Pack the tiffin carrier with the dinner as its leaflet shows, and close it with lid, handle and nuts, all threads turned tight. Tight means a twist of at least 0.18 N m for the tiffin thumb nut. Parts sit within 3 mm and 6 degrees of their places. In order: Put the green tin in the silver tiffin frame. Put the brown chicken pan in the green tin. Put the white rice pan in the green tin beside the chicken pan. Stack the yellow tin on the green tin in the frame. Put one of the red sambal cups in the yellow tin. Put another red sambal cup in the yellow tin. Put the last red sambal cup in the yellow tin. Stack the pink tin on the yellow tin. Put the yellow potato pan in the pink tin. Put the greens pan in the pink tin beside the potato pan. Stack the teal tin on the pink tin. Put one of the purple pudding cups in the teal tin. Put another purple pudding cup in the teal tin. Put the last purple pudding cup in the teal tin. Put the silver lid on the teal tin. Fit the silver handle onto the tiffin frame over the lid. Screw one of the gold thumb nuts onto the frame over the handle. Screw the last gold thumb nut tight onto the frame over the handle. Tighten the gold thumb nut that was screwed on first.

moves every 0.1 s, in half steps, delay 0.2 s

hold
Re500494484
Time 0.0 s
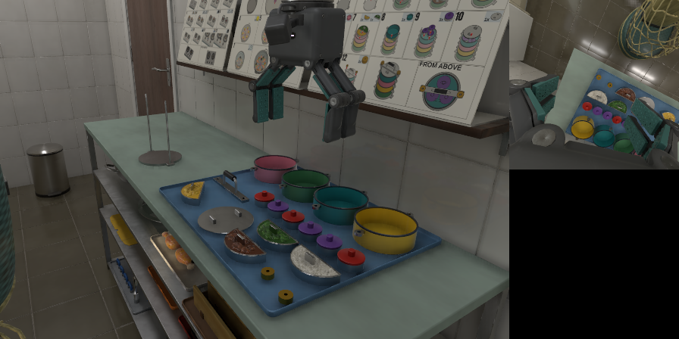C521 R516535373499600500433499575112e412424399

Re500484460
Re498480445
Re498484453
hold
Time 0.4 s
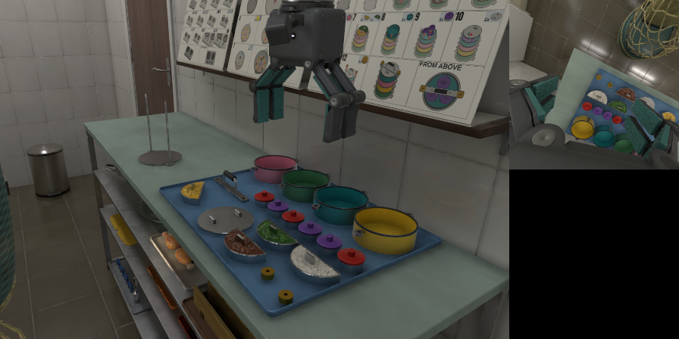C521 R516535372499600500433499575112e412421392

hold
hold
hold
B500500501
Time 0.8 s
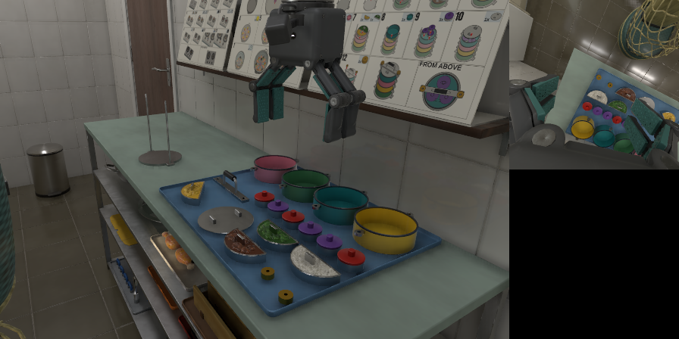C521 R516535373499600500433499575112e411421389

B500500510
B500500526
R499498504 B500500541
B500500547
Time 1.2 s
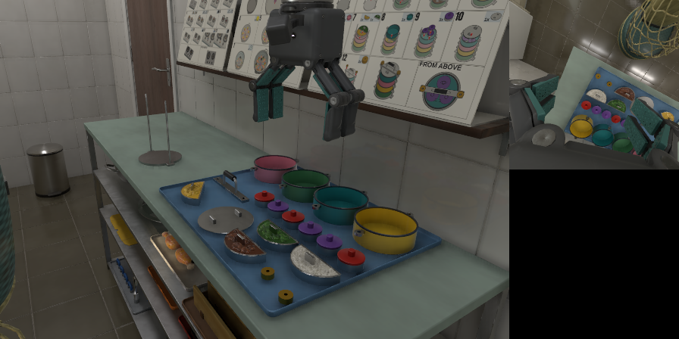C521 R516535378499600501431499572112e411421391

R499500504 B500500542
B500500527
R500500497
R500500494
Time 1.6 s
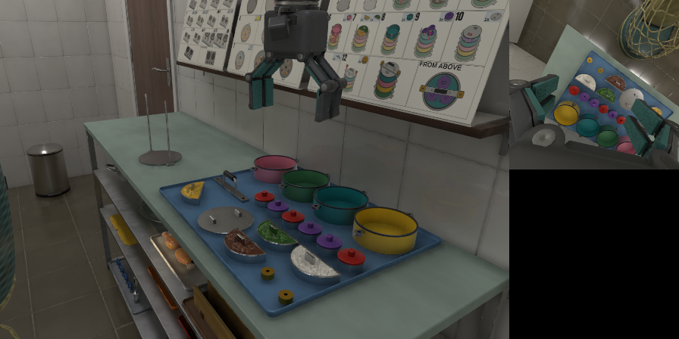C521 R515535399499600500423499564112e409421399

hold
hold
hold
R503514521500508500492
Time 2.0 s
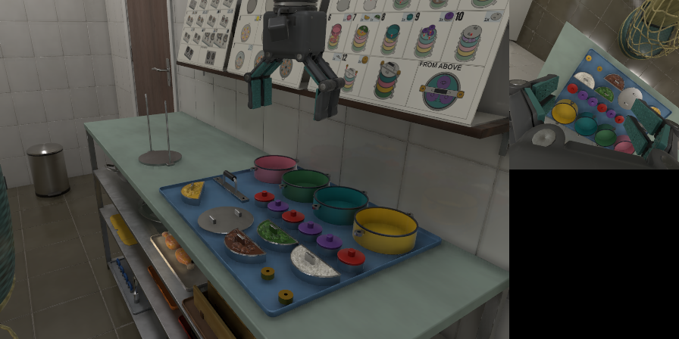C521 R515535399499600500423499564112e409421399

R507530546503518500475
R512548574503528500500
R515558593503536500473e524538585
R516568607504542498500e528542583
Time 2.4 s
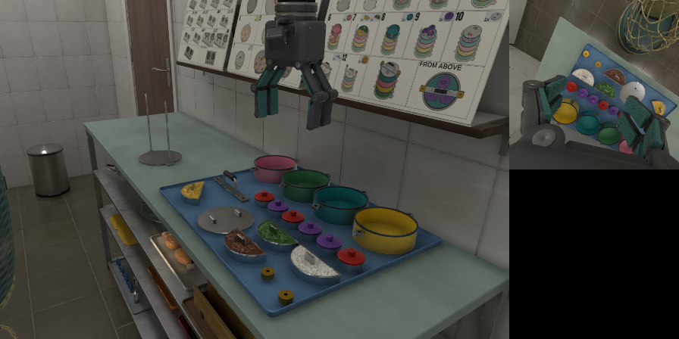C521 R516541408499600501431498573087e412424406

R518572614504544498475e535534560
R517572611505544497500e542528540
R519572609505544497474e542530540
R518572614505546497500e543534542
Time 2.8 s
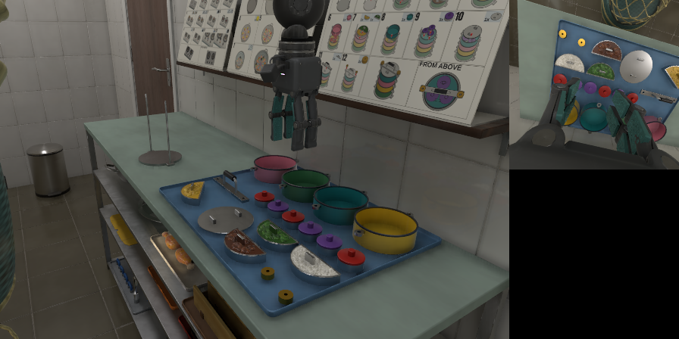C521 R520556431501600503458498591051e420432421

R518574616505546497481e543538542
R516576612507544495500e548538539
R517578605507544495500e551540536
R516576594505542497500e544546541
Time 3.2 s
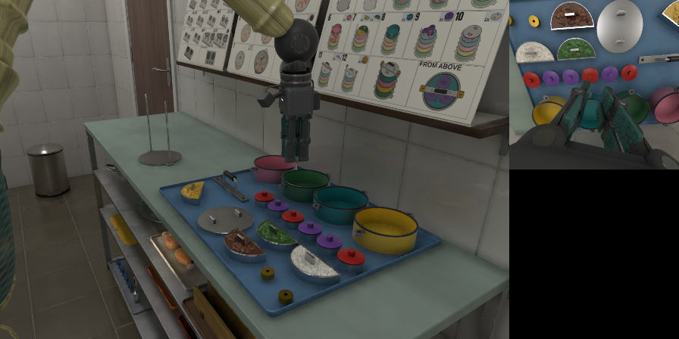C521 R524573455504600505490496599020e429441432

R514570578504536495500e537544537
R510554559503526497500e527534529
R505534539503518497500e521522516
R504516520503510497500
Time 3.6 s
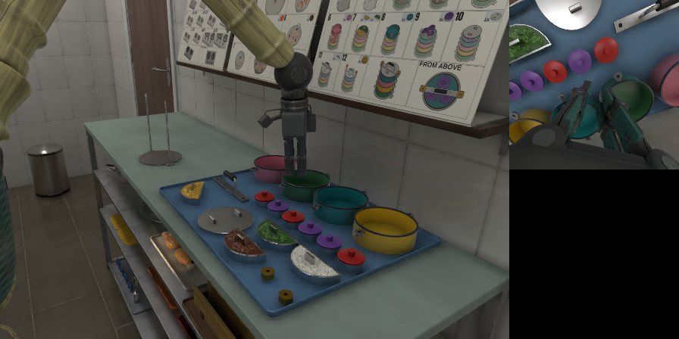C521 R526588472507600504517494598020e437451441

R499504507
hold
hold
hold
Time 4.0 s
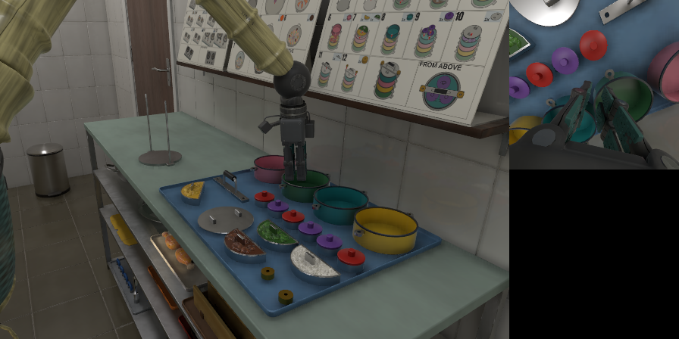C521 R527590475508600505521493597020e438452442

R501500498
R509508502
R525522511500502500500
R529538515
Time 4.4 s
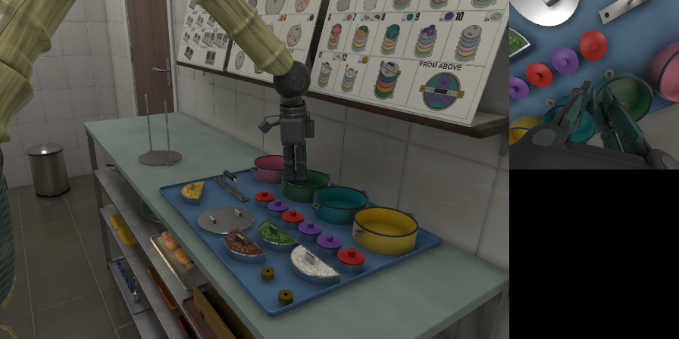C521 R528591475508599505521493597020e439452442

R522550511
R509548505
R502538501
R500524500
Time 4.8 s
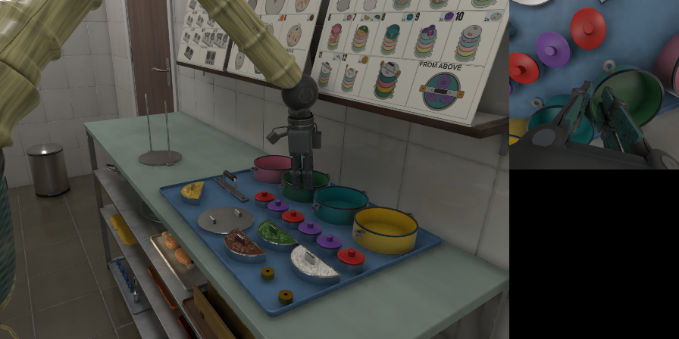C521 R532600478508600505522493597020e446459445

hold
hold
R498498499500500500480
hold
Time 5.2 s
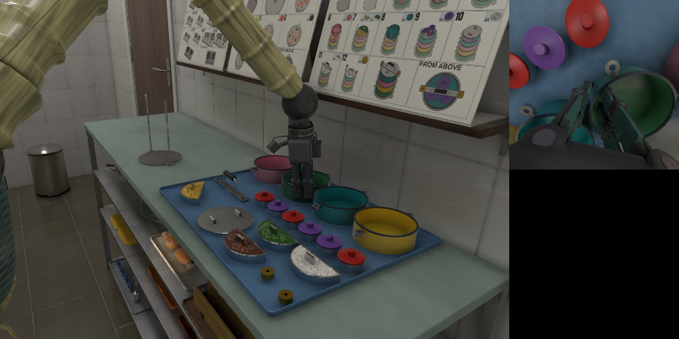C521 R532603478508600505522493597020e448460446

hold
hold
hold
hold
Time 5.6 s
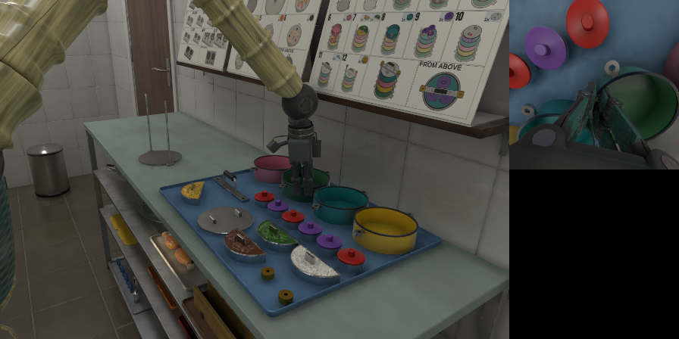C521 R532603477508600505522494597007e448460446

R500472500
R496444499
R473418495
R444410491e437436463
R414418502500490500500e430428452
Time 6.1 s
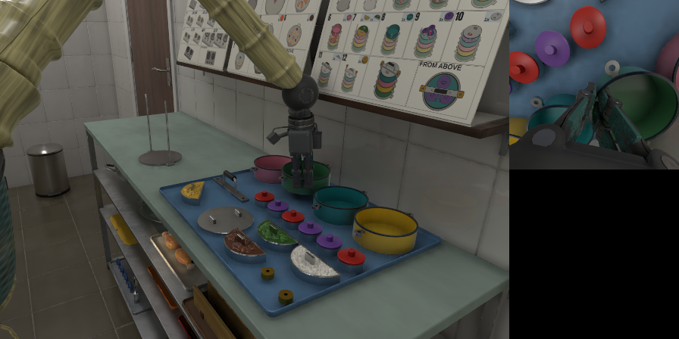C521 R530593477508600505522493597007e442455443

R391432519500478500500e436428439
R388434543499466502500e437442445
R398426562499456502500e450452448
R403424572499452502500e463456449
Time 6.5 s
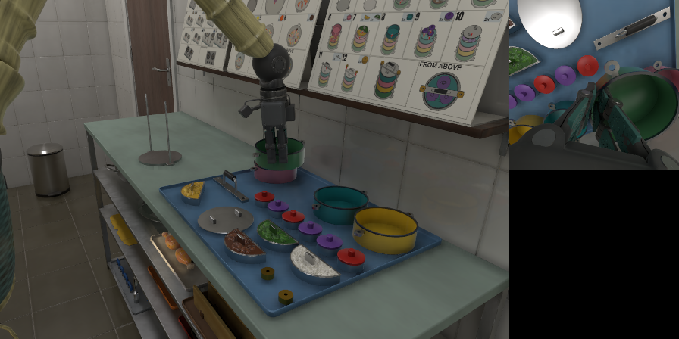C521 R509577480508599506507494600007e427440432

R406424572499452502500e468462451
R403424572499452502500e482466447
R403424572499452502500e484472454
R403422572499452502500e479478466
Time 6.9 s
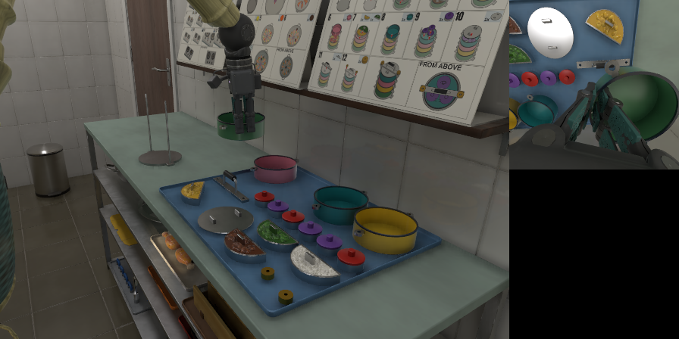C521 R489561495506600506472496596007e419432421

R402426576500450500500e502482464
R404436583500450500500e514490478
R408450593502450501500e510504504
R414474605500450503500e522518530
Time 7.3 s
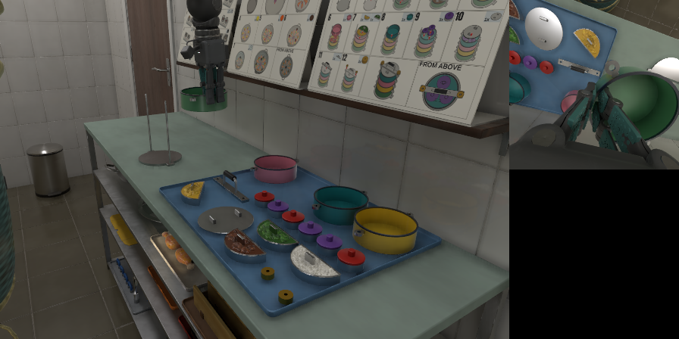C521 R468546511505600506439498579007e416428415

R416494618500450500500e544532547
R424506620500450500500e541542560
R429512618502452501500e526550571
R431512610503456500500e515552571
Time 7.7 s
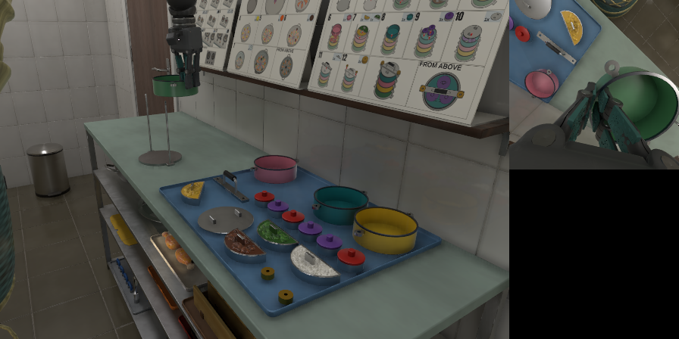C521 R450543535502600506414499552007e421435425

R437510599501460498500e512552566
R448508584503466500500e526550555
R458508569502472501500e530544545
R468506552502480501500e519534536
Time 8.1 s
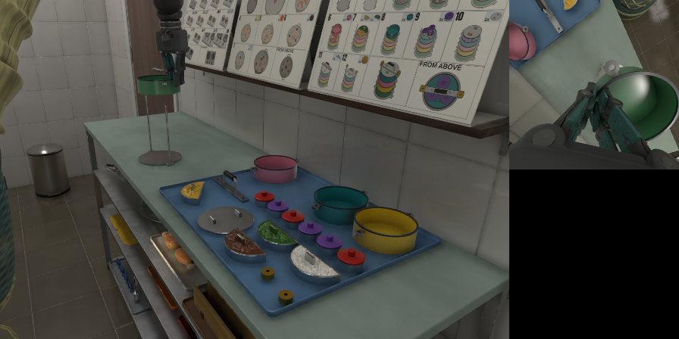C521 R437545556501600506403500524007e424446440

R477504536502486501500e507524525
R487502518503492500500
hold
R500498500
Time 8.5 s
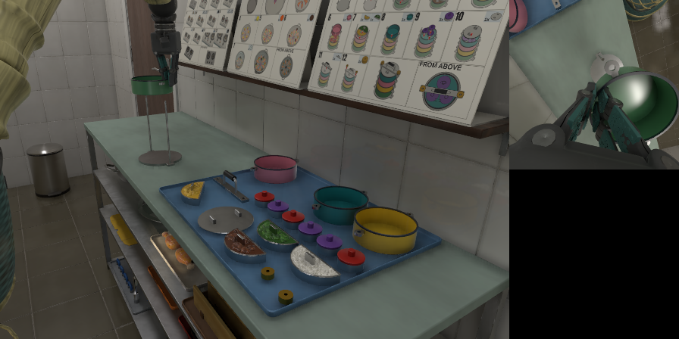C521 R431546564500600507401500513007e426451446

hold
R501502498499500502500
R509518492
R516534488499498502500
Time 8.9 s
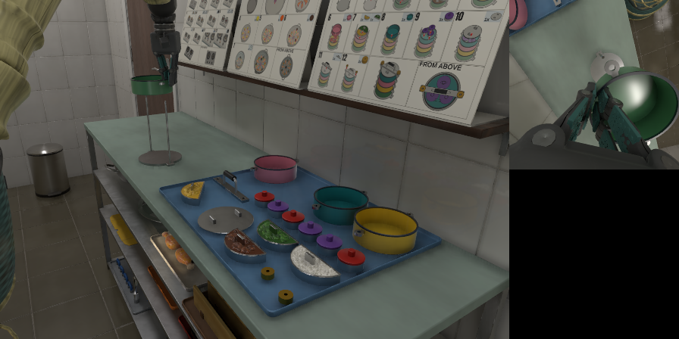C521 R432546564500600507401499513007e426452446

R512548489
R504552495
R498542499
R499524502
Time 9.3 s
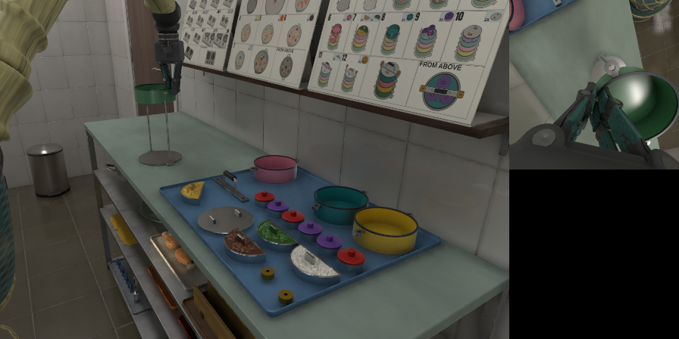C521 R434556562500600506401499512007e429454447

R500516500
R500516497
R498510499
hold
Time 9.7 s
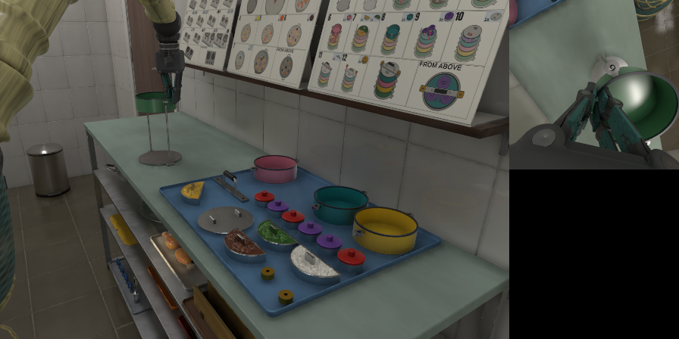C521 R434561562500600507401499512007e429455449

R500498500
hold
R500504500
R500522500
R500544500
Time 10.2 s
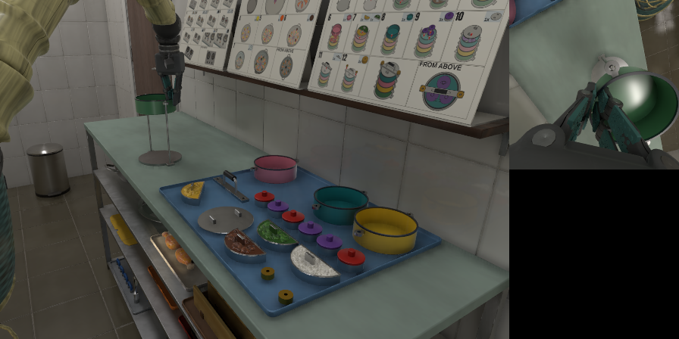C521 R434561563500600507401499512007e429455449

R500568500e513526519
R500584500e535536520
R500590500502500501500e537542524
R500588500e520540526
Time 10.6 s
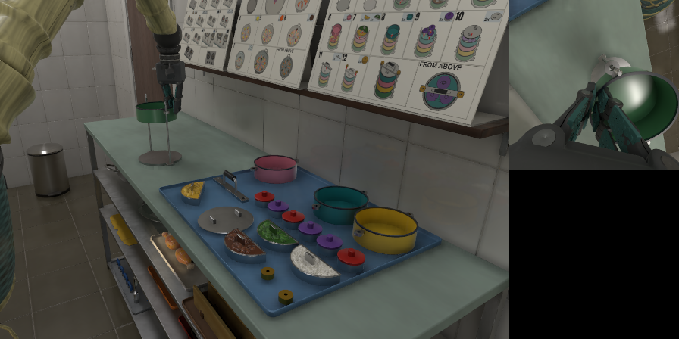C521 R434573563500600506401499512007e432461453

R498584499e509538526
R498578499e506536527
R500560500e506530521
R501542498e516524512
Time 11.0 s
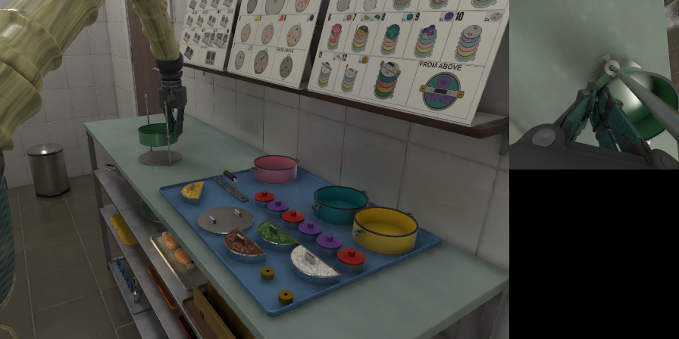C521 R434592563500600507401499512007e435470459

R498528499e523520507
R500520500e521516503
R498512499e513512503
R497504500500500500512
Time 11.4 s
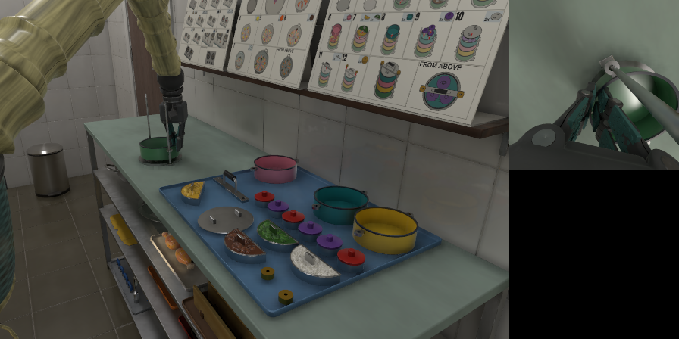C521 R434601563500600507401499512007e439474461

hold
R498502499
hold
hold
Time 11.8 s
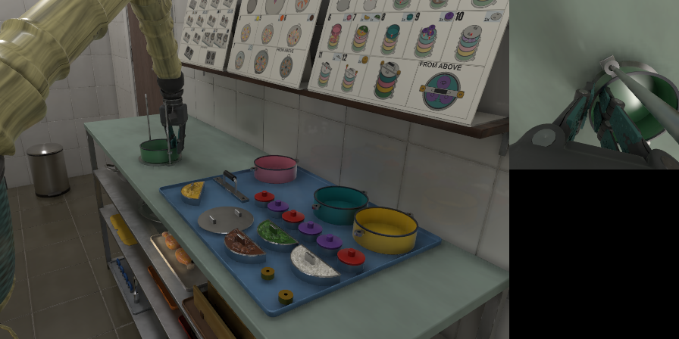C521 R434603563500600507401499512019e439475461

hold
hold
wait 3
R499498502
hold
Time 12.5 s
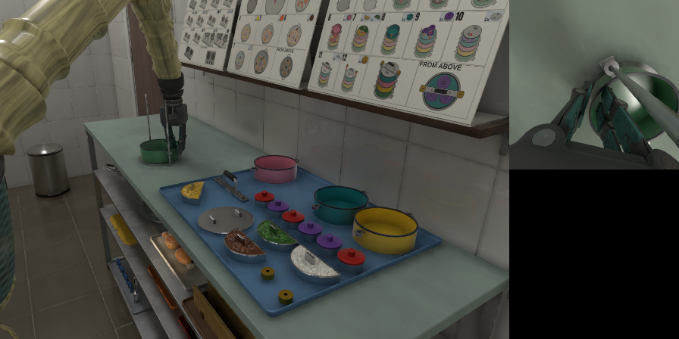C521 R434603562500600507401499512019e439475461

hold
hold
R500474500
R500446500
R500412497
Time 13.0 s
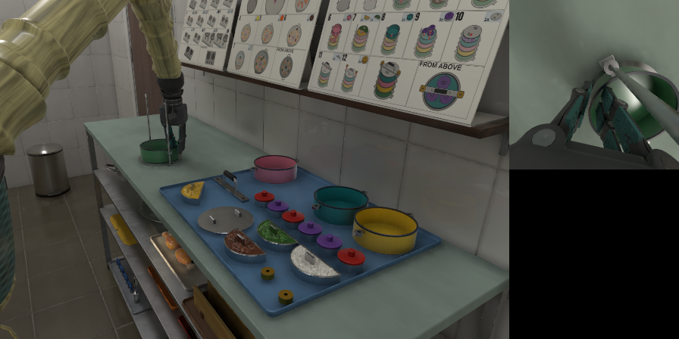C521 R434602563500600507401499512019e439474460

R500388497
R500372500
R500366500e499450459
R500364500e499454459
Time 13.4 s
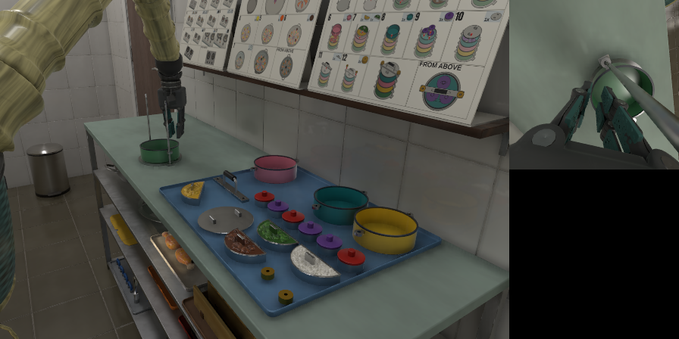C521 R434582562500600507401499512019e437463453

R506370490499504502500e496454456
R520408453499526502500e491442444
R535450414497550500500e487430427
R549488386497562500500e483430422
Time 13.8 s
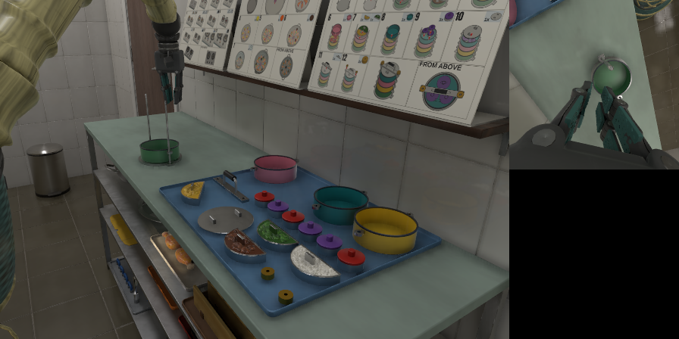C521 R435554561500600507401499515019e436451442

R550512379499562502500e479438426
R550528379497558503500e481448433
R550536379496556502500e482456442
R553540379497556500500
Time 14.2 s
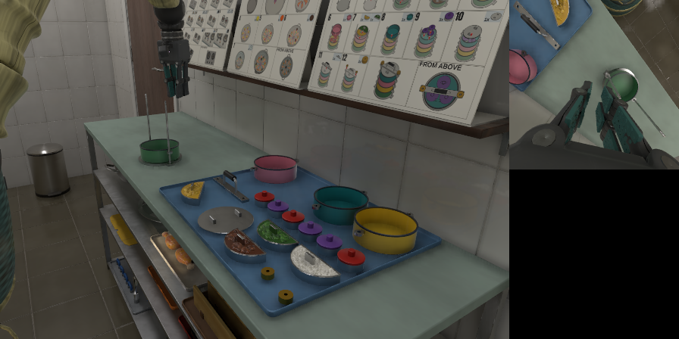C521 R444552537502600506417498556019e432437425

R551542380497554500500
R550544382499554502500
R549546383497558503500
R549546380496558502500
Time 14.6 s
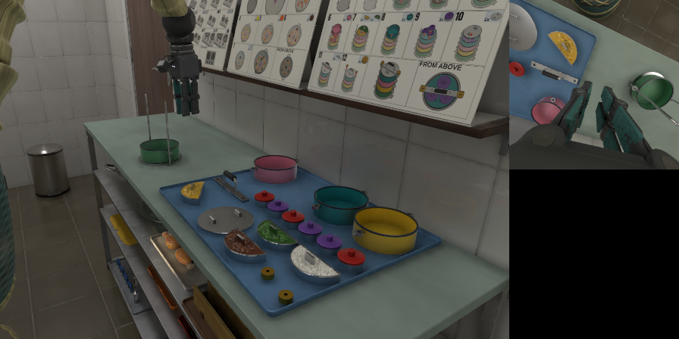C521 R456561510503600504447498585019e429430415

R547544382497558500500
R547544382499558502500
R549544383499558502500e503492481
R551544380499560502500e508496485
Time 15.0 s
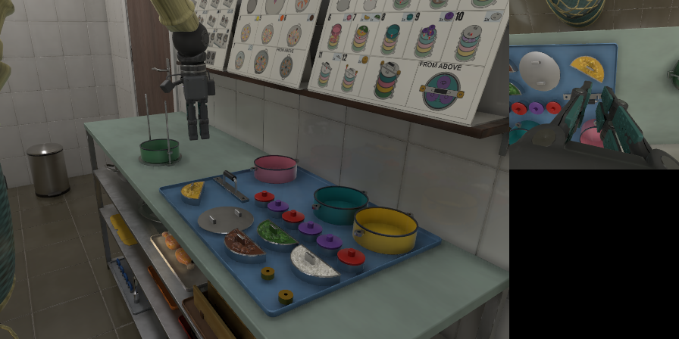C521 R466571485503600502489498599019e426427409

R549542383499560502500e509498489
R547540382497558500500e515500489
R547538382497558500500e522502490
R550538379499558502500e530502487
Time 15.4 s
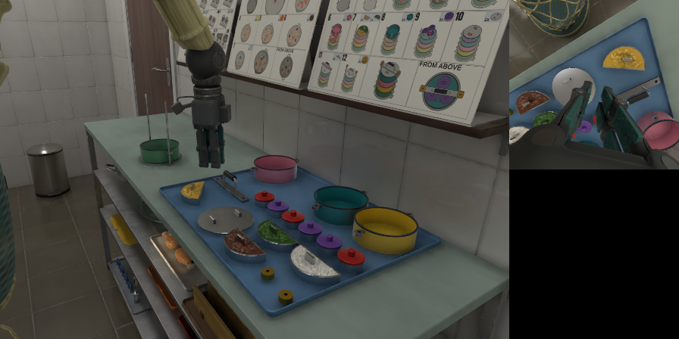C521 R477581459501600501533499594019e430426405

R550536382500558500500
R547532392500552500500
R540526405500546500500
R529518427497536500500
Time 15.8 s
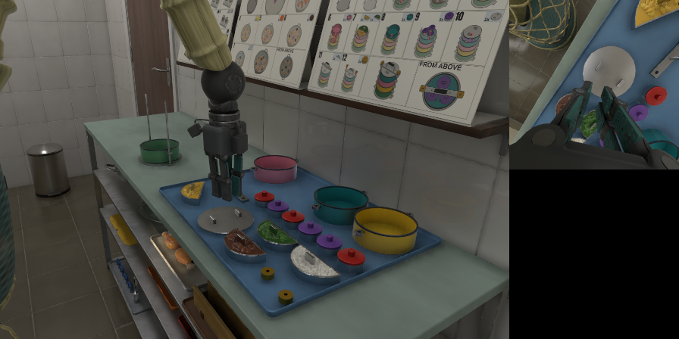C521 R488589433500600501570499571019e439427400

R521512452497524500500
R510506477498510499500
R502502494498502499500
hold
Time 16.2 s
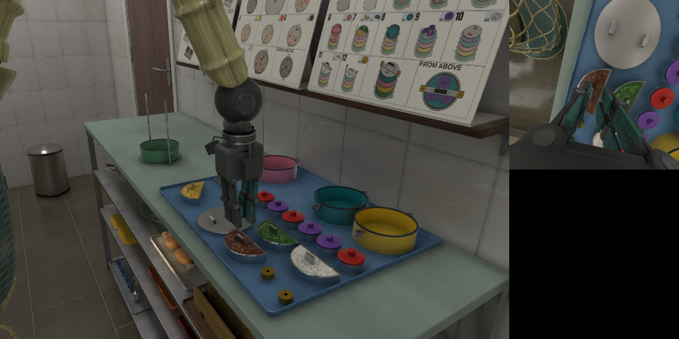C521 R494592419500600501585500553019e444428397

hold
hold
hold
hold
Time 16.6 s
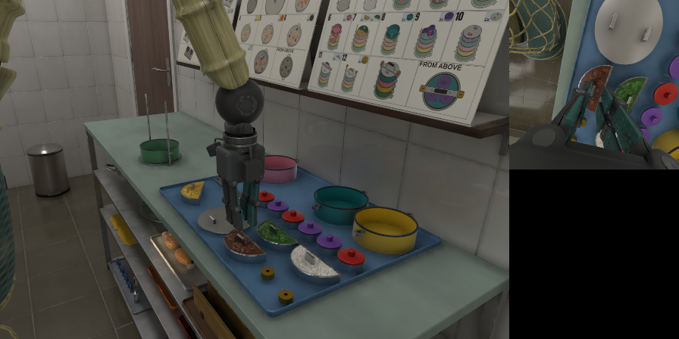C521 R494593419500600500585500553019e443428398

R502500501
hold
hold
R499498502
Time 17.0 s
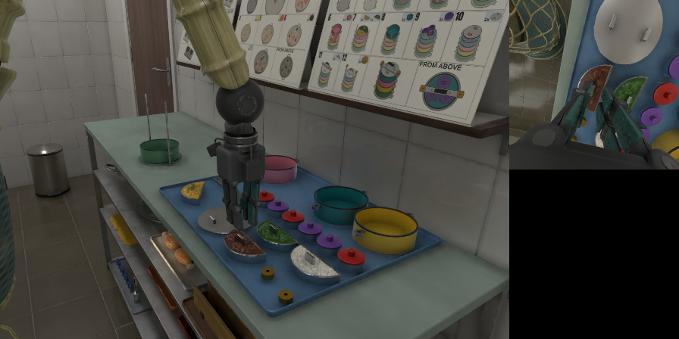C521 R494593419500600500585500553019e444428399

hold
R497508500
R495524496500504500500
R495536496
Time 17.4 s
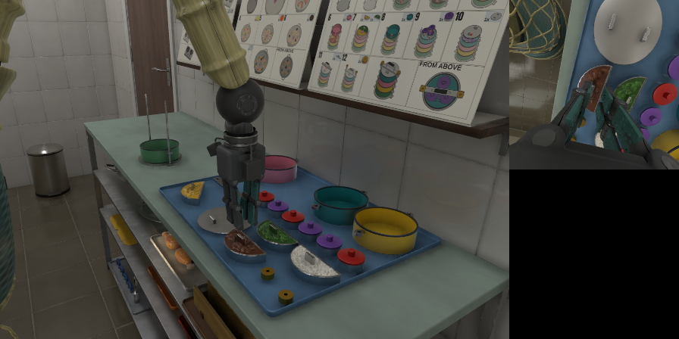C521 R494593419500600500585500553019e444428399

R498536499
R498530499
R497526500
R499518502
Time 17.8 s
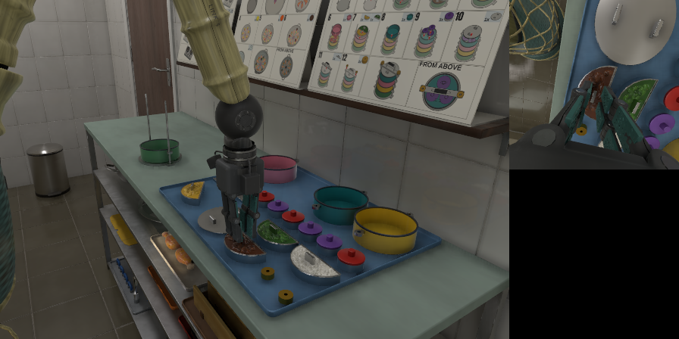C521 R494601419500600500586500551019e451432402

hold
hold
R500498500500500500481
hold
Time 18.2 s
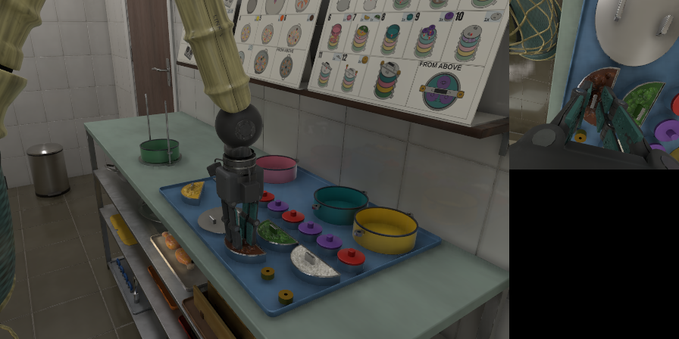C521 R494603419500600500586500551019e453433403

R500500500
hold
hold
hold
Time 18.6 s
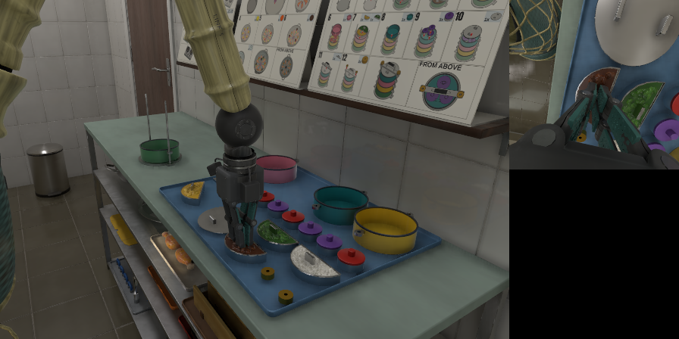C521 R494603419500600500586500551005e453433403

Re508498488
Re517498475
Re522498466
Re523498464
Re523500464
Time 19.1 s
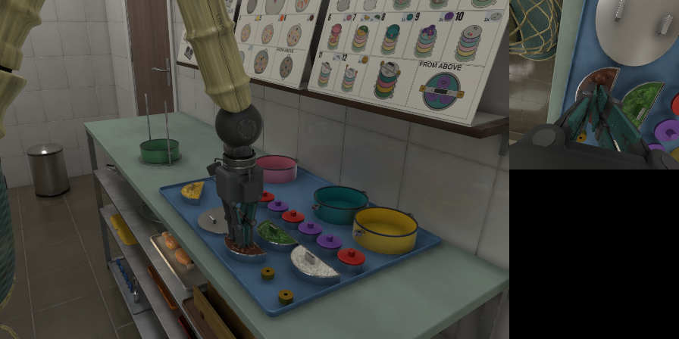C521 R494603419500600500586500551005e456433398

Re523500464
Re523500464
Re524502463
Re524502463
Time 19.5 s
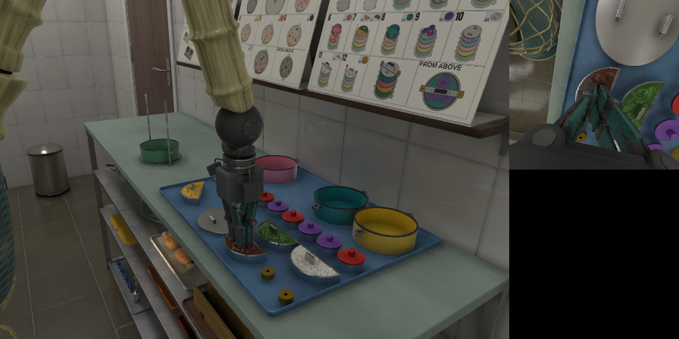C521 R494603419500600500586500551005e461433391

Re524504463
Re526506461
Re528506458
R499498502e525506456
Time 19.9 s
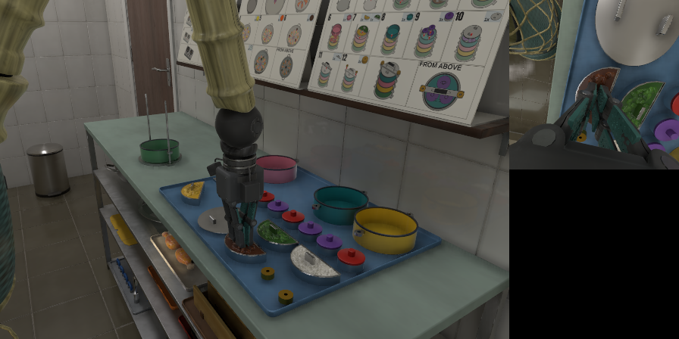C521 R494603419500600500586500551005e466434383

R499476502e505494449
R496450505e481478443
R480434533e462472461
R461432569e453472493
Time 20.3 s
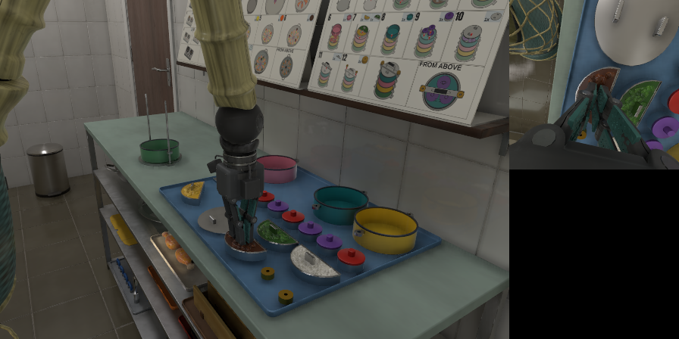C521 R494598419500600500586500551005e467432372

R446436599500498500500e450476520
R438442610e457482534
R437446612502498501500e461488538
R435446613502496501500e464490538
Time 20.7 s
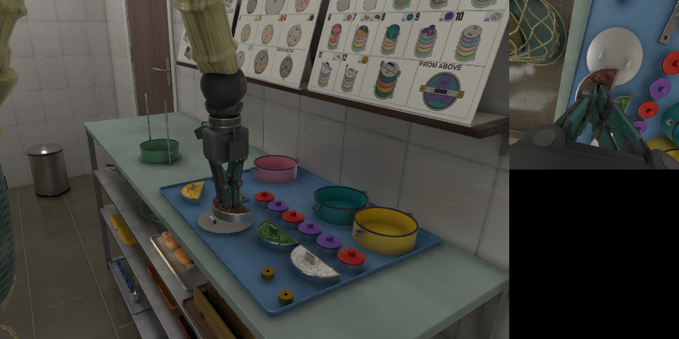C521 R483584438501600500585499552005e456427375

R435446613e464492541
R435446613502498501500e466496542
R434446615503496503500
R435446613
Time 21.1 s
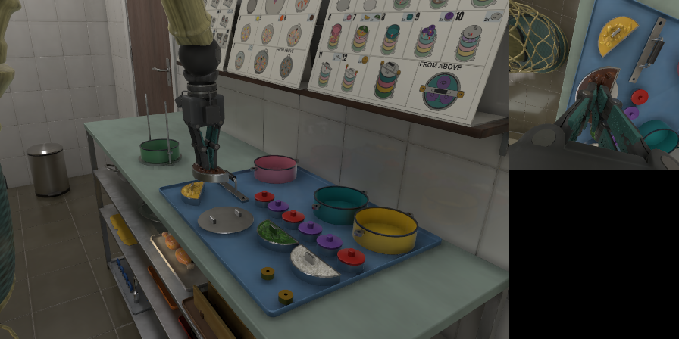C521 R469572462501600500584499554005e447425385

R437446615500498503500e468502552
R435446613500498503500e471506554
R434448615502496501500e468508555
R434446615e466510558
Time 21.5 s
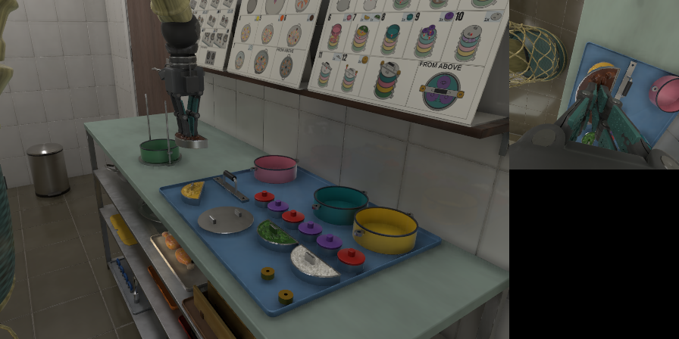C521 R456561486500600499583500555005e439425396

R437450615502498501500e467514562
R437456615502498501500e468520567
R434466618502498501500e465526573
R433472619502496501500e464532580
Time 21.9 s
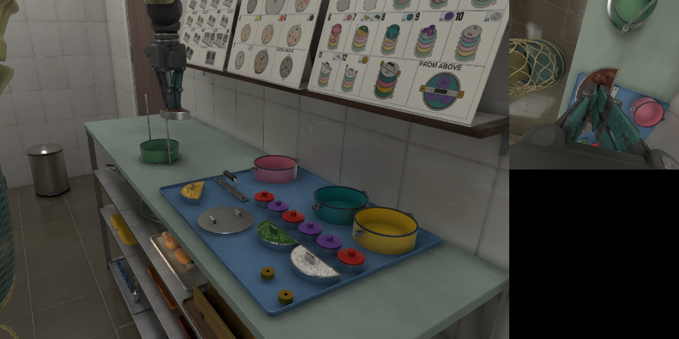C521 R442550511500600500582500557005e431428409

R432480621e464538583
R433488619503498500500e465544586
R438496610503498500500e471548581
R442502600e498554575
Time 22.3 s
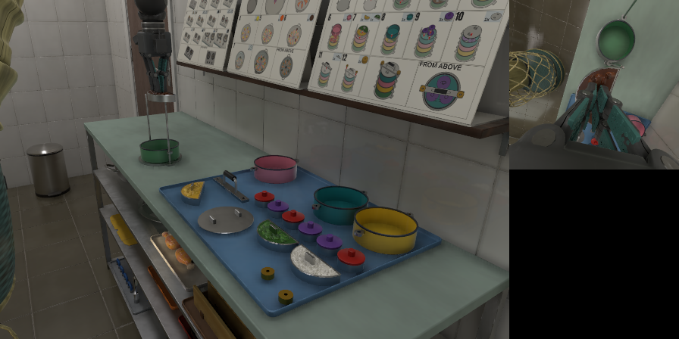C521 R427545536500600500581500559005e423436427

R452504585502498501500e514552566
R461504569e522548554
R470502553503498500500e517540541
R478502537e512530529
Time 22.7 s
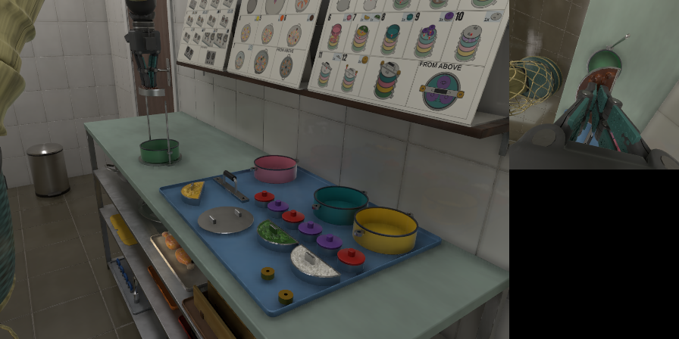C521 R416545555500600500580501560005e424448442

R489500519e510516516
R498500506
hold
hold
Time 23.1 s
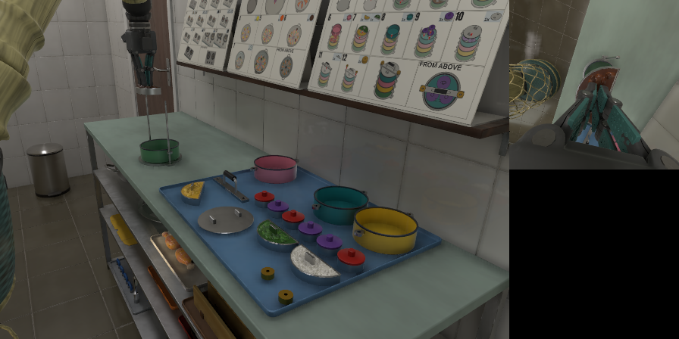C521 R413546561500600501580500560005e426452446

R501522498
R501548498499500502500
R501574498
R500590500e510530528
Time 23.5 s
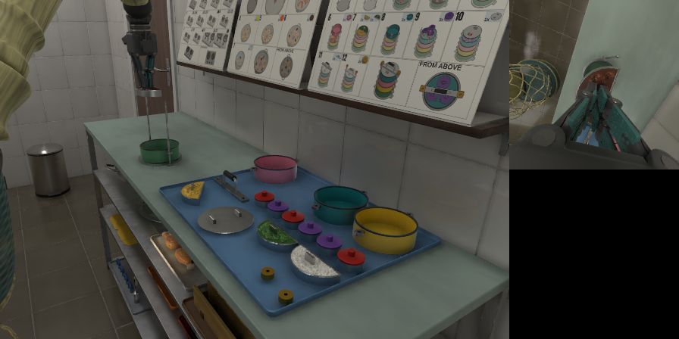C521 R413551560499600500580500560005e426453447

R500598500500500500500e511536530
R501600498e506538532
R500600500e504538532
R498600499e502540534
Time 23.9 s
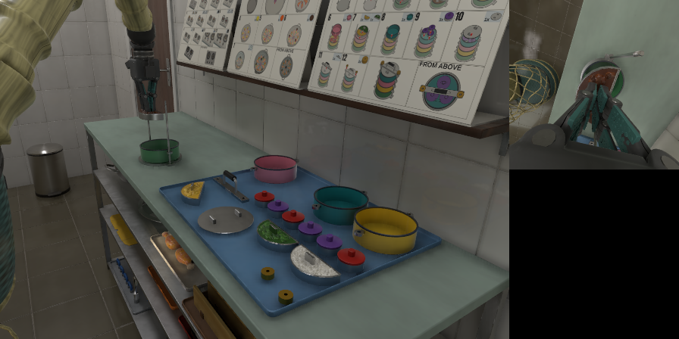C521 R413572560499600499580501560005e428461454

R498596499e518546531
R500584500e530546526
R503564500e521536521
R501544498e508524515
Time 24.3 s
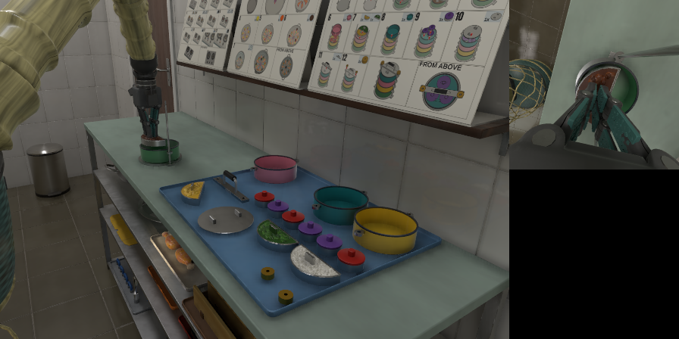C521 R413593561499600499580501560005e431470460

R498530499
R498522499
R500512500
R500504500500500500510
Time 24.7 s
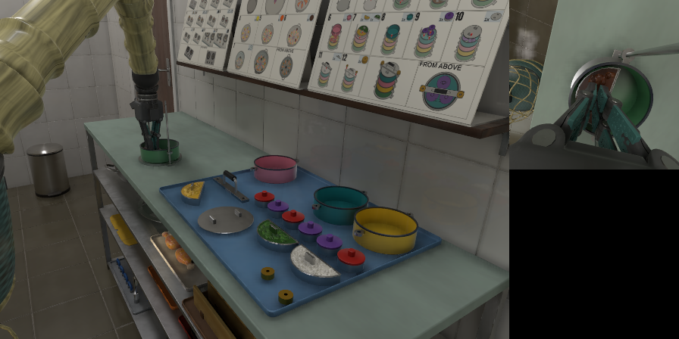C521 R413601560499600500580501560005e432475463

R498500499500500500508
hold
R500500500
hold
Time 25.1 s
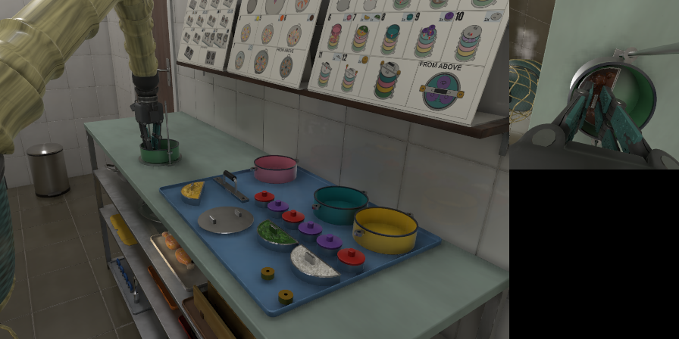C521 R413601560499600500580501560014e432475463

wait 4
R498498499
hold
hold
hold
R500474500
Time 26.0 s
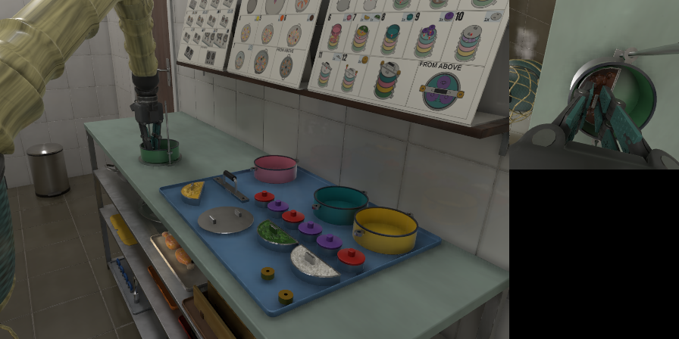C521 R413601560499600500580501560014e432475463

R500444500
R498406499e504458469
R498384499e506450463
R500370500e500448460
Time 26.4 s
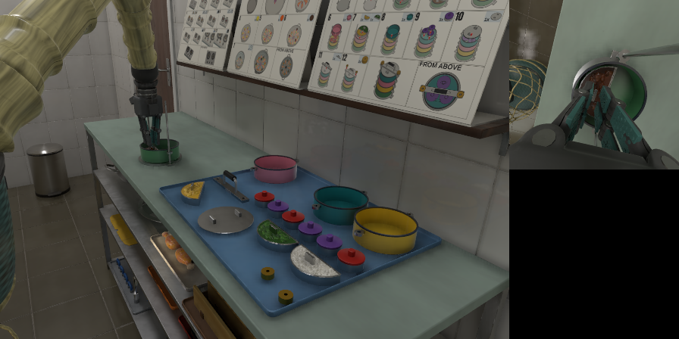C521 R413590560499600500580501560014e432469459

R501364498e497448458
R504364493e500450455
R516372479e505448449
R542416443e525444435
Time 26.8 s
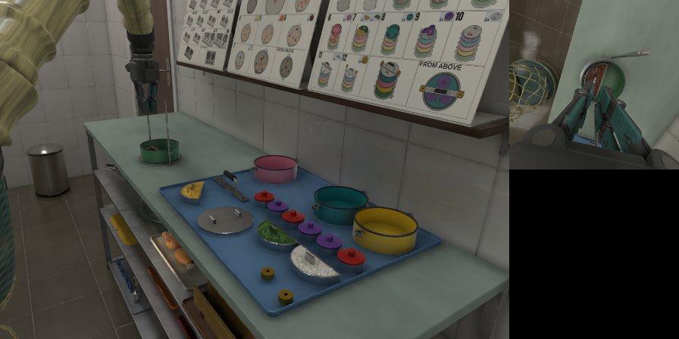C521 R414561560500600500580500560014e432457450

R567462408e547442416
R578494390499502502500e556448411
R580504387e556454408
R579512388498502499500e554462411
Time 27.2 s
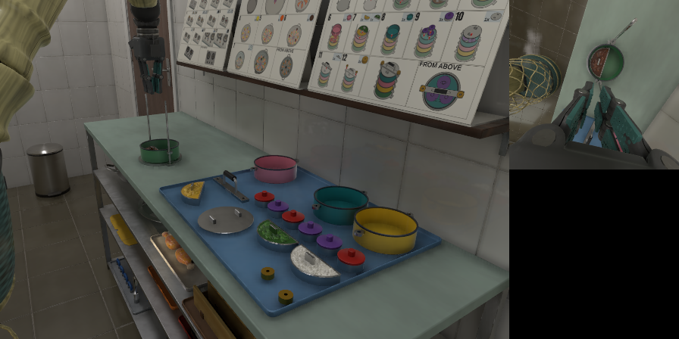C521 R426550542499600500580500560014e440445432

R580518387498502499500e554468411
R582522385497502500500e552474413
R583528387497502500503e550480416
R579534388498504499500e547486419
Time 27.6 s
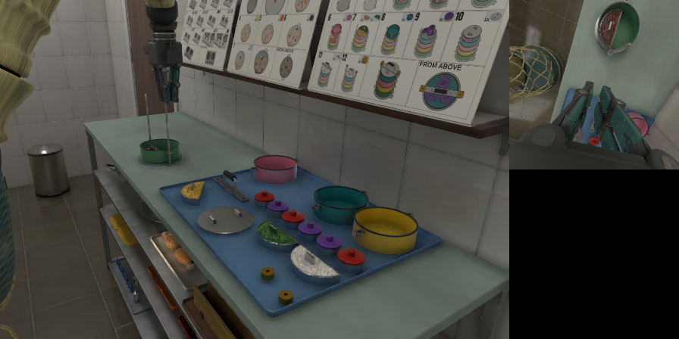C521 R443553518499600500581500559014e452437413

R578536390e546490420
R578540390e546494423
R576540391497502500500e542498425
R576540391e540502424
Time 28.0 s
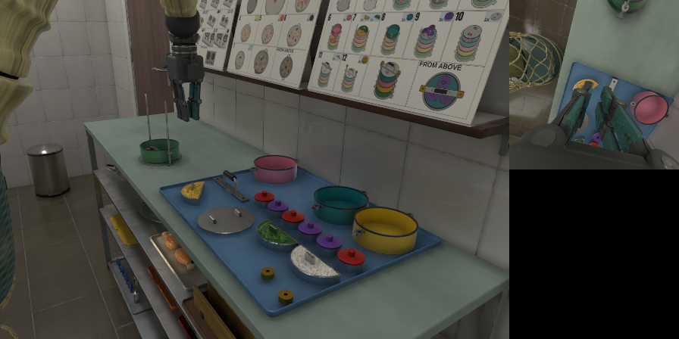C521 R460561494500600501582500557017e462435395

R576538391498502499500e539504422
R578538390e537504421
R576540391498502499500e535508424
R578540393e533512423
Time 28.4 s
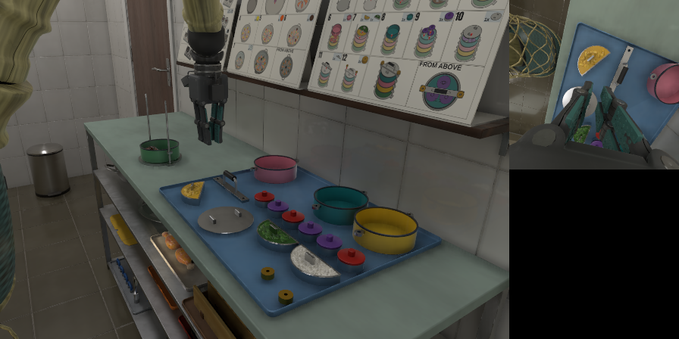C521 R477569471499600500583500556017e472436377

R576540391498502499503e530514423
R578538390e529516422
R578538390498502499500e526518422
R576536391497502497500e523522422
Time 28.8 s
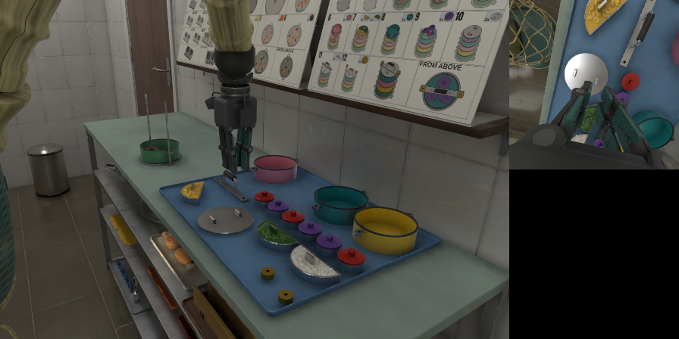C521 R494578447499600501583500555020e480440359

R579536391497502497500e522524421
R579534391498504499500e519524421
R578534390e516526421
R571530397e509526428
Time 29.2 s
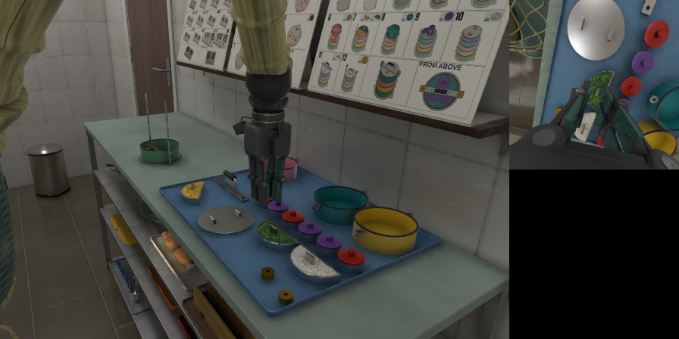C521 R511586424499600501584501554020e485446340

R564524412497502497500e506522441
R548516436e504516459
R534512455e501508474
R518506476e499502492
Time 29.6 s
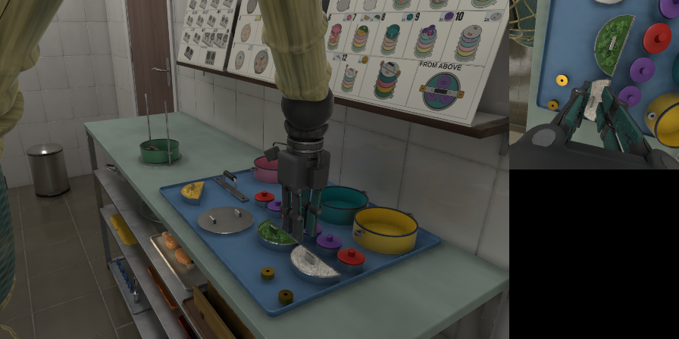C521 R524592405499600501585501553020e488452325

hold
hold
hold
hold
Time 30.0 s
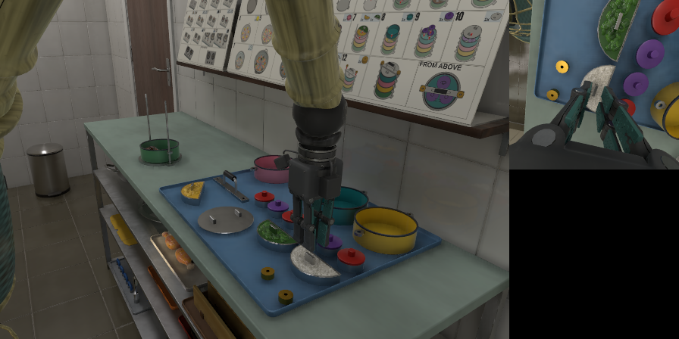C521 R527593402500600500585500553020e488452324

hold
R502498501
R500498503
hold
hold
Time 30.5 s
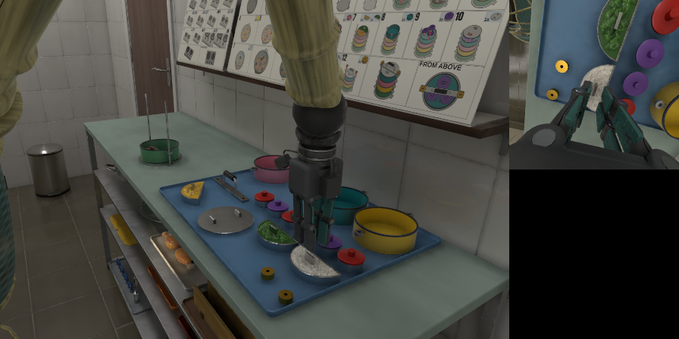C521 R527592402500600500585500553020e488452324

hold
R499516502501502498500
R499532502501504498500
R500536500500504500500e518510519
R500534500e519514514
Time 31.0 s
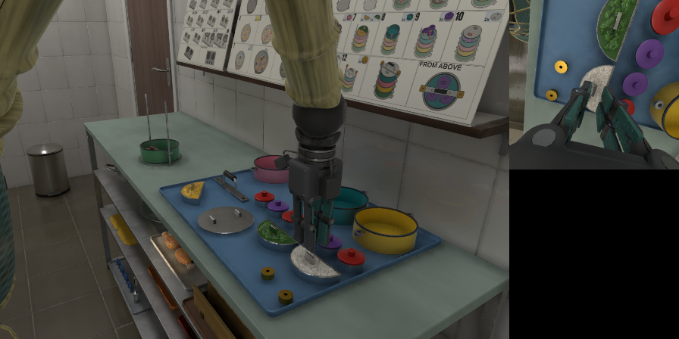C521 R527595402500600500586500552020e489452327

R498528499e515510513
R498522499e511508512
R499510502e505504507
Re500502503
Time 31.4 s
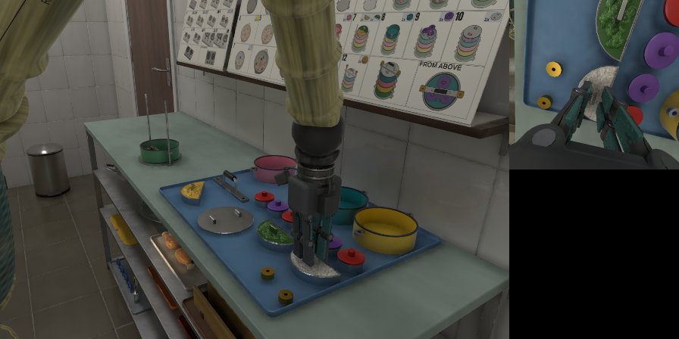C521 R527602402500600500586500551020e493455330

hold
hold
R500500500500500500480
hold
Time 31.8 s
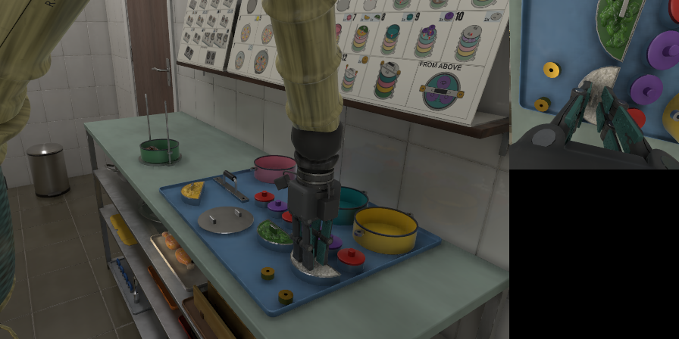C521 R527603402500600500586500551020e493455330

hold
hold
hold
hold
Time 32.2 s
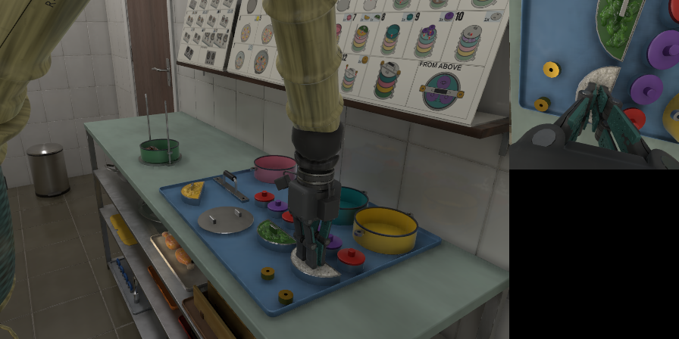C521 R527603402500600500586500551005e493455330

R497474500
R495450506500498500500e476482476
R480436533500482500500e479484482
R460440564498464499500e490490502
R447448591498452499500e500494521
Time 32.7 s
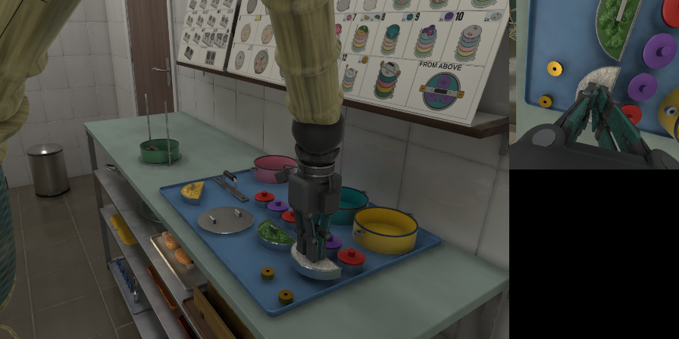C521 R526596403500600500585500552005e489452327

R437456602500444500500e511500533
R435458605502440501500e515504540
R436458606502440501500e517504547
R435458608502440501500e516506554
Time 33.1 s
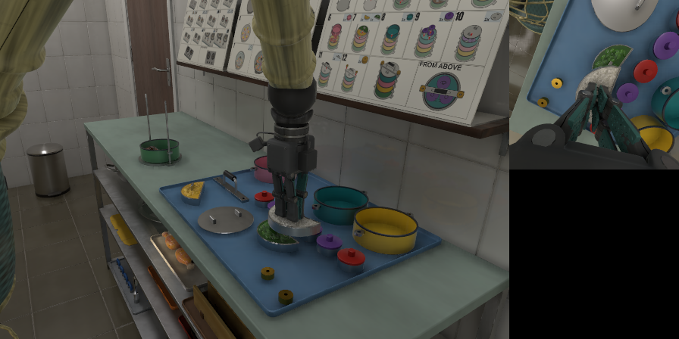C521 R514585423501600499559500580005e490451335

R434458609502440501500e515506559
R435458608502440501500e514506563
R434458609502438501500e513506570
R434458609502438501500e509506574
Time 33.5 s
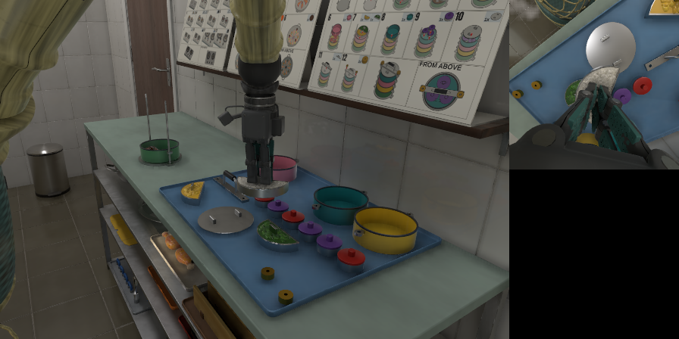C521 R500576445501600499518500598005e492451348

R434458609502440501500e507506578
R434458609502440501500e504508581
R435458608502440501500e501510584
R436458606502440501500e499512584
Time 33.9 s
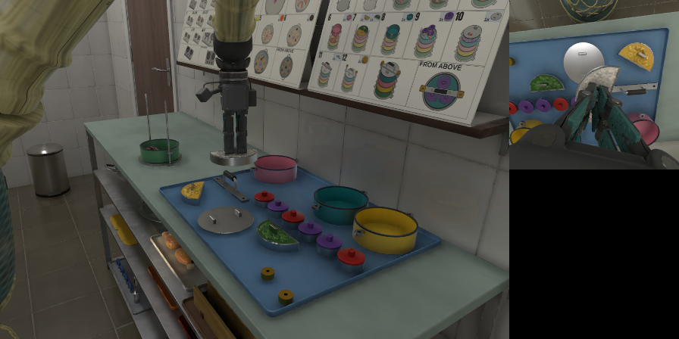C521 R486567469501600500472501596005e493452366

R435458608502440501500e496512587
R435460608502440501500e492516588
R435460608502440501500e488518590
R435460608502440501500e484520592
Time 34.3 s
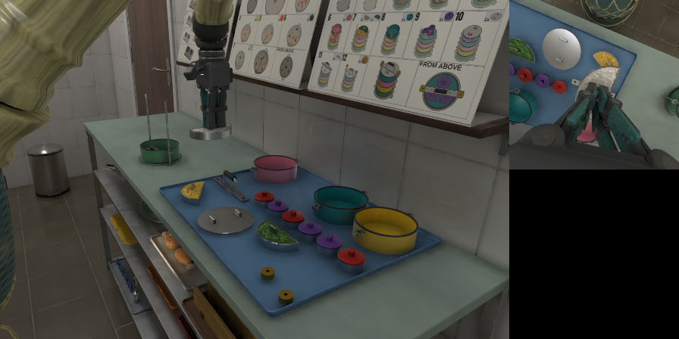C521 R471558492500600500433500574005e492454385

R436462606502440501500e481520595
R435466608502440501500e477526597
R432472611503440500500e471530600
R432480611501438498500e467536604
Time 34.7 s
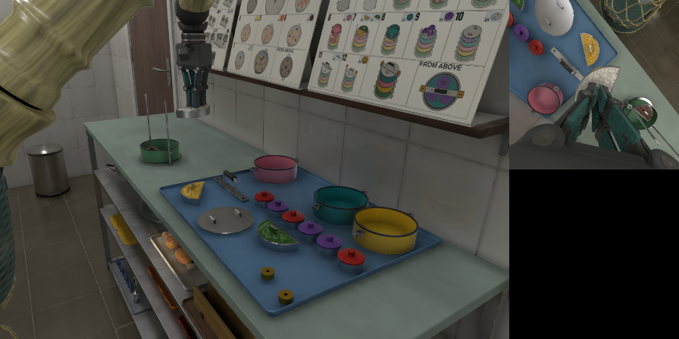C521 R457549515499600499407500537005e487459406

R434484609501440498500e462538605
R432490611503440500500e455544604
R433496607503442500500e450546600
R439500601501446498500e448546593
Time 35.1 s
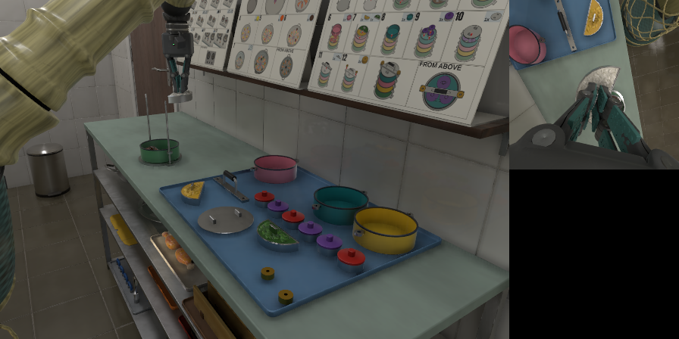C521 R442545539499600499400499492005e478467429

R446502589501452498500e449544583
R454504574503460500500
R463502561503468500500
R473500546501476498500
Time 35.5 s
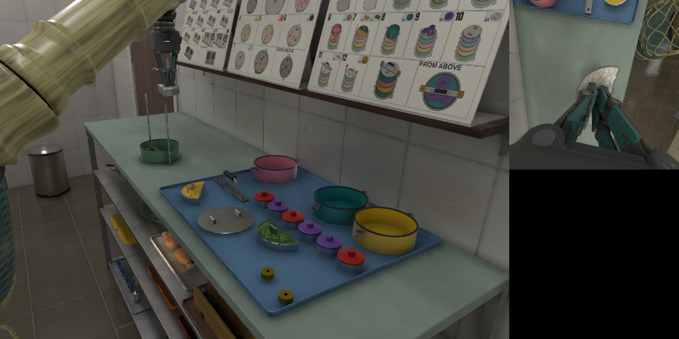C521 R429545560499600499411499454005e467477448

R481500531501484498500
R490500515502492501500
R499500504
R503500500500500500500
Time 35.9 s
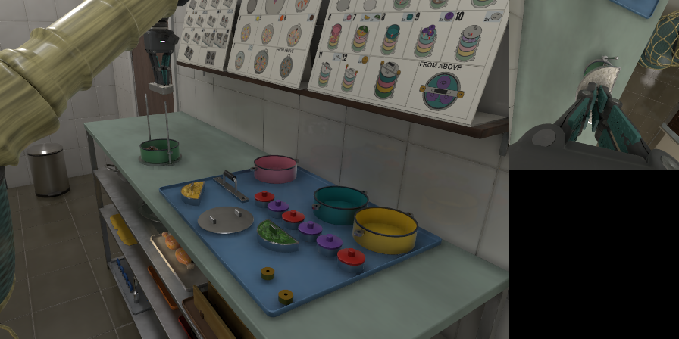C521 R424545569500600499420499440005e461481454

R500500500
R497502500
R501520498e509512502
R503544497e514520505
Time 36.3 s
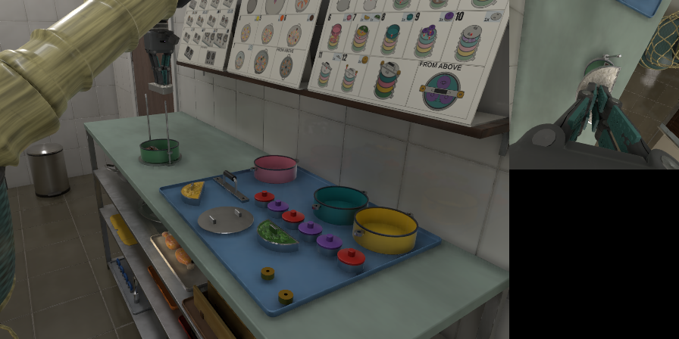C521 R424546569499600500420499440005e461481455

R501572498e515526508
R500590500e514532512
R498598499e514540515
R500600500e512542516
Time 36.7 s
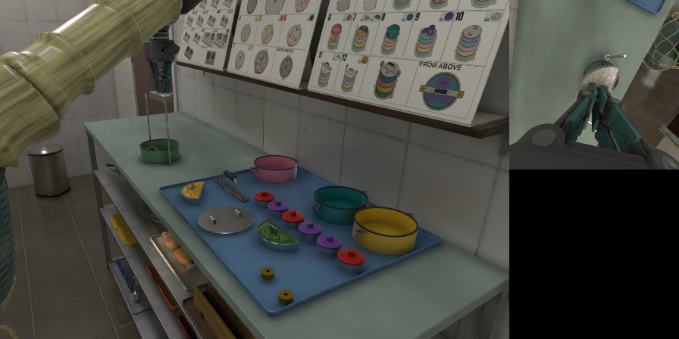C521 R424558569499600499420499440005e464487456

R501602498500500500500e511544518
R500598500e510544516
R498594499e507544517
R498584499e505540515
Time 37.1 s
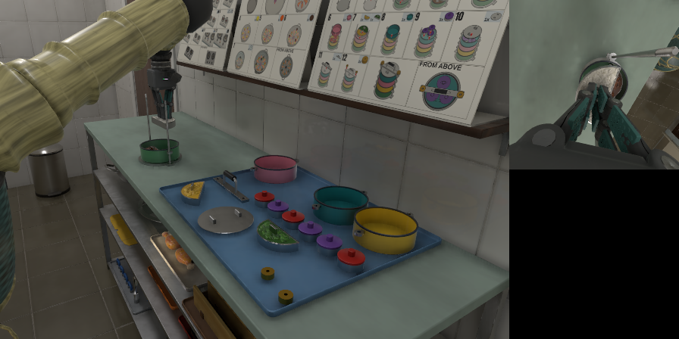C521 R424580569499600499420499440005e466496460

R500562500e504530511
R500544500
R498530499
R498524499
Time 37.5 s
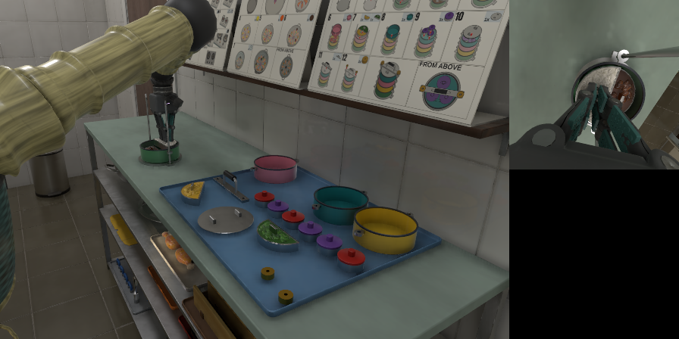C521 R424597569499600499420499440005e467503462

R500512500
R500504500500500500510
R500500500500500500508
hold
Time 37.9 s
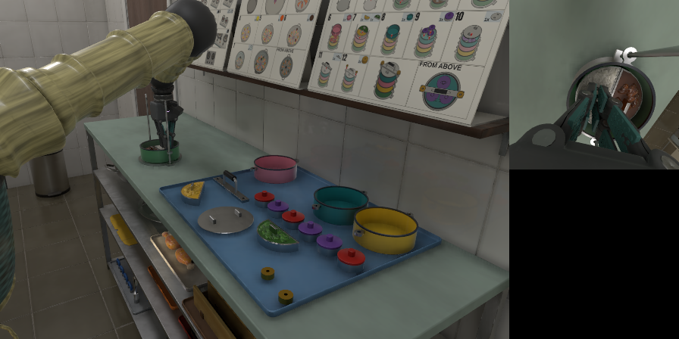C521 R424601569499600499420499440005e467505463

hold
hold
hold
hold
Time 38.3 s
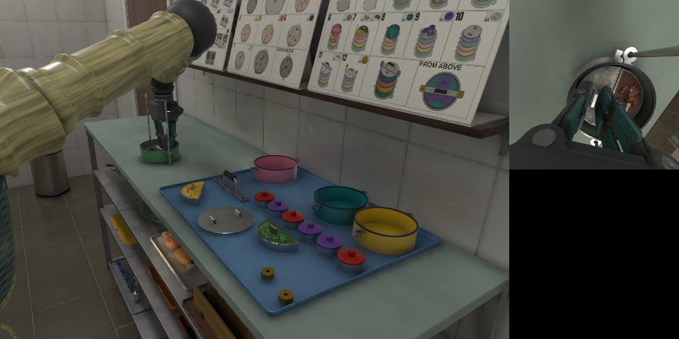C521 R424601569499600499420499440014e467505463

hold
hold
hold
R498500499
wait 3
R498474499
R498444499e499472489
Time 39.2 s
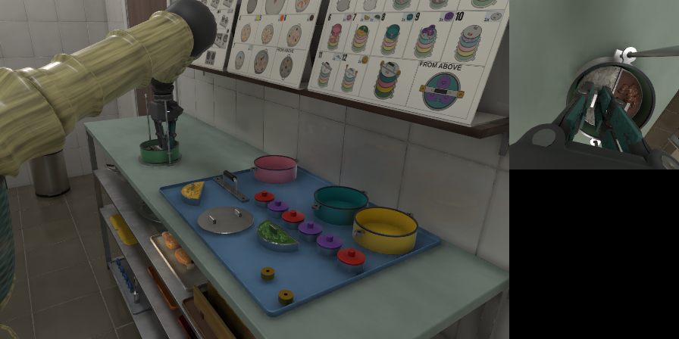C521 R424601568499600499420499440014e467505463

R500408500e499460483
R500386500e495450482
R500370500e490442478
R500364497e487440478
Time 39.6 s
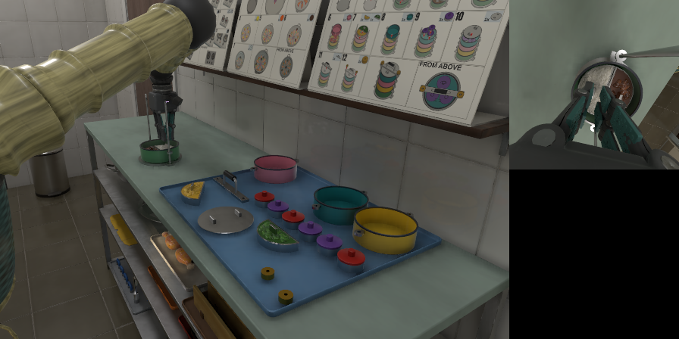C521 R424586568499600500420499440014e466496460

R505364494e490442475
R516374482500504500500e501446469
R546414450500522500500e532446443
R574460416499538502500e562448416
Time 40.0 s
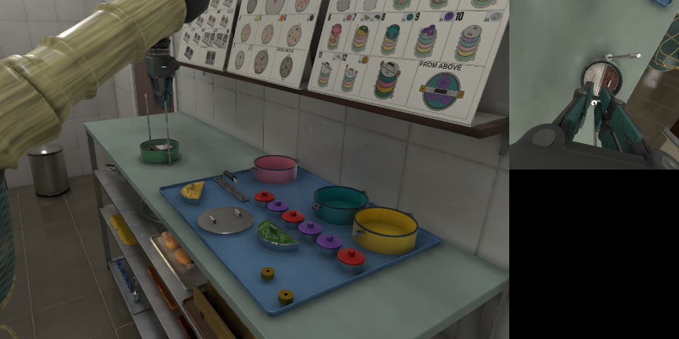C521 R425557567500600500420499440014e465483454

R590490400499546502500e576456404
R592506397499546502500e576464401
R588514399499544502500e571470397
R589516398499544502500e565476398
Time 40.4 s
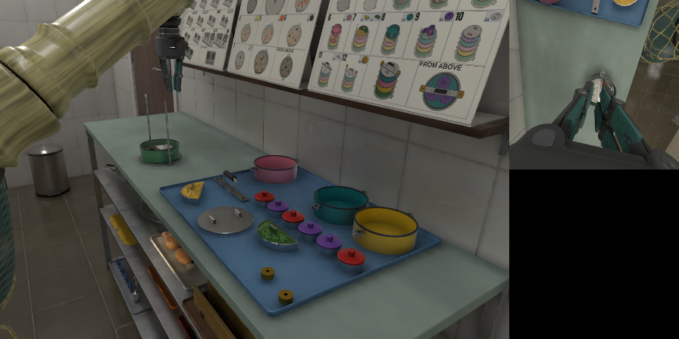C521 R441549550499600500407499464014e480473434

R595520394499546502500e560480395
R596526396499546502500e555484394
R591528399499544502500e550490397
R588532399499546502503e546494399
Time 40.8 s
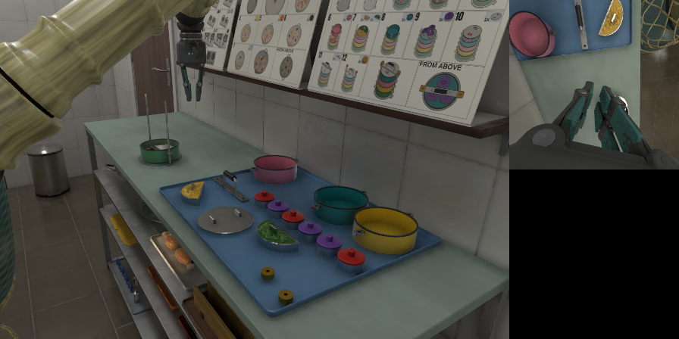C521 R461553528499600501400499497014e493468411

R587534401500546500500e539496401
R590534400500544500500e536500401
R588534399500544500500e532504403
R587534401500544500500e529508403
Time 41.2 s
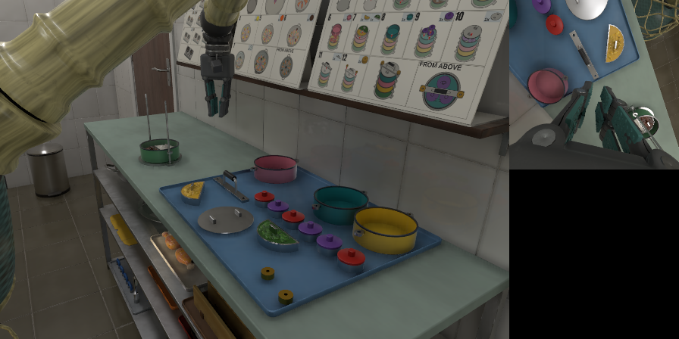C521 R480560506499600502405498531017e503468388

R587532401498542499500e525510405
R588532402497544500500e521512406
R588534402500544500500e518516407
R590534400500544500500e513518406
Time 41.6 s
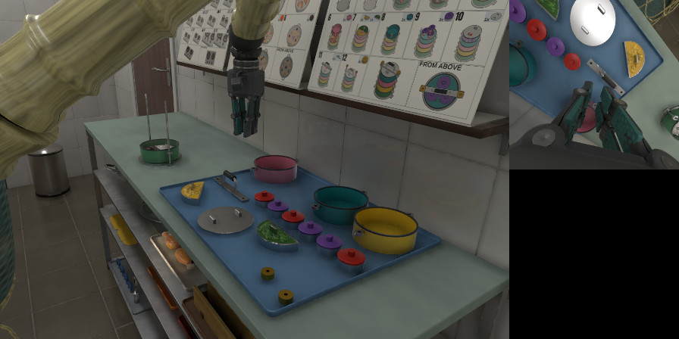C521 R500567484499600503420497560017e509470367

R587532401498544499500e512522410
R588532402498544499503e510524410
R588532402498544499500e507526413
R591534399498544499500e504530413
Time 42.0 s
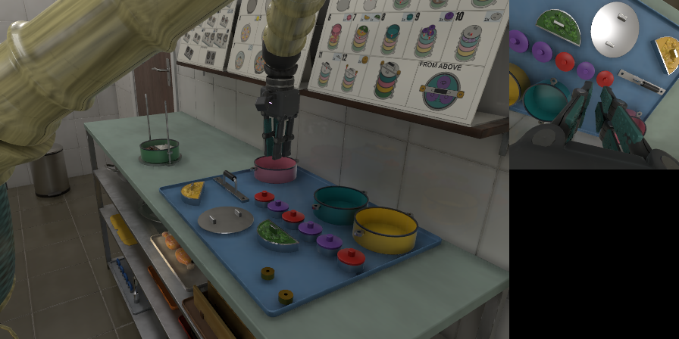C521 R519575463500600504445497583017e512475346

R590532400500544497500e502530419
R590530400500544497500e499532422
R588530402498544499500e498534426
R587530401498544499500e498536432
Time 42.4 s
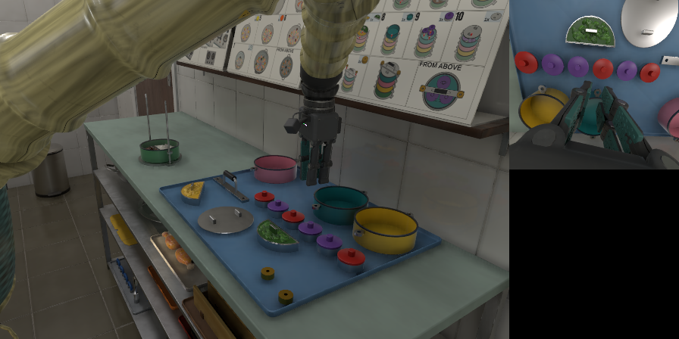C521 R539582441501600505475496597020e512483327

R582528409498542499500e496532441
R573524420500536497500e495526454
R554516441497526497500e496518468
R536508459497518497500
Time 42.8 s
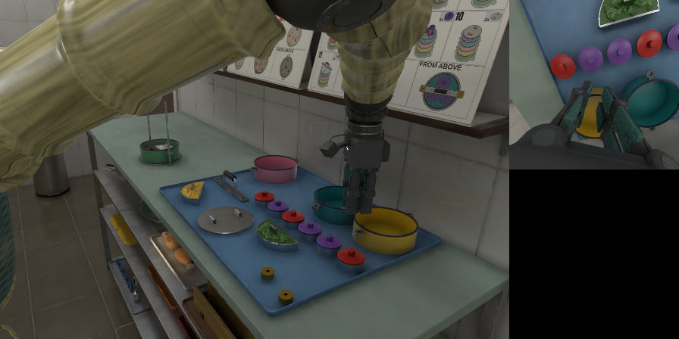C521 R557589421502600504507496600020e512491313

R520504480
hold
hold
hold
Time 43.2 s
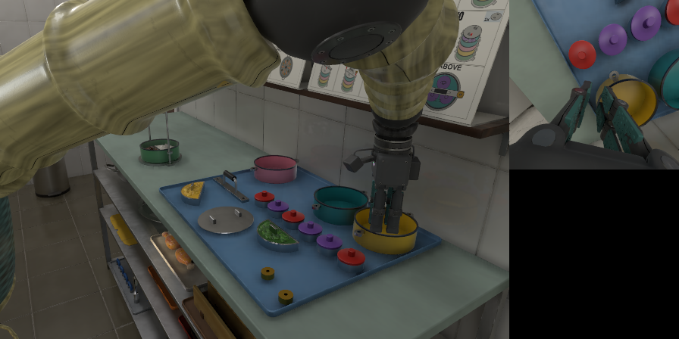C521 R564591413504600503518496598020e512493310

hold
hold
R499496504
hold
hold
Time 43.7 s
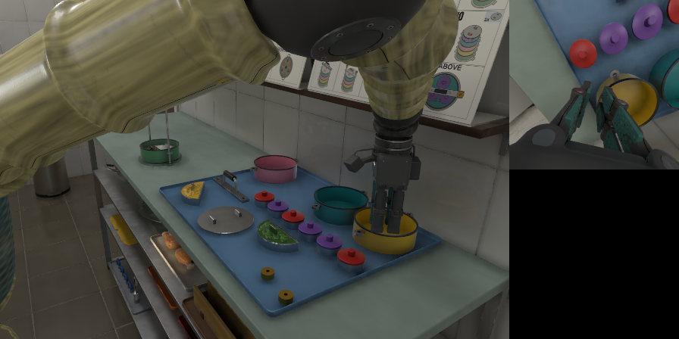C521 R564591414504600503517496598020e512492311

hold
R512512513500506500500
R524526524500508500500
R523540520500506500500
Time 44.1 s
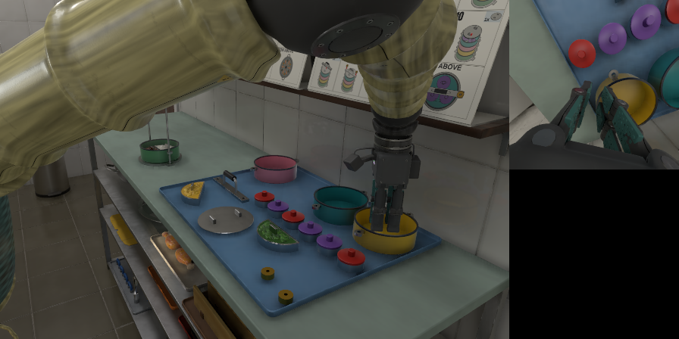C521 R564591414504600503518496598020e512492313

R511546509e513516519
R503540503e511518509
R500528500e507512504
R497514503
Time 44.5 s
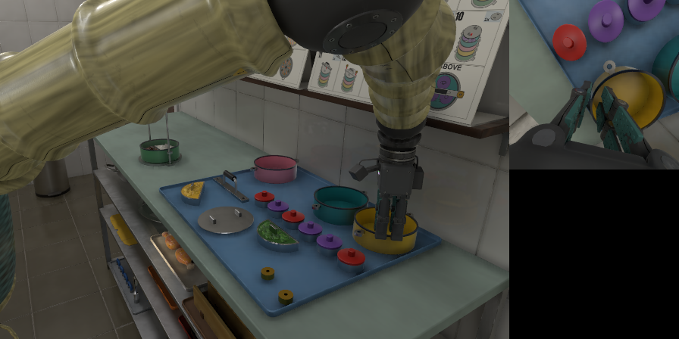C521 R568600418504600502522497598020e515494319

hold
R499498502
R500498500500500500480
R500498497
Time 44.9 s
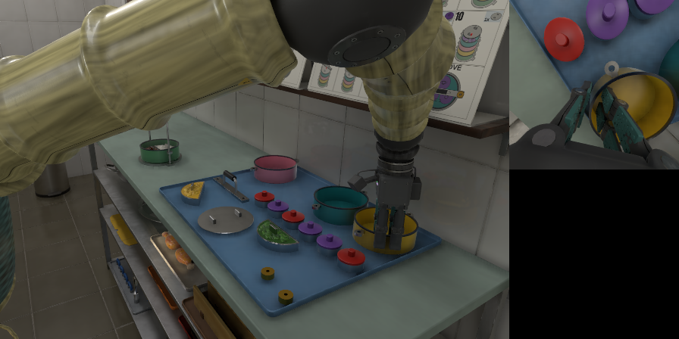C521 R568603418504600503522496598020e516494319

R498498499
hold
hold
hold
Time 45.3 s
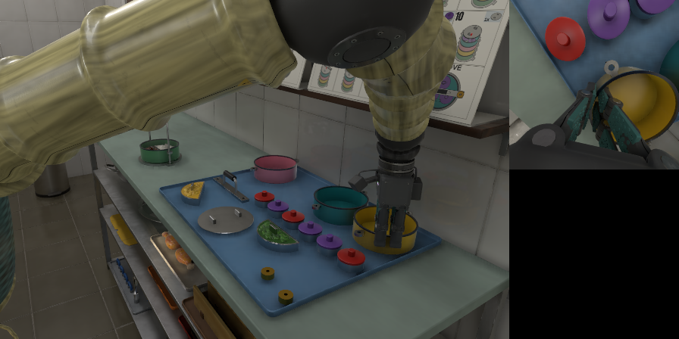C521 R568603418504600503522497598007e516494319

R500474500
R497446500e488486484
R492412501e480478474
R477396499e474472469
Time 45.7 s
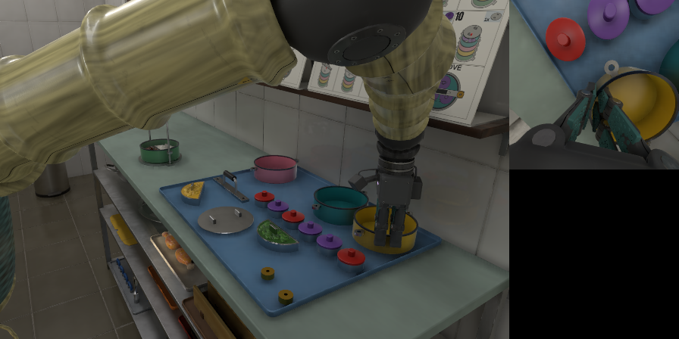C521 R569599418504600503522497598007e515493318

R440412498e470470461
R404442504500496500500e472474462
R395460538500484500500e483468498
R404466576499472502500e496460544
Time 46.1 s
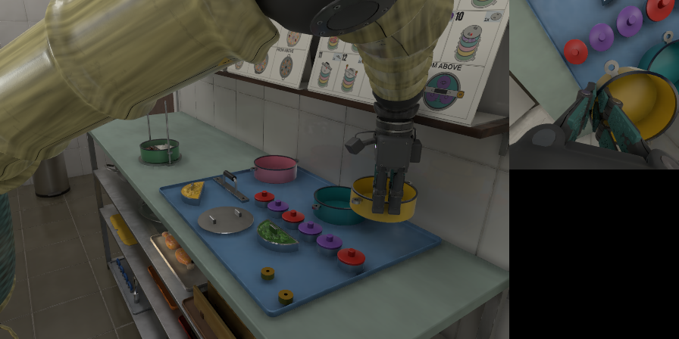C521 R560581417504600503521496598007e509487310

R410470600499468502500e502456571
R414470605499468502500e502458579
R415468601502468501500e501460581
R416468602502468501500e499462584
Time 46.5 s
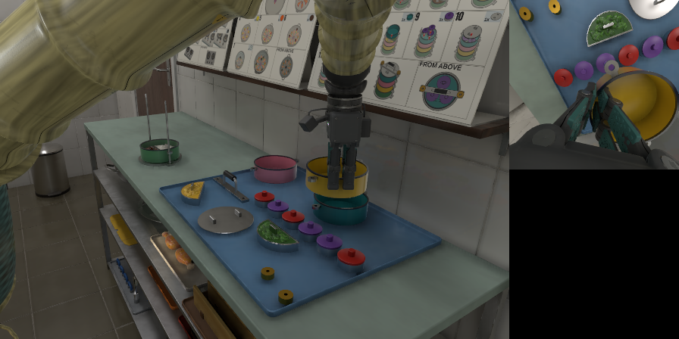C521 R539574433504600502502498600007e508477324

R416470605502468501500e496466587
R412470607502466501500e495468591
R412468607502466501500e492470591
R415468604503468500500e489474591
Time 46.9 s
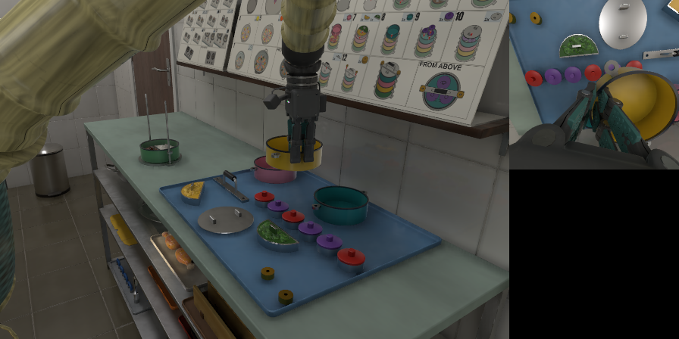C521 R522568455503600502478498598007e507469343

R416470602502468501500e486478592
R415470604502466501500e484480595
R415470604502468501500e481484595
R416470602502468501500e478488595
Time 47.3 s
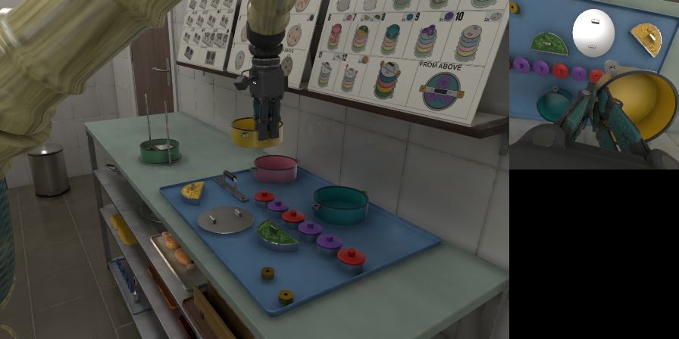C521 R503561476502600503455498589007e503463364

R417470601502468501500e477492594
R416472602503468500500e474496594
R415470604503468500500e470498596
R413470602502466501500e467500599
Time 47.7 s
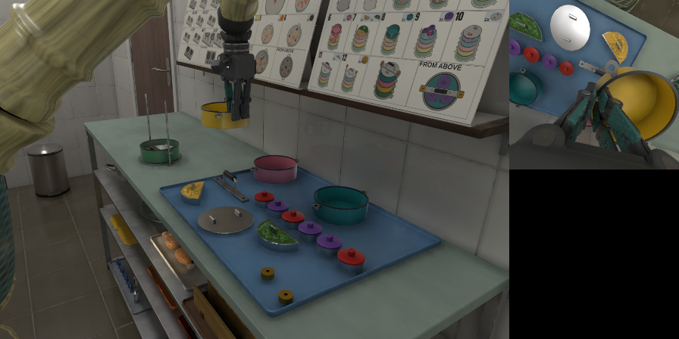C521 R486555498501600503435499576007e498461385

R416472602502466501500e465504597
R415476604502468501500e461510599
R415480604503468500500e456514599
R416484602501468498500e454520598
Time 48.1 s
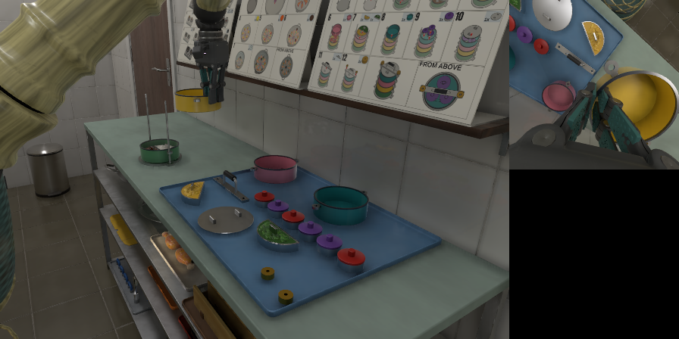C521 R468548520500600503418498558007e489461407

R415488601501468498500e450524600
R417492601502468501500e447528597
R424496593502470501500e448530587
R432500581503476500500e451530577
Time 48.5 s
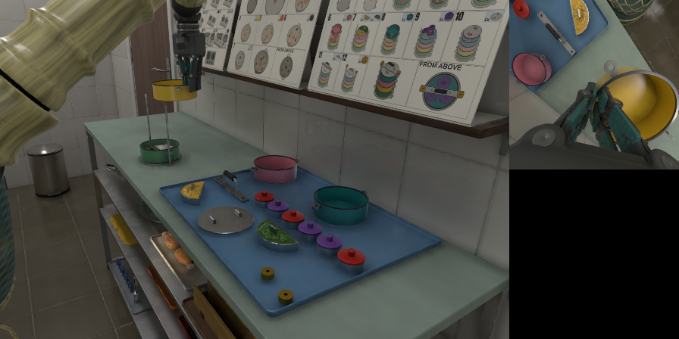C521 R449545542500600503407499537007e478466428

R442502569503480500500e458528564
R453502557503482500500e462522552
R463502542502486501500e471518539
R475500529502490501500e479514527
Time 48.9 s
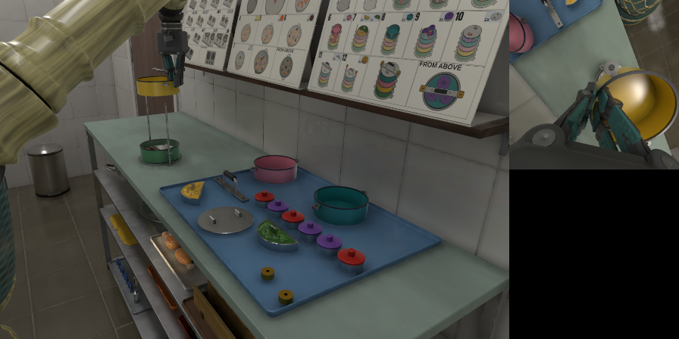C521 R435545559500600503402499519007e468472443

R488500514e491508513
Re499504504
R498498499
hold
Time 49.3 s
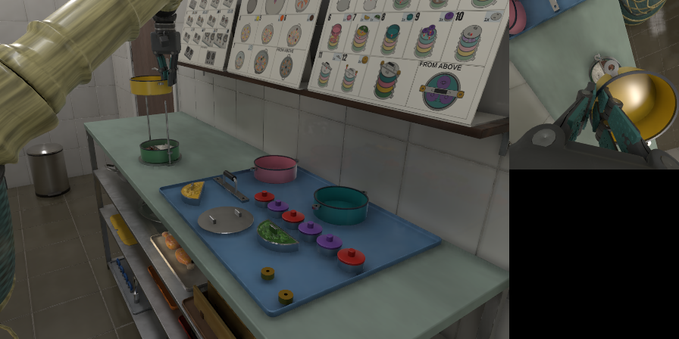C521 R431546564499600503401499513007e465474447

hold
R501500498
R508508497
R517524493
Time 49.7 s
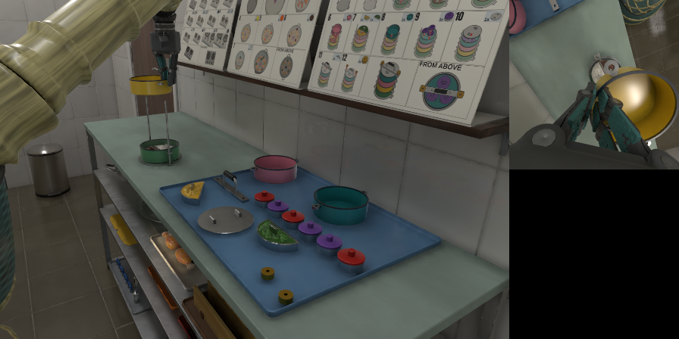C521 R431546564499600504401499513007e465474447

R518542492499500502500
R510552495e517522505
R501548498e512520508
R498534499e506512505
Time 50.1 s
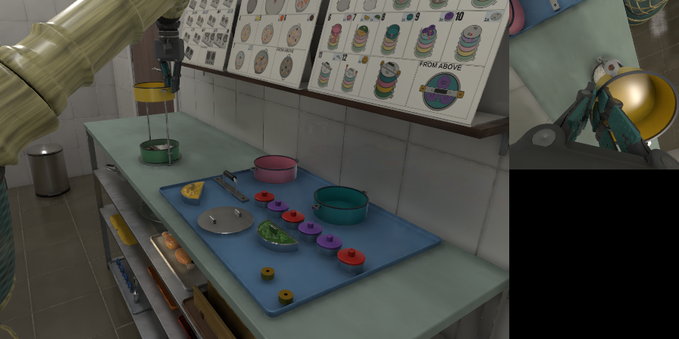C521 R434554563499600503401498513007e468477447

R498522499e505508504
R500516500e505508504
R500512500e503506503
hold
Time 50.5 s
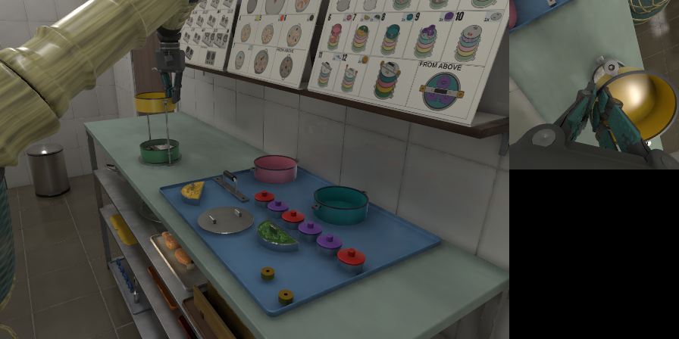C521 R434560563499600503401498513007e469479448

R500500500500500500500
hold
hold
hold
R500498497
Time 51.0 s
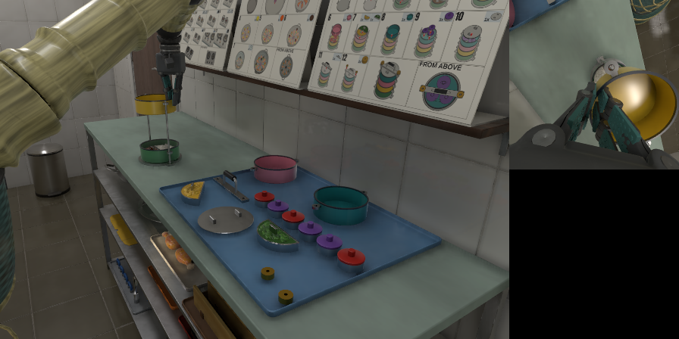C521 R434561563499600503401498513007e469480448

hold
hold
hold
R498522499
R498546499
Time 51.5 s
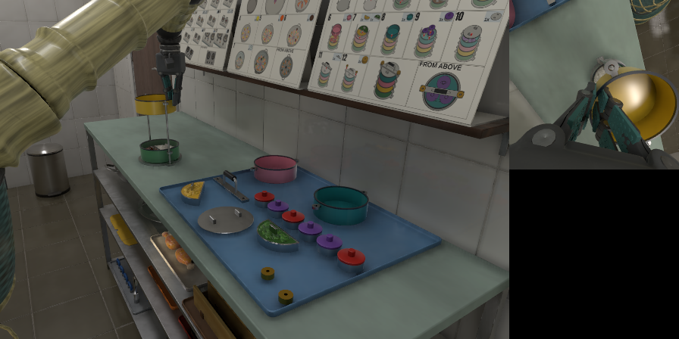C521 R434561562499600503401498513007e469480448

R500568500e509528514
R500578500e511534515
R500582500e510536516
R500572500e508534515
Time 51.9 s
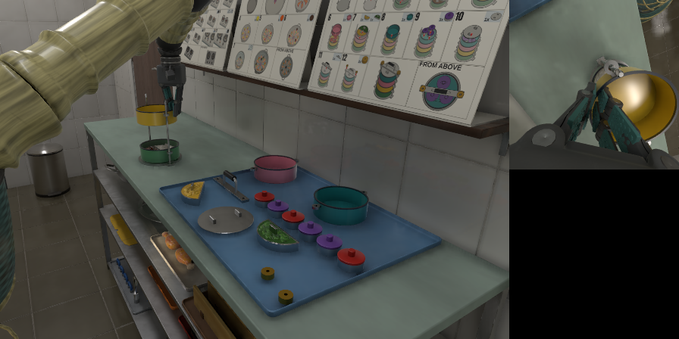C521 R434575562499600503401498513007e471485451

R498556499e506526511
R498538499e505518507
R498526499e503514505
R500520500
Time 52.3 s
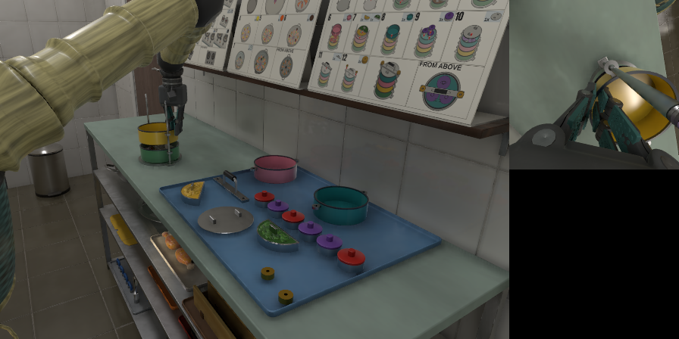C521 R434588562499600503401498513007e472491453

R500512500
R500504500500500500512
hold
hold
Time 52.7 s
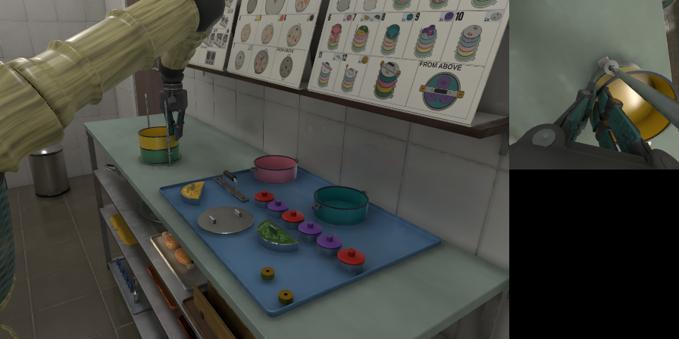C521 R434591562499600503401498513012e472492454

hold
R498498499
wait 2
R500476500
R500448500
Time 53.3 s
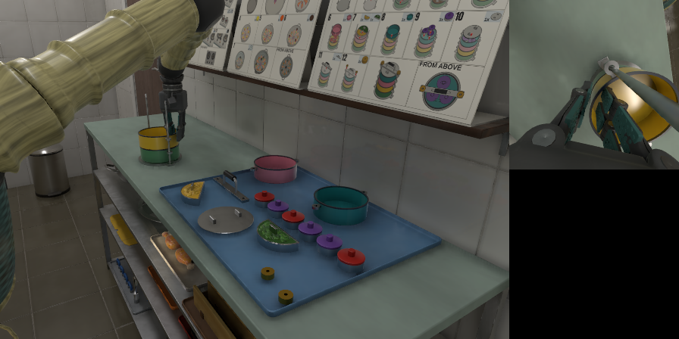C521 R434591562499600503401498513019e472492454

R500416500e496464483
R498394499e494458479
R500378500e490452475
R503376497e490454475
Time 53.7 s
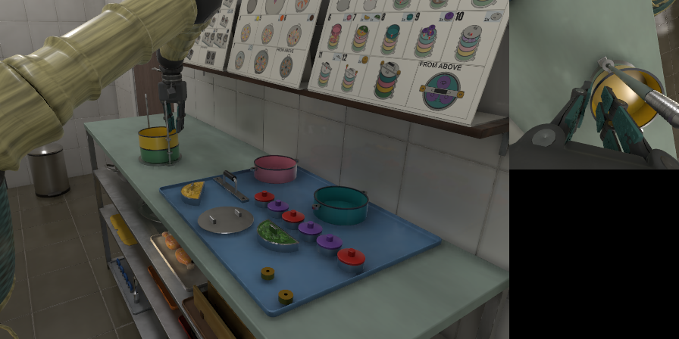C521 R434578562499600503401498513019e471485450

R516392479e505456464
R538416456e523456449
R561466431e549468431
R575508414497500500503e566484422
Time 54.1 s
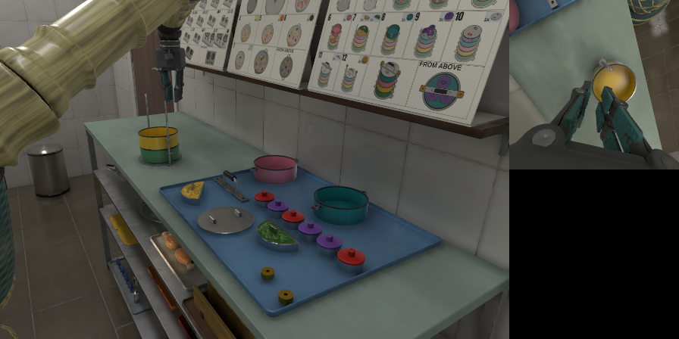C521 R436553559499600503401499513019e472474442

R579538410e571498421
R579548410e570502420
R575556411e566508425
R575560411e562514426
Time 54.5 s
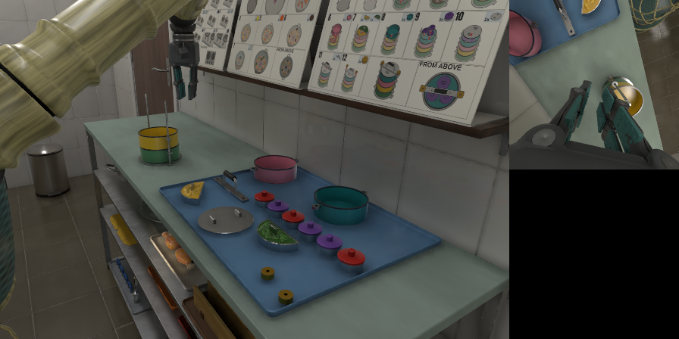C521 R452556541499600503401499513022e487472424

R575562414e558518428
R575564414497500500504e555520428
R574560413e552522428
R575556411497500497504e550524424
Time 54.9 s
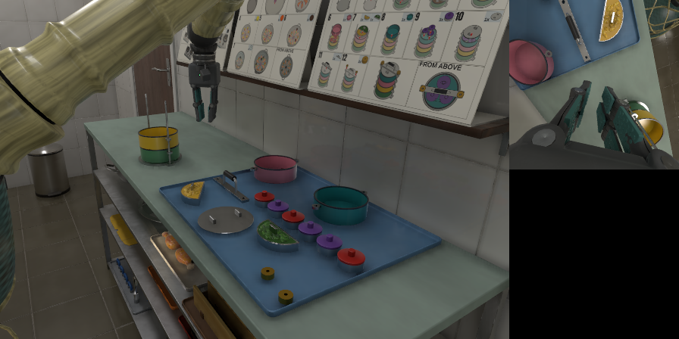C521 R469569522499600502401499513022e500476408

R576552413e546524420
R576548413e541524419
R577544408497500500500e538524414
R577540408e534524413
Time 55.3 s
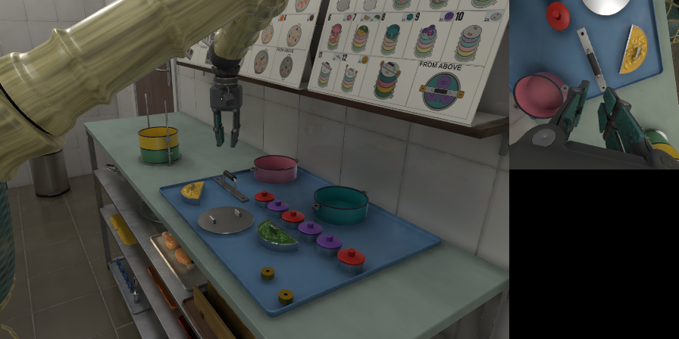C521 R486581503500600501401500513027e511481390

R570534417e529524419
R561526431498500499500e522522429
R546518447e515516447
R532510464e509510465
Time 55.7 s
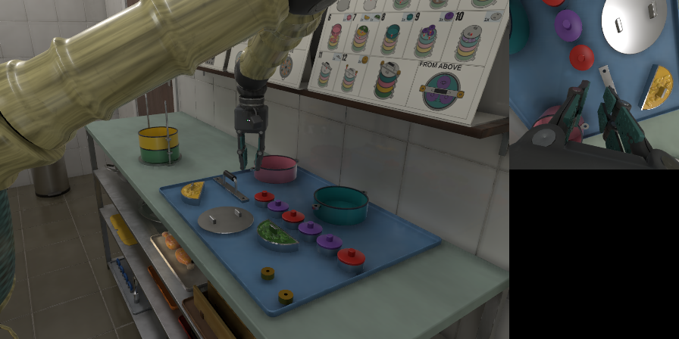C521 R502589484499600501401499513027e518487372

R516504482
hold
hold
hold
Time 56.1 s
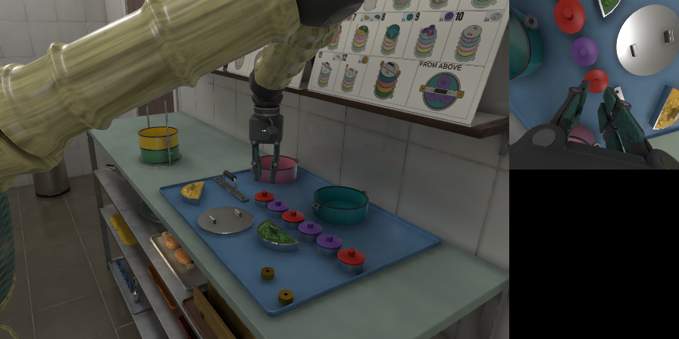C521 R508592478500600500401500513027e519488367

hold
hold
R498516499
R496532499
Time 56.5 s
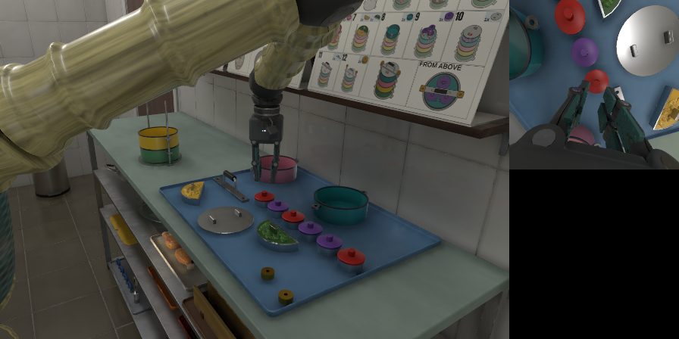C521 R508591478500600500401500513027e519488367

R497536500
R499532502
R500528500e505514510
R498522499e505514507
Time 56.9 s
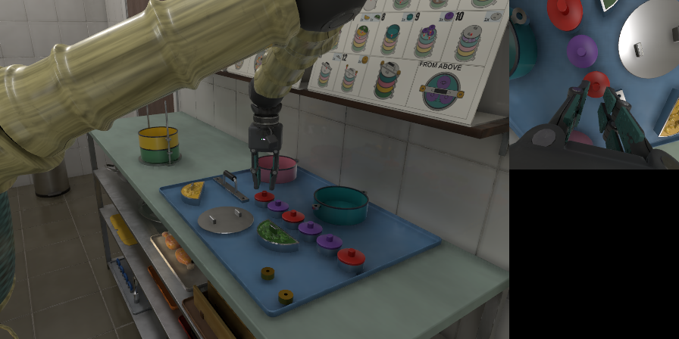C521 R508599478500600500401500513027e519490369

R498512499e503508503
Re502504501
hold
R500500500
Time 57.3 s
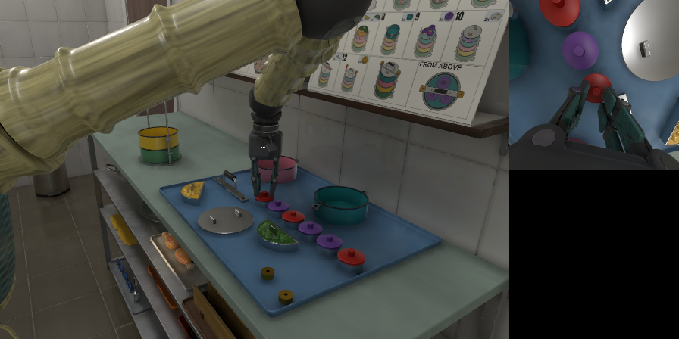C521 R507602477500600500401500513026e520492370

R501500498500500500473
hold
hold
hold
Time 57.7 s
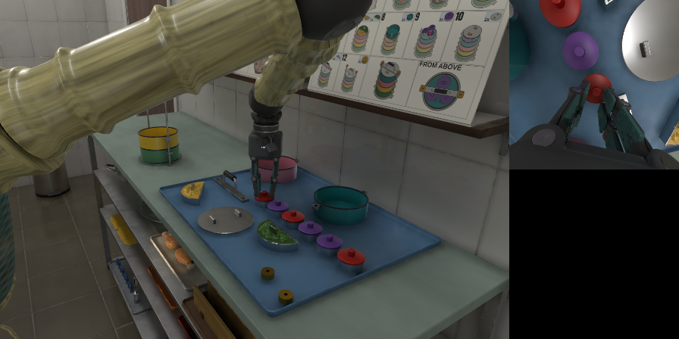C521 R508602477500600500401500513013e520492370

R499500502
hold
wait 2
R500474500
R496446505500496500500
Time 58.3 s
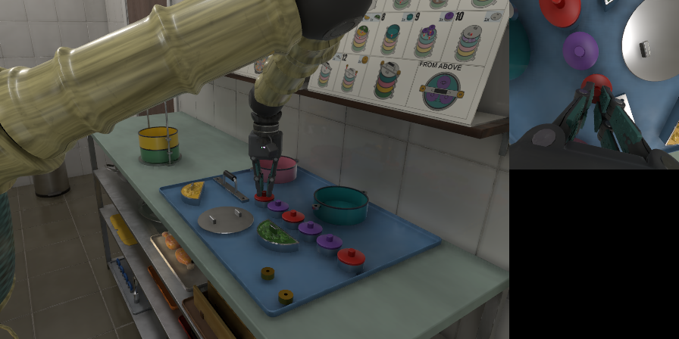C521 R508602477500600500401500513012e520492370

R473426527500482500500e486474509
R450422552498464499500e483474538
R433424574498452499500e479472561
R422426583500444500500e475474574
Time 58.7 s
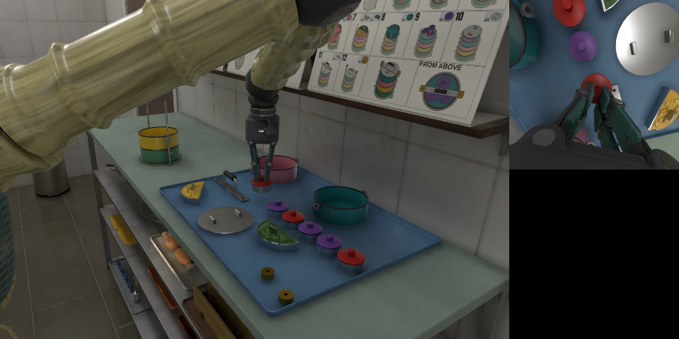C521 R503588483500600500400500499012e518487372

R419428583500440500500e473478577
R422428583500442500500e471482576
R421428585500442500500e467482577
R421428585500440500500e466486579
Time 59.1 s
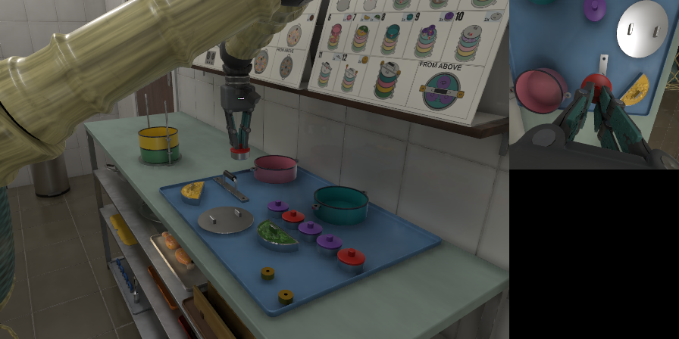C521 R486572501501600499410500457012e511481388

R419428586500440500500e461488581
R421430585502442501500e459490581
R418436588502440501500e455494585
R417444589500440500500e451500590
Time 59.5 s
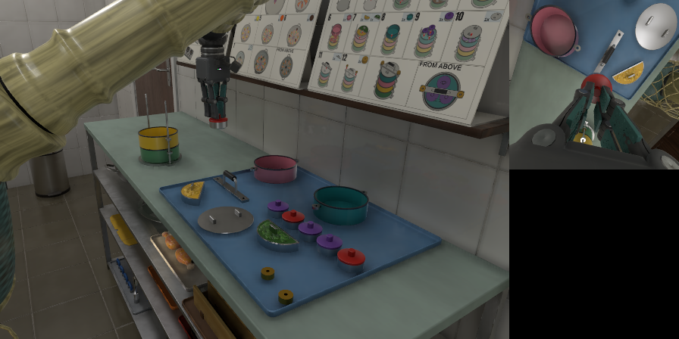C521 R468556519500600499438500422012e503478406

R411456592500440500500e445506596
R411466595501440498500e443512596
R411478595501440498500e439520598
R413486594502440501500e433524595
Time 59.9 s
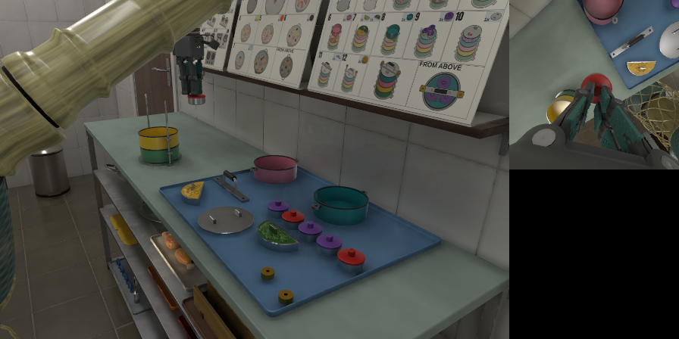C521 R449546539500600499479499402012e491479427

R417496589502446501500e432526590
R425502580501452498500e434528578
R436504567501460498500e441528568
R447504555503468500500
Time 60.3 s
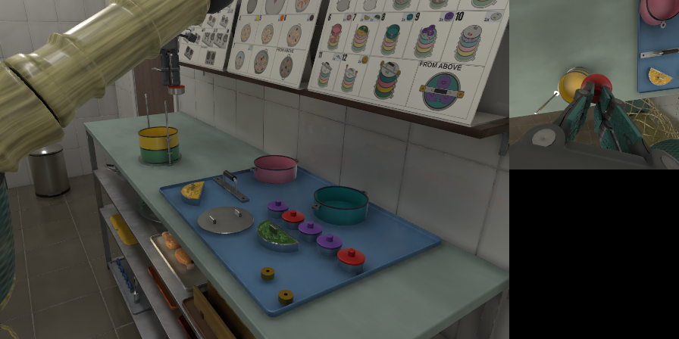C521 R431544558500600499520499402012e476485447

R462502541503476500500
R475500529503482500500
R487500515
hold
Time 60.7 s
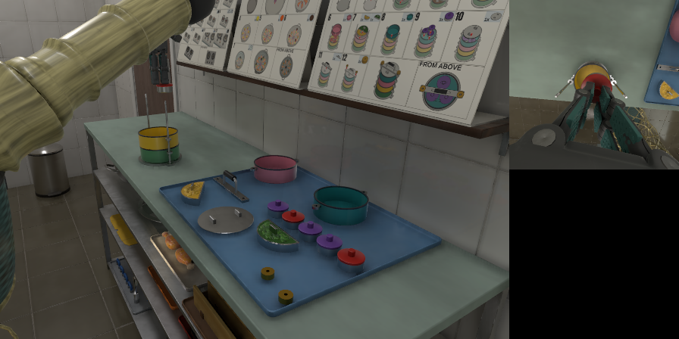C521 R422545568500600500539500408012e466489456

hold
hold
hold
R501500498
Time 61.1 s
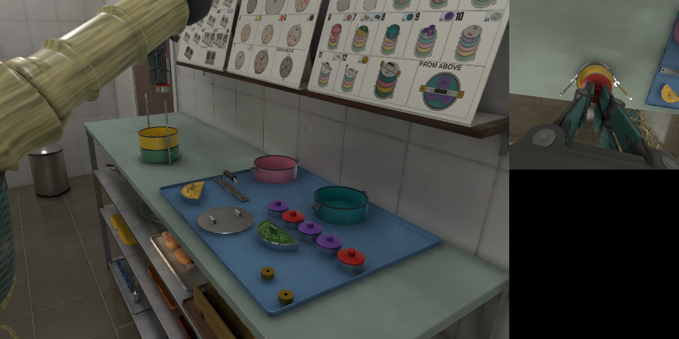C521 R421545568500600500540500408012e466489456

R501510498
R500532500
R500558500e512528508
R500582500e518540510
R500596500e516544512
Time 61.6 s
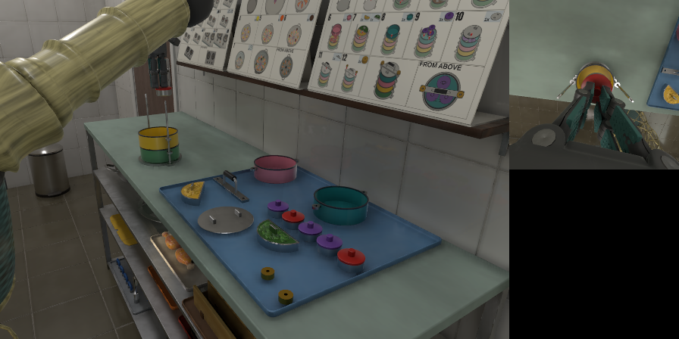C521 R422552568500600500540500408012e467492457

R500598500500500500500e514544512
R500596500e512542511
R500590500e511542512
R500576497500500500500
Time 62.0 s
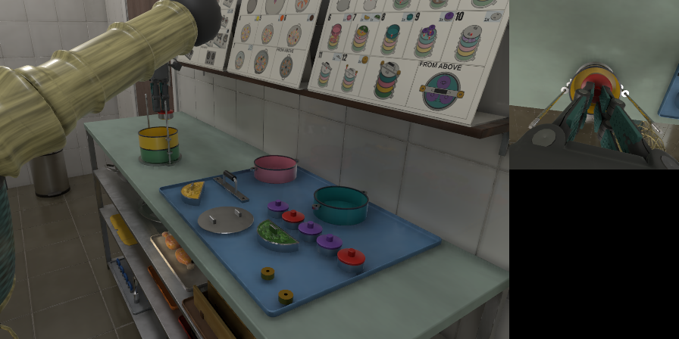C521 R422573568500600500540500408012e470501459

R500554497
R500536500
R500528500
R500518500
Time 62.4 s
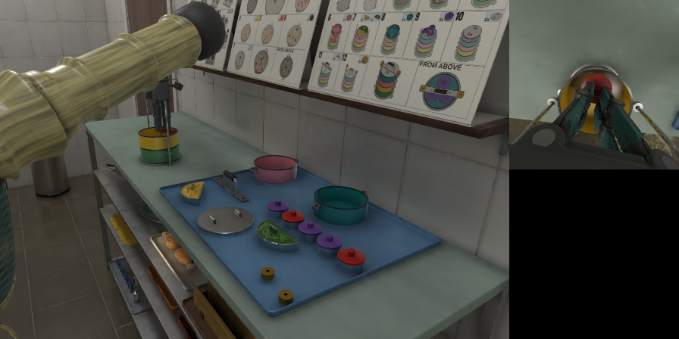C521 R422586568500600500540500408012e471507461

R498506499
R498500499500500500511
hold
hold
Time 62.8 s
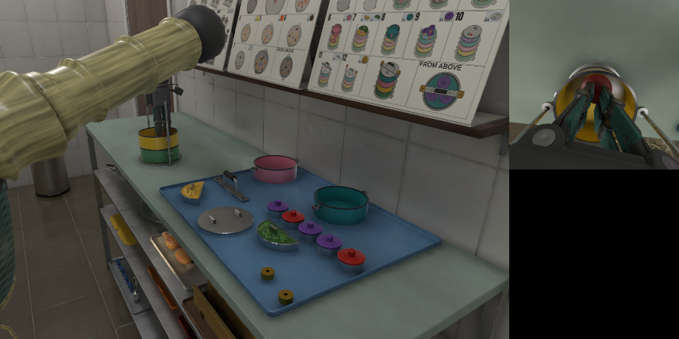C521 R422588568500600500540500408017e471508461

hold
hold
hold
R500474500e500492497
R500444500e498478493
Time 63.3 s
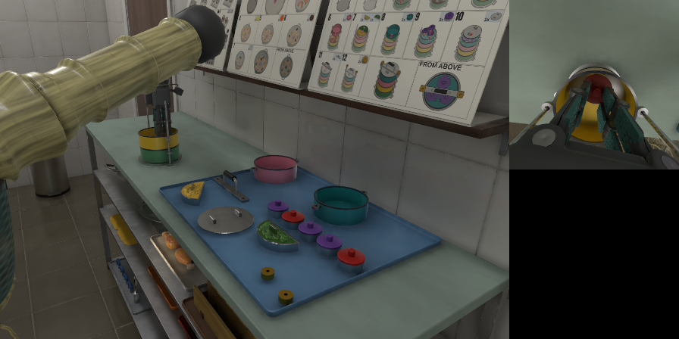C521 R422589568500600500540500408023e471508461

R498408499e494460489
R498386499e489450488
R501370498e485442487
R508372491500504500500e490442481
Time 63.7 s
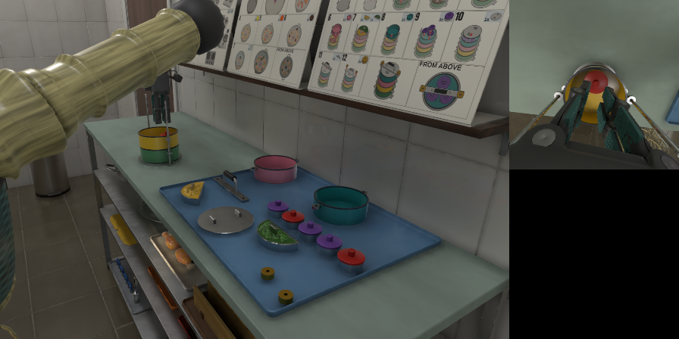C521 R422571568500600500540500408023e470500459

R533406462500528500500e521444455
R565446429500552500500e555446428
R583482408499566502500e573454410
R588506399499574502500e577464403
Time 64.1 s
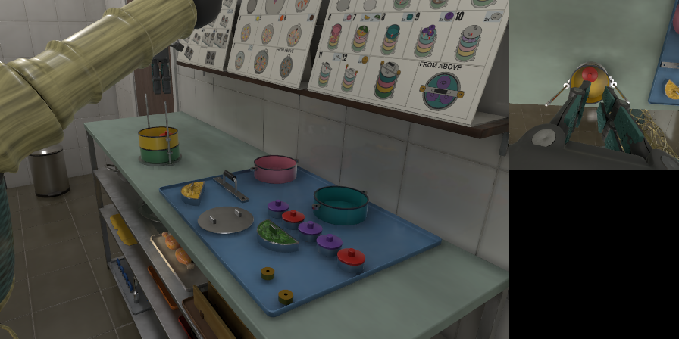C521 R429550560501600500521500402023e475487449

R588522396499576502500e577470397
R588528396499572502500e570476399
R589536398499570502500e563482401
R588542399497568500500e557486401
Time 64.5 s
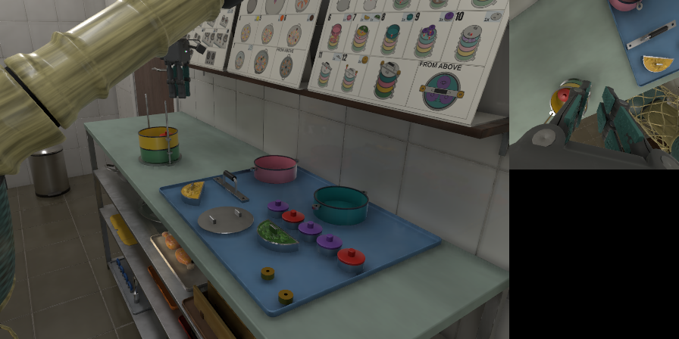C521 R448553538500600501467501406023e491480427

R587544401497568500500e553490403
R584548401499570502503e547494403
R583548402499570502500e542496404
R583548402497570500500e535498406
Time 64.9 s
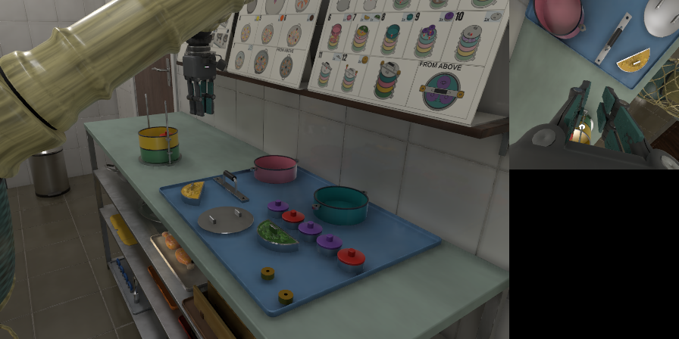C521 R467562517500600500424500435026e503478405

R584546404497570500500e532500406
R584546404500570500500e529504406
R584544404500570500500e525504405
R584544401497570500500e521508406
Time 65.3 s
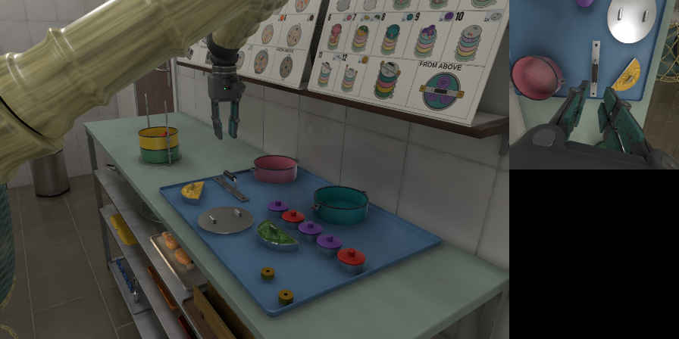C521 R486573496499600501402499483026e511478383

R583542402497570500500e516508408
R584542401498572499500e515512407
R586538402498570499500e513516406
R584536401498570499500e509518407
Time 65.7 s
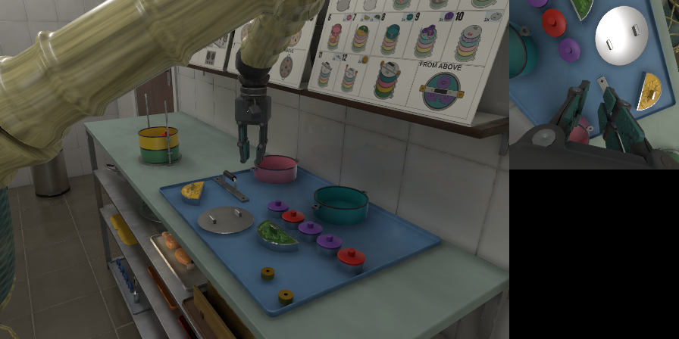C521 R504582474499600501407499536026e515481363

R579530410498564499500e504516416
R568526422498556499500e502516430
R551518441498542499500
R534512461498528499500
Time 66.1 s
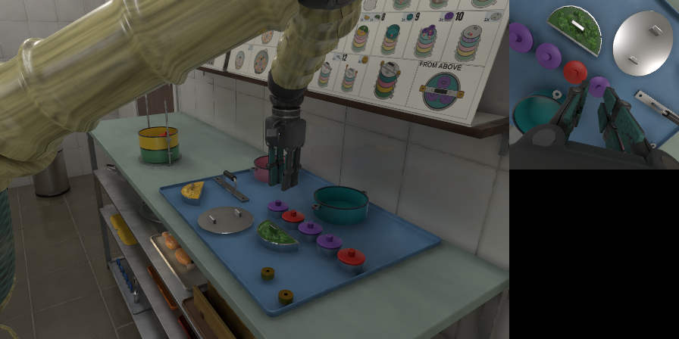C521 R521590455499600501434499575026e517485343

R517504480498514499500
hold
hold
hold
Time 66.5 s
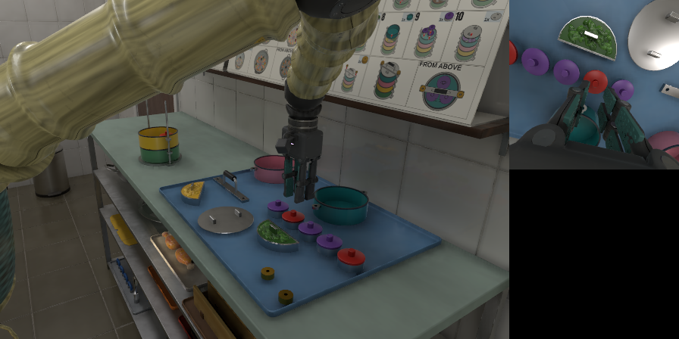C521 R526591449500600501445499583026e517486339

hold
hold
R497500503
R499498504
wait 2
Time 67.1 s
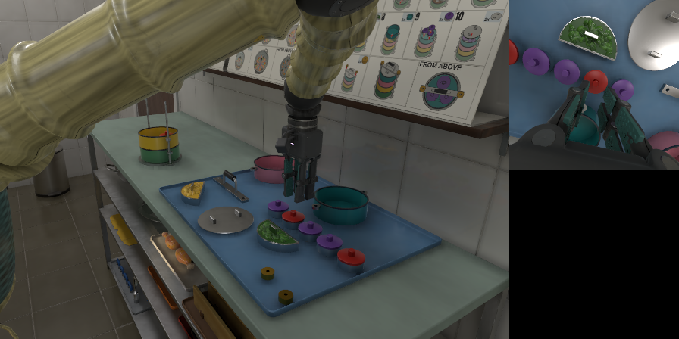C521 R526591449500600500444500583026e517486339

hold
R498516499
R500532497e509516505
R501538498
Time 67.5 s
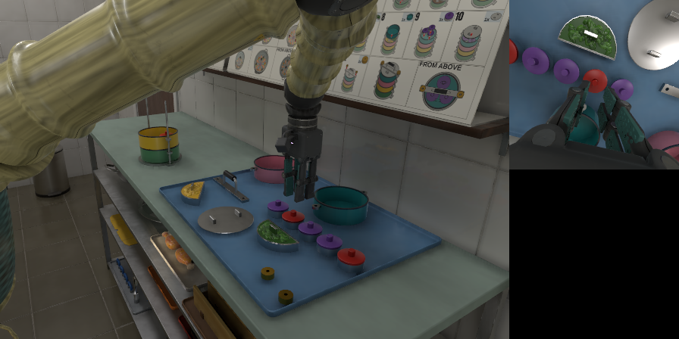C521 R526592450500600500444500583026e517486340

R501536498
R498528499
R498522499
hold
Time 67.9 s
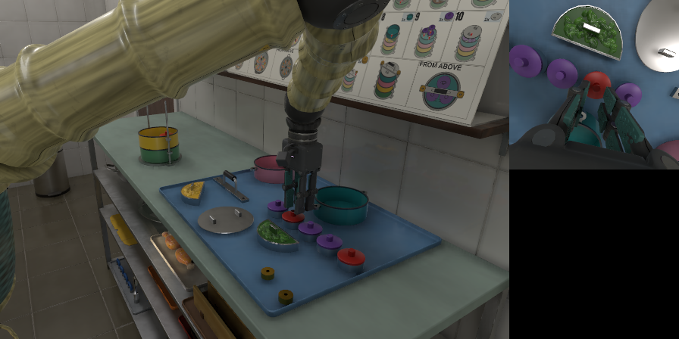C521 R527600449500600500444500583026e519489342

hold
hold
R497500500500500500474
hold
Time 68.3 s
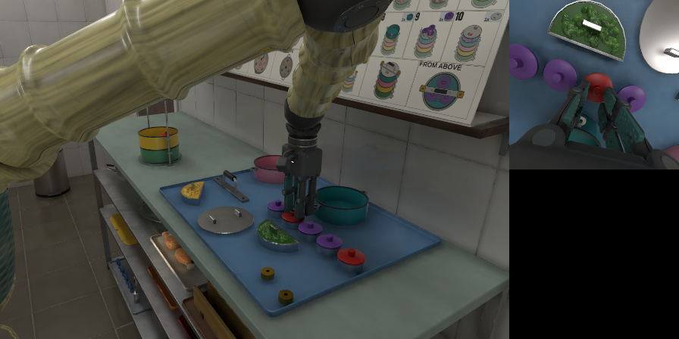C521 R527602449500600500444500583026e519489342

hold
R500498500
hold
hold
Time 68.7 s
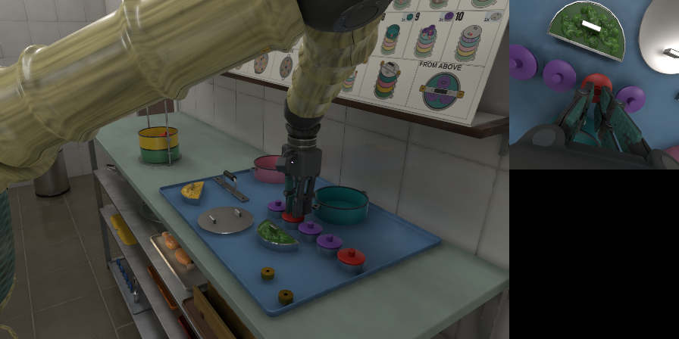C521 R527602449500600500444500583012e519489342

R499474502
R496448505e491486486
R479428521500502500500e487476502
R459424541499504502500e485462527
R438432568499504502500e481450558
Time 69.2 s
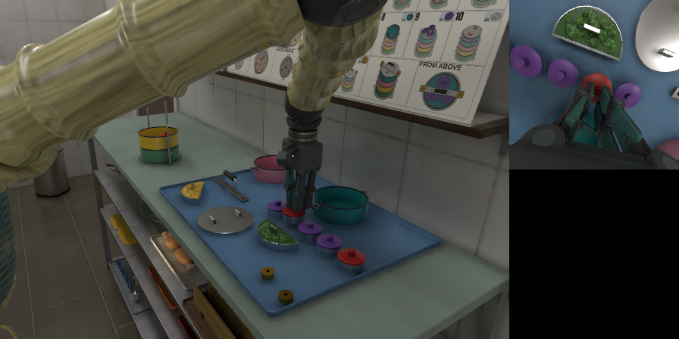C521 R526595450500600501445499583012e517486341

R423444585500506500500e478450579
R418448591500506500500e475452587
R415448591500506500500e472456587
R417448589502506501500e470460586
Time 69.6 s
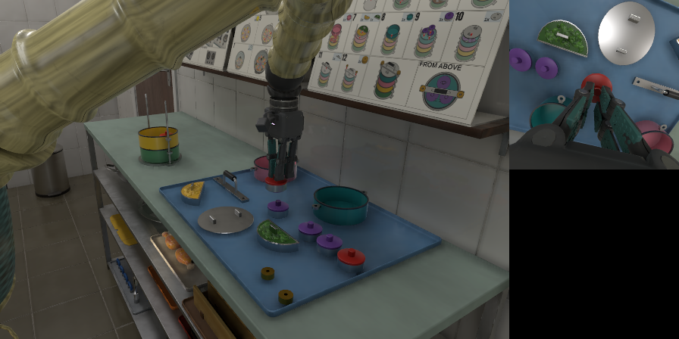C521 R512581465500600500448500585012e512475356

R415448591502506501500e466460584
R415448591502506501500e462462586
R415448591502506501500e459466586
R418448591502506501500e456468584
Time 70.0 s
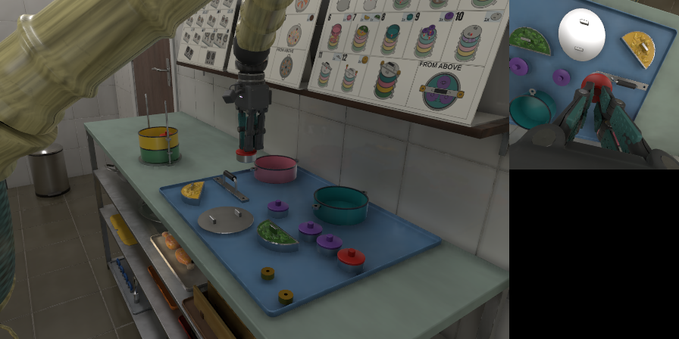C521 R494570484500600500452500588012e504466376

R418448591502506501500e452472583
R417450589502506501500e450476581
R417450589500506500500e447478581
R417452589501506498500e445482582
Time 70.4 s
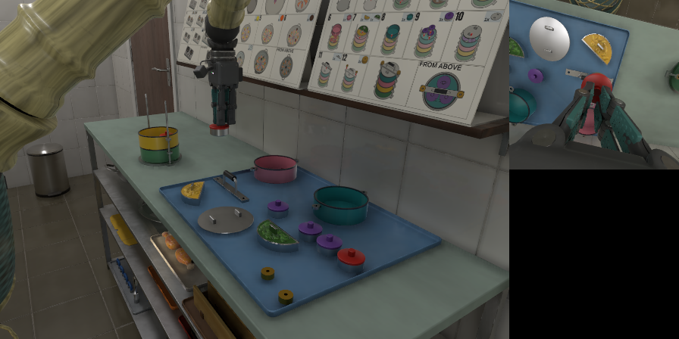C521 R476558503499600500456500590012e493459394

R417456589503506500500e442486582
R415462591502506501500e439490582
R416468594502506501500e436498585
R414478595503506500500e434504588
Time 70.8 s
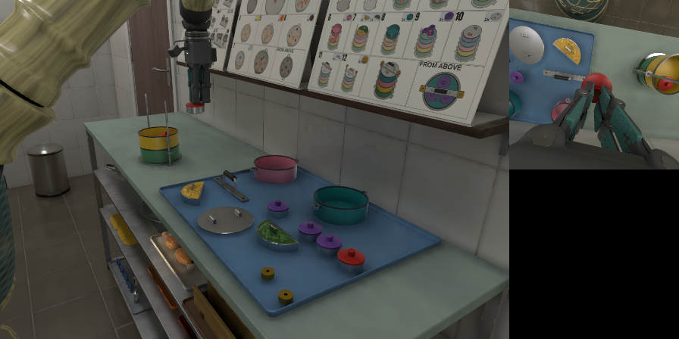C521 R457548523500600500460500592012e480456413

R413486594501506498500e431510588
R411492592500506500500e430518590
R413498594502506501500e426524587
R422502586503506500500e432526578
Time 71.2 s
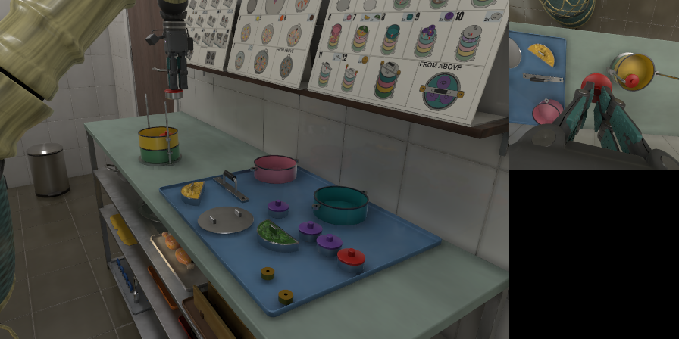C521 R438544543500600499464500593012e465458433

R431502575503504500500e438528568
R439500564503504500500e447526557
R452502551
R464500538
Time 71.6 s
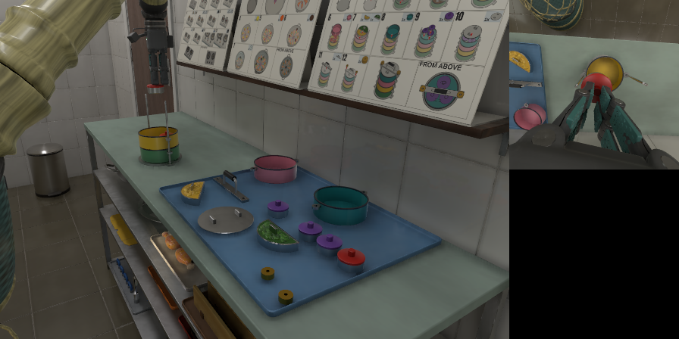C521 R422544561500600500468500595012e451465448

R475502526500502500500
R488500514
hold
hold
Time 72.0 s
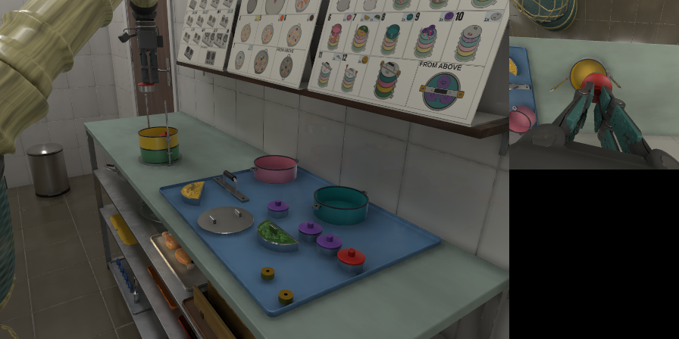C521 R414545569500600500469500595012e444468454

hold
hold
hold
R501500498
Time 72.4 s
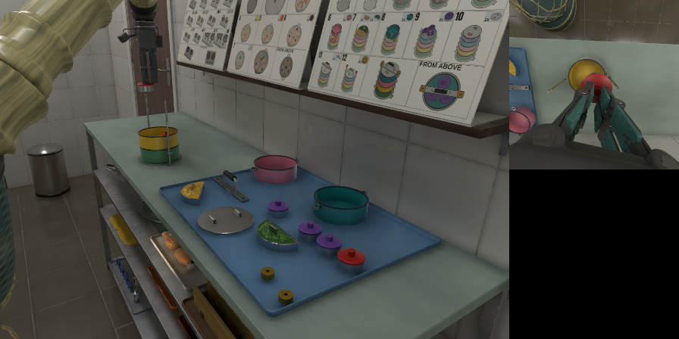C521 R414545569500600500469500595012e444468454

hold
hold
hold
R498522499
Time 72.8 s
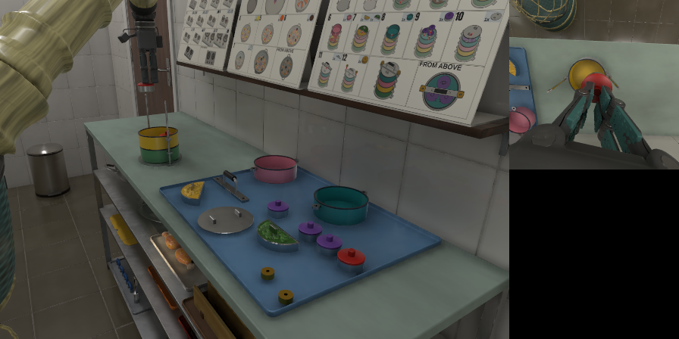C521 R414545569500600500469500595012e444468454

R498546499
R497572500e512526513
R497590500e514534517
R500600500e511536521
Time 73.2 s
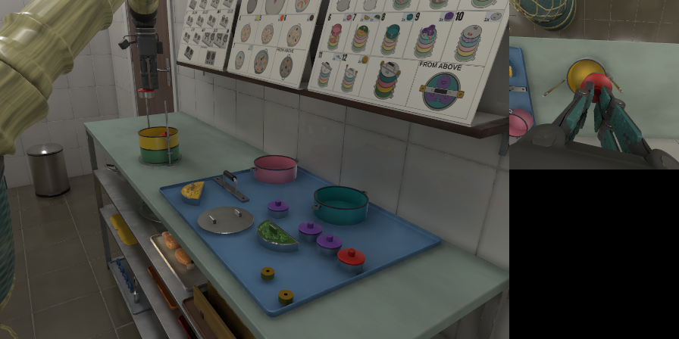C521 R414554569500600500470500595012e446471455

R500600500e510536519
R498594499e508536521
R500584497e507532519
R501564498e504524514
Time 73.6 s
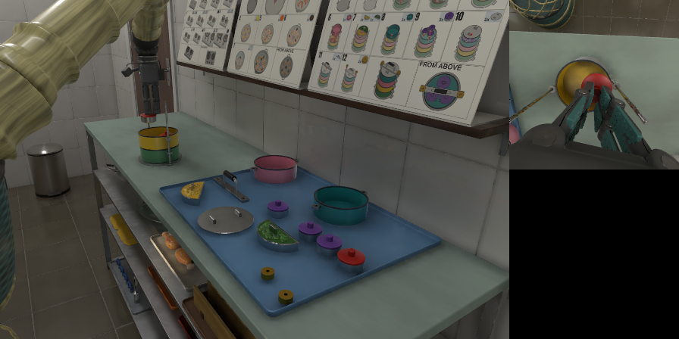C521 R414576569500600500470500595012e448479460

R500546500e501520511
R498532499e501514508
R498524499e502512507
R500512500
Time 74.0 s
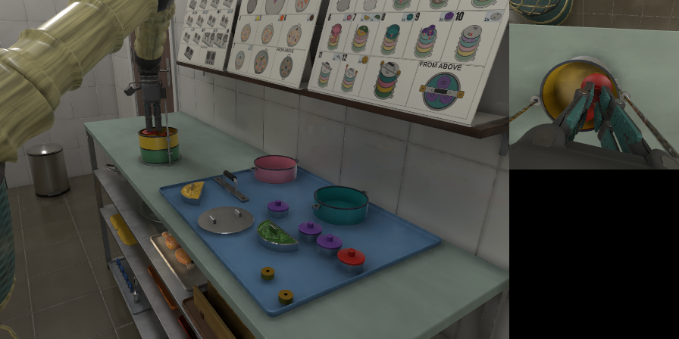C521 R414587569500600500470500595012e448483463

R500504500500500500510
hold
hold
hold
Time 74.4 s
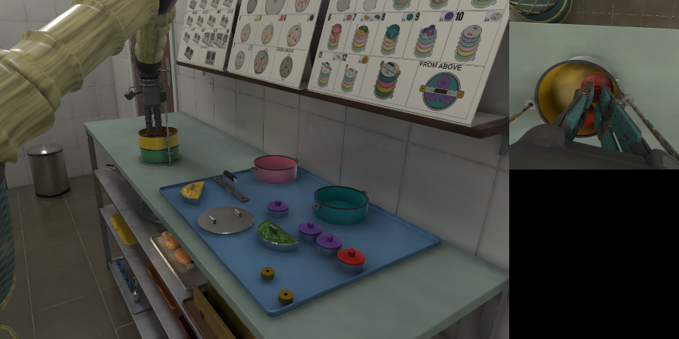C521 R414589569500600500470500595023e448484463

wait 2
R500474500
R500446500
R498412499e496464480
R498390499e495458475
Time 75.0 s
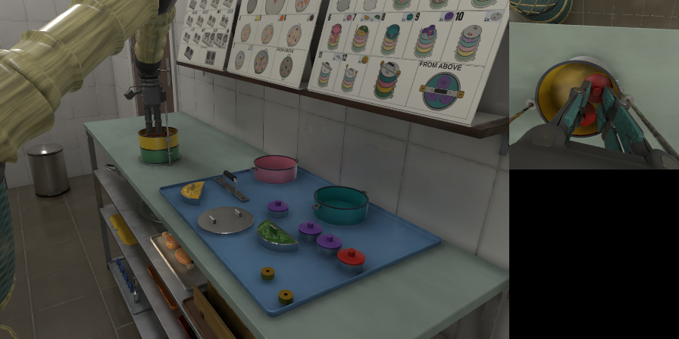C521 R414585569500600500470500595023e448482462

R501376498e492454472
R505374494e495452469
R529402464e520448453
R558434434e548444430
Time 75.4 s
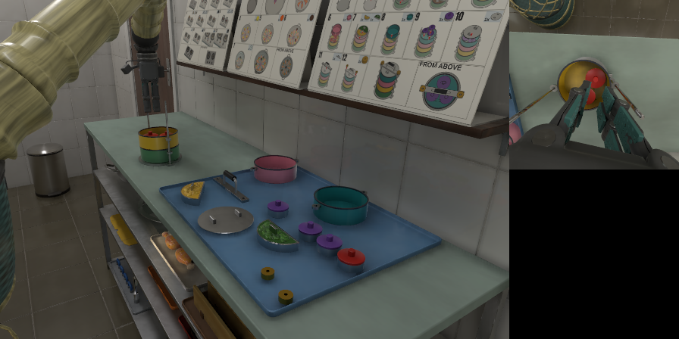C521 R414561568500600500469500595023e447471455

R578470411e568450416
R584496401e576460413
R584510398e576468410
R584514398e573476410
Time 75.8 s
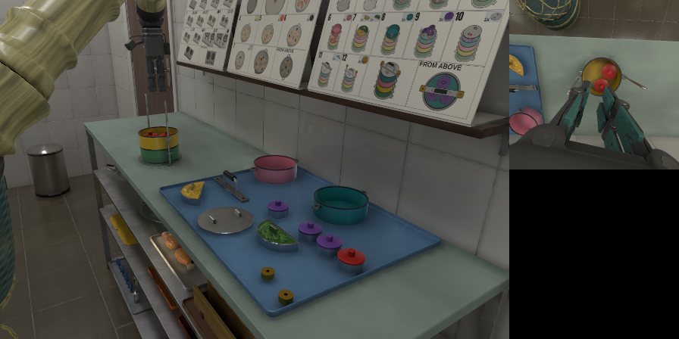C521 R427549553500600501470499595023e460460438

R588518396e572480409
R588522396e569486409
R587526398e563492409
R584530401e561498409
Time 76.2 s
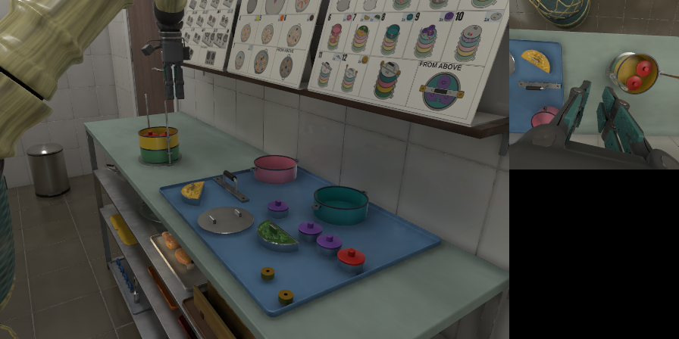C521 R445552532500600501469499595023e476456418

R584532401e558502410
R585532399e556506408
R583532399e551510409
R581532401498500499503e548514406
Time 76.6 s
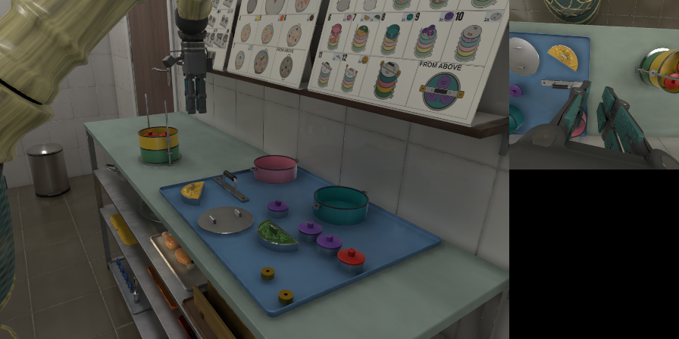C521 R464559510500600501469499595023e489456398

R581532401e546518405
R584532401e542522404
R584532401e539524401
R583532402e536528404
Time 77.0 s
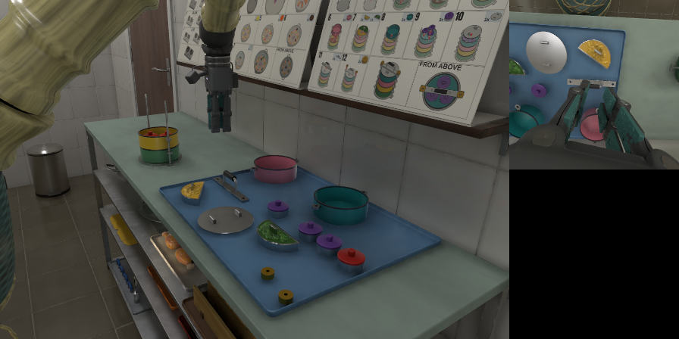C521 R482566488500600501469499595026e499460376

R584530401e533532401
R583532399e529536400
R583532399e524540399
R584532401e520544398
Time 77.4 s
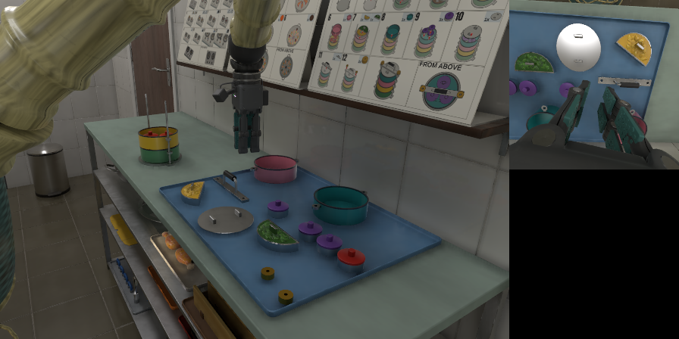C521 R500573467499600501469499595026e507467354

R584530401e515548401
R584530401e512550404
R583530402e509554404
R583532399e504556405
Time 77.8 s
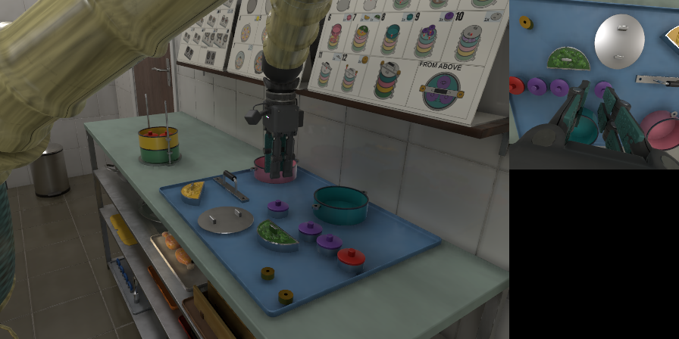C521 R519579445499600501469499595026e511478331

R584532398e500560409
R583528402e497562415
R575526411e495558427
R564524423e495552439
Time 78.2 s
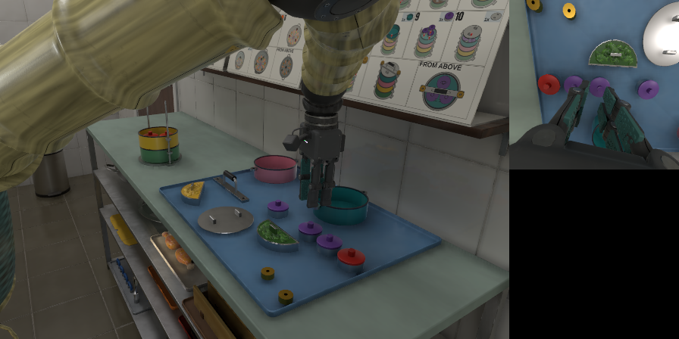C521 R537586424499600501469498595026e511492310

R550516443e496538459
R536510459e495524472
R517504480e498510490
hold
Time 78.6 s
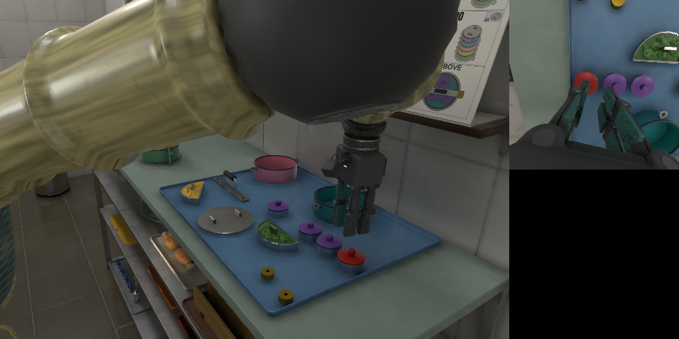C521 R549591409499600501469498595026e510502299

hold
hold
R500498500
hold
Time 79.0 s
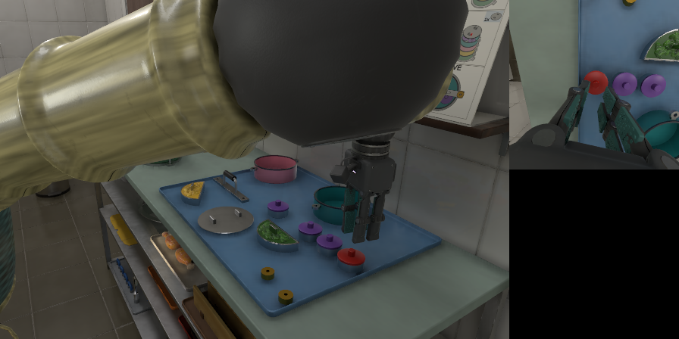C521 R551591408500600501469499595026e510502299

R502498501
R500496503
hold
hold
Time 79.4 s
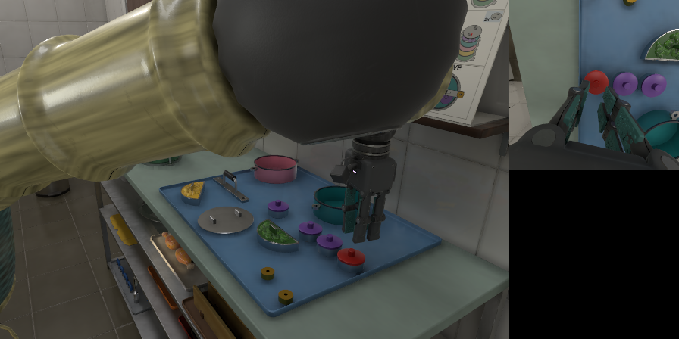C521 R551591408500600501469499595026e510502299

hold
R500516500
R500532500
R501538498e508508509
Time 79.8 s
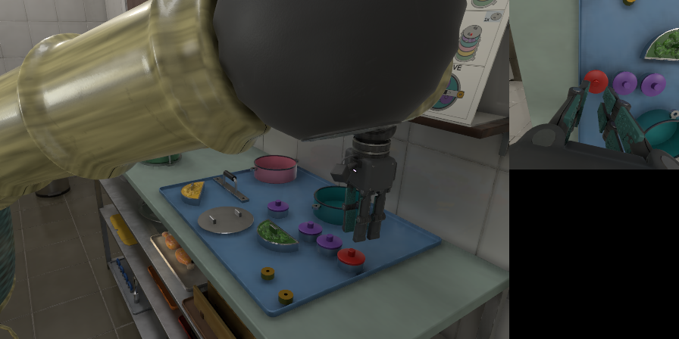C521 R551592408500600501469499595026e510502299

R500532500e508510507
R497528500500500500500e506510505
R497520500e505508504
R500510500e503506503
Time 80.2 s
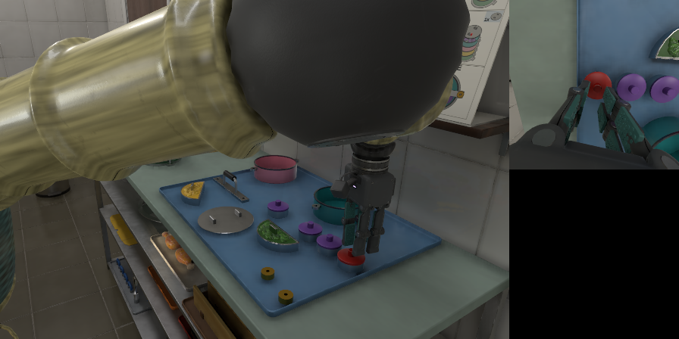C521 R551600408500600500469500595026e512504301

Re502502501
hold
R497498500500500500474
hold
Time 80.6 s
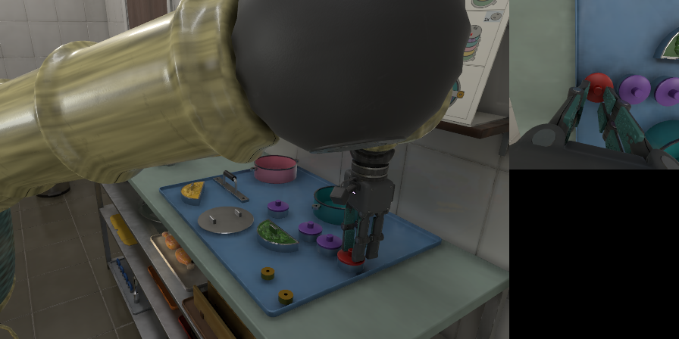C521 R552602408500600500469500595026e512504301

hold
hold
hold
hold
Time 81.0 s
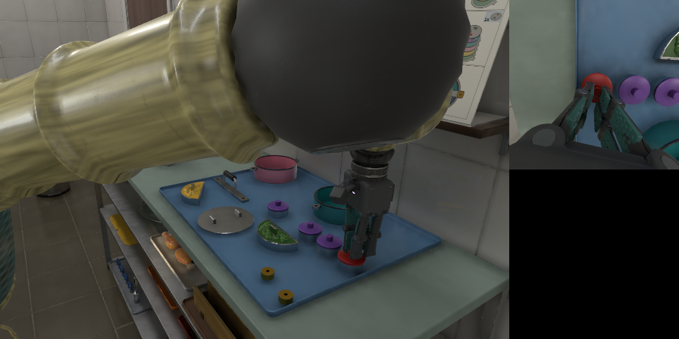C521 R551602408500600500469500595012e512504301

hold
hold
R497500503
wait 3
R499474502
R495448506e491488492
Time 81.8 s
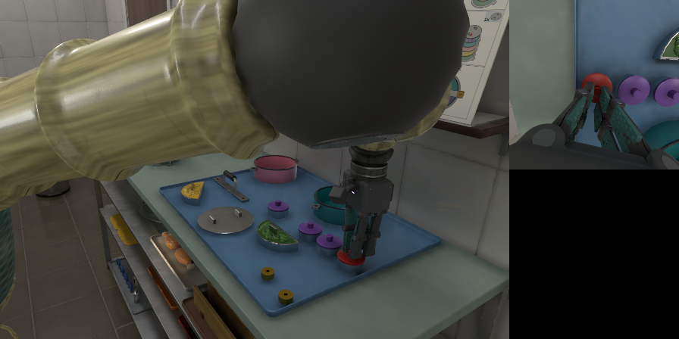C521 R551602408500600500469500595012e512504301

R478432526500498500500e492470509
R457430550500494500500e496452531
R437438575497490500500e501438557
R421454593500488500500e504436575
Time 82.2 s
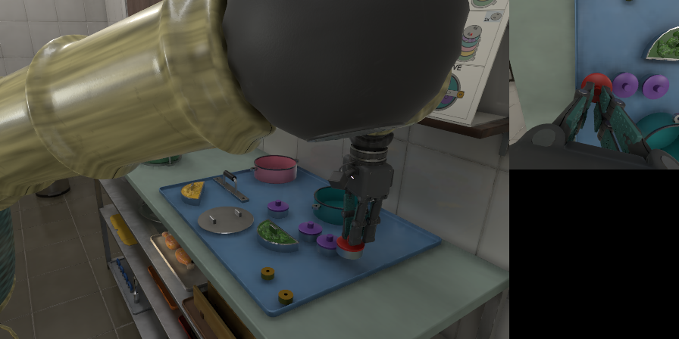C521 R548591411500600501468499595012e511497303

R415460601500486500500e503438582
R413460599502486501500e501442584
R416462599502486501500e499446587
R420464598502486501500e495448588
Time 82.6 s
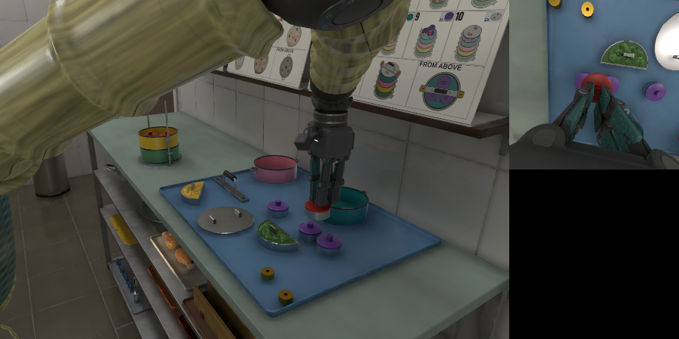C521 R532580431501600499459501591012e511483322

R417462601503486503500e491452593
R413460602502486501500e488454596
R415460601502486501500e485458596
R417462598502486501500e481462595
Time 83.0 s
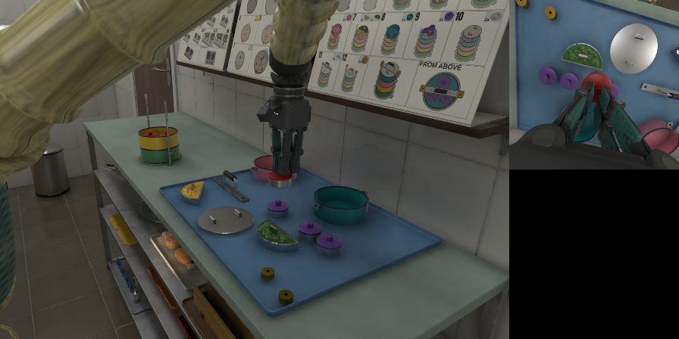C521 R513573452500600499450501587012e509471343

R419462599502486501500e477464594
R419462599502486501500e474468594
R416462599502488501500e471472594
R417462598503488500500e469476593
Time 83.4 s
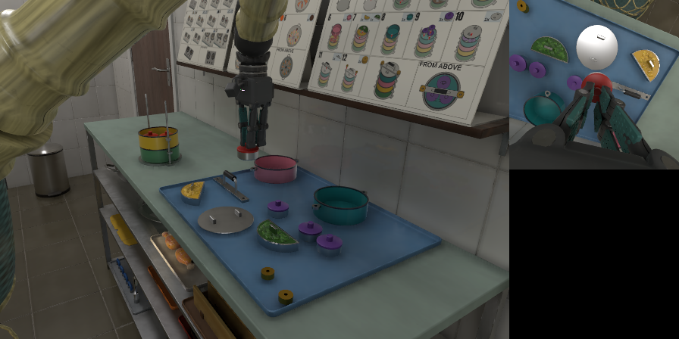C521 R495564473500600499441501581012e503463365

R419460599504486501500e467480593
R419460599503486503500e462484592
R416462599502486501500e460488595
R416462599500486500500e457490595
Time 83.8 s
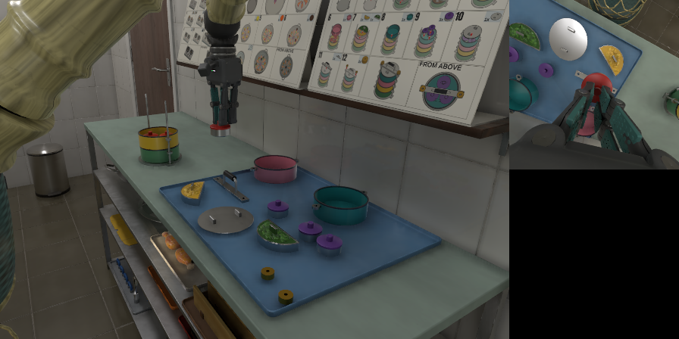C521 R477556494500600500433500574012e495458385

R417464601502486501500e454494595
R417470601502488501500e451500593
R416474599503488500500e447506594
R415480601503486500500e444510594
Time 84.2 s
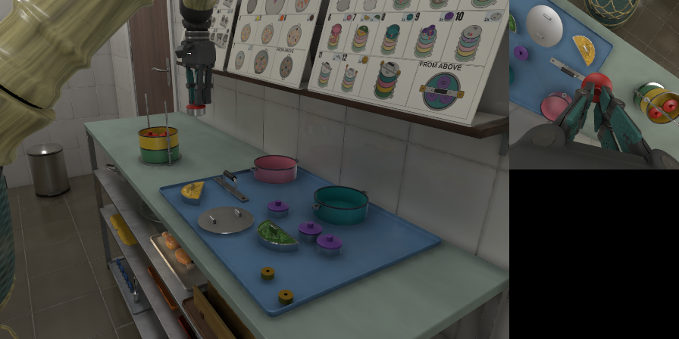C521 R459548516499600499426500567012e485457407

R415486601503486500500e443516596
R416490599502486501500e440520596
R425496591502488501500e442524588
R433500582503490500500e447526576
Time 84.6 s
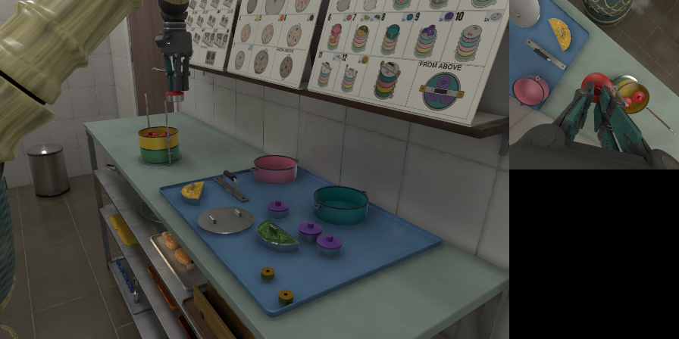C521 R440545537499600500419500559012e471460428

R444502568503490500500e453526566
R451502556501492498500e460522552
R465502543501494498500
R477500530
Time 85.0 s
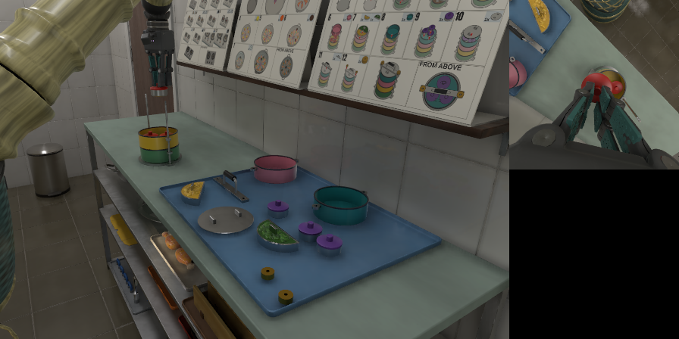C521 R426545554499600499415500553012e461466443

R488498514502498501500
hold
hold
hold
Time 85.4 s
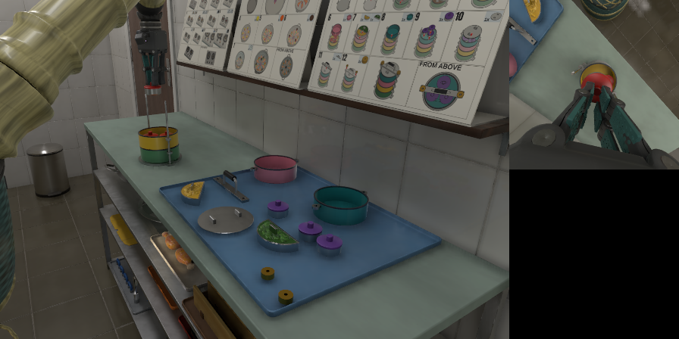C521 R421545560499600500414500550012e457467446

R500500500
R501500498
R503502497
hold
hold
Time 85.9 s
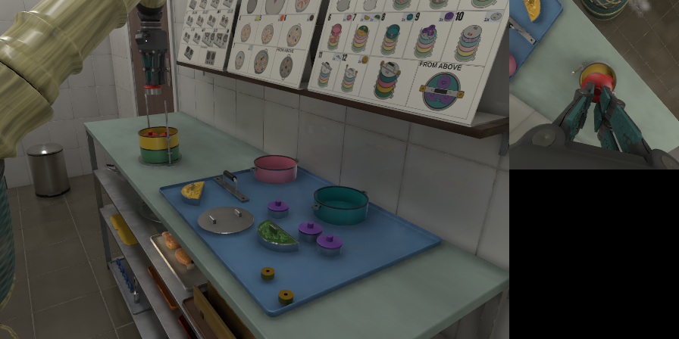C521 R421545559499600500414499550012e458467446

hold
R500520500
R499546502
R499574502e508526515
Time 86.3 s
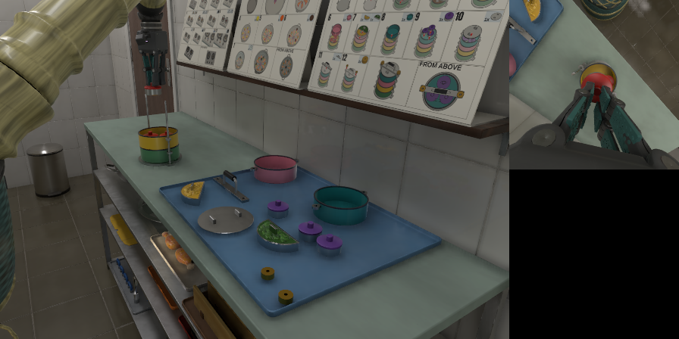C521 R422547559499600500414499550012e458467446

R499590502e511534521
R500598500e511536521
R498600499500500500500e510538522
R500592500e507536522
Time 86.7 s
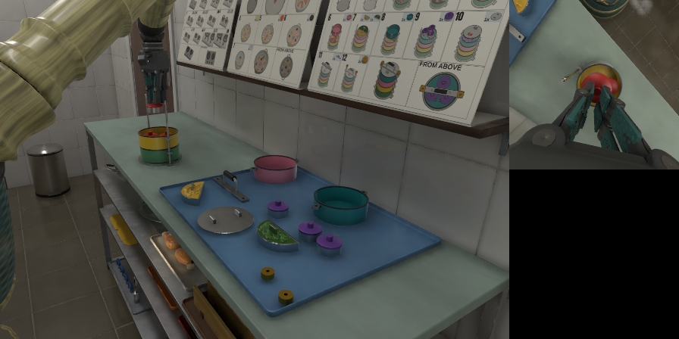C521 R421565559499600500414499550012e460474450

R500584500e506534521
R498564499e504528517
R498546499
R498530499
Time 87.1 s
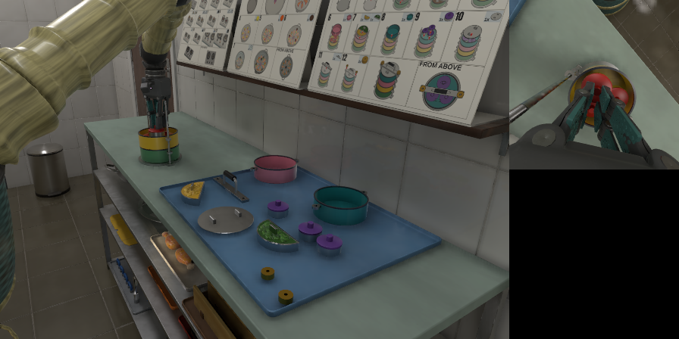C521 R421584559499600499414500550012e461482455

R498522499
R500512500
R501504498500500500511
hold
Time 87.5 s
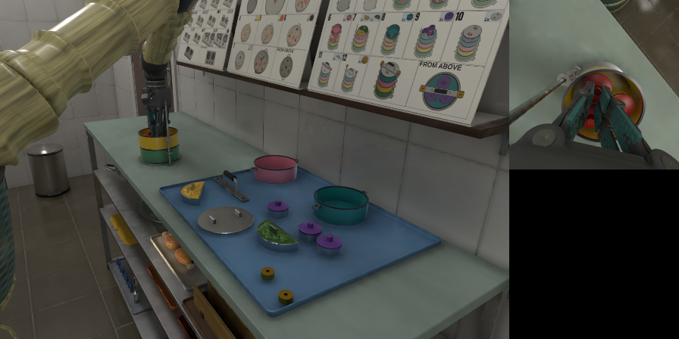C521 R421589559499600500414500550012e461484456

hold
hold
hold
hold
hold
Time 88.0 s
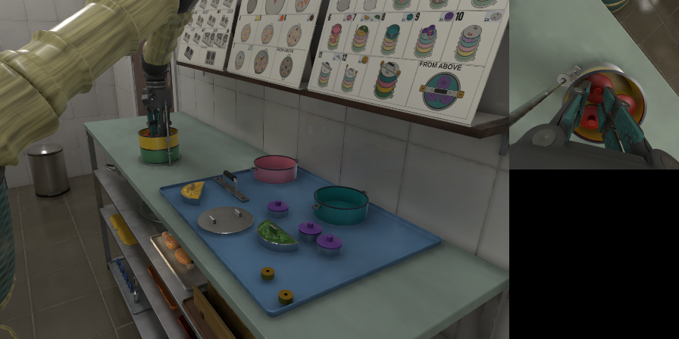C521 R421589559499600500414500550023e461484456

hold
R499500502
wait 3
R498474499
R498446499e499476486
R500414500e499468480
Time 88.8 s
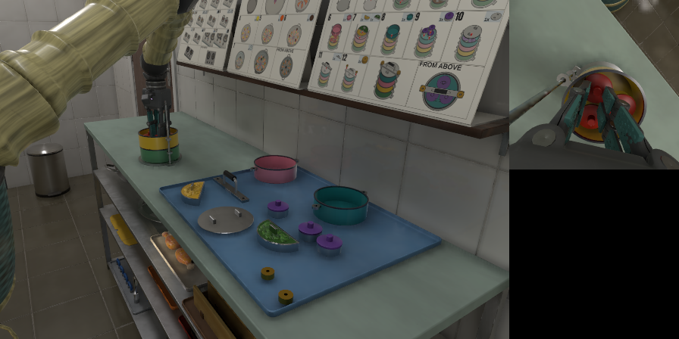C521 R421589559499600499414500550023e461483456

R500394500e495460475
R500378500e490452472
R504376495500504500500e491452471
R534398479500514500500e511454457
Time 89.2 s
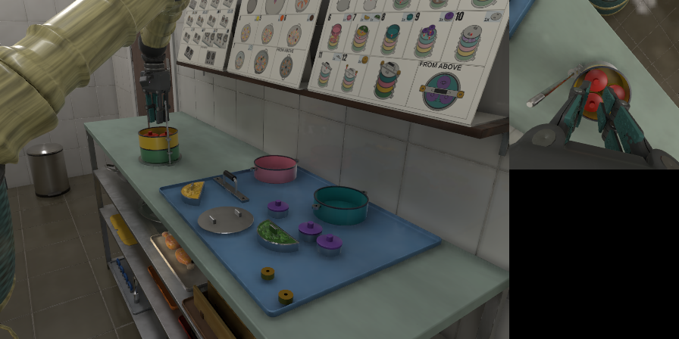C521 R421569559499600500414499550023e460474450

R567432460502528501500e534458440
R593480443503538503500e552466428
R603518436504544501500e557474425
R601542437504544501500e555484434
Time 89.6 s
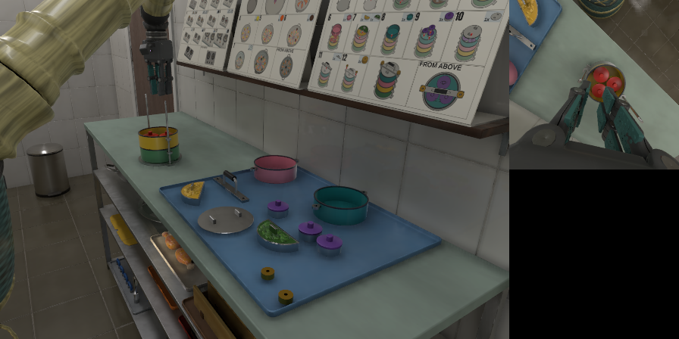C521 R431550553499600501422498563023e466464438

R599552438504542501500e551490438
R597560441504540501500e546494444
R597568441503538500500e542500452
R594570441503540500500e535500457
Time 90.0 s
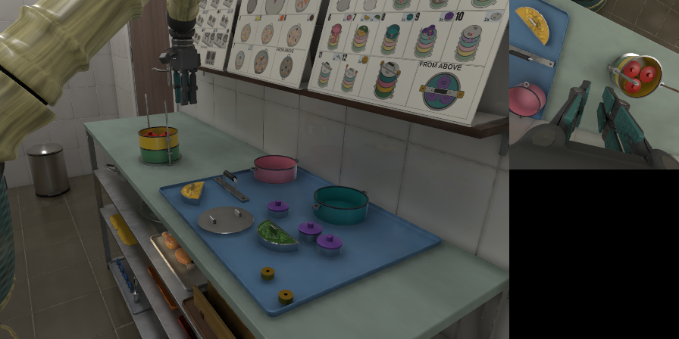C521 R453559540499600506446495584023e478462424

R594568441504542498497e531500458
R596564438504542498500e527498460
R599558438504542498500e524498460
R601552437503542497500e522498463
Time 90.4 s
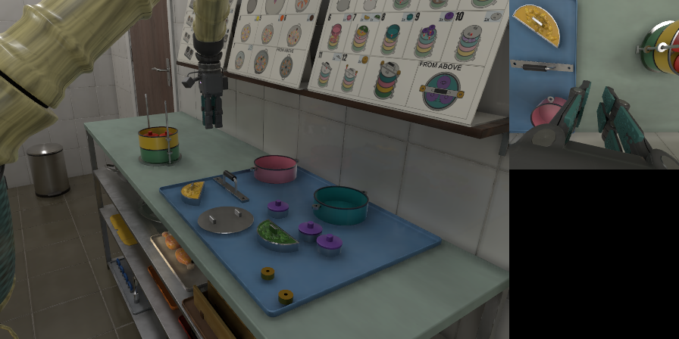C521 R474575527501600509474492596020e485462415

R601548437504542495500e520498465
R593538443504536495500e516498469
R582528449503532497500e512498474
R563518462501524498500e509498481
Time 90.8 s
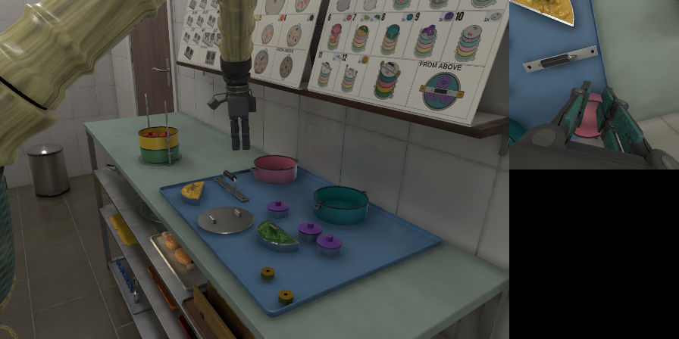C521 R496586514506599511505489599020e490462407

R542512473500516497500e505498488
R519506487e500498497
hold
hold
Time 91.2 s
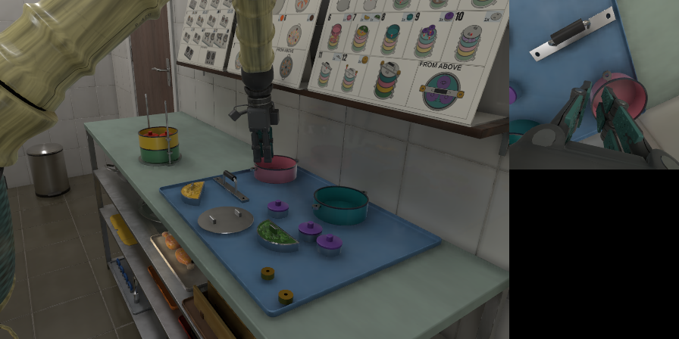C521 R508590506509599510521488597020e492462403

R500500500500500500500
R500500500
R506508505500502500500
R519522514
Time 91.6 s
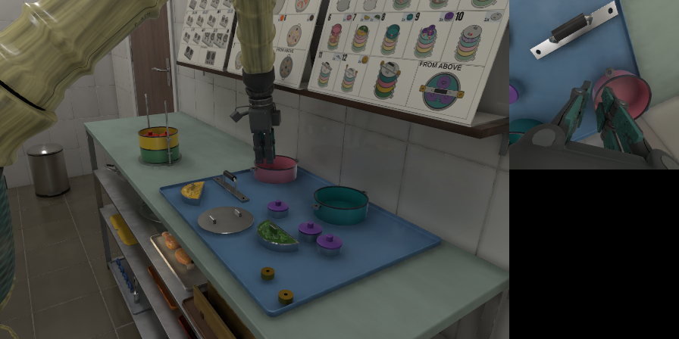C521 R509590506509599510521488597020e492462403

R523536520500502500500
R517548514
R508548507e507524522
R503536500501502498500e507518514
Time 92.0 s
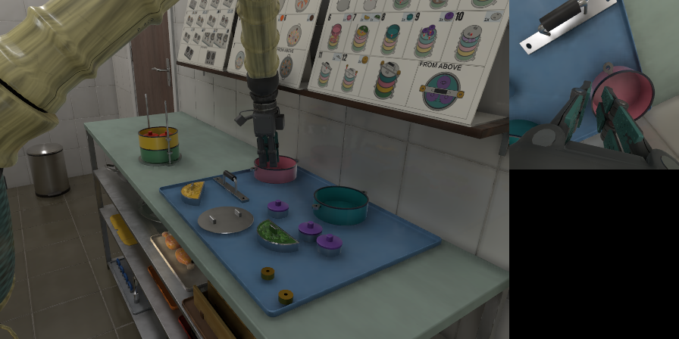C521 R512596509509599510522488597020e493467409

R501522496
R498508499
hold
hold
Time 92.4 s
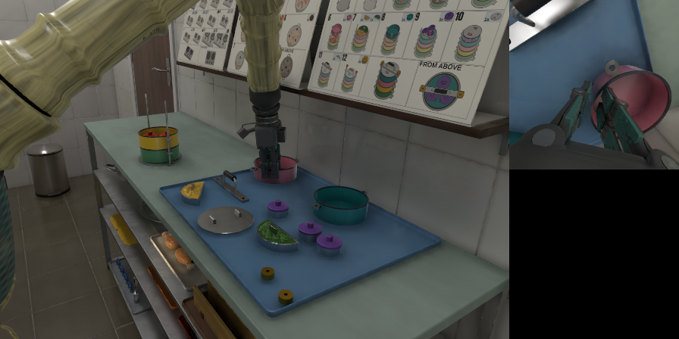C521 R513603509509599510523488597020e494470411

R499500502500498500480
R501500498
R501500498500500500500
hold
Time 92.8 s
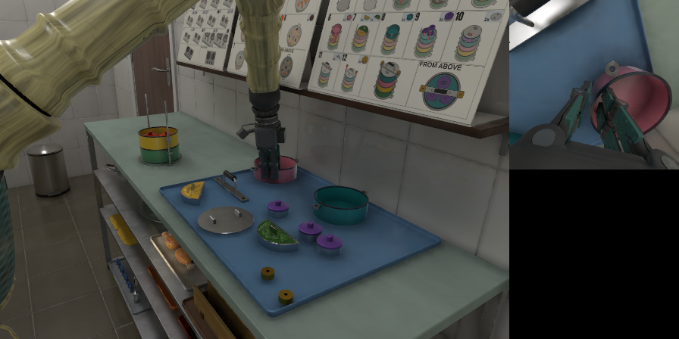C521 R513603509509599510522488597016e494470411

hold
hold
R499474502
R495448503500498500500
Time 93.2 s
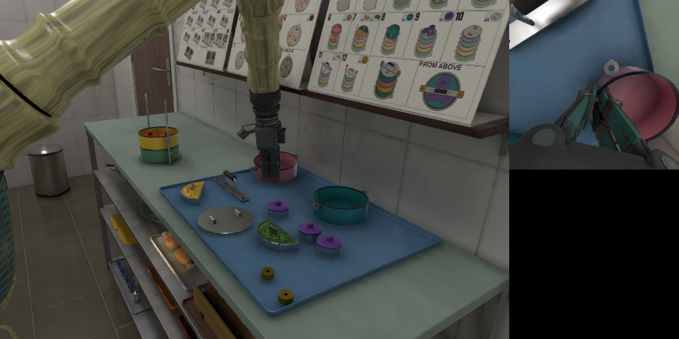C521 R513603509509599510523488597007e494470411

R477424514500486500500e493474475
R457414528498472499500e493480481
R438410544497458500500e489482491
R423410552496450502500e489486501
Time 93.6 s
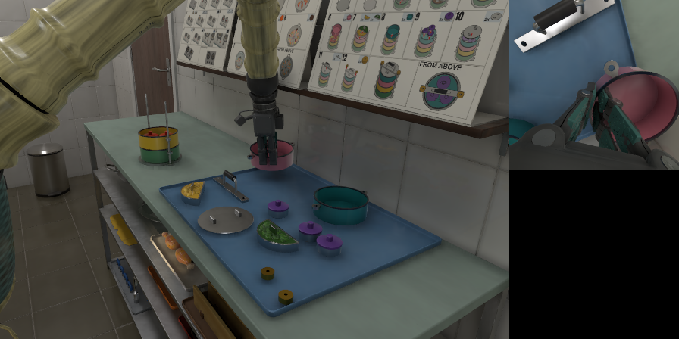C521 R508589512509599511512488599007e493465407

R419410554497448500500e488490508
R420410555497448500500e485492514
R421414553497448500500e483494520
R419414556498448499500e479496527
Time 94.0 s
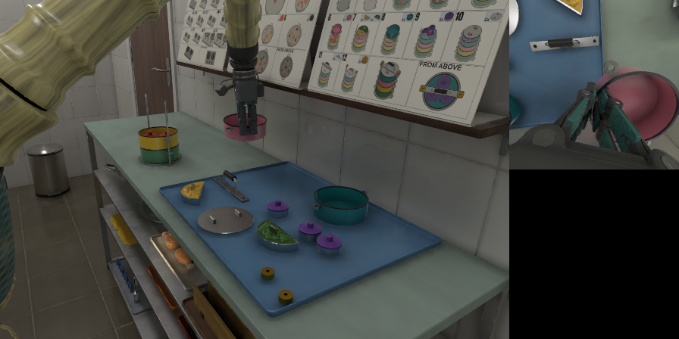C521 R491569523504599510474492596007e489462408

R415422558497448497500e477500536
R409430561497444497500e473502546
R404444565498444499500e470508556
R401456568498446499500e463512563
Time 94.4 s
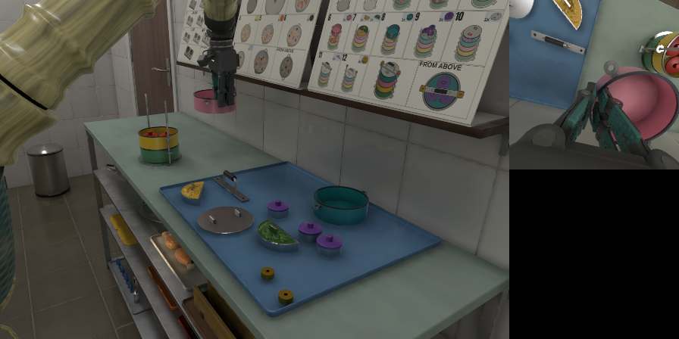C521 R473552536502600508437495578007e484462416

R397470569497446497500e458518569
R397484569497448497500e457524574
R404494565500452497500e456524568
R416500557501458498500e461522559
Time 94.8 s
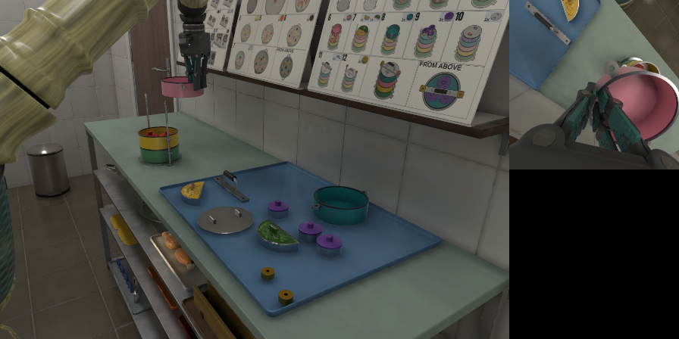C521 R451545550501600506411498546007e475465431

R429500547501466498500e467522550
R442502539501472498500
R455502530500478500500
R470502519500486500500
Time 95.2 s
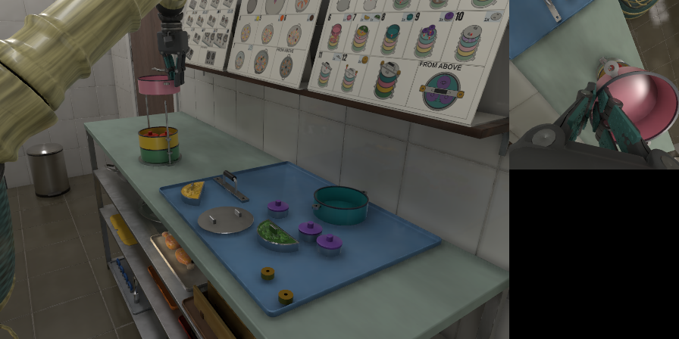C521 R435546561501600506402499520007e466470443

R484500510502492501500
hold
hold
hold
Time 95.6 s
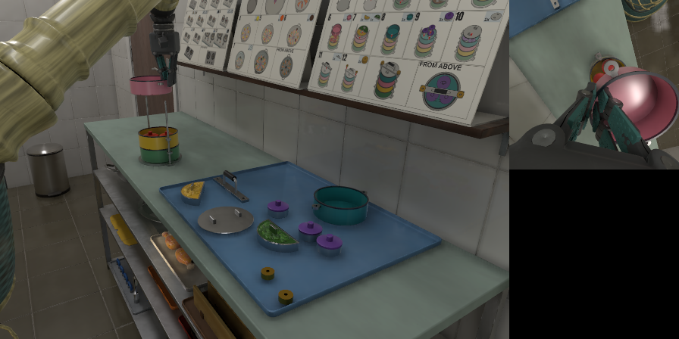C521 R431546564500600506401499513007e464471446

hold
R501498498
hold
R501498498
R501498498
hold
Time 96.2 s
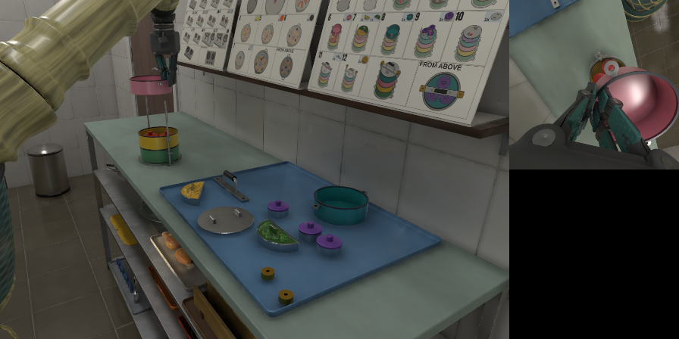C521 R431546564500600506401499513007e464471445

hold
hold
R510516495
R518536489
R515550492e521520500
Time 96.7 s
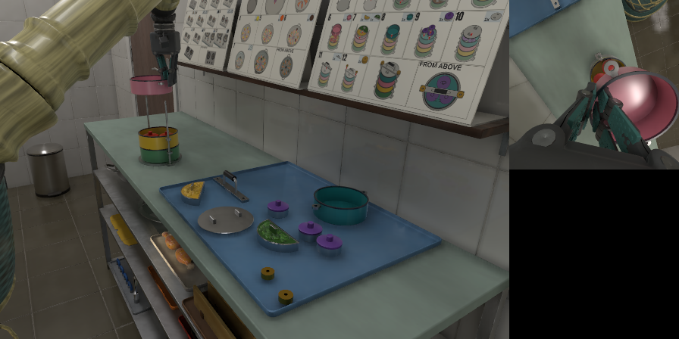C521 R432547563500600506401499513007e465472445

R507550498e515522508
R500542500e506516508
R497526500e503510505
R498518499e505508504
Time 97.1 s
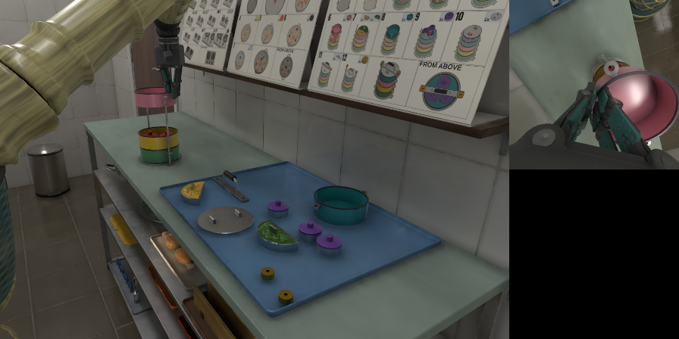C521 R434558562500600506401499513007e468475446

R501514498
R500510500
hold
R498498499
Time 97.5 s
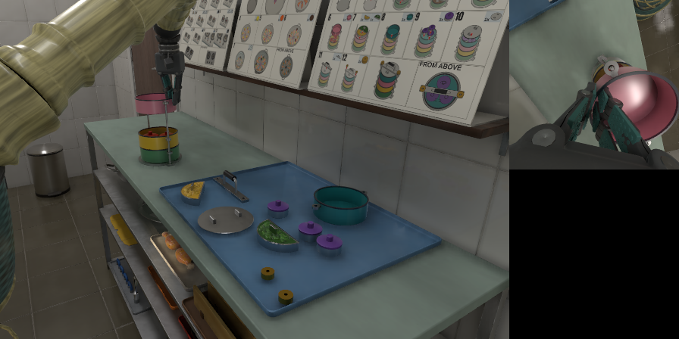C521 R434561562500600506401499513007e468477446

hold
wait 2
R499498502
hold
R497500500
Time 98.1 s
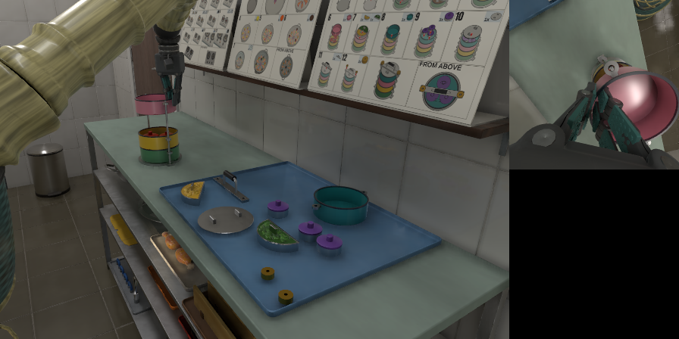C521 R434561562500600506401499513007e468476446

hold
hold
hold
R500518500
R500540500
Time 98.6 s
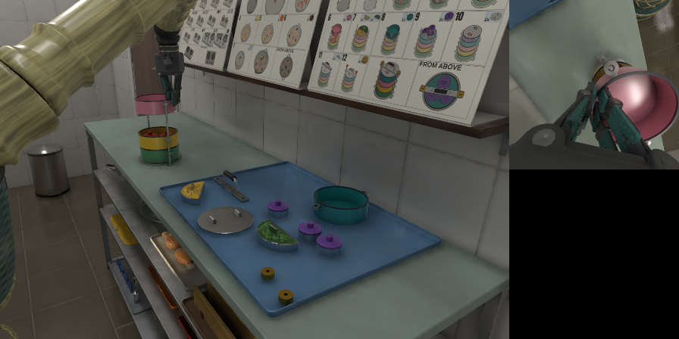C521 R433561562500600506401499513007e468477447

R500558500e508524512
R500560500e509528514
R500548500e506522511
R498532499e503516508
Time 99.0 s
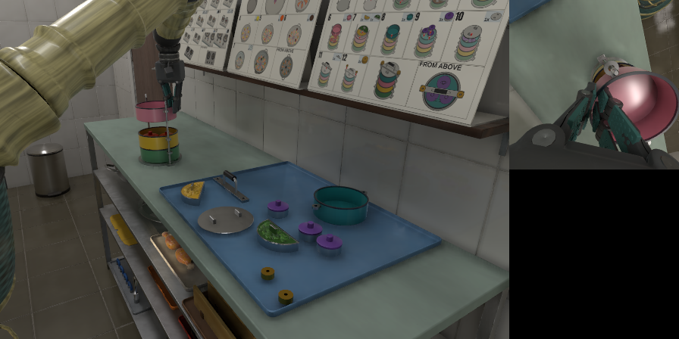C521 R434571562500600506401499513007e469481449

R498524499
R498520499
R500510500
R500502500500500500512
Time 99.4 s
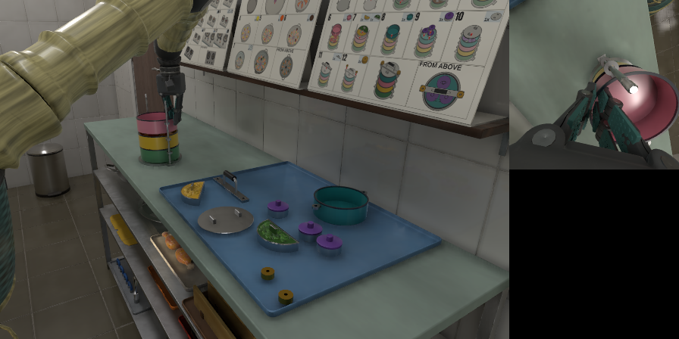C521 R433578562500600506401499513007e470484450

hold
hold
hold
hold
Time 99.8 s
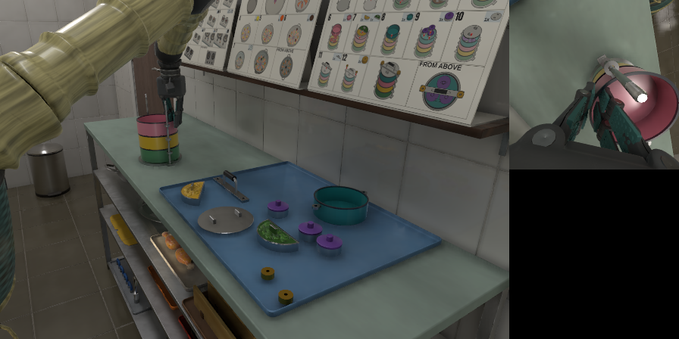C521 R434579562500600506401499513019e470484450

hold
hold
R500476500
R500446500
R498412499e495466482
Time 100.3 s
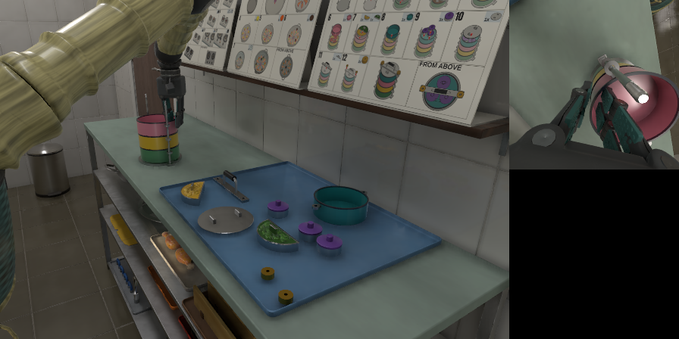C521 R434578563500600506401499513019e469483450

R500394494e496462478
R508388478e503454463
R515404452497498500500e515452447
R524452418497496500500e539456428
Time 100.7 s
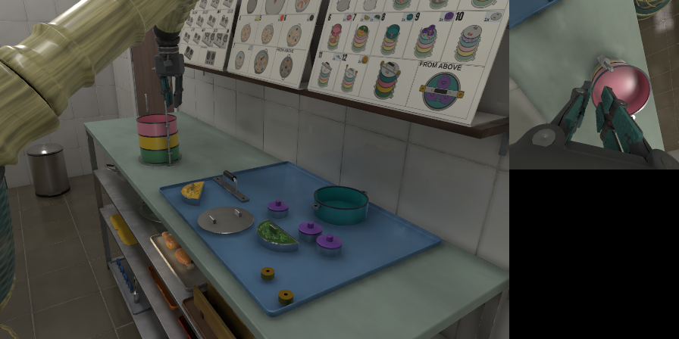C521 R434557561500600506401499513019e469474444

R532506393497494500500e560468417
R539546385496494502500e565484416
R536566388496496502500e561496424
R533580396494496500500e557506435
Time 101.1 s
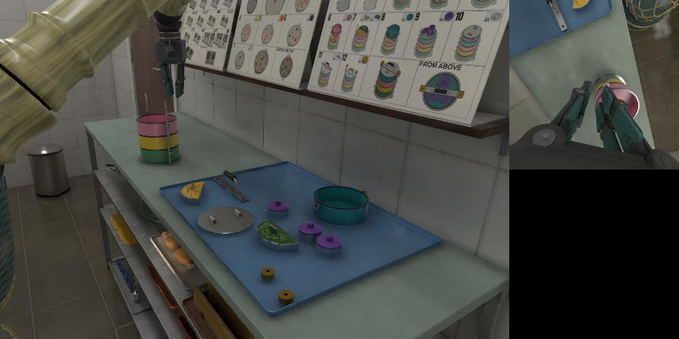C521 R441554540500600505400499510019e480467427

R532588400496494499500e554514444
R532588403496494499500e550516448
R532586400496496502500e547516446
R531578397496496502500e544516440
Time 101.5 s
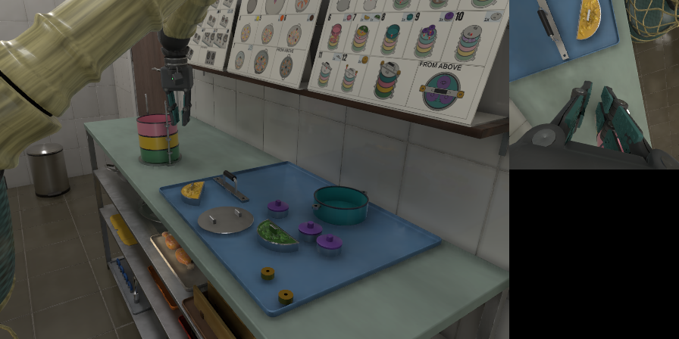C521 R448572518500600503400500506019e492469414

R533568396496494499500e542514436
R530554402e538512438
R527544412497496500500
R521530431
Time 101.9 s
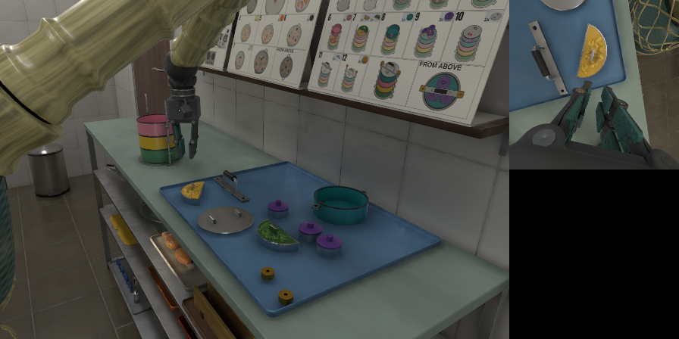C521 R455587496500600502400500503019e501472400

R515518452497498500500
R507508477
hold
hold
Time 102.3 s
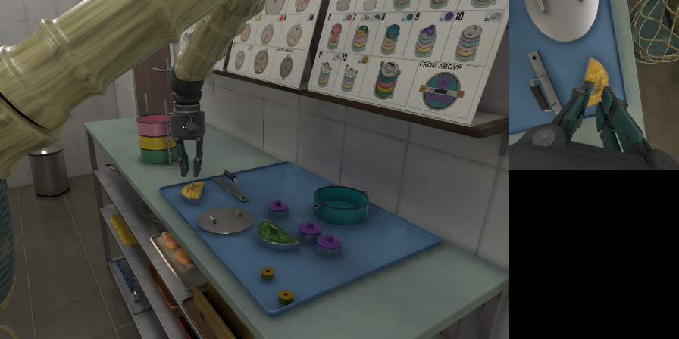C521 R459592485500600501400500501019e505472392

hold
R499516502
R499532502498498499500e505516518
R499538502
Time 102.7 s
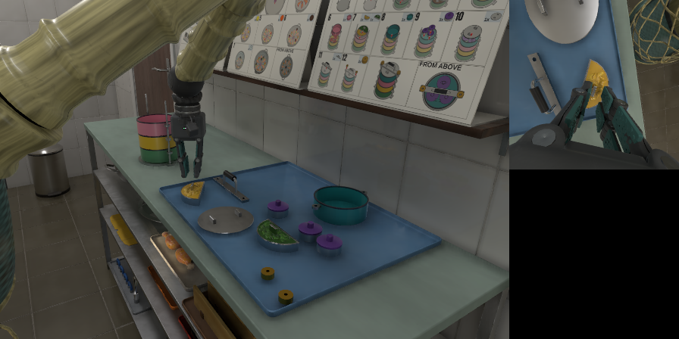C521 R459593485500600500400500501019e504473393

R497534503
R499528502
R500522500
R500514500
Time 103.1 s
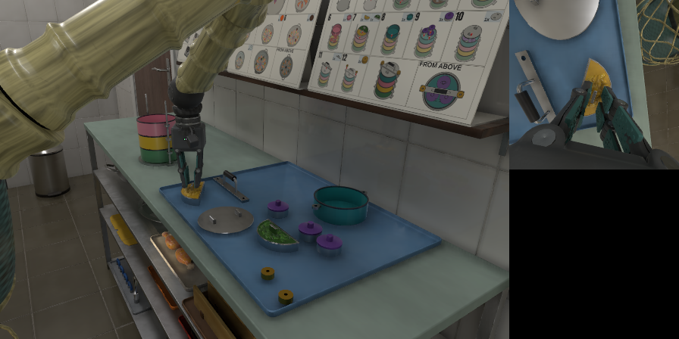C521 R459601485500600499400500500019e505476397

hold
hold
R498498499500500500481
hold
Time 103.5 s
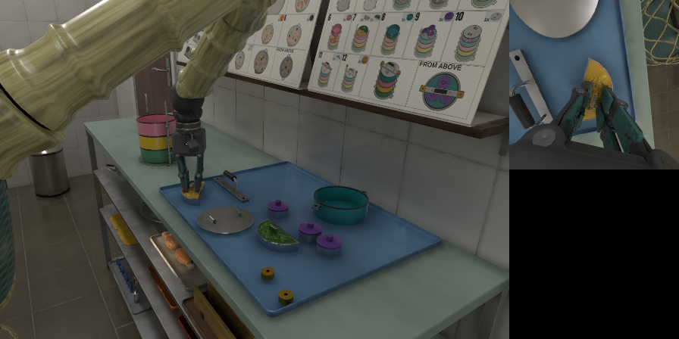C521 R459603485500600499400500500019e505476398

hold
R500500500
hold
hold
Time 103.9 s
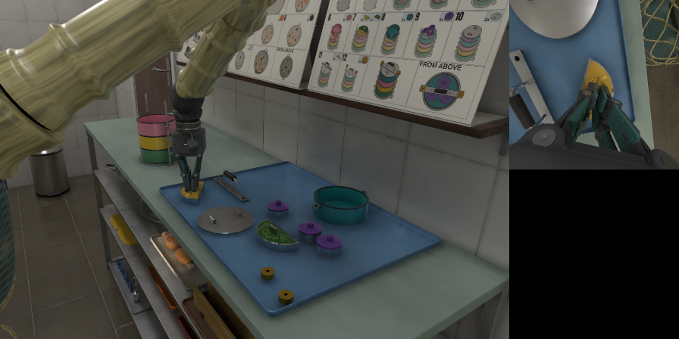C521 R459603485500600499400500500005e505476398

R500474500
R499446504500498500500e498484475
R485420524500492500500e490476484
R472404544500488500500e480472504
R460398564500482500500e472472523
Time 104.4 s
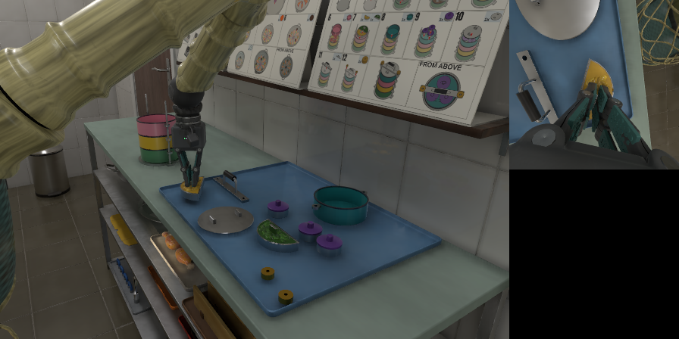C521 R458595486500600500400500499005e504473395

R454396574500478500500e467474535
R455398575500478500500e463476542
R454398577500478500500e462478544
R450404581500476500500e460484552
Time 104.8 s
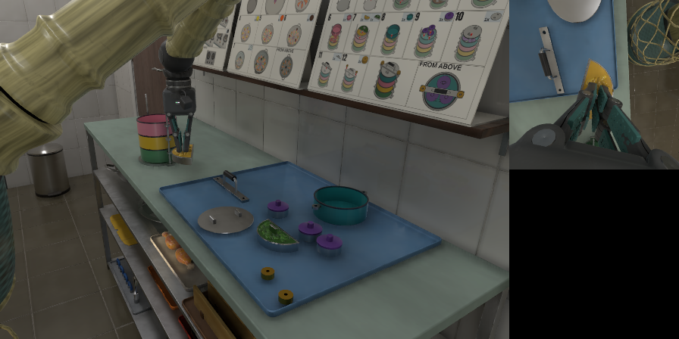C521 R450573500500600500401500484005e497467402

R448414587500476500500e453488563
R441428597502476501500e448494574
R435442605502476501500e442504588
R435460608501476498500e438512595
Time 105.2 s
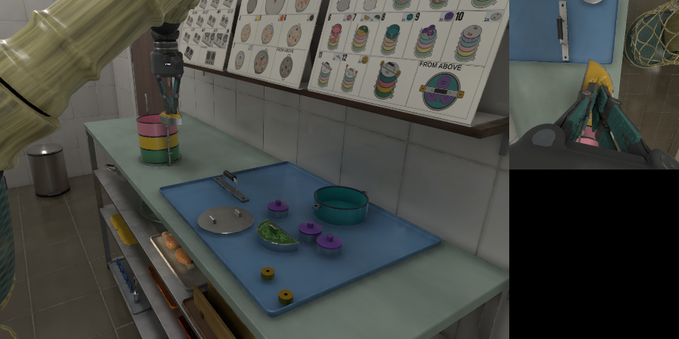C521 R439553518500600499406500467005e487465415

R434476609501476498500e436522598
R438490605503478500500e438528592
R444500594503482500500e442530582
R453502578503484500500e447528570
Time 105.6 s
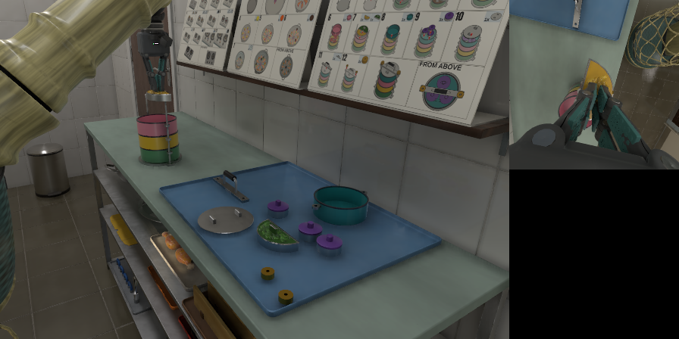C521 R424545541500600499413499451005e473469436

R460504564503488500500e454526556
R471504549501490498500e464520541
R481502534501494498500e475514529
R490500518
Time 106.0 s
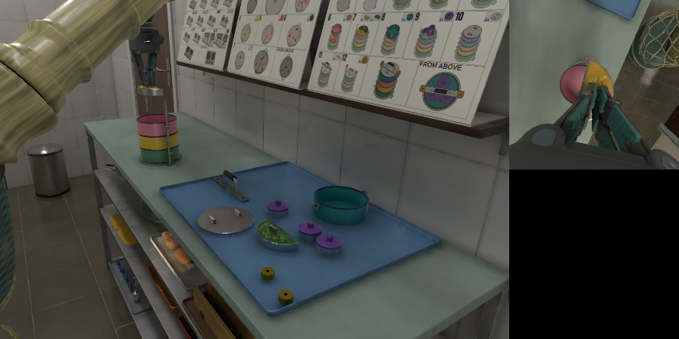C521 R414545557500600499419499441005e462475449

hold
hold
hold
hold
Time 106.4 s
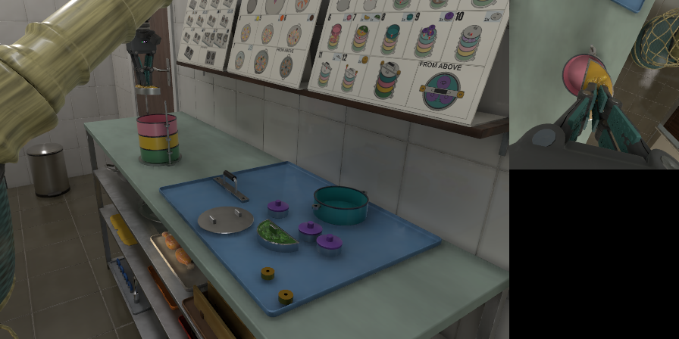C521 R412545561500600500420500440005e461475451

R503500500
R504500498
R504500498
hold
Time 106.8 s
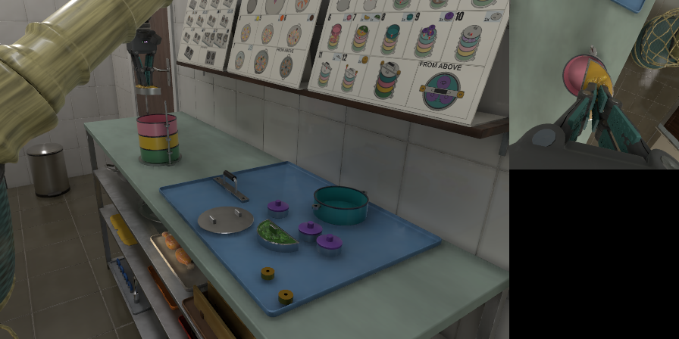C521 R413546560500600500420500440005e461476451

hold
hold
R500520500
R499546502
R497572500
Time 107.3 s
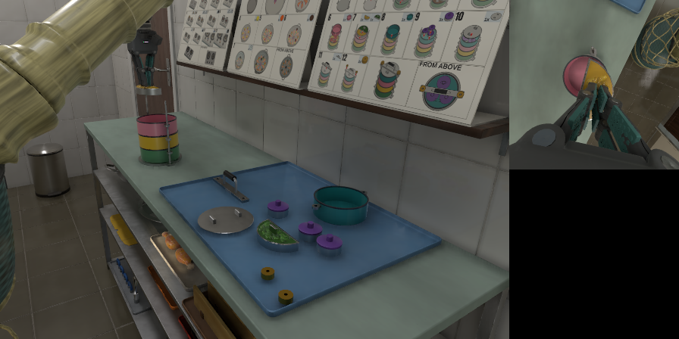C521 R413546560500600500420500440005e461476451

R497588500e517538514
R500590500
R503582500
R498562499
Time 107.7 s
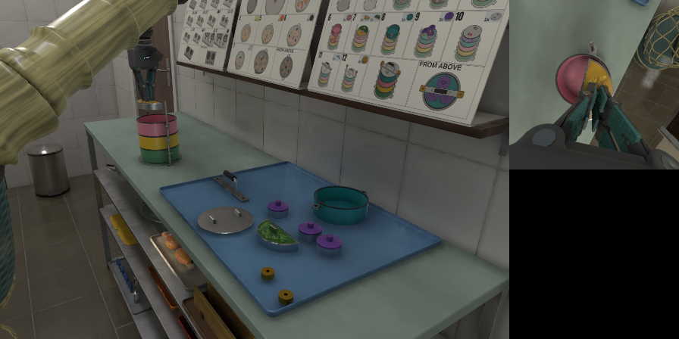C521 R413563561500600500420500440005e463483454

R498544499
R500532500
R500524500e507516504
R498512499e507512501
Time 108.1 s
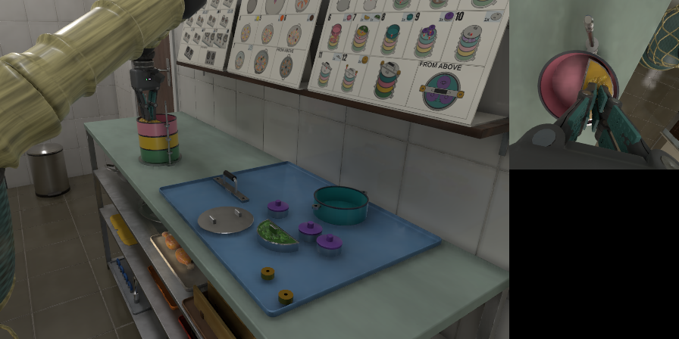C521 R413576561500600500420500440005e464487456

R498502499500500500510e504504498
R500500500500500500508e501500498
Re501500498
hold
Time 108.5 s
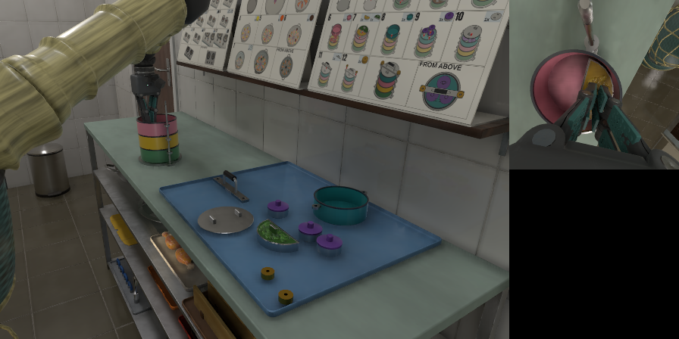C521 R413578560500600500420500440015e465488457

hold
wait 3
R497500500
hold
hold
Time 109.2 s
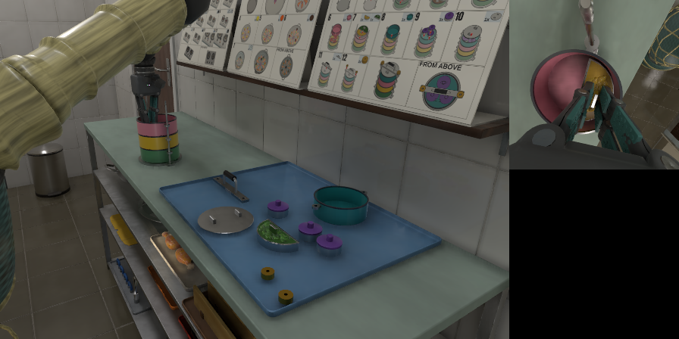C521 R413578561500600500420500440014e465489457

hold
R498474499
R498444499
R498410499
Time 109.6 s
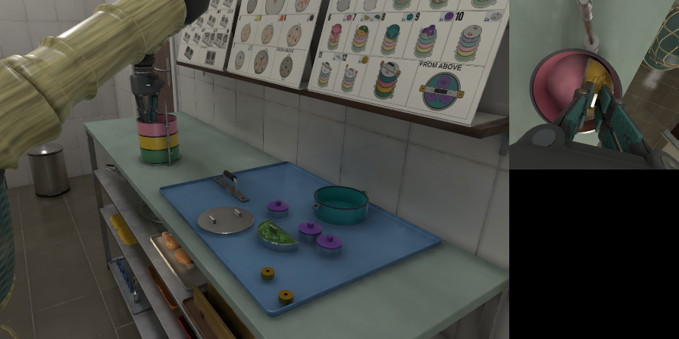C521 R413578561500600499420500440014e464488456

R502392494e495458475
R520396475e516458461
R539414449e536454441
R558452421e560458422
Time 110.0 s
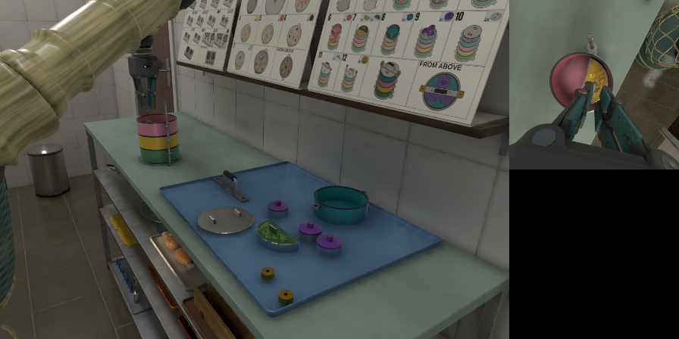C521 R413558560500600500420500440014e464478450

R571492400499502502500e578472411
R579516394e584482404
R581524393499502502500e581490404
R578528393e577496403
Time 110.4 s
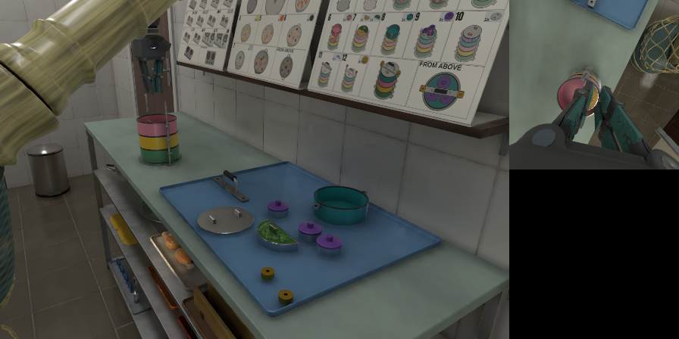C521 R426550542500600500420500441014e480471432

R579536391497502500503e573504402
R578542393497504500500e567510402
R578544396e564514402
R575544396498502499500e560518401
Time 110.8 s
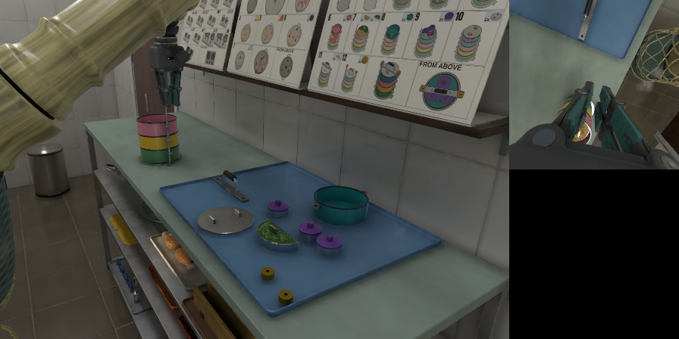C521 R444556519500600500419500442017e496471410

R575546396e556522400
R575548396497502500500e551526396
R575548396497502500500e548530393
R575546396498502499500e544534392
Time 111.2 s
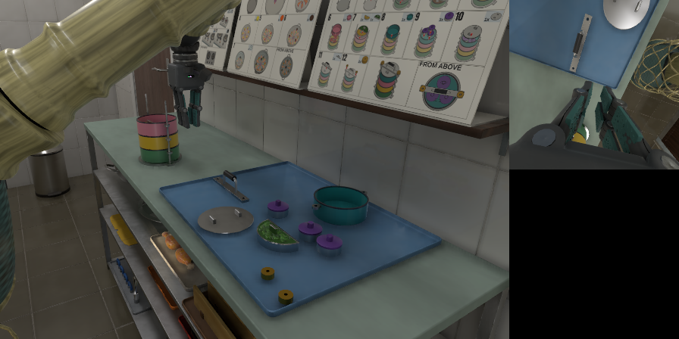C521 R460566497500600501418500443017e508476387

R574544397498502499503e538538390
R574544397e533542386
R575544396497502500500e528548383
R578542396498504499500e522550381
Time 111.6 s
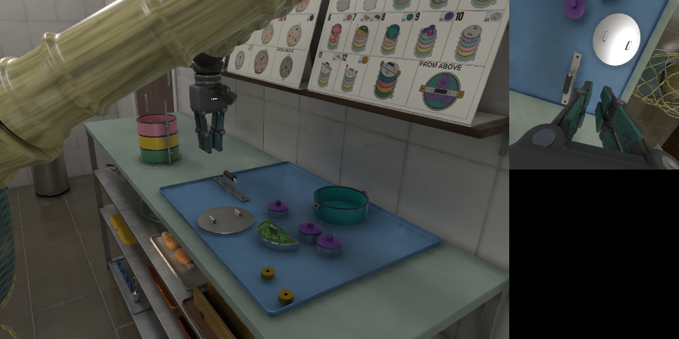C521 R477576474500600501417500444020e517484363

R575540396e516556378
R575538396498502499500e510562376
R577536397e502566377
R570532405497502500500e495564387
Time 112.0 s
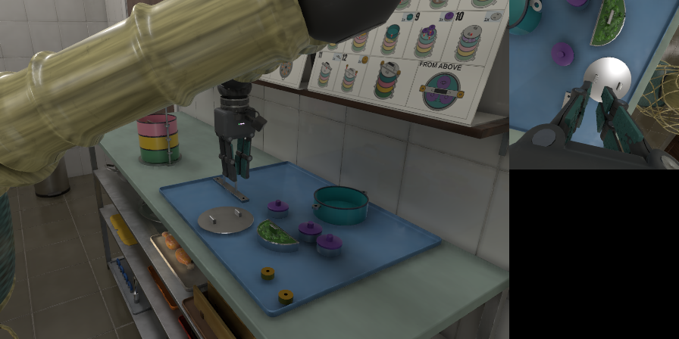C521 R494585452500600501416500446020e521497335

R558528418e492562403
R544520438498502499500
R530512457
R516504479
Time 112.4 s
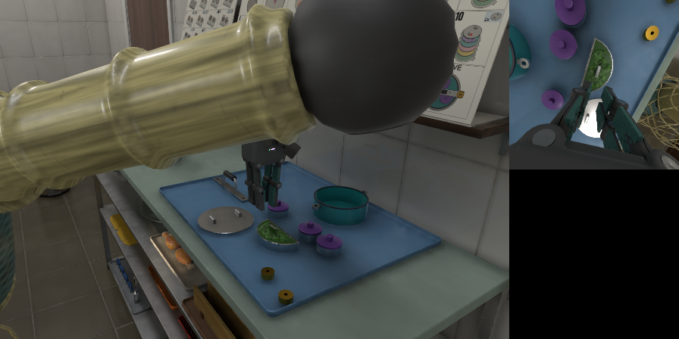C521 R508591433499600501415500447020e520511313

hold
hold
hold
R500516500498502499500
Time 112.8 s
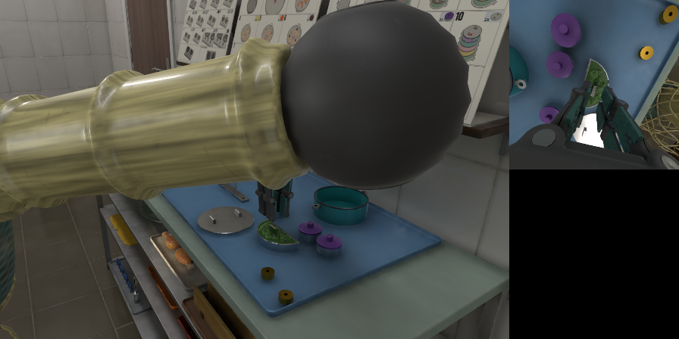C521 R511592429500600501415500447020e519513310

R499532502
R497536503
R497532503
R499528502
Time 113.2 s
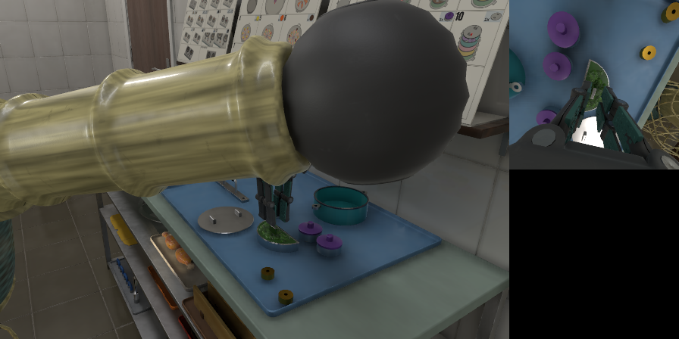C521 R511597429500600500415500448020e520513312

R499522502
R500512500
hold
hold
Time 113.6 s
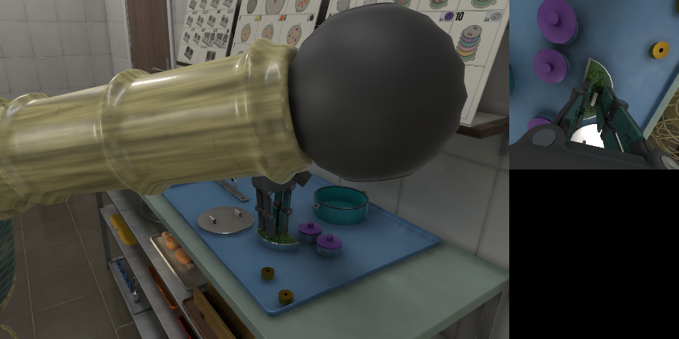C521 R511602429500600500415500448020e520513314

R497498500500500500480
hold
R500498500
hold
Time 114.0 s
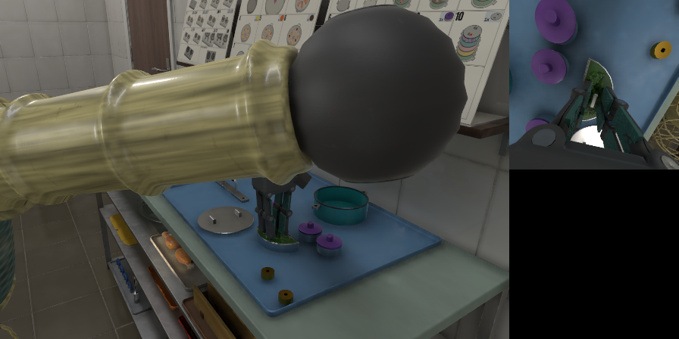C521 R511603429500600500415500448014e520513313

hold
hold
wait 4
R499474502
R495448506500504500500e495490496
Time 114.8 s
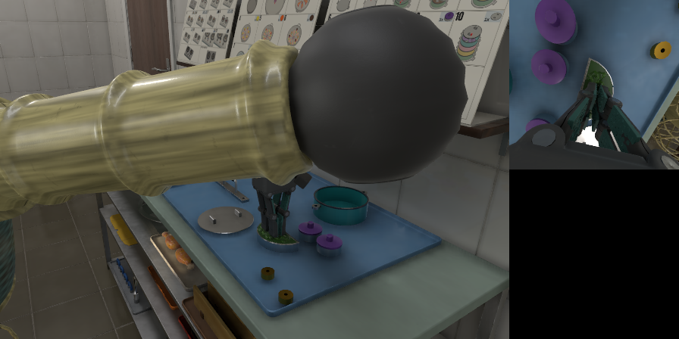C521 R511602429500600500415500448005e520513313

R479434530500518500500e499466528
R463436561500536500500e504440565
R448440587497552500500e505422597
R437446599499562502500e500418612
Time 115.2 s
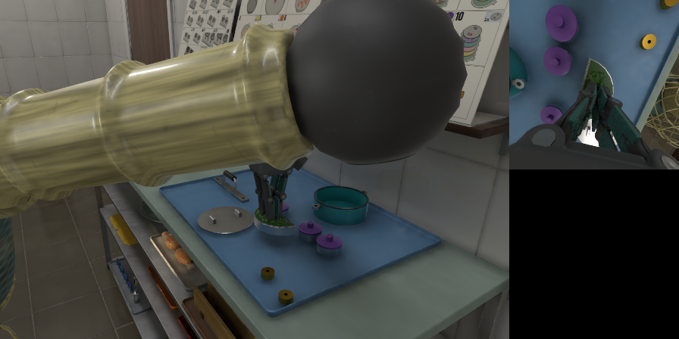C521 R507590435500600500408500461005e520506319

R435448602500564500500e492418615
R437448602503566500500e484422616
R436450604502566501500e477426615
R435448605502566501500e469428614
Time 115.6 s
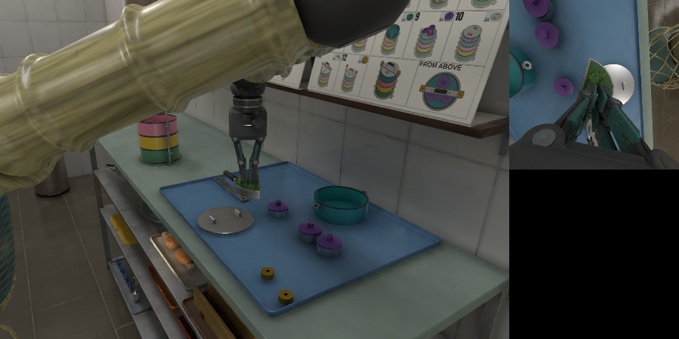C521 R494579457500600499400500508005e518488345

R435448605502564501500e461432612
R435448605503564500500e453434608
R435448605503566500500e445438606
R436448604502566501500e440442602
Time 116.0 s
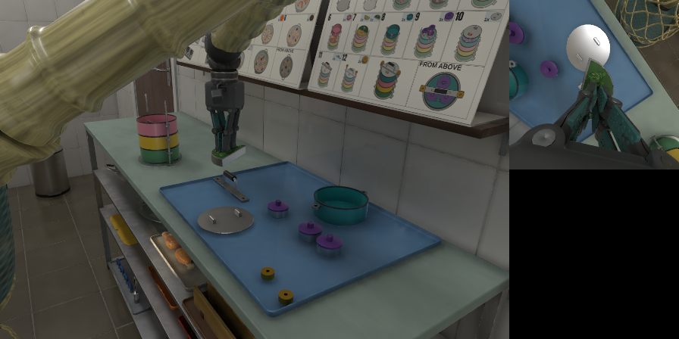C521 R479568479500600499416500554005e510473370

R437448602502566501500e436446598
R437448602503566500500e430450595
R436448604503566500500e423454594
R439450603503564500500e418460591
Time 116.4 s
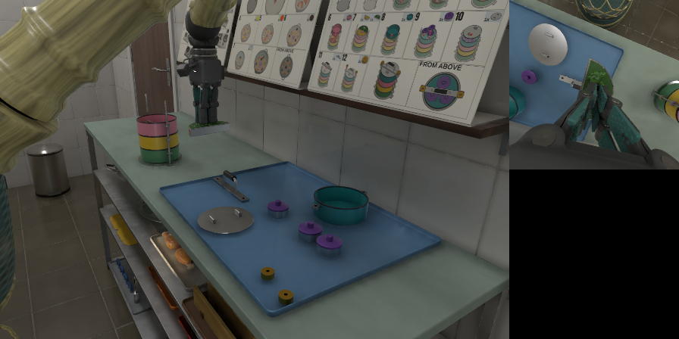C521 R465557502499600499452500588005e495461392

R439456603502564501500e415466591
R438464605502566501500e411474592
R435472608501566498500e409482595
R434478609501566498500e406492596
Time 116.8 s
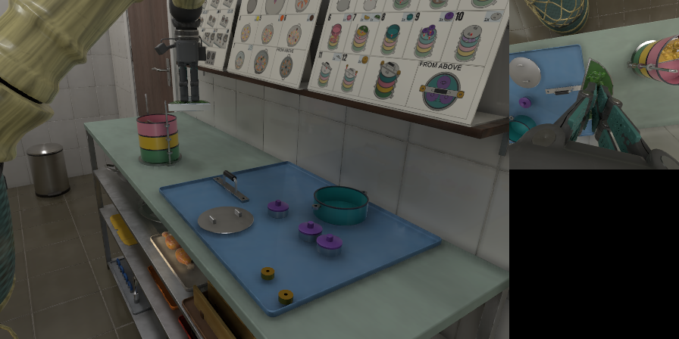C521 R451548524499600499500501600005e477453413

R434486609503566500500e404500594
R436492606503564500500e405512590
R443498599503558500500e412518582
R449500588503552500500e423524573
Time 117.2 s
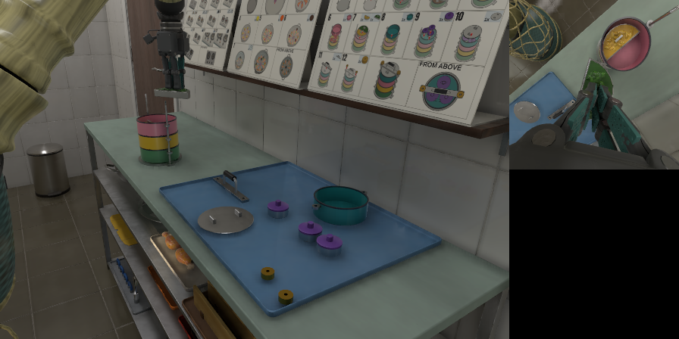C521 R436545548499600499547501588005e456454434

R457500574503544500500e436524561
R463500561501536498500e445524550
R473500546501526498500
R482500532503518500500
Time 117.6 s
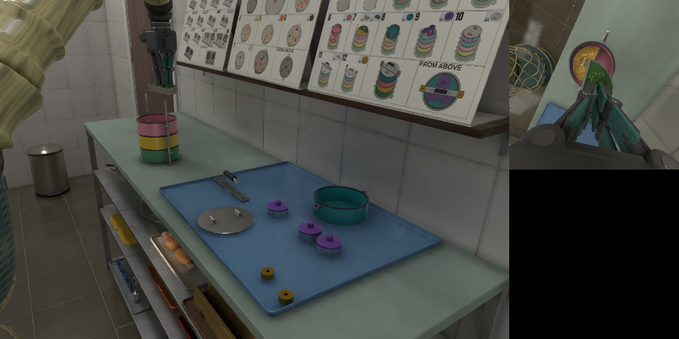C521 R426545564500600500574500567005e441459448

R494498516503510500500
R499498504
hold
hold
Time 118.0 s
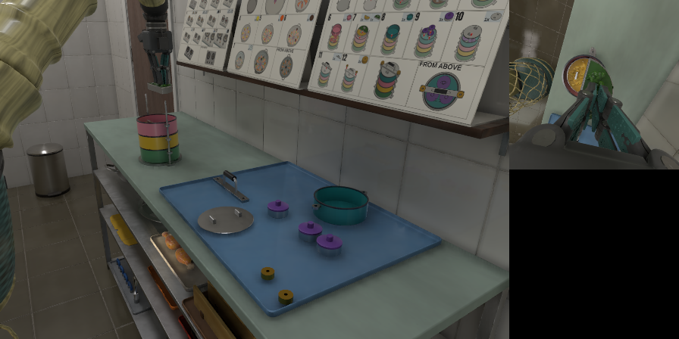C521 R424545569500600501580499561005e437461452

R501498498
R503498497
R503500497
R503500497
hold
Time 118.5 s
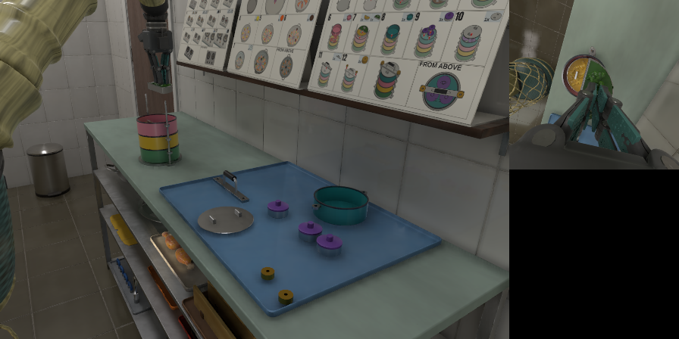C521 R424545568500600501579499561005e437461451

hold
hold
R497520500499500502500
R497546500
R499574502497500500500e508526518
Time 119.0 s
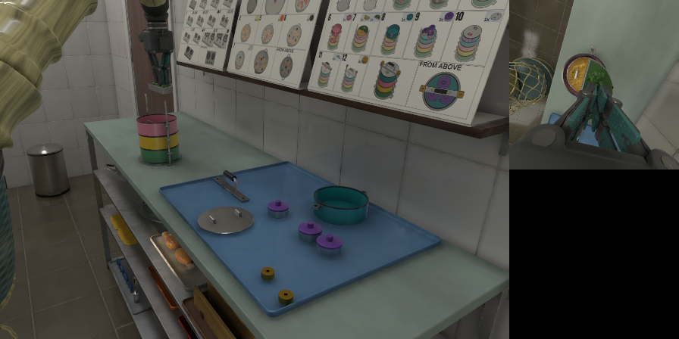C521 R424546568500600501579500561005e437461452

R499588502e510532522
R499592502e508532521
R498584499e507528519
R500564497e505522515
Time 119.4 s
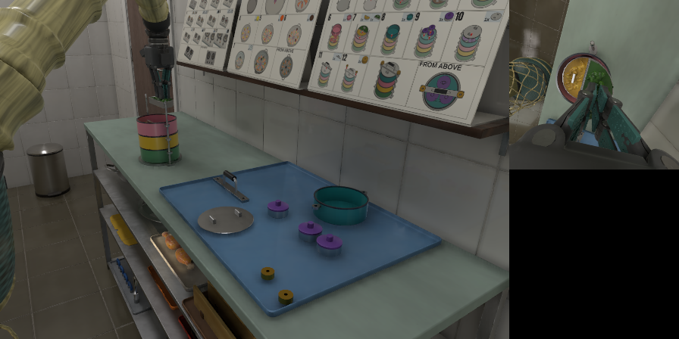C521 R424562569499600499580501561005e439468456

R498544499
R498530499
R498524499
R500512500
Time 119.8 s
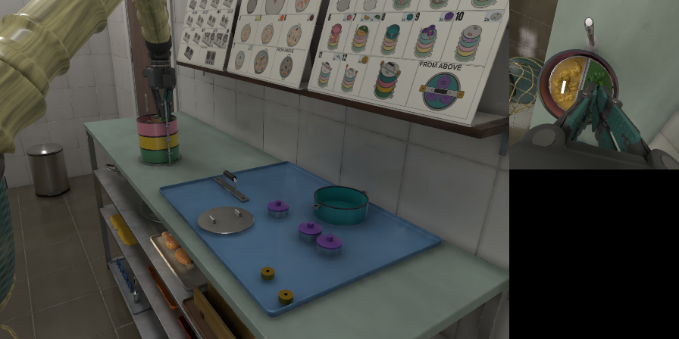C521 R424576568499600499580501561005e439472459

R501504498500500500510
R501500498500500500508
hold
hold
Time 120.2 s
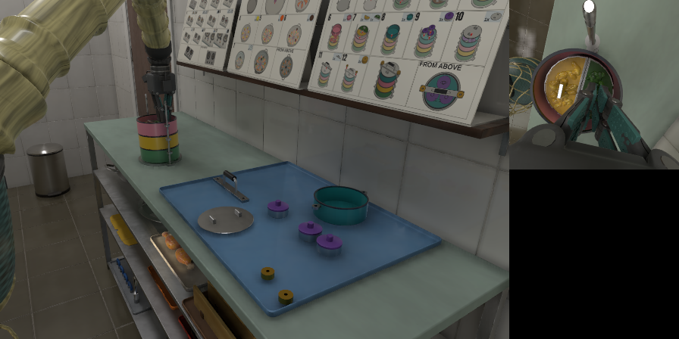C521 R424578568500600499579501561013e439472459

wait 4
R499500502
hold
hold
hold
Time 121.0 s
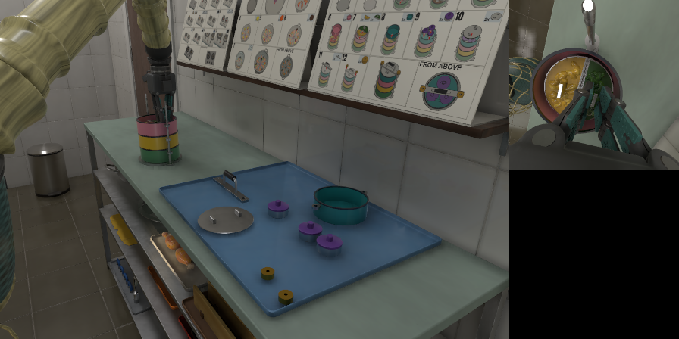C521 R424578569500600499579501561014e439473460

R498476499
R498448499e499482486
R500414500e500472479
R503394497e497464473
R517392480500498500500e504454461
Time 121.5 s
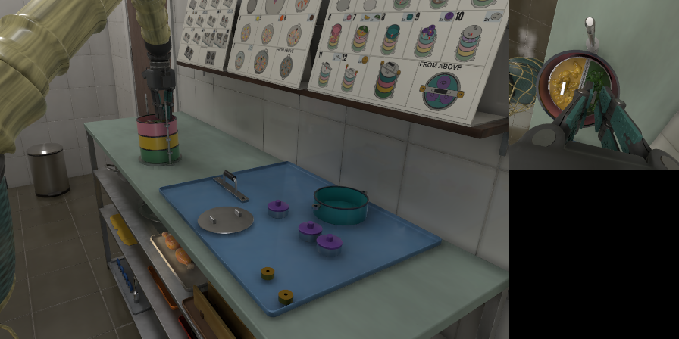C521 R423571568500600499579501561014e439469457

R537410461500494500500e523450449
R564450436500488500500e547452437
R584488416498486499500e563458428
R589512408498486499500e571468424
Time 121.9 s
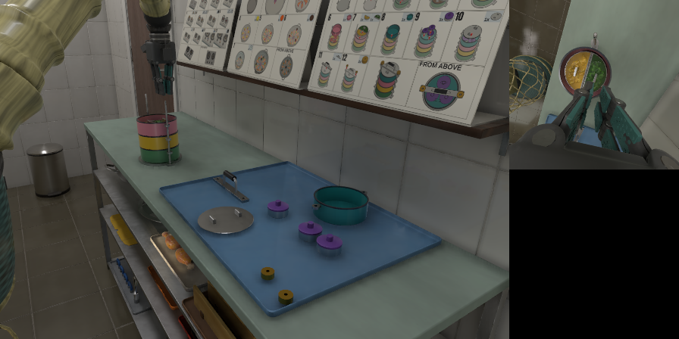C521 R429550563500600500578500563014e444458445

R589518408498484499500e571474424
R590522406498484499500e569480425
R592526407498486499503e566484425
R590532409500486497500e564490426
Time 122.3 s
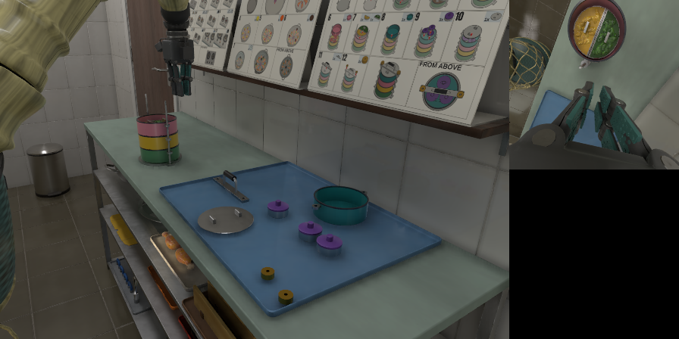C521 R448552543501600500570499572014e459452429

R587534409500486497500e563496428
R587536409497486497500e562502429
R586536411498486499500e560504428
R586538411498486499500e556508427
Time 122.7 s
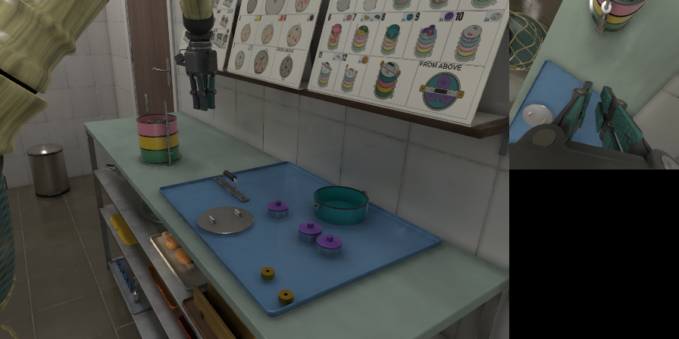C521 R468559523502600501561498579017e474450412

R586536411500486497500e555510425
R587538409500486497500e554514423
R586538411500486497500e553518424
R586538411498486499500e549522423
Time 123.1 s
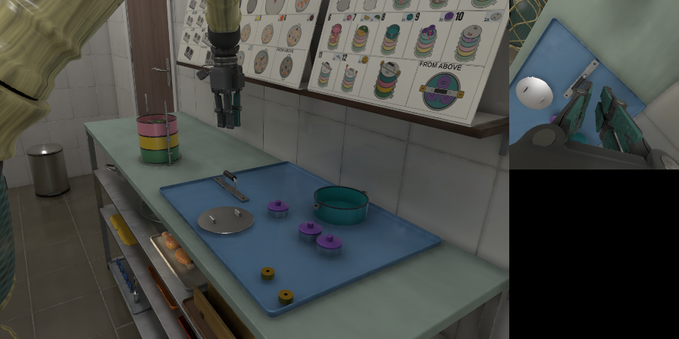C521 R487568504503600501553497585017e487453395

R586536411498486499503e547524422
R586534411500486497500e544526419
R586534411500484497500e543528418
R586534411500484497500e540532418
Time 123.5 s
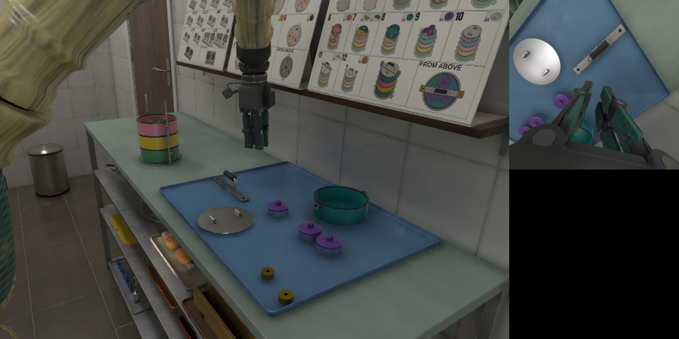C521 R507576484504600502543497590020e498458377

R588534412500486497500e536534417
R586532411500486497500e533538417
R585530412500486497500e529538419
R580528418500488497500e523536425
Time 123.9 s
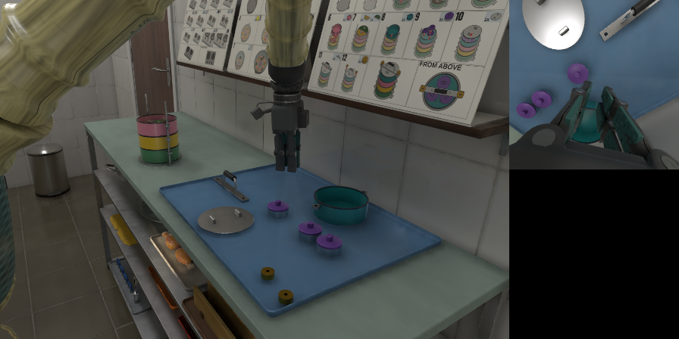C521 R526584465505600503532495595020e506466358

R567524429500490497500e517534438
R550516448498492499500e511526454
R533508465498494499500e507516471
R516502485e503506487
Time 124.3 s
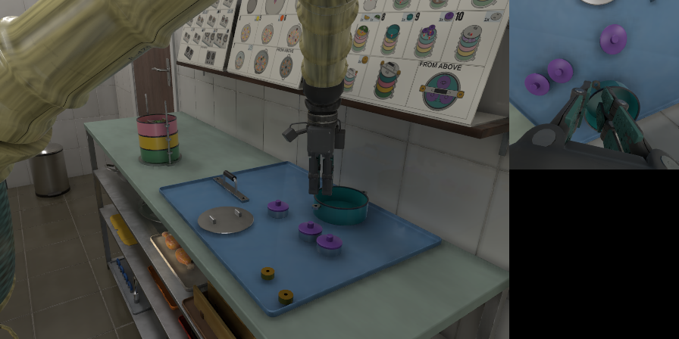C521 R542590448505600505523494597020e510474343

Re501500498
R499500502498500499500
hold
hold
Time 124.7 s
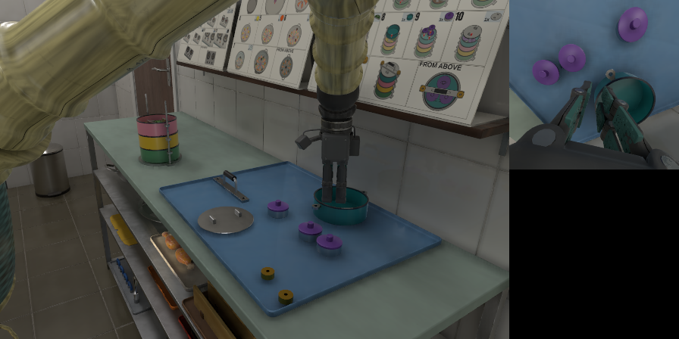C521 R545590445506600504521495598020e511475342

hold
R497498503
hold
R499498502
hold
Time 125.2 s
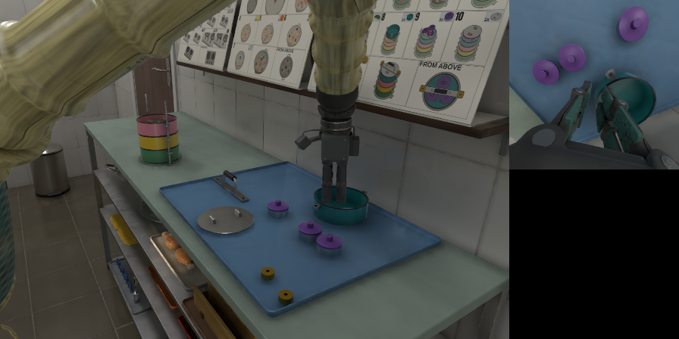C521 R545590445506600504521495598020e511475342

hold
R515512510
R530526518
R526542512500502500500e516522527
R513548506e514522517
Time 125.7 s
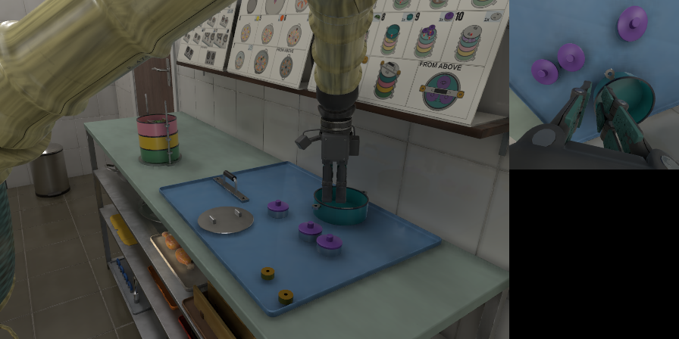C521 R547592446506600504521495598020e512476346

R503540503501500498500e511518515
R499528502e506510511
R497514500e502504504
R497504503e502502501
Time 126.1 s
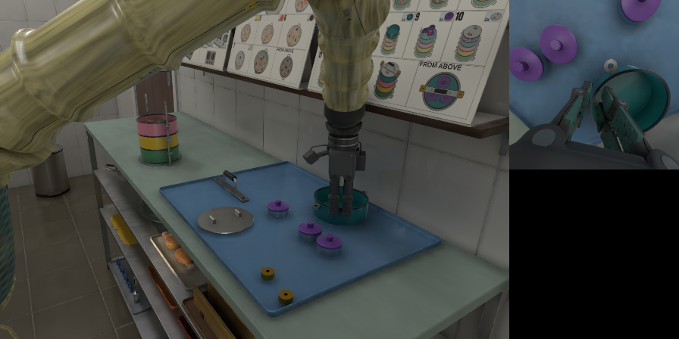C521 R550601448506600504522495597020e515480349

hold
hold
R500500497
R500498497500500500480
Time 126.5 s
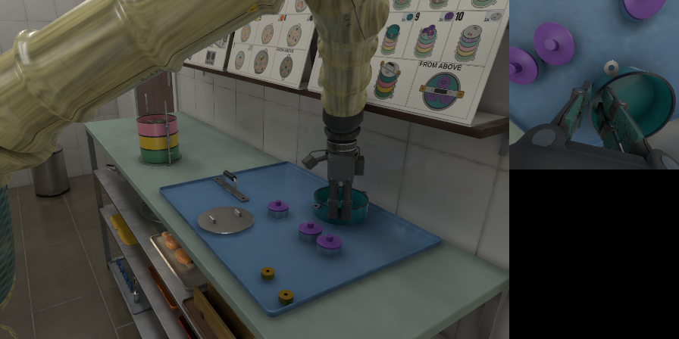C521 R550603448506600504522495597020e515480349

R498498499
hold
hold
hold
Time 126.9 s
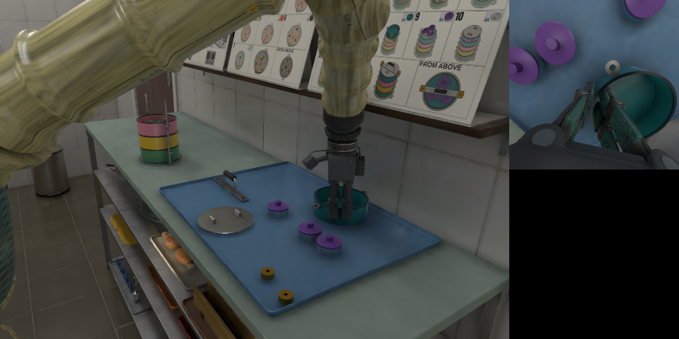C521 R550603448506600504522495597007e515480349

hold
R499474502
R495450506500498500500
R472434526500490500500e484474497
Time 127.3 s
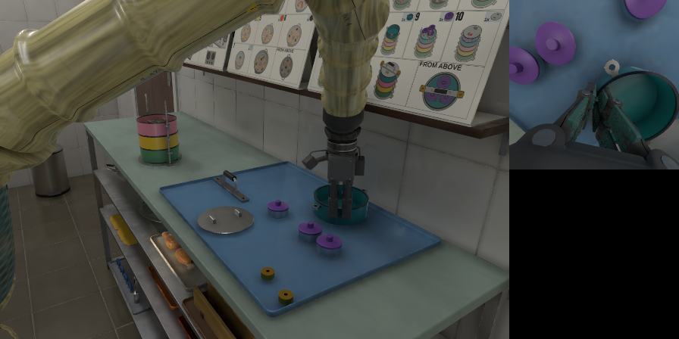C521 R550601448506600504522495597007e514479349

R445434550500480500500e484474515
R428438573498470499500e485472535
R419444583498466499500e486474549
R414448587500464500500e484474555
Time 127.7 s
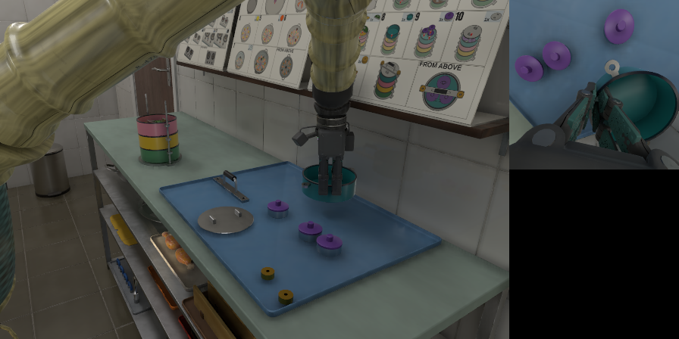C521 R540587457506600504508496600007e511473352

R412448585502464501500e482476554
R412448585502464501500e483480556
R414448587500466500500e483482559
R411448590500464500500e480484565
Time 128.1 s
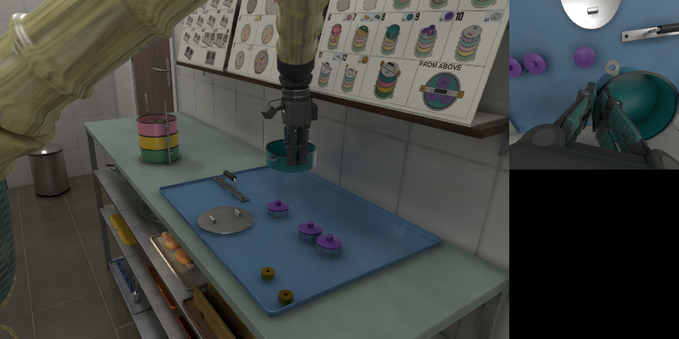C521 R522576476505600505481496598007e507468365

R411448590502464501500e479484567
R414448587502464501500e477486565
R414448584500466500500e476488567
R412450585500466500500e474490570
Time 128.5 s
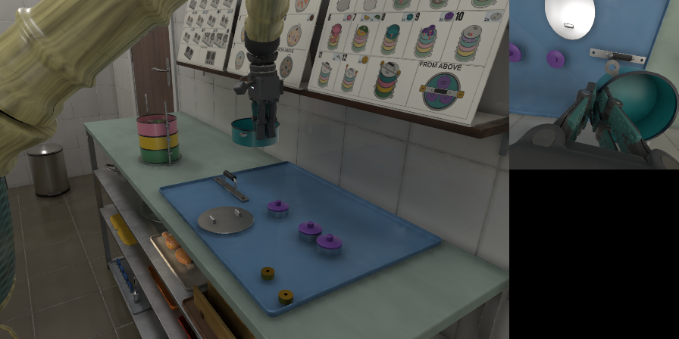C521 R502565495503600505455497589007e502464380

R414450587502464501500e471492570
R414450587502464501500e469494572
R415452582500464500500e468496573
R414456587500464500500e464500578
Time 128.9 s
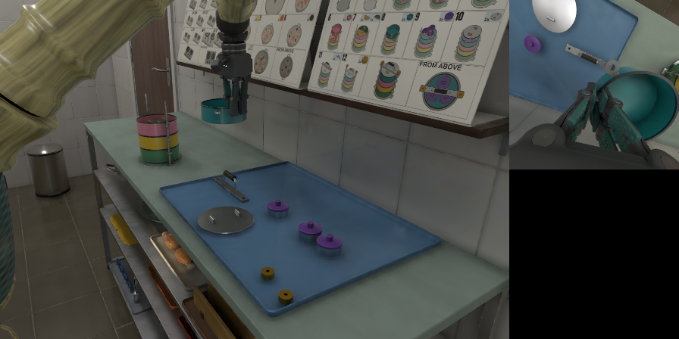C521 R483554513502600505433497574007e495462396

R410464588500464500500e460506582
R408472590501464498500e459510584
R408480590503464500500e456516587
R407486591502464501500e452520588
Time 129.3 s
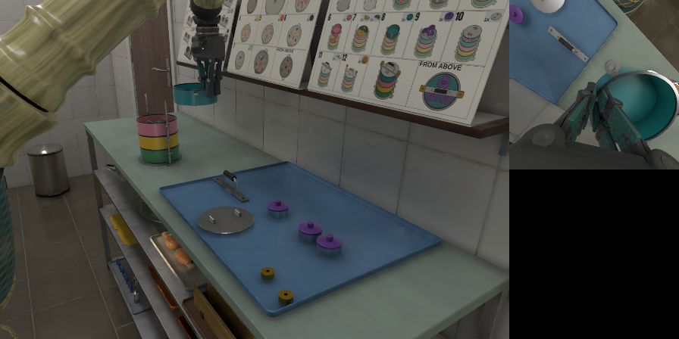C521 R464546532501600505415499553007e486463414

R411494590500466500500e451526590
R418500582501470498500e452526583
R426504573503472500500e455528570
R437502559503476500500e460526558
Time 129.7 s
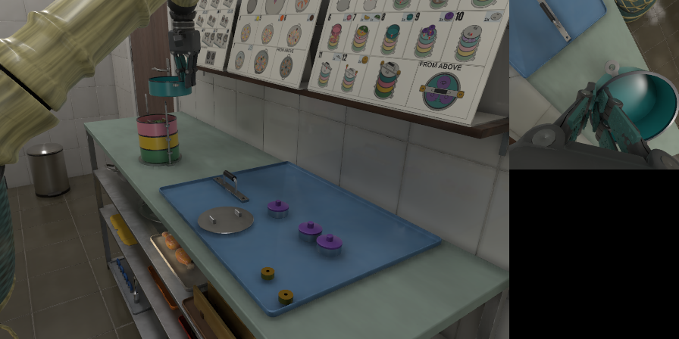C521 R444545551500600504404499529007e475468434

R449502549503482500500
R460502537502486501500
R472500526500490500500
R487498512500494500500
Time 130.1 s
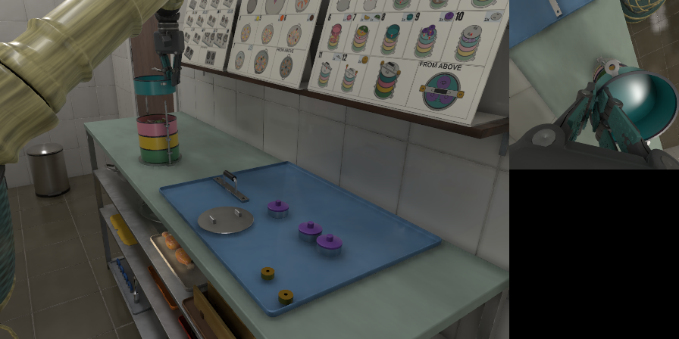C521 R432545563500600505401499514007e466473445

hold
R501500498502500501500
hold
R501502498
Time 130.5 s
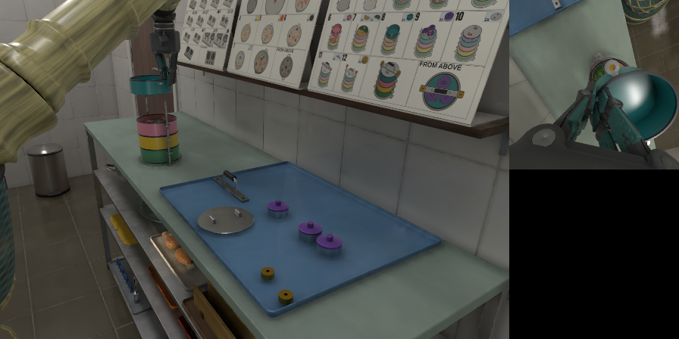C521 R431545564499600505401499511007e465473446

R511516494
R521532489
R518548492e523520498
R505554497e519524506
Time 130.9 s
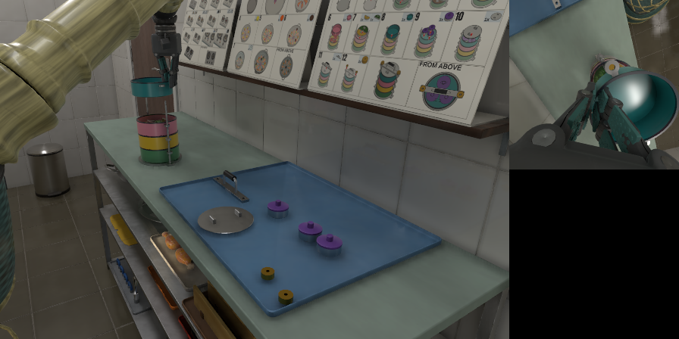C521 R433549563500600505401499512007e467474446

R499542502
R497524500
R500518497
R501518498
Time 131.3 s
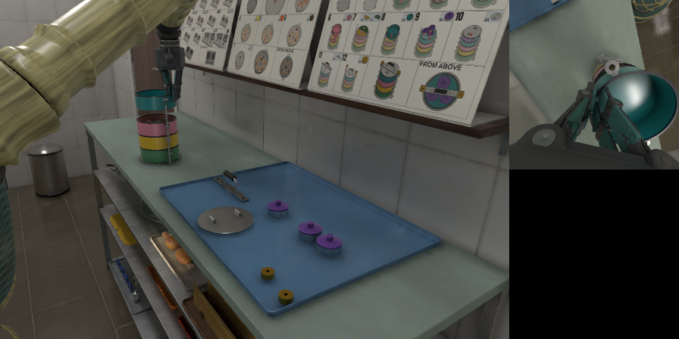C521 R434558563499600505401499512007e469478447

hold
hold
hold
hold
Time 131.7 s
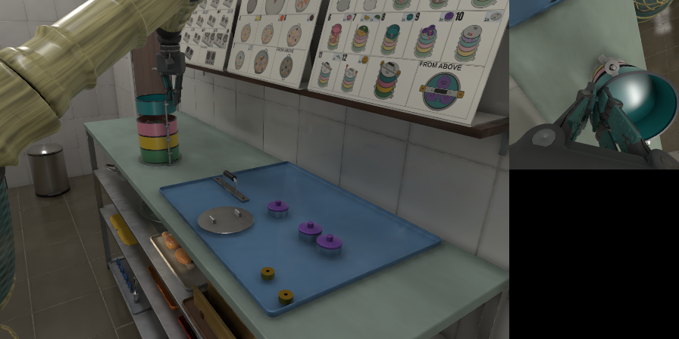C521 R434561563499600505401499512007e469478447

hold
hold
R498500499
hold
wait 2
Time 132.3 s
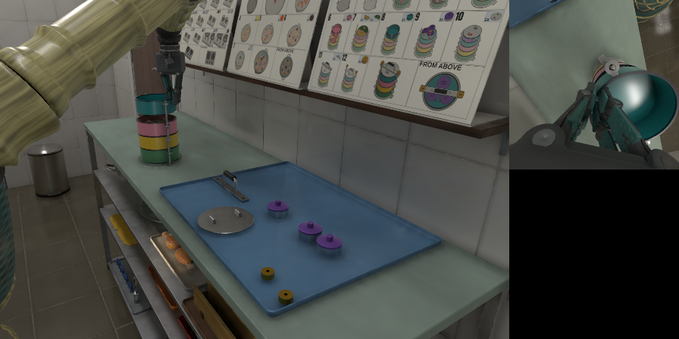C521 R434561563499600505401499512007e469478447

R500514500
R500528500
R498532499
R498522499e507514504
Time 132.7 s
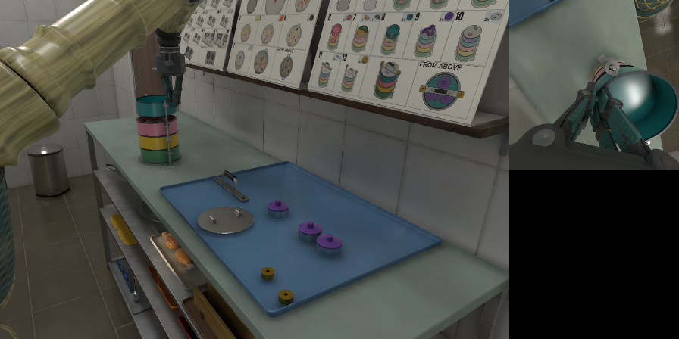C521 R434564563499600505401499512007e469479448

R498510499
R500504500500500500512
R500504500500500500500
hold
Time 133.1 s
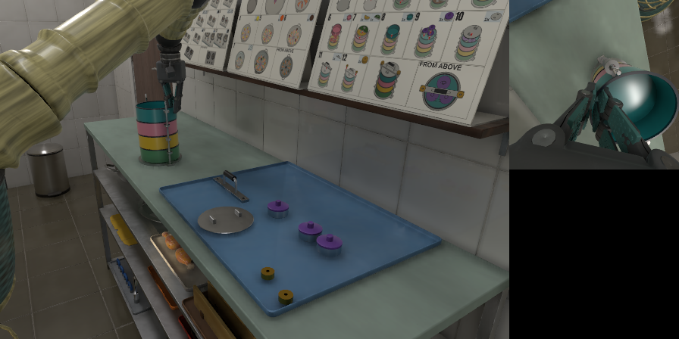C521 R434567562499600505401499512008e470481448

hold
hold
hold
hold
R500474500
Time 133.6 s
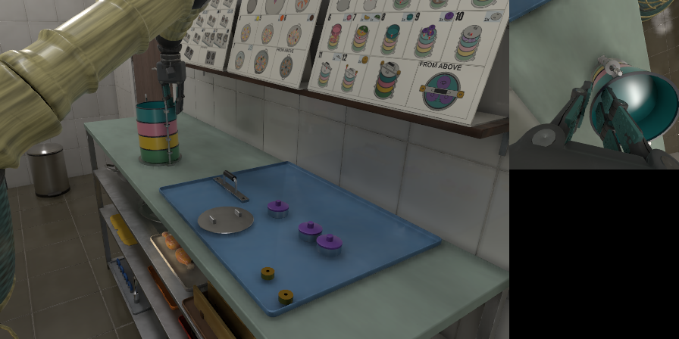C521 R434568562499600505401498512019e470481448

R501446498
R508416488e500466476
R521408473e513462461
R549440441e538464438
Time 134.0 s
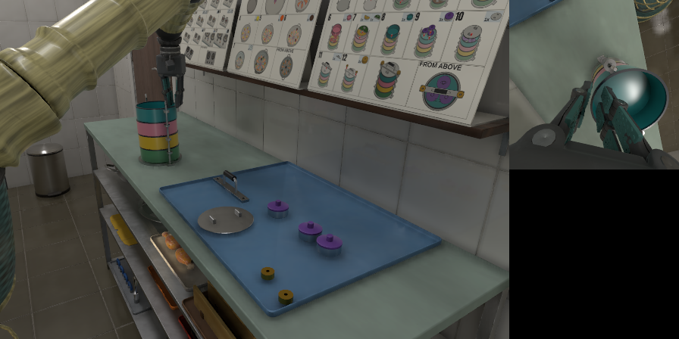C521 R435557562499600505401499512019e470477445

R571482413497500500500e562472416
R583512399e573484410
R583526399497500500503e572492409
R583538399e570500410
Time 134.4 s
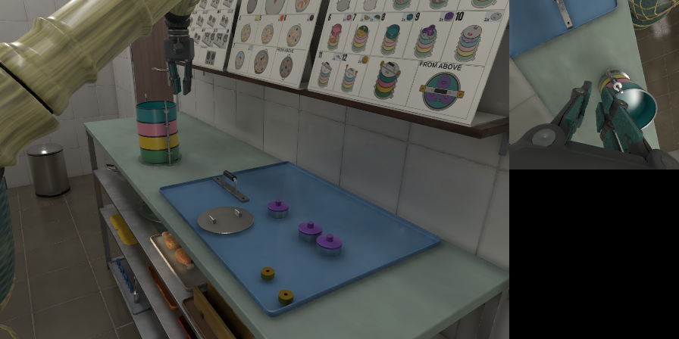C521 R448551545499600505401499512019e481470429

R580542402497500500500e565506413
R580552402e562512414
R577558406497500500500e558518418
R575560409e553522421
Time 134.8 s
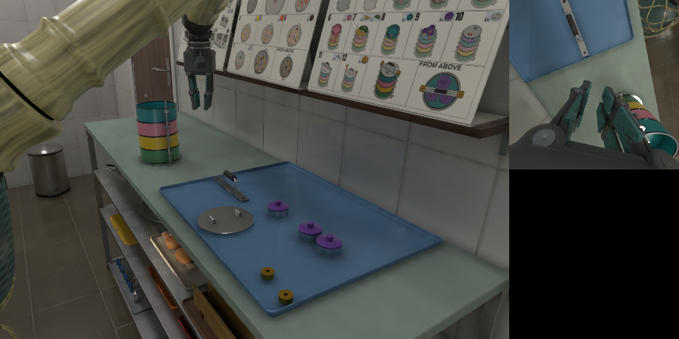C521 R466560524499600504401499512022e496471409

R573560410496500499504e550526422
R573560407e547528419
R576556407497500500504e544528416
R577552406497500500500e539528412
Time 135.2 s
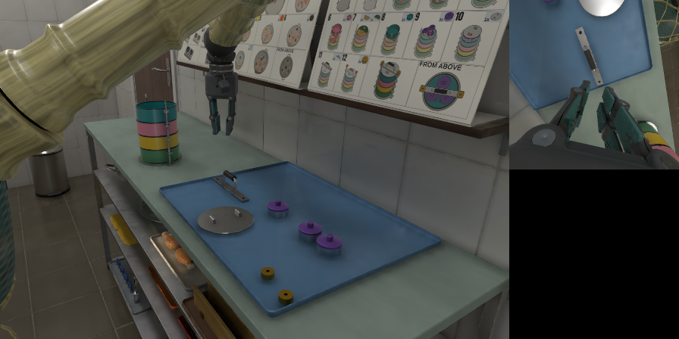C521 R483573504500600503401499512026e508477391

R577548406e535530411
R576544404e532532409
R577540403497500497500e528534407
R572536412e521532415
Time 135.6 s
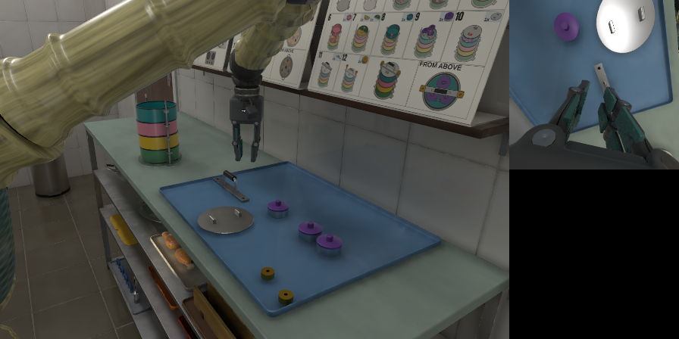C521 R500584483499600502401499512027e516484371

R561528424497500500500e515528425
R544518443e509520444
R531512461e506514463
R516504482e502506483
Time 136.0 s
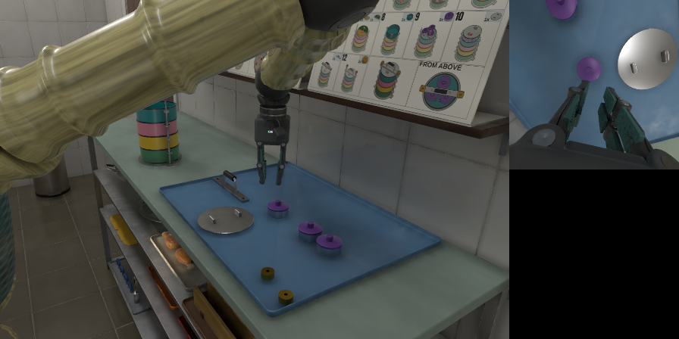C521 R513591466499600501401499512027e520490354

Re500500497
hold
R499498502498500499500
R500502500
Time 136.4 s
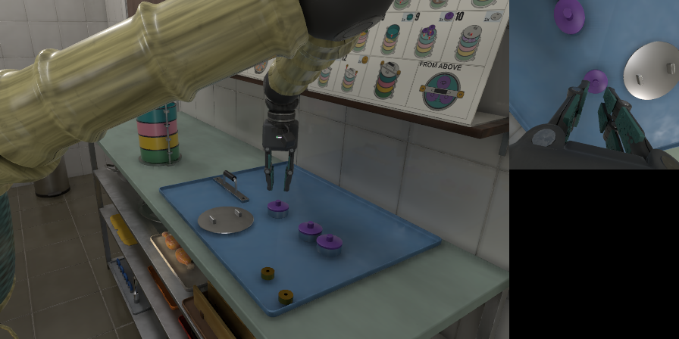C521 R515591464499600501401499512027e520491351

R500516500
R500530500
R500536503
R500534503e506514511
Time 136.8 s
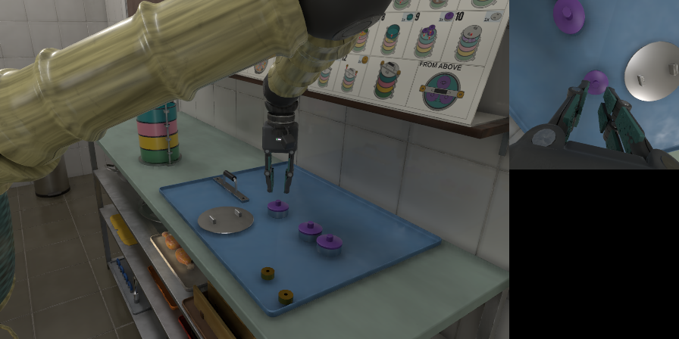C521 R516595464500600500401500512027e521492353

R499528502e506514508
R498520499e503510505
R498512499e502506504
Re500502503
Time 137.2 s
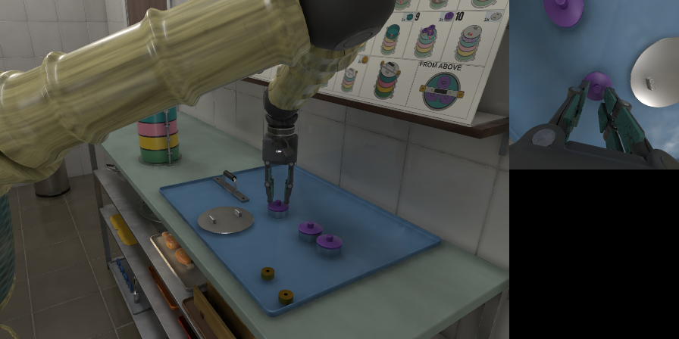C521 R516601464500600500401500512027e522494355

hold
hold
R498498499498500499473
hold
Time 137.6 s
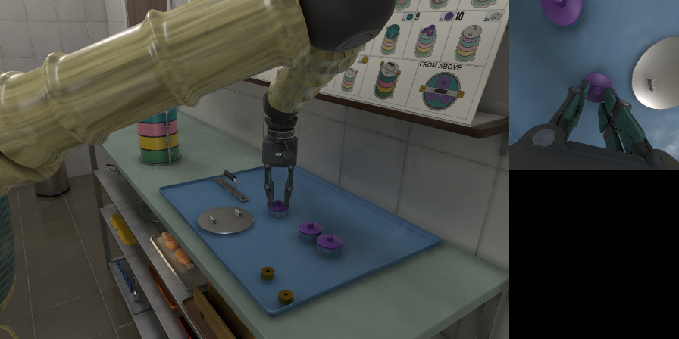C521 R516602464500600500401500512027e522494355

R500500500500500500500
R500500500
hold
hold
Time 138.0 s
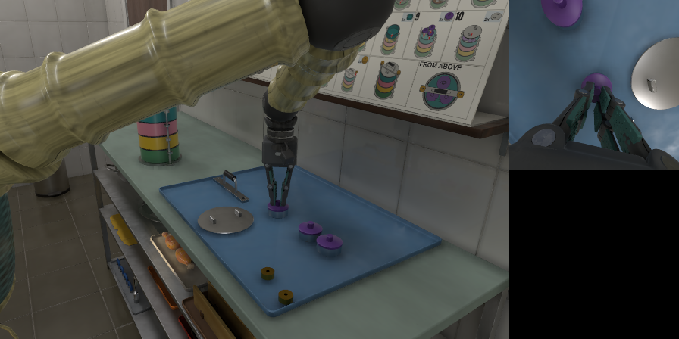C521 R516602464500600500401500512012e522494355

R499474502
R495448506500498500500e494484489
R473430527500484500500e489476512
R450428554500470500500e486468541
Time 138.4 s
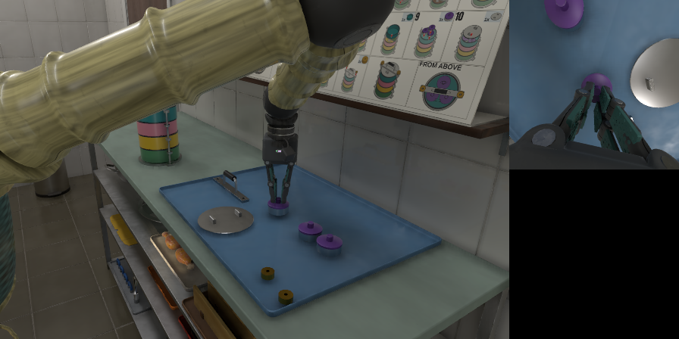C521 R516596464500600500401500511012e521492354

R432430578498458499500e483466568
R424434587500452500500e480468581
R420438589500450500500e479470585
R421438588500450500500e477476584
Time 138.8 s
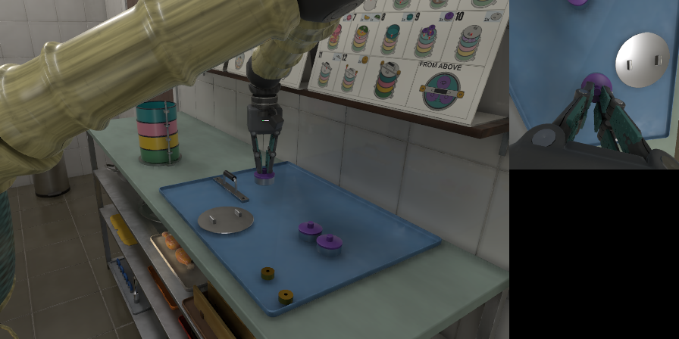C521 R502581479500600499402500482012e517485367

R420438589502450501500e473478585
R418436591502450501500e470480586
R418436591500450500500e466482587
R418438591500448500500e464486590
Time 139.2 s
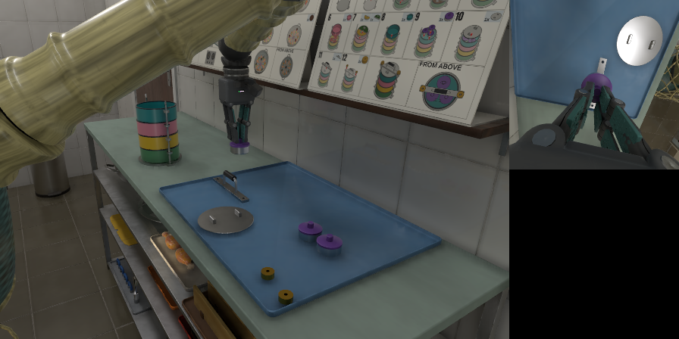C521 R485568498500600500415500447012e511480385

R421440590502450501500e461488588
R421440590502450501500e458490588
R418446591500450500500e454496592
R416454594501448498500e450500594
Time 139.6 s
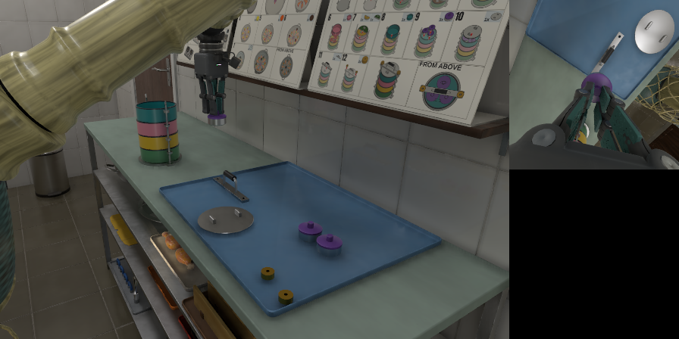C521 R467554518500600499442499418012e502477405

R414462595501448498500e445508596
R414470595500450500500e440514596
R413482597502450501500e434518599
R412492598503450500500e431522597
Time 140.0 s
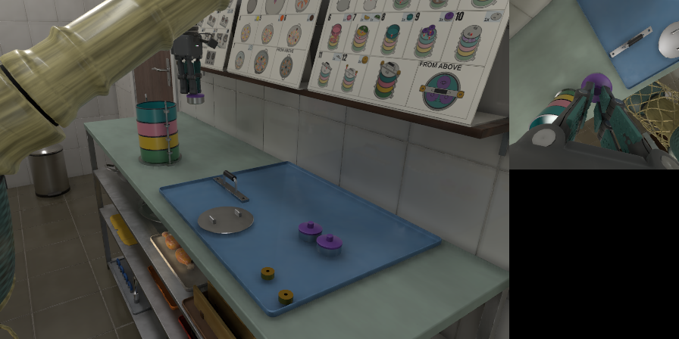C521 R449545539500600499478499403012e490478427

R417496592503454500500e431526591
R427502580501458498500e435528581
R442504566501466498500e442524563
R451504556503472500500e448520553
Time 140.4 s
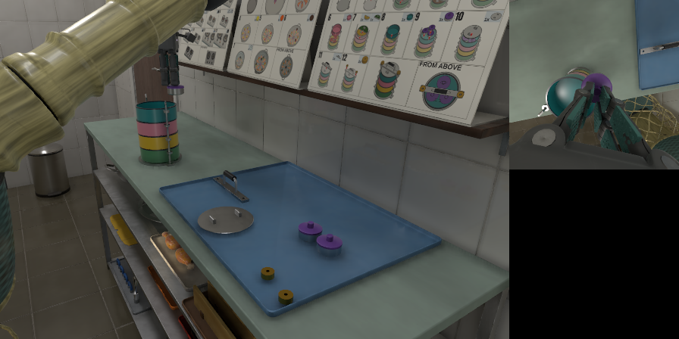C521 R431544558500600499513499401012e475484447

R463500542503480500500e461516538
R474500530501486498500
R488502514
R497500503502498501500
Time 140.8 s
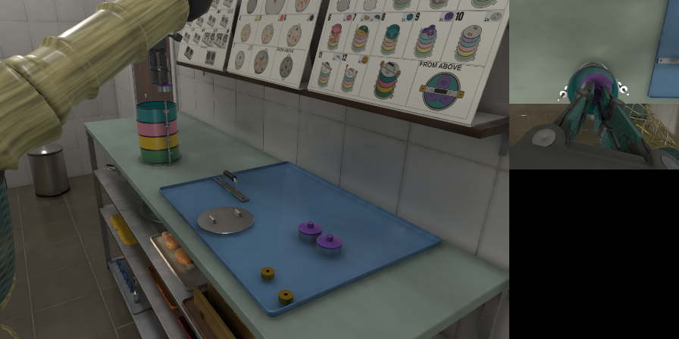C521 R422545568501600499529499404012e465488456

R501498498
R501498498500500500500
R500504500
R502522501
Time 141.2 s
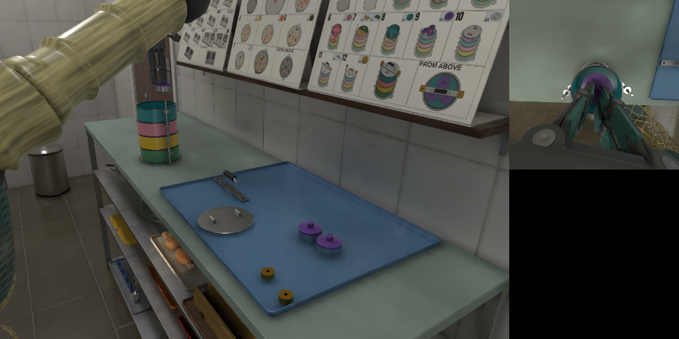C521 R422545568500600500530500405012e465488456

R503542500
R504560498e514526505
R501568498e516534509
R498560499
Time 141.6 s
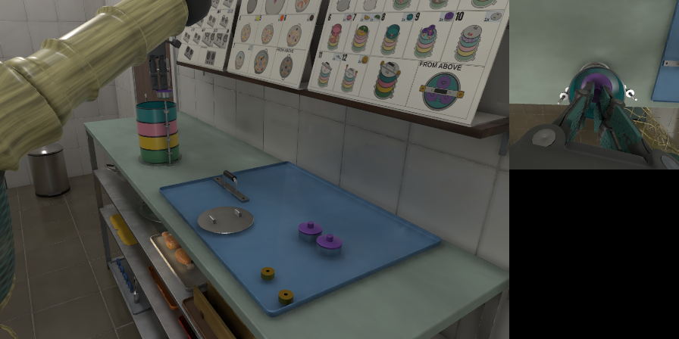C521 R422553569501600500530499405012e466491457

R500542500
R498530499
R498524499
R500514500
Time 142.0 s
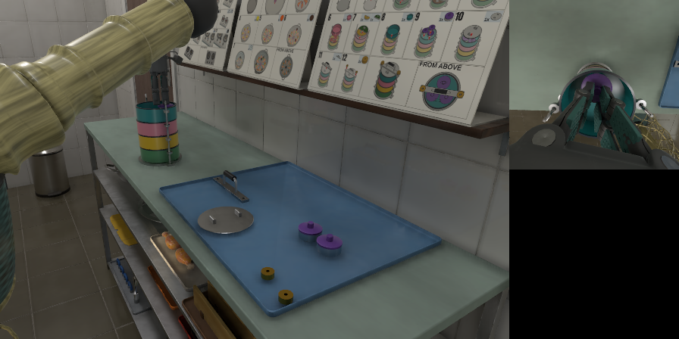C521 R422564568501600500530499405012e468495458

R500504500500500500511
hold
hold
hold
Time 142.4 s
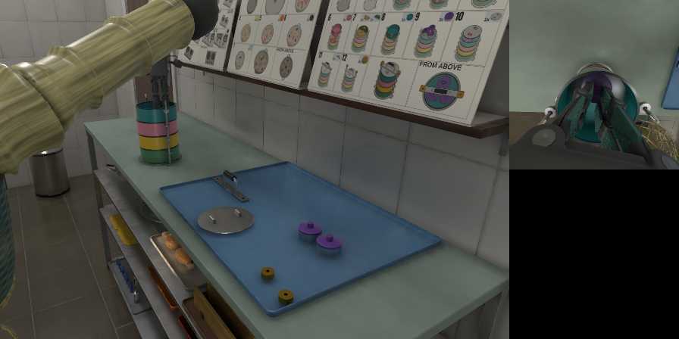C521 R422566568501600500530499405024e468496458

hold
hold
R500474500
R501448498e495480493
R512422484e507468480
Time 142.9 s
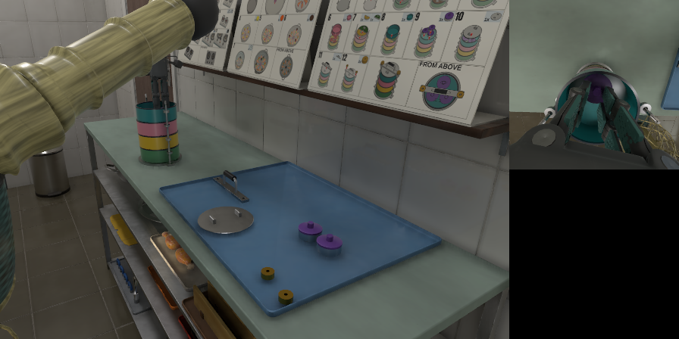C521 R422564568500600499530499405023e468495458

R526420464e524460460
R549448434e554462438
R569486409e582476418
R582508397e593486406
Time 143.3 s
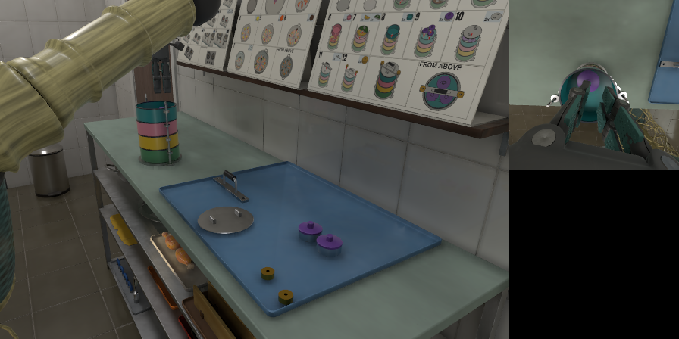C521 R428549561501600500530500405023e474487450

R581516395e589494405
R577522397e583500402
R578526398e578506401
R581532398e574512400
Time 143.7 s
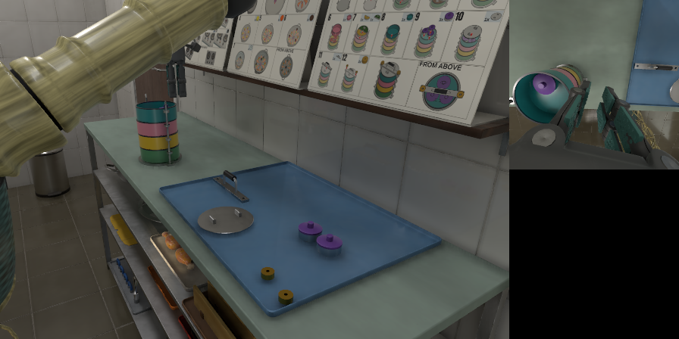C521 R445552539501600501530500405023e493485429

R580538397e567516402
R578542398e564520396
R575542399e557522398
R577542400e553528397
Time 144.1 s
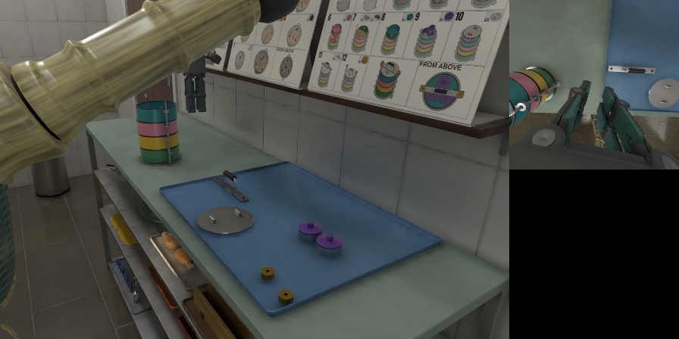C521 R462559517501600501530500405023e509488406

R577540400499500502503e547530395
R576540401e541530392
R576540401e535532393
R576542401e530536393
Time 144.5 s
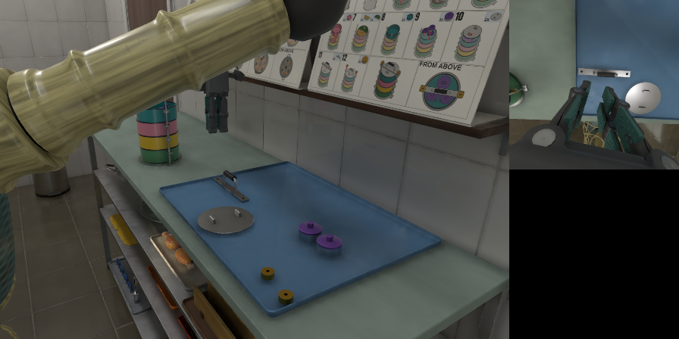C521 R479568495500600501530501405026e519495382

R576540401e524538391
R576538401e518540391
R574536400e513542391
R574536400e507544389
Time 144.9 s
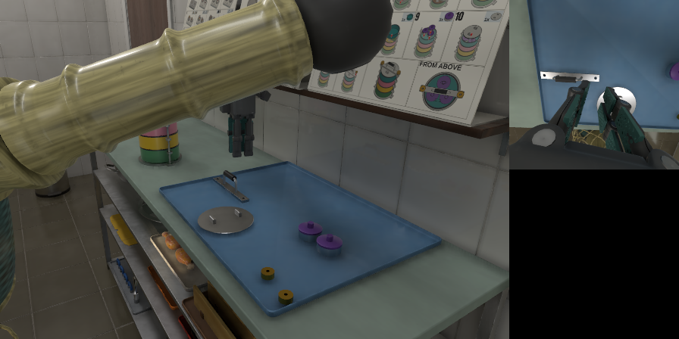C521 R496577474500600501530501405026e525503357

R576534401e501546392
R576534401e496548393
R574532403e490548396
R568528410e487546409
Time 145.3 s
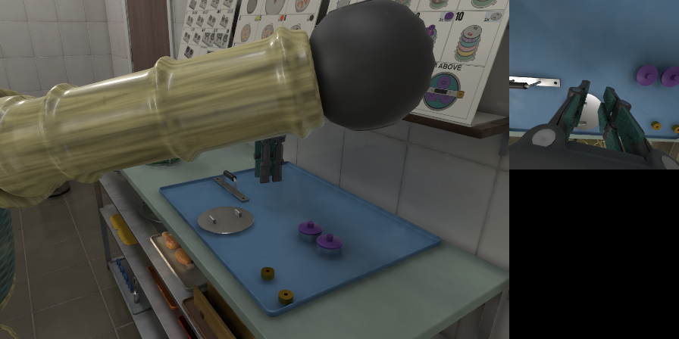C521 R513585452500600501530501405026e526513333

R559522424e485538423
R544518443e486526446
R529512461e491518465
R516504482e496510486
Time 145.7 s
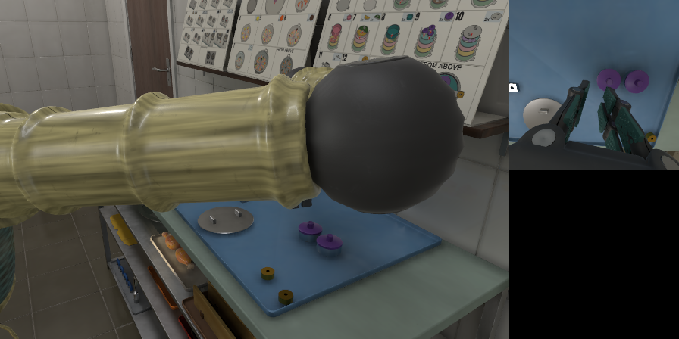C521 R526591435499600501530501405026e523522315

hold
R499498502498500499500
hold
hold
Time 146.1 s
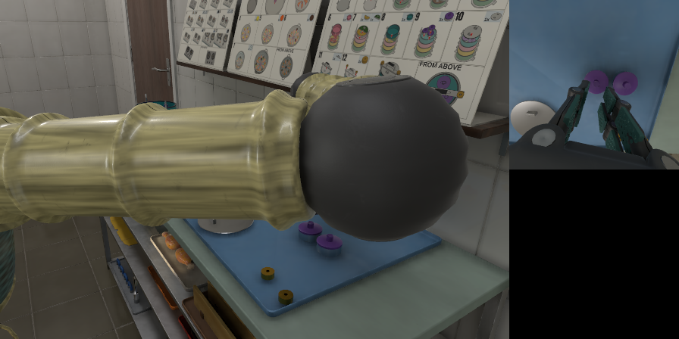C521 R528591432500600500530500405026e522524313

hold
R499498504
hold
R497498503
hold
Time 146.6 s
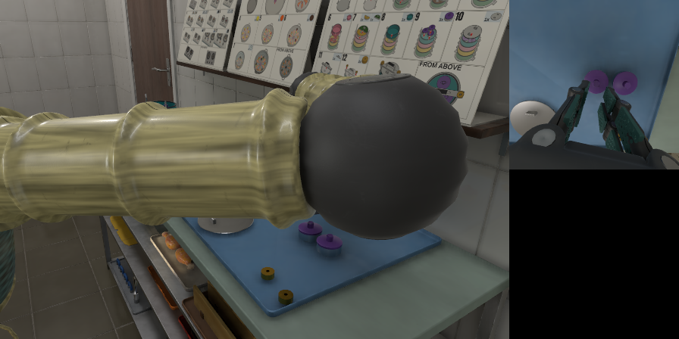C521 R528591433500600500530500405026e522523313

hold
hold
R500516500
R500532497
R501536496
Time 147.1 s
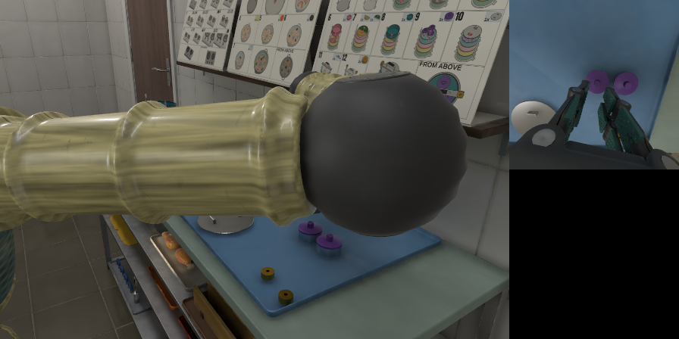C521 R528591433500600500530500405026e522523313

R500534497
R498528499
R499520502
R499510502
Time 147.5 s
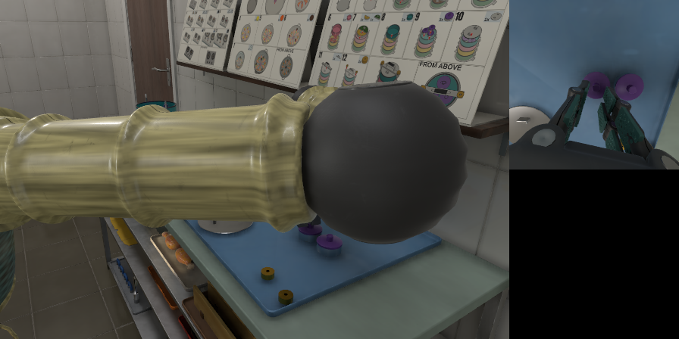C521 R528599432500600500530500405026e523525313

hold
R498500499
R500500500500500500474
hold
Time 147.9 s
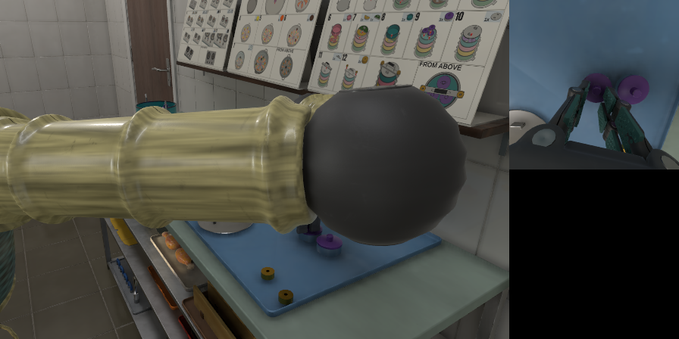C521 R528601432500600500530500405026e523525313

hold
hold
hold
hold
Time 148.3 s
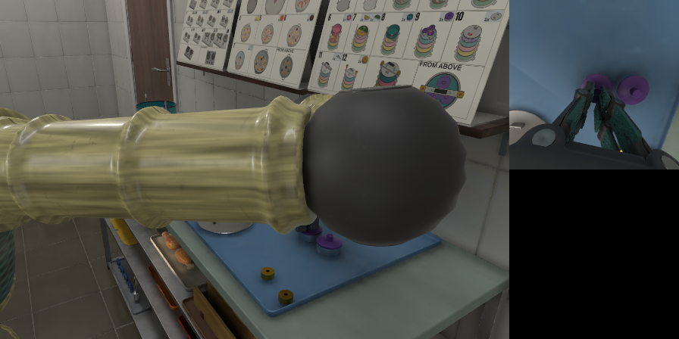C521 R528602432500600500530500405012e523525314

R497472500
R493446505
R471434533500492500500e506478527
R445434563498482499500
R428442586498476499500
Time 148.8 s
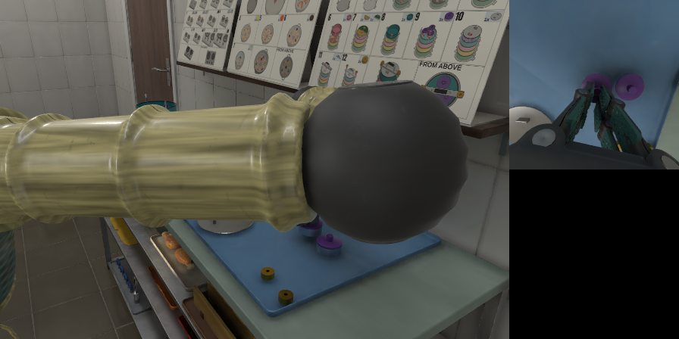C521 R527594433500600500531500405012e523523315

R417446595500474500500
R413448597500474500500e510448604
R414448598502474501500e504452607
R414448598500472503500e499452611
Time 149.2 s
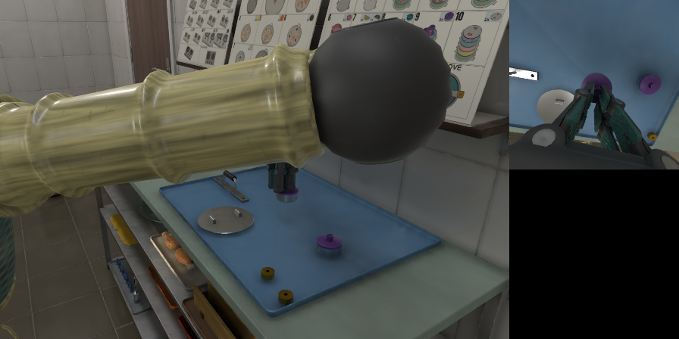C521 R511582451501600499547499412012e526510336

R414448598502472501500e492452613
R413450599502474501500e486454613
R413450599500474500500e481456613
R414448598500474500500e476460612
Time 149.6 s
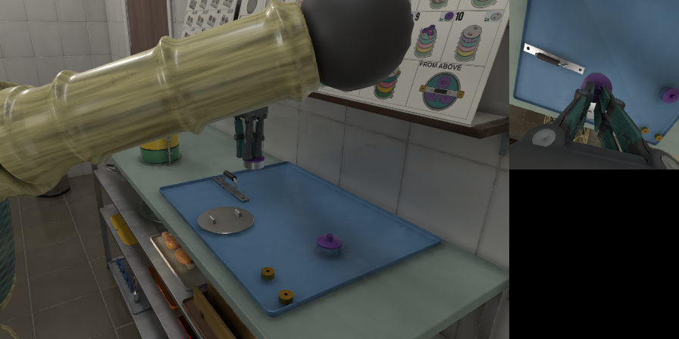C521 R493571472501600499564499423012e524500361

R413448597503474500500e471464610
R414450595503474500500e465466607
R417450595502474501500e459470608
R417452595500472500500e455472607
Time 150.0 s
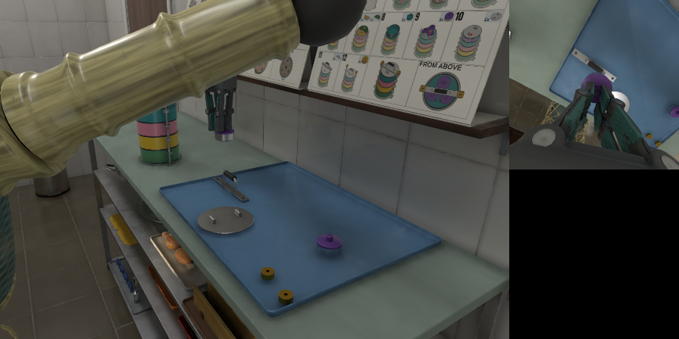C521 R474560493501600499578499438012e517491386

R414454598500472500500e449476607
R414458598503474500500e443480604
R414464598503474500500e440488602
R414474598503474500500e435494605
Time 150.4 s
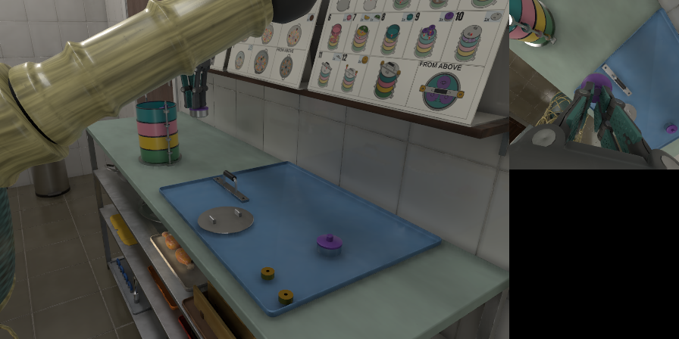C521 R455549515501600499589499455012e505486410

R412482601503474500500e429498605
R411490602501474498500e425506604
R412494601501474498500e422514602
R418500593503476500500e423516592
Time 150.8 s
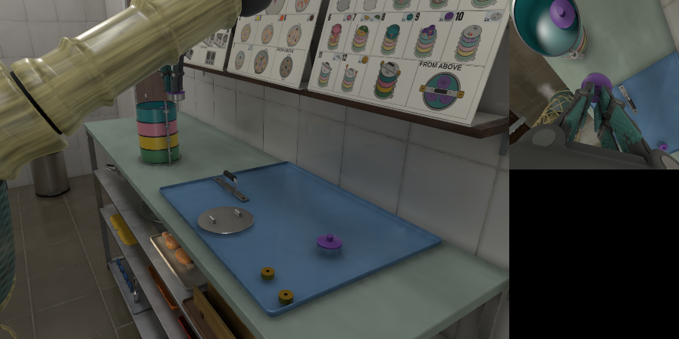C521 R436544536501600500597499474012e490485433

R426504584503478500500e426516579
R438504571503482500500e435516565
R450502557503484500500e444514552
R463502542503488500500e458510535
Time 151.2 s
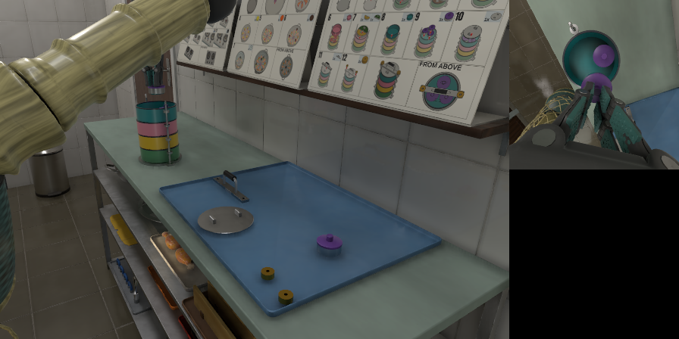C521 R418544556501600499600499491012e473489451

R477502530501492498500e469508526
R488500516
hold
R501498498502500501500
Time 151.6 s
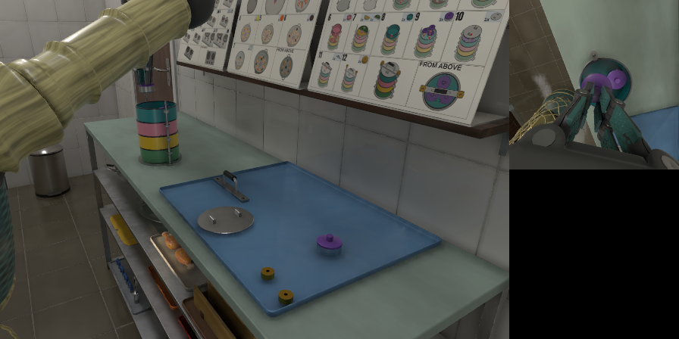C521 R411545564501600500600499500012e465491458

hold
R501502498
R500522500
R501542498
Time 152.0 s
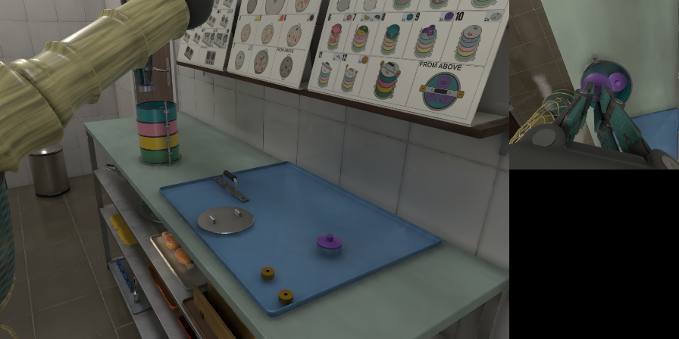C521 R411544564501600501600499500012e466491457

R501562498499500502500
R500570500e515536508
R500562500e513534506
R500544500e509522502
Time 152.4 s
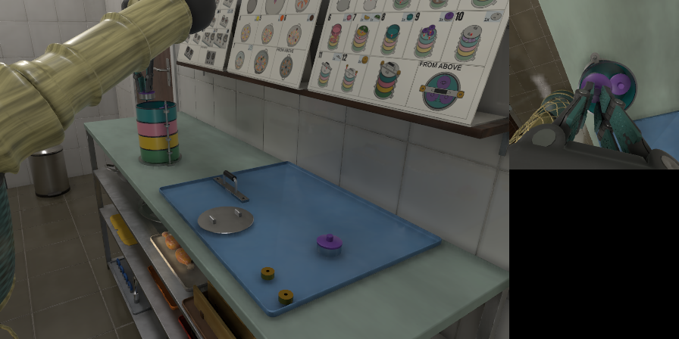C521 R411555564500600500600500500012e468496458

R498530499
R498522499
R500512500
R500504500500500500511
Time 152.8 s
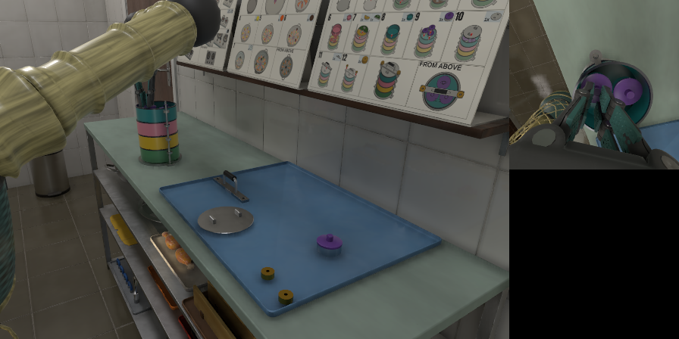C521 R411564564500600500600500500012e469500459

hold
hold
hold
hold
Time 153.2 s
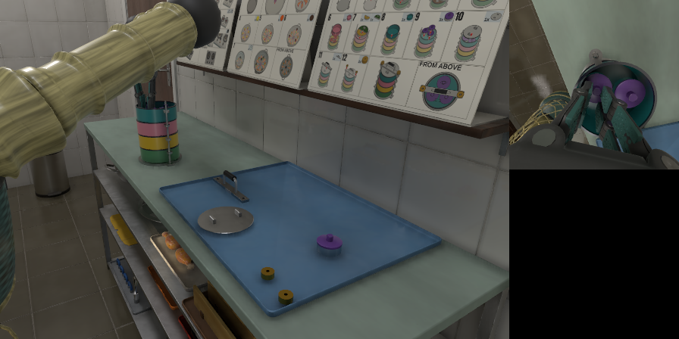C521 R411565564500600500600500500023e469500459

hold
hold
hold
R500500497
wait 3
R500474500
R503448497500502500500
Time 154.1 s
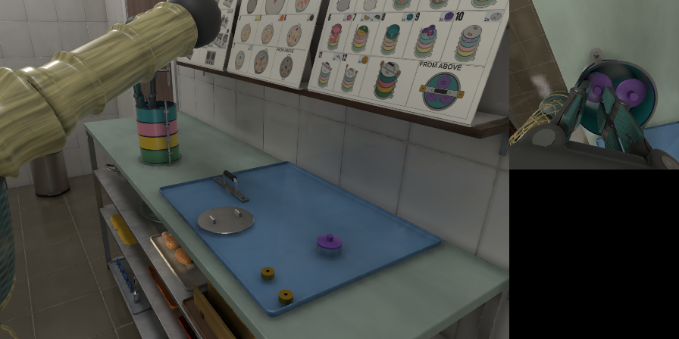C521 R411565564500600500600500500023e470500459

R513424482500508500500e508464478
R530420463500516500500e529460461
R558446437500528500500e557460435
R576484413500540500500e578470417
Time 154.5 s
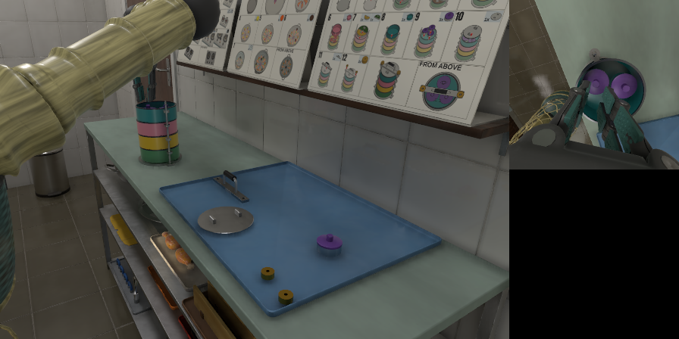C521 R413553561500600500600500495023e472492454

R587506403499546502500e587478403
R588512402499544502500e583482402
R588518399499544502500e578486398
R585520399499544502500e571490397
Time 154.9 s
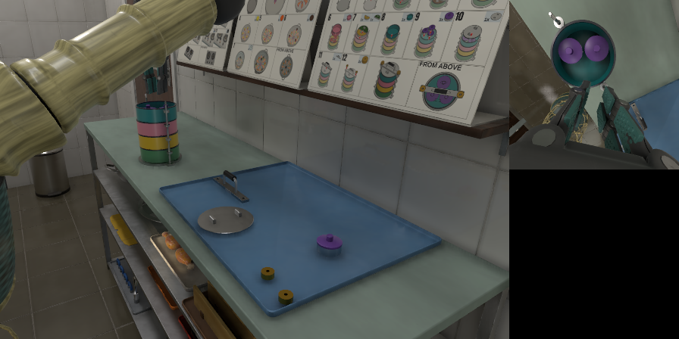C521 R430550543500600501594500467023e490487434

R588528402497546500500e565496398
R588530402497546500500e561500397
R586536402497544500500e557506396
R586536402497544500500e552508394
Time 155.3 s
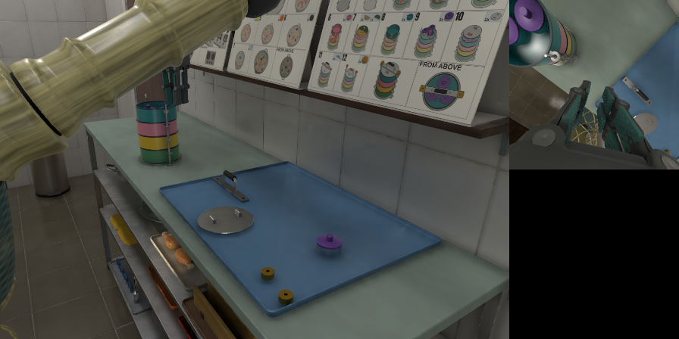C521 R449555522500600501578500437023e504485412

R586538402497544500500e547512395
R584538404500544500503e542516391
R583538405500544500500e537518391
R584536404497544500500e531520392
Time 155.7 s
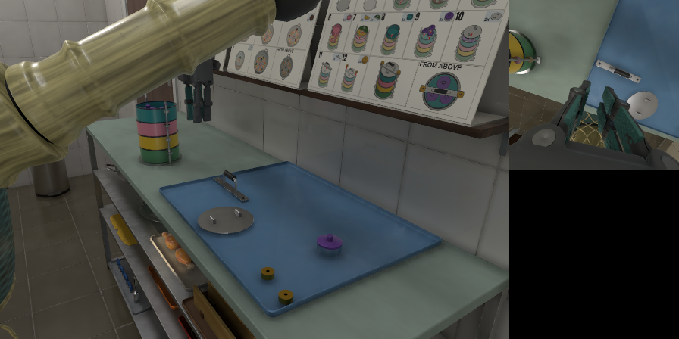C521 R467563501500600500553500415023e515488388

R584536404497544500500e528528392
R584536404498546499500e524530388
R583536405498544499500e518530388
R584536404497544500500e514536390
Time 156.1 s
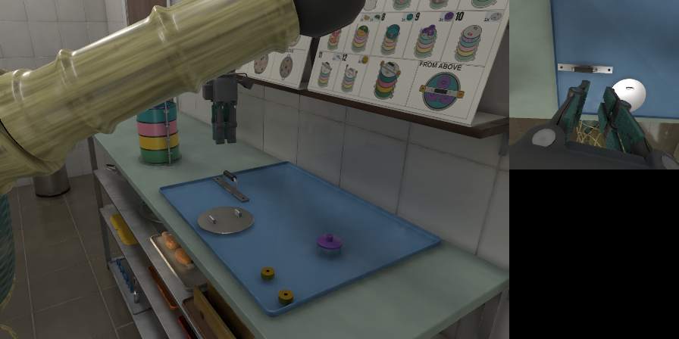C521 R486571480500600501522501403026e522494363

R583534405497544500500e508540393
R584536404498544499500e503542391
R584534404498544499500e498548392
R583532405498544499500e494552397
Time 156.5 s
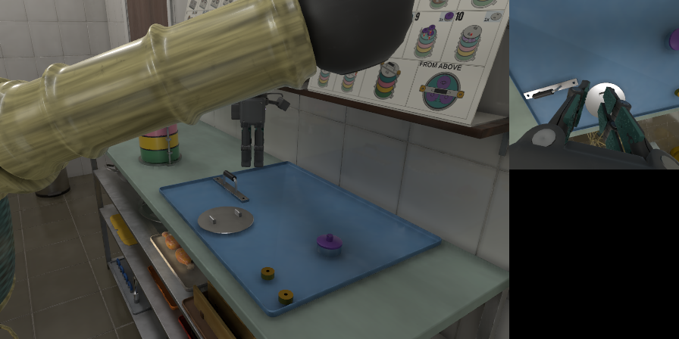C521 R504579459500600500489500401026e524503339

R583532405498544499500e490554399
R583532405498544499500
R576528413498540499500
R566524425498534499500
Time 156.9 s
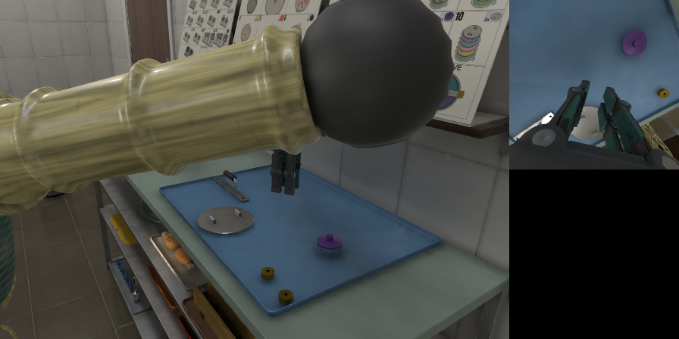C521 R523586438500600501457500410026e522515316

R552518444498526499500
R534510464498518499500
R517504483
R504500495498502499500
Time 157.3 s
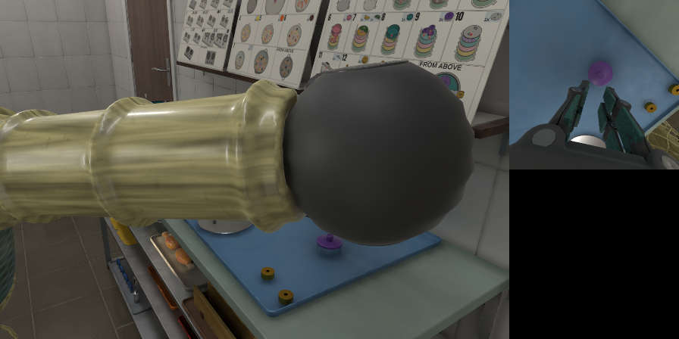C521 R536591424499600501437500422026e519522304

hold
hold
hold
hold
R499498504
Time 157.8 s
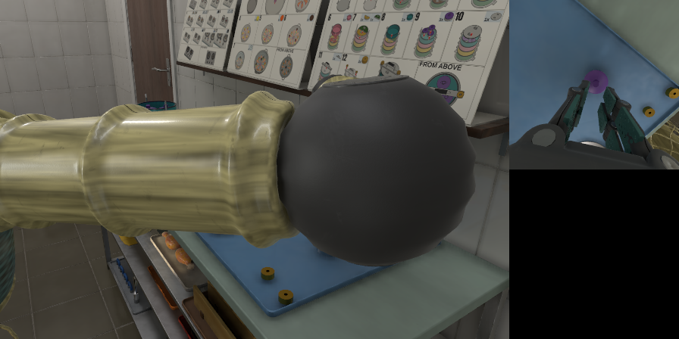C521 R537591422500600500435500424026e518523304

hold
hold
hold
R500516500
R498532499
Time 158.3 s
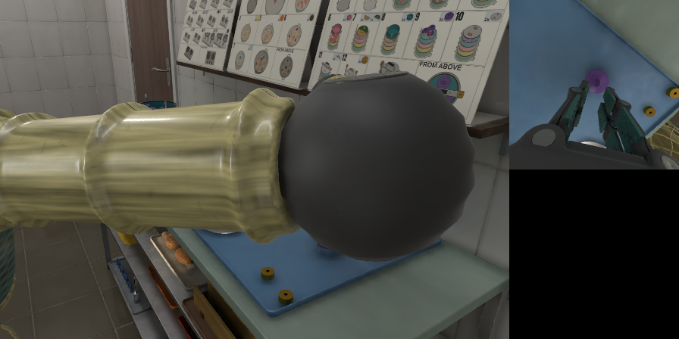C521 R537591423500600500435500424026e519522304

R498536499e503514503
R498532499e503514503
R500528497
R498522499500500500500
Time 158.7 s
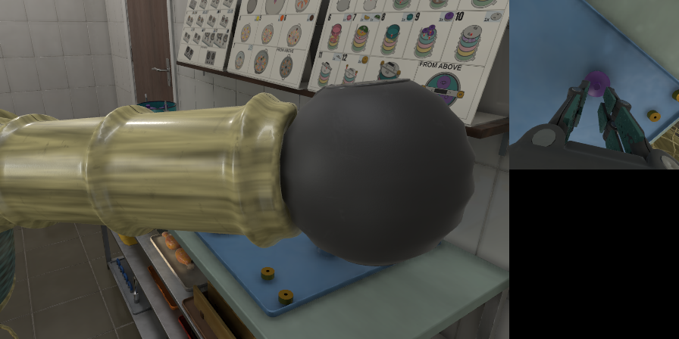C521 R537597423500600500435500424026e519524305

R497512500
hold
hold
R500498500500500500474
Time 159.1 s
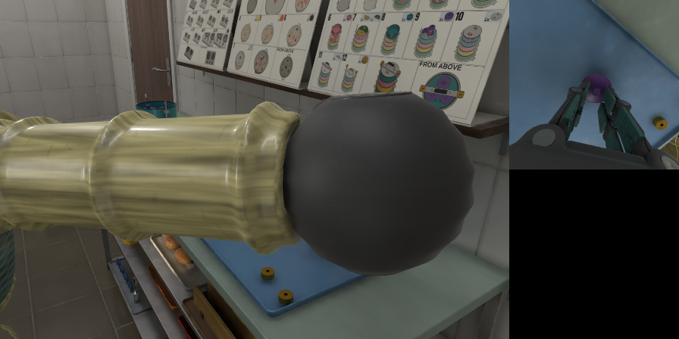C521 R537602422500600500435500424026e519525305

hold
hold
hold
hold
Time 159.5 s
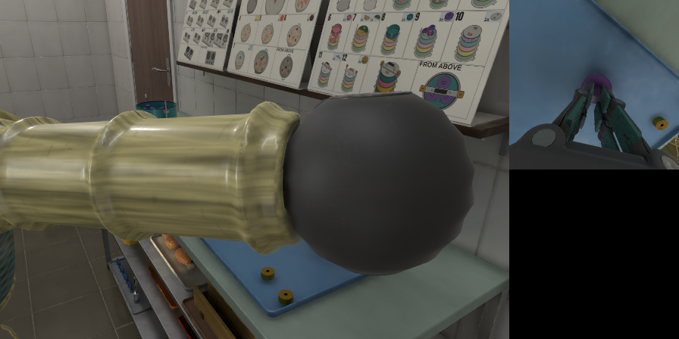C521 R537601422500600500435500424013e519525305

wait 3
R499474502
R495450506
R474438530
R450438557
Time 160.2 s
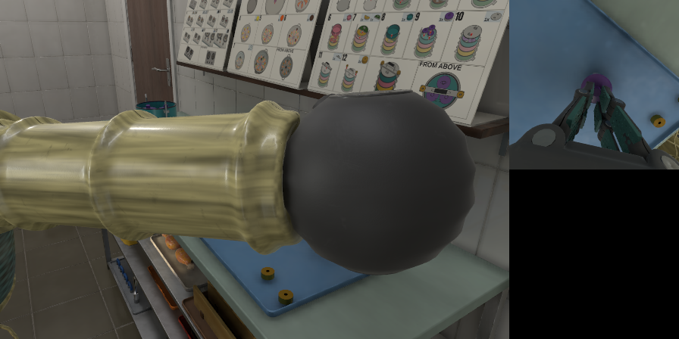C521 R537596423500600500435500424013e519524305

R432444578e516446570
R421452590e515442583
R417454595e513440591
R417456595502502501500e508440597
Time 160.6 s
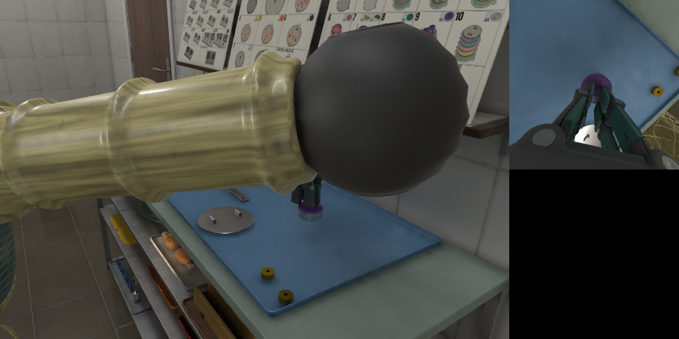C521 R524585438500600499435500424013e522512319

R418456593e504442599
R419454596e498442602
R419454596e493442605
R417454598e487446606
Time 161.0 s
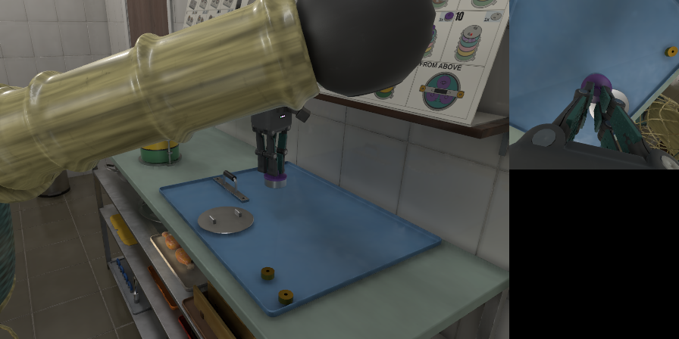C521 R506575458500600499435500424013e523499341

R417454595e482450606
R417454595e476452607
R417456595502502501500e472454605
R418456593e467460604
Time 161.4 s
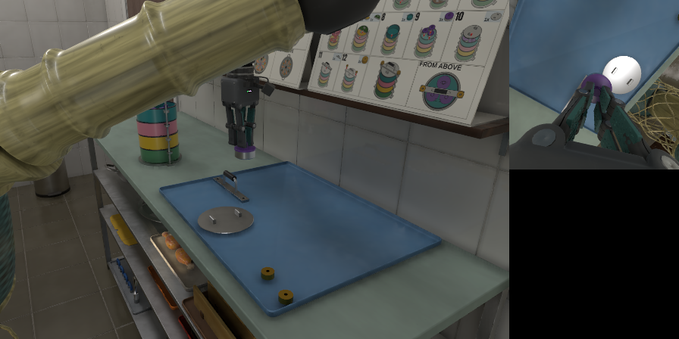C521 R488565478500600499435499424013e518487364

R420456595e463464603
R420456595e457466604
R420456592e454468598
R418456593e449472598
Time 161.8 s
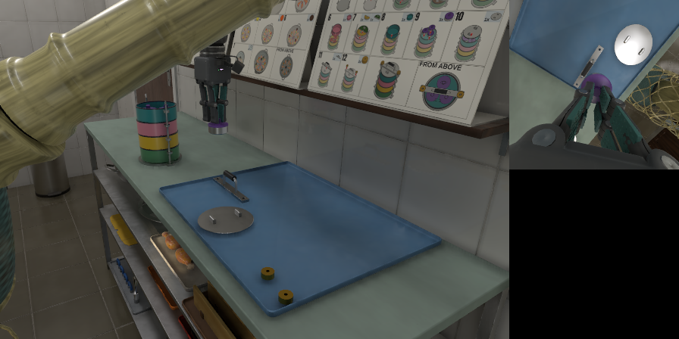C521 R470556499500600499434499425013e510479387

R420460595e444476597
R416464596502502501500e440482599
R416470596e437486599
R417478598e433494598
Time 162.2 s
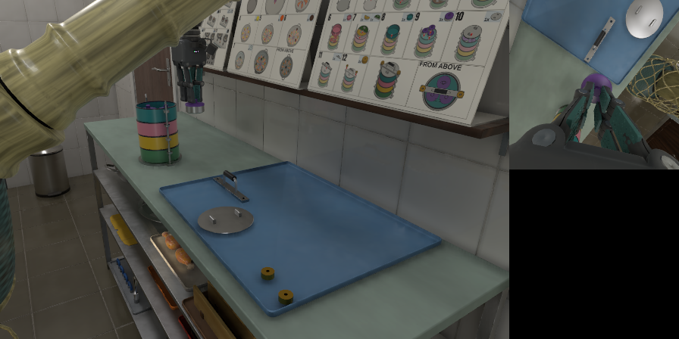C521 R452547519499600499434499425013e498473409

R417486598e429500600
R419492596e427506596
R424496587e431510585
R432500578503502500500e436514577
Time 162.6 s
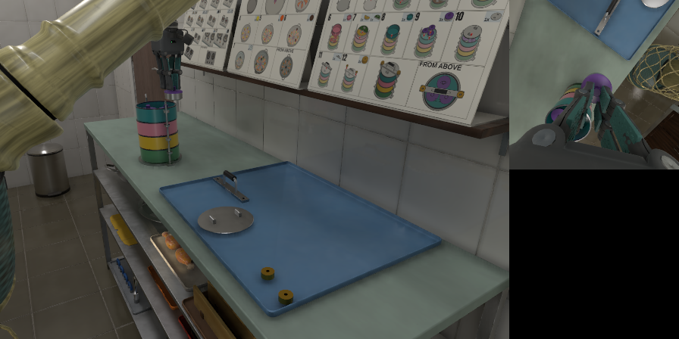C521 R434544540499600499433498426013e482473431

R445502566e445514563
R455502554e454512550
R464502541e463510537
R475502529e473508524
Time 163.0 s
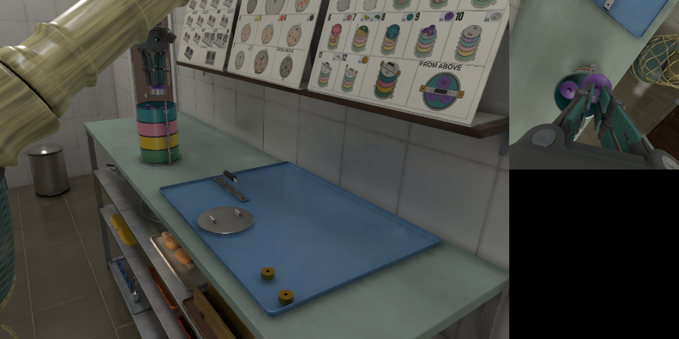C521 R421544555499600499433499426013e469476445

R490500515
R499500504
hold
hold
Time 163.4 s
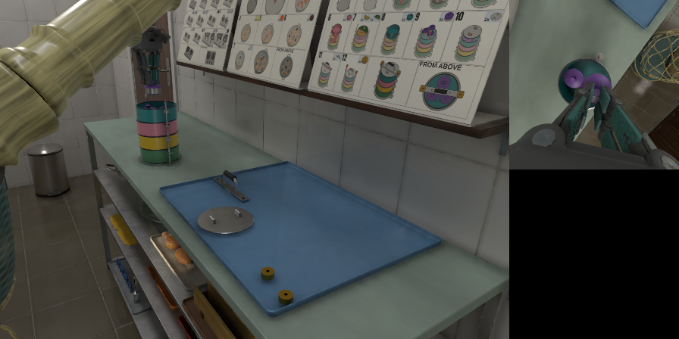C521 R417544559499600500433499426013e465477449

R501498498
hold
hold
R501500496
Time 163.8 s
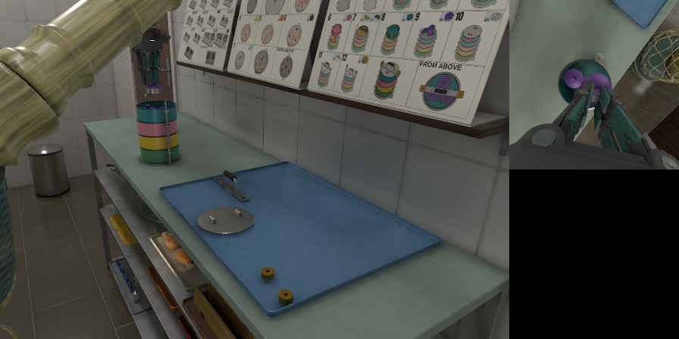C521 R417544559499600500433499426013e466477448

hold
hold
hold
hold
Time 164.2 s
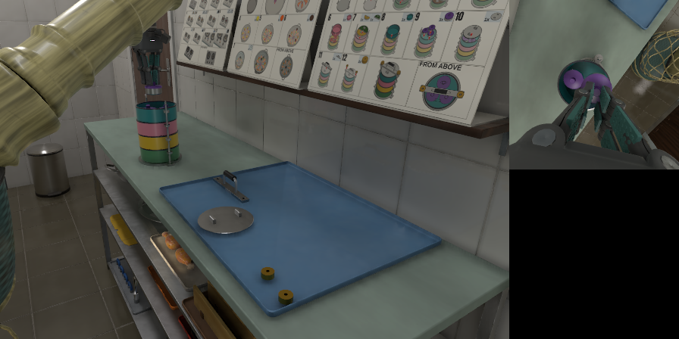C521 R418544558499600500433499426013e466477448

R499520502498500499500
R499544502
R497566503e509526514
R499572502e512530513
R498560499e509526511
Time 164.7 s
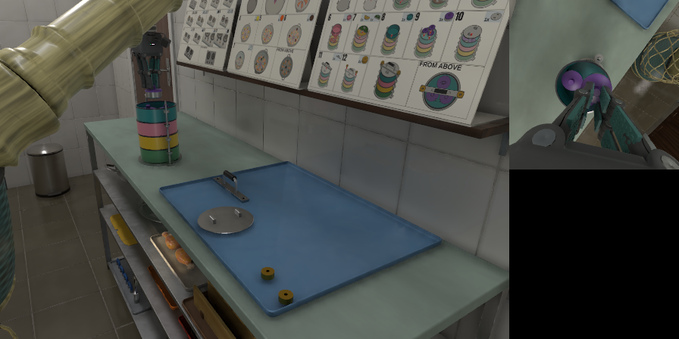C521 R418551558500600499433499426013e467480450

R498542499
R498530499
R498524499
R500514500
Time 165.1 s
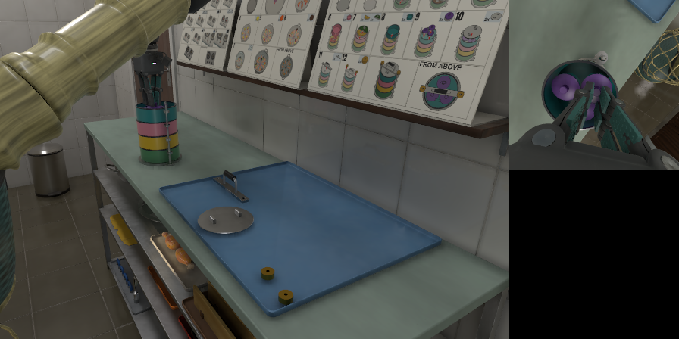C521 R417563558500600499433499426013e468484452

R500504500500500500510
hold
hold
hold
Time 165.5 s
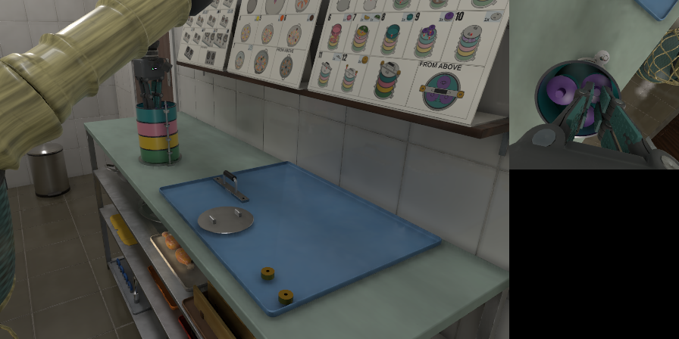C521 R417565558500600499433499426023e468485452

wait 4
R499500502
hold
R497500500
hold
hold
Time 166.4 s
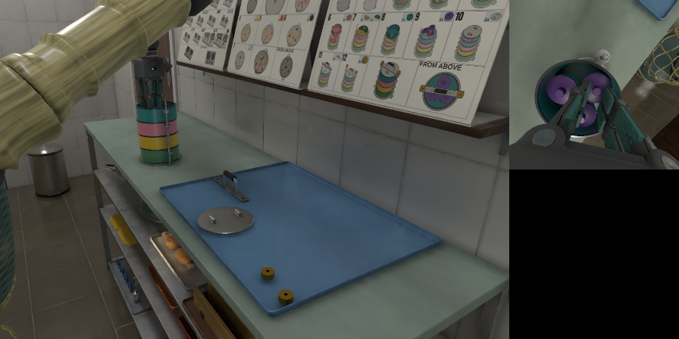C521 R417565559500600499433499426023e468485452

R500476500
R503448497e498480490
R510422482e507468474
R523420462500502500500e520458456
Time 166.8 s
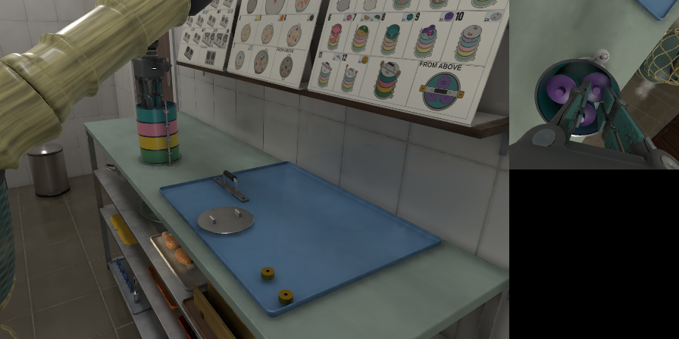C521 R417562559500600499433499426023e468482451

R543450429500506500500e548460433
R559492403500508500510e572470414
R566522391499508502500e579482407
R565534392499508502520e576490407
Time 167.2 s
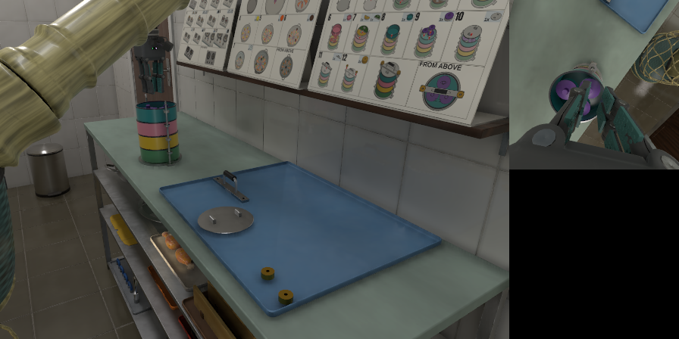C521 R424549547500600500431500428023e477474437

R564546394497508500500e570498410
R565552395497508500512e568506410
R565558398497508500500e564510412
R561562399500508500514e561514412
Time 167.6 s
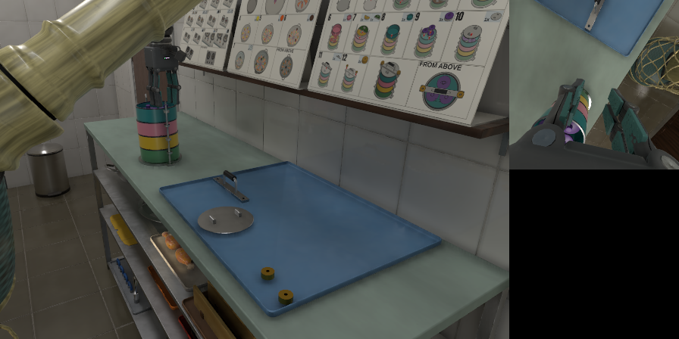C521 R438558524500600500426500432047e493473417

R560564401500508500500e557518414
R560564398497508500515e552522413
R560560401497506500500e548524412
R561558399498508499512e546526408
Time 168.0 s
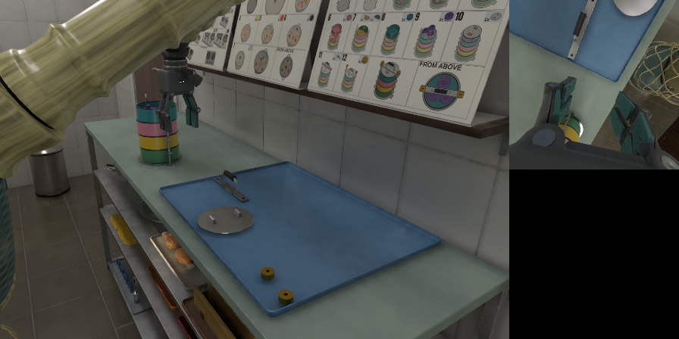C521 R452571502500600500422500437072e506477398

R561552399498508499500e543528402
R562550395498508499500e538530395
R564546394500508500500e532530387
R561540397499506502500e528536389
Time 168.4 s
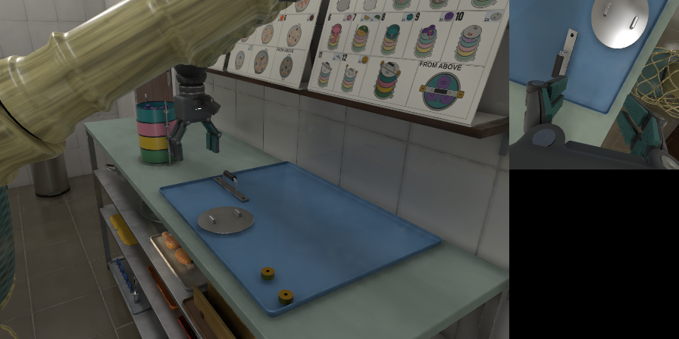C521 R465583480500600500419500441092e515484376

R556534406497506500500e523538395
R550528419498506499500e515534407
R538520438498506499500e509526426
R527512457e505520449
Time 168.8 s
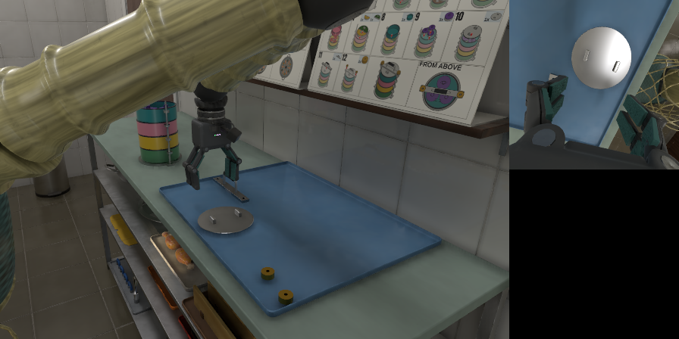C521 R479592459499600500416499446092e521492352

R513504479
R504500495
hold
hold
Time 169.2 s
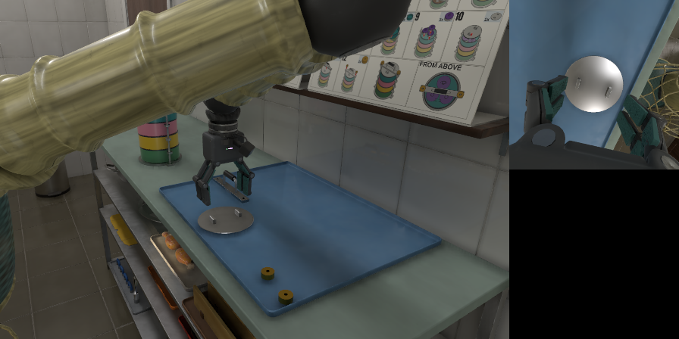C521 R484594451499600500415500447092e521495344

R500520500498502499500
R499540502498504499500
R499548502
R499546502e509520514
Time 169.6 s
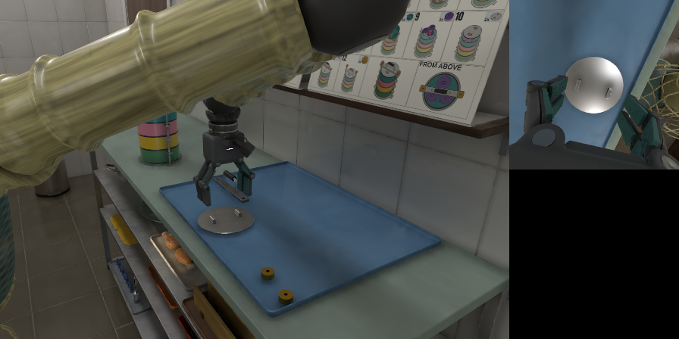C521 R484597451500600499414500448092e522495347

R499538502
R499528502
R499514502
hold
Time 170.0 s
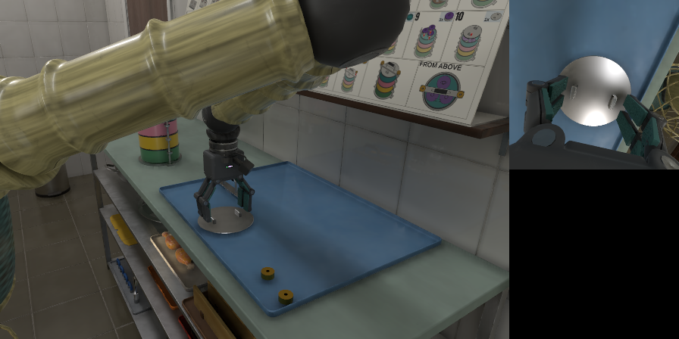C521 R484607451500600499414499449092e523498350

hold
R500500500500500500460
R500500500500500500460
R498498499500500500460
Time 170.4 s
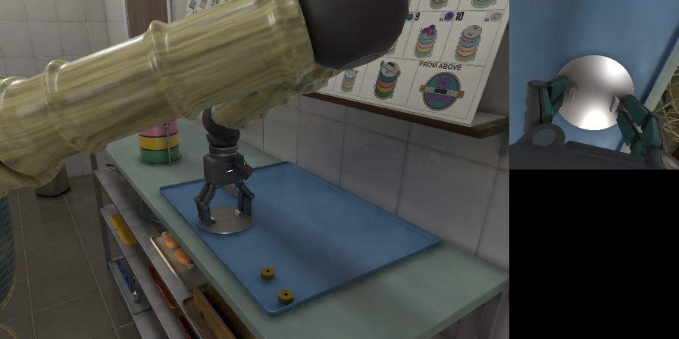C521 R484608451500600499414500449092e523498351

R498498499
hold
R500500500500500500460
R500500500500500500490
R500500500500500500490
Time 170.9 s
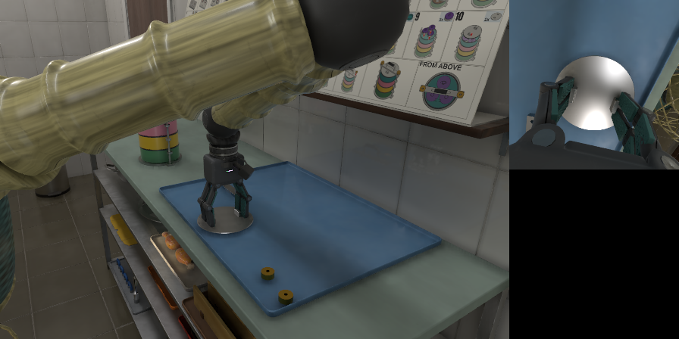C521 R484608451500600499414500449075e523498350

R500500500500500500490
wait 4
R499478502
R498452506
R483432528e489470512
R467428556500498500500e486460546
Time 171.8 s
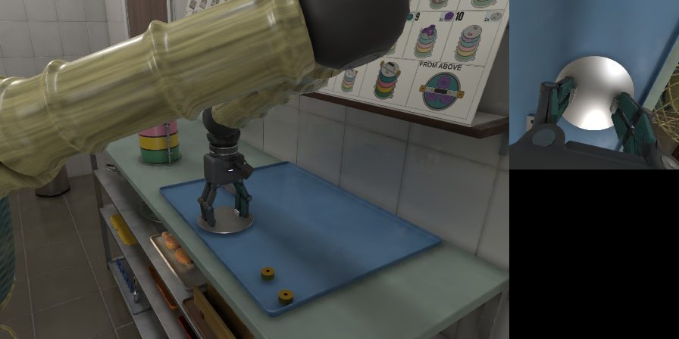C521 R484605451500600499414500449075e522496349

R454428580e480450578
R448432593500498500500e474448594
R444432597500496500500e471452600
R443434599e467458599
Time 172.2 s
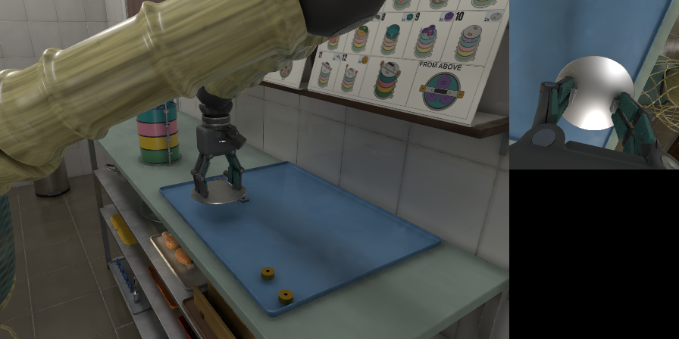C521 R476589464500600499415500448075e518486364

R444434597503498500500e465464592
R445434596503496500500e462466586
R444434597e458466588
R443434599500496500500e454470590
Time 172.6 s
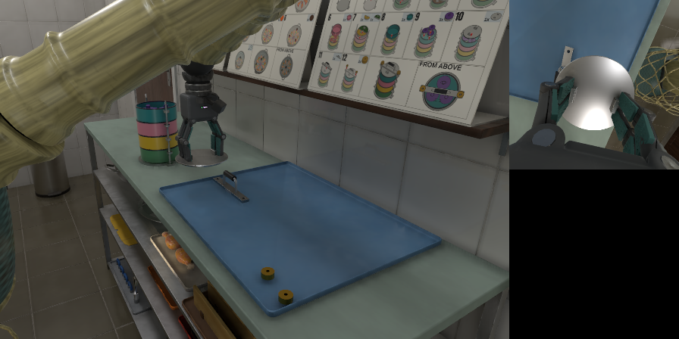C521 R464575485501600499416500446075e510477384

R443438599e451476587
R444440597502498501500e449480583
R444444600503496500500e445484587
R443452602e444490589
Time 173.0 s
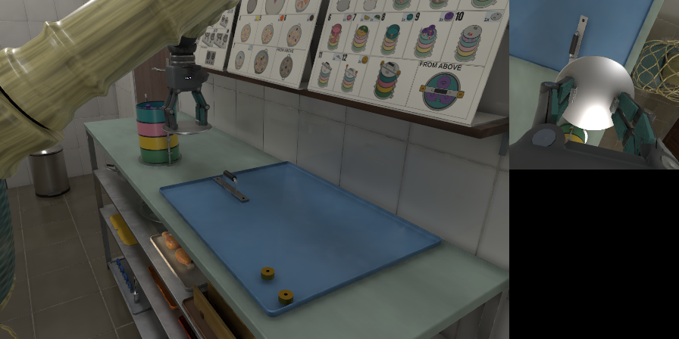C521 R452561506500600499417500444075e499472404

R440464605501498498500e440496593
R439472609e434504597
R439482609503496500500e431512597
R439492606e431518594
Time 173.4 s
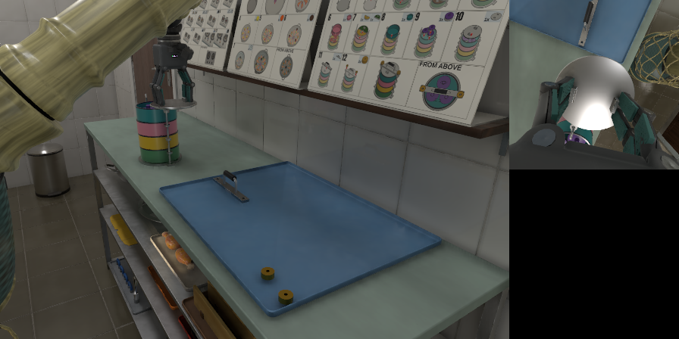C521 R439551529501600499418500442075e485471425

R444498597501498498500e435522587
R451502587501498498500
R460504574503498500500
R466502560503498500500
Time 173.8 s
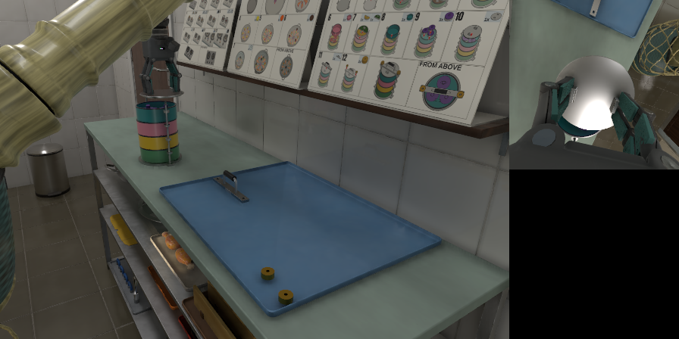C521 R426549551501600498420500440075e470475444

R476502546
R484502531e478516526
R492500515
R499500504
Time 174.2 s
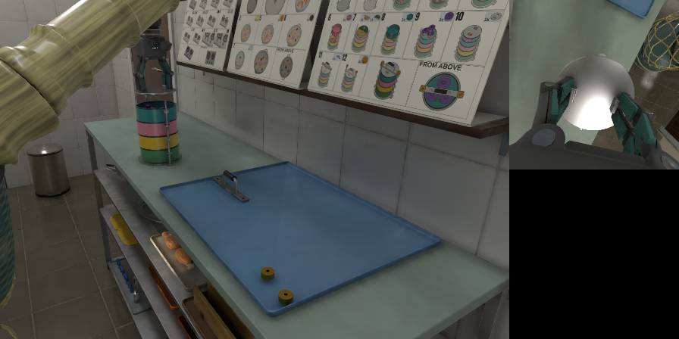C521 R419550563501600499420500440075e462479453

hold
hold
R503500500
hold
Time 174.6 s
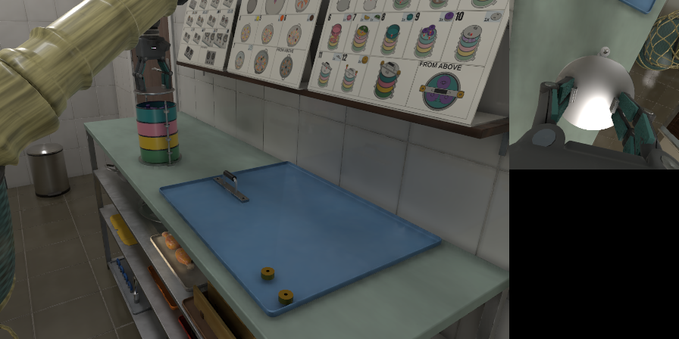C521 R418550565501600499420500440075e462480453

R504498498
hold
hold
hold
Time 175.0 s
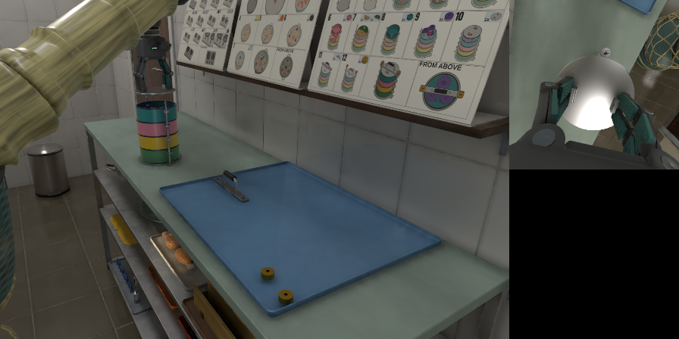C521 R419550564501600499420500440075e462480453

R498520499
R497538500500498500500
R499544502
R500536500
R498528499e507516504
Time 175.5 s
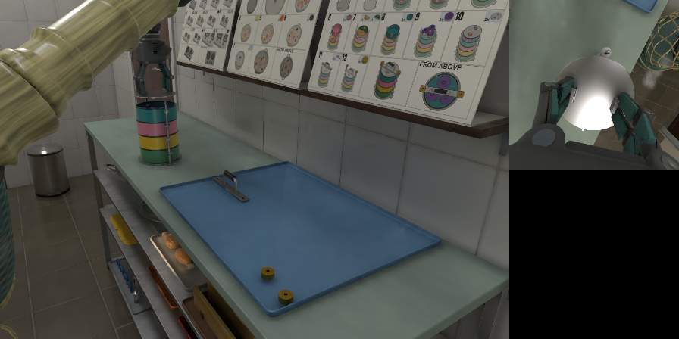C521 R419556564501600499421500439075e462482454

R498522499
R500512500
R500504500500500500512
hold
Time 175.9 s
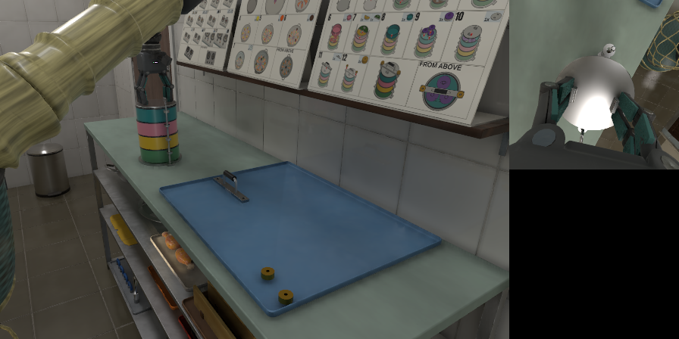C521 R419562564501600499421500439075e463484455

hold
hold
hold
hold
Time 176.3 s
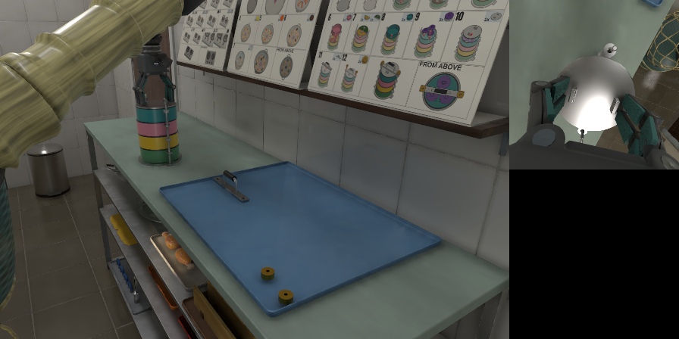C521 R419562564501600499421500439087e463484455

hold
hold
R497498500
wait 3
R500476500
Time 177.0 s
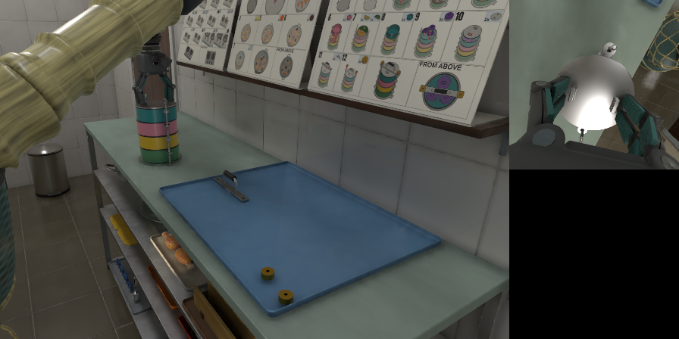C521 R418562565501600499421500439087e463484455

R502454494
R518438476e514470472
R541442456500502500500e538468454
R564470433e559470435
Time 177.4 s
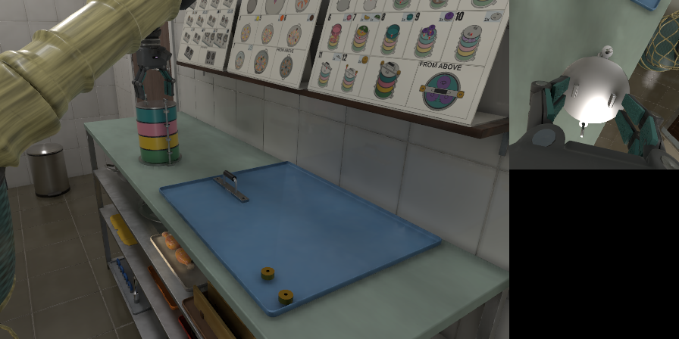C521 R420554562501600499421500439087e464480452

R578500417499504502493e576478423
R583524411e581490419
R582538412500504500478e578498420
R578552417e573508426
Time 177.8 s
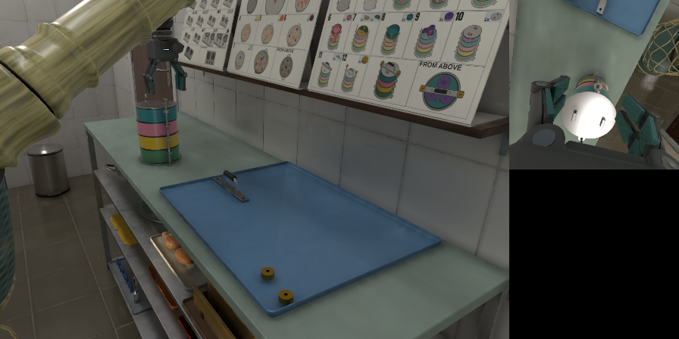C521 R436552546500600500419500441080e479475436

R575562420497504500481e567516429
R573572423497504500500e562520435
R567574426499504502480e560524438
R569572425e555524437
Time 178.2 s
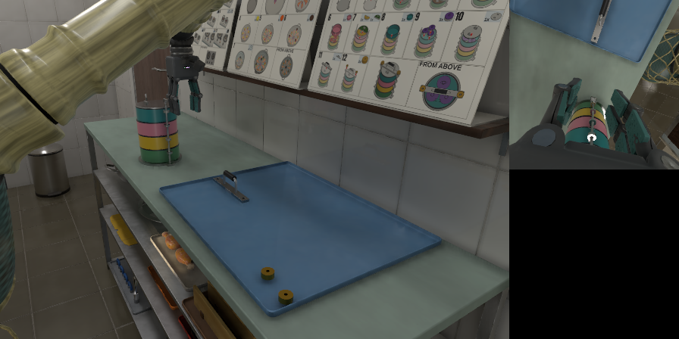C521 R452565529501600500418500443050e494478420

R571568424500504500494e552526434
R574562421e550526427
R575556420498504499500e547524425
R567544426e541522429
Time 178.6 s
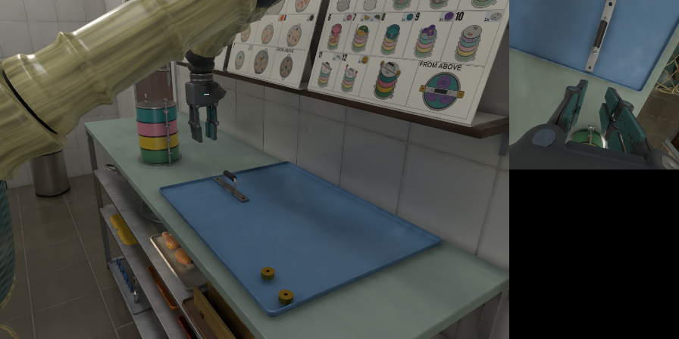C521 R468580512500600500416500445032e507483405

R558534437499502502500
R545524452499502502500
R530514465
R514506483
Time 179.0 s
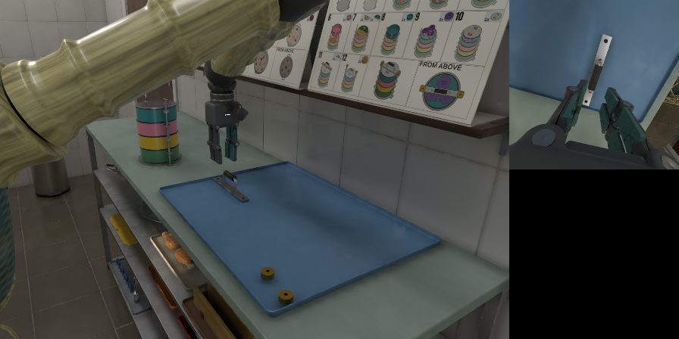C521 R481589498499600500415499447032e514487391

hold
hold
hold
hold
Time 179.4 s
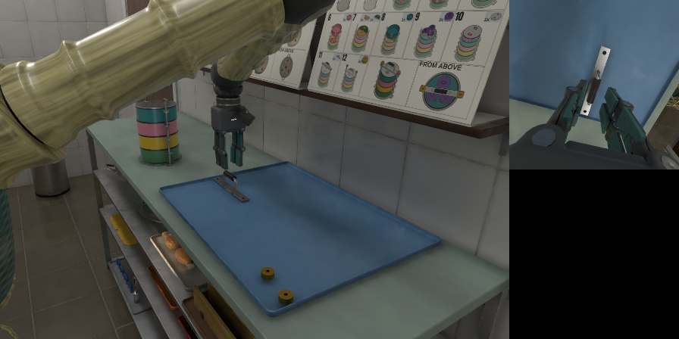C521 R483589496500600500415499447032e515488388

R500516500500502500500
R499532502e505516510
R499538502498502499500e505520512
R499536502
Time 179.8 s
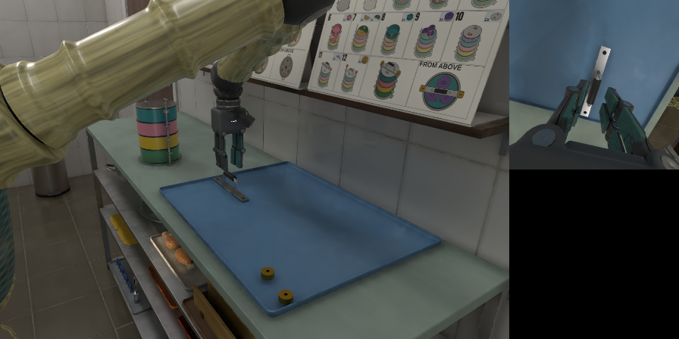C521 R483593496500600500415499448032e515489389

R499528502
R497520500
R498512499
hold
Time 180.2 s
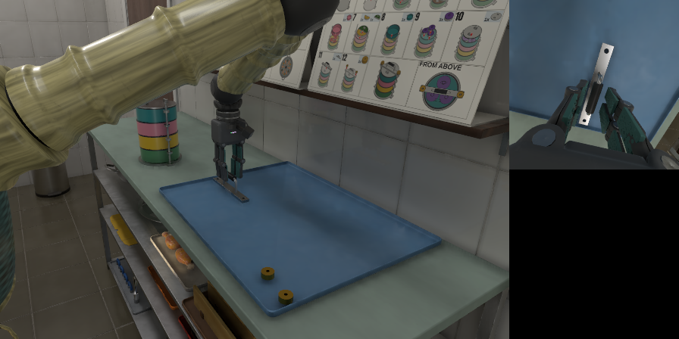C521 R483599496500600499414500448032e516492392

hold
R500498500500500500468
hold
R500500500
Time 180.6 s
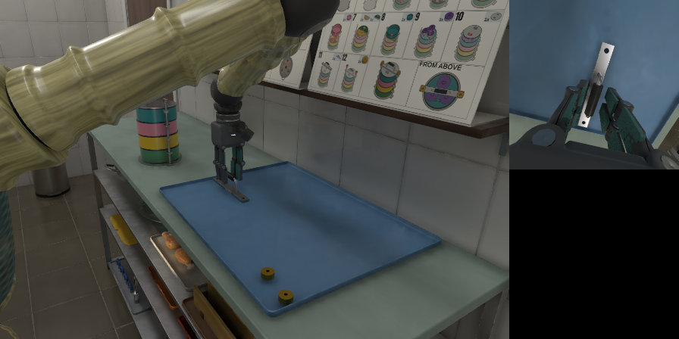C521 R483600496500600499414500448031e516492392

hold
hold
hold
R500476500
R497450503e496480486
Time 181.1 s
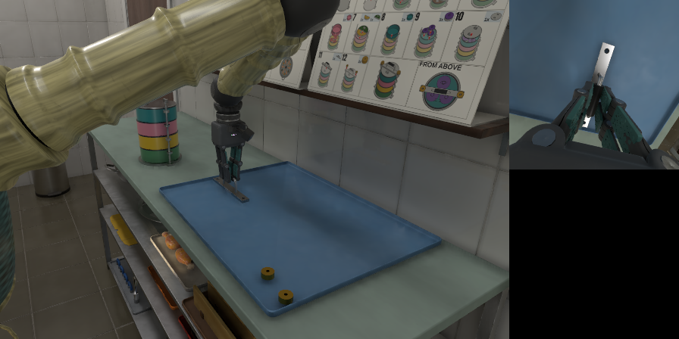C521 R483600496500600499414500448015e516492392

R484420515e487470497
R468404530500498500500e477460511
R452396546500496500500e466454526
R444396552e463454537
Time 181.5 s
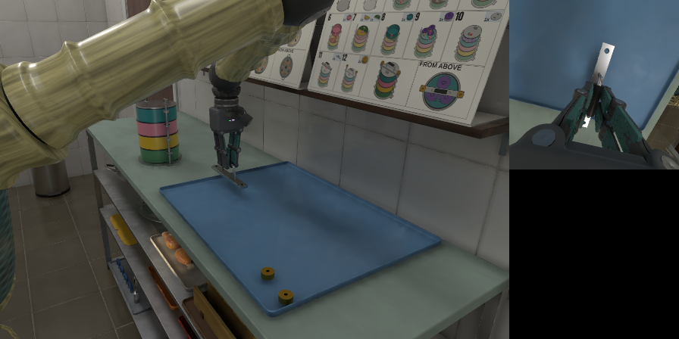C521 R480585499500600499415500448015e513486391

R441394555500496500500e458454543
R442396558500496500500e456456544
R436402561500496500500e452462551
R432412566e448466556
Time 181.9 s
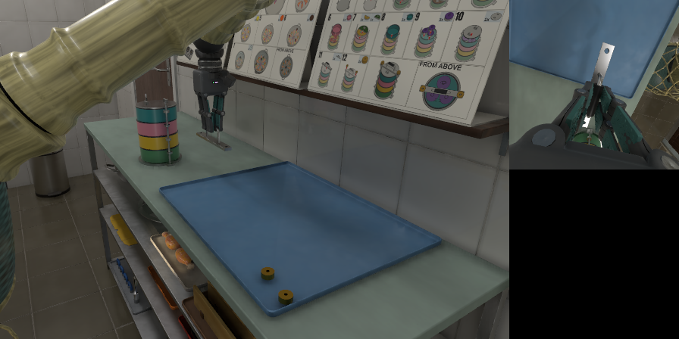C521 R468562511500600499416500445015e504476400

R426424573500498500500e444470568
R419438578500496500500e439478576
R412456585501496498500e433486585
R409472585501496498500e431496588
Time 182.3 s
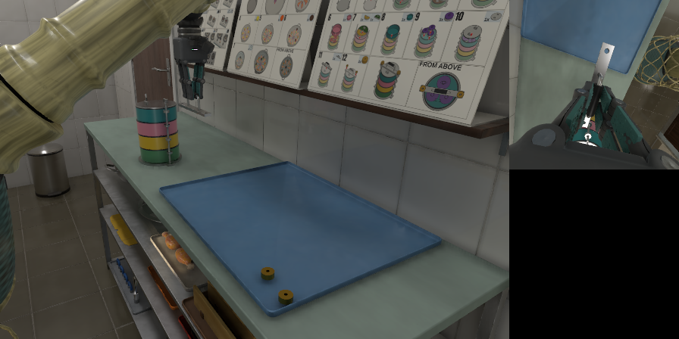C521 R452545526500600499418499443015e491469415

R407488588500496500500e428504591
R408498587502496501500e428510588
R417502579e433514580
R425504570503498500500e435516571
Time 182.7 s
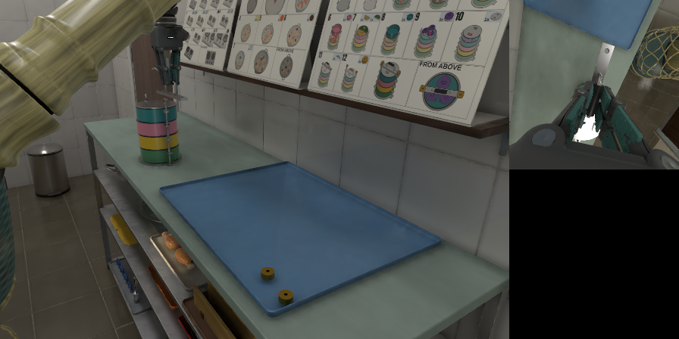C521 R432542545500600498419499441015e475470435

R439504558e444516558
R449502549501498498500e454516547
R464500535e465512534
R475500526
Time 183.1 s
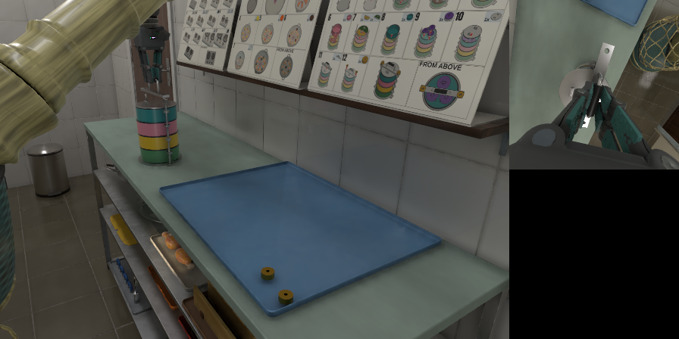C521 R418542558501600498420500440015e463474448

R487500512502498501500
hold
R501498498
hold
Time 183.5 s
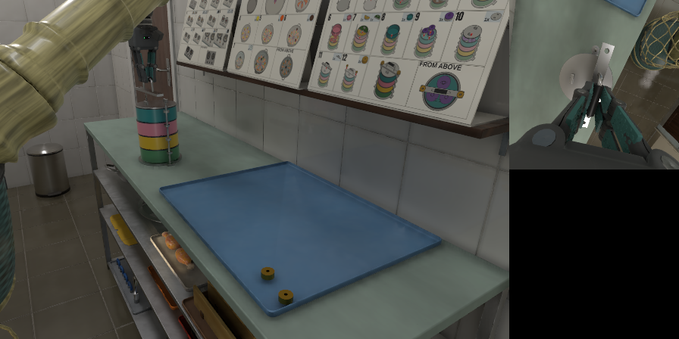C521 R414543562500600499421500439015e459475451

R500498500
hold
R509504505
R522512514
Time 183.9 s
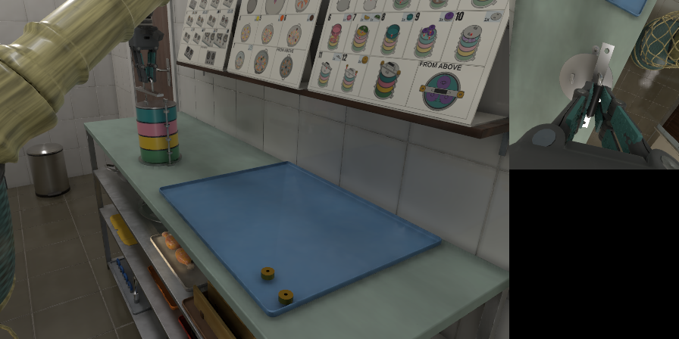C521 R414543562500600499421500439015e459475451

R524518518
R515520510
R503520503
R498518499
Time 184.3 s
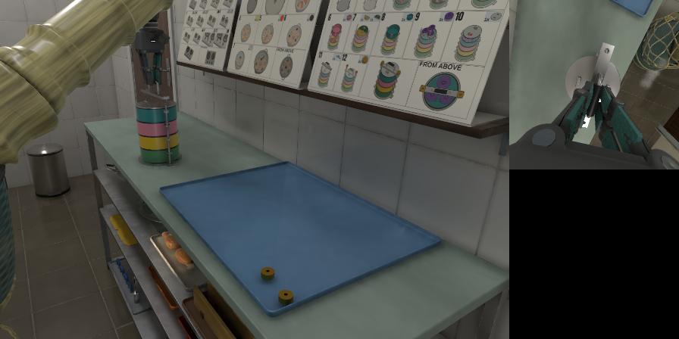C521 R418546565500600499421499439015e460478453

R498512499
R500504500
hold
hold
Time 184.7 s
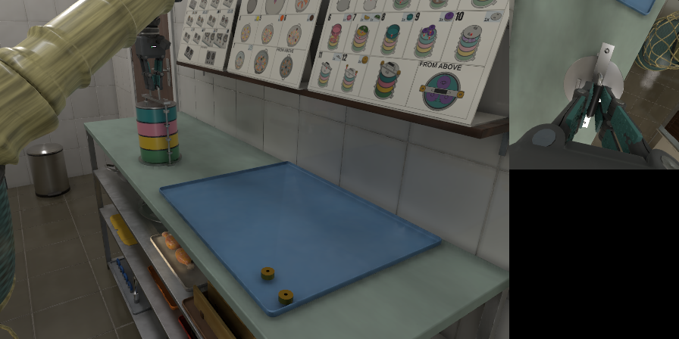C521 R418549565500600499421499439015e460478453

hold
R500506500
R500512500
R500514500
R498512499
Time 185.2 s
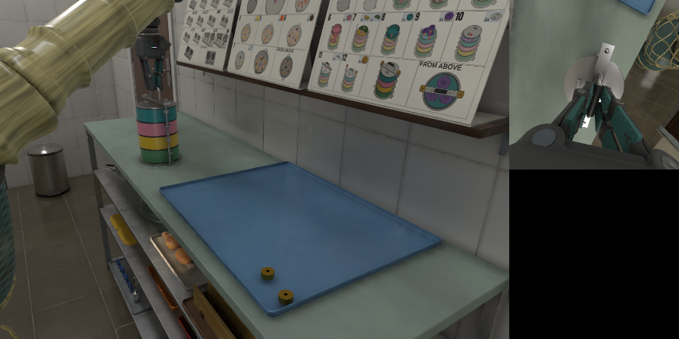C521 R418551565500600499421500439015e460479453

R498506499
R500502500498500499515
hold
hold
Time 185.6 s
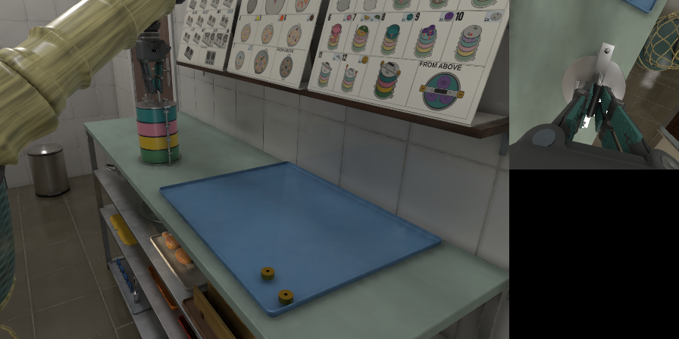C521 R418552565500600499421500439015e460479454

hold
hold
hold
R498476499e504498495
R504452493
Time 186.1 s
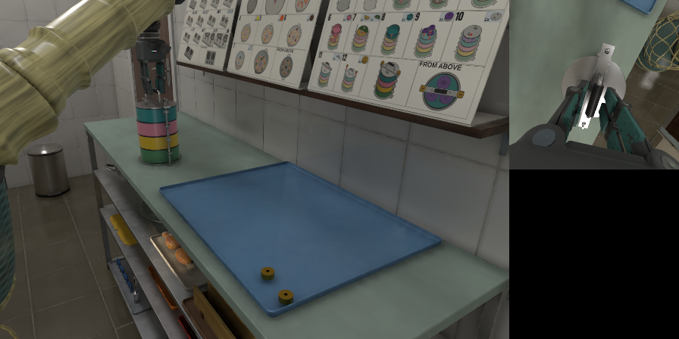C521 R418553565501600498421500439030e460479454

R519444463
R534454431
R549478405502498501500e572464417
R558500391500496503500e587476406
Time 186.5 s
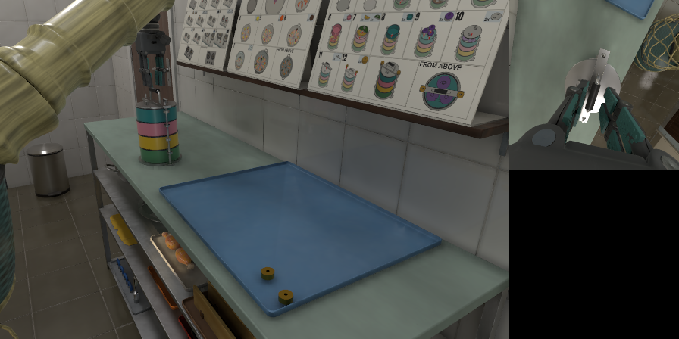C521 R421544560501600498421500439030e465473446

R562516387499496502500e586482402
R560522385497496500500e578486401
R558528386497496500500e574494400
R560532385499496502503e571500397
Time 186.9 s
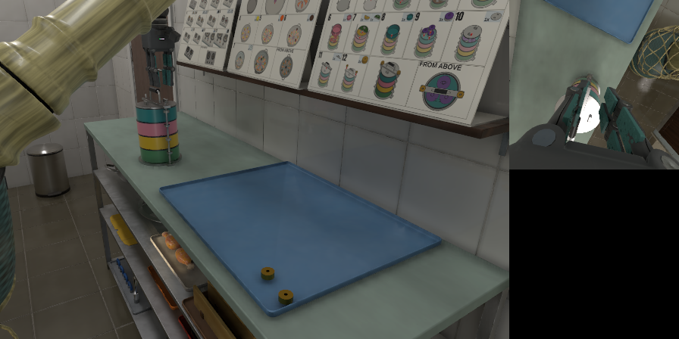C521 R433544536501600499422500437030e483468425

R560538385499498502503e568506398
R559540387497498500500e564512399
R558542388497496500500e560516398
R558544388e555520397
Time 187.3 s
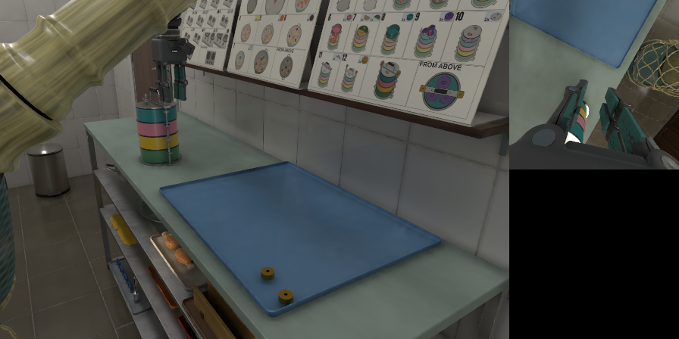C521 R446551512500600500424500435033e498469403

R558544388497496500500e554526393
R558544388e548530390
R558542388500496500500e543534387
R555542389500496500503e540540384
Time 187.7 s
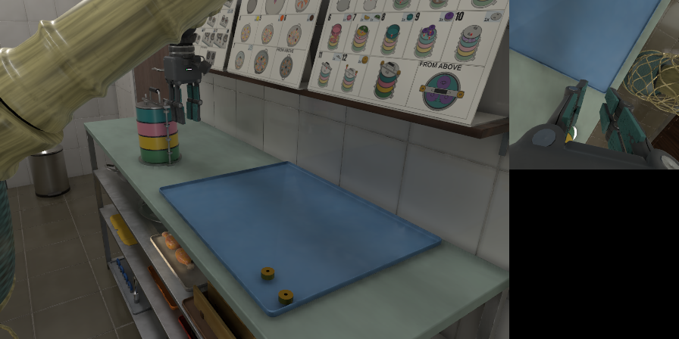C521 R459560488500600499426500433033e509474379

R555544391497496500503e535546387
R556544390e529552382
R558544388498498499500e524558372
R558542388498496499500e517564371
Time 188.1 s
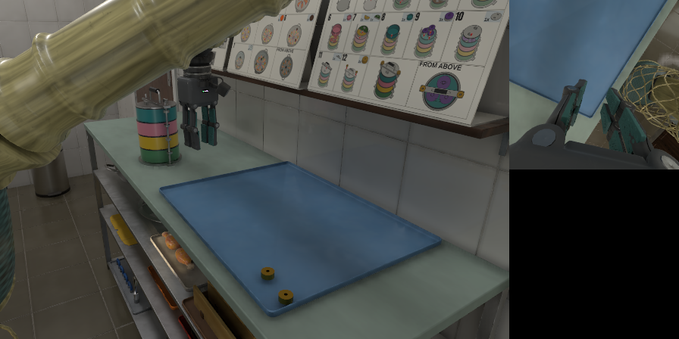C521 R472570464500600500427500431036e517485353

R559542387e510574368
R556540390497496500500e502582367
R555538391e494590367
R555538391498496499500
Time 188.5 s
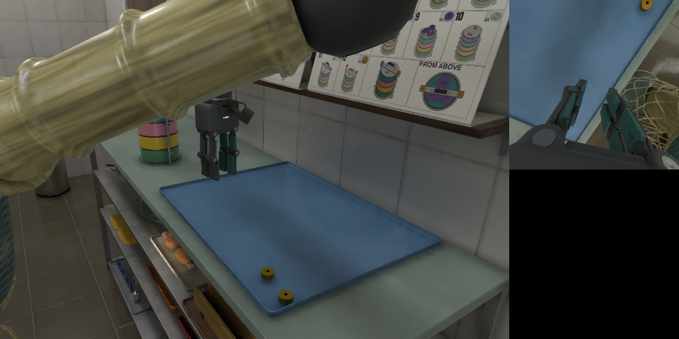C521 R484579440500600500429500430036e520501324

R554534396
R551532399498498499500
R549530405497498500500
R545526412497496500500
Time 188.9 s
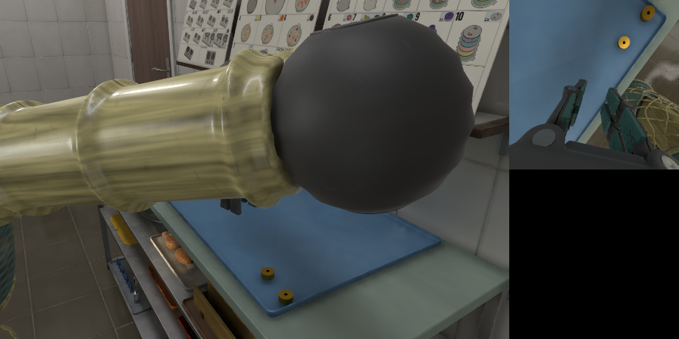C521 R496586417500600501431500428036e515524295

R538522427
R526516446
R515508468
hold
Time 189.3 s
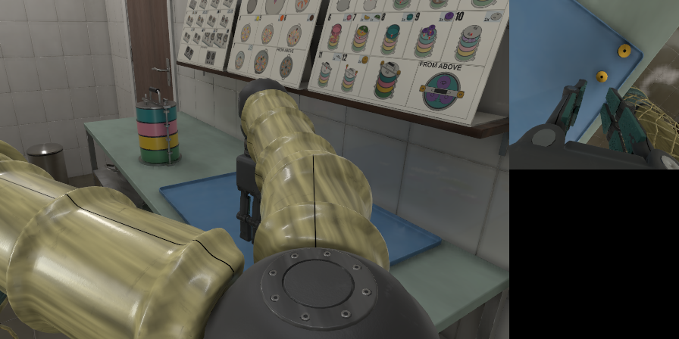C521 R505591400499600501432500427036e506547279

R501500498
hold
hold
hold
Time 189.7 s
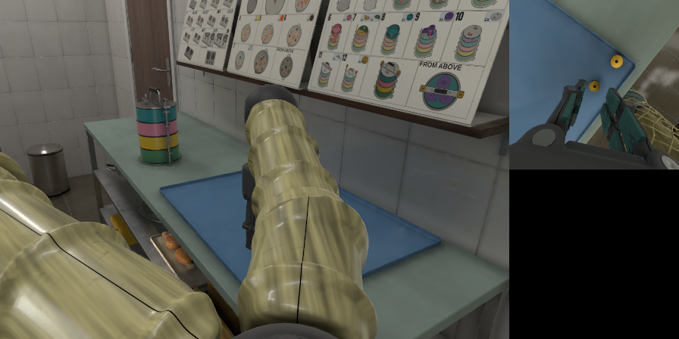C521 R507592397500600500432500427036e505549278

R500524500
R500548500
R500556500
R498554499
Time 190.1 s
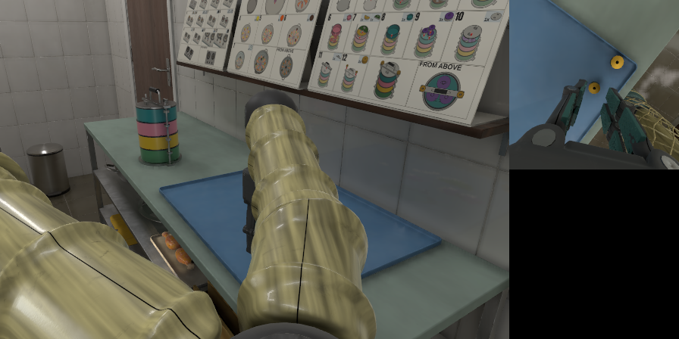C521 R507597397500600499432499427036e505549278

R498544499
R498530499
R500514500
R500504500
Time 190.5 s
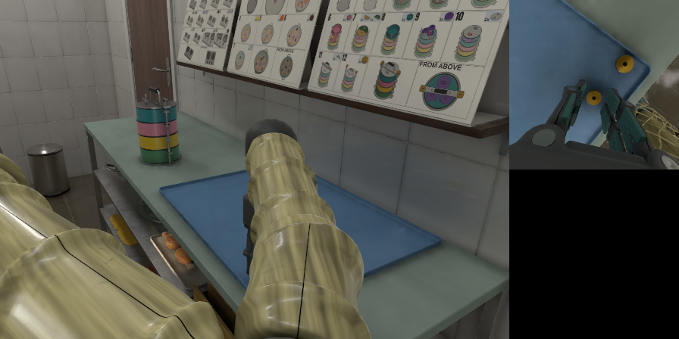C521 R507607397500600499432499427036e504551277

hold
hold
R499498502500500500464
hold
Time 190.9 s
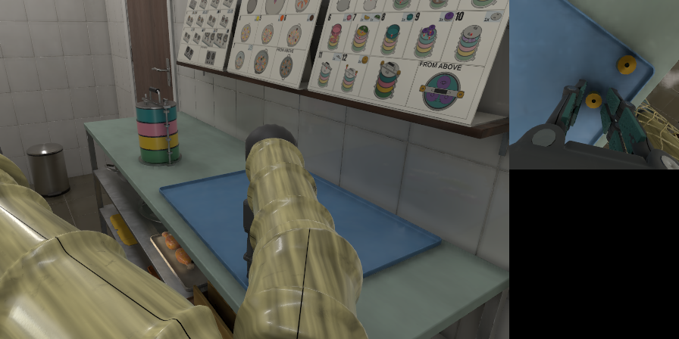C521 R507608397500600500432500427036e504551277

hold
hold
hold
hold
hold
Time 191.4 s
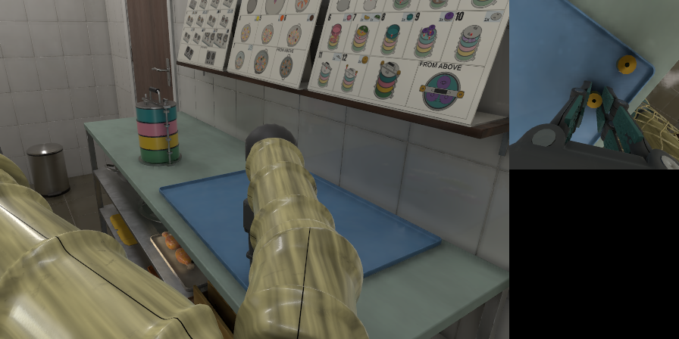C521 R507608397500600500432500427021e504551277

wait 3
R499474502
R496448507500496500500
R483436535500484500500
R466438566500470500500
R456444587498462499500
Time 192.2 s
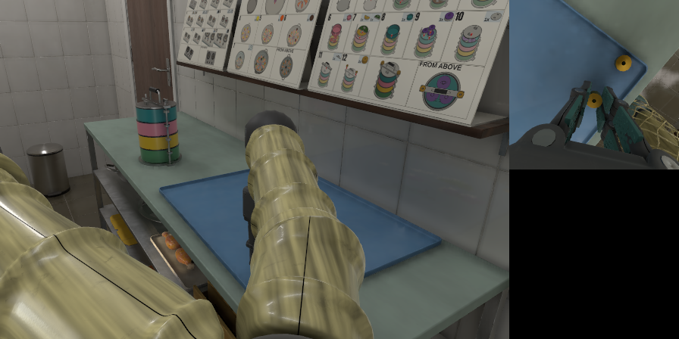C521 R506599400500600500436500423021e506546280

R451452593500460500500
R450456597502458501500e538386608
R450456600502456501500e532398616
R449456604502454501500
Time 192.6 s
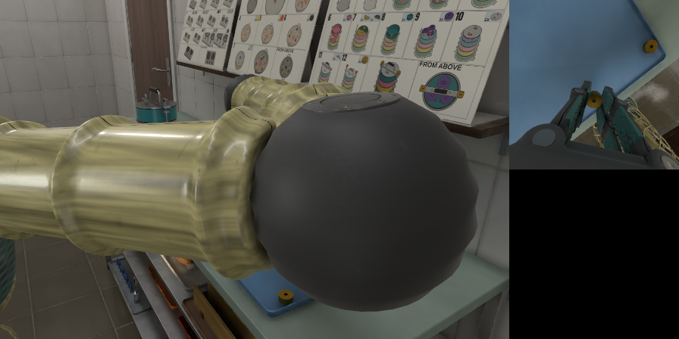C521 R496588419501600499461499408021e517518302

R445454609502450501500
R441450610502450501500
R441450613502450501500e500428630
R442450614502450501500e497442625
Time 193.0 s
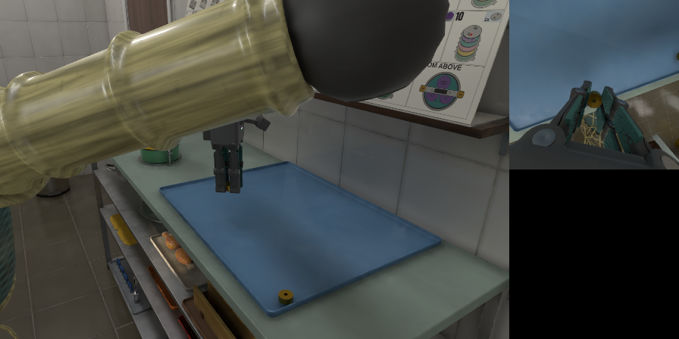C521 R484578442501600499496499400021e520496331

R444452613502448501500e490450624
R442452612502448501500e485458620
R442452612502450501500e481466616
R444452613502450501500e477472615
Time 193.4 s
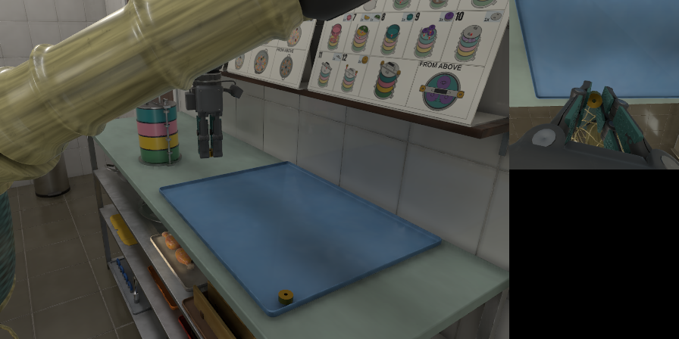C521 R472567466501600499534499406021e517484359

R445452611503450500500e475478611
R444452610503450500500e469482611
R444452610502450501500e466488609
R444454613502450501500e462494610
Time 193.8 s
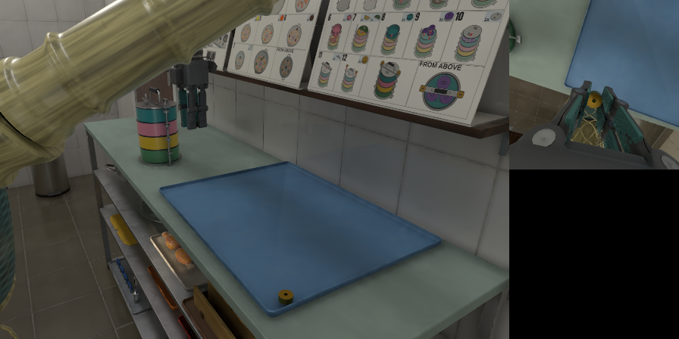C521 R459557490501600499566499425020e511478384

R444456613503450500500e458498609
R442462612501452498500e453502608
R442468614501450498500e449508610
R445478611502452501500e448514606
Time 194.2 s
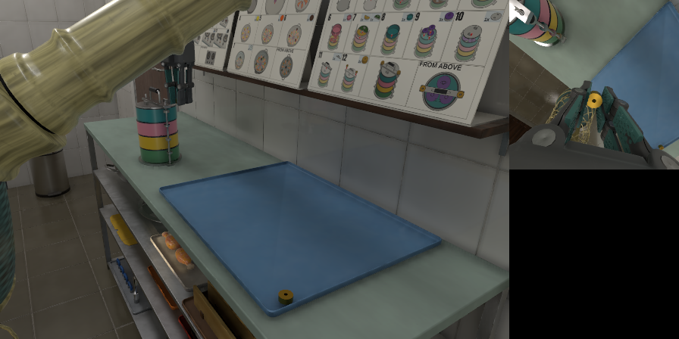C521 R447547514501600499589499455020e501478408

R450486603503456500500e450518594
R456490589503462500500e453520581
R462496573503466500500e458518569
R470500559501474498500e467516553
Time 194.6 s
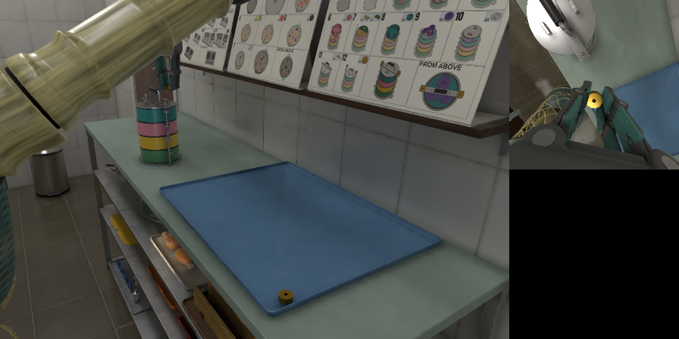C521 R436543536500600500599500487021e490481429

R477500544501482498500
R485502529503488500500
R494500513503494500500
hold
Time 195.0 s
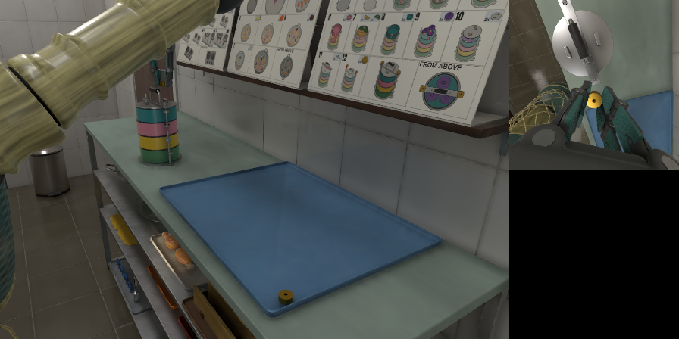C521 R430543546500600500600500502021e484484438

R501498498500500500500
hold
R502510504
R504530511
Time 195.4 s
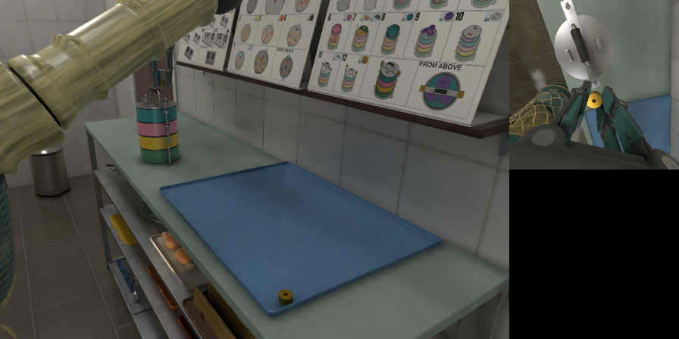C521 R430543547500600501600500503021e484484439

R502546513499500502500
R502550507e505526512
R502542501e508522507
R501530498e507516504
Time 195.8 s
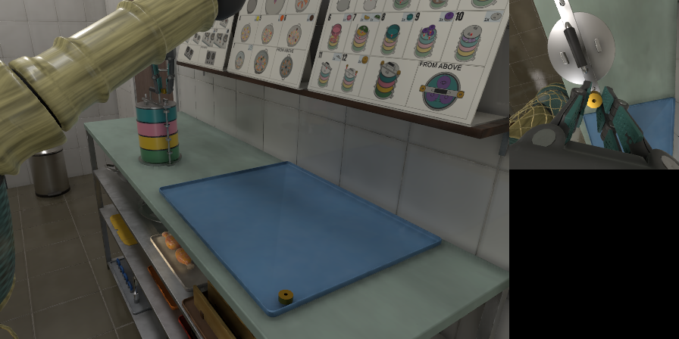C521 R431552549500600500600500503021e484488441

R498518499e504508501
R500520500e503508503
R500520500e502508504
R501508498e502504501
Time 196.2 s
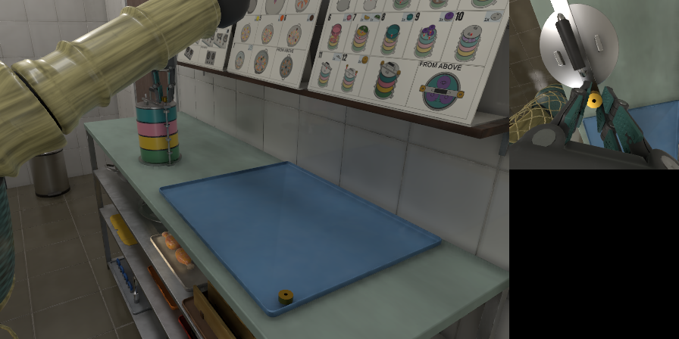C521 R430557549500600500600500503021e485490442

hold
hold
hold
R503506500498546499500
R503506500498590499500e484472497
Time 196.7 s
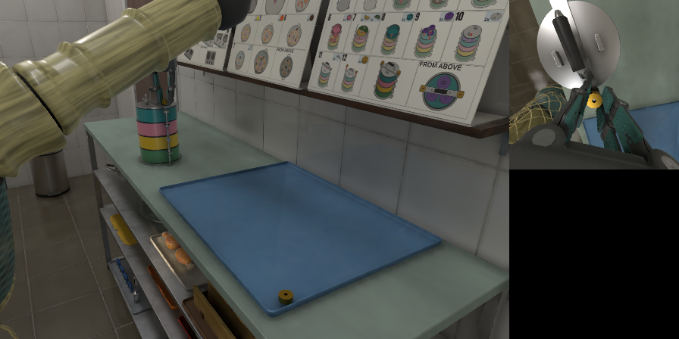C521 R430557549499600500600501503021e485491442

R503506500500606500500
R503506500500610500500e478464494
R503506500498612499500
R503504500498610499500e474462496
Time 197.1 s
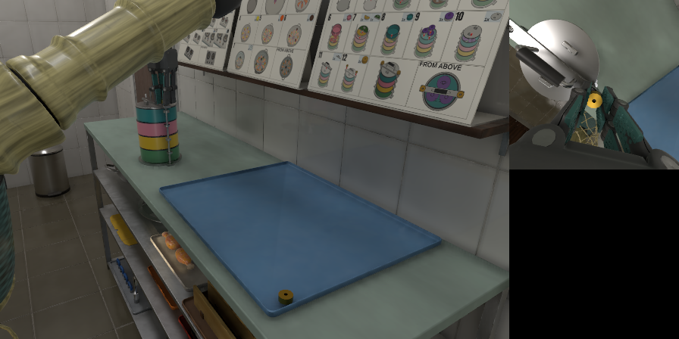C521 R430557549499600500576501435021e481484441

R503504500500610500500
R503504500500610500500
R503504500500610500500e463458497
R503504500500610500500
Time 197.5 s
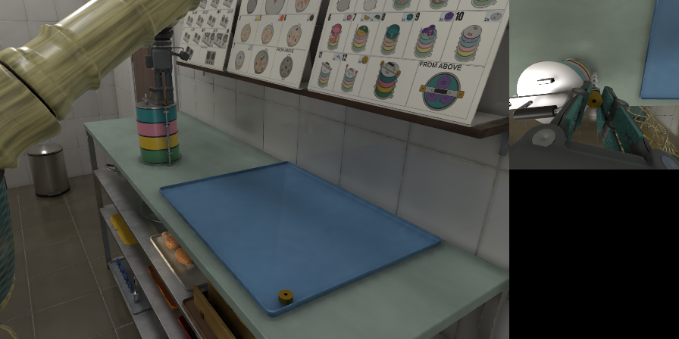C521 R430558549499600500504500400021e475474440

R503504500500610500500e459458499
R503504500500610500500
R503504500500610500500e450458499
R503502500500610500500
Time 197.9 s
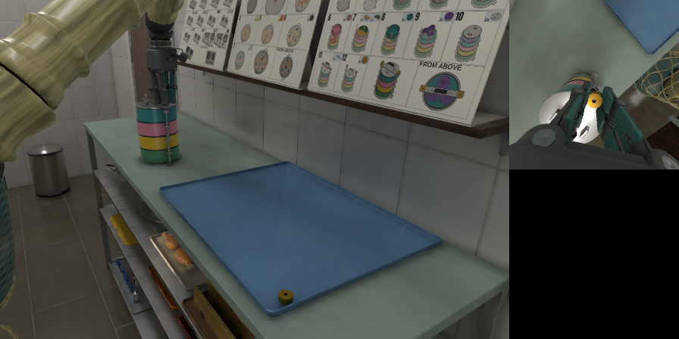C521 R430558549499600501430500428020e466465439

R503502500498610499500
R503502500499610502500e441464504
R503502500500608500500
R503502500500610500500e432468505
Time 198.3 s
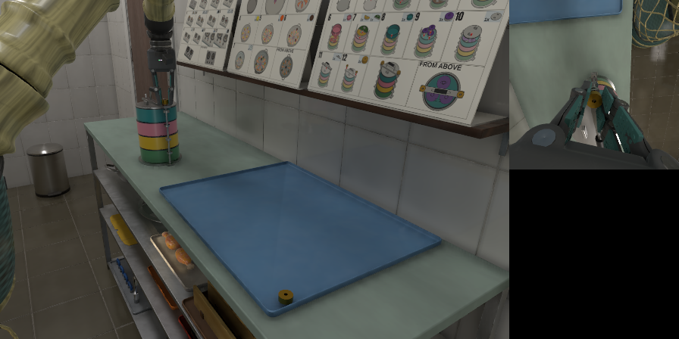C521 R430558549499600501400499503021e454457439

R503502500500610500500
R503502500500610500500
R503500500500610500500e424476508
R503500500500608500500
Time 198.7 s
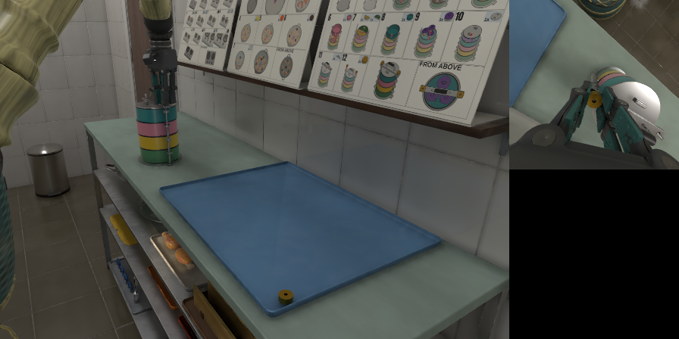C521 R430558549500600501433499575020e438450439

R503500500500600500500
R503500500500594500500e458492506
R503500500500594500500e490498502
R503500500500592500500e503500500
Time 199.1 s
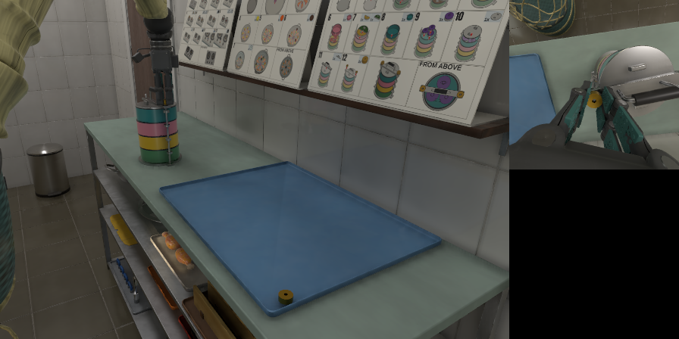C521 R430558549500600500504500600020e425447441

R502500501500590500500e502500501
R503500500500590500500e500500500
R503500500500590500500e501500498
R503500500500590500500e504500498
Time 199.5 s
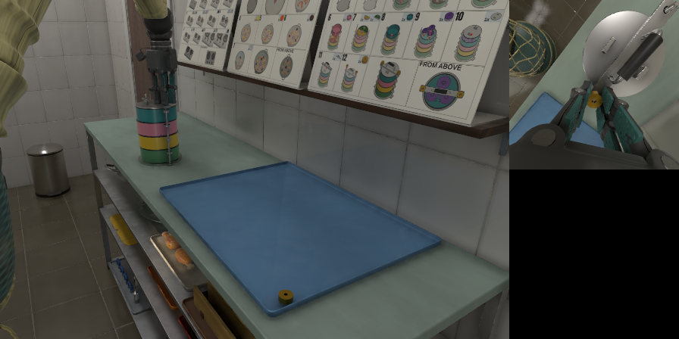C521 R430558549500600500567500575020e425447441

R503500500502590501500e500500500
R503500500502574501500e498500499
R503500500500538500500
hold
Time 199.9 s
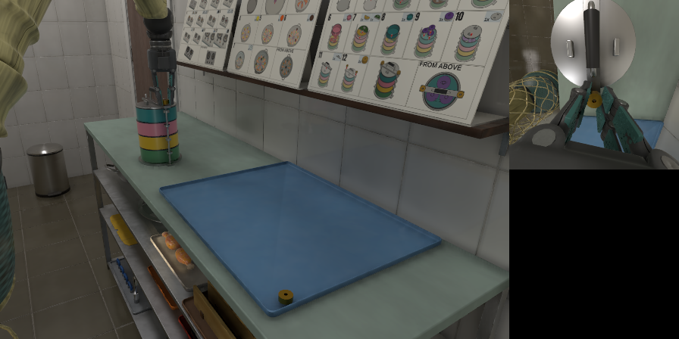C521 R430558549500600500598500521020e425447441

hold
R500500500
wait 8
R500500500500500500510
R500500500500500500507
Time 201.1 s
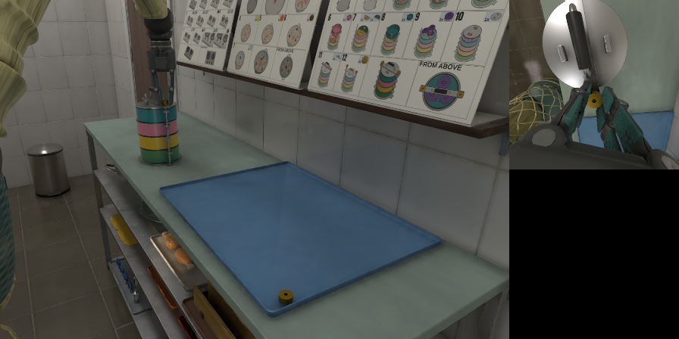C521 R430558549500600500599500517020e425447441

hold
hold
R500500500500474500500
R500498500500430500500e551508494
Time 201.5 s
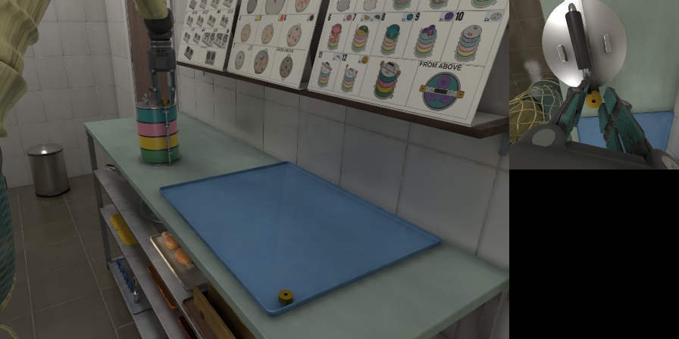C521 R430558549500600500599500516028e425447441

R502498501500400500500
R503498500500390500500e579522492
R498500499498390499500e580526493
R497500500500390500500
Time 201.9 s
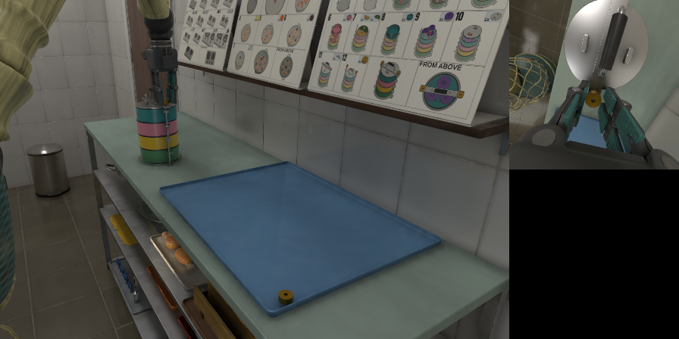C521 R431558549500600500568500574028e438450440

R499500502500390500500e572532497
R500500500500390500500
R501500498500390500500e565540498
R500500500500388500500
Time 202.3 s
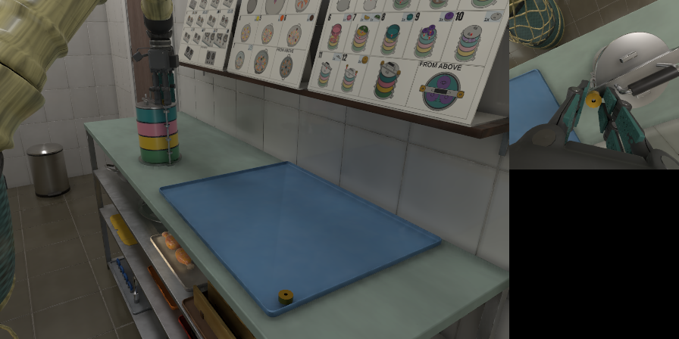C521 R430558549500600500491500600028e453457439

R500500500498390499500e557544502
R499500502498390499500
R500502500500392500500e551544502
R498502499500392500500
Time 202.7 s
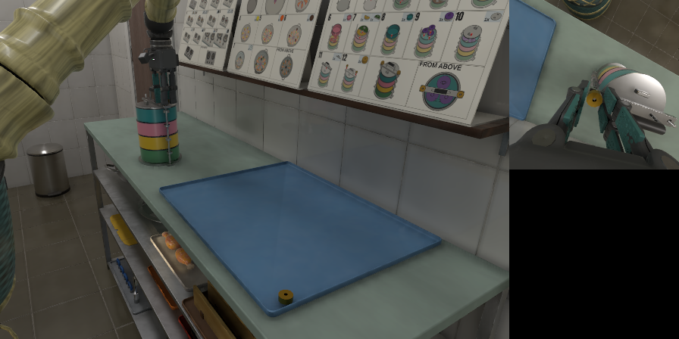C521 R431557549500600500419500559028e466466439

R498502499500390500500e543544503
R497500500500388500500
R500500500498390499500e536546505
R500500500498390499500
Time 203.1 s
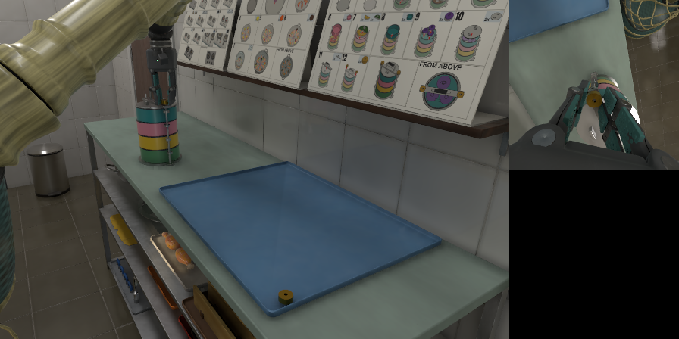C521 R430558549500600500402500481028e475475440

R500502500500390500500e530544505
R499500502500394500500
R498502499500394500500e523540507
R497500500500394500500
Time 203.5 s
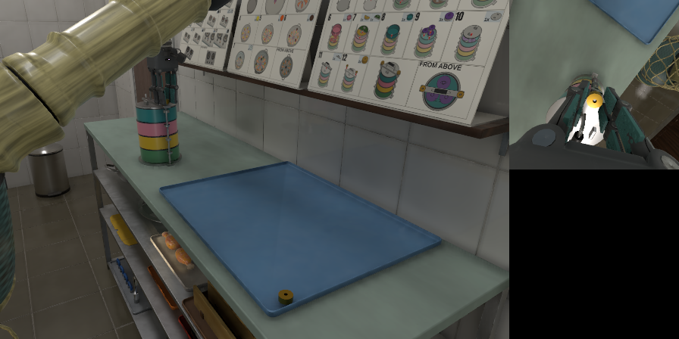C521 R431558549500600500447500415028e481484441

R500502500500394500500e519538506
R500500500500396500500e519538506
R498500499500394500500e516536506
R498500499501394498500
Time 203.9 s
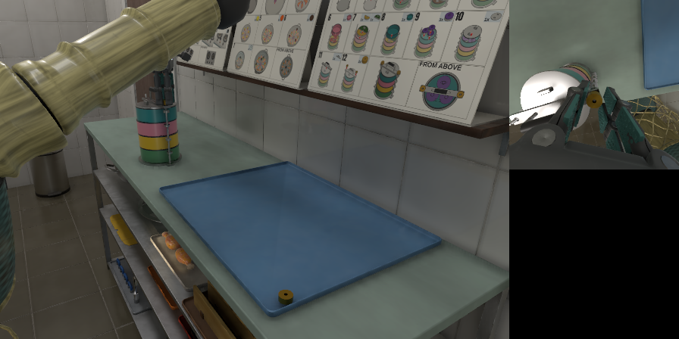C521 R430558549499600500524500403028e486493442

R498502499501394498500e512530505
R500500500498394499500e510532506
R499500502498394499500e509534508
R499500502500394500500
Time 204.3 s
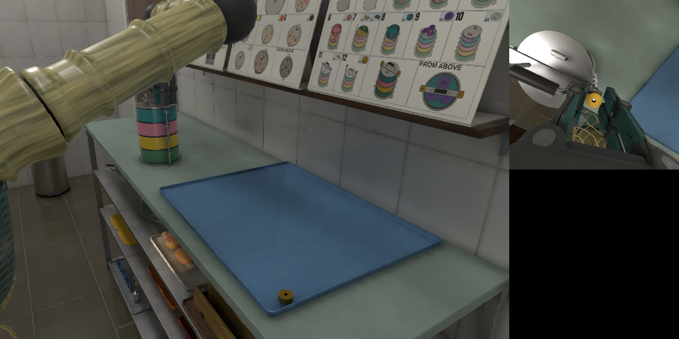C521 R430558549500600500587500450028e488499443

R498500499500400500500e509524502
R501500498500434500500
R500502500500476500500
hold
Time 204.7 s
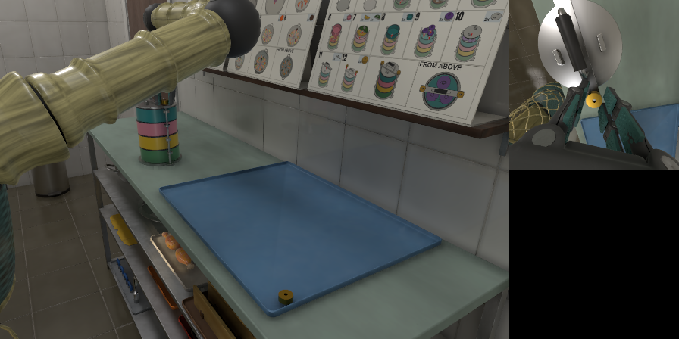C521 R431558549500600500599500515028e490504444

hold
R500498500
hold
hold
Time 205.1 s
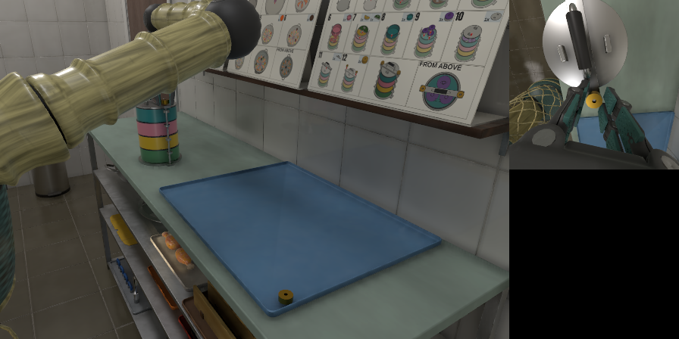C521 R430558549500600500599500517028e490504444

R501500498
hold
hold
hold
R498500499500500500472
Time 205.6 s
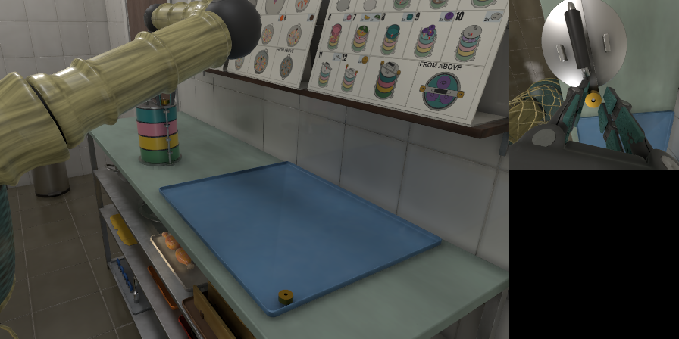C521 R431558549500600500599500517028e490504444

hold
hold
hold
R501498498500520500500
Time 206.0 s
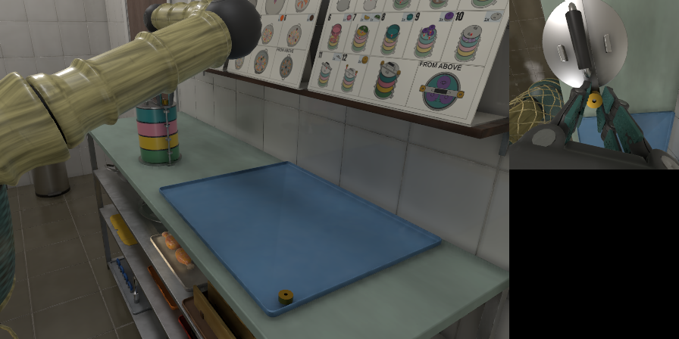C521 R430558549500600500599500517021e490504444

R501498498500562500500e496486499
R501498498500592500500e494482498
R501498498500604500500
R503498500500606500500e490472496
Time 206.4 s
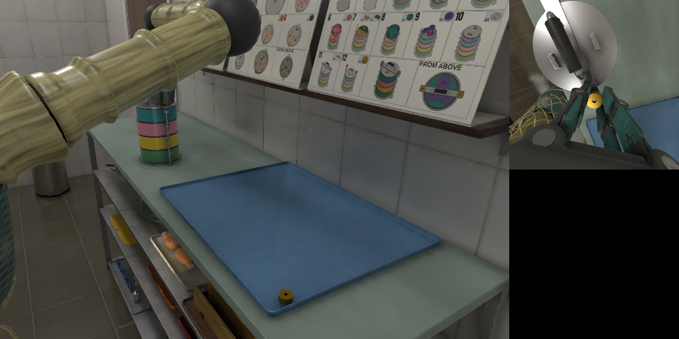C521 R430558549500600500597500478020e489502443

R503498500500604500500
R503498500500606500500e488470495
R503498500500606500500
R503498500500606500500e487466494
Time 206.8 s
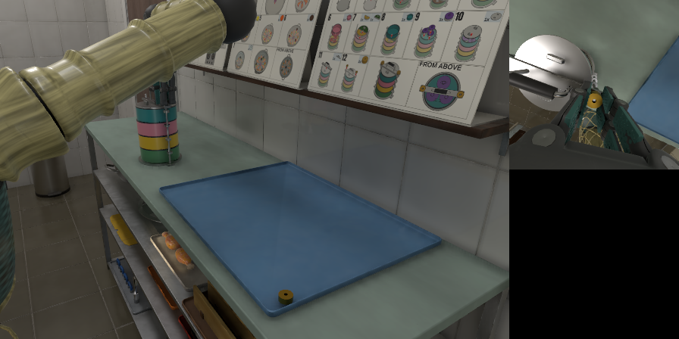C521 R430558549500600500553500415020e487495442

R503498500500606500500
R503496500500606500500e484466494
R503496500500606500500
R504496498500606500500e480462493
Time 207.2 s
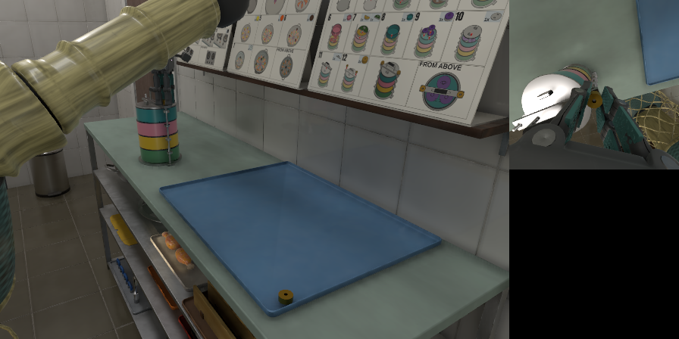C521 R430558549499600500477500403020e484488441

R503496497500608500500
R501496498500610500500e473458495
R501496498498610499500
R501496498498610499500e467458495
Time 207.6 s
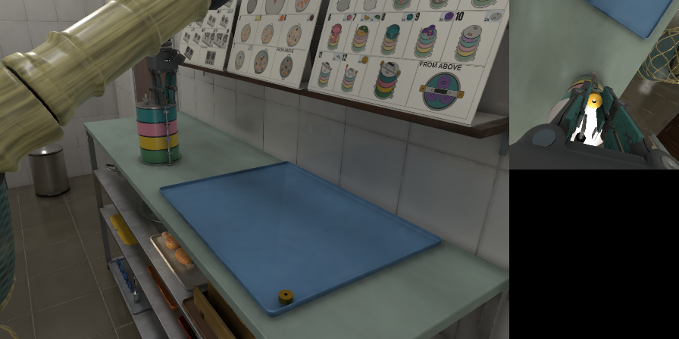C521 R430558549499600501414500449020e479480440

R501496498500612500500
R501496498500610500500e461454496
R501494498500610500500
R501494498500610500500e453456496
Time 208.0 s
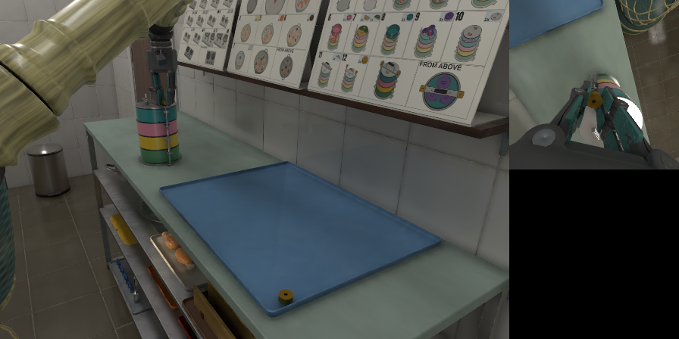C521 R430558549500600501404499529020e471471439

R501494498500612500500
R501494498500612500500e446458498
R501494498500610500500
R501494498500610500500e439458500
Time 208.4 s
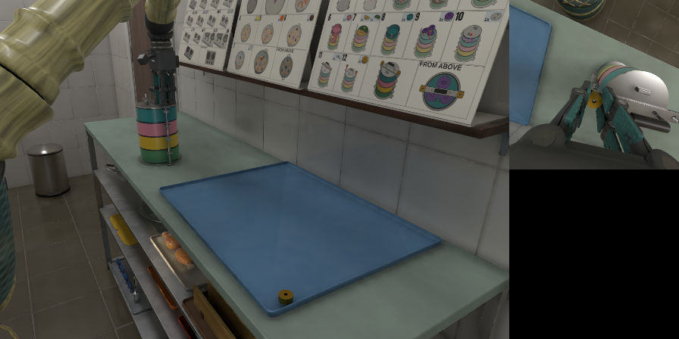C521 R430558549500600500457500590020e461462439

R501492498500610500500
R501492498500610500500e432464502
R501492498500610500500e429468502
R501492498500610500500e425470504
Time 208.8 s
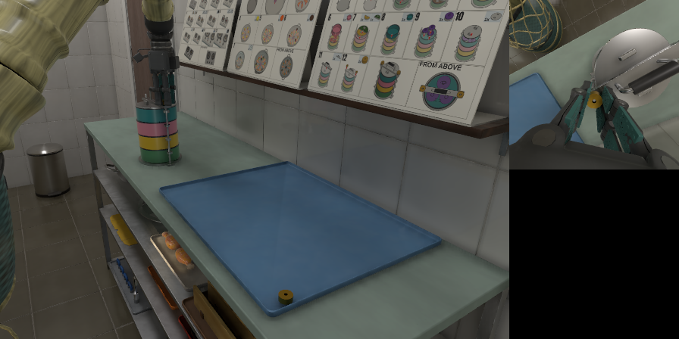C521 R430559549500600500538500593020e447454439

R501492498500610500500e421472505
R501492498498606499500e421476508
R503492500498574499500e442486505
R503492500500530497500e475494502
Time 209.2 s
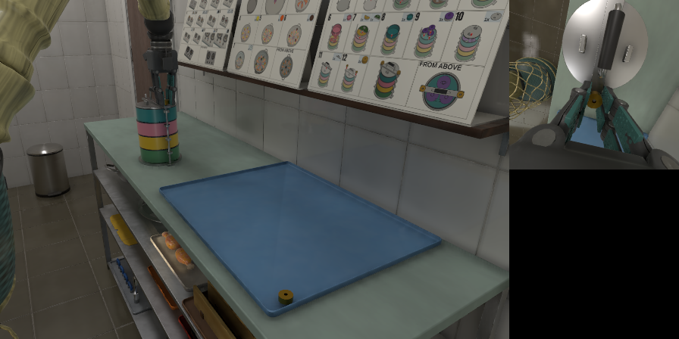C521 R430559549499600500593501536020e431448440

Re493498499
hold
hold
R498498499500500500500
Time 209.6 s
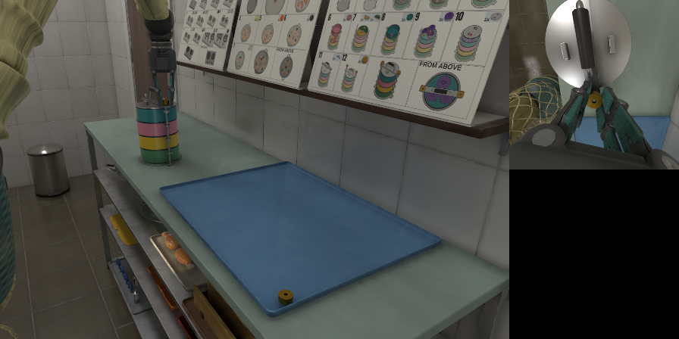C521 R430559549500600500597500523020e429448441

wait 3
R498498499500500500510
R498498499500500500508
hold
R500500500
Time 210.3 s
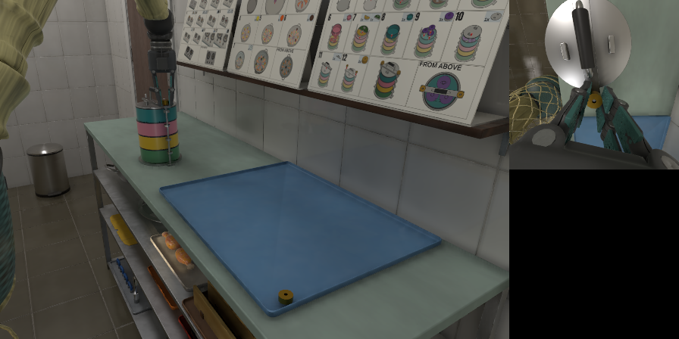C521 R430559549500600500597500523029e428448441

R502500501500494500500
R503498500501456498500
R501494498501414498500e562512490
R504496498498394499500
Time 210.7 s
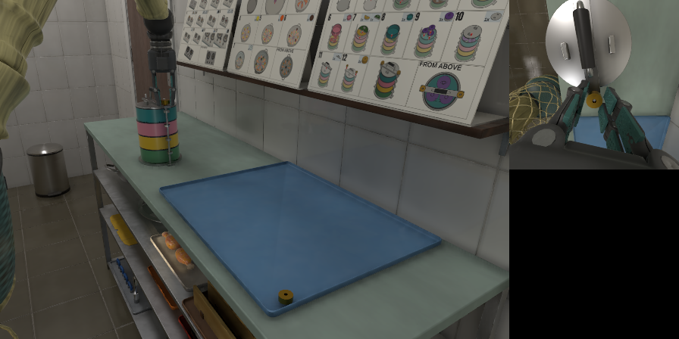C521 R431558549500600500596500529028e431448440

R504500501498390499500e579528495
R499502502500390500500
R498500499500390500500e573534495
R501500498498390499500
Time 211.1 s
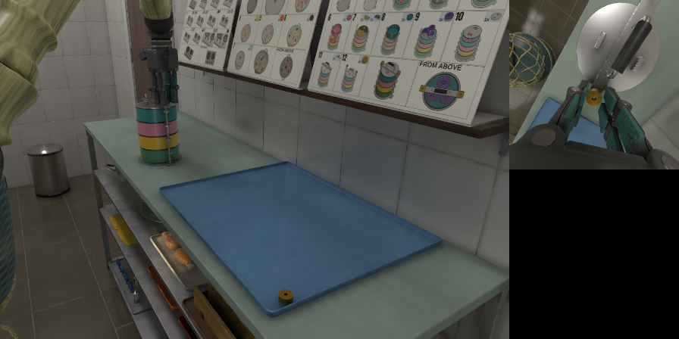C521 R431558549500600500547500588028e447453439

R500502500498390499500e565542501
R499502502500390500500
R500500500500388500500e558544500
R500500500498388499500
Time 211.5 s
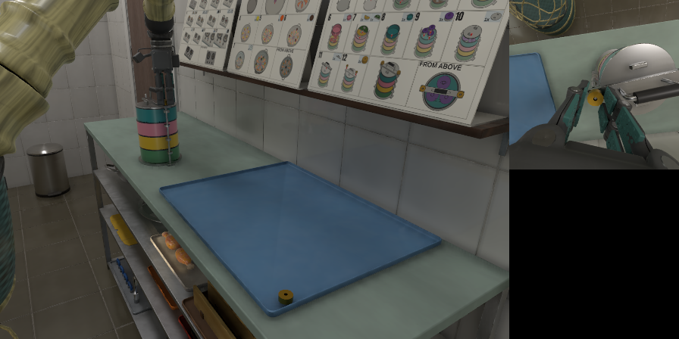C521 R431558549501600500466500594028e461462438

R500500500498390499500e550546504
R498502499498390499500
R501502498500390500500e543544503
R498500499500390500500
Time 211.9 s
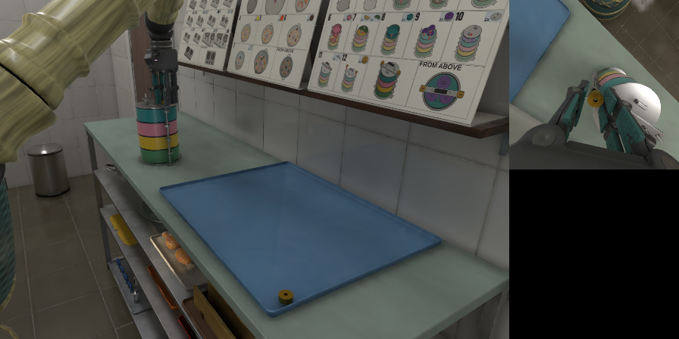C521 R431558549500600500407500537028e472471439

R498500499498390499500e534546506
R498500499498390499500
R500502500500394500500e529542507
R499500502500396500500
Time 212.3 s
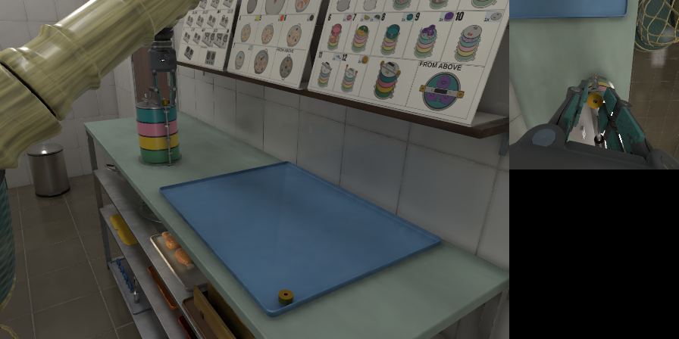C521 R431558548500600500410500456028e479481440

R500500500498394499500e522540506
R500500500498396499500
R500502500500394500500e519538506
R498500499500394500500
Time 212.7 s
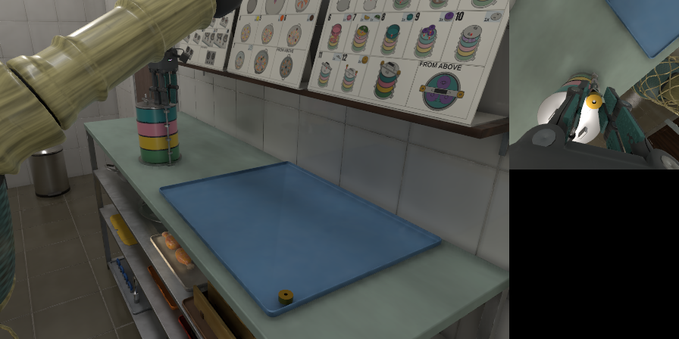C521 R431558549500600500469500405028e484489441

R498500499500396500500e516534506
R497500500500396500500
R499502502500394500500e512534508
R500500500498394499500e510534506
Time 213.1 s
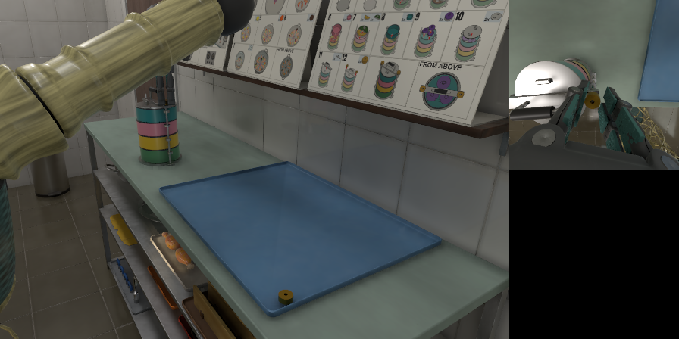C521 R431558549500600500546500411028e488496442

R500500500500394500500
R498500499500394500500e509528505
R498500499501396498500
R500500500501408498500e507524504
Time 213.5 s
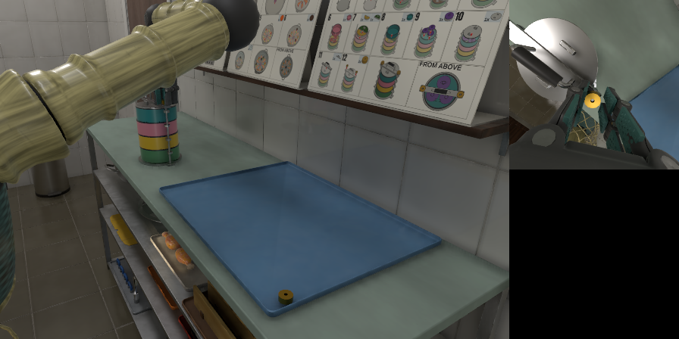C521 R431558549500600500596500471029e490502444

R500500500500448500500
R500502500500484500500
hold
hold
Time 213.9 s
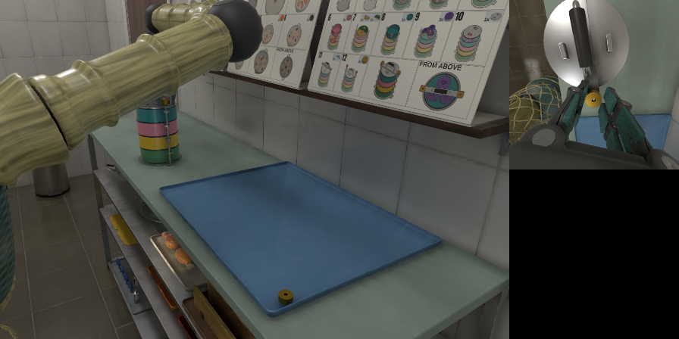C521 R431558549500600500597500523028e491506444

hold
hold
R497500500
hold
hold
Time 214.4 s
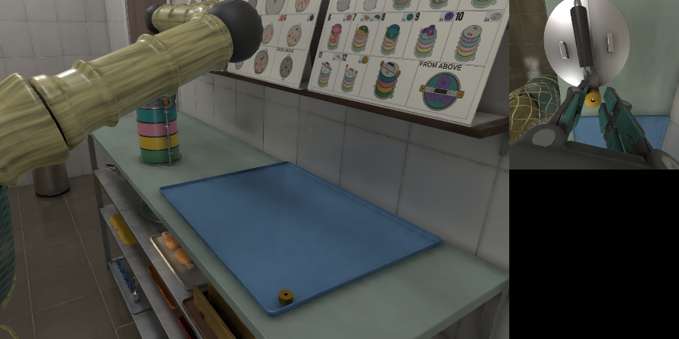C521 R431558549500600500597500523028e491506444

hold
R500500500500500500472
hold
hold
hold
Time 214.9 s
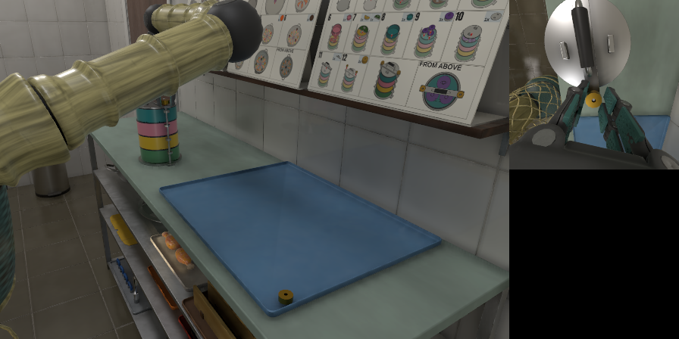C521 R431558549500600500597500524022e490506444

R501500498500512500500
R501500498500552500500e496488499
R501500498500588500500
R501498498499604502500e493476496
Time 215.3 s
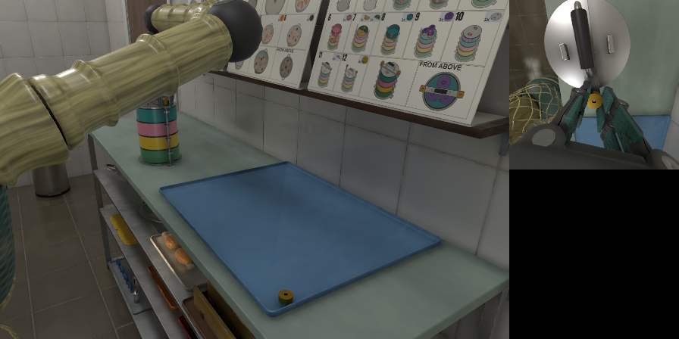C521 R431558549500600500599500515020e490504444

R501498498499604502500
R501498498500606500500e491472495
R501498498500606500500
R501498498500606500500e490470494
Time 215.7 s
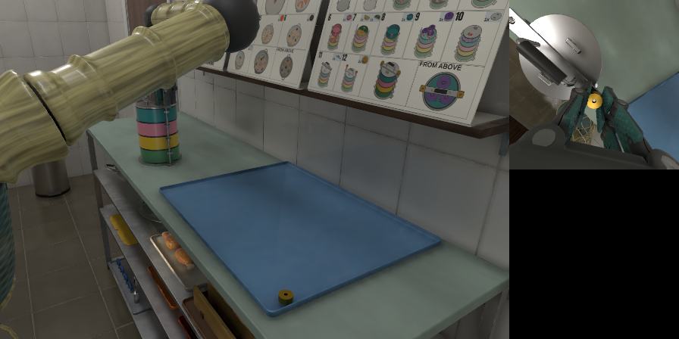C521 R431558549500600500582500443020e488499443

R501498498500606500500
R501498498500606500500e487468494
R501498498500606500500
R501498498500604500500e484466494
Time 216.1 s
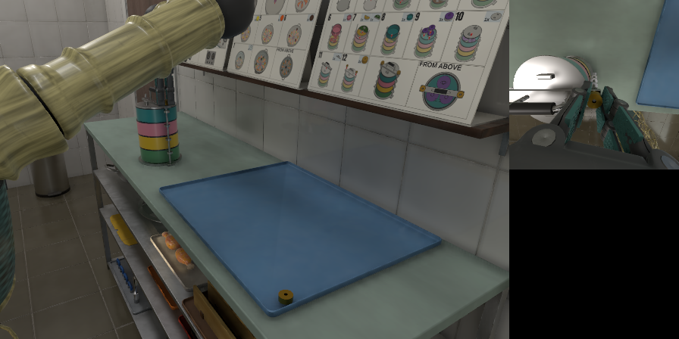C521 R430558549500600500517500401020e486492442

R501498498500606500500
R501498498500608500500e481462491
R501496498500610500500
R501496498500610500500e476460495
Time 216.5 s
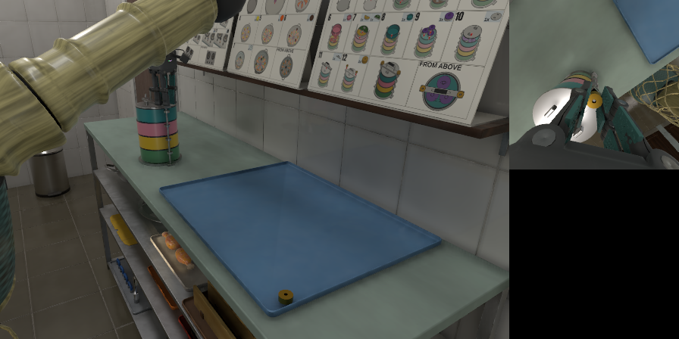C521 R430558549500600500442500418020e482484441

R501496498500610500500
R501496498500610500500e467458495
R501496498500612500500
R501496498500612500500e461456496
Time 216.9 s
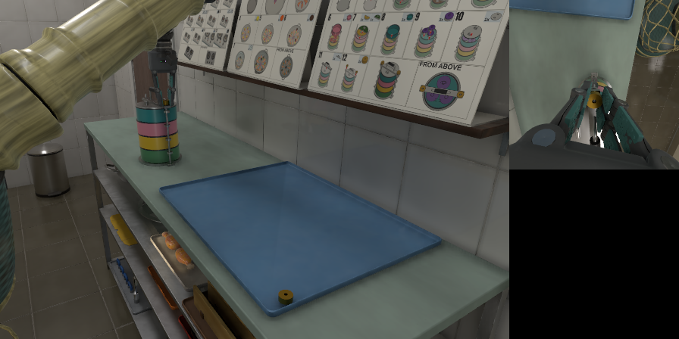C521 R430558549500600500401500487020e476476440

R501496498500612500500
R501496498500610500500e454456497
R501496498500612500500
R501494498500610500500e446456498
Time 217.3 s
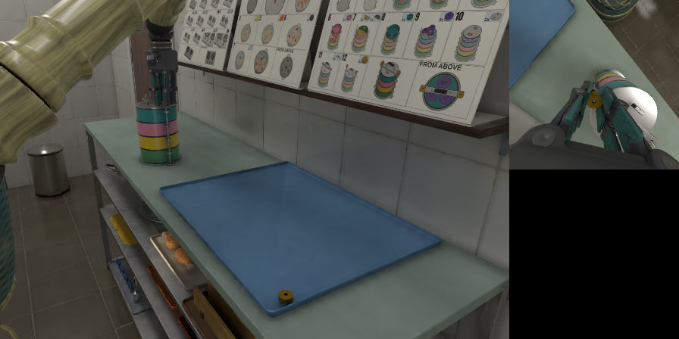C521 R430559549500600500424500564020e466466439

R501494498500612500500
R501494498500610500500e439460500
R501494498500610500500
R501494498500612500500e432464502
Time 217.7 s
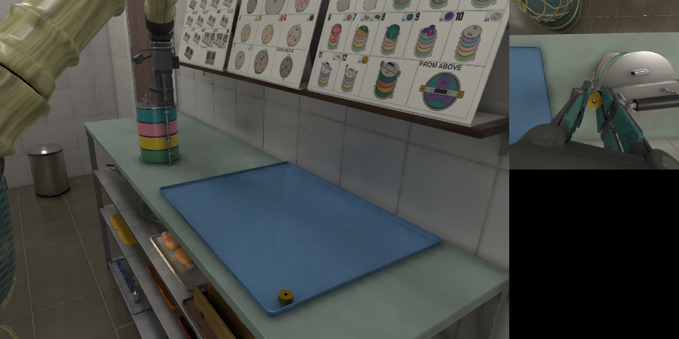C521 R430559549500600500495500600020e455458439

R501494498500612500500
R501494498498610499500e424470505
R501492498498610499500
R501492498498582499500e439480505
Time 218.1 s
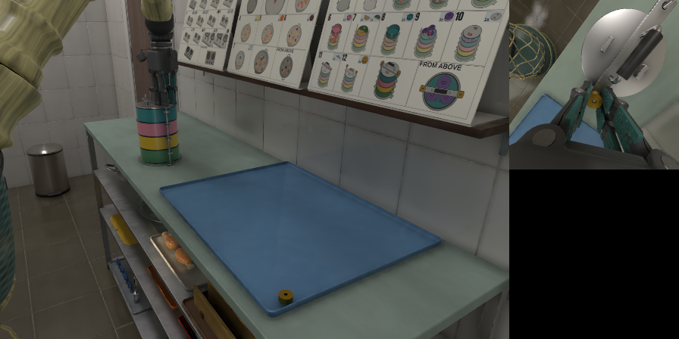C521 R431559549499600500571500571020e440451440

R501492498500538497500e472492502
Re490496499
hold
R498498499500500500500
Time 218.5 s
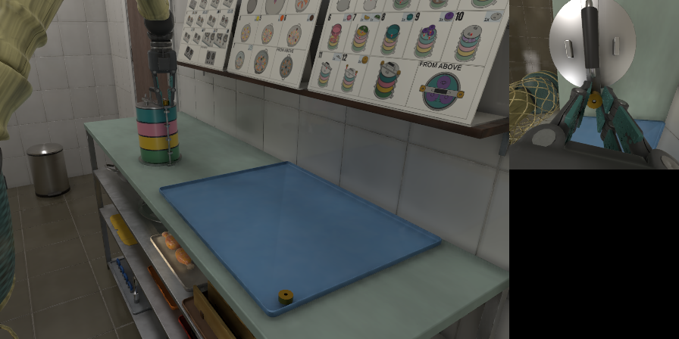C521 R431559549500600500595501531020e432449440

hold
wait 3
R498498499500500500510
R498498499500500500508
hold
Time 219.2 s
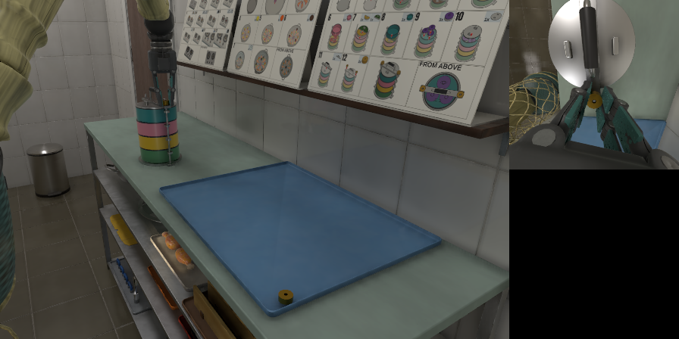C521 R431559549500600500595501530020e432449440

hold
R500500500500478500500
R503498500500434497500e545512494
R503496500500402497500
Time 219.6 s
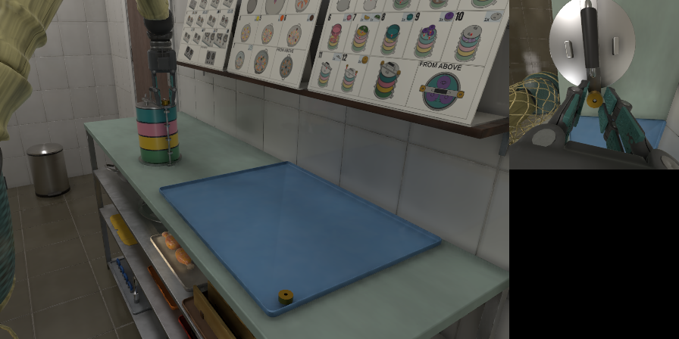C521 R430559549500600500595500532028e433449440

R503498500500392500500e575528494
R500500500499390502500
R501502498500390500500e574536498
R500500500500390500500
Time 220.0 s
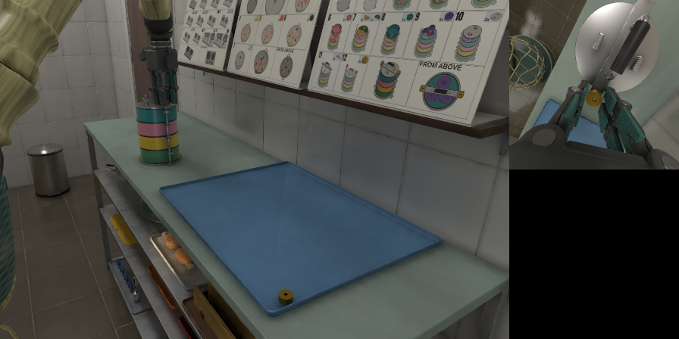C521 R431558549500600500550500587028e448454439

R500500500498390499500e564540500
R500500500498390499500
R500502500500390500500e558544500
R498502499500388500500
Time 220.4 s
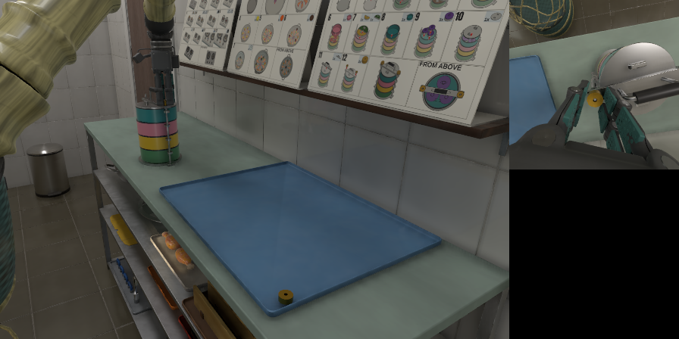C521 R431558549500600500469500595028e462462439

R500500500500390500500e548546502
R499500502500392500500
R500502500498390499500e540546506
R500500500498388499500
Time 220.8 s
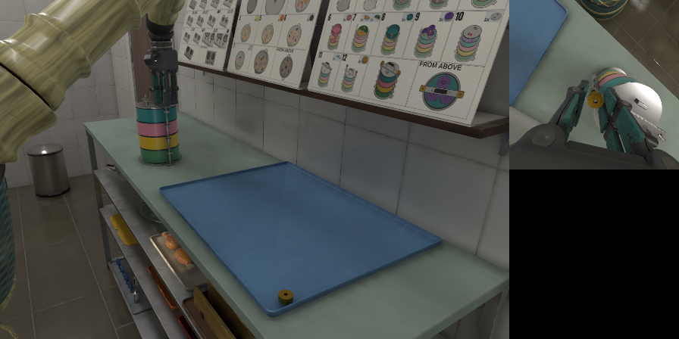C521 R431558548500600500409500541028e472472439

R498500499500390500500e534546506
R498500499500392500500
R500502500500392500500e527542505
R499502502500394500500e525542508
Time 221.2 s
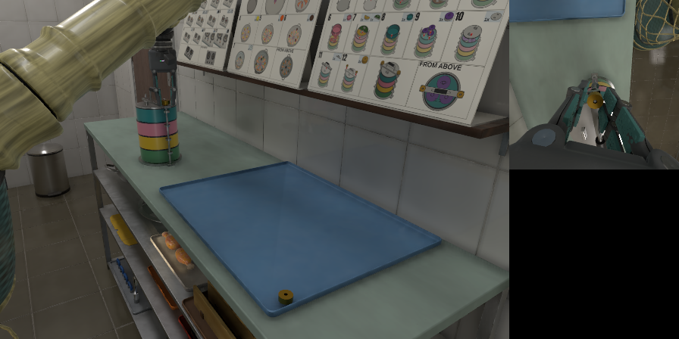C521 R431558548500600500408500460028e480481440

R499502502498394499500
R500500500500394497500e519536506
R498500499500394500500
R500500497500396500500e517536505
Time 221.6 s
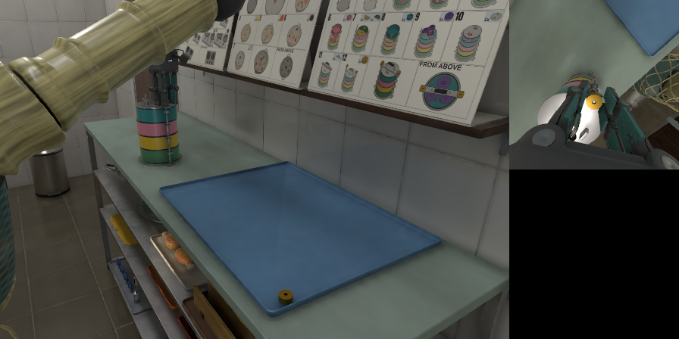C521 R431558549500600500466500406028e485490442

R498500499500394500500
R497500500500396500500e512532505
R499500502500396500500e512534508
R502502501500396500500
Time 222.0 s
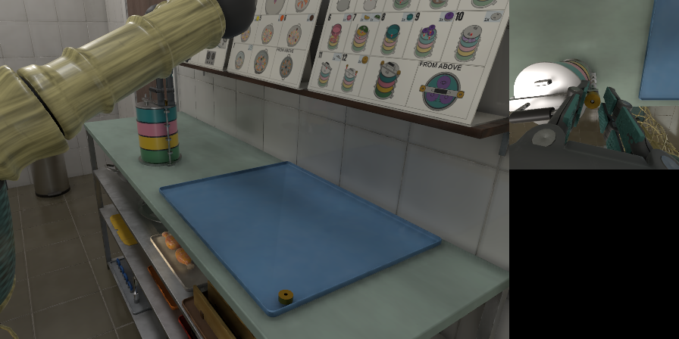C521 R431558548500600500544500410028e488497442

R500502500500394500500e509528505
R498500499501394498500e510530504
R498500499498394499500e506526505
R500498500498396499500e505524507
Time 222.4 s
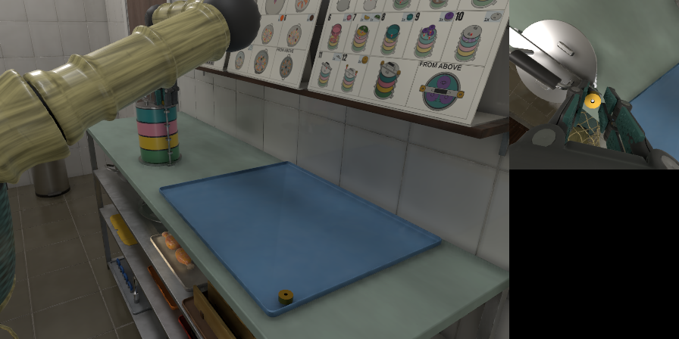C521 R431558549500600500595500468028e490503443

R499500502500426500500
R500502500500470500500
R498500499500494500500
hold
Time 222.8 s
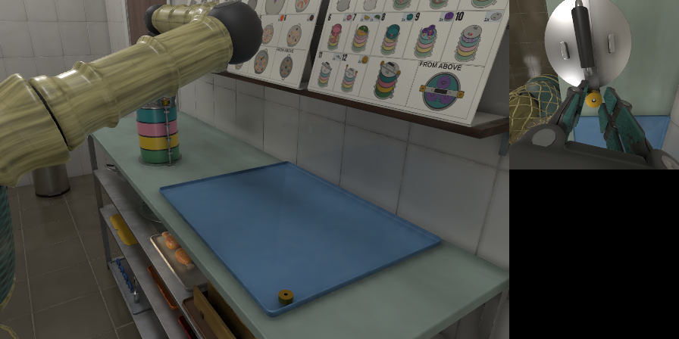C521 R431558549500600500595500530028e491507444

R500498500500500500472
hold
hold
hold
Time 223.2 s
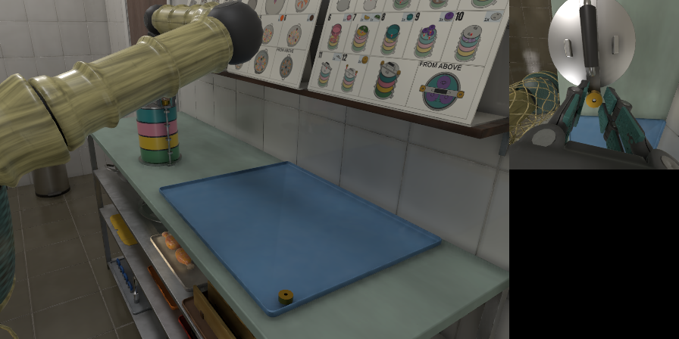C521 R431558548500600500595500531022e491507444

R501500498500502500500
R501500498500532500500e498494499
R501500498500574500500e497486497
R501500498500600500500
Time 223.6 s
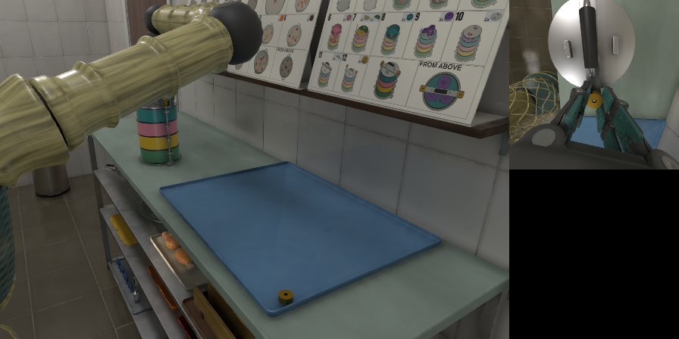C521 R431558549500600500596500528020e491506444

R501498498500606500500e494474495
R501498498500608500500
R501498498500608500500e491472495
R501498498500608500500
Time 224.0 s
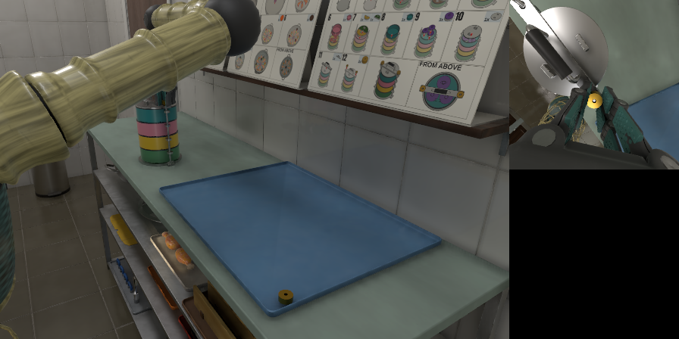C521 R431558549500600500590500457020e489501443

R501498498500606500500e490470494
R501498498500608500500
R501498498500608500500e487468494
R501498498500606500500
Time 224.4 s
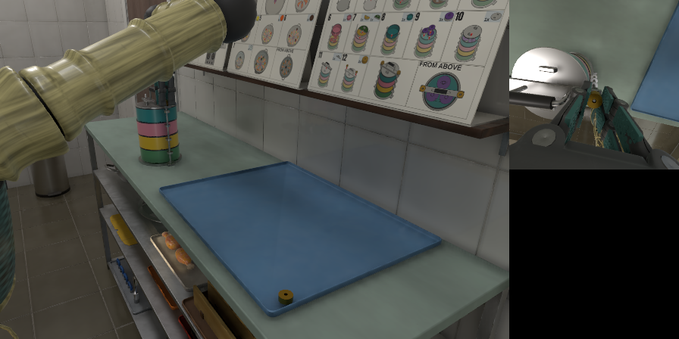C521 R431558549500600500532500405020e487494442

R501498498500606500500e484466494
R503498497500608500500
R503498497500608500500e480462493
R503496497500608500500
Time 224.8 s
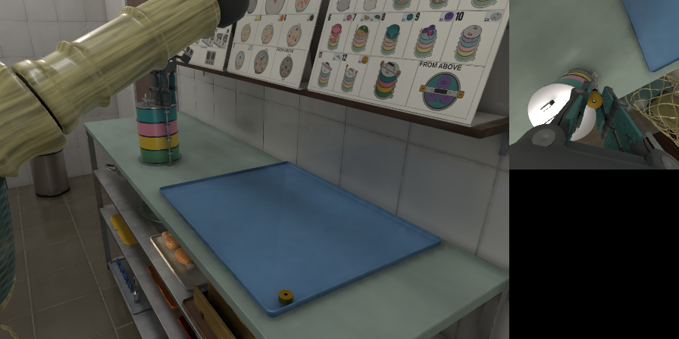C521 R431559549499600500454500411020e483487441

R503496497498610499500e474460496
R501496498498610499500
R501496498500612500500e467456495
R501496498500612500500
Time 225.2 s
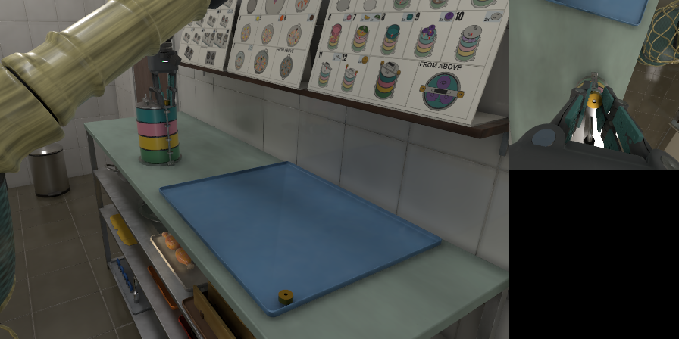C521 R431559549499600501404500472020e478478440

R501496498500612500500e461454496
R501496498500612500500
R501496498500612500500e453454496
R501494498500614500500
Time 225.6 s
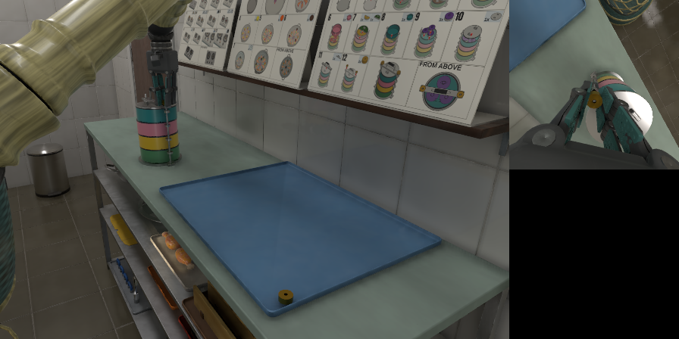C521 R431559549500600501414500552020e470469439

R501494498500614500500e446456498
R501494498500612500500
R501494498500612500500e439460500
R501494498500612500500
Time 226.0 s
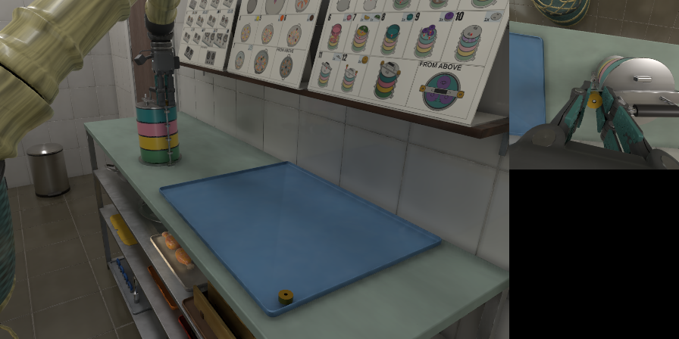C521 R431559549500600500482500598020e458460439

R501494498500612500500e432462502
R501494498500606500500
R501492498500566500500
hold
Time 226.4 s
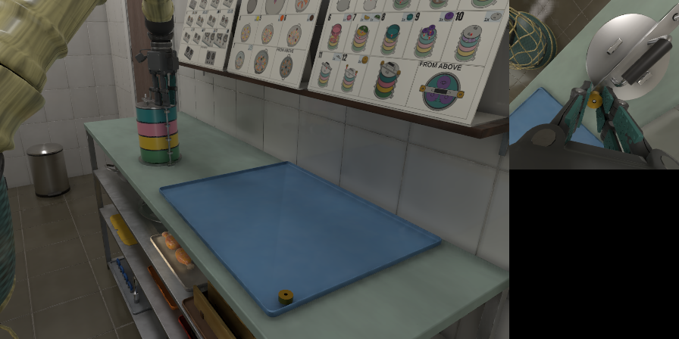C521 R431559549499600500561500580020e444452439

hold
hold
R500498497
hold
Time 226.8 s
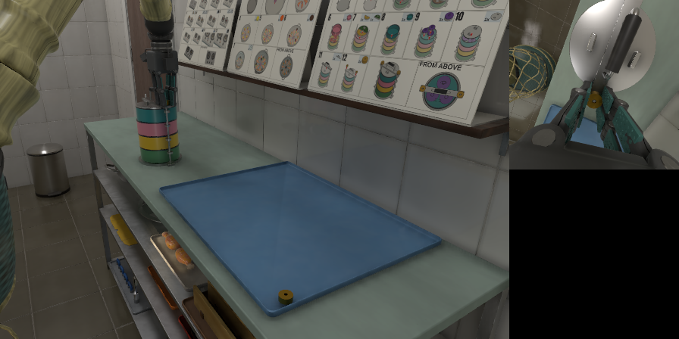C521 R431559549500600500574500567020e442451439

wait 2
R500498497500500500510
R500498497500500500507
hold
R500500500
R499492502
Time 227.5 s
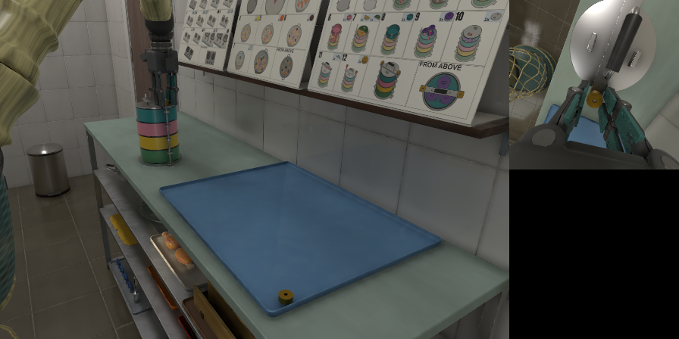C521 R431559548500600500574500567027e442451439

R500466503
R504436493498498499500
R511416475498492499500e508468457
R522424450500478500500e534466437
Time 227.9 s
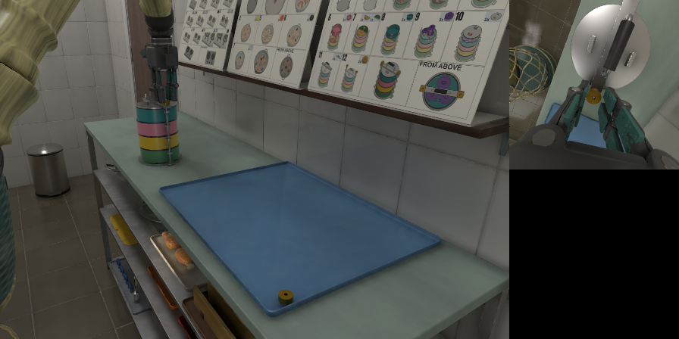C521 R431552548500600500574500567027e441449437

R544464416500458500500e562468416
R556502390500446500500e583478405
R557520383500444500500e588486402
R557528383498448499503e587494403
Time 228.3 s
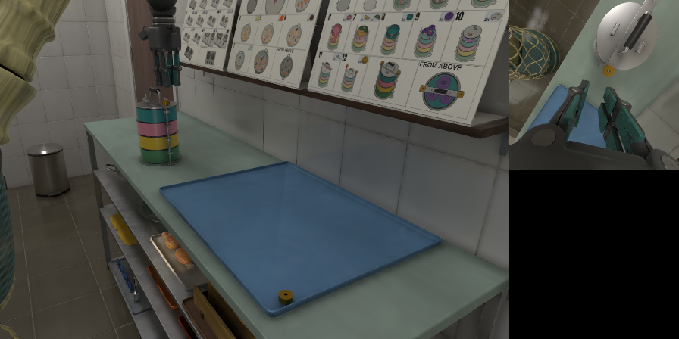C521 R439543532500600501553499585027e453442420

R555532386497452500503e582502407
R556536384497454500500e579510404
R559540384497454500500e577518403
R558542386498452499500e578524401
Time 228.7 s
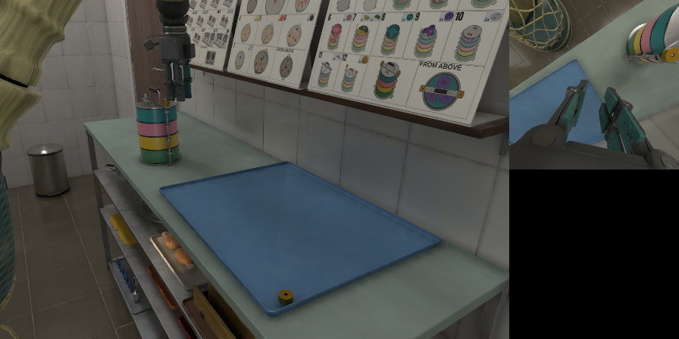C521 R452550507500600501518499598030e471442398

R555542386498450499500e577530400
R555542386497448500500e572536396
R555542386497448500503e569544393
R556542387498450499500e565552389
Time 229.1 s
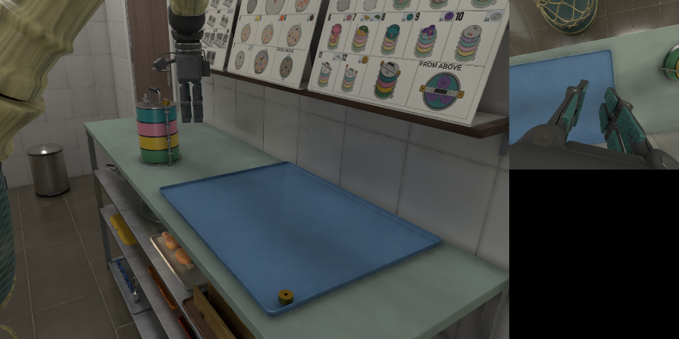C521 R464558482500600501481499598030e488448375

R556542387498450499500e560558385
R556542387497448500500e554564380
R558542386497448500500e547572376
R555542386497450497500e540578373
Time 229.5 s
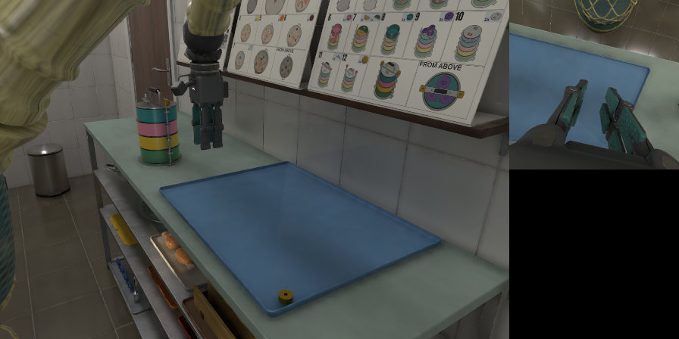C521 R477567457499600501445499583033e502461349

R554540390497450497500e532586372
R552538392498452499503e522594371
R550536400498456499500e513596379
R545532406497458497500e507602386
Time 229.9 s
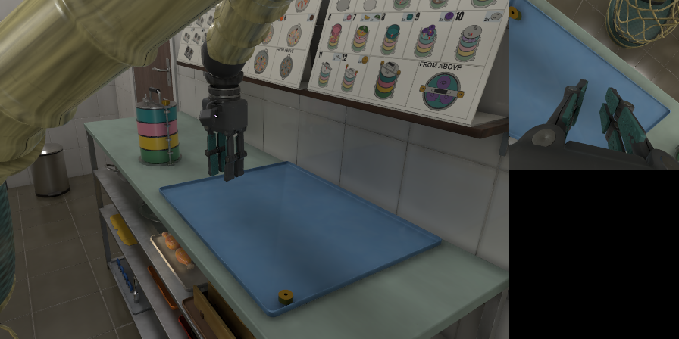C521 R489576433499600501418499557033e509481320

R540528418497464497500
R533524428496468499500
R533520435496472499500
R531520440498474499500e492622427
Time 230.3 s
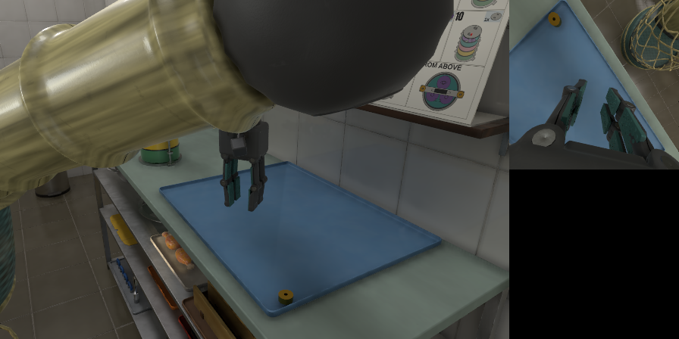C521 R497582415499600501405499532036e510504297

R526518446498476499500e493632438
R521516455498480499500e493634459
R520512462496482499500e491636471
R519512460496482499500e487630481
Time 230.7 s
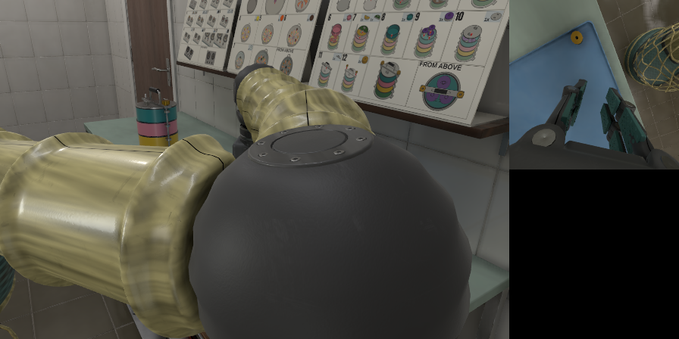C521 R503586403499600502401499514036e508534283

R519514460496482499500e482614479
R524514452498480499500e469598475
R530518438498474499500e455596466
R533520428496472499500e449590464
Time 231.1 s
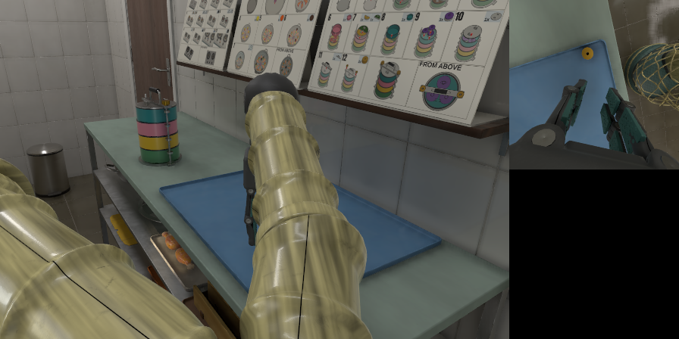C521 R508588395499600501400499499036e503562278

R530516438496476499500e457560467
R521512457498482499500e469522475
R511506478498490499500
hold
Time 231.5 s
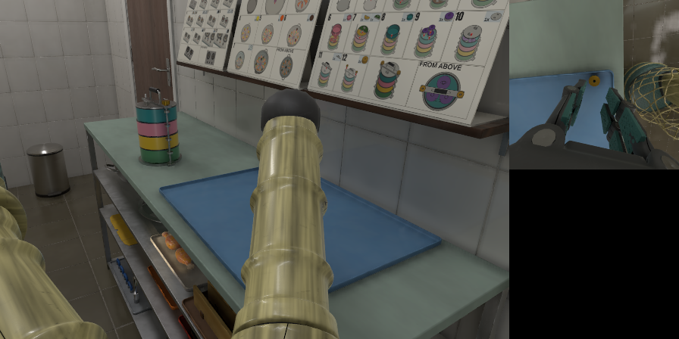C521 R514592382500600501402500481036e493576271

hold
hold
R498520499497500500500e497488492
R498542499e490482484
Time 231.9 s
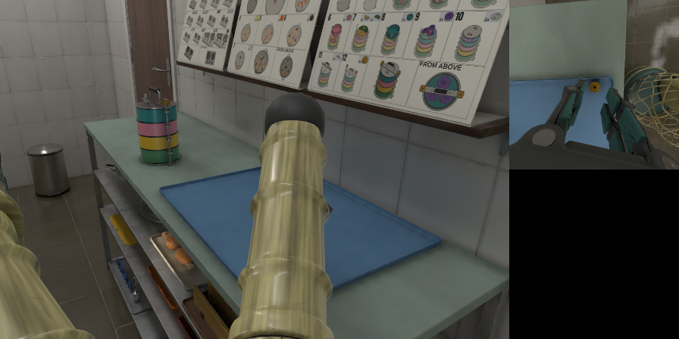C521 R515592381500600501402500480036e493576270

R498550499e487480481
R498548499e487482481
R499538502
R499528502
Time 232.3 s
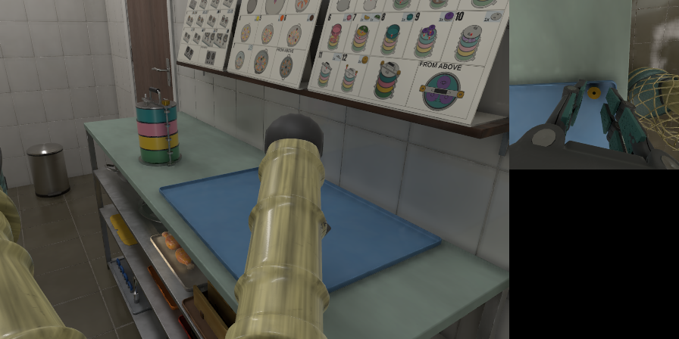C521 R515602381499600500402499480036e491572266

R499514502
hold
R498502499500500500464
hold
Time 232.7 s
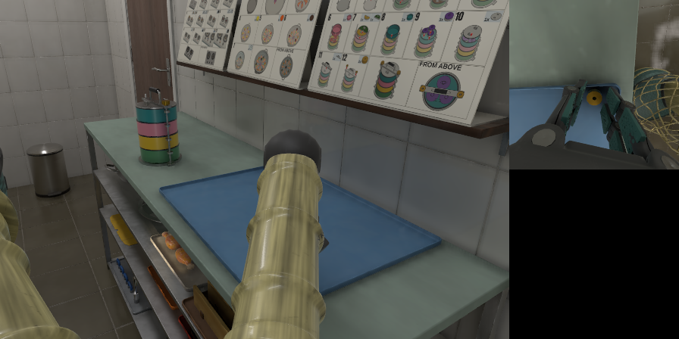C521 R514606381500600500402500480036e490572266

hold
hold
hold
hold
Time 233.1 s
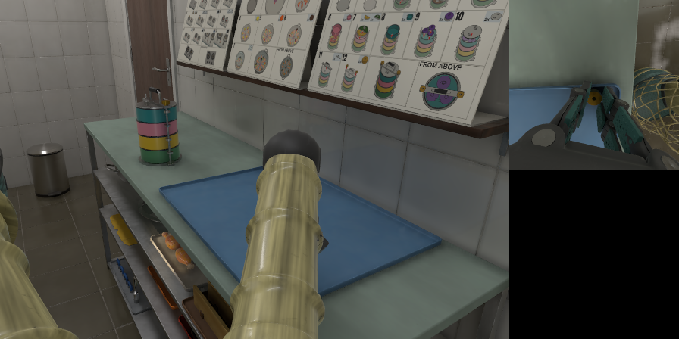C521 R514606381500600500402500480021e490572266

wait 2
R499478502
R496454507500498500500
R483440535500484500500
R465438565500470500500
R456448584500464500500
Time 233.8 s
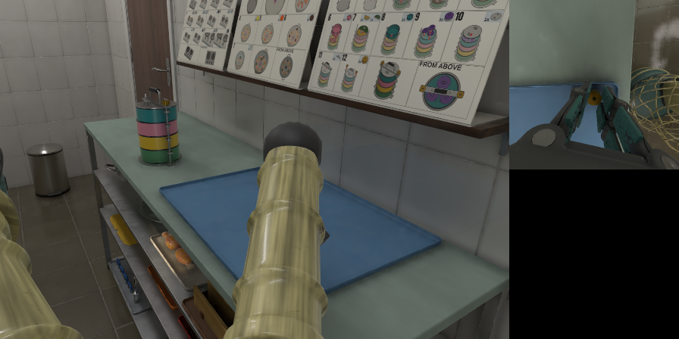C521 R514600382500600500403500478021e494567268

R449456591500460500500
R448460593500458500500
R451462593502458501500
R451462593503458503500
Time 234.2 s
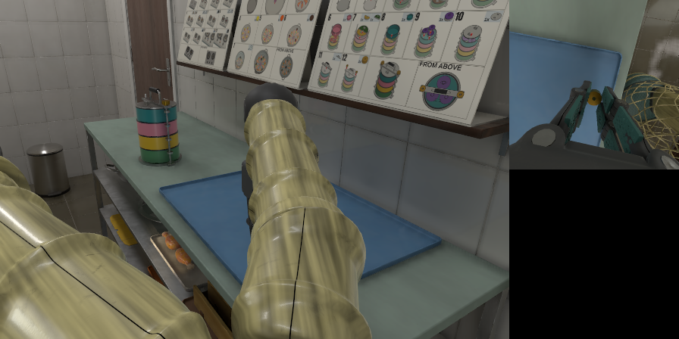C521 R504589400501600499413500451021e509539283

R450460594503458503500
R447460597502456501500
R445458603502454501500
R442456609502450501500e514400627
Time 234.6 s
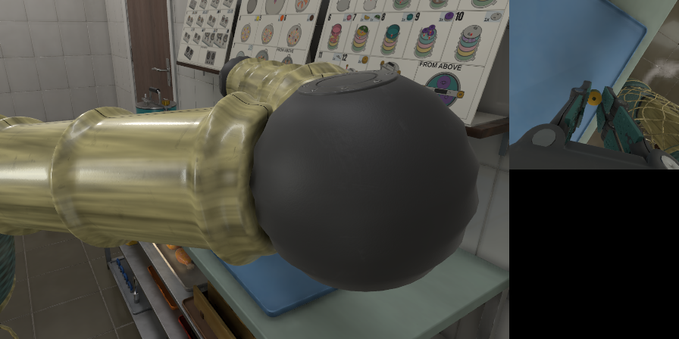C521 R493581420500600499432499426021e517511306

R441454610503450500500e506414633
R439454612503450500500e500424630
R438454613502448501500e495434631
R439456612502448501500e490446627
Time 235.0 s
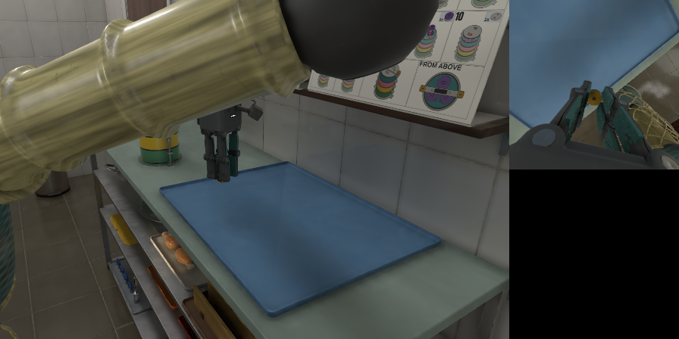C521 R481572443501600499463499407021e518491335

R441456613502450501500e486456623
R442456612502450501500e481464619
R441456610502450501500e475470619
R439454612503450500500e474476615
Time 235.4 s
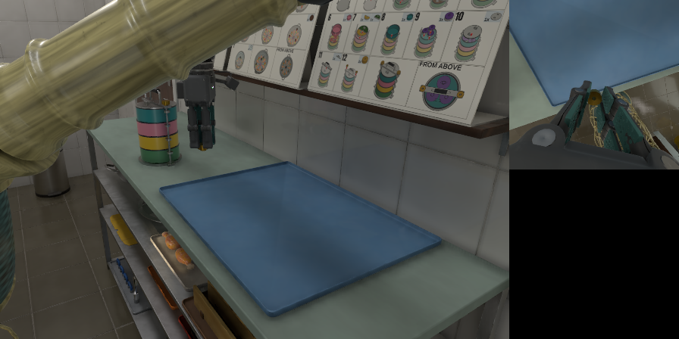C521 R468562467501600499501499400021e515480363

R439454612503450500500e471482613
R442456612502450501500e466488611
R441458610502450501500e462494610
R439460612503450500500e458498609
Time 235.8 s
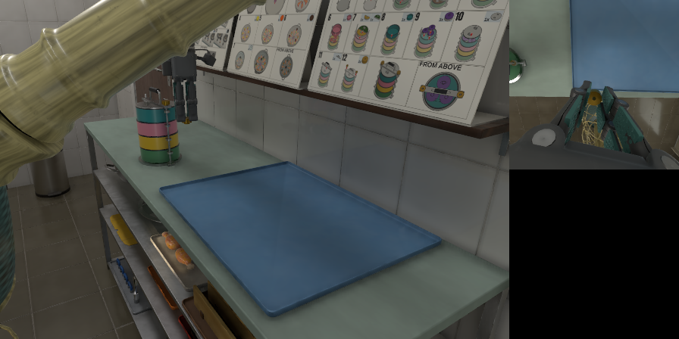C521 R455552490501600499537499407021e508475389

R438464613503448500500e455504612
R440468615502448501500e451510611
R438476616502448501500e445516611
R438484616503450500500e441520610
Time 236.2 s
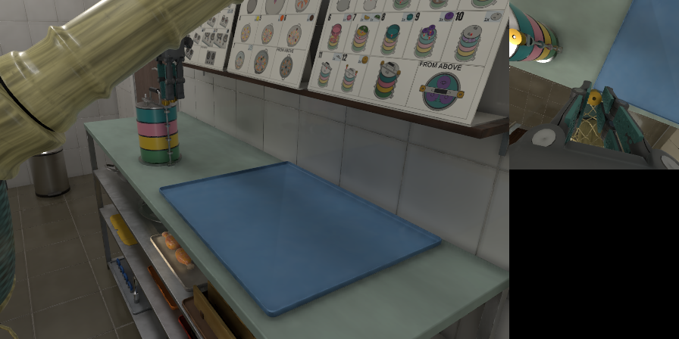C521 R441544514501600499570499428021e497476413

R437488618503450500500e435526611
R437494618503450500500e431530607
R440500615501450498500e423534603
R441502613503450497500e419536599
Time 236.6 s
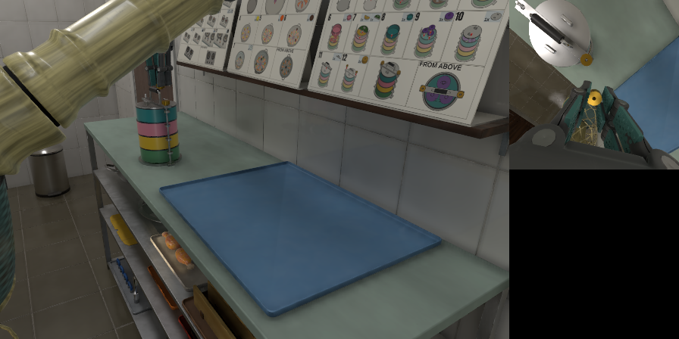C521 R428541539500600499591500459021e483481437

R445504606504454498500e420536589
R448502596503460500500e420534576
R459502581503466500500e428530562
R467502565503472500500e438524550
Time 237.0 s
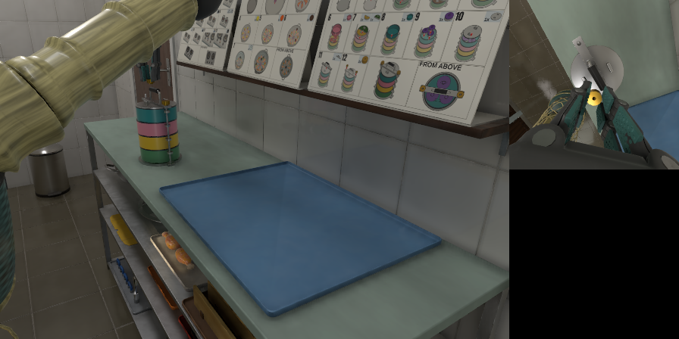C521 R415541563500600499600500494021e465489457

R476502548503478500500e453520536
R483500535501484498500
R491500519501492498500
hold
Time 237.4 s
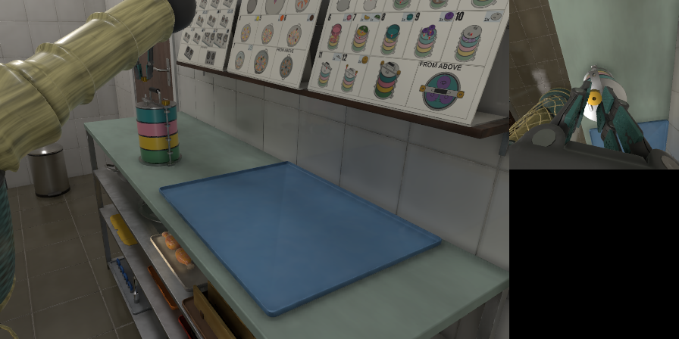C521 R408542576500600500599500513021e453494466

hold
R503498500
R499500502
R498518509
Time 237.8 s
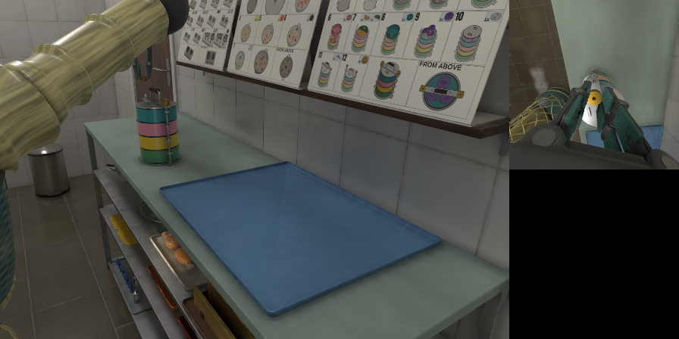C521 R407542577500600500599500515021e452494466

R497536516
R498546514
R499546504
R500534497e512520505
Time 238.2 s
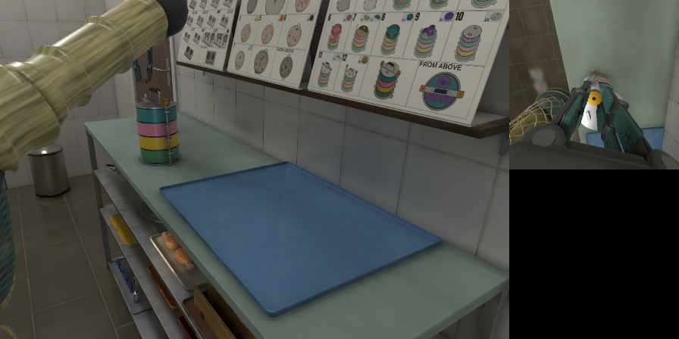C521 R407547580500600500599500515021e451497468

R500522497
R500518500
R502516501
R500510500
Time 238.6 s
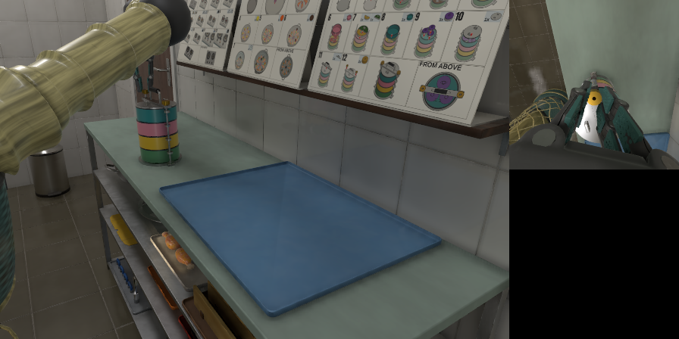C521 R407554580500600500599500515021e453500469

hold
hold
R500502500500544500500
R502502501500588500500e493484496
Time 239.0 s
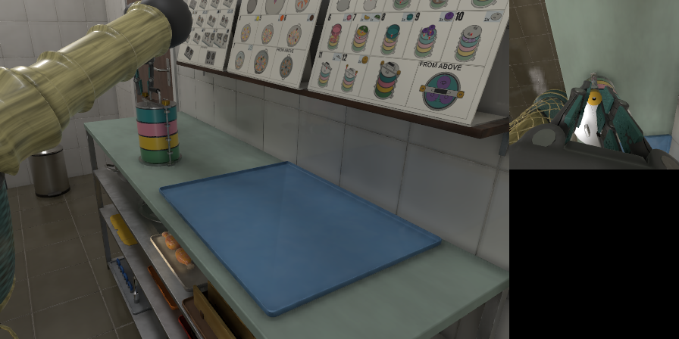C521 R407555580500600500599500515021e453501469

R500502500500606500500
R502502501500606500500e490482496
R502502501500606500500
R502502501500606500500e488480495
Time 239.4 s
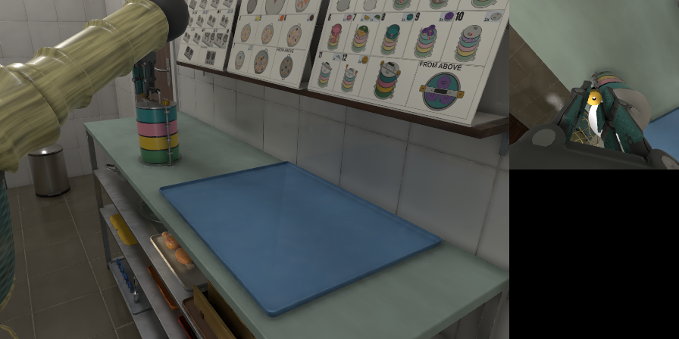C521 R407555580500600500584500446021e451497468

R500502500500606500500
R500502500500606500500e486476495
R500502500500606500500
R502502501500606500500e484480497
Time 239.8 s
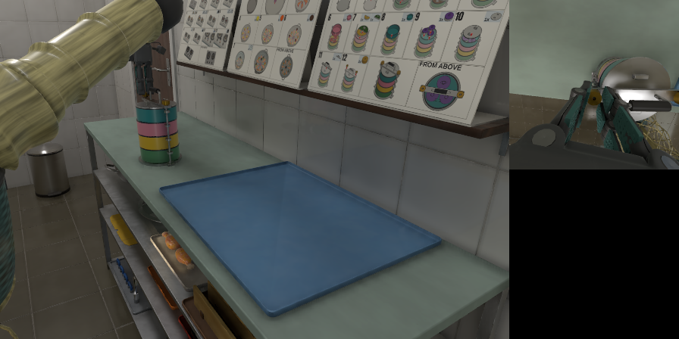C521 R407556580500600500520500402021e448492467

R502500501500604500500
R502500501500606500500
R500500500501606498500e478474494
R500500500501608498500
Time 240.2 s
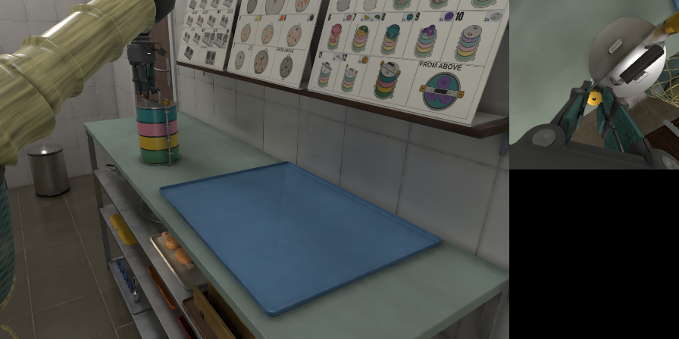C521 R407556580499600500444499417021e444487466

R502500501500610500500
R502500501500612500500e473476498
R500500500500612500500
R502500501500610500500
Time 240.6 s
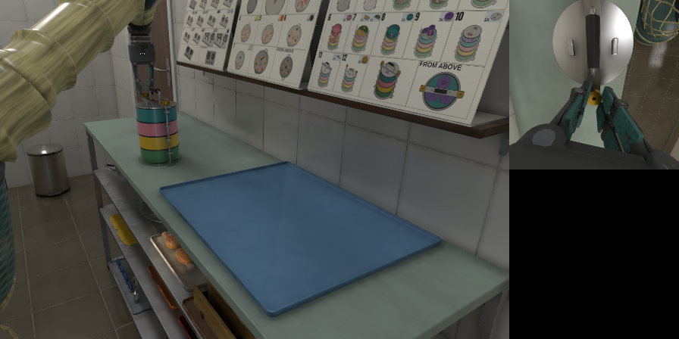C521 R407556580500600500401500485021e439481465

R500498500500610500500e466478497
R500498500500610500500
R502498501500608500500
R502498501500598500500e484490500
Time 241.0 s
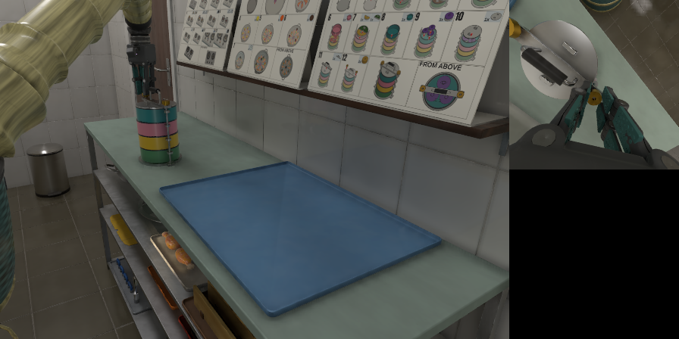C521 R407556580500600500423500563021e431476464

R500498500500592500500e500496500
R502498501502590501500e506500500
R502498501501588498500e498500499
R502498501500588500500e501500498
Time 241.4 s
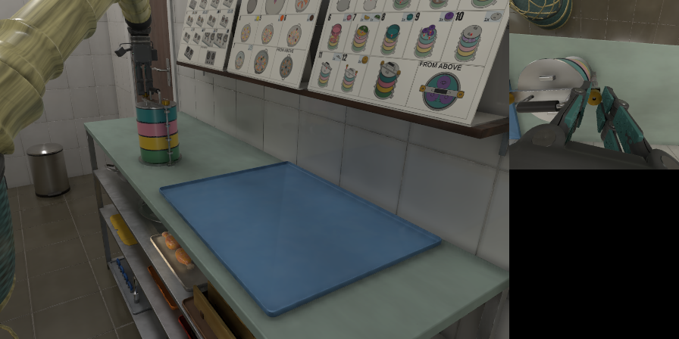C521 R407556580500600500483500599021e429475464

R502498501502590501500e501498498
R502498501502590501500e504500498
R500498500501588498500e498498499
R500498500501588498500e501498498
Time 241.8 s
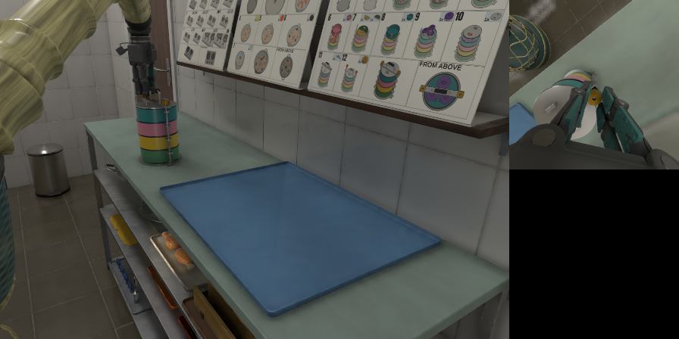C521 R407556580500600500548500587021e429475464

R502498501502570501500
R502498501502536501500
R502498501501510498500
hold
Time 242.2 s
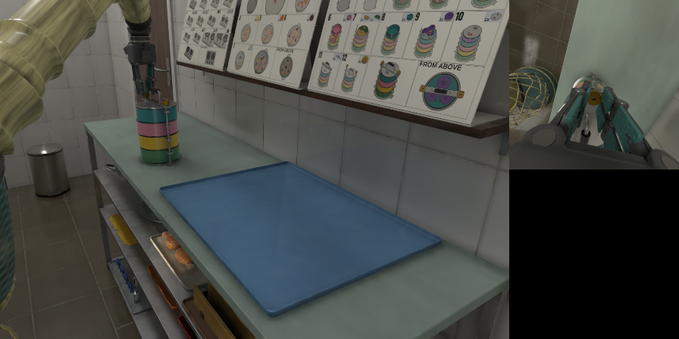C521 R407556580499600500584500555021e429474464

hold
R500500500500500500500
hold
hold
hold
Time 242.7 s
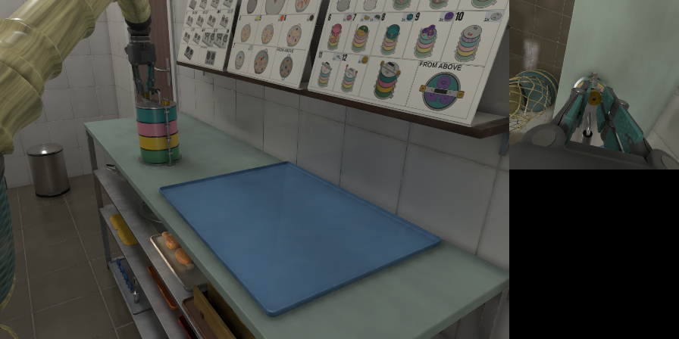C521 R407556580500600500585500553021e428474464

R500500500500498500510
R500500500500500500507
R500500500500500500500
hold
R500500500501486498500
R500502500501446498500
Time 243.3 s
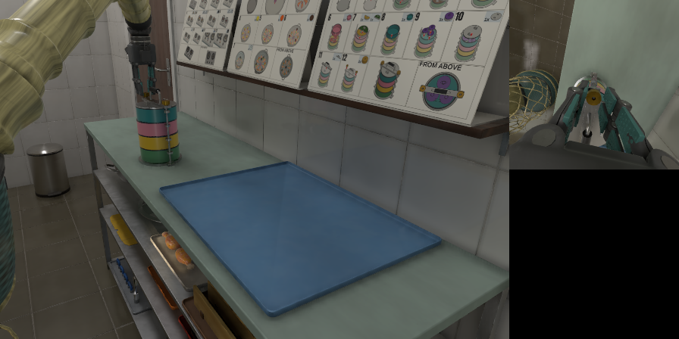C521 R407556580500600500584500554028e428474464

R501502498500412500500e534518503
R503504500500398500500
R503504500500396500500e537526503
R498506499498396499500
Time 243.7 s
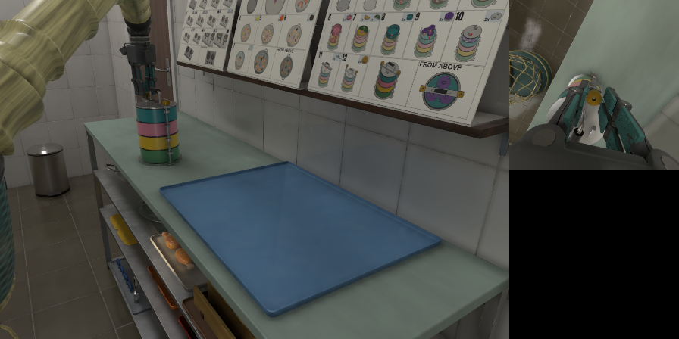C521 R407556580500600500551500586028e434477464

R498504499498394499500e533528505
R500502500500396500500
R503502500500398500500e529526504
R501500498498396499500
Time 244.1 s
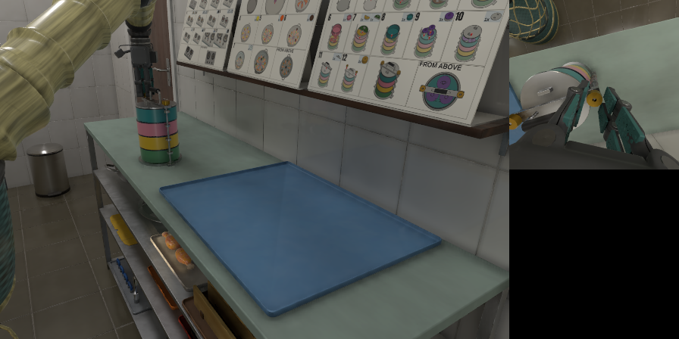C521 R407557580500600500475500597028e441483465

R498500499498396499500e523526504
R497500500500394500500
R500502500500394500500e522528506
R500500500500396500500
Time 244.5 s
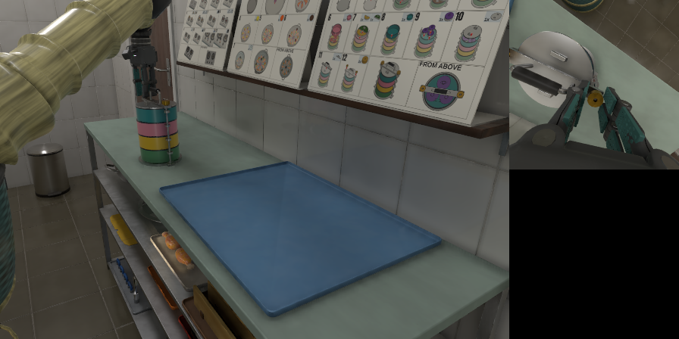C521 R407557580500600500414500550028e446488466

R500500500500396500500e517526505
R500500500500396500500
R498502499498396499500e514524502
R498500499500396497500
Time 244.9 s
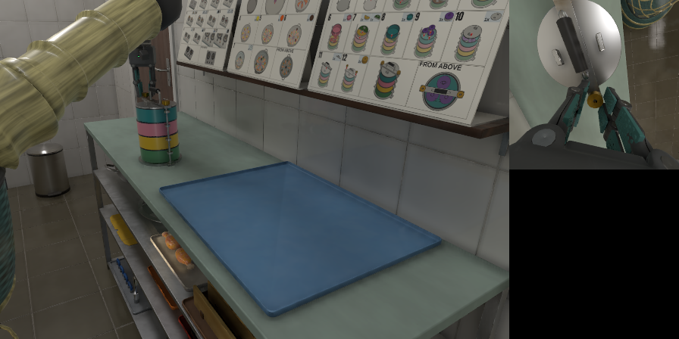C521 R407557580500600500404500473028e450494467

R499500502500394500500e512524505
R500500500500394500500
R500502500500396500500e512524505
R498500499500396500500
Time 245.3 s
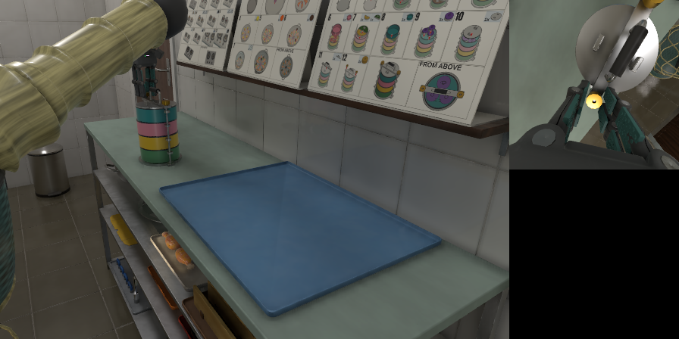C521 R407557580500600500451500413028e452498468

R500500500498396499500e507522504
R500498500501394498500
R500502500500394500500e509520502
R501500498500396500500
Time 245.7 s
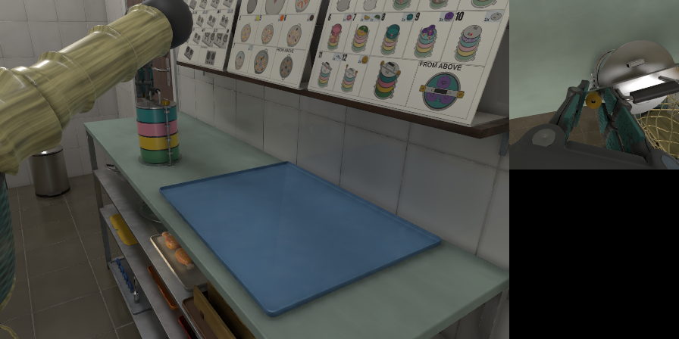C521 R407557580500600500527500404028e454503469

R500500500500396500500e507520504
R498498499500396500500
R498502499498396499500e503516503
R500500500501396498500e506520505
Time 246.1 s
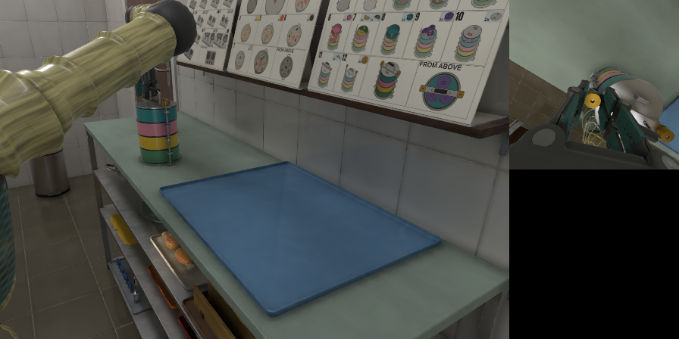C521 R407557580500600500588500452028e456507470

R499500502500408500500
R500500500500448500500
R498500499500484500500
hold
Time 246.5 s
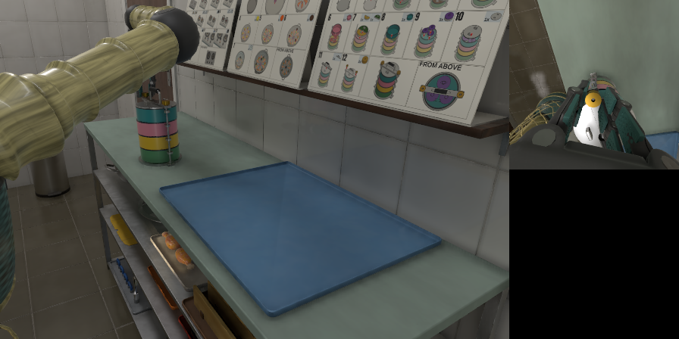C521 R407557580500600500598500520028e456509470

hold
R500500500500502500472
hold
hold
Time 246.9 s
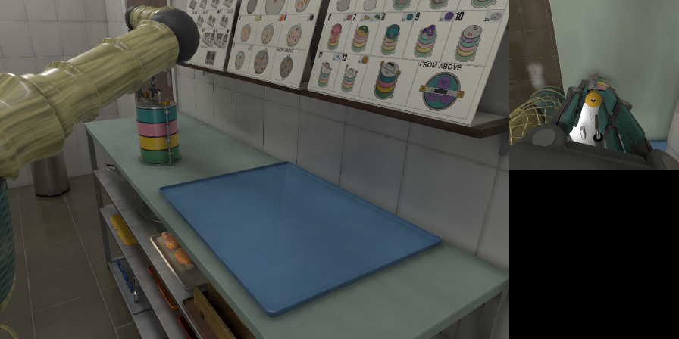C521 R407558580500600500598500522027e456509470

hold
R502500501500512500500
R502500501500552500500e497494500
R503500500500588500500e498492499
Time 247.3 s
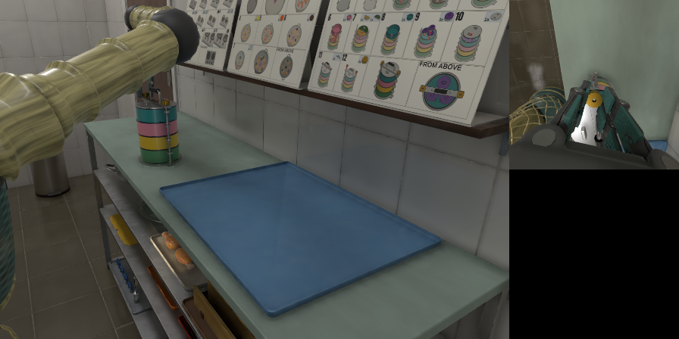C521 R407558580499600500598500519023e456509470

R503498500500604500500
R503498500500606500500e494484498
R503498500500606500500
R503498500500606500500e494482498
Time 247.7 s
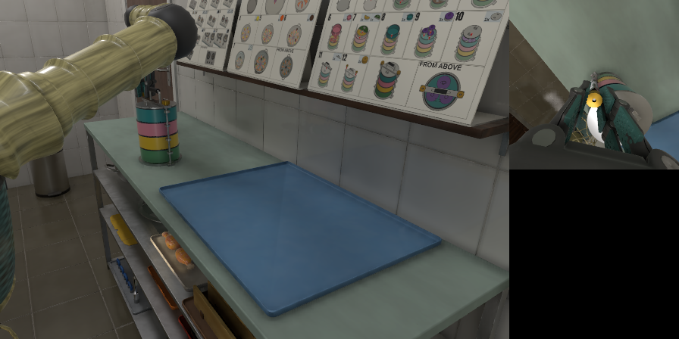C521 R406558580500600500586500450023e455506470

R503498500500608500500
R503498500500606500500e494482498
R503498500501606498500
R504498498500606500500e493480496
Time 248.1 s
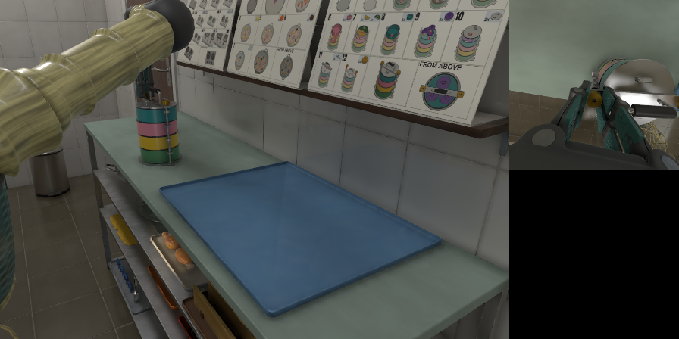C521 R406558580500600500525500403023e454503469

R504498498500608500500
R504498498500606500500e492478493
R504498498498606499500
R504498498498606499500e487478497
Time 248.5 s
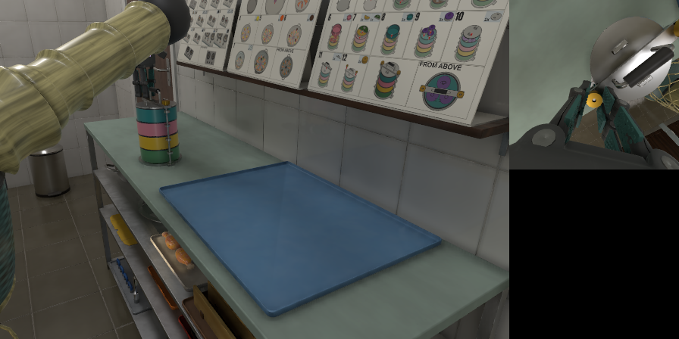C521 R406558580499600500449500414023e452498468

R504498498500608500500
R504496498500606500500e487478497
R503496497498606499500
R503496497498606499500e483476495
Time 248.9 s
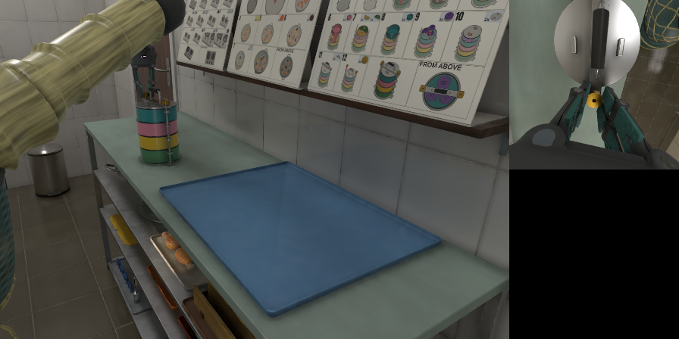C521 R407558580499600500403499476023e449493467

R503496497500608500500
R503496497500608500500e481474494
R503496497500606500500
R501496498500606500500e478474494
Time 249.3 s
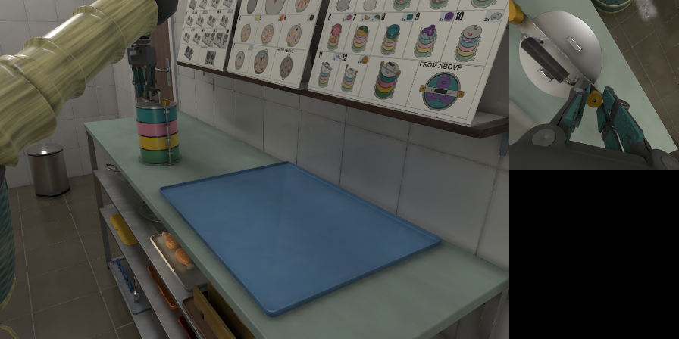C521 R407558580500600500415500552023e445488466

R501496498500606500500
R501496498500606500500e476474495
R501496498500606500500
R501494498500606500500
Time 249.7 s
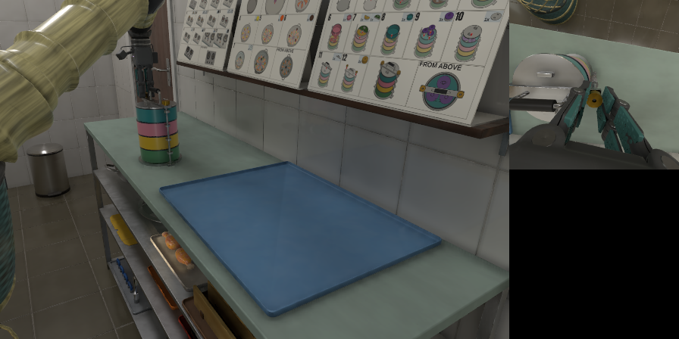C521 R407558580500600500478500597023e440483465

R501494498500606500500e468474494
R501494498501606498500
R501494498500604500500e467476495
R500494500500592500500
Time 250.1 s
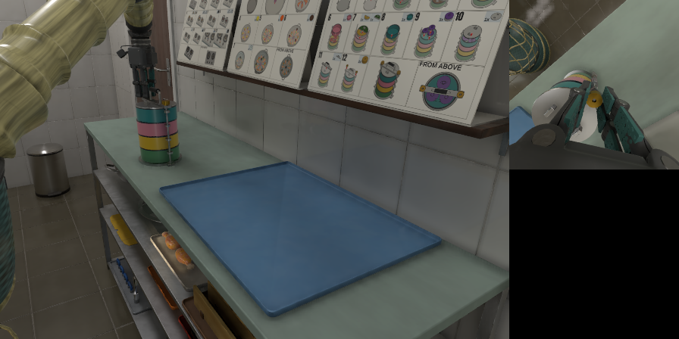C521 R407558580500600500554500584023e433477464

R502494501501552498500
R502494501501516498500
hold
hold
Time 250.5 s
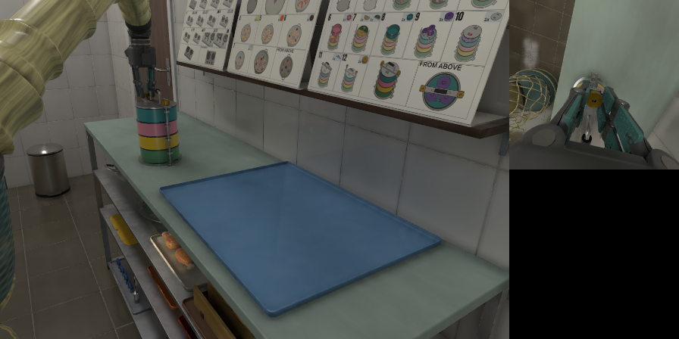C521 R407558580500600500584500554023e429475464

R500500500500500500500
hold
hold
hold
R500500500500500500500
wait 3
R500500500500500500510
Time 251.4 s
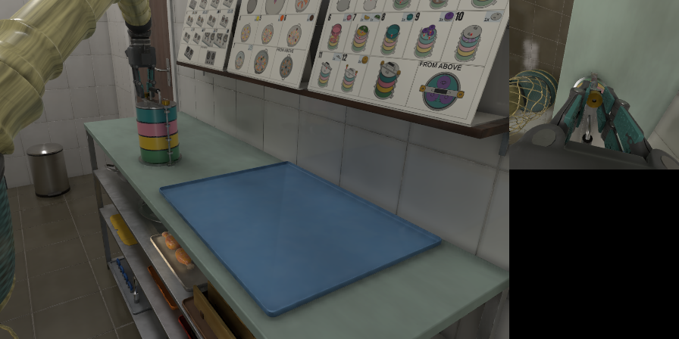C521 R407558580500600500585500553023e429475464

R500500500500500500505
hold
hold
R500498500500496500500
R500498500501462498500
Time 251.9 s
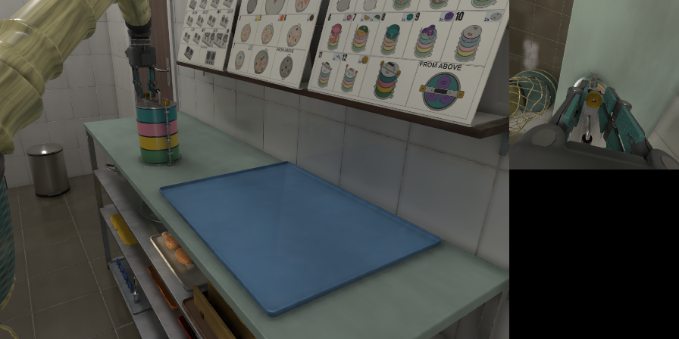C521 R407558580500600500585500553028e429475464

R501496498501422498500e530512499
R501496498500400500500
R503498500500396500500
R500502500500396500500e536526508
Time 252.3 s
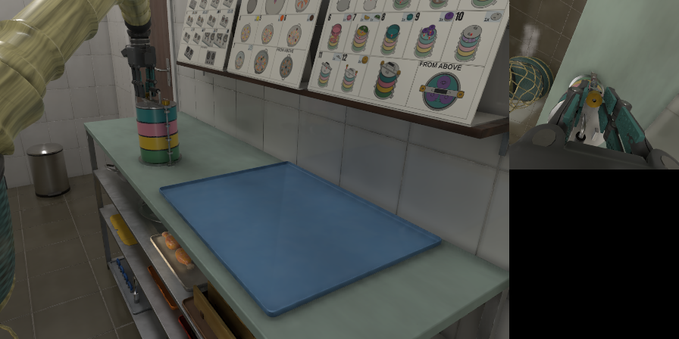C521 R407558580500600500558500582028e434477464

R497500500498396499500
R503502500498396499500e530528505
R500500500500396500500
R498500499500396500500e527526505
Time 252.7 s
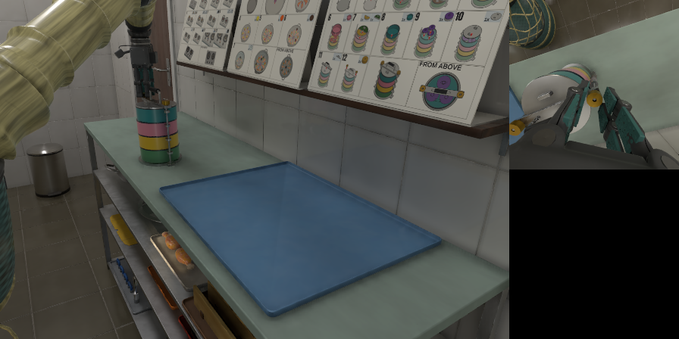C521 R407558580500600500483500599028e440482465

R500500500498396499500
R500502500498396499500e522528506
R498500499500396500500
R498500499500394500500e520526504
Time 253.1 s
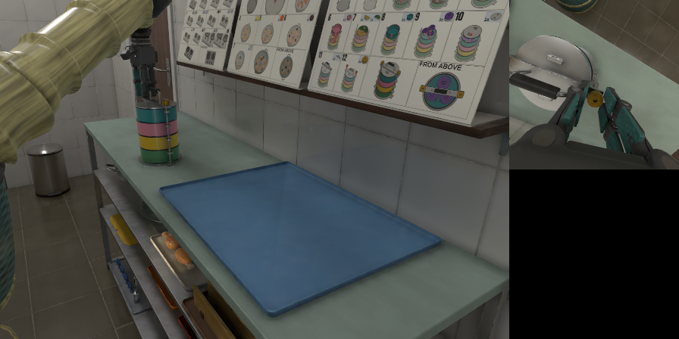C521 R407558580500600500418500557028e446488466

R500500500500396500500
R500502500498396499500e514526505
R500500500498396499500
R498500499500396500500e514524505
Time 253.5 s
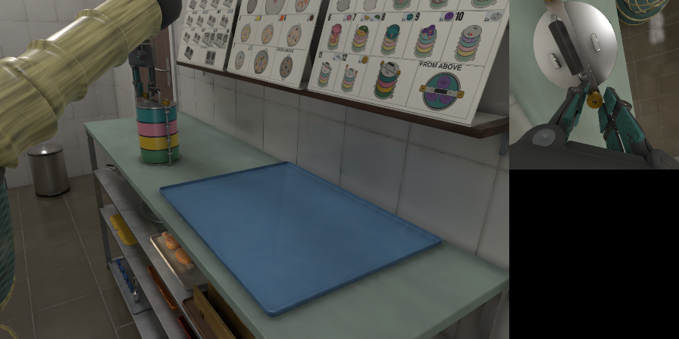C521 R407558580500600500402500482028e450493467

R500500500500394500500
R500502500500396500500e512524505
R499500502500396500500
R500500500501396498500e512522505
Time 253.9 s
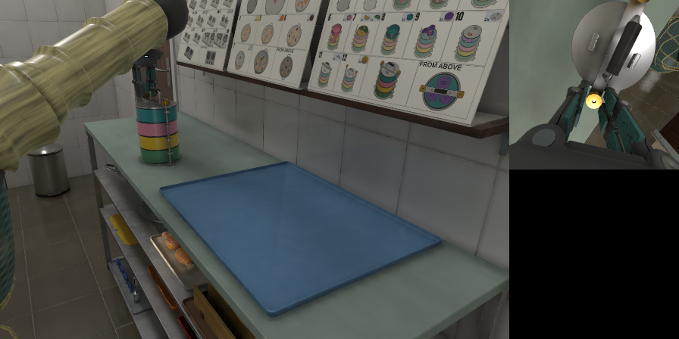C521 R407558580500600500444500417028e452498468

R500500497501396498500
R498500499500394500500e509522505
R500500500498394499500
R500502500498396499500e505520504
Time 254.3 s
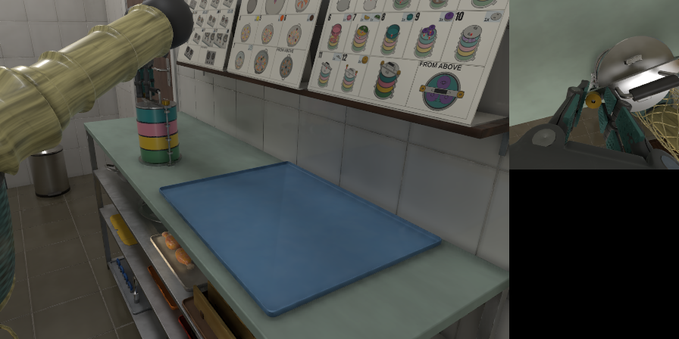C521 R407558580500600500519500402028e454503469

R500498500500396500500
R498498499500394500500e507518504
R500500500500394500500
R499502502500396500500e505518504
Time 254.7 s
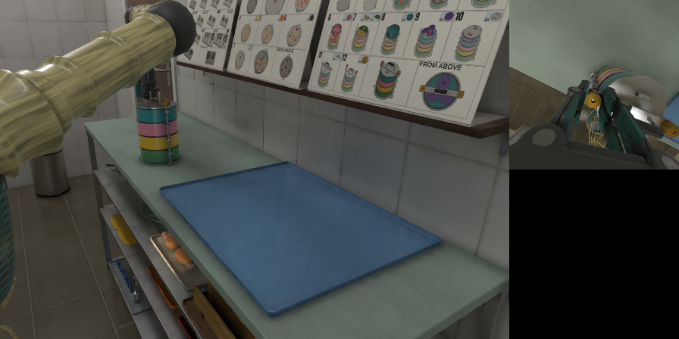C521 R407557580500600500584500445028e456506470

R500500500500400500500
R500500497500432500500
R498500499501472498500
hold
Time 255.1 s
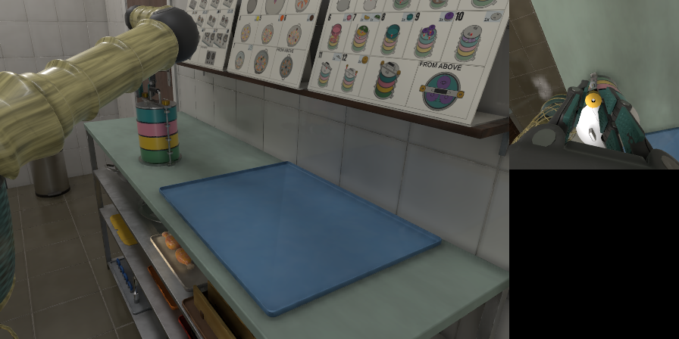C521 R407558580500600500599500516028e456509470

R500500500500500500500
hold
R500500500500500500472
Re500508503
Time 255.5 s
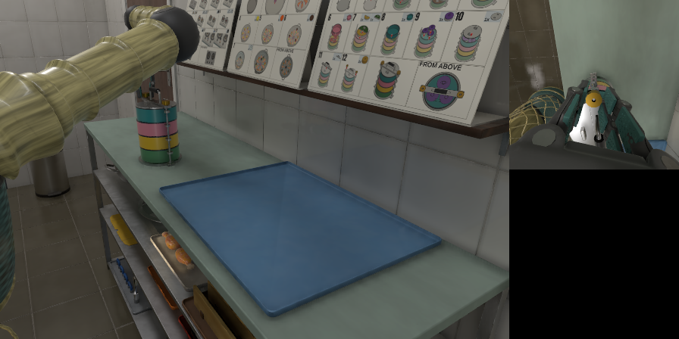C521 R407558580500600500597500522028e457509470

hold
hold
R501500498500504500500
R501500498500536500500
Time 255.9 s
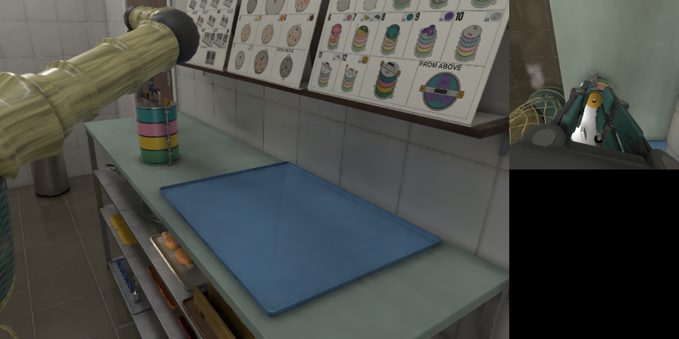C521 R407558580500600501597500523021e456510470

R501500498500578500500e497490497
R501500498500600500500
R503498500500606500500e494486498
R503498500500606500500
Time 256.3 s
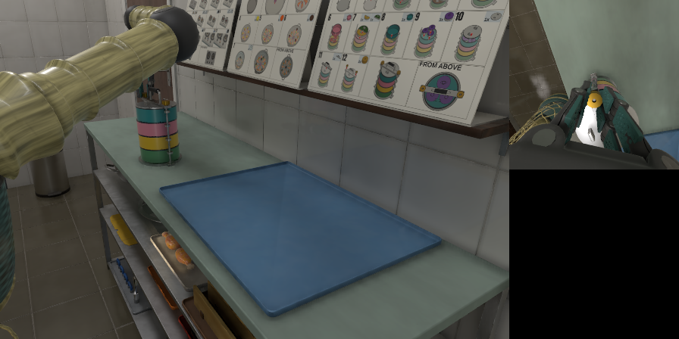C521 R407558580500600500599500485020e456507470

R503498500500606500500e495484496
R504498498502606501500
R504498498502606501500e498482496
R504498498500606500500
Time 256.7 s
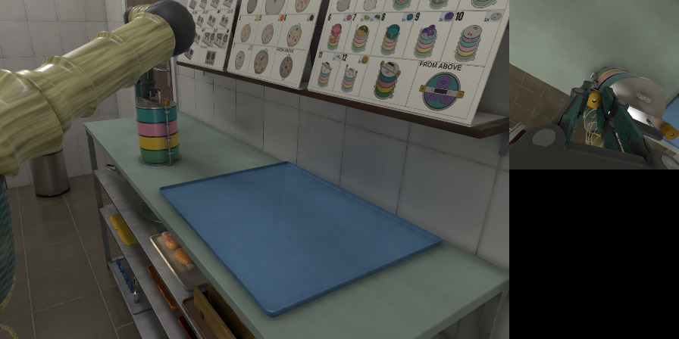C521 R407558580500600500559500419020e454504469

R504498498500606500500e493480496
R504498498500606500500
R504498498500606500500e491478495
R504498498500606500500
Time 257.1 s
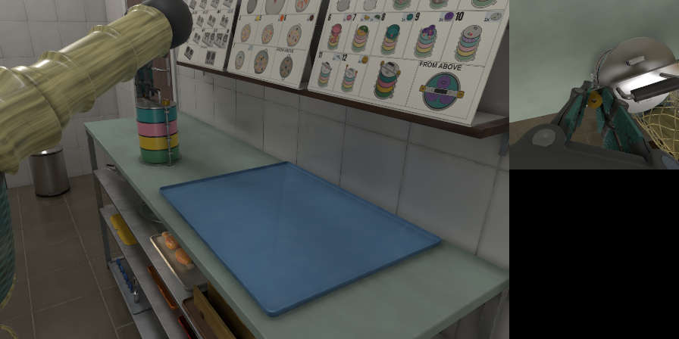C521 R407558580500600500484500401020e453500469

R503498497500606500500e491478495
R503498497500606500500
R503496497500606500500e488476495
R503496497500606500500
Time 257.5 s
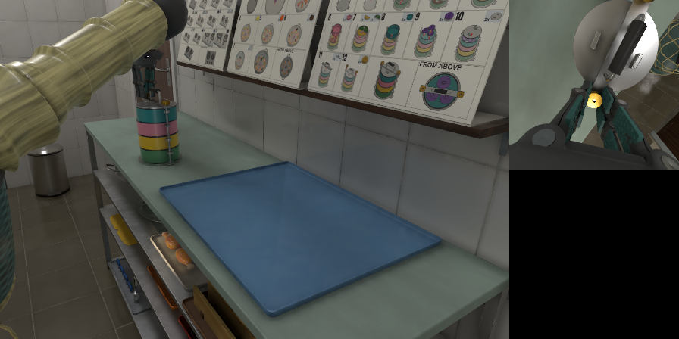C521 R407558580500600500418500442020e450495468

R503496497500604500500e486476495
R503496497500606500500
R503496497500606500500e483474495
R503496497500606500500
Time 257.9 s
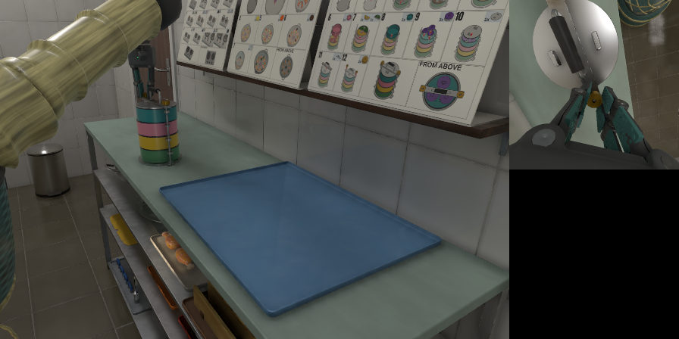C521 R407558580500600500402500517020e447490467

R503496497500606500500e481474494
R501496498500606500500
R501496498500604500500e477474493
R501496498500606500500
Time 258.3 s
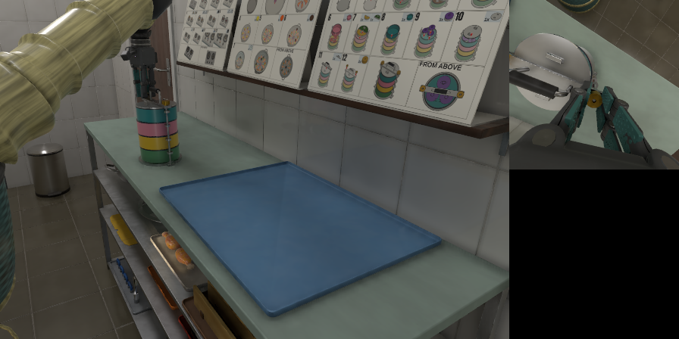C521 R407558580500600500443500582020e442485466

R501494498500606500500e474474493
R501494498500606500500
R501494498500604500500
R501494498501606498500e468474494
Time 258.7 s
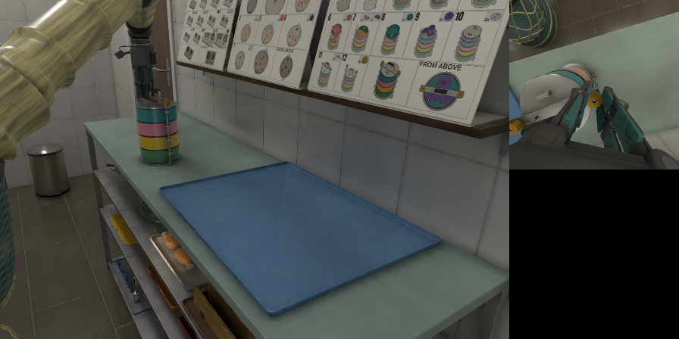C521 R407558580500600500519500598020e436480465

R501494498501602498500
R503494500501570498500
R503494500501528498500
hold
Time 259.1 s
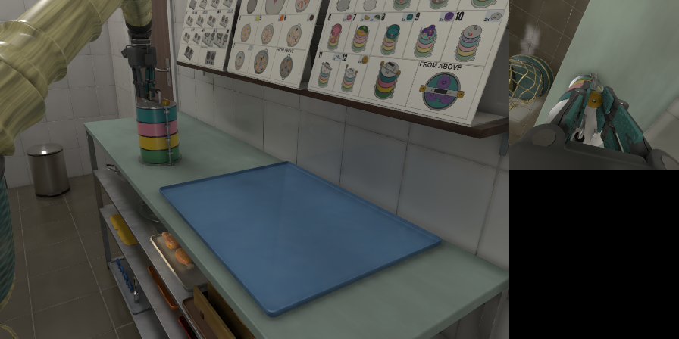C521 R407558580500600500581500559020e430475464

hold
R500500500500500500500
hold
hold
hold
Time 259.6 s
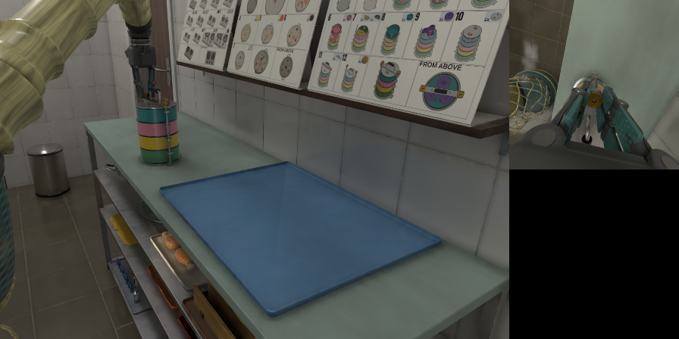C521 R407558580500600500584500554020e429475464

R501500498500500500510
R501500498500500500507
hold
hold
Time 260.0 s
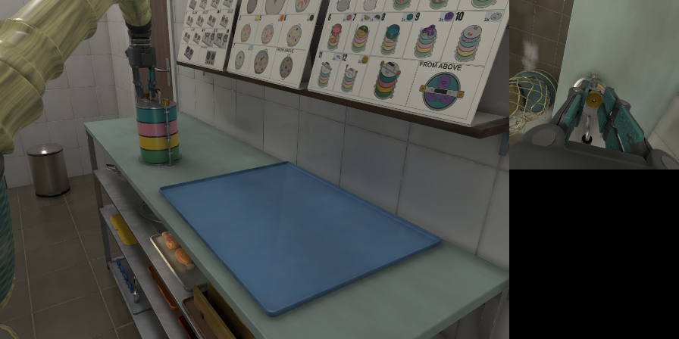C521 R407559580500600500584500554031e430475464

R497498500500488500500
R500496500501450498500
R503496500501414498500e531516501
R503498500500400500500
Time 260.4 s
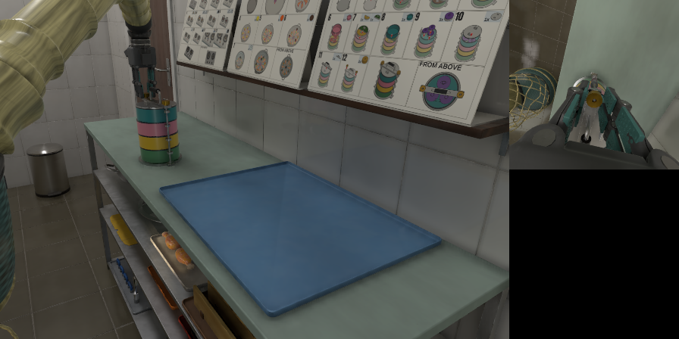C521 R407558580500600500574500567028e431475464

R502500501498398499500e536526505
R497500500498396499500
R498502499500396500500
R501502498500394500500e531528504
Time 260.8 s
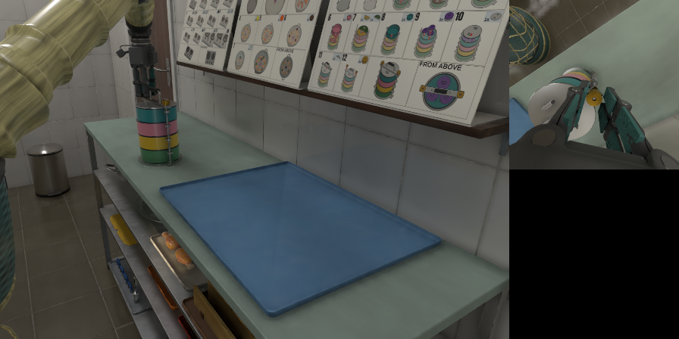C521 R407558580500600500507500600028e438480465

R500500500498394499500
R500500500498396499500e524528505
R498500499500396500500
R500500500500396500500e523528504
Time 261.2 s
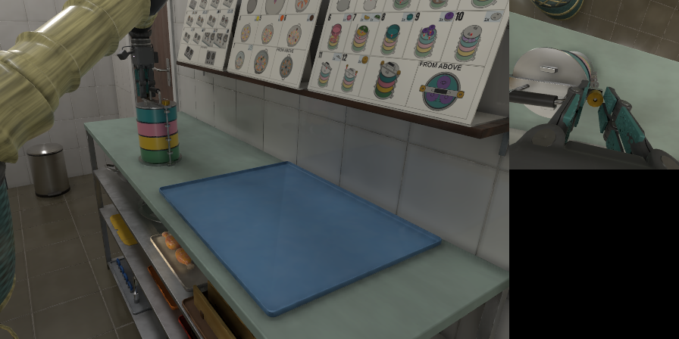C521 R407558580500600500434500575028e444486466

R500502500498396499500
R500502500498394499500e517526505
R500500500500394500500
R500498500500396500500e516524503
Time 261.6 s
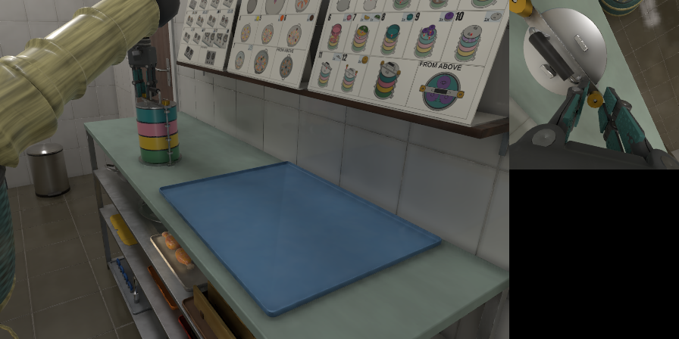C521 R407558580500600500400500505028e448492467

R498500499500396500500
R498502499500394500500e516524503
R500500500498396499500
R500500500500396497500e509524505
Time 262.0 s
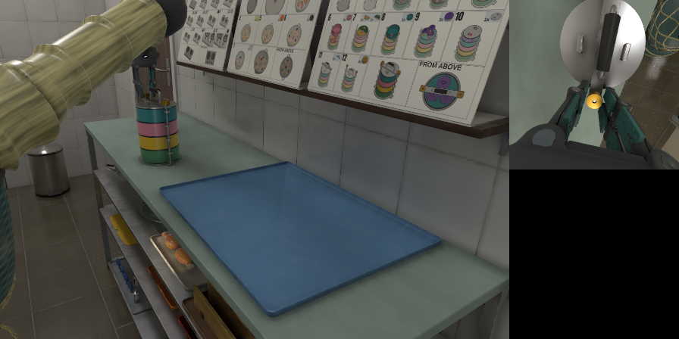C521 R407558580500600500426500432028e452497468

R499500502500396500500
R498502499500396500500e510522506
R500500500500396500500
R500500500500396500500e509518502
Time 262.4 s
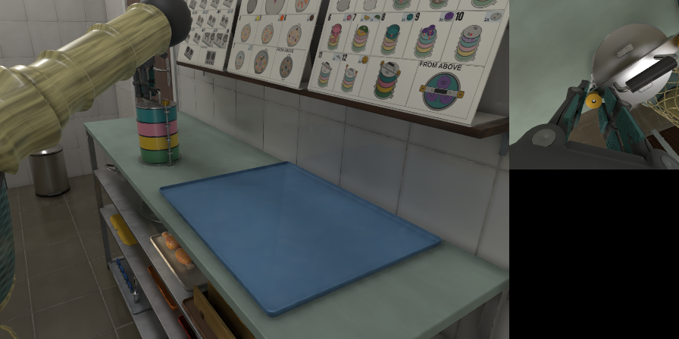C521 R407558580500600500496500400028e453501469

R500500500500396500500
R501500498500396500500e509520502
R498498499500396500500
R498500499501394498500e507518504
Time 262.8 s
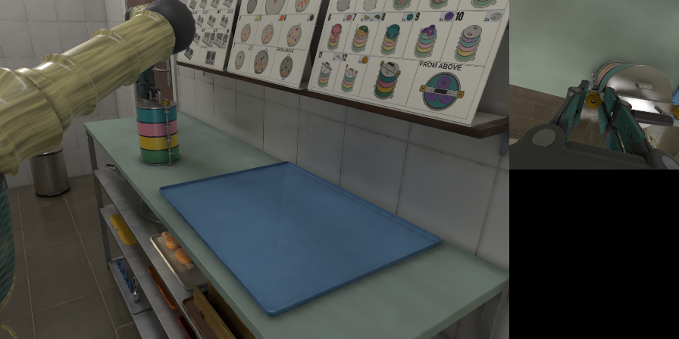C521 R407558580500600500568500427028e455505469

R497500500501394498500
R500502500498394499500e503518503
R500500500498406499500
R500500500500446500500
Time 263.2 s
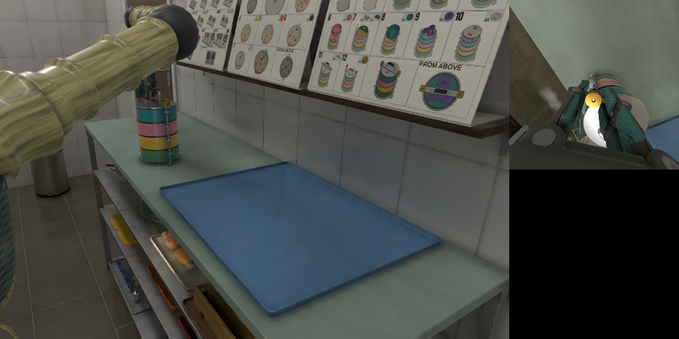C521 R407558580500600500600500498028e456509470

R500498500500482500500
hold
hold
R498502499500500500472
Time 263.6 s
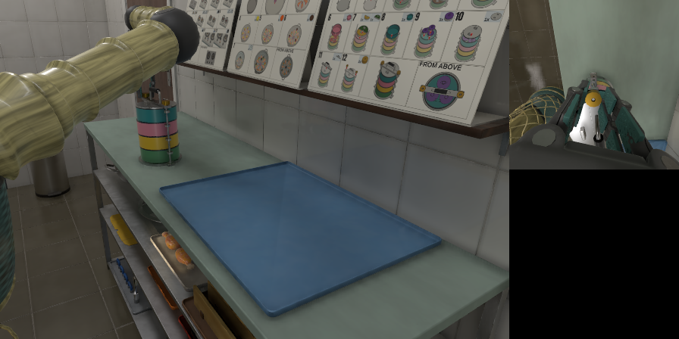C521 R407558580500600500597500522028e456509470

R498500499
hold
hold
R502498501500510500500
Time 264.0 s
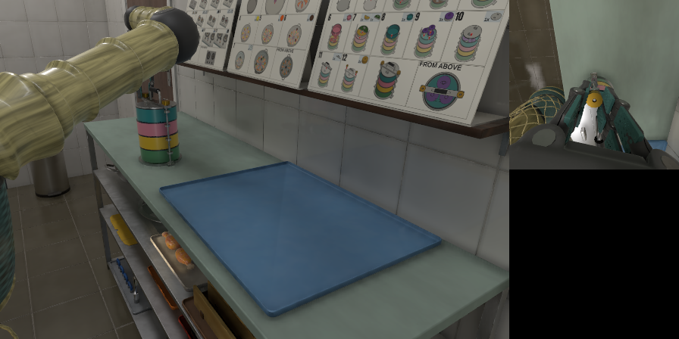C521 R407558580500600500597500523023e456509470

R502498501500548500500e498496499
R502498501500586500500e498492496
R503498500502604501500e500488497
R503498500502606501500
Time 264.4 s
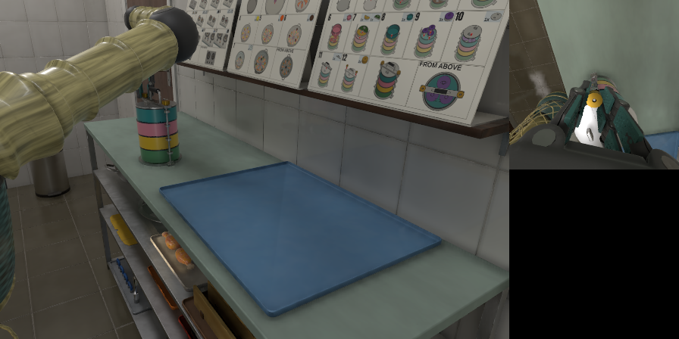C521 R407558580500600500599500489022e456508470

R503498500500608500500e497484495
R503498500500606500500
R503498500500606500500e495484496
R503498500501608498500
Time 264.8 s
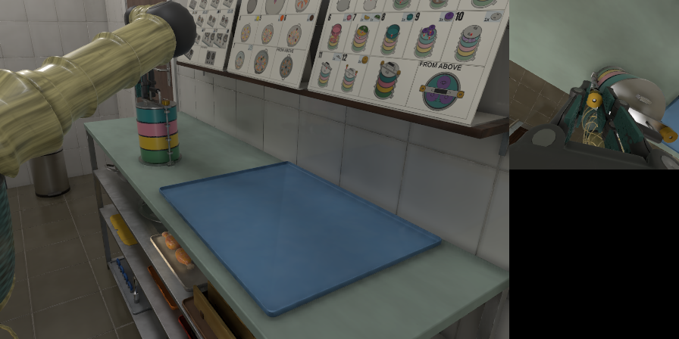C521 R406558580500600500562500422022e455505469

R503498500500608500500e494480495
R504498498500606500500
R504498498500606500500e493480496
R504496498500606500500
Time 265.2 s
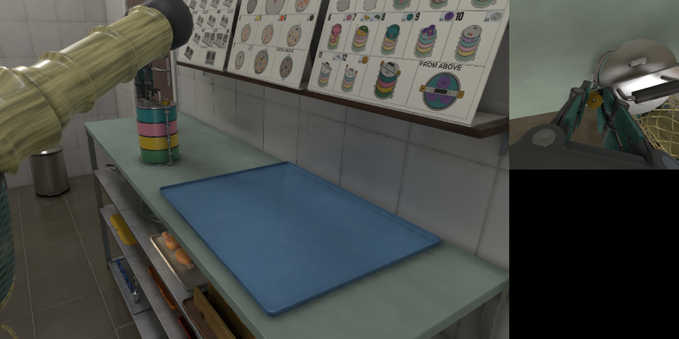C521 R406558580500600500488500401022e453501469

R504496498500606500500e492478493
R501496498501606498500
R501496498501606498500e490478496
R501496498500606500500
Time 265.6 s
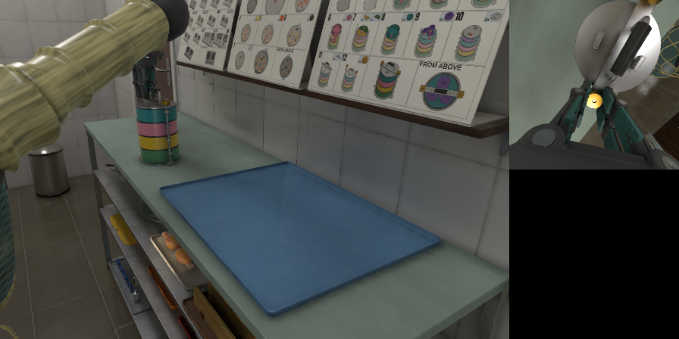C521 R407558580499600500421499439021e451496468

R503496500500606500500
R503496500500606500500e483474495
R501496498500606500500
R503496500500606500500e483476495
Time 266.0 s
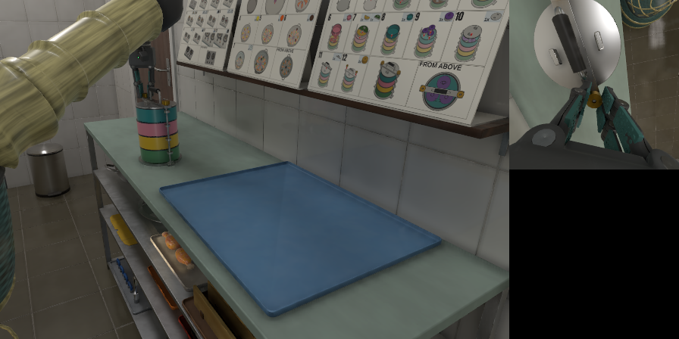C521 R407558580499600500401499514021e448491467

R503494500500606500500
R503494500500606500500e480476496
R503494500500606500500
R501494498500606500500e476472495
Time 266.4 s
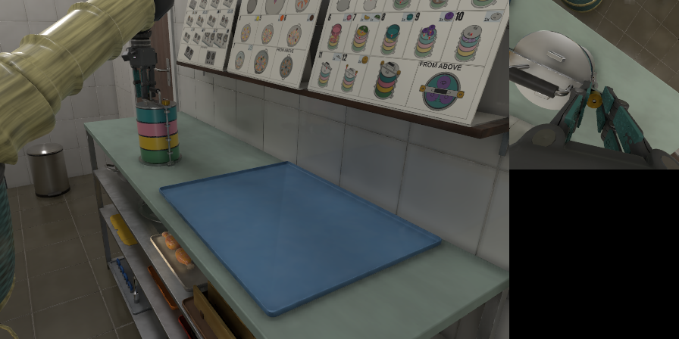C521 R407559580499600500440500580021e444486466

R501494498500606500500
R501494498500606500500e471472493
R501494498501604498500
R501494498501606498500e467474495
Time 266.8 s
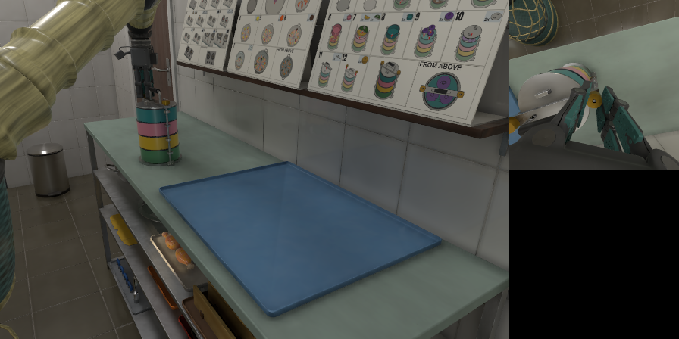C521 R407559580499600500515500599021e438481465

R501494498500606500500
R503492500500596500500
R503492500501558498500
hold
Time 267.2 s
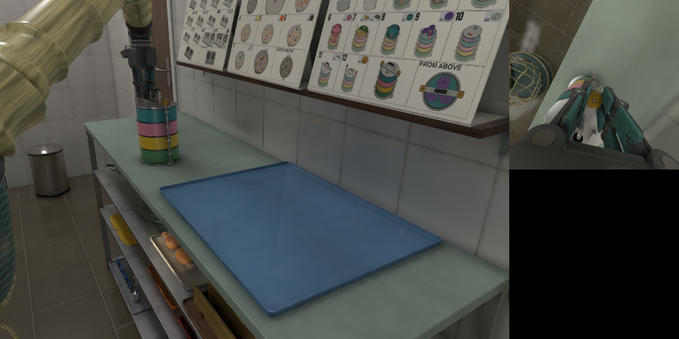C521 R407559580499600500579501561021e431476464

hold
R501498498500500500500
hold
hold
hold
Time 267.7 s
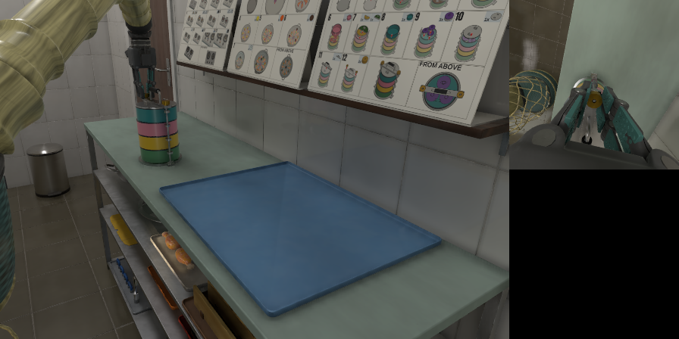C521 R407559580499600500584500554021e430475464

hold
R500500500500500500500
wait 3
R500500500500500500510
R500500500500500500507
hold
hold
R498498499500486500500
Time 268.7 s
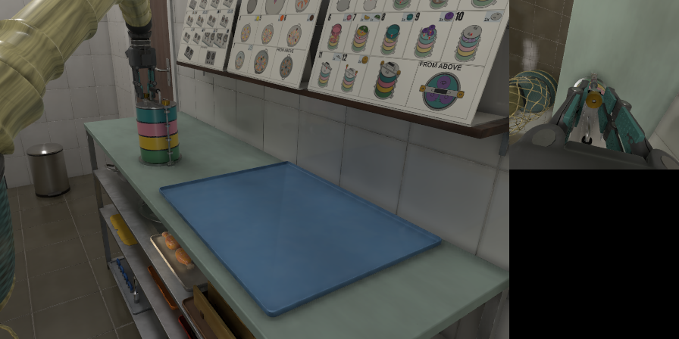C521 R407559580499600500584501554028e430475464

R501496498501446498500
R503494500500410497500e531516501
R501496498498398499500
R500502500500396500500
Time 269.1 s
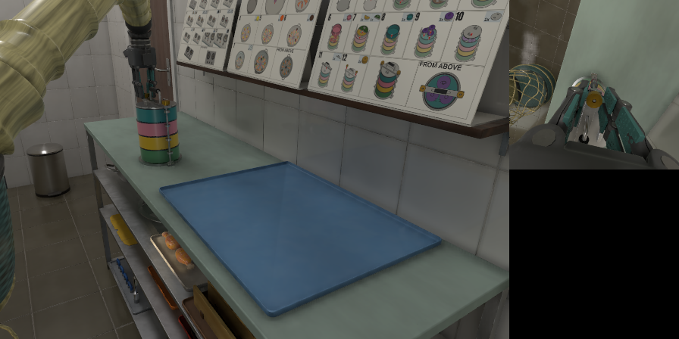C521 R407558580500600500567500574028e433477464

R499502502500396500500e533526505
R500500500498396499500
R501500498498396499500e530528505
R498502499500396500500
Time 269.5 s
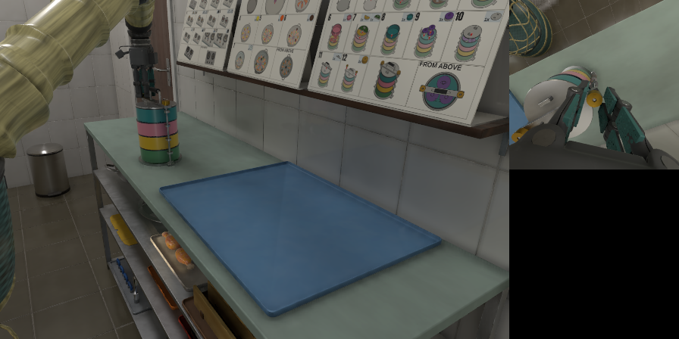C521 R407558580500600500494500600028e440482465

R500500500500396500500e526528504
R500500500500396500500
R500500500498396499500e519526506
R500500500498396499500
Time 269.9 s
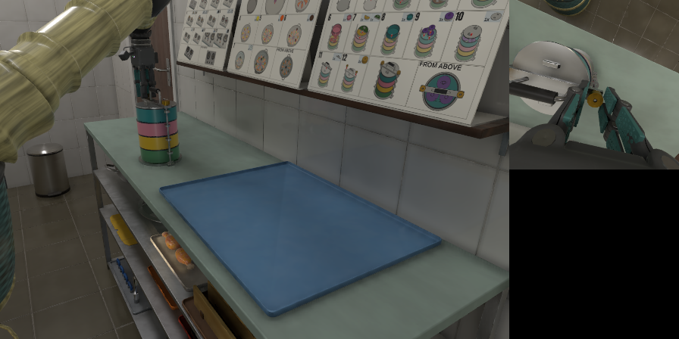C521 R407558580500600500425500566028e445488466

R500500500500398500500e517524505
R500502500500396500500
R500500500500396500500e516526506
R498500499498396499500
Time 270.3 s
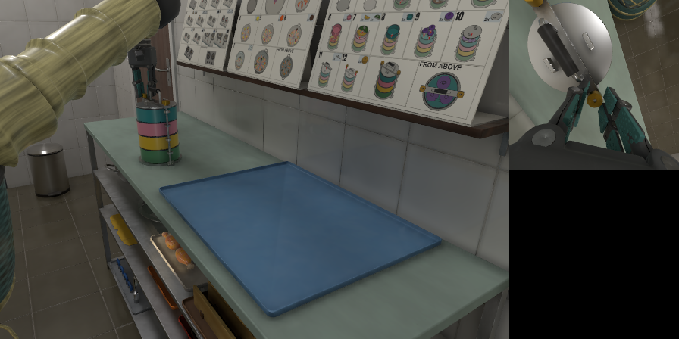C521 R407558580500600500400500493028e449493467

R498500499500396500500e514522502
R497500500500396500500e513526503
R500502500501396498500
R500500500501396498500e510518504
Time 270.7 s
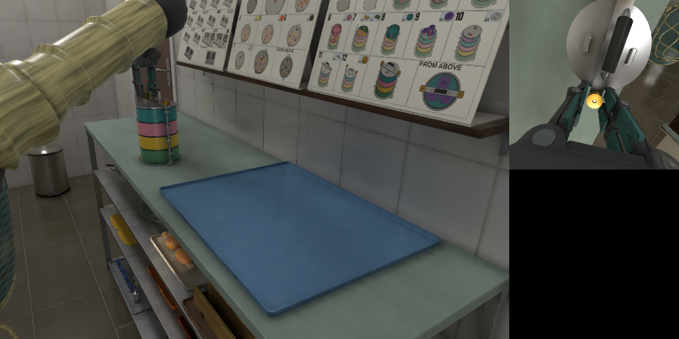C521 R407558580500600500435500424028e452498468

R498500499498396499500
R500500500498394499500e509524502
R500500500500394500500
R501502498500396500500e510520504
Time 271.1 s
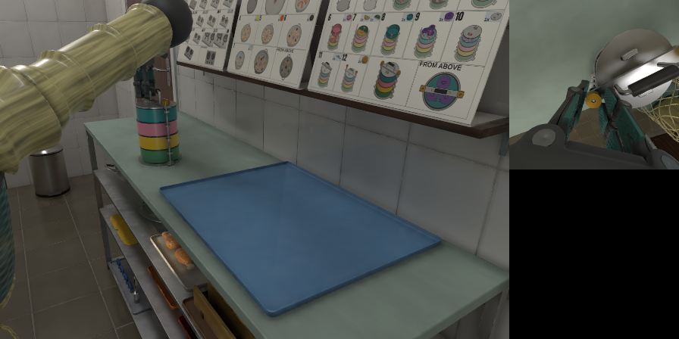C521 R407558580500600500508500400028e454502469

R500500500500396500500
R499500502500396500500e505518504
R500500500500396500500
R498500499500396500500e506518502
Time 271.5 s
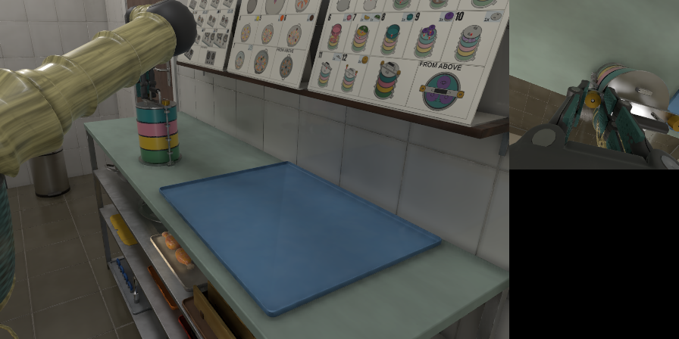C521 R407558580500600500576500436028e455506470

R498498499501396498500
R498500499500408497500e504514501
R500500500498448499500
hold
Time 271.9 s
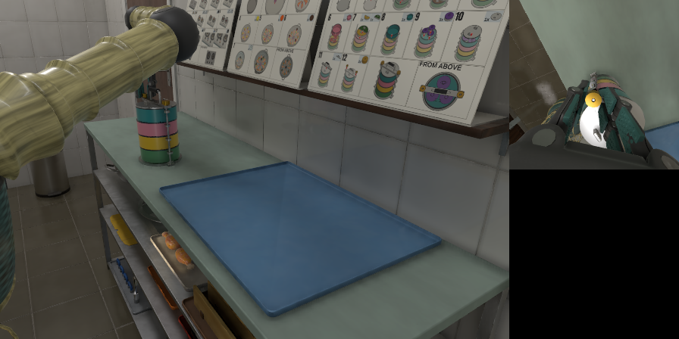C521 R407558580500600501600500508028e457509470

R500500500500498500500
hold
R500498500
hold
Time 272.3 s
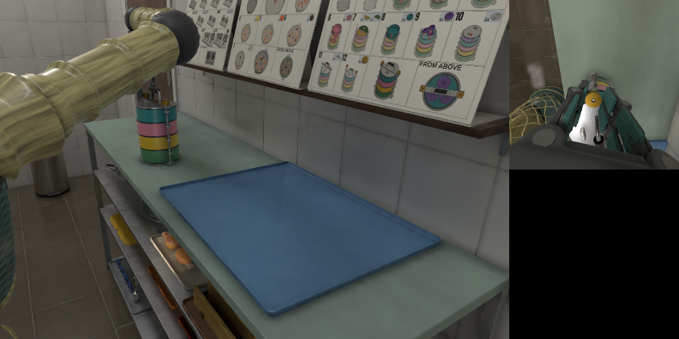C521 R407558580500600500597500523028e456510470

R500500500500500500472
hold
hold
hold
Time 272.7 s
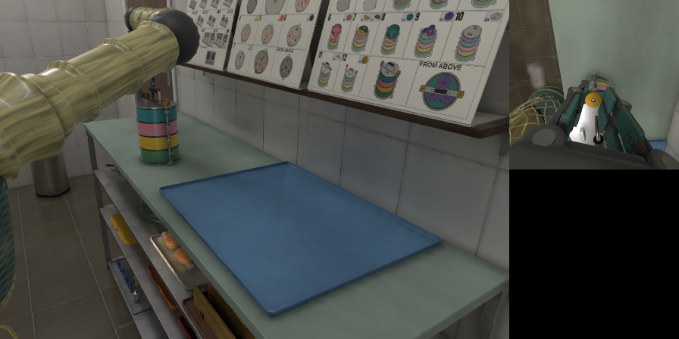C521 R407558580500600500597500523022e456510470

R501498498500502500500
R501498498500532500500
R501498498500572500500e497492500
R501498498500596500500
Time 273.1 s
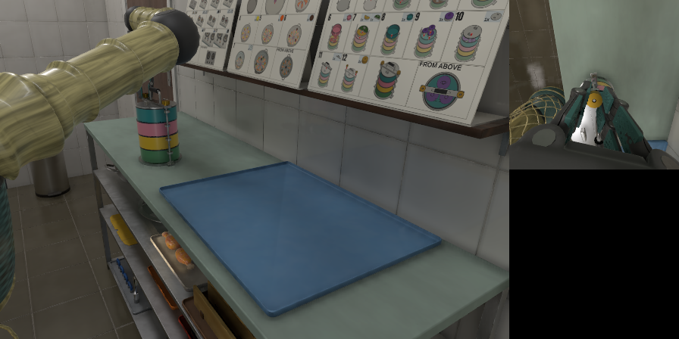C521 R407558580500600500599500513021e456509470

R501498498500602500500e496488499
R503498500500604500500
R503498500502602501500
R503498500500602500500e495484496
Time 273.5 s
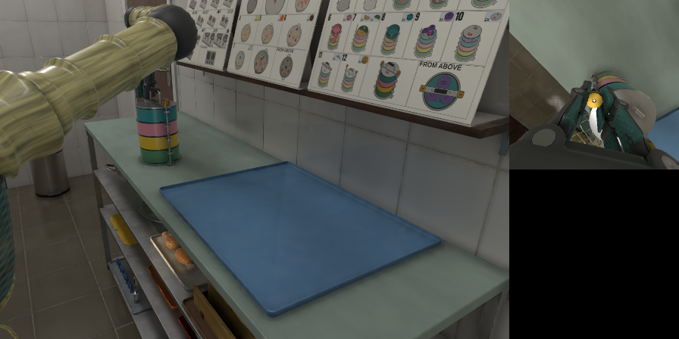C521 R407558580500600500582500443021e455507470

R503498500500602500500
R503498500500604500500e494480495
R501498498501602498500e495482496
R501498498501604498500
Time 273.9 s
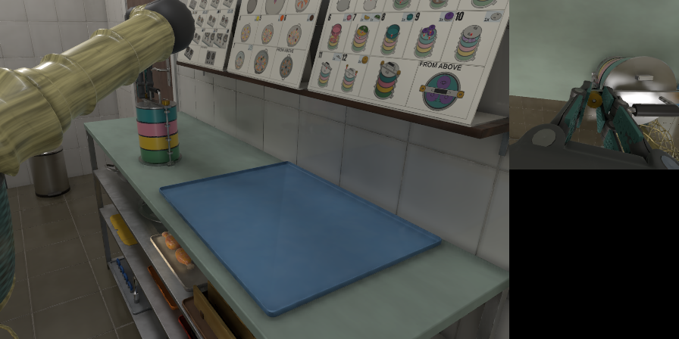C521 R407558580500600500520500402021e454503469

R503498500500606500500e491478495
R503498500500608500500
R501496498500608500500e491478495
R501496498500608500500
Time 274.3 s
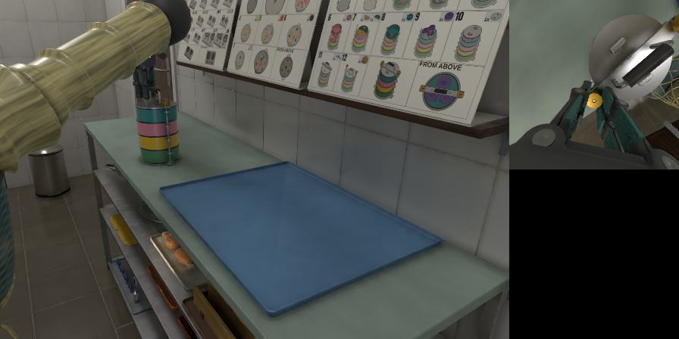C521 R407558580500600500445500417021e452498468

R501496498500608500500e488478495
R501496498500608500500
R501496498500606500500e484476494
R501496498500608500500
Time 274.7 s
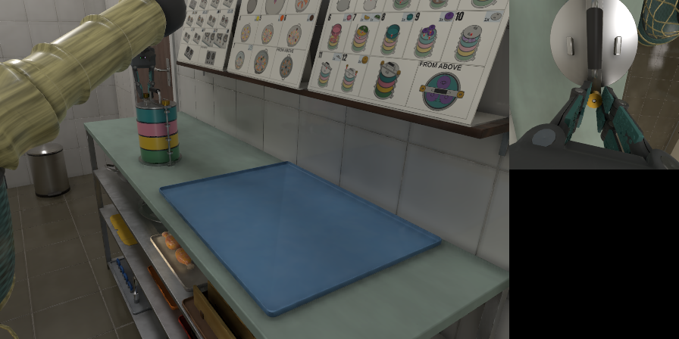C521 R407559580500600500402500482021e449494468

R501496498500608500500e484474494
R501496498502610501500
R501496498502608501500e481472494
R501496498500606500500
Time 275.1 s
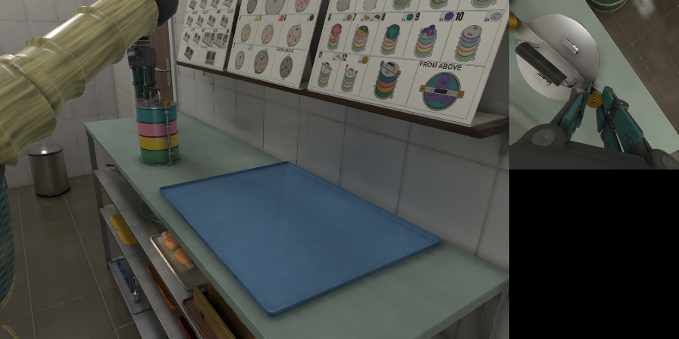C521 R407559580500600500419500558021e446488467

R501494498500594500500e480478496
R501494498500580500500
R501494498500566500500
R501494498500558500500
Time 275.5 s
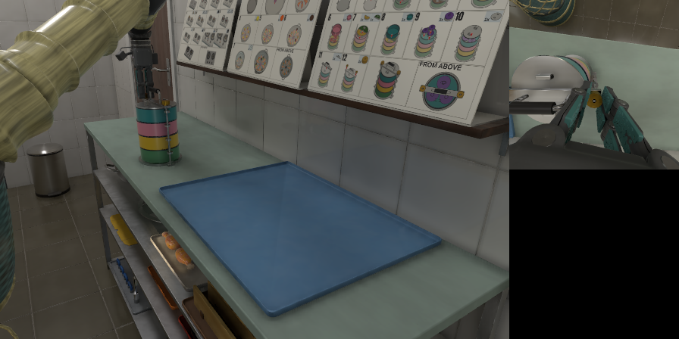C521 R407559580500600500475500597021e441484466

R501494498500556500500e487486497
R501494498500554500500
R501494498500554500500
R501494498500556500500
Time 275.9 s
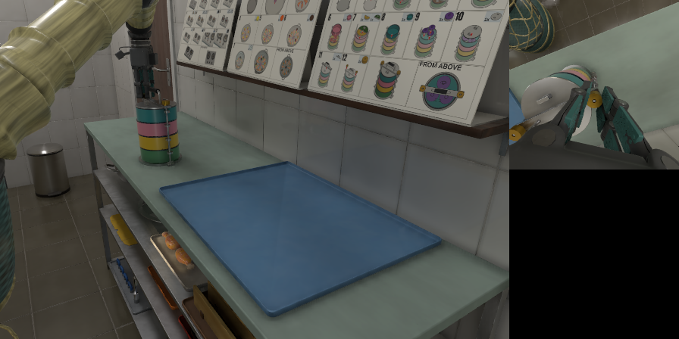C521 R407559580500600500517500599021e438481465

R501494498500554500500e487488497
R501494498500554500500
R501494498500554500500
R501494498501554498500
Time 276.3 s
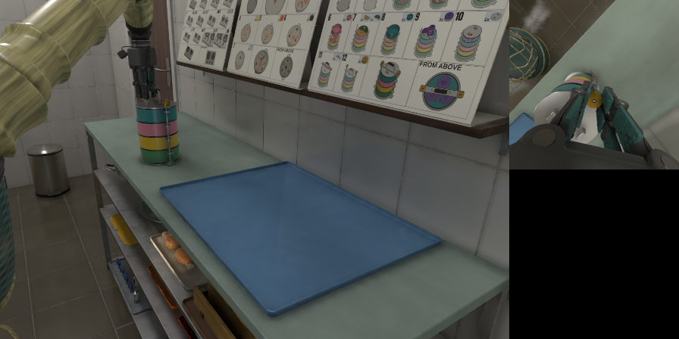C521 R407559580500600500554500584021e434478465

R501494498501554498500e484488497
R501494498500548500500
R503494500500530500500
R500498500500496500500
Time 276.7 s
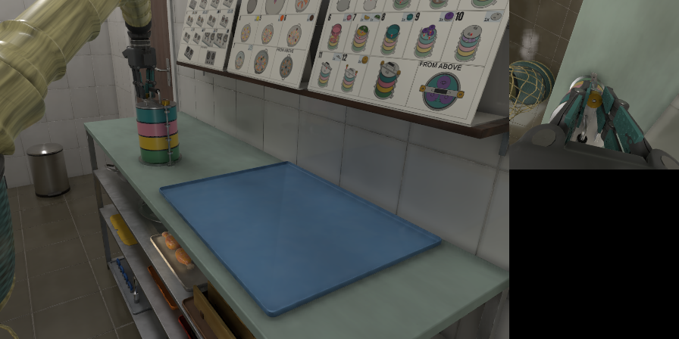C521 R407559580500600500581500559022e431476464

hold
hold
hold
hold
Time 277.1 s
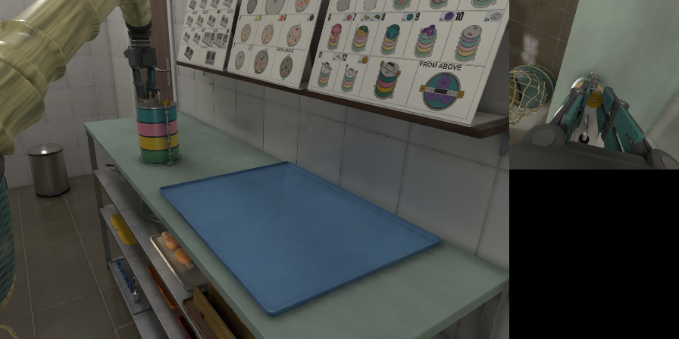C521 R407559580500600500580500560021e431476465

R500498497500500500510
R500498497500500500506
hold
R499484502
R499460502
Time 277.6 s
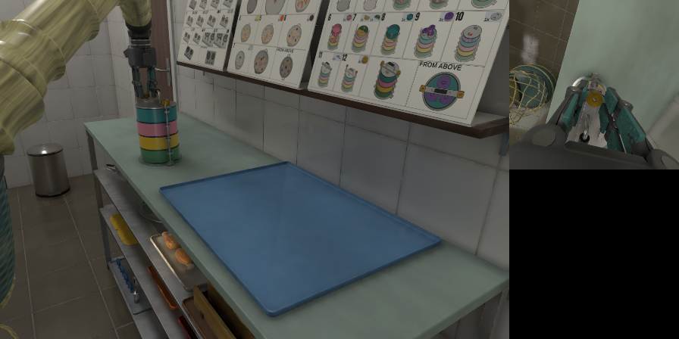C521 R407559579500600500580500560028e431476464

R501436496500490500500e502482489
R505426488500476500500e510480482
R512442486500452500500e520486483
R512472486500426500503e532498488
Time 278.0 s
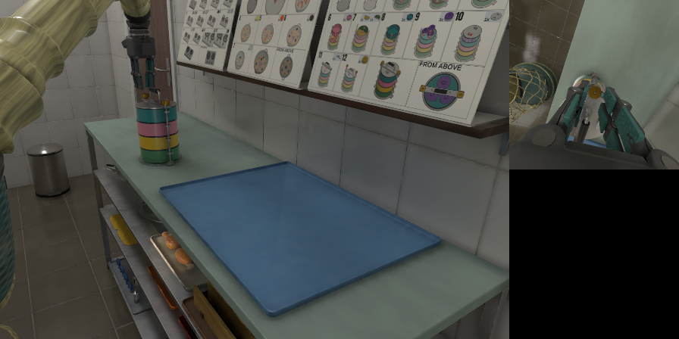C521 R407547579500600500574500567028e431472462

R512494484498410499500e543506490
R516500482498404499500e549508490
R516500479500402500500e549510490
R516498479500402500500e547512488
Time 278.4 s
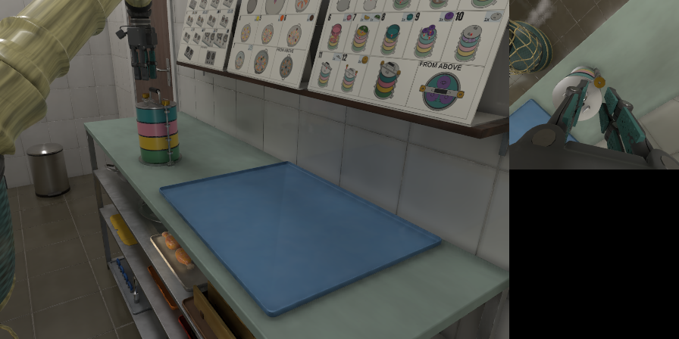C521 R410543575500600500520500598031e440472459

R514500481498404499500e547516488
R514502481498404499500e546516490
R514502481500404500500e546516490
R514500478500404500500e545518488
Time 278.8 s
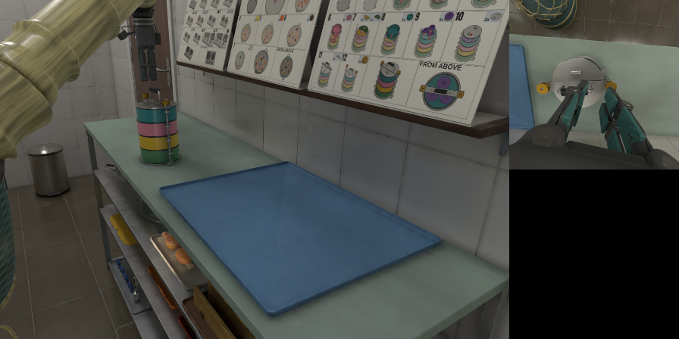C521 R413543571500600500449500586031e450475457

R516498479498402499500e542520489
R516500479498404499500e540522490
R514502481498404499500e540522490
R513500479498404499500e539522489
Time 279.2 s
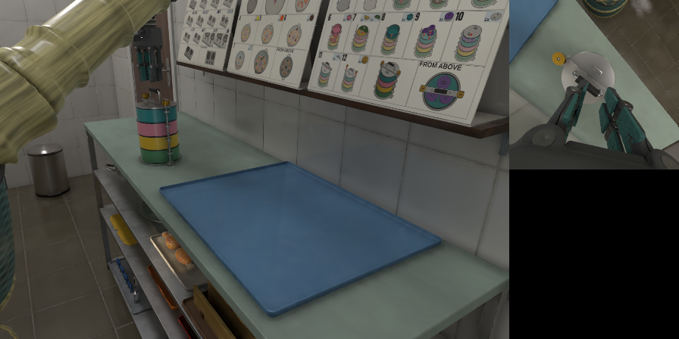C521 R417543567500600500405500531031e460479454

R514500481500404500500e538522490
R514500481499404502500e538526490
R516500479497404500500e536526489
R516502479498402499503e533524489
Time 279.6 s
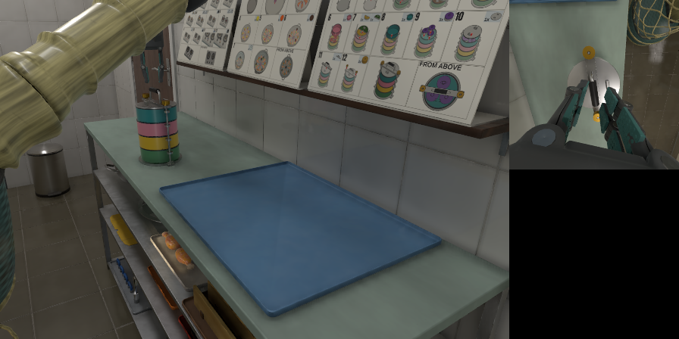C521 R420543562500600500409500459031e469484452

R514500481500404500500e533524489
R513500479500404500500e532524491
R516500479500404500500e530524489
R516502479498404499500e529528491
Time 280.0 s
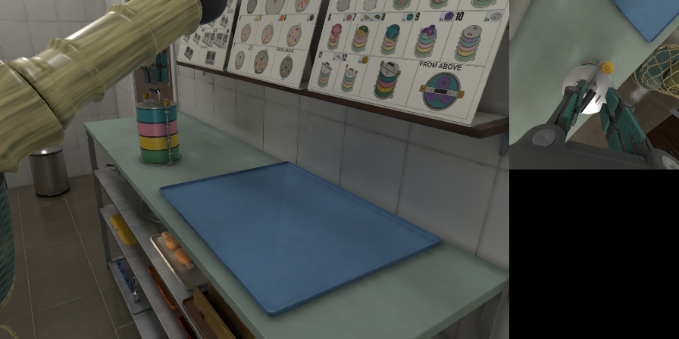C521 R423543558500600500459500409034e476489449

R513500479498404499500e528524490
R513500479500404500500e528522490
R514500481500402500500e526524488
R514500481498404499500e525528490
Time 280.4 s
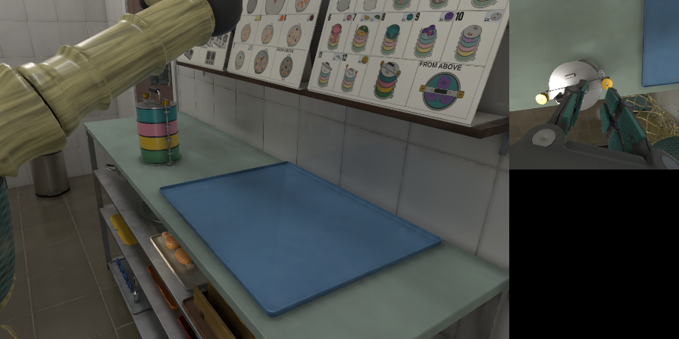C521 R426543553500600500531500405034e482495447

R513504482498404499500e522526493
R510506485500404500500e521522492
R508510488500408500500e517526496
R505514494498418499500e513526498
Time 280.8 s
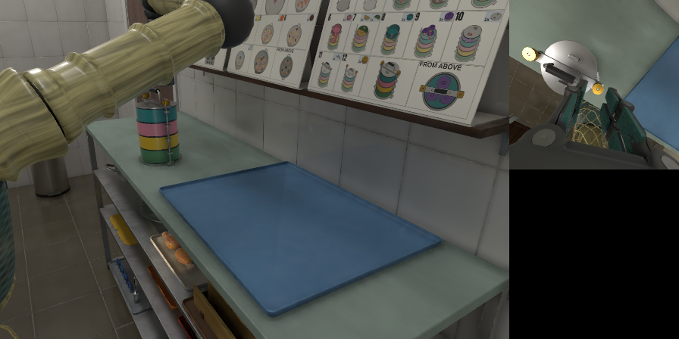C521 R429543549500600500587500450034e488500445

R501512498498434499500e506524505
R498510499500452500500e506516502
R500506497500472500500e503506500
hold
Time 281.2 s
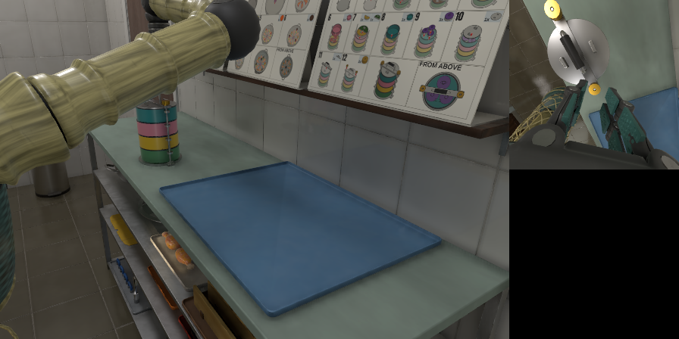C521 R430546549500600500600500498034e490505445

hold
hold
R500502500
R500518500
R500536503
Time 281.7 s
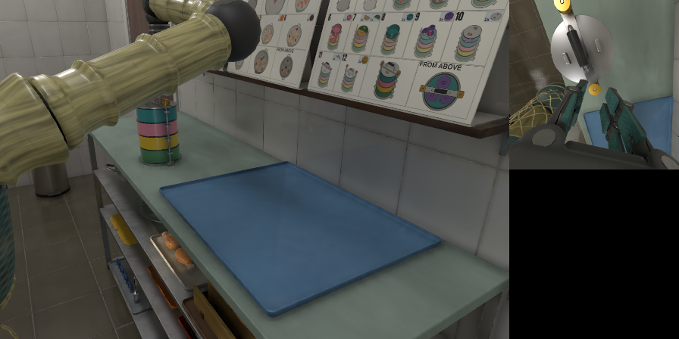C521 R430546548500600500600500503034e490505445

R500540503e506526505
R502536501e507526504
R500530500
R498524499
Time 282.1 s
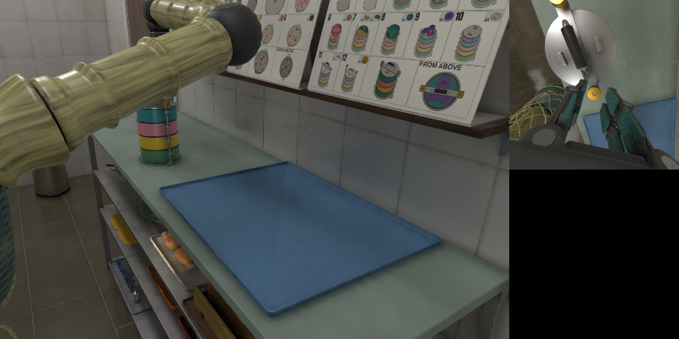C521 R430553549500600500600500503034e491510446

R498514499
hold
hold
hold
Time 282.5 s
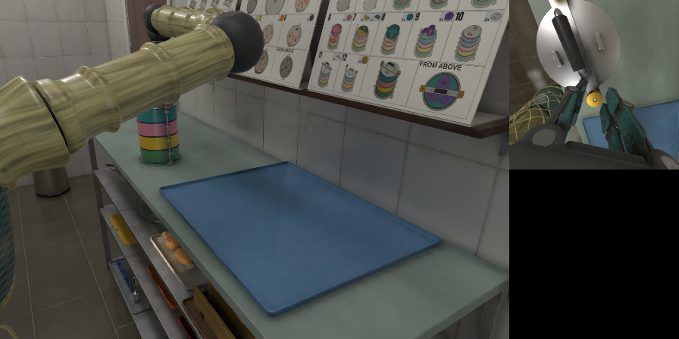C521 R431558549500600500600500503034e492511445

R500500500500500500466
hold
hold
hold
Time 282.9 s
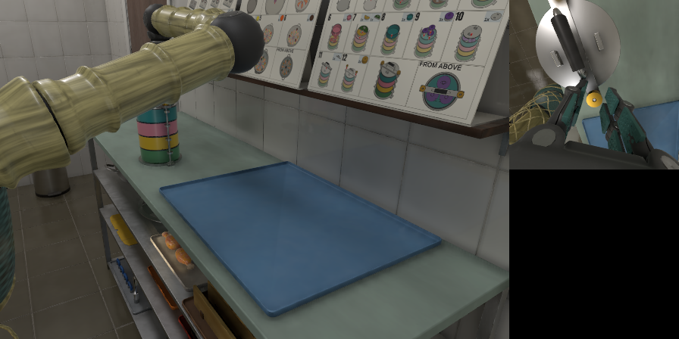C521 R431558549500600500600500503022e492511445

hold
hold
R498500499500522500500
R498500499500562500500e498486496
R498500499500592500500e497484497
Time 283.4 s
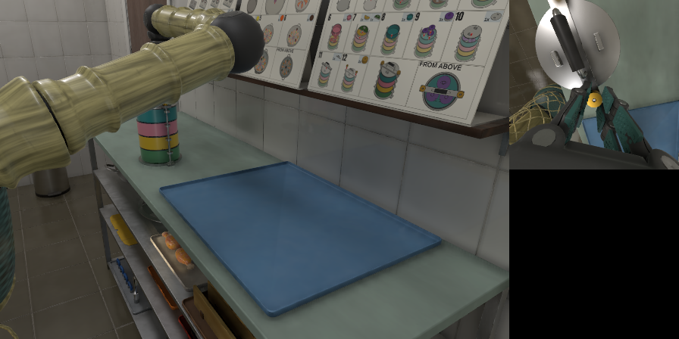C521 R431558549500600500600500496021e491510445

R498500499500602500500
R498498499500604500500e494480498
R500498500500604500500
R500498500502606501500e494476495
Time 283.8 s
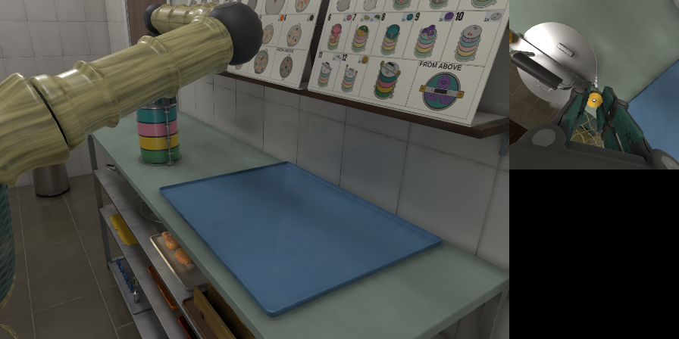C521 R431558549501600500572500431021e490506445

R498498499500606500500
R498498499500606500500e491472495
R498498499500606500500
R498498499500608500500e491472495
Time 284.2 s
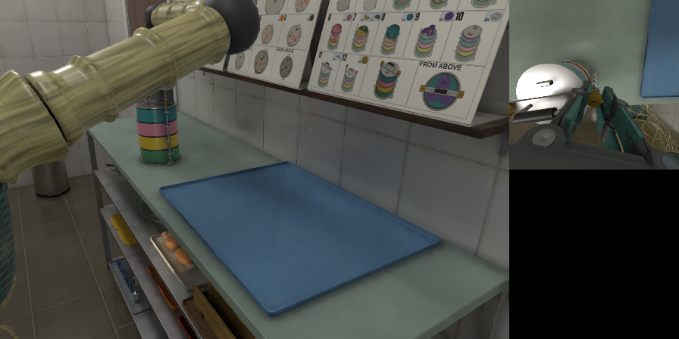C521 R431558549500600500502500400020e489501444

R498498499500608500500
R498498499500606500500e490470494
R498498499500608500500
R498498499500608500500e487468494
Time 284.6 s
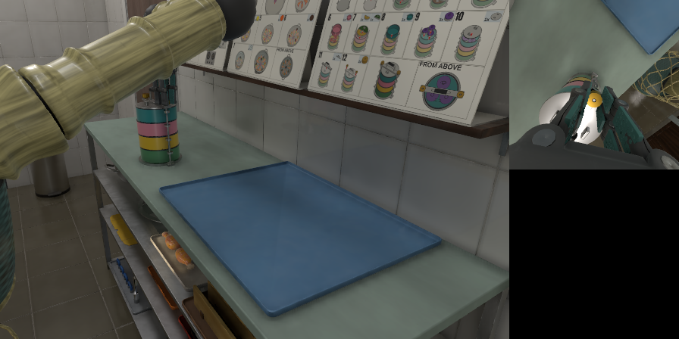C521 R431558549500600500430500429020e487494442

R498498499500608500500
R500498500500596500500e484470494
R500496500500570500500
R500496500500546500500
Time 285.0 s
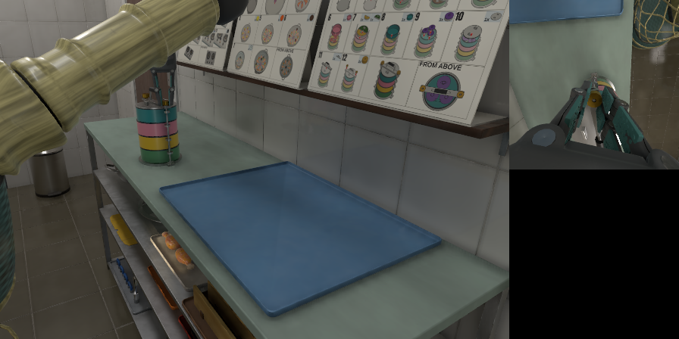C521 R431558549500600500400500498020e483487441

R500496500500538500500
R500496500500536500500e494488498
R498496499500538500500
R500496500502536501500
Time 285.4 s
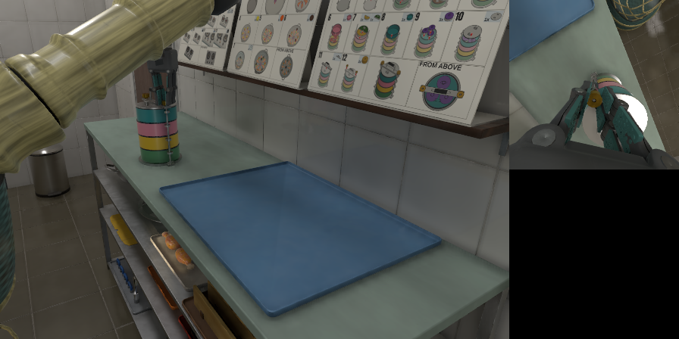C521 R431558549500600500404500528020e481484441

R498496499500532500500e494490498
R500496500500530500500
R500496500500530500500
R500496500500530500500
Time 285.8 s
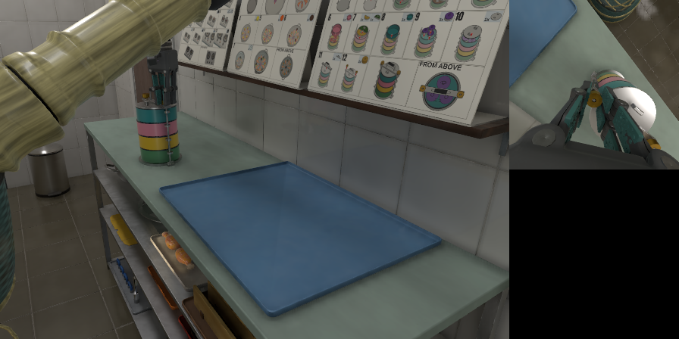C521 R431558549500600500413500550021e480482440

R500496500500530500500e493488499
R500496500500530500500
R500496500500526500500
R500496500500522500500
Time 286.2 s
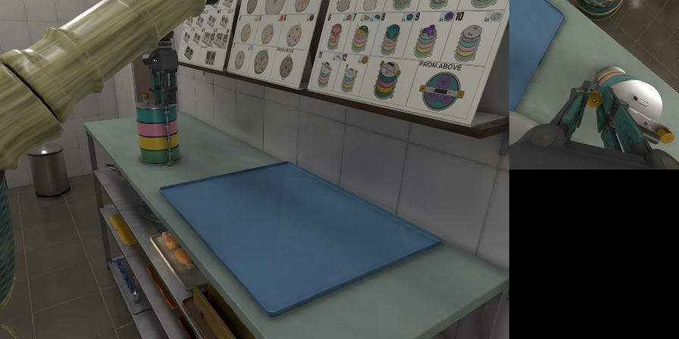C521 R431558549500600500425500567021e478479440

R500500500500496500500
R500500500500490500500
hold
hold
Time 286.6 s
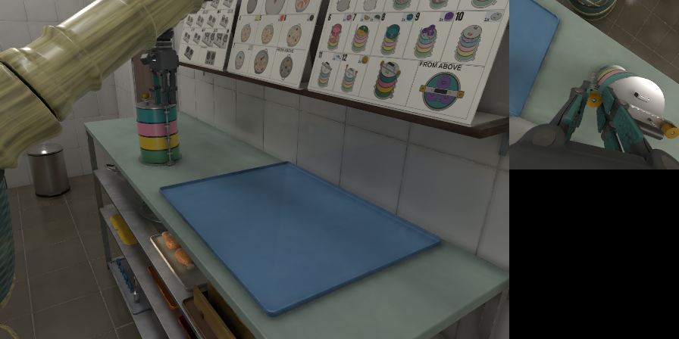C521 R431558549499600500427500568021e478478440

hold
R500500500500500500510
R500500500500500500506
hold
hold
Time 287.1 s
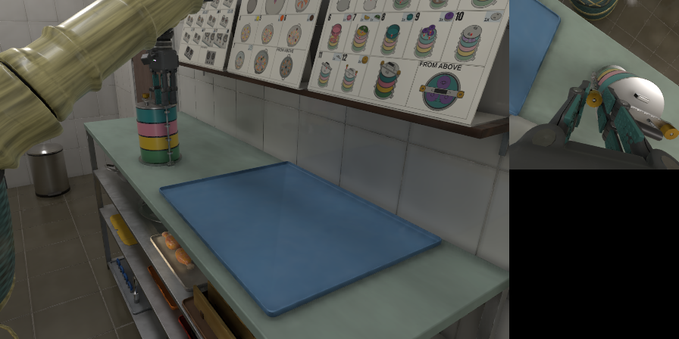C521 R431558549499600500427500568028e478478440

R498494499
R498472499e498492496
R498444499500500500506e495482490
R494412489e492466479
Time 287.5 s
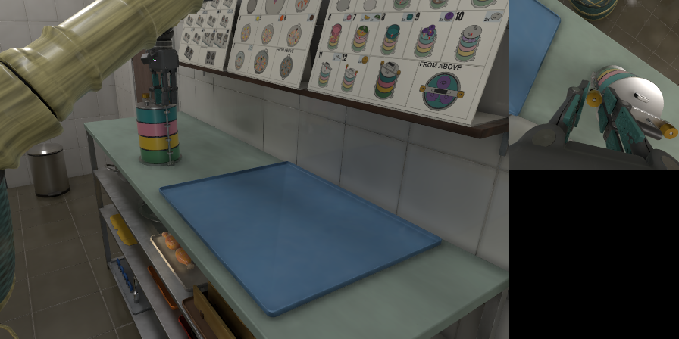C521 R431556549499600500427500568028e478478440

R484394470500500500520e491452465
R467402437e499442446
R451420407500500500519e507440432
R449436400e508446430
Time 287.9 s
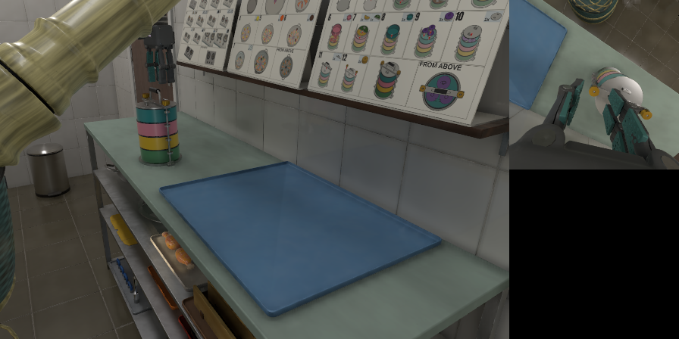C521 R427536542499600500427500568051e477468432

R454446410499500502508e507456437
R466460430e504468453
R477474453497500500500e502480470
R486488477
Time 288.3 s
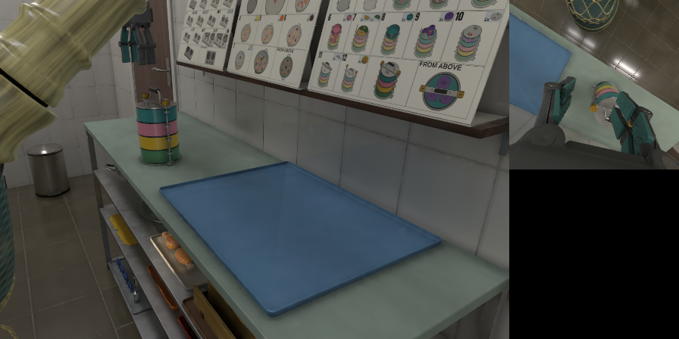C521 R418524523500600501427499568070e478458418

hold
R500502500
hold
hold
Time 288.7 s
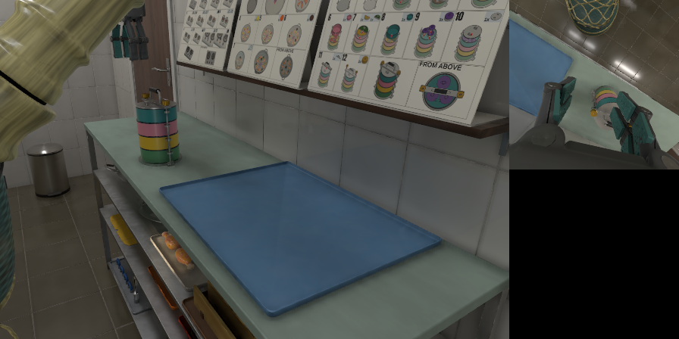C521 R416522520500600500427500568070e478456416

hold
hold
hold
hold
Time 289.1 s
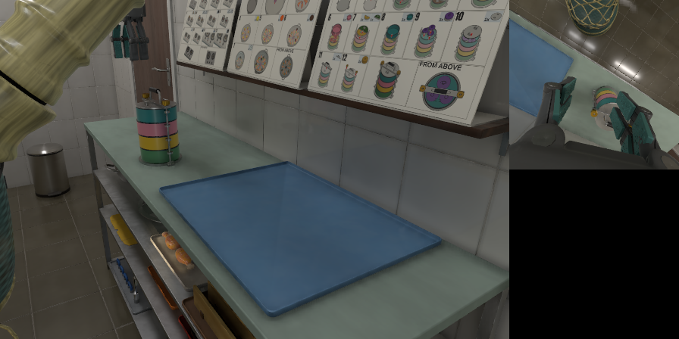C521 R416522519500600500427500568070e478456416

hold
hold
hold
hold
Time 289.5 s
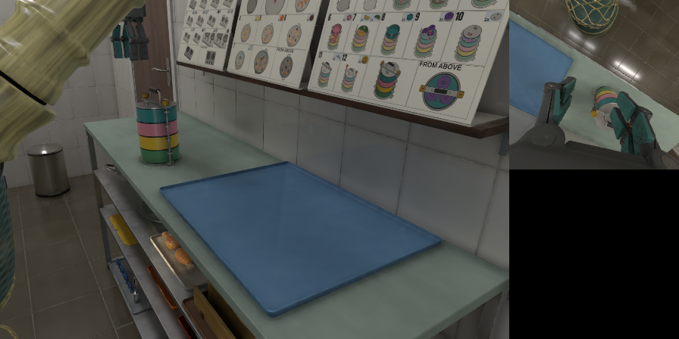C521 R416522519500600500427500568070e478456416

done
